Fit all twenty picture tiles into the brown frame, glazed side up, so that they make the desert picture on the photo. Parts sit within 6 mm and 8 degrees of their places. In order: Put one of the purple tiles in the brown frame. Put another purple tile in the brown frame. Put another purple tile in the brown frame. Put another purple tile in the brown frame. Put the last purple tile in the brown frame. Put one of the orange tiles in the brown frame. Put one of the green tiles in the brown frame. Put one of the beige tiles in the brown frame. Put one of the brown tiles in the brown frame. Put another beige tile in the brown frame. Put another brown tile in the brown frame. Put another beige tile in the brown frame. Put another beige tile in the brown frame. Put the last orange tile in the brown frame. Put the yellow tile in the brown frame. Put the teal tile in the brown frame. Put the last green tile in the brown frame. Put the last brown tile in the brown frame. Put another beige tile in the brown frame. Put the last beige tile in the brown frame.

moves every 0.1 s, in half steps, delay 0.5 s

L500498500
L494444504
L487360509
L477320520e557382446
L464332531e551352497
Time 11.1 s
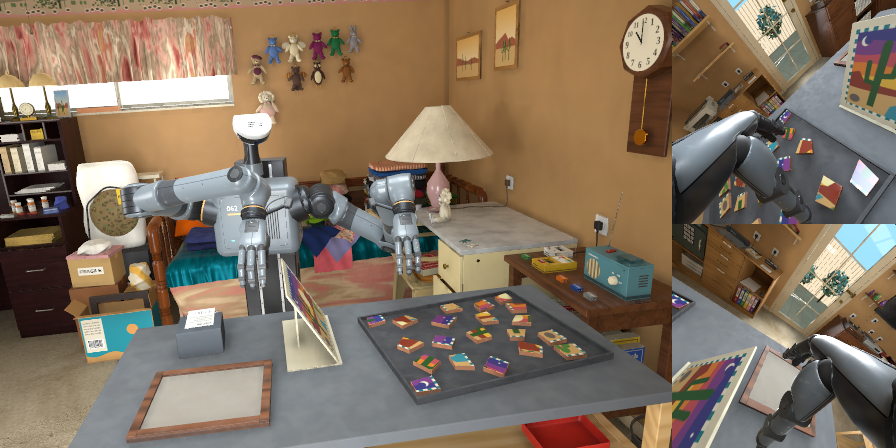C515 R448604526500600500499500400096t517487622i529606624m506607625r482607621e361561570 L540614560500600500502500600096t517513622i529394623m506393625r482393621e543624652

L451378538e531374527
L444428543e512422529
L450468542499500502500e503466526
L458490535e500486527
L469500525e499490524
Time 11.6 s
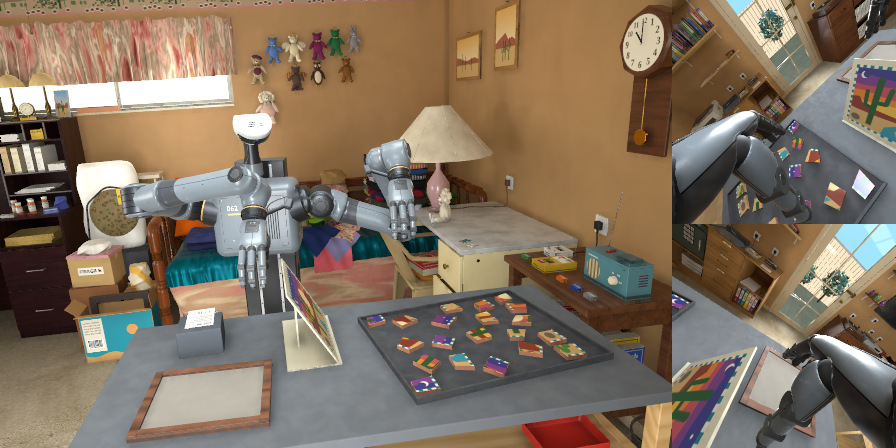C515 R448604526500600501499501400096t517487622i529606624m506607625r482607621e361561570 L536586563500600501501499600096t517513622i529394623m506393625r482393621e551610643

L479502519500498500500e499496515
L488500510e500498509
L495500504
hold
hold
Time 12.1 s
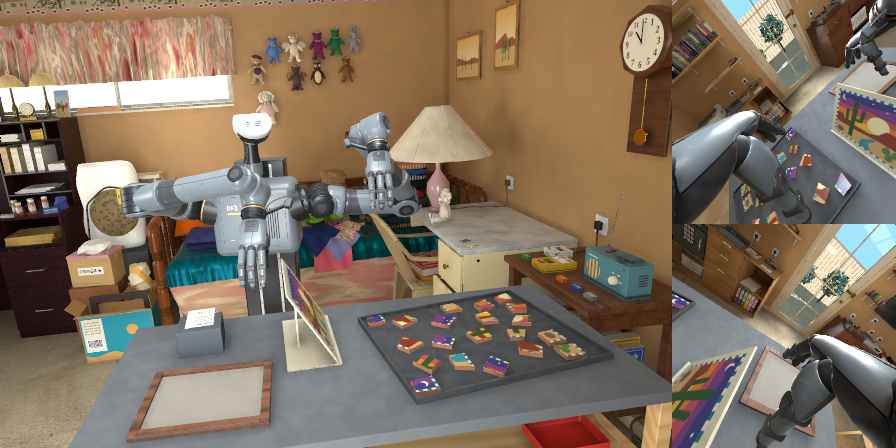C515 R448604526500600501499501400096t517487622i529606624m506607625r482607621e361561570 L524571573500600500501500600096t517513622i529394623m506393625r482393621e555590650

R500498500
R499492502e500492500 L500492500e500492500
R499480502e500480500 L498480499e500478500
R500466500e500466500 L498466499e500466500
R500454500e500458500 L499454502e501456498
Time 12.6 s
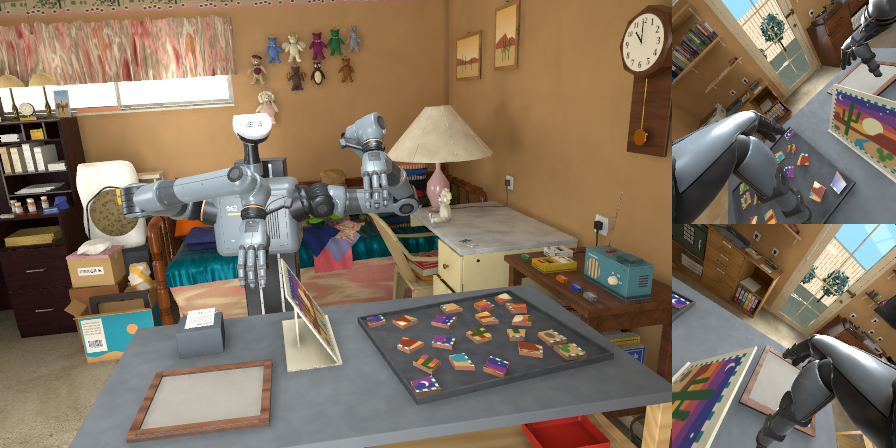C515 R448604526500600501499501400096t517487622i529606624m506607625r482607621e361561570 L521572575500600500500500600096t517513622i529394623m506393625r482393621e555589652

R499446502e500452500 L499446502e502450496
R499448502e500452500 L500448500e501450498
R500452500e500454500 L500452500e500454500
R500458500e500456500 L500456500e500458500
R500460500e500458500 L500458500e499458502
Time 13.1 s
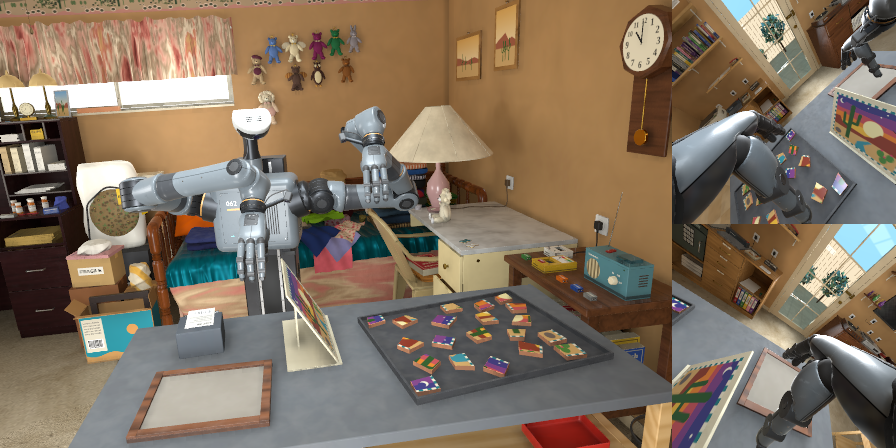C515 R448598526500600500499500400096t517487622i529606624m506607625r482607621e361557570 L521566575500600500500500600096t517513622i529394623m506393625r482393621e555585652

R500456500e500458500 L500458500e500458500
R500456500e500458500 L500458500e500458500
R500458500e500458500 L500458500e500460500
R500460500e500458500 L499458502e499460502
R498458499e500456500 L499456502e499458502
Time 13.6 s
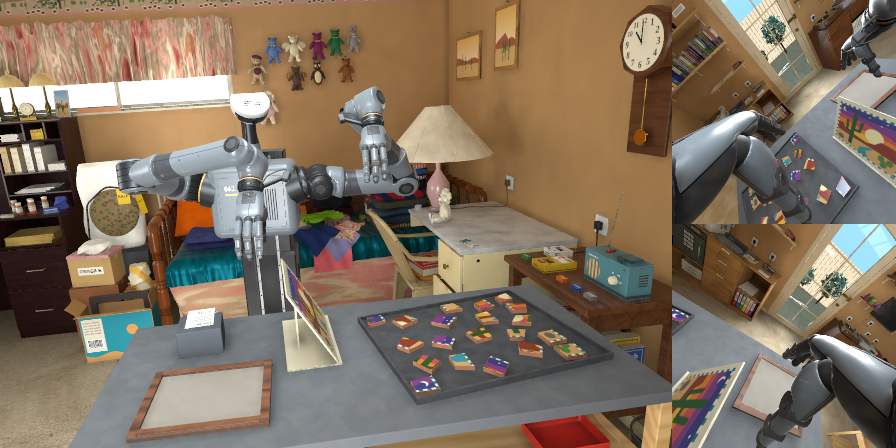C515 R448585526500600501499501400096t517487622i529606624m506607625r482607621e361544570 L521552575500600500500500600096t517513622i529394623m506393625r482393621e555572651

R498460499e498458499 L500462500e499460502
R499470502e498464499 L500472500e499468506
R501486503e498482499 L498486499
R500496500e500494500
hold
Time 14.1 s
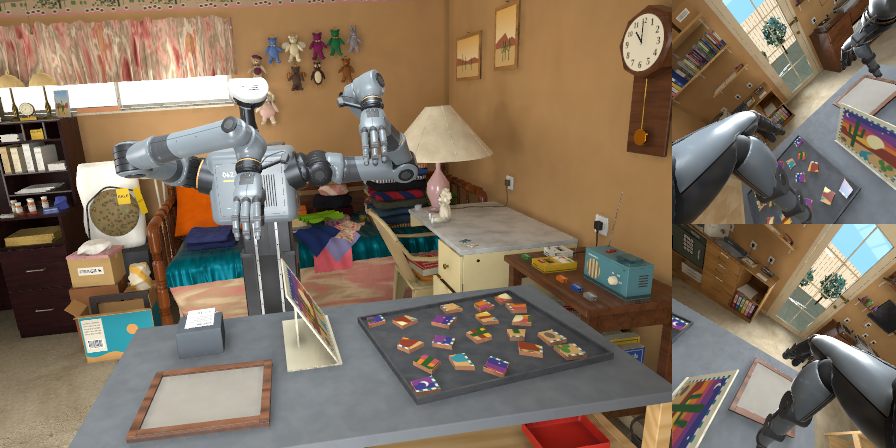C515 R448573526500600501499501400096t517487622i529606624m506607625r482607621e361532570 L521541575500600500500500600096t517513622i529394623m506393625r482393621e555560651

hold
hold
hold
L499498502 B500500503
B498500512
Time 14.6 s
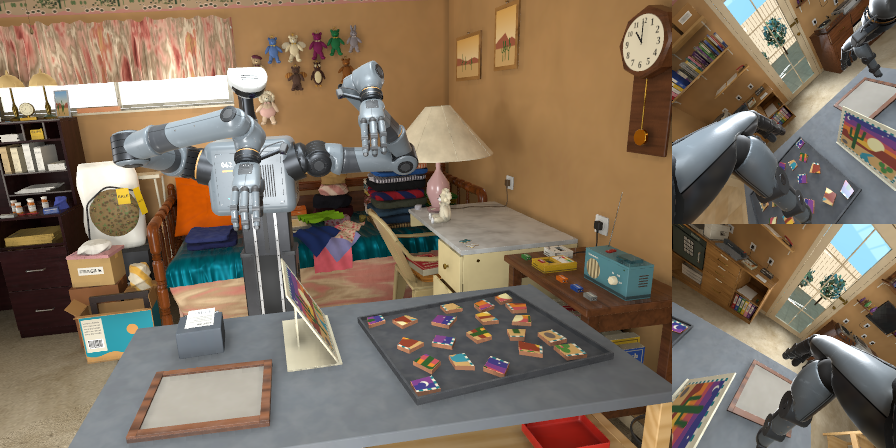C515 R448568526500600500499500400096t517487622i529606623m506607625r482607621e361525569 L521536575500600500500500600096t517513622i529394623m506393625r482393621e555554652

B496500525
R503500504 L503498504 B495500538
R506498506 L505498507 B493500549
B492500558
L502500504 B491499566
L500500503 B490499571
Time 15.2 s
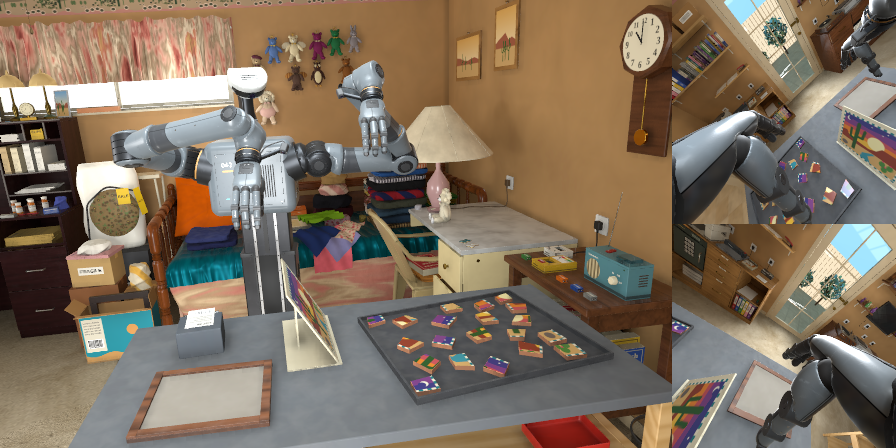C515 R449568526500600501500501400096t517487622i529606623m506607625r482607621e362525569 L522536576500600500499500600096t517513622i529394623m506393625r482393621e555553654

R499500502 B489499575
R500498503 B489499577
B489499578
B489499576
B489499572
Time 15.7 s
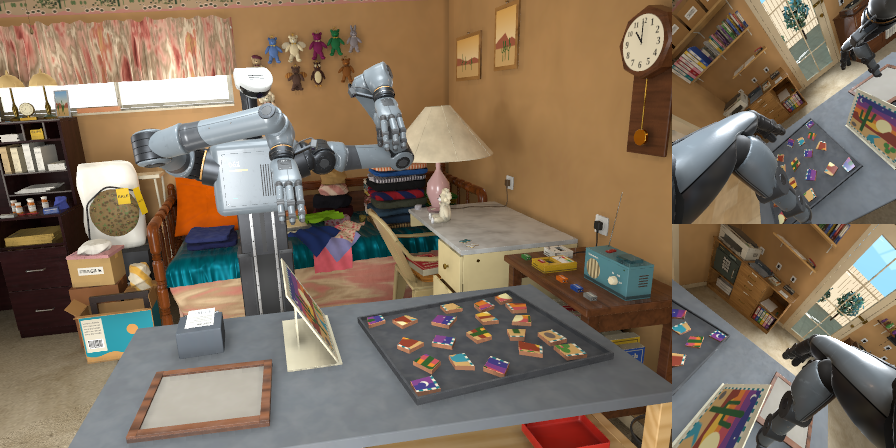C515 R475568537500600501519501402096t517487622i529606623m506607625r482607621e380525562 L537536600500600500481500598096t517513622i529394623m506393625r482393621e554554682

B490499566
R496500498 B491499559
B493500550
B495500539
B496500527
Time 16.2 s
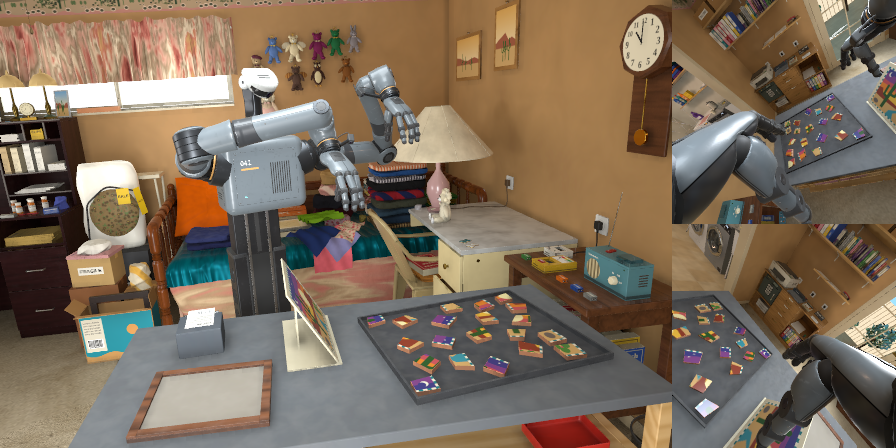C515 R507568562499600500546501411096t517487622i529606623m506607625r482607621e410525559 L549536640500600500453500589096t517513622i529394623m506393625r482393621e542554723

R499500494 L499500494 B497500516
R498500494 L500498494 B500500507
R497500497 L498498494 B504500510
B510500521
L502502499 B515500537
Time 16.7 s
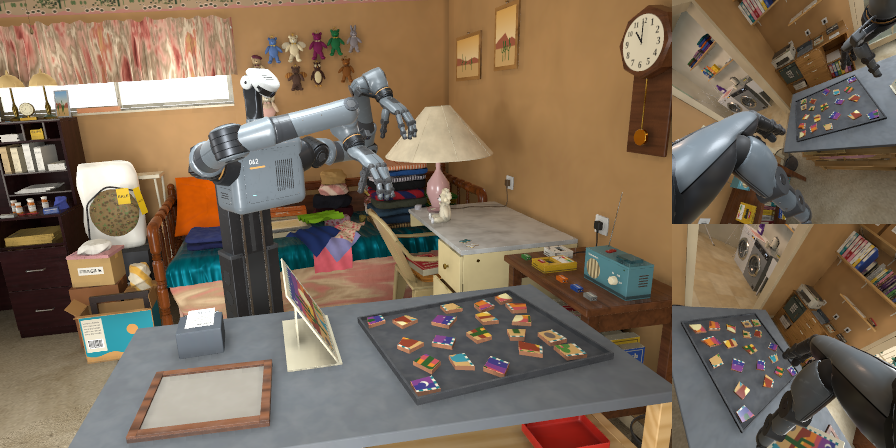C515 R525568585500600500564500423096t517487622i529606623m506607625r482607621e431525562 L550536671500600500436500577096t517513622i529394623m506393625r482393621e526554750

R507502502 B520501549
R508502504 L508502504 B524501560
B527502566
L500500502 B529502571
B531502575
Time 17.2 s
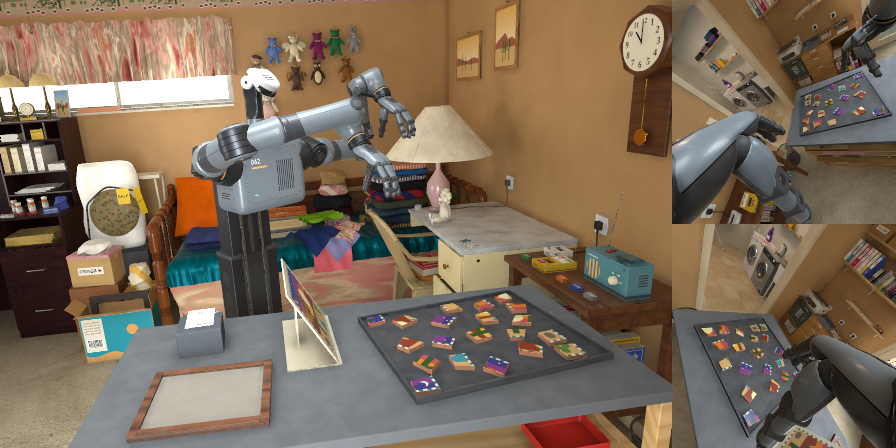C515 R530567590500600500568500427096t517487622i529606623m506607625r482607621e437525561 L550535676501600500432500573096t517513622i529394623m506393625r482393621e522553754

B532502576
R500500502 B532502576
B530502572
B527502566
B524502557
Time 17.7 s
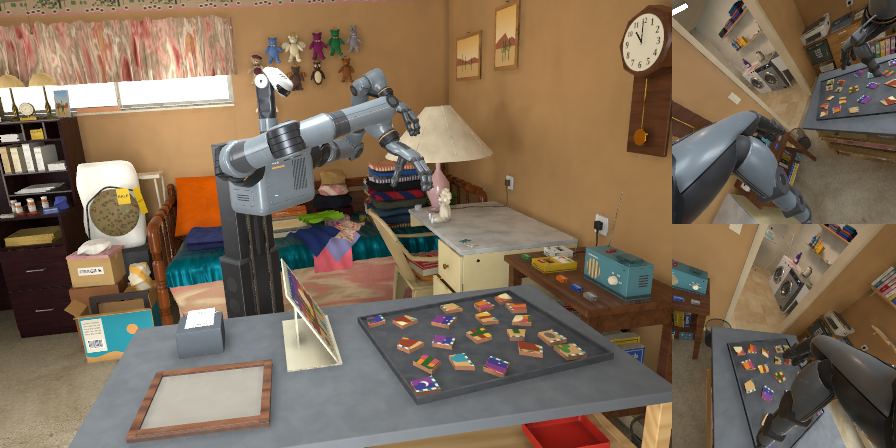C515 R557568607499600500583501444096t517487622i529606623m506607625r482607621e472525559 L557536696500600500417500556096t517513622i529394623m506393625r482393621e512554766

B520501546
R496498497 B515501534
L499498496 B509501522
R497498495 B504500510
R495498495 L497498497
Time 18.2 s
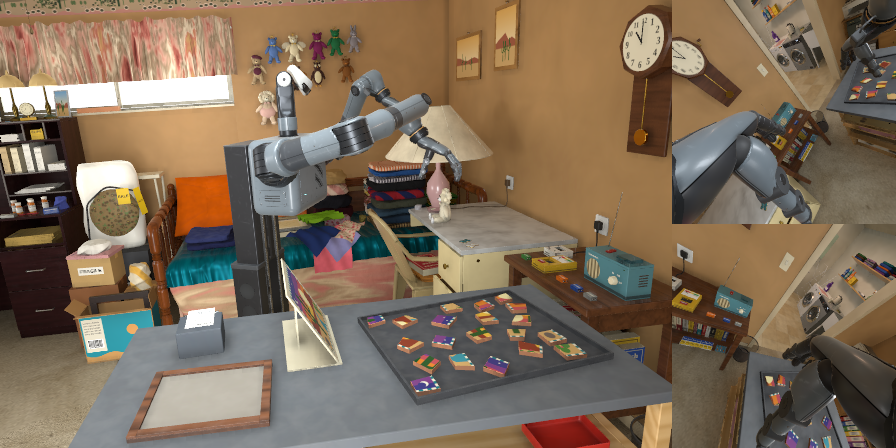C515 R583568636499600500595501468096t517487622i529606623m506607625r482607621e514525566 L559536721500600500405500532096t517513622i529394623m506393625r482393621e496554776

hold
hold
hold
hold
hold
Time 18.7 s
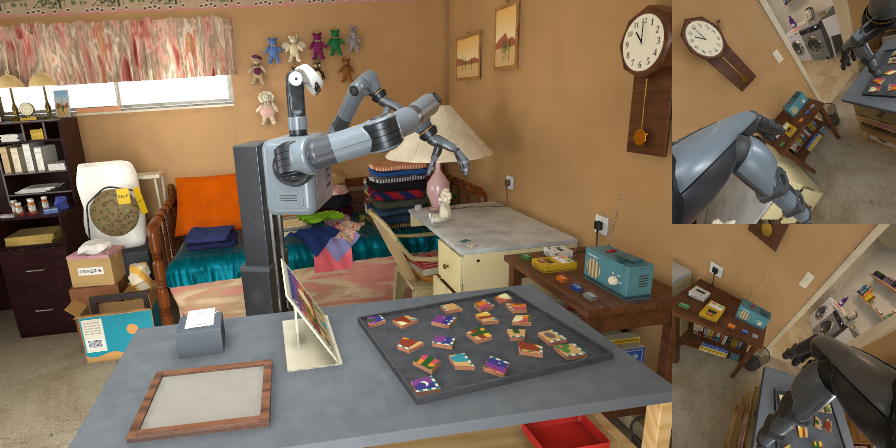C515 R592568650499600500598501480096t517487622i529606623m506607625r482607621e531525573 L558536731500600500402500520096t517513622i529394623m506393625r482393621e489554779

hold
hold
E493502
E471509
E439519
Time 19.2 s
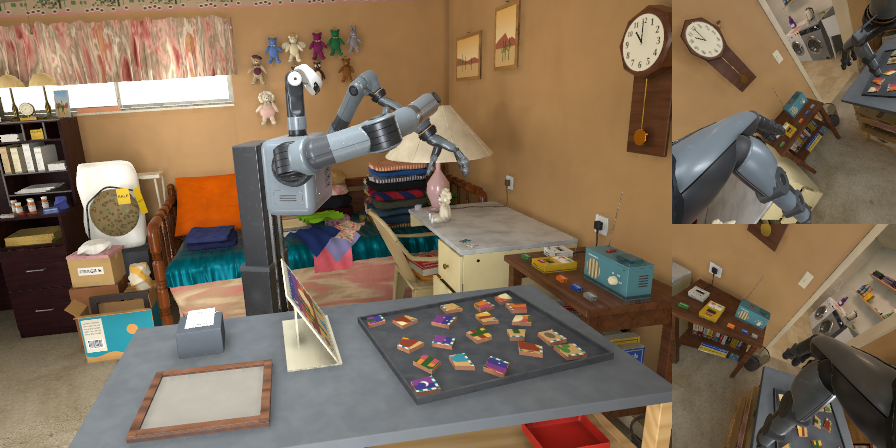C515 R591568649499600500598501479096t517487622i529606623m506607625r482607621e531525572 L558536731500600500402500520096t517513622i529394623m506393625r482393621e489553779

E408529
E392534
E396533
E419525
hold
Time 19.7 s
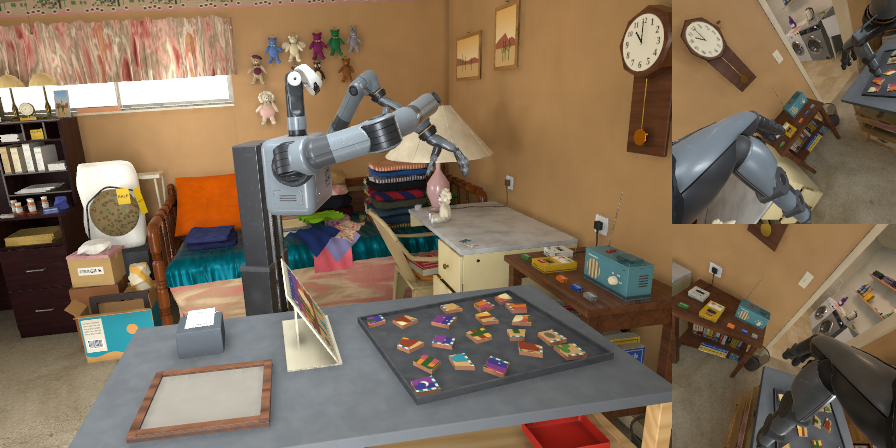C515 R591568649499600500598500479096t517487622i529606623m506607625r482607621e531525572 L557536731500600500402500520096t517513622i529394623m506393625r482393621e489553779

hold
hold
hold
hold
hold
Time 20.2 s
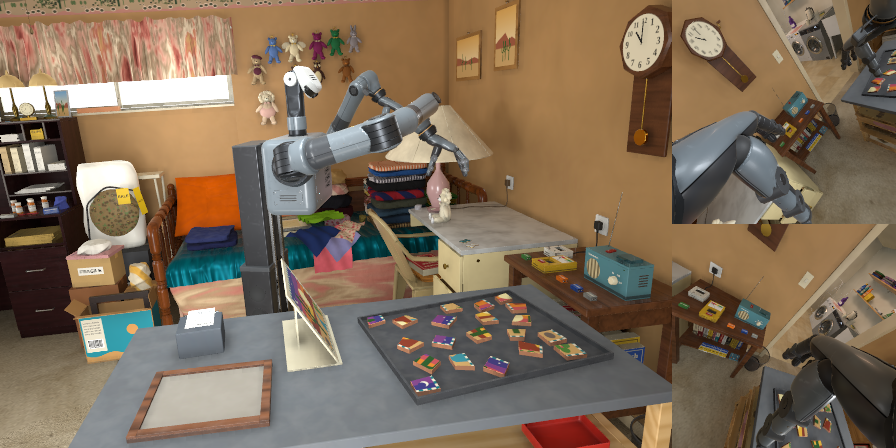C515 R591568649499600500598501479096t517487622i529606623m506607625r482607621e531525572 L557536731500600500402500520096t517513622i529394623m506393625r482393621e489553779

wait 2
Rm500487500r500495501
Rm500461491r502473499
Ri500499500m500444469r505441478
Rm500453455r504441453
Rm500476461r502465449
Rr500491467
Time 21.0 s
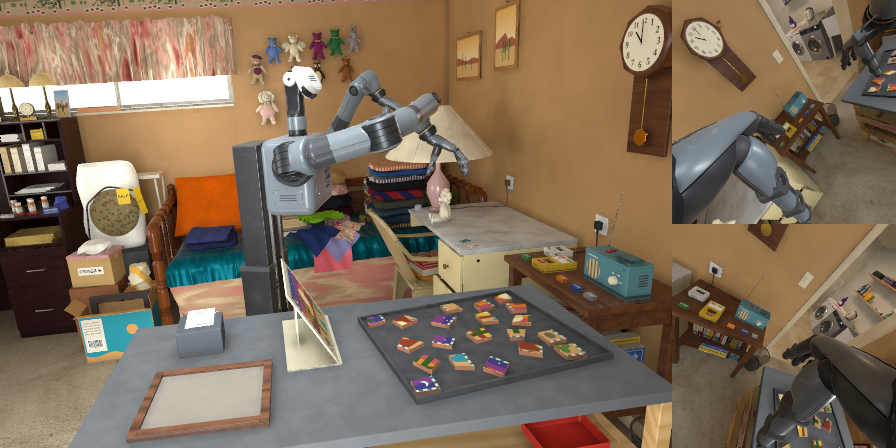C515 R591568649499600500598501479096t517487622i529606623m506607625r482607621e531525572 L557536731500600500402500520096t517513622i529394623m506393625r482393621e489553779

Rm500499493r500499491
Rr500500497
R499500496500504500500t500504501i499491501
R497500491500516500500t500510502i499485502
R494500483500530500500t500511501i499485497
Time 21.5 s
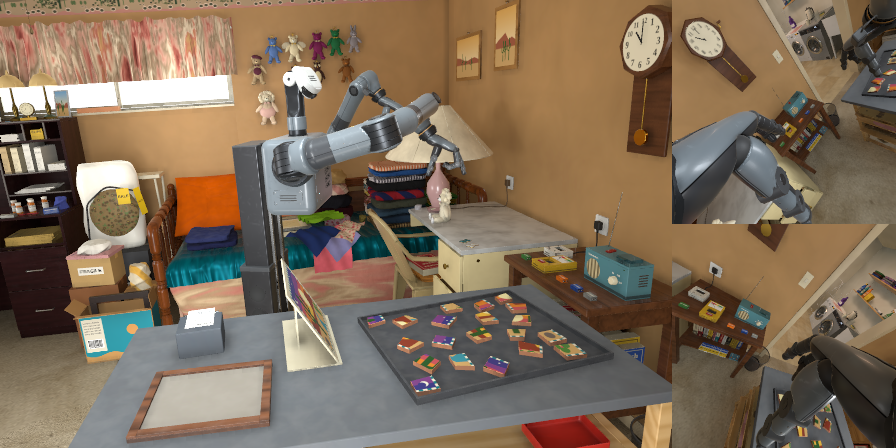C515 R591568649499600500598501479071t517487622i529605624m506545582r487540579e531525572 L557536731500600500402500520096t517513622i529394623m506393625r482393621e489553779

R492500473500546500500t500511500i499487491
R490498465500562500500t500510496i499488486
R488498460500572500500t500512489i499489488e499468528
R486500456498576501500t500513485i499490493e491442533
R487500452498578501500t500511488i499491497e486434537
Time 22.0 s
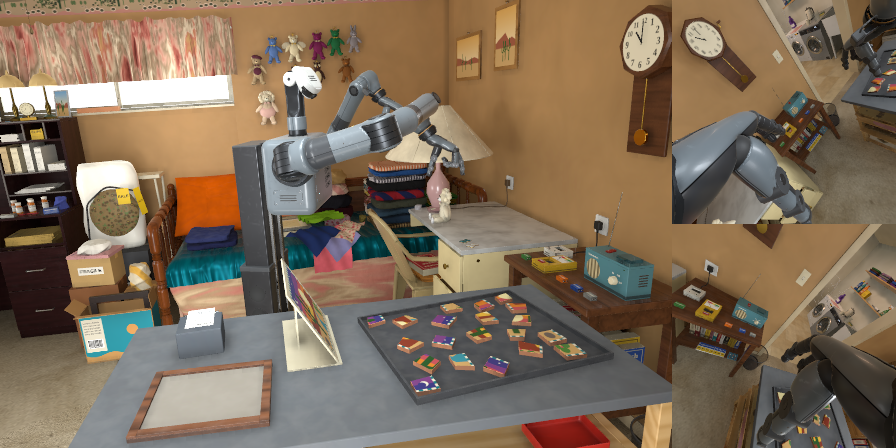C515 R591568648499600500597501474062t517491623i528596625m506544575r487540567e531525572 L557536731500600500402500520096t517513622i529394623m506393625r482393621e489553779

R487498452498580501500t500510493i500497499e484442538
R486498450500580500500t500504500i500498500e483450536
R485498448500580500500t500507498i499490497m500500498r500500498e482454534
R485498448500580500500t500502500i500498500m500500499r500500499e484460531
R486498450500578500500t500503499e487468528
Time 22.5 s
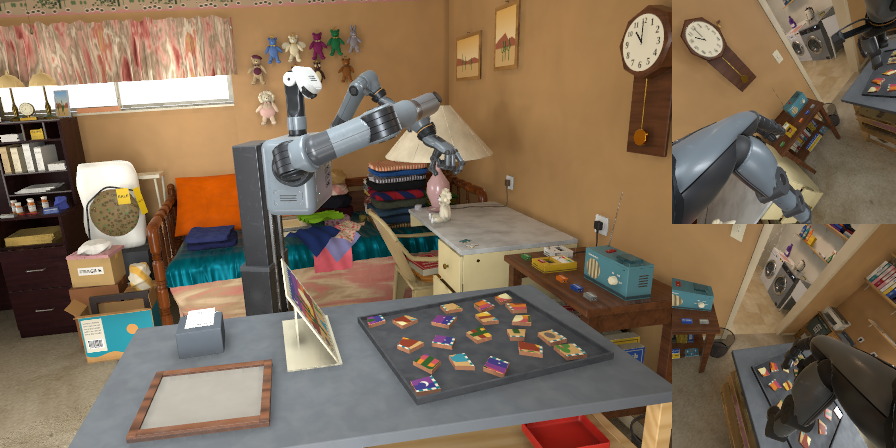C515 R588568639499600501567501426032t517512614i527575610m506544575r487540567e530517578 L558536731500600500402500520096t517513622i529394623m506393625r482393621e489553779

R485498448500578500500m500500501r500500501e490478520
R485498446500578500500e498496501
R485500446501578502500e505514479
R484502444501580502500e507520466
R483502442500578500500
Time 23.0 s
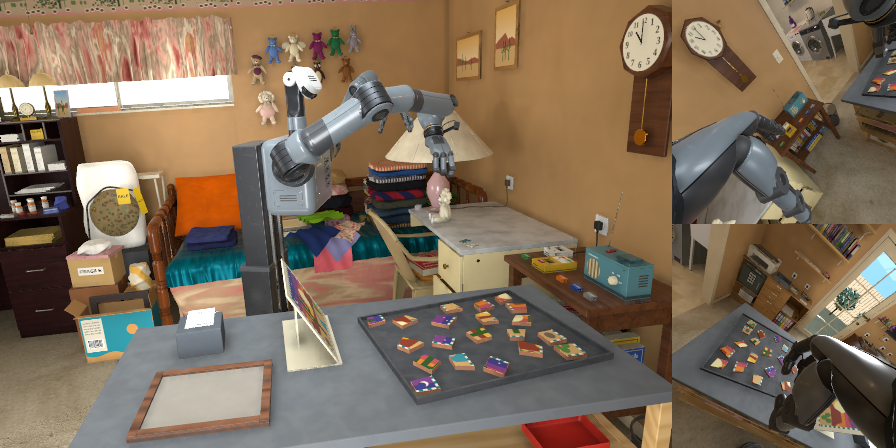C515 R584568625500600500498500400016t517522607i526565607m506544574r487540566e526504587 L557536731500600500402500520096t517513622i529394623m506393625r482393621e489553779

R483500442500578500500
R483500442501578502500
R483500440501578502500
R483500440500578500500e476506439
R482504438500578500500e469510432
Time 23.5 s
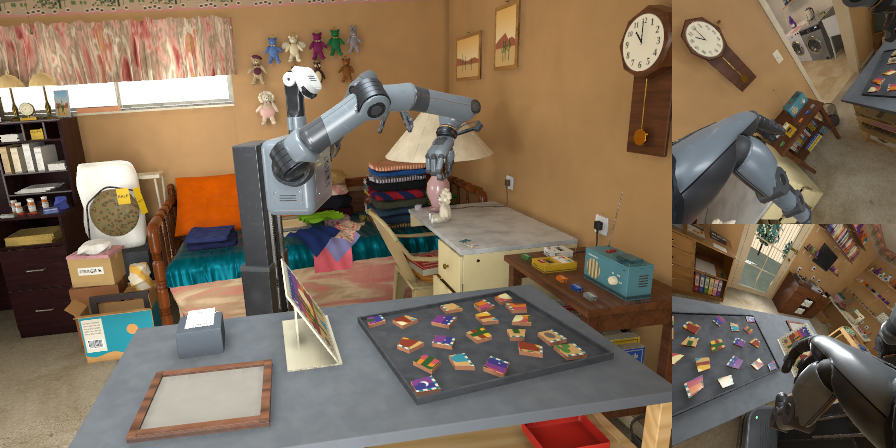C515 R579568611500600500430500428017t517523607i526569609m506544575r487540567e525503585 L557536731500600500402500520096t517513622i529394623m506393625r482393621e489553779

R481512437500578500500
R479526435502578499500
R480536433502578499500
R479548431500578500500
R479558431500580500500
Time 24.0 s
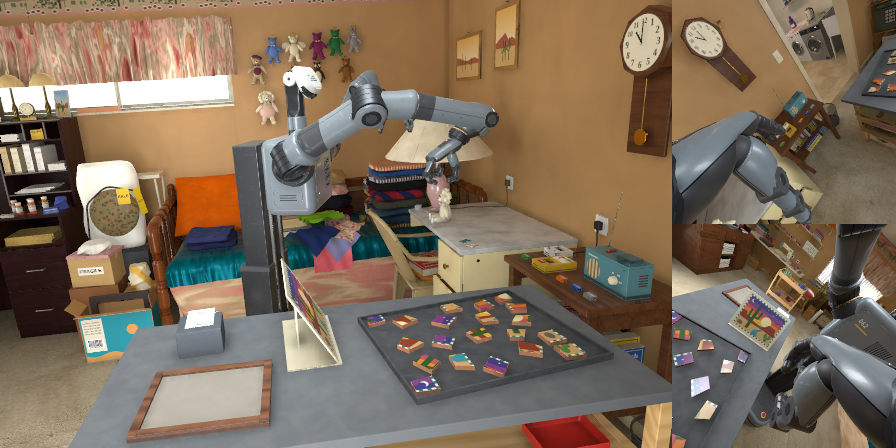C515 R575568595500600500400500494017t517523607i526569609m506544575r487540567e522507569 L558536731500600500402500520096t517513622i529394623m506393625r482393621e489553779

R479568429502580499500e429540426
R478574427502578499500e426550429
R477580423502576499500e424542442
R477586419502578499500
R476590415500580500500
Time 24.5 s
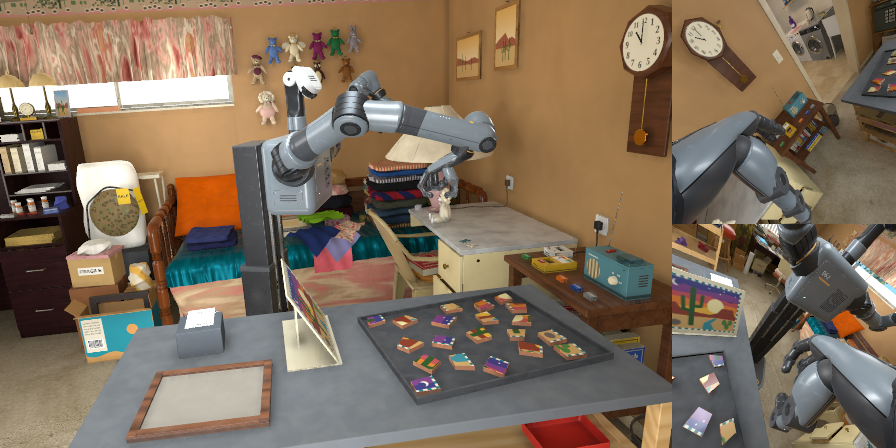C515 R570576577500600499423501563017t517523607i526569609m506544575r487540567e509511549 L557536731500600500402500520096t517513622i529394623m506393625r482393621e489553779

R473592414499578498500
R472594410499578498500
R472596404499578498500e439536479
R472594398499576498500e445536484
R470592392499576498500
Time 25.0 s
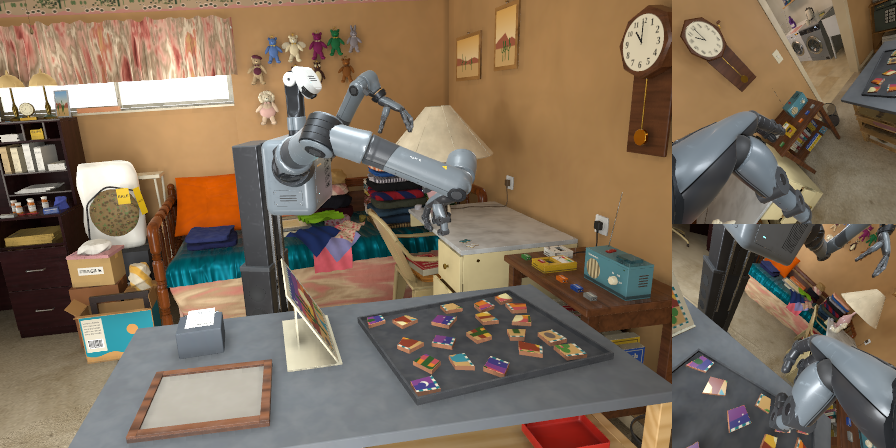C515 R564597557499600500487500599017t517523607i526569609m506544575r487540567e489522533 L557536731500600500402500520096t517513622i529394623m506393625r482393621e489554779

R469588384499576498500
R465584374499574498500
R461578369497570499500
R463572367497564499500
R465562372497554499500
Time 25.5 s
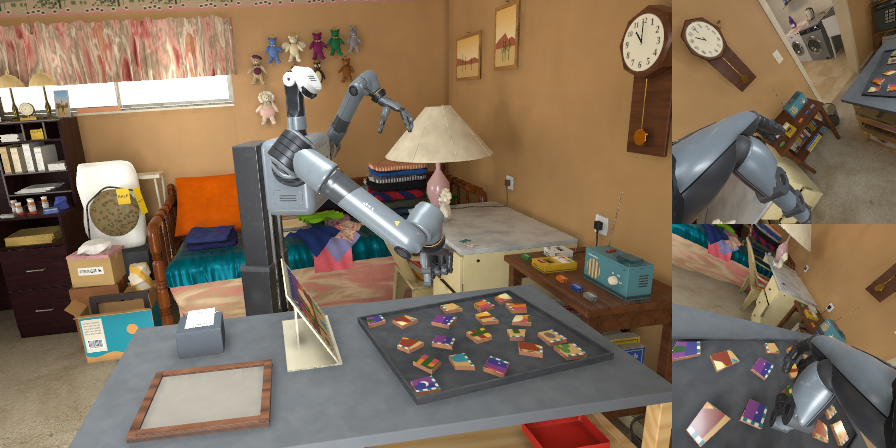C515 R556622532499600501557500582017t517523607i526569609m506544575r487540567e472531527 L557536731500600500402500520096t517513622i529394623m506393625r482393621e489553779

R469552386497542499500
R476540409497530499500e522542503
R487528439497518499500
R496514465497508499500
R500506487497502499500
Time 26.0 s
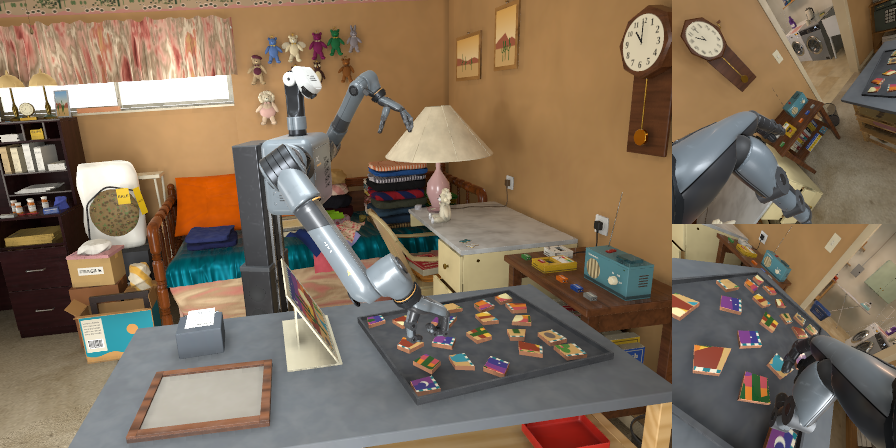C515 R545644498499600501596500527017t517523607i526569609m506544575r487540567e468539525 L557536731500600500402500520096t517513622i529394623m506393625r482393621e489553779

R501502497
hold
hold
R507502512500498500500
R510506522
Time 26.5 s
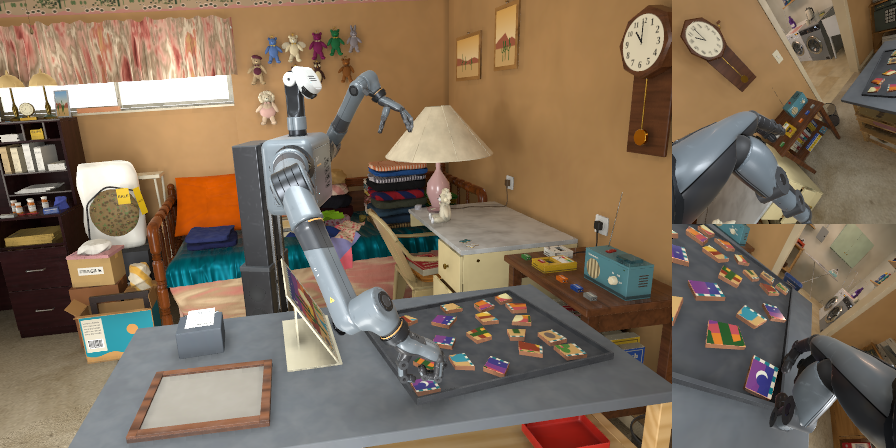C515 R539654476500600501600500502017t517523607i526569609m506544575r487540567e472550525 L557536731500600500402500520096t517513622i529394623m506393625r482393621e489554779

R510512528500498500500
R508518529500496500500
R508518523
R505516513
hold
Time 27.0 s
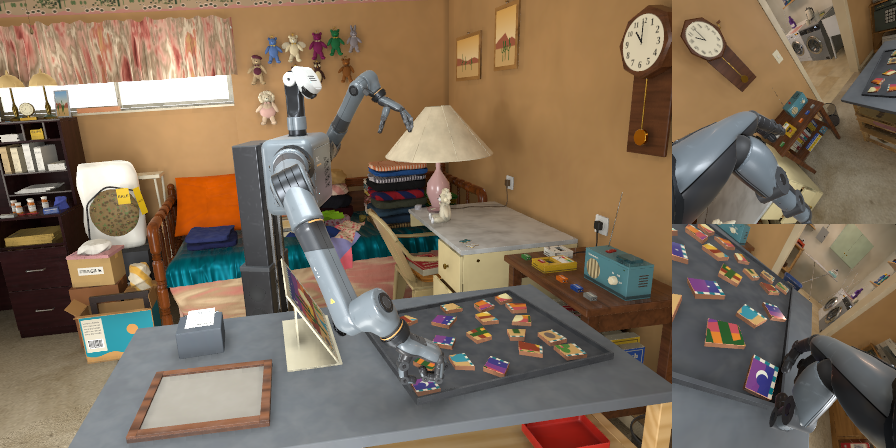C515 R540654477500600500600500502017t517523607i526569609m506544575r487540567e472550525 L557536731500600500402500520096t517513622i529394623m506393625r482393621e489553779

hold
hold
hold
hold
R500500500
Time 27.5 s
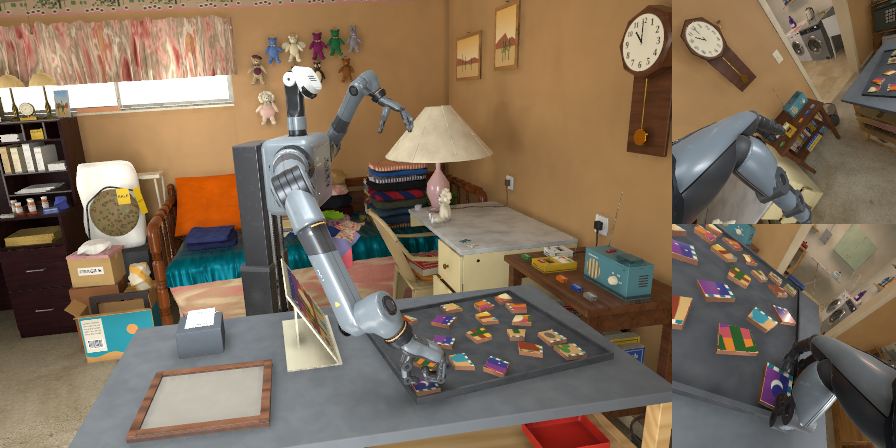C515 R541659482500600500600500504017t517523607i526569609m506544575r487540567e473551525 L557536731500600500402500520096t517513622i529394623m506393625r482393621e489553779

R500502500
R500504500
hold
R500502500
R500504500
hold
R500504500497500499500
hold
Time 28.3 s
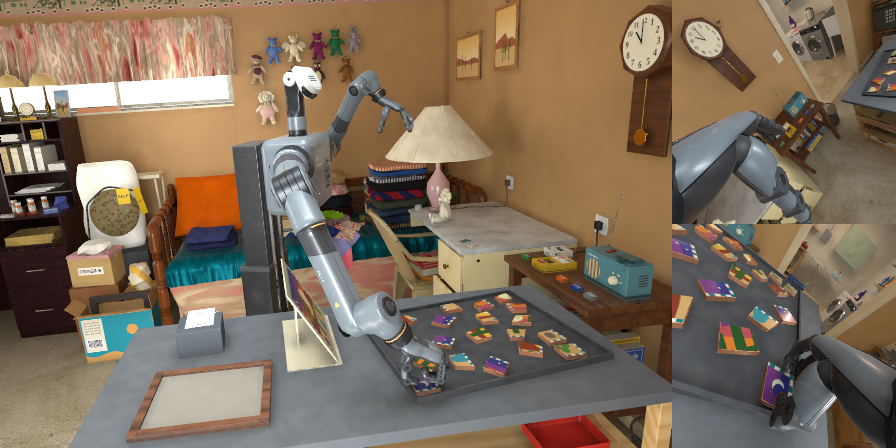C515 R541659482500600500600500504017t517523607i526569609m506544575r487540567e473551525 L557536731500600500402500520096t517513622i529394623m506393625r482393621e489553779

R500504500500500500500
R500504500
hold
R500500500
hold
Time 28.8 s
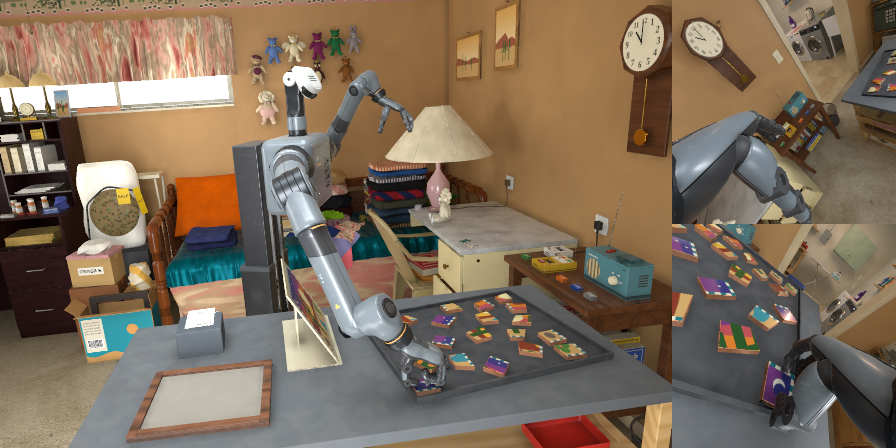C515 R542660482500600500600500504017t517523607i526569609m506544575r487540567e473552525 L557536731500600500402500520096t517513622i529394623m506393625r482393621e489553779

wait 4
R498486501
R499474498t500497500i500503500
R500468483t500491501i501509500
R500472470t500486507i501514507
R500484477t500487510i501513510
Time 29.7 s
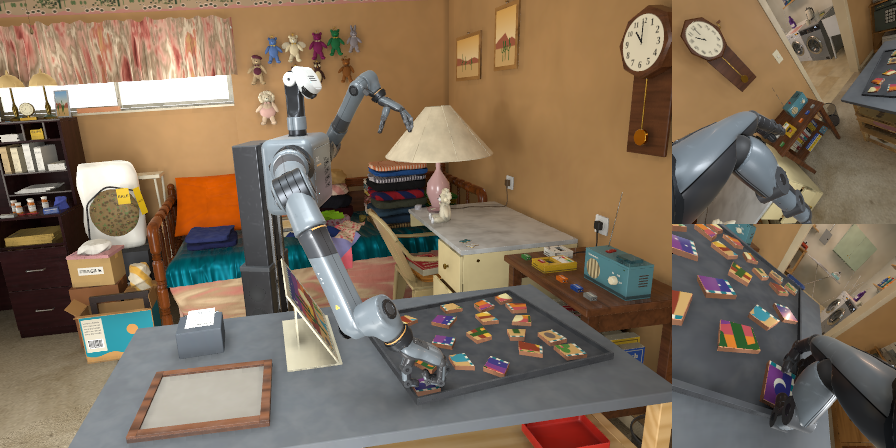C515 R542660482500600500600500504017t517523607i526569609m506544575r487540567e473552525 L557536731500600500402500520096t517513622i529394623m506393625r482393621e489553779

Rt500492508
R502500499i500503504
Rt500499502
Rt500499501
hold
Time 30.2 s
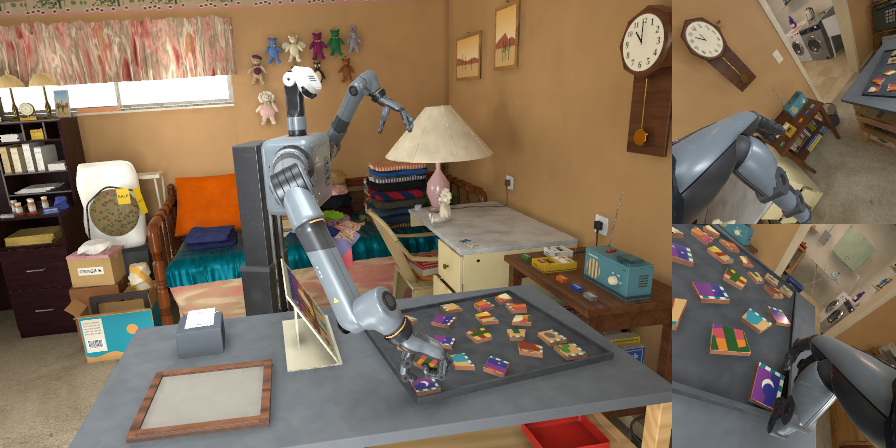C515 R541654479500600499600500504029t517515610i527578611m506544575r487540567e472549525 L557536731500600500402500520096t517513622i529394623m506393625r482393621e489553779

R501500502
R501502508501500497500
R502504516502500493500
R501510521499500492500
R501512521500502494500
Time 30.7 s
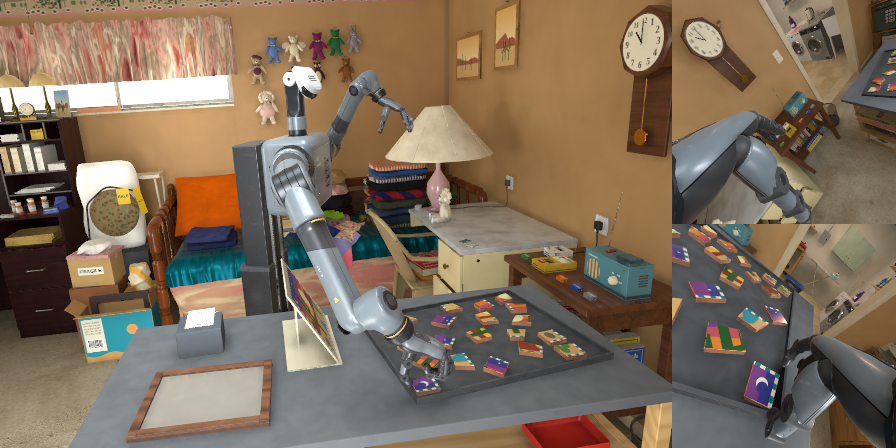C515 R542654478500600500600500504042t517507618i527586619m506544575r487540567e473550525 L557536731500600500402500520096t517513622i529394623m506393625r482393621e489553779

R502512512501502496500
R502514506
R501512502
R501512502
hold
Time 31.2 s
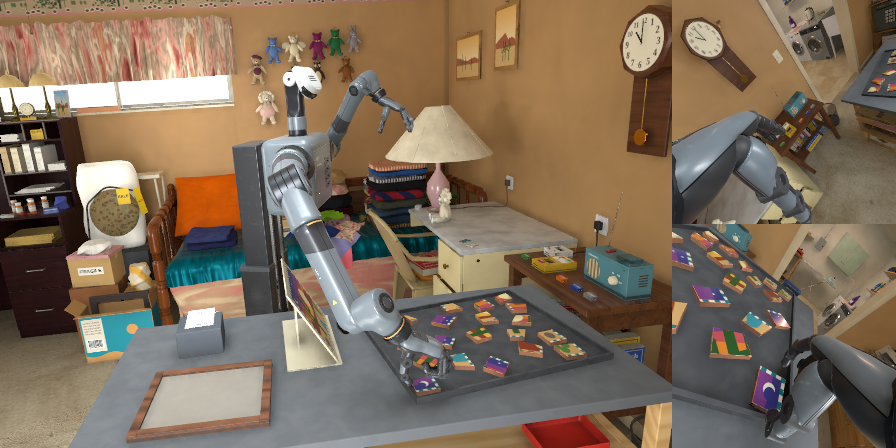C515 R542655482505600500600495504042t517506618i527586619m506544575r487540567e471550525 L557536731500600500402500520096t517513622i529394623m506393625r482393621e489553779

R503512501
R504512501
R506512500
R507512502
R510512503
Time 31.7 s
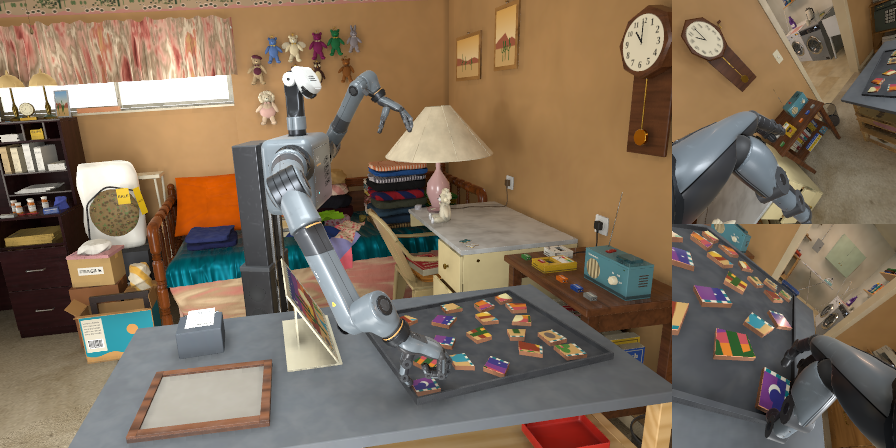C515 R542657483506600500600494503042t517507618i527586619m506544575r487540567e470551525 L557536731500600500402500520096t517513622i529394623m506393625r482393621e489553779

R518512504
R525512506
R524504502t500501501
R524504506
R524504506
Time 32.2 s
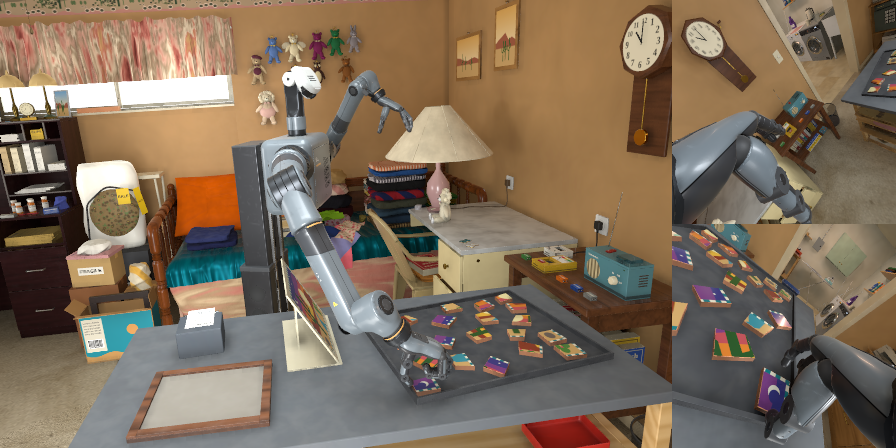C515 R543657483505600500600495503043t517506618i527586619m506544575r487540567e471551525 L557536731500600500402500520096t517513622i529394623m506393625r482393621e489554779

R523504505
R516500503
R508492499t501502497i500498497
R500484489499500503500t501503500i500496500
R495480481498500507500t501512500i499488499m500500497r500500498
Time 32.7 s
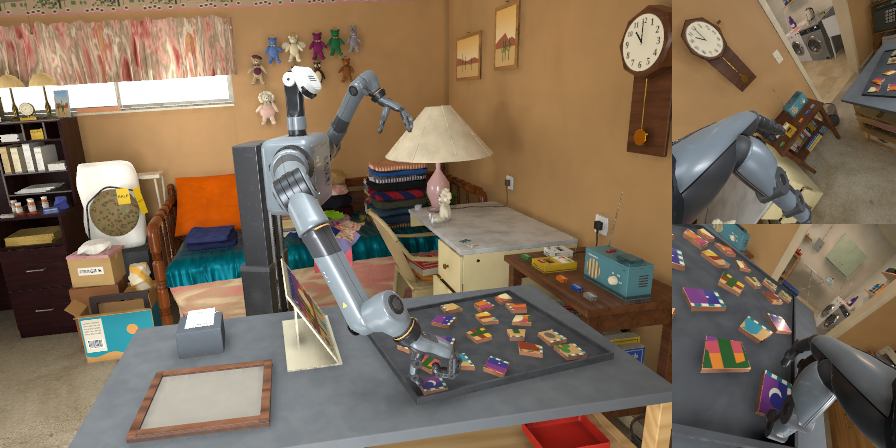C515 R549657484505600500600495503042t517507619i527586619m506544575r487540567e474552525 L557536731500600500402500520096t517513622i529394623m506393625r482393621e489553779

R494484479499500509500t501520497i499481496r500500497
R496492482498500507500t499499500i500501500m500500501r500501500
R499496490t500501499i500501500m500500499r500500499
R501500496501500502500t499487498i501513500m500500502r500500502
Rt500498500i500501499m500500501r500500501
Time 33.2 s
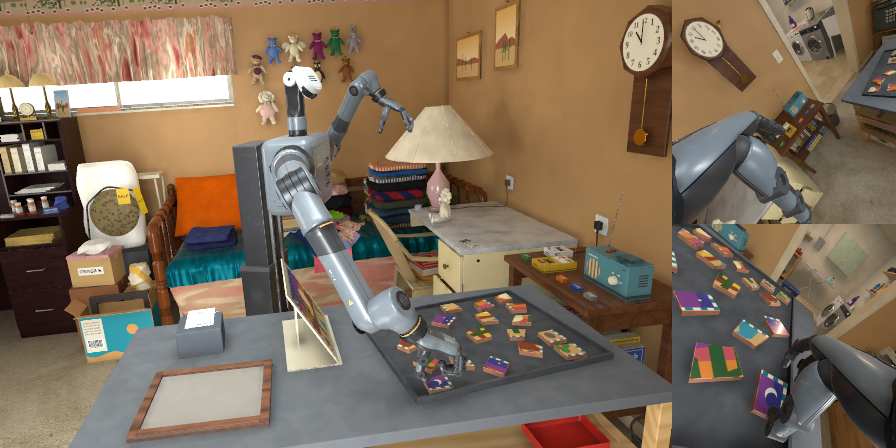C515 R551655483504600500600496503038t517509618i527583618m506544575r487540567e476552525 L557536731500600500402500520096t517513622i529394623m506393625r482393621e489553779

Rt500505500i499494498m500500498r500501498
Rt500494502i500506503m500500501r500500501
R495502504501500496500
R492506507502500493500
R488512509504500492500
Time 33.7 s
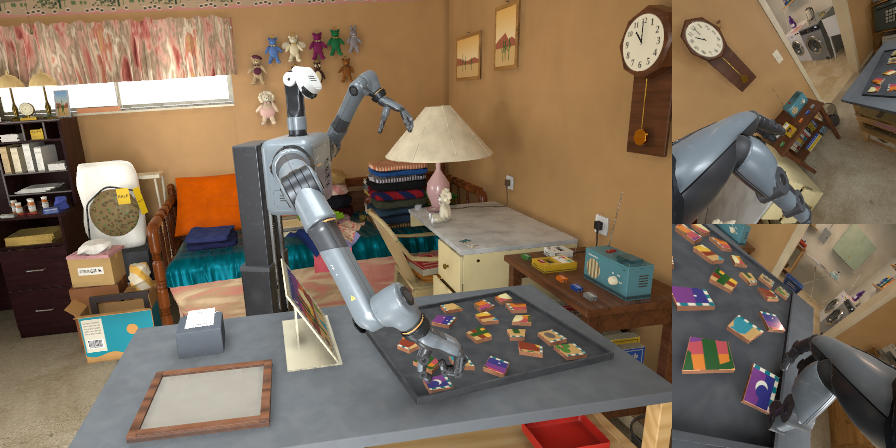C515 R550654480499600499600501503031t517514616i527579617m506544574r487540566e478551526 L557536731500600500402500520096t517513622i529394623m506393625r482393621e489553779

R491516510504500492500
R493516505
R499516503499500498500
R501514502499500498500
R500510500
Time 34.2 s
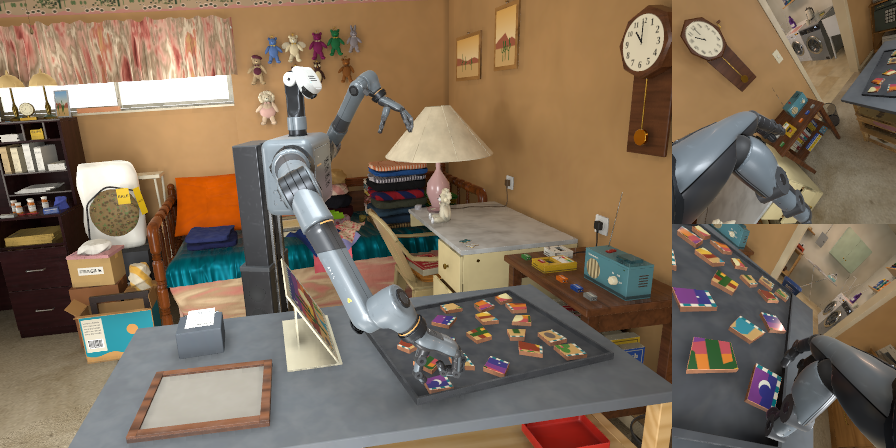C515 R549654481503600500600497503041t517507618i527586620m506544575r487540567e476551526 L557536731500600500402500520096t517513622i529394623m506393625r482393621e489553779

R502502499
R505500502
R508500505
R510498505
R508492504
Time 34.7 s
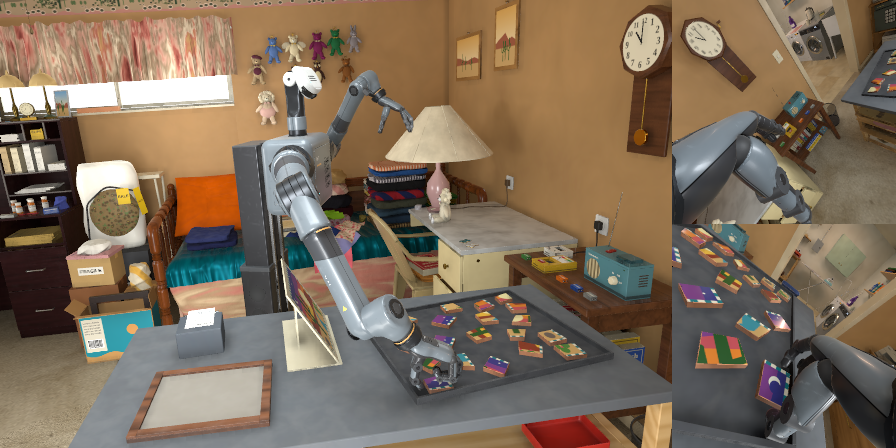C515 R548659482506600501600494503042t517507618i527586620m506544575r487540567e475555526 L558536731500600500402500520096t517513622i529394623m506393625r482393621e489553779

R502484499t500502497i500498497
R500480494499500504500t500506500i499494500m500500499r500500499
R500480487497500510500t500502498i500498498m500501500r500500499
R502484487497500510500t500506499i499494499m500500499
R500490489496500508500t501512498i499488497m500500497r500500497
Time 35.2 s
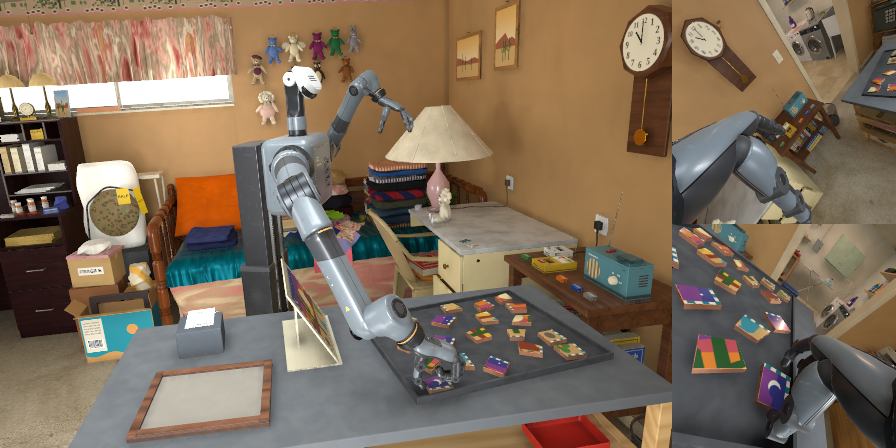C515 R550658483506600501600494503042t517507618i527586620m506544575r487540567e476555526 L557536731500600500402500520096t517513622i529394623m506393625r482393621e489553779

R501496496t500501500i500499500m500499500r500500501
Rt500494499i501506499m500500501
Rr500500502
hold
Rt500496503i500504503
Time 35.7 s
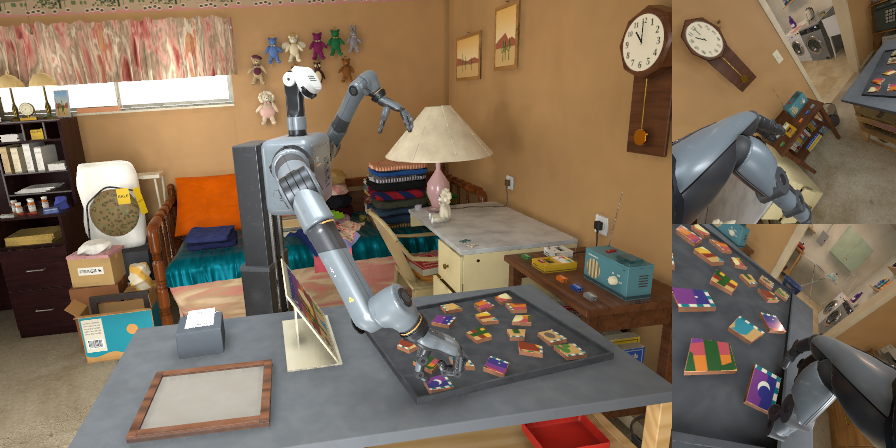C515 R550654480501600499600499503033t517512616i527580617m506544574r487540566e477552526 L557536731500600500402500520096t517513622i529394623m506393625r482393621e489553779

hold
hold
hold
hold
hold
R499502504501500496500
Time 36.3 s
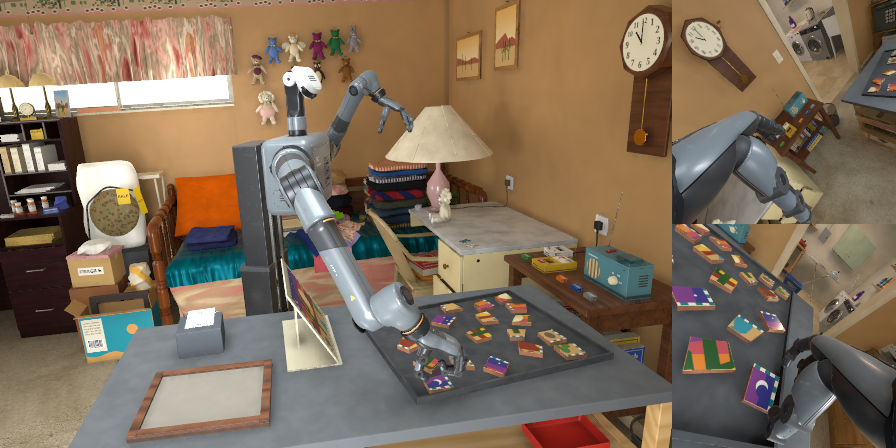C515 R550654480500600499600500503039t517508616i527584617m506544575r487540567e478551526 L557536731500600500402500520096t517513622i529394623m506393625r482393621e489553779

R500506506504500492500
R498510507505502492500
R498514507504500492500
R499516504502500495500
R501516502
R500512500
R500508500
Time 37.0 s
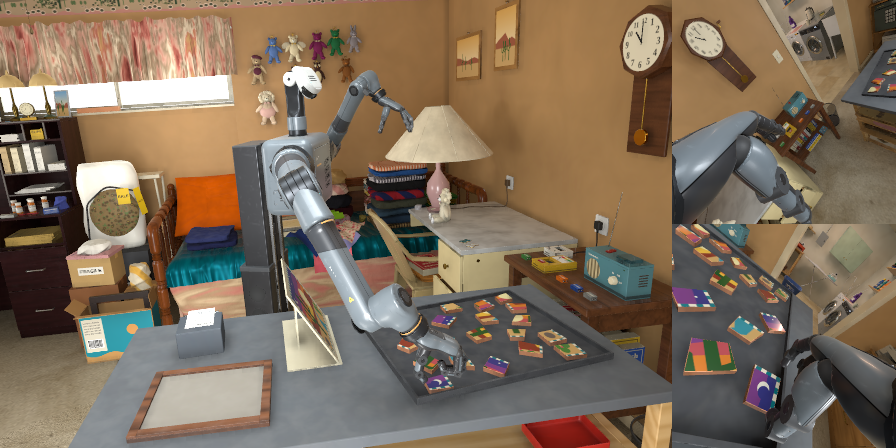C515 R550654480502600500600498503042t517507618i527586619m506544575r487540567e477552526 L557536731500600500402500520096t517513622i529394623m506393625r482393621e489553779

R503502503
R506500504
R510500503
R510498503
R507492502
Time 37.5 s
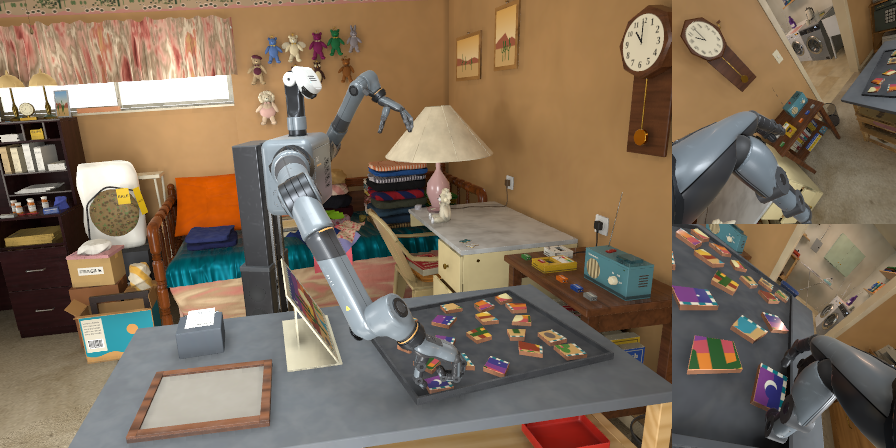C515 R550658481506600502600494503042t517507618i527586619m506544575r487540567e476556526 L557536731500600500402500520096t517513622i529394623m506393625r482393621e489553779

R502486499t500502497i500498497
R496482495497500503500t500506500i499494500r500500499
R492480490496500508500t501514499i499486498m500500497r500500497
R491486488497500510500t500502500i500498500m500500501r500501500
R494490489496500508500t500505498i500496498m500500499r500500499
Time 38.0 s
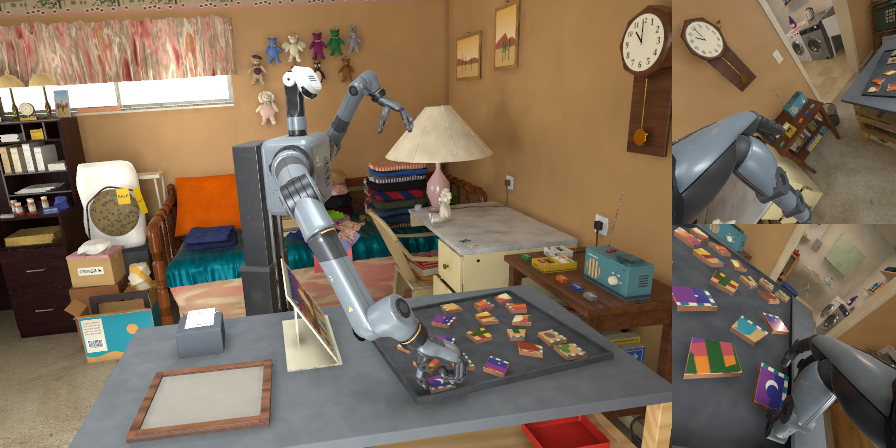C515 R552658482506600502600494503042t517506618i527586619m506544575r487540567e477556526 L557536731500600500402500520096t517513622i529394623m506393625r482393621e489553779

Rt500508498i499493498m500500497r500500497
Rt500510498m500500497r500500497
R498500501t500491499i501509500m500500502r500500502
hold
hold
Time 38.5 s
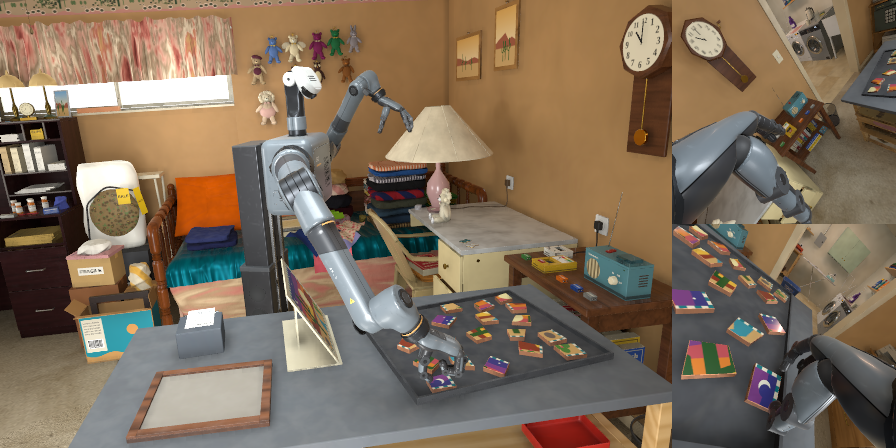C515 R551654480502600500600498503027t518516617i526576618m506544573r487540565e477552526 L557536731500600500402500520096t517513622i529394623m506393625r482393621e489553779

R501504508502500499500
R499508515t500499500
R499512520502498499500
R499516520
R500520513e507506502
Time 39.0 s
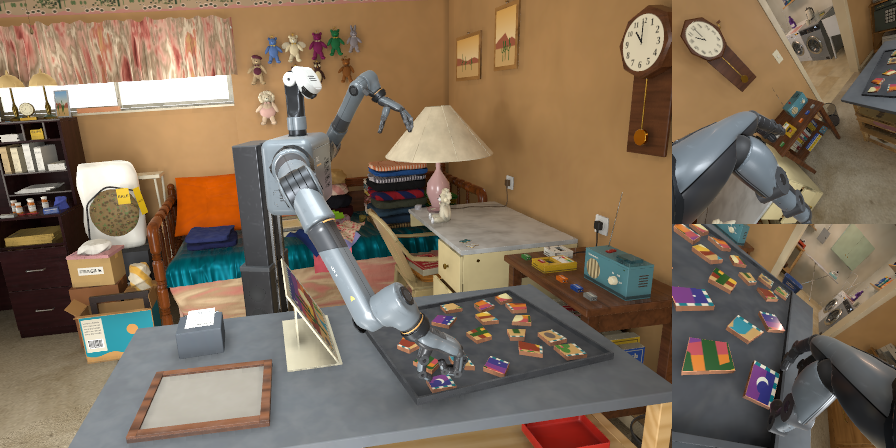C515 R550654480500600499600500503032t517513615i527580617m506544574r487540565e477551526 L557536731500600500402500520096t517513622i529394623m506393625r482393621e489553779

R500522506
R501520502
R500518500t500501499i500499499
R500512500t500503500i500497500m500500499
R499506498t500501498i500499498m500500501
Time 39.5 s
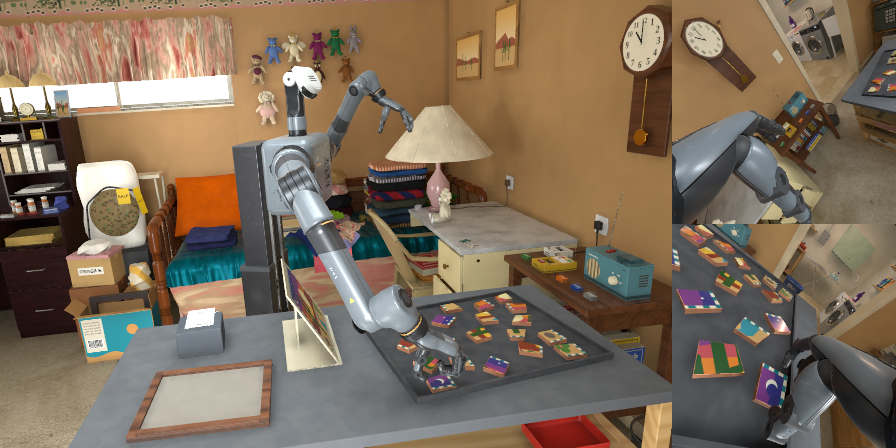C515 R550656483501600500600499504038t517509615i527584617m506544575r487540566e476552526 L557536731500600500402500520096t517513622i529394623m506393625r482393621e489553779

Rt500503500i500498500m500500499
Rt500505500i500495499m500500498r500500498
Rt500500499i500500499m500500501r500500501
R500502500t499500500i500501500m500500501r500500501
Rt500503500i500498500m500499500r500499500
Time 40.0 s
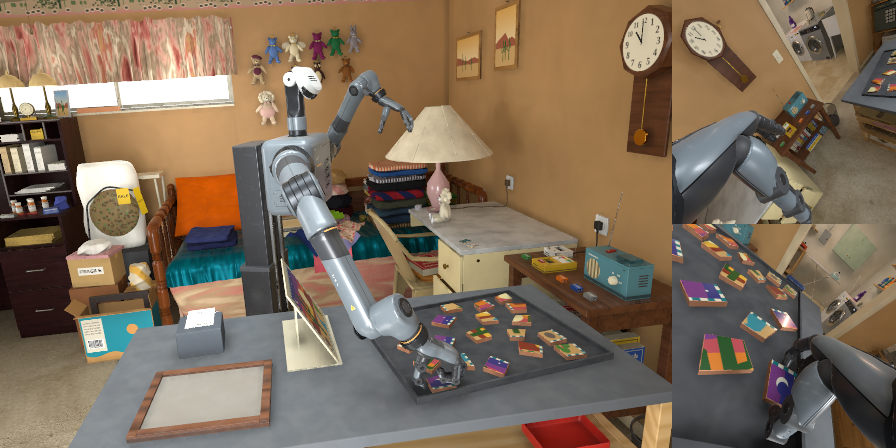C515 R550661484501600500600499504037t517510614i527582616m506544575r487540566e478555526 L557536731500600500402500520096t517513622i529394623m506393625r482393621e489554779

Rt500506500i500494500m500500497r500500497
Rt500507500i499493499
Rt500506499m500500497r500500497
Rm500500497r500500497
Rm500500497
Rm500500497r500500497
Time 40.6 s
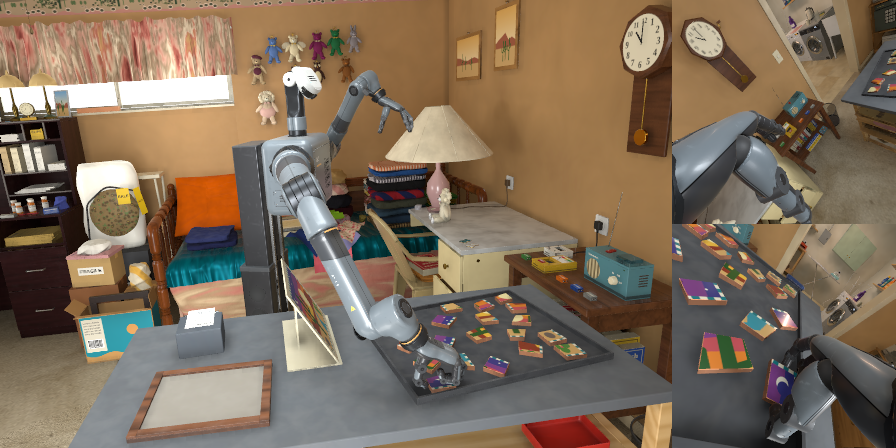C515 R550661484500600500600500504035t517511613i527581615m506544575r487540567e478555526 L557536731500600500402500520096t517513622i529394623m506393625r482393621e489554779

Rm500500497r500500497
R500496500
R500490500t501506499m500500497r500501498
R500480500
R500470500
R487462500500498500500i500494498m500501498r500501499
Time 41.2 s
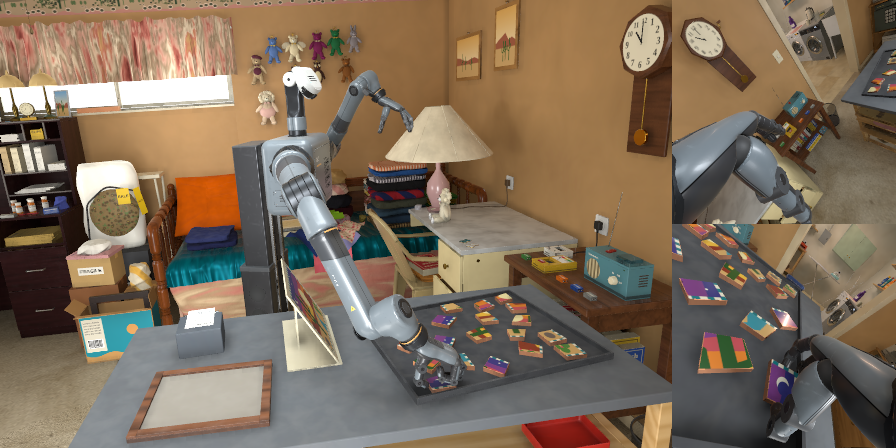C515 R550661484501600500600499504033t517513613i527580615m506544569r487540561e478555526 L557536731500600500402500520096t517513622i529394623m506393625r482393621e489554779

R469454496502494499500
R442454493502492499500
R413460489500488500500
R386472484500486500500
R368486482502488499500
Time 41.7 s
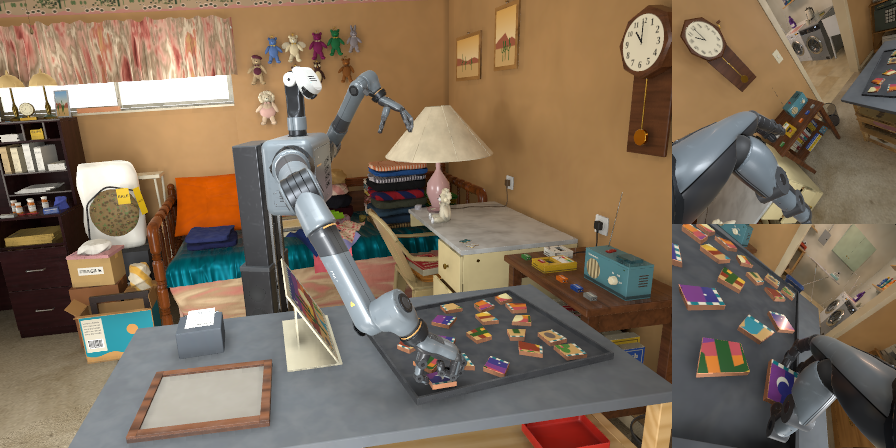C515 R550658484501600500600499504032t517513613i527580615m506544565r487541558e477552526 L557536731500600500402500520096t517513622i529394623m506393625r482393621e489554779

R360496482502490499500
R359500481502492499500
R359500481
R359500481501500497500
R359500481502506495500
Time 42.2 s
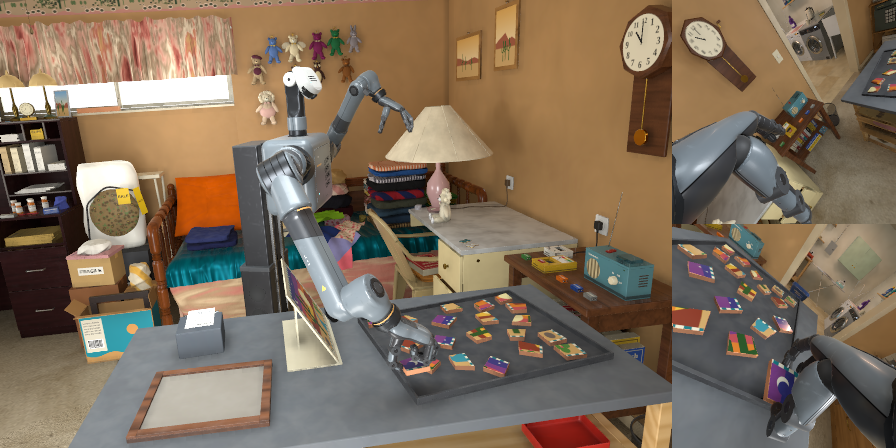C515 R532647482501600500599499512033t517513613i527580614m506545563r487542557e464541525 L557536731500600500402500520096t517513622i529394623m506393625r482393621e489554779

R359500481502510495500
R359502481502512495500
R359506481502514495500
R369518483504518494500
R384532484504520494500
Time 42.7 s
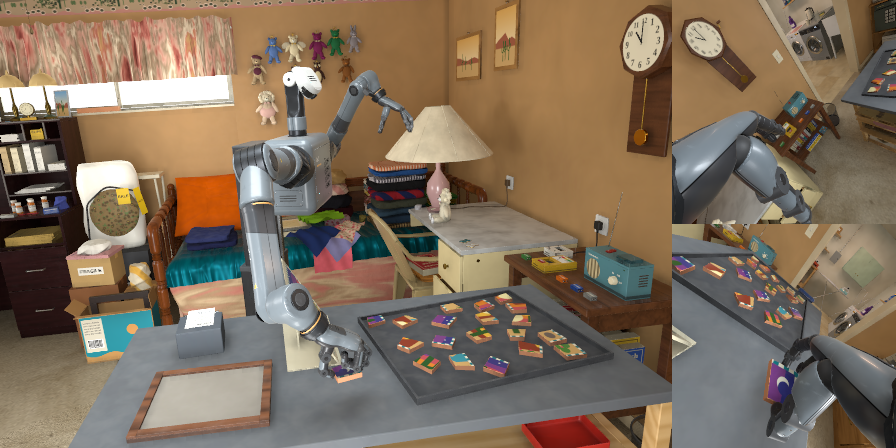C515 R494646477503600501598497517033t517513613i527580614m506545563r487542557e451535527 L557536731500600500402500520096t517513622i529394623m506393625r482393621e489553779

R411538488502516495500e481576500 Le500502500
R438536493501512497500e479564506
R464526496e484540508
hold
R498502501
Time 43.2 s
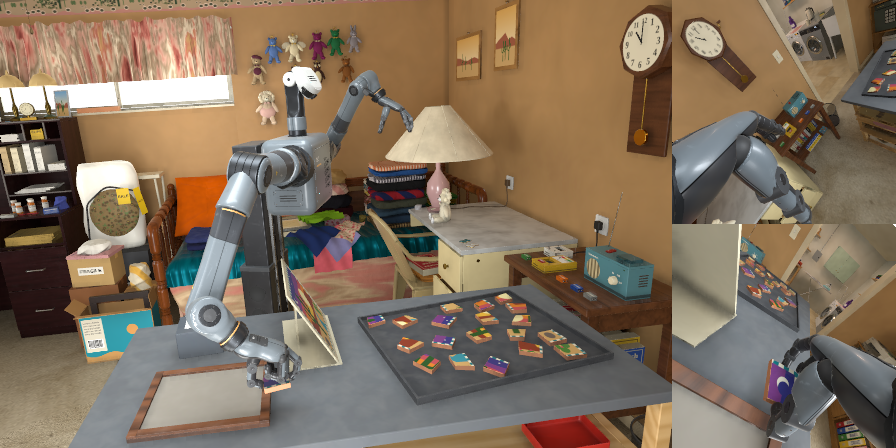C515 R456647472509600503599491505033t517513613i527580614m506545563r487542557e448542526 L557536731500600500402500520096t517513622i529394623m506393625r482393621e489554779

hold
Rt502506500r500501499
R502500499499502503500
R503504497
R505506496499502503500
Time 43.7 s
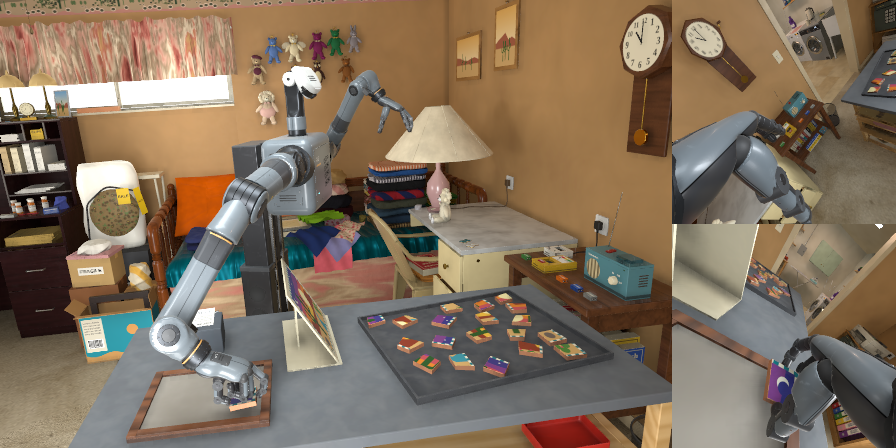C515 R441654470512599503599488496033t517513613i527580614m506545563r487542557e443556527 L557536731500600500402500520096t517513622i529394623m506393625r482393621e489554779

R506506498499502503500
R506506498
R504508499498500501500
R500510500
R500510500
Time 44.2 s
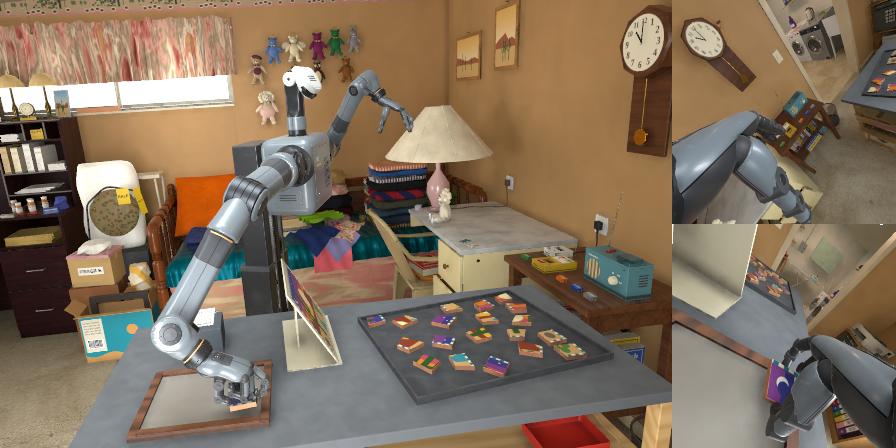C515 R441655470511599502599489495033t517513613i527580614m506545563r486543556e444556527 L557536731500600500402500520096t517513622i529394623m506393625r482393621e489554779

R500510500
R500510500
R500510500
R501506497
R501500502
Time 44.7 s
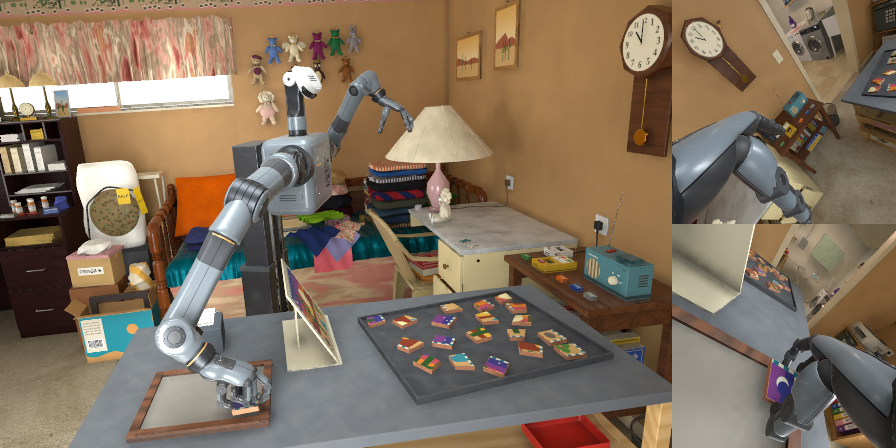C515 R442657469510600501599490494033t518513613i527580614m506545563r486543556e444557527 L557536731500600500402500520096t517513622i529394623m506393625r482393621e489554779

hold
hold
hold
hold
hold
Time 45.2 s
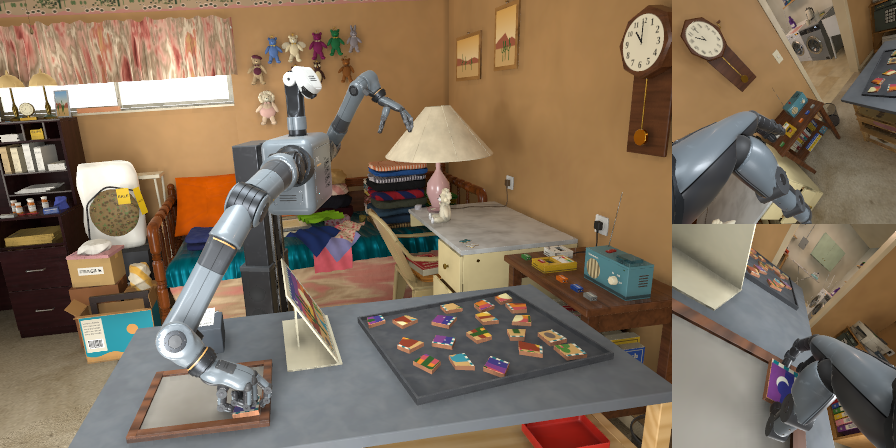C515 R442659469510600501599491494033t518513613i527580614m506545563r486543556e444559527 L557536731500600500402500520096t517513622i529394623m506393625r482393621e489553779

R497502499
R497502499500496500500
R499502498500494500500
hold
R499500498
hold
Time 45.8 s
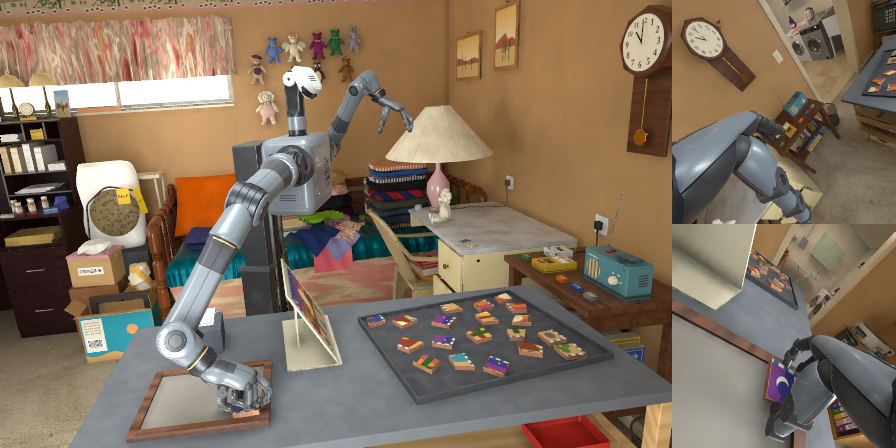C515 R442659470510600501599490494033t518513613i527580614m506545563r486543556e444559527 L557536731500600500402500520096t517513622i529394623m506393625r482393621e489554779

hold
R500498500t500504500i500496500
R499496498t500501500i500499500
Rt500499501i500501501
R500498500t500499502i500501502
R505498502
R509498501
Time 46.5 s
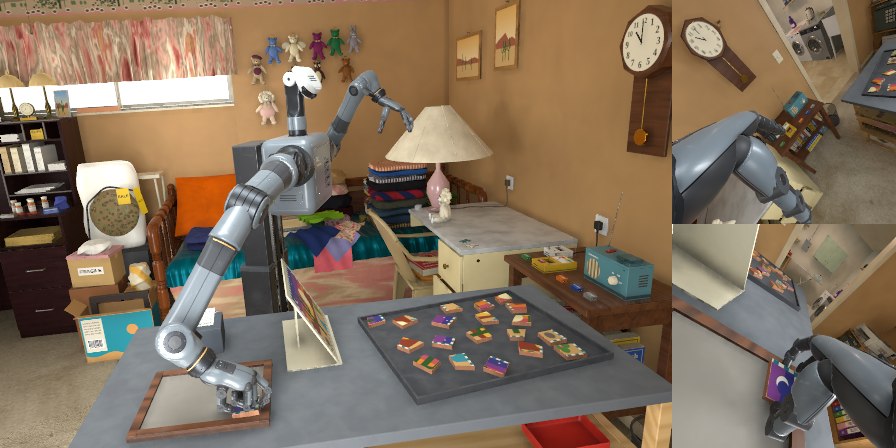C515 R442659469509600501600491497033t518513613i527580614m506545563r486543556e444560527 L557536731500600500402500520096t517513622i529394623m506393625r482393621e489554779

R509500501
R507500502
R504500501t501502500
hold
Rt502503500
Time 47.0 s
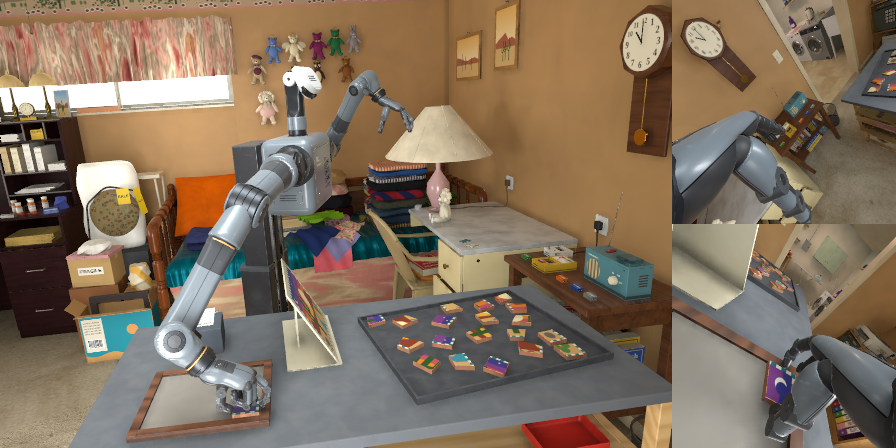C515 R442659469509600501600491497036t518511615i527582616m506545563r486543556e444559527 L557536731500600500402500520096t517513622i529394623m506393625r482393621e489554779

Rt501504500
hold
R500494500t501504500
R498488501t501502504i500502503
R498476501
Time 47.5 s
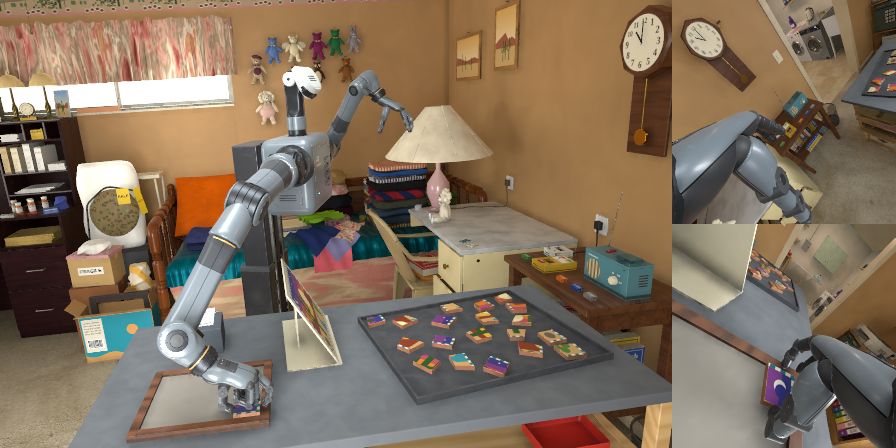C515 R443658469509600501600491497037t518510615i527582617m506545563r486543556e444558527 L557536731500600500402500520096t517513622i529394623m506393625r482393621e489554779

R503462501498498501500t501501504
R515434505497488503500
R529412511498476505500t500498500i500501500m500499503r500499503
R548400515498460505500t499496499m500500506r500498506
R561400523498446505500t498496498i500502500m500500506r500497507
R570406528498434505500m500500506r500499506
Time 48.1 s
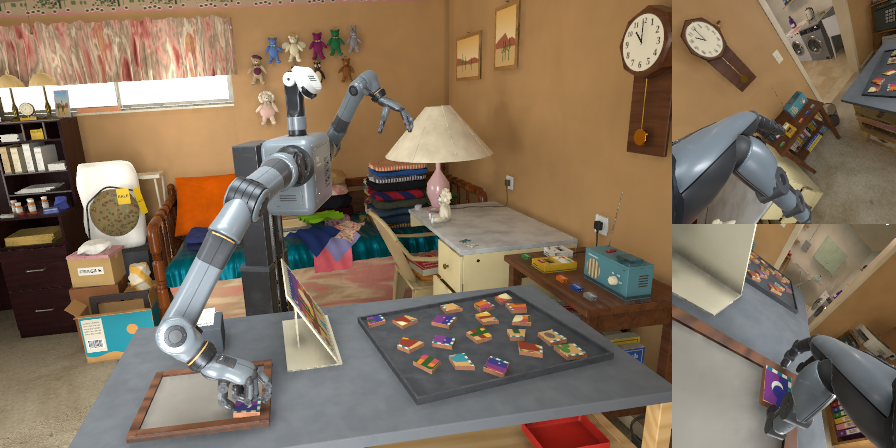C515 R443655469509600501600491497037t518511619i527584619m506545563r486543556e444556527 L557536731500600500402500520096t517513622i529394623m506393625r482393621e489554779

R575410532498426505500t499498499m500500505r500500504
R574416535499422504500m500500504r500500503
R571420538500422506500m500500503
R570428541499424504500
R569436543501424502500
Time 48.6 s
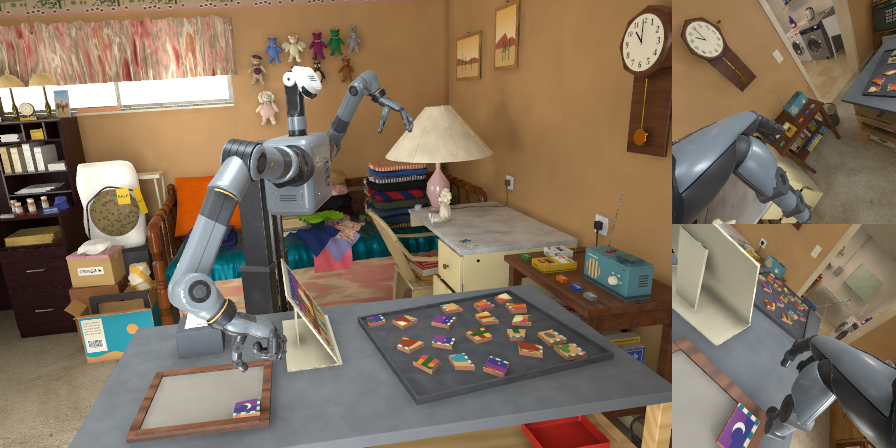C515 R455631473505600500595496531040t518508619i527585620m506544569r487540563e445532528 L557536731500600500402500520096t517513622i529394623m506393625r482393621e489554779

R566446547503422501500
R562454548503422501500
R558464549503424501500
R556472550501424502500
R555482552501424502500
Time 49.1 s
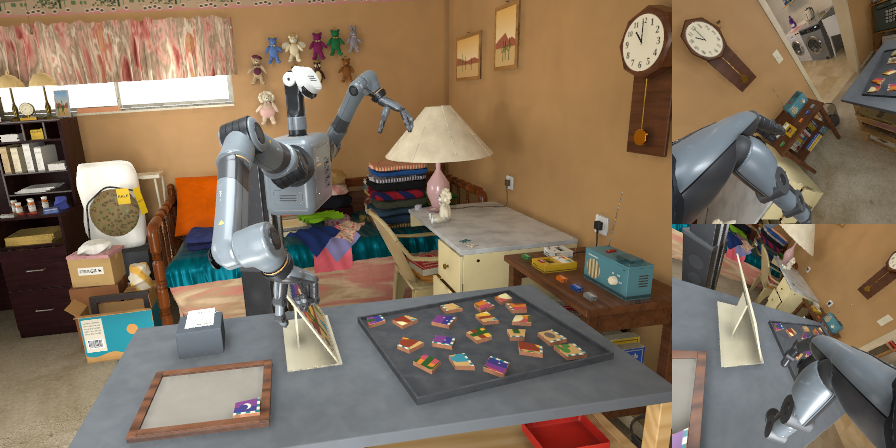C515 R475610483501600499551500586042t517507618i527586620m506544575r487540566e444520533 L557536731500600500402500520096t517513622i529394623m506393625r482393621e489553779

R551492554500424500500
R547498555500424500500
R546498556501424502500
R542500557501424502500
R540500558500424500500
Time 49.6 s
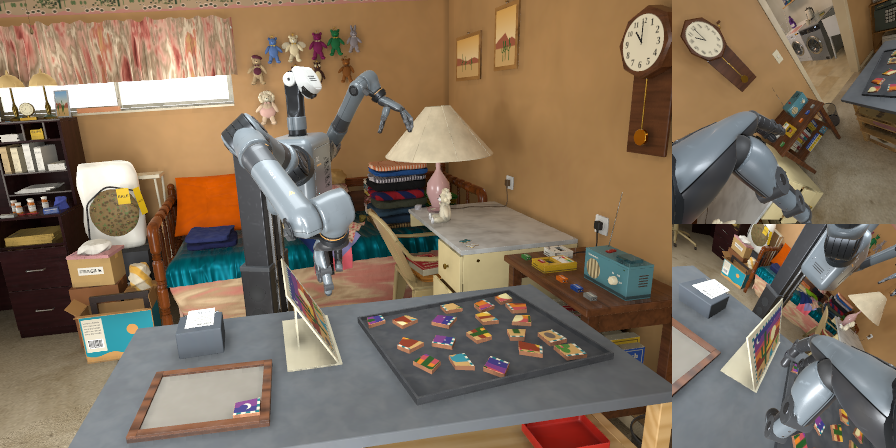C515 R491600497500600500481500598042t517507618i527586620m506544575r487540566e446520532 L557536731500600500402500520096t517513622i529394623m506393625r482393621e489553779

R536498559500424500500
R532500561500426500500
R528506560500426500500
R524516561501424502500
R524534560501424502500
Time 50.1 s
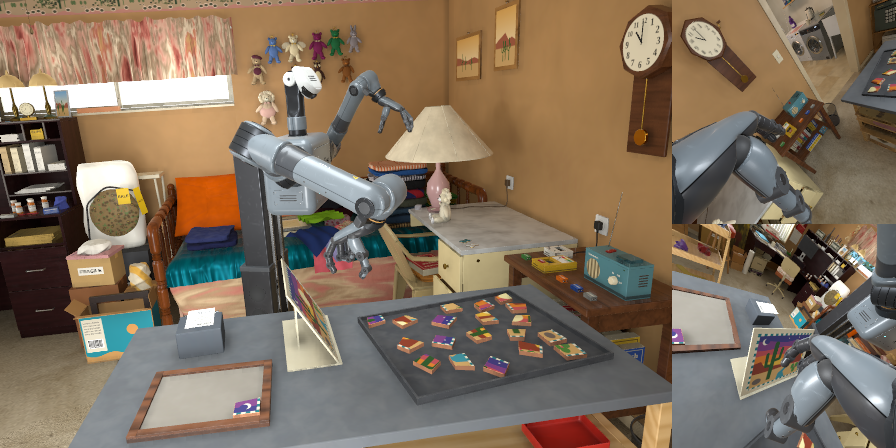C515 R503599512500600500420500561042t517507618i527586620m506544575r487540566e451524530 L557536731500600500402500520096t517513622i529394623m506393625r482393621e489553779

R521550558500426500500e526524491
R517564560500426500500e526526491
R513574561500424500500
R511584560500424500500
R508590559500426500500
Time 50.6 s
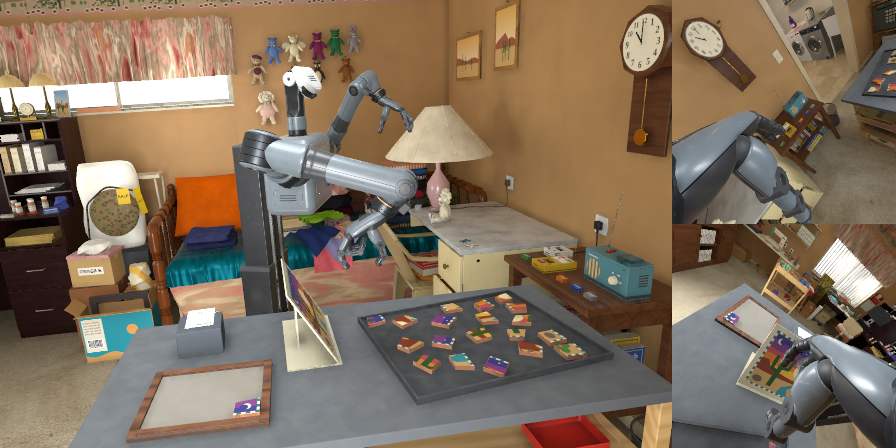C515 R512602528500600500400500493042t517507618i527586620m506544575r487540566e455528528 L557536731500600500402500520096t517513622i529394623m506393625r482393621e489553779

R504594558499426498500
R502594559499424498500
R499588558500424500500
R496582554500426500500
R494572547499434498500
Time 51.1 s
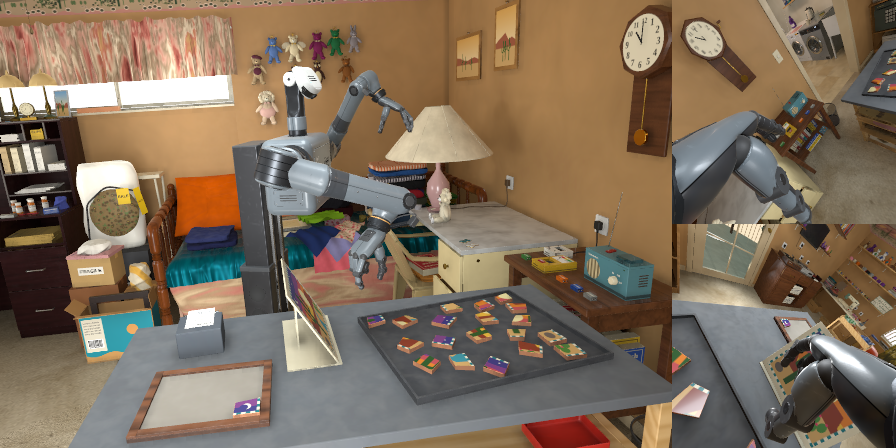C515 R516622544499600500430499429042t517507618i527586620m506544575r487540566e464538525 L557536731500600500402500520096t517513622i529394623m506393625r482393621e489554779

R493562539499444498500
R493544528500460500500
R495528517500476500500
R498514507502488499500
hold
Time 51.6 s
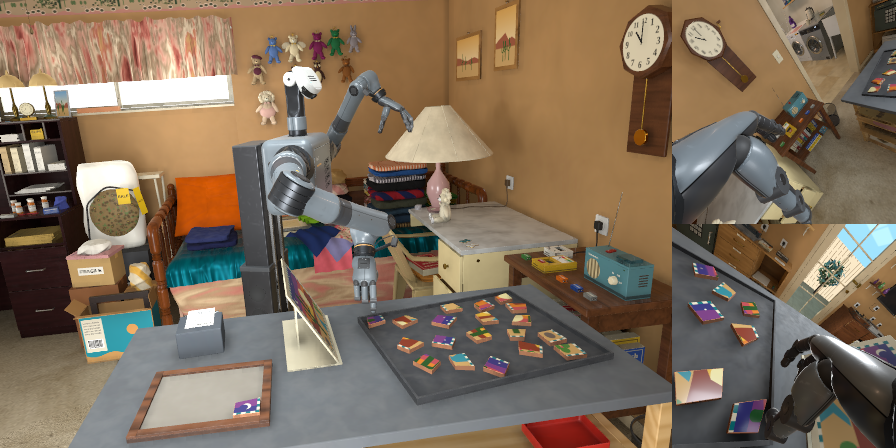C515 R516646560499600499493499400042t517507618i527586620m506544575r487540566e471553525 L557536731500600500402500520096t517513622i529394623m506393625r482393621e489554779

hold
hold
R506502498496500499500
R512504493492500496500
R516508492492500496500
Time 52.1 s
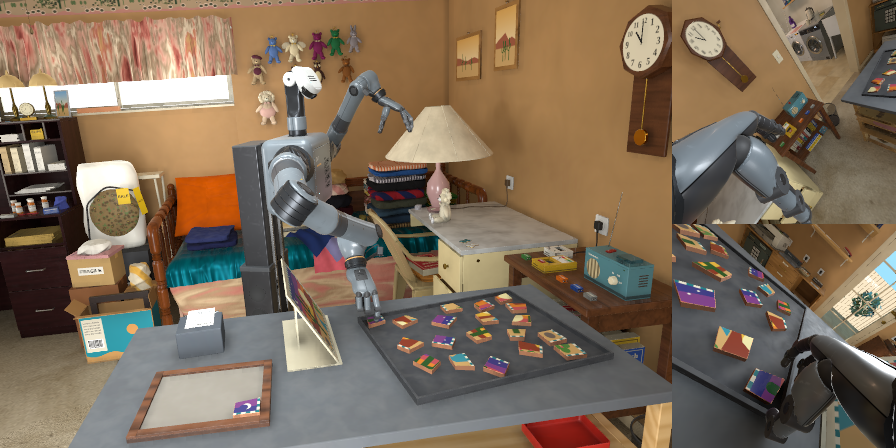C515 R515654565500600500521500402042t517507618i527586620m506544575r487540566e472560526 L557536731500600500402500520096t517513622i529394623m506393625r482393621e489554779

R516512492492500496500
R509514497
R504514499
R501514497498500501500
R501514496
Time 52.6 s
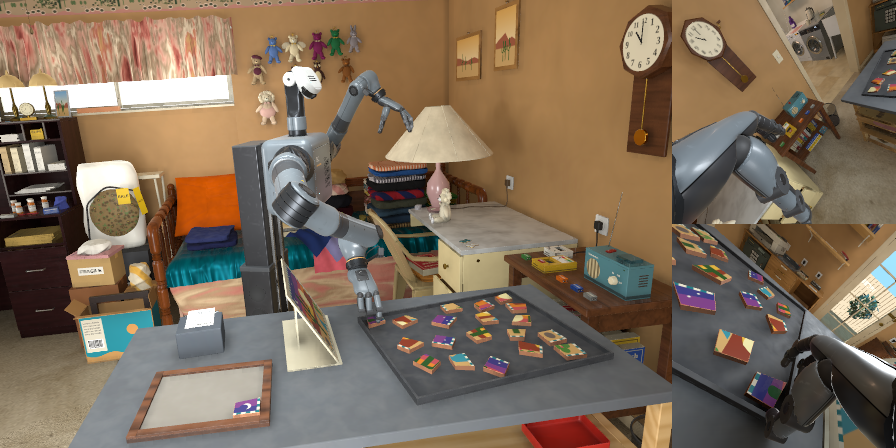C515 R516655565501600497521497402042t517507618i527586620m506544575r487540566e473561526 L557536731500600500402500520096t517513622i529394623m506393625r482393621e489554779

R502514493t501499501
R502514489t501498502
R506514481
R509514473496502499500
R512516468
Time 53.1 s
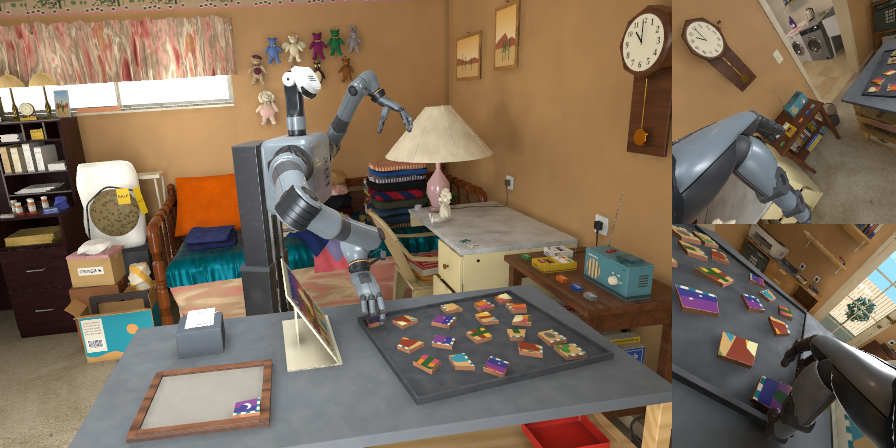C515 R519657564502600494521494402041t516508617i527586620m506544575r487540566e475563527 L557536731500600500402500520096t517513622i529394623m506393625r482393621e489554779

R511510471t501501500
R510508469t501501500
R508506474
R504500482t501502500
R499494492498500501500t501504496i500497496
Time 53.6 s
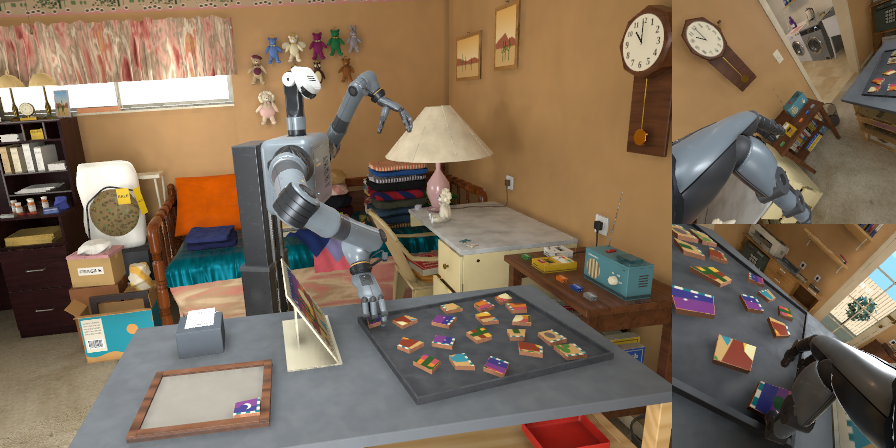C515 R520658561502600495521495402043t516505619i527586620m506544575r487540566e474562526 L557536732500600500402500520096t517513622i529394623m506393625r482393621e489554779

R490486502503500501500t500509489i500495493
R480482509505500502500t500504493i500496493
R475486513508500504500t500504494i500496493
R478490510508500504500t500503497i500495496
R489494504t500503499i500498500
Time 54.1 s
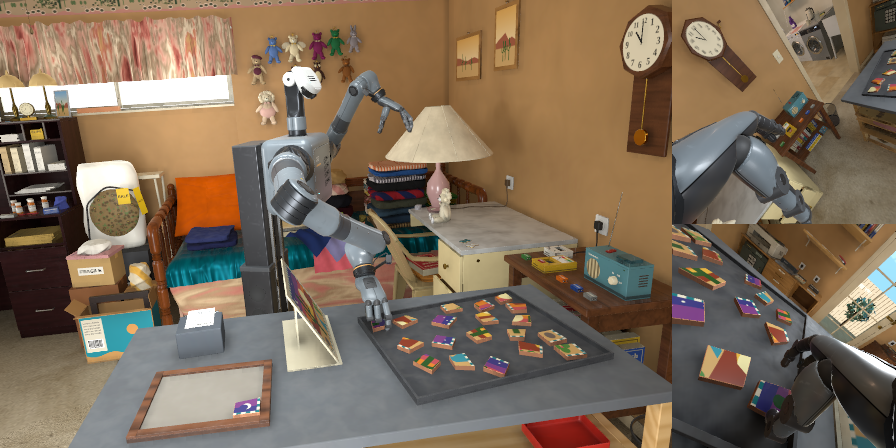C515 R522657556502600494521494402042t517507618i527586620m506544575r487540566e473559526 L557536731500600500402500520096t517513622i529394623m506393625r482393621e489554779

Rt500502499i500498499
Rt500502500i500498499
Rt500504499i500495498m500500498r500500498
R501502502t500501500i500499500m500499500r500500501
R508506504t500499500i500501500m500500501r500500501
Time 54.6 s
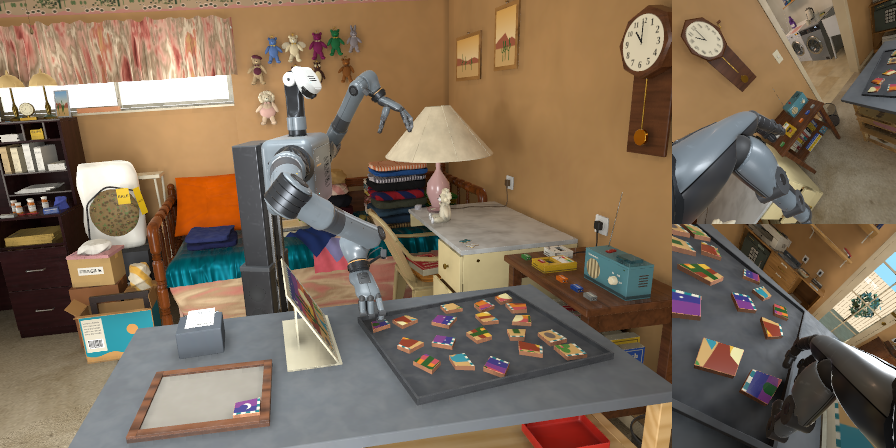C515 R517654558500600499521499402029t518515608i527577609m506544575r487540566e470555525 L557536731500600500402500520096t517513622i529394623m506393625r482393621e489553779

R515510505m500500501
R519514506
R517520507499498498500
R510526505497498499500
R505528502
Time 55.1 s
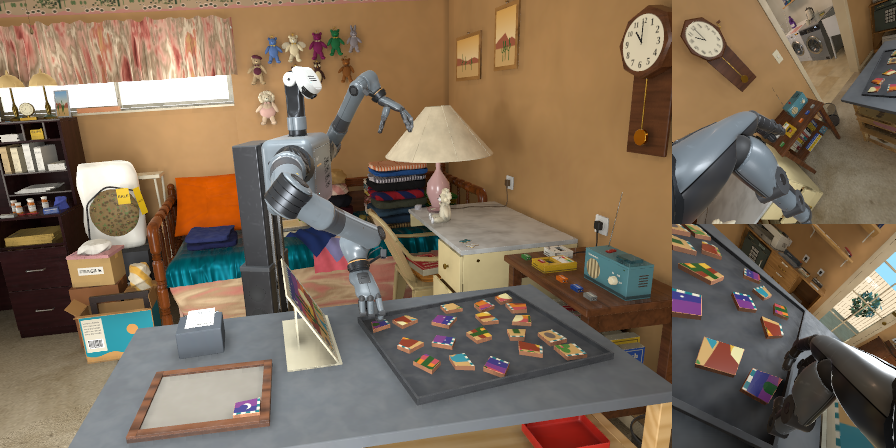C515 R517654558500600500521500402025t518518608i526574609m506544574r487540566e470555525 L557536731500600500402500520096t517513622i529394623m506393625r482393621e489554779

R500526500
R500522500
R500512500
R499506503
hold
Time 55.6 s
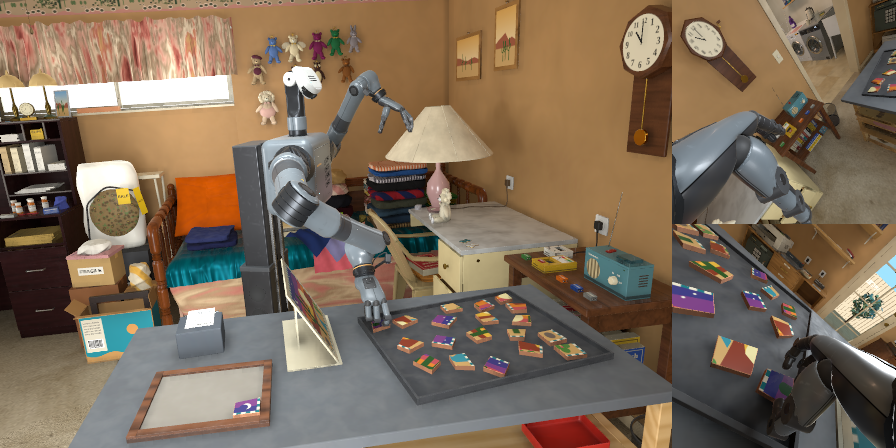C515 R521659560500600499522499402027t518516608i527576609m506544575r487540567e473560526 L558536731500600500402500520096t517513622i529394623m506393625r482393621e489554779

Rt500504500i500495500
hold
Rt500504500i500495500
Rt500499500i500499500
Rt500502500i500497499m500500499r500500498
Rt500504499i500495498m500500497r500500497
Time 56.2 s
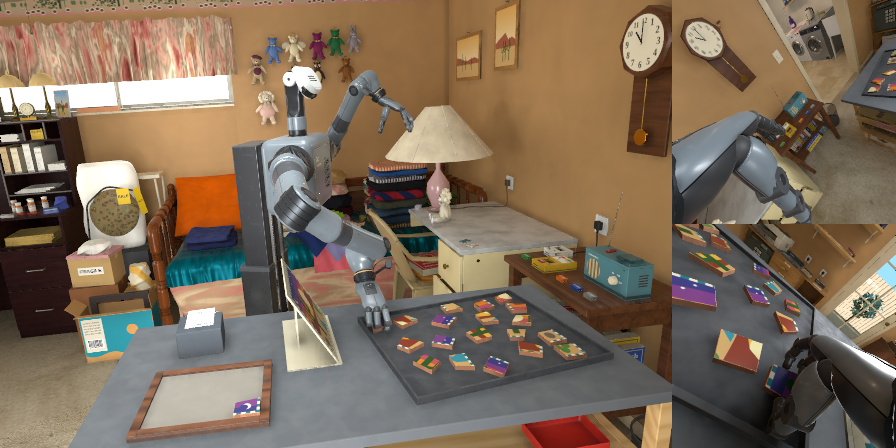C515 R521663559500600499522499402026t518517608i527576609m506544575r487540567e474563527 L557536731500600500402500520096t517513622i529394623m506393625r482393621e489554779

Rt500505499
Rt500506499i499494498m500500497r500500497
Rm500500497r500500497
Rt501506499m500500497r500500497
Rm500500497r500500497
R500496500m500500497r500500497
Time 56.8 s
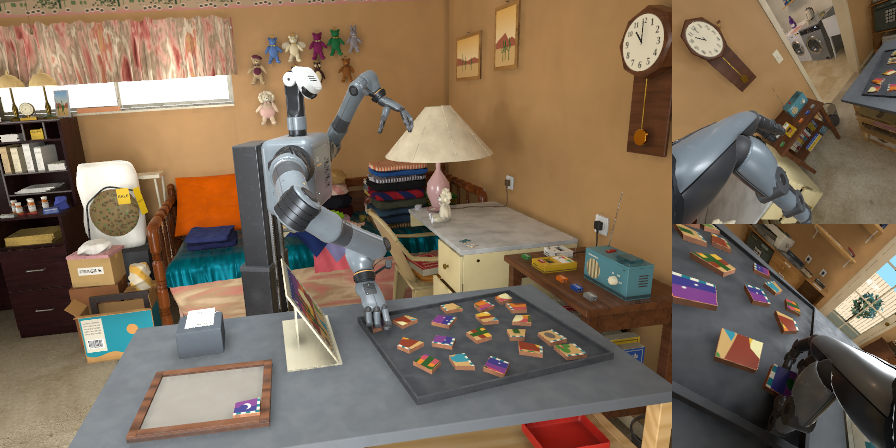C515 R521663560500600499522499402022t517520607i526572609m506544573r487540565e474563527 L557536731500600500402500520096t517513622i529394623m506393625r482393621e489554779

R500490500
R500482500m500500497r500501498
R500472500t501505499m500500497r500501498
R503456490500504500500t501503499i500496499r500501499
R506438476500510500500t501502500i500497500m500501500r500501500
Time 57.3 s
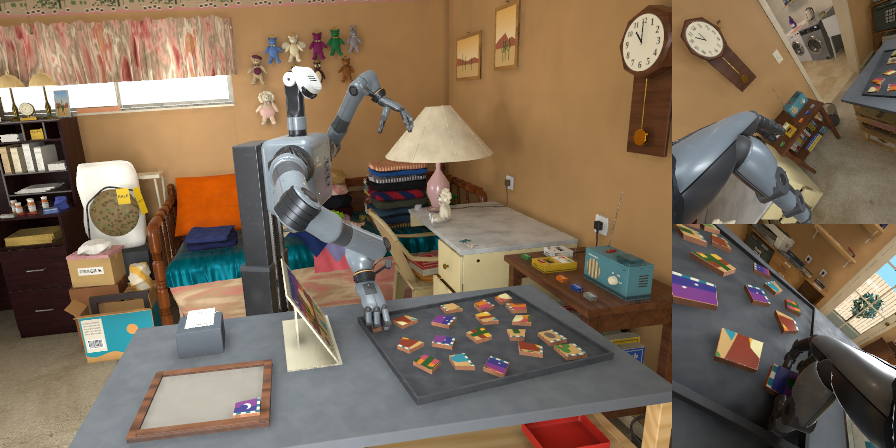C515 R521663560500600499522499402021t517521607i526572609m506544568r487540560e474563527 L557536731500600500402500520096t517513622i529394623m506393625r482393621e489554779

R512434451500518500500m500500502r500501501
R516444426502526499500i500497499r500500502
R514462404502534499500
R508480387503538501500t500502499m500500501
R500492377501542502500
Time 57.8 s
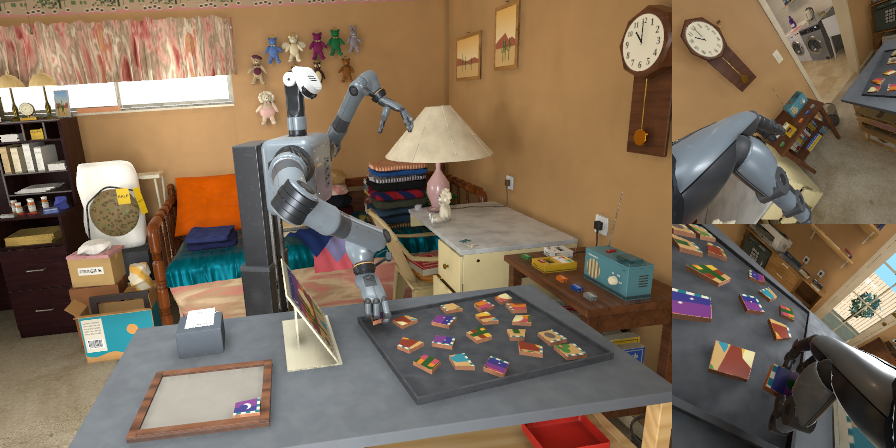C515 R521655558500600499520498402021t517520607i526572609m506544564r487541557e473559526 L557536731500600500402500520096t517513622i529394623m506393625r482393621e489554779

R487498375500542500500
R473498378500542500500
R461498380500542500500t501503500i500496499
R448498385499542498500t501504499i500495498m500500499r500501499
R435500390500542500500i500494498m500500498r500501498
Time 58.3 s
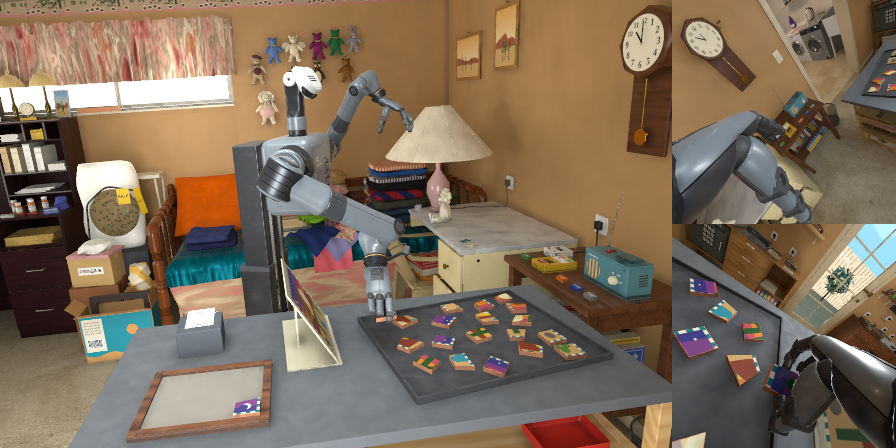C515 R524644534500600500490500400022t518520608i526572609m506544567r487541559e465544524 L557536731500600500402500520096t517513622i529394623m506393625r482393621e489554779

R424500395500540500500t500504499i499495499
R414500403500542500500i500496499
R403500414500542500500
R394500425499542498500t501505499i500495498m500501499
R385498435501542496500i500494498r500500499
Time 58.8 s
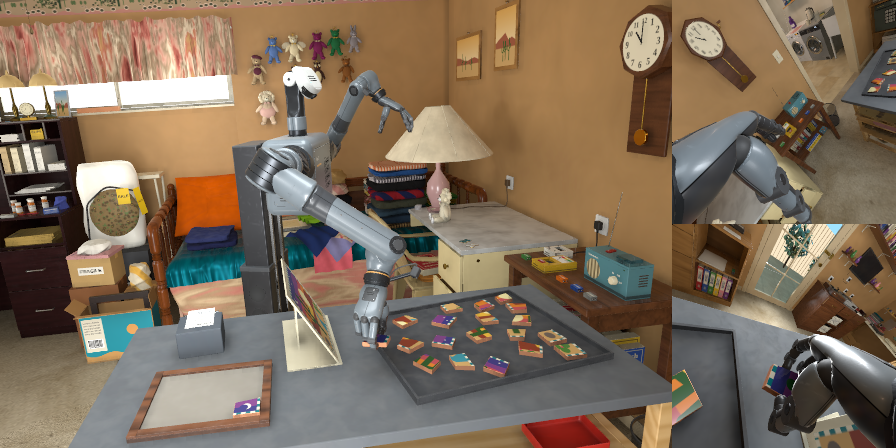C515 R514644502500600500452500412021t518520608i526572609m506544567r487542559e460539525 L557536731500600500402500520096t517513622i529394623m506393625r482393621e489554779

R379498448502542493500t501506499
R374498458504540492500m500500499
R371500468507540489500
R369502479507542489500
R367506490507542489500
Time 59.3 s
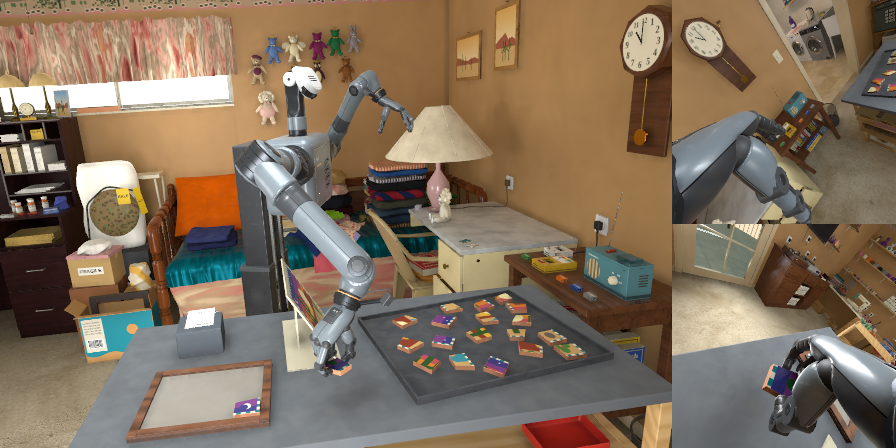C515 R492644479500600500424500435021t517520608i526572609m506544565r487542558e454535526 L557536731500600500402500520096t517513622i529394623m506393625r482393621e489554779

R374522499507540491500
R389542504507534491500
R414554508507526491500
R443548508504518494500
R468532505501510497500
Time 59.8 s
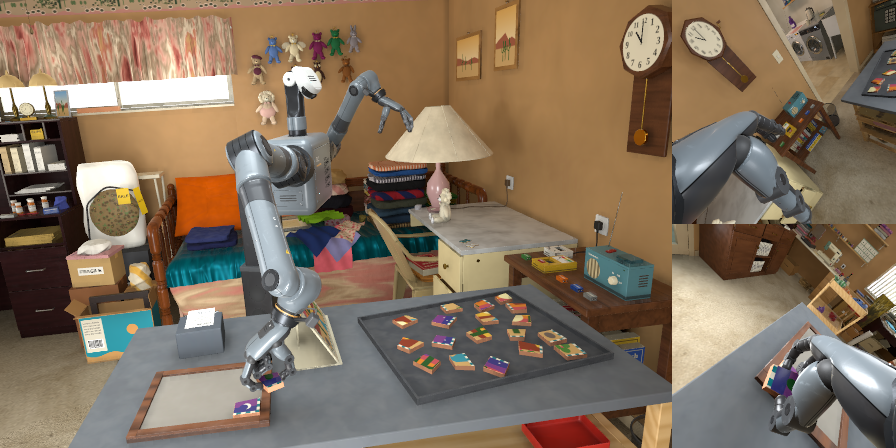C515 R454644469510599503404511473021t517520608i526571609m506545563r486542557e448529528 L557536731500600500402500520096t517513622i529394623m506393625r482393621e489554779

R487512505500504500500
R497502503t501505499
Rt501503499i500497499
Rt501502499m500500502r500500501
R502500499m500499503r500499502
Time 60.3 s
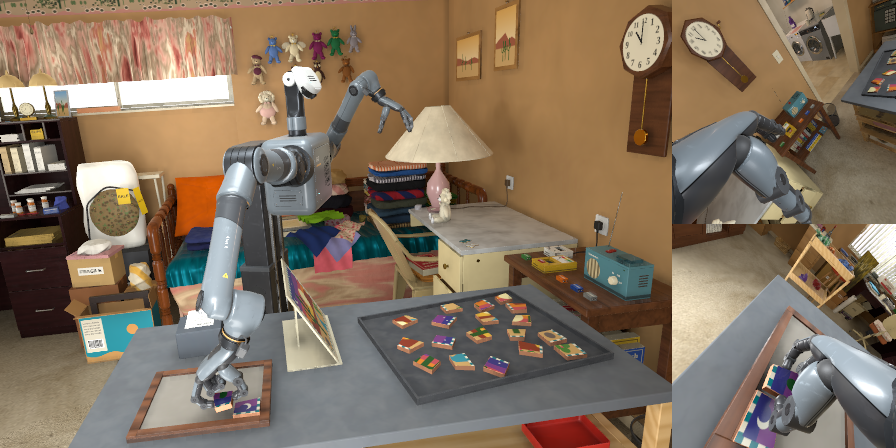C515 R430655470518598505402518499021t517520608i526571609m506545563r486542557e446536527 L557536731500600500402500520096t517513622i529394623m506393625r482393621e489554779

Rr500499503
R502500499
hold
hold
hold
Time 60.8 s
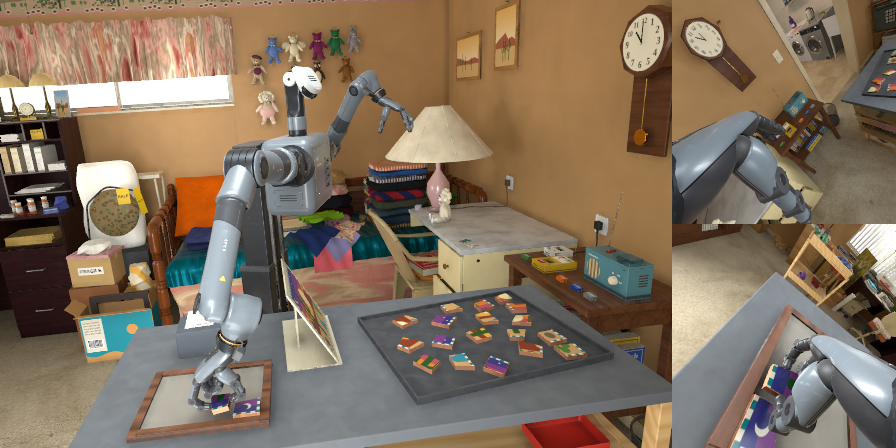C515 R429656471518598504402518500022t517520608i526572609m506545564r486542557e446537527 L557536731500600500402500520096t517513622i529394623m506393625r482393621e489554779

hold
R501502502504500501500
R500506506507498502500
R499510504
R501510502
R500510500
R500510500
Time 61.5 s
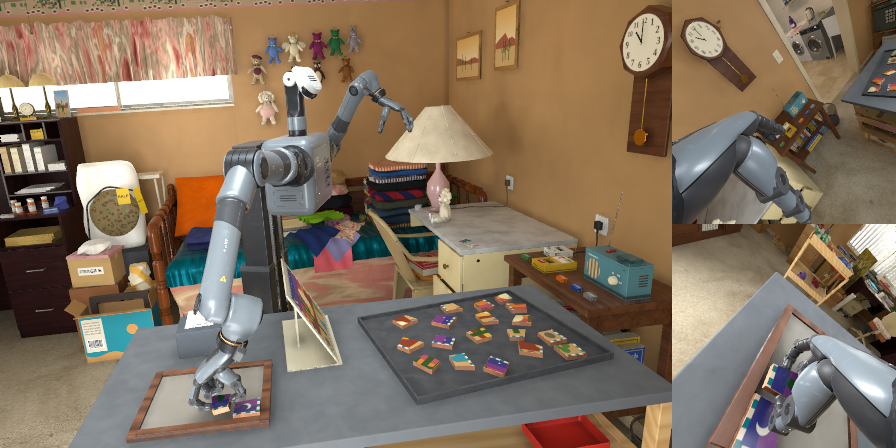C515 R430656470518598504402518500021t517520607i526572609m506544566r487541560e446537527 L557536731500600500402500520096t517513622i529394623m506393625r482393621e489554779

R499508498e508508497
R503504497
hold
hold
hold
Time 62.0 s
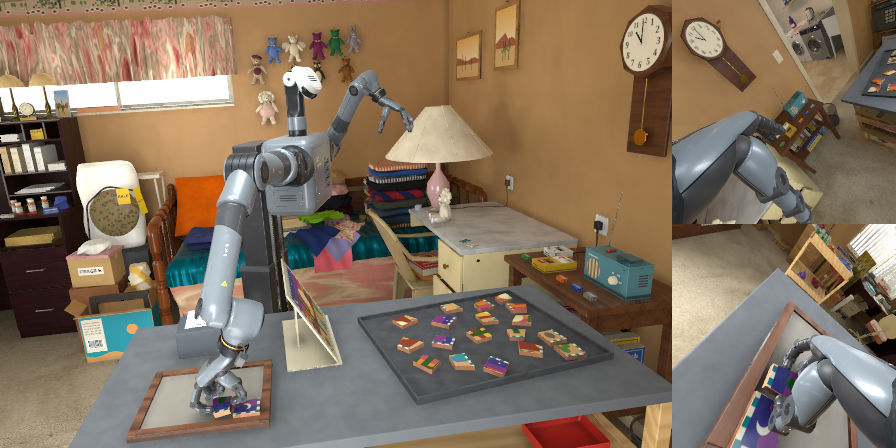C515 R430659471517598508402517499021t518520607i526572609m506544566r487541560e446540527 L557536731500600500402500520096t517513622i529394623m506393625r482393621e489554779

R500502500t500501500i500498499
Rt500500501i500499500
Rt500499500i500501500
Rt500498500i500502500
Rt500497500
hold
R502500499
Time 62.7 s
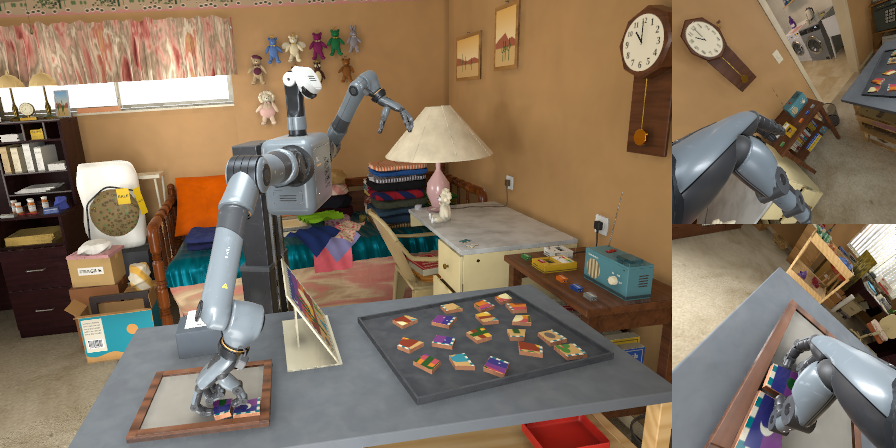C515 R430660471517598507402518499021t517521607i526572609m506544566r487541560e447541526 L557536731500600500402500520096t517513622i529394623m506393625r482393621e489554779

R504500501
R506500500
R506500500t500498501
hold
hold
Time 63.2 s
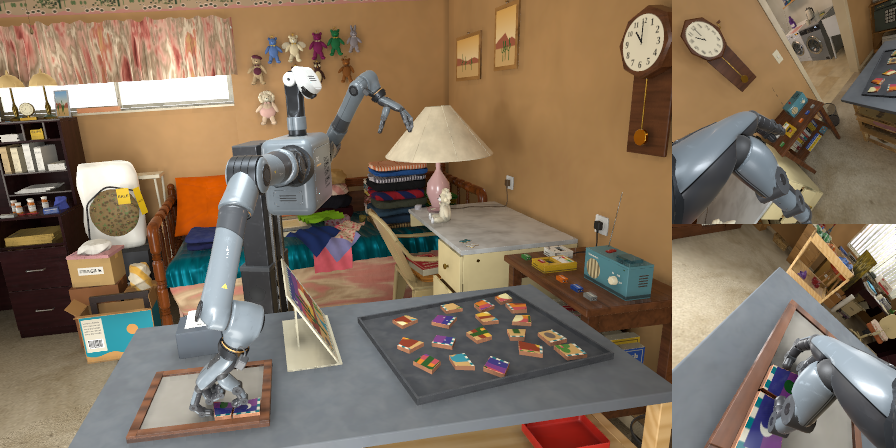C515 R430660471517598508402518499024t517519607i527575609m506544566r487541560e447541526 L557536731500600500402500520096t517513622i529394623m506393625r482393621e489554779

hold
R498494501
R496488499t500497501i500503500
R497476499t500495503i500506503m500500504r500499503
R503466501499498503500t500496503m500500506r500499505
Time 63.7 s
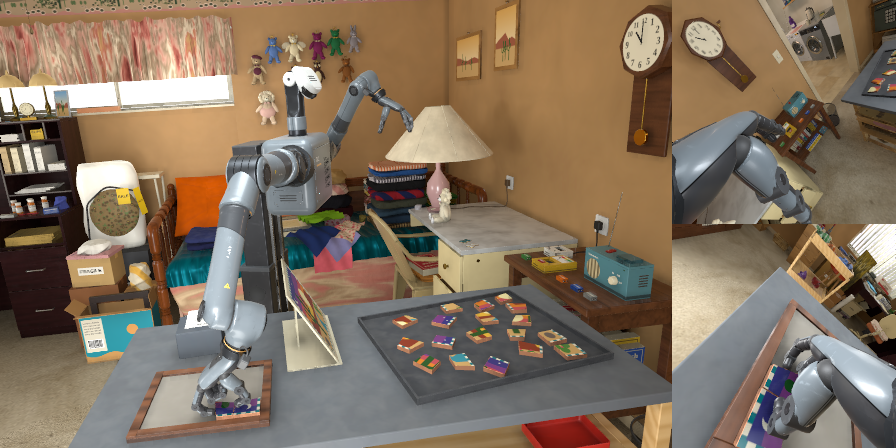C515 R431660471517598507402518499026t517517607i527575609m506544566r487541560e447541526 L557536731500600500402500520096t517513622i529394623m506393625r482393621e489554779

R523462505496492506500m500500506r500499505
R548464508494482506500m500500504r500500504
R577470513493468509500m500500503
R602478517491456510500
R622486520491446510500
R633492522491440510500
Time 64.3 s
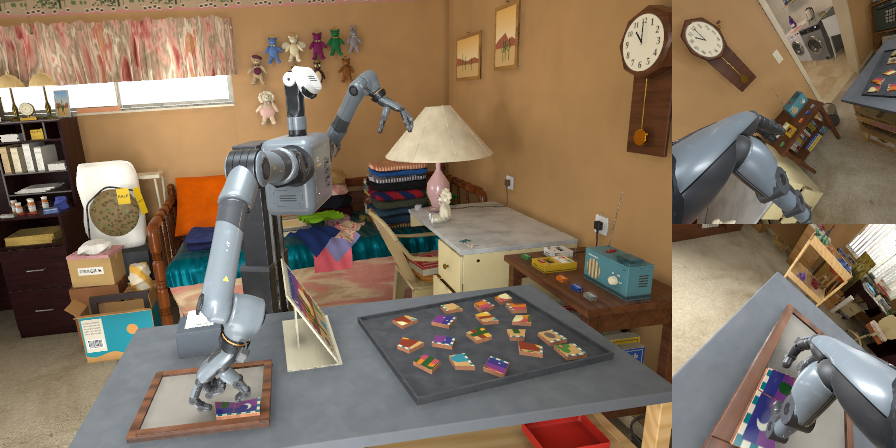C515 R431655471517598507401517499033t517513610i527580612m506544570r487541562e447537527 L557536731500600500402500520096t517513622i529394623m506393625r482393621e489554779

R640496522490436508500
R640500522492436507500
R638502523496438506500
R638500523497438503500
R638500523499438503500
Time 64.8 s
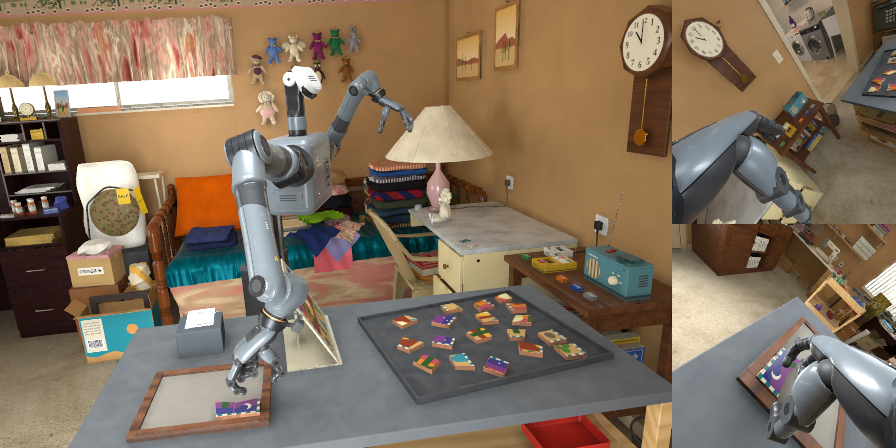C515 R453648475507600504407508465034t517512611i527581612m506544575r487541566e448528529 L557536731500600500402500520096t517513622i529394623m506393625r482393621e489554779

R636500523498438501500
R635500521497436499500
R636500523499436498500
R636500523500438500500e543530495
R636502523500438500500
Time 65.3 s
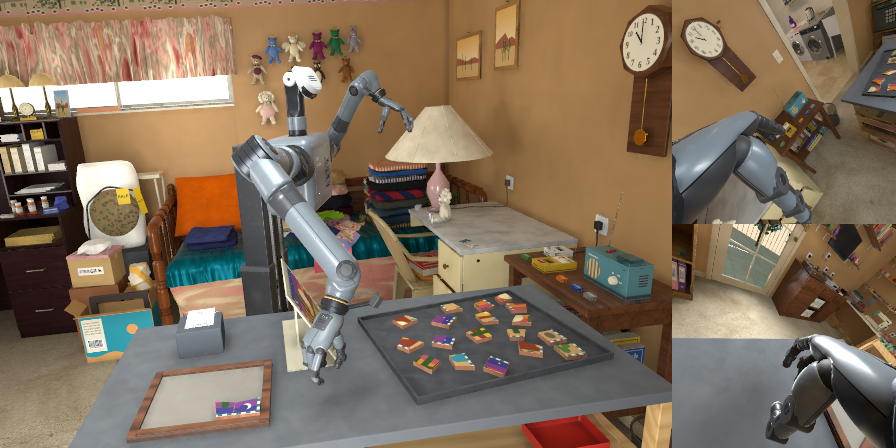C515 R491647480500600500442500418034t517512611i527581612m506544575r487541566e453533527 L557536731500600500402500520096t517513622i529394623m506393625r482393621e489554779

R638500523499436498500
R633502522499438498500
R635502521499438498500
R633506522501438497500
R620518521501444497500
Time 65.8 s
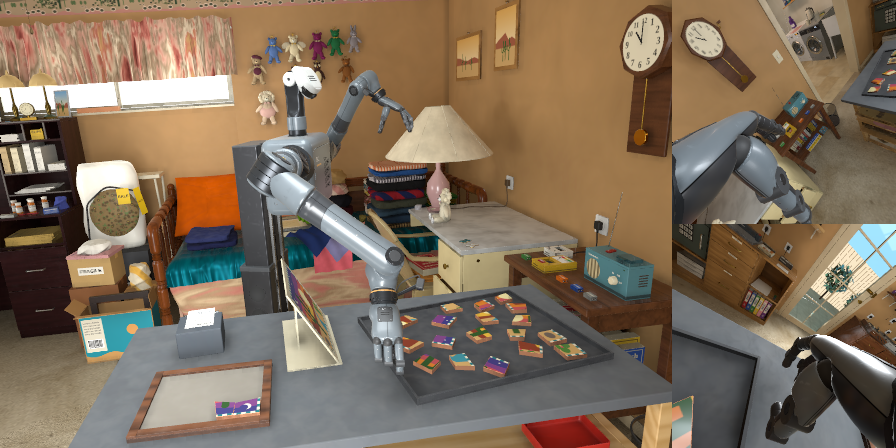C515 R528648486499600500498500400034t517512611i527581612m506544575r487541566e462542525 L557536731500600500402500520096t517513622i529394623m506393625r482393621e489554779

R601528515499452498500
R574528510499466498500
R544522505499478498500
R520512501
hold
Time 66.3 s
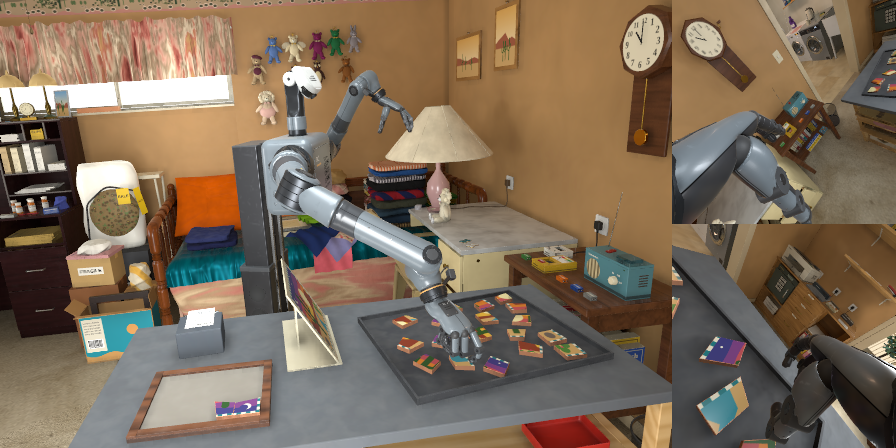C515 R565648492500600500554500416034t517512611i527581612m506544575r487541566e477553526 L557536731500600500402500520096t517513622i529394623m506393625r482393621e489554779

hold
hold
hold
hold
R506504506
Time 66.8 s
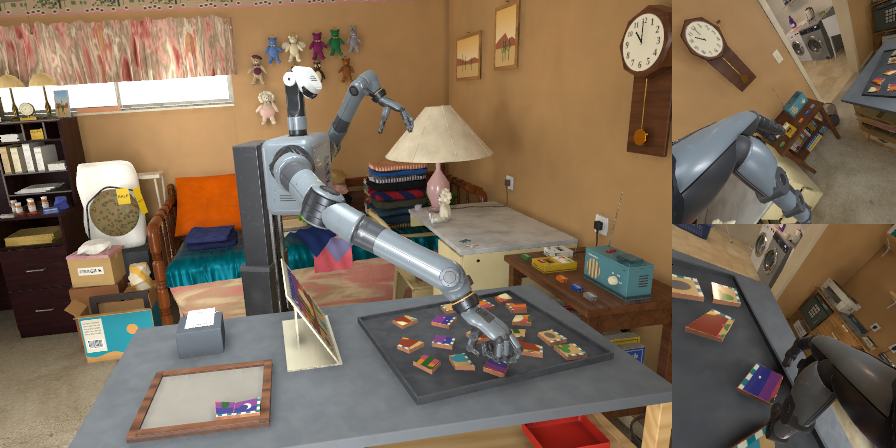C515 R583654495499600500576500435034t517512611i527581612m506544575r487541566e489564531 L558536731500600500402500520096t517513622i529394623m506393625r482393621e489554779

R510510511500498500500
R514514514
R514518514499498498500
R510522511
R503526503497500499500
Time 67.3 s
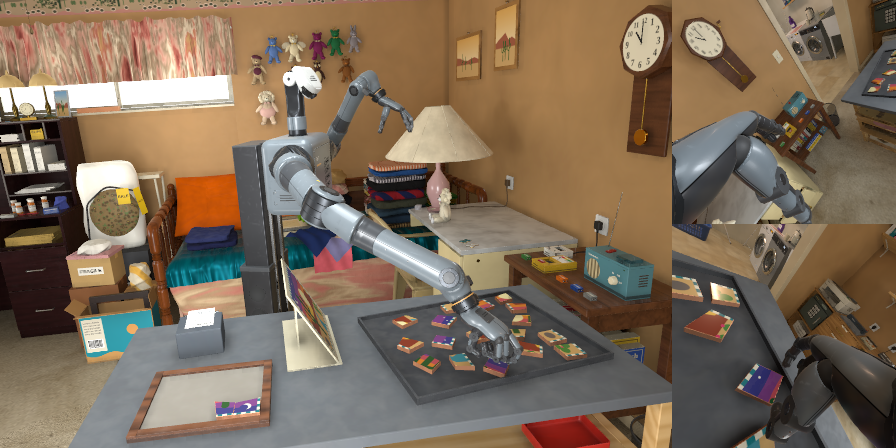C515 R583654495500600500575500434034t517512611i527581612m506544575r487541566e489564531 L557536731500600500402500520096t517513622i529394623m506393625r482393621e489554779

R501526502
R498520501t500501499i500499500
R500512500t500503500i500497500m500500499
R499506498t500501498i500498498m500500501
Rt500502500i500498499m500500499
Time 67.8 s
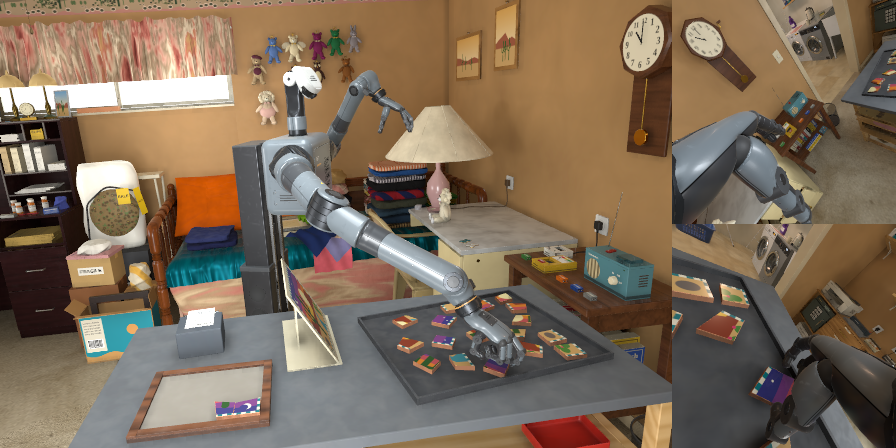C515 R586658498501600500576499435034t517512611i527581612m506544575r487541566e492567533 L558536731500600500402500520096t517513622i529394623m506393625r482393621e489554779

Rt500505500i500496499m500500498r500500498
Rt500503498i500498498m500500501r500500501
Rt500502499i500502500m500500501
Rt500501500i500499500m500500501r500500501
Rt500503501i500496500m500500497r500500497
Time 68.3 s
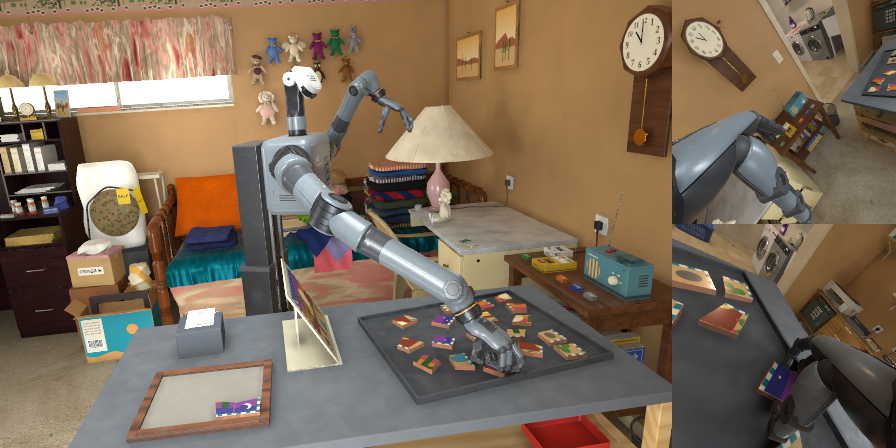C515 R586662498501600499576498435031t517513610i527579612m506544574r487541566e494570535 L557536731500600500402500520096t517513622i529394623m506393625r482393621e489553779

Rt500505500i499494499
R500502500m500500497r500500497
Rm500500497r500500497
Rm500500497r500500497
Rm500500497r500500497
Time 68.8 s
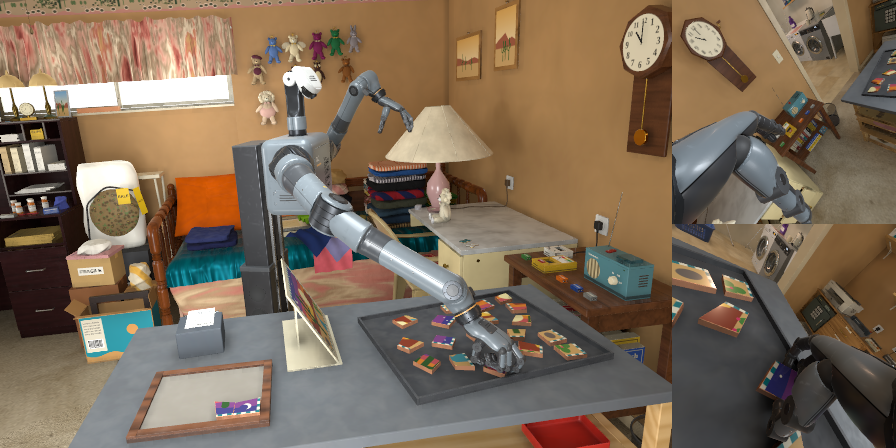C515 R586663498501600499576498435029t517515608i527578610m506544575r487540567e494570535 L557536731500600500402500520096t517513622i529394623m506393625r482393621e489554779

Rm500500497r500500497
R500494500
R500486500m500500497r500501497
R501476497
R499464496
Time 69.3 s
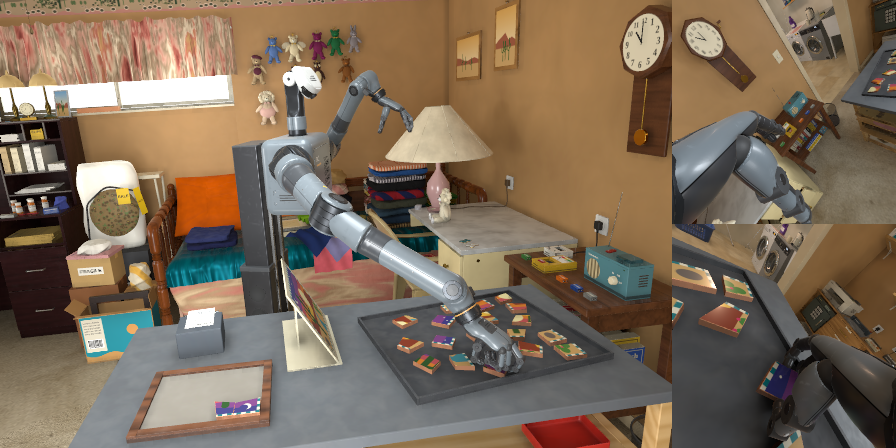C515 R586663498501600499576498435028t517516609i527576610m506544570r487541562e494570535 L557536731500600500402500520096t517513622i529394623m506393625r482393621e489554779

R484436486502506499500t501505499m500501498r500501499
R466414470503516501500
R439414448501526502500
R416426432501536502500t501506498i499494497r500501500
R397448420503544501500
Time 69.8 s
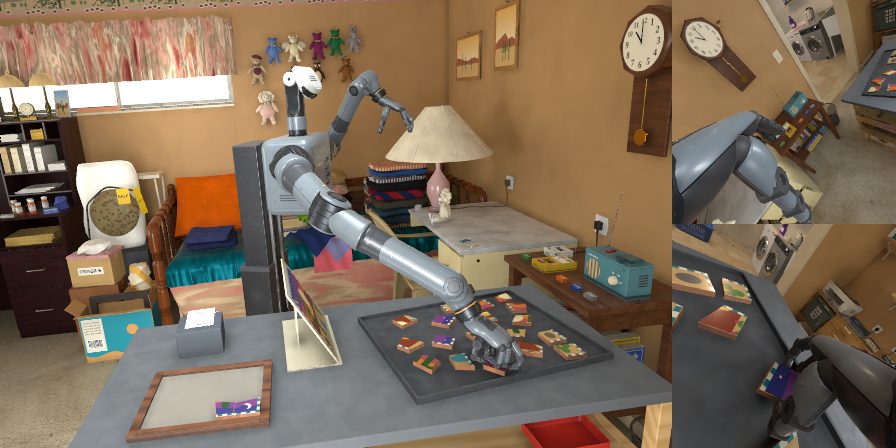C515 R586660498501600499576498435028t517516609i527576610m506544566r487541557e493568534 L558536731500600500402500520096t517513622i529394623m506393625r482393621e489554779

R383468417503548501500
R376484421503550501500
R374494426501550502500
R371500436501550502500
R369500443501550502500
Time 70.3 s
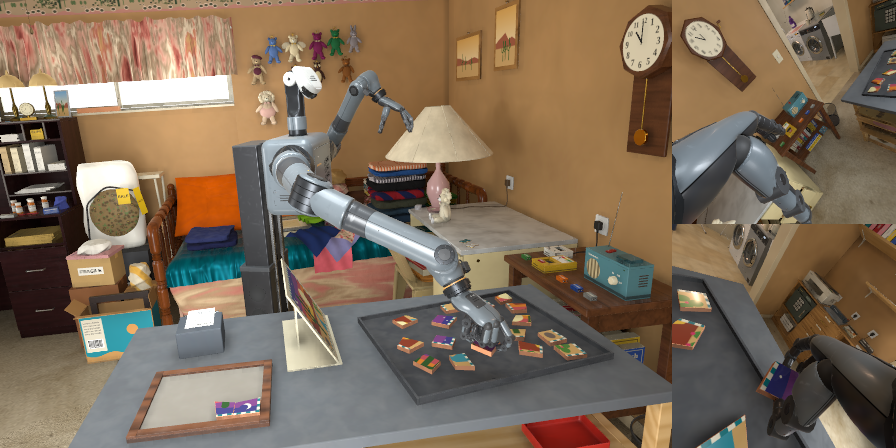C515 R574641488501600499563499423028t517516608i527576610m506545564r486543557e481554527 L557536731500600500402500520096t517513622i529394623m506393625r482393621e489553779

R367498450500548500500
R367500456500548500500
R366500463501550502500
R364500470501550502500
R365498479501548502500
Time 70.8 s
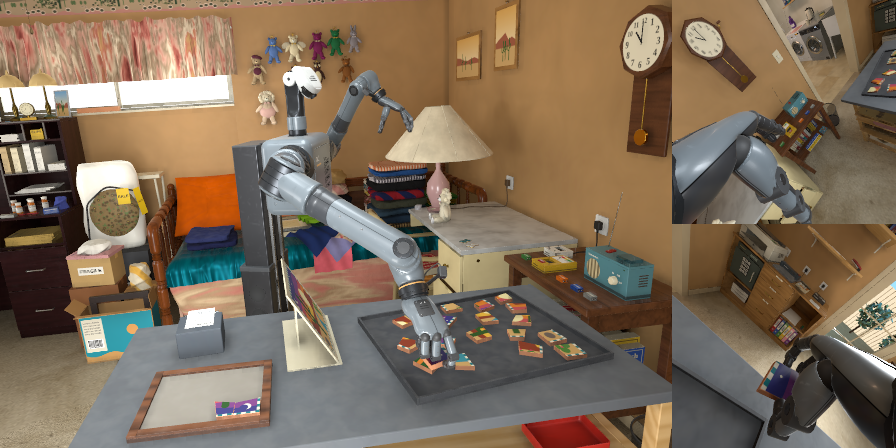C515 R541637468500600500522500402028t517516608i527576609m506545564r486543557e465543525 L557536731500600500402500520096t517513622i529394623m506393625r482393621e489553779

R365500485502548499500
R364500494502550499500
R364500500502550499500
R366498506503548497500
R368498511504548494500
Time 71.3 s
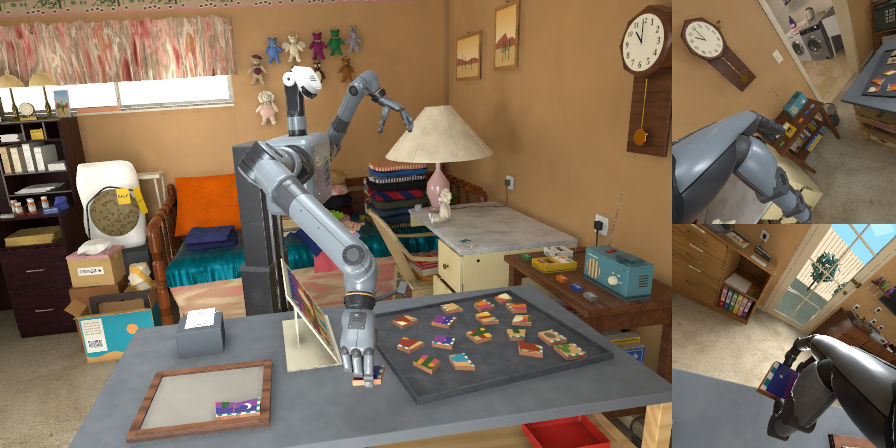C515 R504636457500600500475500403028t517516608i527576609m506545564r486543557e455535526 L557536731500600500402500520096t517513622i529394623m506393625r482393621e489553779

R369498520505550492500
R371502525505550492500
R374514533507548491500
R379530537509546490500
R394556536507542491500
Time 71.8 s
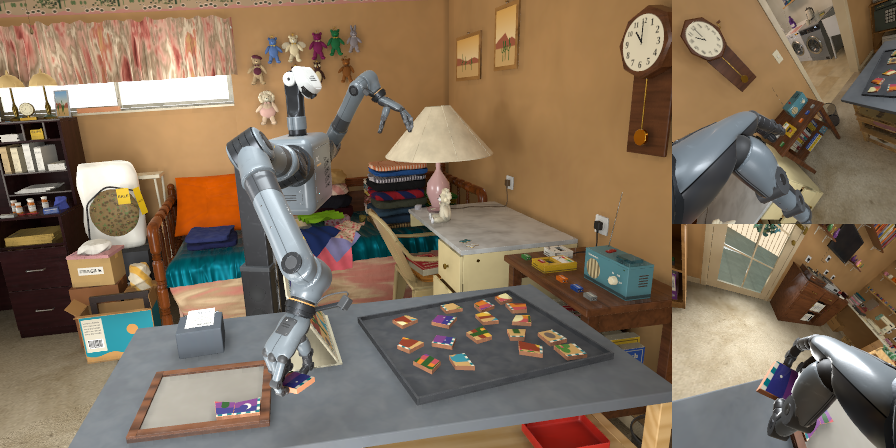C515 R467636456503600501435502424028t517516608i527576609m506545564r486543557e449527529 L557536731500600500402500520096t517513622i529394623m506393625r482393621e489553779

R412578534506536494500
R437576527507526495500
R462556518503518497500
R482528509
R495508504500502500500
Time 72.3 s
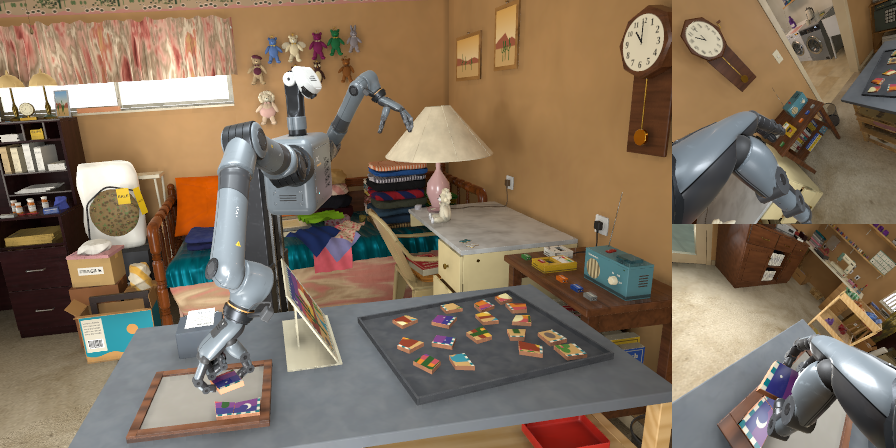C515 R433639464512599503408512462028t517516608i527576609m506545564r486543557e445523531 L557536731500600500402500520096t517513622i529394623m506393625r482393621e489554779

hold
hold
hold
R503502501503502503500
R503506503508502505500
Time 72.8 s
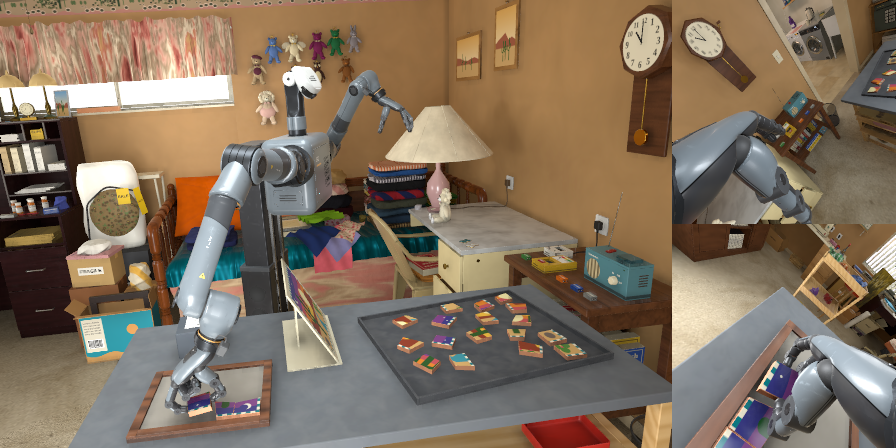C515 R418656470517598504403517483028t517516608i527576609m506545564r486543557e445535528 L557536731500600500402500520096t517513622i529394623m506393625r482393621e489554779

R503508501
R503510501
R500508500
R500508500
R500508500
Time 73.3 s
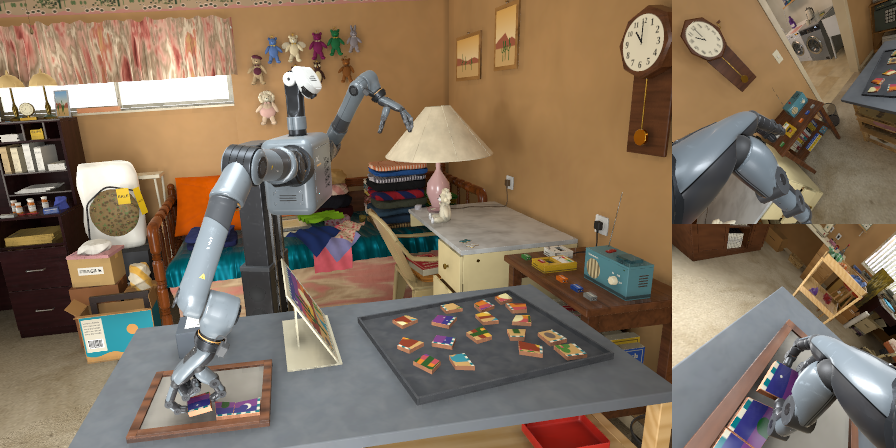C515 R418656470516599505403517484028t517516608i527576609m506545564r486543557e445536528 L557536731500600500402500520096t517513622i529394623m506393625r482393621e489554779

R501510502
R502506499
R505504496e510504498
hold
R503502497t503506500
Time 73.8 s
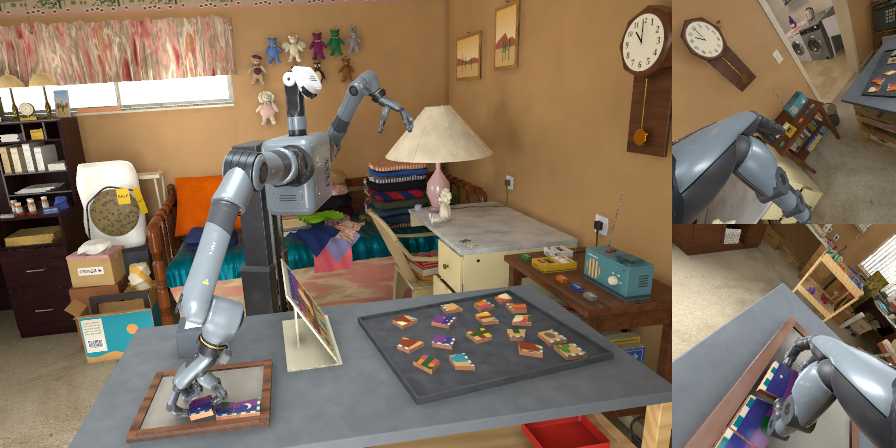C515 R418658470514599508402516485028t517516608i527576609m506545564r486543557e445539527 L557536731500600500402500520096t517513622i529394623m506393625r482393621e489554779

hold
hold
R500502500t501504500i499496499
R500500500t500501500i500498500
Rt499500500i500501500
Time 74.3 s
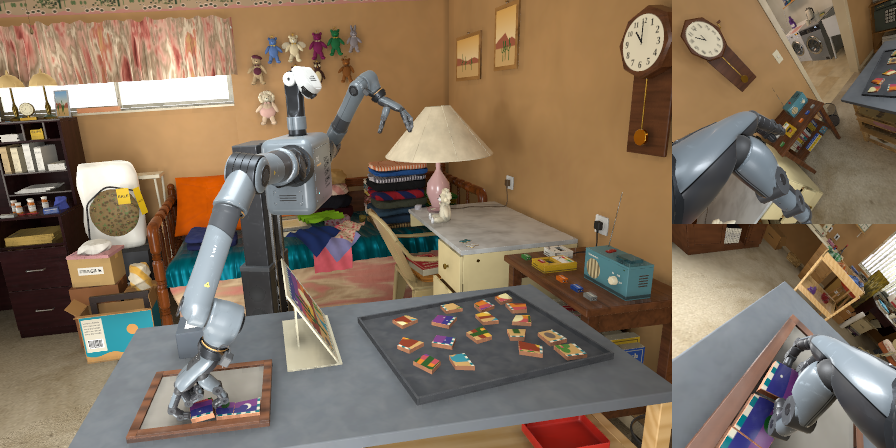C515 R419660470515599507402516485027t516517607i527577609m506545564r486543557e446540527 L557536731500600500402500520096t517513622i529394623m506393625r482393621e489554779

Rt499499500i500501500
Rt500497501i500501501
Ri500501502
Rt500497502
hold
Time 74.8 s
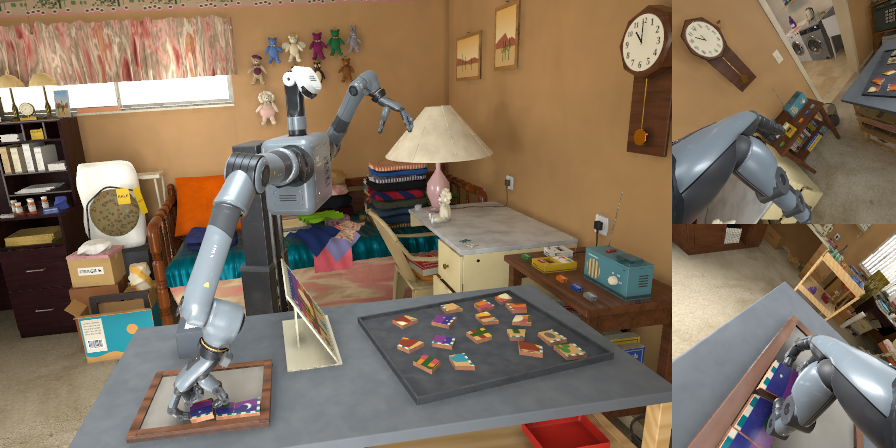C515 R419659470515599508402516485028t518517608i527577609m506545564r486543557e446540527 L557536731500600500402500520096t517513622i529394623m506393625r482393621e489554779

hold
R501496502
R501490502t499494504i500503503
R502478499t500495504m500499505r500498504
R504462499499500503500t500497503m500498507r500497506
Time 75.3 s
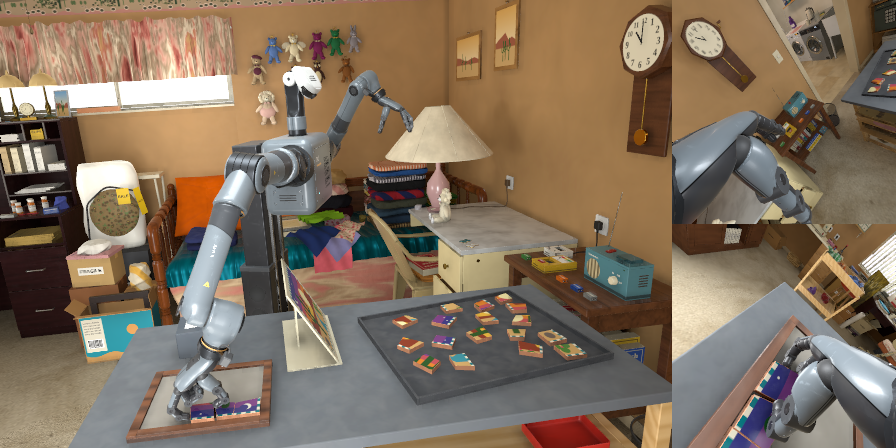C515 R419659470515599507402516485031t517515608i527579611m506545564r486543557e446540527 L557536731500600500402500520096t517513622i529394623m506393625r482393621e489554779

R520438497498494505500t501500501m500499508r500498507
R542418493496486506500m500500506r500499506
R575420490494476506500t500501500m500501504
R602436489492468507500
R624462491493462509500r500500501
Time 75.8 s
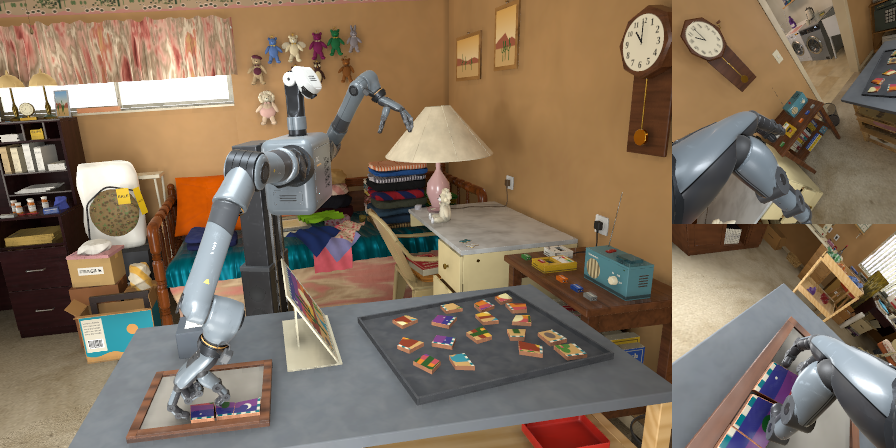C515 R419657470515599507402516485037t517510612i527582614m506544565r486543557e446537527 L557536731500600500402500520096t517513622i529394623m506393625r482393621e489554779

R638484495493456509500m500500501
R644498504494454506500
R641500513496454506500
R637500521496456506500
R634500529497456503500
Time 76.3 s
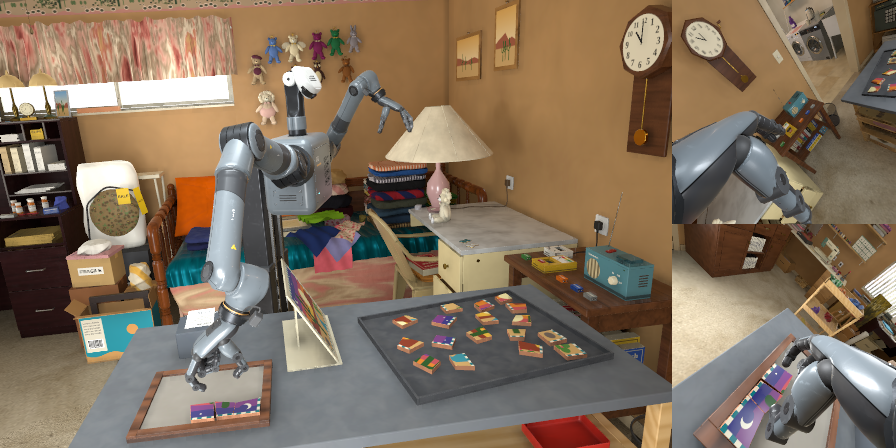C515 R434639468508600504406509468036t517511613i527583614m506544574r487540566e444522532 L557536731500600500402500520096t517513622i529394623m506393625r482393621e489553779

R632500535498454501500
R628500543500454500500
R622502550500456500500
R620500557500456500500
R615500565499454498500
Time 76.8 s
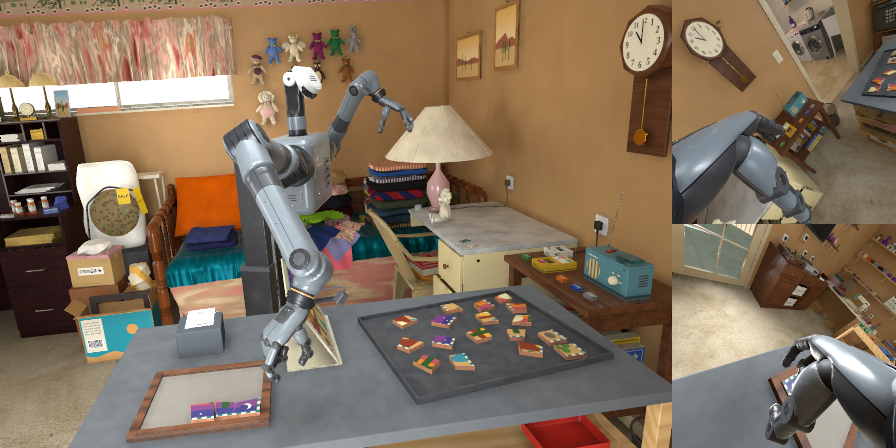C515 R471637469500600501427501432036t517511613i527582614m506544575r487540566e448524530 L557536731500600500402500520096t517513622i529394623m506393625r482393621e489553779

R610500569499454498500
R606500575500456500500
R601500580500456500500
R595500587499454498500
R588502592500454500500e537524495
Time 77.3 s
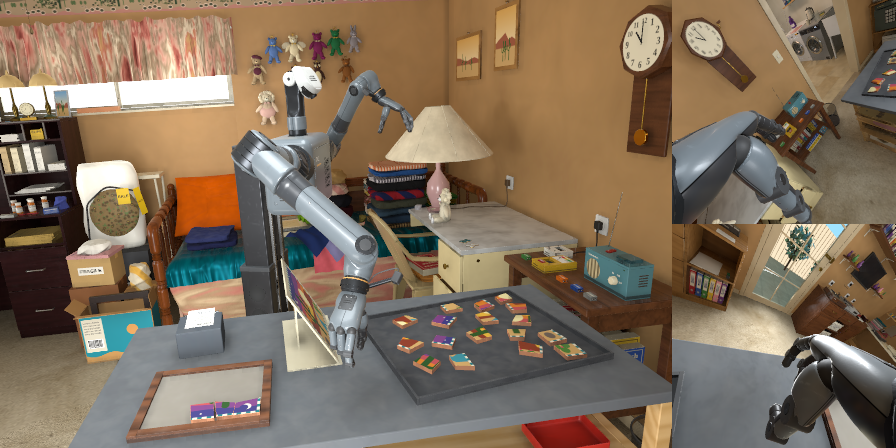C515 R502637480499600500458500409036t517511613i527582614m506544575r487540566e453530527 L557536731500600500402500520096t517513622i529394623m506393625r482393621e489553779

R583500595500456500500
R578500599499456498500
R569500603500456500500
R563500605502454499500
R556508608502454499500
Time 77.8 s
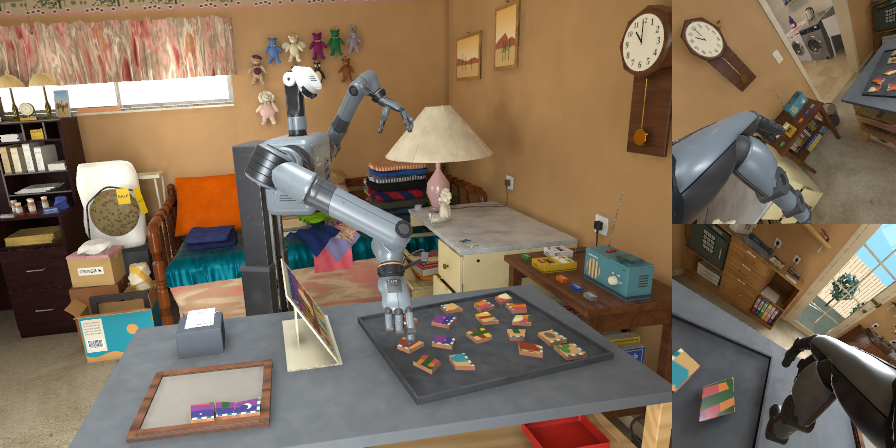C515 R534637502500600500504500400036t517511613i527582614m506544575r487540566e460537525 L557536731500600500402500520096t517513622i529394623m506393625r482393621e489553779

R550518610499456498500
R540546600499460498500
R529572585500466500500
R518574562502476499500
R512560538502486499500
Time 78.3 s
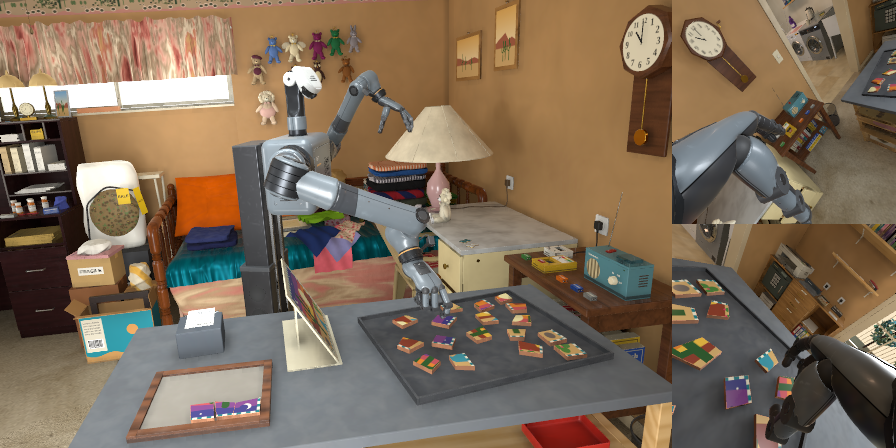C515 R555637529500600500545500411036t517511613i527582614m506544575r487540566e470545525 L557536731500600500402500520096t517513622i529394623m506393625r482393621e489553779

R504534518500492500500
hold
hold
hold
hold
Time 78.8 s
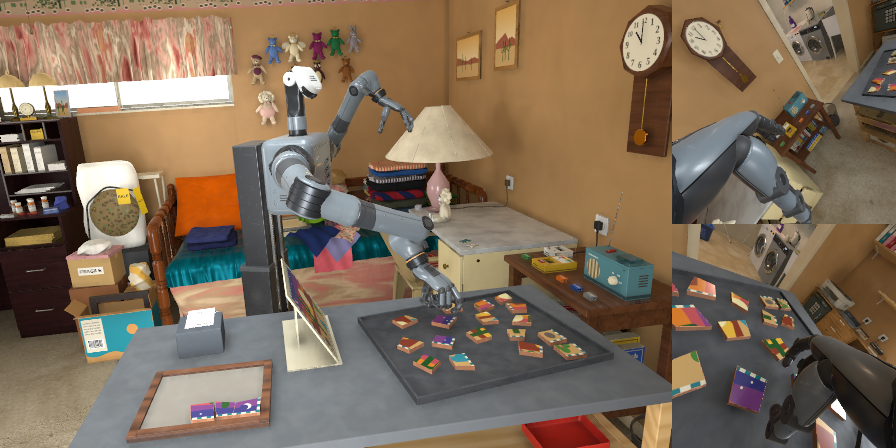C515 R565650554500600500572500431036t517511613i527582614m506544575r487540566e482558527 L558536731500600500402500520096t517513622i529394623m506393625r482393621e489554779

hold
R505504507
R509508512501502497500
R512512515
R512516515499500498500
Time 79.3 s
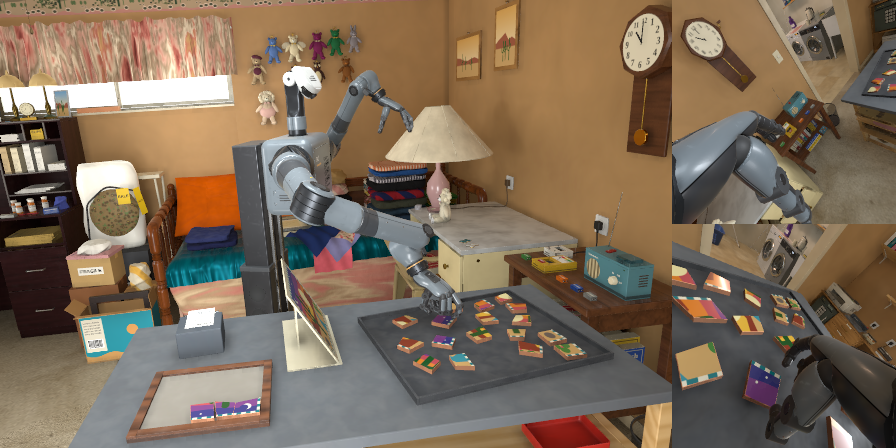C515 R565654556500600500575500434036t517511613i527582614m506544575r487540566e483561528 L557536731500600500402500520096t517513622i529394623m506393625r482393621e489554779

R508520510
R503524503
R500522500
R498518501t500501499i500499500
R500514500t500503500i500496500m500500499
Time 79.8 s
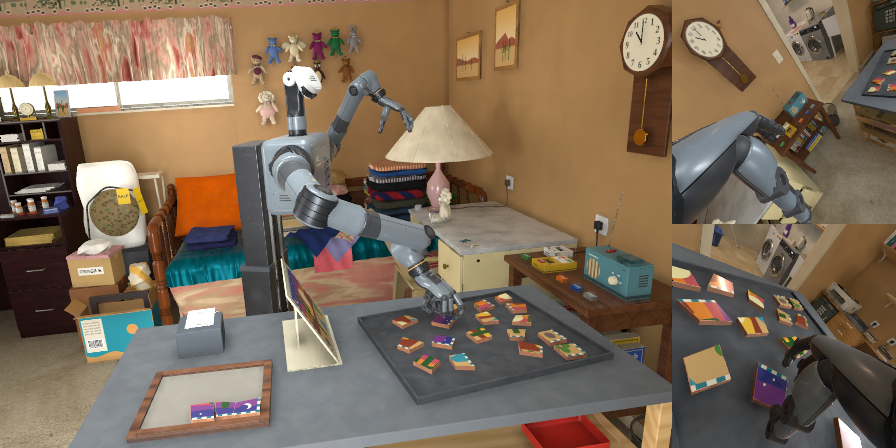C515 R567656559501600500574500433036t517511613i527582614m506544575r487540566e485563529 L557536731500600500402500520096t517513622i529394623m506393625r482393621e489554779

R500510500t500501498i500498498m500499500
Rt501503500i500497499m500500499
Rt501505500i500496499m500500498r500500498
Rt501508499i500493498m500500497r500500497
Rm500500497
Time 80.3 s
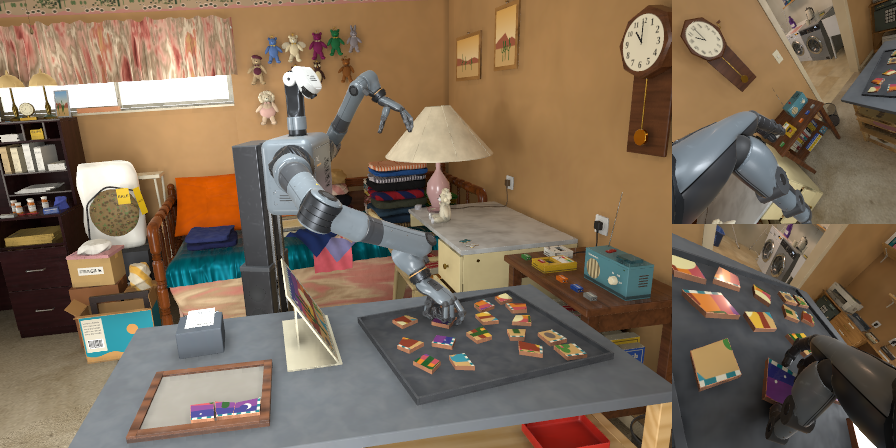C515 R568662560501600500574499433035t517511612i527582614m506544575r487540566e487567531 L557536731500600500402500520096t517513622i529394623m506393625r482393621e489554779

Rm500500497r500500497
Rm500500497r500500497
Rm500500497
Rm500500497r500500497
R501500497
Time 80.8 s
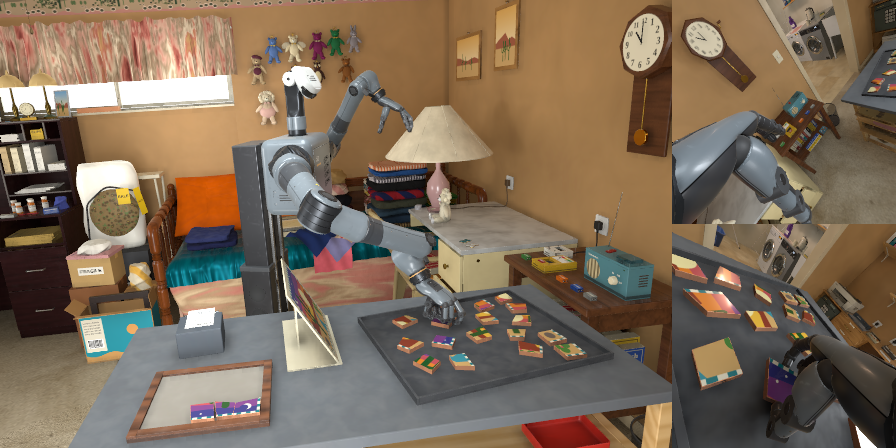C515 R568662560501600500575499433031t517513611i527578612m506544572r487540564e487567531 L557536731500600500402500520096t517513622i529394623m506393625r482393621e489554779

R501494497m500500497r500501497
R499482498
R500470500
R499450492498502501500m500501498r500501499
R493424475498504501500
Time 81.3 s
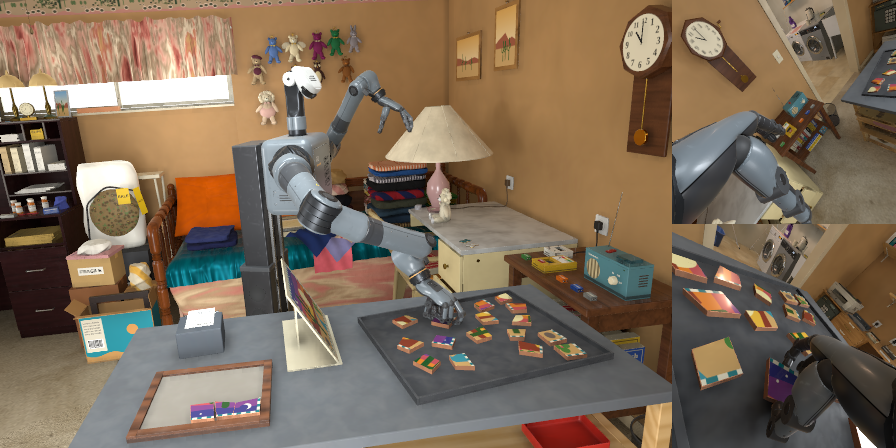C515 R568662560501600500574499433031t517514610i527578612m506544568r487540560e487567531 L557536731500600500402500520096t517513622i529394623m506393625r482393621e489554779

R486414450500506500500
R479422425500510500500
R470440405501514502500
R461460391501516502500
R452480383501516502500
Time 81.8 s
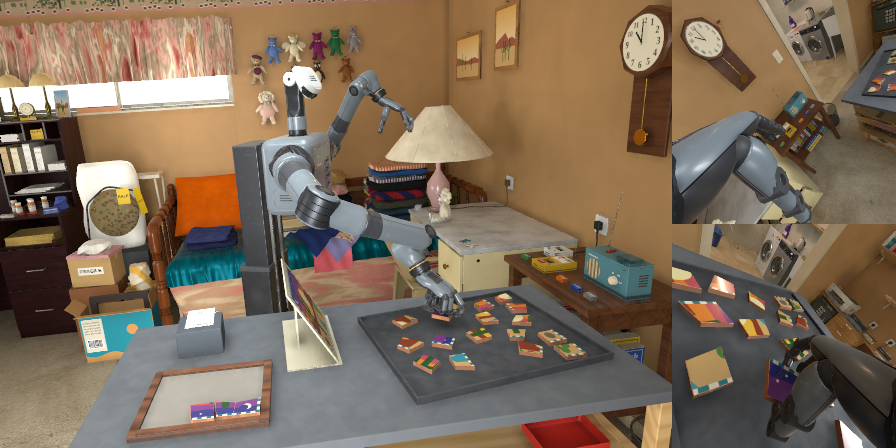C515 R568654558501600499574499432031t517514610i527578612m506544564r487542557e486563530 L558536731500600500402500520096t517513622i529394623m506393625r482393621e489553779

R444492384501516502500
R435498390500516500500
R429500392500516500500
R422500396500516500500
R417498398500516500500
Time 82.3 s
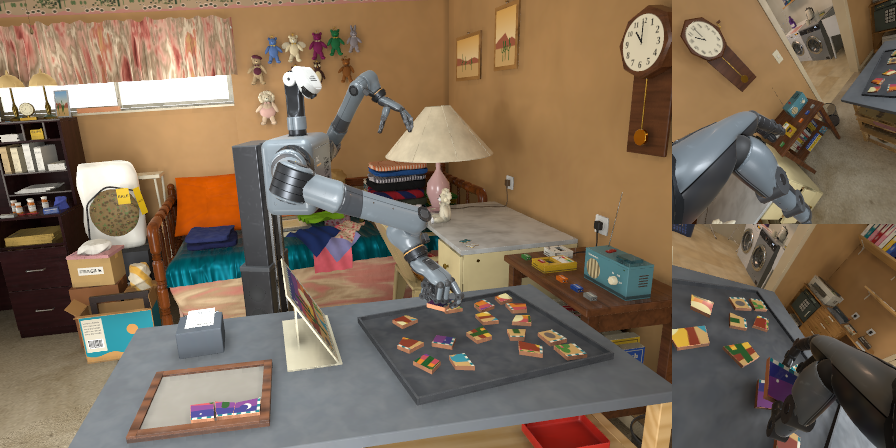C515 R560637534500600499566499424031t517514610i527578612m506545564r487542557e472547525 L557536731500600500402500520096t517513622i529394623m506393625r482393621e489554779

R408500403500516500500
R401500408500516500500
R397498414500516500500
R392498420500518500500
R386500424500518500500
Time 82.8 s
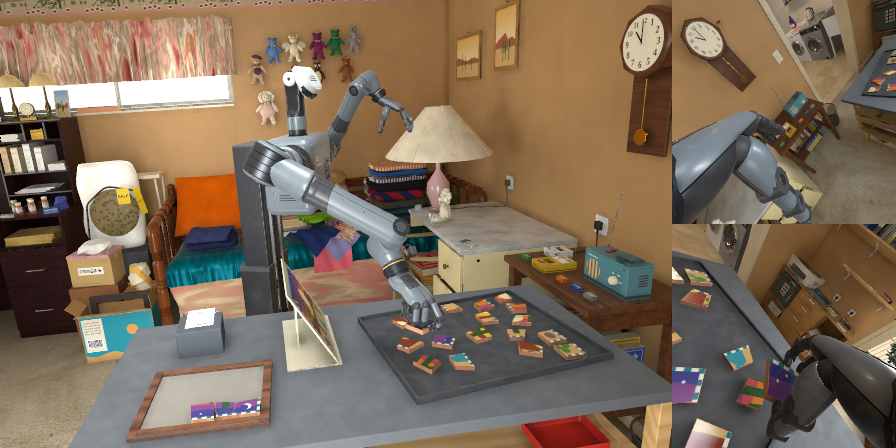C515 R541637505500600499554499416031t517514610i527578612m506545564r487542557e458535526 L557536731500600500402500520096t517513622i529394623m506393625r482393621e489554779

R379500431500516500500
R376500438500516500500
R372500446500516500500e481482513
R376500455500516500500
R386498467498514501500
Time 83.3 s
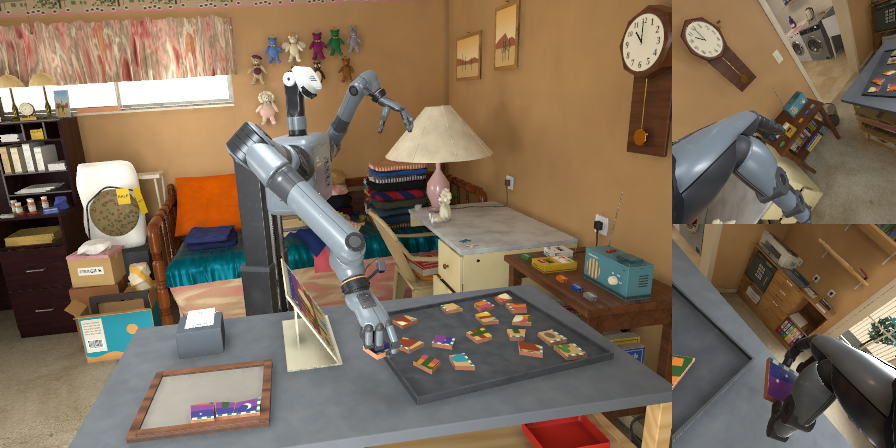C515 R513637481500600499539499408031t517514610i527578612m506545564r487542557e449525530 L557536731500600500402500520096t517513622i529394623m506393625r482393621e489554779

R392500473498512501500
R386500477497514499500e509490501
R367500480497516499500e515494499
R354498484496516499500
R354502497497516497500
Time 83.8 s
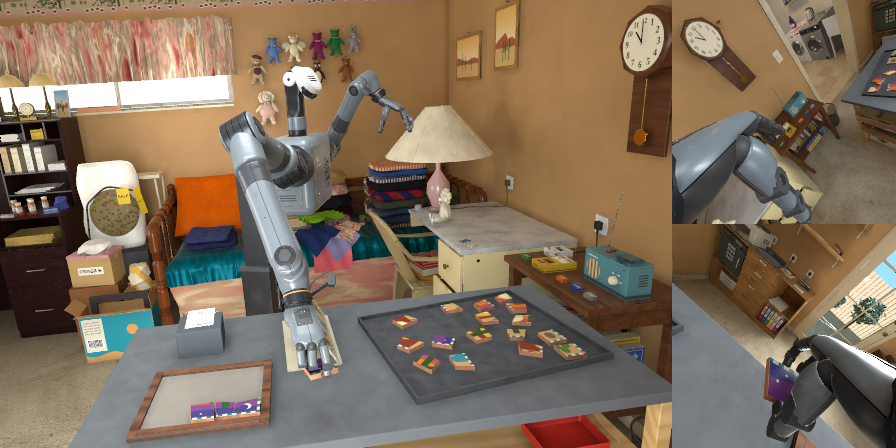C515 R479637466500600499525499403031t517514610i527578612m506545564r487542557e445518533 L557536731500600500402500520096t517513622i529394623m506393625r482393621e489554779

R353512506497516497500
R354526512495516498500
R366550518495514498500
R384574520497514497500
R415578518497510499500
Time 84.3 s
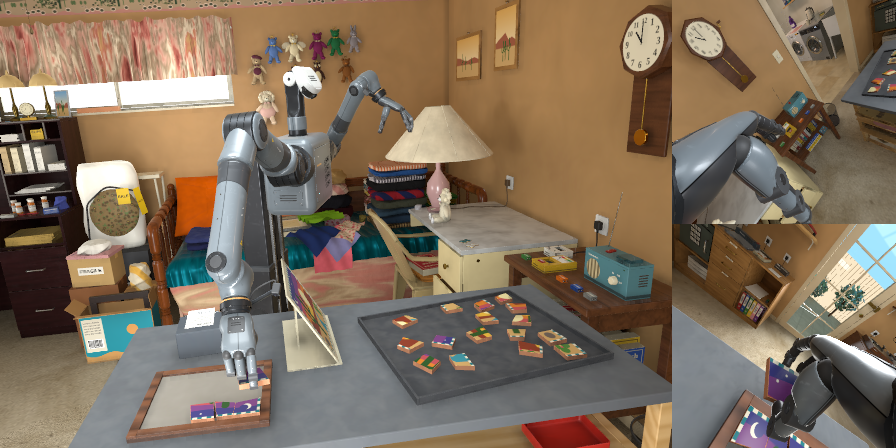C515 R444636462501600496512496401031t517514610i527578612m506545564r487542557e446517534 L557536731500600500402500520096t517513622i529394623m506393625r482393621e489554779

R443564514497506499500
R474538509
R493514505498502501500
R501500502
hold
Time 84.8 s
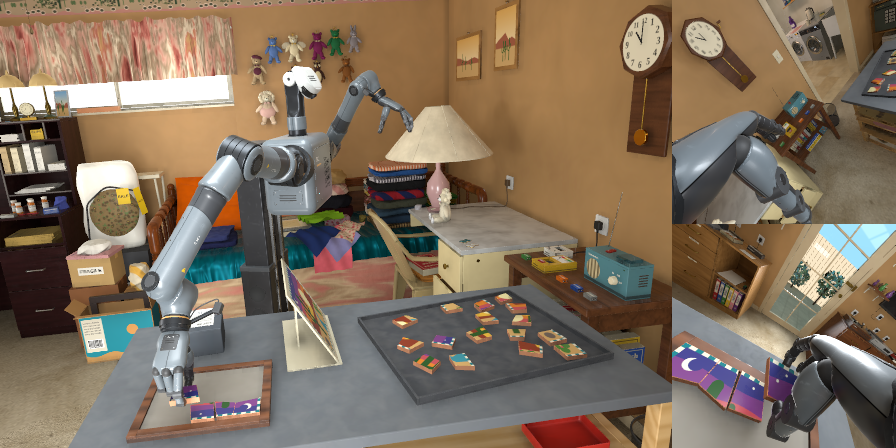C515 R409649466503600493498493400031t517514610i527578612m506545564r487542557e443531529 L557536731500600500402500520096t517513622i529394623m506393625r482393621e489554779

hold
R503502501
R505506502
R504508501501498502500
R503508501
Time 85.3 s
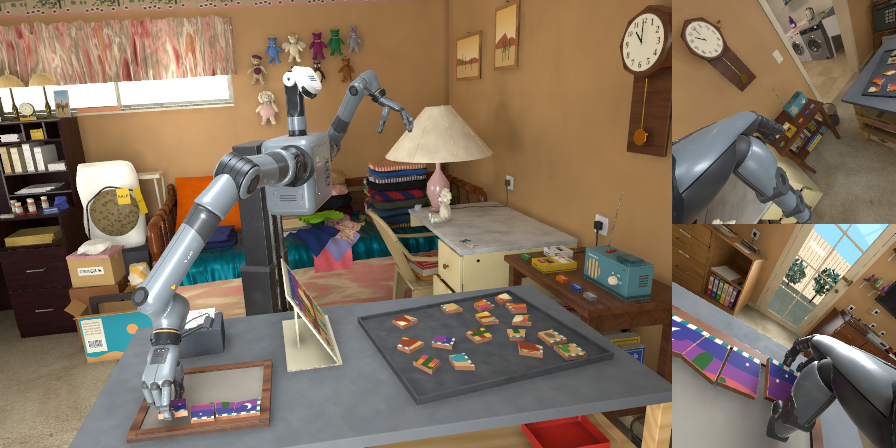C515 R403655467503600492497492400031t517514610i527578612m506545564r487542557e440541528 L557536731500600500402500520096t517513622i529394623m506393625r482393621e489554779

R501508502
R500510500
R500510500
R500508500
R502506499
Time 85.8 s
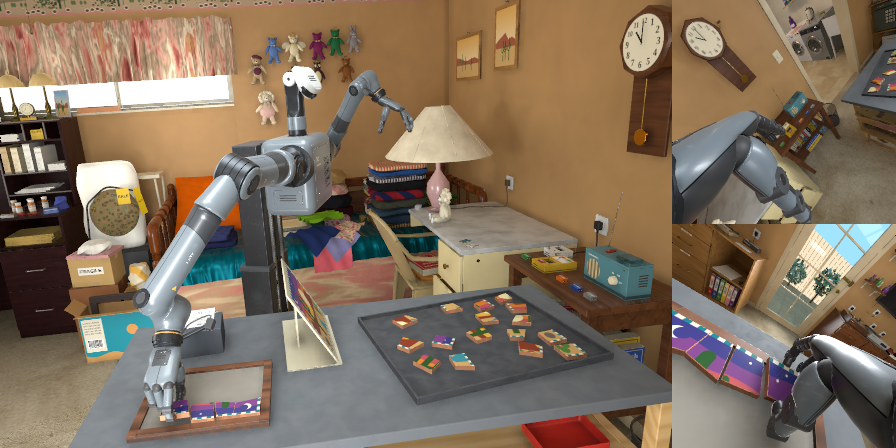C515 R404657467503600492497492400031t517514610i527578612m506545564r487542557e440542528 L557536731500600500402500520096t517513622i529394623m506393625r482393621e489554779

R504502501
R506500500
R508502499
hold
R502502499
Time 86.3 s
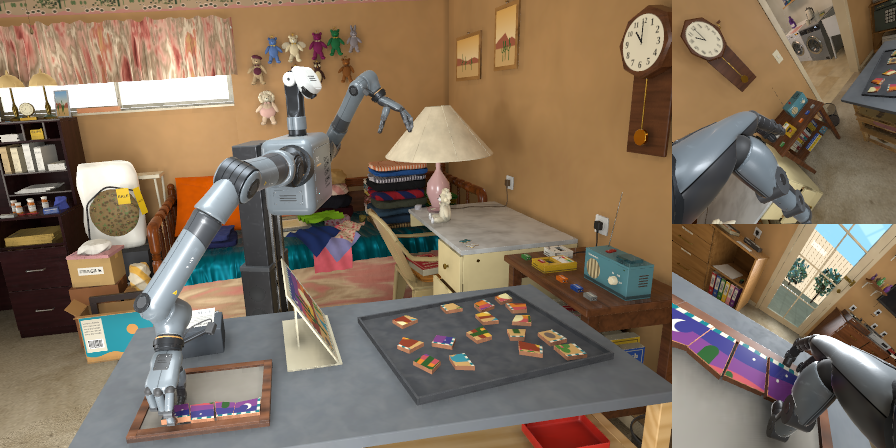C515 R404659468503600492497492400031t517514610i527578612m506545564r487542557e440544528 L557536731500600500402500520096t517513622i529394623m506393625r482393621e489554779

hold
hold
R500500500502500499500t500504499i500497499
R500498500t500501500i500499500
Rt500499501i500500501
R499498498t500499502i500501502
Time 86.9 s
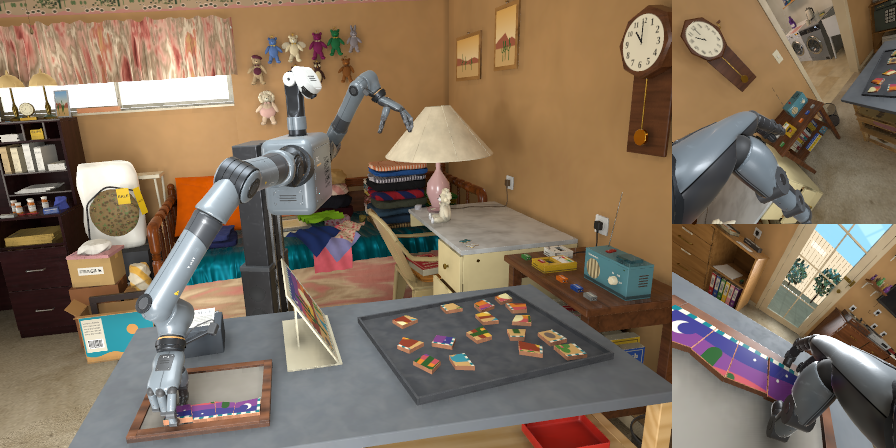C515 R405660467503600492497492400031t517514610i527578612m506545564r487542557e440544528 L557536731500600500402500520096t517513622i529394623m506393625r482393621e489554779

R501498496t500499502i500501502
R502498493
R504500492
R502500493i500501501
Rt501501500
hold
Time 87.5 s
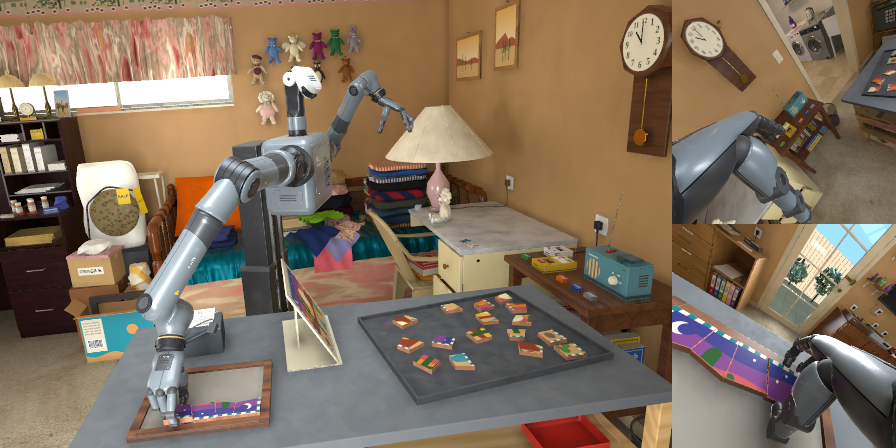C515 R405659467503600493497493400033t516512611i527578612m506545564r487542557e440544528 L557536731500600500402500520096t517513622i529394623m506393625r482393621e489554779

R502502499t501502500
hold
hold
R500496500
R499492503
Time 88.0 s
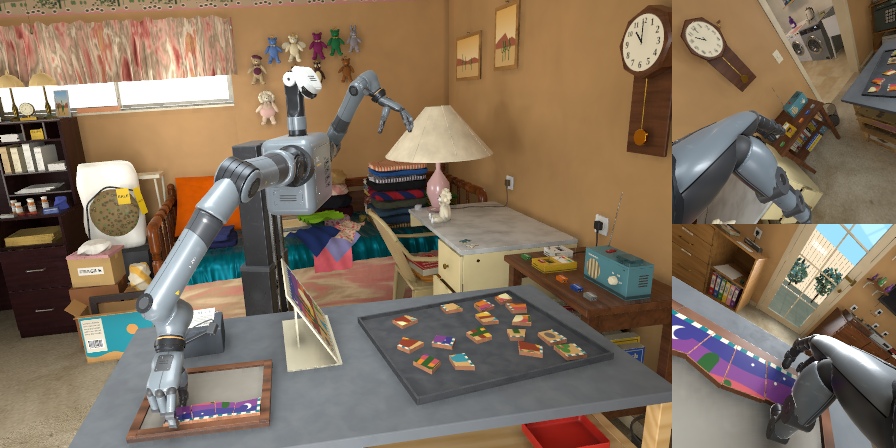C515 R406659466503600493497493400034t516511613i527579614m506545564r487542557e440544528 L557536731500600500402500520096t517513622i529394623m506393625r482393621e489554779

R499492503t501502500
Re509502497
Rt500500499i500502499m500499503r500499503
R502490499i500501500m500499511r500498510
R498474501t500502500i500498500m500499510r500499508
R513450495503502501500t500505499i499494499m500500503r500500502
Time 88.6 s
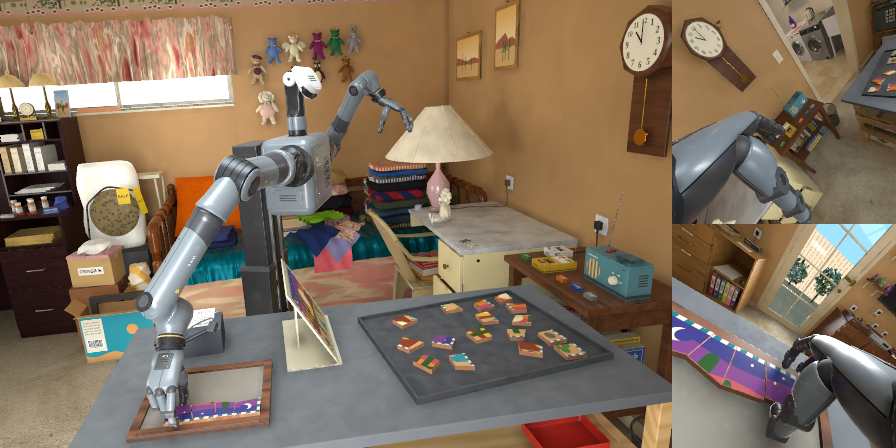C515 R406658466503600493497493400034t517512613i527580614m506545564r487542557e440543528 L557536731500600500402500520096t517513622i529394623m506393625r482393621e489554779

R534426488t500506499i499493498m500500497r500500497
R566420483504504501500t500498499i500503500m500500502r500500502
R598430482504508501500t500498500i500502500m500500503r500500503
R624452483505510502500t500497497i500503496m500501504
R639476486507510502500t500499500i500500499m500501501
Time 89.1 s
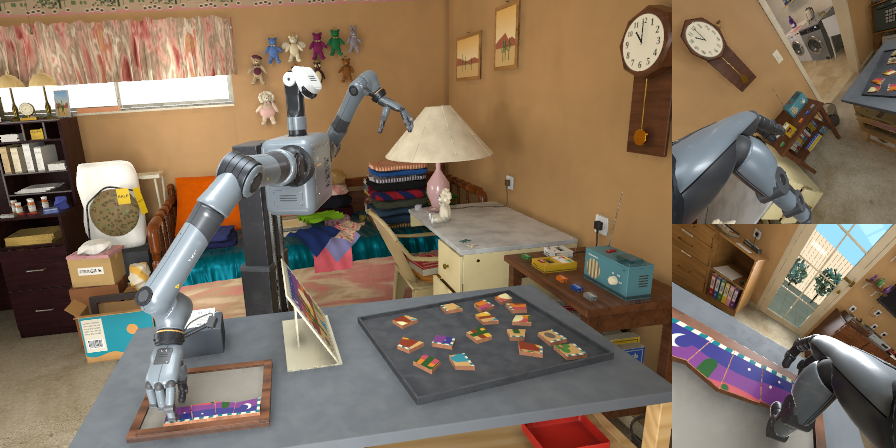C515 R406654466503600493497493400031t517514612i527579614m506543573r487540565e442540528 L557536731500600500402500520096t517513622i529394623m506393625r482393621e489554779

R623492494507510502500t500503499i500498499m500500498r500500498e491480512
R585498499t500500499i500500499m500499500r500500501e484494508
R560498502500504500500t500503499i500497498m500500499r500500499
R548500504500504500500t500504499i500496498m500500497r500500497
R550500503502504499500t500498499i500502499m500500501r500500501
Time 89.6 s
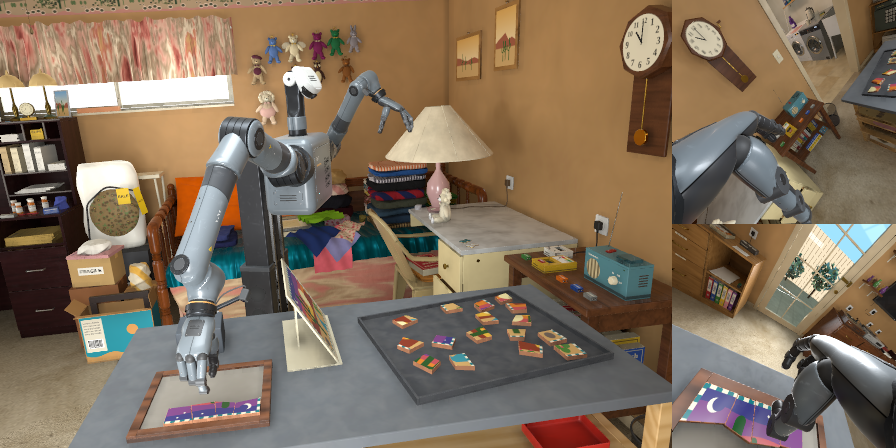C515 R430637462501600496490496401030t517515610i527578611m506544574r487540566e444519533 L557536731500600500402500520096t517513622i529394623m506393625r482393621e489554779

R560500506503504501500i500503500m500500502
R591500512503508501500
R624502519502510499500
R638502529500512500500
R637498538501512502500
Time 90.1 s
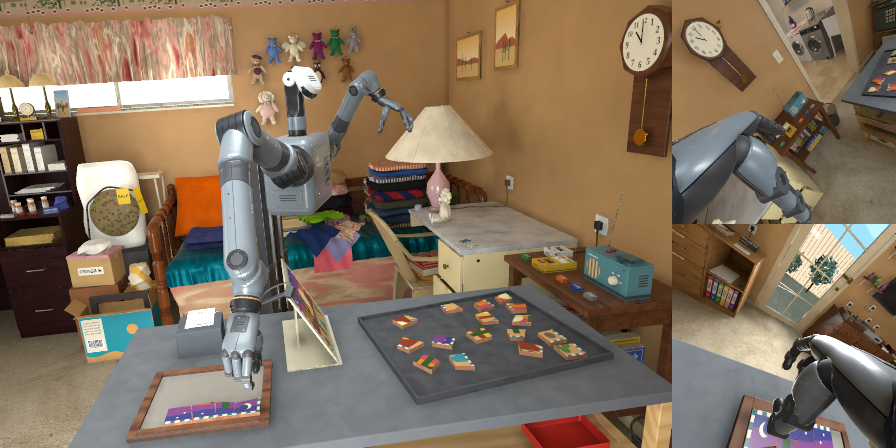C515 R450636461500600498485498401025t517518609i526574609m506544572r487540564e442517535 L557536731500600500402500520096t517513622i529394623m506393625r482393621e489554779

R631498546500512500500
R627500552500510500500
R623500560500510500500
R619500566500512500500
R613500572500512500500
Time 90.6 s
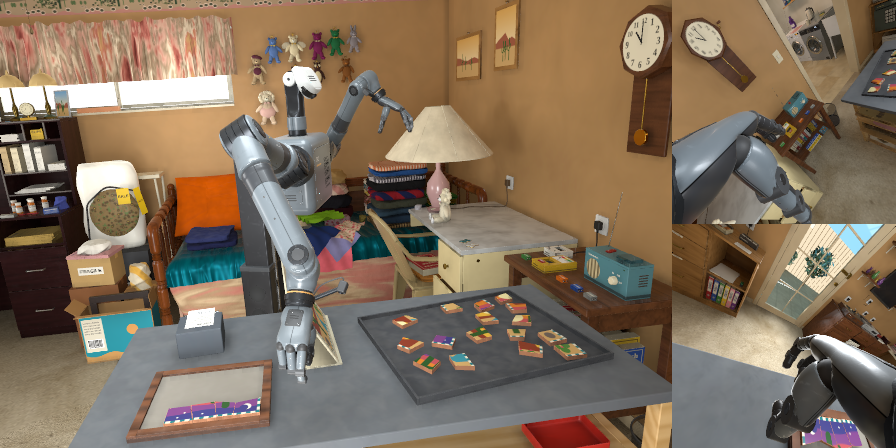C515 R480637467500600500476500403030t517514608i527578610m506544575r487540567e445520532 L557536731500600500402500520096t517513622i529394623m506393625r482393621e489554779

R609500578501512502500
R601500585501512502500e567548491
R596500589500512500500e569544496
R591500593500512500500e571544502
R584502597500512500500e575544507
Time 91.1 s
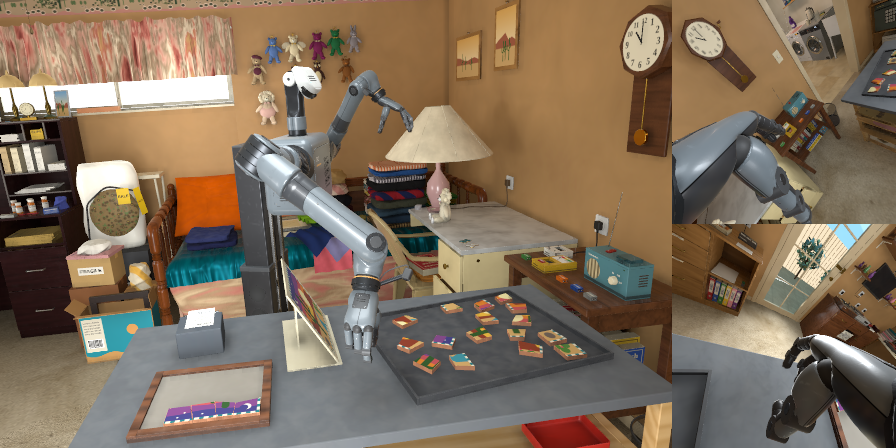C515 R513637482500600500466500406030t517514608i527578610m506544575r487540567e454531527 L557536731500600500402500520096t517513622i529394623m506393625r482393621e489554779

R578508604500510500500e579538514
R569520603500510500500e582542521
R557546594500510500500e580550528
R544572582500510500500e570564534
R531574561500506500500e552556532
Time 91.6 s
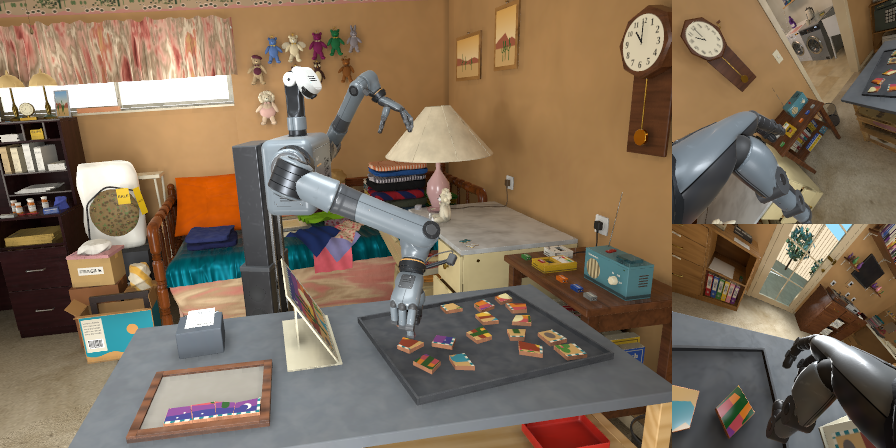C515 R540637506500600500455500411030t517514608i527578610m506544575r487540567e472544525 L557536731500600500402500520096t517513622i529394623m506393625r482393621e489554779

R516560539
R506532517499502498500
hold
hold
hold
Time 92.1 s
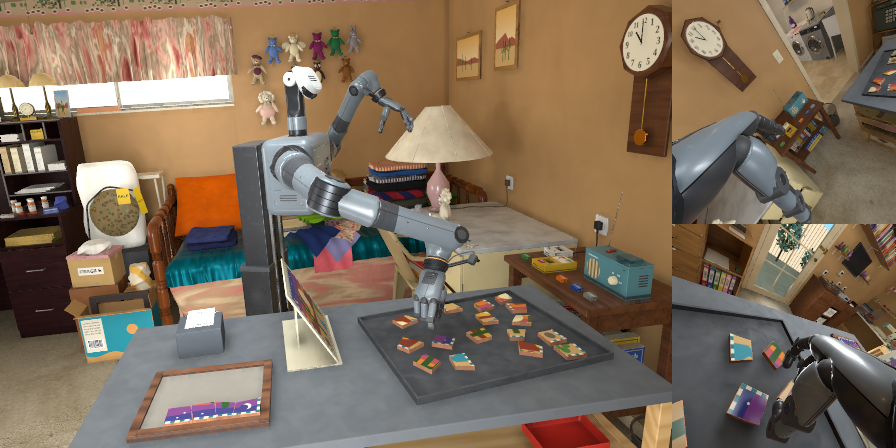C515 R556648531499600500447500415030t517514608i527578610m506544575r487540567e493558531 L558536731500600500402500520096t517513622i529394623m506393625r482393621e489554779

hold
hold
R508504497
R514510493501498502500
R517514489
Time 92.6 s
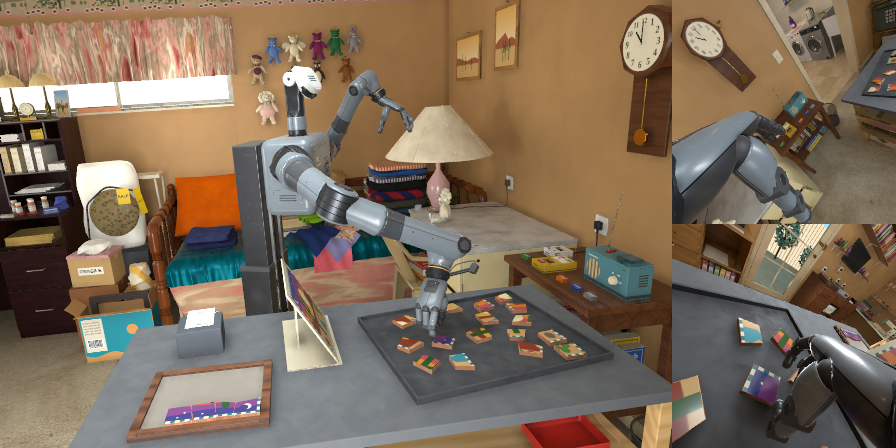C515 R557654534500600499446500416030t517514608i527578610m506544575r487540567e498563535 L557536731500600500402500520096t517513622i529394623m506393625r482393621e489554779

R517518489
R512524493498500501500
R506526498
R500524500
R498520501
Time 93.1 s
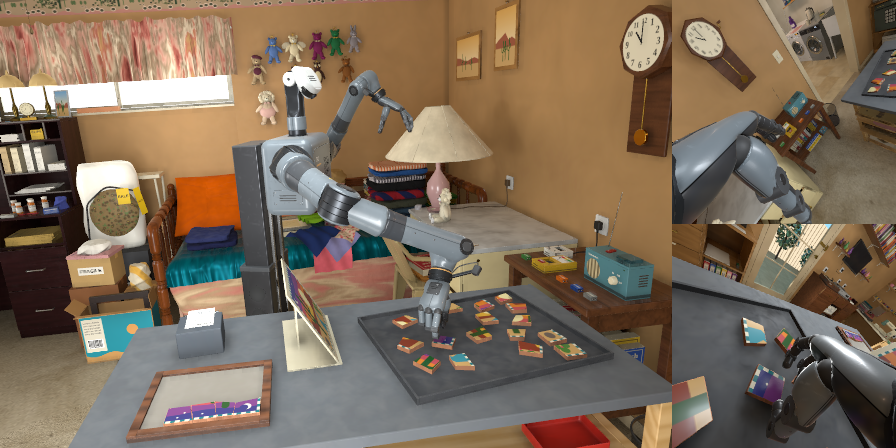C515 R559656533499600500446499416030t517514608i527578610m506544575r487540567e499564536 L557536731500600500402500520096t517513622i529394623m506393625r482393621e489554779

R500512500
hold
hold
Rt500503499i500498499
Rt500505499i500496499
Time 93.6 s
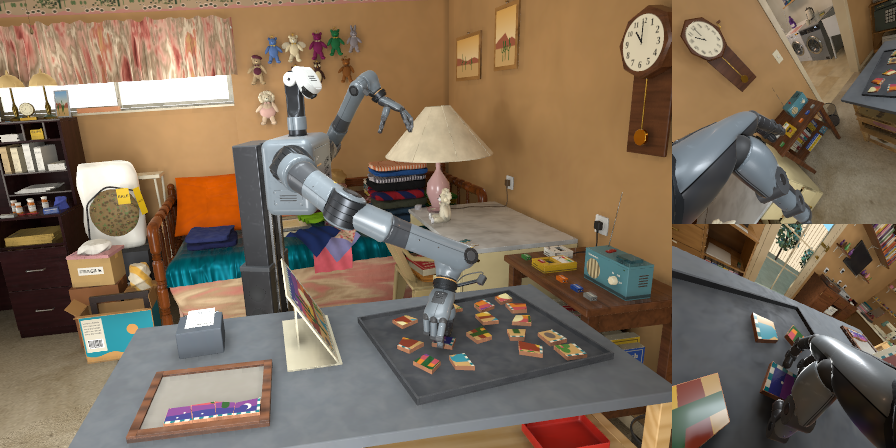C515 R562662532498600499446498416030t517514608i527578610m506544575r487540567e503568539 L557536731500600500402500520096t517513622i529394623m506393625r482393621e489554779

Ri500496500
Rt500505500i500495500
Rt500501500i500499499
Rt501503500i500497499m500500498r500500498
Rt501505499i500494498m500500497r500500497
hold
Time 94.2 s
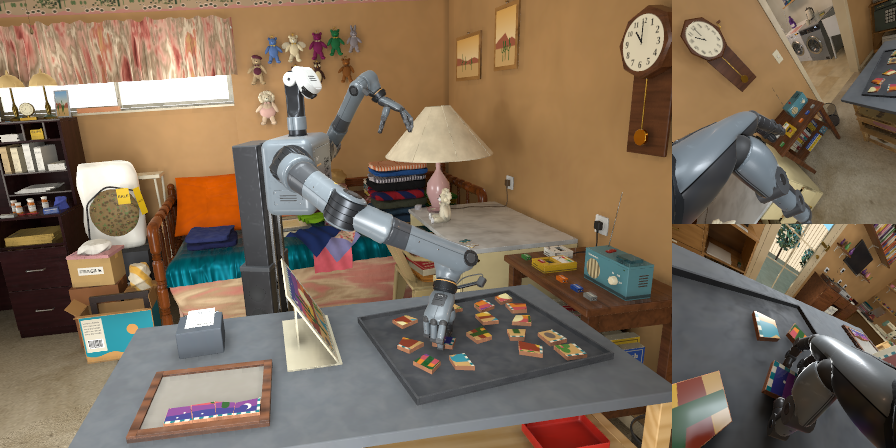C515 R562663532499600499446499416026t517517607i527576609m506544575r487540567e503569539 L557536731500600500402500520096t517513622i529394623m506393625r482393621e489554779

Rt500506499i499494498m500500497r500500497
Rt500507499m500500497r500500497
Rm500500497r500500497
Rt501506499m500500497r500500497
hold
Rm500500497r500501497
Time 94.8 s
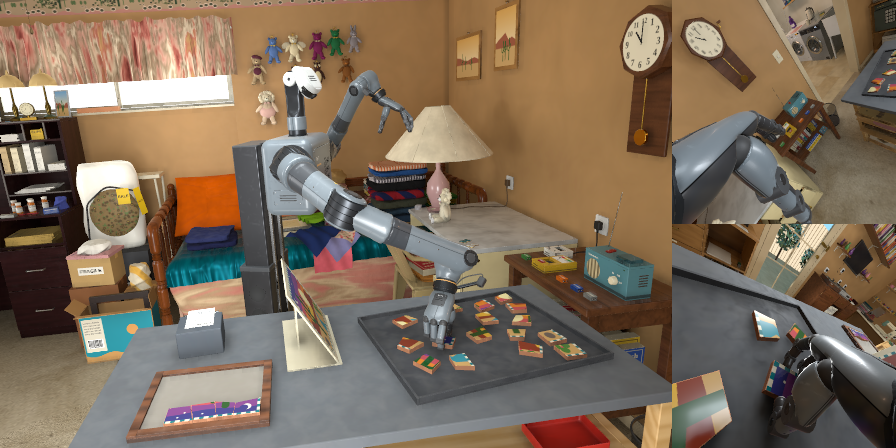C515 R562663532499600499446499416024t517518607i526574609m506544572r487540564e503569539 L557536731500600500402500520096t517513622i529394623m506393625r482393621e489554779

hold
Rm500500497r500501498
R497498499
hold
Rt502506499m500501499r500501499
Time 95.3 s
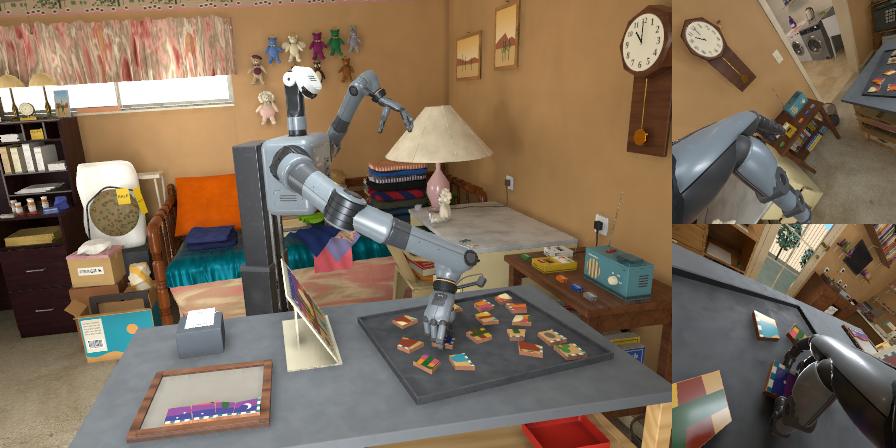C515 R562663532499600499446499416024t516519607i526574609m506544568r487540560e503569539 L557536731500600500402500520096t517513622i529394623m506393625r482393621e489554779

hold
hold
R500494500
R500486500
R500474500
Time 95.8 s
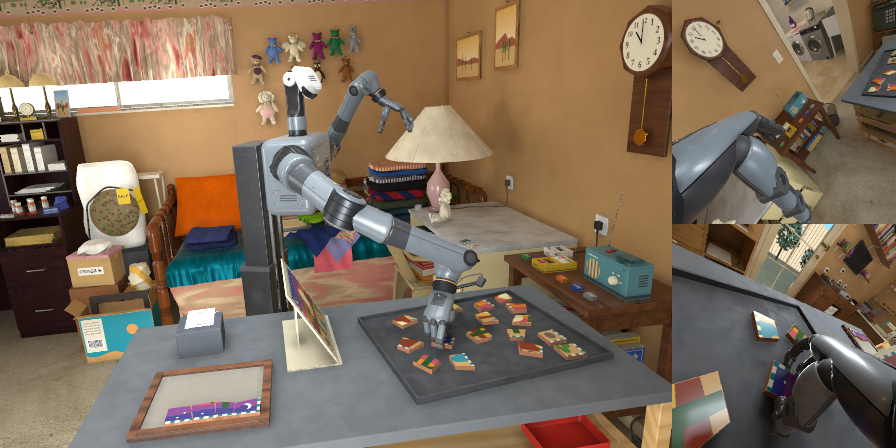C515 R561663532499600499446499416024t516519608i526574609m506544564r487542557e503569539 L557536731500600500402500520096t517513622i529394623m506393625r482393621e489554779

R497466499
R486456490500502500500
R472452474500508500500
R450456454500512500500
R429466438502516499500
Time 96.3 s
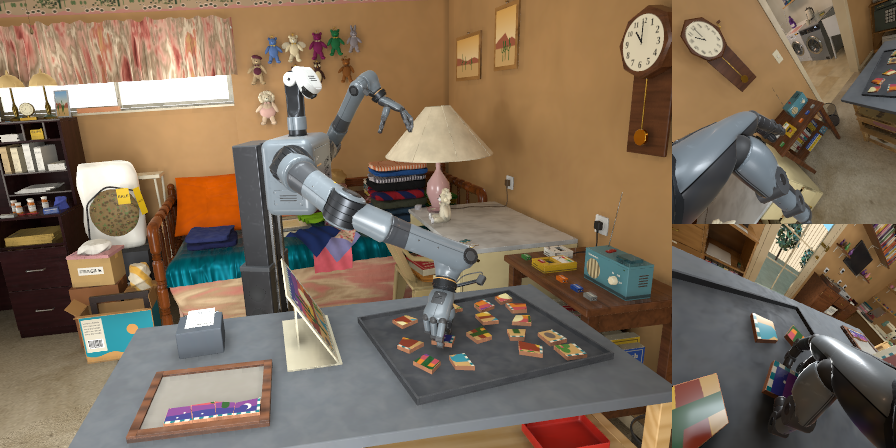C515 R561661532499600499446498416025t517519608i526574609m506545563r486543556e502568539 L558536731500600500402500520096t517513622i529394623m506393625r482393621e489554779

R410480426502520499500
R399490419500524500500
R393496422500524500500
R389498423502524499500
R386500426502522499500
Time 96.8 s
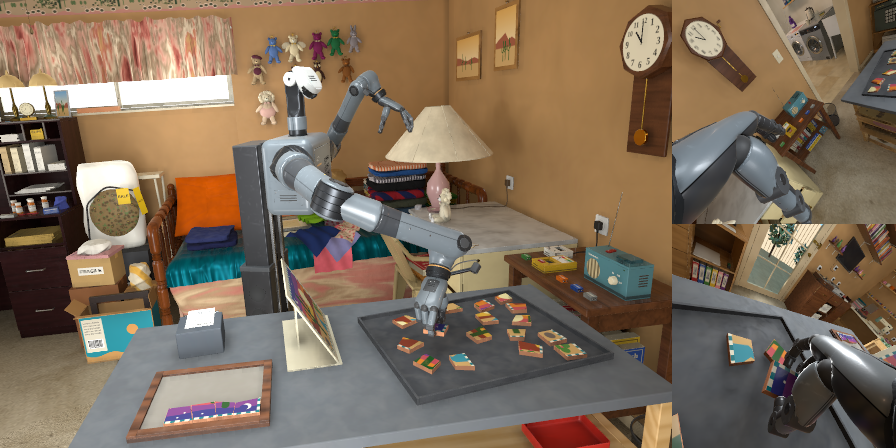C515 R553650525499600499441499419025t517519608i526574609m506545563r486543556e495560533 L558536731500600500402500520096t517513622i529394623m506393625r482393621e489554779

R383500429500522500500
R380498433500524500500
R376498434500524500500
R371500438501522502500
R369500443501522502500
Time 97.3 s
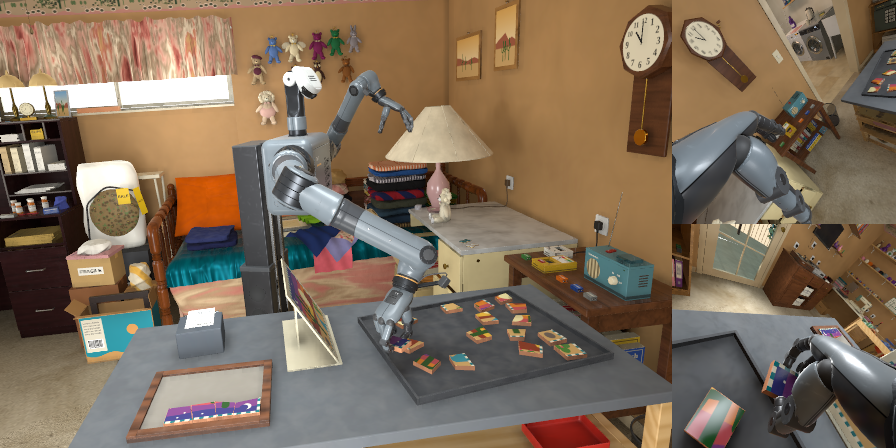C515 R525648504500600500425500434025t517519608i526574609m506545563r486543556e474550525 L557536731500600500402500520096t517513622i529394623m506393625r482393621e489554779

R368498446500524500500
R365498451500524500500
R364498453500522500500
R362500458501522497500
R359500463501524496500
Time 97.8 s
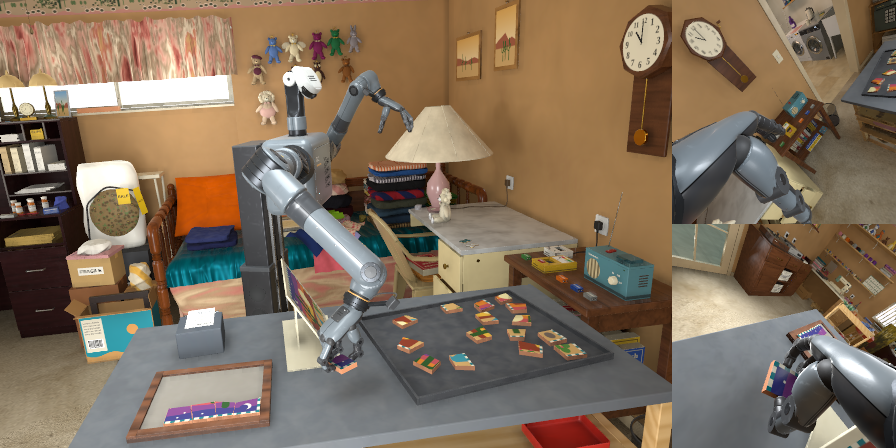C515 R491648486500600500413500451025t517519608i526574609m506545563r486543556e458539525 L557536731500600500402500520096t517513622i529394623m506393625r482393621e489554779

R359498468501524496500
R358498472502522495500
R358498479502522493500
R357502486501522491500
R360508489502522493500
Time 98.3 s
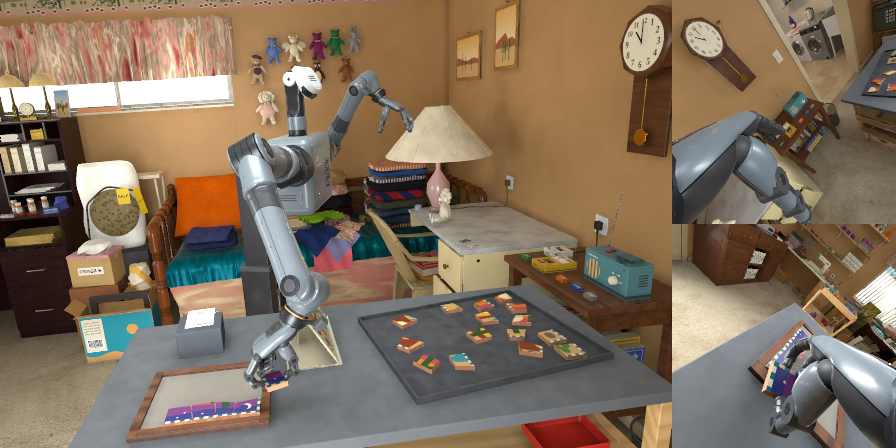C515 R454647474501600500404501472025t517519608i526574609m506545563r486543556e449531528 L557536731500600500402500520096t517513622i529394623m506393625r482393621e489554779

R373522490502520493500
R394536496502518493500
R423536500501512496500
R454530502499508498500
R481516500
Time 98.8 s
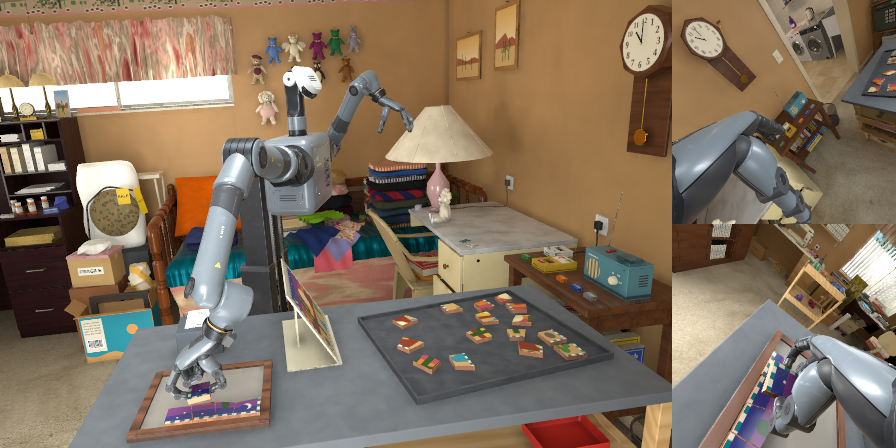C515 R415648468507600501401507493025t517519608i526574609m506545563r486543556e445531529 L557536731500600500402500520096t517513622i529394623m506393625r482393621e489554779

R496506501
hold
hold
hold
hold
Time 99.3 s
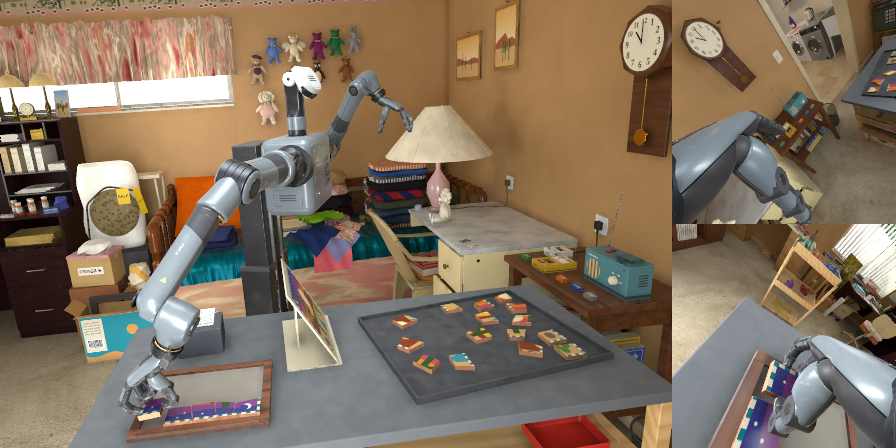C515 R393655467511599501401511505025t517519608i526574609m506545563r486543556e440545528 L557536731500600500402500520096t517513622i529394623m506393625r482393621e489554779

R501500502502500499500
R503504501504498501500
R502506499505498502500
R500508500
R500508500
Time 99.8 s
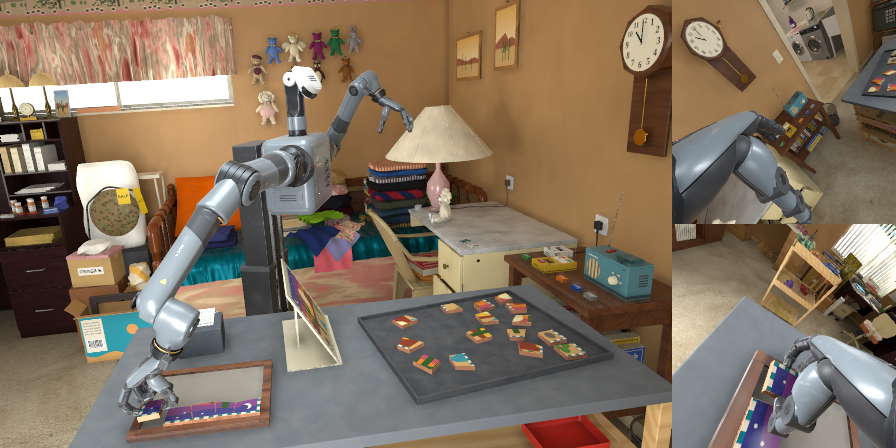C515 R393656467511599501401511505025t517519608i526574609m506545563r486543556e440546528 L557536731500600500402500520096t517513622i529394623m506393625r482393621e489554779

R500508500e508508497
R501508502
R501508502
R499506498
hold
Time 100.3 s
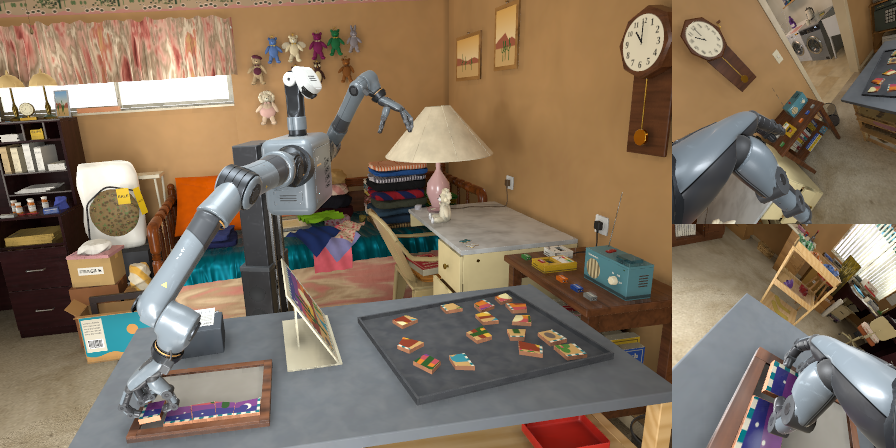C515 R393657467510599504401510505025t517519608i526574609m506545563r486543556e440548528 L557536731500600500402500520096t517513622i529394623m506393625r482393621e489554779

R501504497
hold
hold
Rt501505499i500496500
Rt500502500i500498500
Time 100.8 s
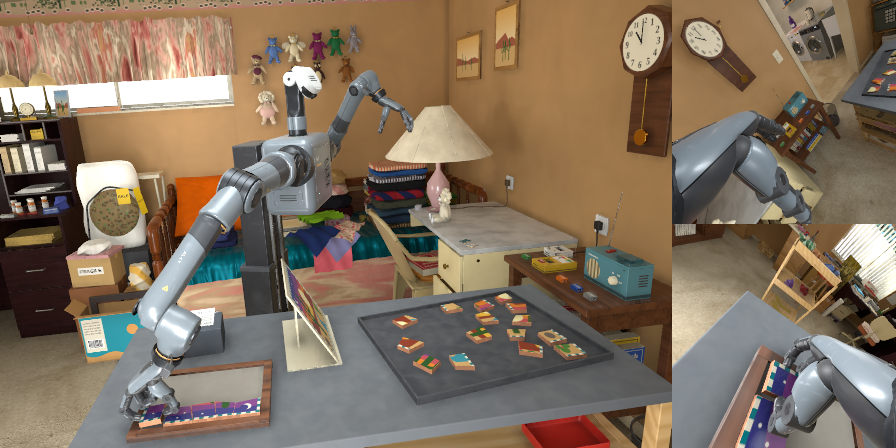C515 R393659467510599504401510505024t517519608i526574608m506545563r486543556e440550527 L557536731500600500402500520096t517513622i529394623m506393625r482393621e489554779

Rt500499500i500501500
Rt500499500
Rt500498500i500502500
hold
Rt500498500
Ri500502501
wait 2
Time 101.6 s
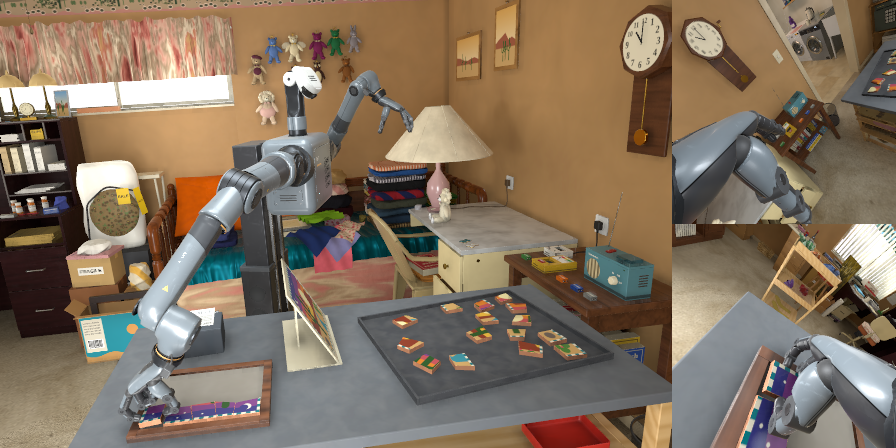C515 R393659467510599503401510505026t517518607i527575608m506545563r486543556e440551527 L557536731500600500402500520096t517513622i529394623m506393625r482393621e489554779

R500498500t501499501
R500490500t501497502i501504502
R500478500t500496503i500505504
R504462499498498501500i500502502m500499505r500499504
R519438493499492503500m500498507r500499505
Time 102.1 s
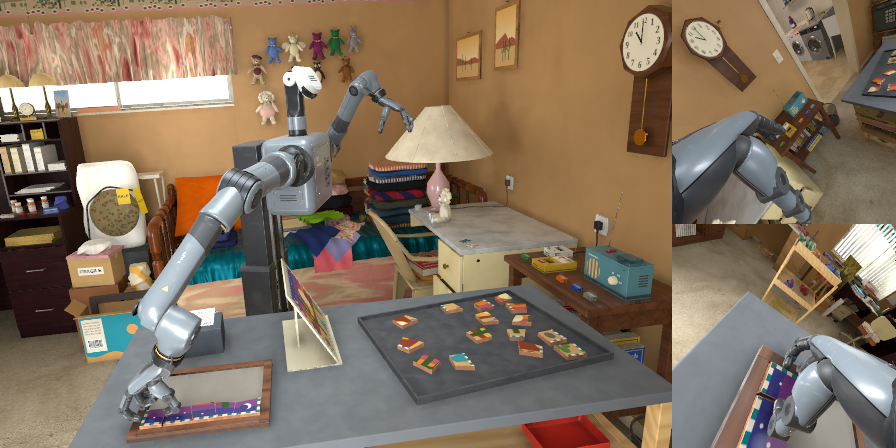C515 R393659467510599503401510505028t517516607i527576608m506545563r486543556e440551527 L557536731500600500402500520096t517513622i529394623m506393625r482393621e489554779

R536418483498486505500i500499500m500498508r500499505
R565422473496478506500m500500506r500499505
R592438465496468506500m500501504r500499505
R611462460498460505500r500499504
R623484458498456505500
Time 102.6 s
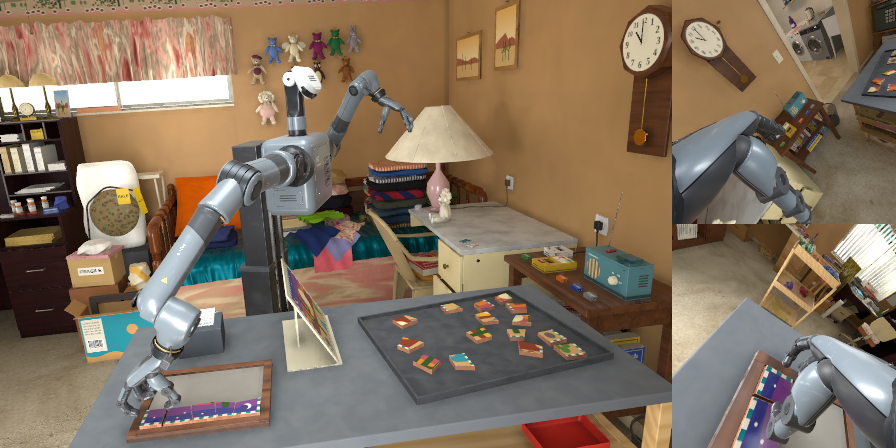C515 R394653467510599503401510503034t517512610i527581612m506544566r487542559e441546527 L557536731500600500402500520096t517513622i529394623m506393625r482393621e489554779

R629496464498454505500m500500501
R632498470498454505500
R632500478497454503500
R631500485499456503500
R631500491499456503500
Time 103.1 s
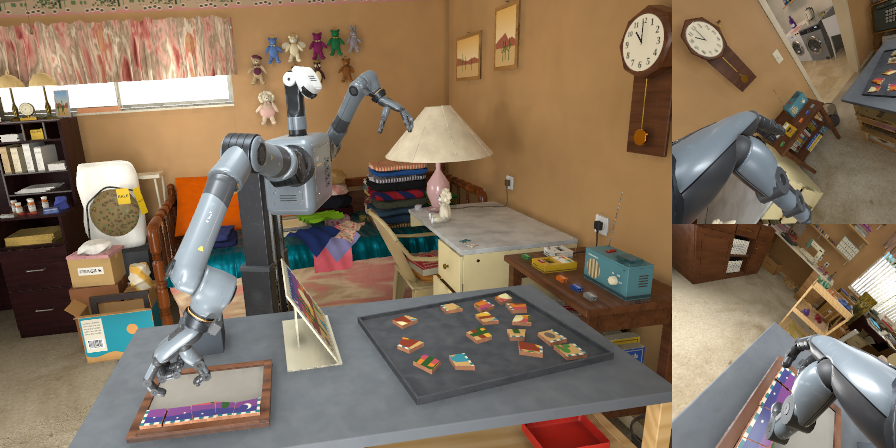C515 R416637458504600501403504475033t517512610i527580612m506544574r487540566e445528529 L557536731500600500402500520096t517513622i529394623m506393625r482393621e489554779

R633500499500454500500
R634502505499454498500
R631500510499454498500
R632500518500454500500
R630498524500456500500
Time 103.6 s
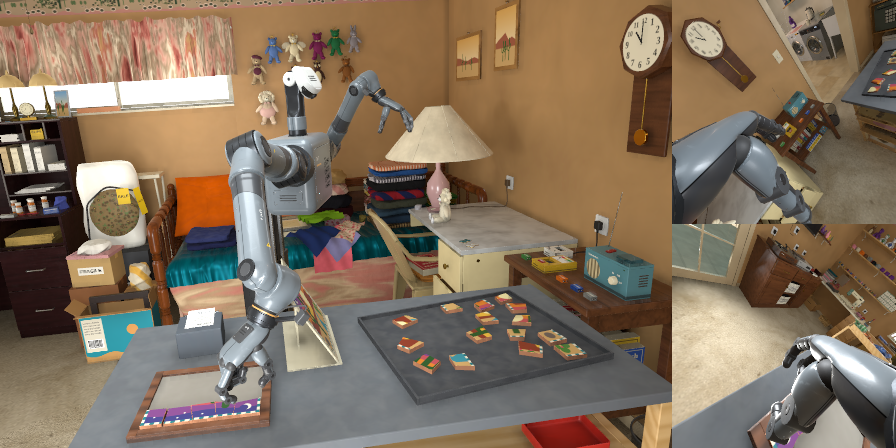C515 R452636451500600500422500437033t517512610i527580612m506544575r487540566e448529529 L557536731500600500402500520096t517513622i529394623m506393625r482393621e489554779

R629500532500456500500
R628500537499454498500
R626500542499454498500
R621500548499454498500
R620500557499454498500
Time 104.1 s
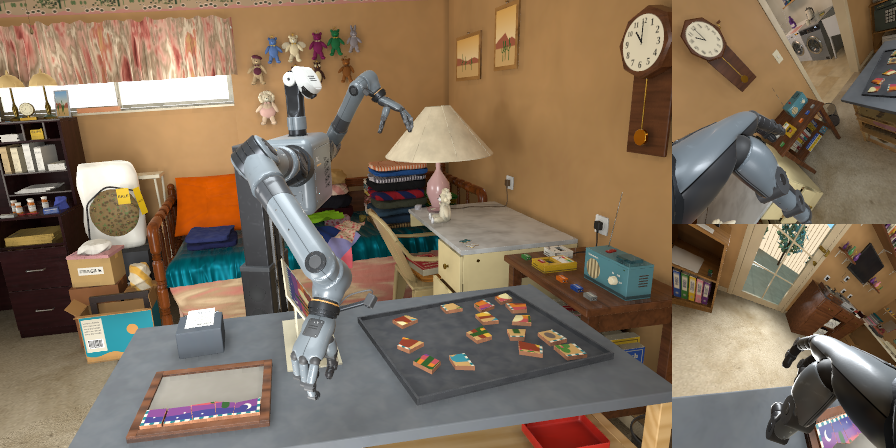C515 R488637453500600500456500410033t517512610i527580612m506544575r487540566e452532527 L557536731500600500402500520096t517513622i529394623m506393625r482393621e489554779

R618500562500454500500e535518496
R614500568500456500500
R611498573499456498500
R607500578499454498500
R604500584500454500500
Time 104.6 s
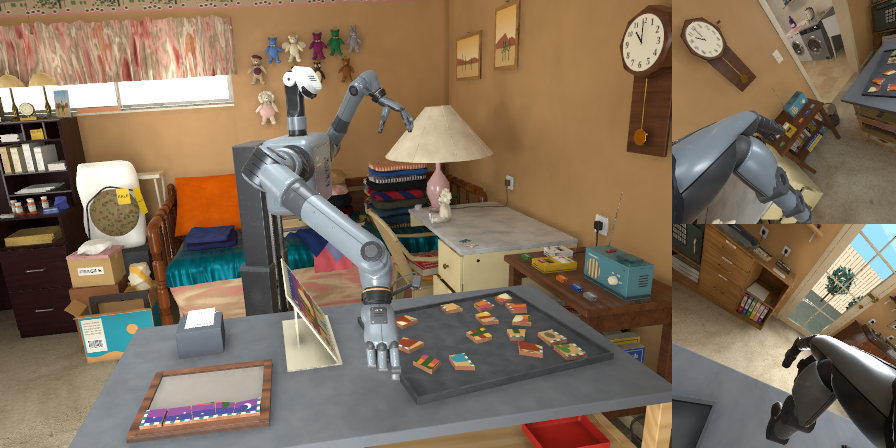C515 R523637465500600500498501400033t517512610i527580612m506544575r487540566e458538525 L557536731500600500402500520096t517513622i529394623m506393625r482393621e489554779

R598500588500454500500
R593498594499454498500
R588500598499456498500
R585500601500456500500
R578500606500454500500
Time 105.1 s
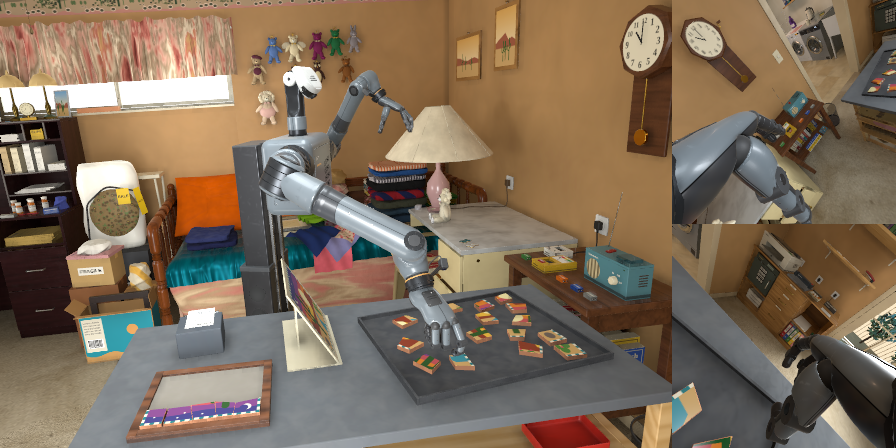C515 R553637484500600500541500409033t517512610i527580612m506544575r487540566e467544525 L557536731500600500402500520096t517513622i529394623m506393625r482393621e489554779

R573500610500454500500
R568500614502454499500
R563498617501456497500
R556500620499456498500
R550502622500454500500
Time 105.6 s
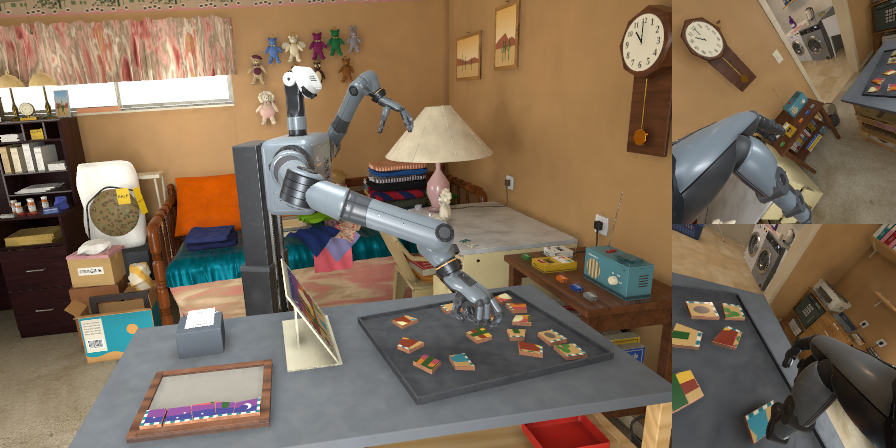C515 R578637510500600500575500434033t517512610i527580612m506544575r487540566e478551526 L557536731500600500402500520096t517513622i529394623m506393625r482393621e489554779

R545506624500454500500
R538518624500456500500
R528546613502460499500
R520572597502466499500
R512574570500476500500
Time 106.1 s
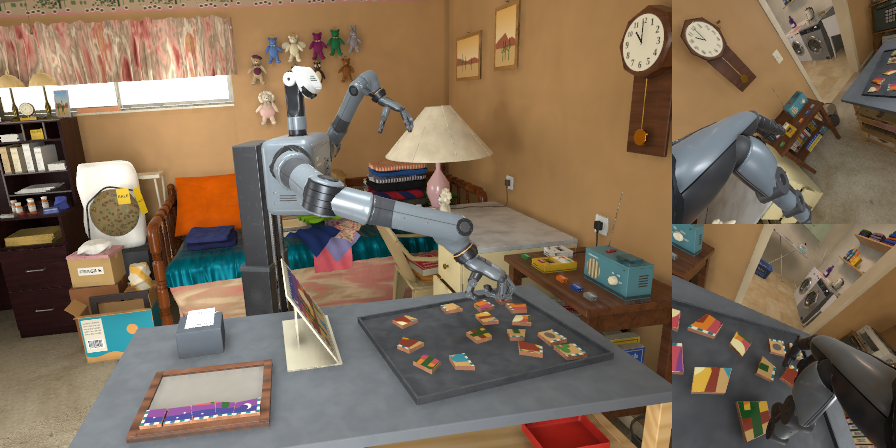C515 R596637542500600500596500471033t517512610i527580612m506544575r487540566e490557530 L557536731500600500402500520096t517513622i529394623m506393625r482393621e489553779

R507560544500484500500
R502534518
hold
R497500499501500497500
hold
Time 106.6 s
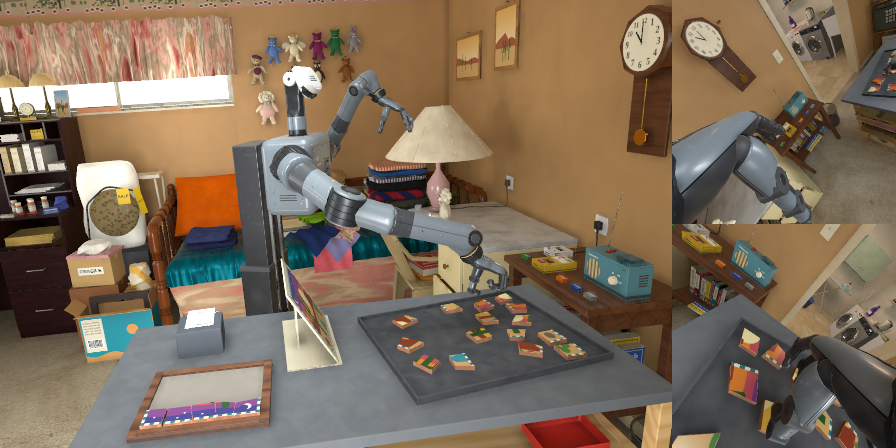C515 R604649572499600500600501508033t517512610i527580612m506544575r487540566e503567539 L557536731500600500402500520096t517513622i529394623m506393625r482393621e489553779

hold
R498504507
R497510516
R497514520
R496516518
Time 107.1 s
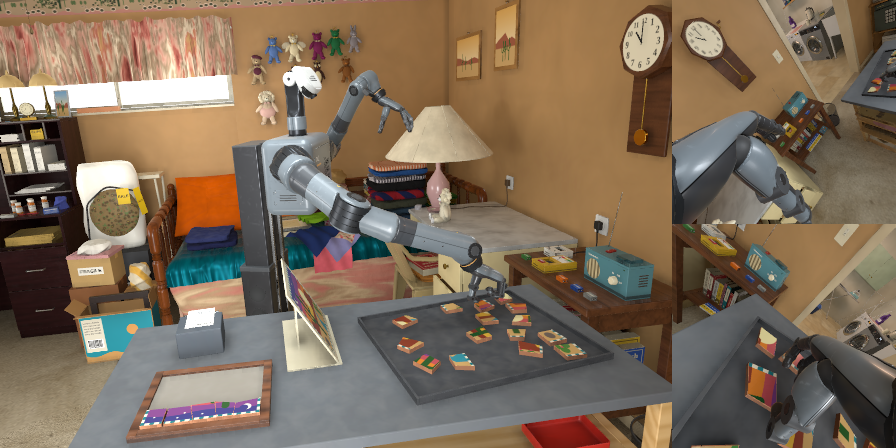C515 R605655576500600500599500513033t517512610i527580612m506544575r487540566e506572543 L557536731500600500402500520096t517513622i529394623m506393625r482393621e489553779

R497520514499502498500
R498524505
R500524500
R500520500
R500512500
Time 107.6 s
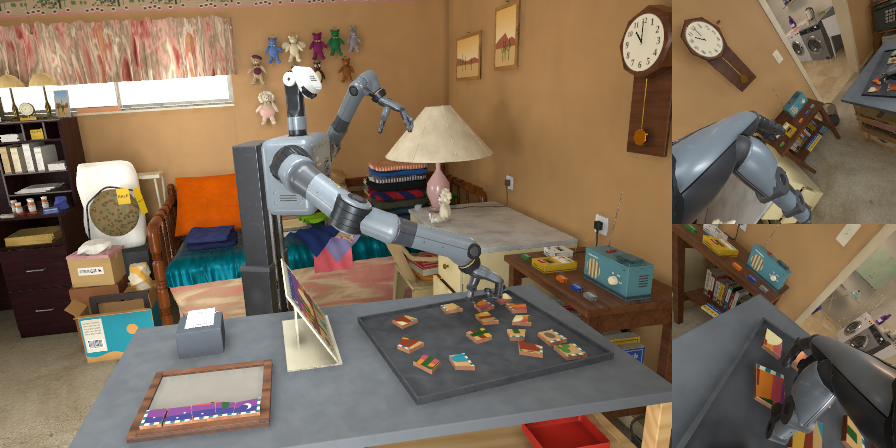C515 R604657579500600500599500513033t517512610i527580612m506544575r487540566e506573544 L557536731500600500402500520096t517513622i529394623m506393625r482393621e489554779

hold
hold
Rt500501500
Rt501503500i500497500
R500504500t501506500i500494499m500500497r500500498
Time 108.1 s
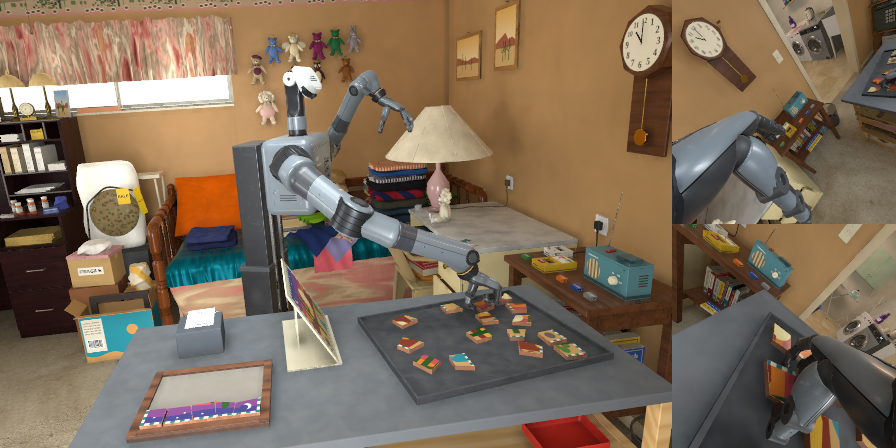C515 R604662580501600500599499512033t517512610i527580612m506544575r487540566e507575546 L557536731500600500402500520096t517513622i529394623m506393625r482393621e489554779

Rt501507499i500493498r500500497
Rm500500497
Rm500500497r500500497
Rm500500497r500500497
Rt500505499m500500497
Rm500500497r500500497
Rm500500497
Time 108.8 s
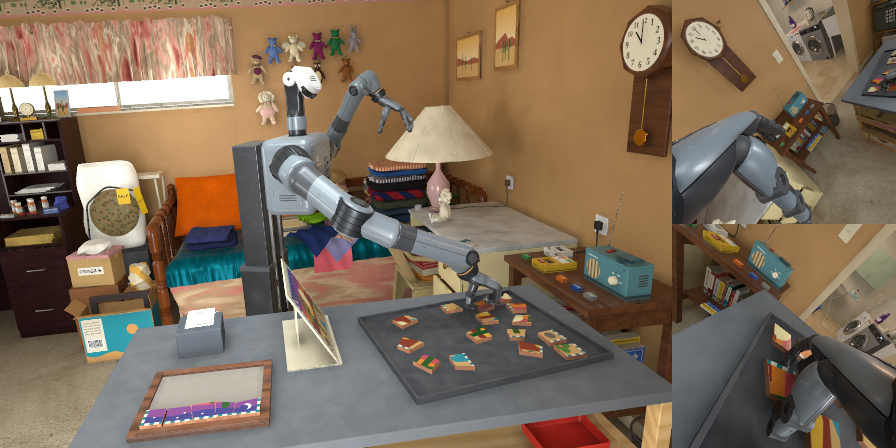C515 R604663581501600500599499512029t517515610i527577611m506544572r487540565e507576546 L557536731500600500402500520096t517513622i529394623m506393625r482393621e489554779

hold
Ri500496499m500500497r500501498
R499498498
R499492498
R500480500m500501499r500501499
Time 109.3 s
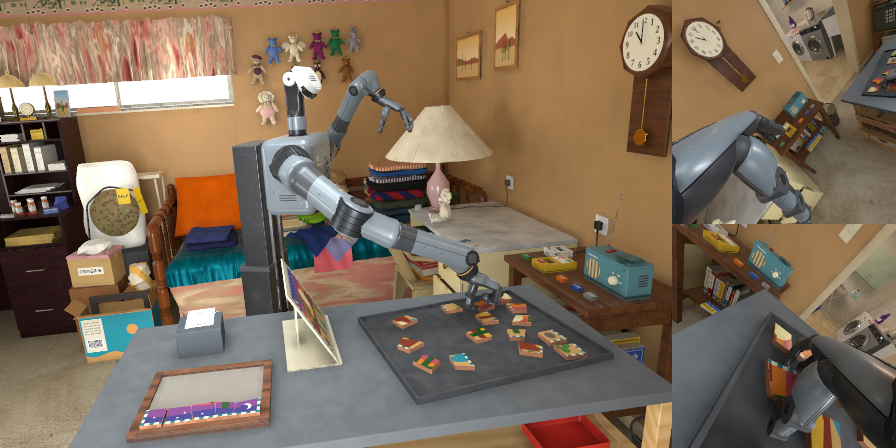C515 R604663581501600500599499512028t517516609i527576611m506544568r487540560e507576546 L557536731500600500402500520096t517513622i529394623m506393625r482393621e489554779

R501470502
R498452494500506500500
R495424481500516500500
R490412461501532502500
R483418440501548502500
R475436424501562502500
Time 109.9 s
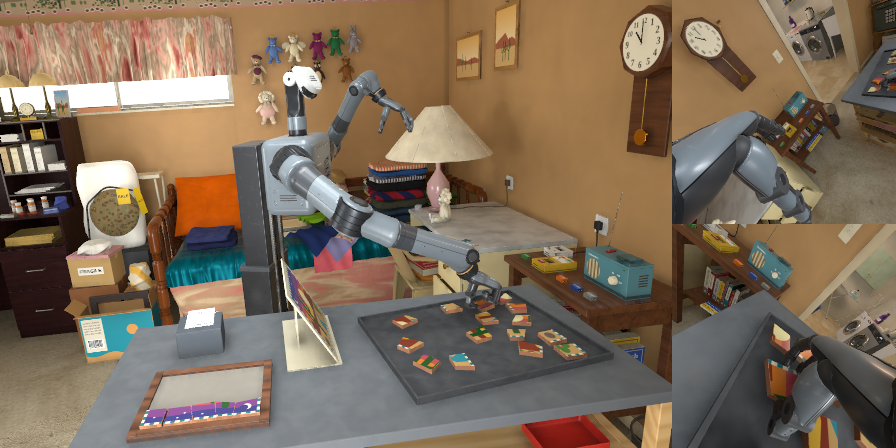C515 R604661580501600500599499512028t517516609i527577611m506544564r487541557e507575545 L558536731500600500402500520096t517513622i529394623m506393625r482393621e489554779

R471456415501574502500
R466476410501578502500
R464490411500580500500
R460498412498580501500
R457500416499580503500
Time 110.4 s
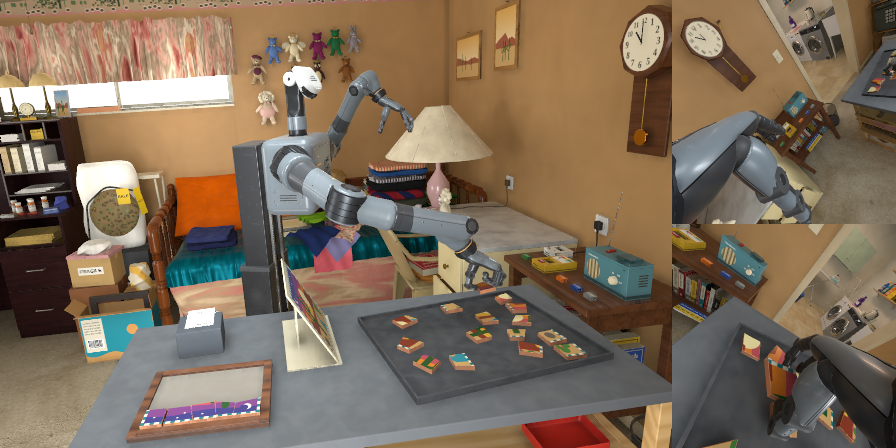C515 R602643572501600500599499490028t517516609i527577611m506545564r487542557e502564538 L557536731500600500402500520096t517513622i529394623m506393625r482393621e489553779

R452502415501580502500
R449502418501580502500
R446502420499580503500
R445502424499580503500
R441502425499580503500
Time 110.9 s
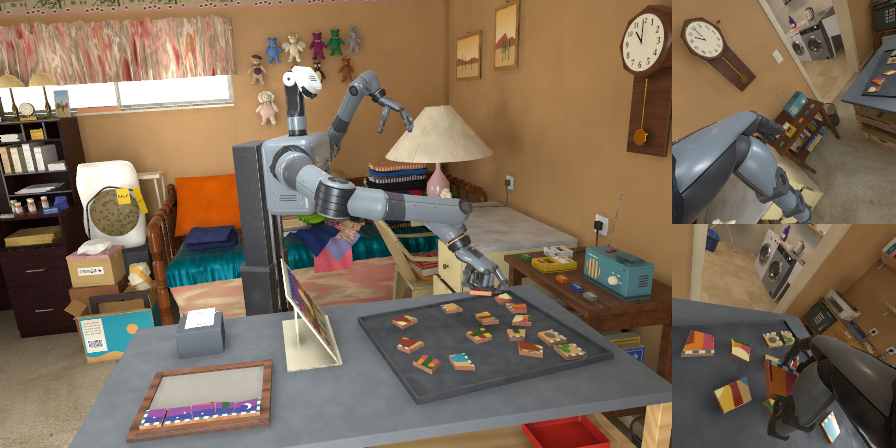C515 R592636549501600500568500427028t517516609i527577611m506545564r487542557e497559533 L557536731500600500402500520096t517513622i529394623m506393625r482393621e489553779

R440502428501580502500
R437500431500580500500
R433502433501580502500
R432500435501578502500
R432500440501578502500
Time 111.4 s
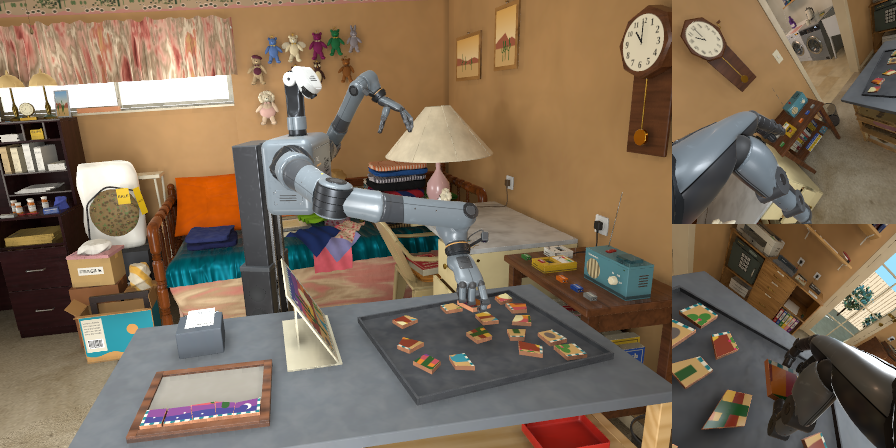C515 R579636528501600500501500400028t517516609i527577611m506545564r487542557e496560533 L557536731500600500402500520096t517513622i529394623m506393625r482393621e489554779

R428500443499578503500
R428500447498578501500
R443500461500560500500
R472500480501528502500
hold
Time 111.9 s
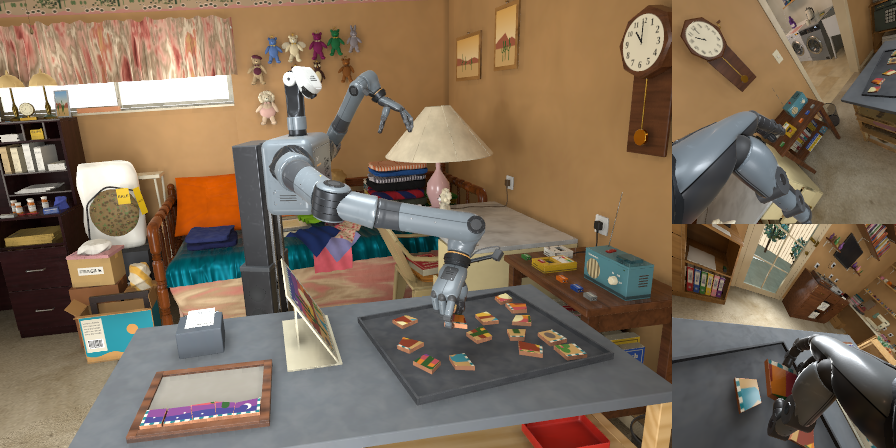C515 R562636509501600501433501426028t517516609i527577611m506545564r487542557e494561533 L557536731500600500402500520096t517513622i529394623m506393625r482393621e489554779

R503500501500500500500
Rt502505500r500501499
R482500492500516500500
R451500471500548500500
R429500455500572500500
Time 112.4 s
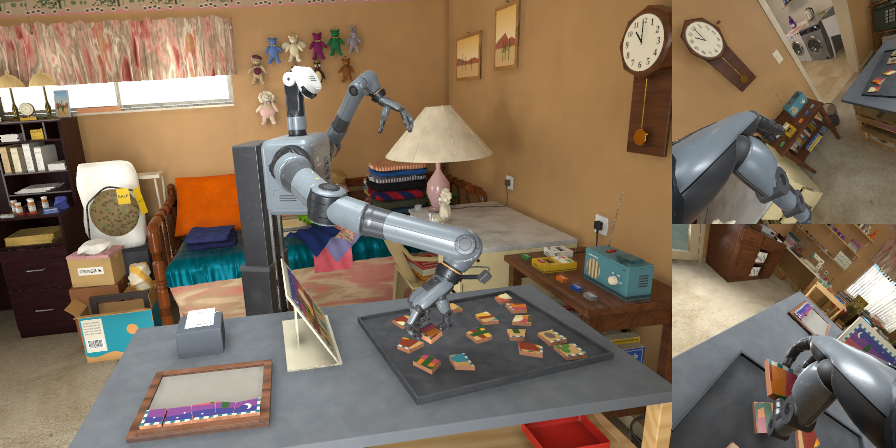C515 R546636497500600500403500475028t517516609i527577611m506545564r487542557e492563532 L557536731500600500402500520096t517513622i529394623m506393625r482393621e489554779

R422500456500578500500
R421500463500578500500
R419500465500578500500
R418500468502578499500
R419500470502578499500
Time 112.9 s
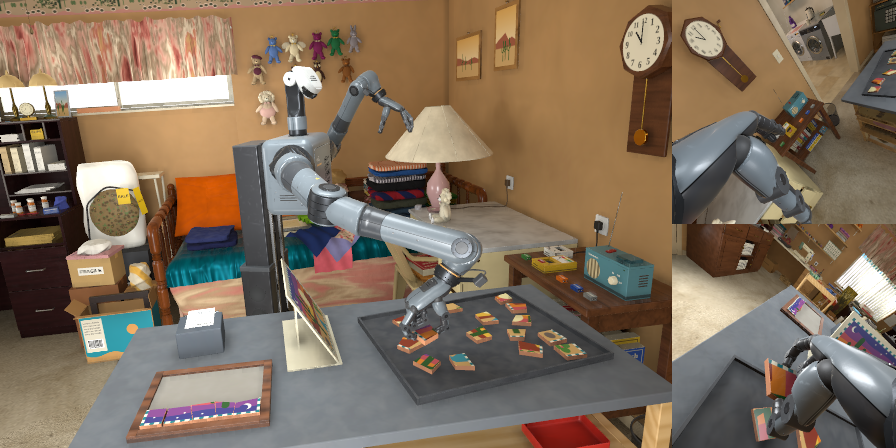C515 R542636495500600500400500491028t518516609i527577611m506545564r486543556e491563532 L558536731500600500402500520096t517513622i529394623m506393625r482393621e489554779

R418500472500578500500
R417500477500576500500
R416500479500576500500
R415500484500578500500
R417500487502578499500
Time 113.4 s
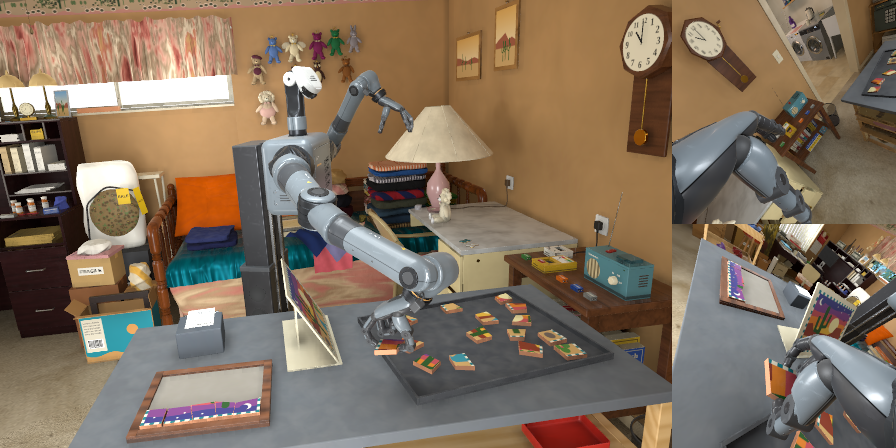C515 R520637485500600500421500561028t518516609i527577611m506545564r486543556e485565530 L558536731500600500402500520096t517513622i529394623m506393625r482393621e489554779

R416500490502578499500e399508502
R416500492500578500500
R416500496499578498500
R417500500501576496500
R416500503502576495500
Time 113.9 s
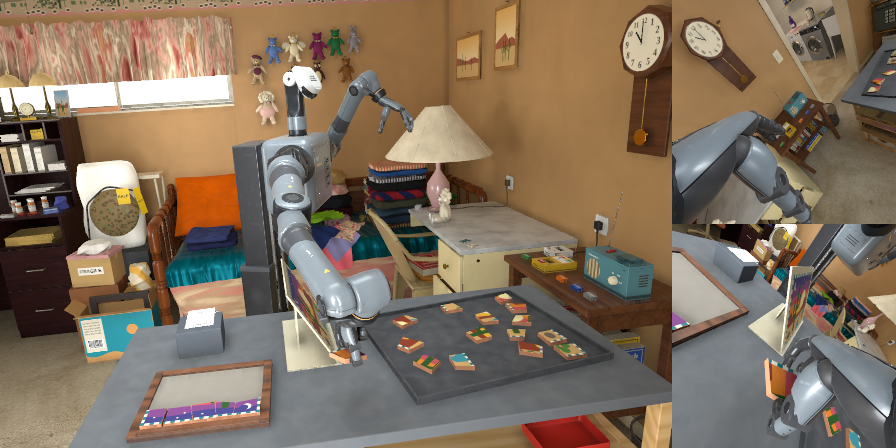C515 R498637478500600499483500599028t518516609i527577611m506545564r486543556e468567527 L557536731500600500402500520096t517513622i529394623m506393625r482393621e489554779

R417500506504578494500
R416502509504578492500e384498563
R417510511504578492500
R417522513504578492500
R424544514506574494500
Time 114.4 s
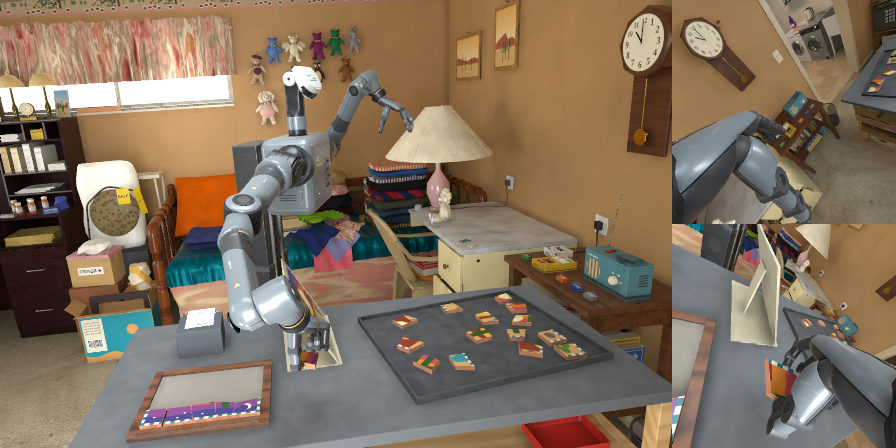C515 R478637477500600500548500588028t518516609i527577611m506545564r486543556e437566531 L557536731500600500402500520096t517513622i529394623m506393625r482393621e489553779

R433572515506566494500
R452582515504550494500t500504499
R470572511503532497500
R485546505502518499500
R495520504
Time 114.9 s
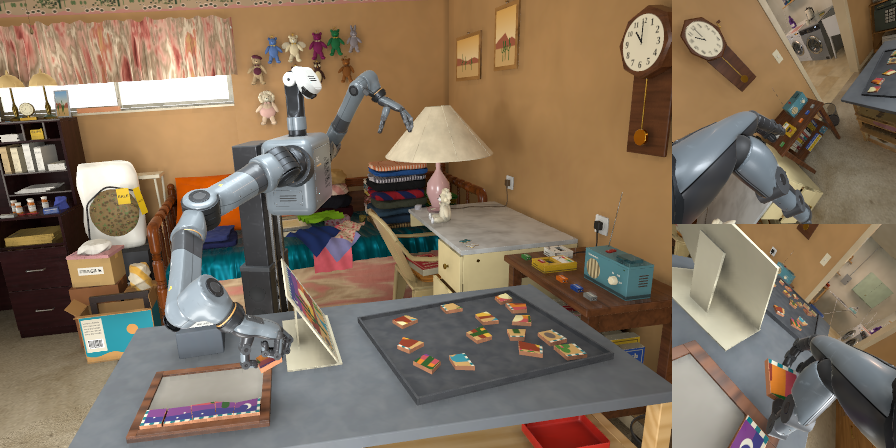C515 R453639479507600500596493526028t518516609i527577611m506545564r486543556e408565548 L557536731500600500402500520096t517513622i529394623m506393625r482393621e489553779

hold
hold
hold
R499502498498500501500
R499506498
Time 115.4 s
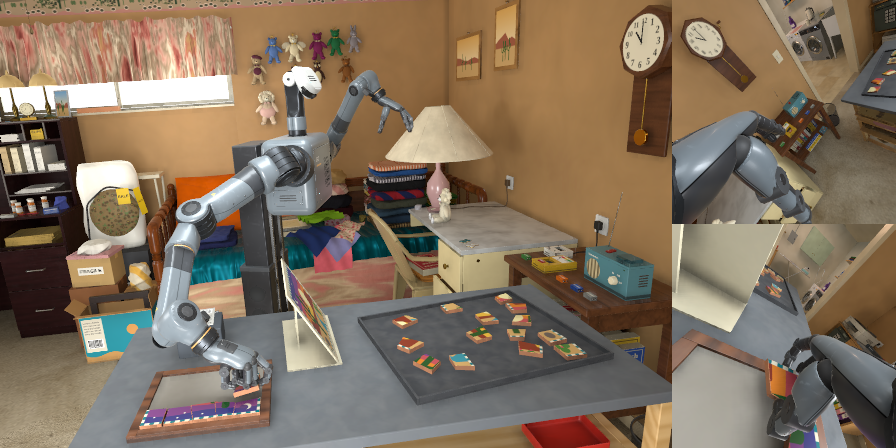C515 R441656482511599501598489484028t517516609i527577611m506545564r486543556e402575559 L557536731500600500402500520096t517513622i529394623m506393625r482393621e489554779

R499508498498500501500
R500508500
R500508500
R500508500
R500508500
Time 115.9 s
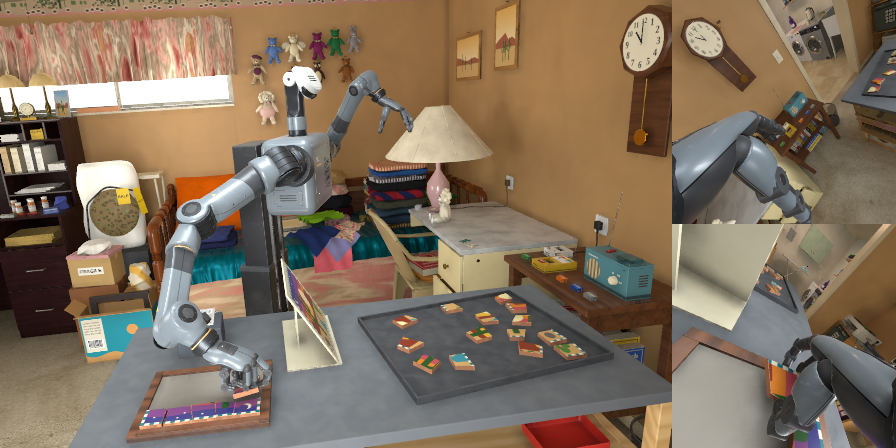C515 R441656482511599500598490484028t517516609i527577611m506545564r486543556e402575560 L557536731500600500402500520096t517513622i529394623m506393625r482393621e489554779

R500510500
R502508499
R504504499
R504502499
hold
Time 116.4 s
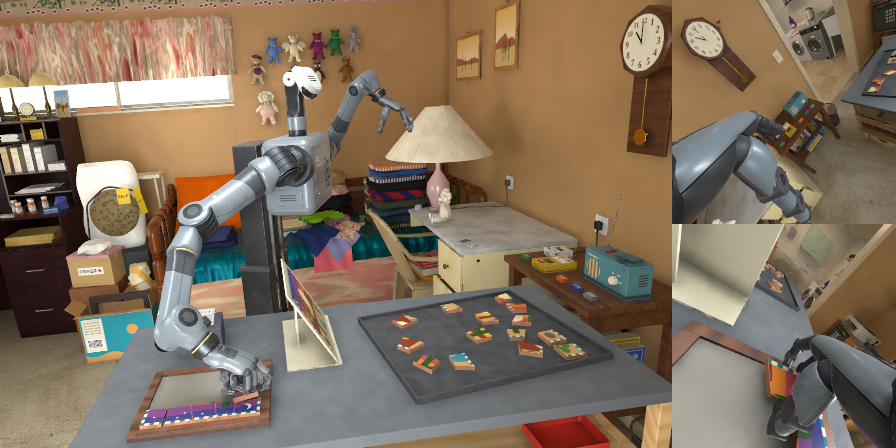C515 R441659482510599499598490484028t517516609i527577611m506545564r486543556e402576559 L557536731500600500402500520096t517513622i529394623m506393625r482393621e489554779

hold
hold
R500500500t500503500i500498500
R500496500t500501500i500500501
Rt500499501i500501501
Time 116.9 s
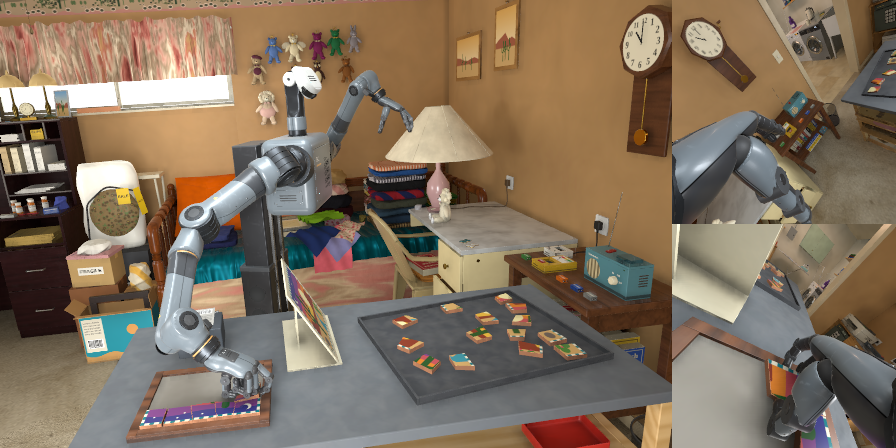C515 R441660482510599499598490484028t517516609i527576610m506545564r486543556e403577559 L557536731500600500402500520096t517513622i529394623m506393625r482393621e489554779

Rt500499502i500501502
R504498501t500499502
R509498501
R510500503
hold
R505500502
Rt501502500
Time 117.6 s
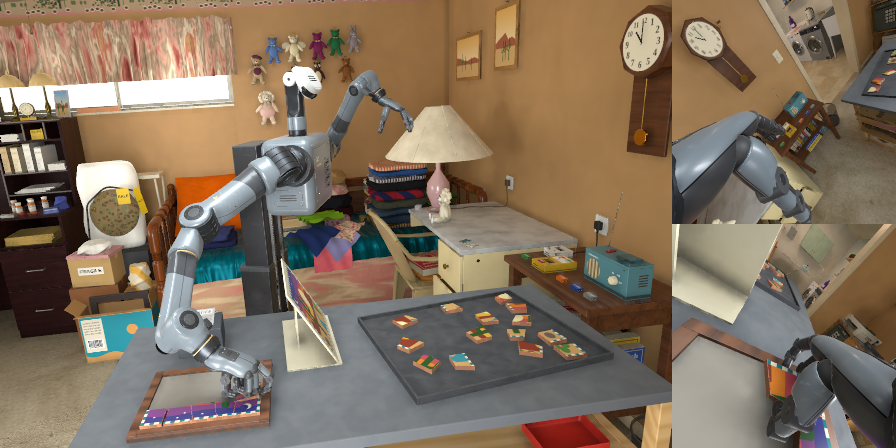C515 R442660482510599499598490484031t517514610i527578612m506545564r486543556e403577559 L557536731500600500402500520096t517513622i529394623m506393625r482393621e489554779

R503502501t502502500
Rt502503500
R503500501
R500494500t502503500
R497488499t502501500i500502500m500499511r500497511
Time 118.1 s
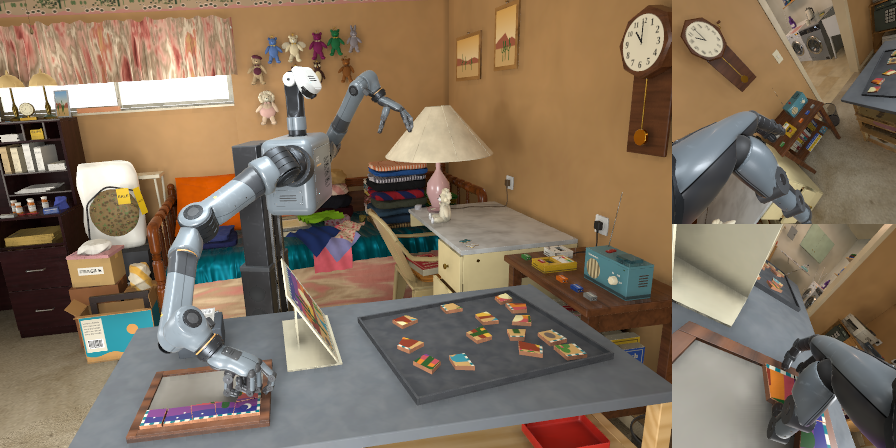C515 R443660482510599499598490484033t516512611i527578613m506545564r486543556e403577559 L557536731500600500402500520096t517513622i529394623m506393625r482393621e489554779

R498476501t501503500i500499500m500499510r500497510
R503466501499498503500t500505499i500496499m500500505r500499505
R513464502498490505500t500506499i500494499m500500497r500500497
R526466501498478505500t499497499i500503499m500500502r500500502
R541470502498460505500t500495499m500500504
R554476504498444505500
R566488506498432507500t500498500
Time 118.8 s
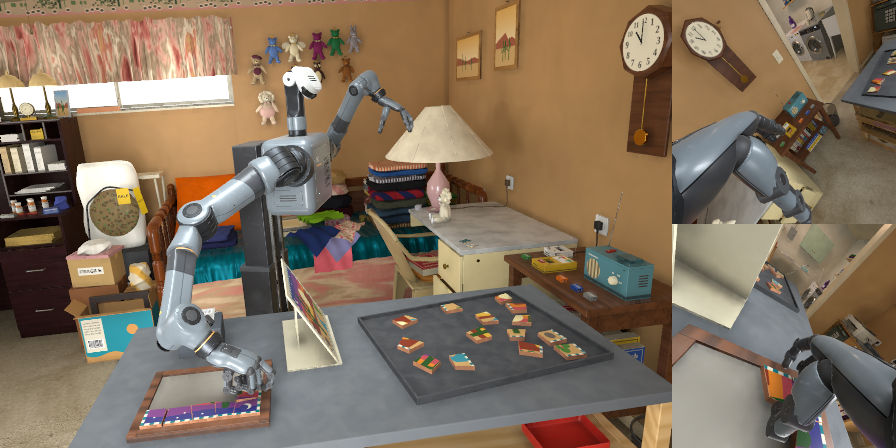C515 R443657482510599499598490484031t518514611i527579613m506543572r487540564e402575560 L557536731500600500402500520096t517513622i529394623m506393625r482393621e489554779

R572494506498426507500e568504440
R573496508498424507500e576506439
R574498510498424505500
R572498512499424504500
R573498514499424504500
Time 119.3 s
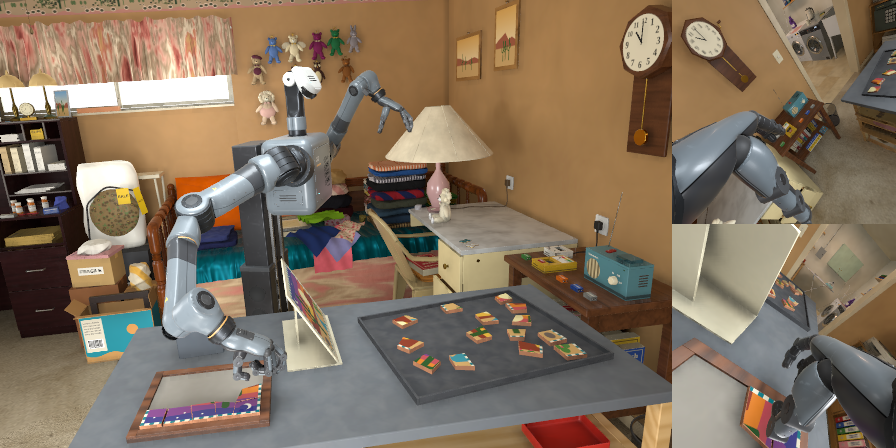C515 R451649483506600499599494513032t517513610i527580612m506544575r487540567e404569553 L557536731500600500402500520096t517513622i529394623m506393625r482393621e489554779

R573498514499424503500
R574500516500424500500
R573500519500424500500
R573498519500424500500
R573498520500424500500
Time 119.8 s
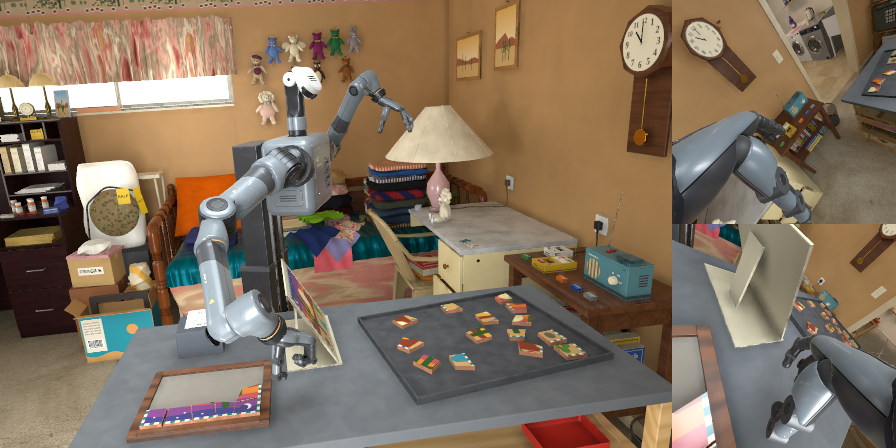C515 R471648485501600500566500575033t517513610i527580612m506544575r487540567e425569537 L557536731500600500402500520096t517513622i529394623m506393625r482393621e489554779

R571498521500424500500
R572500523498424501500
R573500525498424501500
R572500527500424500500
R570498528500424500500
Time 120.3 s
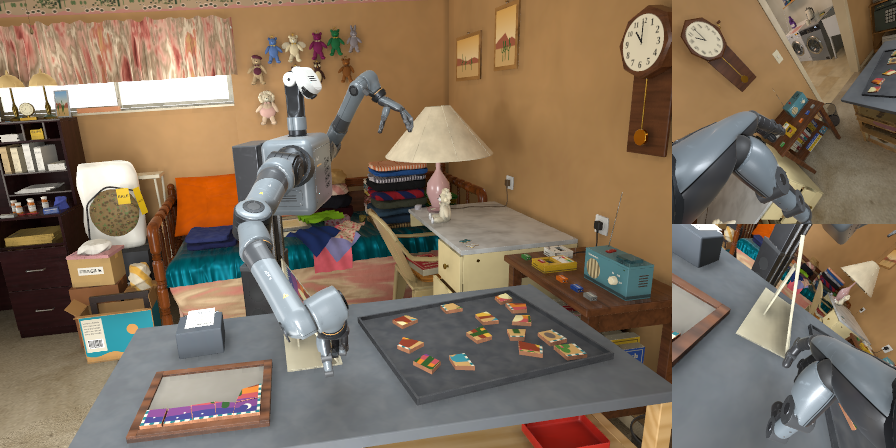C515 R491648490501600500500500600033t517513610i527580612m506544575r487540567e448571529 L557536731500600500402500520096t517513622i529394623m506393625r482393621e489554779

R568498529498424501500
R568500529498424501500
R568500531500424500500
R567500533500424500500e535502509
R567502533500424500500e531502510
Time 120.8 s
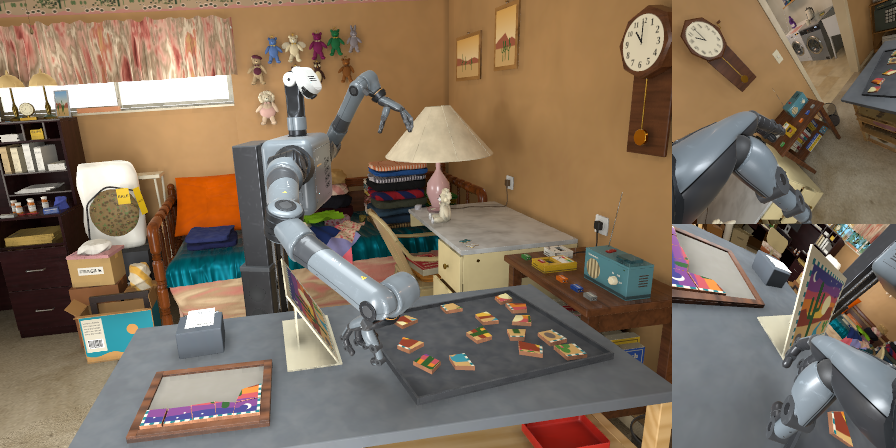C515 R510648496501600500433500574033t517513610i527580612m506544575r487540567e467571528 L557536731500600500402500520096t517513622i529394623m506393625r482393621e489554779

R565506532499426498500e531502508
R558516530499432498500
R548524527498442501500
R533526520498460501500
R522520513499474498500
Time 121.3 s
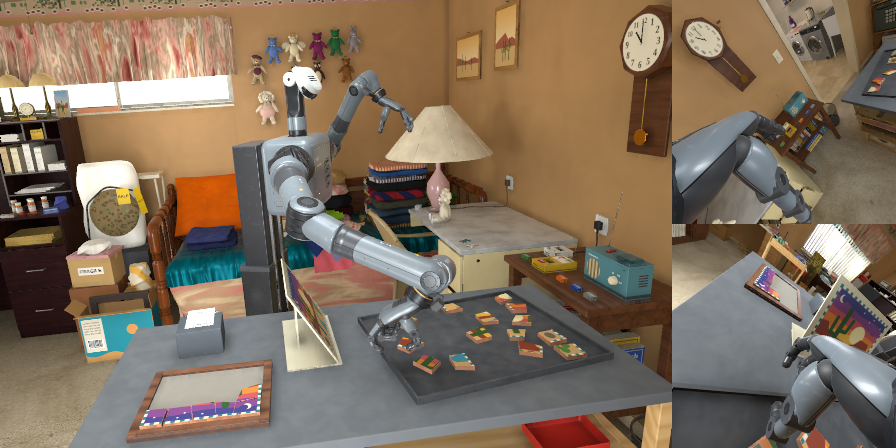C515 R529648504500600501401500511033t517513610i527580612m506544575r487540567e479570530 L557536731500600500402500520096t517513622i529394623m506393625r482393621e489554779

R511512507
R503504501500496500500
R497500499500500500500
hold
R500500500
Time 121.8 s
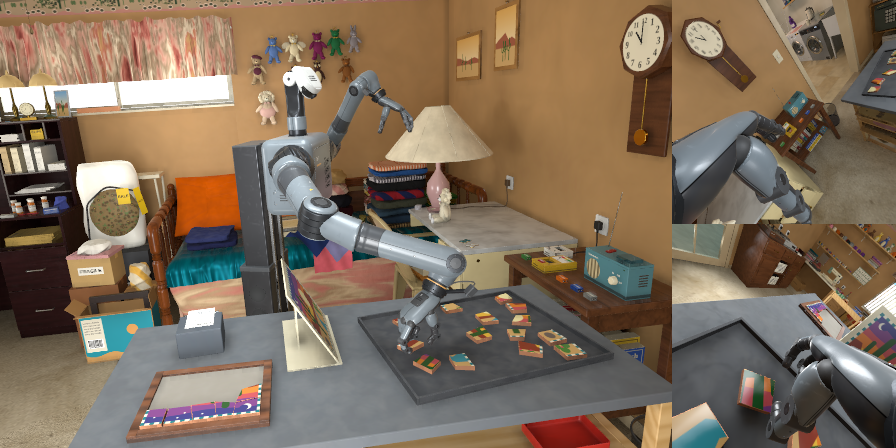C515 R543653511499600500411499454033t517513610i527580612m506544575r487540567e486572532 L557536731500600500402500520096t517513622i529394623m506393625r482393621e489554779

R504504494
R508508487
R510514481498500501500
R511518483
R507522489
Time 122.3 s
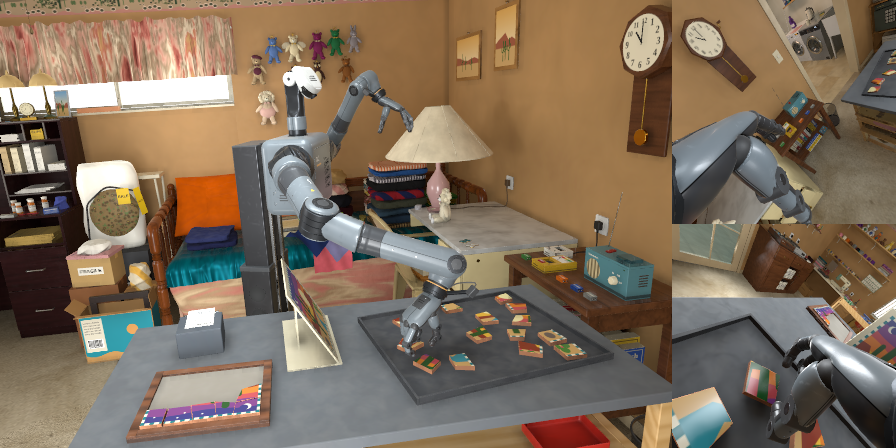C515 R544654512500600500414500450033t517513610i527580612m506544575r487540567e486572532 L557536731500600500402500520096t517513622i529394623m506393625r482393621e489554779

R503524497
R499524498
R498520501
R500512500498502501500
hold
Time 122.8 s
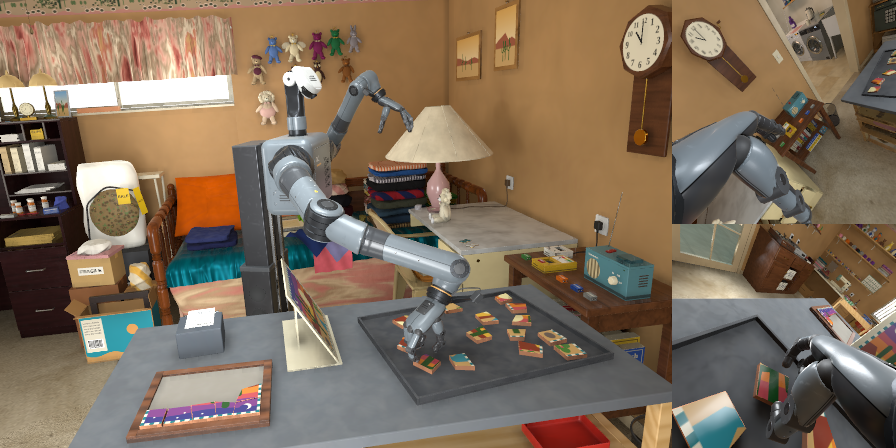C515 R546657509499600500414499450033t517513610i527580612m506544575r487540567e490573534 L557536731500600500402500520096t517513622i529394623m506393625r482393621e489554779

R500502500500500500500
Rt501501499i500499499
Rt501503500i500497500m500500499r500500499
Rt501506499i500494499m500500497r500500497
R500502500t500507499i499493498
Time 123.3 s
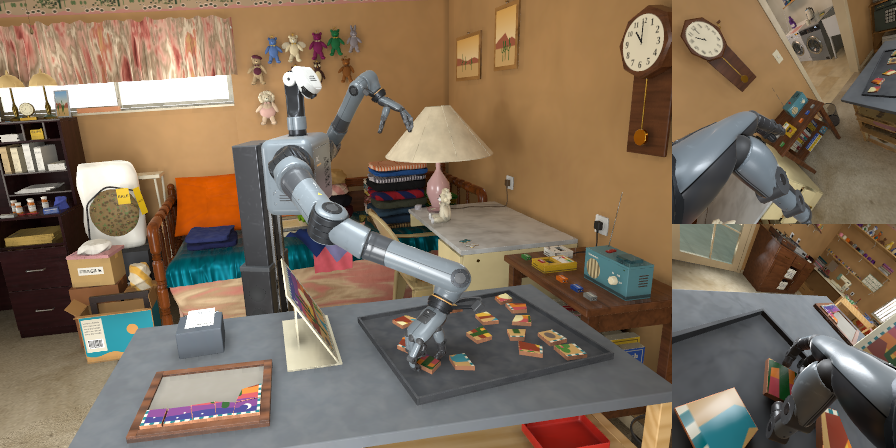C515 R546662508499600499413499450033t517513610i527580611m506544575r487540567e492576536 L557536731500600500402500520096t517513622i529394623m506393625r482393621e489554779

Rm500500497r500500497
Rm500500497r500500497
Rt501506498i500494497m500500497r500500497
Rm500500497r500500497
Rt501507498i500493498m500500497r500500497
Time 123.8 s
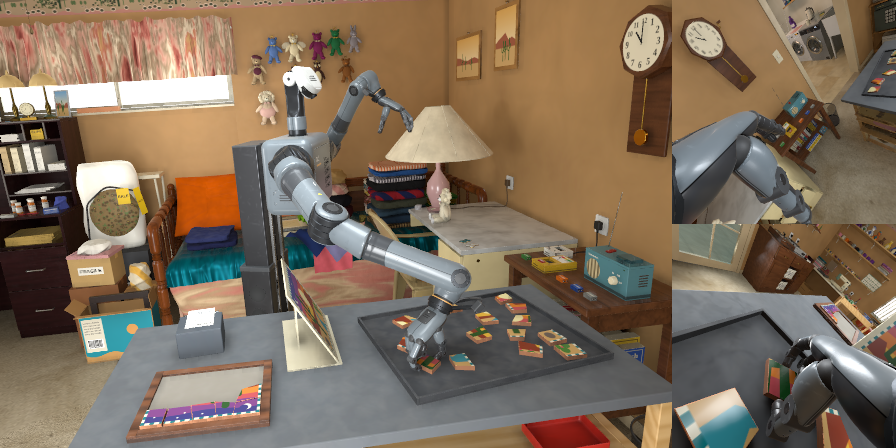C515 R546663508499600499413499450029t518516609i527577611m506544574r487540566e492576536 L557536731500600500402500520096t517513622i529394623m506393625r482393621e489554779

hold
Rm500500497r500501498
R500498500
R500492500
R500484500m500501498r500501499
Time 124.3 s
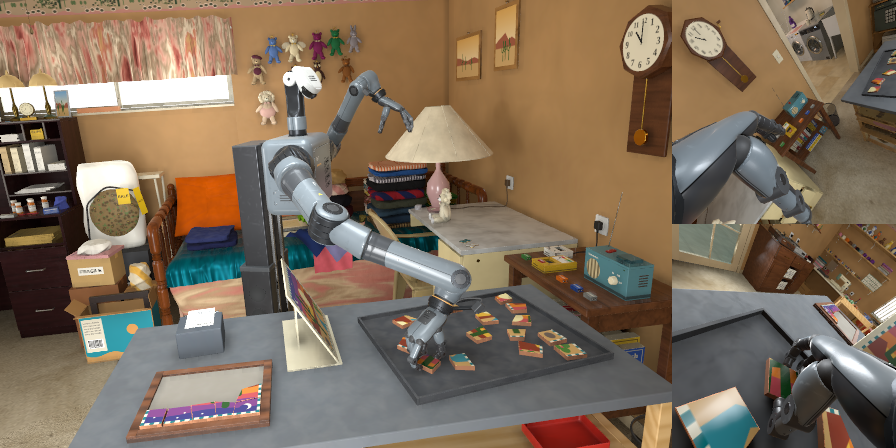C515 R546663508499600499413499450026t517517608i527576609m506544568r487540560e492576536 L557536731500600500402500520096t517513622i529394623m506393625r482393621e489554779

R500474500
R497466497500502500500
R482458492500510500500r500501499
R462452482500524500500
R435456468502542499500
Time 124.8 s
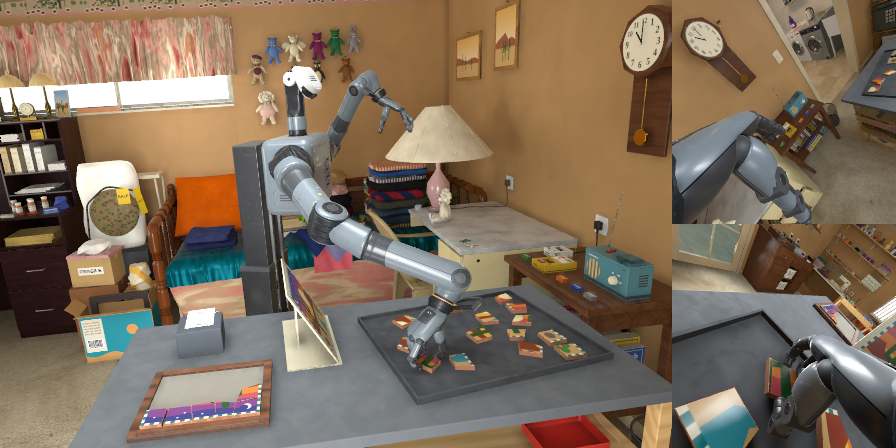C515 R546662508499600499413499450026t517518608i527576609m506544565r487541558e492576536 L557536731500600500402500520096t517513622i529394623m506393625r482393621e489554779

R410466458502556499500
R389480451502568499500
R375490449502576499500
R370496451500578500500
R367500456501578502500
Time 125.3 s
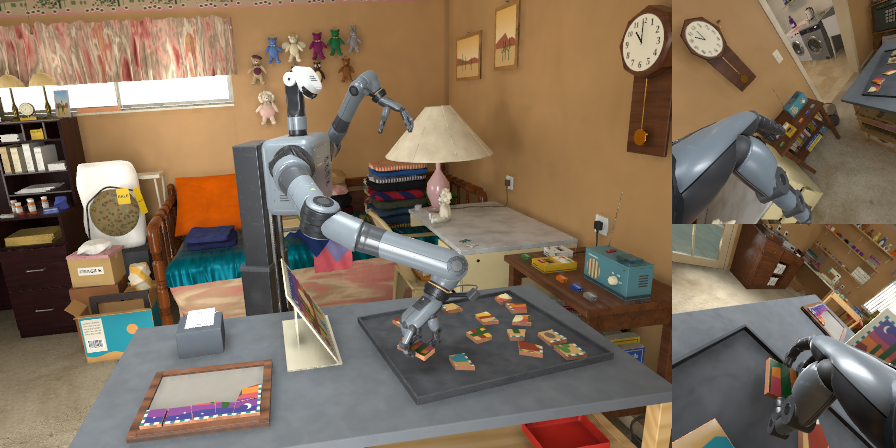C515 R541651505500600499408499462026t517518608i527576609m506545564r486543557e487571532 L558536731500600500402500520096t517513622i529394623m506393625r482393621e489554779

R365500461500578500500e423488494
R366500465499578498500e419486499
R365500472496578499500
R364500477494578500500
R365500480490576497500
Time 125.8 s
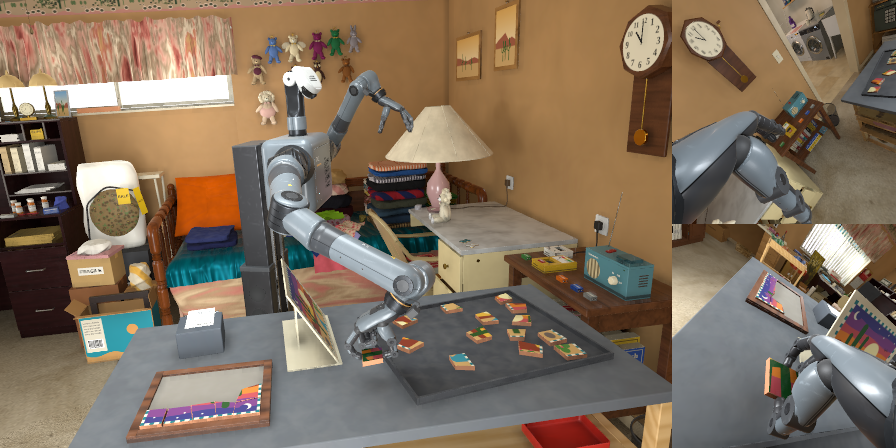C515 R509647493500600499404500527026t517518608i527576609m506545564r486543557e468565527 L557536731500600500402500520096t517513622i529394623m506393625r482393621e489554779

R365500485490576495500
R364502489490578495500
R366508493489576493500e415484530
R380522497489568493500e422504537
R398534500491558493500
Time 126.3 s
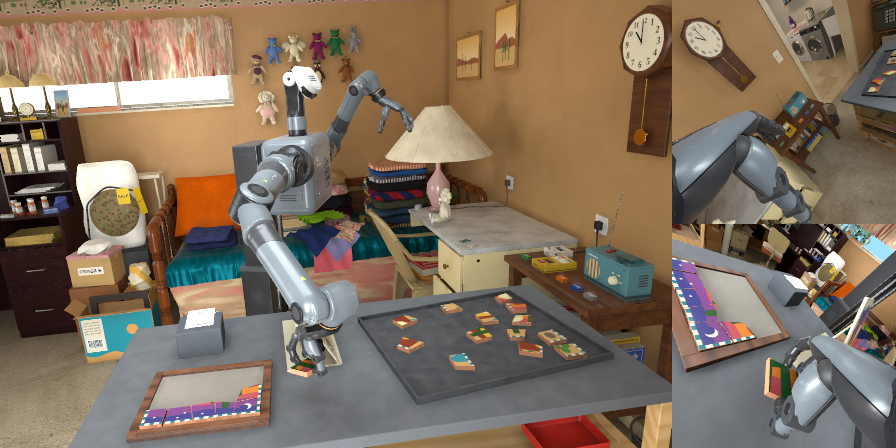C515 R473647485499600495447504585026t517518608i527576609m506545564r486543557e447560527 L557536731500600500402500520096t517513622i529394623m506393625r482393621e489554779

R427536503494540494500
R455530504495524498500
R479518501497512499500
hold
hold
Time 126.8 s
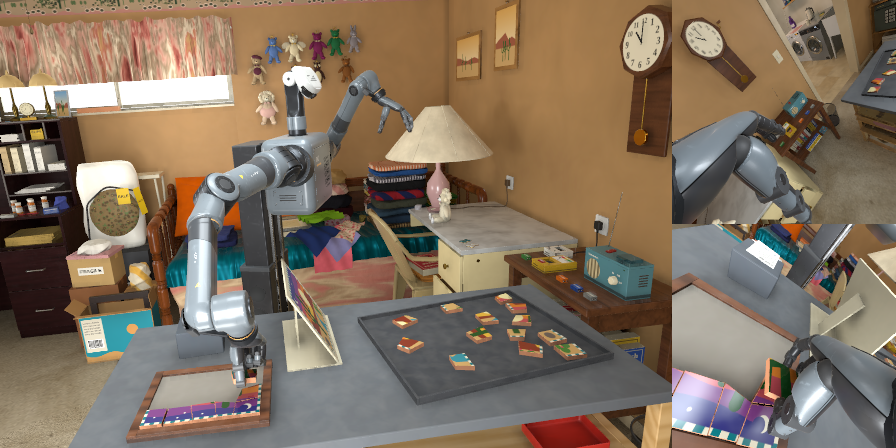C515 R439650482498599485513515598026t517518608i527576609m506545564r486543557e424554534 L557536731500600500402500520096t517513622i529394623m506393625r482393621e489553779

hold
hold
R500502500498498501500
R502506499496496499500
R502508499
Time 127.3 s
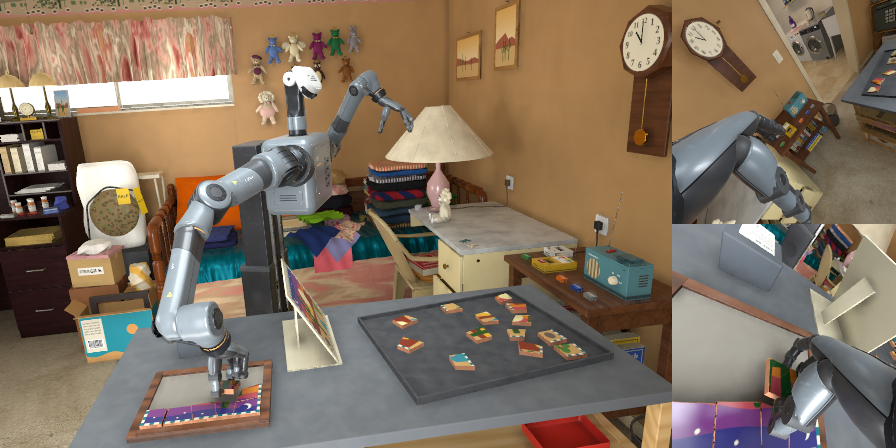C515 R430656482498598483530517594026t517518608i527576609m506545564r486543557e418559538 L557536731500600500402500520096t517513622i529394623m506393625r482393621e489553779

R500508500
R500510500
R500510500
R500510500
R500508500
R502506499
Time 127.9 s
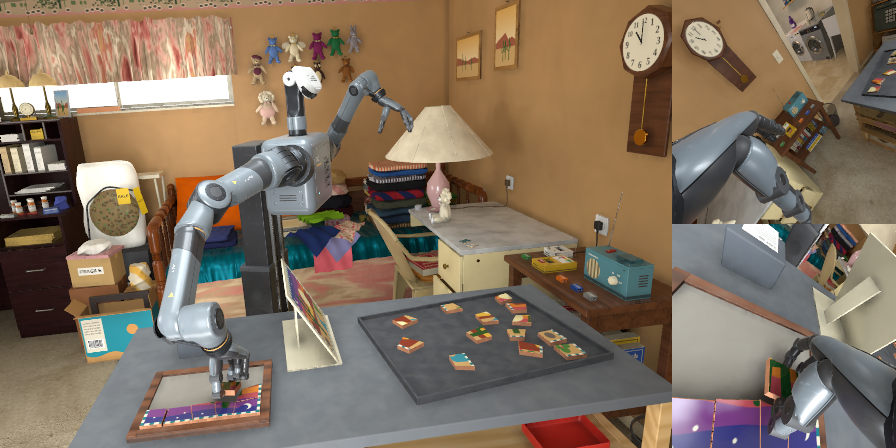C515 R430657482498598481528519594026t517518608i527576609m506545564r486543557e418559538 L557536731500600500402500520096t517513622i529394623m506393625r482393621e489554779

R504504499
hold
hold
hold
Rt501503500i500496499
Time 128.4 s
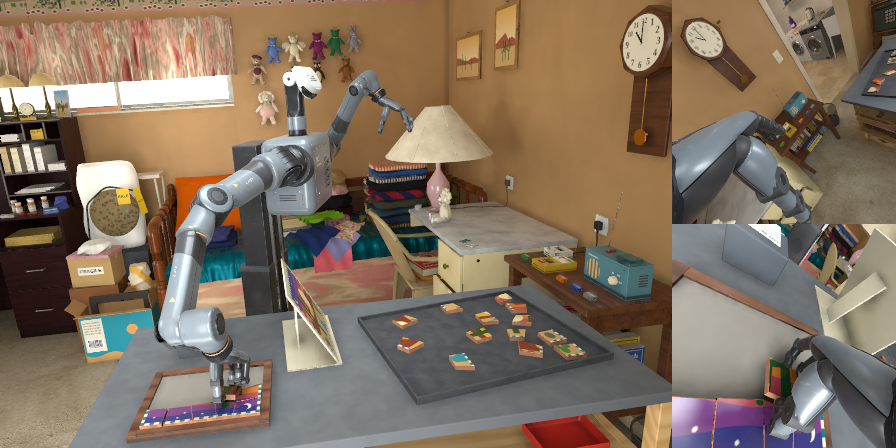C515 R430659482499598481528519594026t517518608i527576609m506545564r486543557e419561538 L557536731500600500402500520096t517513622i529394623m506393625r482393621e489554779

Rt500500501i500499500
Rt500499500i500501500
Rt500498500i500502500
R499502498t500498501i500502501
Rt500498501
R499502498
R500502494i500502501
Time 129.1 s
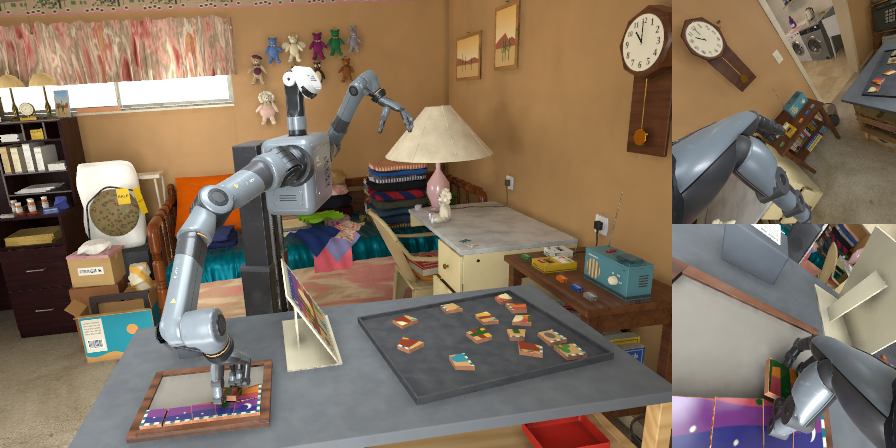C515 R431660482498598481528519594028t517517608i527577610m506545564r486543557e419562538 L557536731500600500402500520096t517513622i529394623m506393625r482393621e489554779

R499502492t500498501
R498502490
hold
R501504496
Ri500499500
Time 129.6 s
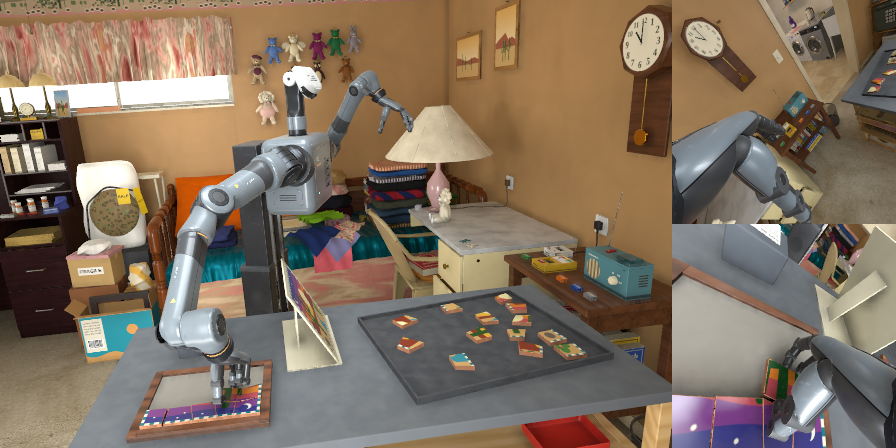C515 R431660482498598481528519594030t517516608i527578610m506545564r486543557e420562538 L557536731500600500402500520096t517513622i529394623m506393625r482393621e489554779

hold
Ri500498500
R500500500t499499500
R499494503
R499484503t500500499i500498498m500499511r500497510
R501472502502500499500
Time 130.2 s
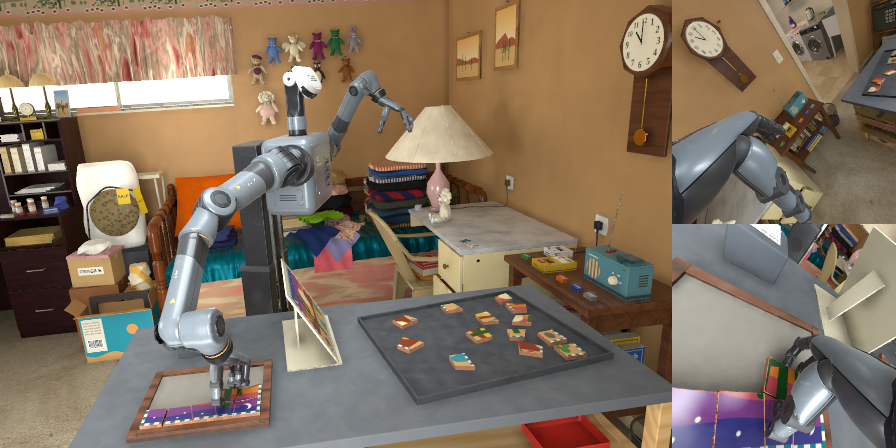C515 R431659480498598481528519594032t517514609i527580610m506545564r486543557e421563537 L557536731500600500402500520096t517513622i529394623m506393625r482393621e489554779

R511464500506498500500
R527462499509494501500i500501500m500500503
R549468501509488501500
R568478507509484501500
R565486510509486501500
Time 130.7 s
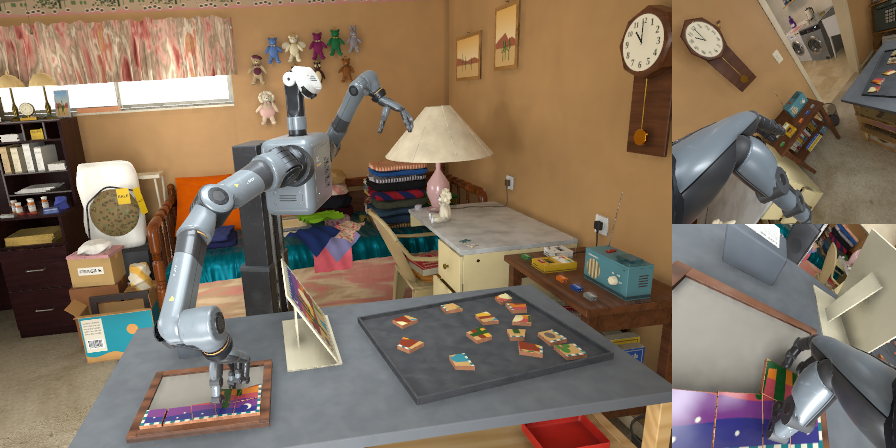C515 R431657481498598481528519594031t517514608i527578609m506544569r487540562e420561537 L557536731500600500402500520096t517513622i529394623m506393625r482393621e489554779

R545490507507490502500
R523494505
hold
R500498500
hold
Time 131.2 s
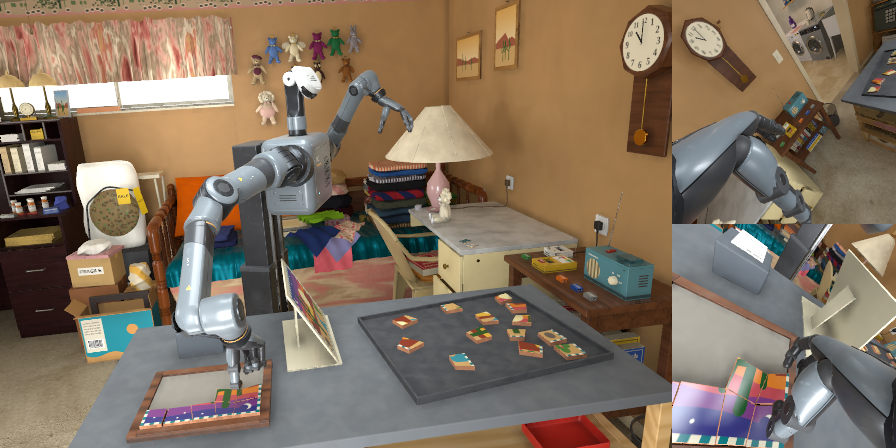C515 R443649482499599488519512597030t517514608i527578609m506544575r487540566e424556534 L557536731500600500402500520096t517513622i529394623m506393625r482393621e489553779

hold
B503500504
B514500514
B528501530
R511502500 B541502547
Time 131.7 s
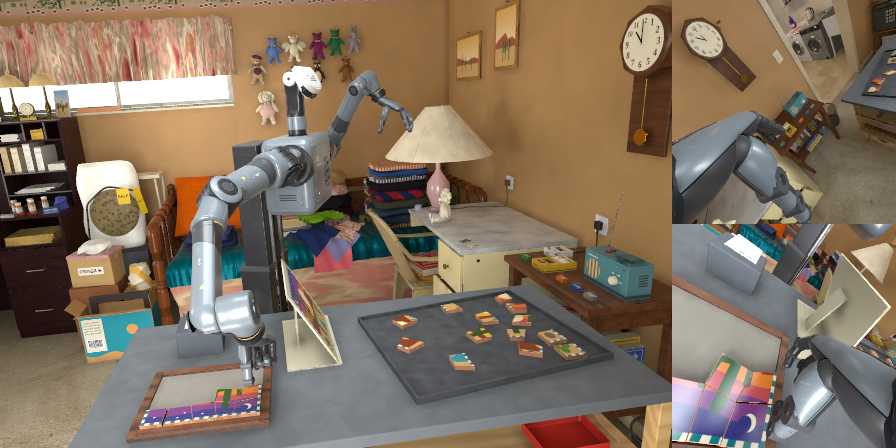C515 R447648483499600490516510598030t517514608i527578609m506544575r487540566e426556533 L557536731500600500402500520096t517513622i529394623m506393625r482393621e489553779

R518500498501498502500 L517506501 B551503559
B557504563
R505498503 B559504564
B556504560
B550503552
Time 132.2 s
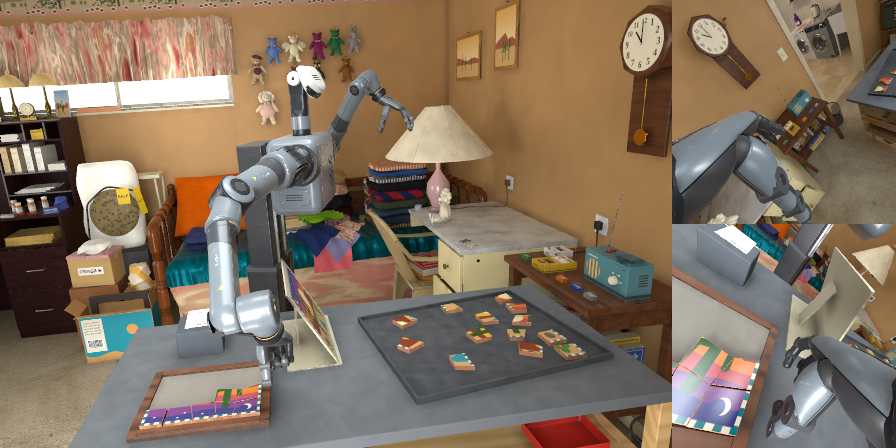C515 R463648481500600490511510599030t517514608i527578609m506544575r487540566e436556531 L559535735501600500401501515096t517513622i529394623m506393625r482393621e491553779

B541502541
R494500498 B528501527
L494498498 B513501513
R488500498 L490496496
hold
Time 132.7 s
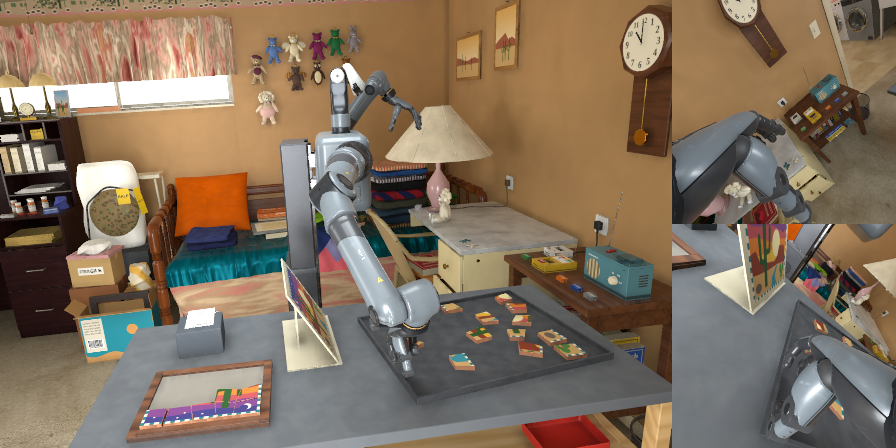C515 R535648485501600491487509599030t517514608i527578609m506544575r487540566e495556527 L571536754500600500400500492096t517513622i529394623m506393625r482393621e491554781

hold
hold
hold
hold
hold
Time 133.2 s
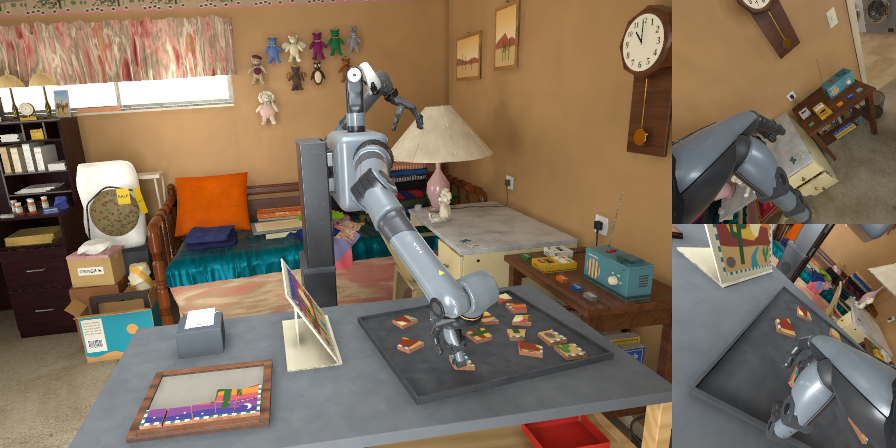C515 R556648489502600491480510598030t517514608i527578609m506544575r487540566e519556529 L573536760500600500401500485096t517513622i529394623m506393625r482393621e492554781

hold
hold
R516498510502496500500 B500500500
R534496522504492502500
R556494534504486502500
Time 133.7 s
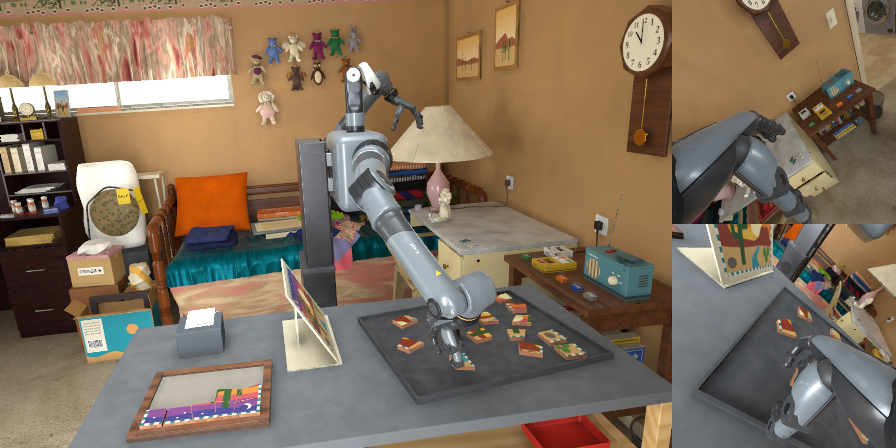C515 R556648489502600491480510598030t517514608i527578609m506544575r487540566e519556529 L574536760500600500401500485096t517513622i529394623m506393625r482393621e492554781

R572496547506482504500
R589498563508476504500
R601500575508472504500
R605498583506470502500
R601498589504470502500
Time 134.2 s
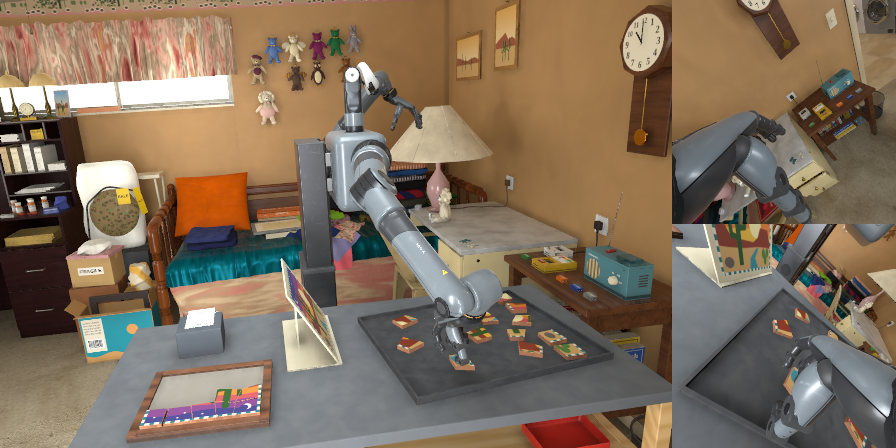C515 R560648492502600493476508597030t517514608i527578609m506544575r487540566e520556529 L573536760500600500401500485096t517513622i529394623m506393625r482393621e492554781

R597498593502472500500
R593500595502472500500
R589500597502470500500
R585500599500470500500
R581500601500472498500
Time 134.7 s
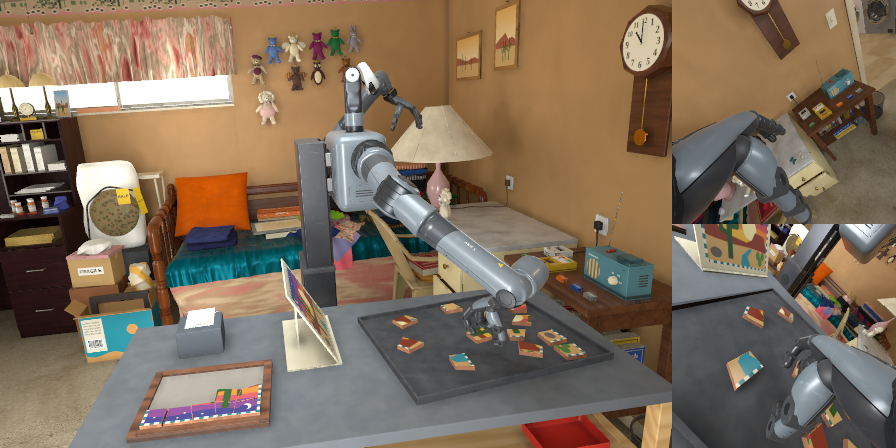C515 R586647511500600499453501588030t517514608i527578609m506544575r487540566e534560530 L573536760500600500401500485096t517513622i529394623m506393625r482393621e492554781

R577504601500472498500
R565516593500474500500
R553524580500478500500
R538524558500484500500
R522520534500490498500
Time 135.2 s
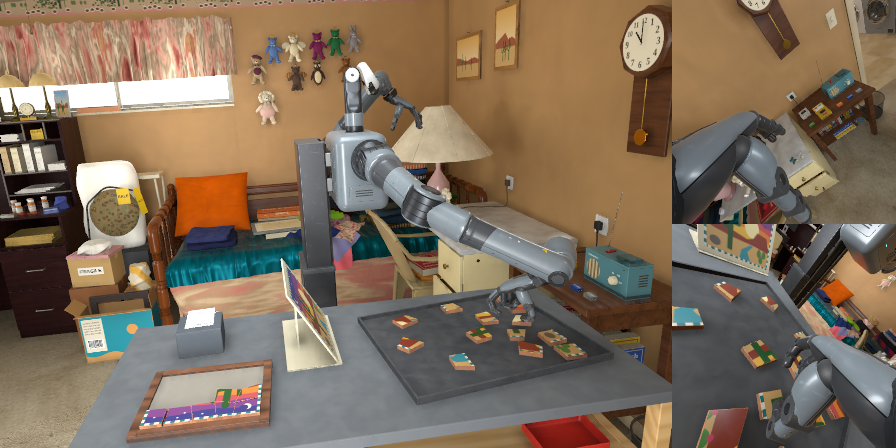C515 R610648538500600500431500572030t517514608i527578609m506544575r487540566e551568535 L573536760500600500401500485096t517513622i529394623m506393625r482393621e492554781

R508512516
R502504504
R500500500500500500500
hold
hold
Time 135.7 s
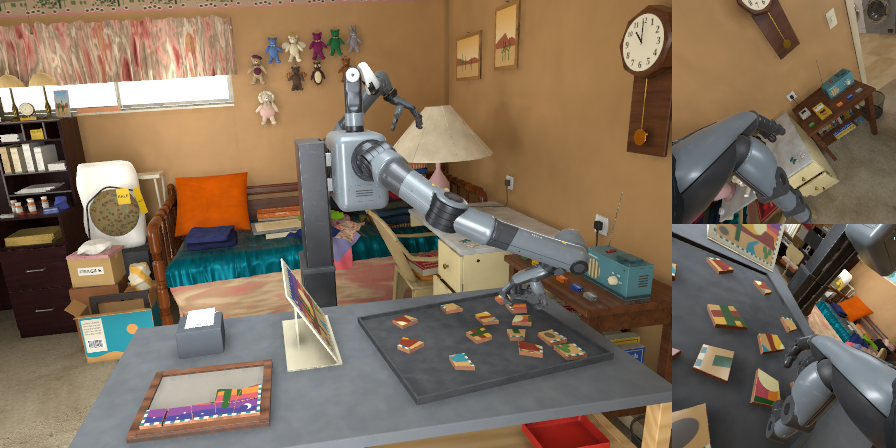C515 R625653559499600500418499557030t517514608i527578609m506544575r487540566e568576546 L573536760500600500401500485096t517513622i529394623m506393625r482393621e492554781

R496506494
R492510490
R490514486500498502500
R492518486
R496524492
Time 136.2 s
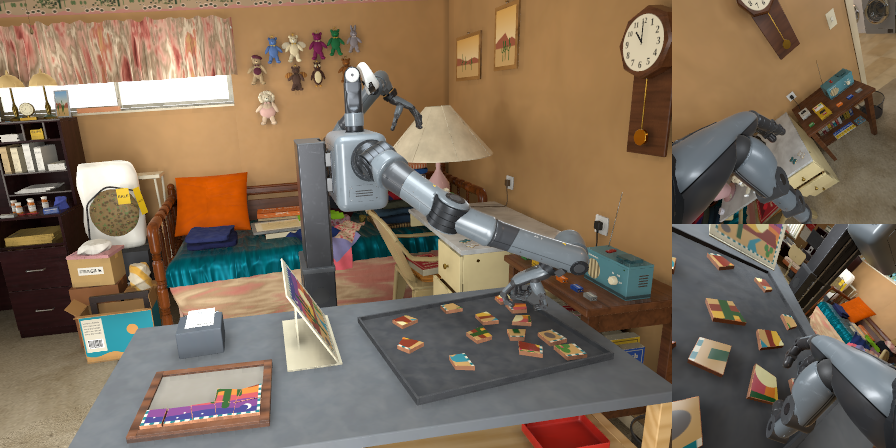C515 R626654560500600500417500556030t517514608i527578609m506544575r487540566e570577548 L573536760500600500401500485096t517513622i529394623m506393625r482393621e492554781

R498528498502500500500
R500526500
R500520500
R498512500
R498504500
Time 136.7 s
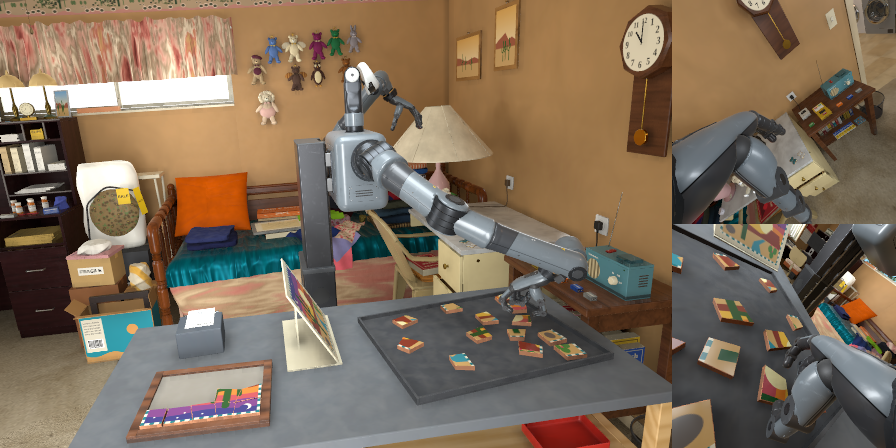C515 R624658557499600500417499555030t517514608i527578609m506544575r487540566e569578548 L573536760500600500401500485096t517513622i529394623m506393625r482393621e492554781

hold
Rt500503499i500497500
Rt500505499i500495500
Rt500505500
Rt500505500i500495500
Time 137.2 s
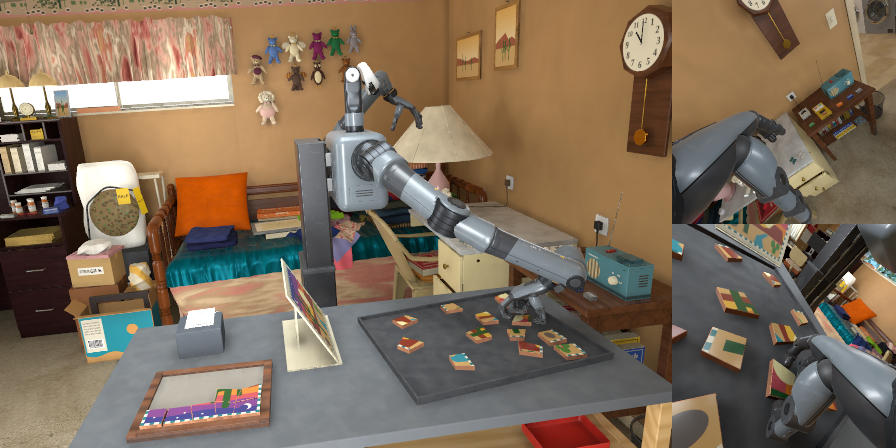C515 R624663557499600501417498555030t517514608i527578609m506544575r487540566e571580550 L573536760500600500401500485096t517513622i529394623m506393625r482393621e492554781

Rt500501500i500499500
Rt500503499i500497498m500500498r500501498
Rt501505499i500494498m500500497r500500497
Rm500500497
Rt501506499i500494499m500500497r500500497
Rt501507499m500500497r500500497
Rm500500497r500500497
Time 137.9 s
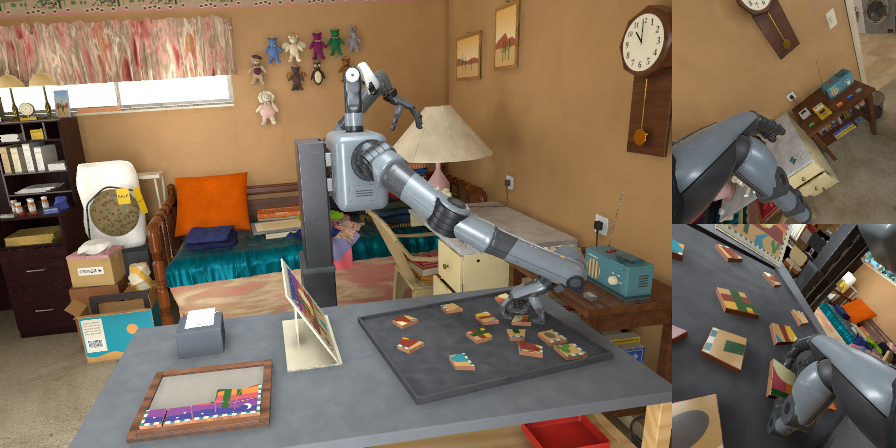C515 R624663557499600501417499555025t517518608i526575609m506544575r487540566e570580550 L573536760500600500401500485096t517513622i529394623m506393625r482393621e492554781

Ri500494498m500500497r500500497
hold
Rm500500497r500501497
R500494500
R500486500m500500497
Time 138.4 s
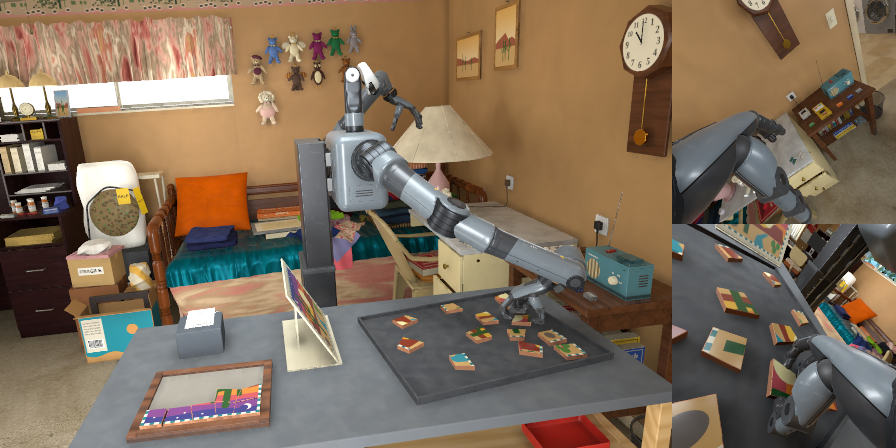C515 R624663557499600501417499555024t517519607i526574609m506544570r487540562e570580550 L573536760500600500401500485096t517513622i529394623m506393625r482393621e492554781

R500476500m500501498r500501499
R500464498
R496436486
R494412470500498500500
R488402446498496500500e474452464
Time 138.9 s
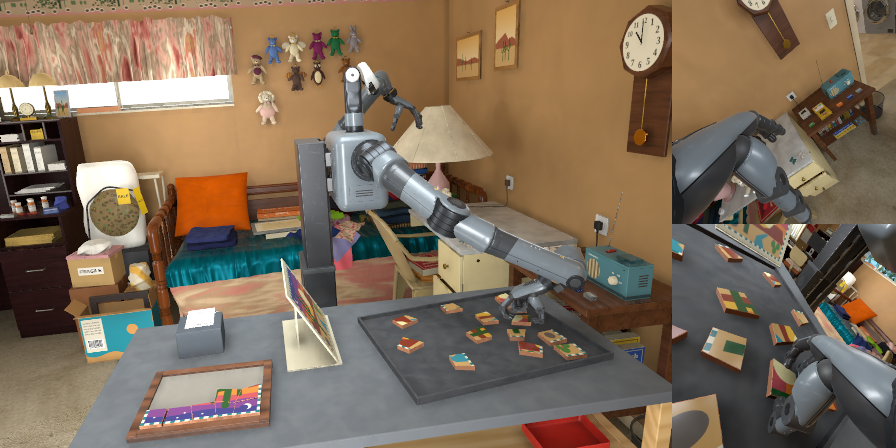C515 R624662557499600501417499555024t517519608i526574609m506544566r487541558e570580550 L573536760500600500401500485096t517513622i529394623m506393625r482393621e492554781

R481402428e472452466
R475406414500496500500e472436466
R469412406500494500500e470430470
R463414404500494500500e472434474
R455418404500494502500
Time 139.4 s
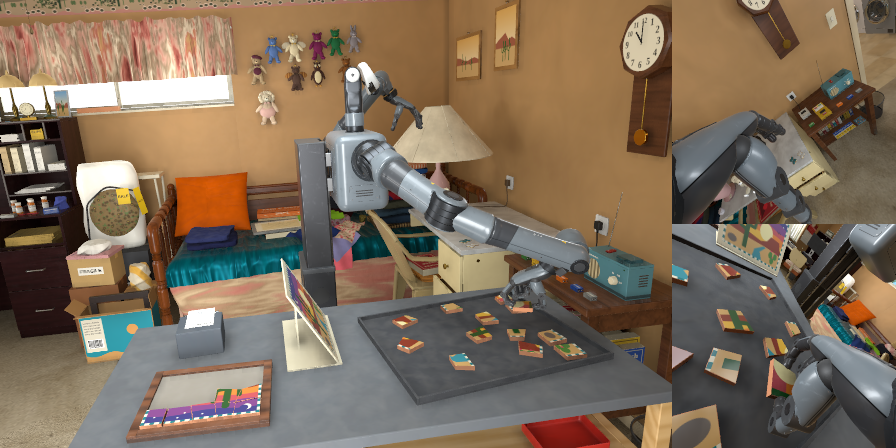C515 R623648554499600500416499554024t517519608i526574609m506545564r487542557e567573544 L573536760500600500401500485096t517513622i529394623m506393625r482393621e492554781

R449426406500494502500
R445432406500496500500
R441440408498496500500
R435448411498494500500
R429456415500494502500
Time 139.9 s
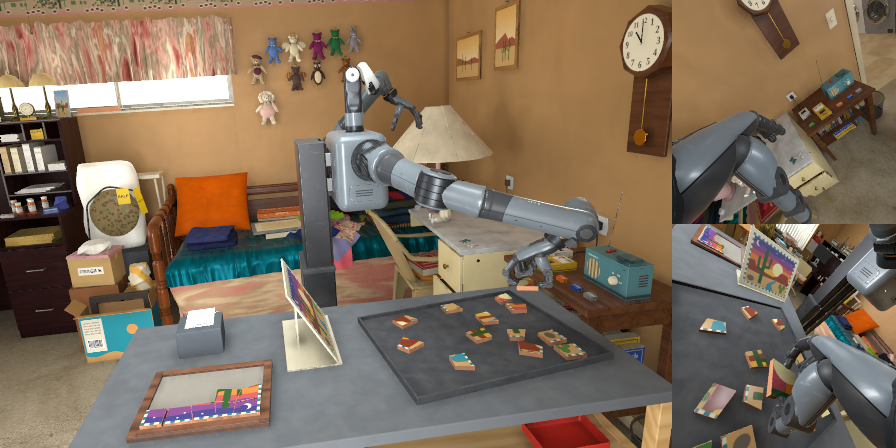C515 R616623530500600500414500551024t517519608i526574609m506545564r487542557e558556535 L573536760500600500401500485096t517513622i529394623m506393625r482393621e492554781

R423462417500494502500
R419472419500494500500
R415480421498494500500
R409490427498496500500
R403496431500496500500
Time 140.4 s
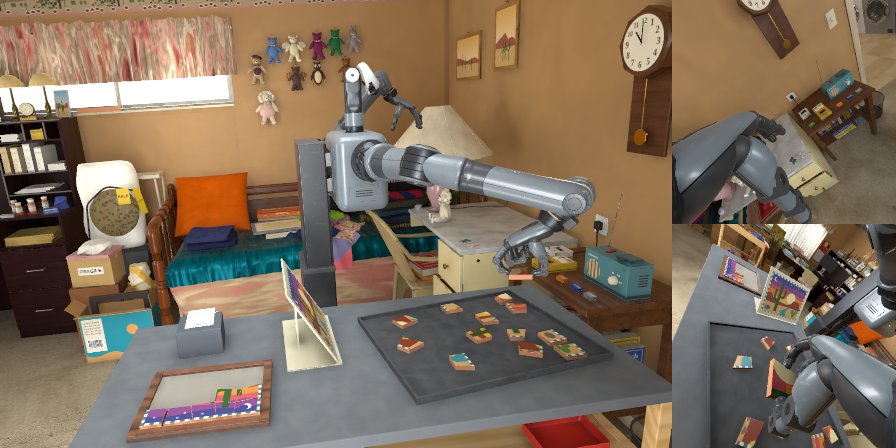C515 R600605505500600499411500546024t517519608i526574609m506545564r487542557e549541532 L573536760500600500401500485096t517513622i529394623m506393625r482393621e492554781

R399498435500494500500
R397498439498494500500
R390498445498494502500
R386498449500494502500
R382500455500494500500
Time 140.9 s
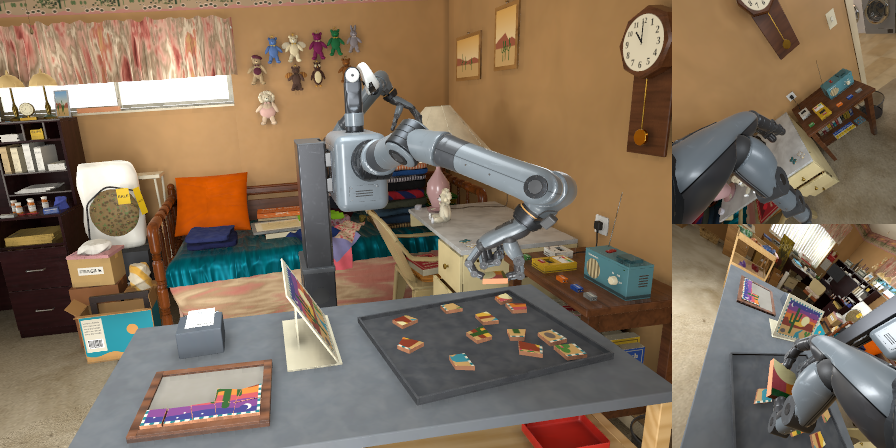C515 R578599484500600500409500542024t517519608i526574609m506545564r487542557e543527533 L573536760500600500401500485096t517513622i529394623m506393625r482393621e492554781

R380500461498494500500
R376498467498494500500
R374502473
R370512481500496502500
R368526487500494502500
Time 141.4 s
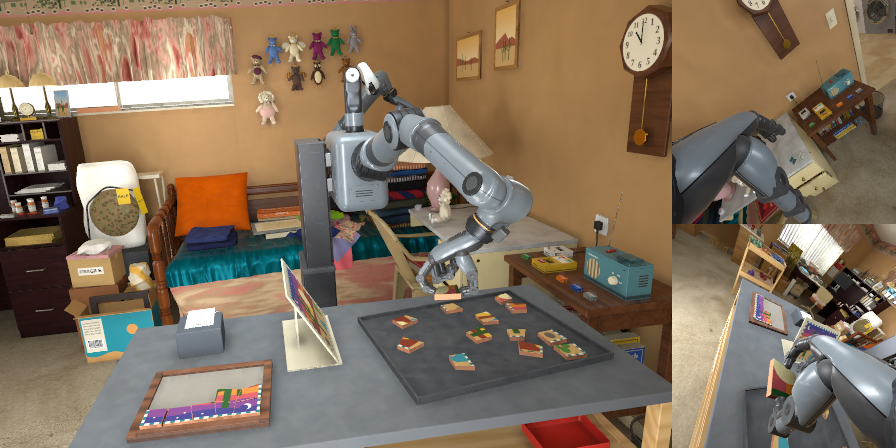C515 R548598468500600500407500537024t517519608i526574609m506545564r487542557e541520536 L573536760500600500401500485096t517513622i529394623m506393625r482393621e492554781

R368544491498494500500
R366560499498494500500
R364572507500494500500
R362582515500494498500
R362590523498494496500
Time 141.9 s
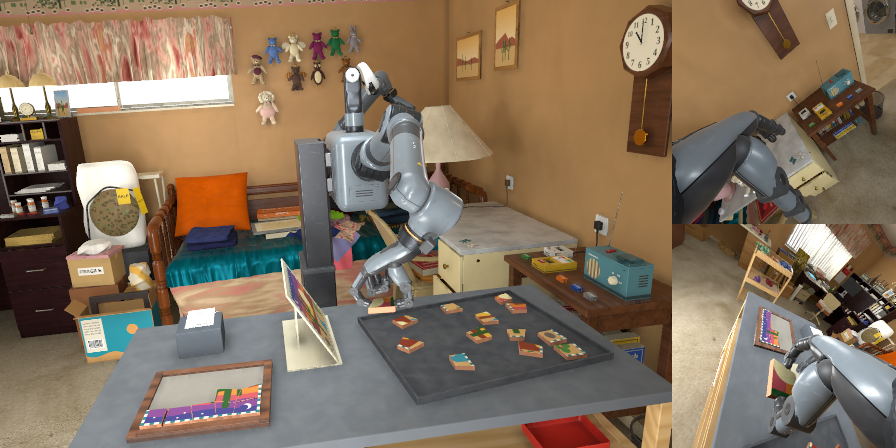C515 R514599459500600500405500532024t517519608i526574609m506545564r487542557e538520535 L573536760500600500401500485096t517513622i529394623m506393625r482393621e492554781

R362596529498494492500
R362598537498496490500
R362596545496496490500
R364592553496494488500
R365586559498494488500
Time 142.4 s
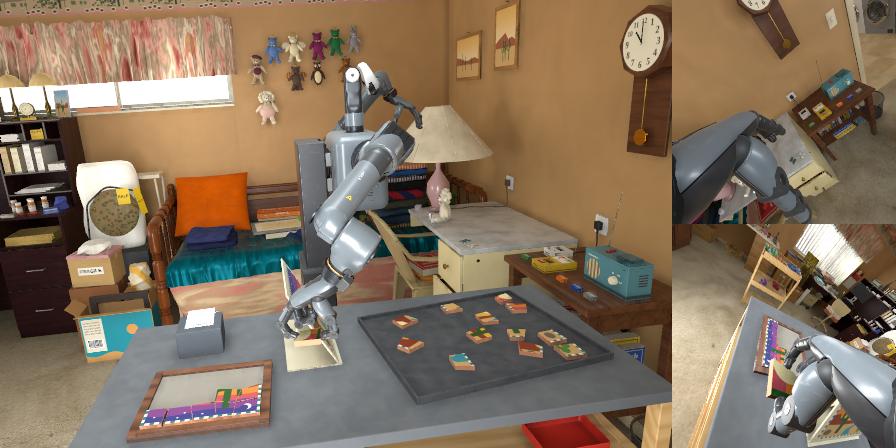C515 R478615459502600500404501527024t517519608i526574609m506545564r487542557e531531531 L573536760500600500401500485096t517513622i529394623m506393625r482393621e492554781

R379576559498496490500
R400564555496498490500
R432546541496498492500
R458530528
R482516514498500498500
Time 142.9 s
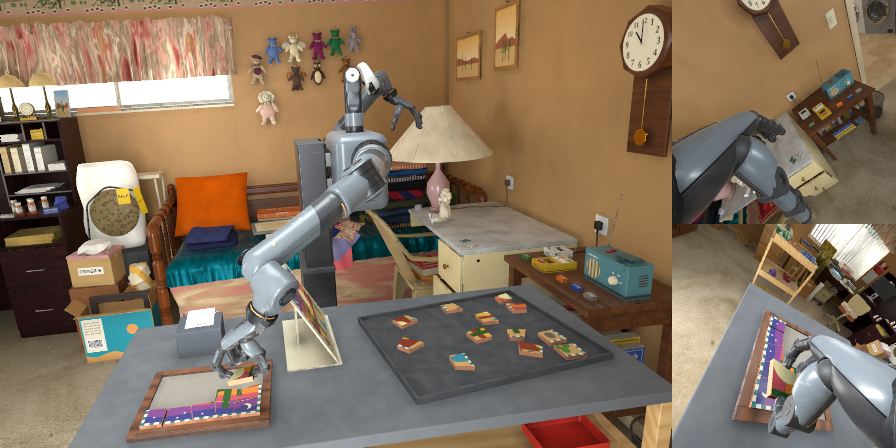C515 R441640470511599500403510521024t517519608i526574609m506545564r487542557e512551530 L573536760500600500401500485096t517513622i529394623m506393625r482393621e492554781

hold
hold
hold
hold
hold
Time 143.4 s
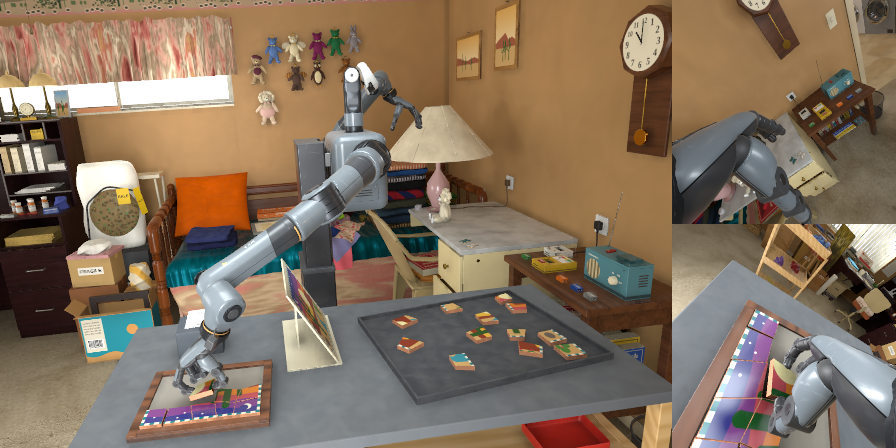C515 R417654482518598499403518518024t517519608i526574609m506545564r487542557e489565540 L573536760500600500401500485096t517513622i529394623m506393625r482393621e492554781

R498500498502498500500
R498504496504496500500
R498508500506498502500
R498508502e484524524
R500512508502500498500e502524510
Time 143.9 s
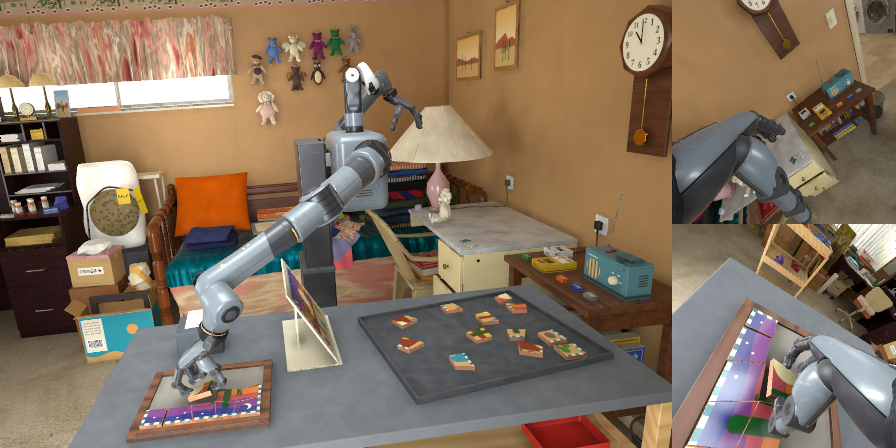C515 R416655482518598499403518518024t517519608i526574609m506545564r487542557e488565540 L573536760500600500401500485096t517513622i529394623m506393625r482393621e492554781

R504514506e516526500
R504506498e518522498
R502498494e510512500
Re504502502
R498498500498500500500
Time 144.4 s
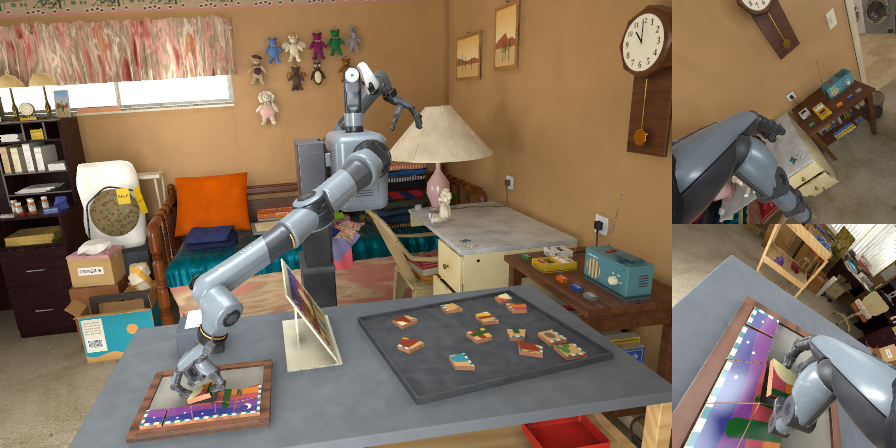C515 R416657483517598502403517517024t517519608i526574609m506545564r487542557e482570546 L573536760500600500401500485096t517513622i529394623m506393625r482393621e492554781

Re502498498
hold
hold
hold
hold
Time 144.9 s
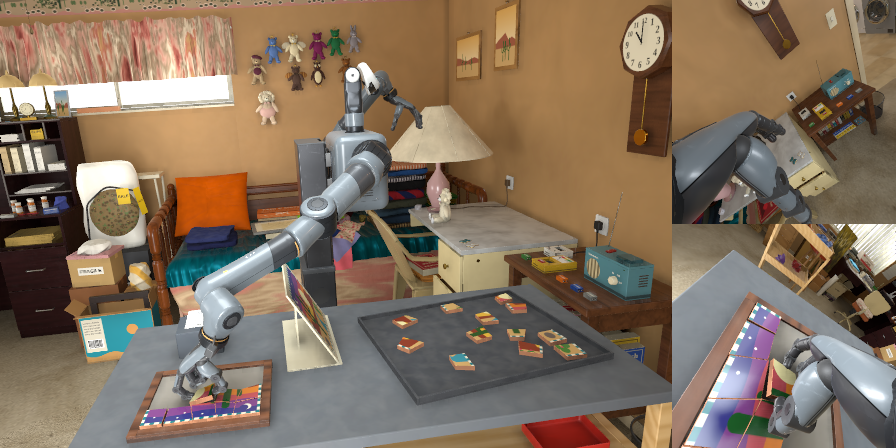C515 R417658483518598503403518517024t517519608i526574609m506545564r487542557e485574546 L573536760500600500401500485096t517513622i529394623m506393625r482393621e492554781

hold
R500500498 L500502500
R498500498e496502502 L500504500e500504500
Re516510488 L500508500e502508500
Re530514480 L500510500e502512500
R502498498e530514480 L502514500e500514500
Re526514484 L502516500e500516500
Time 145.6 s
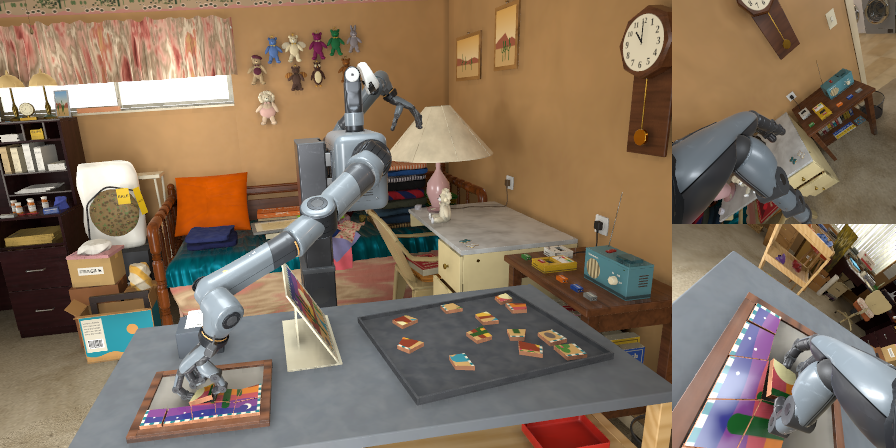C515 R416658483518598502403518517024t517519608i526574609m506545564r487542557e486574546 L573536760500600500401500485096t517513622i529394623m506393625r482393621e492554781

Re524514486 L500518500e500516500
Re522514486 L500518502e500518500
Re518512488 L500518502e500520500
Re516512490 L500518500e500520500
Re514512490 L500520500e500520500
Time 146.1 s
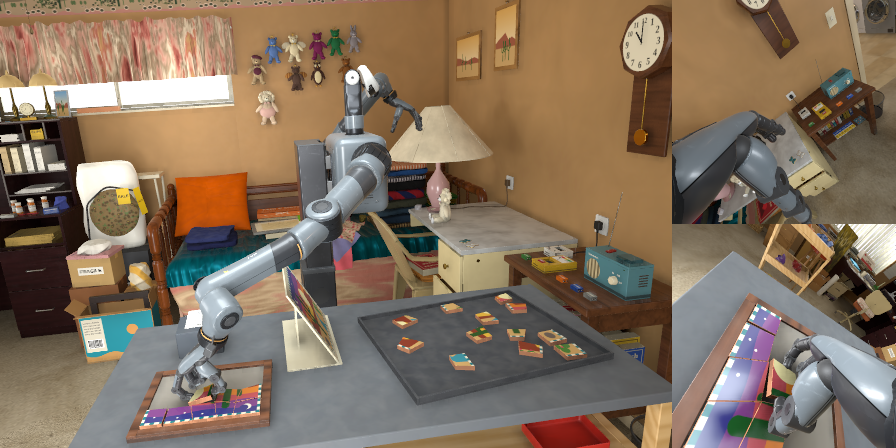C515 R416658482518598502403518517024t517519608i526574609m506545564r487542557e489576543 L573538760500600500401500485096t517513622i529394623m506393625r482393621e492556781

L500518500e500518500
Re510510494 L500516500e500516500
R500500500 L500514500e498514500
L500512500e498512500
L500508500e500508500
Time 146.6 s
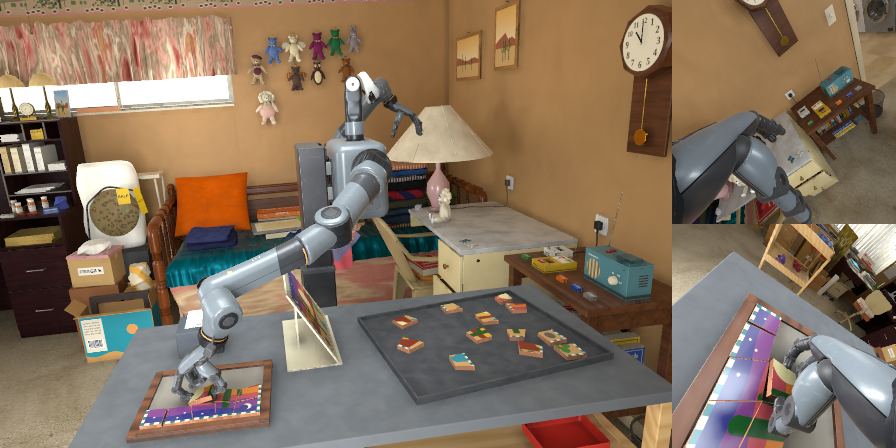C515 R416658482518598502403518517024t517519608i526574609m506545564r487542557e495580539 L573543760500600500401500485096t517513622i529394623m506393625r482393621e492561781

L500506500e502506500
hold
hold
hold
R500502500
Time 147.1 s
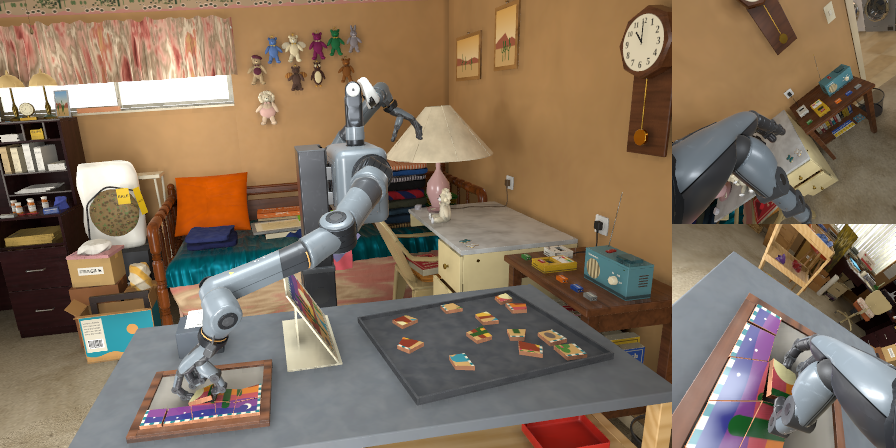C515 R416658482518598502403518517024t517519608i526574609m506545564r487542557e497583538 L573548760500600500401500485096t517513622i529394623m506393625r482393621e492565781

R500506500
R500506498
R502504494e494494500
R504502496e498490496
R502500498e500492498
Re500496500
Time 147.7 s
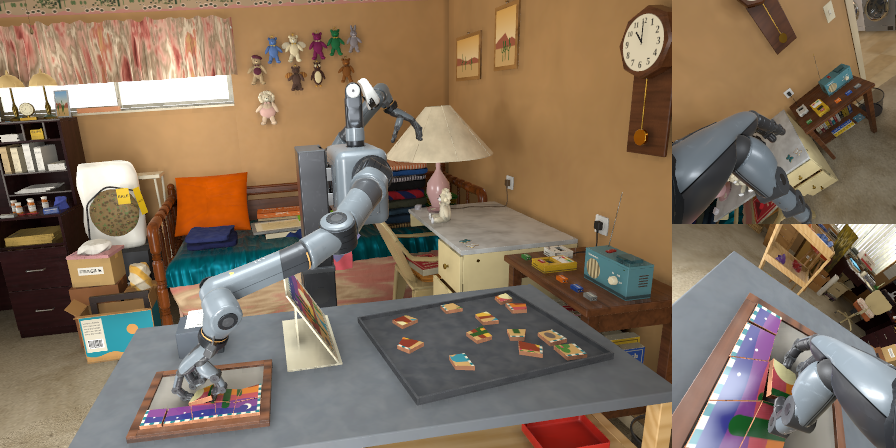C515 R416658482518598502403518517024t517519608i526574609m506545564r487542557e498583538 L573548760500600500401500485096t517513622i529394623m506393625r482393621e492566781

R500502500
hold
hold
Rt501505499i499496500r500501500
Rt501501500i500499500r500501500
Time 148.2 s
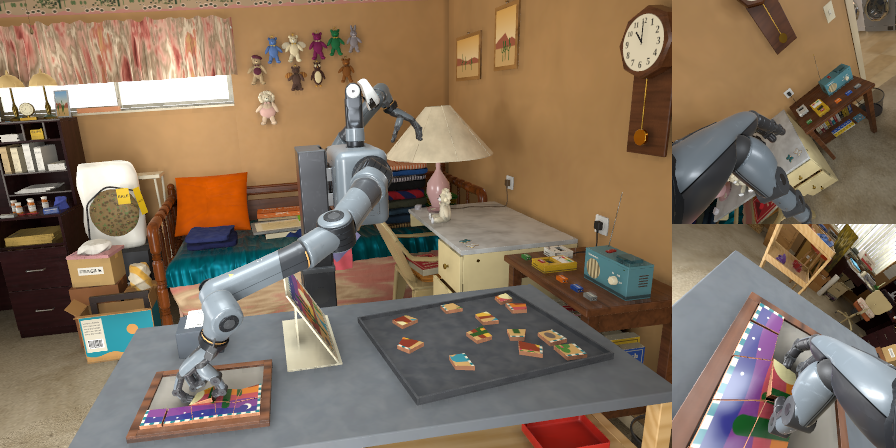C515 R417659482518598502403518517024t517519608i526574609m506545564r487542557e497582537 L573548760500600500401500485096t517513622i529394623m506393625r482393621e492566781

Rt500499500i500501500r500499500
Rt500498500i500501499r500499500
Rt500497500i500501499
Ri500501500
R502500500i500501500
R504500500
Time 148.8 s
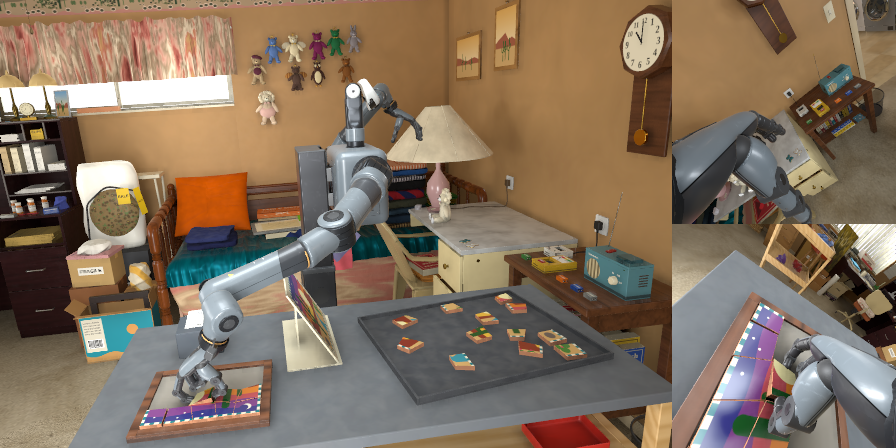C515 R417659482518598502403518517025t517519607i527575609m506545564r486543557e496582538 L573548760500600500401500485096t517513622i529394623m506393625r482393621e492566781

R506500500
R506500502e510488492
R506500500t500498501e508486494
hold
Rt500499500
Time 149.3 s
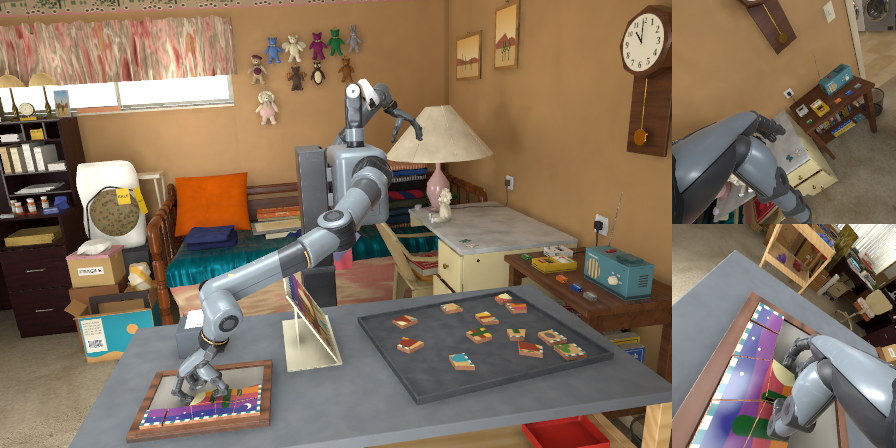C515 R417659482518598502403518517028t517516607i527577609m506545564r487542557e496582537 L573548760500600500401500485096t517513622i529394623m506393625r482393621e492566781

hold
Rt499500500
R500500500
R498494500
R496486500t500496504i500504504m500500501r500500501
R496474500500500502500m500499505r500499505e508476490
R504460496500498504500m500499507e522460482
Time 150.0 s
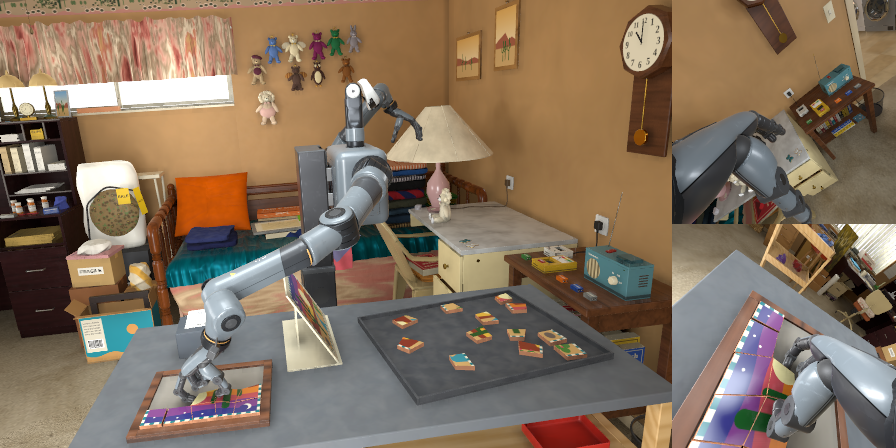C515 R418659482518598502403518517029t517515608i527577609m506545564r487542557e498580536 L573548760500600500401500485096t517513622i529394623m506393625r482393621e492566781

R524436486500496508500m500499507r500499506e548436472
R552420474498494510500m500500506r500500505e572414469
R586424459498490510500r500500504e584408475 Le498500500
R614440449500486510500e590416489
R634464443500484512500r500500501e586428497
R646484443498484512500m500500501r500500501
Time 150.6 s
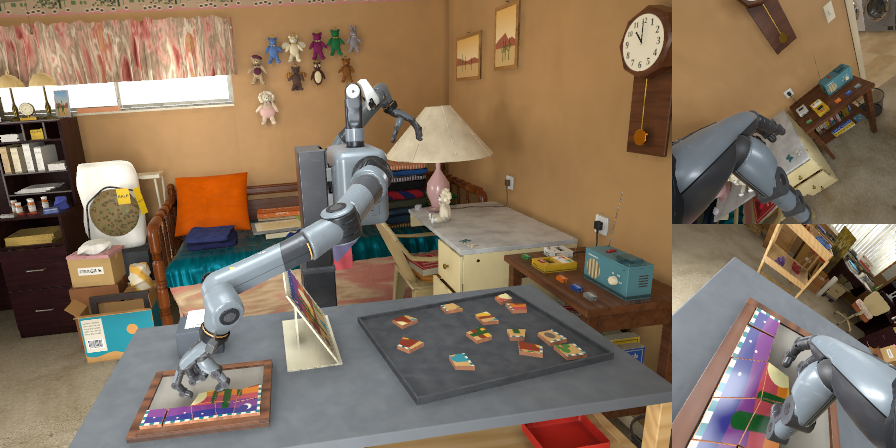C515 R418654481517599502403516517035t516511611i527581613m506544568r487541561e501575534 L573548760500600500401500485096t517513622i529394623m506393625r482393621e492566781

R652494451498482510500
R654498459500482508500
R652498469500482506500
R650498477500482504500
R650498487502482502500
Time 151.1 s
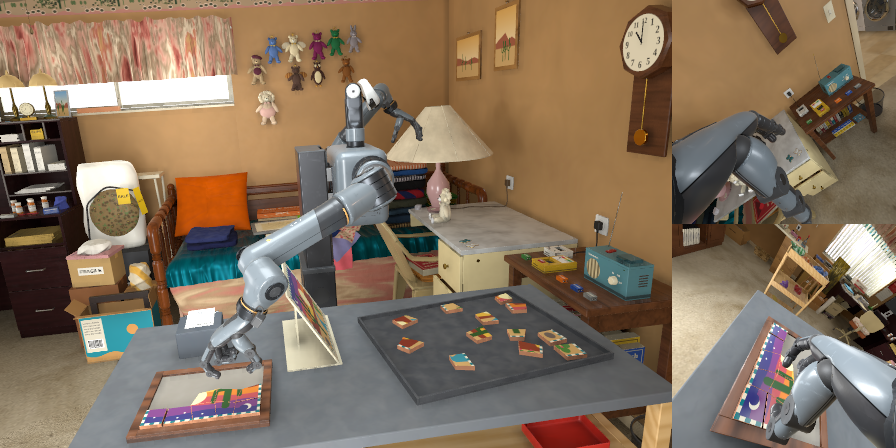C515 R442637470507600501400507506035t517511612i527581613m506544574r487541566e523553529 L573548760500600500401500485096t517513622i529394623m506393625r482393621e492566781

R650500495502482500500
R646500505502480500500
R644500513502480500500
R642500521500482500500
R640500527500482500500
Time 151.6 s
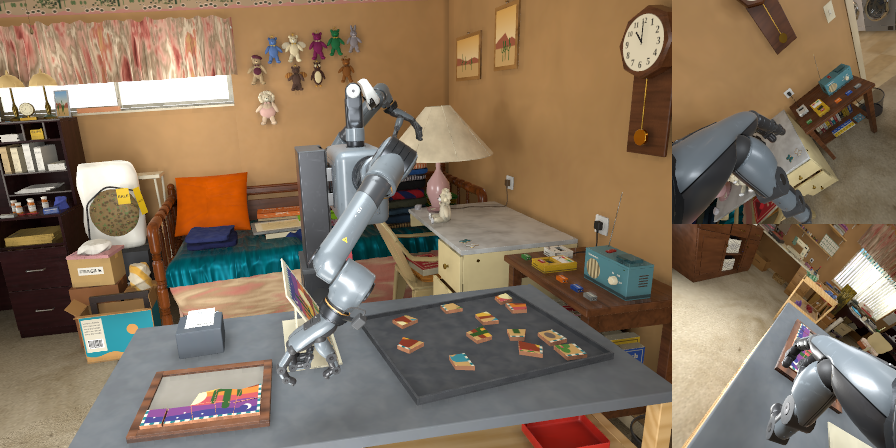C515 R483636460500600499401500489035t517511612i527581613m506544575r487541567e534537533 L573548760500600500401500485096t517513622i529394623m506393625r482393621e492566781

R636500535502482500500
R628500541502482500500
R612500545500484500500
R592500541500486498500
R564500531500490498500
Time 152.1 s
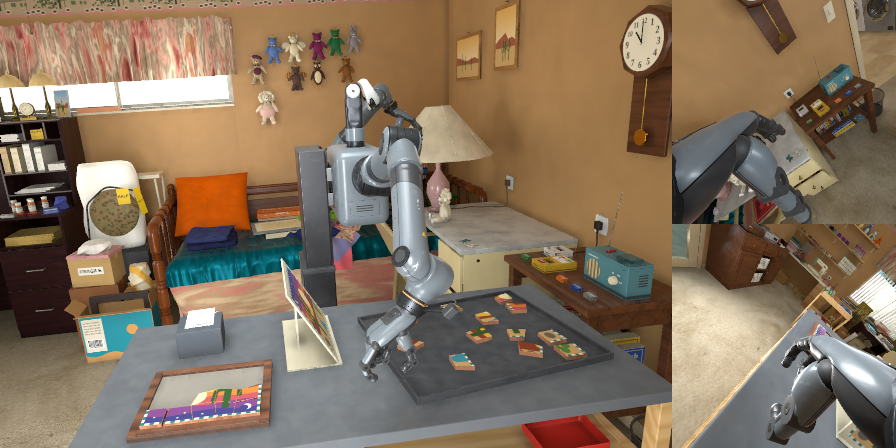C515 R523636462499600499404499471035t517511612i527581613m506544575r487541567e538530536 L573548760500600500401500485096t517513622i529394623m506393625r482393621e492566781

R536500518502494500500
R516502508
hold
hold
hold
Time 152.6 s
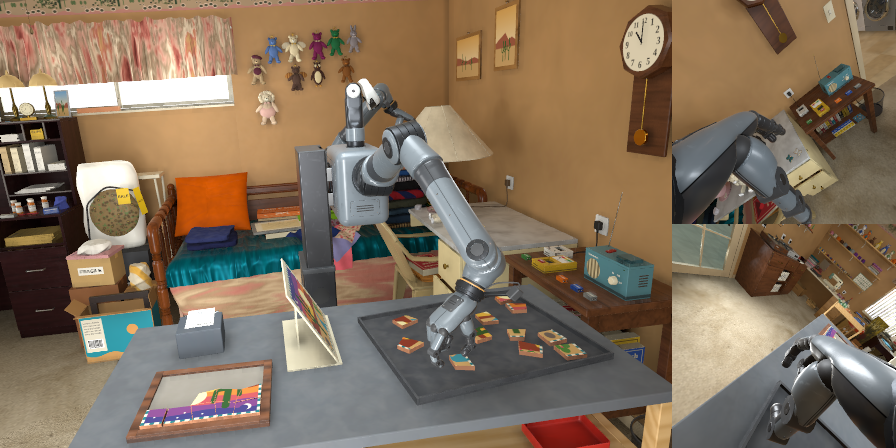C515 R556636472499600499410499456035t517511612i527581613m506544575r487541567e541529537 L573548760500600500401500485096t517513622i529394623m506393625r482393621e492566781

B499500499
B491500491
B478500477
R492500498 B465501461
R484500496 L484494494 B453502449
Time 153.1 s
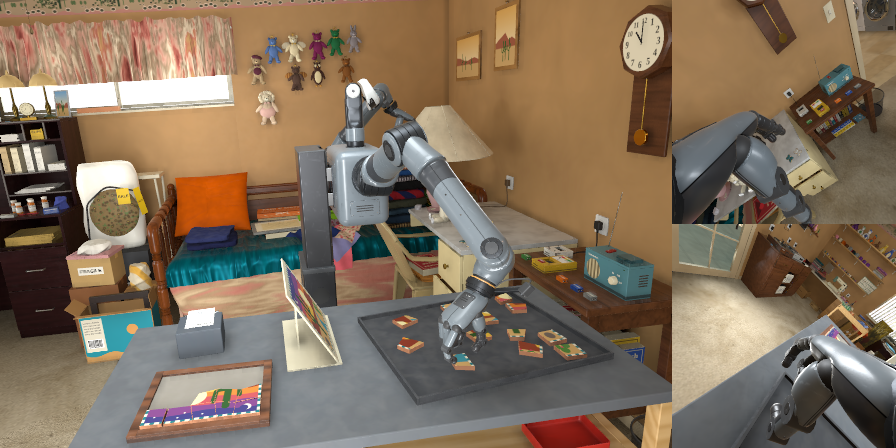C515 R560637475499600500411499454035t517511612i527581613m506544575r487541567e541530537 L573548760500600500401500485096t517513622i529394623m506393625r482393621e492566781

B445503442
R492498499 L494498499 B441503439
B441504439
B445503443
B453502453
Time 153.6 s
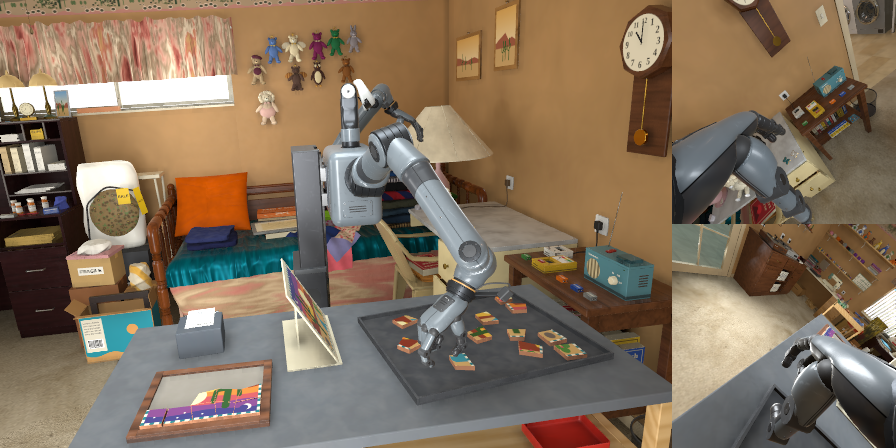C515 R543636471499600500409499459035t517511612i527581613m506544575r487541567e526530534 L572549755499600500400499491096t517513622i529394623m506393625r482393621e491566781

B464502466
R507500502 L507502502 B477501477
R511500500
R515500499 L511504502
hold
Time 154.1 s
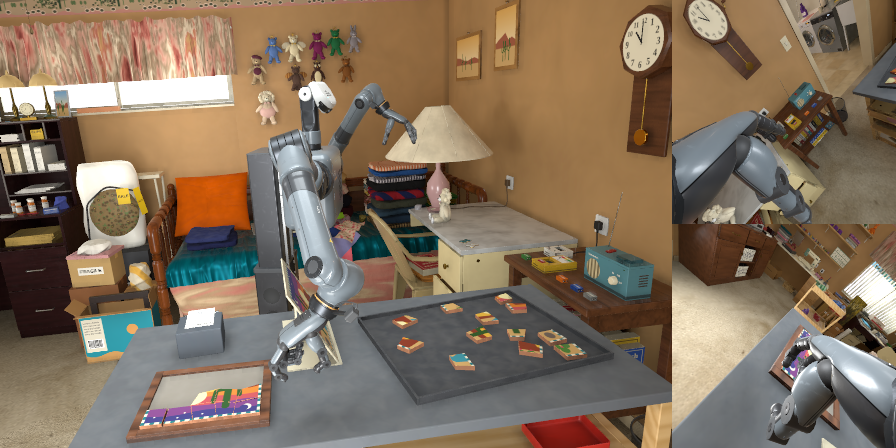C515 R467636465500600500402500481035t517511612i527581613m506544575r487541567e468529531 L561548735500600500401500514096t517513622i529394623m506393625r482393621e490566779

hold
hold
R496500501 B500500500
R516498503499498498500
R539498507499496498500
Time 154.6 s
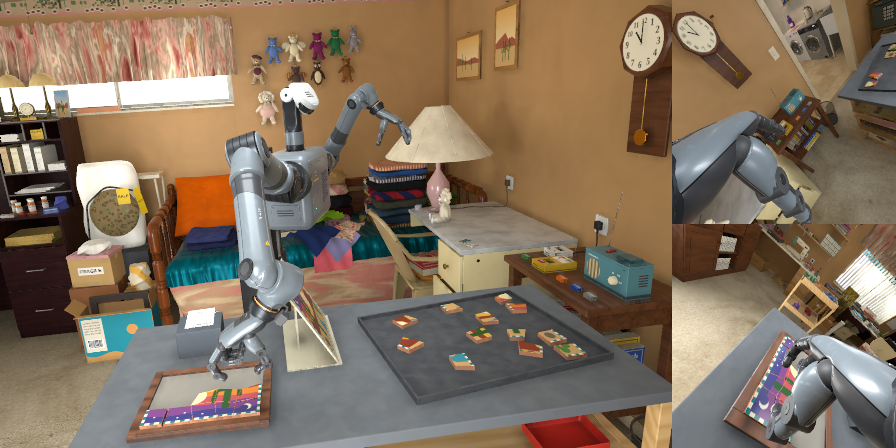C515 R444636467500600500401500488035t517511612i527581613m506544575r487541567e448529533 L556548730500600500402500521096t517513622i529394623m506393625r482393621e488566779

R564498513500492500500
R583498519500488500500
R601500527500484500500
R615500535500482500500
R618500544500482500500
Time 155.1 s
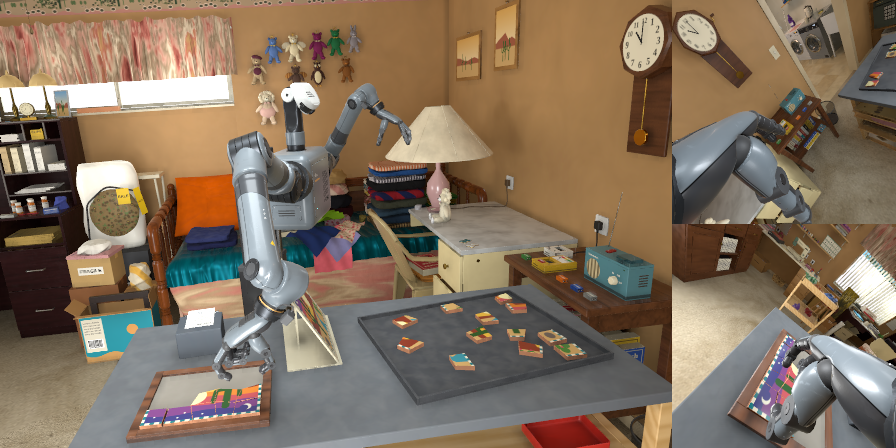C515 R446636467500600500401500487035t517511612i527581613m506544575r487541567e449529533 L555548731500600500402500521096t517513622i529394623m506393625r482393621e488566779

R616500552500482500500
R613500559500482500500
R606500564500480500500
R599500568500480500500
R594500572499482498500
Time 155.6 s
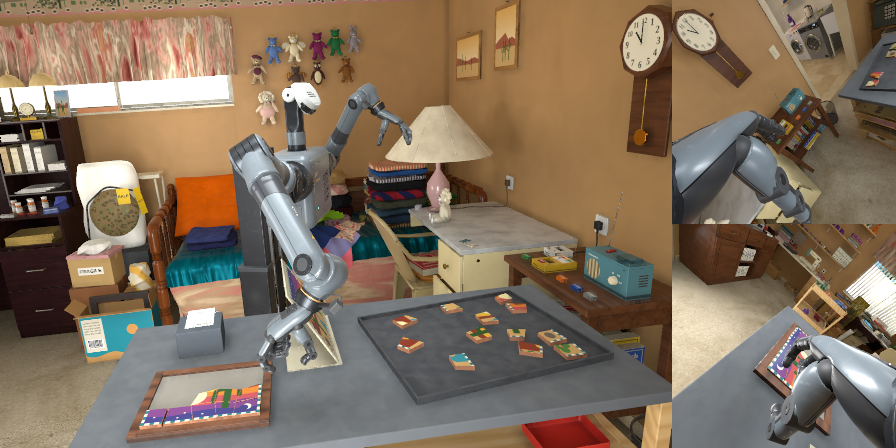C515 R470636474500600500403500475035t517511612i527581613m506544575r487541567e449532531 L556548731500600500402500521096t517513622i529394623m506393625r482393621e488566779

R589502576499482498500
R584502580500482500500
R577500585500482500500
R572502589500480500500
R565508591500480500500
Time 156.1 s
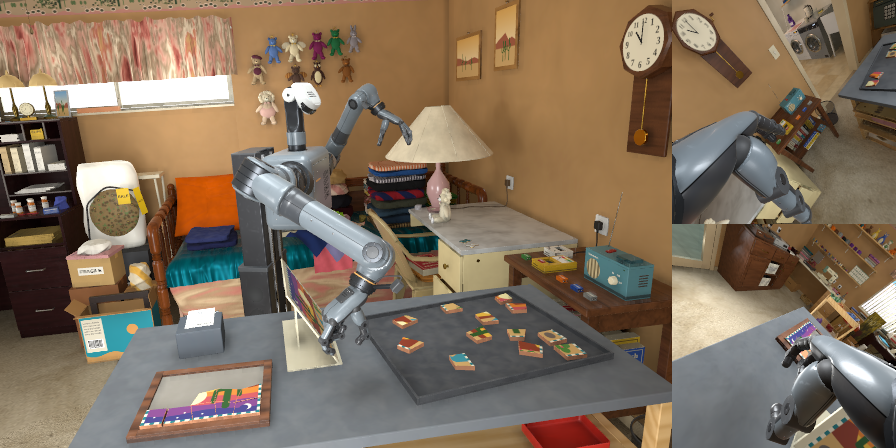C515 R500636490500600500409500458035t517511612i527581613m506544575r487541567e451546526 L556548731500600500402500521096t517513622i529394623m506393625r482393621e488566779

R559518592500482500500e552536502
R547546583500484500500e562528507
R537572572502486499500
R525574553502490499500
R513558531500494500500
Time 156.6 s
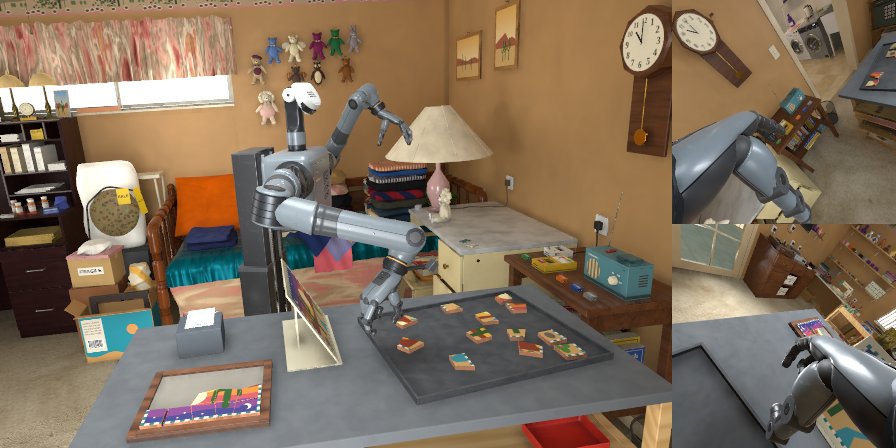C515 R522636512500600500418500443035t517511612i527581613m506544575r487541567e460562524 L556548731500600500402500521096t517513622i529394623m506393625r482393621e488566779

R505532515
hold
hold
hold
R504504492
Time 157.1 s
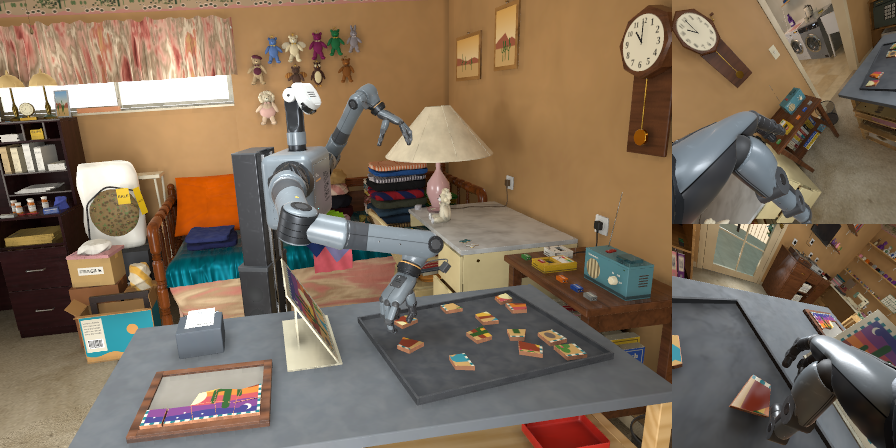C515 R534650532500600500426500432035t517511612i527581613m506544575r487541567e474574526 L556548731500600500402500521096t517513622i529394623m506393625r482393621e488566779

R508510487
R511514483
R512516485
R509520488498500501500
R502524495
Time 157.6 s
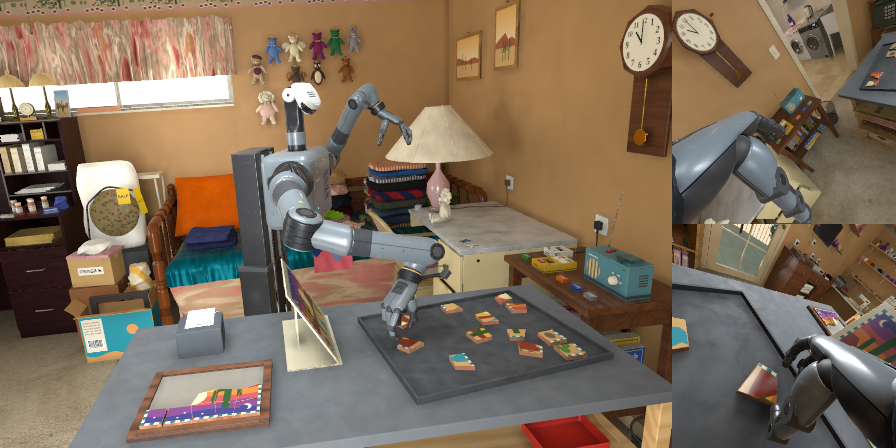C515 R535654534500600500427500432035t517511612i527581613m506544575r487541567e476576527 L556548731500600500402500521096t517513622i529394623m506393625r482393621e488566779

R500524500
R500520500t501501499i500499500
R500514500t501503500i500497500m500500499r500500499
R500508500t501502498i500498498m500501500r500499500
Rt500503500i500497499m500500499
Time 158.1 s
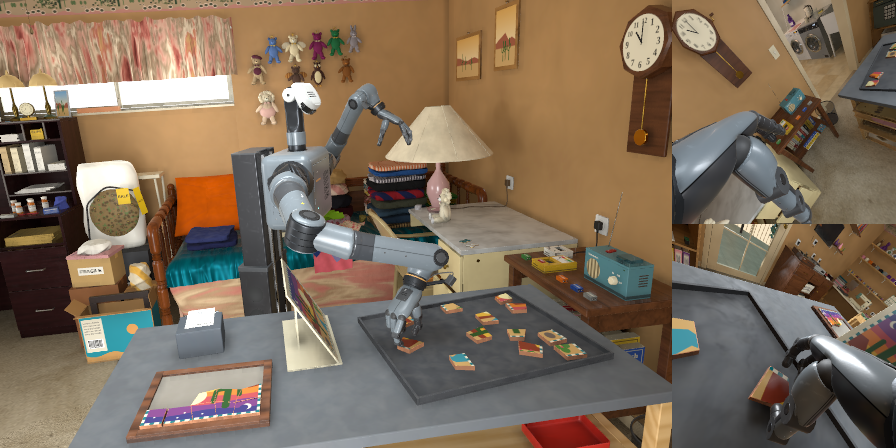C515 R538658530499600500427499432035t517511612i527581613m506544575r487541567e478578528 L556548731500600500402500521096t517513622i529394623m506393625r482393621e488566779

Rt500505500i500496499m500500497r500500498
Rt500504499r500500497
Rt500506499i499495499m500500497r500500497
Rm500500497r500500497
Ri500495498m500500497r500500497
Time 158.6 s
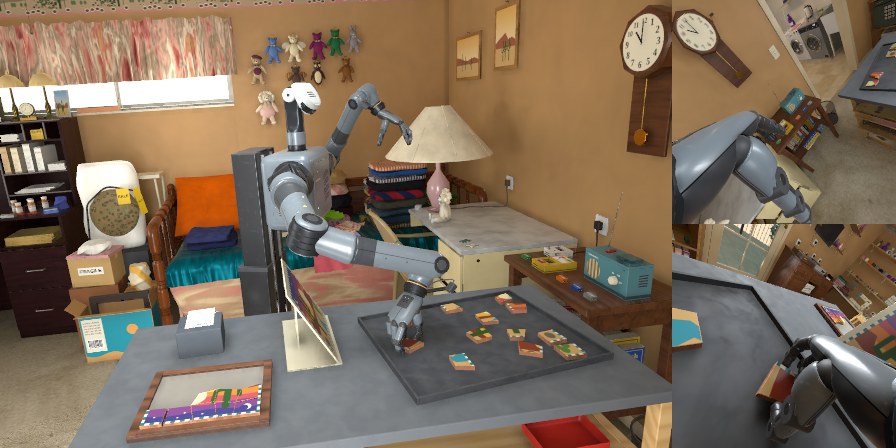C515 R538662530500600499427499432032t517513611i527579612m506544575r487540566e479581529 L556548731500600500402500521096t517513622i529394623m506393625r482393621e488566779

Rm500500497r500500497
Rm500500497r500500497
Rt501506499m500500497
Rm500500497r500501497
R500496500
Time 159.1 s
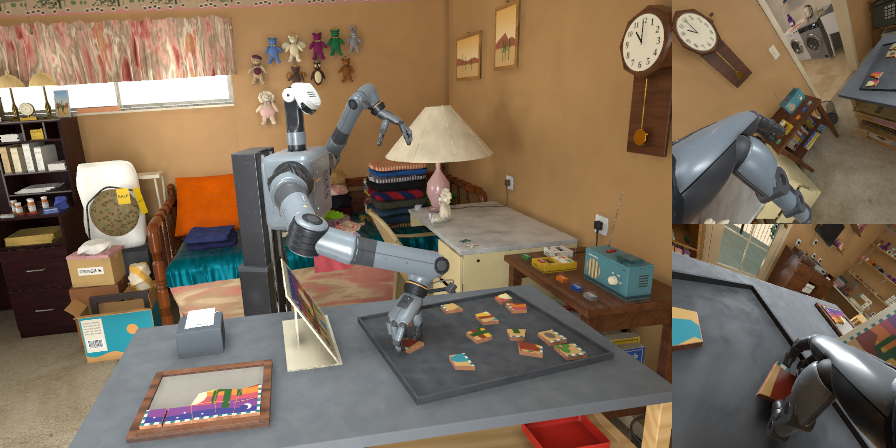C515 R538662530500600499427499432029t517515610i527577611m506544571r487540563e479581529 L556548731500600500402500521096t517513622i529394623m506393625r482393621e488566779

R500490500m500501498
R500480500m500501498r500501499
R500472500
R495452493500506500500
R485424482500516500500e484454486
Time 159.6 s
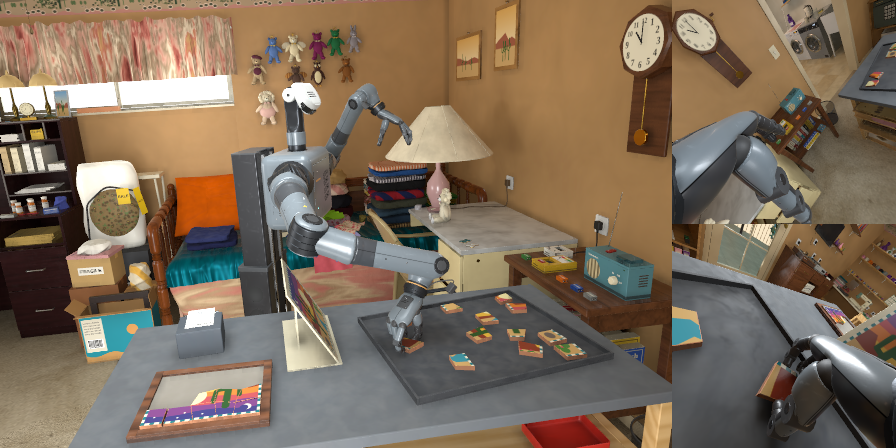C515 R538662530500600499427499432029t517515610i527577611m506544566r487540559e479581529 L556548731500600500402500521096t517513622i529394623m506393625r482393621e488566779

R471414468500530500500e475440484
R458420449500548500500e467434484
R443438436502562499500e462438488
R432458429503570501500
R423478428503574501500
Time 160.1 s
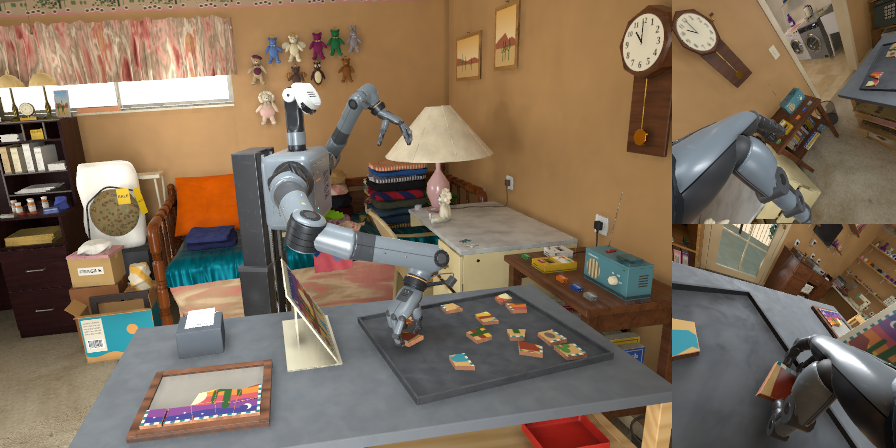C515 R537656530500600499426499433029t517515610i527577611m506545563r487542557e477577528 L556548731500600500402500521096t517513622i529394623m506393625r482393621e488566779

R418492432500576500500
R419496440500572500500
R425498451500564500500
R440498462500550500500
R460500476501532502500
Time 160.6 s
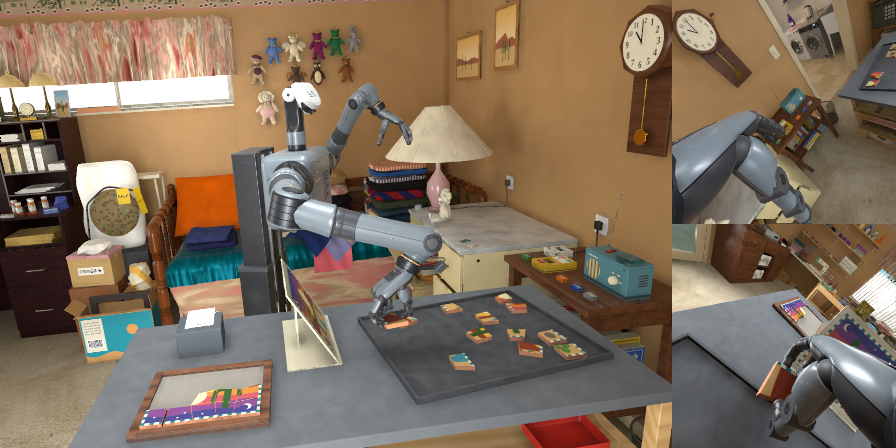C515 R525637516500600500404500473029t517515610i527577611m506545563r487542557e468562524 L556548731500600500402500521096t517513622i529394623m506393625r482393621e488566779

R478500487501518502500
hold
hold
hold
hold
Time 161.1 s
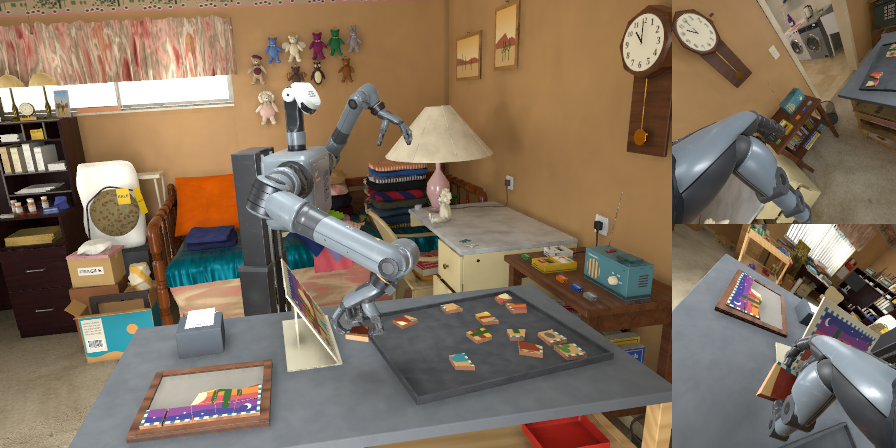C515 R505636501500600500406500535029t517515610i527577611m506545563r487542557e457554525 L556548731500600500402500521096t517513622i529394623m506393625r482393621e488566779

B504500505
B517500519
R504500501 B533501538
L515504501 B544502552
R518504503 L520508502 B546502554
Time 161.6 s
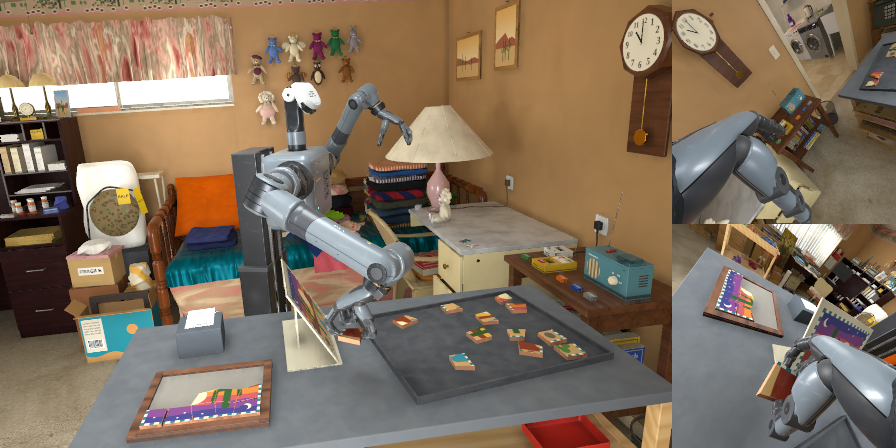C515 R502636500499600500409499542029t517515610i527577611m506545563r487542557e456554525 L556548731500600500402500521096t517513622i529394623m506393625r482393621e488566779

R509500504 B540502545
R494496501 B527501529
R484494499
L479492497
R485498496
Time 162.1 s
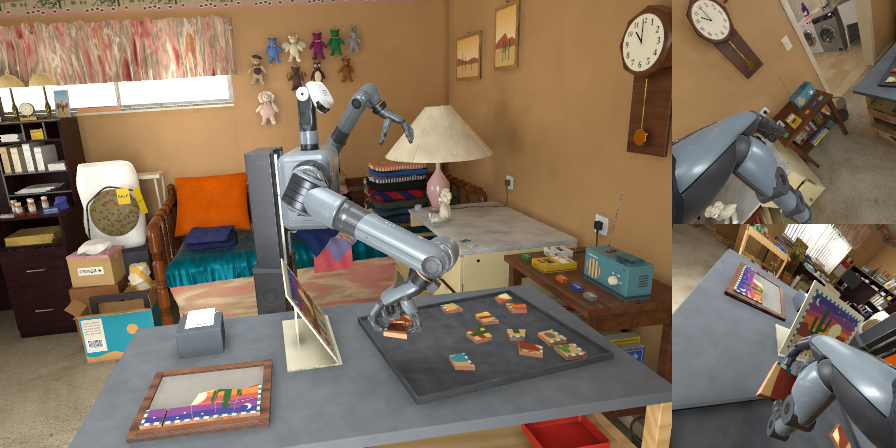C515 R535636504500600500405500531029t517515610i527577611m506545563r487542557e481554524 L561548740500600500400500509096t517513622i529394623m506393625r482393621e487566779

hold
R508502501500500500500
hold
hold
hold
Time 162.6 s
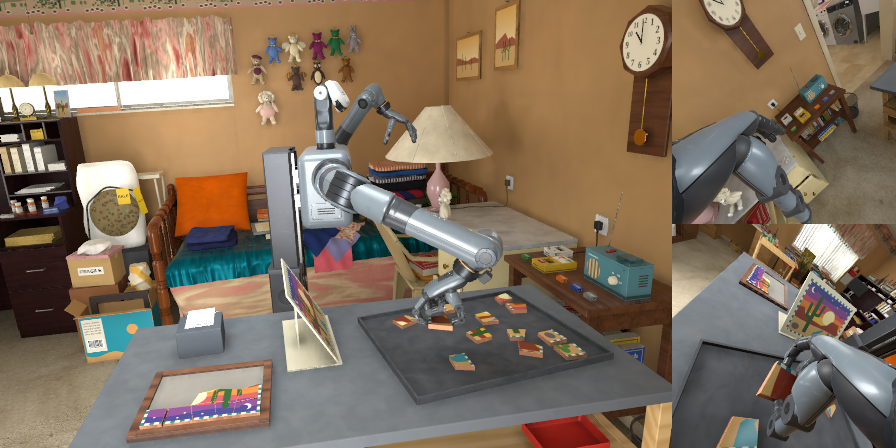C515 R554636509499600500403499524029t517515610i527577611m506545563r487542557e505554525 L563548746500600500400500502096t517513622i529394623m506393625r482393621e487566780

hold
hold
R491498493500510500500
R477498483500522500500
R457498470500536500500
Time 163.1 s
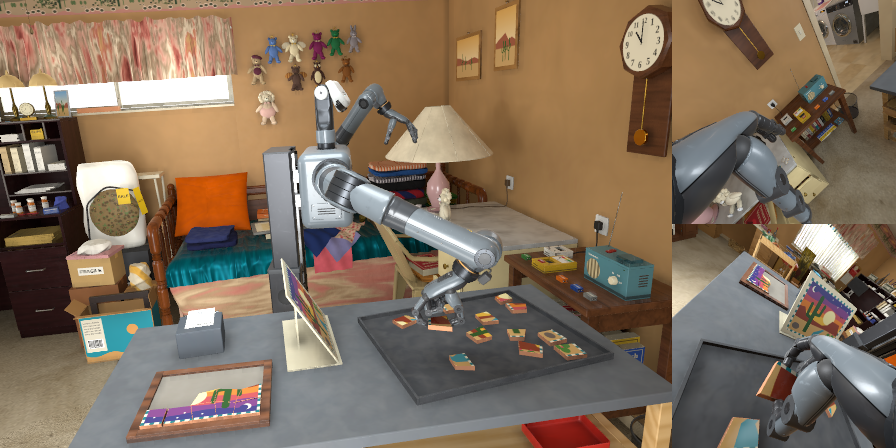C515 R554636509499600500403499524029t517515610i527577611m506545563r487542557e504554525 L564548746500600500400500502096t517513622i529394623m506393625r482393621e488566780

R441500459502548500500
R423498451502562498500
R411500449500570498500
R405498452500574500500
R402498455500576500500
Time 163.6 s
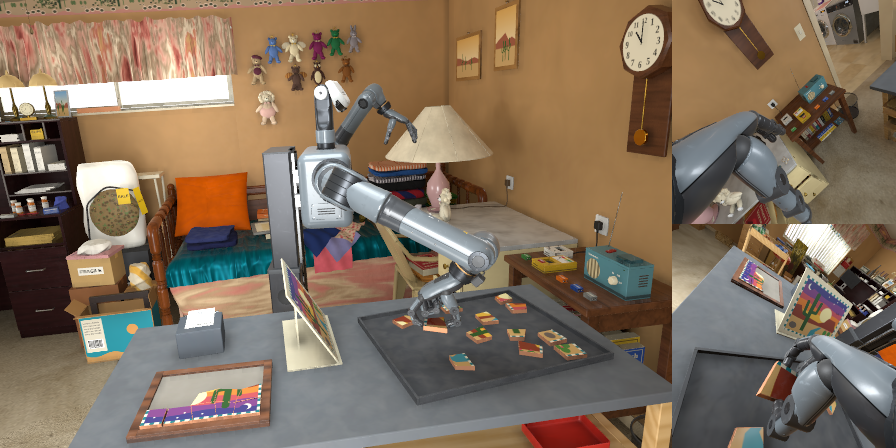C515 R551636507499600500406499535029t517515610i527577611m506545563r487542557e503552525 L564548746500600500400500502096t517513622i529394623m506393625r482393621e487566780

R396498460500576500500
R395500466502576500500
R395500474502576500500
R393500478500574498500
R392500485500574498500
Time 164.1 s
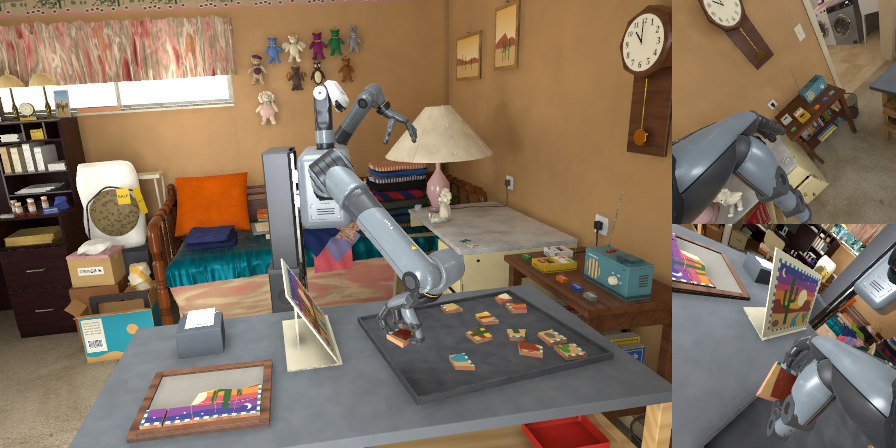C515 R528636494500600500444500583029t517515609i527577611m506545563r487542557e496542526 L564548746500600500400500502096t517513622i529394623m506393625r482393621e488566780

R391500491502576498500
R388500497502576498500
R387502502503574495500
R388502510503574495500
R389504516505576495500
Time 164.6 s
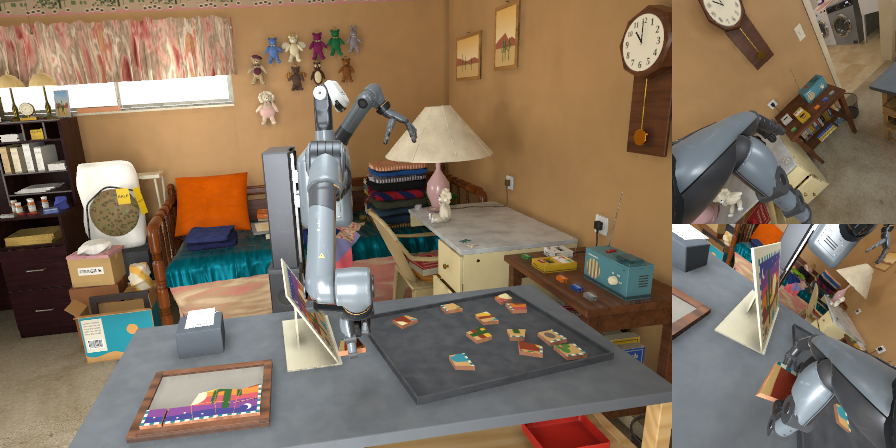C515 R499636486500600500512500599029t517515609i527577611m506545563r487542557e493535529 L564548746500600500400500502096t517513622i529394623m506393625r482393621e487566780

R392516521505576495500
R395536525507574495500
R405562527508566497500
R419582527506556497500
R445578521504540497500
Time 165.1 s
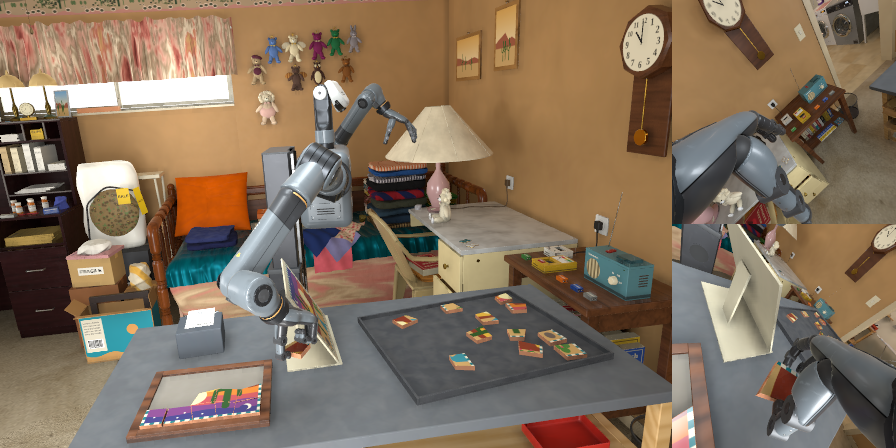C515 R469635486504600502574496567029t517515609i527577611m506545563r487542557e489539527 L564548746500600500400500502096t517513622i529394623m506393625r482393621e487566780

R468560515504526499500
R487532510
R499510504
hold
hold
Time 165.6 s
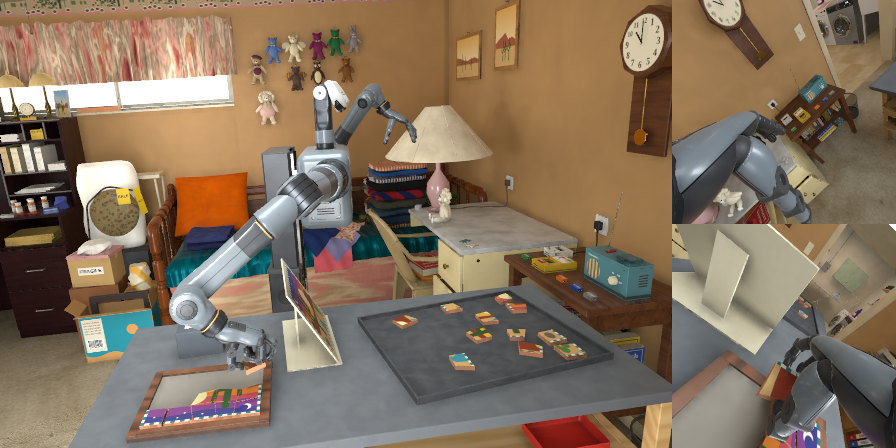C515 R443649493510599505599490511029t517515610i527577611m506545563r487542557e476555526 L564548746500600500400500502096t517513622i529394623m506393625r482393621e487566780

Rt502505499r500501500
hold
R502502500
R502508500498500500500
R502510502
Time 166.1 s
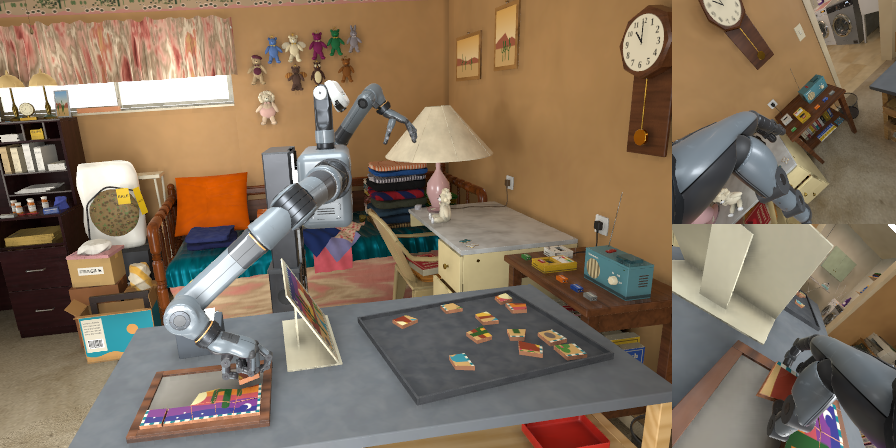C515 R440655495510599505599490503029t517515610i527577611m506545563r487542557e472562526 L564548746500600500400500502096t517513622i529394623m506393625r482393621e487566780

R502510502
R500512500
R500512500
R500510500
R500510498
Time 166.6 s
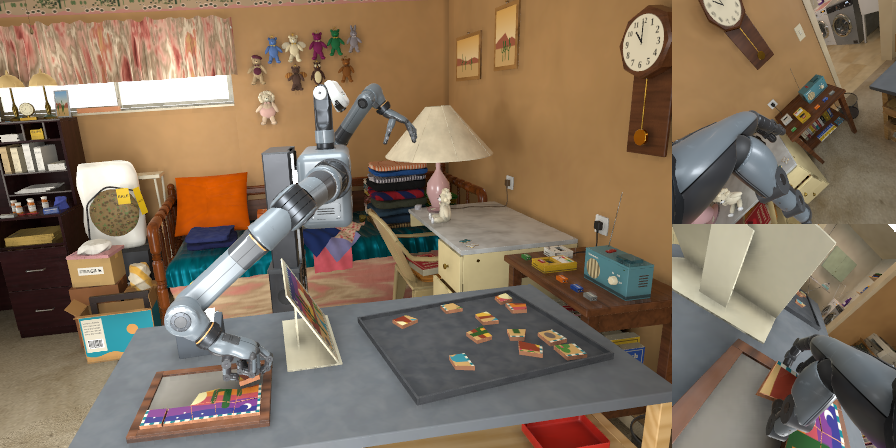C515 R440656495510599504599490504029t518515609i527577611m506545563r486543557e472562526 L564548746500600500400500502096t517513622i529394623m506393625r482393621e487566780

R500508498
R502504498
R503502495e506508499
R505502493
hold
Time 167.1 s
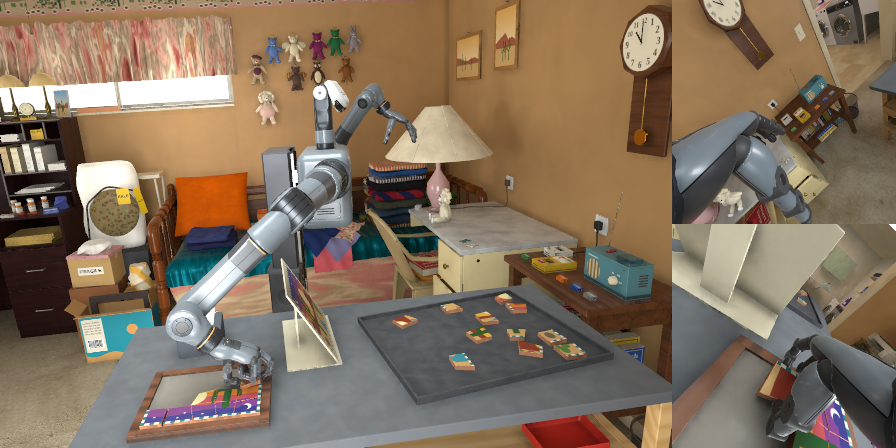C515 R440659495510599504599490504029t518515609i527577611m506545563r486543557e471564527 L564548746500600500400500502096t517513622i529394623m506393625r482393621e487566780

R500502500
hold
hold
Rt500504500i500497500
R500498500t500501500i500499500
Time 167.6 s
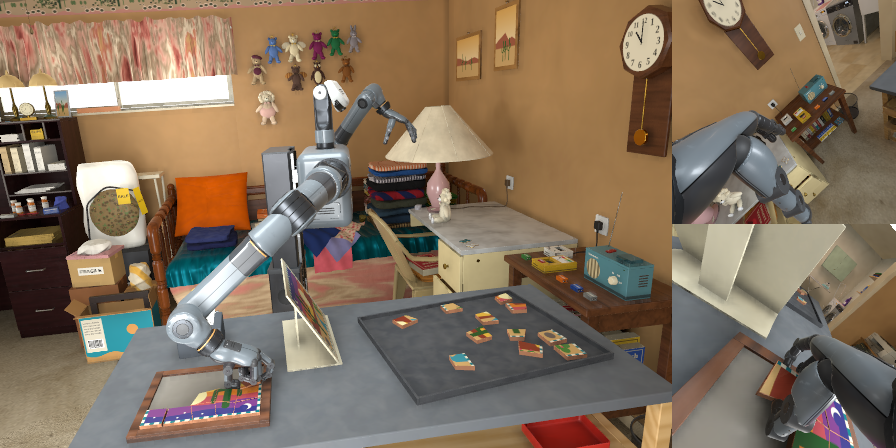C515 R441660494510599504599490503030t518515609i527577610m506545563r486543557e471566527 L564548746500600500400500502096t517513622i529394623m506393625r482393621e487566780

Rt500499501i500500501
Rt500499502i500501502
R502500502t500499502
R505500503
R505502503
R505502503
Rt501501500
hold
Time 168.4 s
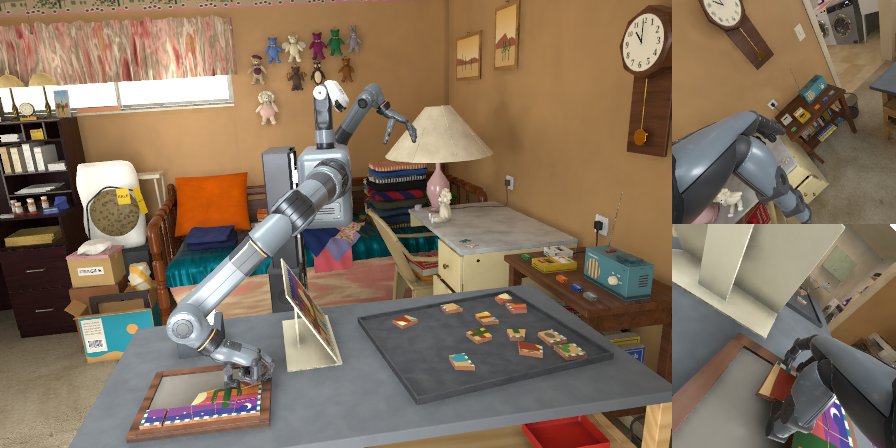C515 R441660494510599504599490504031t518514610i527578611m506545563r486543557e472565527 L564548746500600500400500502096t517513622i529394623m506393625r482393621e487566780

Rt502502500
R502502502
hold
hold
Rt501502501
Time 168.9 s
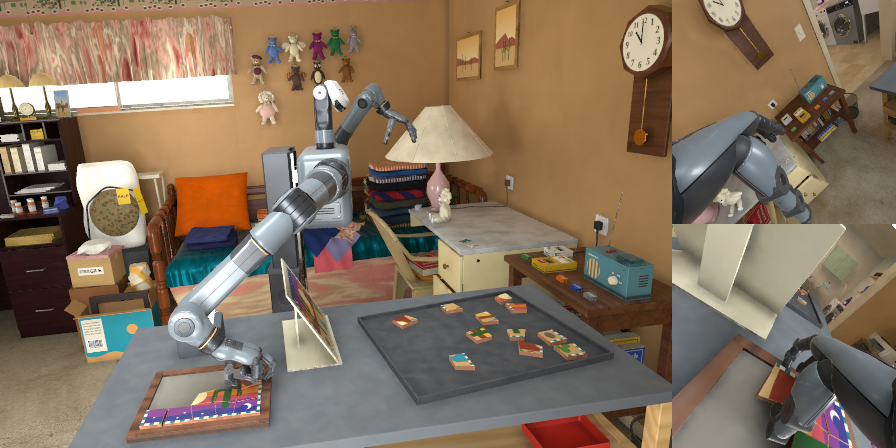C515 R441659494509599504599490504033t517512611i527579613m506545563r486543557e472564526 L564548746500600500400500502096t517513622i529394623m506393625r482393621e487566780

hold
R500496500
R498492498
R498482498497500505500t501501500
R499472496496500511500
R506470485496500513500
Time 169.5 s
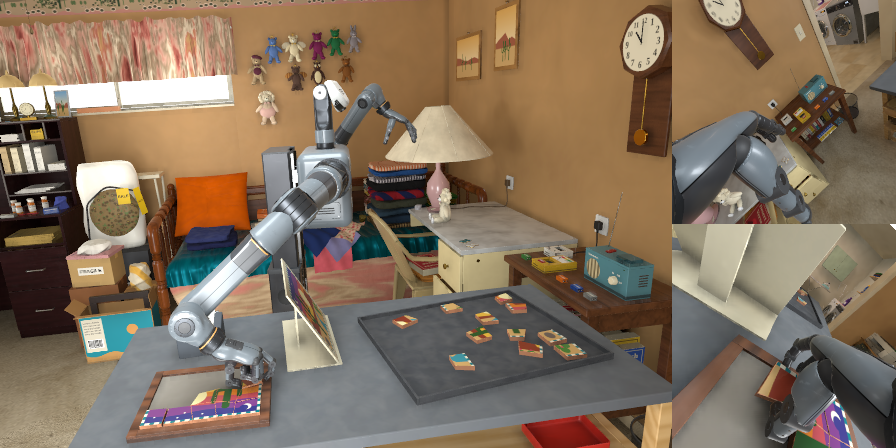C515 R442659494510599504599490504032t518513611i527578613m506545563r486543557e472564526 L564548746500600500400500502096t517513622i529394623m506393625r482393621e487566780

R508476472496500513500
R505486479t499500499
R501496492498500502500
Ri500499499
hold
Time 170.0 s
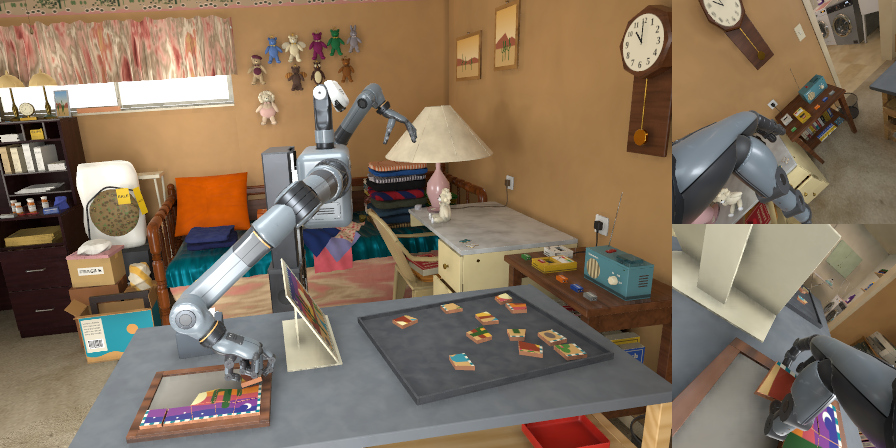C515 R441655494505600502600495504032t519514612i527579613m506545563r486543557e475560526 L564548746500600500400500502096t517513622i529394623m506393625r482393621e487566780

R500498502t499499500i500501500m500499504r500499504
R500496502500498500500m500500506r500498506
R500488500500490500500t499498500m500500506r500498507
R498478500500478500500t499496504i500504504m500500506r500499505
R498476500500462500500t499493507i500506507m500500505r500500504
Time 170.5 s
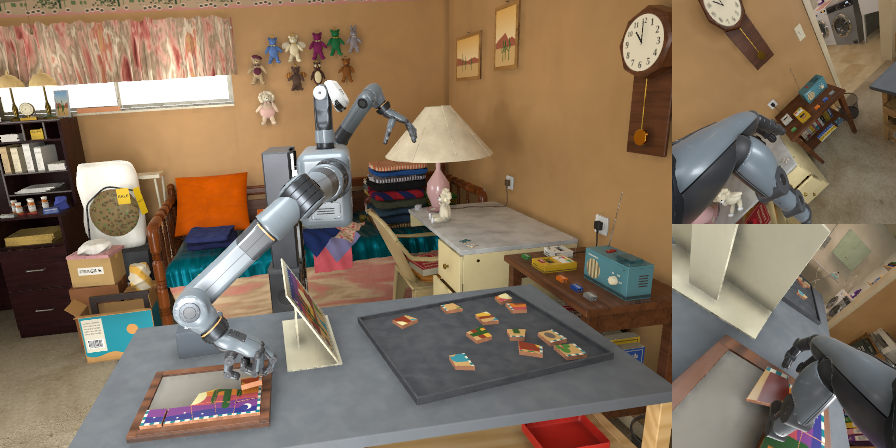C515 R442653490500600500600500504031t519514611i527578612m506545563r486543557e477556525 L564548746500600500400500502096t517513622i529394623m506393625r482393621e487566780

R498480502500450500500i500506507m500499504
R498486502500438500500t500497504
R498494502500432500500m500500502
R498498502500428500500m500500501
R498500502500428500500
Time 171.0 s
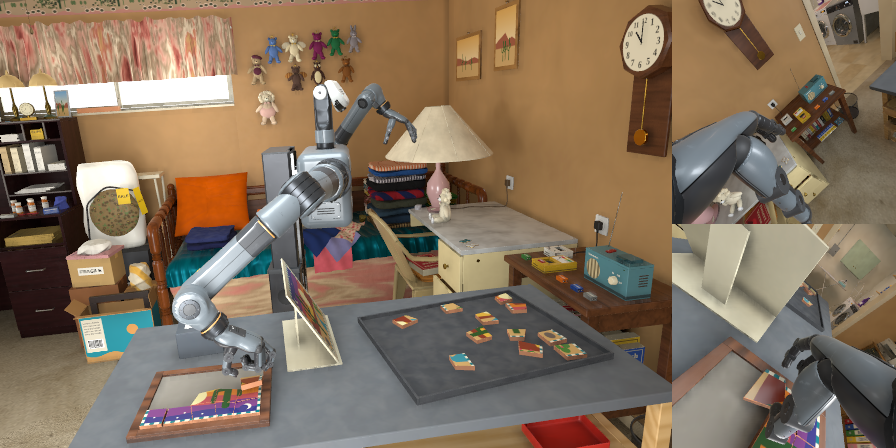C515 R442649490500600500599500516036t517511613i527582615m506544571r487540565e478555525 L564548746500600500400500502096t517513622i529394623m506393625r482393621e487566780

R498498502500428500500
R499498504500430500500
R500498502500430500500
R498500502500428502500
R498498502500428502500
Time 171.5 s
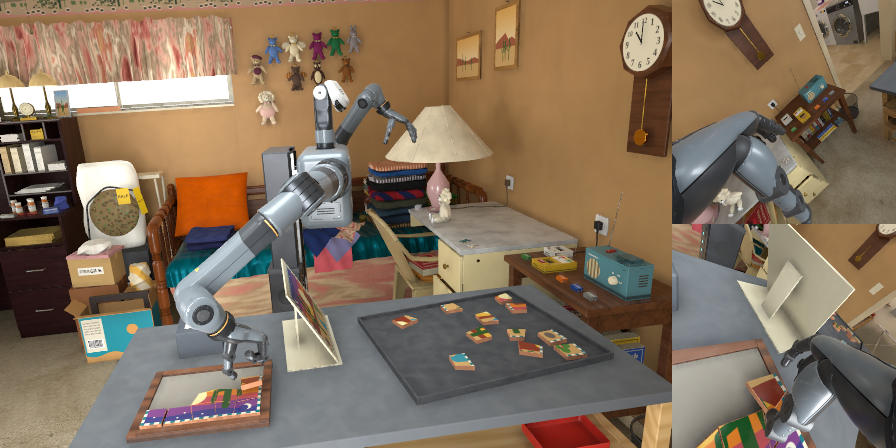C515 R441647491500600499571500570042t517507619i527586620m506544575r487541566e478555525 L564548746500600500400500502096t517513622i529394623m506393625r482393621e487566780

R500498502500430500500
R500500502500438500500
R500502502500446502500
R498502502500462502500
R500502502500476500500
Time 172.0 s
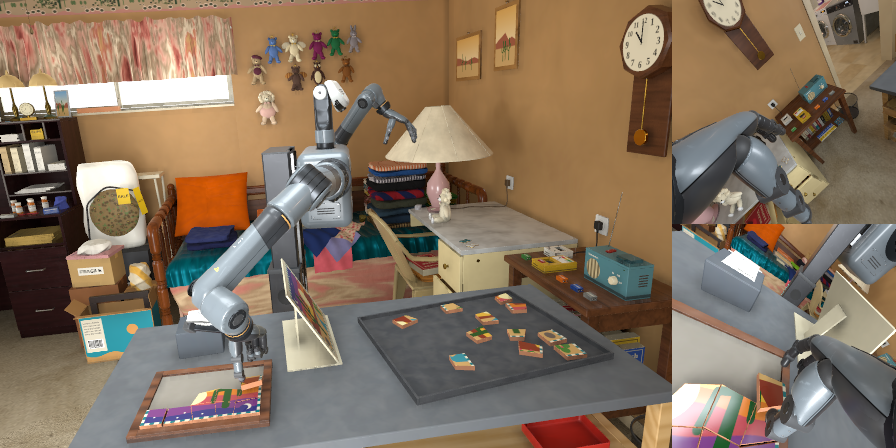C515 R441647492500600500511500599042t517506619i527586620m506544575r487541566e482550525 L564548746500600500400500502096t517513622i529394623m506393625r482393621e487566780

R500502502500488500500
hold
hold
hold
R500508500
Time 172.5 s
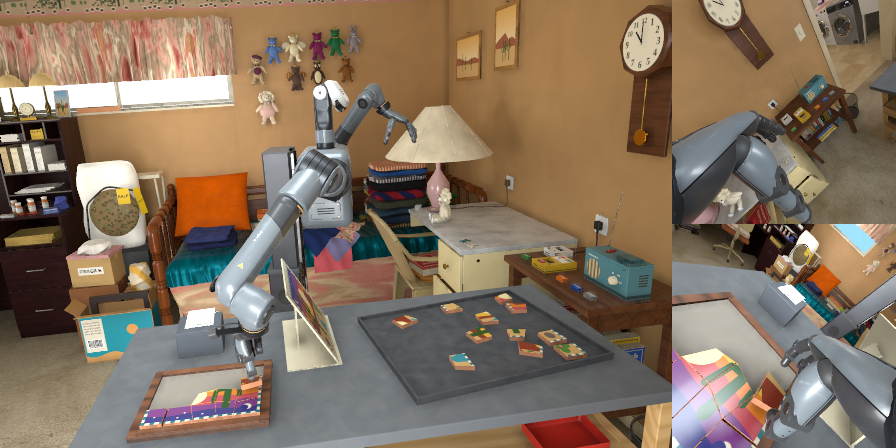C515 R441647492500600500463500593042t517506619i527586620m506544575r487541566e487542526 L564548746500600500400500502096t517513622i529394623m506393625r482393621e487566780

R500516498
R500520498
R500518500500502502500
R500512500
hold
hold
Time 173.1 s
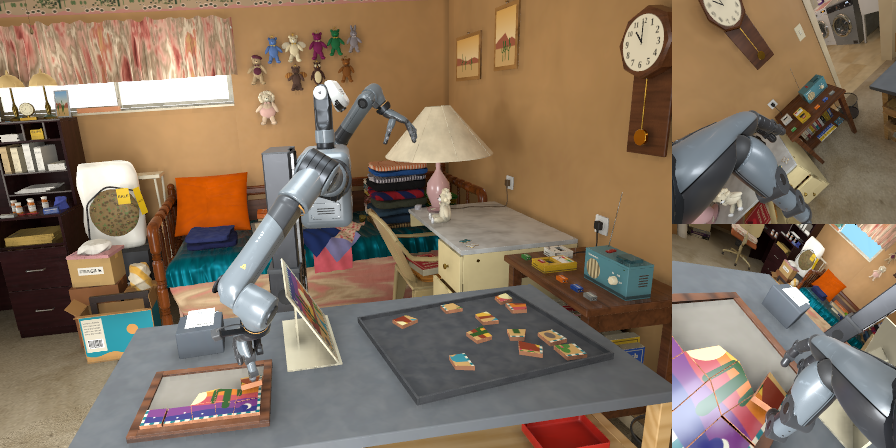C515 R441648492500600500460500592042t517506619i527586620m506544575r487541566e487542526 L564548746500600500400500502096t517513622i529394623m506393625r482393621e487566780

hold
R500502500
R500506502498498498500
R500510502
R500510500
R500510500
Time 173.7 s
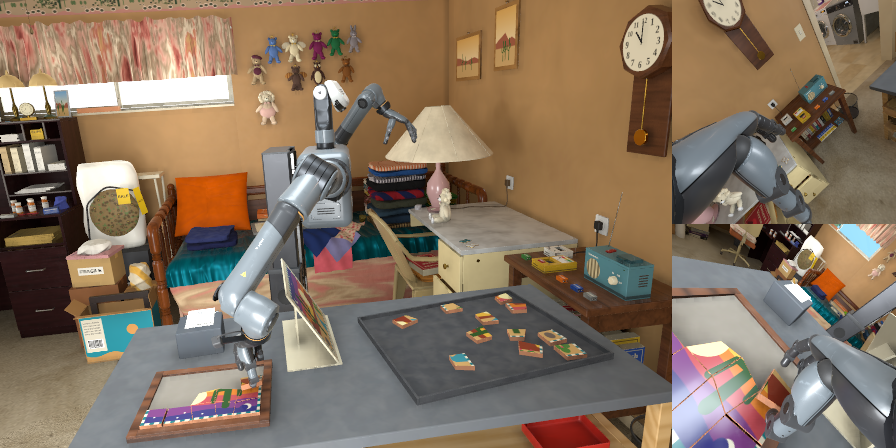C515 R441652492499600500461500592042t517506619i527586620m506544575r487541566e486545526 L564548746500600500400500502096t517513622i529394623m506393625r482393621e487566780

R500508500
R498506502
R497502505
R497500507
R497500509
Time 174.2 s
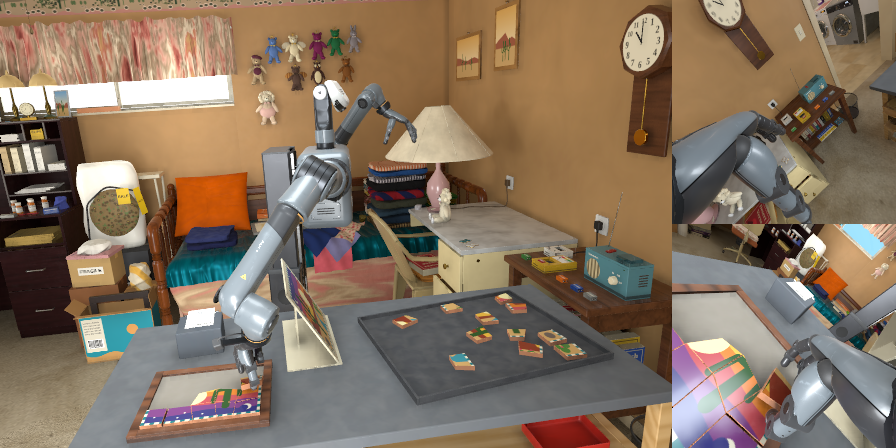C515 R441653492500600499460501592042t517506619i527586620m506544575r487541566e486546526 L564548746500600500400500502096t517513622i529394623m506393625r482393621e487566780

R495500509
R495498507
R497498507
R497500509
R497500509
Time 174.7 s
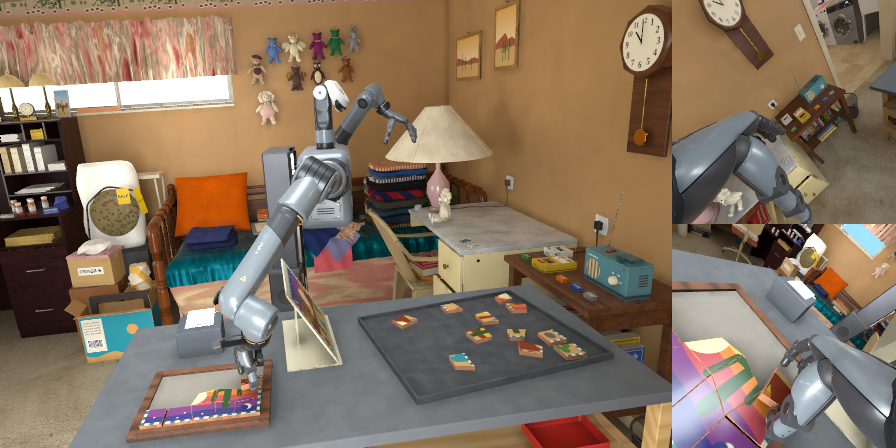C515 R440655493500600499460501592042t517506619i527586620m506544575r487541566e486546526 L564548746500600500400500502096t517513622i529394623m506393625r482393621e487566780

R497500509
R495500507
R495500509
R497500509
R497500509
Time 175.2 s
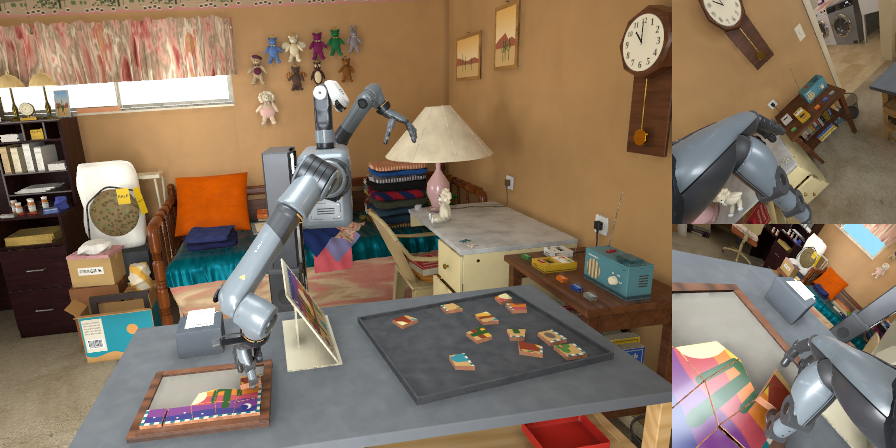C515 R439655495500600499460501592042t517506619i527586620m506544575r487541566e486545526 L564548746500600500400500502096t517513622i529394623m506393625r482393621e487566780

hold
R498500502
hold
hold
hold
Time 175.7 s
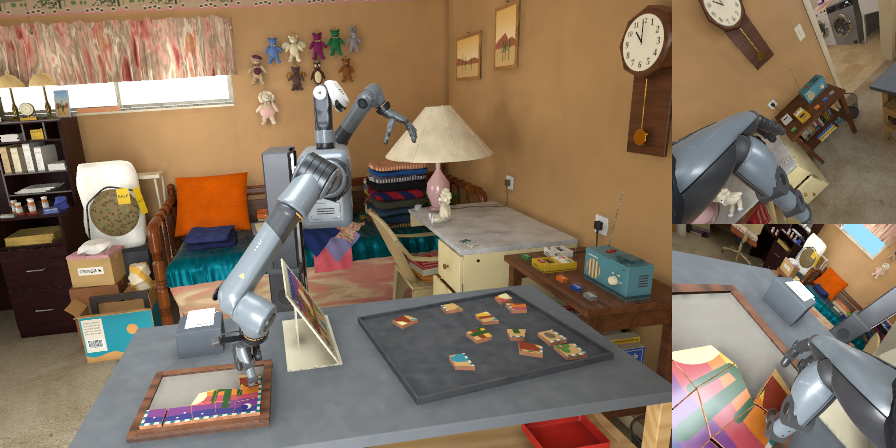C515 R438655497500600499460501592042t517506619i527586620m506544575r487541566e486544526 L564548746500600500400500502096t517513622i529394623m506393625r482393621e487566780

R502494498
R502488498
R502480498
R502474502502500500500
R516474510
R527476514
R520486511
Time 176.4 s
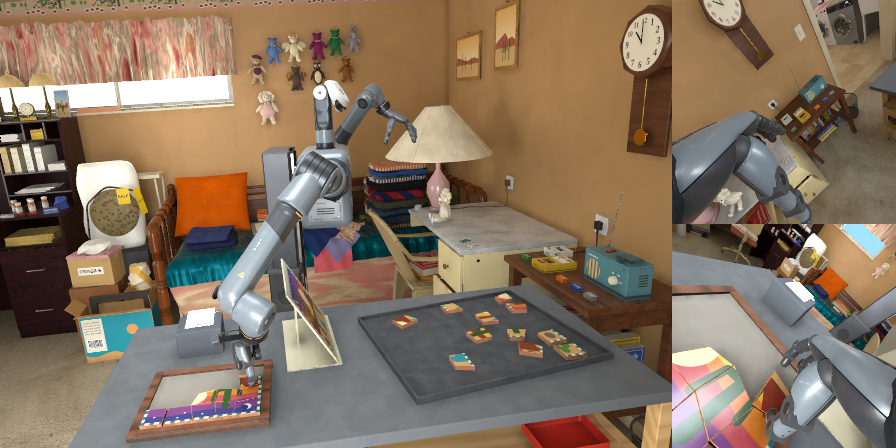C515 R438654498500600499460501592042t517506619i527586620m506544575r487541566e486543526 L564548746500600500400500502096t517513622i529394623m506393625r482393621e487566780

R507496505
hold
hold
hold
hold
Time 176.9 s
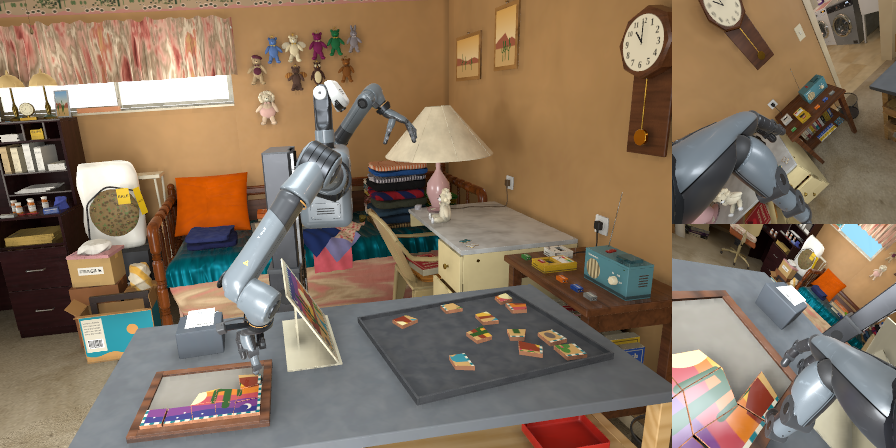C515 R442648499500600500460500592042t517506619i527586620m506544575r487541566e489537528 L564548746500600500400500502096t517513622i529394623m506393625r482393621e487566780

R513472490500504500500t500505493i500495493
R527446478500510500500
R544444461500518500500t500504493i500496493
R561458450502524500500t500502500i500498500
R580476441502528500500t500505500i499495499m500500497r500500498
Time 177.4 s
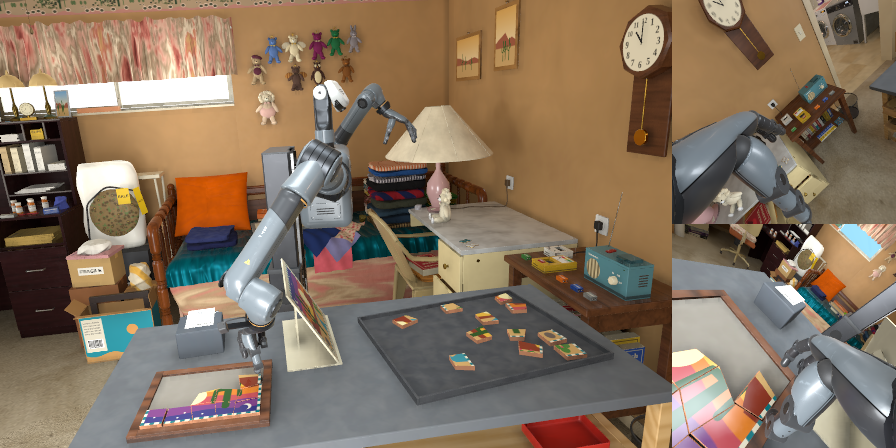C515 R442648500500600500460500592042t517506619i527586620m506544575r487541566e489537528 L564548746500600500400500502096t517513622i529394623m506393625r482393621e487566780

R592492439500532500500t500501499i500499499m500501500r500499500
R600500442500534500500m500500501
R605500447500534500500
R608500453500534500500r500500501
R611500458500532500500
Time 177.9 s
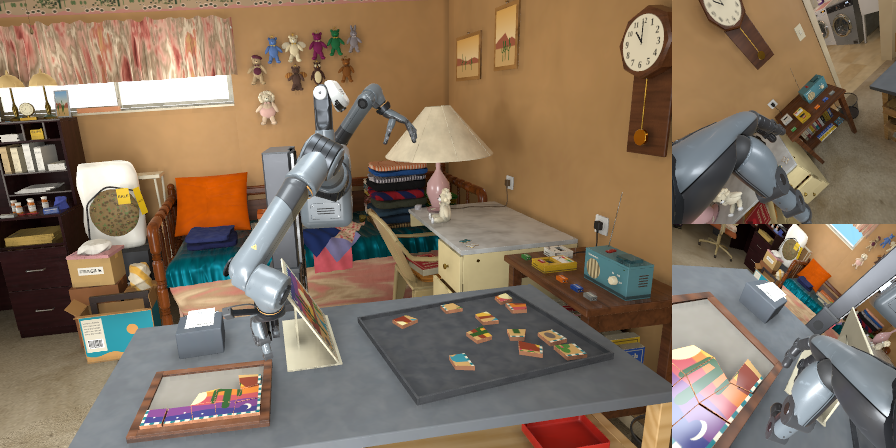C515 R453636491500600500474500597034t517512612i527580614m506544575r487541566e491534529 L564548746500600500400500502096t517513622i529394623m506393625r482393621e487566780

R614500464500532498500
R619500469500534498500
R620500477500534500500
R623500483500532500500e532548497
R626500488498532500500e536540498 Le498500500
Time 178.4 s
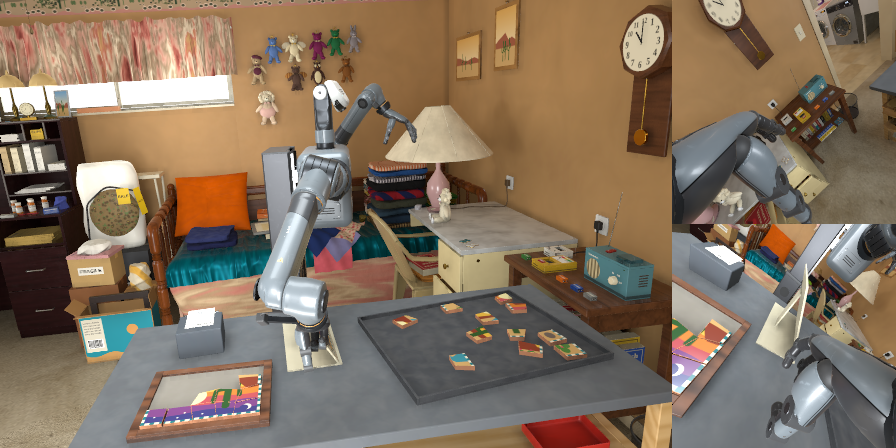C515 R481636476499600501505500600033t517513611i527580612m506544575r487540567e489545526 L564548746500600500400500502096t517513622i529394623m506393625r482393621e487566780

R629500496498534498500e532532499
R628500502500534498500e537520502 Le502500500
R629500508500534498500e539506502
R630502518500534500500
R631496524498534500500
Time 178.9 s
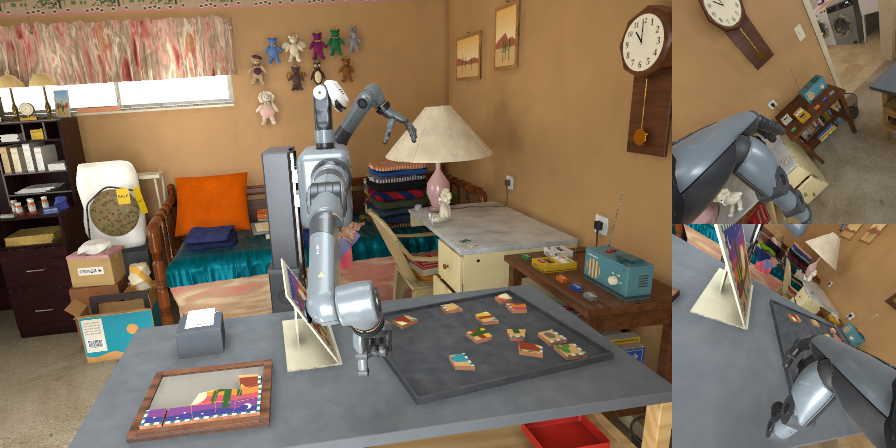C515 R514636469499600501535499594033t517513611i527580612m506544575r487540567e492559524 L564548746500600500400500502096t517513622i529394623m506393625r482393621e487566780

R631500534498532498500
R630500540500532498500
R629500548500534498500
R628500557500534498500
R625498563498532498500
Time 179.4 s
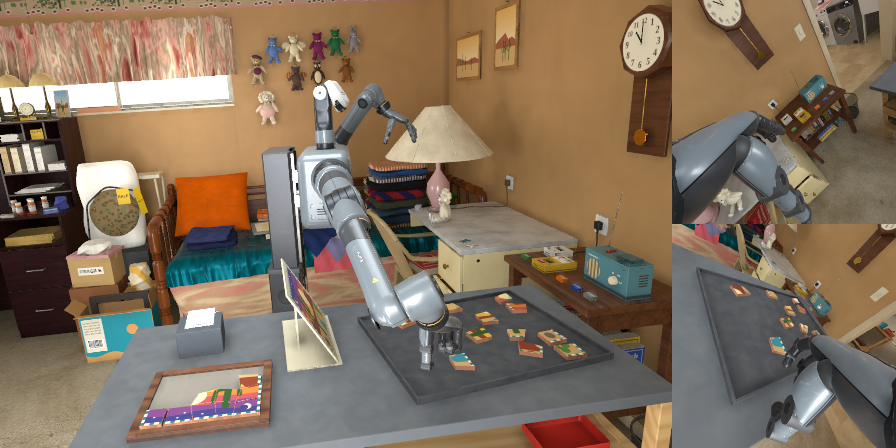C515 R550636471499600501563500578033t517513611i527580612m506544575r487540567e502564524 L564548746500600500400500502096t517513622i529394623m506393625r482393621e487566780

R623500572498532498500
R622500580500534498500
R617502589500534498500
R615508597498532500500
R609518600498532500500
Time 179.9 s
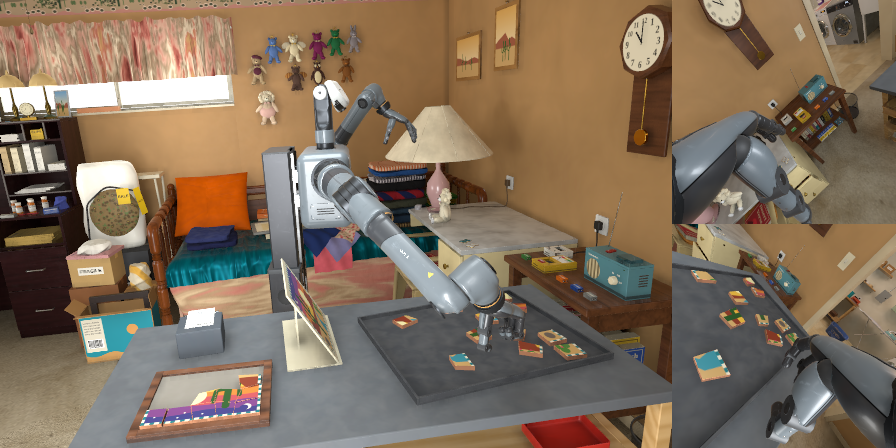C515 R585636484499600501584500554033t517513611i527580612m506544575r487540567e509560525 L564548746500600500400500502096t517513622i529394623m506393625r482393621e487566780

R594548596500530498500
R577574587500524498500
R553576565498518498500
R531562542498512498500
R511538519
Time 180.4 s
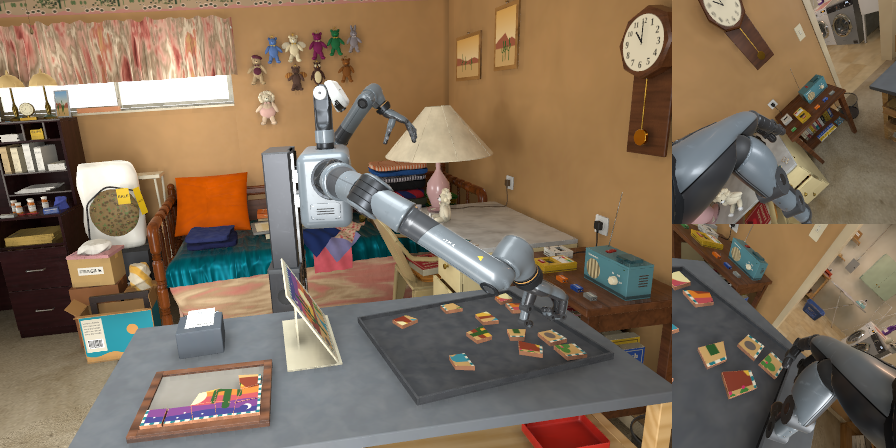C515 R617637506499600501597501526033t517513611i527580612m506544575r487540567e518558527 L564548746500600500400500502096t517513622i529394623m506393625r482393621e487566780

R499514506
hold
hold
hold
hold
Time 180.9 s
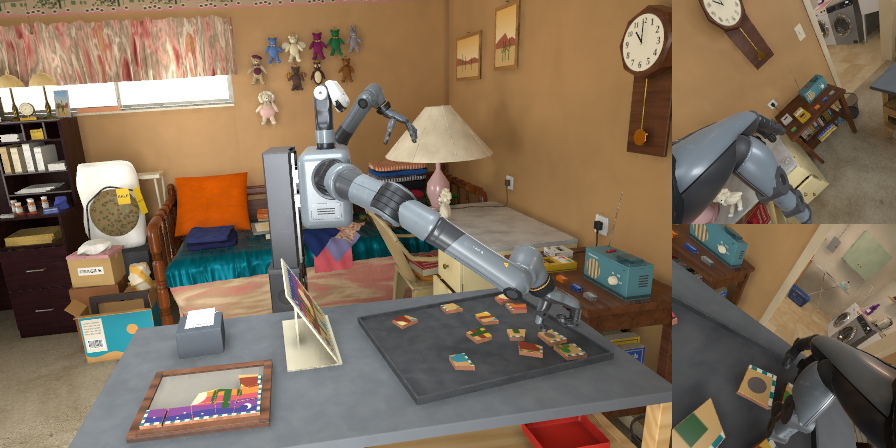C515 R634653524500600501600500508033t517513611i527580612m506544575r487540567e532565534 L564548746500600500400500502096t517513622i529394623m506393625r482393621e487566780

R500502500
hold
hold
hold
R499506506
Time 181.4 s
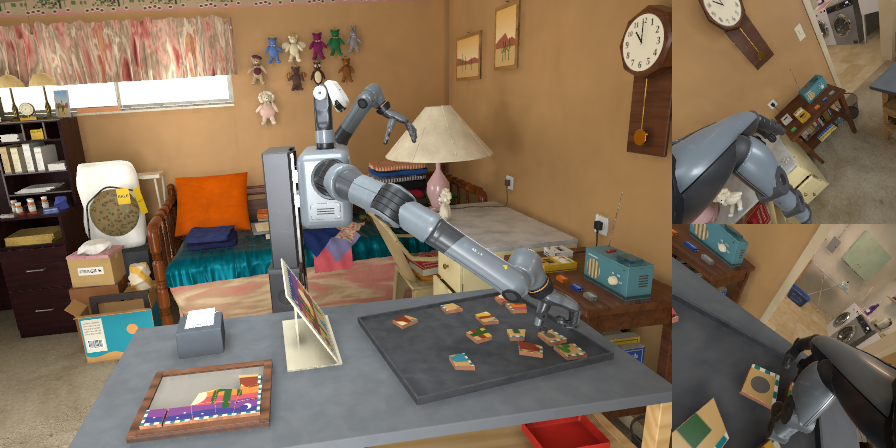C515 R633654524500600500600500508033t517513611i527580612m506544575r487540567e533566534 L564548746500600500400500502096t517513622i529394623m506393625r482393621e487566780

R498510514
R497514521
R499516518
R498522512500500498500
R499526506
R500526502
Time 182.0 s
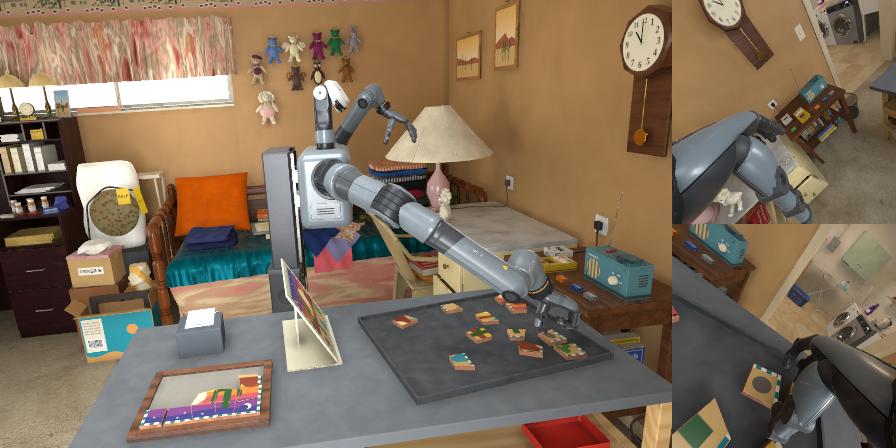C515 R633655525500600500600500508033t517513611i527580612m506544575r487540567e533567534 L564548746500600500400500502096t517513622i529394623m506393625r482393621e487566780

R500522500
R500510500
hold
Rt500501498i500499497
R500504500t500502500i500498500m500500499r500500499
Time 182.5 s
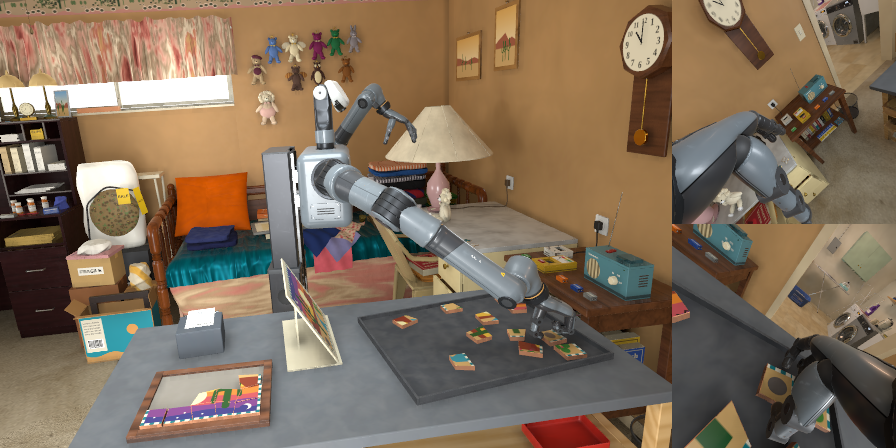C515 R633661528501600500600499508033t517513611i527580612m506544575r487540567e533569534 L564548746500600500400500502096t517513622i529394623m506393625r482393621e487566780

Rt501505499i500496499m500500497r500500497
Rt501507499i500494499
Ri500494498m500500497r500500497
Rt500505499m500500497r500500497
Rm500500497r500500497
Rm500500497r500500497
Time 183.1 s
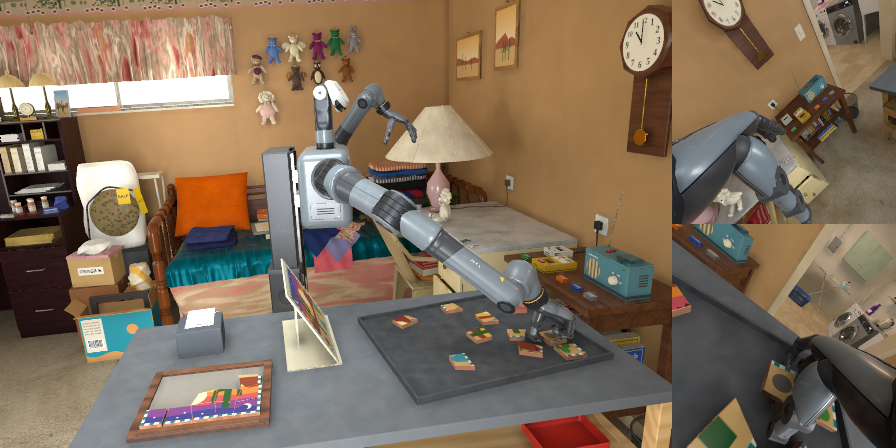C515 R633663528501600500600499508031t517513609i527579610m506544575r487540567e534571535 L564548746500600500400500502096t517513622i529394623m506393625r482393621e487566780

Rm500500497r500500497
Rt501506498i500494497m500500497
Rm500500497r500501498
hold
Rm500500497r500501498
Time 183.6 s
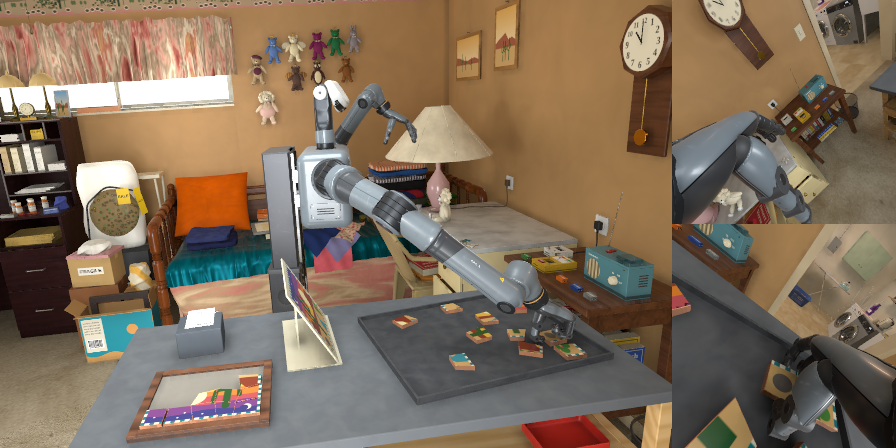C515 R633663528501600500600499508027t517517609i527576610m506544570r487540562e534571535 L564548746500600500400500502096t517513622i529394623m506393625r482393621e487566780

R500498500
hold
Rm500501499r500502499
R500498500
hold
hold
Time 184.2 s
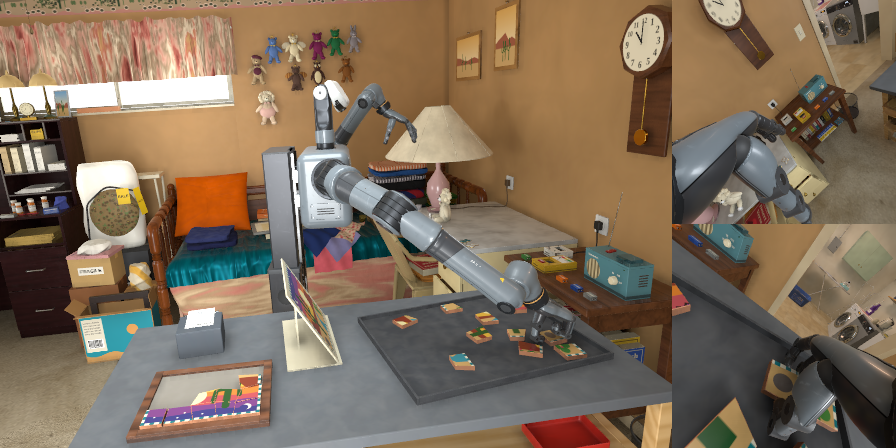C515 R633663528501600500600499508027t517517608i527576609m506544565r487541558e534571535 L564548746500600500400500502096t517513622i529394623m506393625r482393621e487566780

R500492500
R500484500
R500474500
R498462498
R485436482500498500500
R470412464500494502500
R450400439500488502500
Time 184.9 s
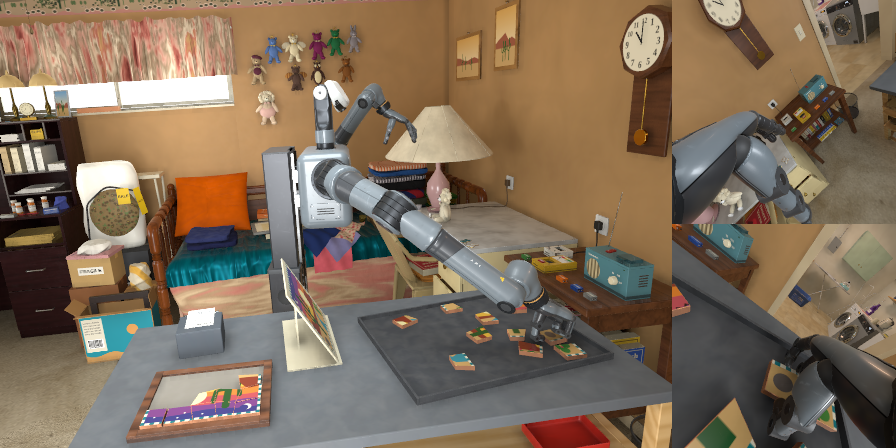C515 R633662528501600500600499508027t517517608i527576609m506545563r486543556e534571535 L564548746500600500400500502096t517513622i529394623m506393625r482393621e487566780

R429402420500482502500
R408406405500480502500
R397408401502478500500
R390412404502478500500
R385418411500478502500
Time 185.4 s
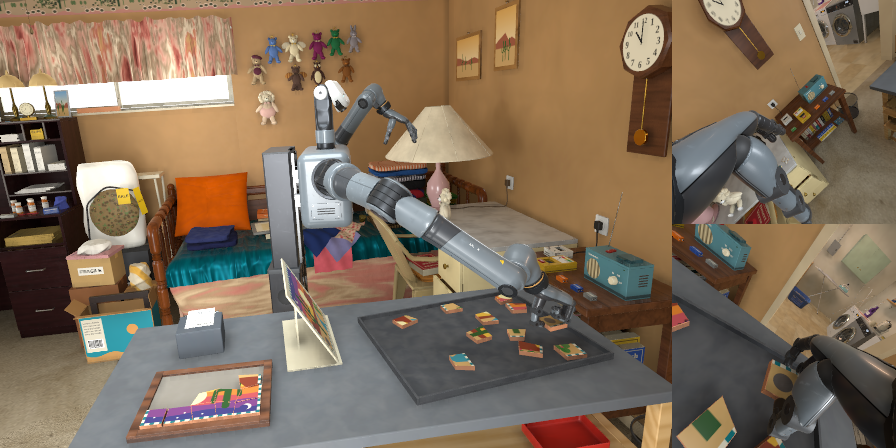C515 R630648525501600500599499510027t517517608i527576609m506545563r486543556e529561531 L564548746500600500400500502096t517513622i529394623m506393625r482393621e487566780

R382424420500478502500
R379430426500476502500
R376438433500476502500
R375446439502478502500
R374454447502478500500
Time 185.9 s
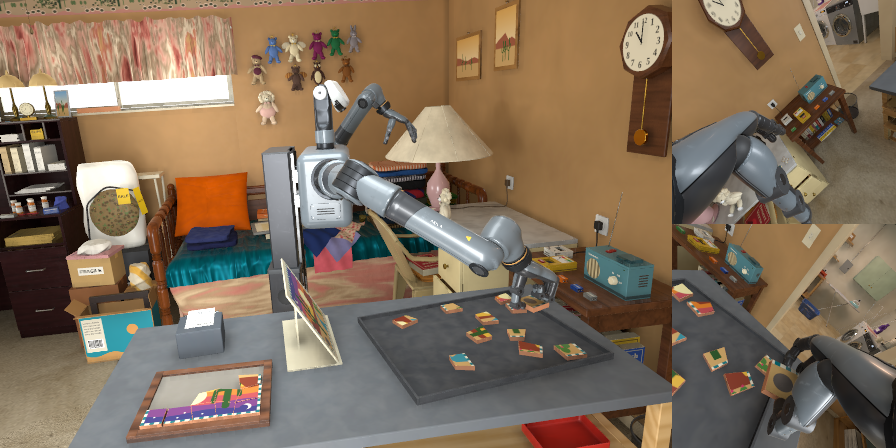C515 R606623501501600500596499528027t517517608i527576609m506545563r486543556e508548526 L564548746500600500400500502096t517513622i529394623m506393625r482393621e487566780

R371462456500478500500e467480507
R371472464500478502500
R372480470500476502500
R371490476500476502500
R372496484500478502500
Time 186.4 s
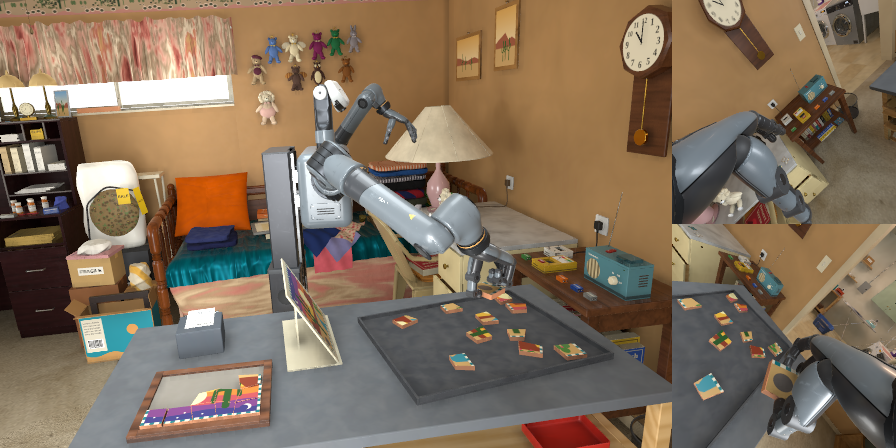C515 R573605482500600500588500547027t517517608i527576609m506545563r486543556e495537528 L564548746500600500400500502096t517513622i529394623m506393625r482393621e487566780

R371500492500478502500
R372502498500476500500
R375512506500476500500
R378526511500478502500e479496507
R379544517500478502500
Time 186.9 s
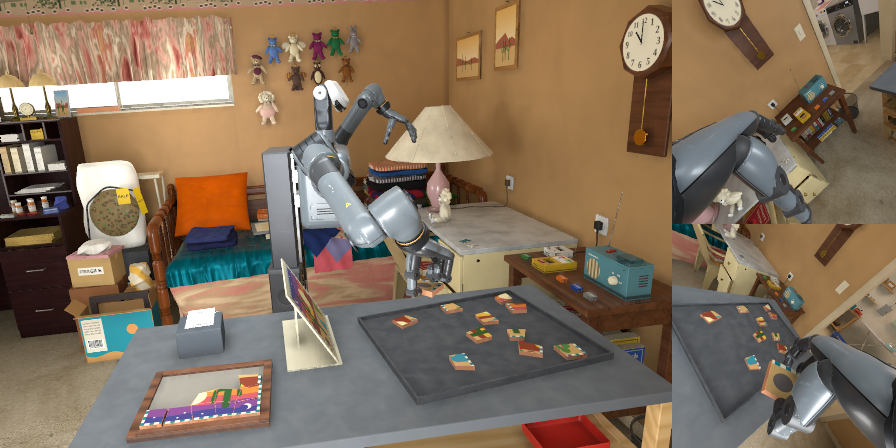C515 R539598473500600500576500565027t517517608i527576609m506545563r486543556e486532530 L564548746500600500400500502096t517513622i529394623m506393625r482393621e487566780

R382558523500478502500
R385572530498478502500
R392582535498478500500e517504493
R395588543496476501500e534508486
R396592547494478503500e536518484
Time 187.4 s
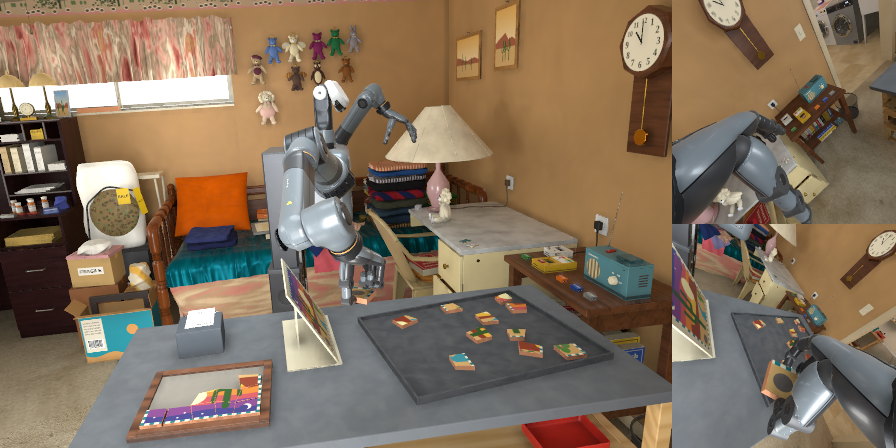C515 R505601473501600500561500579027t517517608i527576609m506545563r486543556e481529533 L564548746500600500400500502096t517513622i529394623m506393625r482393621e487566780

R403594552494478503500e529528481
R406592557494478501500e520532483
R408588561492478501500e510532486
R415582564492478501500
R429568562494480501500
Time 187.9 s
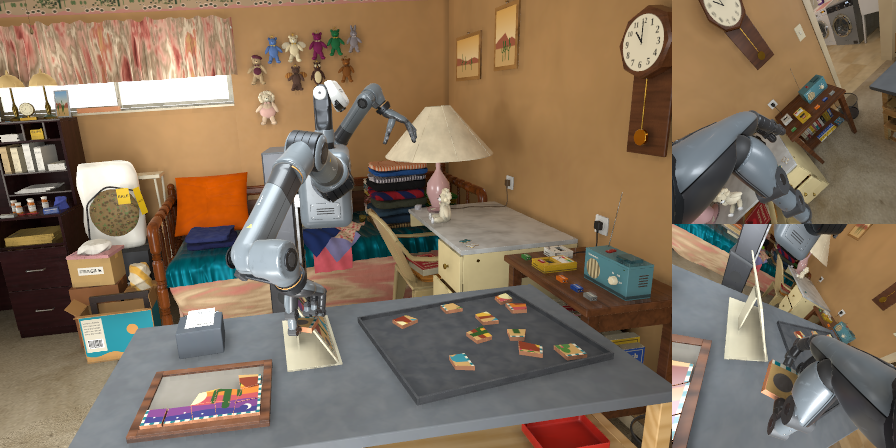C515 R474621482501600499543501590027t517517608i527576609m506545563r486543556e483530532 L564548746500600500400500502096t517513622i529394623m506393625r482393621e487566780

R444556555494482503500
R462542540496488503500
R477526524498492500500
R490512512
hold
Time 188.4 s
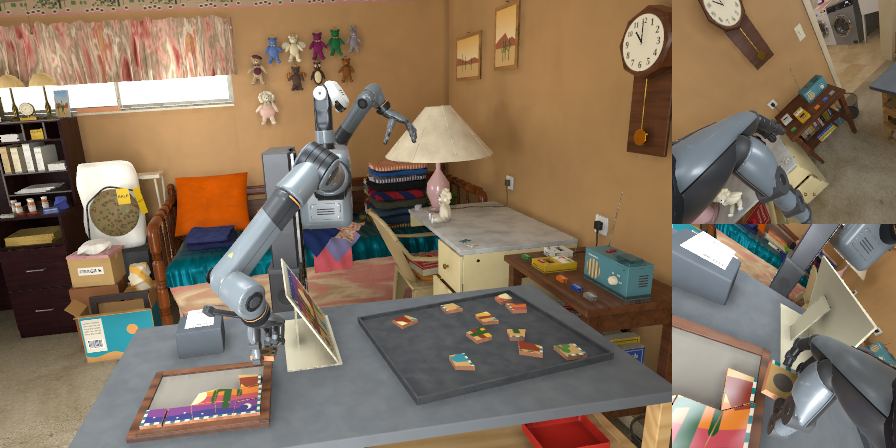C515 R449645498501600493524506597027t517517608i527576609m506545563r486543556e487539528 L564548746500600500400500502096t517513622i529394623m506393625r482393621e488566780

hold
R500498500
hold
R500502500498498502500
R502506500498496502500
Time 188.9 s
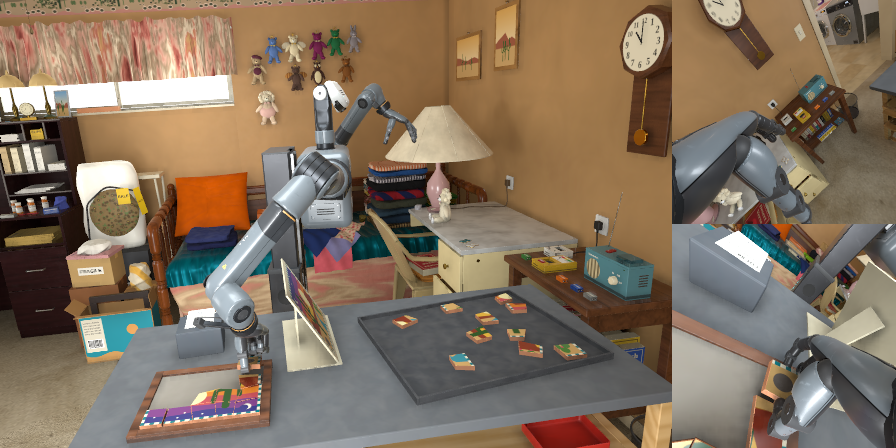C515 R439655507502600491514509599027t517517608i527576609m506545563r486543556e487544526 L564548746500600500400500502096t517513622i529394623m506393625r482393621e488566780

R502510500
R500510500
R500510500
R500510500
R502508500
R502504500
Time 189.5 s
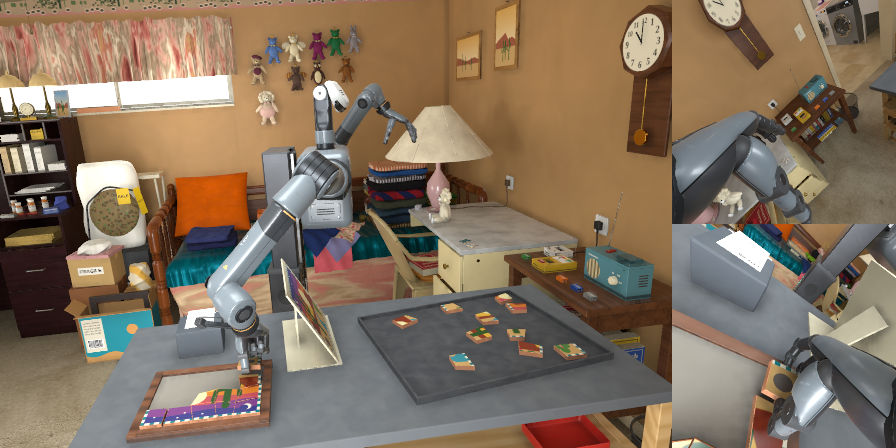C515 R439656507501599490513510599027t517517608i527576609m506545563r486543556e487543526 L564548746500600500400500502096t517513622i529394623m506393625r482393621e488566780

R502502502
hold
hold
hold
R502500498t501503500i500497500
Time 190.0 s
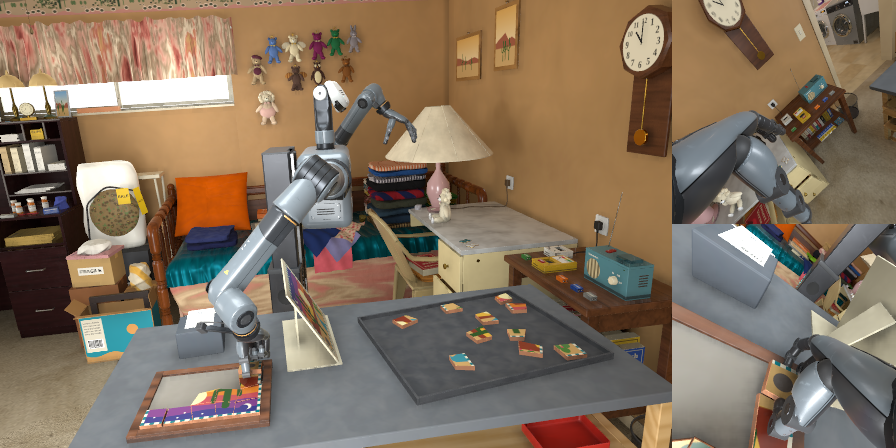C515 R439659507501599490512510599027t517517608i527576609m506545563r486543556e487546526 L564548746500600500400500502096t517513622i529394623m506393625r482393621e488566780

Rt500500501i500499500
R500500500t500499500i500501500
R500500500t500498500i500502500
Rt500498501i500502501
Rt500498501
hold
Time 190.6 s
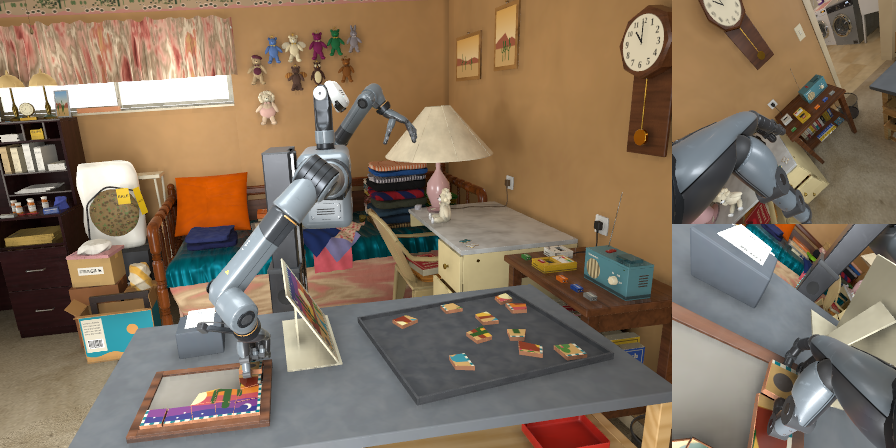C515 R440659507501599490512510599027t517517608i527577609m506545563r486543556e487545526 L564548746500600500400500502096t517513622i529394623m506393625r482393621e488566780

Ri500501501
R500500500
R500496500t500499500
R500488500t500497503i500504504
R500476500t500496505i500504505m500499505r500498504
R502466498502500500500m500498507r500497506
R512456486504496499500m500499508r500498507
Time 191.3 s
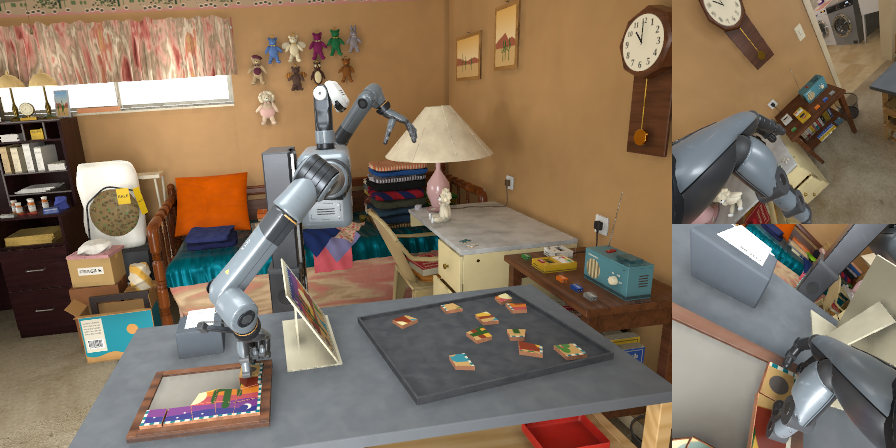C515 R440659507501599490512510599031t517514609i527578610m506545563r486543556e487545526 L564548746500600500400500502096t517513622i529394623m506393625r482393621e488566780

R524452474504488501500m500500506r500499506
R547458454504480501500m500501505r500500504
R567466437506474501500r500500503
R586480428507468503500
R600492427507466503500
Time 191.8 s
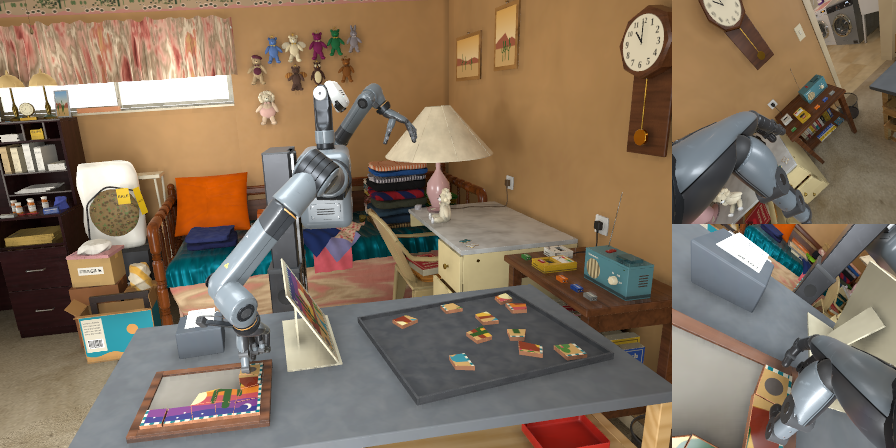C515 R440654507501600490512510599037t517510613i527583615m506544567r487541560e487542527 L564548746500600500400500502096t517513622i529394623m506393625r482393621e488566780

R611498432506464501500
R616500441506464501500
R622500452504464501500
R628500462502464500500
R629500473500464500500
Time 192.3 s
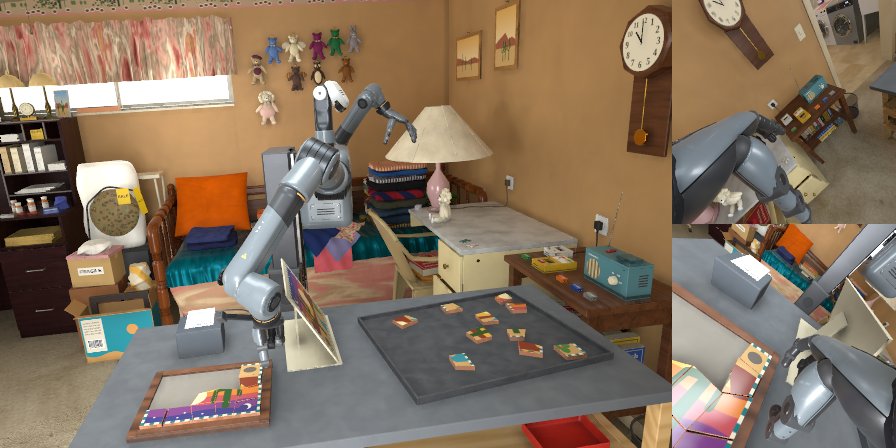C515 R454644494501600495492505600037t517510614i527583615m506544574r487540566e488536529 L564548746500600500400500502096t517513622i529394623m506393625r482393621e488566780

R631500483500464500500
R633500495500464500500
R635500507498464500500
R633500521498464500500
R631500532500464500500
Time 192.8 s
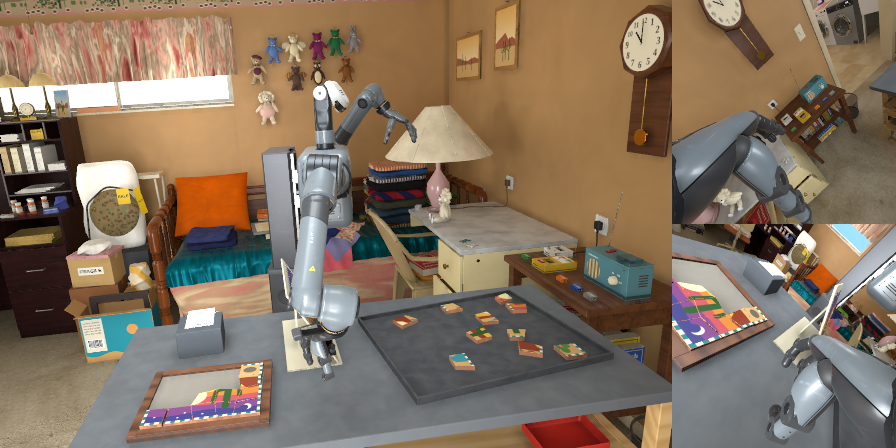C515 R487644479500600500459500591037t517510614i527583615m506544575r487540566e492544526 L564548746500600500400500502096t517513622i529394623m506393625r482393621e488566780

R627500545500464500500
R622500556500464500500
R616500567498464500500
R610500578498464498500
R601500587500464498500
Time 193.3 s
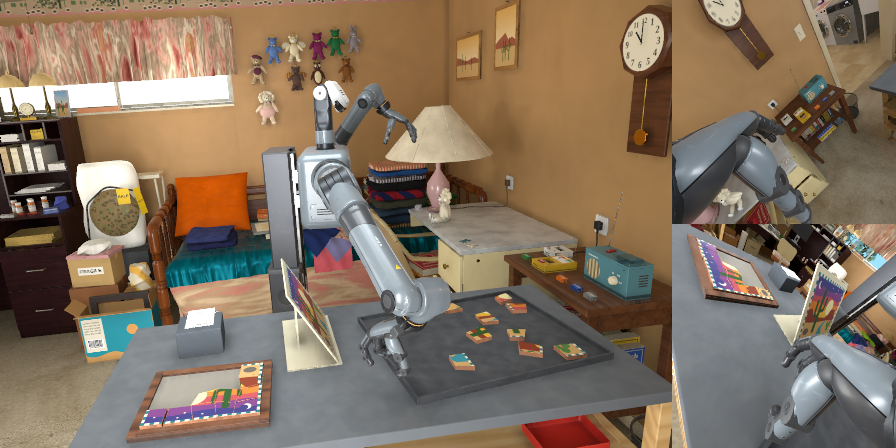C515 R523644479500600500431500572037t517510614i527583615m506544575r487540567e501554524 L564548746500600500400500502096t517513622i529394623m506393625r482393621e488566780

R594500594500464500500
R585500600500464500500e549502515
R577500605500464500500
R566504611500464500500
R556510613500464500500
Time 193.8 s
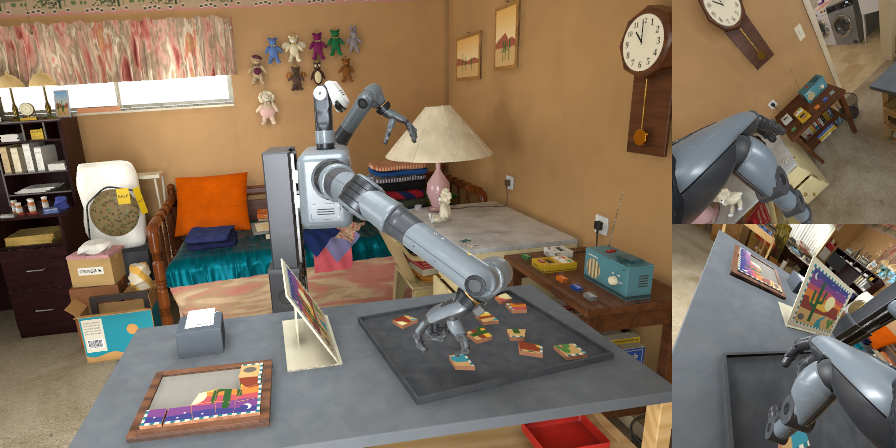C515 R556644494500600500410500544037t517510614i527583615m506544575r487540567e514558526 L564548746500600500400500502096t517513622i529394623m506393625r482393621e488566780

R545526604500468500500
R532540590500474500500
R518542564502480500500
R511534541502488500500
R503520520500494500500
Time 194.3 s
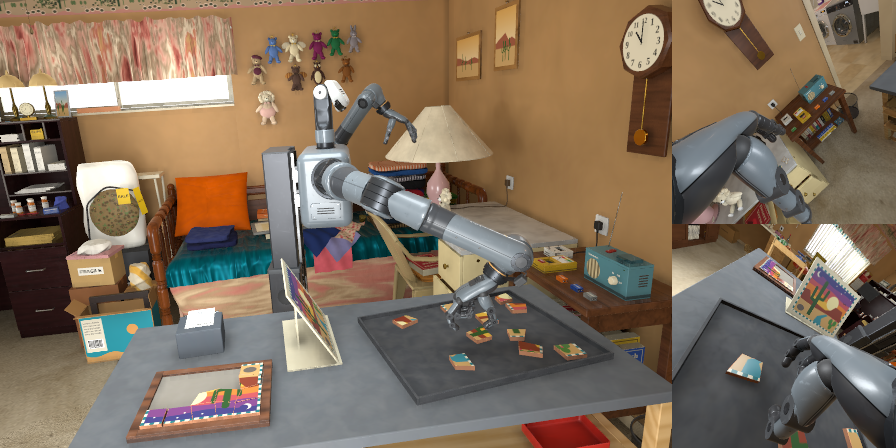C515 R578644522500600500401500511037t517510614i527583615m506544575r487540567e527560531 L564548746500600500400500502096t517513622i529394623m506393625r482393621e487566780

hold
hold
hold
R503504491
R503508483500500502500
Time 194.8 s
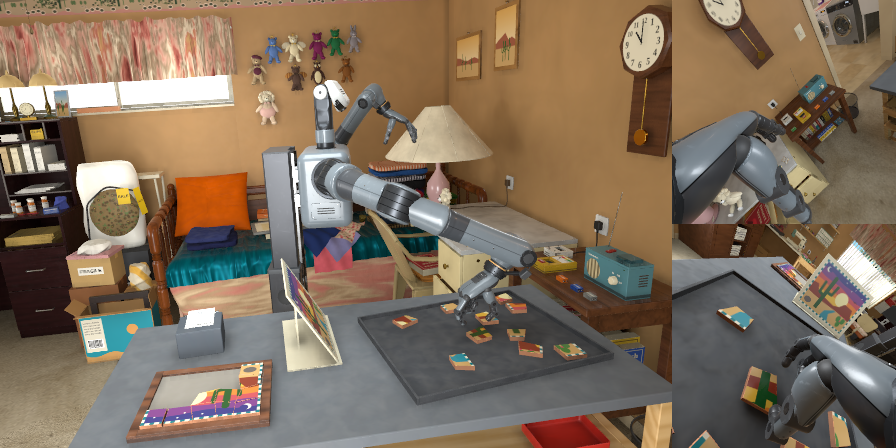C515 R586653543500600500401500489037t517510614i527583615m506544575r487540567e537566536 L564548746500600500400500502096t517513622i529394623m506393625r482393621e487566780

R505512479
R505514479
R502518488
R499522496500500502500
R500520498
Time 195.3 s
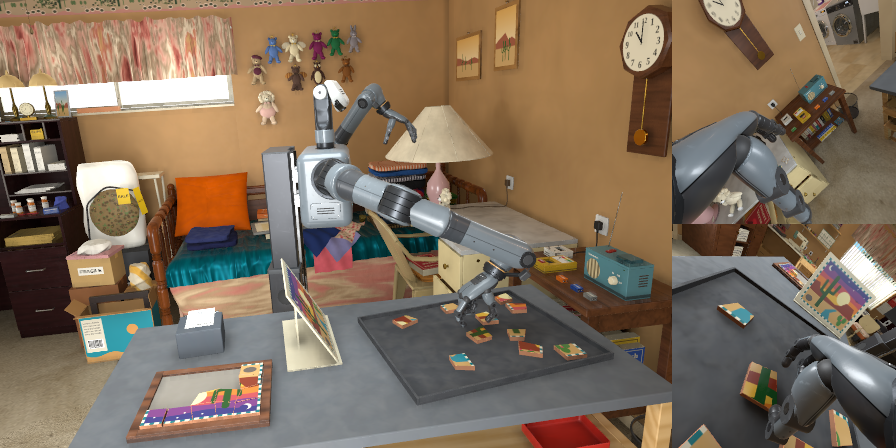C515 R587654543500600500401500488037t517510614i527583615m506544575r487540567e537567537 L564548746500600500400500502096t517513622i529394623m506393625r482393621e487566780

R500516500t500501499i500499499
R500512500t500504500i500496500
R500508500t500501498i500498498
Rt500503500i500498500
Rt501505500i500496499m500500497r500500498
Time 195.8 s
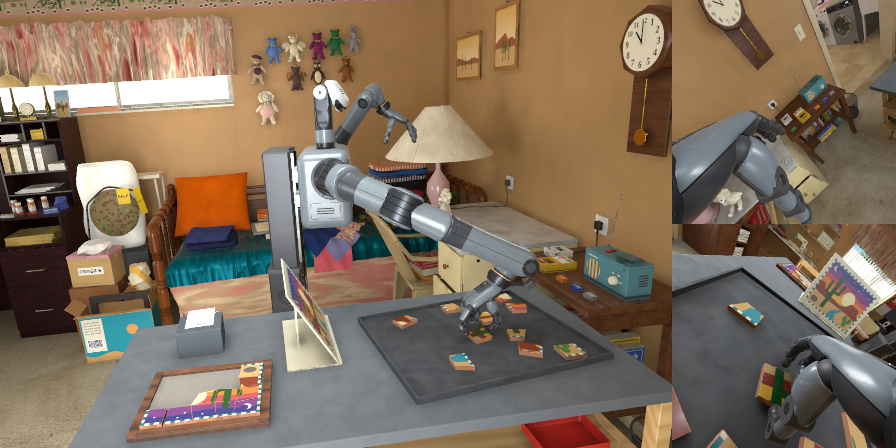C515 R587659539499600500401499488037t517510614i527583615m506544575r487540567e539570538 L564548746500600500400500502096t517513622i529394623m506393625r482393621e487566780

Rt501508499i500493498r500500497
Rm500500497
Rt500506499i500495499m500500497r500500497
Ri500495499m500500497r500500497
Rm500500497
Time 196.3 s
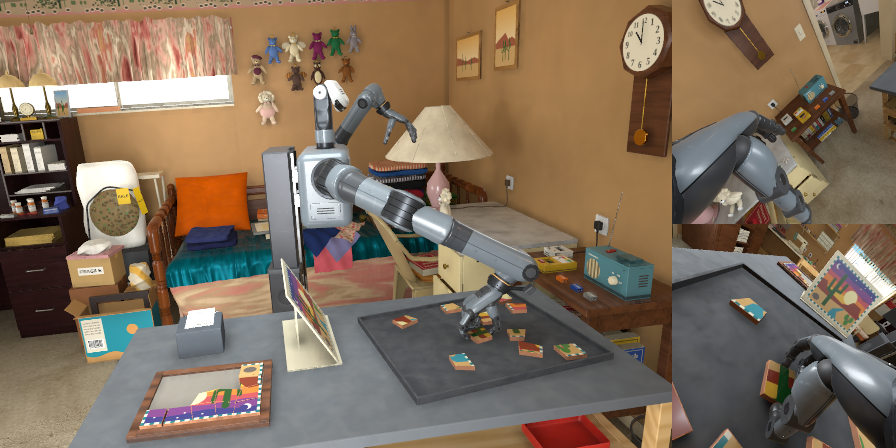C515 R587662539498600500401498488034t517512612i527580614m506544575r487540567e540572539 L564548746500600500400500502096t517513622i529394623m506393625r482393621e487566780

Rm500500497r500500497
hold
Rm500500497r500501497
R500494500
R500486500
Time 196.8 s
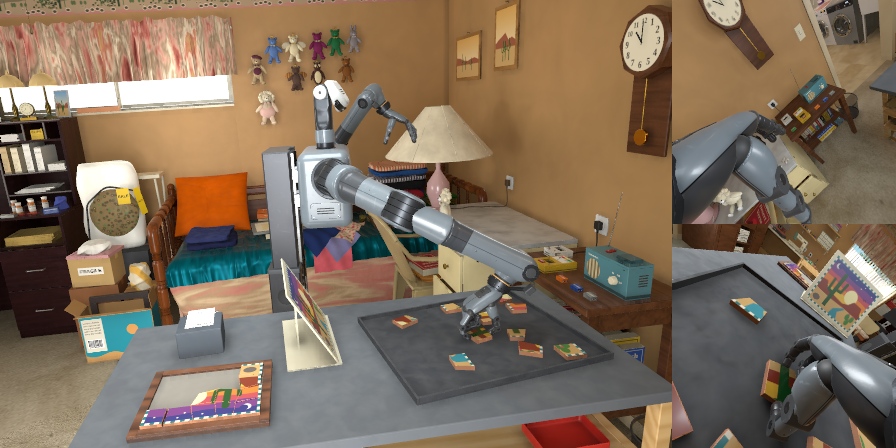C515 R587662539499600500401499488031t517514612i527579614m506544569r487540562e540572539 L564548746500600500400500502096t517513622i529394623m506393625r482393621e487566780

R500474500m500501498r500501499
R498462498
R492438485500506500500
R481418467500512498500
R465416443500520498500
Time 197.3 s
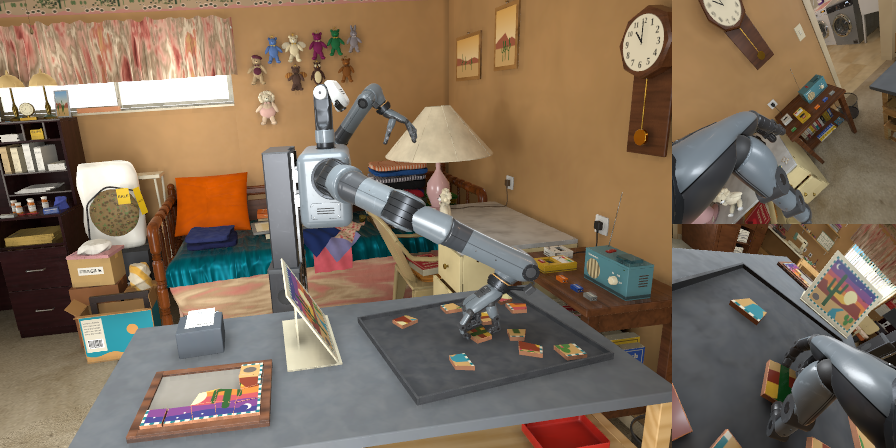C515 R587661539498600500401498488031t517514612i527579614m506544565r487541558e539571539 L564548746500600500400500502096t517513622i529394623m506393625r482393621e487566780

R450430425500526500500
R433452411500532502500
R424472407500536500500
R417488408500538500500
R411496413500538500500
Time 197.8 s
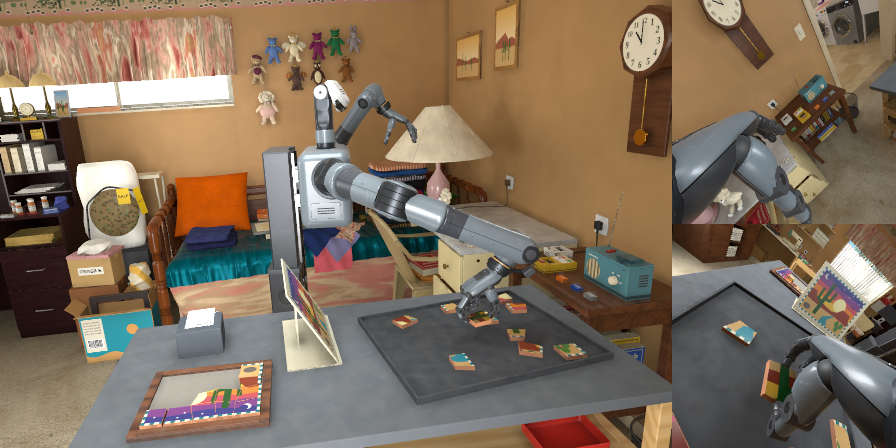C515 R585646534500600500400500494032t516514612i527579614m506545564r487542557e534564534 L564548746500600500400500502096t517513622i529394623m506393625r482393621e487566780

R406498418500538500500
R401498423500536500500
R394500430500536500500
R390500434500536500500
R388500443500536500500
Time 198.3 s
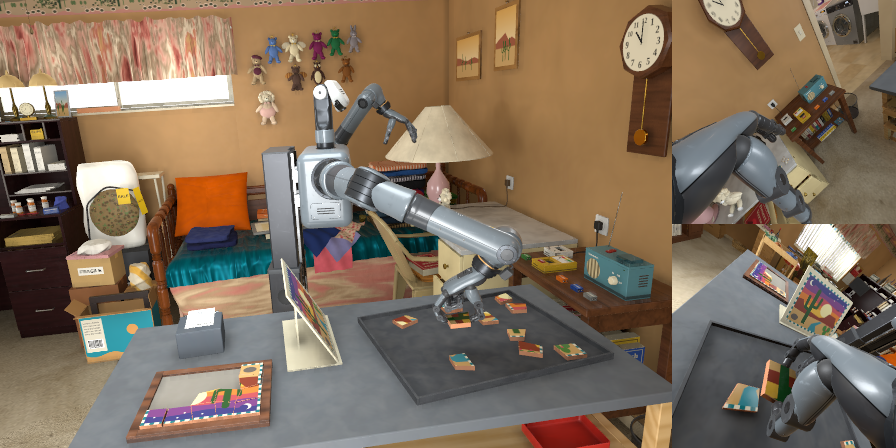C515 R565636510500600500403500526032t516514612i527579614m506545564r487542557e517554527 L564548746500600500400500502096t517513622i529394623m506393625r482393621e487566780

R383500450500538500500
R378498457500538500500
R377498463500536502500
R374498471500536502500
R373500478500536500500
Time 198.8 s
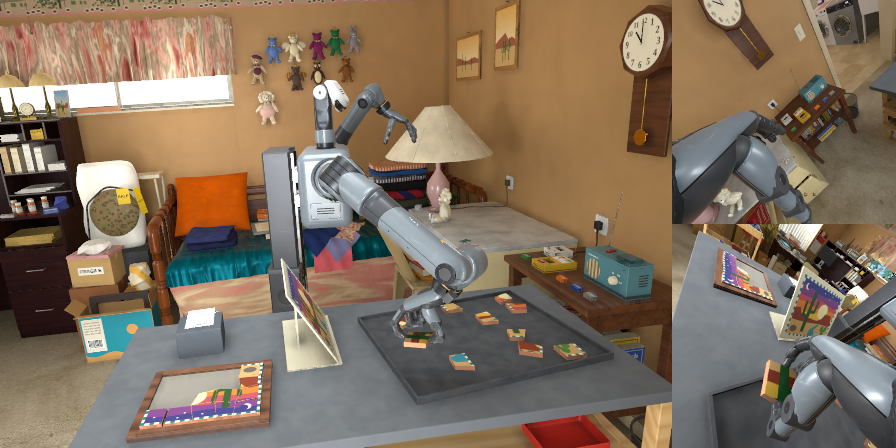C515 R537636491500600500418500557032t516514612i527579614m506545564r487542557e502547525 L564548746500600500400500502096t517513622i529394623m506393625r482393621e487566780

R370500486498536498500
R370500494498538498500
R369498505496538499500
R370500512492536499500
R370498521489536498500t502506499r500501499
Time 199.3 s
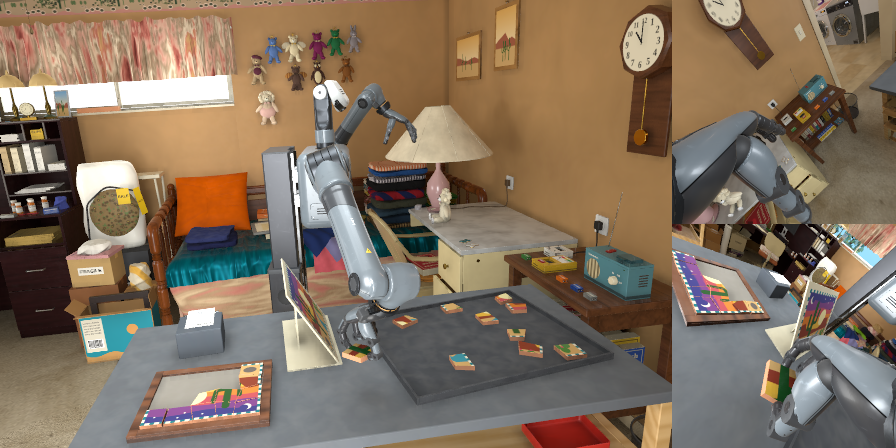C515 R503636481499600500443500582032t516514612i527579614m506545564r487542557e493540527 L564548746500600500400500502096t517513622i529394623m506393625r482393621e487566780

R371500529489536496500
R374510536489536496500
R377526542491536495500
R391554542491532495500
R409576541491528495500e475574482
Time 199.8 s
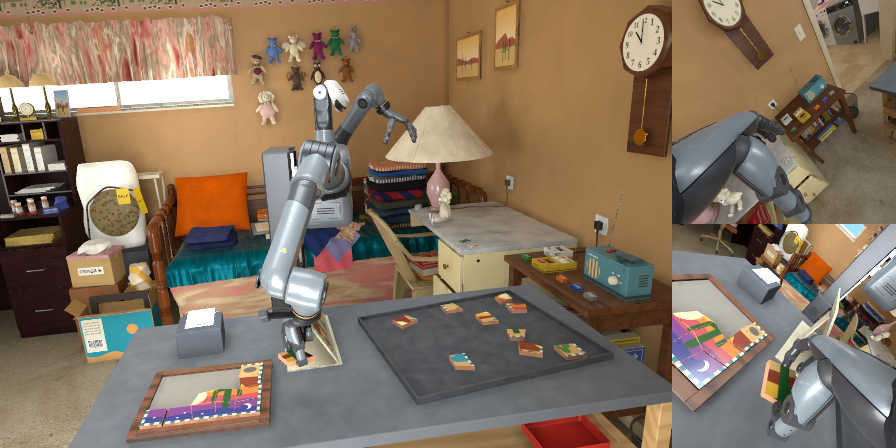C515 R467636481500600495475505597032t516514612i527579614m506545564r487542557e489536528 L564548746500600500400500502096t517513622i529394623m506393625r482393621e487566780

R434576533493520497500e472564490
R457558525496514499500
R486534512
hold
R502500500498500500500
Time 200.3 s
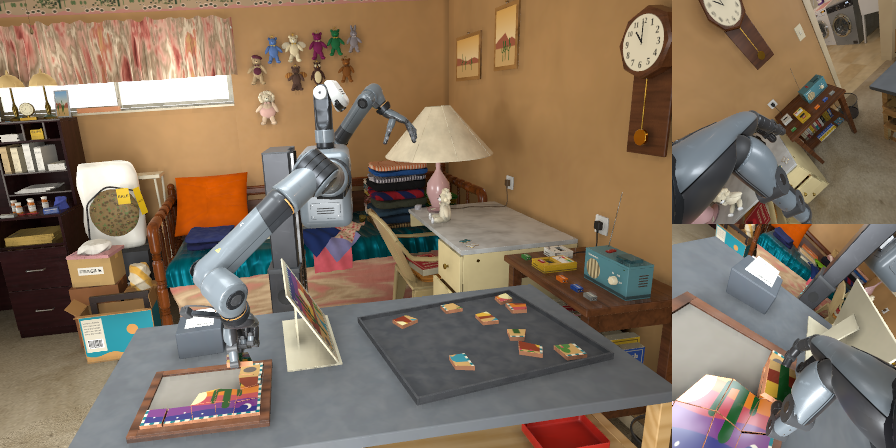C515 R435644491502599486508513599032t517514612i527579614m506545564r486543556e486542526 L564548746500600500400500502096t517513622i529394623m506393625r482393621e487566780

hold
hold
hold
R502502500500496500500
R502506502498494500500
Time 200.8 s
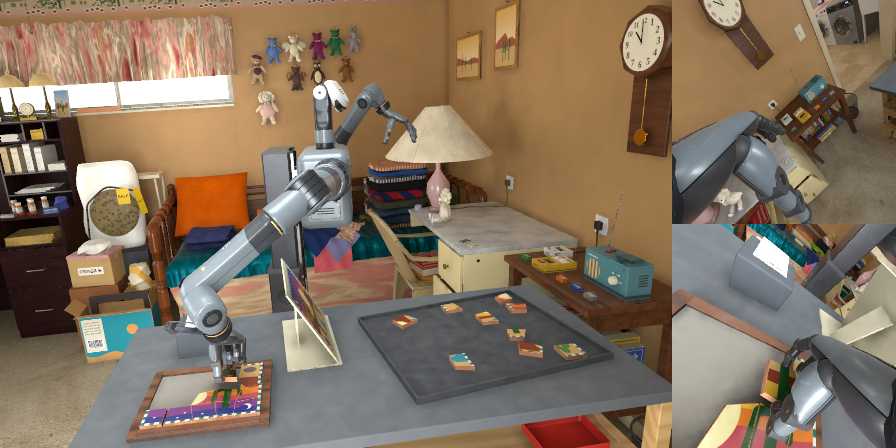C515 R427654495502599484516516597032t518514612i527579614m506545564r486543556e481553525 L564548746500600500400500502096t517513622i529394623m506393625r482393621e487566780

R502508502
R502508500
R500508500
R500510500
R500510500
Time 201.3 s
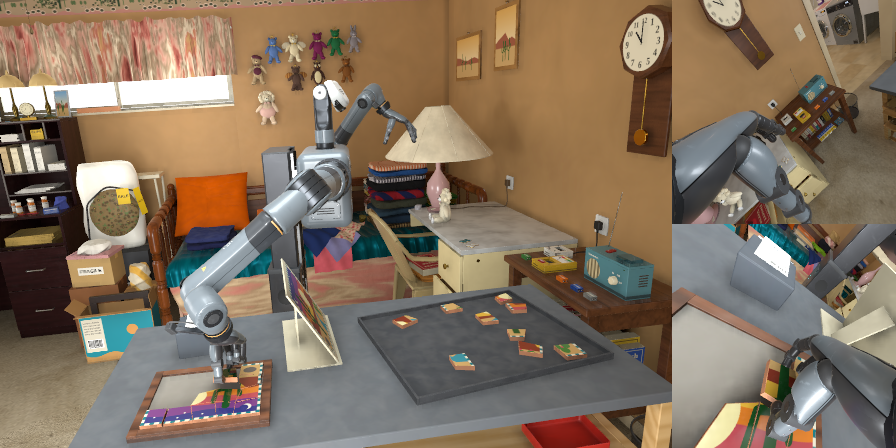C515 R427655495502599483515517598032t518514612i527579614m506545564r486543556e482553525 L564548746500600500400500502096t517513622i529394623m506393625r482393621e487566780

R500508500
R502504500
R506502499
R508500499
R508500499
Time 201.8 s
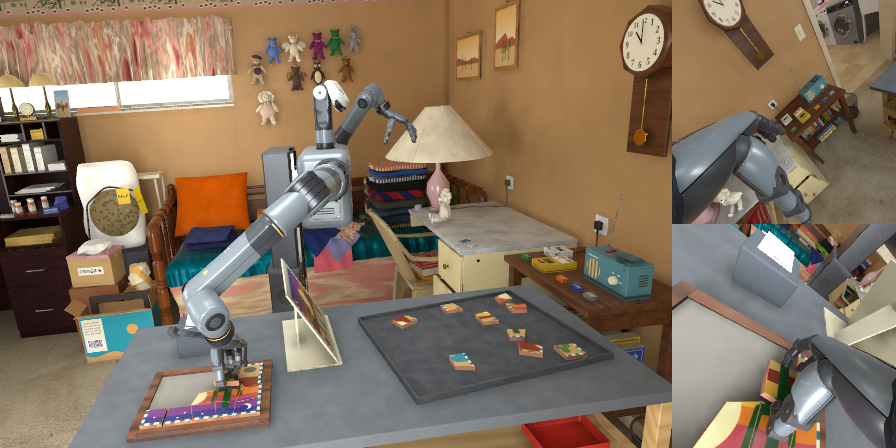C515 R428657495502598482514517598032t518514612i527579614m506545564r486543556e481554525 L564548746500600500400500502096t517513622i529394623m506393625r482393621e487566780

hold
R500502498
Rt500505499
hold
hold
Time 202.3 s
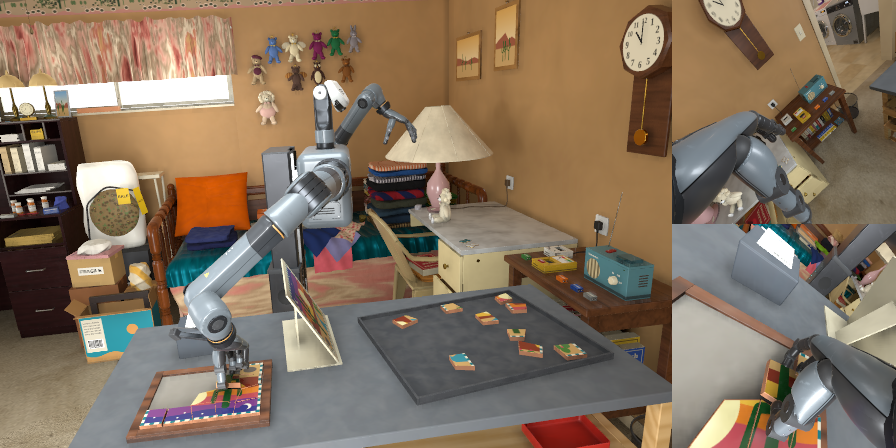C515 R429658495502598482514517597031t518514611i527579614m506545564r486543556e481555525 L564548746500600500400500502096t517513622i529394623m506393625r482393621e487566780

R500498500t500504500i500496499
R500496500t500501500i500499500
Rt500500501i500500501
R500498500t500499502i500501502
R500498498
R501498494i500500501
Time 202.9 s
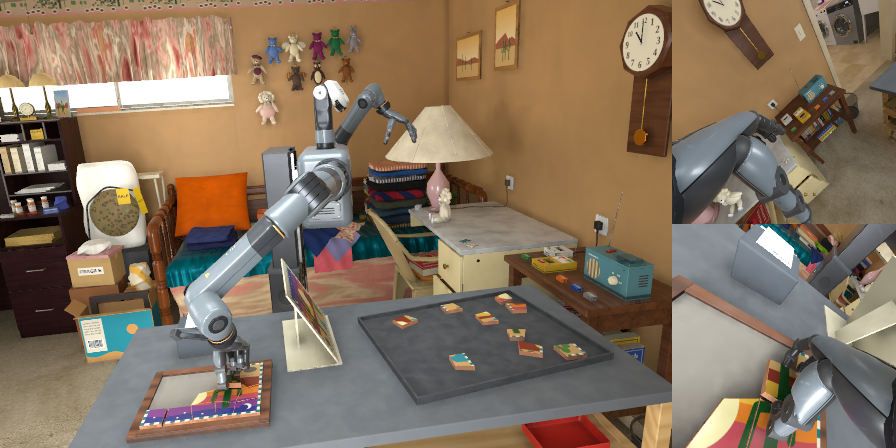C515 R429658495502598482514517597031t517514611i527579613m506545564r486543556e481555525 L564548746500600500400500502096t517513622i529394623m506393625r482393621e487566780

R501500494i500500501
R501500496t500499501m500500501r500500501
hold
Ri500499500
hold
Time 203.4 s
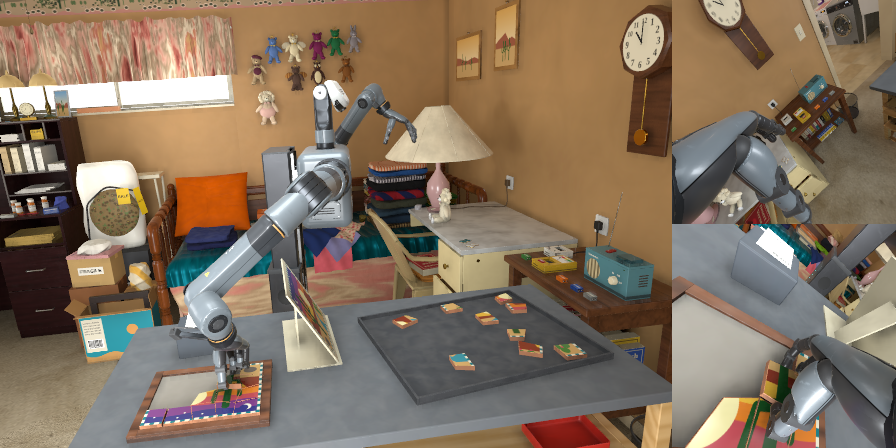C515 R429658495502598482514517598034t517513613i527581615m506545564r486543556e481555525 L564548746500600500400500502096t517513622i529394623m506393625r482393621e487566780

Ri500499499
Rt501500500
R500496500
R498488502t500500496i500501500m500499511r500497510
R498476502502500500500t500503494
R502464502504500501500i500502500
R519440489506496501500t500501501i500497499m500500502r500500502
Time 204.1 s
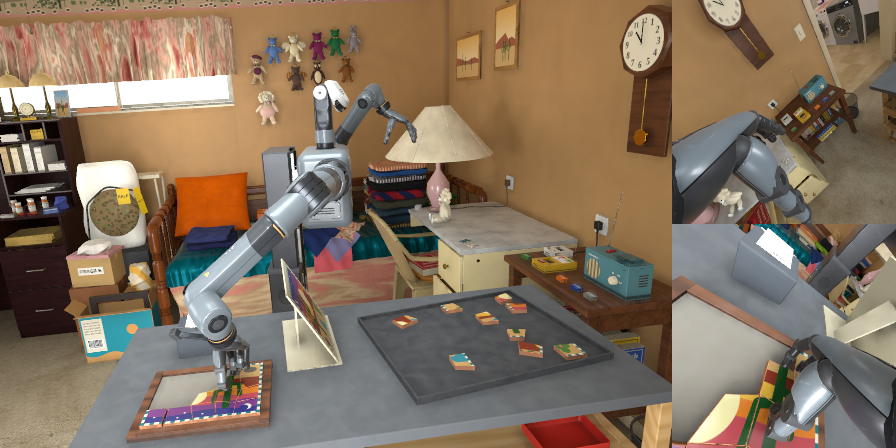C515 R429658494502598482514517598035t517512614i527581616m506545564r486543557e481555525 L564548746500600500400500502096t517513622i529394623m506393625r482393621e487566780

R539424478508492501500t500501499i500498497
R568428467511486502500i500496494
R593444463511482504500t500498500i500499498
R613466462511478504500t500502500i500498500m500500499r500500499
R626484464512474502500t500500499i500499498m500500501r500501500
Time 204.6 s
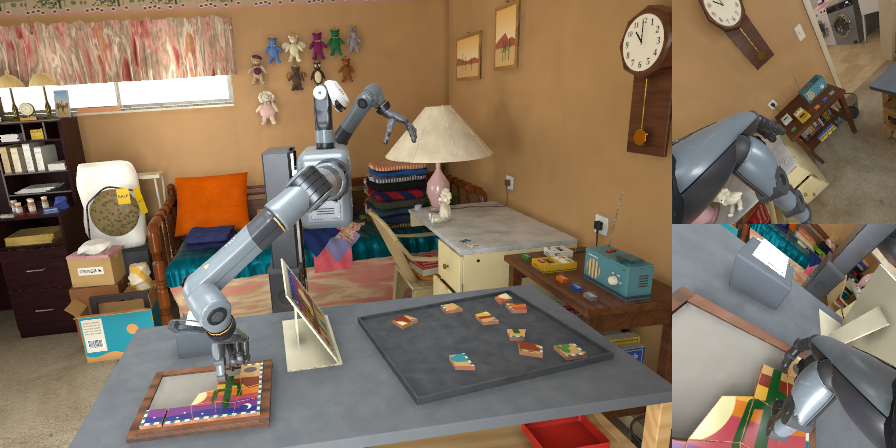C515 R430651494502599484514516598032t518515609i527582615m506544575r487540567e482551525 L564548746500600500400500502096t517513622i529394623m506393625r482393621e487566780

R629494469512474502500m500500501r500500501
R630498477509474503500r500500501
R632500487506474501500
R629500498504476499500
R616500506502478500500m500500499
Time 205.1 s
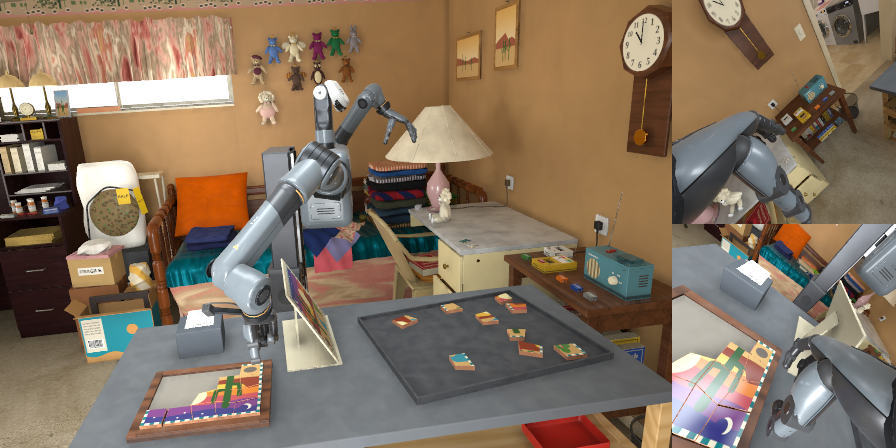C515 R453636485501600493497507600029t518515609i527578612m506544574r487540566e488538528 L564548746500600500400500502096t517513622i529394623m506393625r482393621e487566780

R599498509502480500500
R568500507502486500500
R541500506500492500500
R519500503
hold
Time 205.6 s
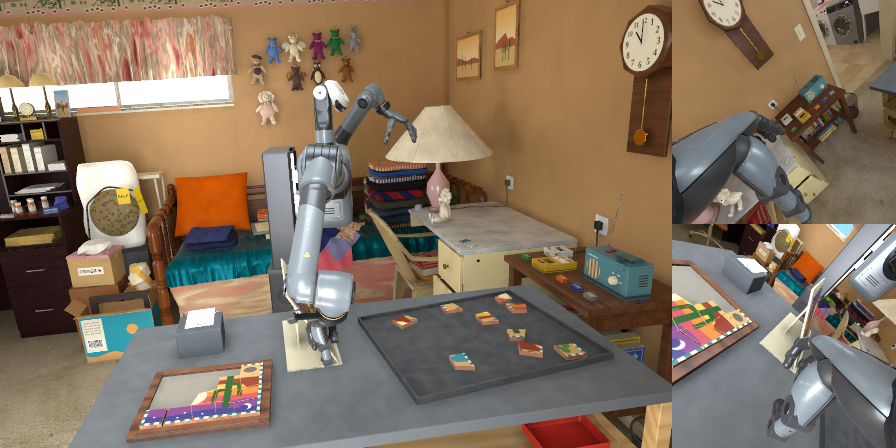C515 R488636481500600500473500596029t518515608i527577609m506544575r487540567e491538528 L564548746500600500400500502096t517513622i529394623m506393625r482393621e487566780

hold
hold
hold
hold
R500502500
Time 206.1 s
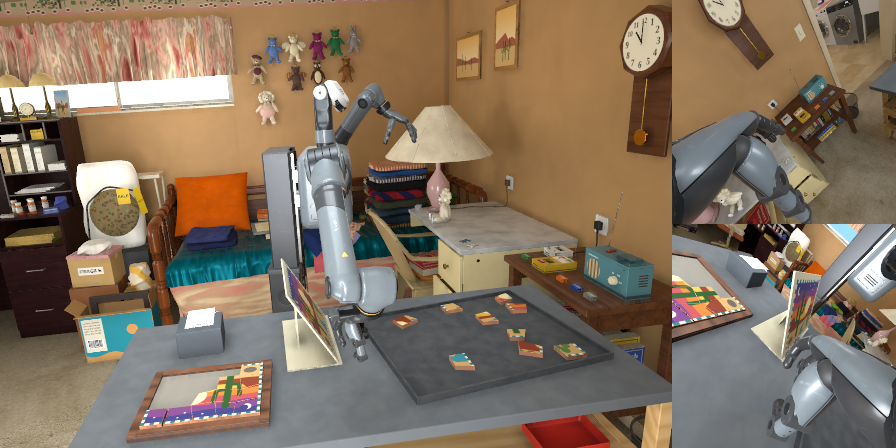C515 R502636483499600500464500593029t518515608i527577609m506544575r487540567e492539527 L564548746500600500400500502096t517513622i529394623m506393625r482393621e487566780

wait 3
B504500503
B517500513
R502500502 B532501526
R512500502 B544501534
L519506504 B549501535
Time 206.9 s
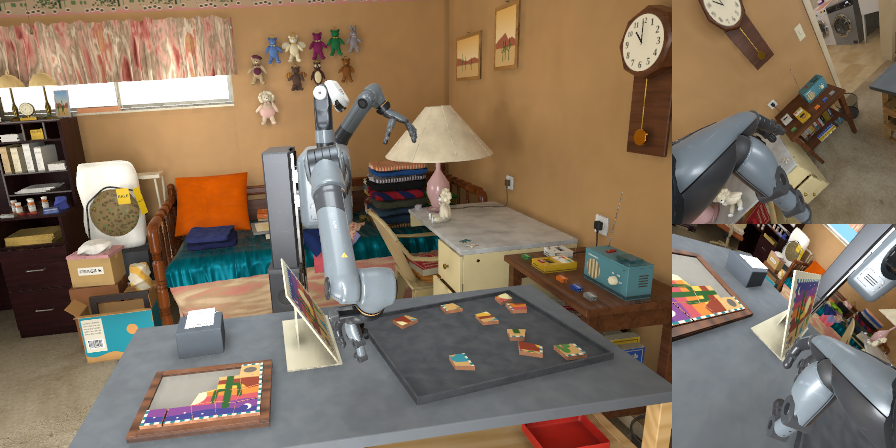C515 R501636483500600500464500593029t518515608i527577609m506544575r487540567e492539527 L564548746500600500400500502096t517513622i529394623m506393625r482393621e487566780

B546501532
B534500526
B517500513
L482494496
hold
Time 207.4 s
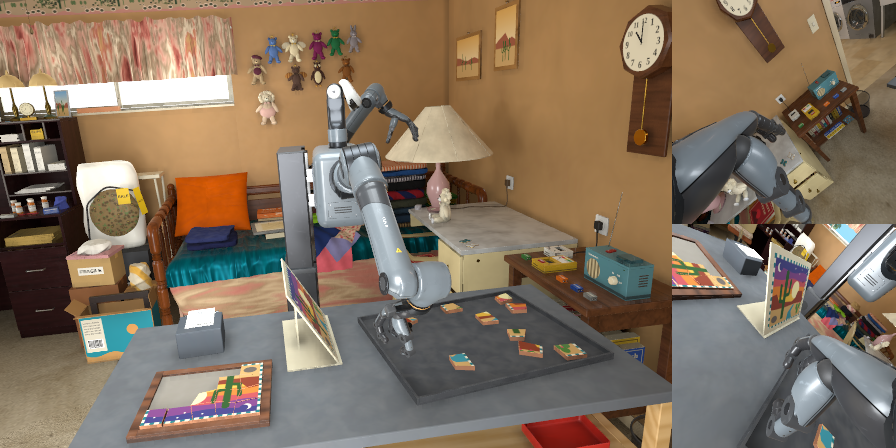C515 R532636486500600500456500590029t518515608i527577609m506544575r487540567e515539529 L569548754500600500400500492096t517513622i529394623m506393625r482393621e489566781

hold
L506502502
R506500502
hold
hold
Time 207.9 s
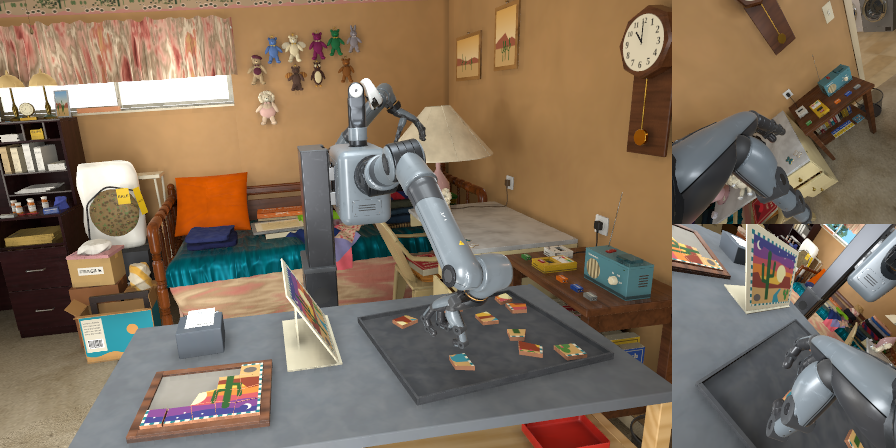C515 R554636490499600500450500587029t518515608i527577609m506544575r487540567e539539533 L576548760500600500401500487096t517513622i529394623m506393625r482393621e495566782

hold
hold
R516498506500496500500
R534498516500492500500
R556498526500488500500
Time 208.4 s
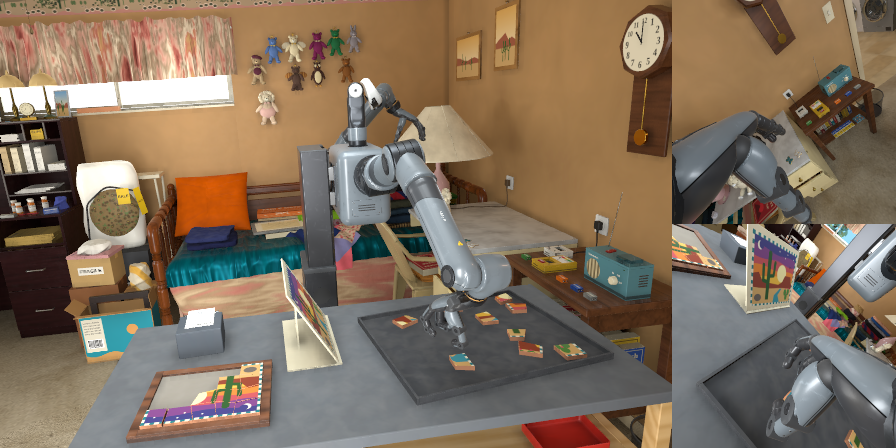C515 R555636490499600500450500587029t518515608i527577609m506544575r487540567e538539533 L576548760500600500401500486096t517513622i529394623m506393625r482393621e495566782

R574498534500484500500
R592500544500480500500
R604500556500476500500
R606500566500474500500
R602498574500474500500
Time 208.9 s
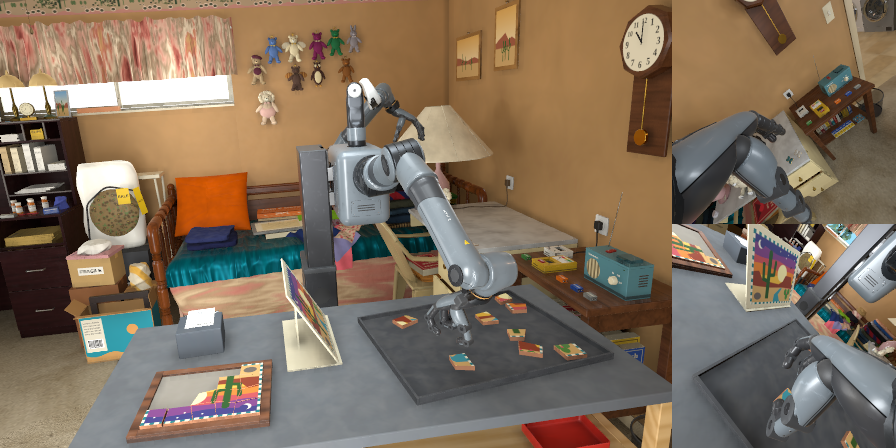C515 R559636492500600500447500585029t518515608i527577609m506544575r487540567e539539533 L575548760500600500401500486096t517513622i529394623m506393625r482393621e494566782

R594498580500474500500
R588500584500476500500
R582508588500476500500
R574518590500474500500
R562546586500476498500
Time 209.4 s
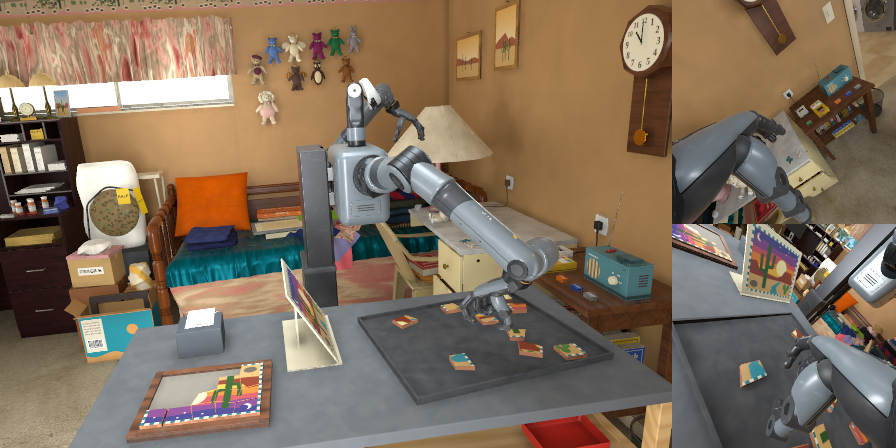C515 R585636507500600500430500571029t518515608i527577609m506544575r487540567e543544532 L575548760500600500401500486096t517513622i529394623m506393625r482393621e494566782

R550570576500482498500
R534574556500486500500
R520558534500492500500
R508532516
hold
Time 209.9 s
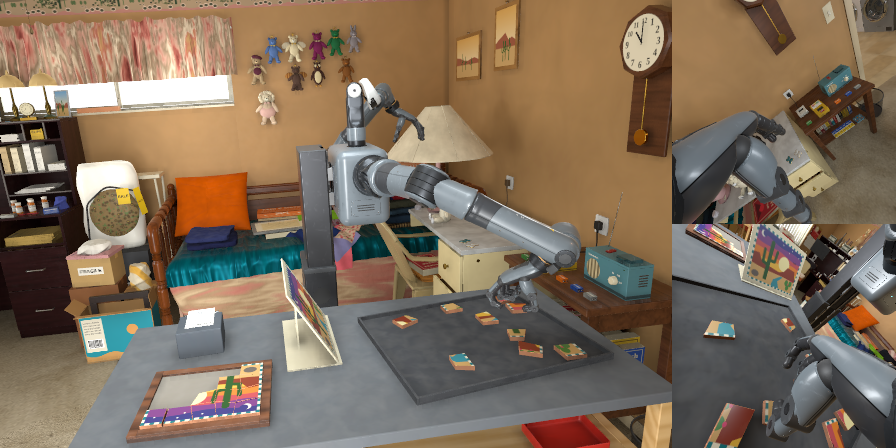C515 R608639530500600500415500552029t518515608i527577609m506544575r487540567e554555533 L575548760500600500401500486096t517513622i529394623m506393625r482393621e494566782

R498500500
hold
R500500500500498500500
R498504494
R494510488
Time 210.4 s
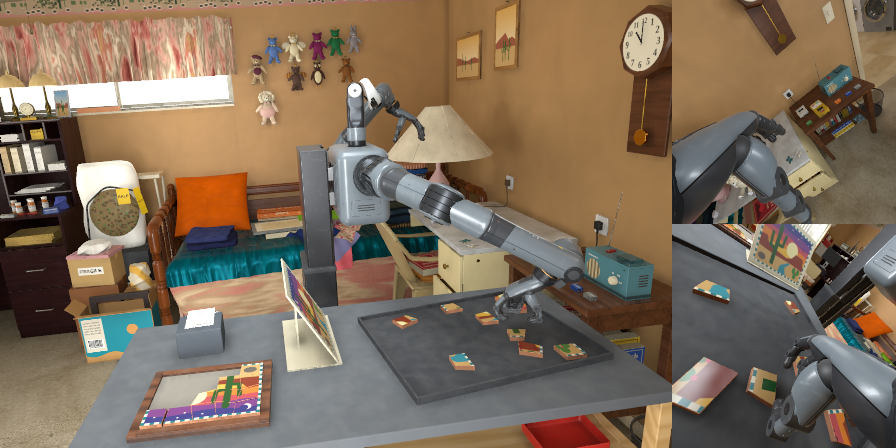C515 R614654541500600500411500545029t518515608i527577609m506544575r487540567e563568537 L575548760500600500401500486096t517513622i529394623m506393625r482393621e494566782

R492516484
R492518484502498500500
R494524490502498502500
R498528496
R500526500
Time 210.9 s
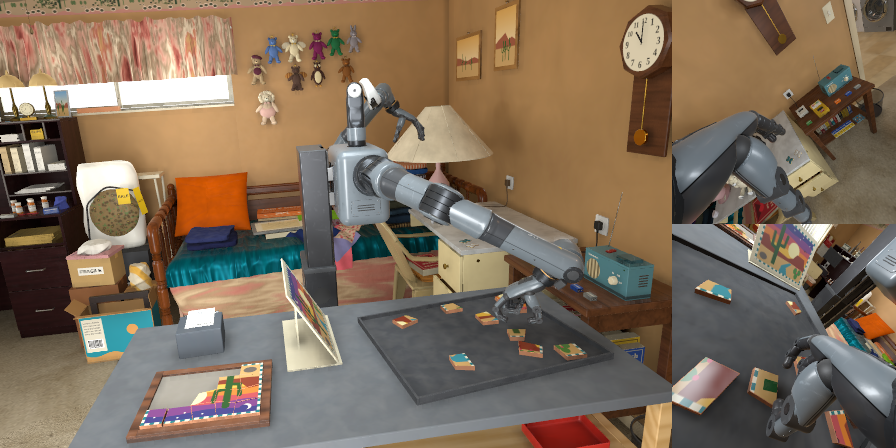C515 R614654540500600500410500544029t518515608i527577609m506544575r487540567e563568537 L575548760500600500401500486096t517513622i529394623m506393625r482393621e494566782

R500520500
R500512500
hold
hold
Rt500503500i500498500
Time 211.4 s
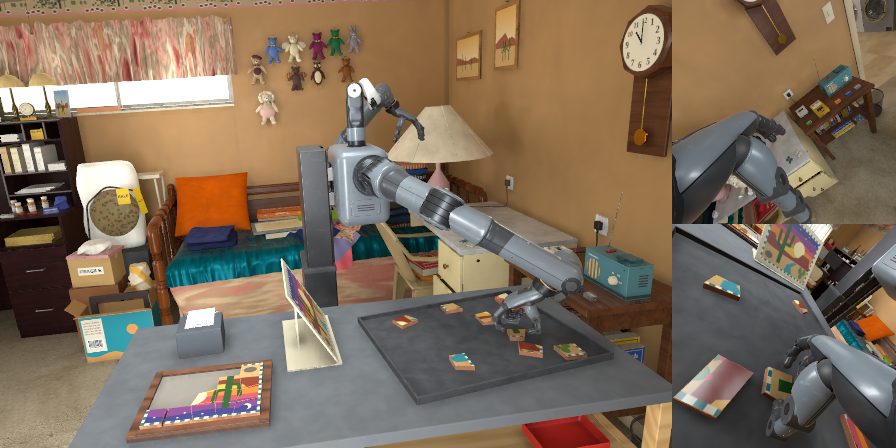C515 R612661537499600501410498543029t518515608i527577609m506544575r487540567e564571538 L575548760500600500401500486096t517513622i529394623m506393625r482393621e494566782

Rt499508500i499492500
Rt500503500i500499500r500500499
Rt500503499i500498499m500500499r500500498
Rt501504499i500496499m500500497r500500497
Rt501505499i500494499r500500497
Rt500505499i499494499m500500497r500500497
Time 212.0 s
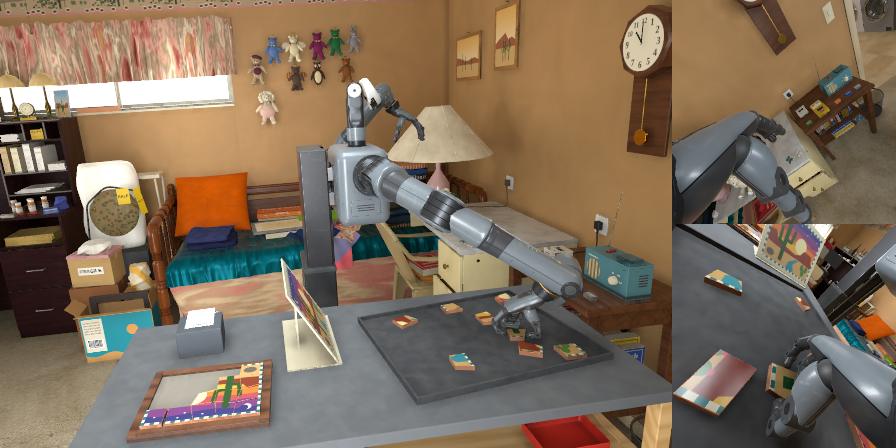C515 R613663537499600501410499543027t518517608i527576609m506544575r487540567e564573538 L575548760500600500401500486096t517513622i529394623m506393625r482393621e494566782

Rt500506499m500500497r500500497
Ri500494498m500500497r500500497
Rt501506499m500500497r500500497
Rm500500497r500500497
R500498500
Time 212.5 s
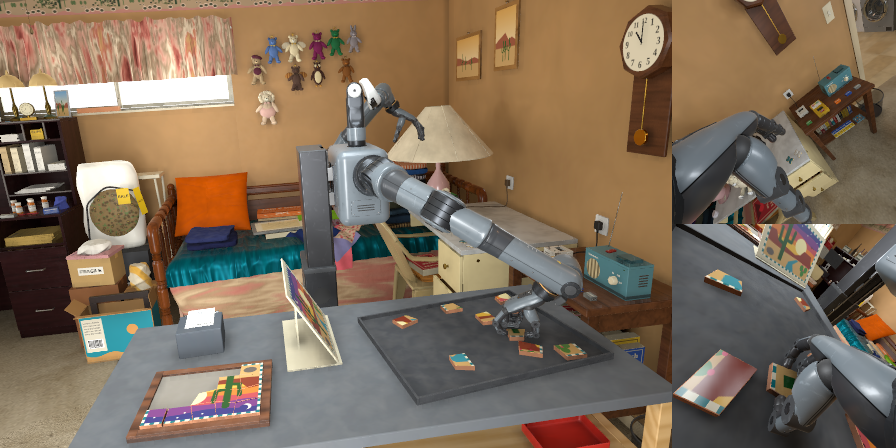C515 R613663537499600501410499543022t517520608i526573609m506544572r487540564e564573538 L575548760500600500401500486096t517513622i529394623m506393625r482393621e494566782

R500492500m500500497r500501498
R500484500
R500476500
R498464496500502500500m500501498r500501499
R488440484500510500500
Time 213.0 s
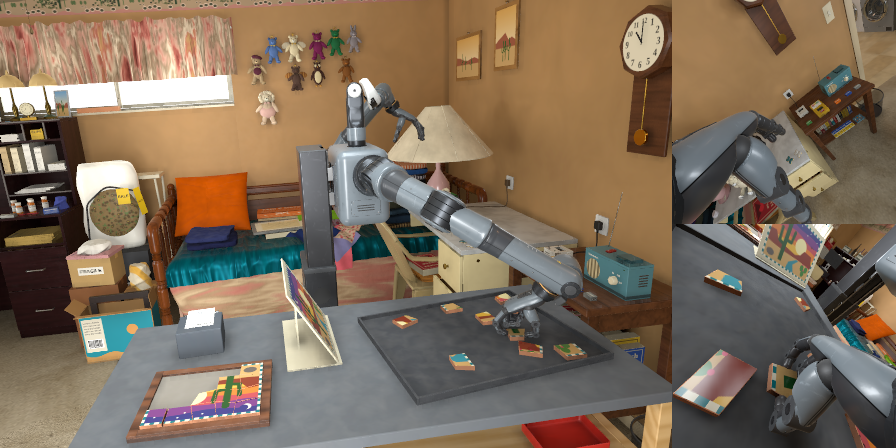C515 R613663537499600501410499543022t516520608i526573609m506544567r487540559e564573538 L575548760500600500401500486096t517513622i529394623m506393625r482393621e494566782

R474418466498522500500
R454414444500538500500
R436426426500552500500
R418448414500564500500
R406466410502570500500
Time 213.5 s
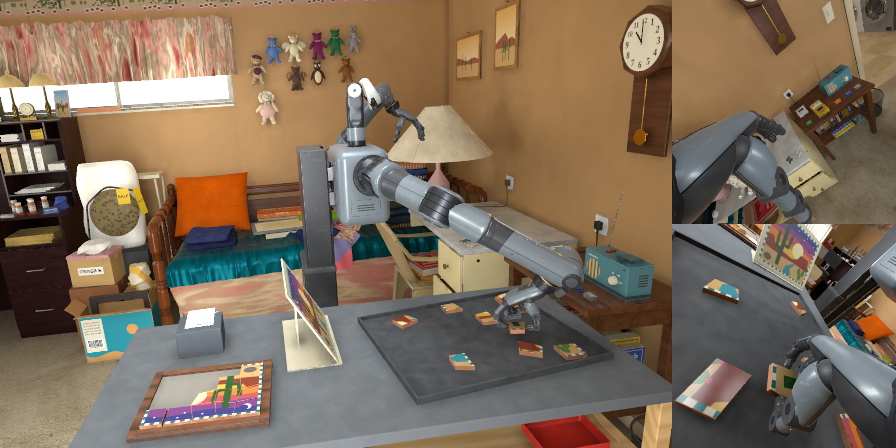C515 R612656537499600501411499545022t517520608i526573609m506545564r487542557e563570537 L575548760500600500401500486096t517513622i529394623m506393625r482393621e494566782

R398484414502572500500
R392494420500572500500
R386500428500572500500
R382500436500570500500
R390500446500564500500
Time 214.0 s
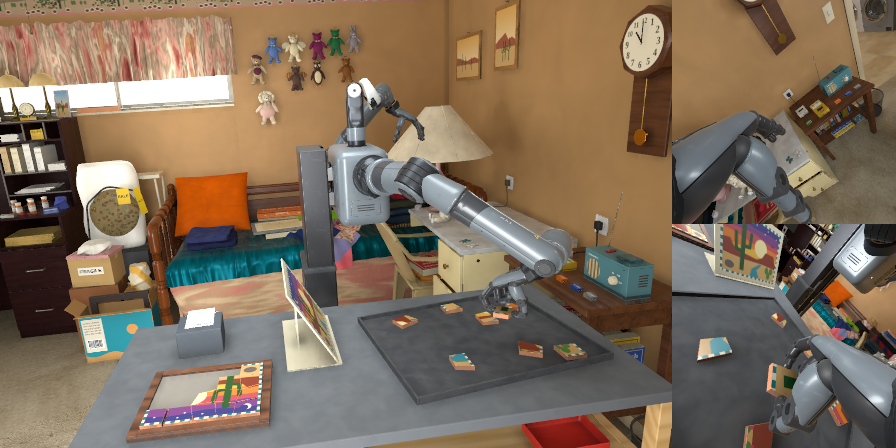C515 R596637519499600500439500579022t517520608i526573609m506545563r487542557e548551532 L575548760500600500401500486096t517513622i529394623m506393625r482393621e494566782

R404500460498556500500
R430500474498540500500
R458498486500524500500
R482500494500510500500
hold
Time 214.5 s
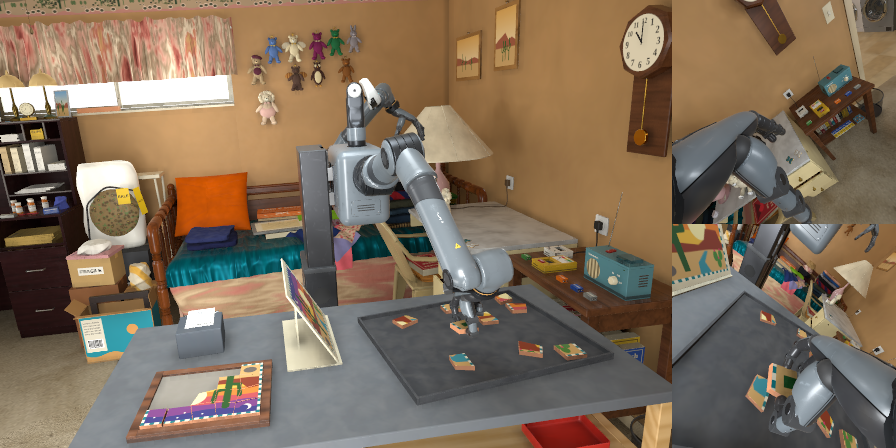C515 R566636499499600500502500600022t517520608i526573609m506545563r487542557e539535534 L575548760500600500401500486096t517513622i529394623m506393625r482393621e494566782

hold
hold
hold
hold
Rt502506498r500501499
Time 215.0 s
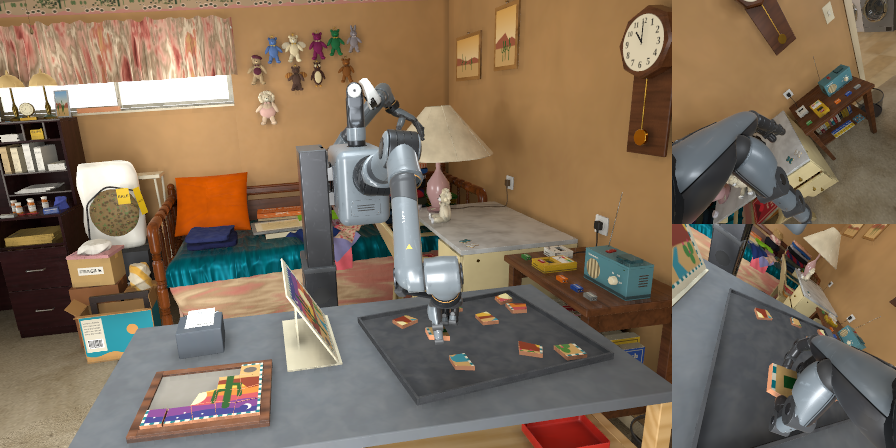C515 R552636494499600500528500596022t517520608i526573609m506545563r487542557e538533535 L575548760500600500401500486096t517513622i529394623m506393625r482393621e494566782

R500498502
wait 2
R500500500
hold
B496500496
B484500483
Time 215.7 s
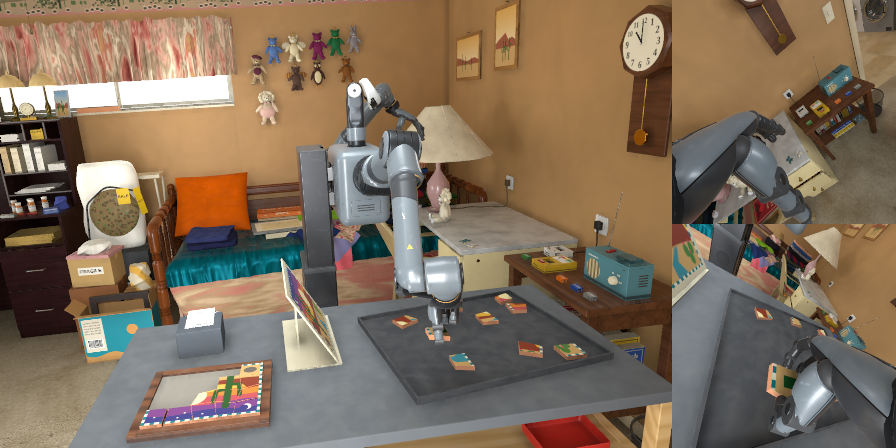C515 R552636494499600500528500596023t517520607i526573609m506545563r486543556e538532535 L575548760500600500401500486096t517513622i529394623m506393625r482393621e494566782

B468501466
L486496496 B456502451
R482498497 L482494495 B453503448
B457502454
B469501468
R515498504 B485501486
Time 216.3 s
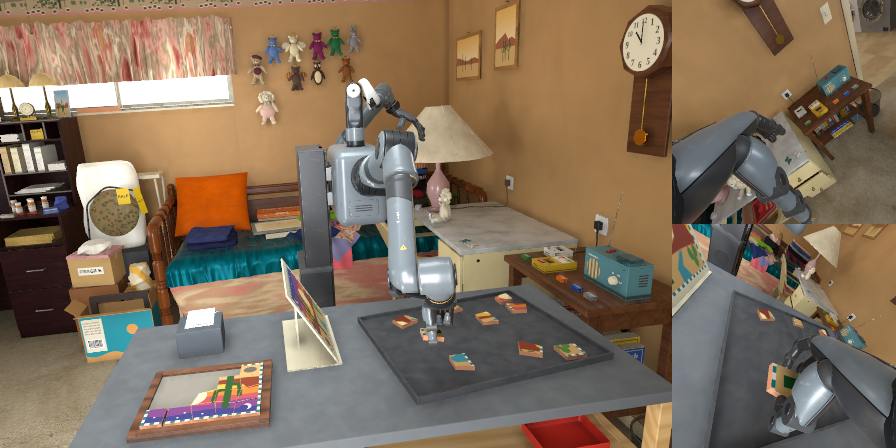C515 R546636493498600500530501595023t517520607i526573609m506545563r486543556e533532534 L575549758499600500401499489096t517513622i529394623m506393625r482393621e493566782

R519498503 L519506507
hold
R504502499
hold
hold
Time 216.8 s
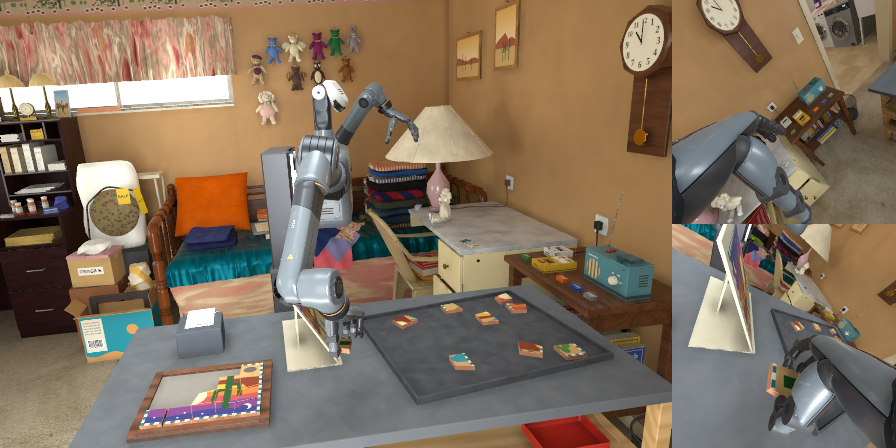C515 R495636487500600500545500589023t517520607i526573609m506545563r486543556e492532530 L565548744501600500400501504096t517513622i529394623m506393625r482393621e492566780

hold
L504502501
hold
hold
R480500500500510498500 B500500500
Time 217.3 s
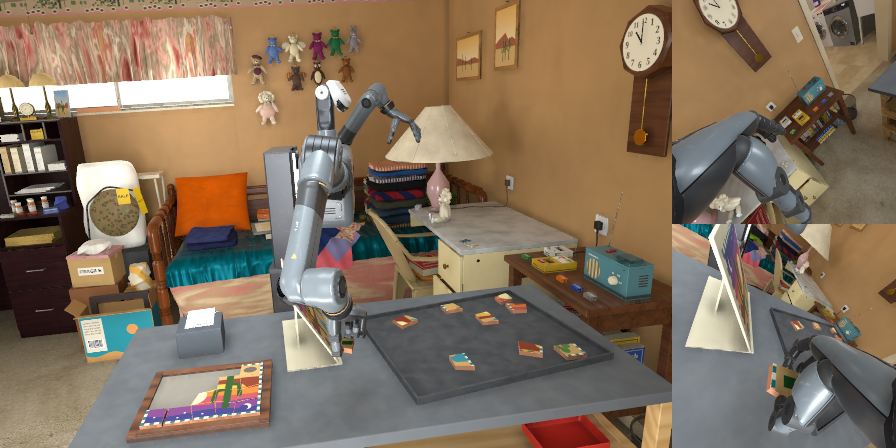C515 R498636487499600500544500590023t517520607i526573609m506545563r486543556e491532530 L567548744500600500400500504096t517513622i529394623m506393625r482393621e492566780

R457500500499520496500
R433500500500534498500
R413500499500546498500
R387500504501558494500
R368500514500568490500
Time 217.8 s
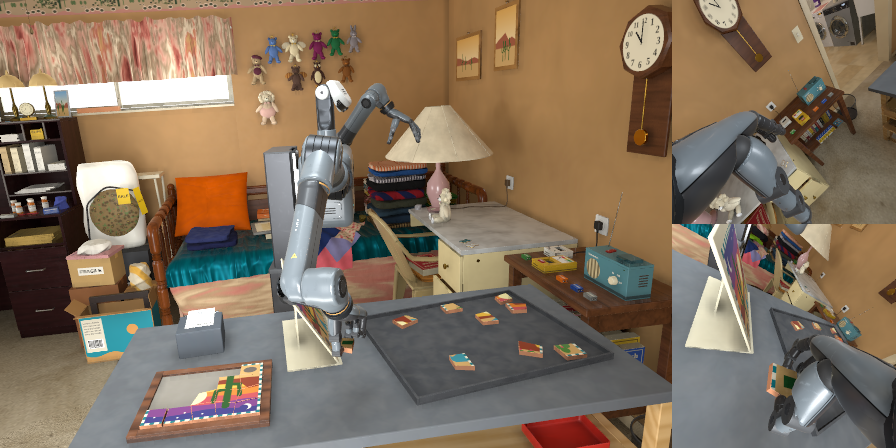C515 R498636487499600500545500589023t517520607i526573609m506545563r486543556e491533530 L567548744500600500400500504096t517513622i529394623m506393625r482393621e492566780

R360500523500572488500
R359504531502572487500
R363518541504572487500
R371538550506570487500
R385564551506562487500
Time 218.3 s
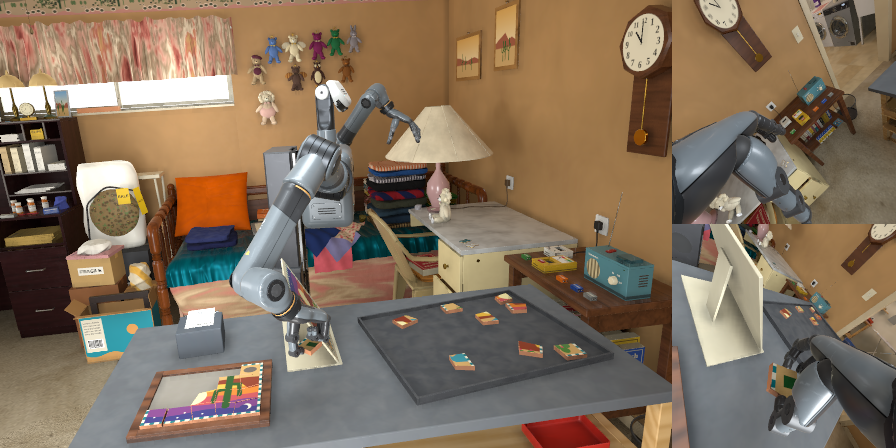C515 R475636488504600500578497563023t517520607i526573609m506545563r486543556e489534529 L567548745500600500400500504096t517513622i529394623m506393625r482393621e491566780

R403582550506554489500e421598514
R432578541504540491500
R458558528503524493500
R484534515502512498500
hold
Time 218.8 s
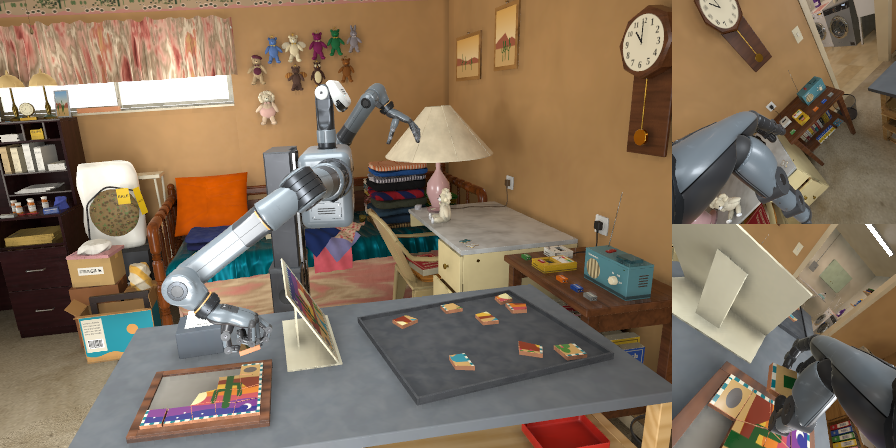C515 R439641498515599497599485501023t517520607i526573609m506545563r486543556e478551526 L567548745500600500400500504096t517513622i529394623m506393625r482393621e492566780

hold
hold
R500500500
hold
R500502500
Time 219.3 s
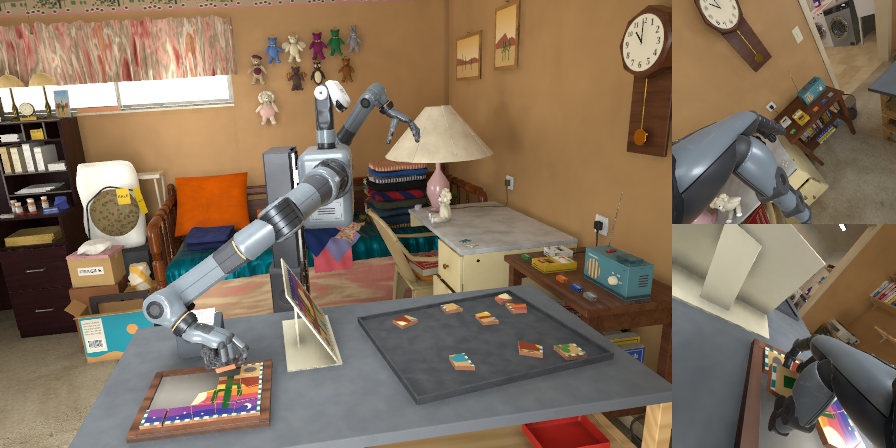C515 R425655506521598495594479475023t517520607i526573609m506545563r486543556e464570530 L567548745500600500400500504096t517513622i529394623m506393625r482393621e492566780

R500504502500496502500
R498508502
R498508500
R500508498
R501508494
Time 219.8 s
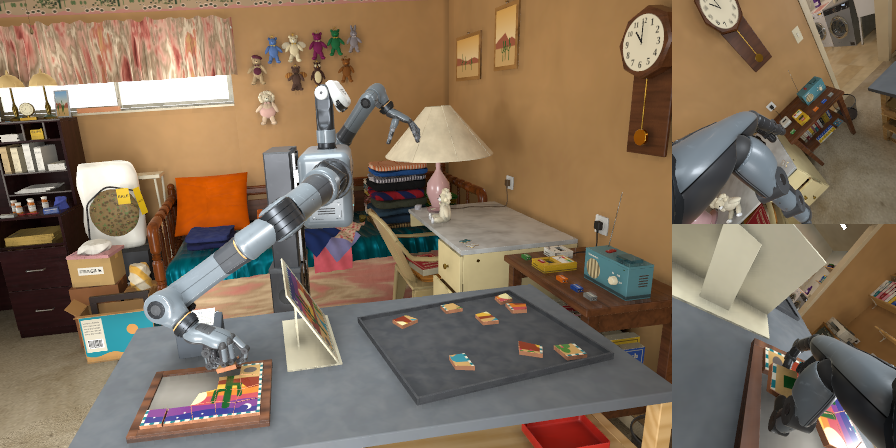C515 R425655506520598495595479475023t517520607i526573609m506545563r486543556e464570530 L567548745500600500400500504096t517513622i529394623m506393625r482393621e492566780

R503508495
R502508500
R502506502
hold
hold
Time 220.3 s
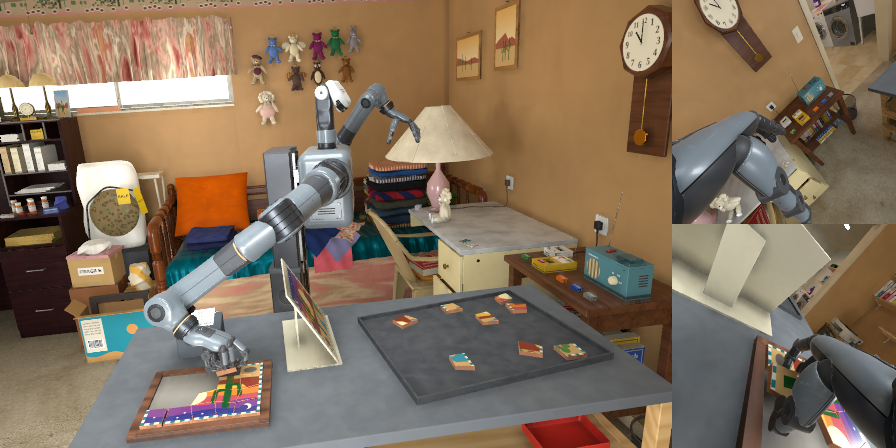C515 R425658505519598496595480477023t517520607i526573609m506545563r486543556e463571530 L567548744500600500400500504096t517513622i529394623m506393625r482393621e492566780

hold
Rt501503499i500497499
Rt500501500i500499500
Rt500499500i500501500
Rt500498500i500502500
Rt500498500
hold
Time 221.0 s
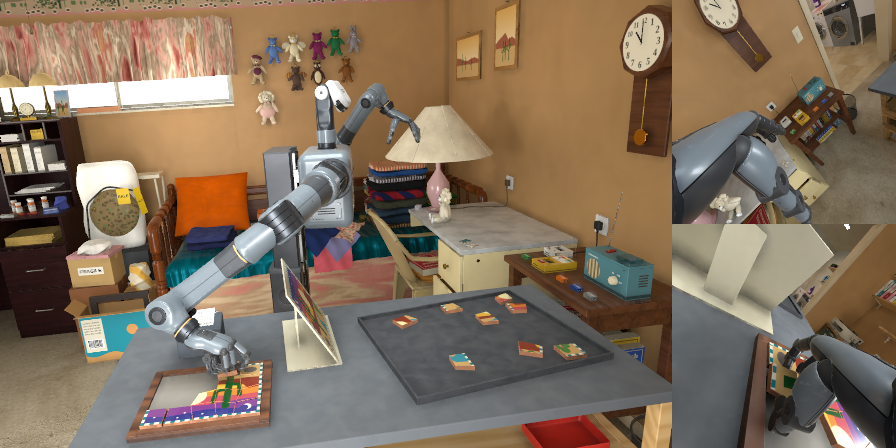C515 R426659505520598496595480477023t517520607i526573609m506545563r486543556e463572530 L567548744500600500400500504096t517513622i529394623m506393625r482393621e492566780

R502500502t500499500m500499502r500499502
R509500503t500499500m500500506r500498506
R511498502m500500506r500497506
R508498501m500500506r500498506
R506500499m500499505
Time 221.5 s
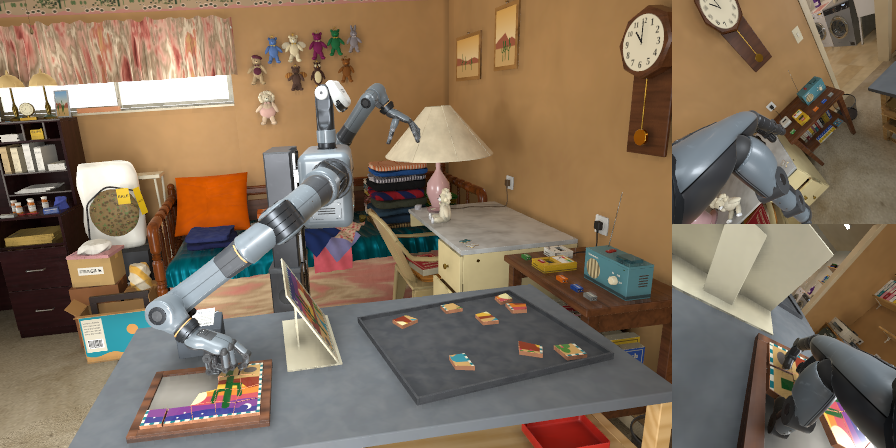C515 R426659505520598496595480477026t517518607i527576609m506545563r486543556e463572530 L567548744500600500400500504096t517513622i529394623m506393625r482393621e492566780

hold
hold
R498494500
R496486501t500497501i500503501
R498476500500500502500t500491509i500509509m500500501r500500501
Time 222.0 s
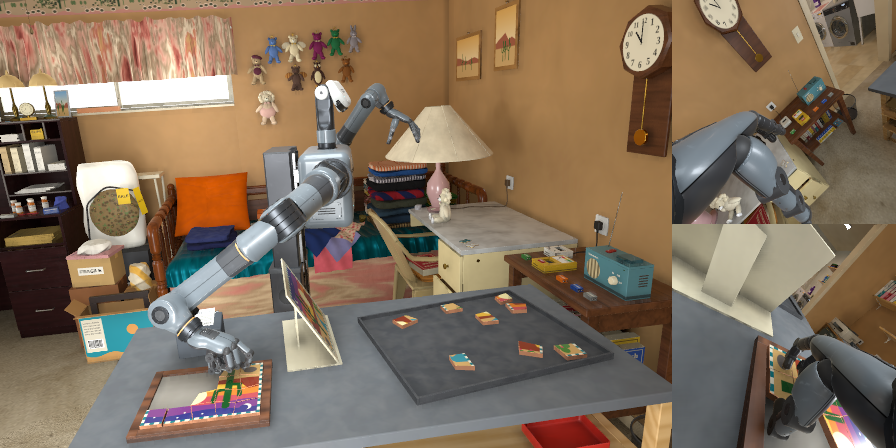C515 R427659506519598496595480477027t517517608i527576609m506544571r487540563e464571530 L567548744500600500400500504096t517513622i529394623m506393625r482393621e492566780

R502466498501498504500t500491510i500507510r500500502
R516456487499492506500t500494507i500506507m500500501
R535450471499482508500t500498503i500503503m500500501
R561454452498470513500t500499501i500502501
R584464438498460513500t500499501
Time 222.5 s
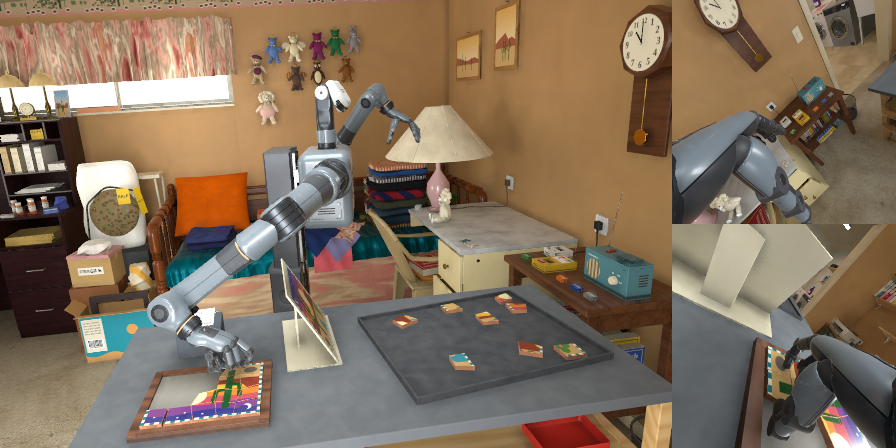C515 R427657506519598496595480477029t517515608i527577610m506544573r487540564e465570529 L567548744500600500400500504096t517513622i529394623m506393625r482393621e492566780

R605478430498452513500
R617490430498448513500
R624494435500446512500
R630496444500444510500
R636498455499444506500
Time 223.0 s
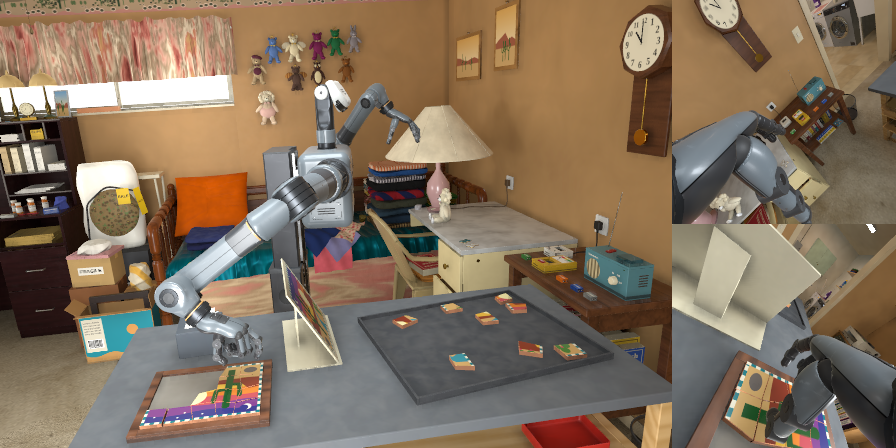C515 R437646498512599497599488493041t517507618i527586619m506543575r487540566e473557526 L567548745500600500400500504096t517513622i529394623m506393625r482393621e492566780

R640498467501446504500
R642498478500446502500
R642498489500444500500
R643498503500444500500
R639498514500446500500
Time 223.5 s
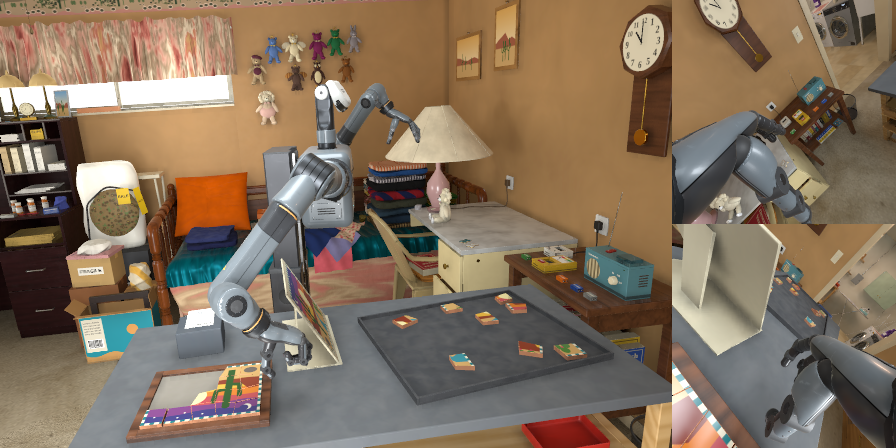C515 R470644481501600499590499543042t517506618i527586619m506543575r487540566e485544526 L567548744500600500400500504096t517513622i529394623m506393625r482393621e492566780

R626498522500452500500
R607500528502458500500
R573500521502470500500
R543500515500482500500
R519500507500492498500
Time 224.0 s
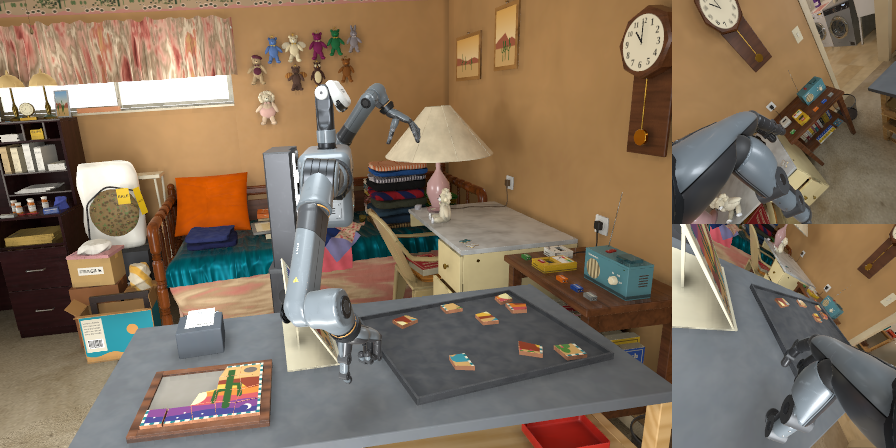C515 R508643477500600500557500582042t517506618i527586619m506543575r487540566e489545526 L567548744500600500400500504096t517513622i529394623m506393625r482393621e492566780

hold
hold
hold
B501500501
B510500509
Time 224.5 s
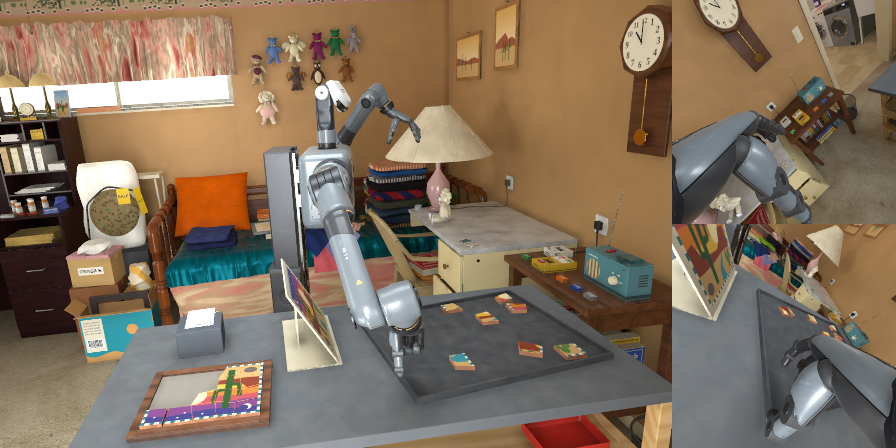C515 R530644482500600500530500595042t517506618i527586619m506543575r487540566e494552524 L567548744500600500400500504096t517513622i529394623m506393625r482393621e492566780

B525501525
R509500503 B539501540
L519506503 B547502547
B547502546
R504498502 B538502538
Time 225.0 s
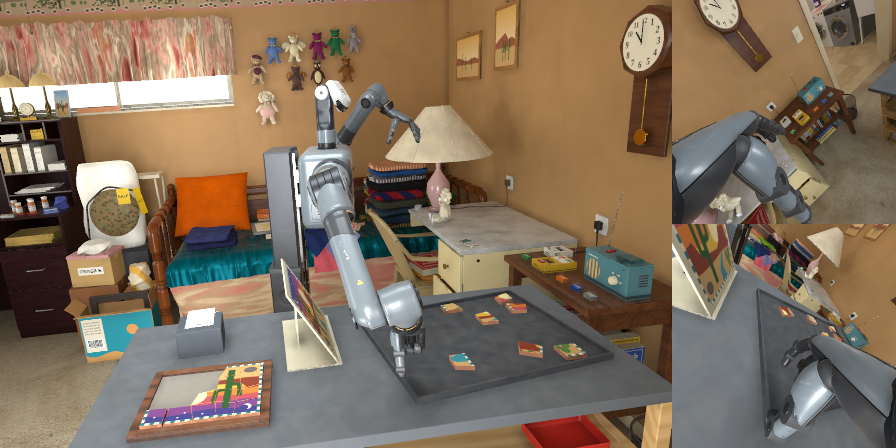C515 R531644482501600500530500595042t517506618i527586619m506543575r487540566e494552524 L567548745500600500400500504096t517513622i529394623m506393625r482393621e492566780

R492496500 B523501521
hold
R482498494 L482494494
hold
hold
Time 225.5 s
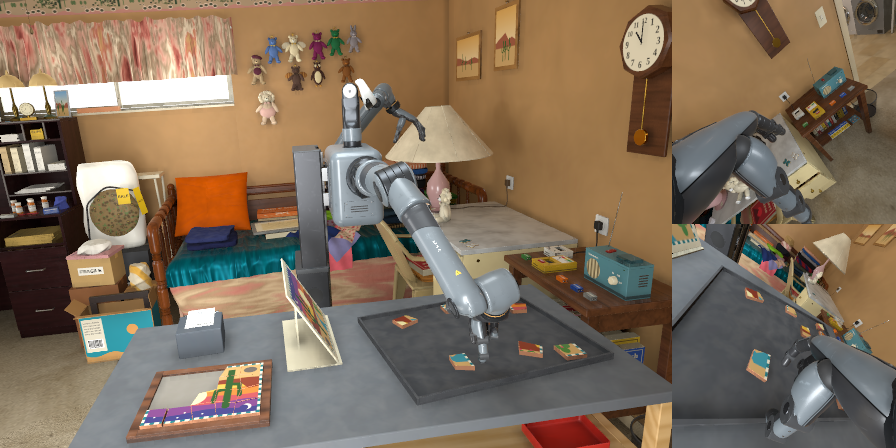C515 R580644493500600500515500599042t517506618i527586619m506543575r487540566e532552528 L576549758499600500401499488096t517513622i529394623m506393625r482393621e494566781

hold
hold
hold
hold
hold
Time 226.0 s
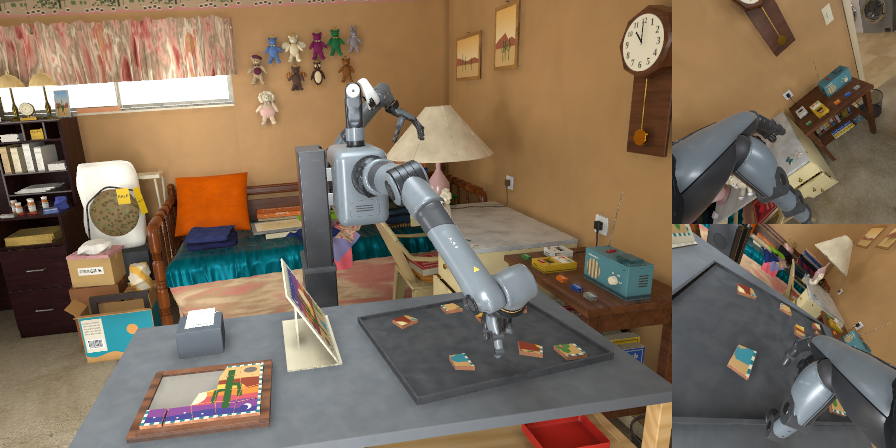C515 R584644494501600500513500599042t517506618i527586619m506543575r487540566e542552530 L575548759500600500401501487096t517513622i529394623m506393625r482393621e495566782

hold
R516500512500494500500
R532500526500484502500
R552500542500474502500
R572500556500464500500
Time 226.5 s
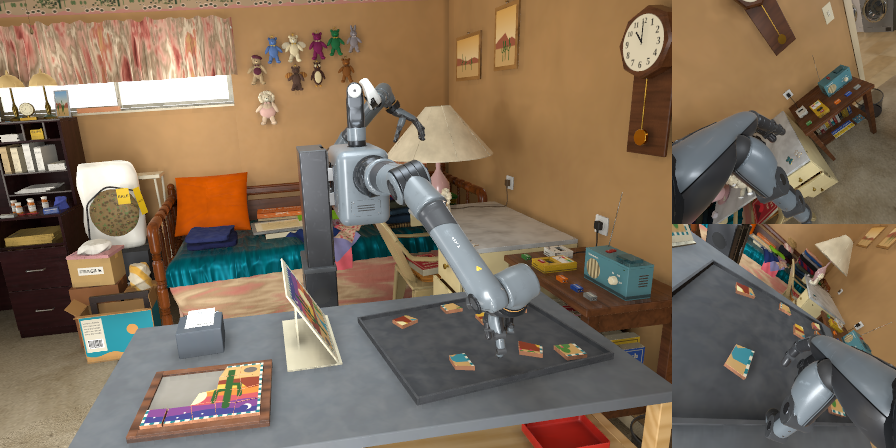C515 R585643495501600500513500599042t517506618i527586619m506543575r487540566e542552530 L575548760500600500401500486096t517513622i529394623m506393625r482393621e495566782

R588500576500454500500
R594498596500448500500
R590498610498446500500
R580498616498446500500
R568498622500444500500
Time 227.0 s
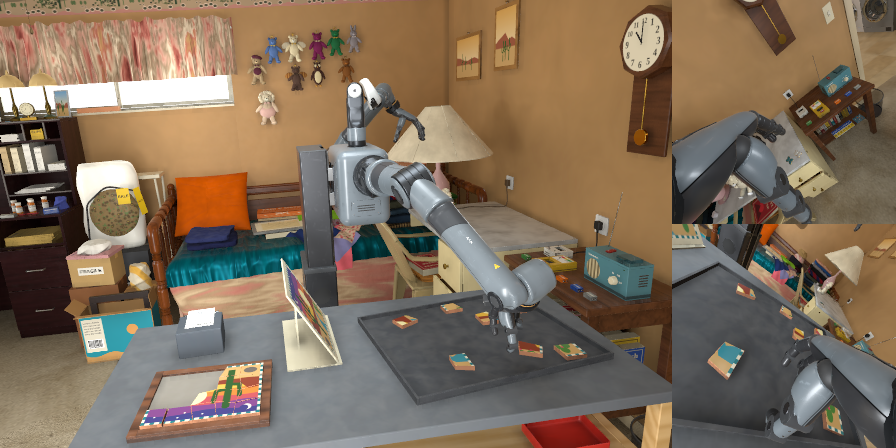C515 R593644502500600500499500600042t517506618i527586619m506543575r487540566e545554530 L575548760500600500401500486096t517513622i529394623m506393625r482393621e495566782

R556498624500444500500
R544500628500446500500
R534500632500446500500
R522498632500446500500
R510498632500446500500
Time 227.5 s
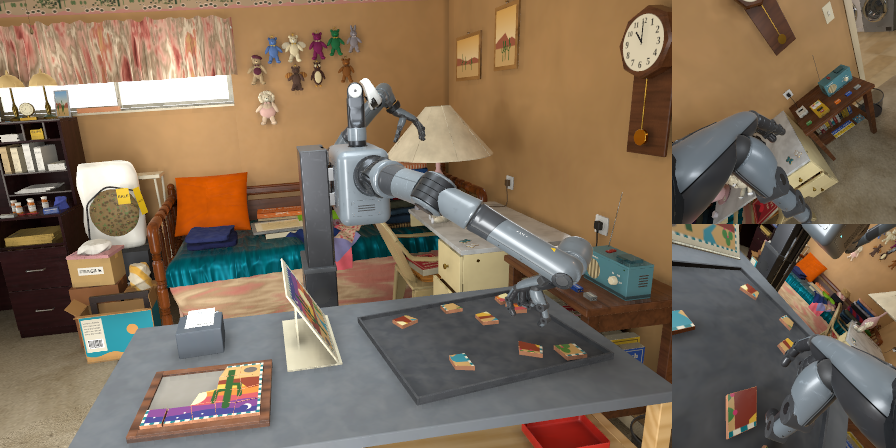C515 R617644529500600500451500587042t517506618i527586619m506543575r487540566e557561534 L576548760500600500401500486096t517513622i529394623m506393625r482393621e495566782

R498504630500444500500e550508536
R490510624500446500500
R484526610502452502500
R482540590502460502500
R484542564500470500500
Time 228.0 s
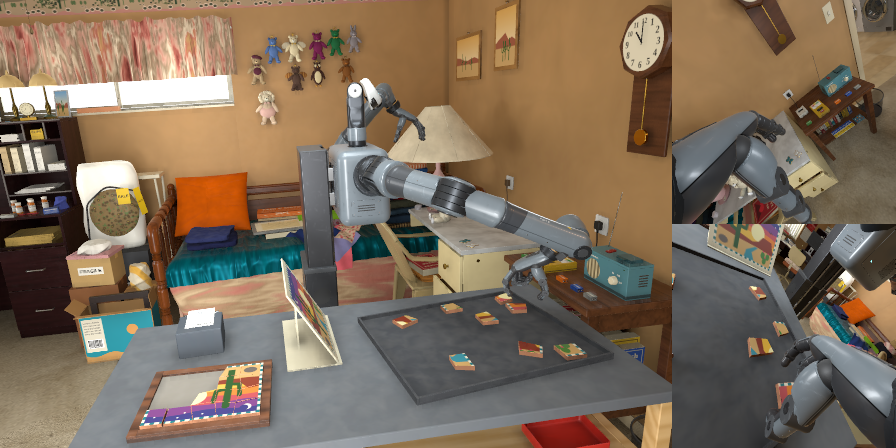C515 R627644565500600499414501551042t517506618i527586619m506543575r487540566e571565541 L576548760500600500401500486096t517513622i529394623m506393625r482393621e495566782

R488534540500482500500
R492518518500492500500
R496506504
hold
hold
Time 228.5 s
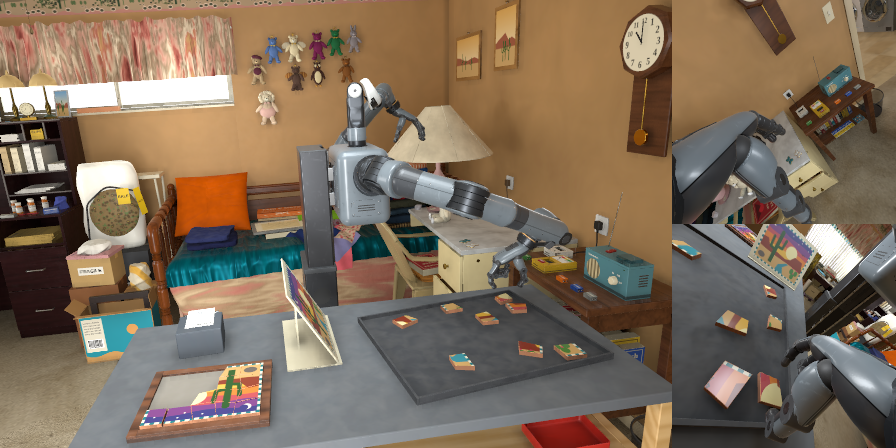C515 R624650594500600500400500508042t517506618i527586619m506543575r487540566e584570551 L576548760500600500401500486096t517513622i529394623m506393625r482393621e495566782

hold
hold
R496502496500500504500
R490506490498498508500
R486510488498498508500
R488514490498500508500
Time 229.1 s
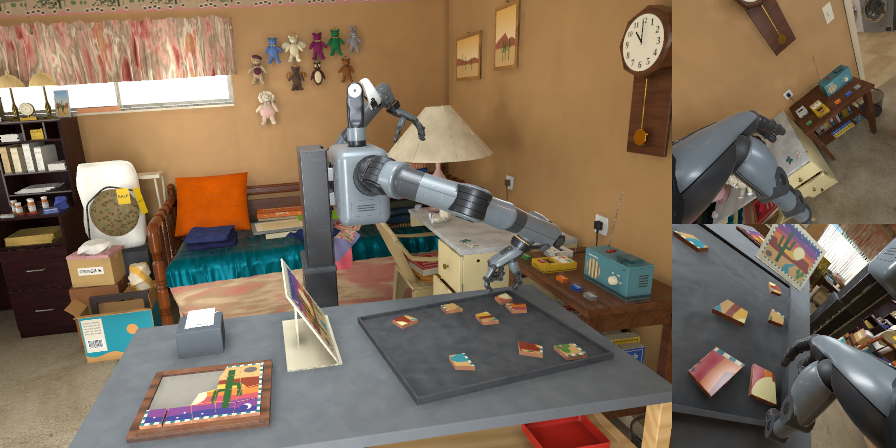C515 R623654598500600500400500503042t517506618i527586619m506543575r487540566e586573554 L576548760500600500401500486096t517513622i529394623m506393625r482393621e495566782

R494514494
R498514498
R498510500
R498506500
R498504500
R494502498
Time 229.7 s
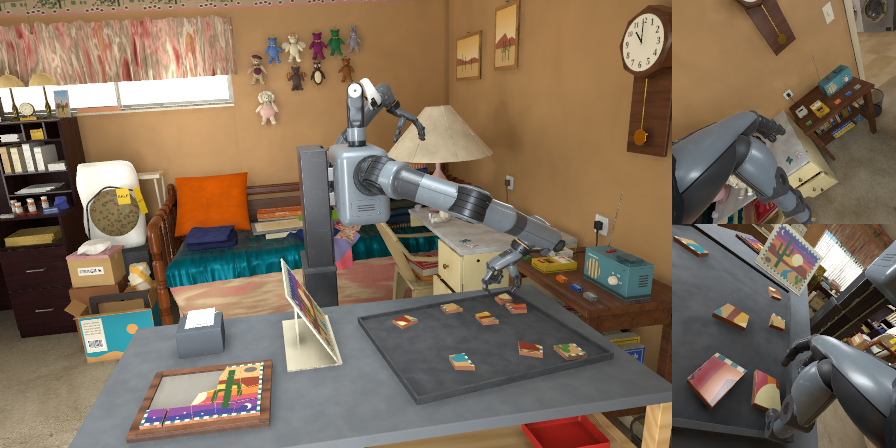C515 R620656596494600498400494502042t517506618i527586619m506543575r487540566e586574555 L576548760500600500401500486096t517513622i529394623m506393625r482393621e495566782

R486500494
R478500492
R474500490
R476498490
R486492494
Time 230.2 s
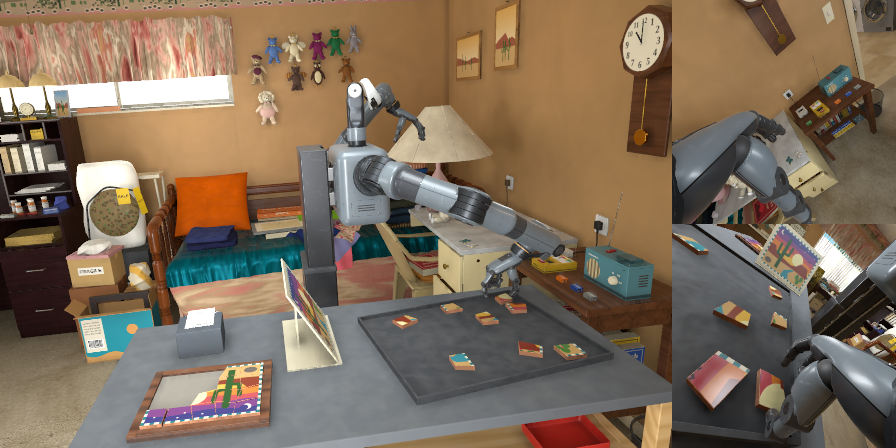C515 R620658595493600498400494502042t517506618i527586619m506543575r487540566e586575555 L576548760500600500401500486096t517513622i529394623m506393625r482393621e495566782

R496486500t500503496i500497496
R506482508502500496500t501505493i500495493
R514482514504500492500t500505493i500495493
R514486514504500492500t500505494i500496494
R512492510502500494500t500503500i500497500
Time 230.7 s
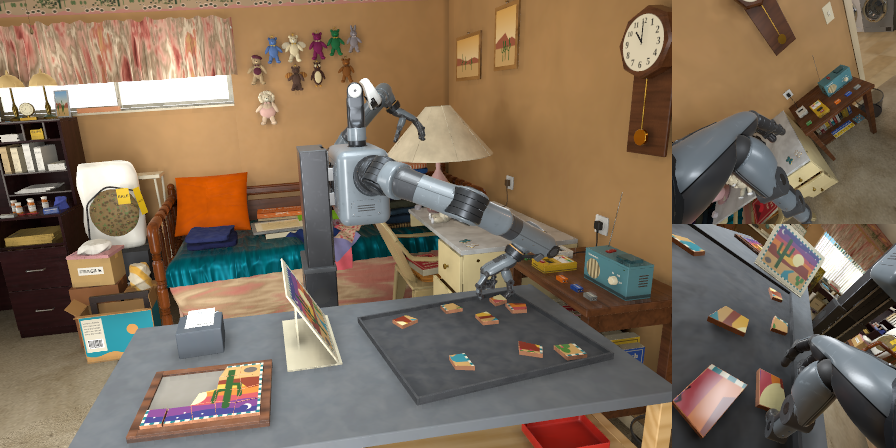C515 R614658593494600498400494502042t517506618i527586619m506543575r487540566e583574551 L575548760500600500401500486096t517513622i529394623m506393625r482393621e495566782

R506496506t500502498i500498498
Rt500502500i500498500
Rt500504499i500496498m500500498r500500498
Rt500500499i500501499m500501500r500500501
Rt500501500i500500499r500500501
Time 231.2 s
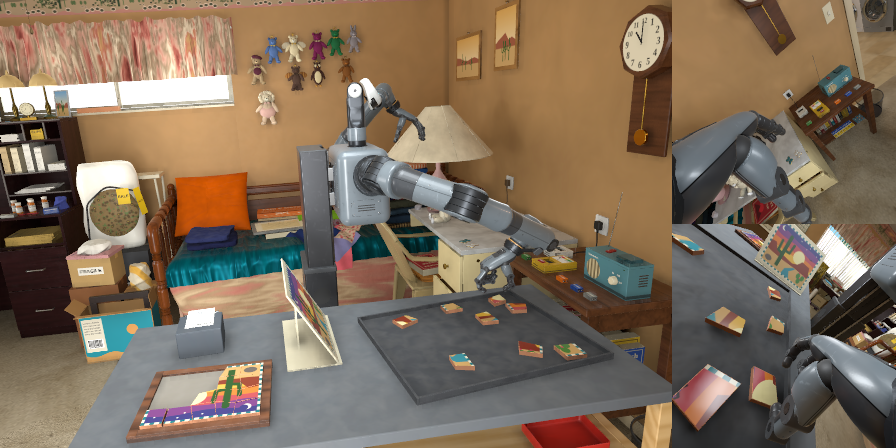C515 R616654595498600500400498502033t517512611i527580611m506543575r487540566e582572550 L576548760500600500401500486096t517513622i529394623m506393625r482393621e495566782

Rt500498499i500502500m500500501
Rt500499499i500501500
R500500498
hold
hold
hold
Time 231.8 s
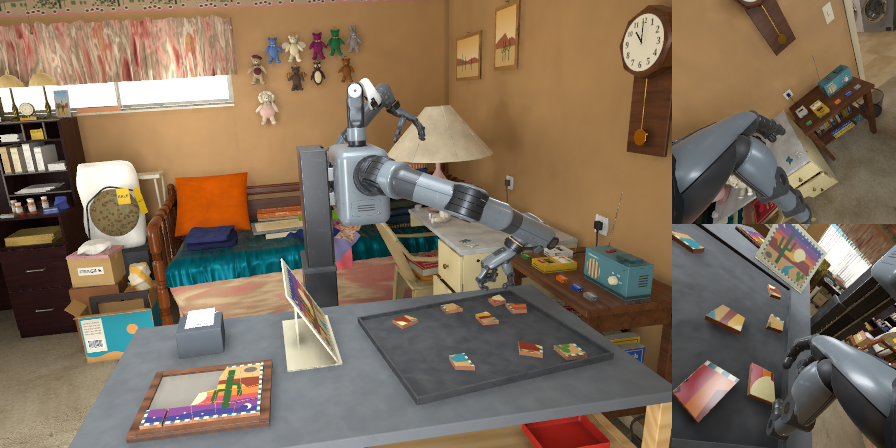C515 R617654596499600500400499502028t517516609i527577610m506544574r487540566e582571550 L576548760500600500401500486096t517513622i529394623m506393625r482393621e495566782

R498506492500498498500
R498510484500496500500
R498514480500494500500
R500518482
R500524488498498502500
R500528494
R500526498
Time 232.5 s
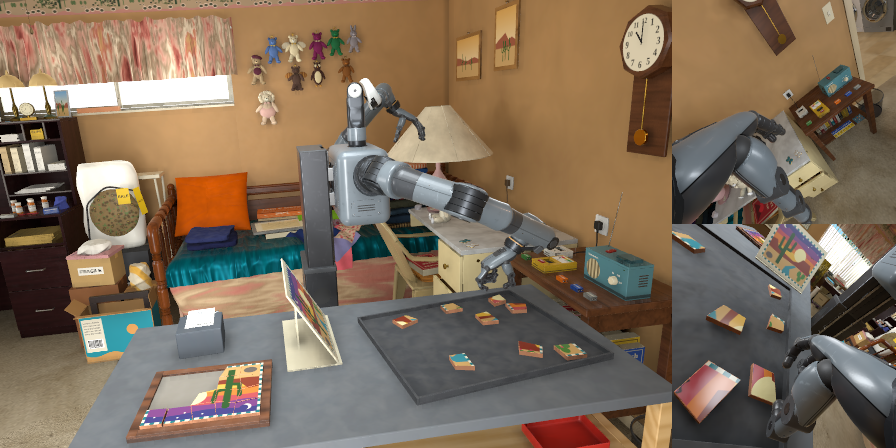C515 R617654595500600500400500501030t517515608i527578610m506544575r487540567e582571550 L576548760500600500401500486096t517513622i529394623m506393625r482393621e495566782

R500522500
hold
R500504500
Rt500502499i500498499
Rt500505499i500495499
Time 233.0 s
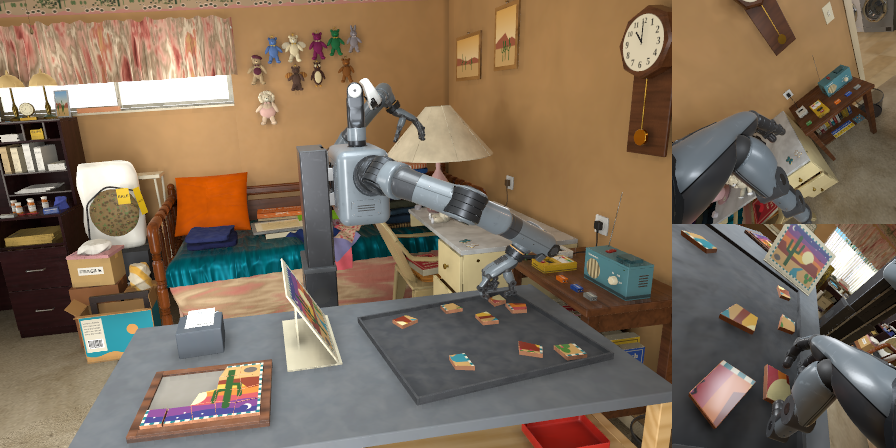C515 R616660592499600500400499498030t517515608i527578610m506544575r487540567e582573551 L576548760500600500401500486096t517513622i529394623m506393625r482393621e495566782

hold
Rt500505500i500495500
Rt500501500i500499500
Rt501503500i500497499m500500498r500500498
Rt501506499i500495498m500500497r500500497
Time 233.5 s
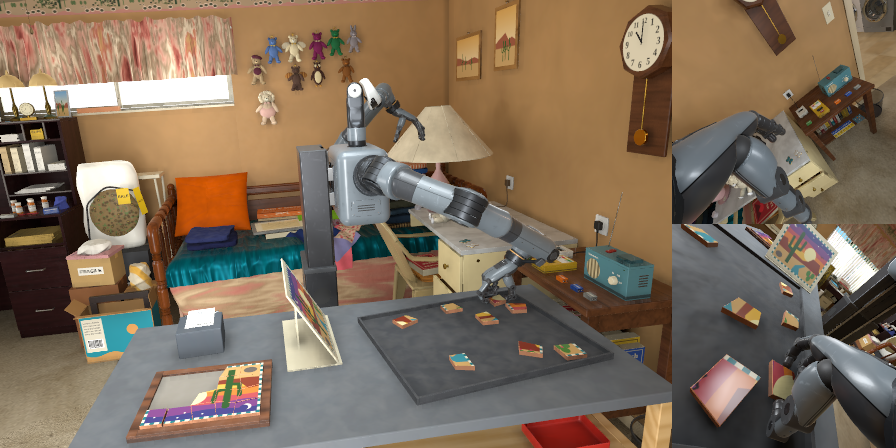C515 R616663592499600500400499498029t517516608i527577609m506544575r487540567e582575551 L575548760500600500401500486096t517513622i529394623m506393625r482393621e495566782

Rm500500497
Rt500507499i499494499m500500497r500500497
Rm500500497r500500497
Rm500500497r500500497
Rt501506499m500500497r500500497
hold
R500498500m500500497r500501497
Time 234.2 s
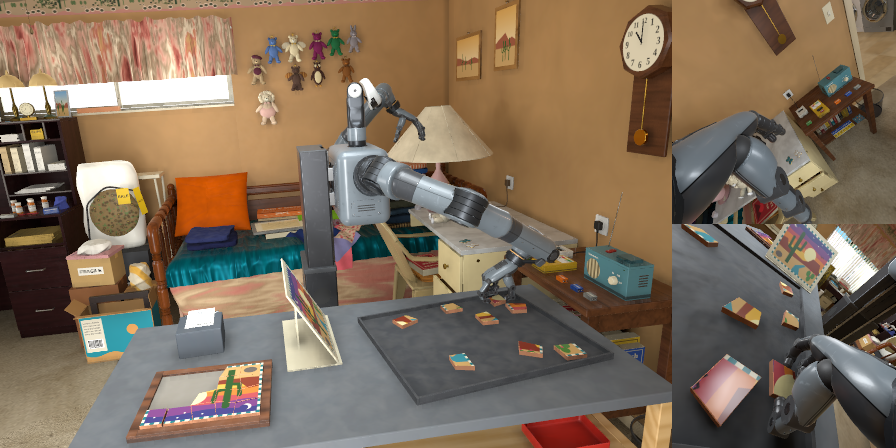C515 R616663592499600500400499498024t517518608i527574609m506544572r487540564e582575551 L576548760500600500401500486096t517513622i529394623m506393625r482393621e495566782

R500492500
R500484500i500493498m500500497
R500476500m500501498r500501499
R498468498
R494458486
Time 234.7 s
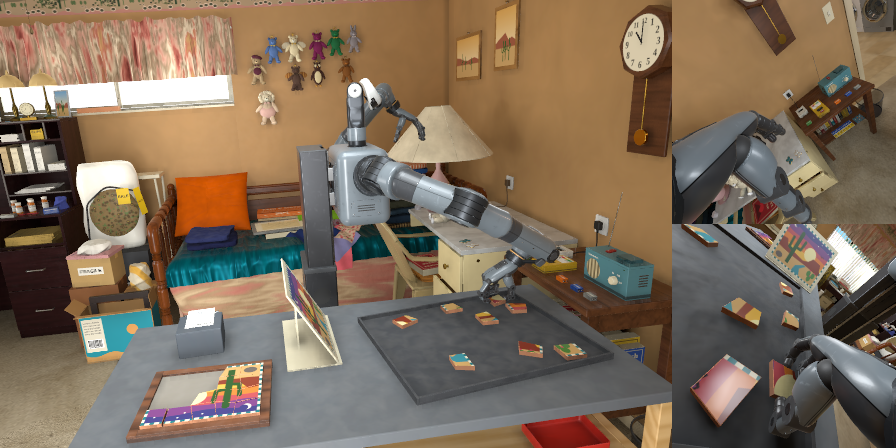C515 R616663592499600500400499498024t516519608i526574609m506544568r487540560e582575551 L576548760500600500401500486096t517513622i529394623m506393625r482393621e495566782

R488450470
R478454446502502500500
R468464428
R458478412500504500500
R452490402500504500500
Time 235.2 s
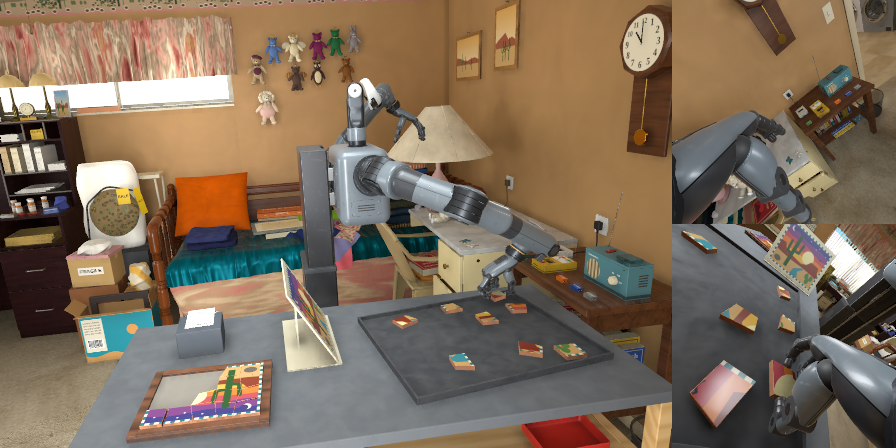C515 R616658591499600500400499498024t516519608i526574609m506545564r487542557e582572550 L576548760500600500401500486096t517513622i529394623m506393625r482393621e495566782

R444498398500504500500
R440500398500504500500
R436498396500504500500
R430498396
R424500396498504502500
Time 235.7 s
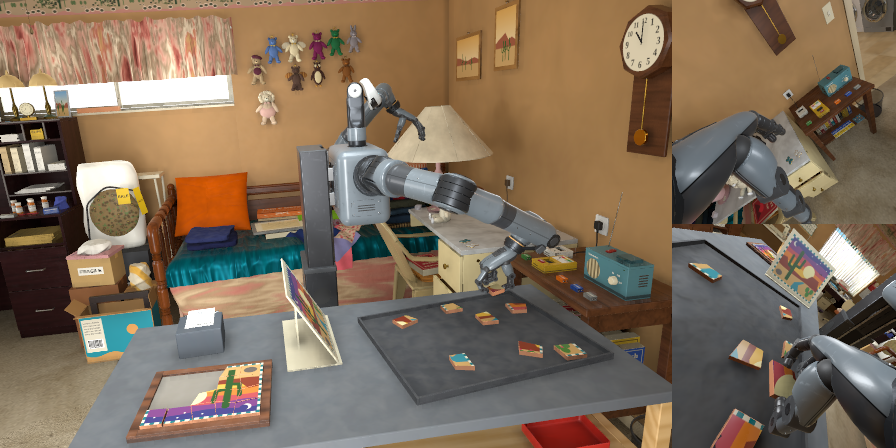C515 R609648576500600500400500500024t516519608i526574609m506545564r487542557e570562540 L576548760500600500401500486096t517513622i529394623m506393625r482393621e495566782

R422500400
R416500400500504500500
R412498402500504500500
R406498404500504500500
R400500406500504500500t502506499r500501499
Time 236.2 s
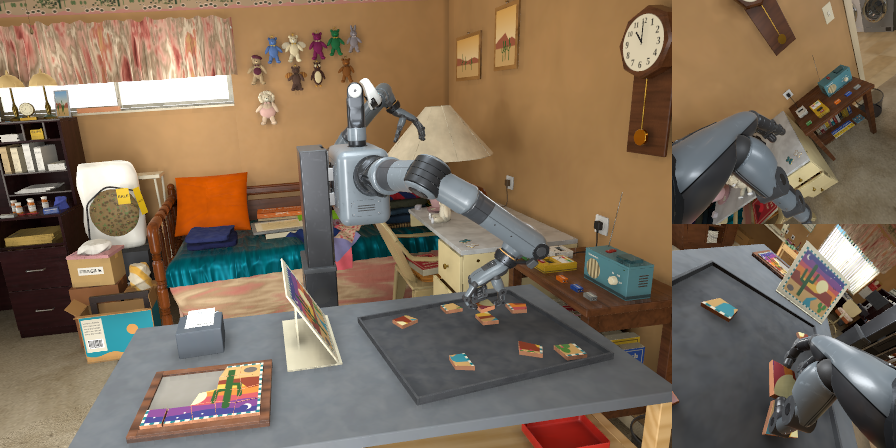C515 R592647548500600501400500503024t516519608i526574609m506545564r487542557e552548533 L576548760500600500401500486096t517513622i529394623m506393625r482393621e495566782

R394500408500504500500e466468510
R392498412
R388498416500504500500
R382498420
R380500424498504498500
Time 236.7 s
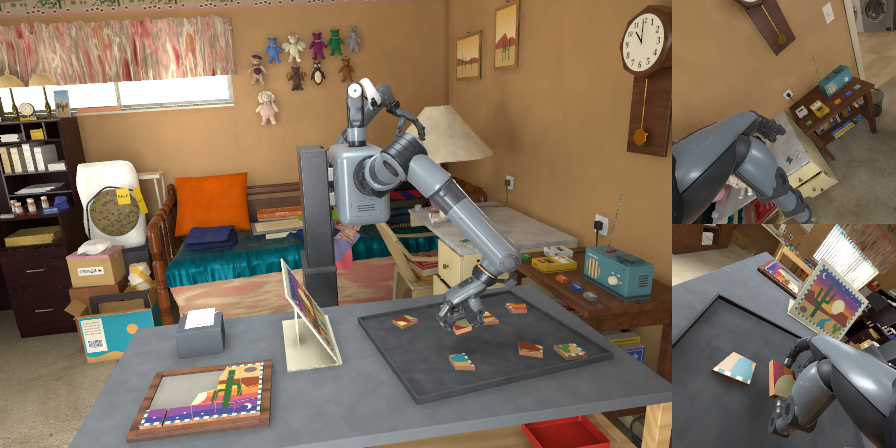C515 R569647521500600500400500507024t516519608i526574609m506545564r487542557e539535534 L576548760500600500401500486096t517513622i529394623m506393625r482393621e495566782

R376500428498504496500
R370498434498504494500
R368498442498502492500
R380500452498502490500
R396500462498502490500
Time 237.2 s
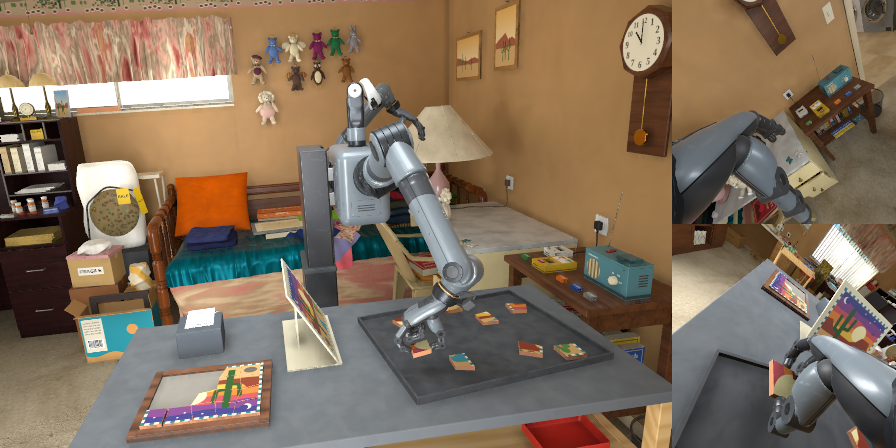C515 R538647497500600501401500510024t517519608i526574609m506545564r486543556e532529536 L576548760500600500401500486096t517513622i529394623m506393625r482393621e495566782

R426498474
R454498484498500496500
R480500494e510508496
Re508504498
hold
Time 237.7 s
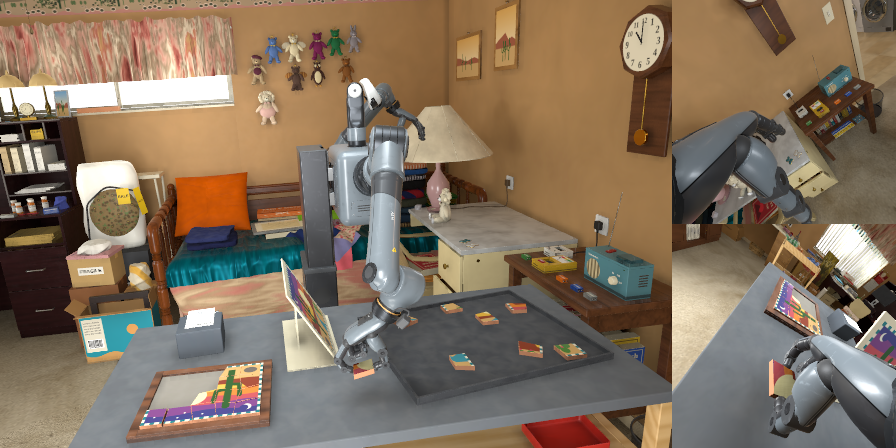C515 R504647480506600500401506514024t517519608i526574609m506545564r486543556e531530536 L575548760500600500401500486096t517513622i529394623m506393625r482393621e495566782

hold
hold
hold
hold
R502500502
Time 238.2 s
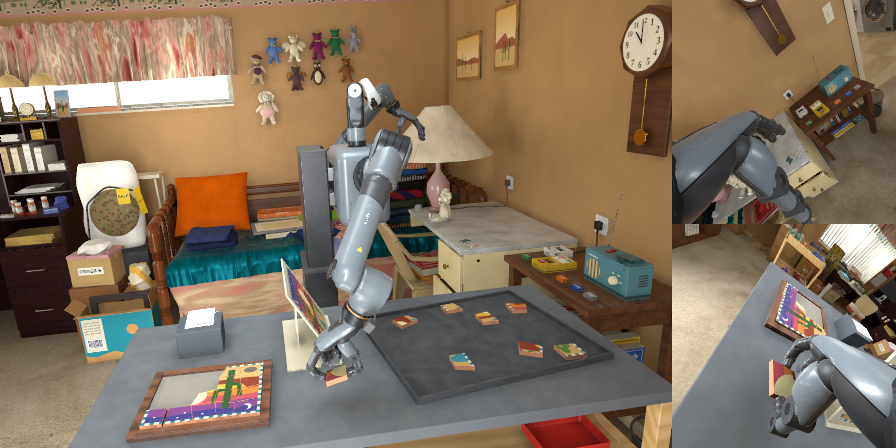C515 R493646476510600499401510514024t517519608i526574609m506545564r486543556e532533534 L576548760500600500401500486096t517513622i529394623m506393625r482393621e495566782

hold
R500500502
hold
hold
B496500496
B484500484
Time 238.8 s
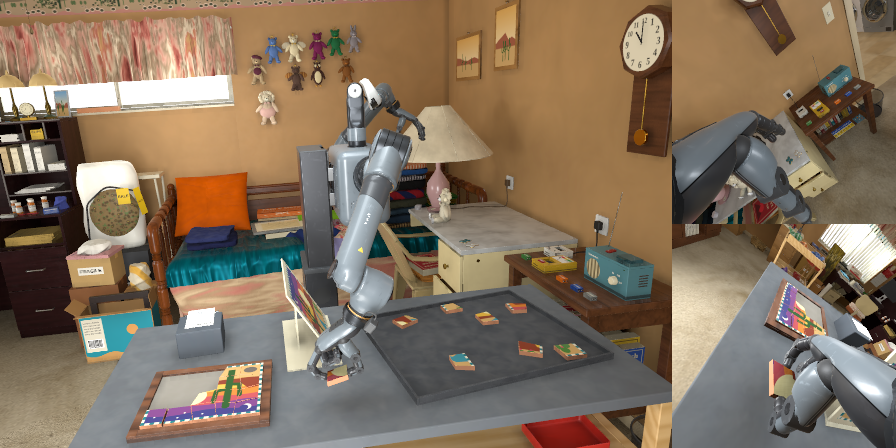C515 R493647477510599499402510514024t517519608i526574609m506545564r486543556e532533534 L576548760500600500401500486096t517513622i529394623m506393625r482393621e495566782

B468501469
R486502498 B456501462
L480494495 B452501462
B457501466
R503496504500502500500 B469500474
R514496502 L519506505 B486499491
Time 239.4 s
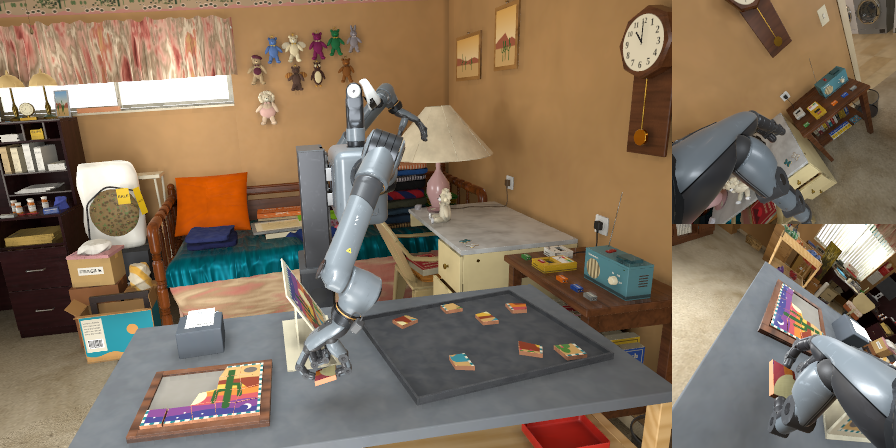C515 R482646477509600498402509519024t517519608i526574609m506545564r486543556e526533533 L578549756499600500400499491096t517513622i529394623m506393625r482393621e496566782

L521506504
R514498499
hold
hold
hold
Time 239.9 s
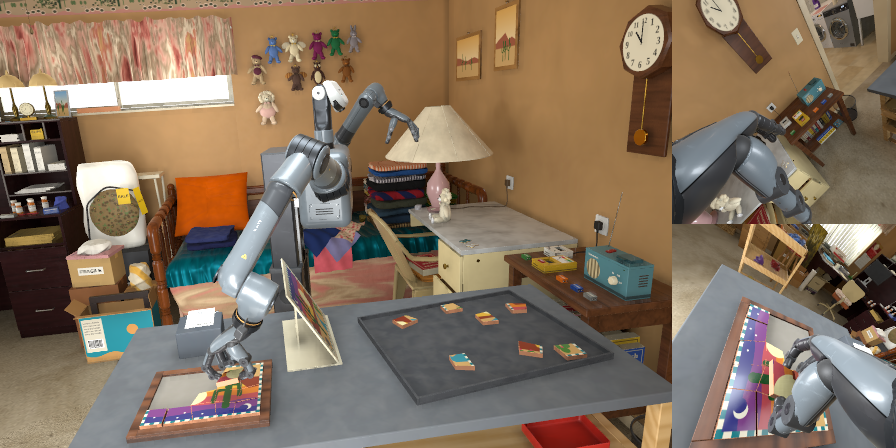C515 R433647481511599497406511533024t517519608i526574609m506545564r486543556e485533530 L565548744501600500400501505096t517513622i529394623m506393625r482393621e493566780

hold
hold
hold
hold
R480502500500500498500 B500500500
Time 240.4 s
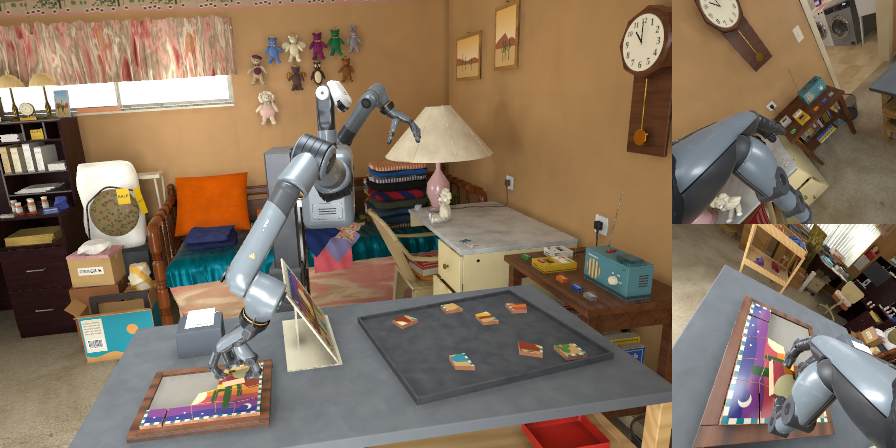C515 R437647480510599497406510532024t517519608i526574609m506545564r486543556e486533530 L567548745500600500400500504096t517513622i529394623m506393625r482393621e491566780

R457504498499500496500
R432504494499502494500
R411508492499502492500
R399520494497502492500e494574479
R398532498497502492500e469580485
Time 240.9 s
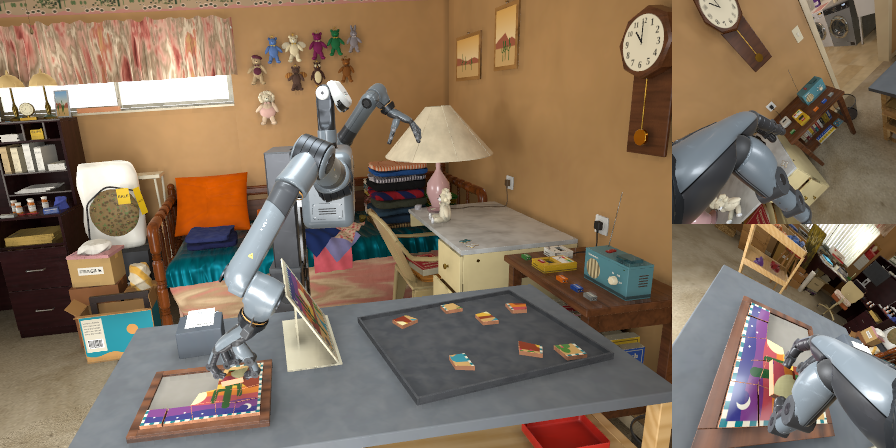C515 R436647480510599497406510532024t517519608i526574609m506545564r486543556e485533530 L568548745500600500400500504096t517513622i529394623m506393625r482393621e492566780

R405536505497502492500e456574492
R428532507497502494500e459556499
R468516504
R494504501
R502498500498500500500
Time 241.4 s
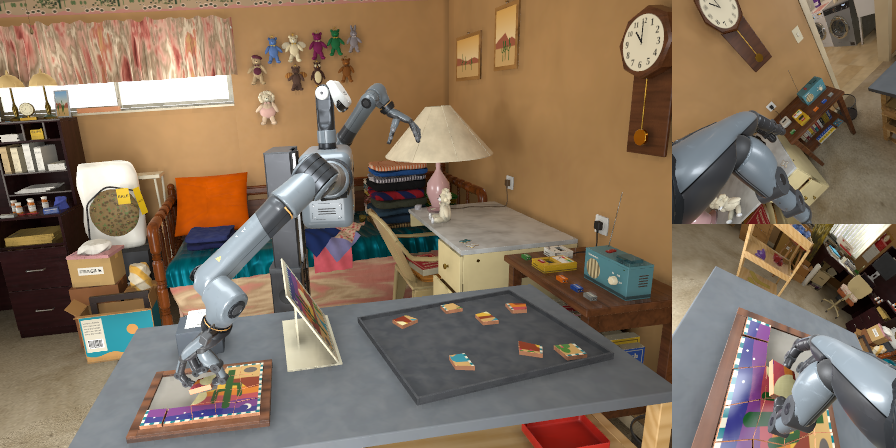C515 R419649479515599497407516533024t517519608i526574609m506545564r486543556e486545526 L568548745500600500400500504096t517513622i529394623m506393625r482393621e492566780

R502500500498500500500
R500500500
hold
hold
hold
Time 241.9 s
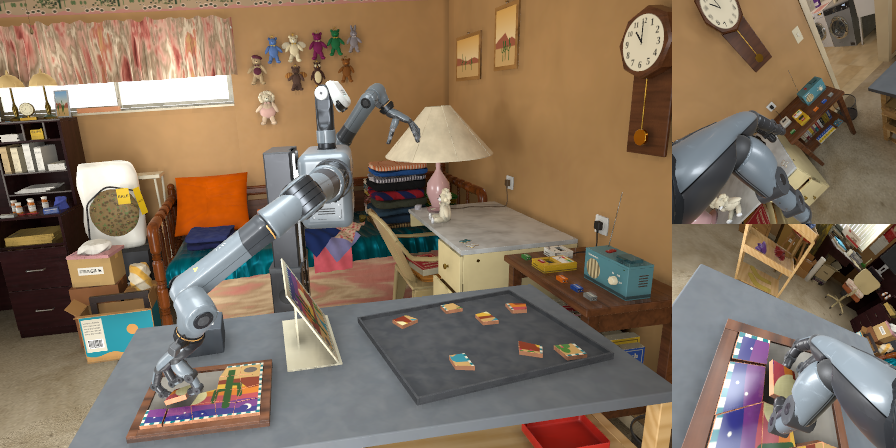C515 R405655479519598495408520534024t517519608i526574609m506545564r486543556e478557525 L567548745500600500400500504096t517513622i529394623m506393625r482393621e492566780

hold
R500498500
hold
hold
hold
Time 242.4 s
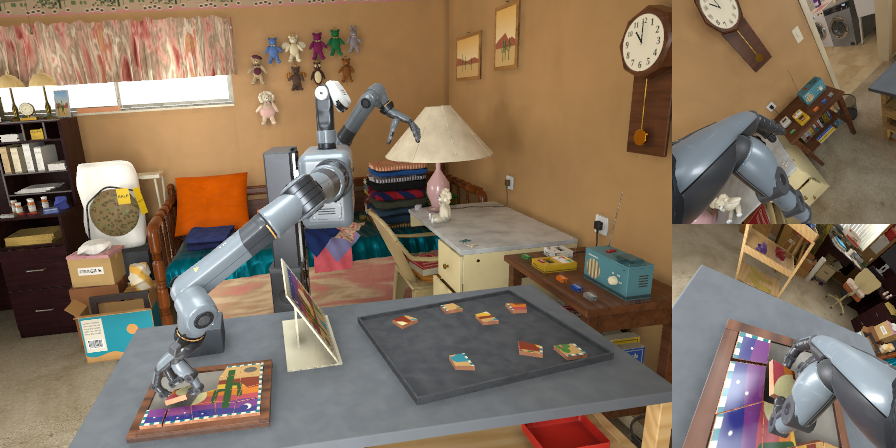C515 R405655479519598494408520533024t517519608i526574609m506545564r486543556e478556525 L567548745500600500400500504096t517513622i529394623m506393625r482393621e492566780

hold
R500502502502500500500
R501504504504498499500
R501506504506496499500
R500508500
R500510498
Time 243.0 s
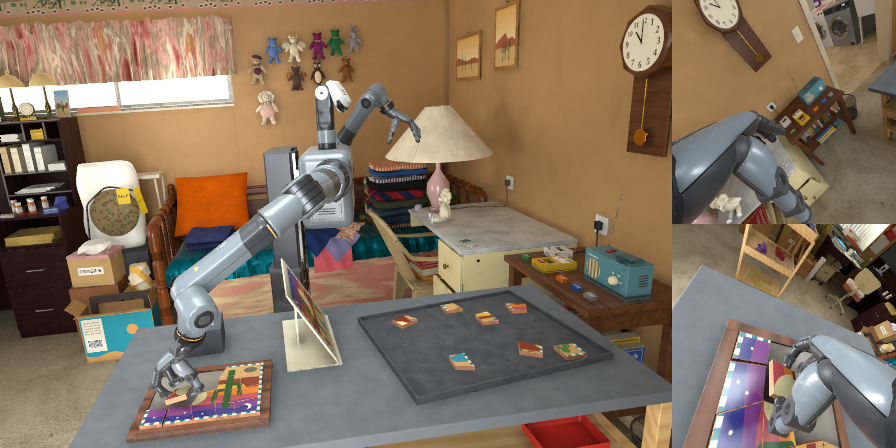C515 R405655479519598494408520533024t517519608i526574609m506545564r486543556e479556525 L567548745500600500400500504096t517513622i529394623m506393625r482393621e492566780

R500510500
R500510500
R500508500
R502506500
R502506500
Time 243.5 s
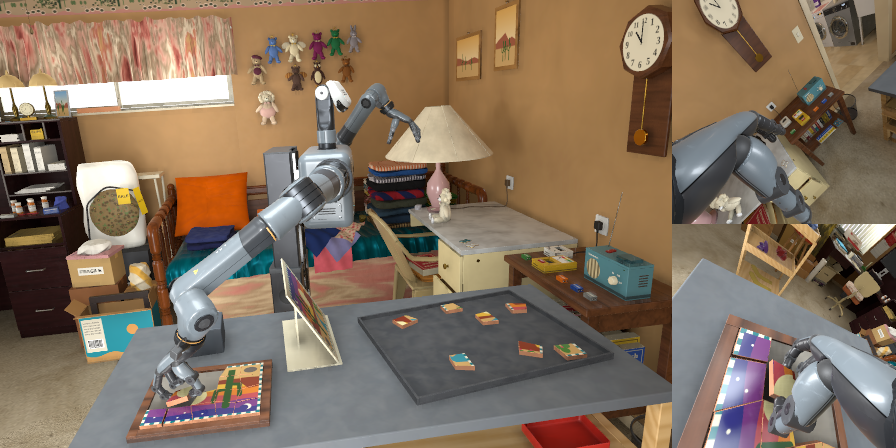C515 R405657480520598498407519532024t517519608i526574609m506545564r486543556e478558525 L567548745500600500400500504096t517513622i529394623m506393625r482393621e492566780

R502504498
hold
hold
hold
hold
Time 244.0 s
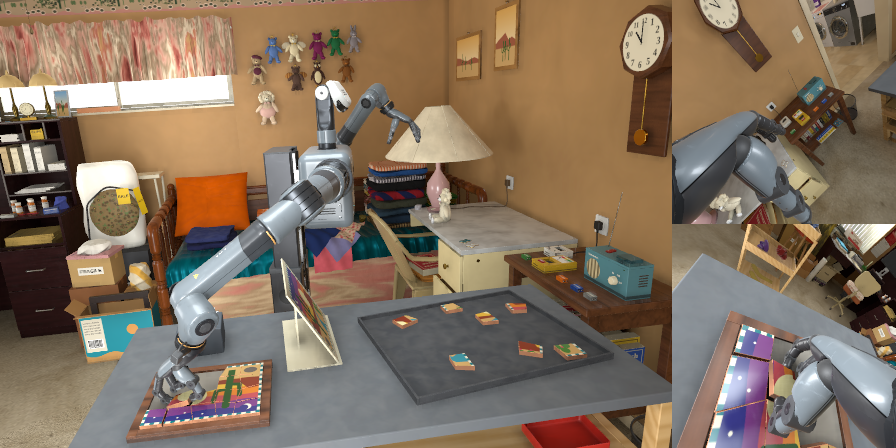C515 R405659480520598498407519532024t517519608i526574609m506545564r486543556e477560526 L567548745500600500400500504096t517513622i529394623m506393625r482393621e492566780

Rt501504499i499495498
Rt501501500i500498500
Rt500499500i500501500
Rt500499500
Rt500498500i500502500
Rt500498500
hold
Ri500501500
Rt500499501
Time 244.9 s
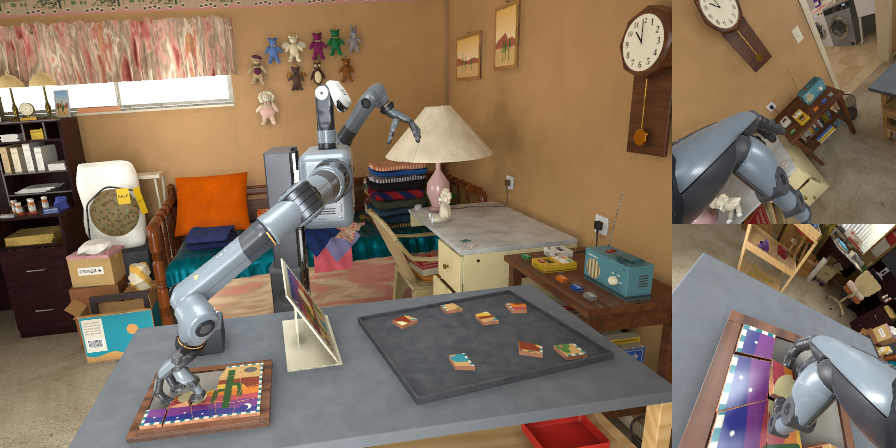C515 R405659480520598498407519532026t517518608i527575609m506545564r486543556e477560526 L567548745500600500400500504096t517513622i529394623m506393625r482393621e492566780

R504500501
hold
R504500501t500499500
hold
hold
hold
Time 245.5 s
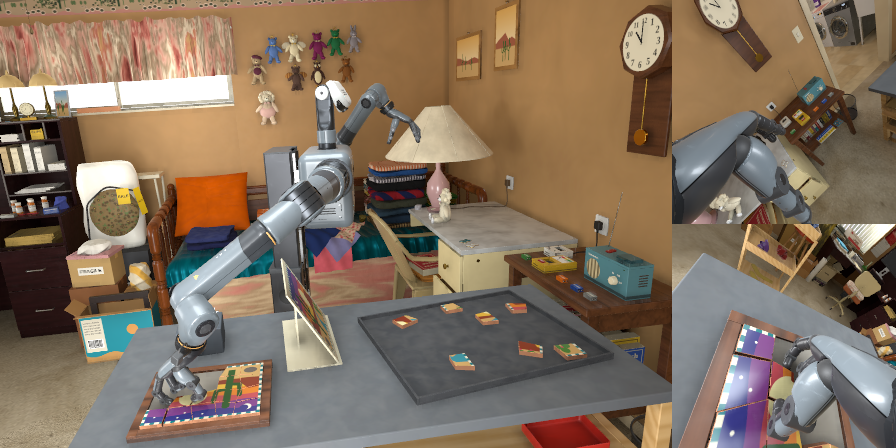C515 R406659480520598498407519532029t517516608i527577609m506545564r486543556e477560526 L567548745500600500400500504096t517513622i529394623m506393625r482393621e492566780

hold
hold
R500500498
Rt500501500
hold
R498500500
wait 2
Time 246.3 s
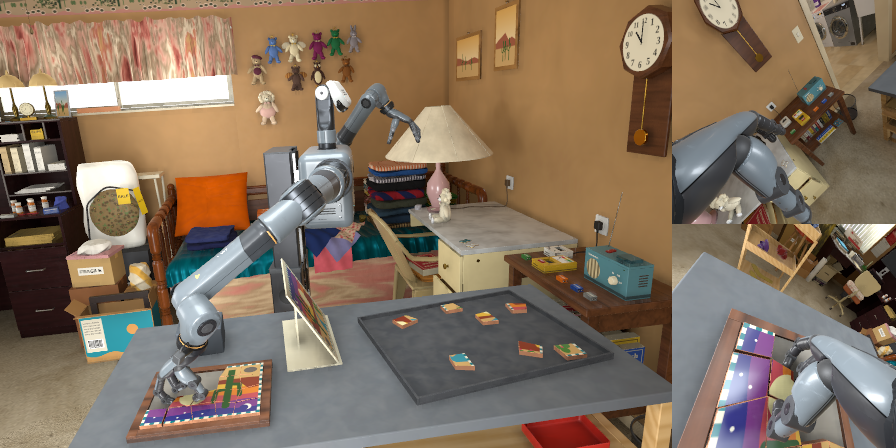C515 R406659480520598498407519532030t517515608i527578609m506545564r486543556e478559525 L567548745500600500400500504096t517513622i529394623m506393625r482393621e492566780

R498494500
R496486499t500498501i500501501
R496476499500500502500m500499504r500499503
R502468500499500504500m500500506r500498506
R522464498499496506500m500500506r500498508
R546464496499492508500m500500506r500499506
R574470493500488512500m500499505r500499504
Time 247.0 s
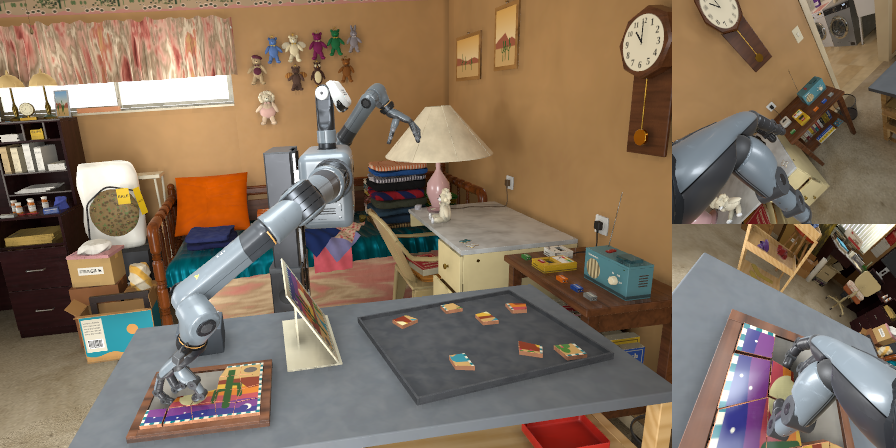C515 R406659480520598498407519532029t517516608i527578609m506545564r486543556e477559526 L567548745500600500400500504096t517513622i529394623m506393625r482393621e492566780

R596476493500482512500
R615486494500478512500m500500502r500500502
R627494495500476512500
R632498499500476512500
R635498502502474510500
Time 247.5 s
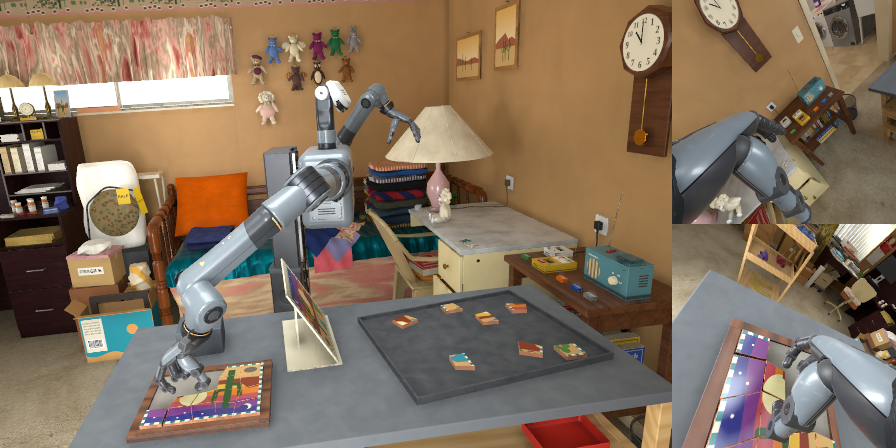C515 R410651479515599498406515529031t517514609i527579610m506544571r487541564e482550526 L567548745500600500400500504096t517513622i529394623m506393625r482393621e492566780

R636500508501474508500
R636500512501474506500
R635500518500476502500
R634500523502476500500
R633500529502474500500
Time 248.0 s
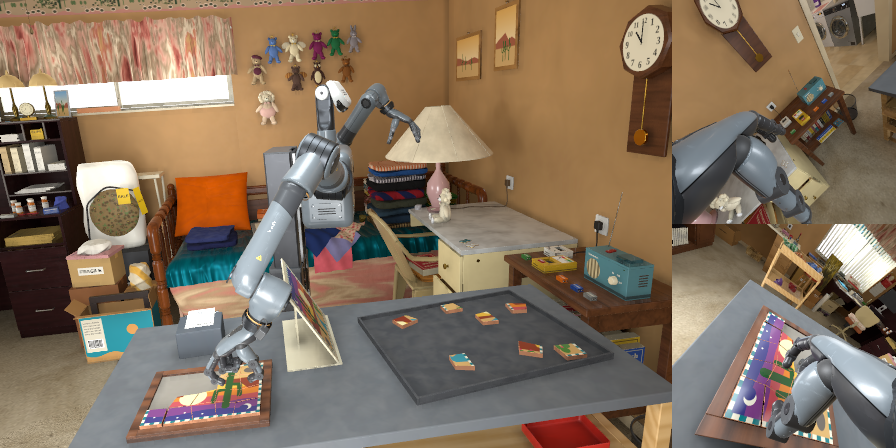C515 R441647478504600498401504510031t517514609i527579610m506544575r487540567e489532530 L567548745500600500400500504096t517513622i529394623m506393625r482393621e492566780

R634500533500474500500
R633502537500474500500
R631502541502474500500
R630500546500476500500
R629500550500476500500
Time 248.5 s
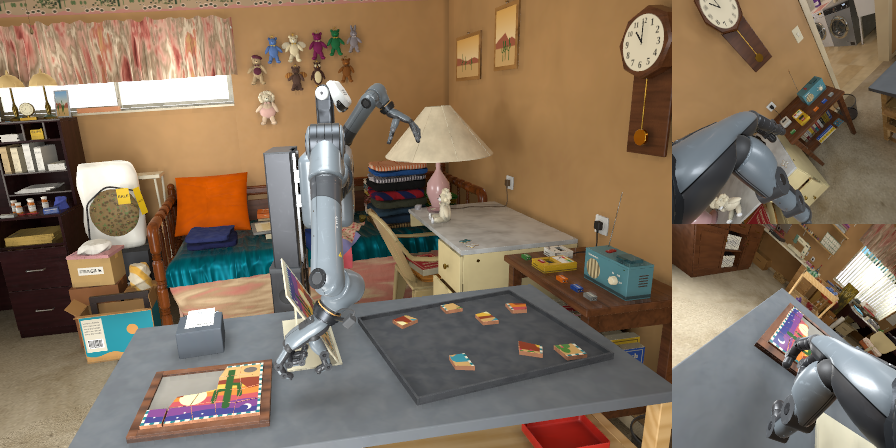C515 R478647481500600499401500485031t517514609i527579610m506544575r487540567e494526533 L568548745500600500400500504096t517513622i529394623m506393625r482393621e492566780

R628502554500474500500
R626502559500474500500
R623500563500474500500
R620500566500474500500
R618502570500474498500e536594485
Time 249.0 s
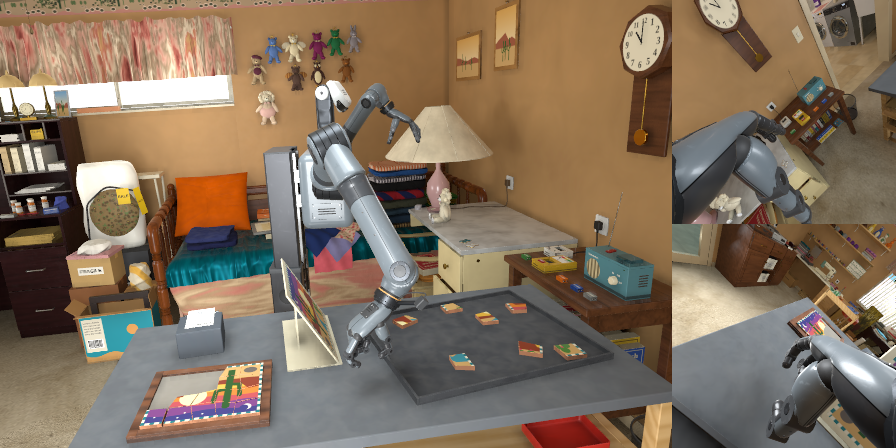C515 R514647492500600499408500462031t517514609i527579610m506544575r487540567e496529532 L568548745500600500400500504096t517513622i529394623m506393625r482393621e492566780

R615502575500474498500
R612502579500474500500
R608502582500476500500
R607502584500474500500
R601500585500474500500
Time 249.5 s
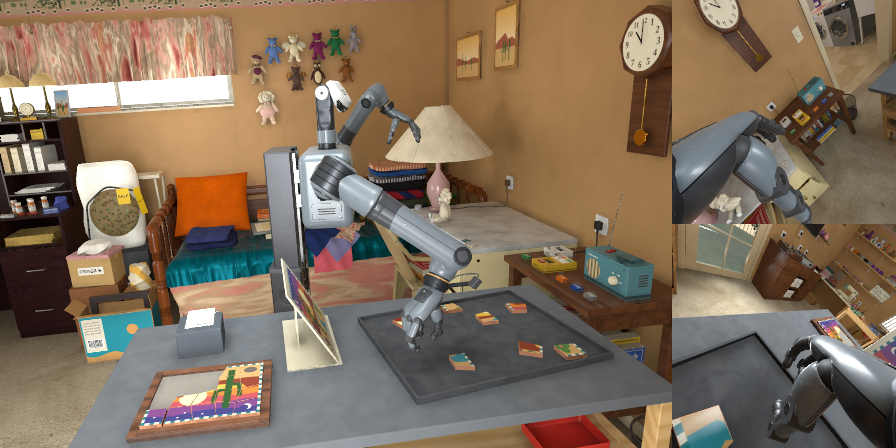C515 R548647508500600499420499441031t517514609i527579610m506544575r487540567e498549525 L567548745500600500400500504096t517513622i529394623m506393625r482393621e492566780

R597500588500474498500
R593500589500474498500e585520542
R588500592500474498500e590500547
R586500592500474498500e585496552
R580502595500474498500e580500559
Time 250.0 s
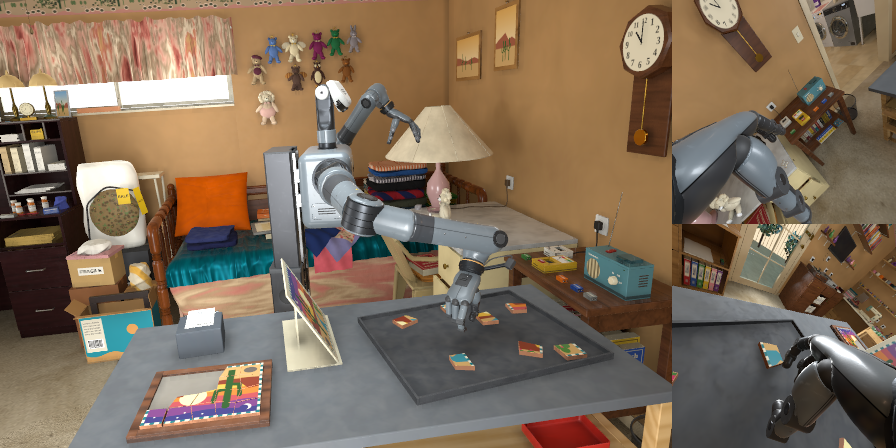C515 R579648529499600500436499423031t517514609i527579610m506544575r487540567e515571527 L568548745500600500400500504096t517513622i529394623m506393625r482393621e492566780

R576506594500476498500e573506564
R564516584500478500500
R552524572500480500500
R536526552502486498500
R522522533502490498500
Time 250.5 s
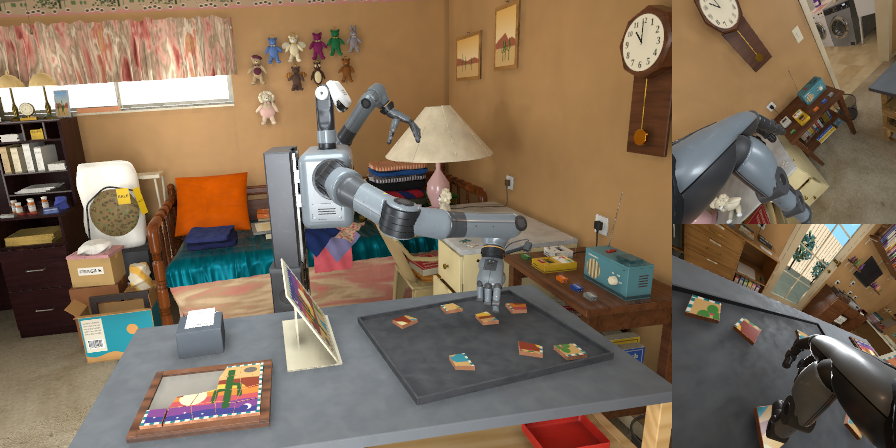C515 R604648553500600500457499410031t517514609i527579610m506544575r487540567e539576540 L568548745500600500400500504096t517513622i529394623m506393625r482393621e492566780

R509512515
hold
hold
hold
R508504499
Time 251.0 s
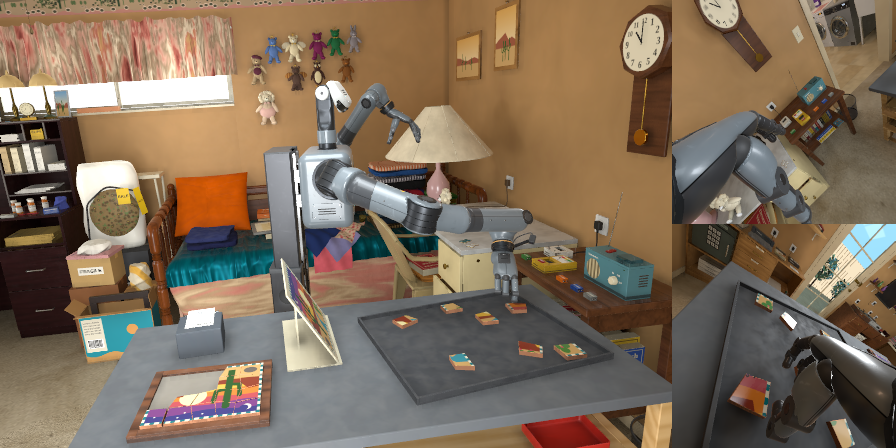C515 R620653574500600499474499403031t517514609i527579610m506544575r487540567e554579556 L568548745500600500400500504096t517513622i529394623m506393625r482393621e492566780

R516510497498500500500
R520514496
R520518496
R512524498498500500500
R504526499
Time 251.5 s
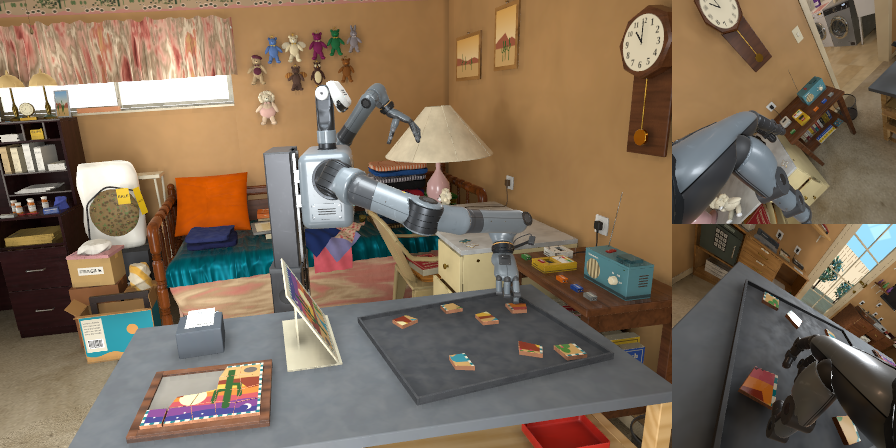C515 R621654576500600500476500403031t517514609i527579610m506544575r487540567e555580557 L567548745500600500400500504096t517513622i529394623m506393625r482393621e492566780

R502524498
R500520500
R498514500
hold
hold
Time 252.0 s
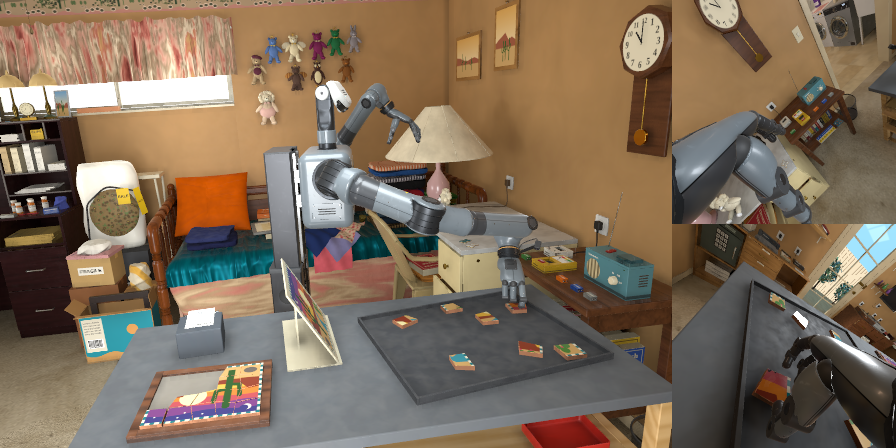C515 R626659575500600499476499403031t517514609i527579610m506544575r487540567e558582562 L568548745500600500400500504096t517513622i529394623m506393625r482393621e492566780

Rt500502499i500498499
Rt500505499i499492499
Ri499491499
Rt500505499i500496499
Rt500502499
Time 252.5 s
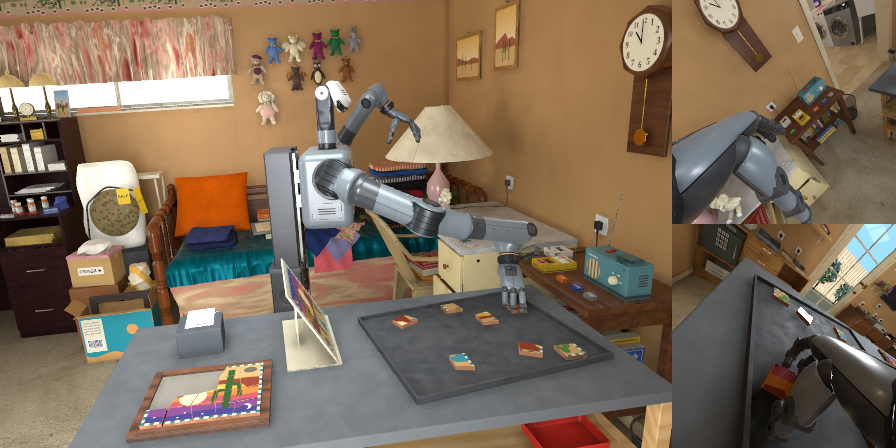C515 R626663575500600498477498403031t517514609i527579610m506544575r487540567e558584564 L567548745500600500400500504096t517513622i529394623m506393625r482393621e492566780

Rt501505499i500497498m500500498r500500498
Rt501506499i500494498m500500497r500500497
hold
Rt501507499i500493498m500500497r500500497
Rm500500497r500500497
Rm500500497r500500497
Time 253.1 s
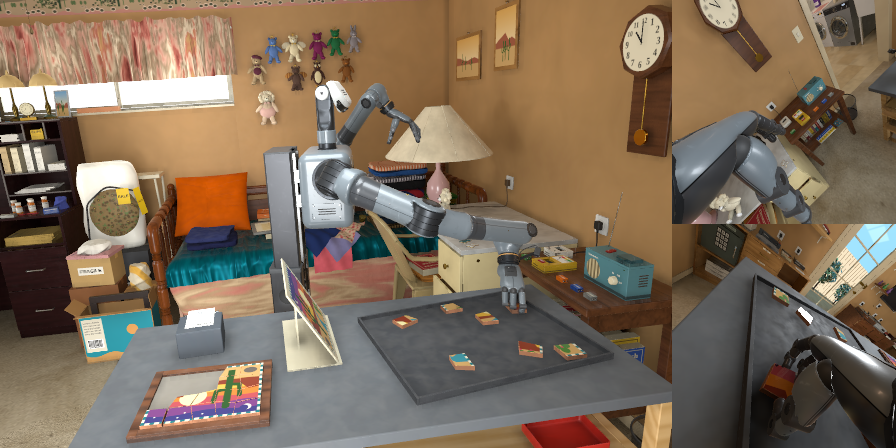C515 R626663575500600498476498403026t517517608i526574610m506544575r487540567e558584564 L567548745500600500400500504096t517513622i529394623m506393625r482393621e492566780

R500498500
R500492500m500500497r500500497
R500484500
R500476500
R500466498500502500500m500500497r500501498
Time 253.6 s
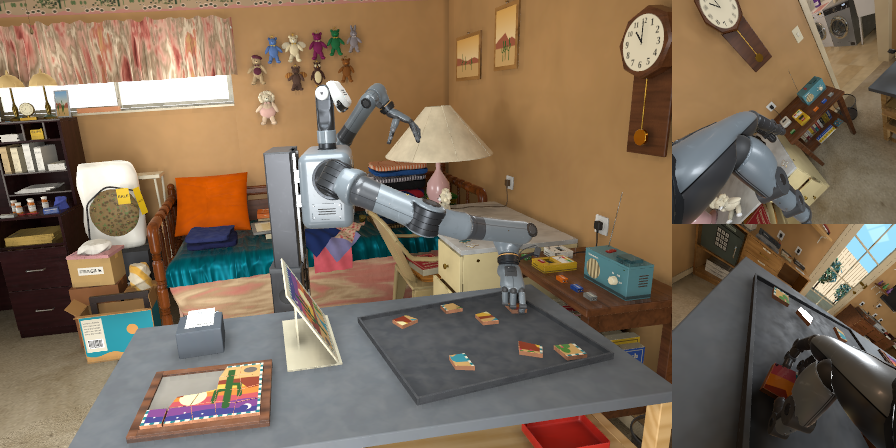C515 R626663575500600498476498403025t517518608i526574609m506544570r487540562e558584564 L568548745500600500400500504096t517513622i529394623m506393625r482393621e492566780

R492456487500512500500
R483448475502524500500
R468452455502540500500m500501499r500501499e488476468
R456462439502556500500e485470464
R444478427502568502500e483466462
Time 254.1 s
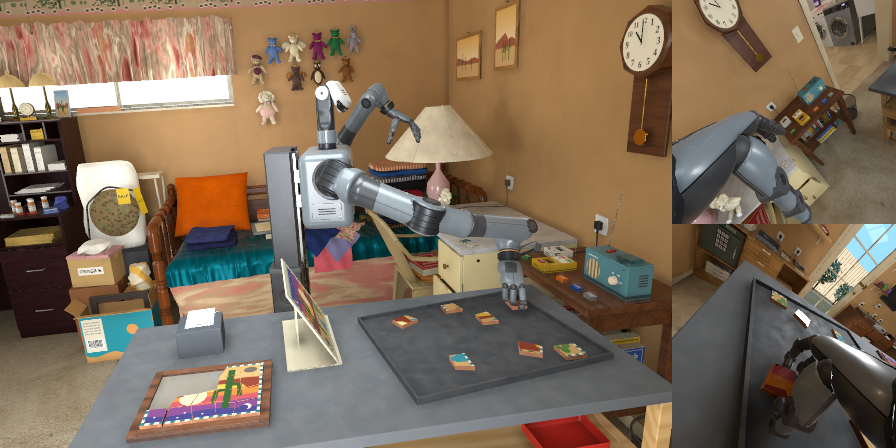C515 R626659575500600498476498403025t517518608i526574609m506544566r487540559e558582563 L568548745500600500400500504096t517513622i529394623m506393625r482393621e492566780

R437490420502574502500e474468458
R432498417500578500500e466482455
R428500417500580502500e459486454
R422502418502580502500e450490450
R420500419502578500500
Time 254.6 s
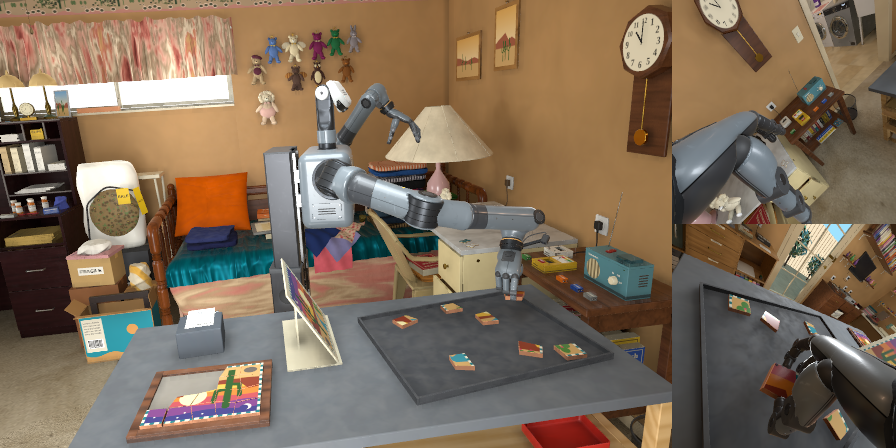C515 R618647564501600499444500417025t517518608i526574609m506545564r487542557e555576555 L567548745500600500400500504096t517513622i529394623m506393625r482393621e492566780

R419500421502578502500
R415500422502578502500
R411502425500578500500
R410502427500578500500
R408500427502578502500
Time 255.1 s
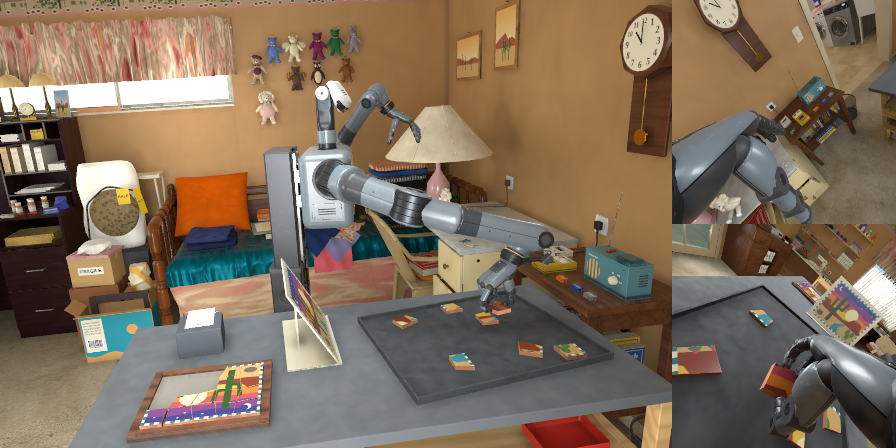C515 R599647543500600500403500476025t517518608i526574609m506545564r487542557e545570543 L568548745500600500400500504096t517513622i529394623m506393625r482393621e492566780

R404500430502578502500
R400500433502578500500
R399500435500578500500
R397500437500576500500
R402500442500572500500
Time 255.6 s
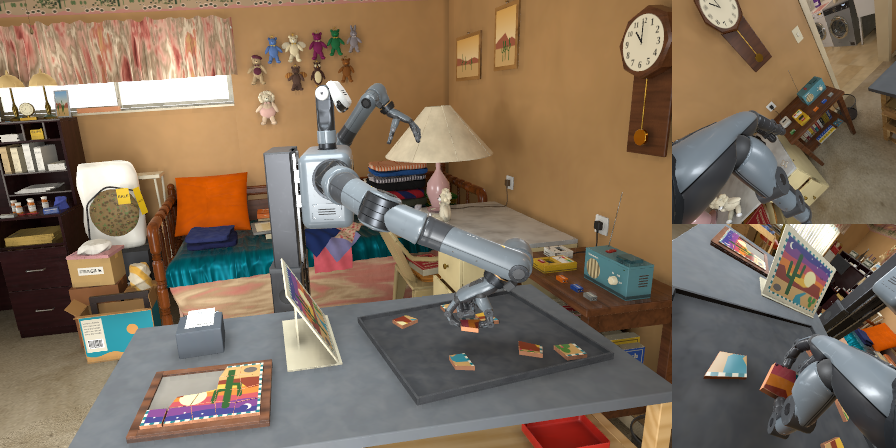C515 R575647522500600500412500547025t517518608i526574609m506545564r487542557e524568530 L568548745500600500400500504096t517513622i529394623m506393625r482393621e492566780

R439498464500546500500
R479500487
R500502500
hold
hold
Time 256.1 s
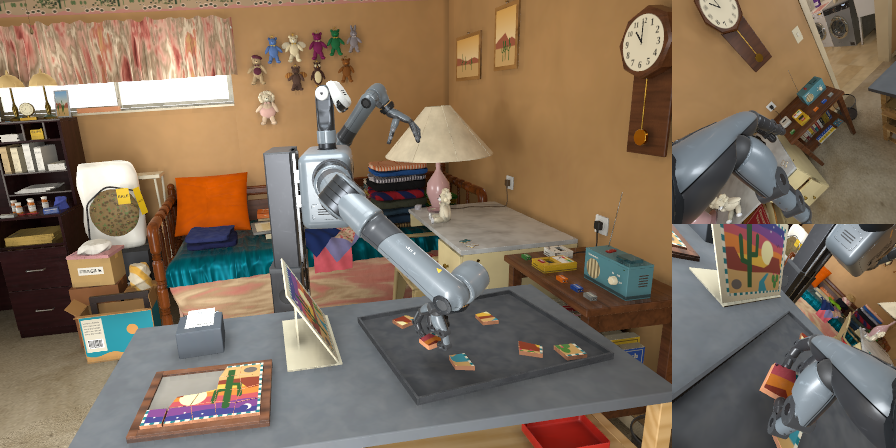C515 R548647505500600500466500594025t517518608i526574609m506545564r487542557e501557524 L567548745500600500400500504096t517513622i529394623m506393625r482393621e492566780

hold
R496500501
R496500503
hold
hold
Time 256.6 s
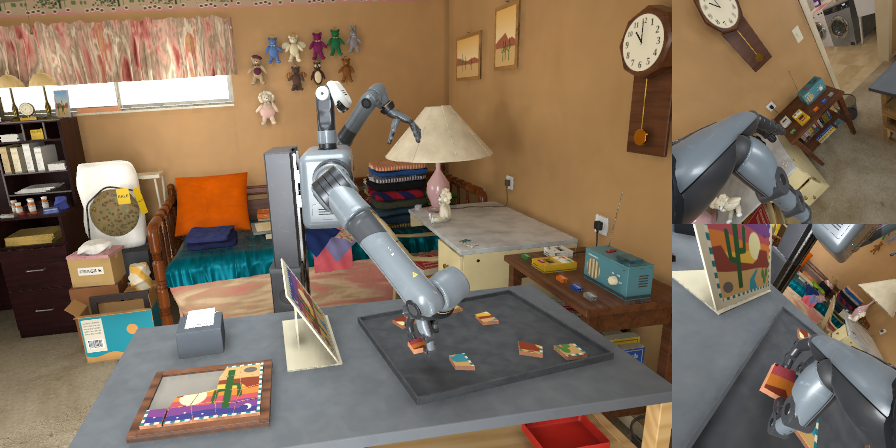C515 R543647502500600500479500598025t517518608i526574609m506545564r487542557e497553524 L568548745500600500400500504096t517513622i529394623m506393625r482393621e492566780

hold
hold
R455500478502532498500
R409500457502566498500
R385498447500578500500
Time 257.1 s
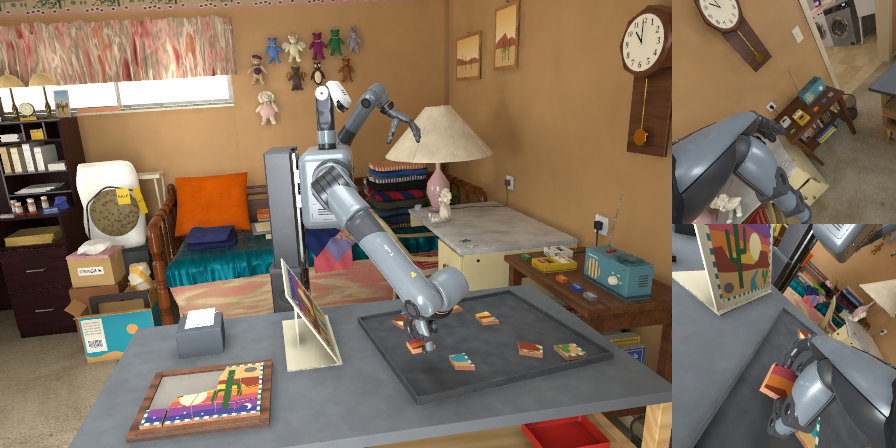C515 R543647502500600500479500598025t517518608i526574609m506545564r487542557e497552525 L568548745500600500400500504096t517513622i529394623m506393625r482393621e492566780

R383498448500578500500
R386500452500578500500
R386500456498578500500
R383500458498578500500
R379500463500578500500
R378502467500578500500
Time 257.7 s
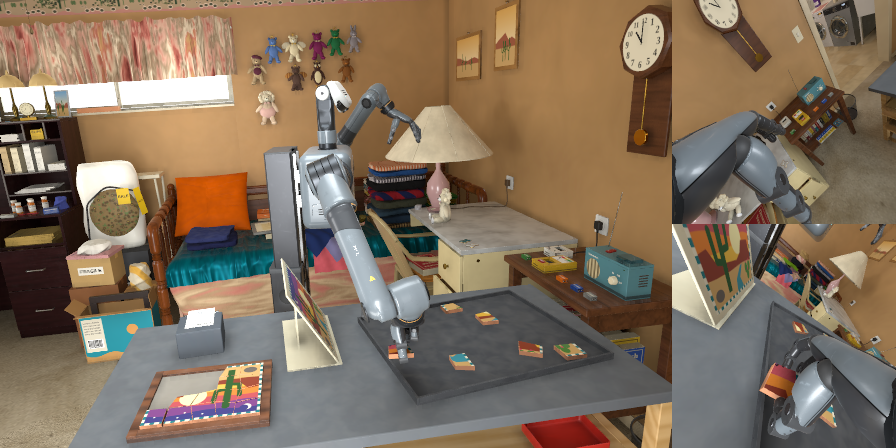C515 R527647495500600501517499599025t517518608i526574609m506545564r486542557e493544526 L568548745500600500400500504096t517513622i529394623m506393625r482393621e492566780

R379502471500578500500
R380502475500578500500
R380502479498578502500
R381502483500578502500
R379502485500578500500
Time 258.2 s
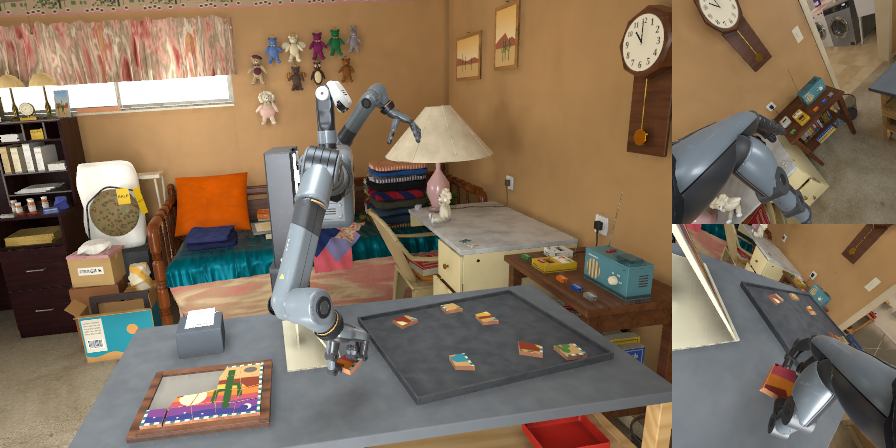C515 R496646483501600501579499562025t517518608i526574609m506545564r486542557e490539527 L568548745500600500400500504096t517513622i529394623m506393625r482393621e492566780

R378502489498578500500
R379502493496578501500
R380502499494578499500
R383502503491578497500
R383504507489580496500
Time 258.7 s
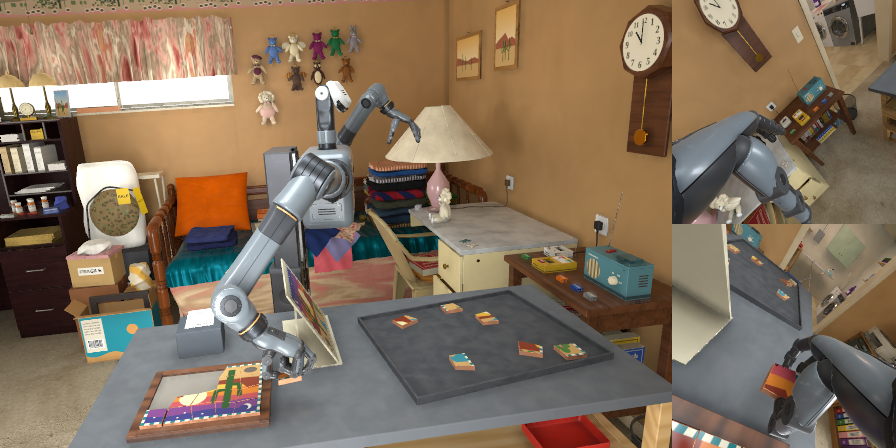C515 R463646476500600500600500493025t517518608i526574609m506545564r486542557e484545526 L568548745500600500400500504096t517513622i529394623m506393625r482393621e492566780

R384504509487580496500
R384508513487578494500
R389514514486576492500
R401528516488570490500
R418538517488558490500
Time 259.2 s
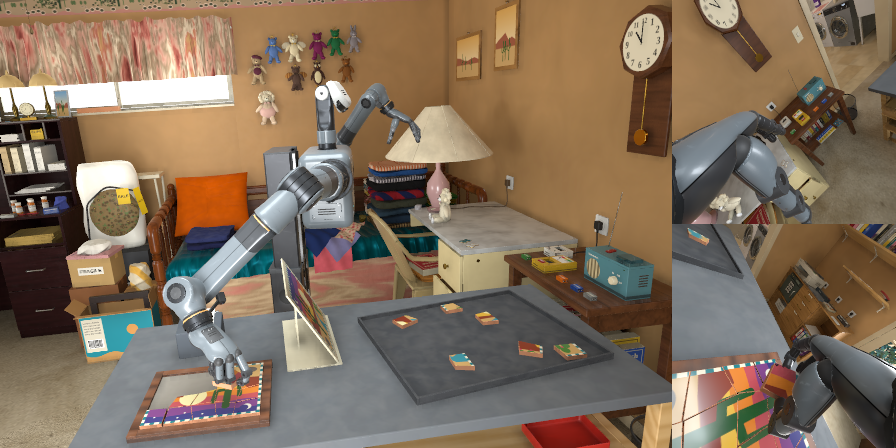C515 R430646474501600495570496428025t517518608i526574609m506545564r487542557e476553526 L567548745500600500400500504096t517513622i529394623m506393625r482393621e492566780

R444542514491542494500
R465534508495528497500
R485520505498514498500
R498508502
hold
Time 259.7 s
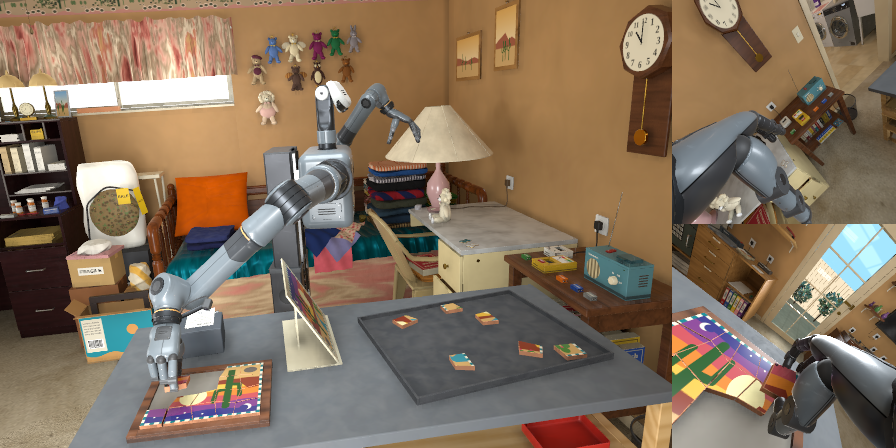C515 R400648477500599483506483402025t517518608i526574609m506545564r486542557e468561528 L567548745500600500400500504096t517513622i529394623m506393625r482393621e492566780

hold
hold
hold
R502500500
R504500497
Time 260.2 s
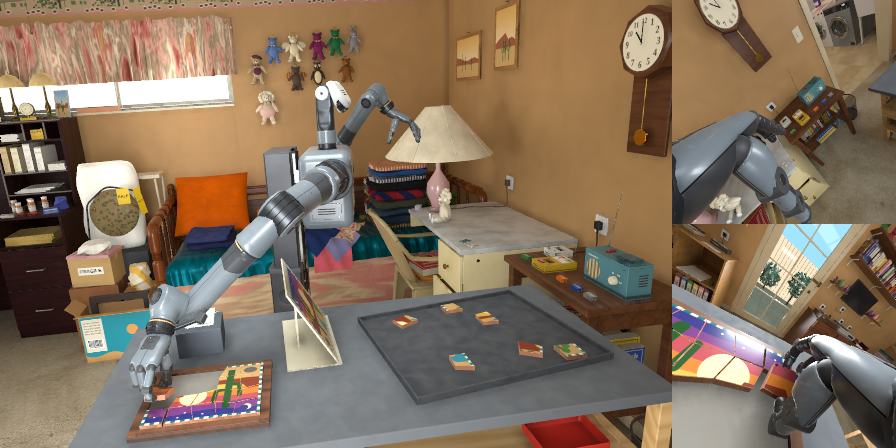C515 R391655479499598478483478404025t517518608i526574609m506545564r487542557e464566530 L567548745500600500400500504096t517513622i529394623m506393625r482393621e492566780

hold
hold
hold
R500502502502500500500
R500506502
R500508500502502502500
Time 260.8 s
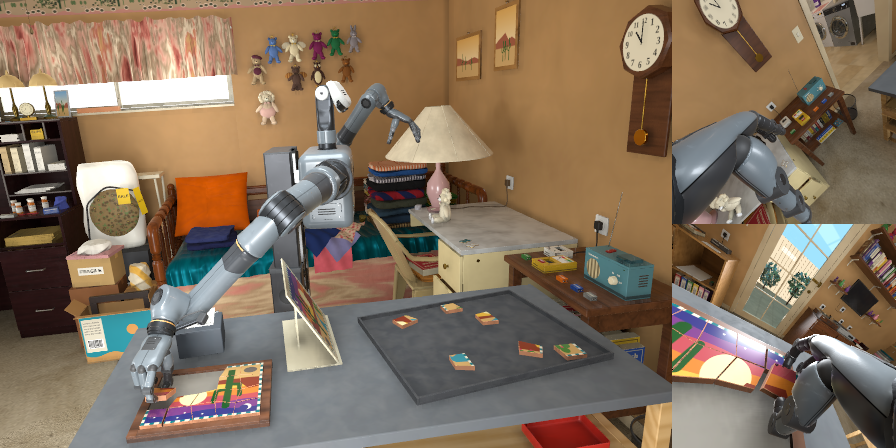C515 R391655479499598478483478404025t517518608i526574609m506545564r486542557e464566529 L567548745500600500400500504096t517513622i529394623m506393625r482393621e492566780

R500510500
R502508500
R504508499
R504506499
R500508500
R498508498
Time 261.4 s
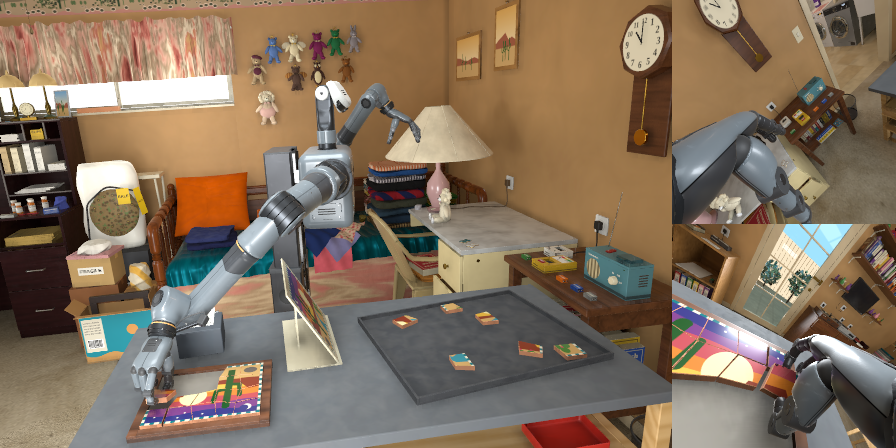C515 R391656479499598480482480404025t517518608i526574609m506545564r486542557e464567530 L567548745500600500400500504096t517513622i529394623m506393625r482393621e492566780

hold
R500502498
hold
hold
Rt502505499i500495499
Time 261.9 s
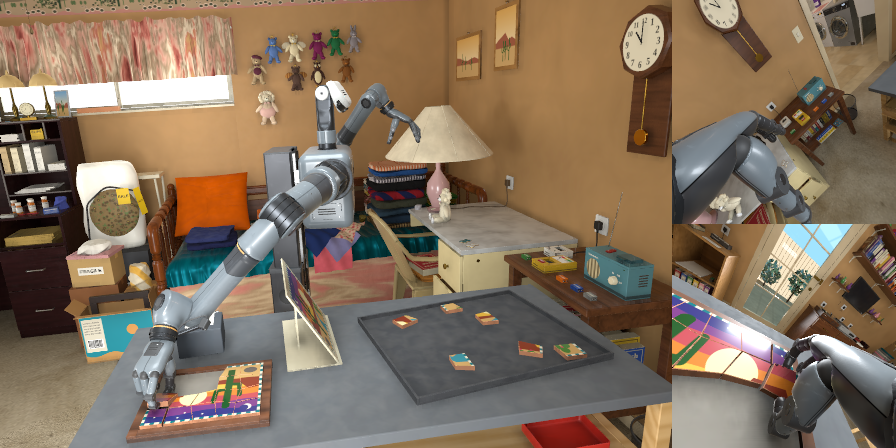C515 R392659479499598480482480404025t517518608i526574609m506545564r486542557e464568530 L567548745500600500400500504096t517513622i529394623m506393625r482393621e492566780

Rt501502500i500498500
Rt500499500i500501500
Ri500501500
Rt499498500i500502500
Rt500498500i500502500
Rt500498500i500502500
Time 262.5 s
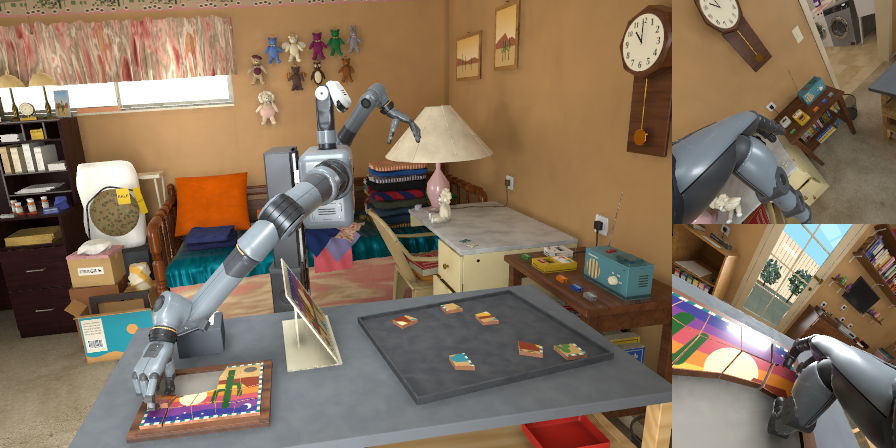C515 R391659478499598480482480404025t517518608i526574609m506545564r486542557e464568530 L567548745500600500400500504096t517513622i529394623m506393625r482393621e492566780

Rt500498500i500502500
Ri500502500
R497500496
R497500492e498510500
R498500490e500510500
R501500492m500500501r500500501
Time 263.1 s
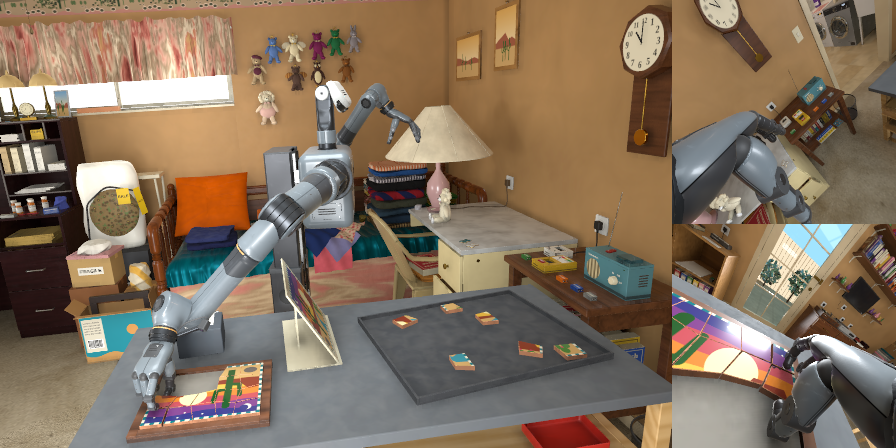C515 R392659478499598480482480404029t517515608i527576609m506545564r486542557e464568530 L567548745500600500400500504096t517513622i529394623m506393625r482393621e492566780

Rt500501500
hold
hold
hold
R500494502
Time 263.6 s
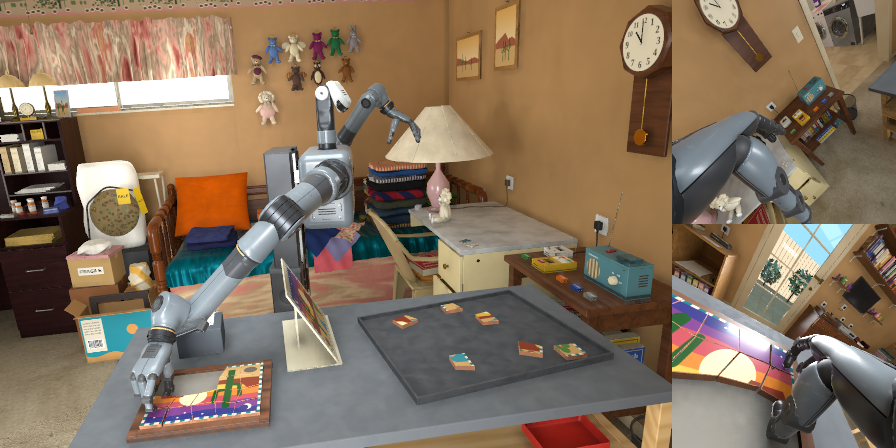C515 R391659477499598480482480404031t517514608i527578609m506545564r486542557e464569530 L567548745500600500400500504096t517513622i529394623m506393625r482393621e492566780

R501486504
R500476502502500500500
R504464497504498499500m500499503r500499502
R518438485506490501500m500499506r500499505
R539418471509478503500m500499507r500499505
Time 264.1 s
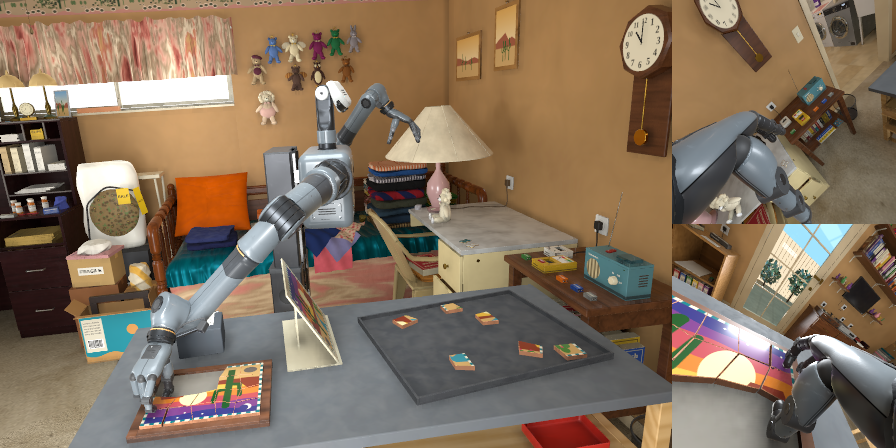C515 R391659477499598480482480404031t517514608i527578609m506545564r487542557e464569530 L567548745500600500400500504096t517513622i529394623m506393625r482393621e492566780

R573420456511462504500m500500506r500499506
R604436447513448506500m500500504
R627460440513436506500m500500503r500499503
R644480440513430504500r500500502
R651494448513428502500
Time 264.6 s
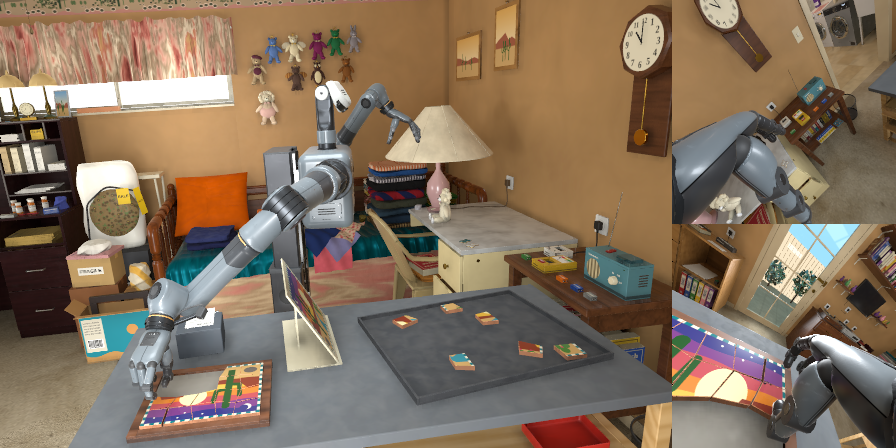C515 R394648475499599483487483402030t517515608i527578609m506544569r487541561e467563528 L567548745500600500400500504096t517513622i529394623m506393625r482393621e492566780

R651498457511426502500
R652500466508426501500
R654498476506426499500
R652498487502426498500
R651498493500426498500
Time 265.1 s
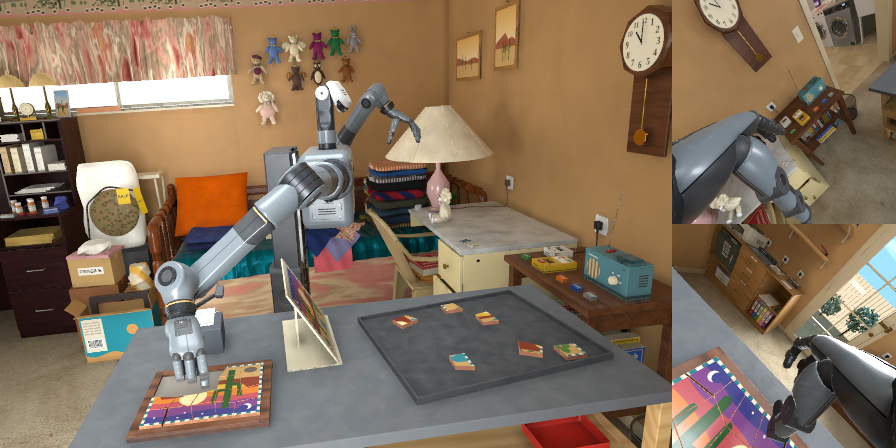C515 R426636461500600494540495409030t517515608i527578609m506544574r487540566e477549526 L567548745500600500400500504096t517513622i529394623m506393625r482393621e492566780

R651500501500426498500
R650500510500426498500
R648500520500428500500
R645498527500428500500
R641496536502426498500
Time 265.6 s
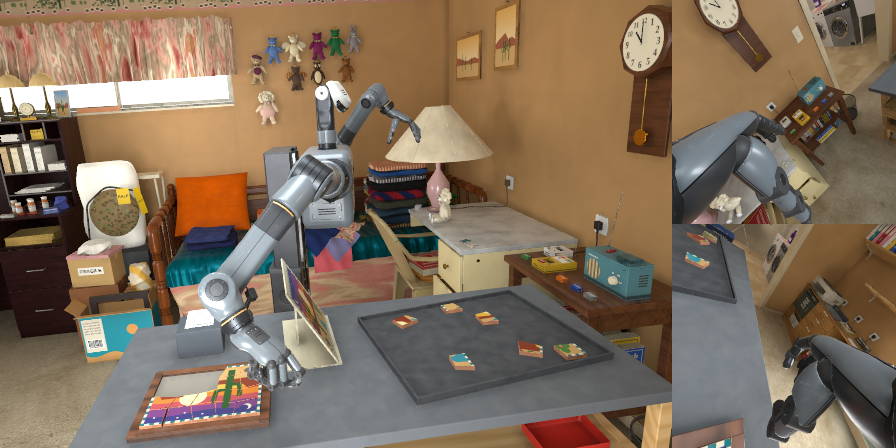C515 R466636454500600500589500455030t517515608i527578609m506544575r487540567e483545526 L567548745500600500400500504096t517513622i529394623m506393625r482393621e492566780

R638498542502426498500
R633500549500428498500
R628498556500428498500
R625498563502426498500
R620498570502426500500e554548496
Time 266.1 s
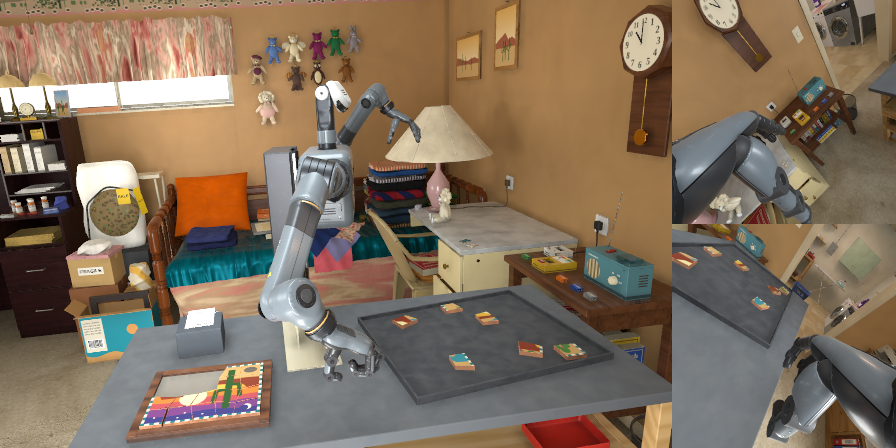C515 R506636458499600500598501521030t517515608i527578609m506544575r487540567e487545526 L567548745500600500400500504096t517513622i529394623m506393625r482393621e492566780

R615498575500428500500
R610498582500428498500
R601500587500428500500
R596498590500428500500
R588498596502428500500
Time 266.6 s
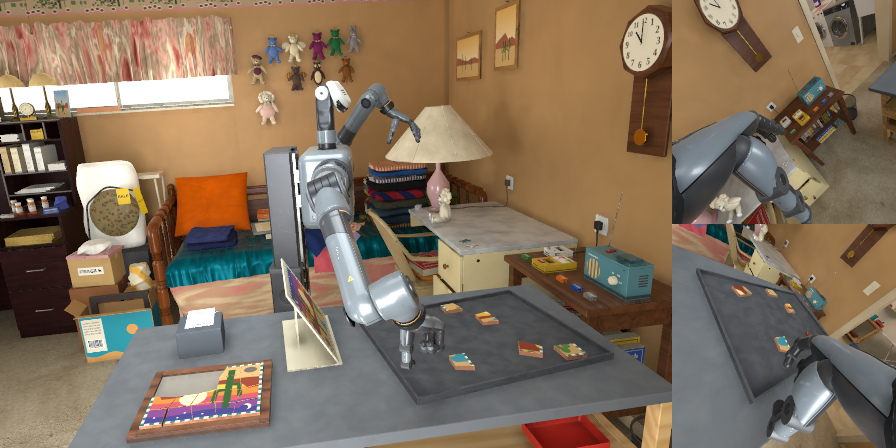C515 R540636473500600500562500579030t517515608i527578609m506544575r487540567e493555524 L567548745500600500400500504096t517513622i529394623m506393625r482393621e492566780

R581498599500430500500
R575500602500430500500
R570500605500428500500
R562498607500428500500
R554498610500428500500
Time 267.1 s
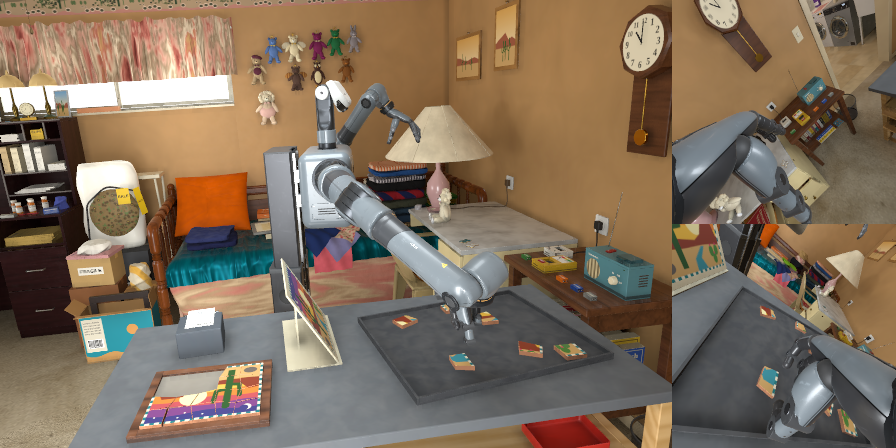C515 R568636496500600500498500600030t517515608i527578609m506544575r487540567e511562525 L567548745500600500400500504096t517513622i529394623m506393625r482393621e492566780

R546500612500430502500
R541500613500430500500
R533506614500428500500
R526518611500430500500
R518546600500438500500
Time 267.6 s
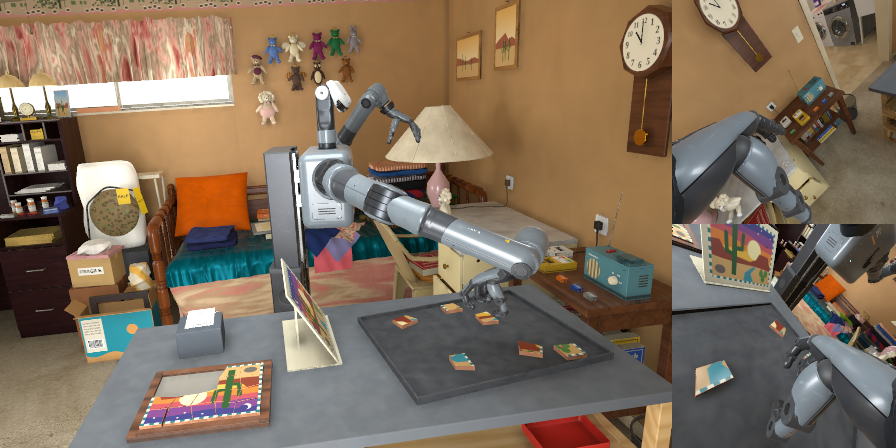C515 R588636524500600500435500576030t517515608i527578609m506544575r487540567e528564531 L568548745500600500400500504096t517513622i529394623m506393625r482393621e492566780

R511572585500446500500
R507572562500462500500
R505558538500476500500
R501532516
R499510504
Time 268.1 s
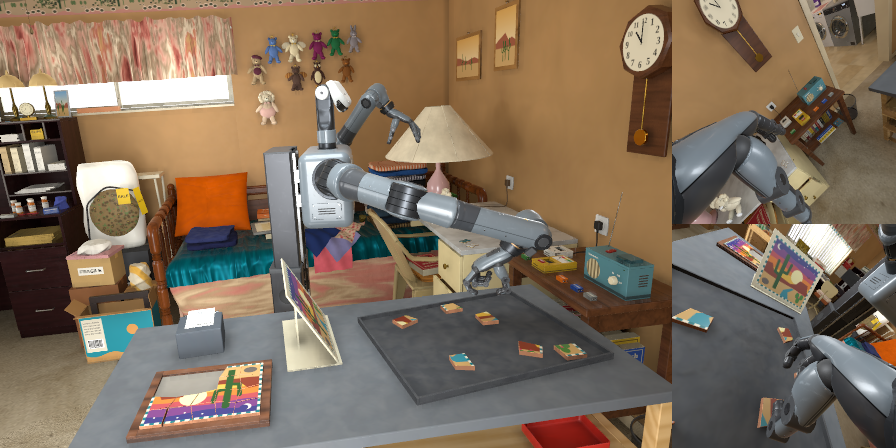C515 R597639555500600500402500520030t517515608i527578609m506544575r487540567e542565539 L567548745500600500400500504096t517513622i529394623m506393625r482393621e492566780

R498500500500500498500
hold
R500500500500500500500
hold
R500500498
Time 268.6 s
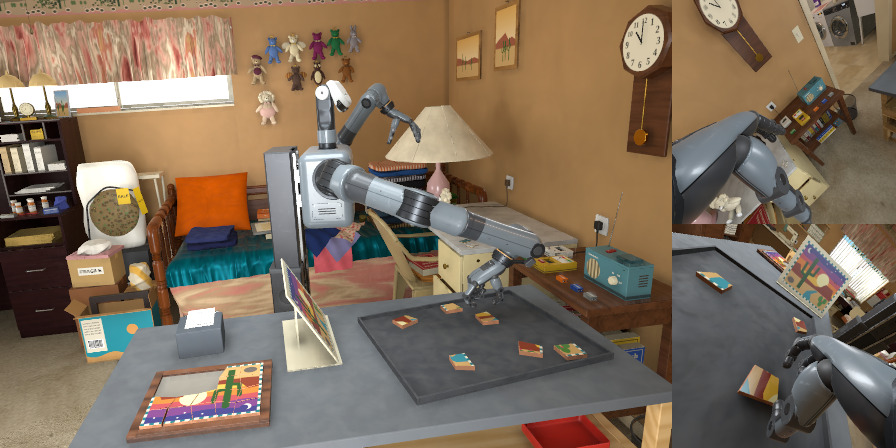C515 R599654567499600500400499494030t517515608i527578609m506544575r487540567e550572548 L568548745500600500400500504096t517513622i529394623m506393625r482393621e492566780

R501504492
R501510486500500502500
R503516481
R503518481
R502524487
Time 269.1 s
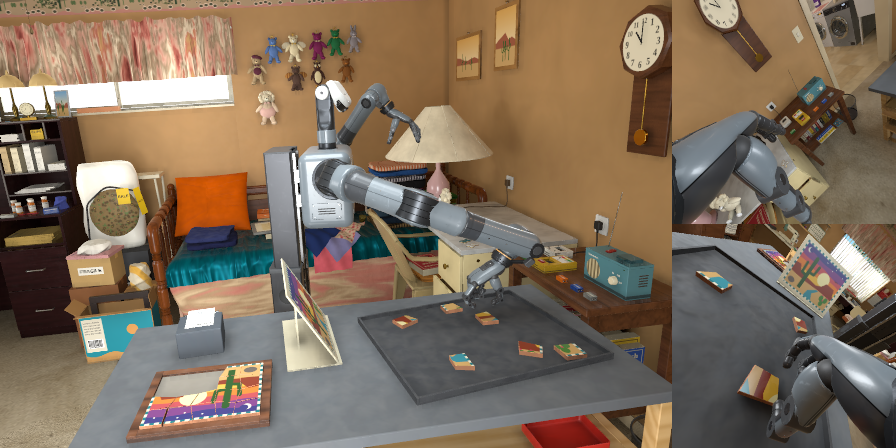C515 R599654567500600500400500493030t517515608i527578609m506544575r487540567e550572548 L568548745500600500400500504096t517513622i529394623m506393625r482393621e492566780

R501528496500500502500
R500526500
R500520500
R500512500
hold
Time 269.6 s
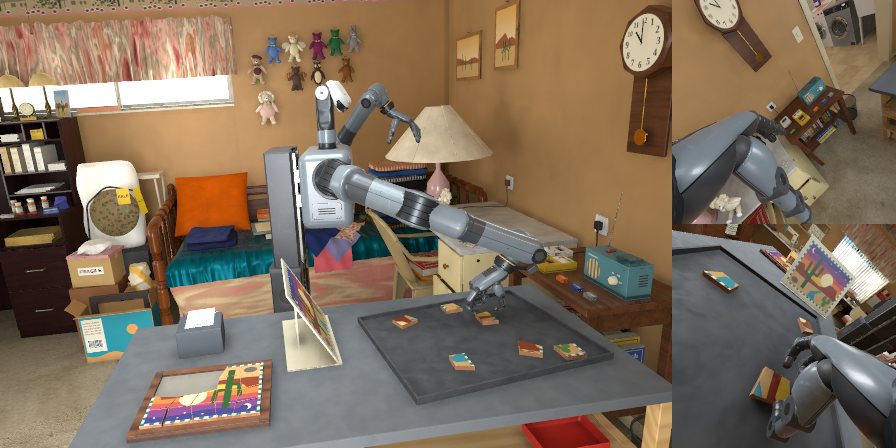C515 R599658563499600500400499493030t517515608i527578609m506544575r487540567e550574549 L568548745500600500400500504096t517513622i529394623m506393625r482393621e492566780

hold
Rt501502499i500497500
Rt500508499i499492500
Rt500503500i500499500
Rt500503499i500497499m500500499r500500499
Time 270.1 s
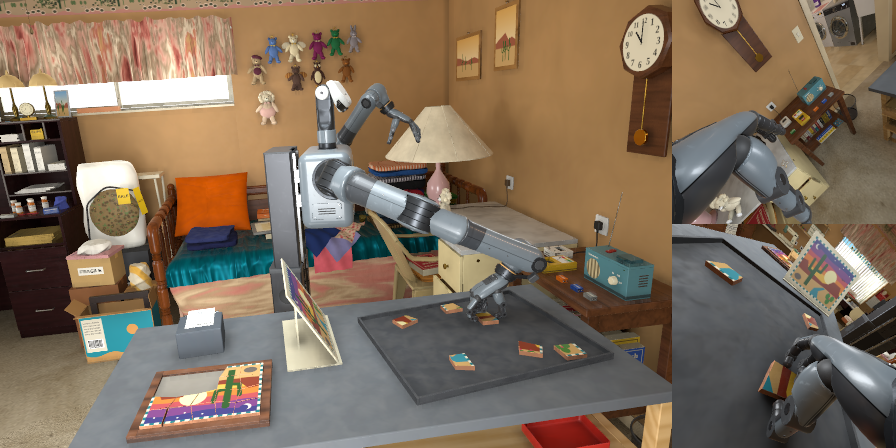C515 R599663563498600500400498493030t517515608i527578609m506544575r487540567e551577551 L567548745500600500400500504096t517513622i529394623m506393625r482393621e492566780

Rt501504499i500496498m500500497r500500497
Rt501505499i500494498
Rt501506500i500494499m500500497r500500497
Rt501506499m500500497r500500497
Rm500500497r500500497
Rm500500497r500500497
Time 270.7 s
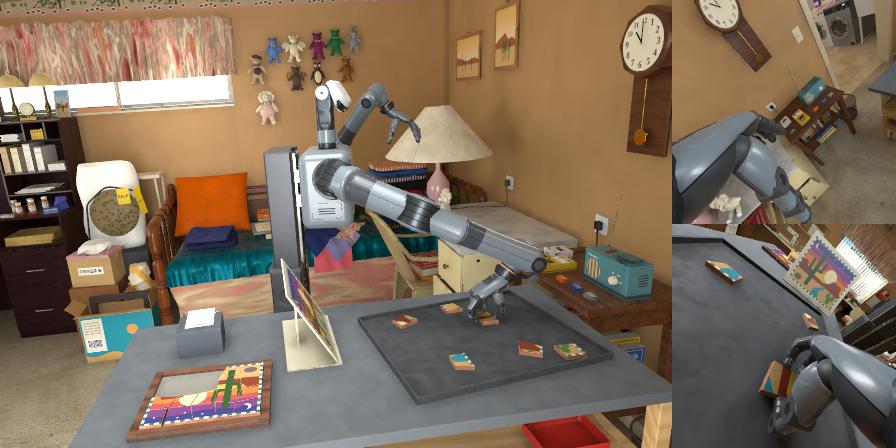C515 R599663563498600500400498493024t517518607i527574609m506544574r487540566e551577551 L568548745500600500400500504096t517513622i529394623m506393625r482393621e492566780

Ri500494498m500500497r500500497
hold
R500492500m500500497r500501498
R500484500
R500476500
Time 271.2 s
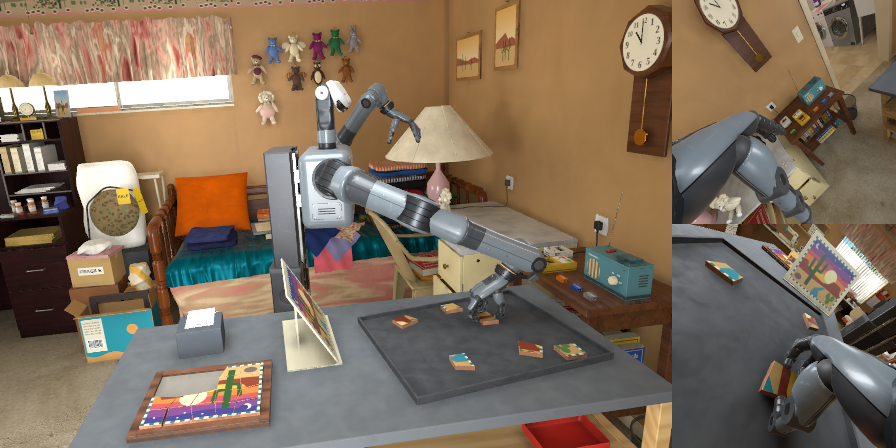C515 R599663563498600500400498493023t517520607i526574609m506544569r487540561e551577551 L568548745500600500400500504096t517513622i529394623m506393625r482393621e492566780

R497468496500502500500m500501498r500501499
R487456484500512498500
R474448468500524498500e466464455
R453454443500542500500e447464444
R436464424500556500500
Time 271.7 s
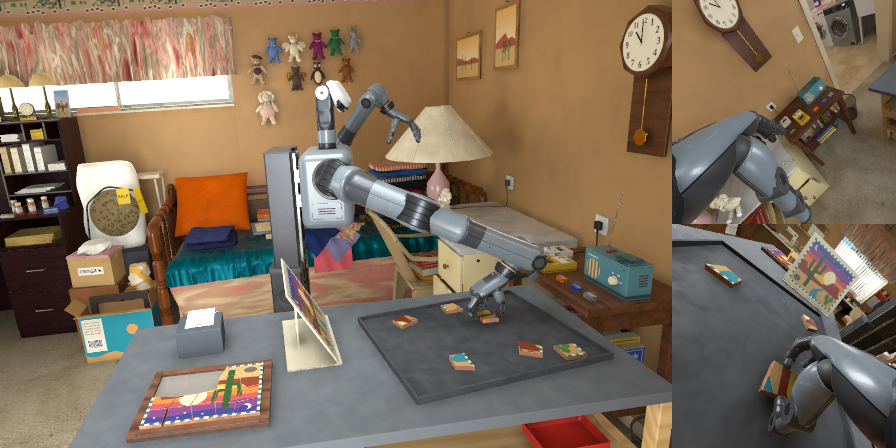C515 R599661562498600500400498493023t517519607i526574609m506544565r487541558e551576551 L568548745500600500400500504096t517513622i529394623m506393625r482393621e492566780

R419480409500568500500
R407492403500576500500
R399498400502580500500
R393498403502580500500
R390500408502580500500
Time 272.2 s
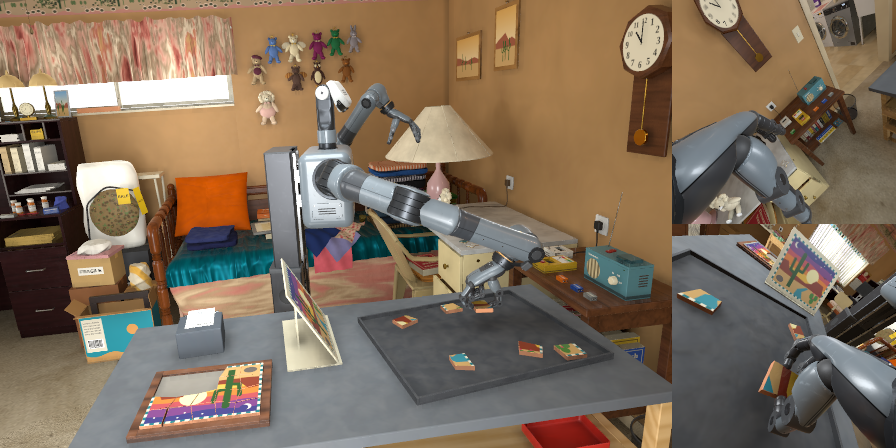C515 R592649554499600499401499517023t517519607i526573609m506545563r487542557e543569541 L568548745500600500400500504096t517513622i529394623m506393625r482393621e492566780

R387500413502580500500
R381500416500578500500
R380500420500578500500
R377502425502578498500
R371502428503578495500
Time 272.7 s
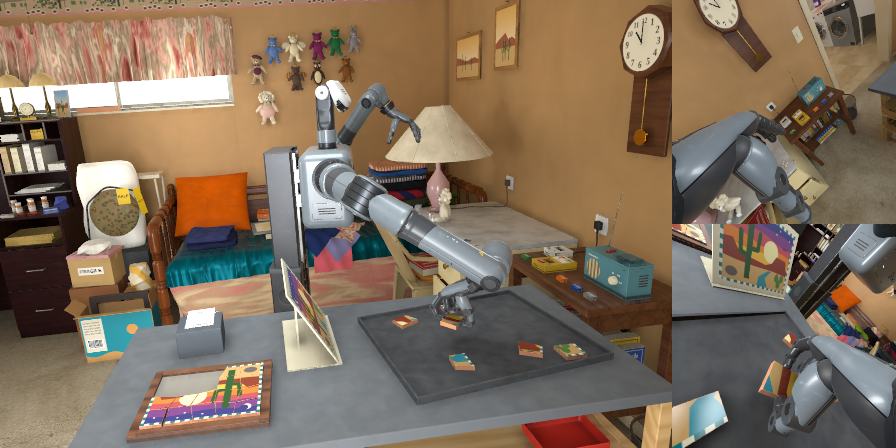C515 R566647528500600500437500578023t517519607i526573609m506545563r487542557e515559526 L568548744500600500400500504096t517513622i529394623m506393625r482393621e492566780

R368502432505580493500
R367502437505580493500
R364502443507578493500
R365502449510576490500
R377506459510570490500
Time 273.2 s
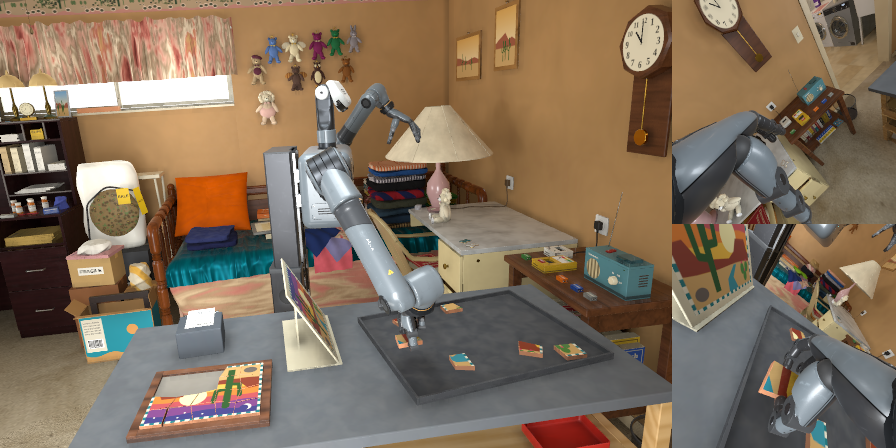C515 R533647507500600501506499600023t517519607i526573609m506545563r487542557e494541527 L567548745500600500400500504096t517513622i529394623m506393625r482393621e492566780

R393508469509560492500
R423508479505542495500
R453506488504524497500
R479504498502512500500
hold
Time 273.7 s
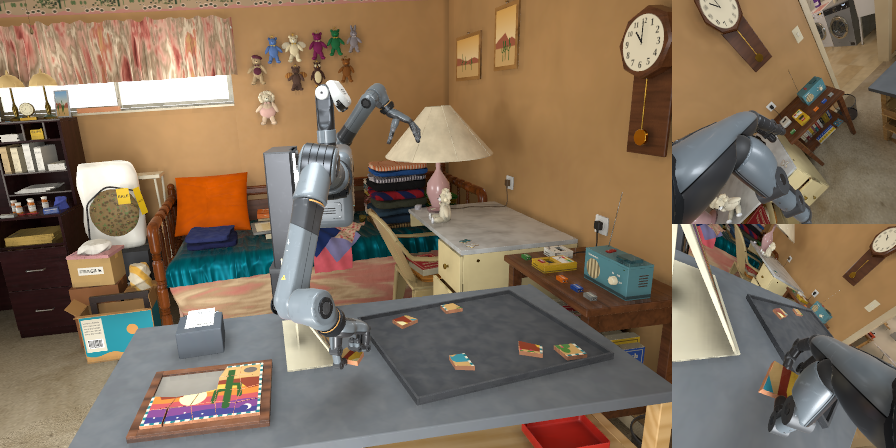C515 R498647492510599505571490569023t517519607i526573609m506545563r487542557e489537528 L567548745500600500400500504096t517513622i529394623m506393625r482393621e492566780

R500500502
hold
B499500499
B490500490
B476500474
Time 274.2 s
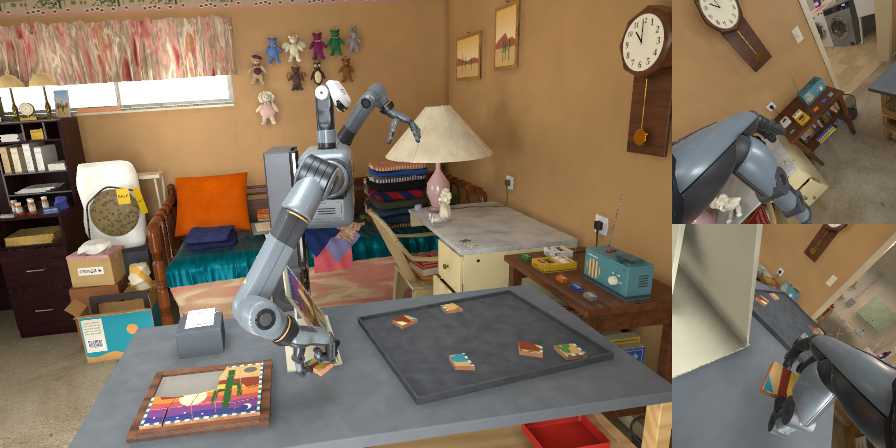C515 R483648487515599506588484546023t517519607i526573609m506545563r487542557e487545526 L567548745500600500400500504096t517513622i529394623m506393625r482393621e492566780

R490500500 L492498500 B462501457
B454502448
B455502450
L496498501 B463502461
B478501478
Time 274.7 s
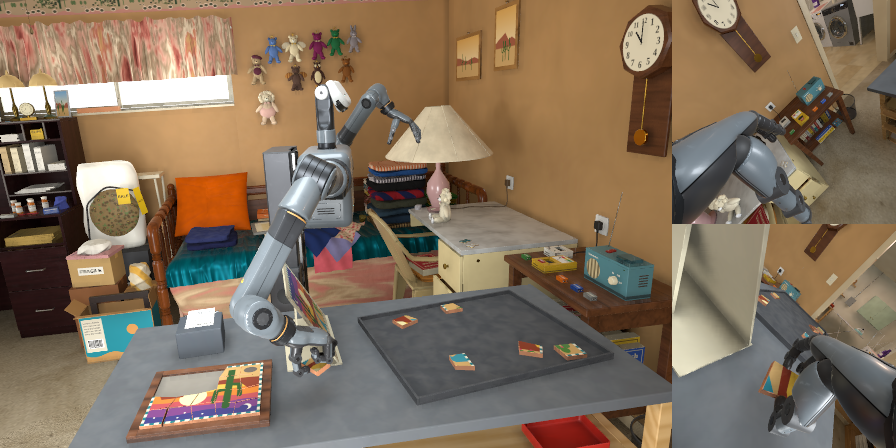C515 R479648488514599505588485545023t517519607i526573609m506545563r487542557e485545526 L568549743499600500400499505096t517513622i529394623m506393625r482393621e491566780

hold
R517498500 L518506502
hold
hold
hold
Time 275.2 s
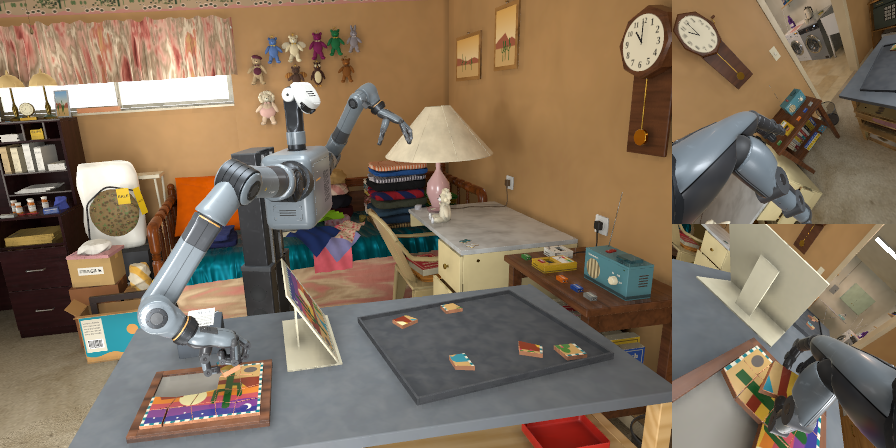C515 R427648493516599503594484529023t517519607i526573609m506545563r487542557e442545529 L556547730501600500402501522096t517513622i529394623m506393625r482393621e490566779

hold
hold
hold
hold
hold
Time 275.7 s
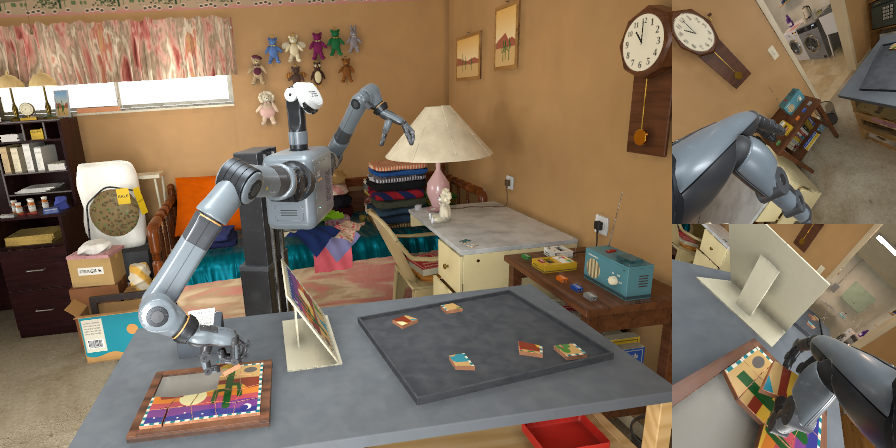C515 R429648493515599503594485530023t517519607i526573609m506545563r487542557e440545530 L558548730500600500402500522096t517513622i529394623m506393625r482393621e490566779

R485504499501506497500
R472512500503514497500
R457520499505526496500
R444526498507534495500
R446530499507530495500
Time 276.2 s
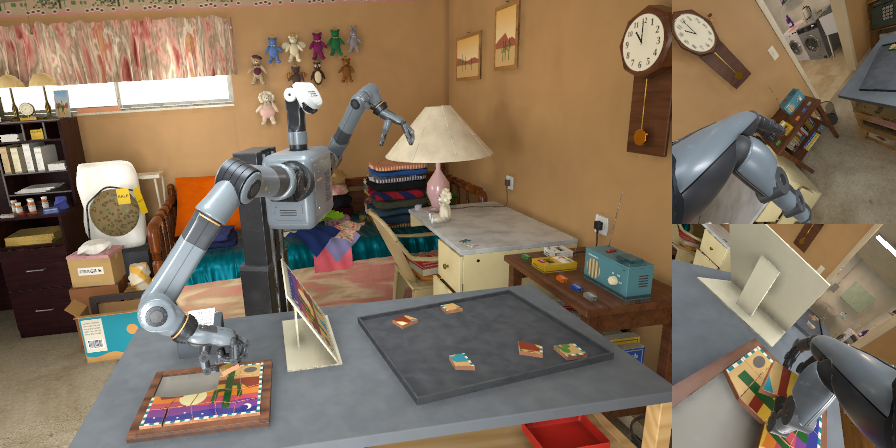C515 R429648493515599503594485529023t517519607i526573609m506545563r487542557e439545530 L558548730500600500402500522096t517513622i529394623m506393625r482393621e490566779

R460528500505522496500
R479516501501514497500
hold
hold
hold
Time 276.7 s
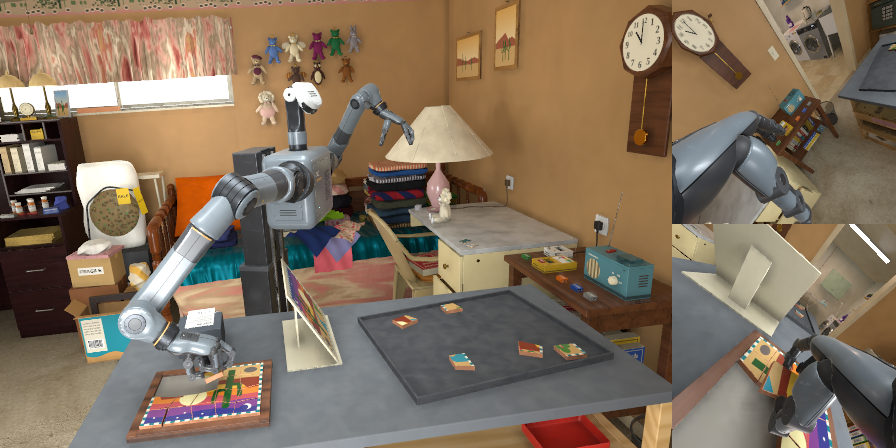C515 R418652492519598504598480509023t517519607i526573609m506545563r487542557e437554529 L558548730500600500402500522096t517513622i529394623m506393625r482393621e490566779

R500500500
hold
R498502501501498502500
R500506500501498504500
R500508500501498504500
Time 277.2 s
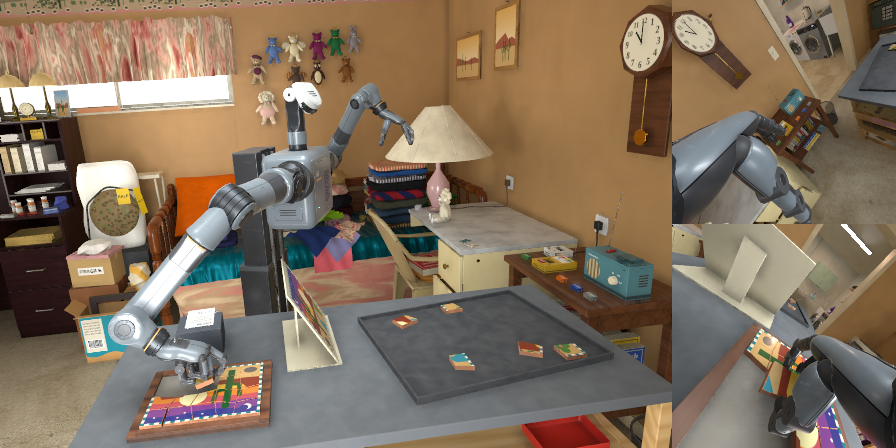C515 R415655493521598503598479501023t517519607i526573609m506545563r487542557e434560529 L558548731500600500402500522096t517513622i529394623m506393625r482393621e490566779

R500508500
R500508500
R500510500
R500510500
R500508500
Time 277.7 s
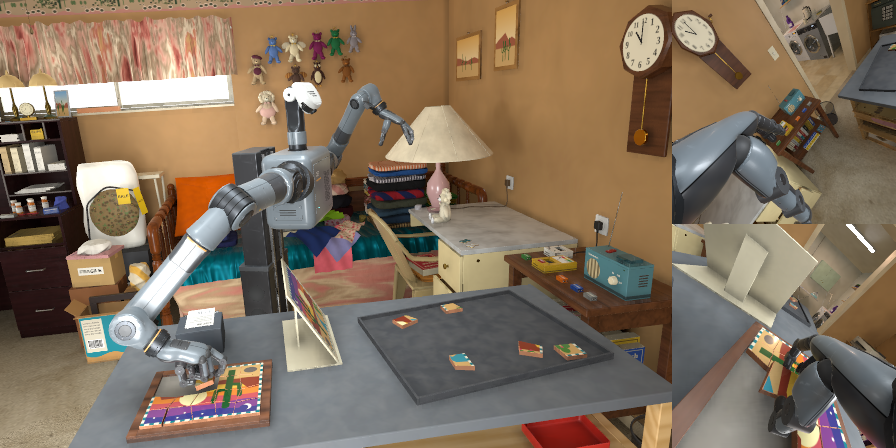C515 R415656492520598504598480502023t517519607i526573609m506545563r487542557e434560529 L558548730500600500402500522096t517513622i529394623m506393625r482393621e490566779

R500506500
R501506497
R503504497
hold
hold
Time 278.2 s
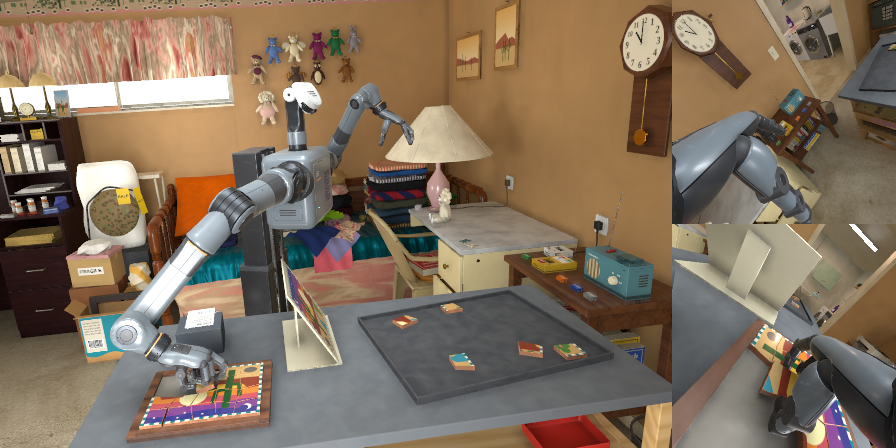C515 R415659492519598504598481502023t517519607i526573609m506545563r487542557e434562529 L558548730500600500402500522096t517513622i529394623m506393625r482393621e490566779

hold
Rt501503500i500497500
Rt500501500i500499500
Rt500499500i500501500
Rt500498500i500502500
Ri500502500
hold
R503500501t500499500i500501500
R507500502i500501500
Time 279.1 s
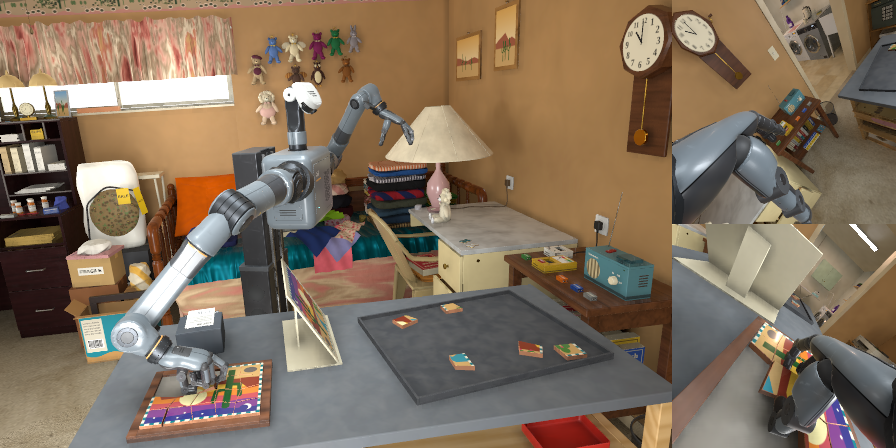C515 R415660492519598504598481502024t517519608i526574609m506545563r487542557e434564530 L558548731500600500402500522096t517513622i529394623m506393625r482393621e490566779

R510500503
R508500504
R505498502i500501500
hold
hold
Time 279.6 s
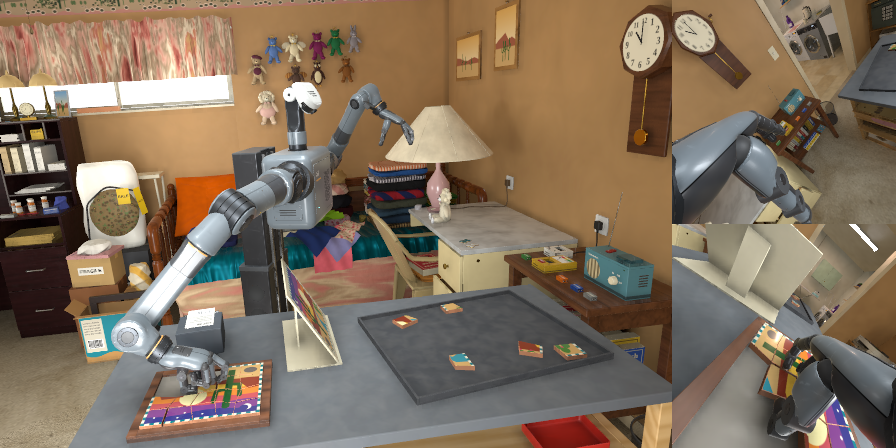C515 R415660492519598504598481502027t517517608i527575608m506545563r487542557e434563530 L558548731500600500402500522096t517513622i529394623m506393625r482393621e490566779

hold
R500494500i500499500
R497488499i500500501
R497476499501500502500i500500501
R501462497500500504500t500499500m500500501r500500501
R516438492500500506500m500499505r500499505
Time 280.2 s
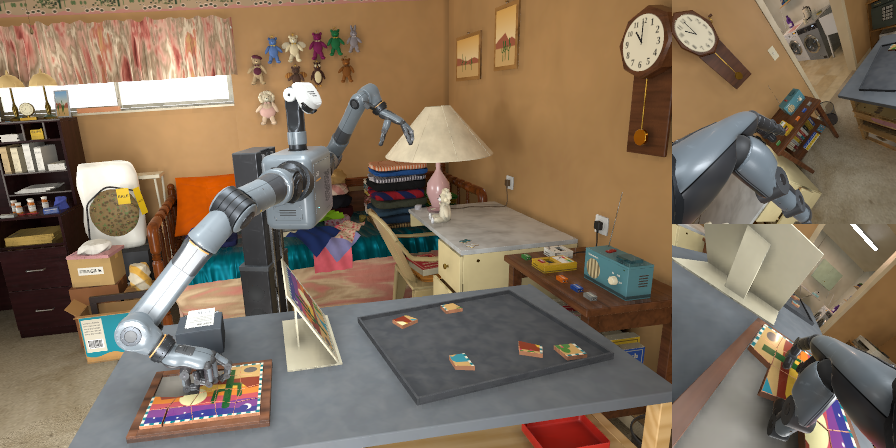C515 R417660493519598504598481502028t517516608i527577608m506545563r487542557e435562529 L558548730500600500402500522096t517513622i529394623m506393625r482393621e490566779

R534418483499500509500m500500506r500498506
R559418469497500510500m500500506r500498506
R579434460498500511500m500500506r500499505
R596458453498502511500m500500505
R608478451498502511500m500500504
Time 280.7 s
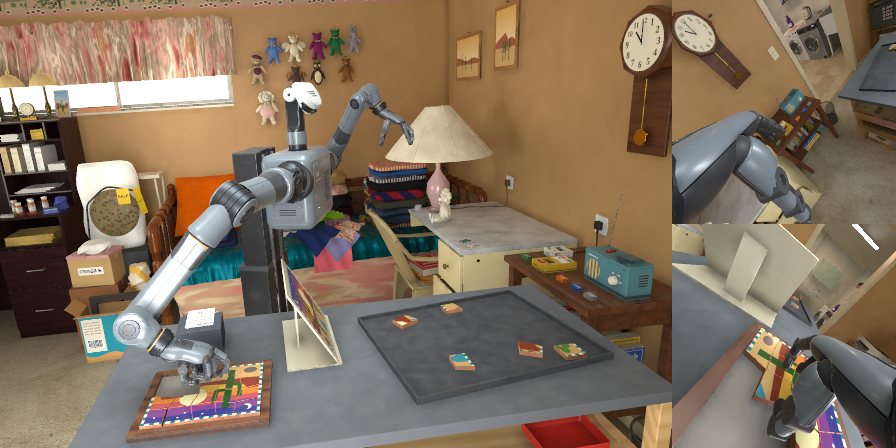C515 R416655492518598504598482502028t517516608i527577609m506545563r487542557e436557529 L558548730500600500402500522096t517513622i529394623m506393625r482393621e490566779

R615492455500502511500m500500502
R619498460499502509500
R622498467498502505500
R625498474497502503500
R626498483
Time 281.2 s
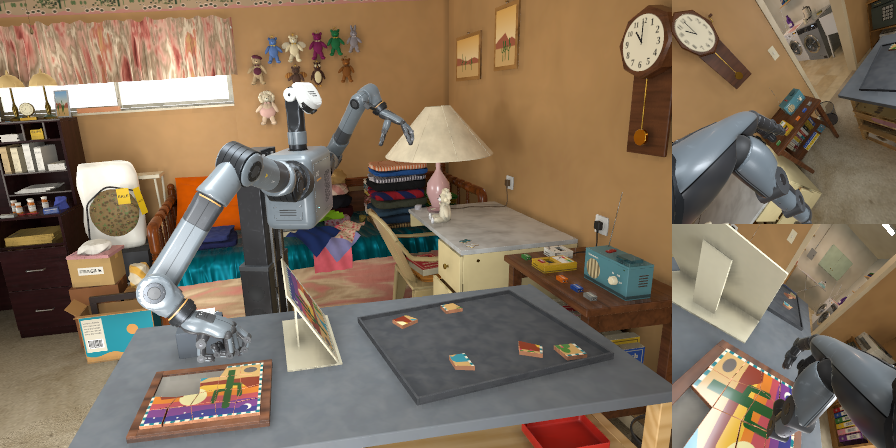C515 R433637483508600502600492501029t517515608i527577609m506544573r487540566e441534533 L558548731500600500402500522096t517513622i529394623m506393625r482393621e490566779

R629498490
R631498496500502500500
R634500503
R633500512
R634498520499502498500
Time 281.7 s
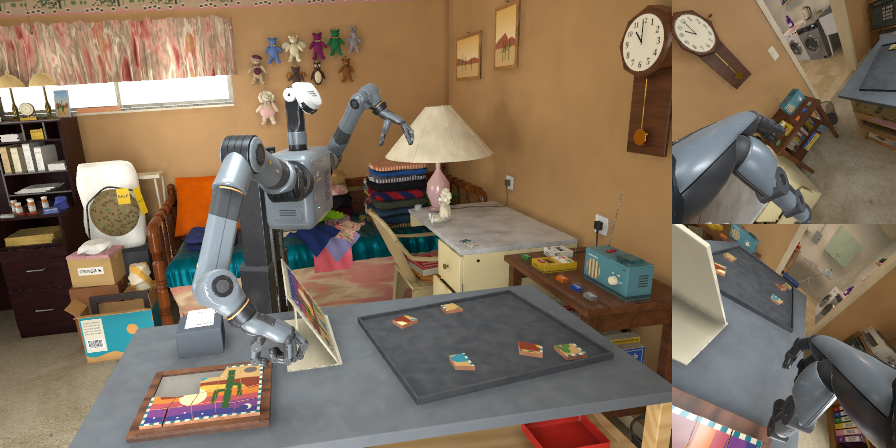C515 R466636473500600501600500500029t517515608i527577609m506544575r487540566e443530534 L558548730500600500402500522096t517513622i529394623m506393625r482393621e490566779

R635498529
R632498534
R632498544500502500500
R630500552
R629506560
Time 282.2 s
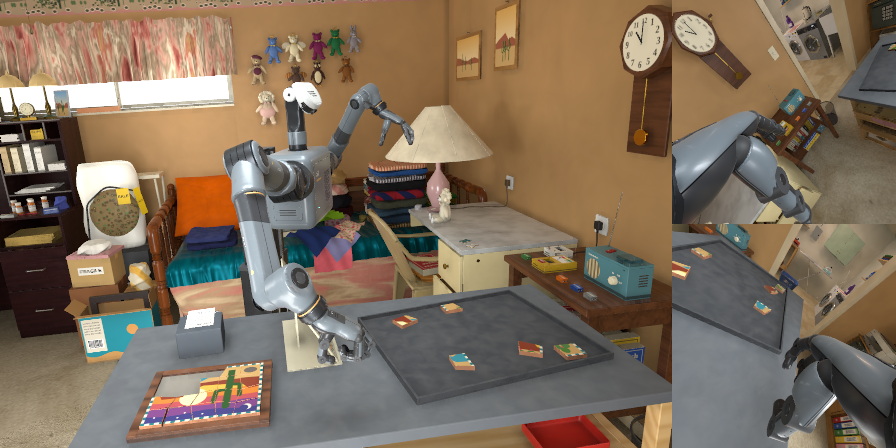C515 R502637473499600501600501499029t517515608i527577609m506544575r487540566e446535531 L558548730500600500402500522096t517513622i529394623m506393625r482393621e490566779

R625518566500502500500e560544490
R610546566e566550493
R593568561497502499500e566556499
R564574546
R541558529
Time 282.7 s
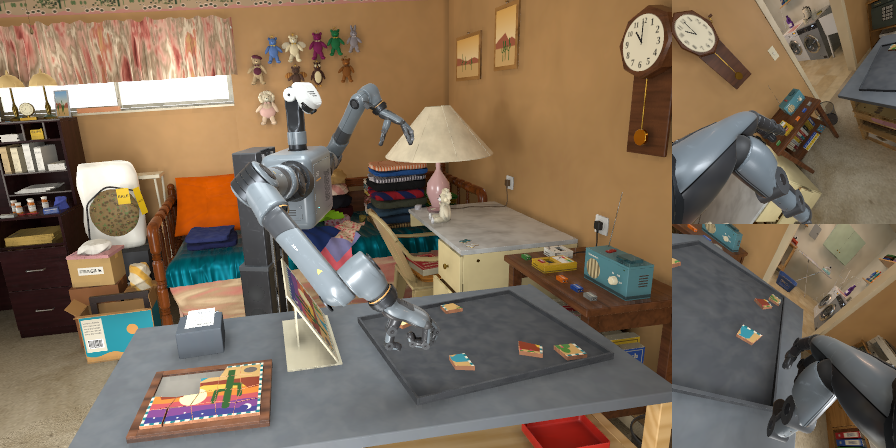C515 R534636481500600501600501497029t517515608i527577609m506544575r487540566e451549527 L558548730500600500402500522096t517513622i529394623m506393625r482393621e490566779

R516534513
R502512506
hold
hold
hold
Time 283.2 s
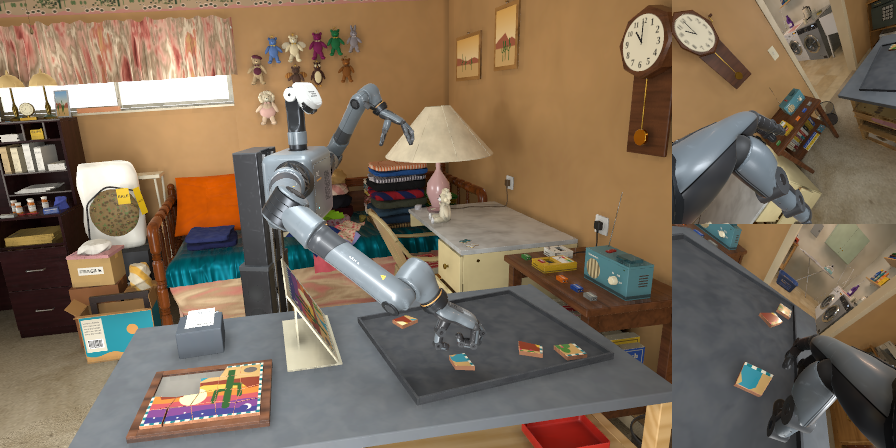C515 R566650499499600500600501495029t517515608i527577609m506544575r487540566e468563525 L558548731500600500402500522096t517513622i529394623m506393625r482393621e490566779

hold
R498504507
R497508516
R499514520499500498500
R501518519
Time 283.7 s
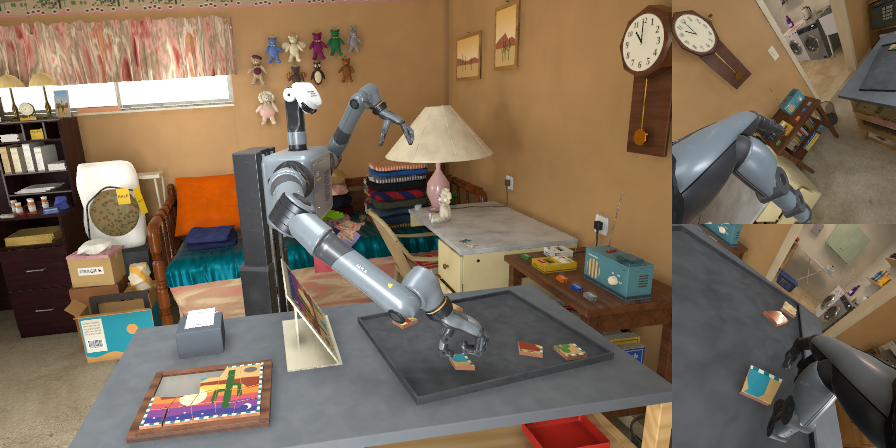C515 R568654501500600500600500495029t517515608i527577609m506544575r487540566e471567526 L558548731500600500402500522096t517513622i529394623m506393625r482393621e490566779

R499524515
R500526506
R501526502
R500522500
R500512500
R500504500501500497500
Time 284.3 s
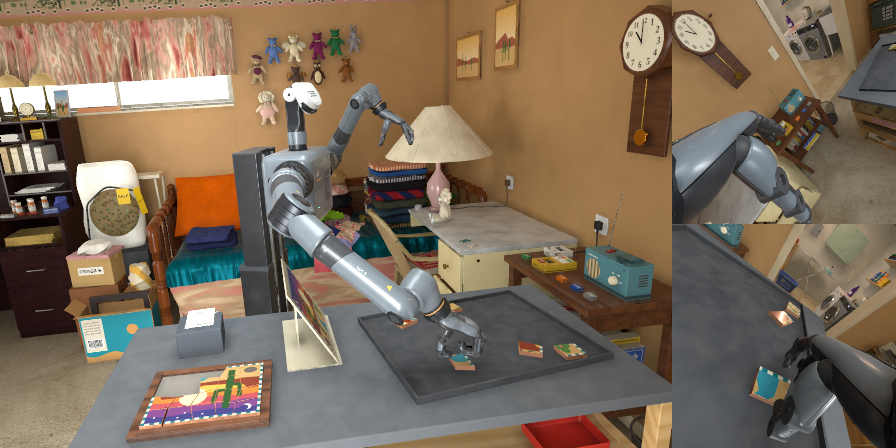C515 R568657504501600500600499495029t517515608i527577609m506544575r487540566e470567526 L558548731500600500402500522096t517513622i529394623m506393625r482393621e490566779

hold
R498500501500500500500t501503500i500497500
R500498500t500505500i499495500
Ri499495500
Rt500500499i500499500
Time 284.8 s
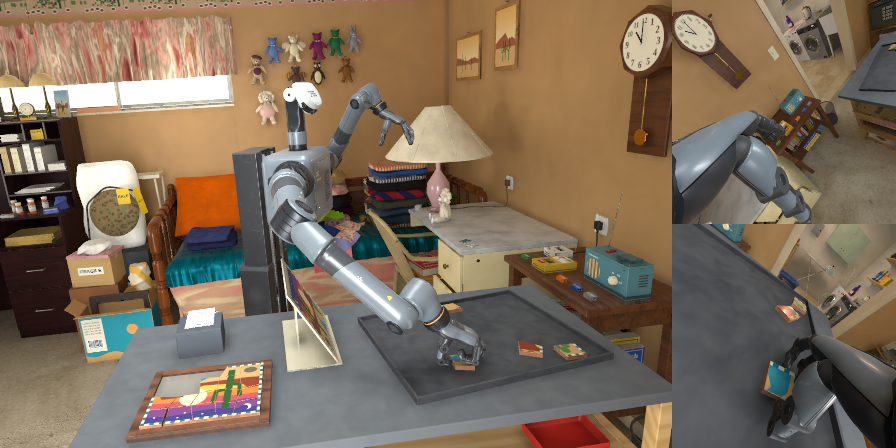C515 R568663505501600500600499495029t517515608i527577609m506544575r487540566e471571526 L558548730500600500402500522096t517513622i529394623m506393625r482393621e490566779

Rt501501500i500498499
Rt501504499i500496498m500500497r500500498
Rt501506499i500494498r500500497
Rm500500497
Rt500507499i499493498m500500497r500500497
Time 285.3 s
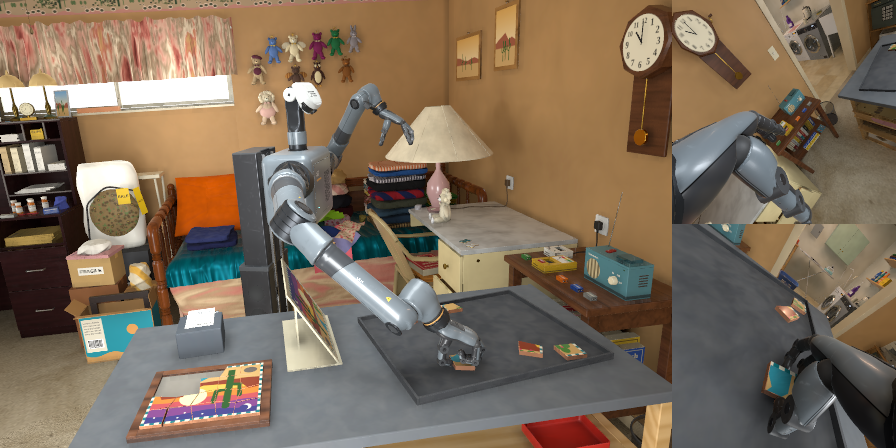C515 R568663505501600500600499495024t517518608i526573610m506544575r487540566e471571526 L558548730500600500402500522096t517513622i529394623m506393625r482393621e490566779

Rm500500497r500500497
Rm500500497
Rm500500497r500500497
hold
Rm500500497r500501497
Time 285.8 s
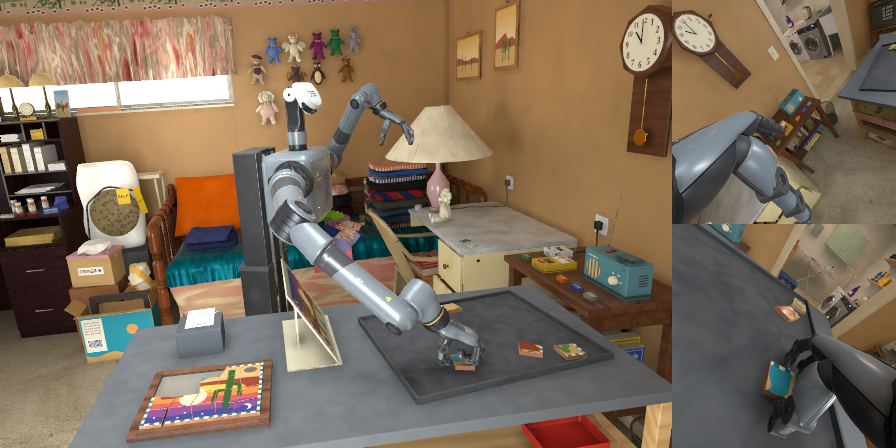C515 R568663505501600500600499495023t517519607i526573609m506544572r487540564e471571526 L558548730500600500402500522096t517513622i529394623m506393625r482393621e490566779

R501498502
Rm500500497
Rt502506498m500501498r500501499
hold
hold
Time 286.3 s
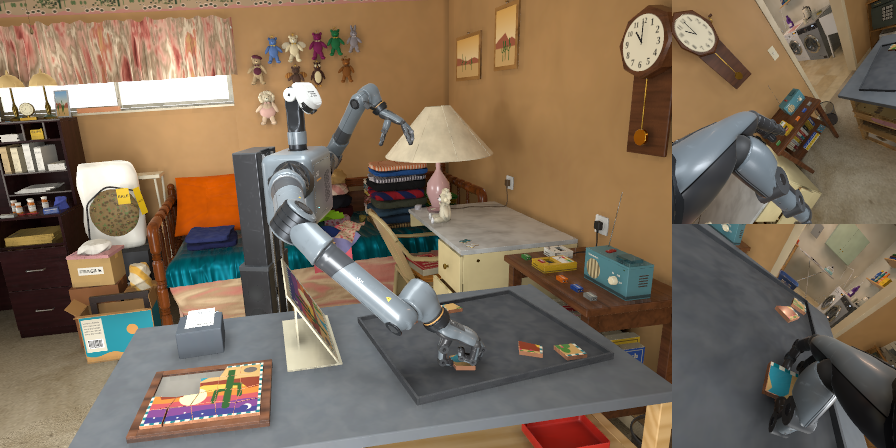C515 R568663505501600500600499495023t516519608i526572609m506544567r487540559e471571526 L558548730500600500402500522096t517513622i529394623m506393625r482393621e490566779

R498492501
R498484501
R500474500
R497464499
R486438486500498500500
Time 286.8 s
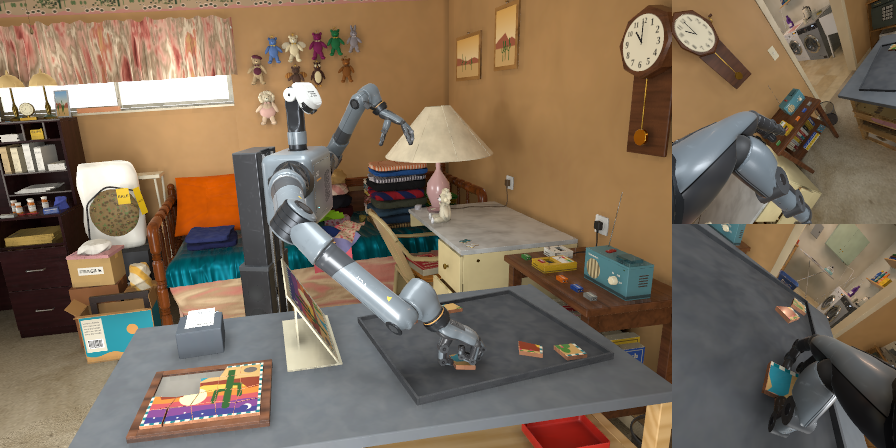C515 R568663505501600500600499495023t517519607i526572609m506545564r487542557e471571526 L558548730500600500402500522096t517513622i529394623m506393625r482393621e490566779

R467418470501494502500
R441414450501488502500
R418426435500484500500
R399446425500480500500
R387468421501478502500
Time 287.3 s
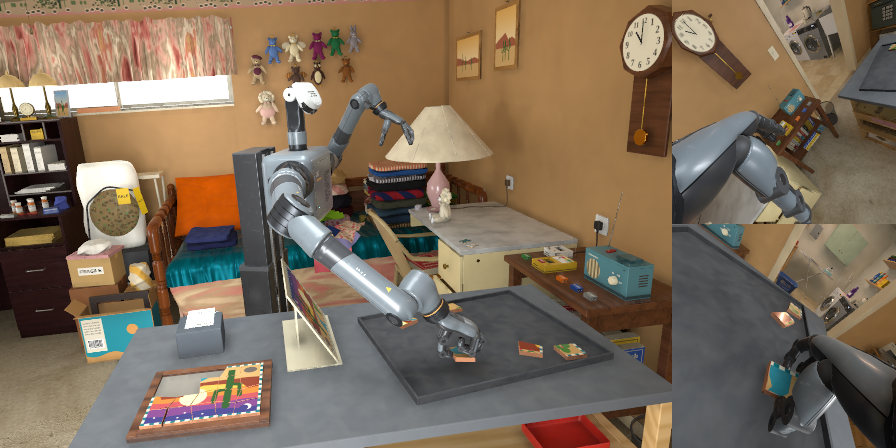C515 R567656505501600500600499495023t517519607i526573609m506545564r487542557e470567526 L558548730500600500402500522096t517513622i529394623m506393625r482393621e490566779

R381486423501478502500
R378496431500478500500
R373500441500478500500
R371500446501480502500
R367500454501480502500
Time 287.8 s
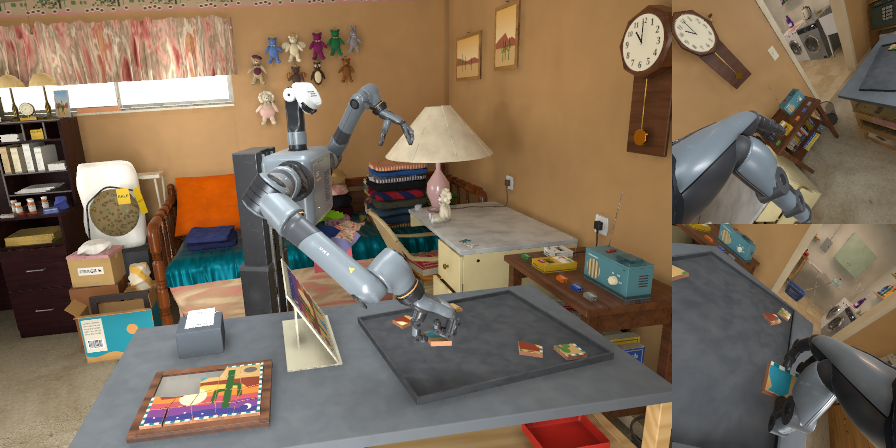C515 R547637489501600500600499509023t517519607i526573609m506545564r487542557e456554525 L558548731500600500402500522096t517513622i529394623m506393625r482393621e490566779

R366502463500478500500
R367502471498478501500
R366502478499478503500
R364500485501478502500
R367502492501480502500
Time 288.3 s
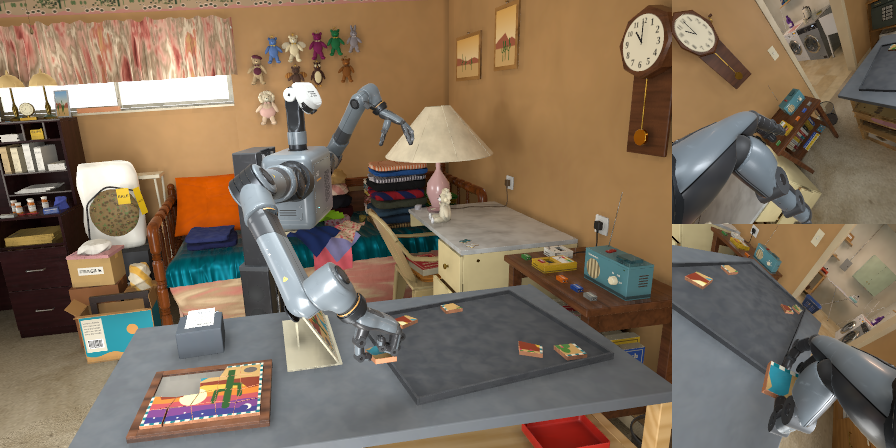C515 R513635472500600500596500529023t517519607i526573609m506545564r487542557e448549527 L558548731500600500402500522096t517513622i529394623m506393625r482393621e490566779

R380502500501482502500
R398502506501484502500
R427502506501488502500
R456502504501492502500
R481502501
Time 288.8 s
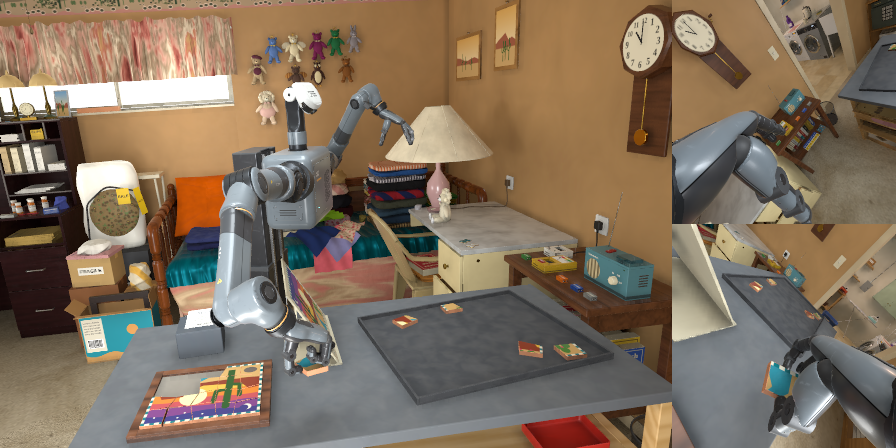C515 R476635466501600499588499548023t517519607i526573609m506545564r487542557e444549528 L558548730500600500402500522096t517513622i529394623m506393625r482393621e490566779

hold
R501500502
hold
hold
B501500502
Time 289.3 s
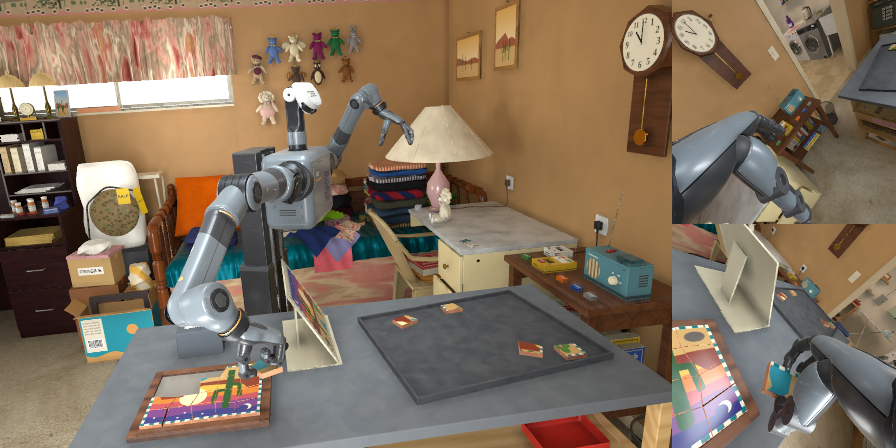C515 R455635466501600500582500558023t517519607i526573609m506545564r487542557e440552528 L558548731500600500402500522096t517513622i529394623m506393625r482393621e490566779

B509500511
B524501526
R510500499 L509502501 B539501539
B547501540
L517506502 B545501538
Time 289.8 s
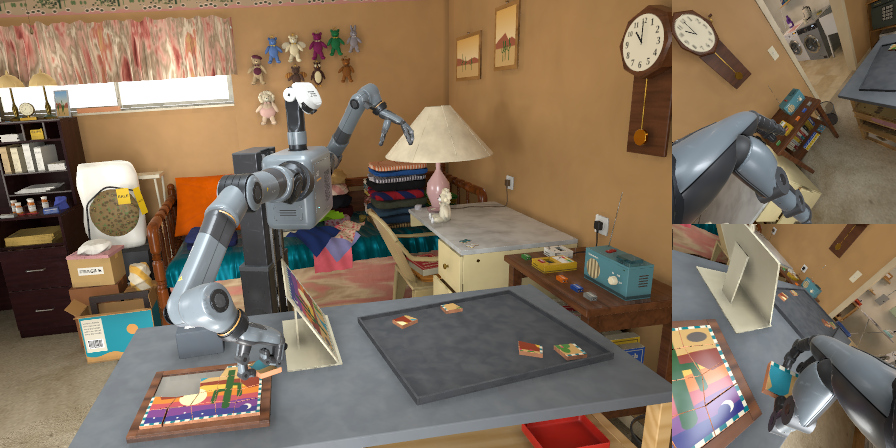C515 R455636467500600500582500558023t517519607i526573609m506545564r487542557e440552528 L558548731500600500402500522096t517513622i529394623m506393625r482393621e490566779

R502498501 B535500532
B519499516
R480496502 L480494502
L481494497
hold
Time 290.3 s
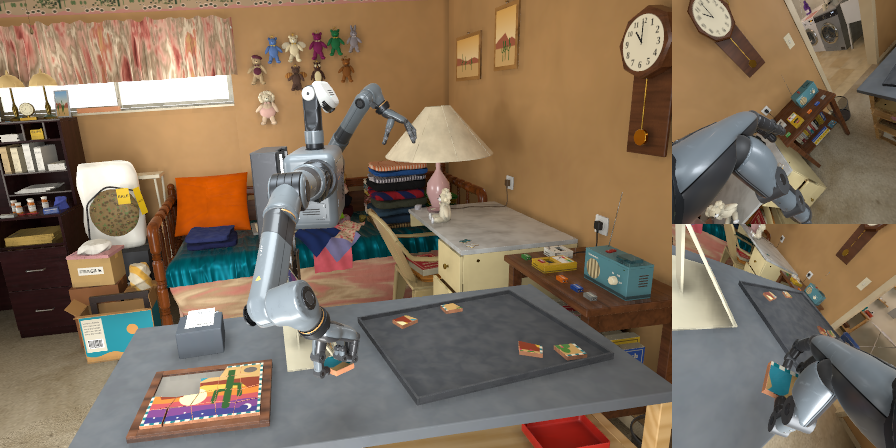C515 R500636466500600500573500568023t517519607i526573609m506545564r487542557e470553525 L564548742500600500400500508096t517513622i529394623m506393625r482393621e489566780

hold
hold
hold
hold
hold
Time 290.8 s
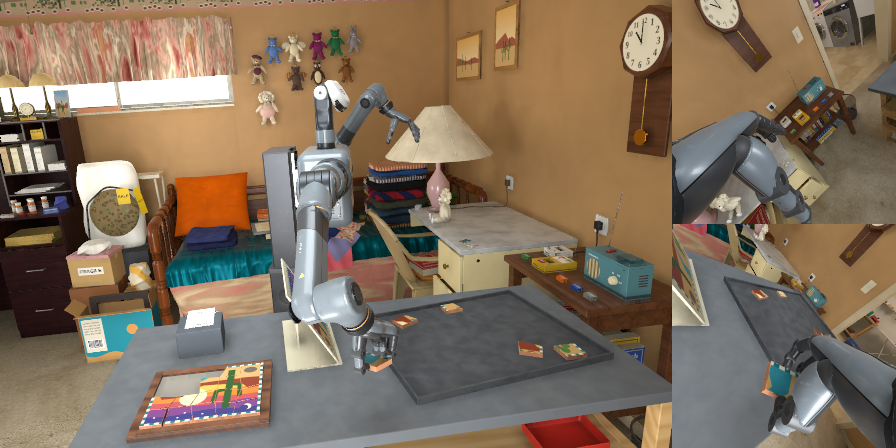C515 R512635467500600500570500571023t517519607i526573609m506545564r487542557e487552525 L566548745500600500400500504096t517513622i529394623m506393625r482393621e492566781

hold
R500500500 B500500500
R486500500500496500500
R464500502500494500500
R435500501500490500500
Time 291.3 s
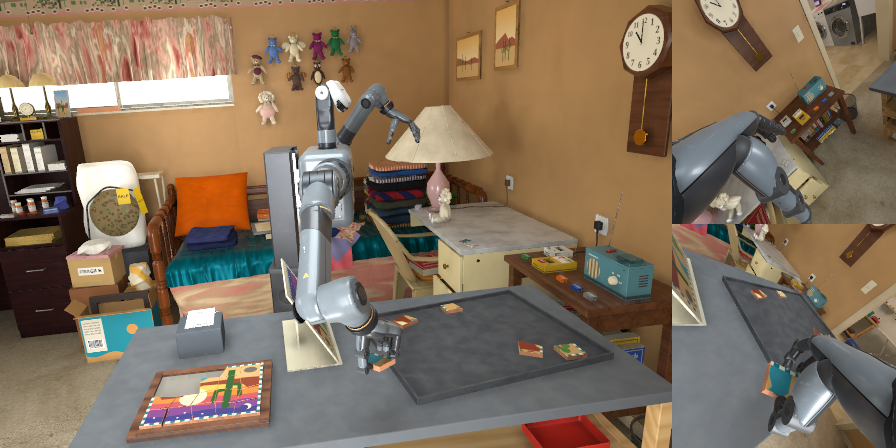C515 R514636467500600500570500572023t517519607i526573609m506545564r487542557e488552525 L567548745500600500400500503096t517513622i529394623m506393625r482393621e491566781

R413500499500486500500
R391502503500482502500
R378500511500480502500
R372500521500478500500
R375500526500478500500
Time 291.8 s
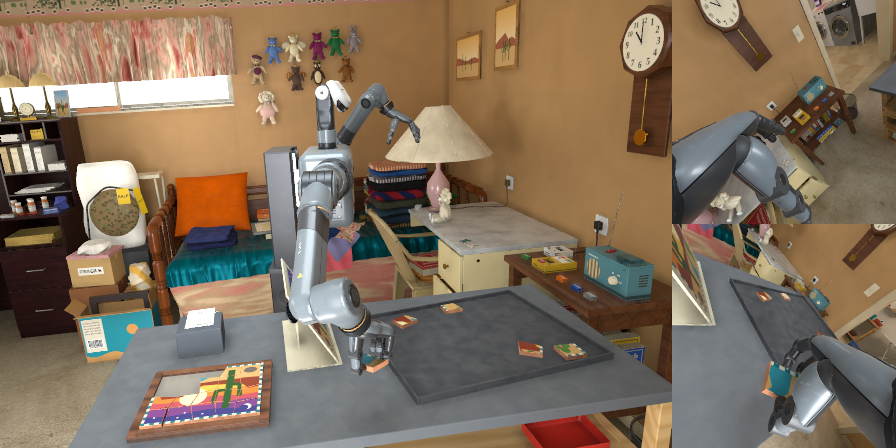C515 R509636467500600500567500574023t517519607i526573609m506545564r487542557e487552525 L567548745500600500400500503096t517513622i529394623m506393625r482393621e491566781

R376500532500480500500
R379500538498480502500
R382500545496478503500
R387498552494478501500
R390498558492478501500
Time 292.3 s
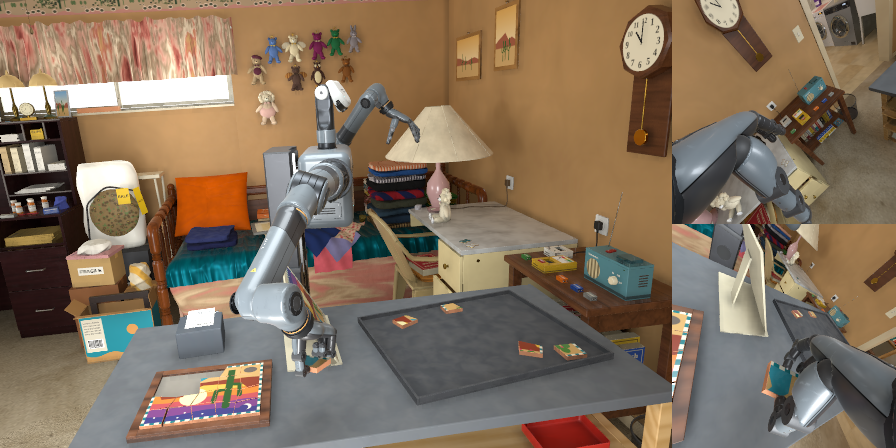C515 R478636470501600500553500585023t517519607i526573609m506545564r487542557e481553526 L567548745500600500400500503096t517513622i529394623m506393625r482393621e491566781

R393502563492478501500
R396516569492478501500
R403534572492478503500
R417560569494482503500e486518498
R434580562494484503500
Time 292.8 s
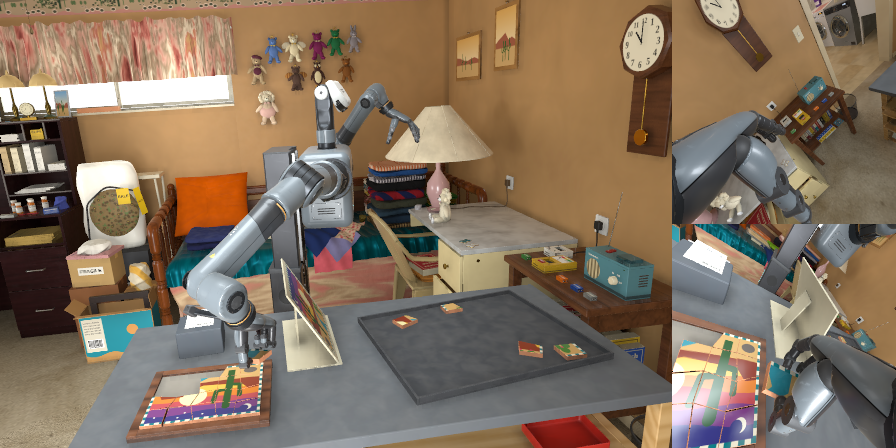C515 R446636482501600496535503594023t517519607i526573609m506545564r487542557e478548527 L567548745500600500400500503096t517513622i529394623m506393625r482393621e491566781

R455578544496488501500
R473558529498492502500
R490532514498496502500
hold
hold
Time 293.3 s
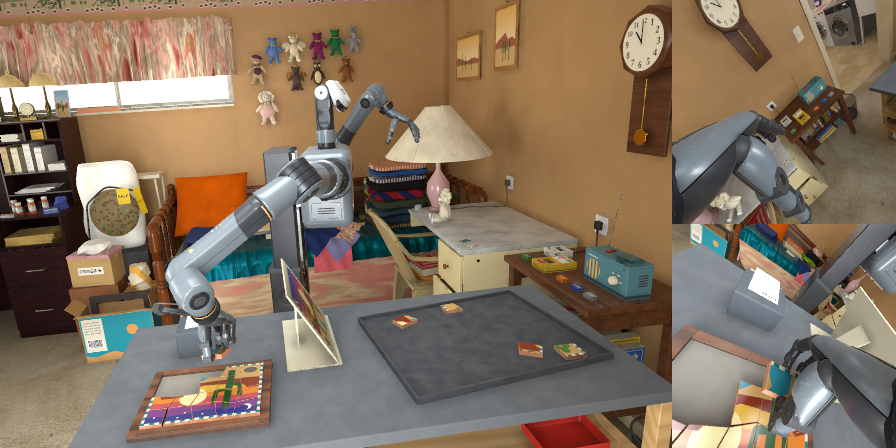C515 R420645501501599490517510598023t517519607i526573609m506545564r487542557e476547527 L567548745500600500400500503096t517513622i529394623m506393625r482393621e491566781

hold
hold
R502502498500498500500
R505506495500496500500
R504508497500496500500
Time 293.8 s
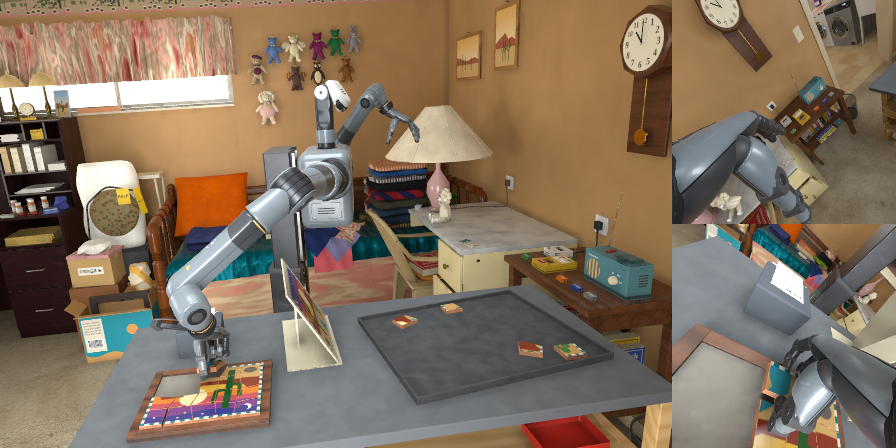C515 R415656506501599488512512599023t517519607i526573609m506545564r487542557e472552527 L567548745500600500400500503096t517513622i529394623m506393625r482393621e491566781

R502510500
R500510500
R500508500
R502506502
R504504501
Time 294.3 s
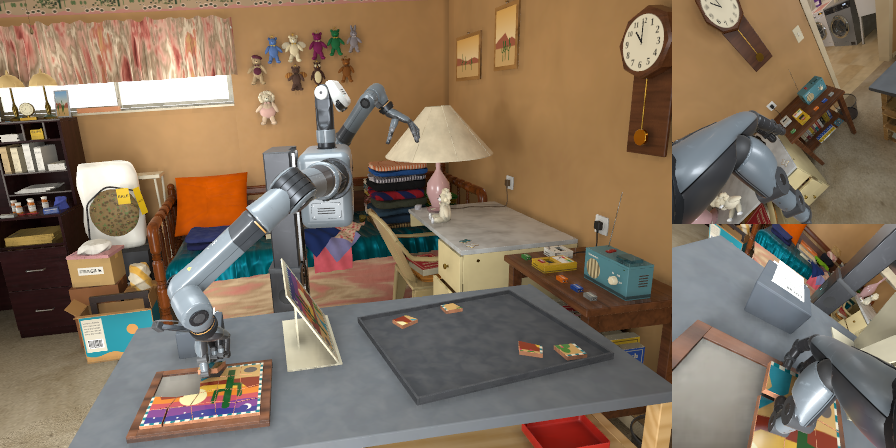C515 R415656505501599488510512599023t517519607i526573609m506545564r487542557e472552527 L567548745500600500400500503096t517513622i529394623m506393625r482393621e491566781

hold
hold
hold
Rt501504499i500495498r500501500
Rt500501500i500498500
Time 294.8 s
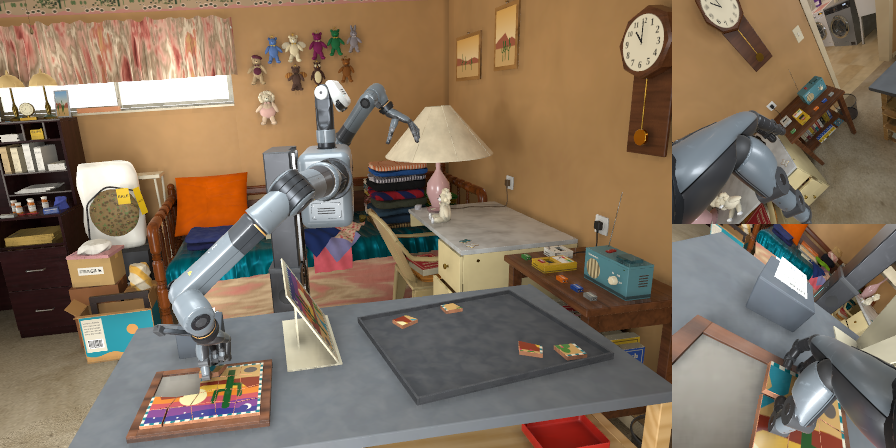C515 R416659506501599488509512599023t517519607i526573609m506545564r487542557e471553527 L567548745500600500400500503096t517513622i529394623m506393625r482393621e491566781

R500500500t500499500i500501500r500499500
Rt500498500i500501500r500499500
Rt500498500i500502500
Rt500498500
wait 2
Ri500501500
Ri500502500
hold
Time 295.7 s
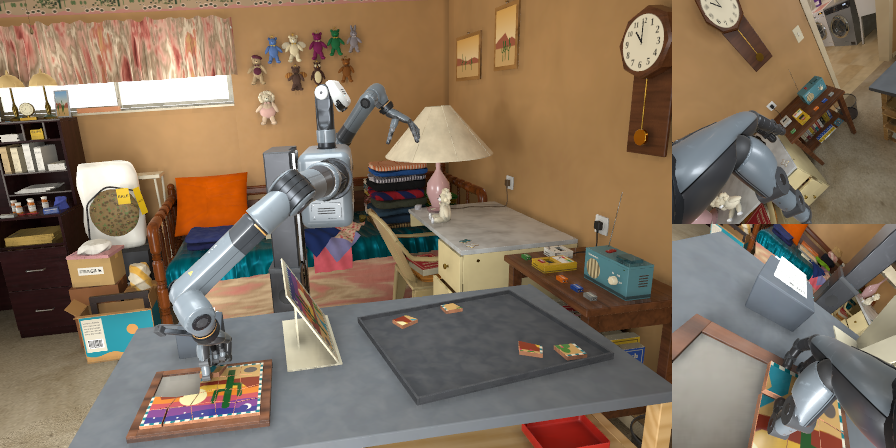C515 R416659506501599488509512599026t517517608i527575609m506545564r487542557e471553527 L567548745500600500400500503096t517513622i529394623m506393625r482393621e491566781

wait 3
R500502498
hold
hold
R500496500i500500501
R500488500t500498501i500502501
R500476500t500498500m500499503r500500502
R502466498m500499507r500499505
R516456487504498501500m500498507r500499505
R536450473506496501500m500500507r500499506
R563454456506496501500r500500505
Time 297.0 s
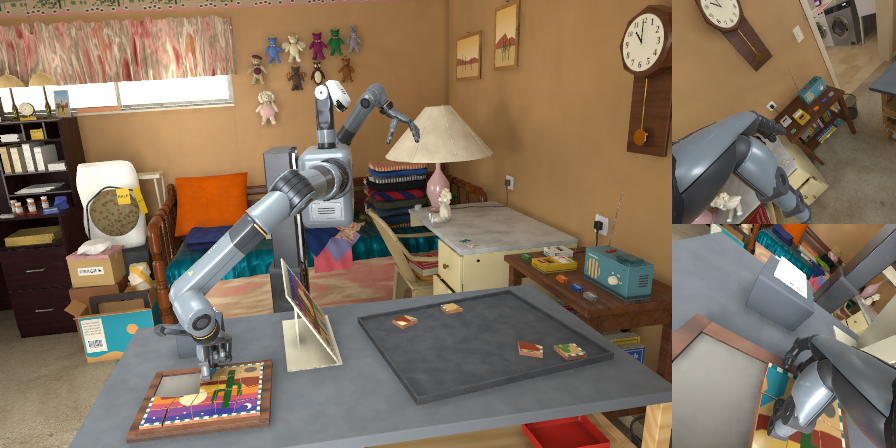C515 R416659506501599488509512599028t517516608i527577609m506545564r487542557e472553527 L567548745500600500400500503096t517513622i529394623m506393625r482393621e491566781

R590464444508494501500m500500503r500500504
R613480437508490501500m500500502
R627492439508490501500
R635496450508490501500
R637498460506490501500
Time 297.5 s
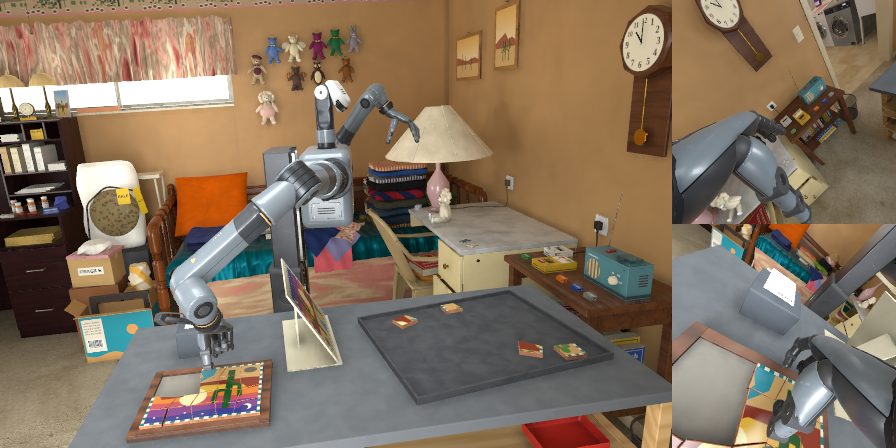C515 R420649503500599490508510599030t517515608i527578610m506543571r487540562e476548527 L567548745500600500400500503096t517513622i529394623m506393625r482393621e491566781

R640500473504490499500
R642498485502490500500
R640498498502490500500
R640498510502490500500
R636500525500490498500
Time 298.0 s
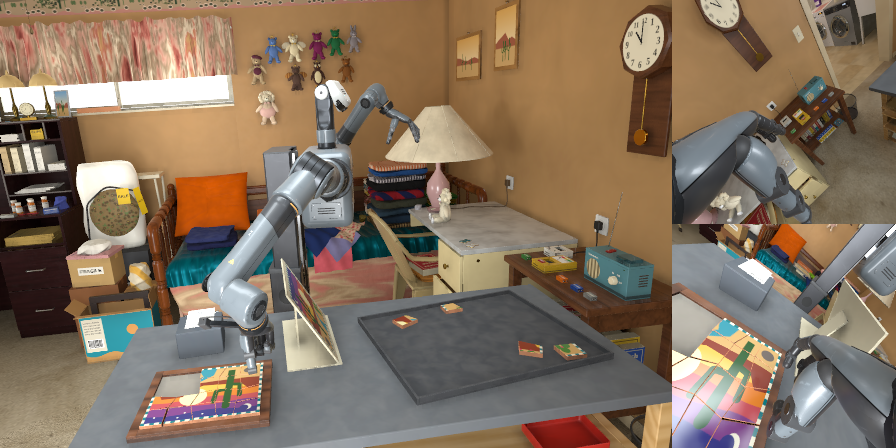C515 R450644488500600497500503600030t517515608i527578610m506544575r487540566e485543527 L567548745500600500400500503096t517513622i529394623m506393625r482393621e491566781

R632500536500490498500
R627498551500490500500
R621498562500490500500
R610500574502490498500
R602500584502490498500
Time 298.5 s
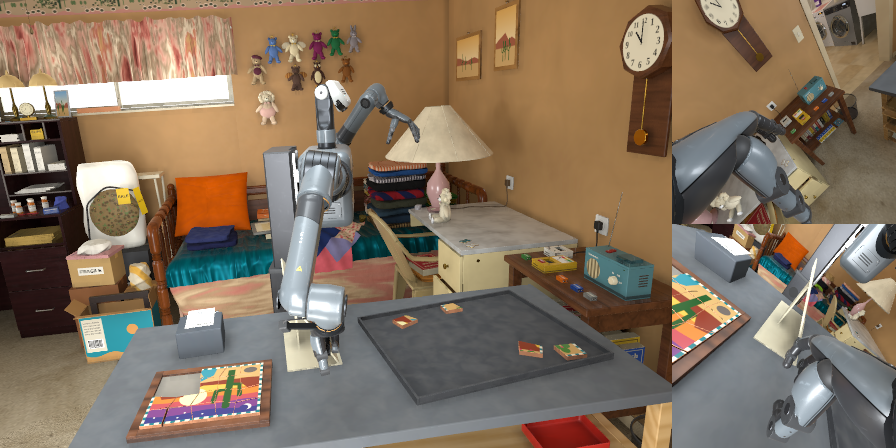C515 R488644485499600500490500599030t517515608i527578610m506544575r487540566e490541527 L567548745500600500400500503096t517513622i529394623m506393625r482393621e491566781

R592498594502490500500
R580498600500490500500
R569500606500490500500
R556498610502490500500
R542498614502490498500
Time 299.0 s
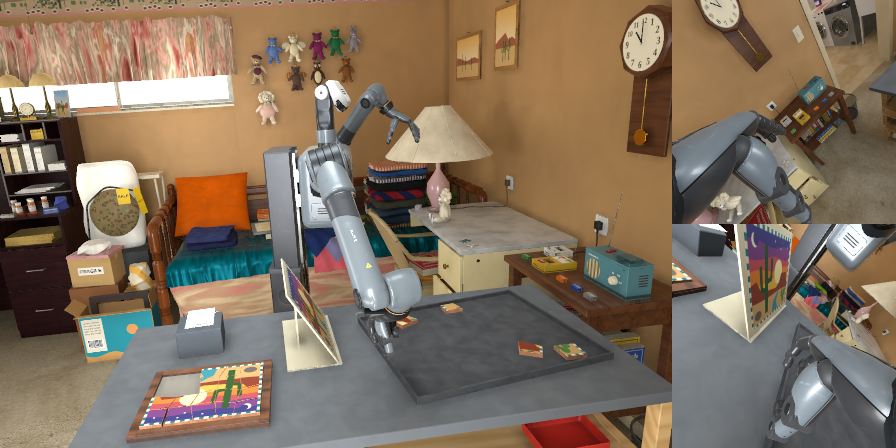C515 R522644499500600499480501598030t517515608i527578610m506544575r487540566e494538528 L567548745500600500400500503096t517513622i529394623m506393625r482393621e491566781

R531500616502490498500
R518504617502492500500
R506510615502492500500
R497526600502490500500
R490540583502492500500
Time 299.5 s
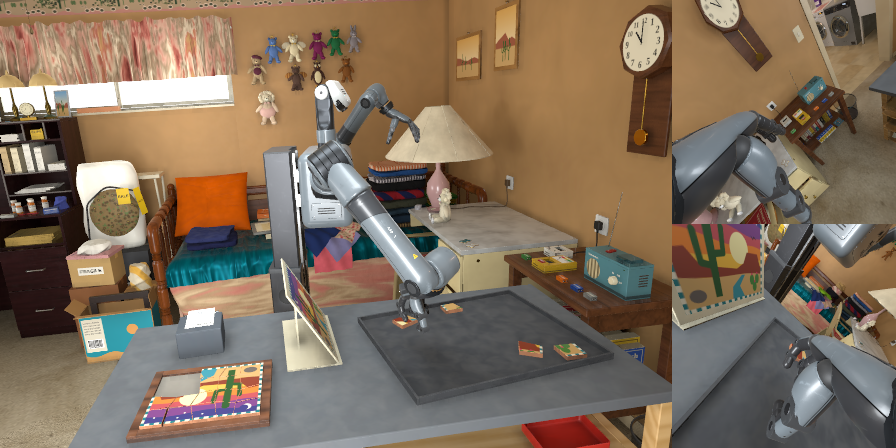C515 R543644527499600499471501596030t517515608i527578610m506544575r487540566e495538528 L567548745500600500400500503096t517513622i529394623m506393625r482393621e491566781

R490542557500496500500
R492534536500498500500
R497518517502498500500
hold
R500500500
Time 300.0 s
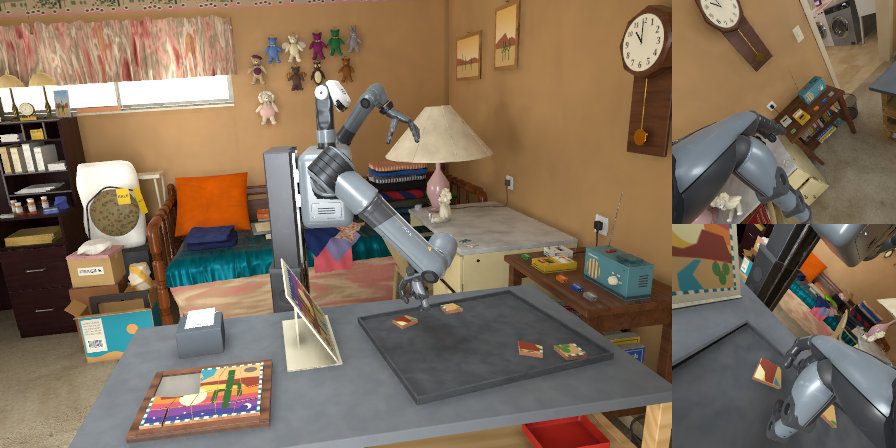C515 R548647557500600499462501593030t517515608i527578610m506544575r487540566e496543526 L567548746500600500400500503096t517513622i529394623m506393625r482393621e491566781

hold
R498500500
R491504497
R484510493500500502500
R482514491
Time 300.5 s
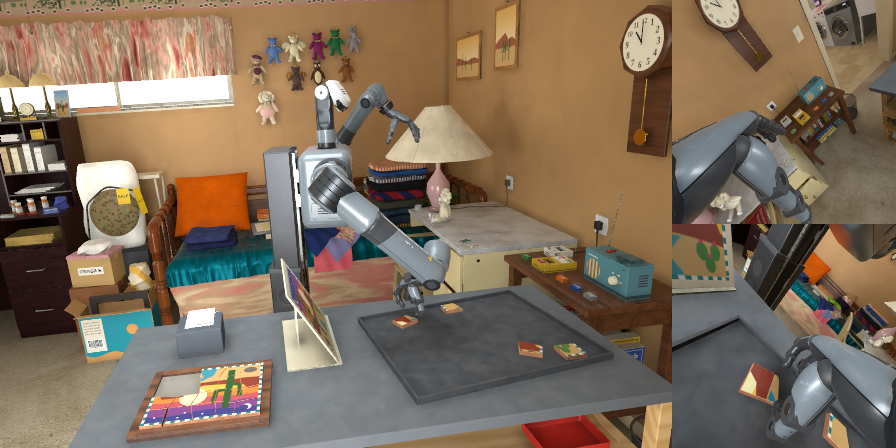C515 R546654566500600499460501591030t517515608i527578610m506544575r487540566e495553525 L567548745500600500400500503096t517513622i529394623m506393625r482393621e491566781

R483518493502500502500
R487524496
R494528499
R500526498
R502520500
R500510500
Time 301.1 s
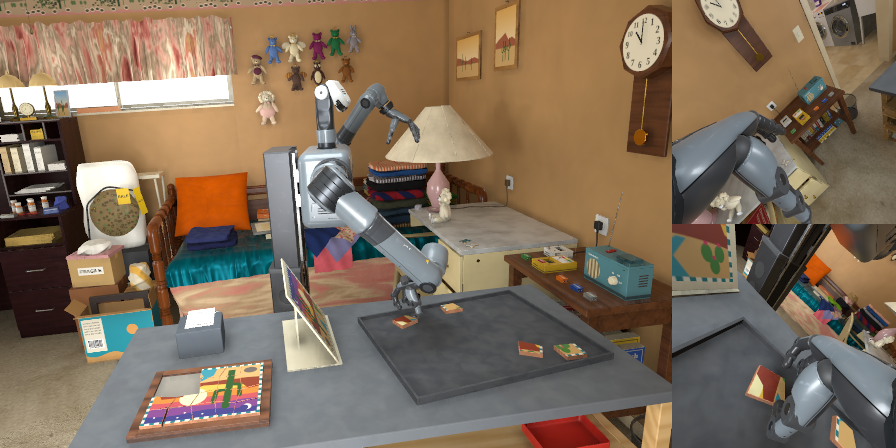C515 R543656565500600500460500591030t517515608i527578610m506544575r487540566e495552525 L567548745500600500400500503096t517513622i529394623m506393625r482393621e491566781

hold
R500500500
Rt500503500i500497500
R500500500t500505500i499492500
Ri499491500
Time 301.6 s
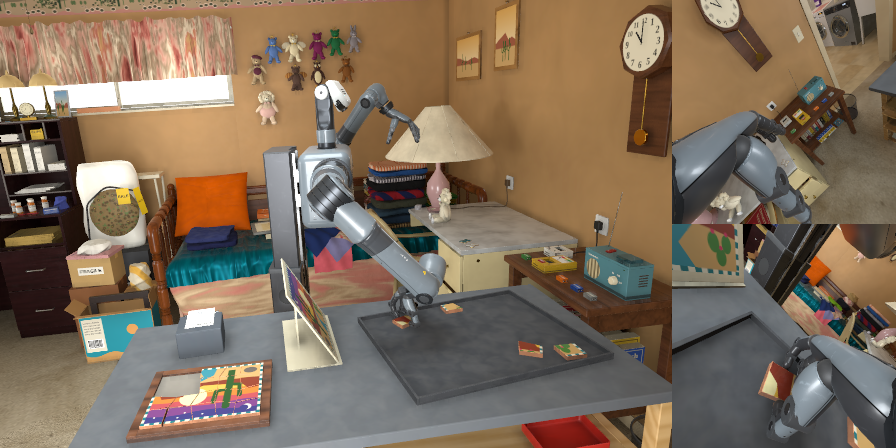C515 R542662564499600501460499591030t517515608i527578610m506544575r487540566e494558524 L567548745500600500400500503096t517513622i529394623m506393625r482393621e491566781

Ri500499499
Rt501502499i500499498
Rt501504499i500496498m500500497r500500498
Rt501505499i500493498r500500497
Rm500500497
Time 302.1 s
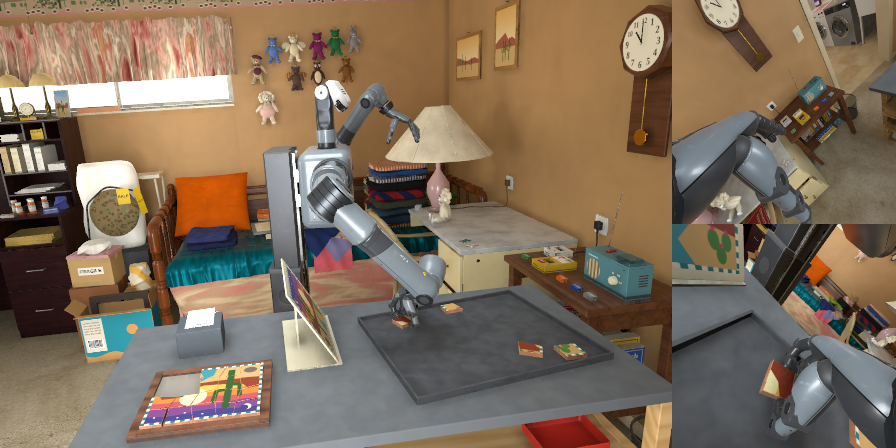C515 R542663564499600501460499591025t517517608i526574610m506544575r487540566e494558524 L567548745500600500400500503096t517513622i529394623m506393625r482393621e491566781

Rt501507499i500493498m500500497r500500497
Rm500500497r500500497
Rm500500497
R500498500m500500497r500500497
R500492500
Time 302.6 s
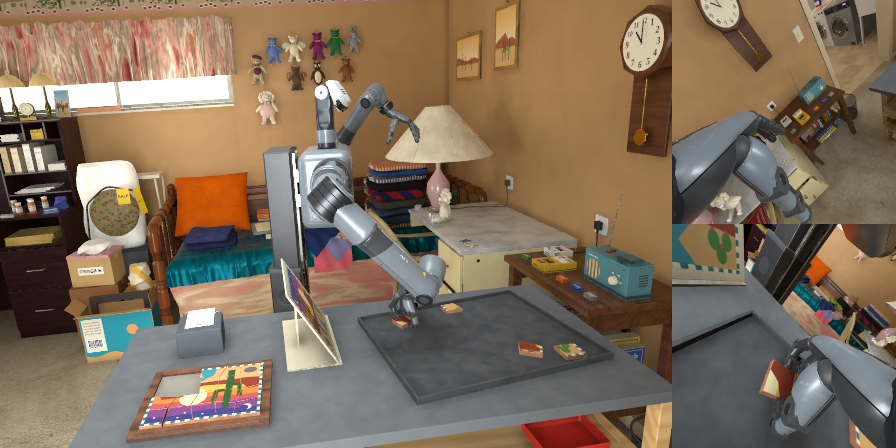C515 R542663564499600501460499591024t517518608i526573609m506544572r487540564e494558524 L567548745500600500400500503096t517513622i529394623m506393625r482393621e491566781

R500486500m500500497r500501497
R500476500
R500466498m500500497r500501498
R503448485500496500500
R509436468500492500500
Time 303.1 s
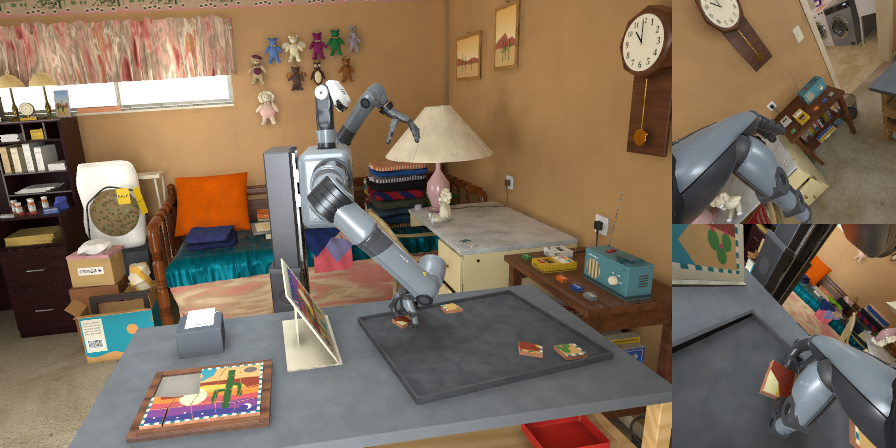C515 R542662564499600501460499591024t517518608i526573609m506544568r487540560e494558524 L567548745500600500400500503096t517513622i529394623m506393625r482393621e491566781

R513438445500488500500m500501499r500501499
R515452422500484500500
R511470403500482500500
R503486390500480500500
R492498386500478500500
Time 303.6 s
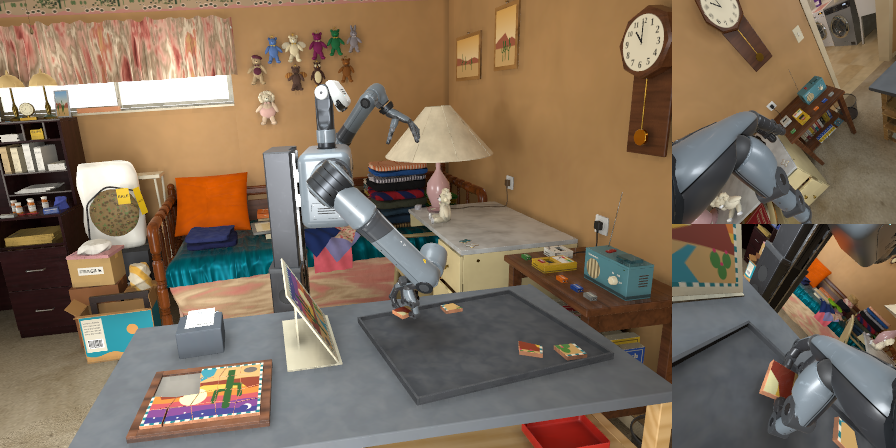C515 R542652562499600500458499591024t517518608i526573609m506544564r487542557e495549525 L567548745500600500400500503096t517513622i529394623m506393625r482393621e491566781

R480502384498476500500
R467502384498476500500
R456500386498478500500
R442502390498478500500
R433502394498478500500
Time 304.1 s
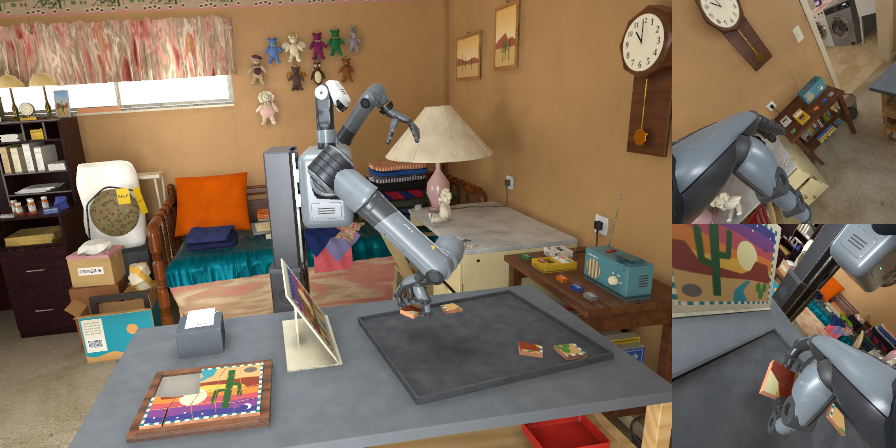C515 R545643538500600501444499583025t517518608i526573609m506545563r486543556e496541527 L567548745500600500400500503096t517513622i529394623m506393625r482393621e491566781

R419502398498476502500
R410502404498476500500
R399500412498478500500
R393500421498478500500
R384500431498478500500
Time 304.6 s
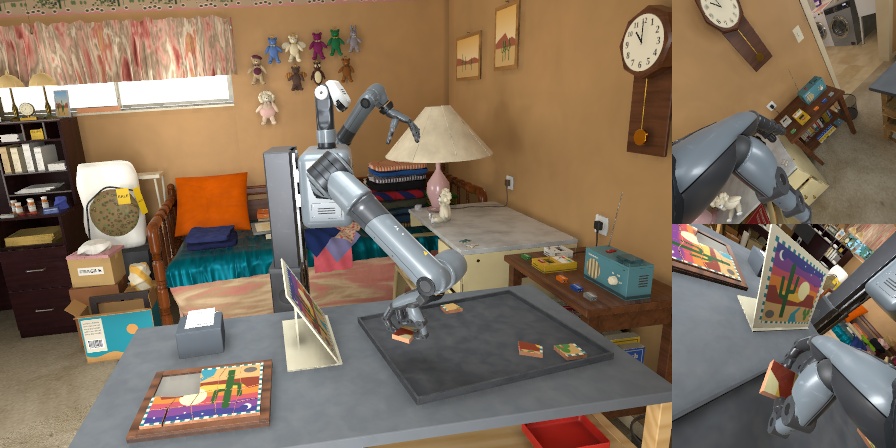C515 R533643507501600501427500569025t517518608i526573609m506545563r486543556e495544526 L567548745500600500400500503096t517513622i529394623m506393625r482393621e491566781

R378500442498476500500
R372498453498476500500
R366498465498478500500
R362498476498478498500
R359500486499478496500
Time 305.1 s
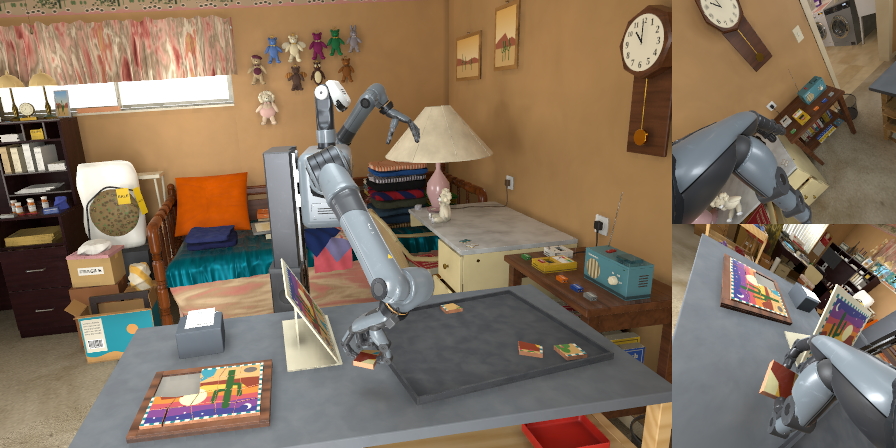C515 R507643484500600501414500552025t517518608i526573609m506545563r486543556e494540527 L567548745500600500400500503096t517513622i529394623m506393625r482393621e491566781

R358500499499478494500
R356500511499476492500
R356498521498476490500
R360500533500478488500
R367506542498480488500
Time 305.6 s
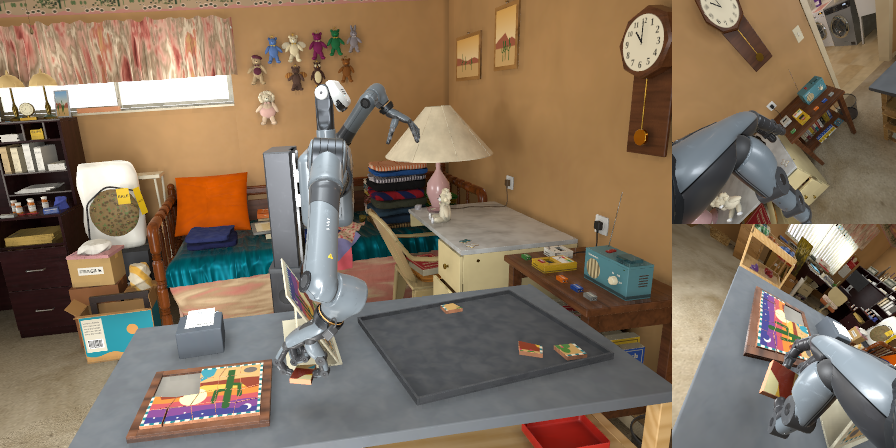C515 R471643473501600500405501532025t517518608i526573609m506545563r486543556e494534529 L567548745500600500400500503096t517513622i529394623m506393625r482393621e491566781

R374510547498480488500
R387526550498482488500
R401548550496484490500
R422556544497486492500
R447550534497490496500
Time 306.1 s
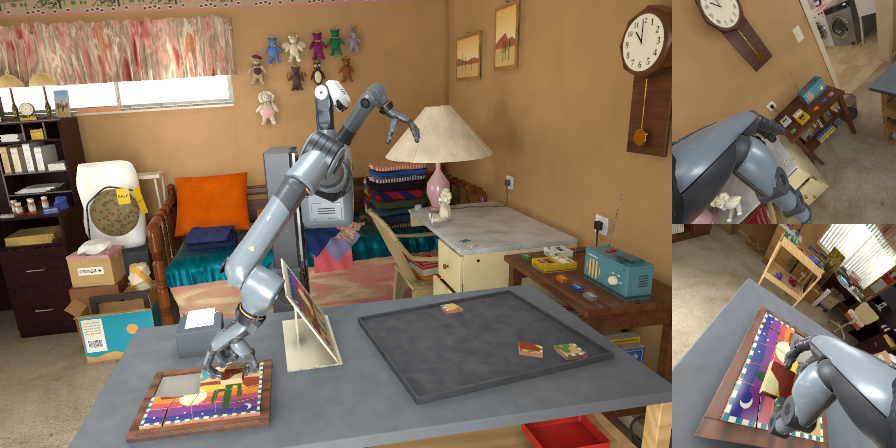C515 R433643478510599502401510512025t517518608i526573609m506545563r486543556e491532530 L567548745500600500400500503096t517513622i529394623m506393625r482393621e491566781

R473536521498494498500
R495520509500498498500
hold
R504502501
hold
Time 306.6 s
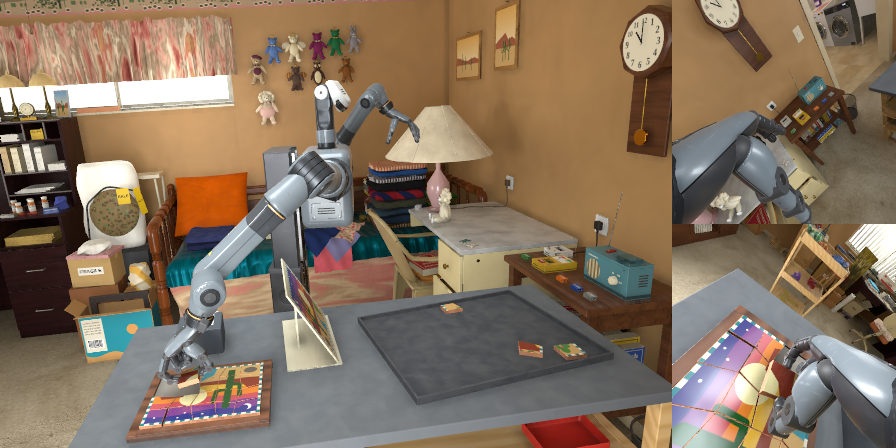C515 R406652490519598502402519497025t517518608i526573609m506545563r486543556e484543527 L567548745500600500400500503096t517513622i529394623m506393625r482393621e491566781

R504504499502500500500
R504506501504500499500
R504508501506500501500
R502508500
R502508500
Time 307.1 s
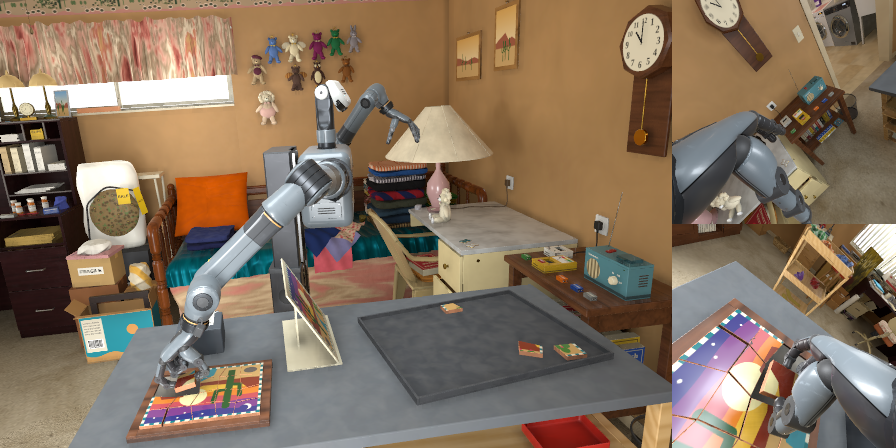C515 R404655492519598502402519495025t517518608i526573609m506545563r486543556e482548526 L567548745500600500400500503096t517513622i529394623m506393625r482393621e491566781

R500508500t500507498i499494499
R500508500
R500508500
R502508500
R504506497
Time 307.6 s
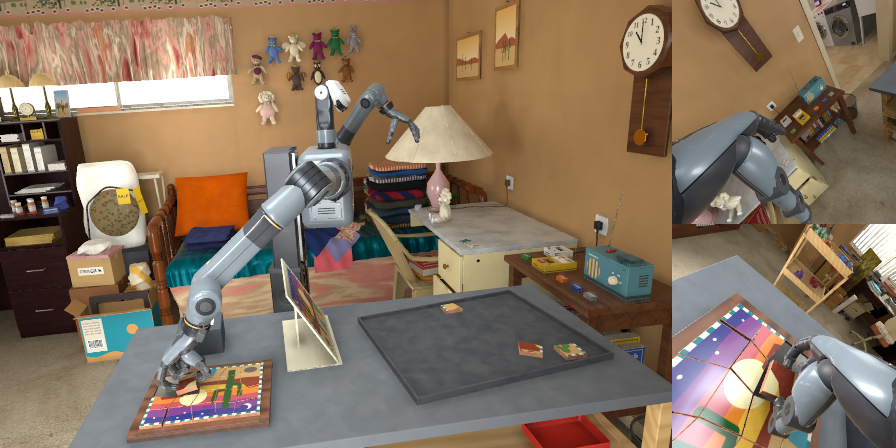C515 R404657492519598505402519496025t517518608i526573609m506545563r486543556e482549526 L567548745500600500400500503096t517513622i529394623m506393625r482393621e491566781

R503502495
hold
hold
Rt502505499
Rt501503499i500497499
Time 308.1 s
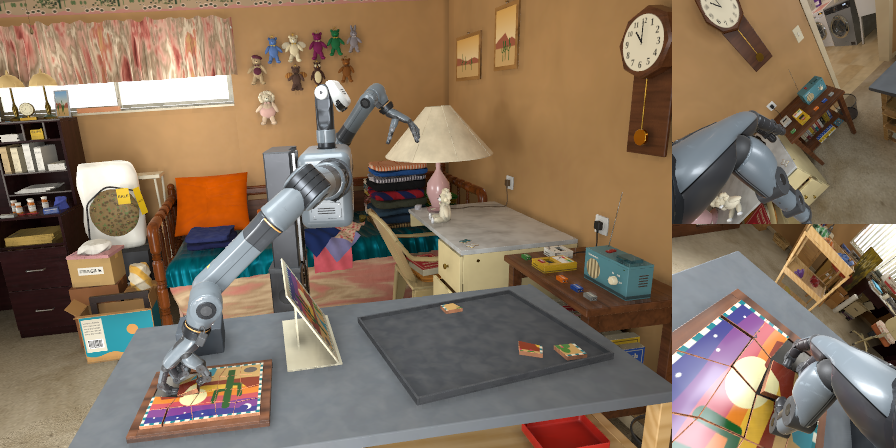C515 R405659492519598505402519496024t516519607i526574610m506545563r486543556e481550526 L567548745500600500400500503096t517513622i529394623m506393625r482393621e491566781

Rt500499500i500500501
Ri500501500
Rt500498500i500502500
Rt500498500i500503500
Rt500498500
Rt500498500
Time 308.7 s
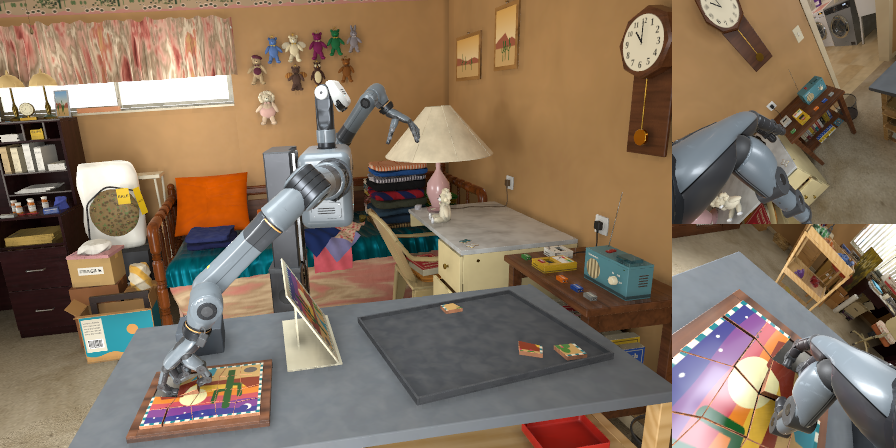C515 R405659492519598505402519496024t516519607i526574610m506545563r486543556e481551526 L567548745500600500400500503096t517513622i529394623m506393625r482393621e491566781

Ri500503500
Rt500498500
hold
Ri500502500
Rt500499500
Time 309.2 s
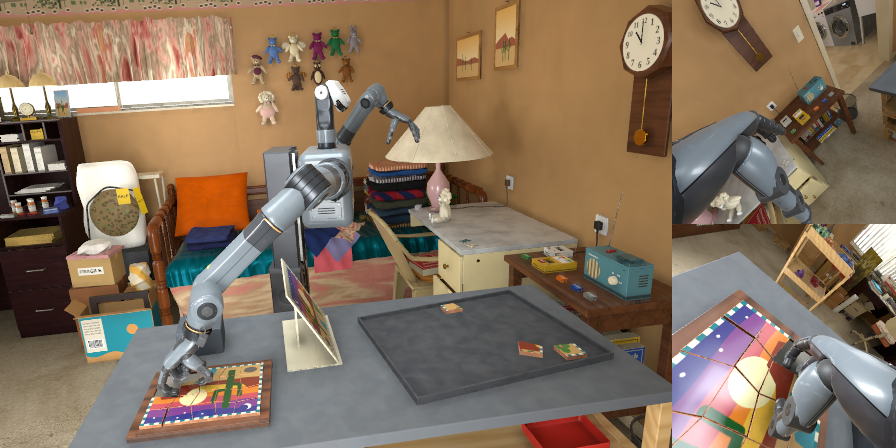C515 R405659492519598505402519496028t516516607i527576610m506545563r486543556e481550526 L567548745500600500400500503096t517513622i529394623m506393625r482393621e491566781

hold
R500498500
R500492500t500498501i500502501
R500482500t500499500i500501501m500500501r500500501
R500470500498500502500t501500500i500499500m500499505r500499505
R507458493497498505500m500500506
R519448478497496507500m500500506r500499505
R539450457497494509500t501500500m500500506r500499505
R558458437496492511500m500499505r500499505
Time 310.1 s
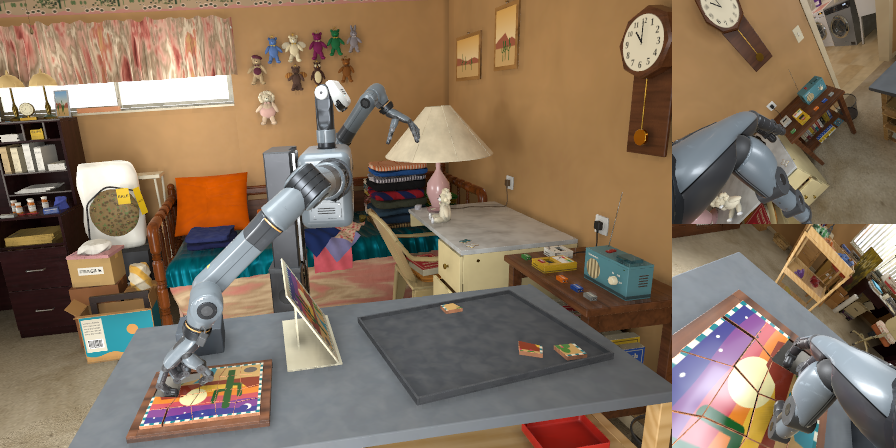C515 R405659492519598505402519496031t516514608i527579610m506545563r486543556e481550526 L567548745500600500400500503096t517513622i529394623m506393625r482393621e491566781

R576472422496490513500
R591488415498488511500m500500502
R599496416498486511500r500500501
R604498421498486511500
R609498426497488509500
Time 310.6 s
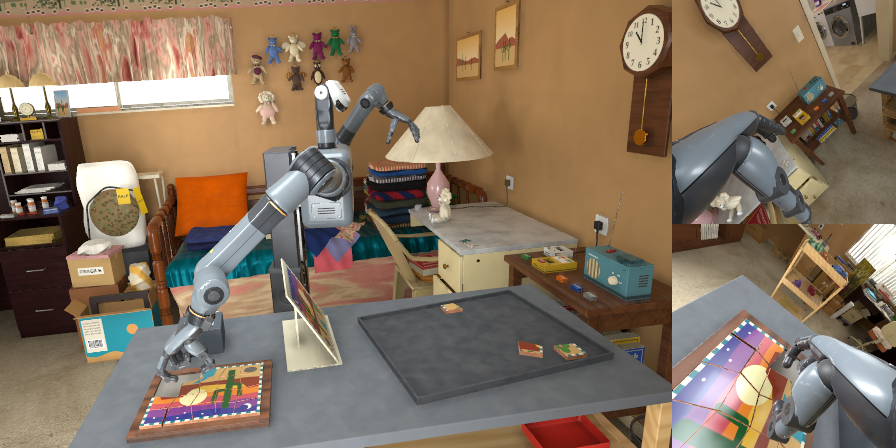C515 R409647487514599503401514493031t517514608i527578610m506544571r487541563e485540528 L567548745500600500400500503096t517513622i529394623m506393625r482393621e491566781

R614498433497488507500
R619500440498486502500
R622500446500486500500
R626500454500486500500
R631500461500486500500
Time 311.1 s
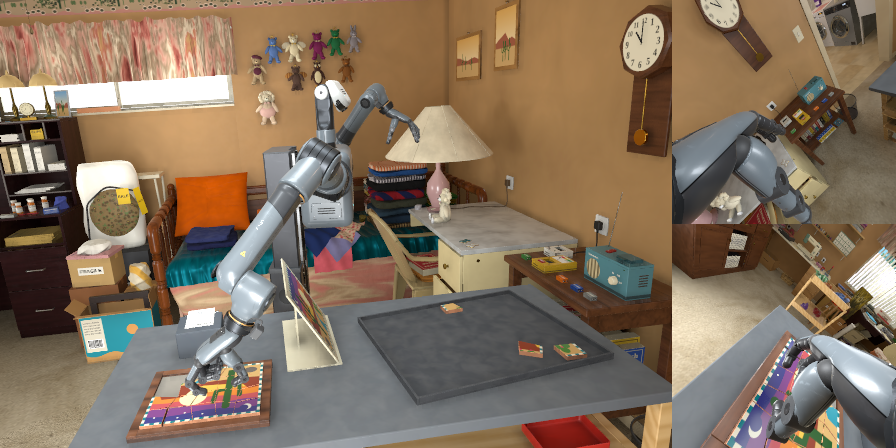C515 R434644465503600501402503481031t517514608i527578610m506544575r487540567e489536529 L567548745500600500400500503096t517513622i529394623m506393625r482393621e491566781

R635500470500486500500
R634500478500486500500
R636500488500486500500
R637500496500486500500
R637500506500486500500
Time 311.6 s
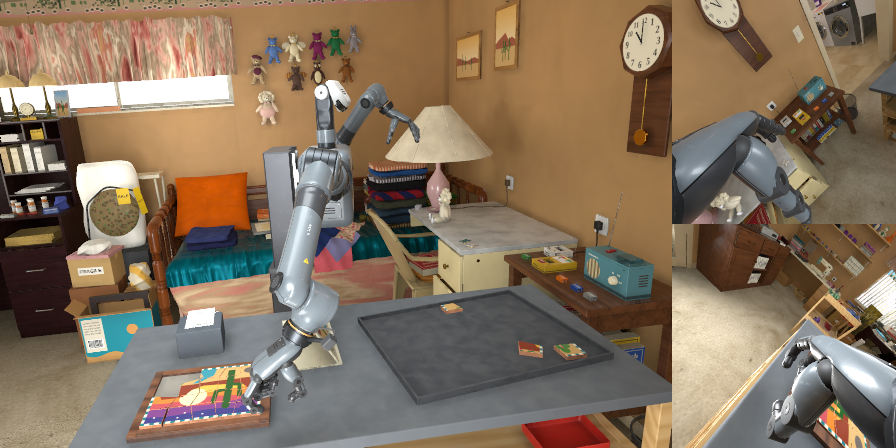C515 R466644449500600500405500469031t517514608i527578610m506544575r487540567e490541527 L567548745500600500400500503096t517513622i529394623m506393625r482393621e491566781

R639500514500486500500
R638500524500486500500
R634502533498486500500
R632502544498486500500
R629500550500486500500
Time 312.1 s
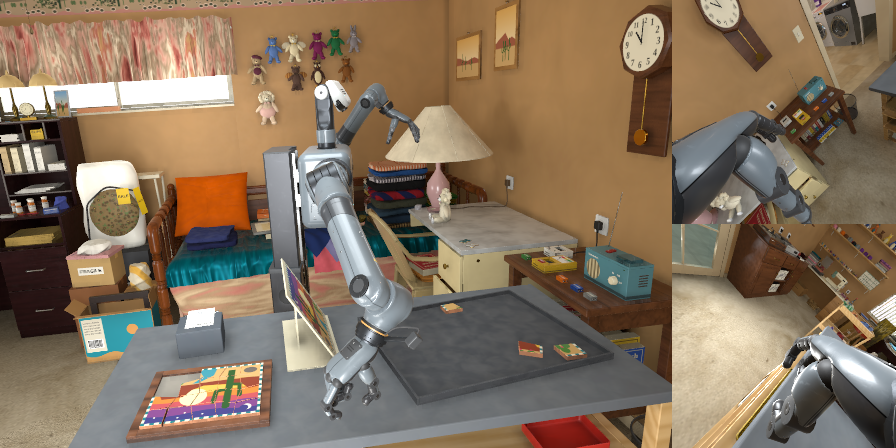C515 R503644443500600500410500457031t517514608i527578610m506544575r487540567e494551525 L567548745500600500400500503096t517513622i529394623m506393625r482393621e491566781

R624500559500488500500
R619500566500488500500
R614500573500486498500
R608500581500486498500
R603500589500486500500
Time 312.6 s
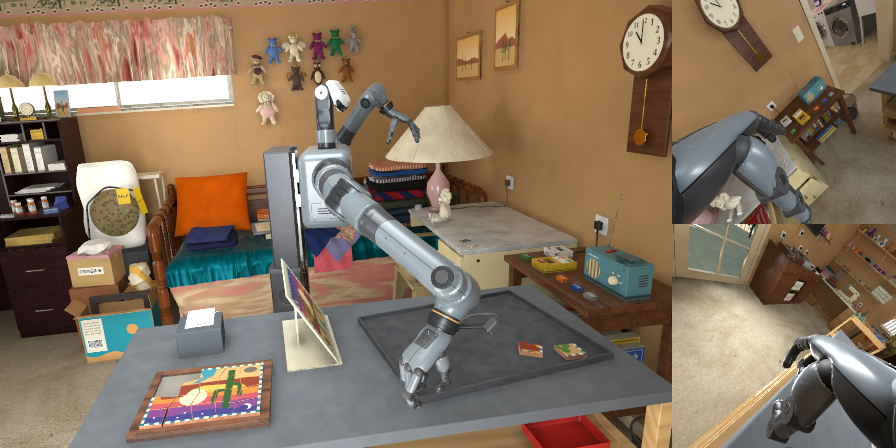C515 R540644451500600500416500446031t517514608i527578610m506544575r487540567e506560525 L567548745500600500400500503096t517513622i529394623m506393625r482393621e491566781

R598500594500486500500
R590500598500486500500
R585500603500486500500
R578504608500486500500
R570508610500486500500
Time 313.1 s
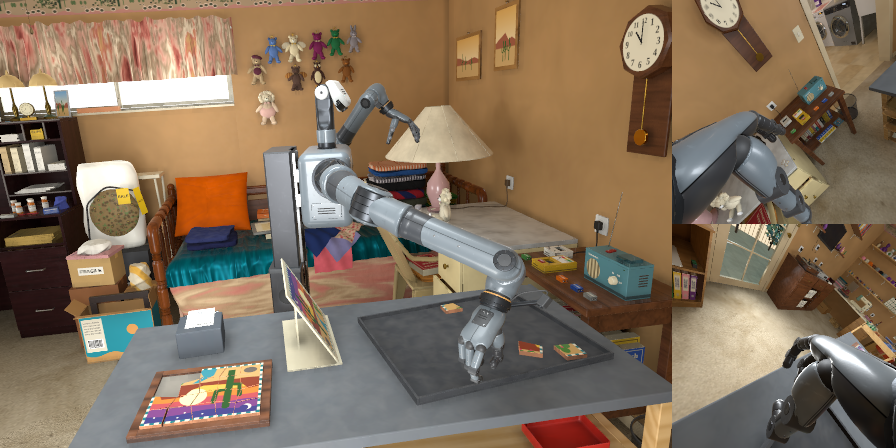C515 R572644469501600500423500436031t517514608i527578610m506544575r487540567e520564528 L567548745500600500400500503096t517513622i529394623m506393625r482393621e491566781

R559520605500488500500
R549536595500490500500
R535542573500492500500
R522538547500494500500
R510526525
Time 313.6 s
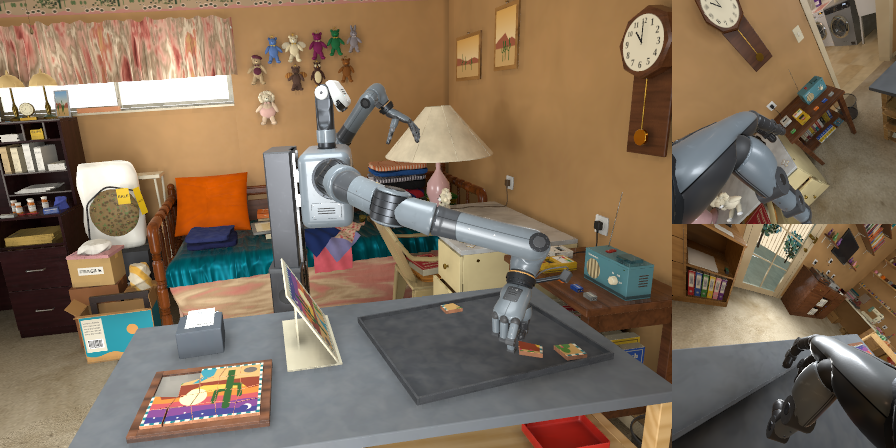C515 R597644496500600500433500426031t517514608i527578610m506544575r487540567e532567534 L567548745500600500400500503096t517513622i529394623m506393625r482393621e491566781

R502510510
hold
hold
R500500498
R505504495
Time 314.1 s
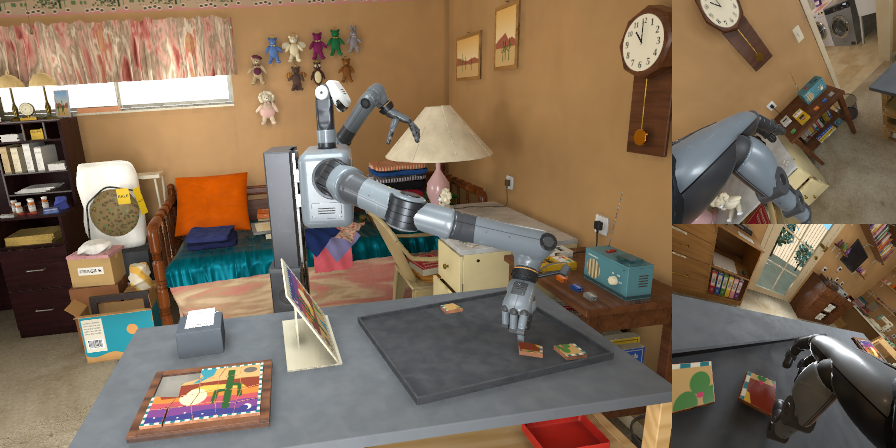C515 R609653519500600499440499420031t517514608i527578610m506544575r487540567e542573541 L567548745500600500400500503096t517513622i529394623m506393625r482393621e491566781

R510510490
R516514489
R516518489
R511522492498498502500
R504524497
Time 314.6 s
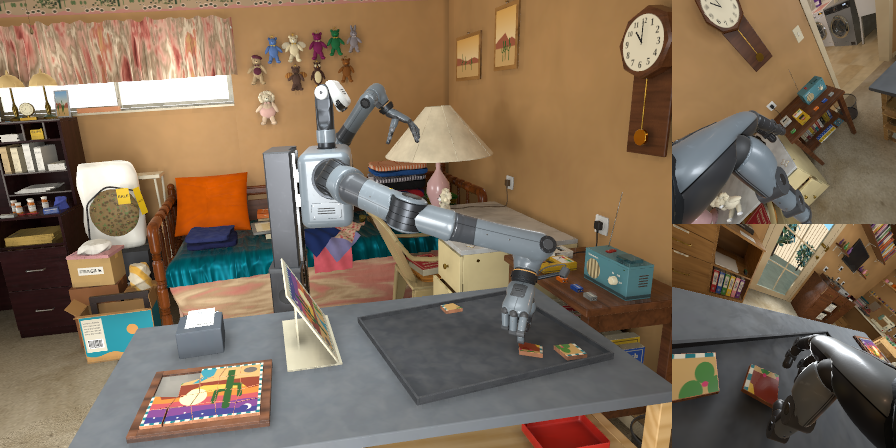C515 R609654520500600500440500420031t517514608i527578610m506544575r487540567e542574542 L567548745500600500400500503096t517513622i529394623m506393625r482393621e491566781

R500524500
R498520498
R500512500
R500504500
hold
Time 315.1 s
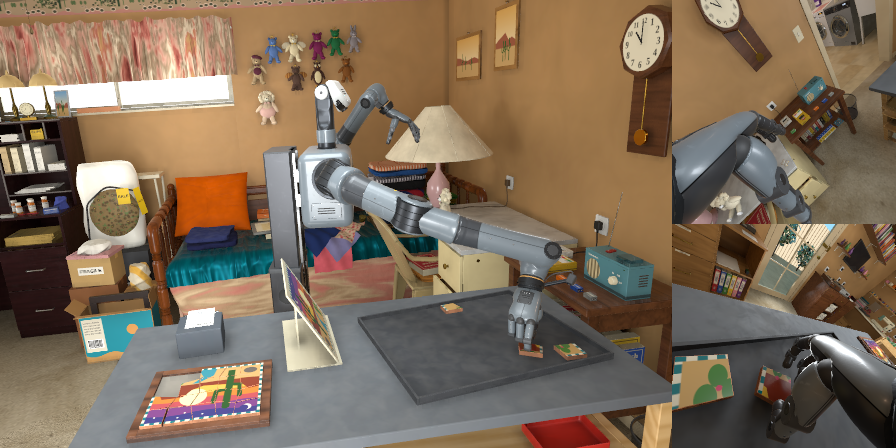C515 R612658517499600500440499420031t517514608i527578610m506544575r487540567e547577547 L567548745500600500400500503096t517513622i529394623m506393625r482393621e491566781

Rt500503499i500497499
Rt500505499i499492499
Rt500505500i500496500
Rt500502500i500499500
Rt500502500i500499499r500500499
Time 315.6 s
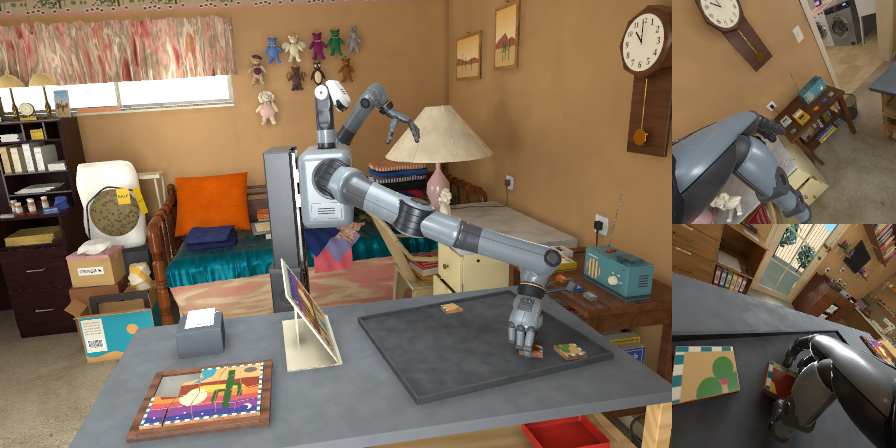C515 R612663517499600499440499420031t517514608i527578610m506544575r487540567e548579549 L567548745500600500400500503096t517513622i529394623m506393625r482393621e491566781

Rt501504499i500496498m500500497r500500497
Rt501506499i500494498
Rm500500497r500500497
Rt501506499i500494499m500500497r500500497
Rm500500497r500500497
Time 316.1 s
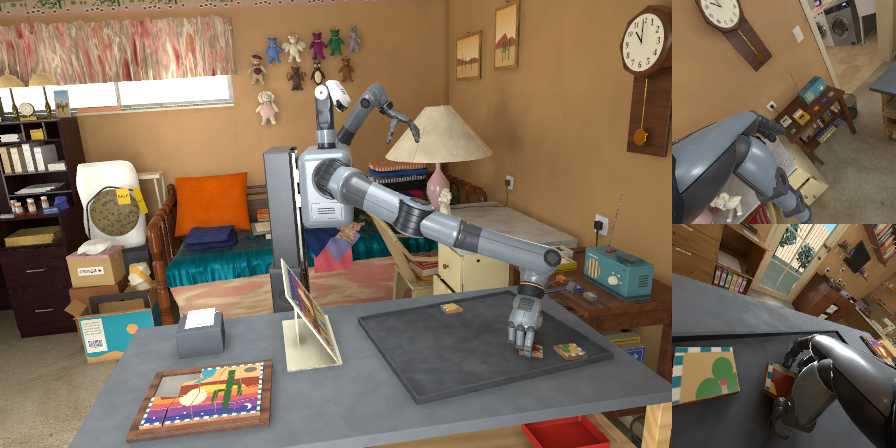C515 R612663517499600499440499420026t517517608i527575609m506544575r487540567e548579549 L567548745500600500400500503096t517513622i529394623m506393625r482393621e491566781

Rm500500497r500500497
R500498500m500500497r500500497
R500492500
R500486500m500500497r500501498
R500476500
R498466500500502500500m500500497r500501498
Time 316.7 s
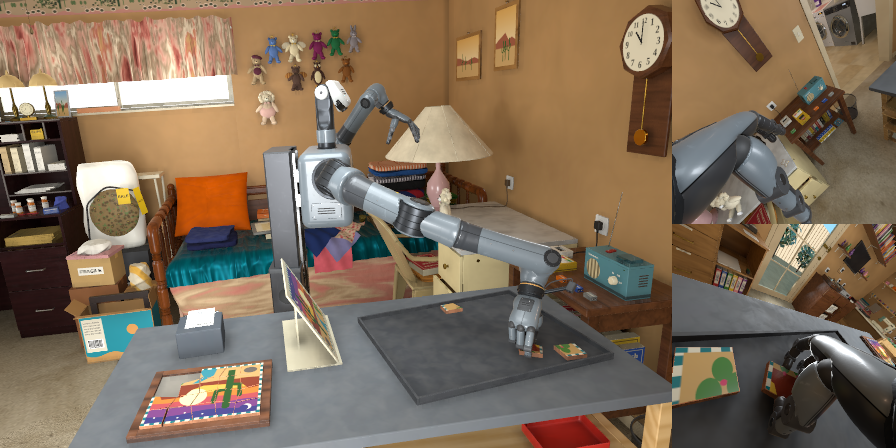C515 R612663517499600499440499420024t517518607i526574609m506544570r487541562e548579549 L567548745500600500400500503096t517513622i529394623m506393625r482393621e491566781

R481452495500512500500
R460446491500526498500
R432450484502542498500
R407460478502556500500
R383476470502570502500
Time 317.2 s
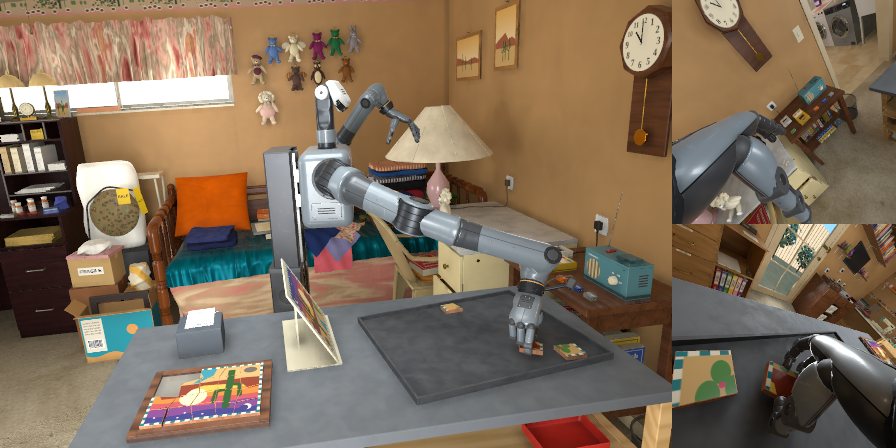C515 R612660517499600499440499420024t517518607i526574609m506544566r487541558e547577547 L567548745500600500400500503096t517513622i529394623m506393625r482393621e491566781

R370490468502578502500
R362496467502578502500
R360498466502576500500
R360500466502574500500
R360500466502572502500
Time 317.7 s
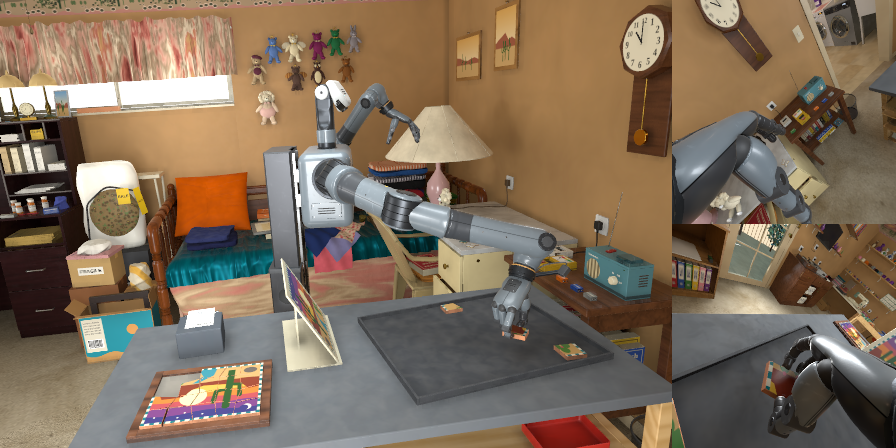C515 R599647514500600499419500441024t517518607i526574609m506544564r487542557e537570537 L567548745500600500400500503096t517513622i529394623m506393625r482393621e491566781

R362500467502570502500
R362500467502566502500
R362500465502564500500
R362498465502562500500
R362498467500560500500
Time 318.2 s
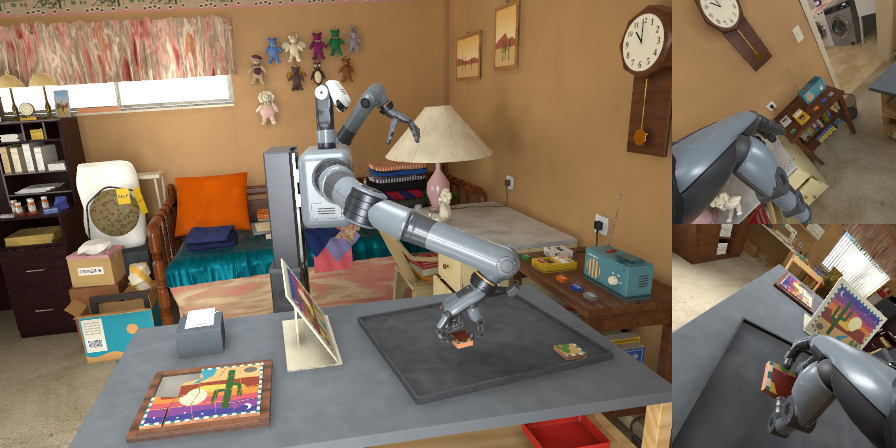C515 R563646505501600499400501507024t517518607i526574609m506544564r487542557e512563526 L567548745500600500400500504096t517513622i529394623m506393625r482393621e491566781

R362500465498556498500
R362500465495552497500
R362498467493550497500
R363498469491548495500
R365500469489544494500
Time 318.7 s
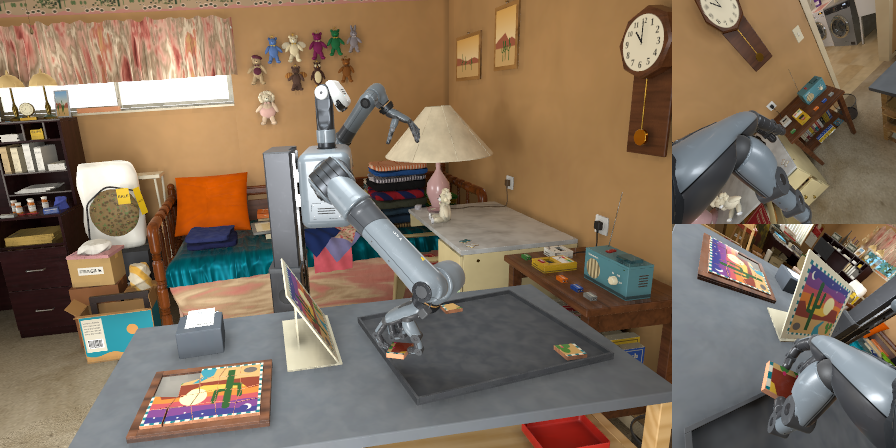C515 R526646497500600500422500563024t517518607i526574609m506544564r487542557e495545526 L567548745500600500400500503096t517513622i529394623m506393625r482393621e491566781

R377502471489538496500
R396506476491532495500
R426506485493522497500
R456504492496512499500
R481500495
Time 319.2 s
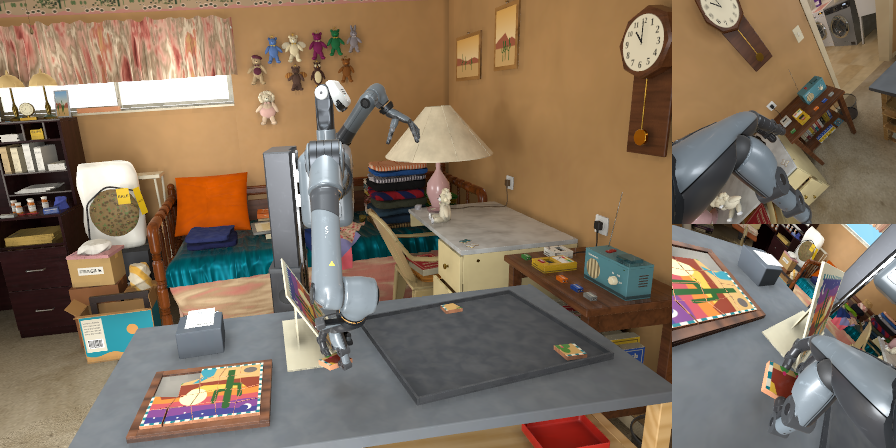C515 R489645488501600494462506592024t517518607i526574609m506544564r487542557e492535529 L567548745500600500400500503096t517513622i529394623m506393625r482393621e491566781

hold
R502498500498500500500
R502500502
hold
R500500500 B499500499
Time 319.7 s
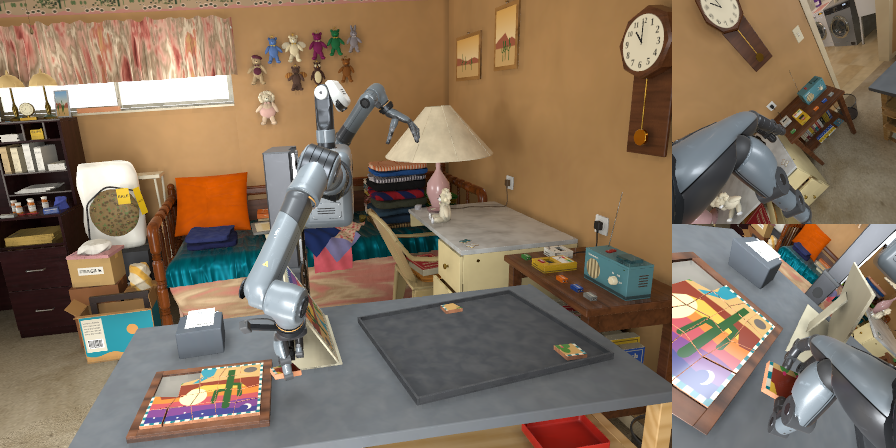C515 R464646482502599487487513598024t517518607i526574609m506544564r487542557e489539528 L567548745500600500400500503096t517513622i529394623m506393625r482393621e491566781

B490500490
B476501474
R490500502 L492498499 B462502457
B454502450
B455502453
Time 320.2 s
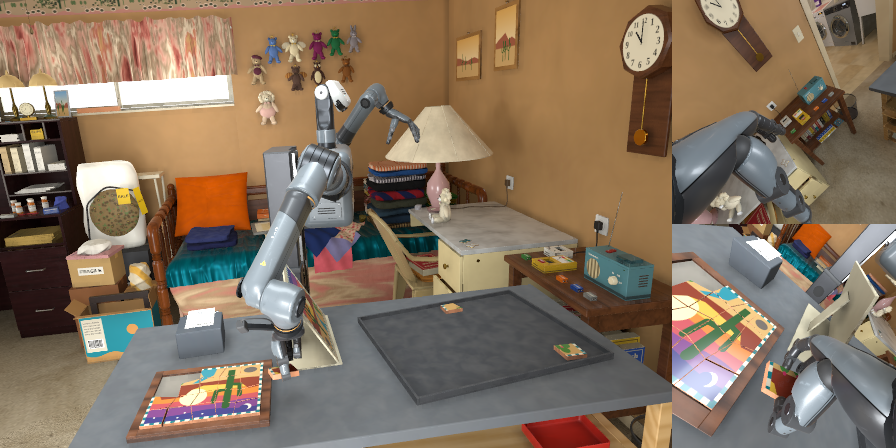C515 R463646482502599486487514598024t517519607i526574609m506544564r487542557e489539528 L567548745500600500400500503096t517513622i529394623m506393625r482393621e491566781

B465501464
R509496501 B481501480
hold
R518496497 L519506499
L508502499
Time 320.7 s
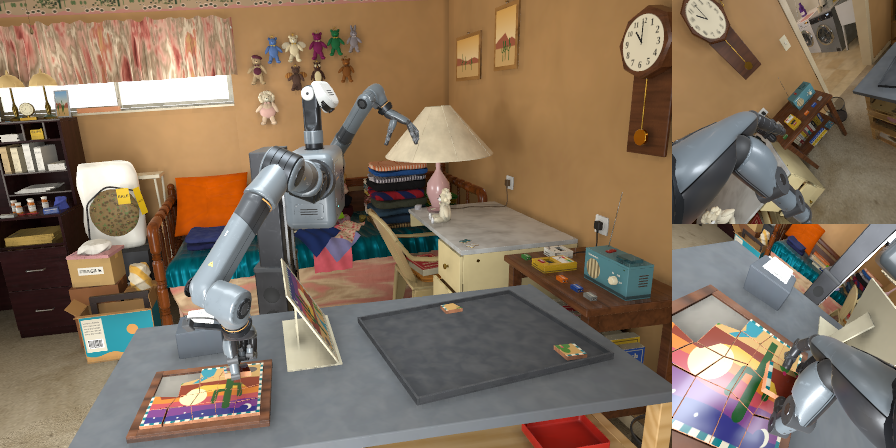C515 R430646486500599486498514599024t517519607i526574609m506544564r487542557e461539529 L562548736500600500401500514096t517513622i529394623m506393625r482393621e490566780

hold
hold
hold
hold
hold
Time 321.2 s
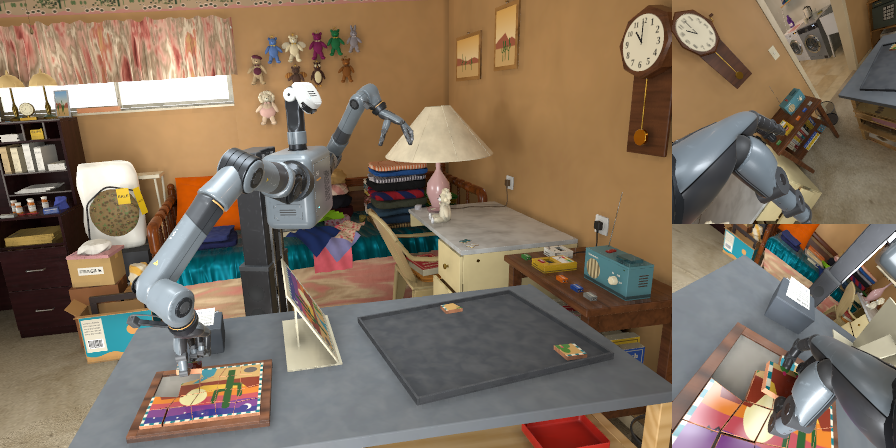C515 R410646490500599486505514599024t517519607i526574609m506544564r487542557e442539531 L558549731500600500402500521096t517513622i529394623m506393625r482393621e489566779

hold
R496500500
R483508500499502498500
R468516501497506497500
R451524499495512498500
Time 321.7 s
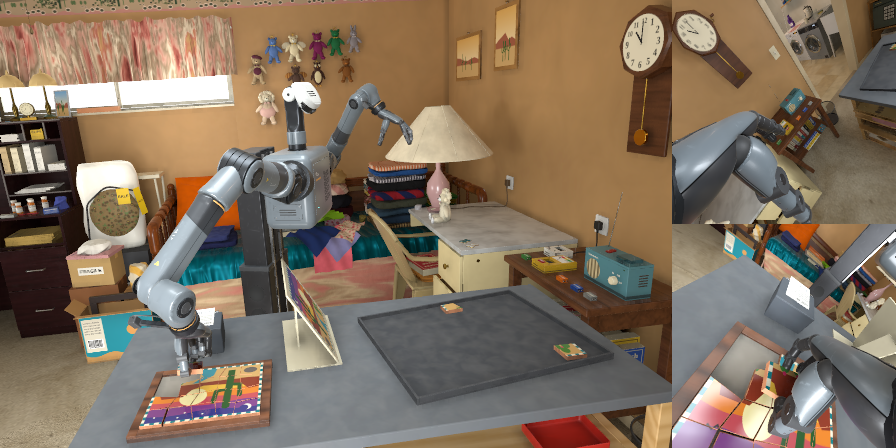C515 R409646490500599486505514599024t517519607i526574609m506544564r487542557e442539531 L557548731500600500402500521096t517513622i529394623m506393625r482393621e489566779

R437530497495516498500
R442532500495514498500
R457530499495510498500
R478518499
R494504500
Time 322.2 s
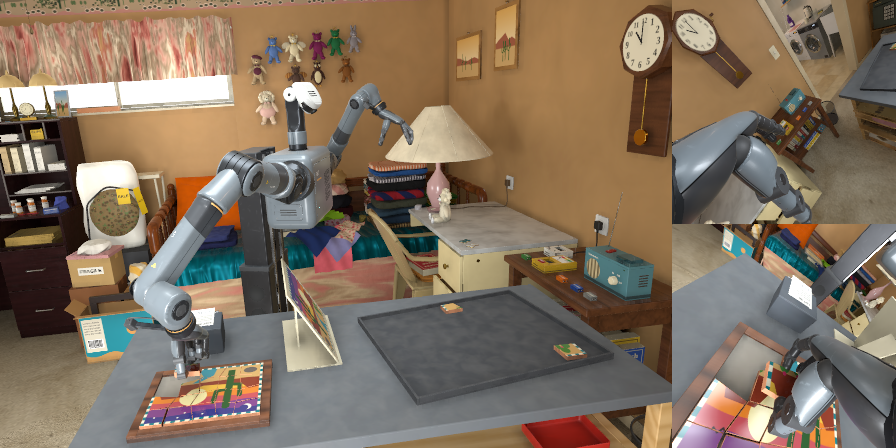C515 R406648490501599485507515599024t517519607i526574609m506544564r487542557e441541531 L557548731500600500402500521096t517513622i529394623m506393625r482393621e489566779

hold
hold
hold
hold
R498502501501500502500
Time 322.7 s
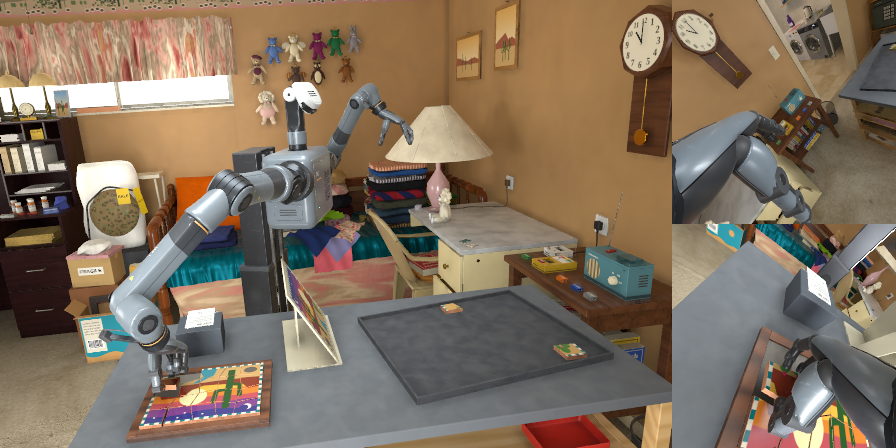C515 R394655490501598482518518597024t517519607i526574609m506544564r487542557e434552530 L557548731500600500402500521096t517513622i529394623m506393625r482393621e489566779

R498504501503498503500
R498508501
R500510500
R503510501
R504506499
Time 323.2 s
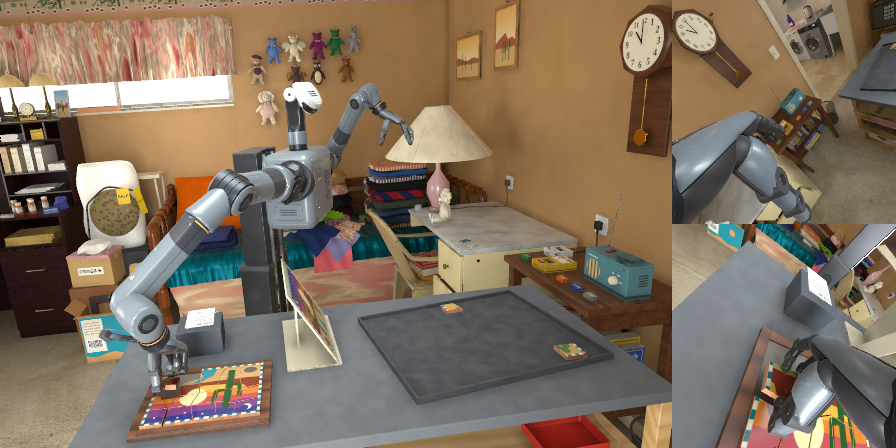C515 R394655490501598481517519597024t517519607i526574609m506544564r487542557e434552530 L558548731500600500402500521096t517513622i529394623m506393625r482393621e489566779

R502506499
R500508500
R498508501
R499506498
hold
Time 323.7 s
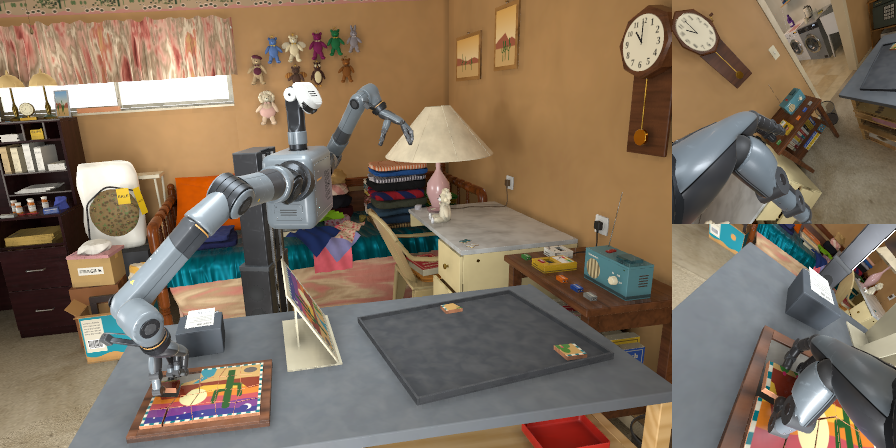C515 R393657490500598483516517597024t517519607i526574609m506544564r487542557e434554530 L558548731500600500402500521096t517513622i529394623m506393625r482393621e489566779

hold
hold
R500500500t500503499i500497499
Rt500500499i500499500
Rt500499500i500501500
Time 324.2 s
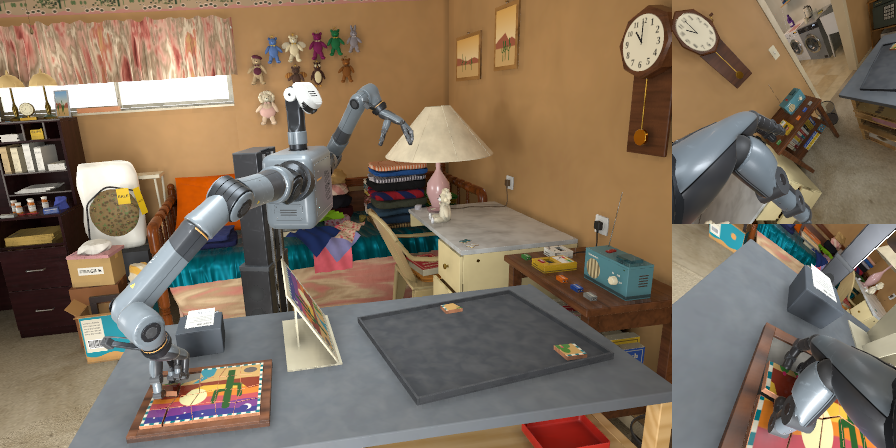C515 R393659490500598483516517597024t517519607i526574609m506544564r487542557e433556530 L558548731500600500402500521096t517513622i529394623m506393625r482393621e489566779

Rt500498500i500501500
Rt500497501i500502500
hold
R499500498
R500500496
R500500494502500499500
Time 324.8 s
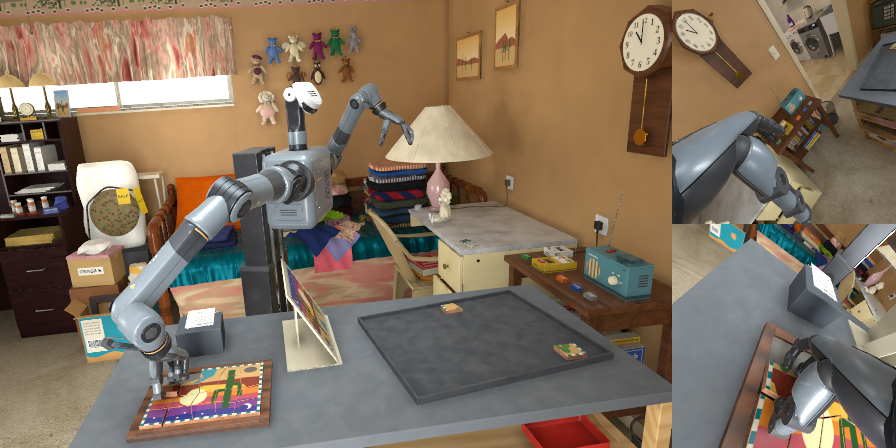C515 R393660489500598482516517597026t517518607i527576609m506544564r487542557e433556530 L558548731500600500402500521096t517513622i529394623m506393625r482393621e489566779

R500500496
R501500497
hold
Rt501500500
hold
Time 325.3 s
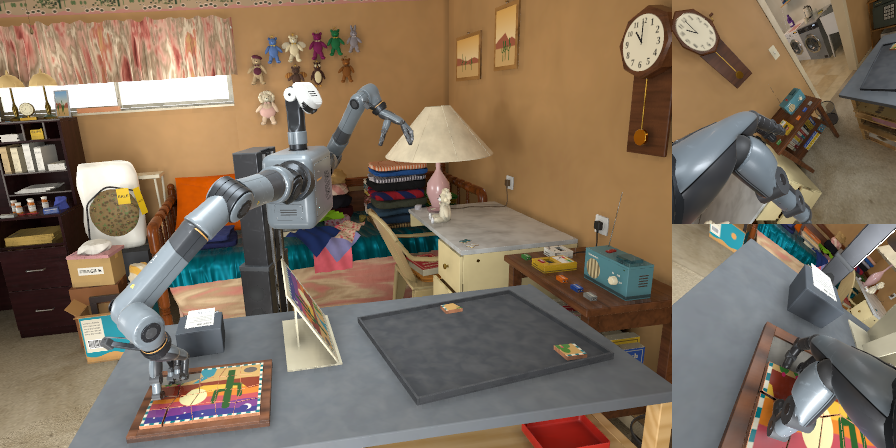C515 R393659489500598482516517597029t517515608i527577609m506544564r487542557e433556530 L558548731500600500402500521096t517513622i529394623m506393625r482393621e489566779

hold
R499494503
R500488504t499497502i500502502
R499476503m500500503r500499503
R504462499503498501500m500500506r500499505
R522438490507494502500m500499507r500500506
R548418480509490501500m500500507r500499506
R583420472509482501500m500500505r500499505
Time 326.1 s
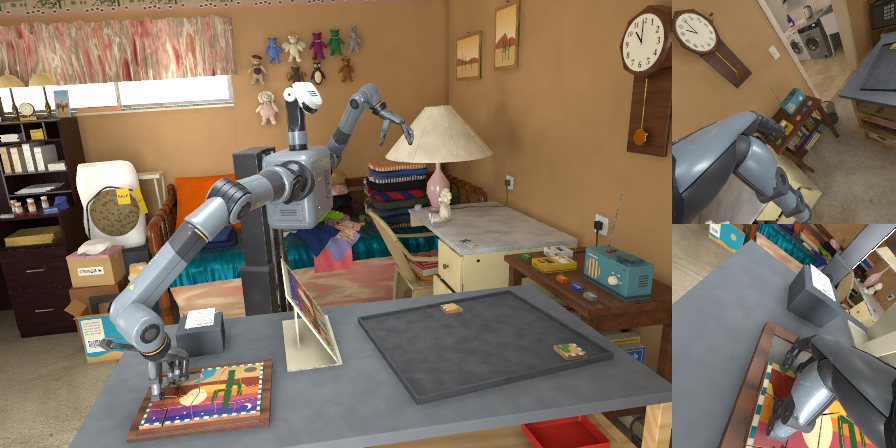C515 R394659489500599483516517597029t518515608i527577609m506544564r487542557e433556530 L558548731500600500402500521096t517513622i529394623m506393625r482393621e489566779

R614436469510474503500
R639460472512470504500m500500502
R650480479511466502500
R640492487509468501500
R618498497509474501500r500500501
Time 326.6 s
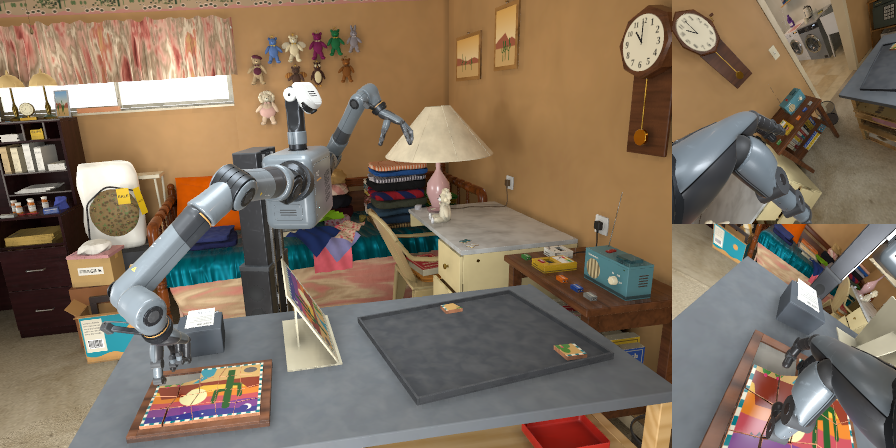C515 R398646487500599487512513598032t517513610i527579611m506543571r487541563e437547530 L557548731500600500402500521096t517513622i529394623m506393625r482393621e489566779

R584500501506482500500
R549500501502488499500
R523498500
hold
R500500500502500499500
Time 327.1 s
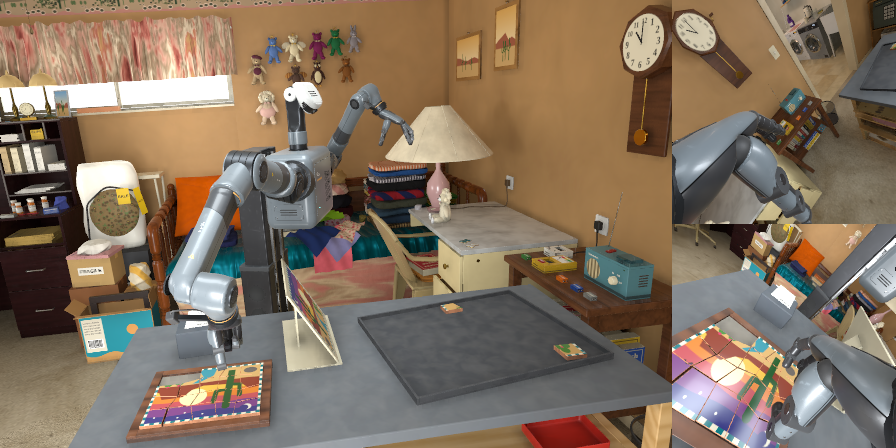C515 R434636481500600495484505599033t517513610i527579611m506543575r487540566e445539530 L558548731500600500402500521096t517513622i529394623m506393625r482393621e489566779

hold
hold
B501500502
B509500510
R501500502 B524501525
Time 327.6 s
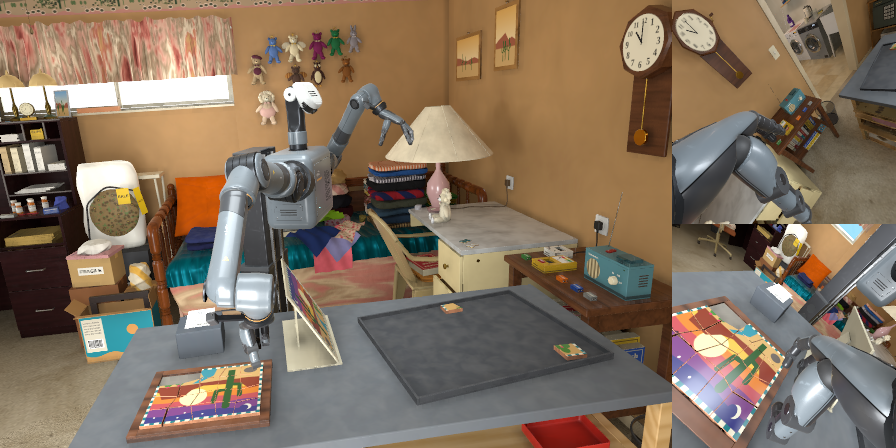C515 R447636481500600498474502597033t517513610i527579611m506543575r487540567e446541530 L558548731500600500402500521096t517513622i529394623m506393625r482393621e489566779

R509500501 B539501536
L519506500 B546501537
R515500500 B545501535
B535500530
B519499514
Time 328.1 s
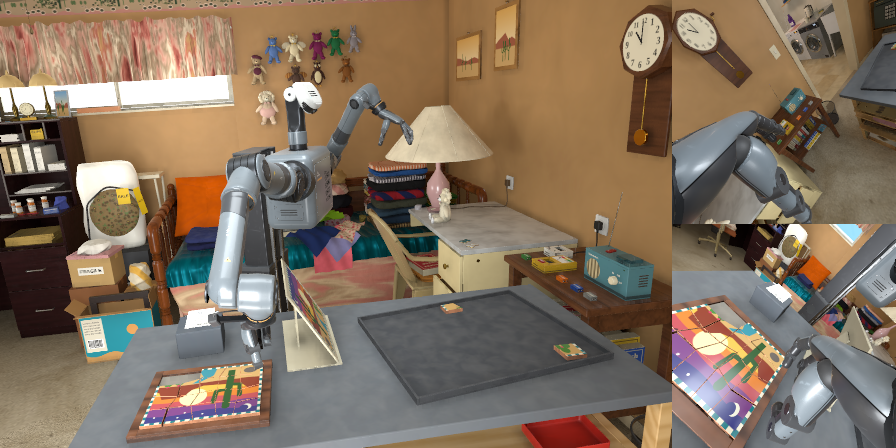C515 R450636481500600499473501596033t517513610i527579611m506543575r487540567e449541529 L557548733500600500402500520096t517513622i529394623m506393625r482393621e489566780

R480498502
hold
hold
hold
hold
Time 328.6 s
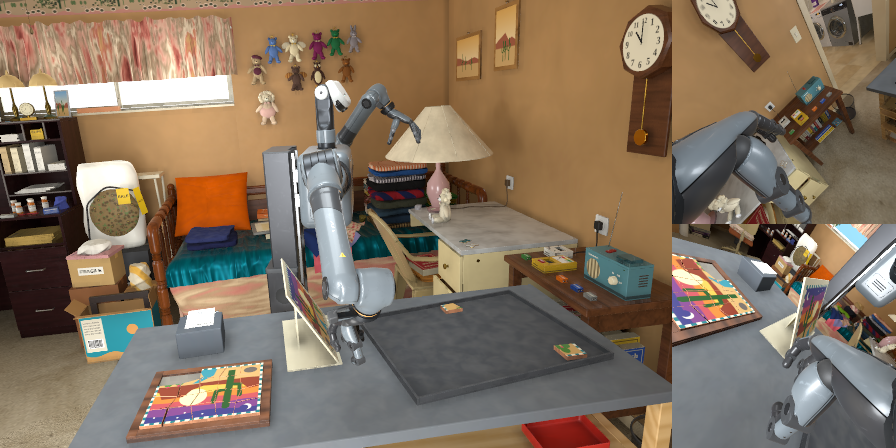C515 R503636480499600499458501591033t517513610i527579611m506543575r487540567e491541527 L569549745499600500400499504096t517513622i529394623m506393625r482393621e490566781

R504498501
hold
L494498499
hold
B500500500
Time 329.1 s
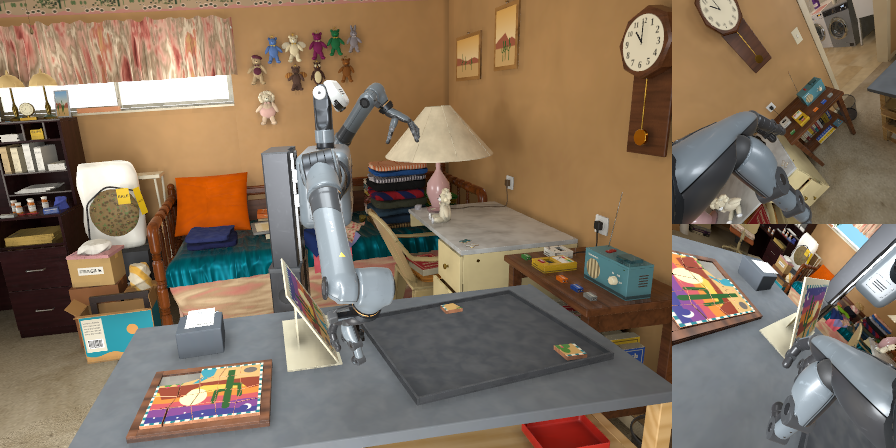C515 R500636479500600499458501591033t517513610i527579611m506543575r487540567e491541527 L567548744500600500400500504096t517513622i529394623m506393625r482393621e492566781

R513500506500498500500
R528498511500492500500
R552498519502486500500
R578500529502480502500
R604500544502474502500
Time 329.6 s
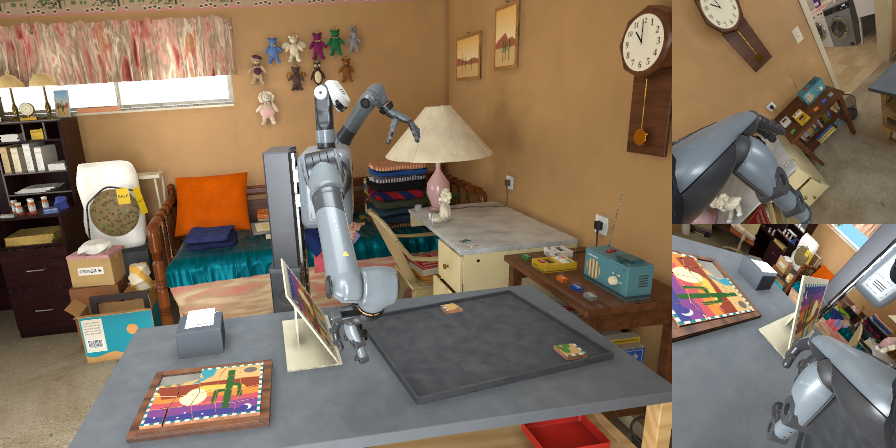C515 R501636480500600499458501591033t517513610i527579611m506543575r487540567e492541527 L567548745500600500400500504096t517513622i529394623m506393625r482393621e492566781

R622500557500468500500 L502500500
R625500571500464500500
R620498580500464500500
R609498586500466500500
R602500591500466500500
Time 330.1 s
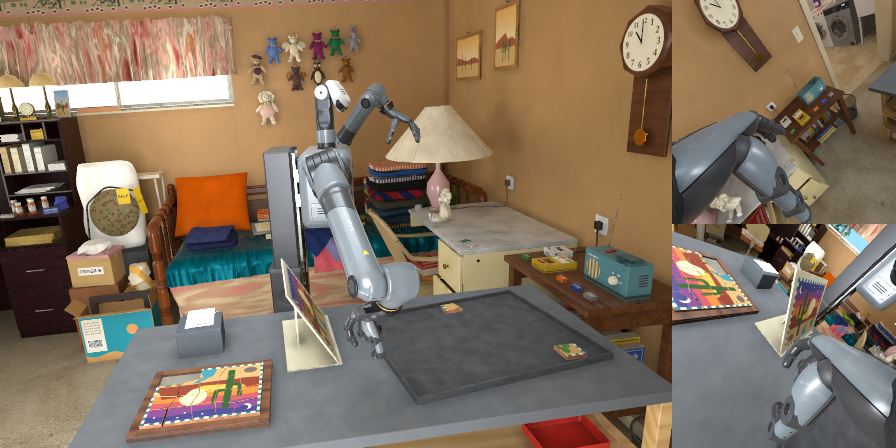C515 R512636484500600500449500586033t517513610i527579611m506543575r487540567e493542527 L567548745500600500400500504096t517513622i529394623m506393625r482393621e492566781

R593500597500464500500
R586500602500464500500
R576500608500464500500
R569500611500466500500
R558498616500466500500
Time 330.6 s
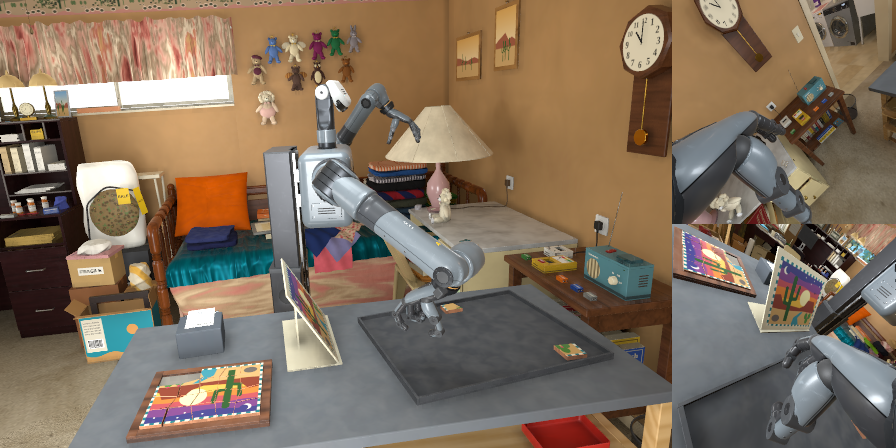C515 R544636503500600500425500566033t517513610i527579611m506543575r487540567e499550525 L567548745500600500400500504096t517513622i529394623m506393625r482393621e492566781

R547500615500464500500
R539500617502464500500e558520520
R531500616502466500500e563504523
R521504618500466500500e564502527
R511512618500464500500e567502533
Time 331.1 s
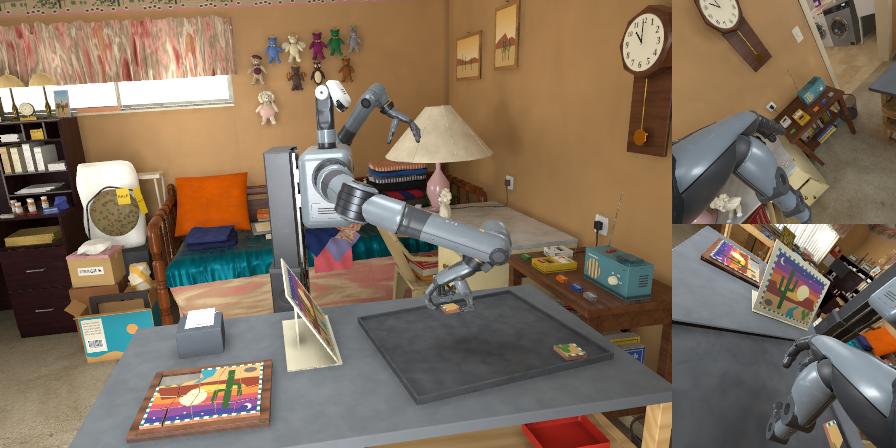C515 R567636531500600499407500537033t517513610i527579611m506543575r487540567e511562526 L567548745500600500400500504096t517513622i529394623m506393625r482393621e492566781

R505534607502466500500e561510536
R498564592502472500500e556530541
R494574568500478500500e543536537
R494566546500486500500e528538530
R496542525502492500500e513522516
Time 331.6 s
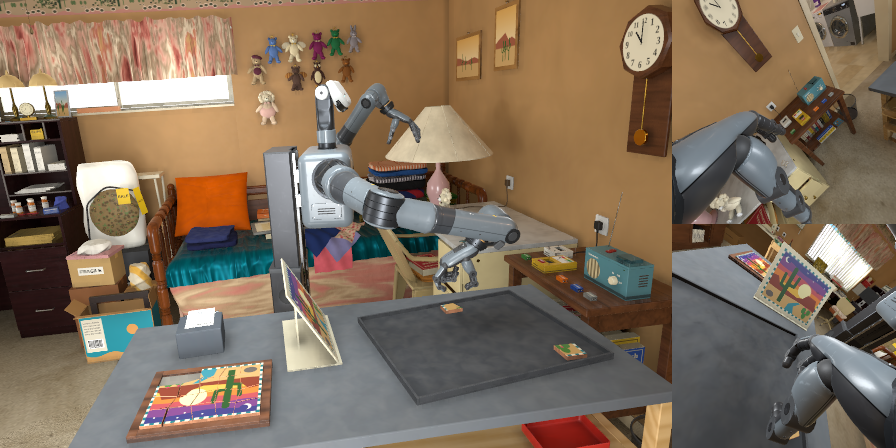C515 R577637563500600499400500504033t517513610i527579611m506543575r487540567e528567532 L567548745500600500400500504096t517513622i529394623m506393625r482393621e492566781

R497518509e503510506
hold
hold
R500500498
R503504491
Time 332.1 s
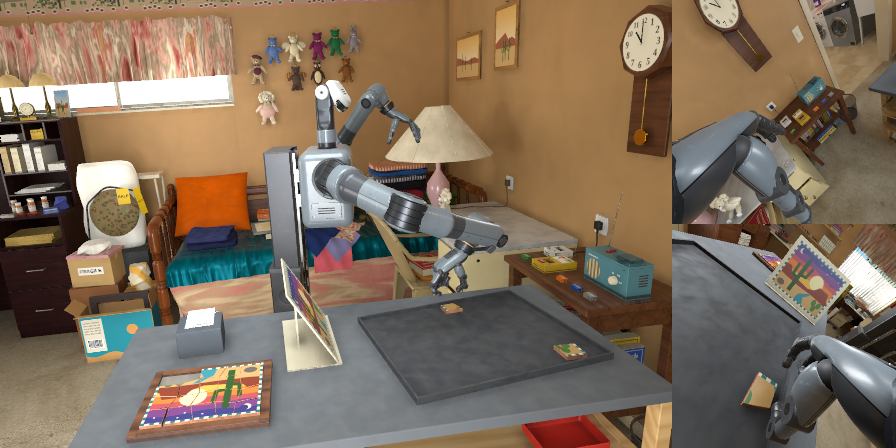C515 R577651585499600499402499480033t517513610i527579611m506543575r487540567e542574542 L567548745500600500400500504096t517513622i529394623m506393625r482393621e492566781

R505510485
R505514481
R503518481
R501524486
R501526494498498500500
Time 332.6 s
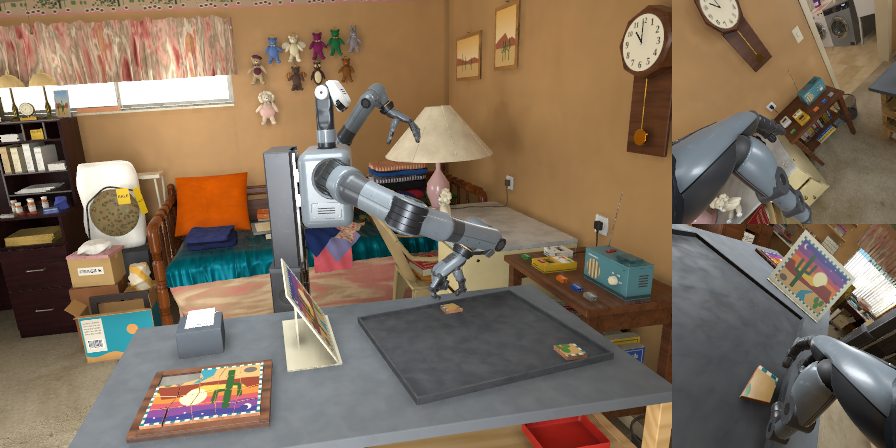C515 R577654586500600500402500479033t517513610i527579611m506543575r487540567e542576542 L567548745500600500400500504096t517513622i529394623m506393625r482393621e492566781

R502524500
R502520502500500500500
R500512500
hold
hold
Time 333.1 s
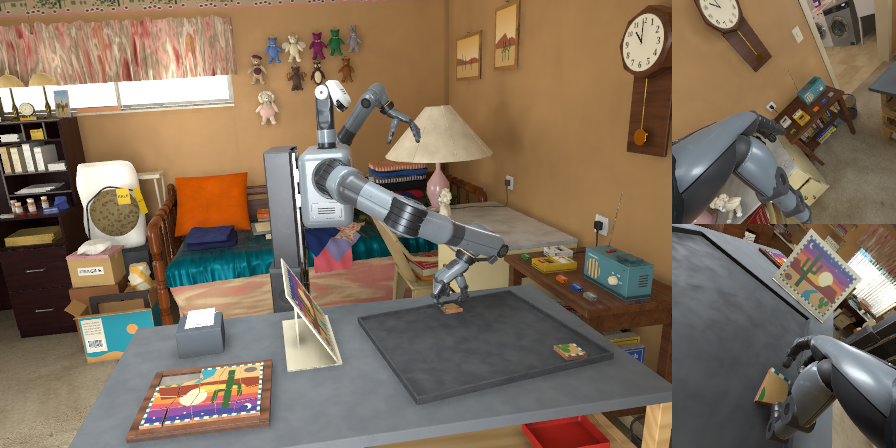C515 R578658582499600500402500479033t517513610i527579611m506543575r487540567e541577542 L567548745500600500400500504096t517513622i529394623m506393625r482393621e492566781

Rt500501500
Rt501503500i500497500m500500499r500500499
R500502500t501506499i500495499m500500497r500500497
Rt501507499i500493498
Rm500500497r500500497
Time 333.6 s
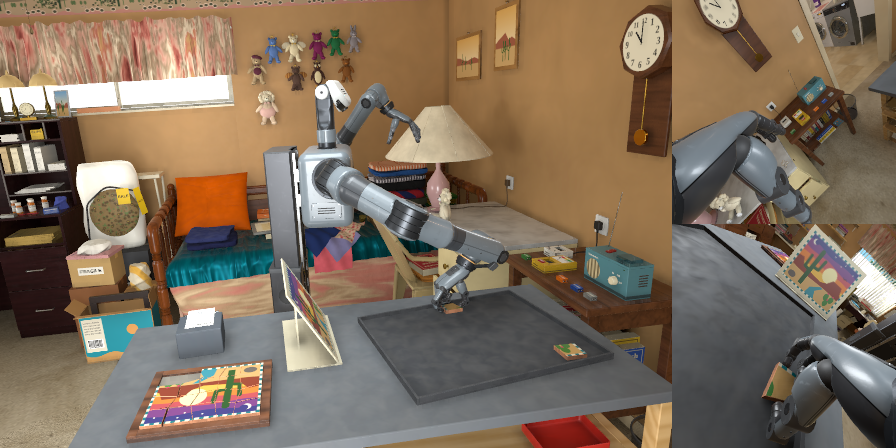C515 R578662582499600499402499478033t517513610i527579611m506543575r487540567e542579544 L567548745500600500400500504096t517513622i529394623m506393625r482393621e492566781

Rm500500497r500500497
Rm500500497r500500497
Rm500500497r500500497
Rm500500497r500500497
Rm500500497
Rm500500497r500501498
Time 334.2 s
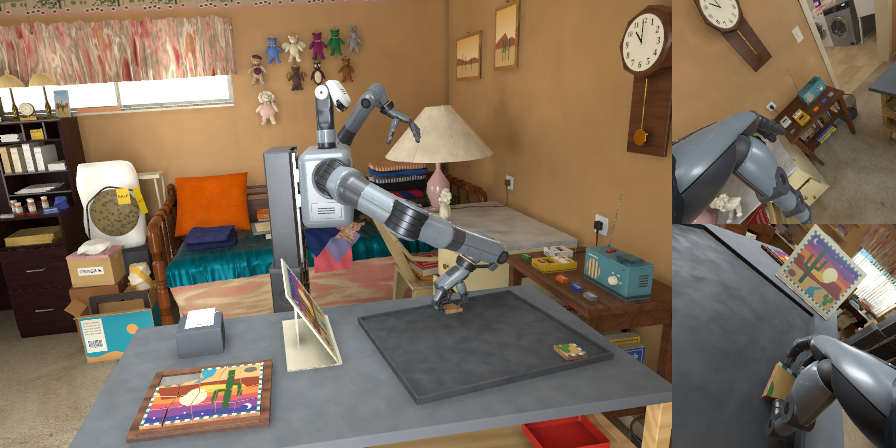C515 R578663582499600499402499478027t517516609i527576610m506544571r487540563e542579544 L567548745500600500400500504096t517513622i529394623m506393625r482393621e492566781

R500498500
R500494500m500501498r500501498
R500486500
R500476500
R499464496m500501499r500502499
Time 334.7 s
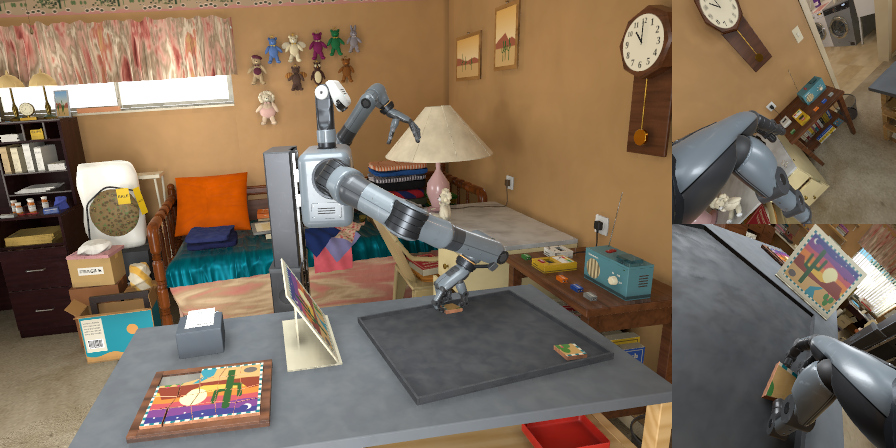C515 R578663582499600499402499478027t517516609i527576610m506544566r487540559e542579544 L567548745500600500400500504096t517513622i529394623m506393625r482393621e492566781

R499438484500504500500
R500416467500508500500
R500414443500514500500
R496428419500520502500
R488448402502524502500
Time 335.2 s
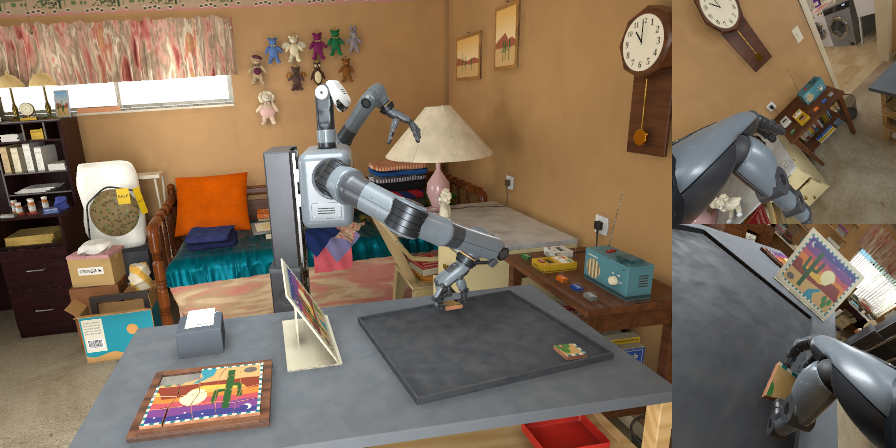C515 R578659582499600499402499478028t517516609i527576610m506545564r487541557e542577543 L567548745500600500400500504096t517513622i529394623m506393625r482393621e492566781

R482468391500526500500
R474484389500528500500
R466494390500528500500
R458500390500528500500
R450500391500528500500
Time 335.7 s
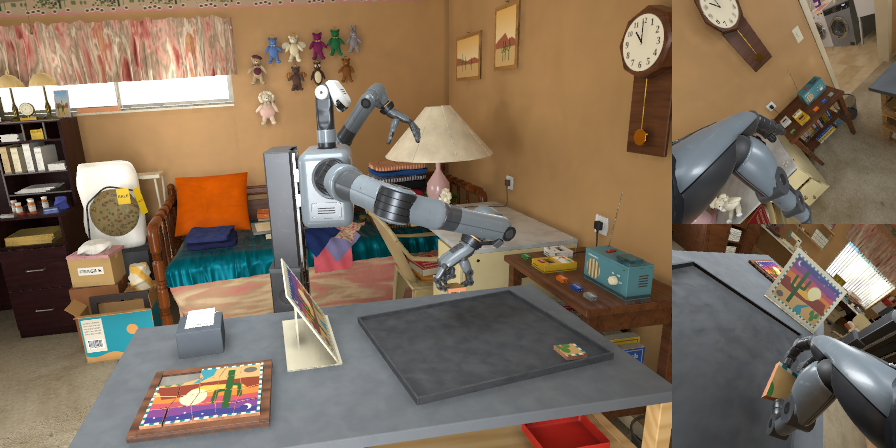C515 R578640570500600499401500488028t517516609i527576610m506545563r486543556e534566535 L567548745500600500400500504096t517513622i529394623m506393625r482393621e492566781

R442500395500526500500
R434500396498526500500
R425500402498528500500
R416498406500528500500
R409498411500526500500
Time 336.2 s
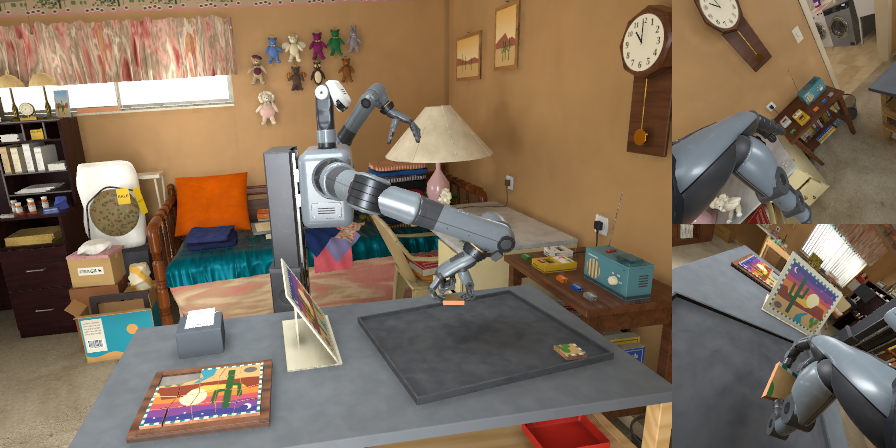C515 R568636537500600500401500517028t517516609i527576610m506545563r486543556e517557528 L567548745500600500400500504096t517513622i529394623m506393625r482393621e492566781

R403500414500526500500
R396500421500528500500
R389500429500528500500
R383500436500526500500
R376498441500526500500
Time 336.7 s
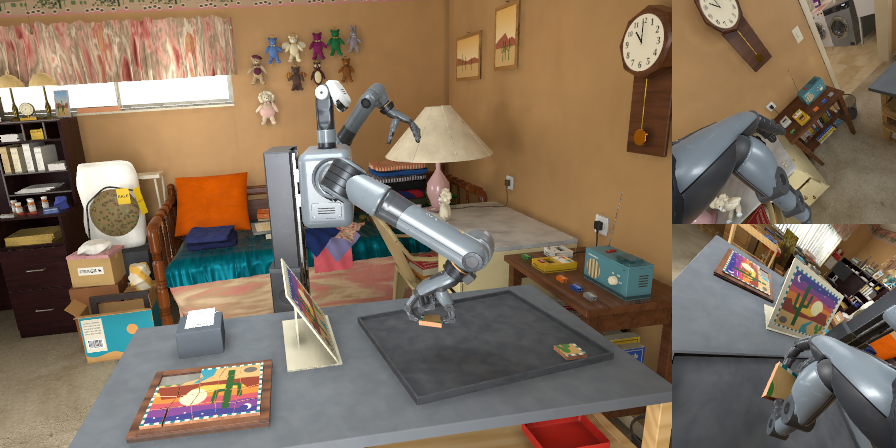C515 R548636510500600500409500542028t517516609i527576610m506545563r486543556e503548526 L567548745500600500400500504096t517513622i529394623m506393625r482393621e492566781

R371498450500526500500
R369500459500528500500
R364500468500528500500
R359498475498526500500
R355500488498526500500
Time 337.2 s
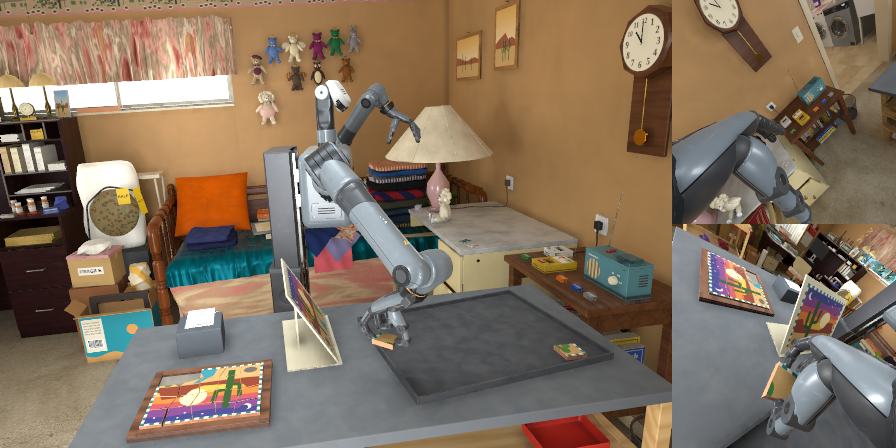C515 R518636490500600501423499563028t517516609i527576610m506545563r486543556e494539528 L567548745500600500400500504096t517513622i529394623m506393625r482393621e492566781

R353500496498528500500
R353500506498528500500
R353500517496526501500
R353500529494526501500
R353502539494528499500
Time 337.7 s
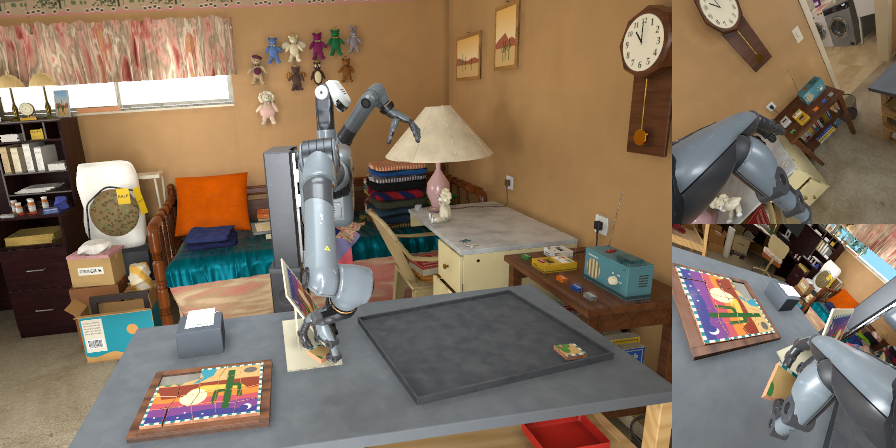C515 R481636481500600500441500581028t517516609i527576610m506545563r486543556e489534529 L567548745500600500400500504096t517513622i529394623m506393625r482393621e492566781

R354514549494528499500
R360532556494526499500
R375560559494524499500e454574492
R395580558494520499500e443578498
R425576546496514501500
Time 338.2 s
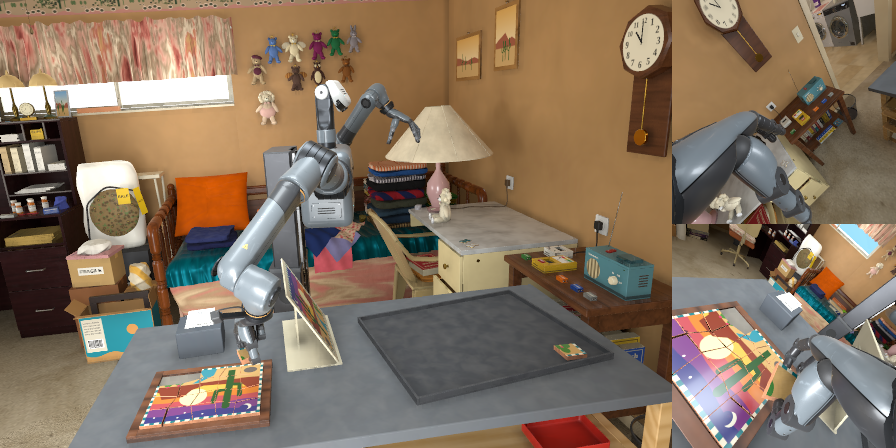C515 R440636485500600497464502593028t517516609i527576610m506545563r486543556e487537529 L567548745500600500400500504096t517513622i529394623m506393625r482393621e492566781

R457560530496510501500
R482534515
hold
hold
hold
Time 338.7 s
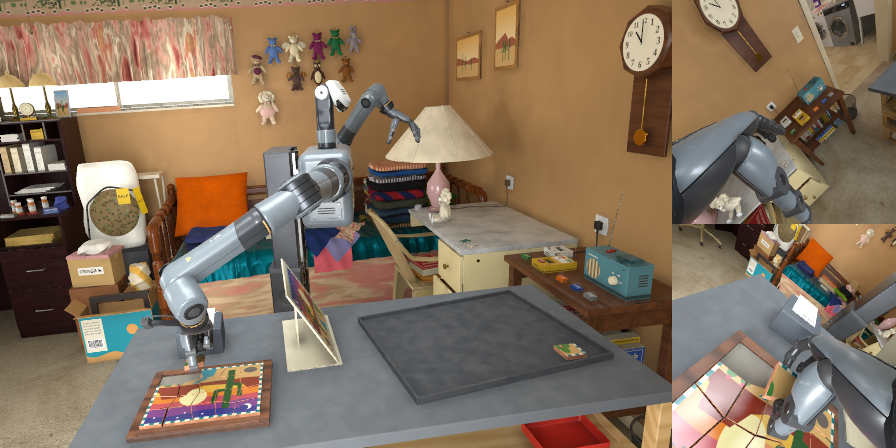C515 R406649500500600493486507599028t517516609i527576610m506545563r486543556e476555526 L567548745500600500400500504096t517513622i529394623m506393625r482393621e492566781

hold
hold
R500502502
R501504506
R499508506500502500500t500505499i500496499
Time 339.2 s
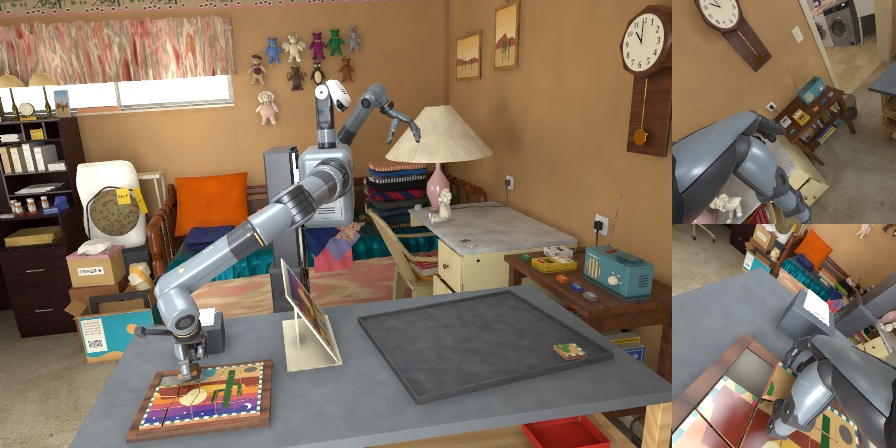C515 R403655503499600491489509599028t517516609i527576610m506545563r486543556e472562527 L567548745500600500400500504096t517513622i529394623m506393625r482393621e492566781

R498510502
R498510500
R500510500
R502508500
R504506501
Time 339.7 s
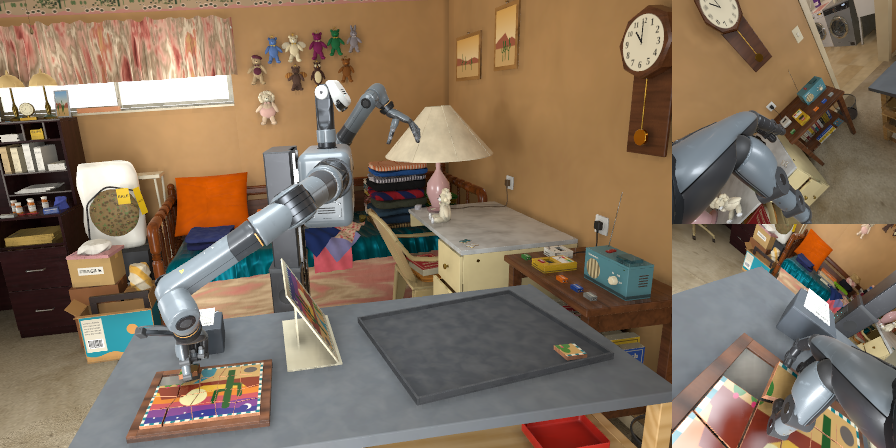C515 R403656503499600491489509599028t517516609i527576610m506545563r486543556e472562527 L567548745500600500400500504096t517513622i529394623m506393625r482393621e492566781

hold
Rt501505498i500494498
R502502500
hold
hold
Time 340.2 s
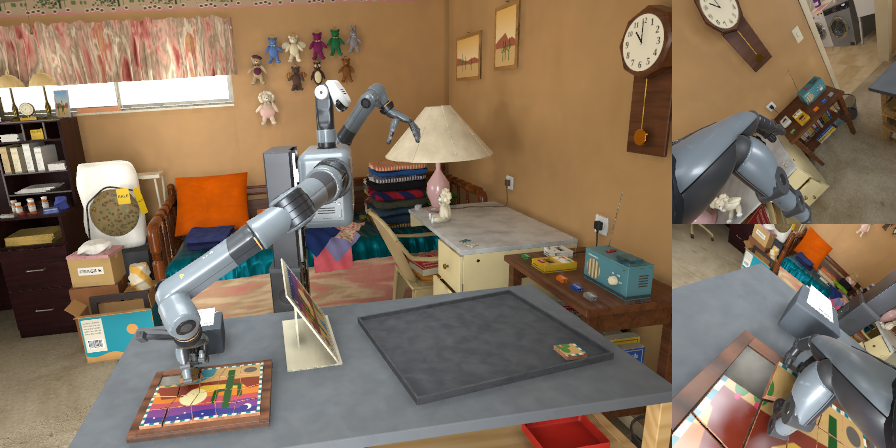C515 R403658504499600491490509599028t517517609i527576610m506545563r486543556e471564527 L567548745500600500400500504096t517513622i529394623m506393625r482393621e492566781

Rt500503499i500497499
Rt500500501i500500501
Rt500499500i500501500
Rt500498500i500502500
Rt500497501i500502500
hold
Rt500498502i500502501
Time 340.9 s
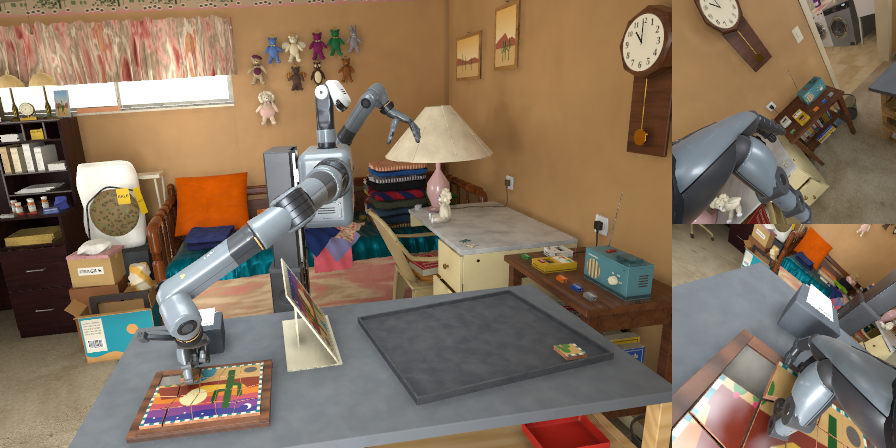C515 R403659504499600491490509599028t517517608i527576610m506545563r486543556e471564527 L567548745500600500400500504096t517513622i529394623m506393625r482393621e492566781

hold
hold
R500496498t500498501
R500490498t500493505i500504504m500500501r500500501
R500478498t500495504i500503504m500499505r500499505
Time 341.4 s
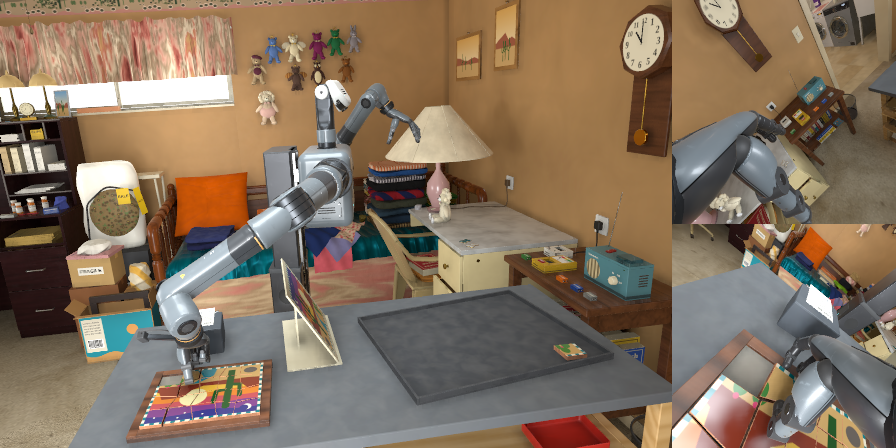C515 R403658504499600491490509599031t517515608i527578610m506545563r486543556e471563527 L567548745500600500400500504096t517513622i529394623m506393625r482393621e492566781

R502468500502500500500t500498503m500498507r500497506
R515464493504504499500m500499507r500498507
R534466484504510499500t501501500m500500506r500499505
R558474471506520499500m500500504r500500504
R580480461506528499500m500500503
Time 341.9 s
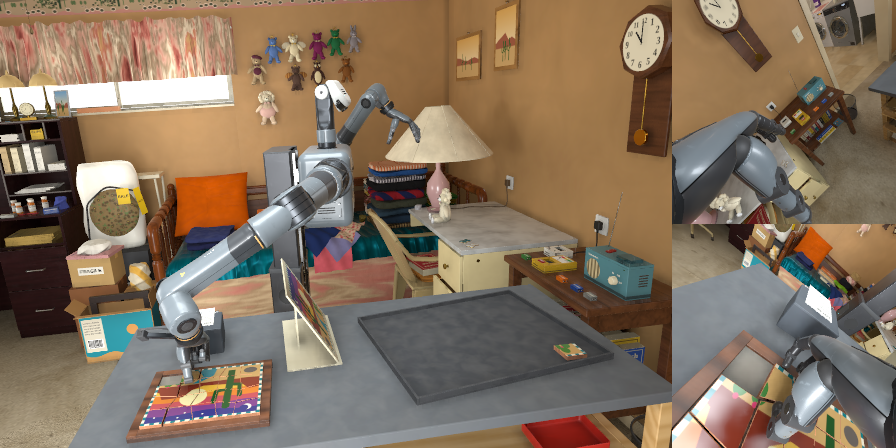C515 R403657504499600491490509599035t517512611i527581612m506545563r486543556e472563527 L567548745500600500400500504096t517513622i529394623m506393625r482393621e492566781

R601490453506532497500
R611496453506534497500
R618498454506536499500
R620498456506538499500
R623500461504538497500
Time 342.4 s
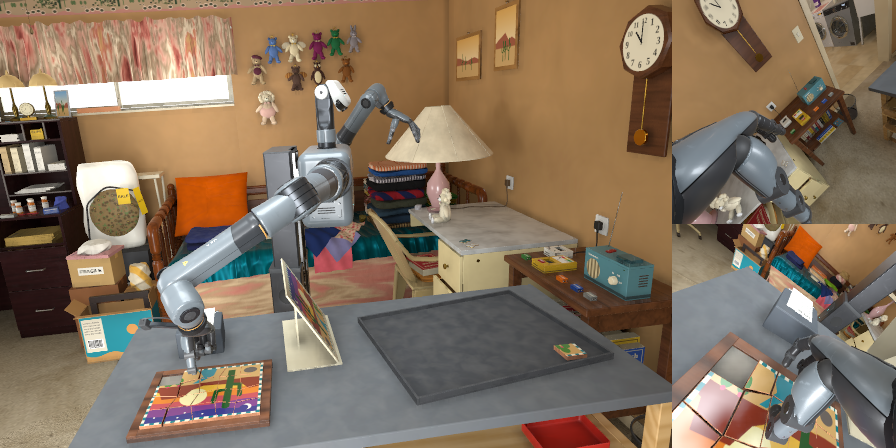C515 R410649500499600494498506600037t517510614i527583615m506544573r487541565e475557526 L567548745500600500400500504096t517513622i529394623m506393625r482393621e492566781

R625500463502536498500
R626500467502536498500
R625500471502536498500
R614498477500534500500
R599498484500528500500
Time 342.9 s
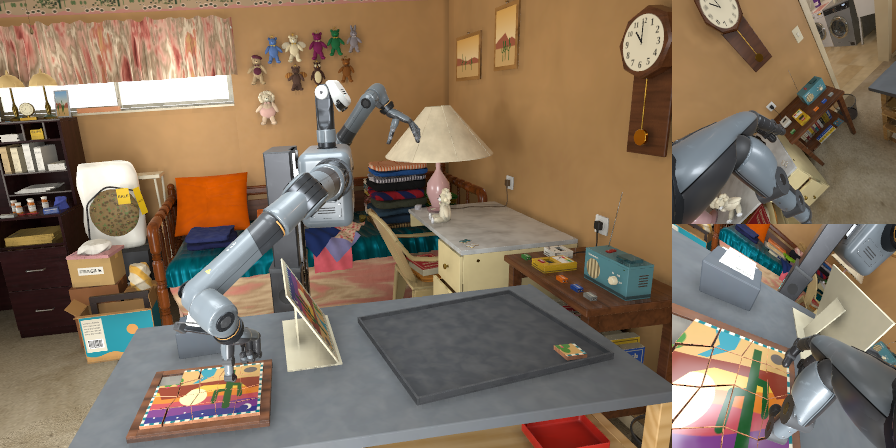C515 R440647488499600499530501595037t517510614i527583615m506544575r487541566e479556526 L567548745500600500400500504096t517513622i529394623m506393625r482393621e492566781

R571500489500520498500
R541500493500512498500
R518500497500506498500
hold
hold
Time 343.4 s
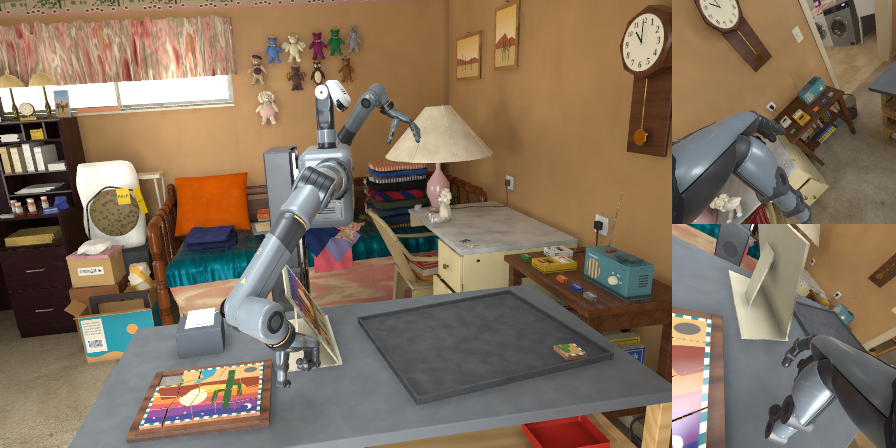C515 R474648479499600500560500580037t517510614i527583615m506544575r487541566e485551525 L567548745500600500400500504096t517513622i529394623m506393625r482393621e492566781

hold
B501500501
B510500509
B525500524
R510500500 L508502501 B539501539
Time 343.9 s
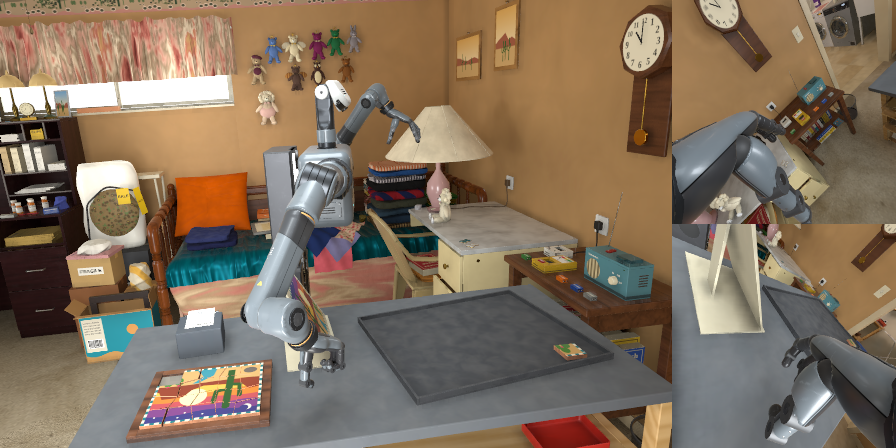C515 R484648478500600500568500573037t517510614i527583615m506544575r487541566e487549525 L567548745500600500400500504096t517513622i529394623m506393625r482393621e492566781

L519506503 B547502548
B547502547
B539502537
B523501521
hold
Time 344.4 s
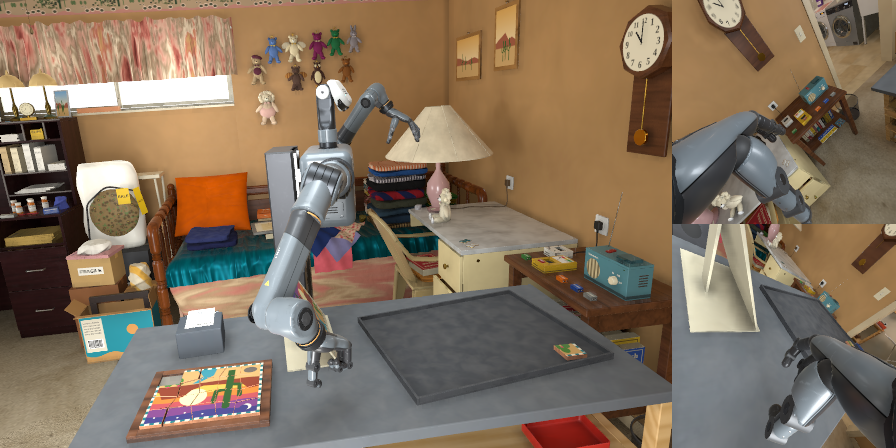C515 R488648478501600500567499574037t517510614i527583615m506544575r487541566e495549526 L567548746501600500400501503096t517513622i529394623m506393625r482393621e493566781

R482500496 L482494494
hold
R502502500500500500500
hold
L506502504
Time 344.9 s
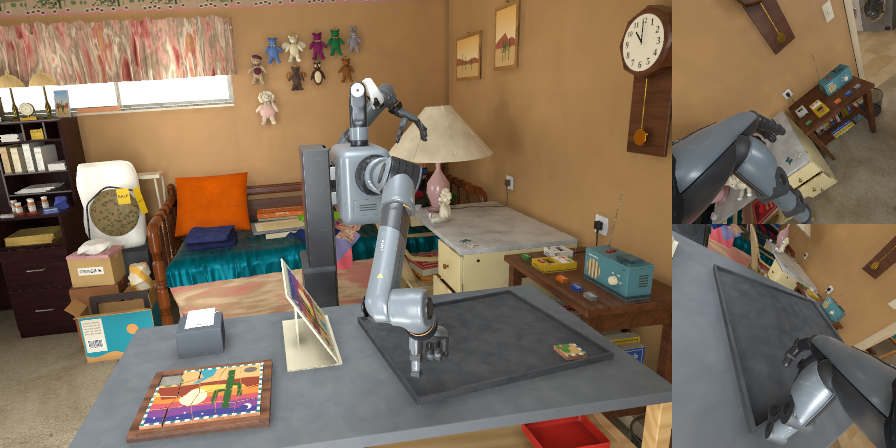C515 R543647483499600500554500584037t517510614i527583615m506544575r487541566e535549530 L578549761499600500401499486096t517513622i529394623m506393625r482393621e495566782

R498498500
hold
hold
hold
R518498502500506500500
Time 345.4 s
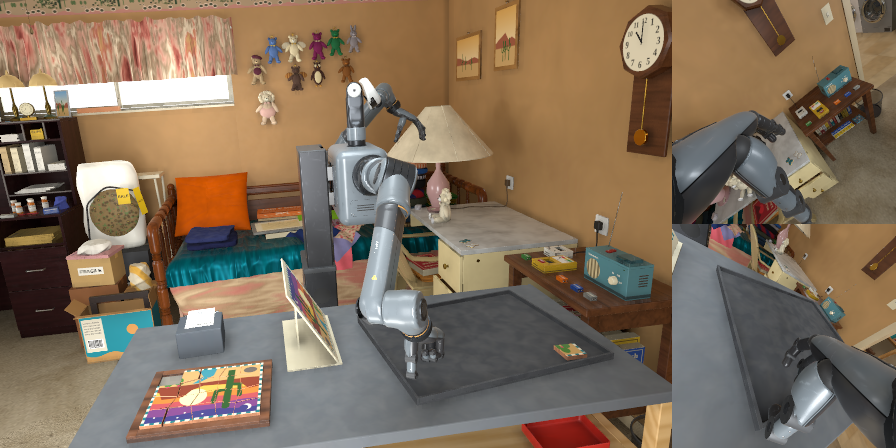C515 R540648482500600500555500584037t517510614i527583615m506544575r487541566e534549530 L577548760500600500401500487096t517513622i529394623m506393625r482393621e496566782

R536498504500512500500
R560498506500518500500
R584498505500522500500
R608500509500530500500
R626500515500534500500
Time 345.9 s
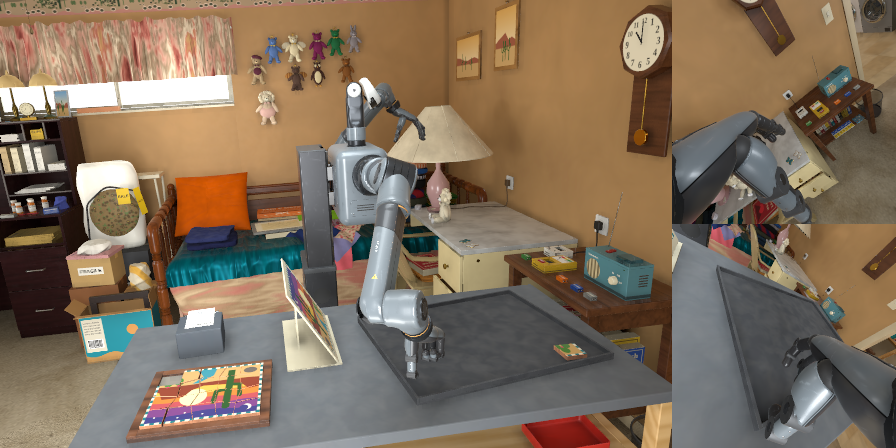C515 R540648482500600500555500584037t517510614i527583615m506544575r487541566e534549530 L576548760500600500401500487096t517513622i529394623m506393625r482393621e496566782

R630498521500536500500
R628496523500538500500
R628496527500538500500
R626498531500536498500
R626498535498536498500
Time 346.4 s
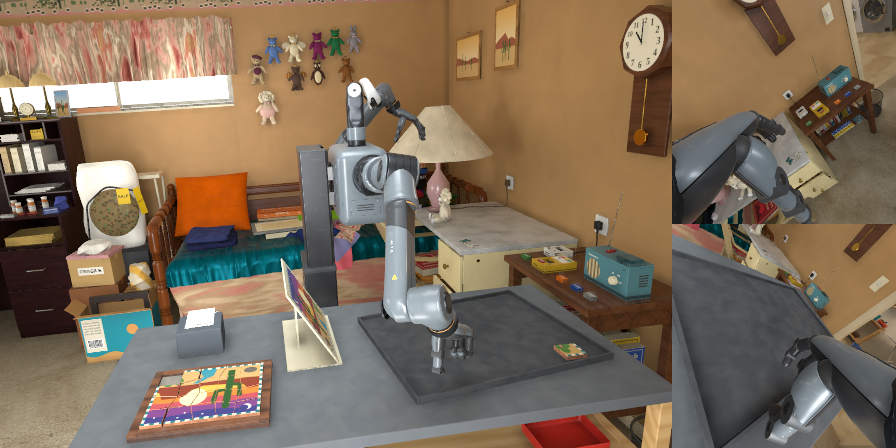C515 R559648484500600500570500572037t517510614i527583615m506544575r487541566e536546531 L576548760500600500401500487096t517513622i529394623m506393625r482393621e495566782

R626500539498538500500
R624502543500538500500
R618506545500536498500
R606516543498532498500
R590524539498528498500
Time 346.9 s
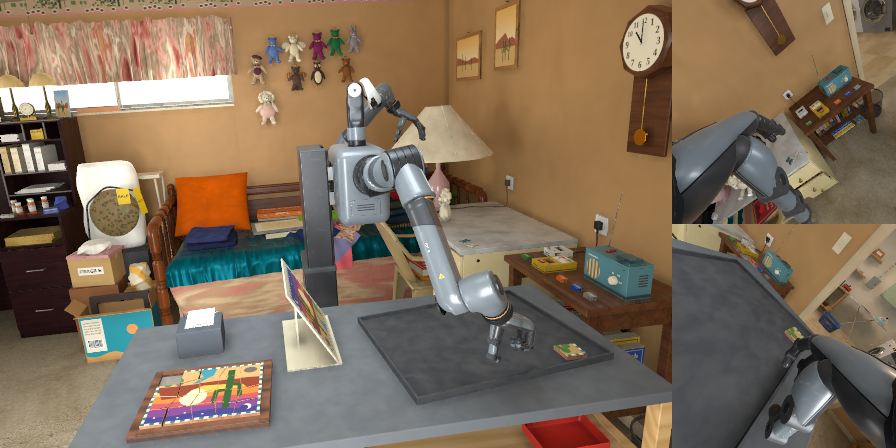C515 R594647490499600501590500544037t517510614i527583615m506544575r487541566e539542532 L576548760500600500401500487096t517513622i529394623m506393625r482393621e495566782

R564526529500520498500
R540522518500512500500
R518512508
R504504504
hold
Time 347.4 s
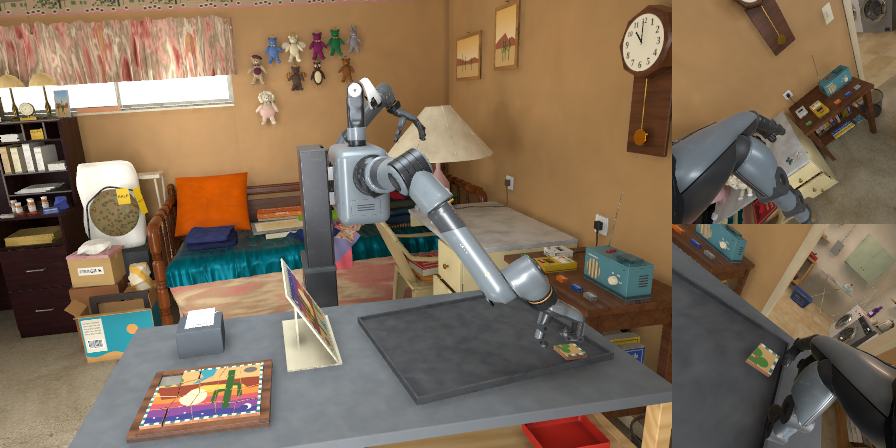C515 R626649501499600500599501511037t517510614i527583615m506544575r487541566e543547531 L576548760500600500401500487096t517513622i529394623m506393625r482393621e495566782

hold
hold
hold
R500504508
R502508516500500498500
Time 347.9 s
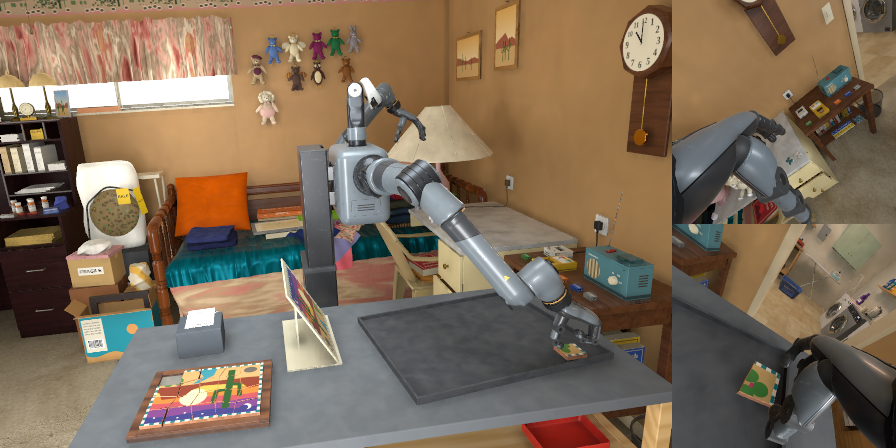C515 R636654506500600500600500501037t517510614i527583615m506544575r487541566e548553532 L576548760500600500401500487096t517513622i529394623m506393625r482393621e495566782

R502512520
R502516520
R502520512500500498500
R500524506
R500524502
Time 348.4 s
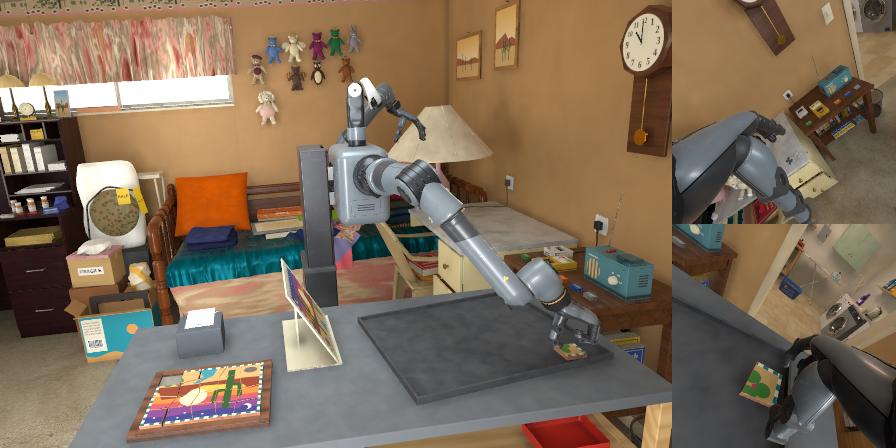C515 R636654507500600500600500501037t517510614i527583615m506544575r487541566e548553532 L576548760500600500401500487096t517513622i529394623m506393625r482393621e496566782

R500518500t500501498i500499499
R500514500t500503500i500496500
R500508500t500501498i500498498
Rt500503500i500497499
Rt500505500i500496499m500500497r500500497
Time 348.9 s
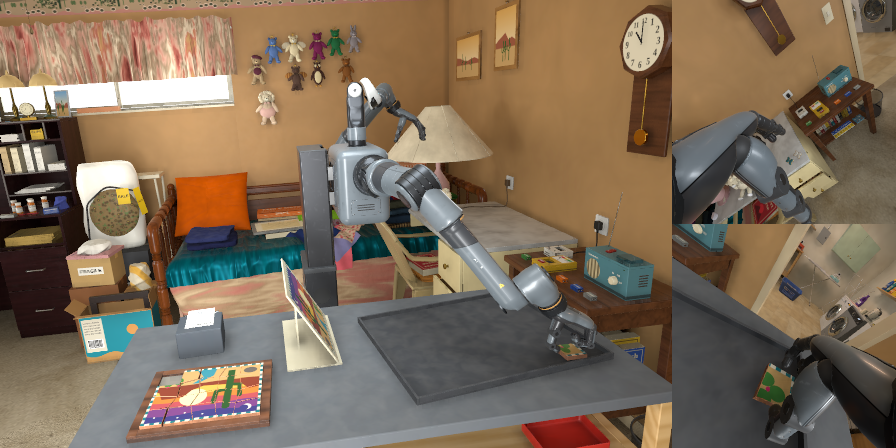C515 R637659510501600500600499501037t517510614i527583615m506544575r487541566e547556531 L576548760500600500401500487096t517513622i529394623m506393625r482393621e495566782

Rt500508499i499493498
Rm500500497r500500497
Rm500500497r500500497
Rm500500497
Rm500500497r500500497
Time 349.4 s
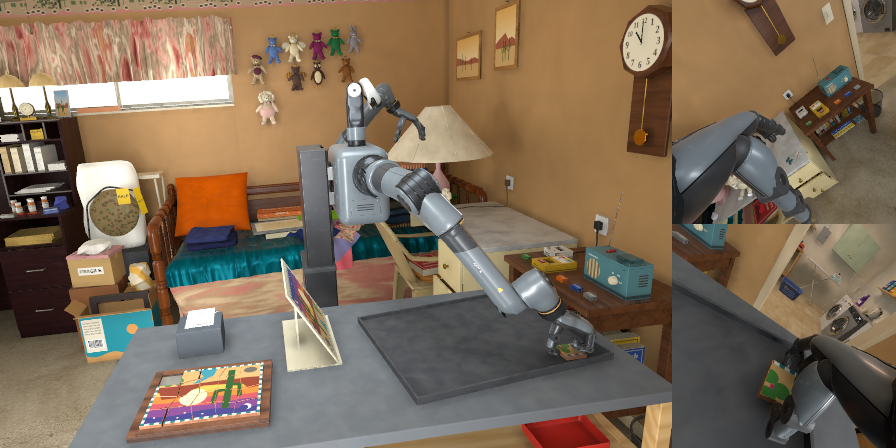C515 R636662510501600500600499501033t517512611i527580613m506544575r487541566e548558531 L576548760500600500401500487096t517513622i529394623m506393625r482393621e495566782

Rm500500497r500500497
R502500500
R502494500m500500497r500501497
R502486500
R502476498
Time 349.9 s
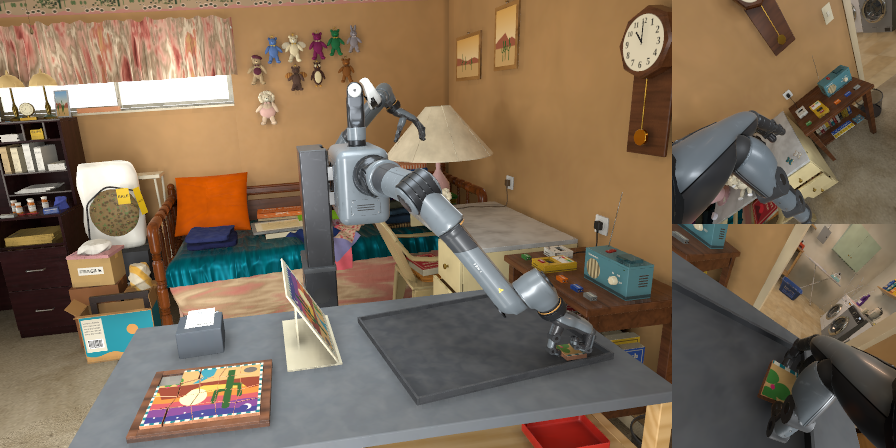C515 R636662510501600500600499501031t517514611i527578612m506544569r487541561e548558531 L576548760500600500401500487096t517513622i529394623m506393625r482393621e495566782

R498468498t502506499m500501498r500501499
R482458492500494500500
R466452482500486500500
R442456468498474500500
R420466459500464502500
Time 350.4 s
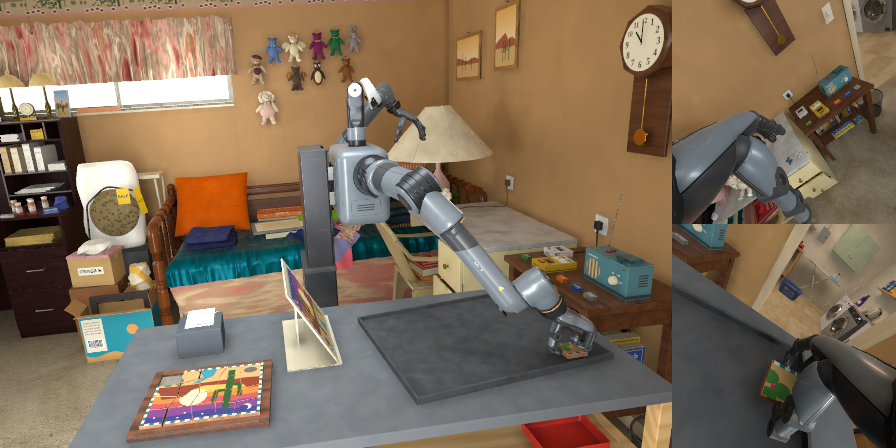C515 R637660510501600500600499501031t516514611i527578612m506544565r487542557e548557531 L576548760500600500401500487096t517513622i529394623m506393625r482393621e495566782

R402480451500458502500
R390492447500454502500
R384500449500452500500
R378502449500452500500
R374502453500452502500
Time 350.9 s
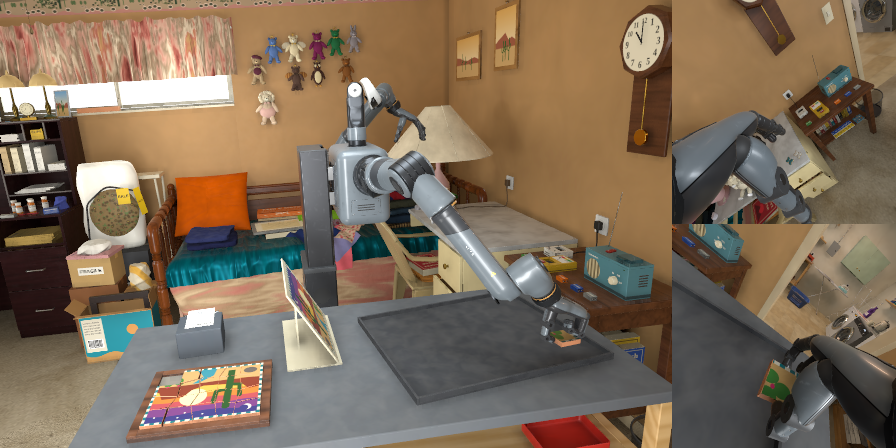C515 R628649505501600499599499515031t517514611i527578612m506545564r486542556e543547531 L576548760500600500401500487096t517513622i529394623m506393625r482393621e495566782

R372502455500452502500
R370502459502452502500
R368502463502452502500
R366502465500452502500e492534494
R362502469500452502500
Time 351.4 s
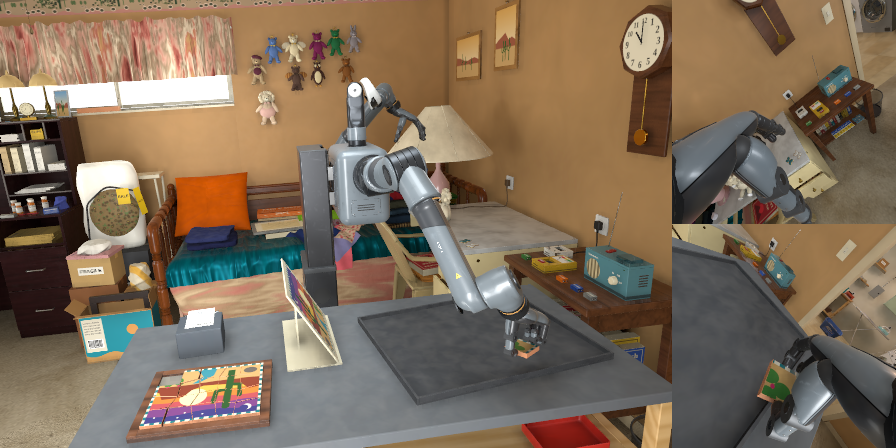C515 R597647492501600499583499555031t517514611i527578612m506545564r486542556e540544532 L576548760500600500401500487096t517513622i529394623m506393625r482393621e496566782

R364502473500452502500
R360502477500452502500
R358502481500452502500
R356502485500452502500
R356502487498452502500
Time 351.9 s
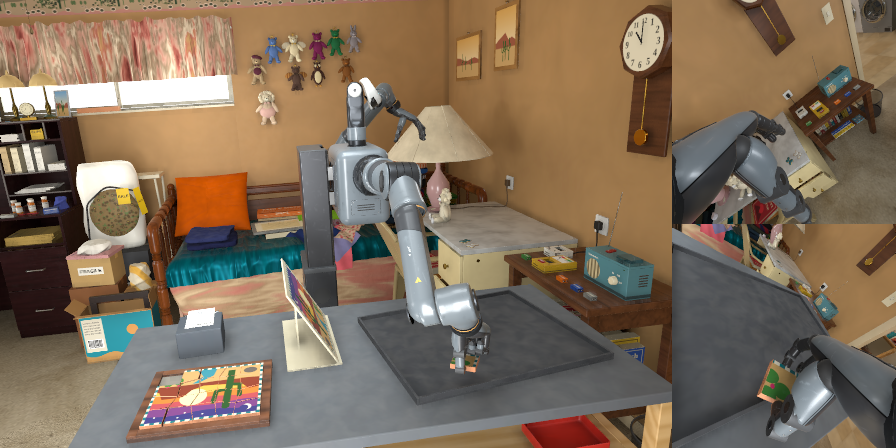C515 R562647482502600500551499586031t517514611i527578612m506545564r486542556e537551530 L576548760500600500401500487096t517513622i529394623m506393625r482393621e495566782

R356502491498452502500
R356500497500452502500
R354500501500452502500
R354500505498452502500
R354502509498452502500
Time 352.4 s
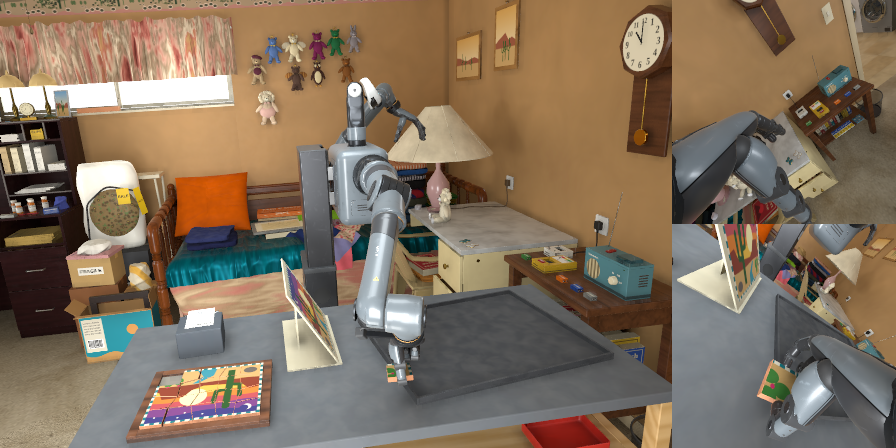C515 R524647476501600500508500600031t517514611i527578612m506545564r486542556e529560529 L576548760500600500401500487096t517513622i529394623m506393625r482393621e495566782

R356500513500452502500
R356500517500452502500e486494500
R356502521498452500500
R358500525498452500500
R358500531498452500500
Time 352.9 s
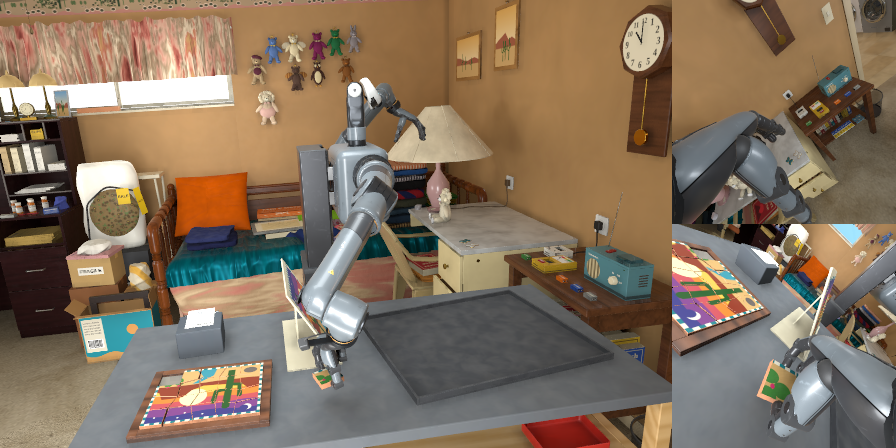C515 R485647476501600500464500593031t517514611i527578612m506545564r486542556e521561529 L576548760500600500401500487096t517513622i529394623m506393625r482393621e495566782

R358500535498452498500
R360500539496452498500
R362502541496452496500
R364506547496452496500e446518516 Le500502500
R368510549496454496500e440526522
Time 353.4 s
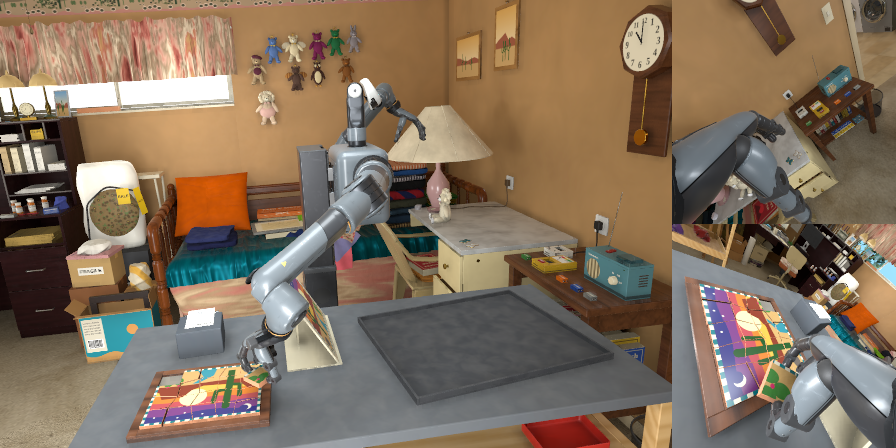C515 R447646482502600501427500569031t517514611i527578612m506545564r486542556e515559529 L576548760500600500401500487096t517513622i529394623m506393625r482393621e496566782

R384524547496458498500e430528531
R400532543494464500500e426530535
R428534533494474500500
R454528522496484500500
R480516510
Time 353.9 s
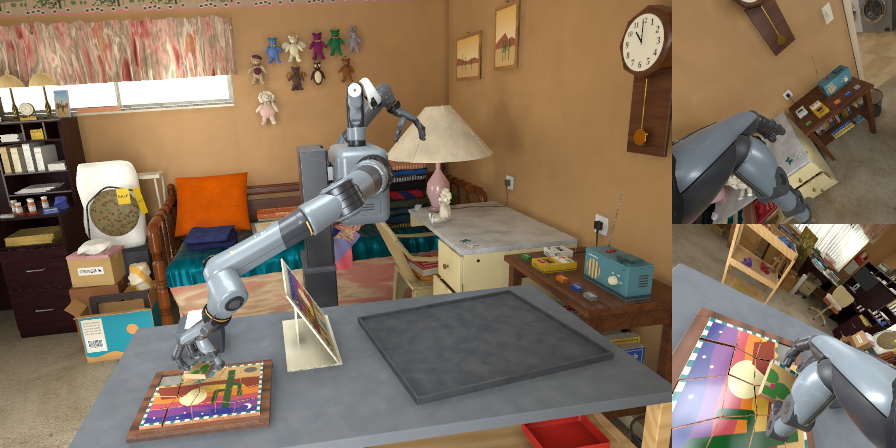C515 R410647493506600502405505530031t517514611i527578612m506545564r486542556e501560532 L576548760500600500401500487096t517513622i529394623m506393625r482393621e496566782

R494506504498498502500
hold
hold
hold
R500502502
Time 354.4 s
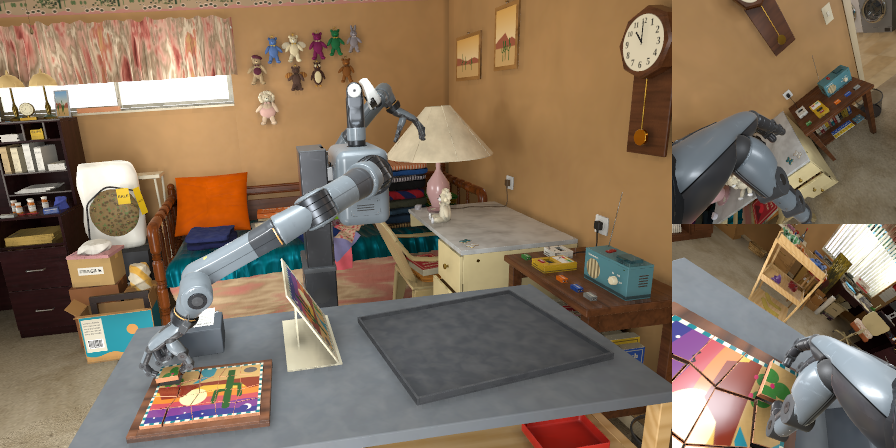C515 R390654502508600502400508505031t517514611i527578612m506545564r486542556e484568541 L576548760500600500401500487096t517513622i529394623m506393625r482393621e496566782

R500504504500498500500
R500504506
R498504506502498502500
R498506502
R500510500
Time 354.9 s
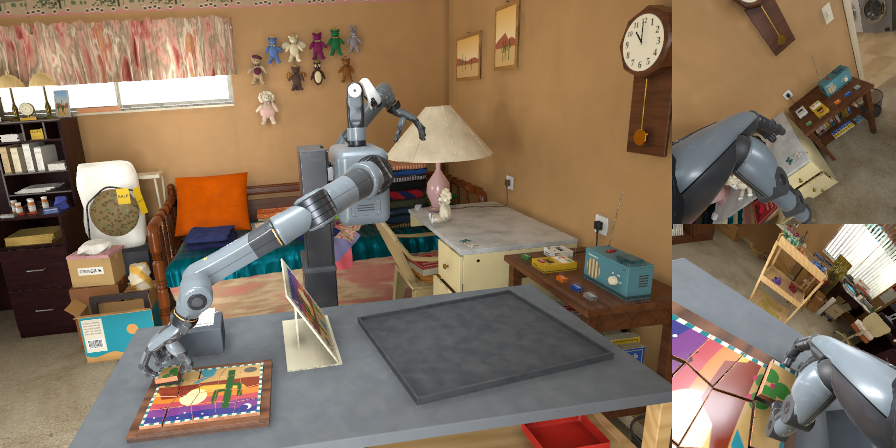C515 R390654502507600501400507505031t517514611i527578612m506545564r486542556e484568542 L576548760500600500401500487096t517513622i529394623m506393625r482393621e496566782

R500508498
R500506496
R500504498
R500504502t500505499
hold
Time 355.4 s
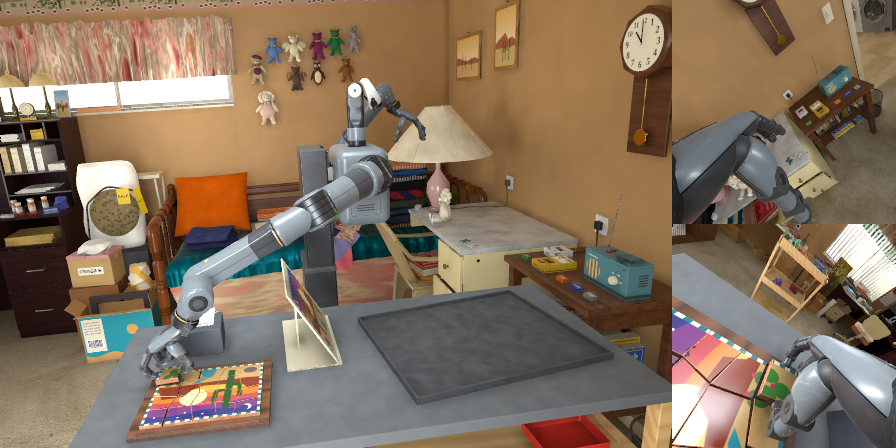C515 R390656503506600502400506503031t517514611i527578612m506545564r486542556e484568542 L576548760500600500401500487096t517513622i529394623m506393625r482393621e496566782

hold
hold
R502498502t500503500i500497499
R502496500t501500500i500500501
R500496500t500499502i500501502
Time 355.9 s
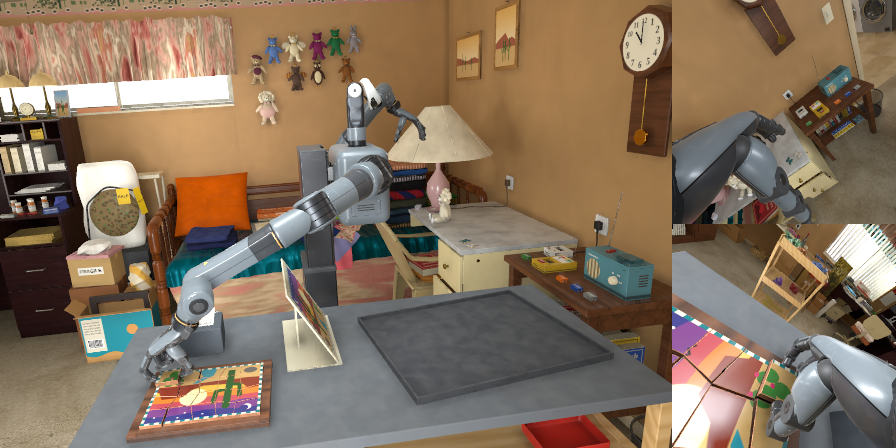C515 R390657503506600502400506503031t518514610i527578612m506545564r486542556e483570542 L576548760500600500401500487096t517513622i529394623m506393625r482393621e496566782

Rt500499502i500501502
hold
hold
hold
R500494500
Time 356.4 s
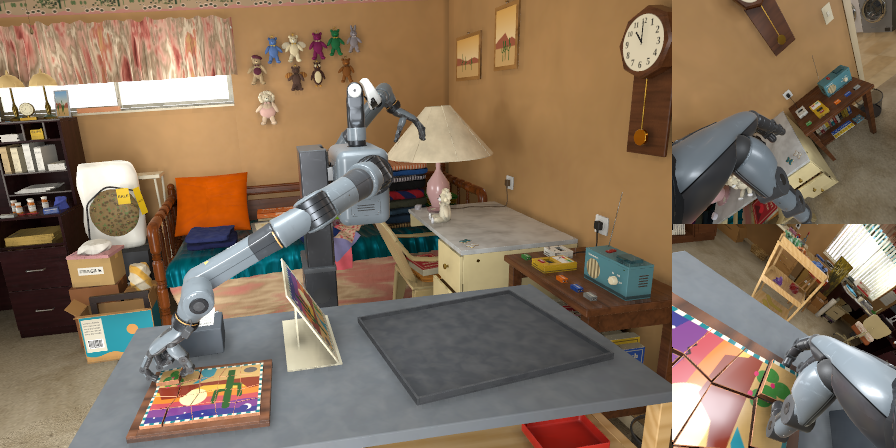C515 R390657503506600502400506503032t517514610i527580613m506545564r486542556e483569542 L576548760500600500401500487096t517513622i529394623m506393625r482393621e496566782

R500488500t500497504i500502503
R500476498t500493510i501508511m500499504r500499503
R502456500t500485511i501513510m500499507r500499505
R506402504500510502500t500482507i502517506m500498507r500500506e554462468
R512352510500522504500t500483500i502516499m500500506r500499506e580460457
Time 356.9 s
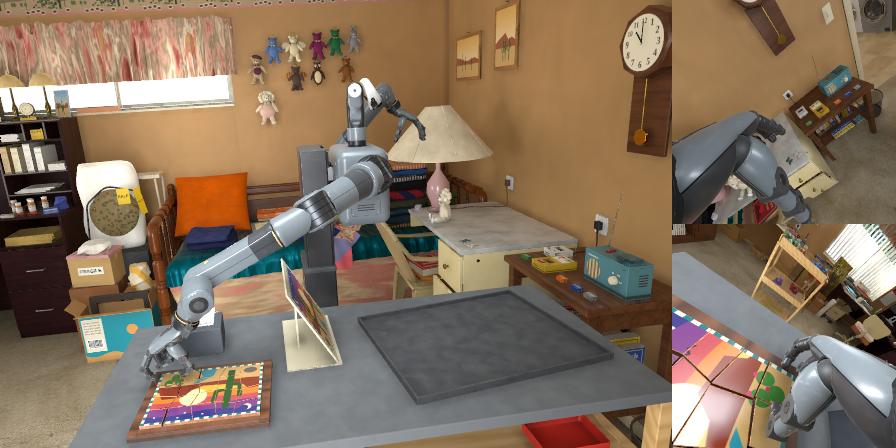C515 R390657503506600502400506503033t517513612i527580615m506545564r486542556e483569542 L576548760500600500401500487096t517513622i529394623m506393625r482393621e496566782

R528352516500538506500i501510498m500500504r500499505e580460463
R540388528500550506500t500494499m500501503e566460475
R550436536500552504500e558468482
R554476542502546502500t500499500m500500501r500500501
R548496536502530502500
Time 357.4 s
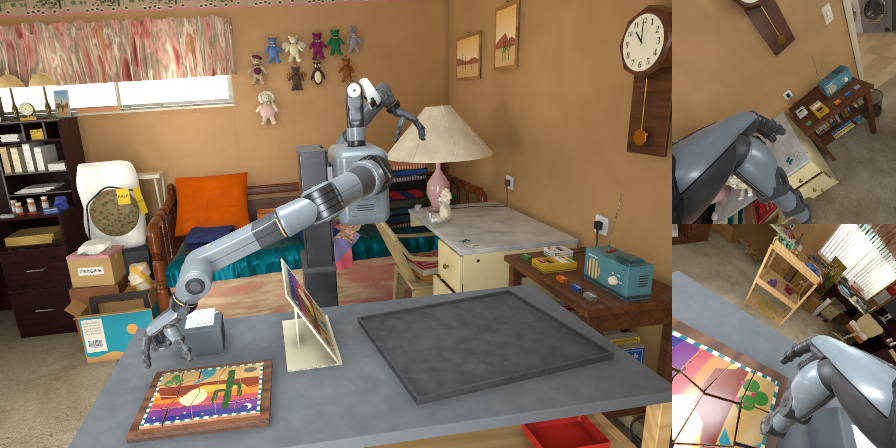C515 R390641504505600501400505508059t517495624i528599626m506543571r487542562e489563538 L576548760500600500401500487096t517513622i529394623m506393625r482393621e496566782

R534498524502514502500
R518500514
hold
hold
hold
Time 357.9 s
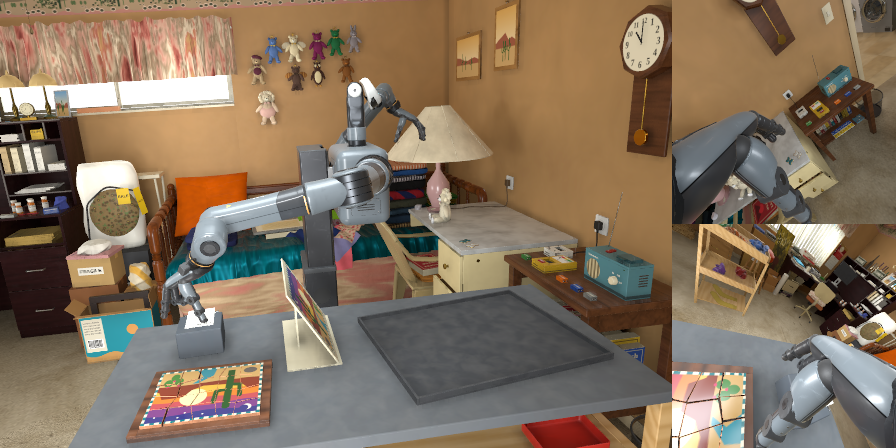C515 R402620512500600499412501547070t517487622i529603624m506544574r487540566e508553531 L576548760500600500401500487096t517513622i529394623m506393625r482393621e496566782

hold
hold
hold
hold
hold
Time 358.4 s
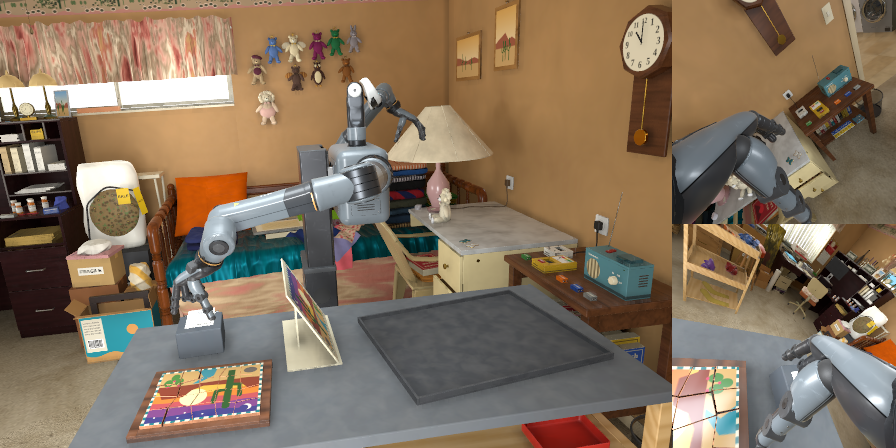C515 R406620514500600500413500550070t517487622i529603624m506544575r487540566e512551530 L576548760500600500401500487096t517513622i529394623m506393625r482393621e496566782

hold
hold
hold
hold
hold
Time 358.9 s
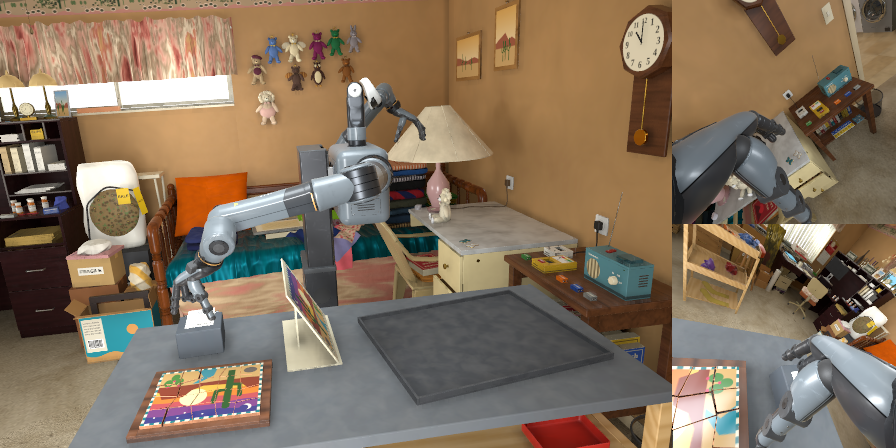C515 R406620514500600500414500550070t517487622i529603624m506544575r487540566e512551530 L576548760500600500401500487096t517513622i529394623m506393625r482393621e496566782

hold
hold
hold
hold
hold
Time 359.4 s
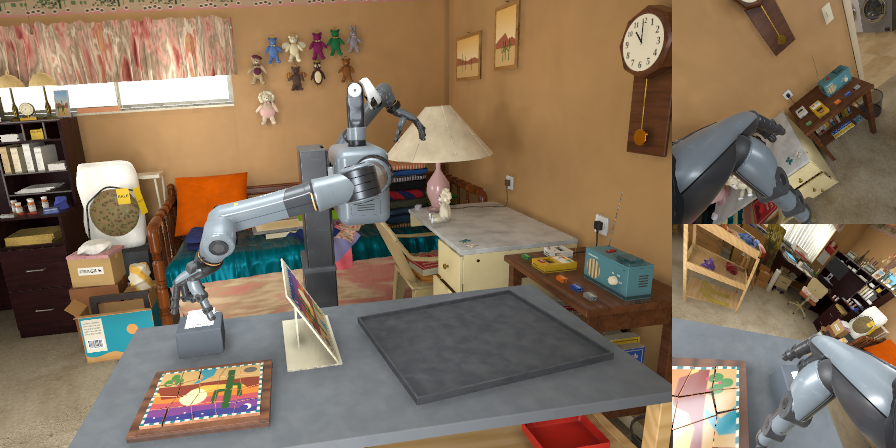C515 R406620514500600500414500550070t517487622i529603624m506544575r487540566e512551530 L576548760500600500401500487096t517513622i529394623m506393625r482393621e496566782

done
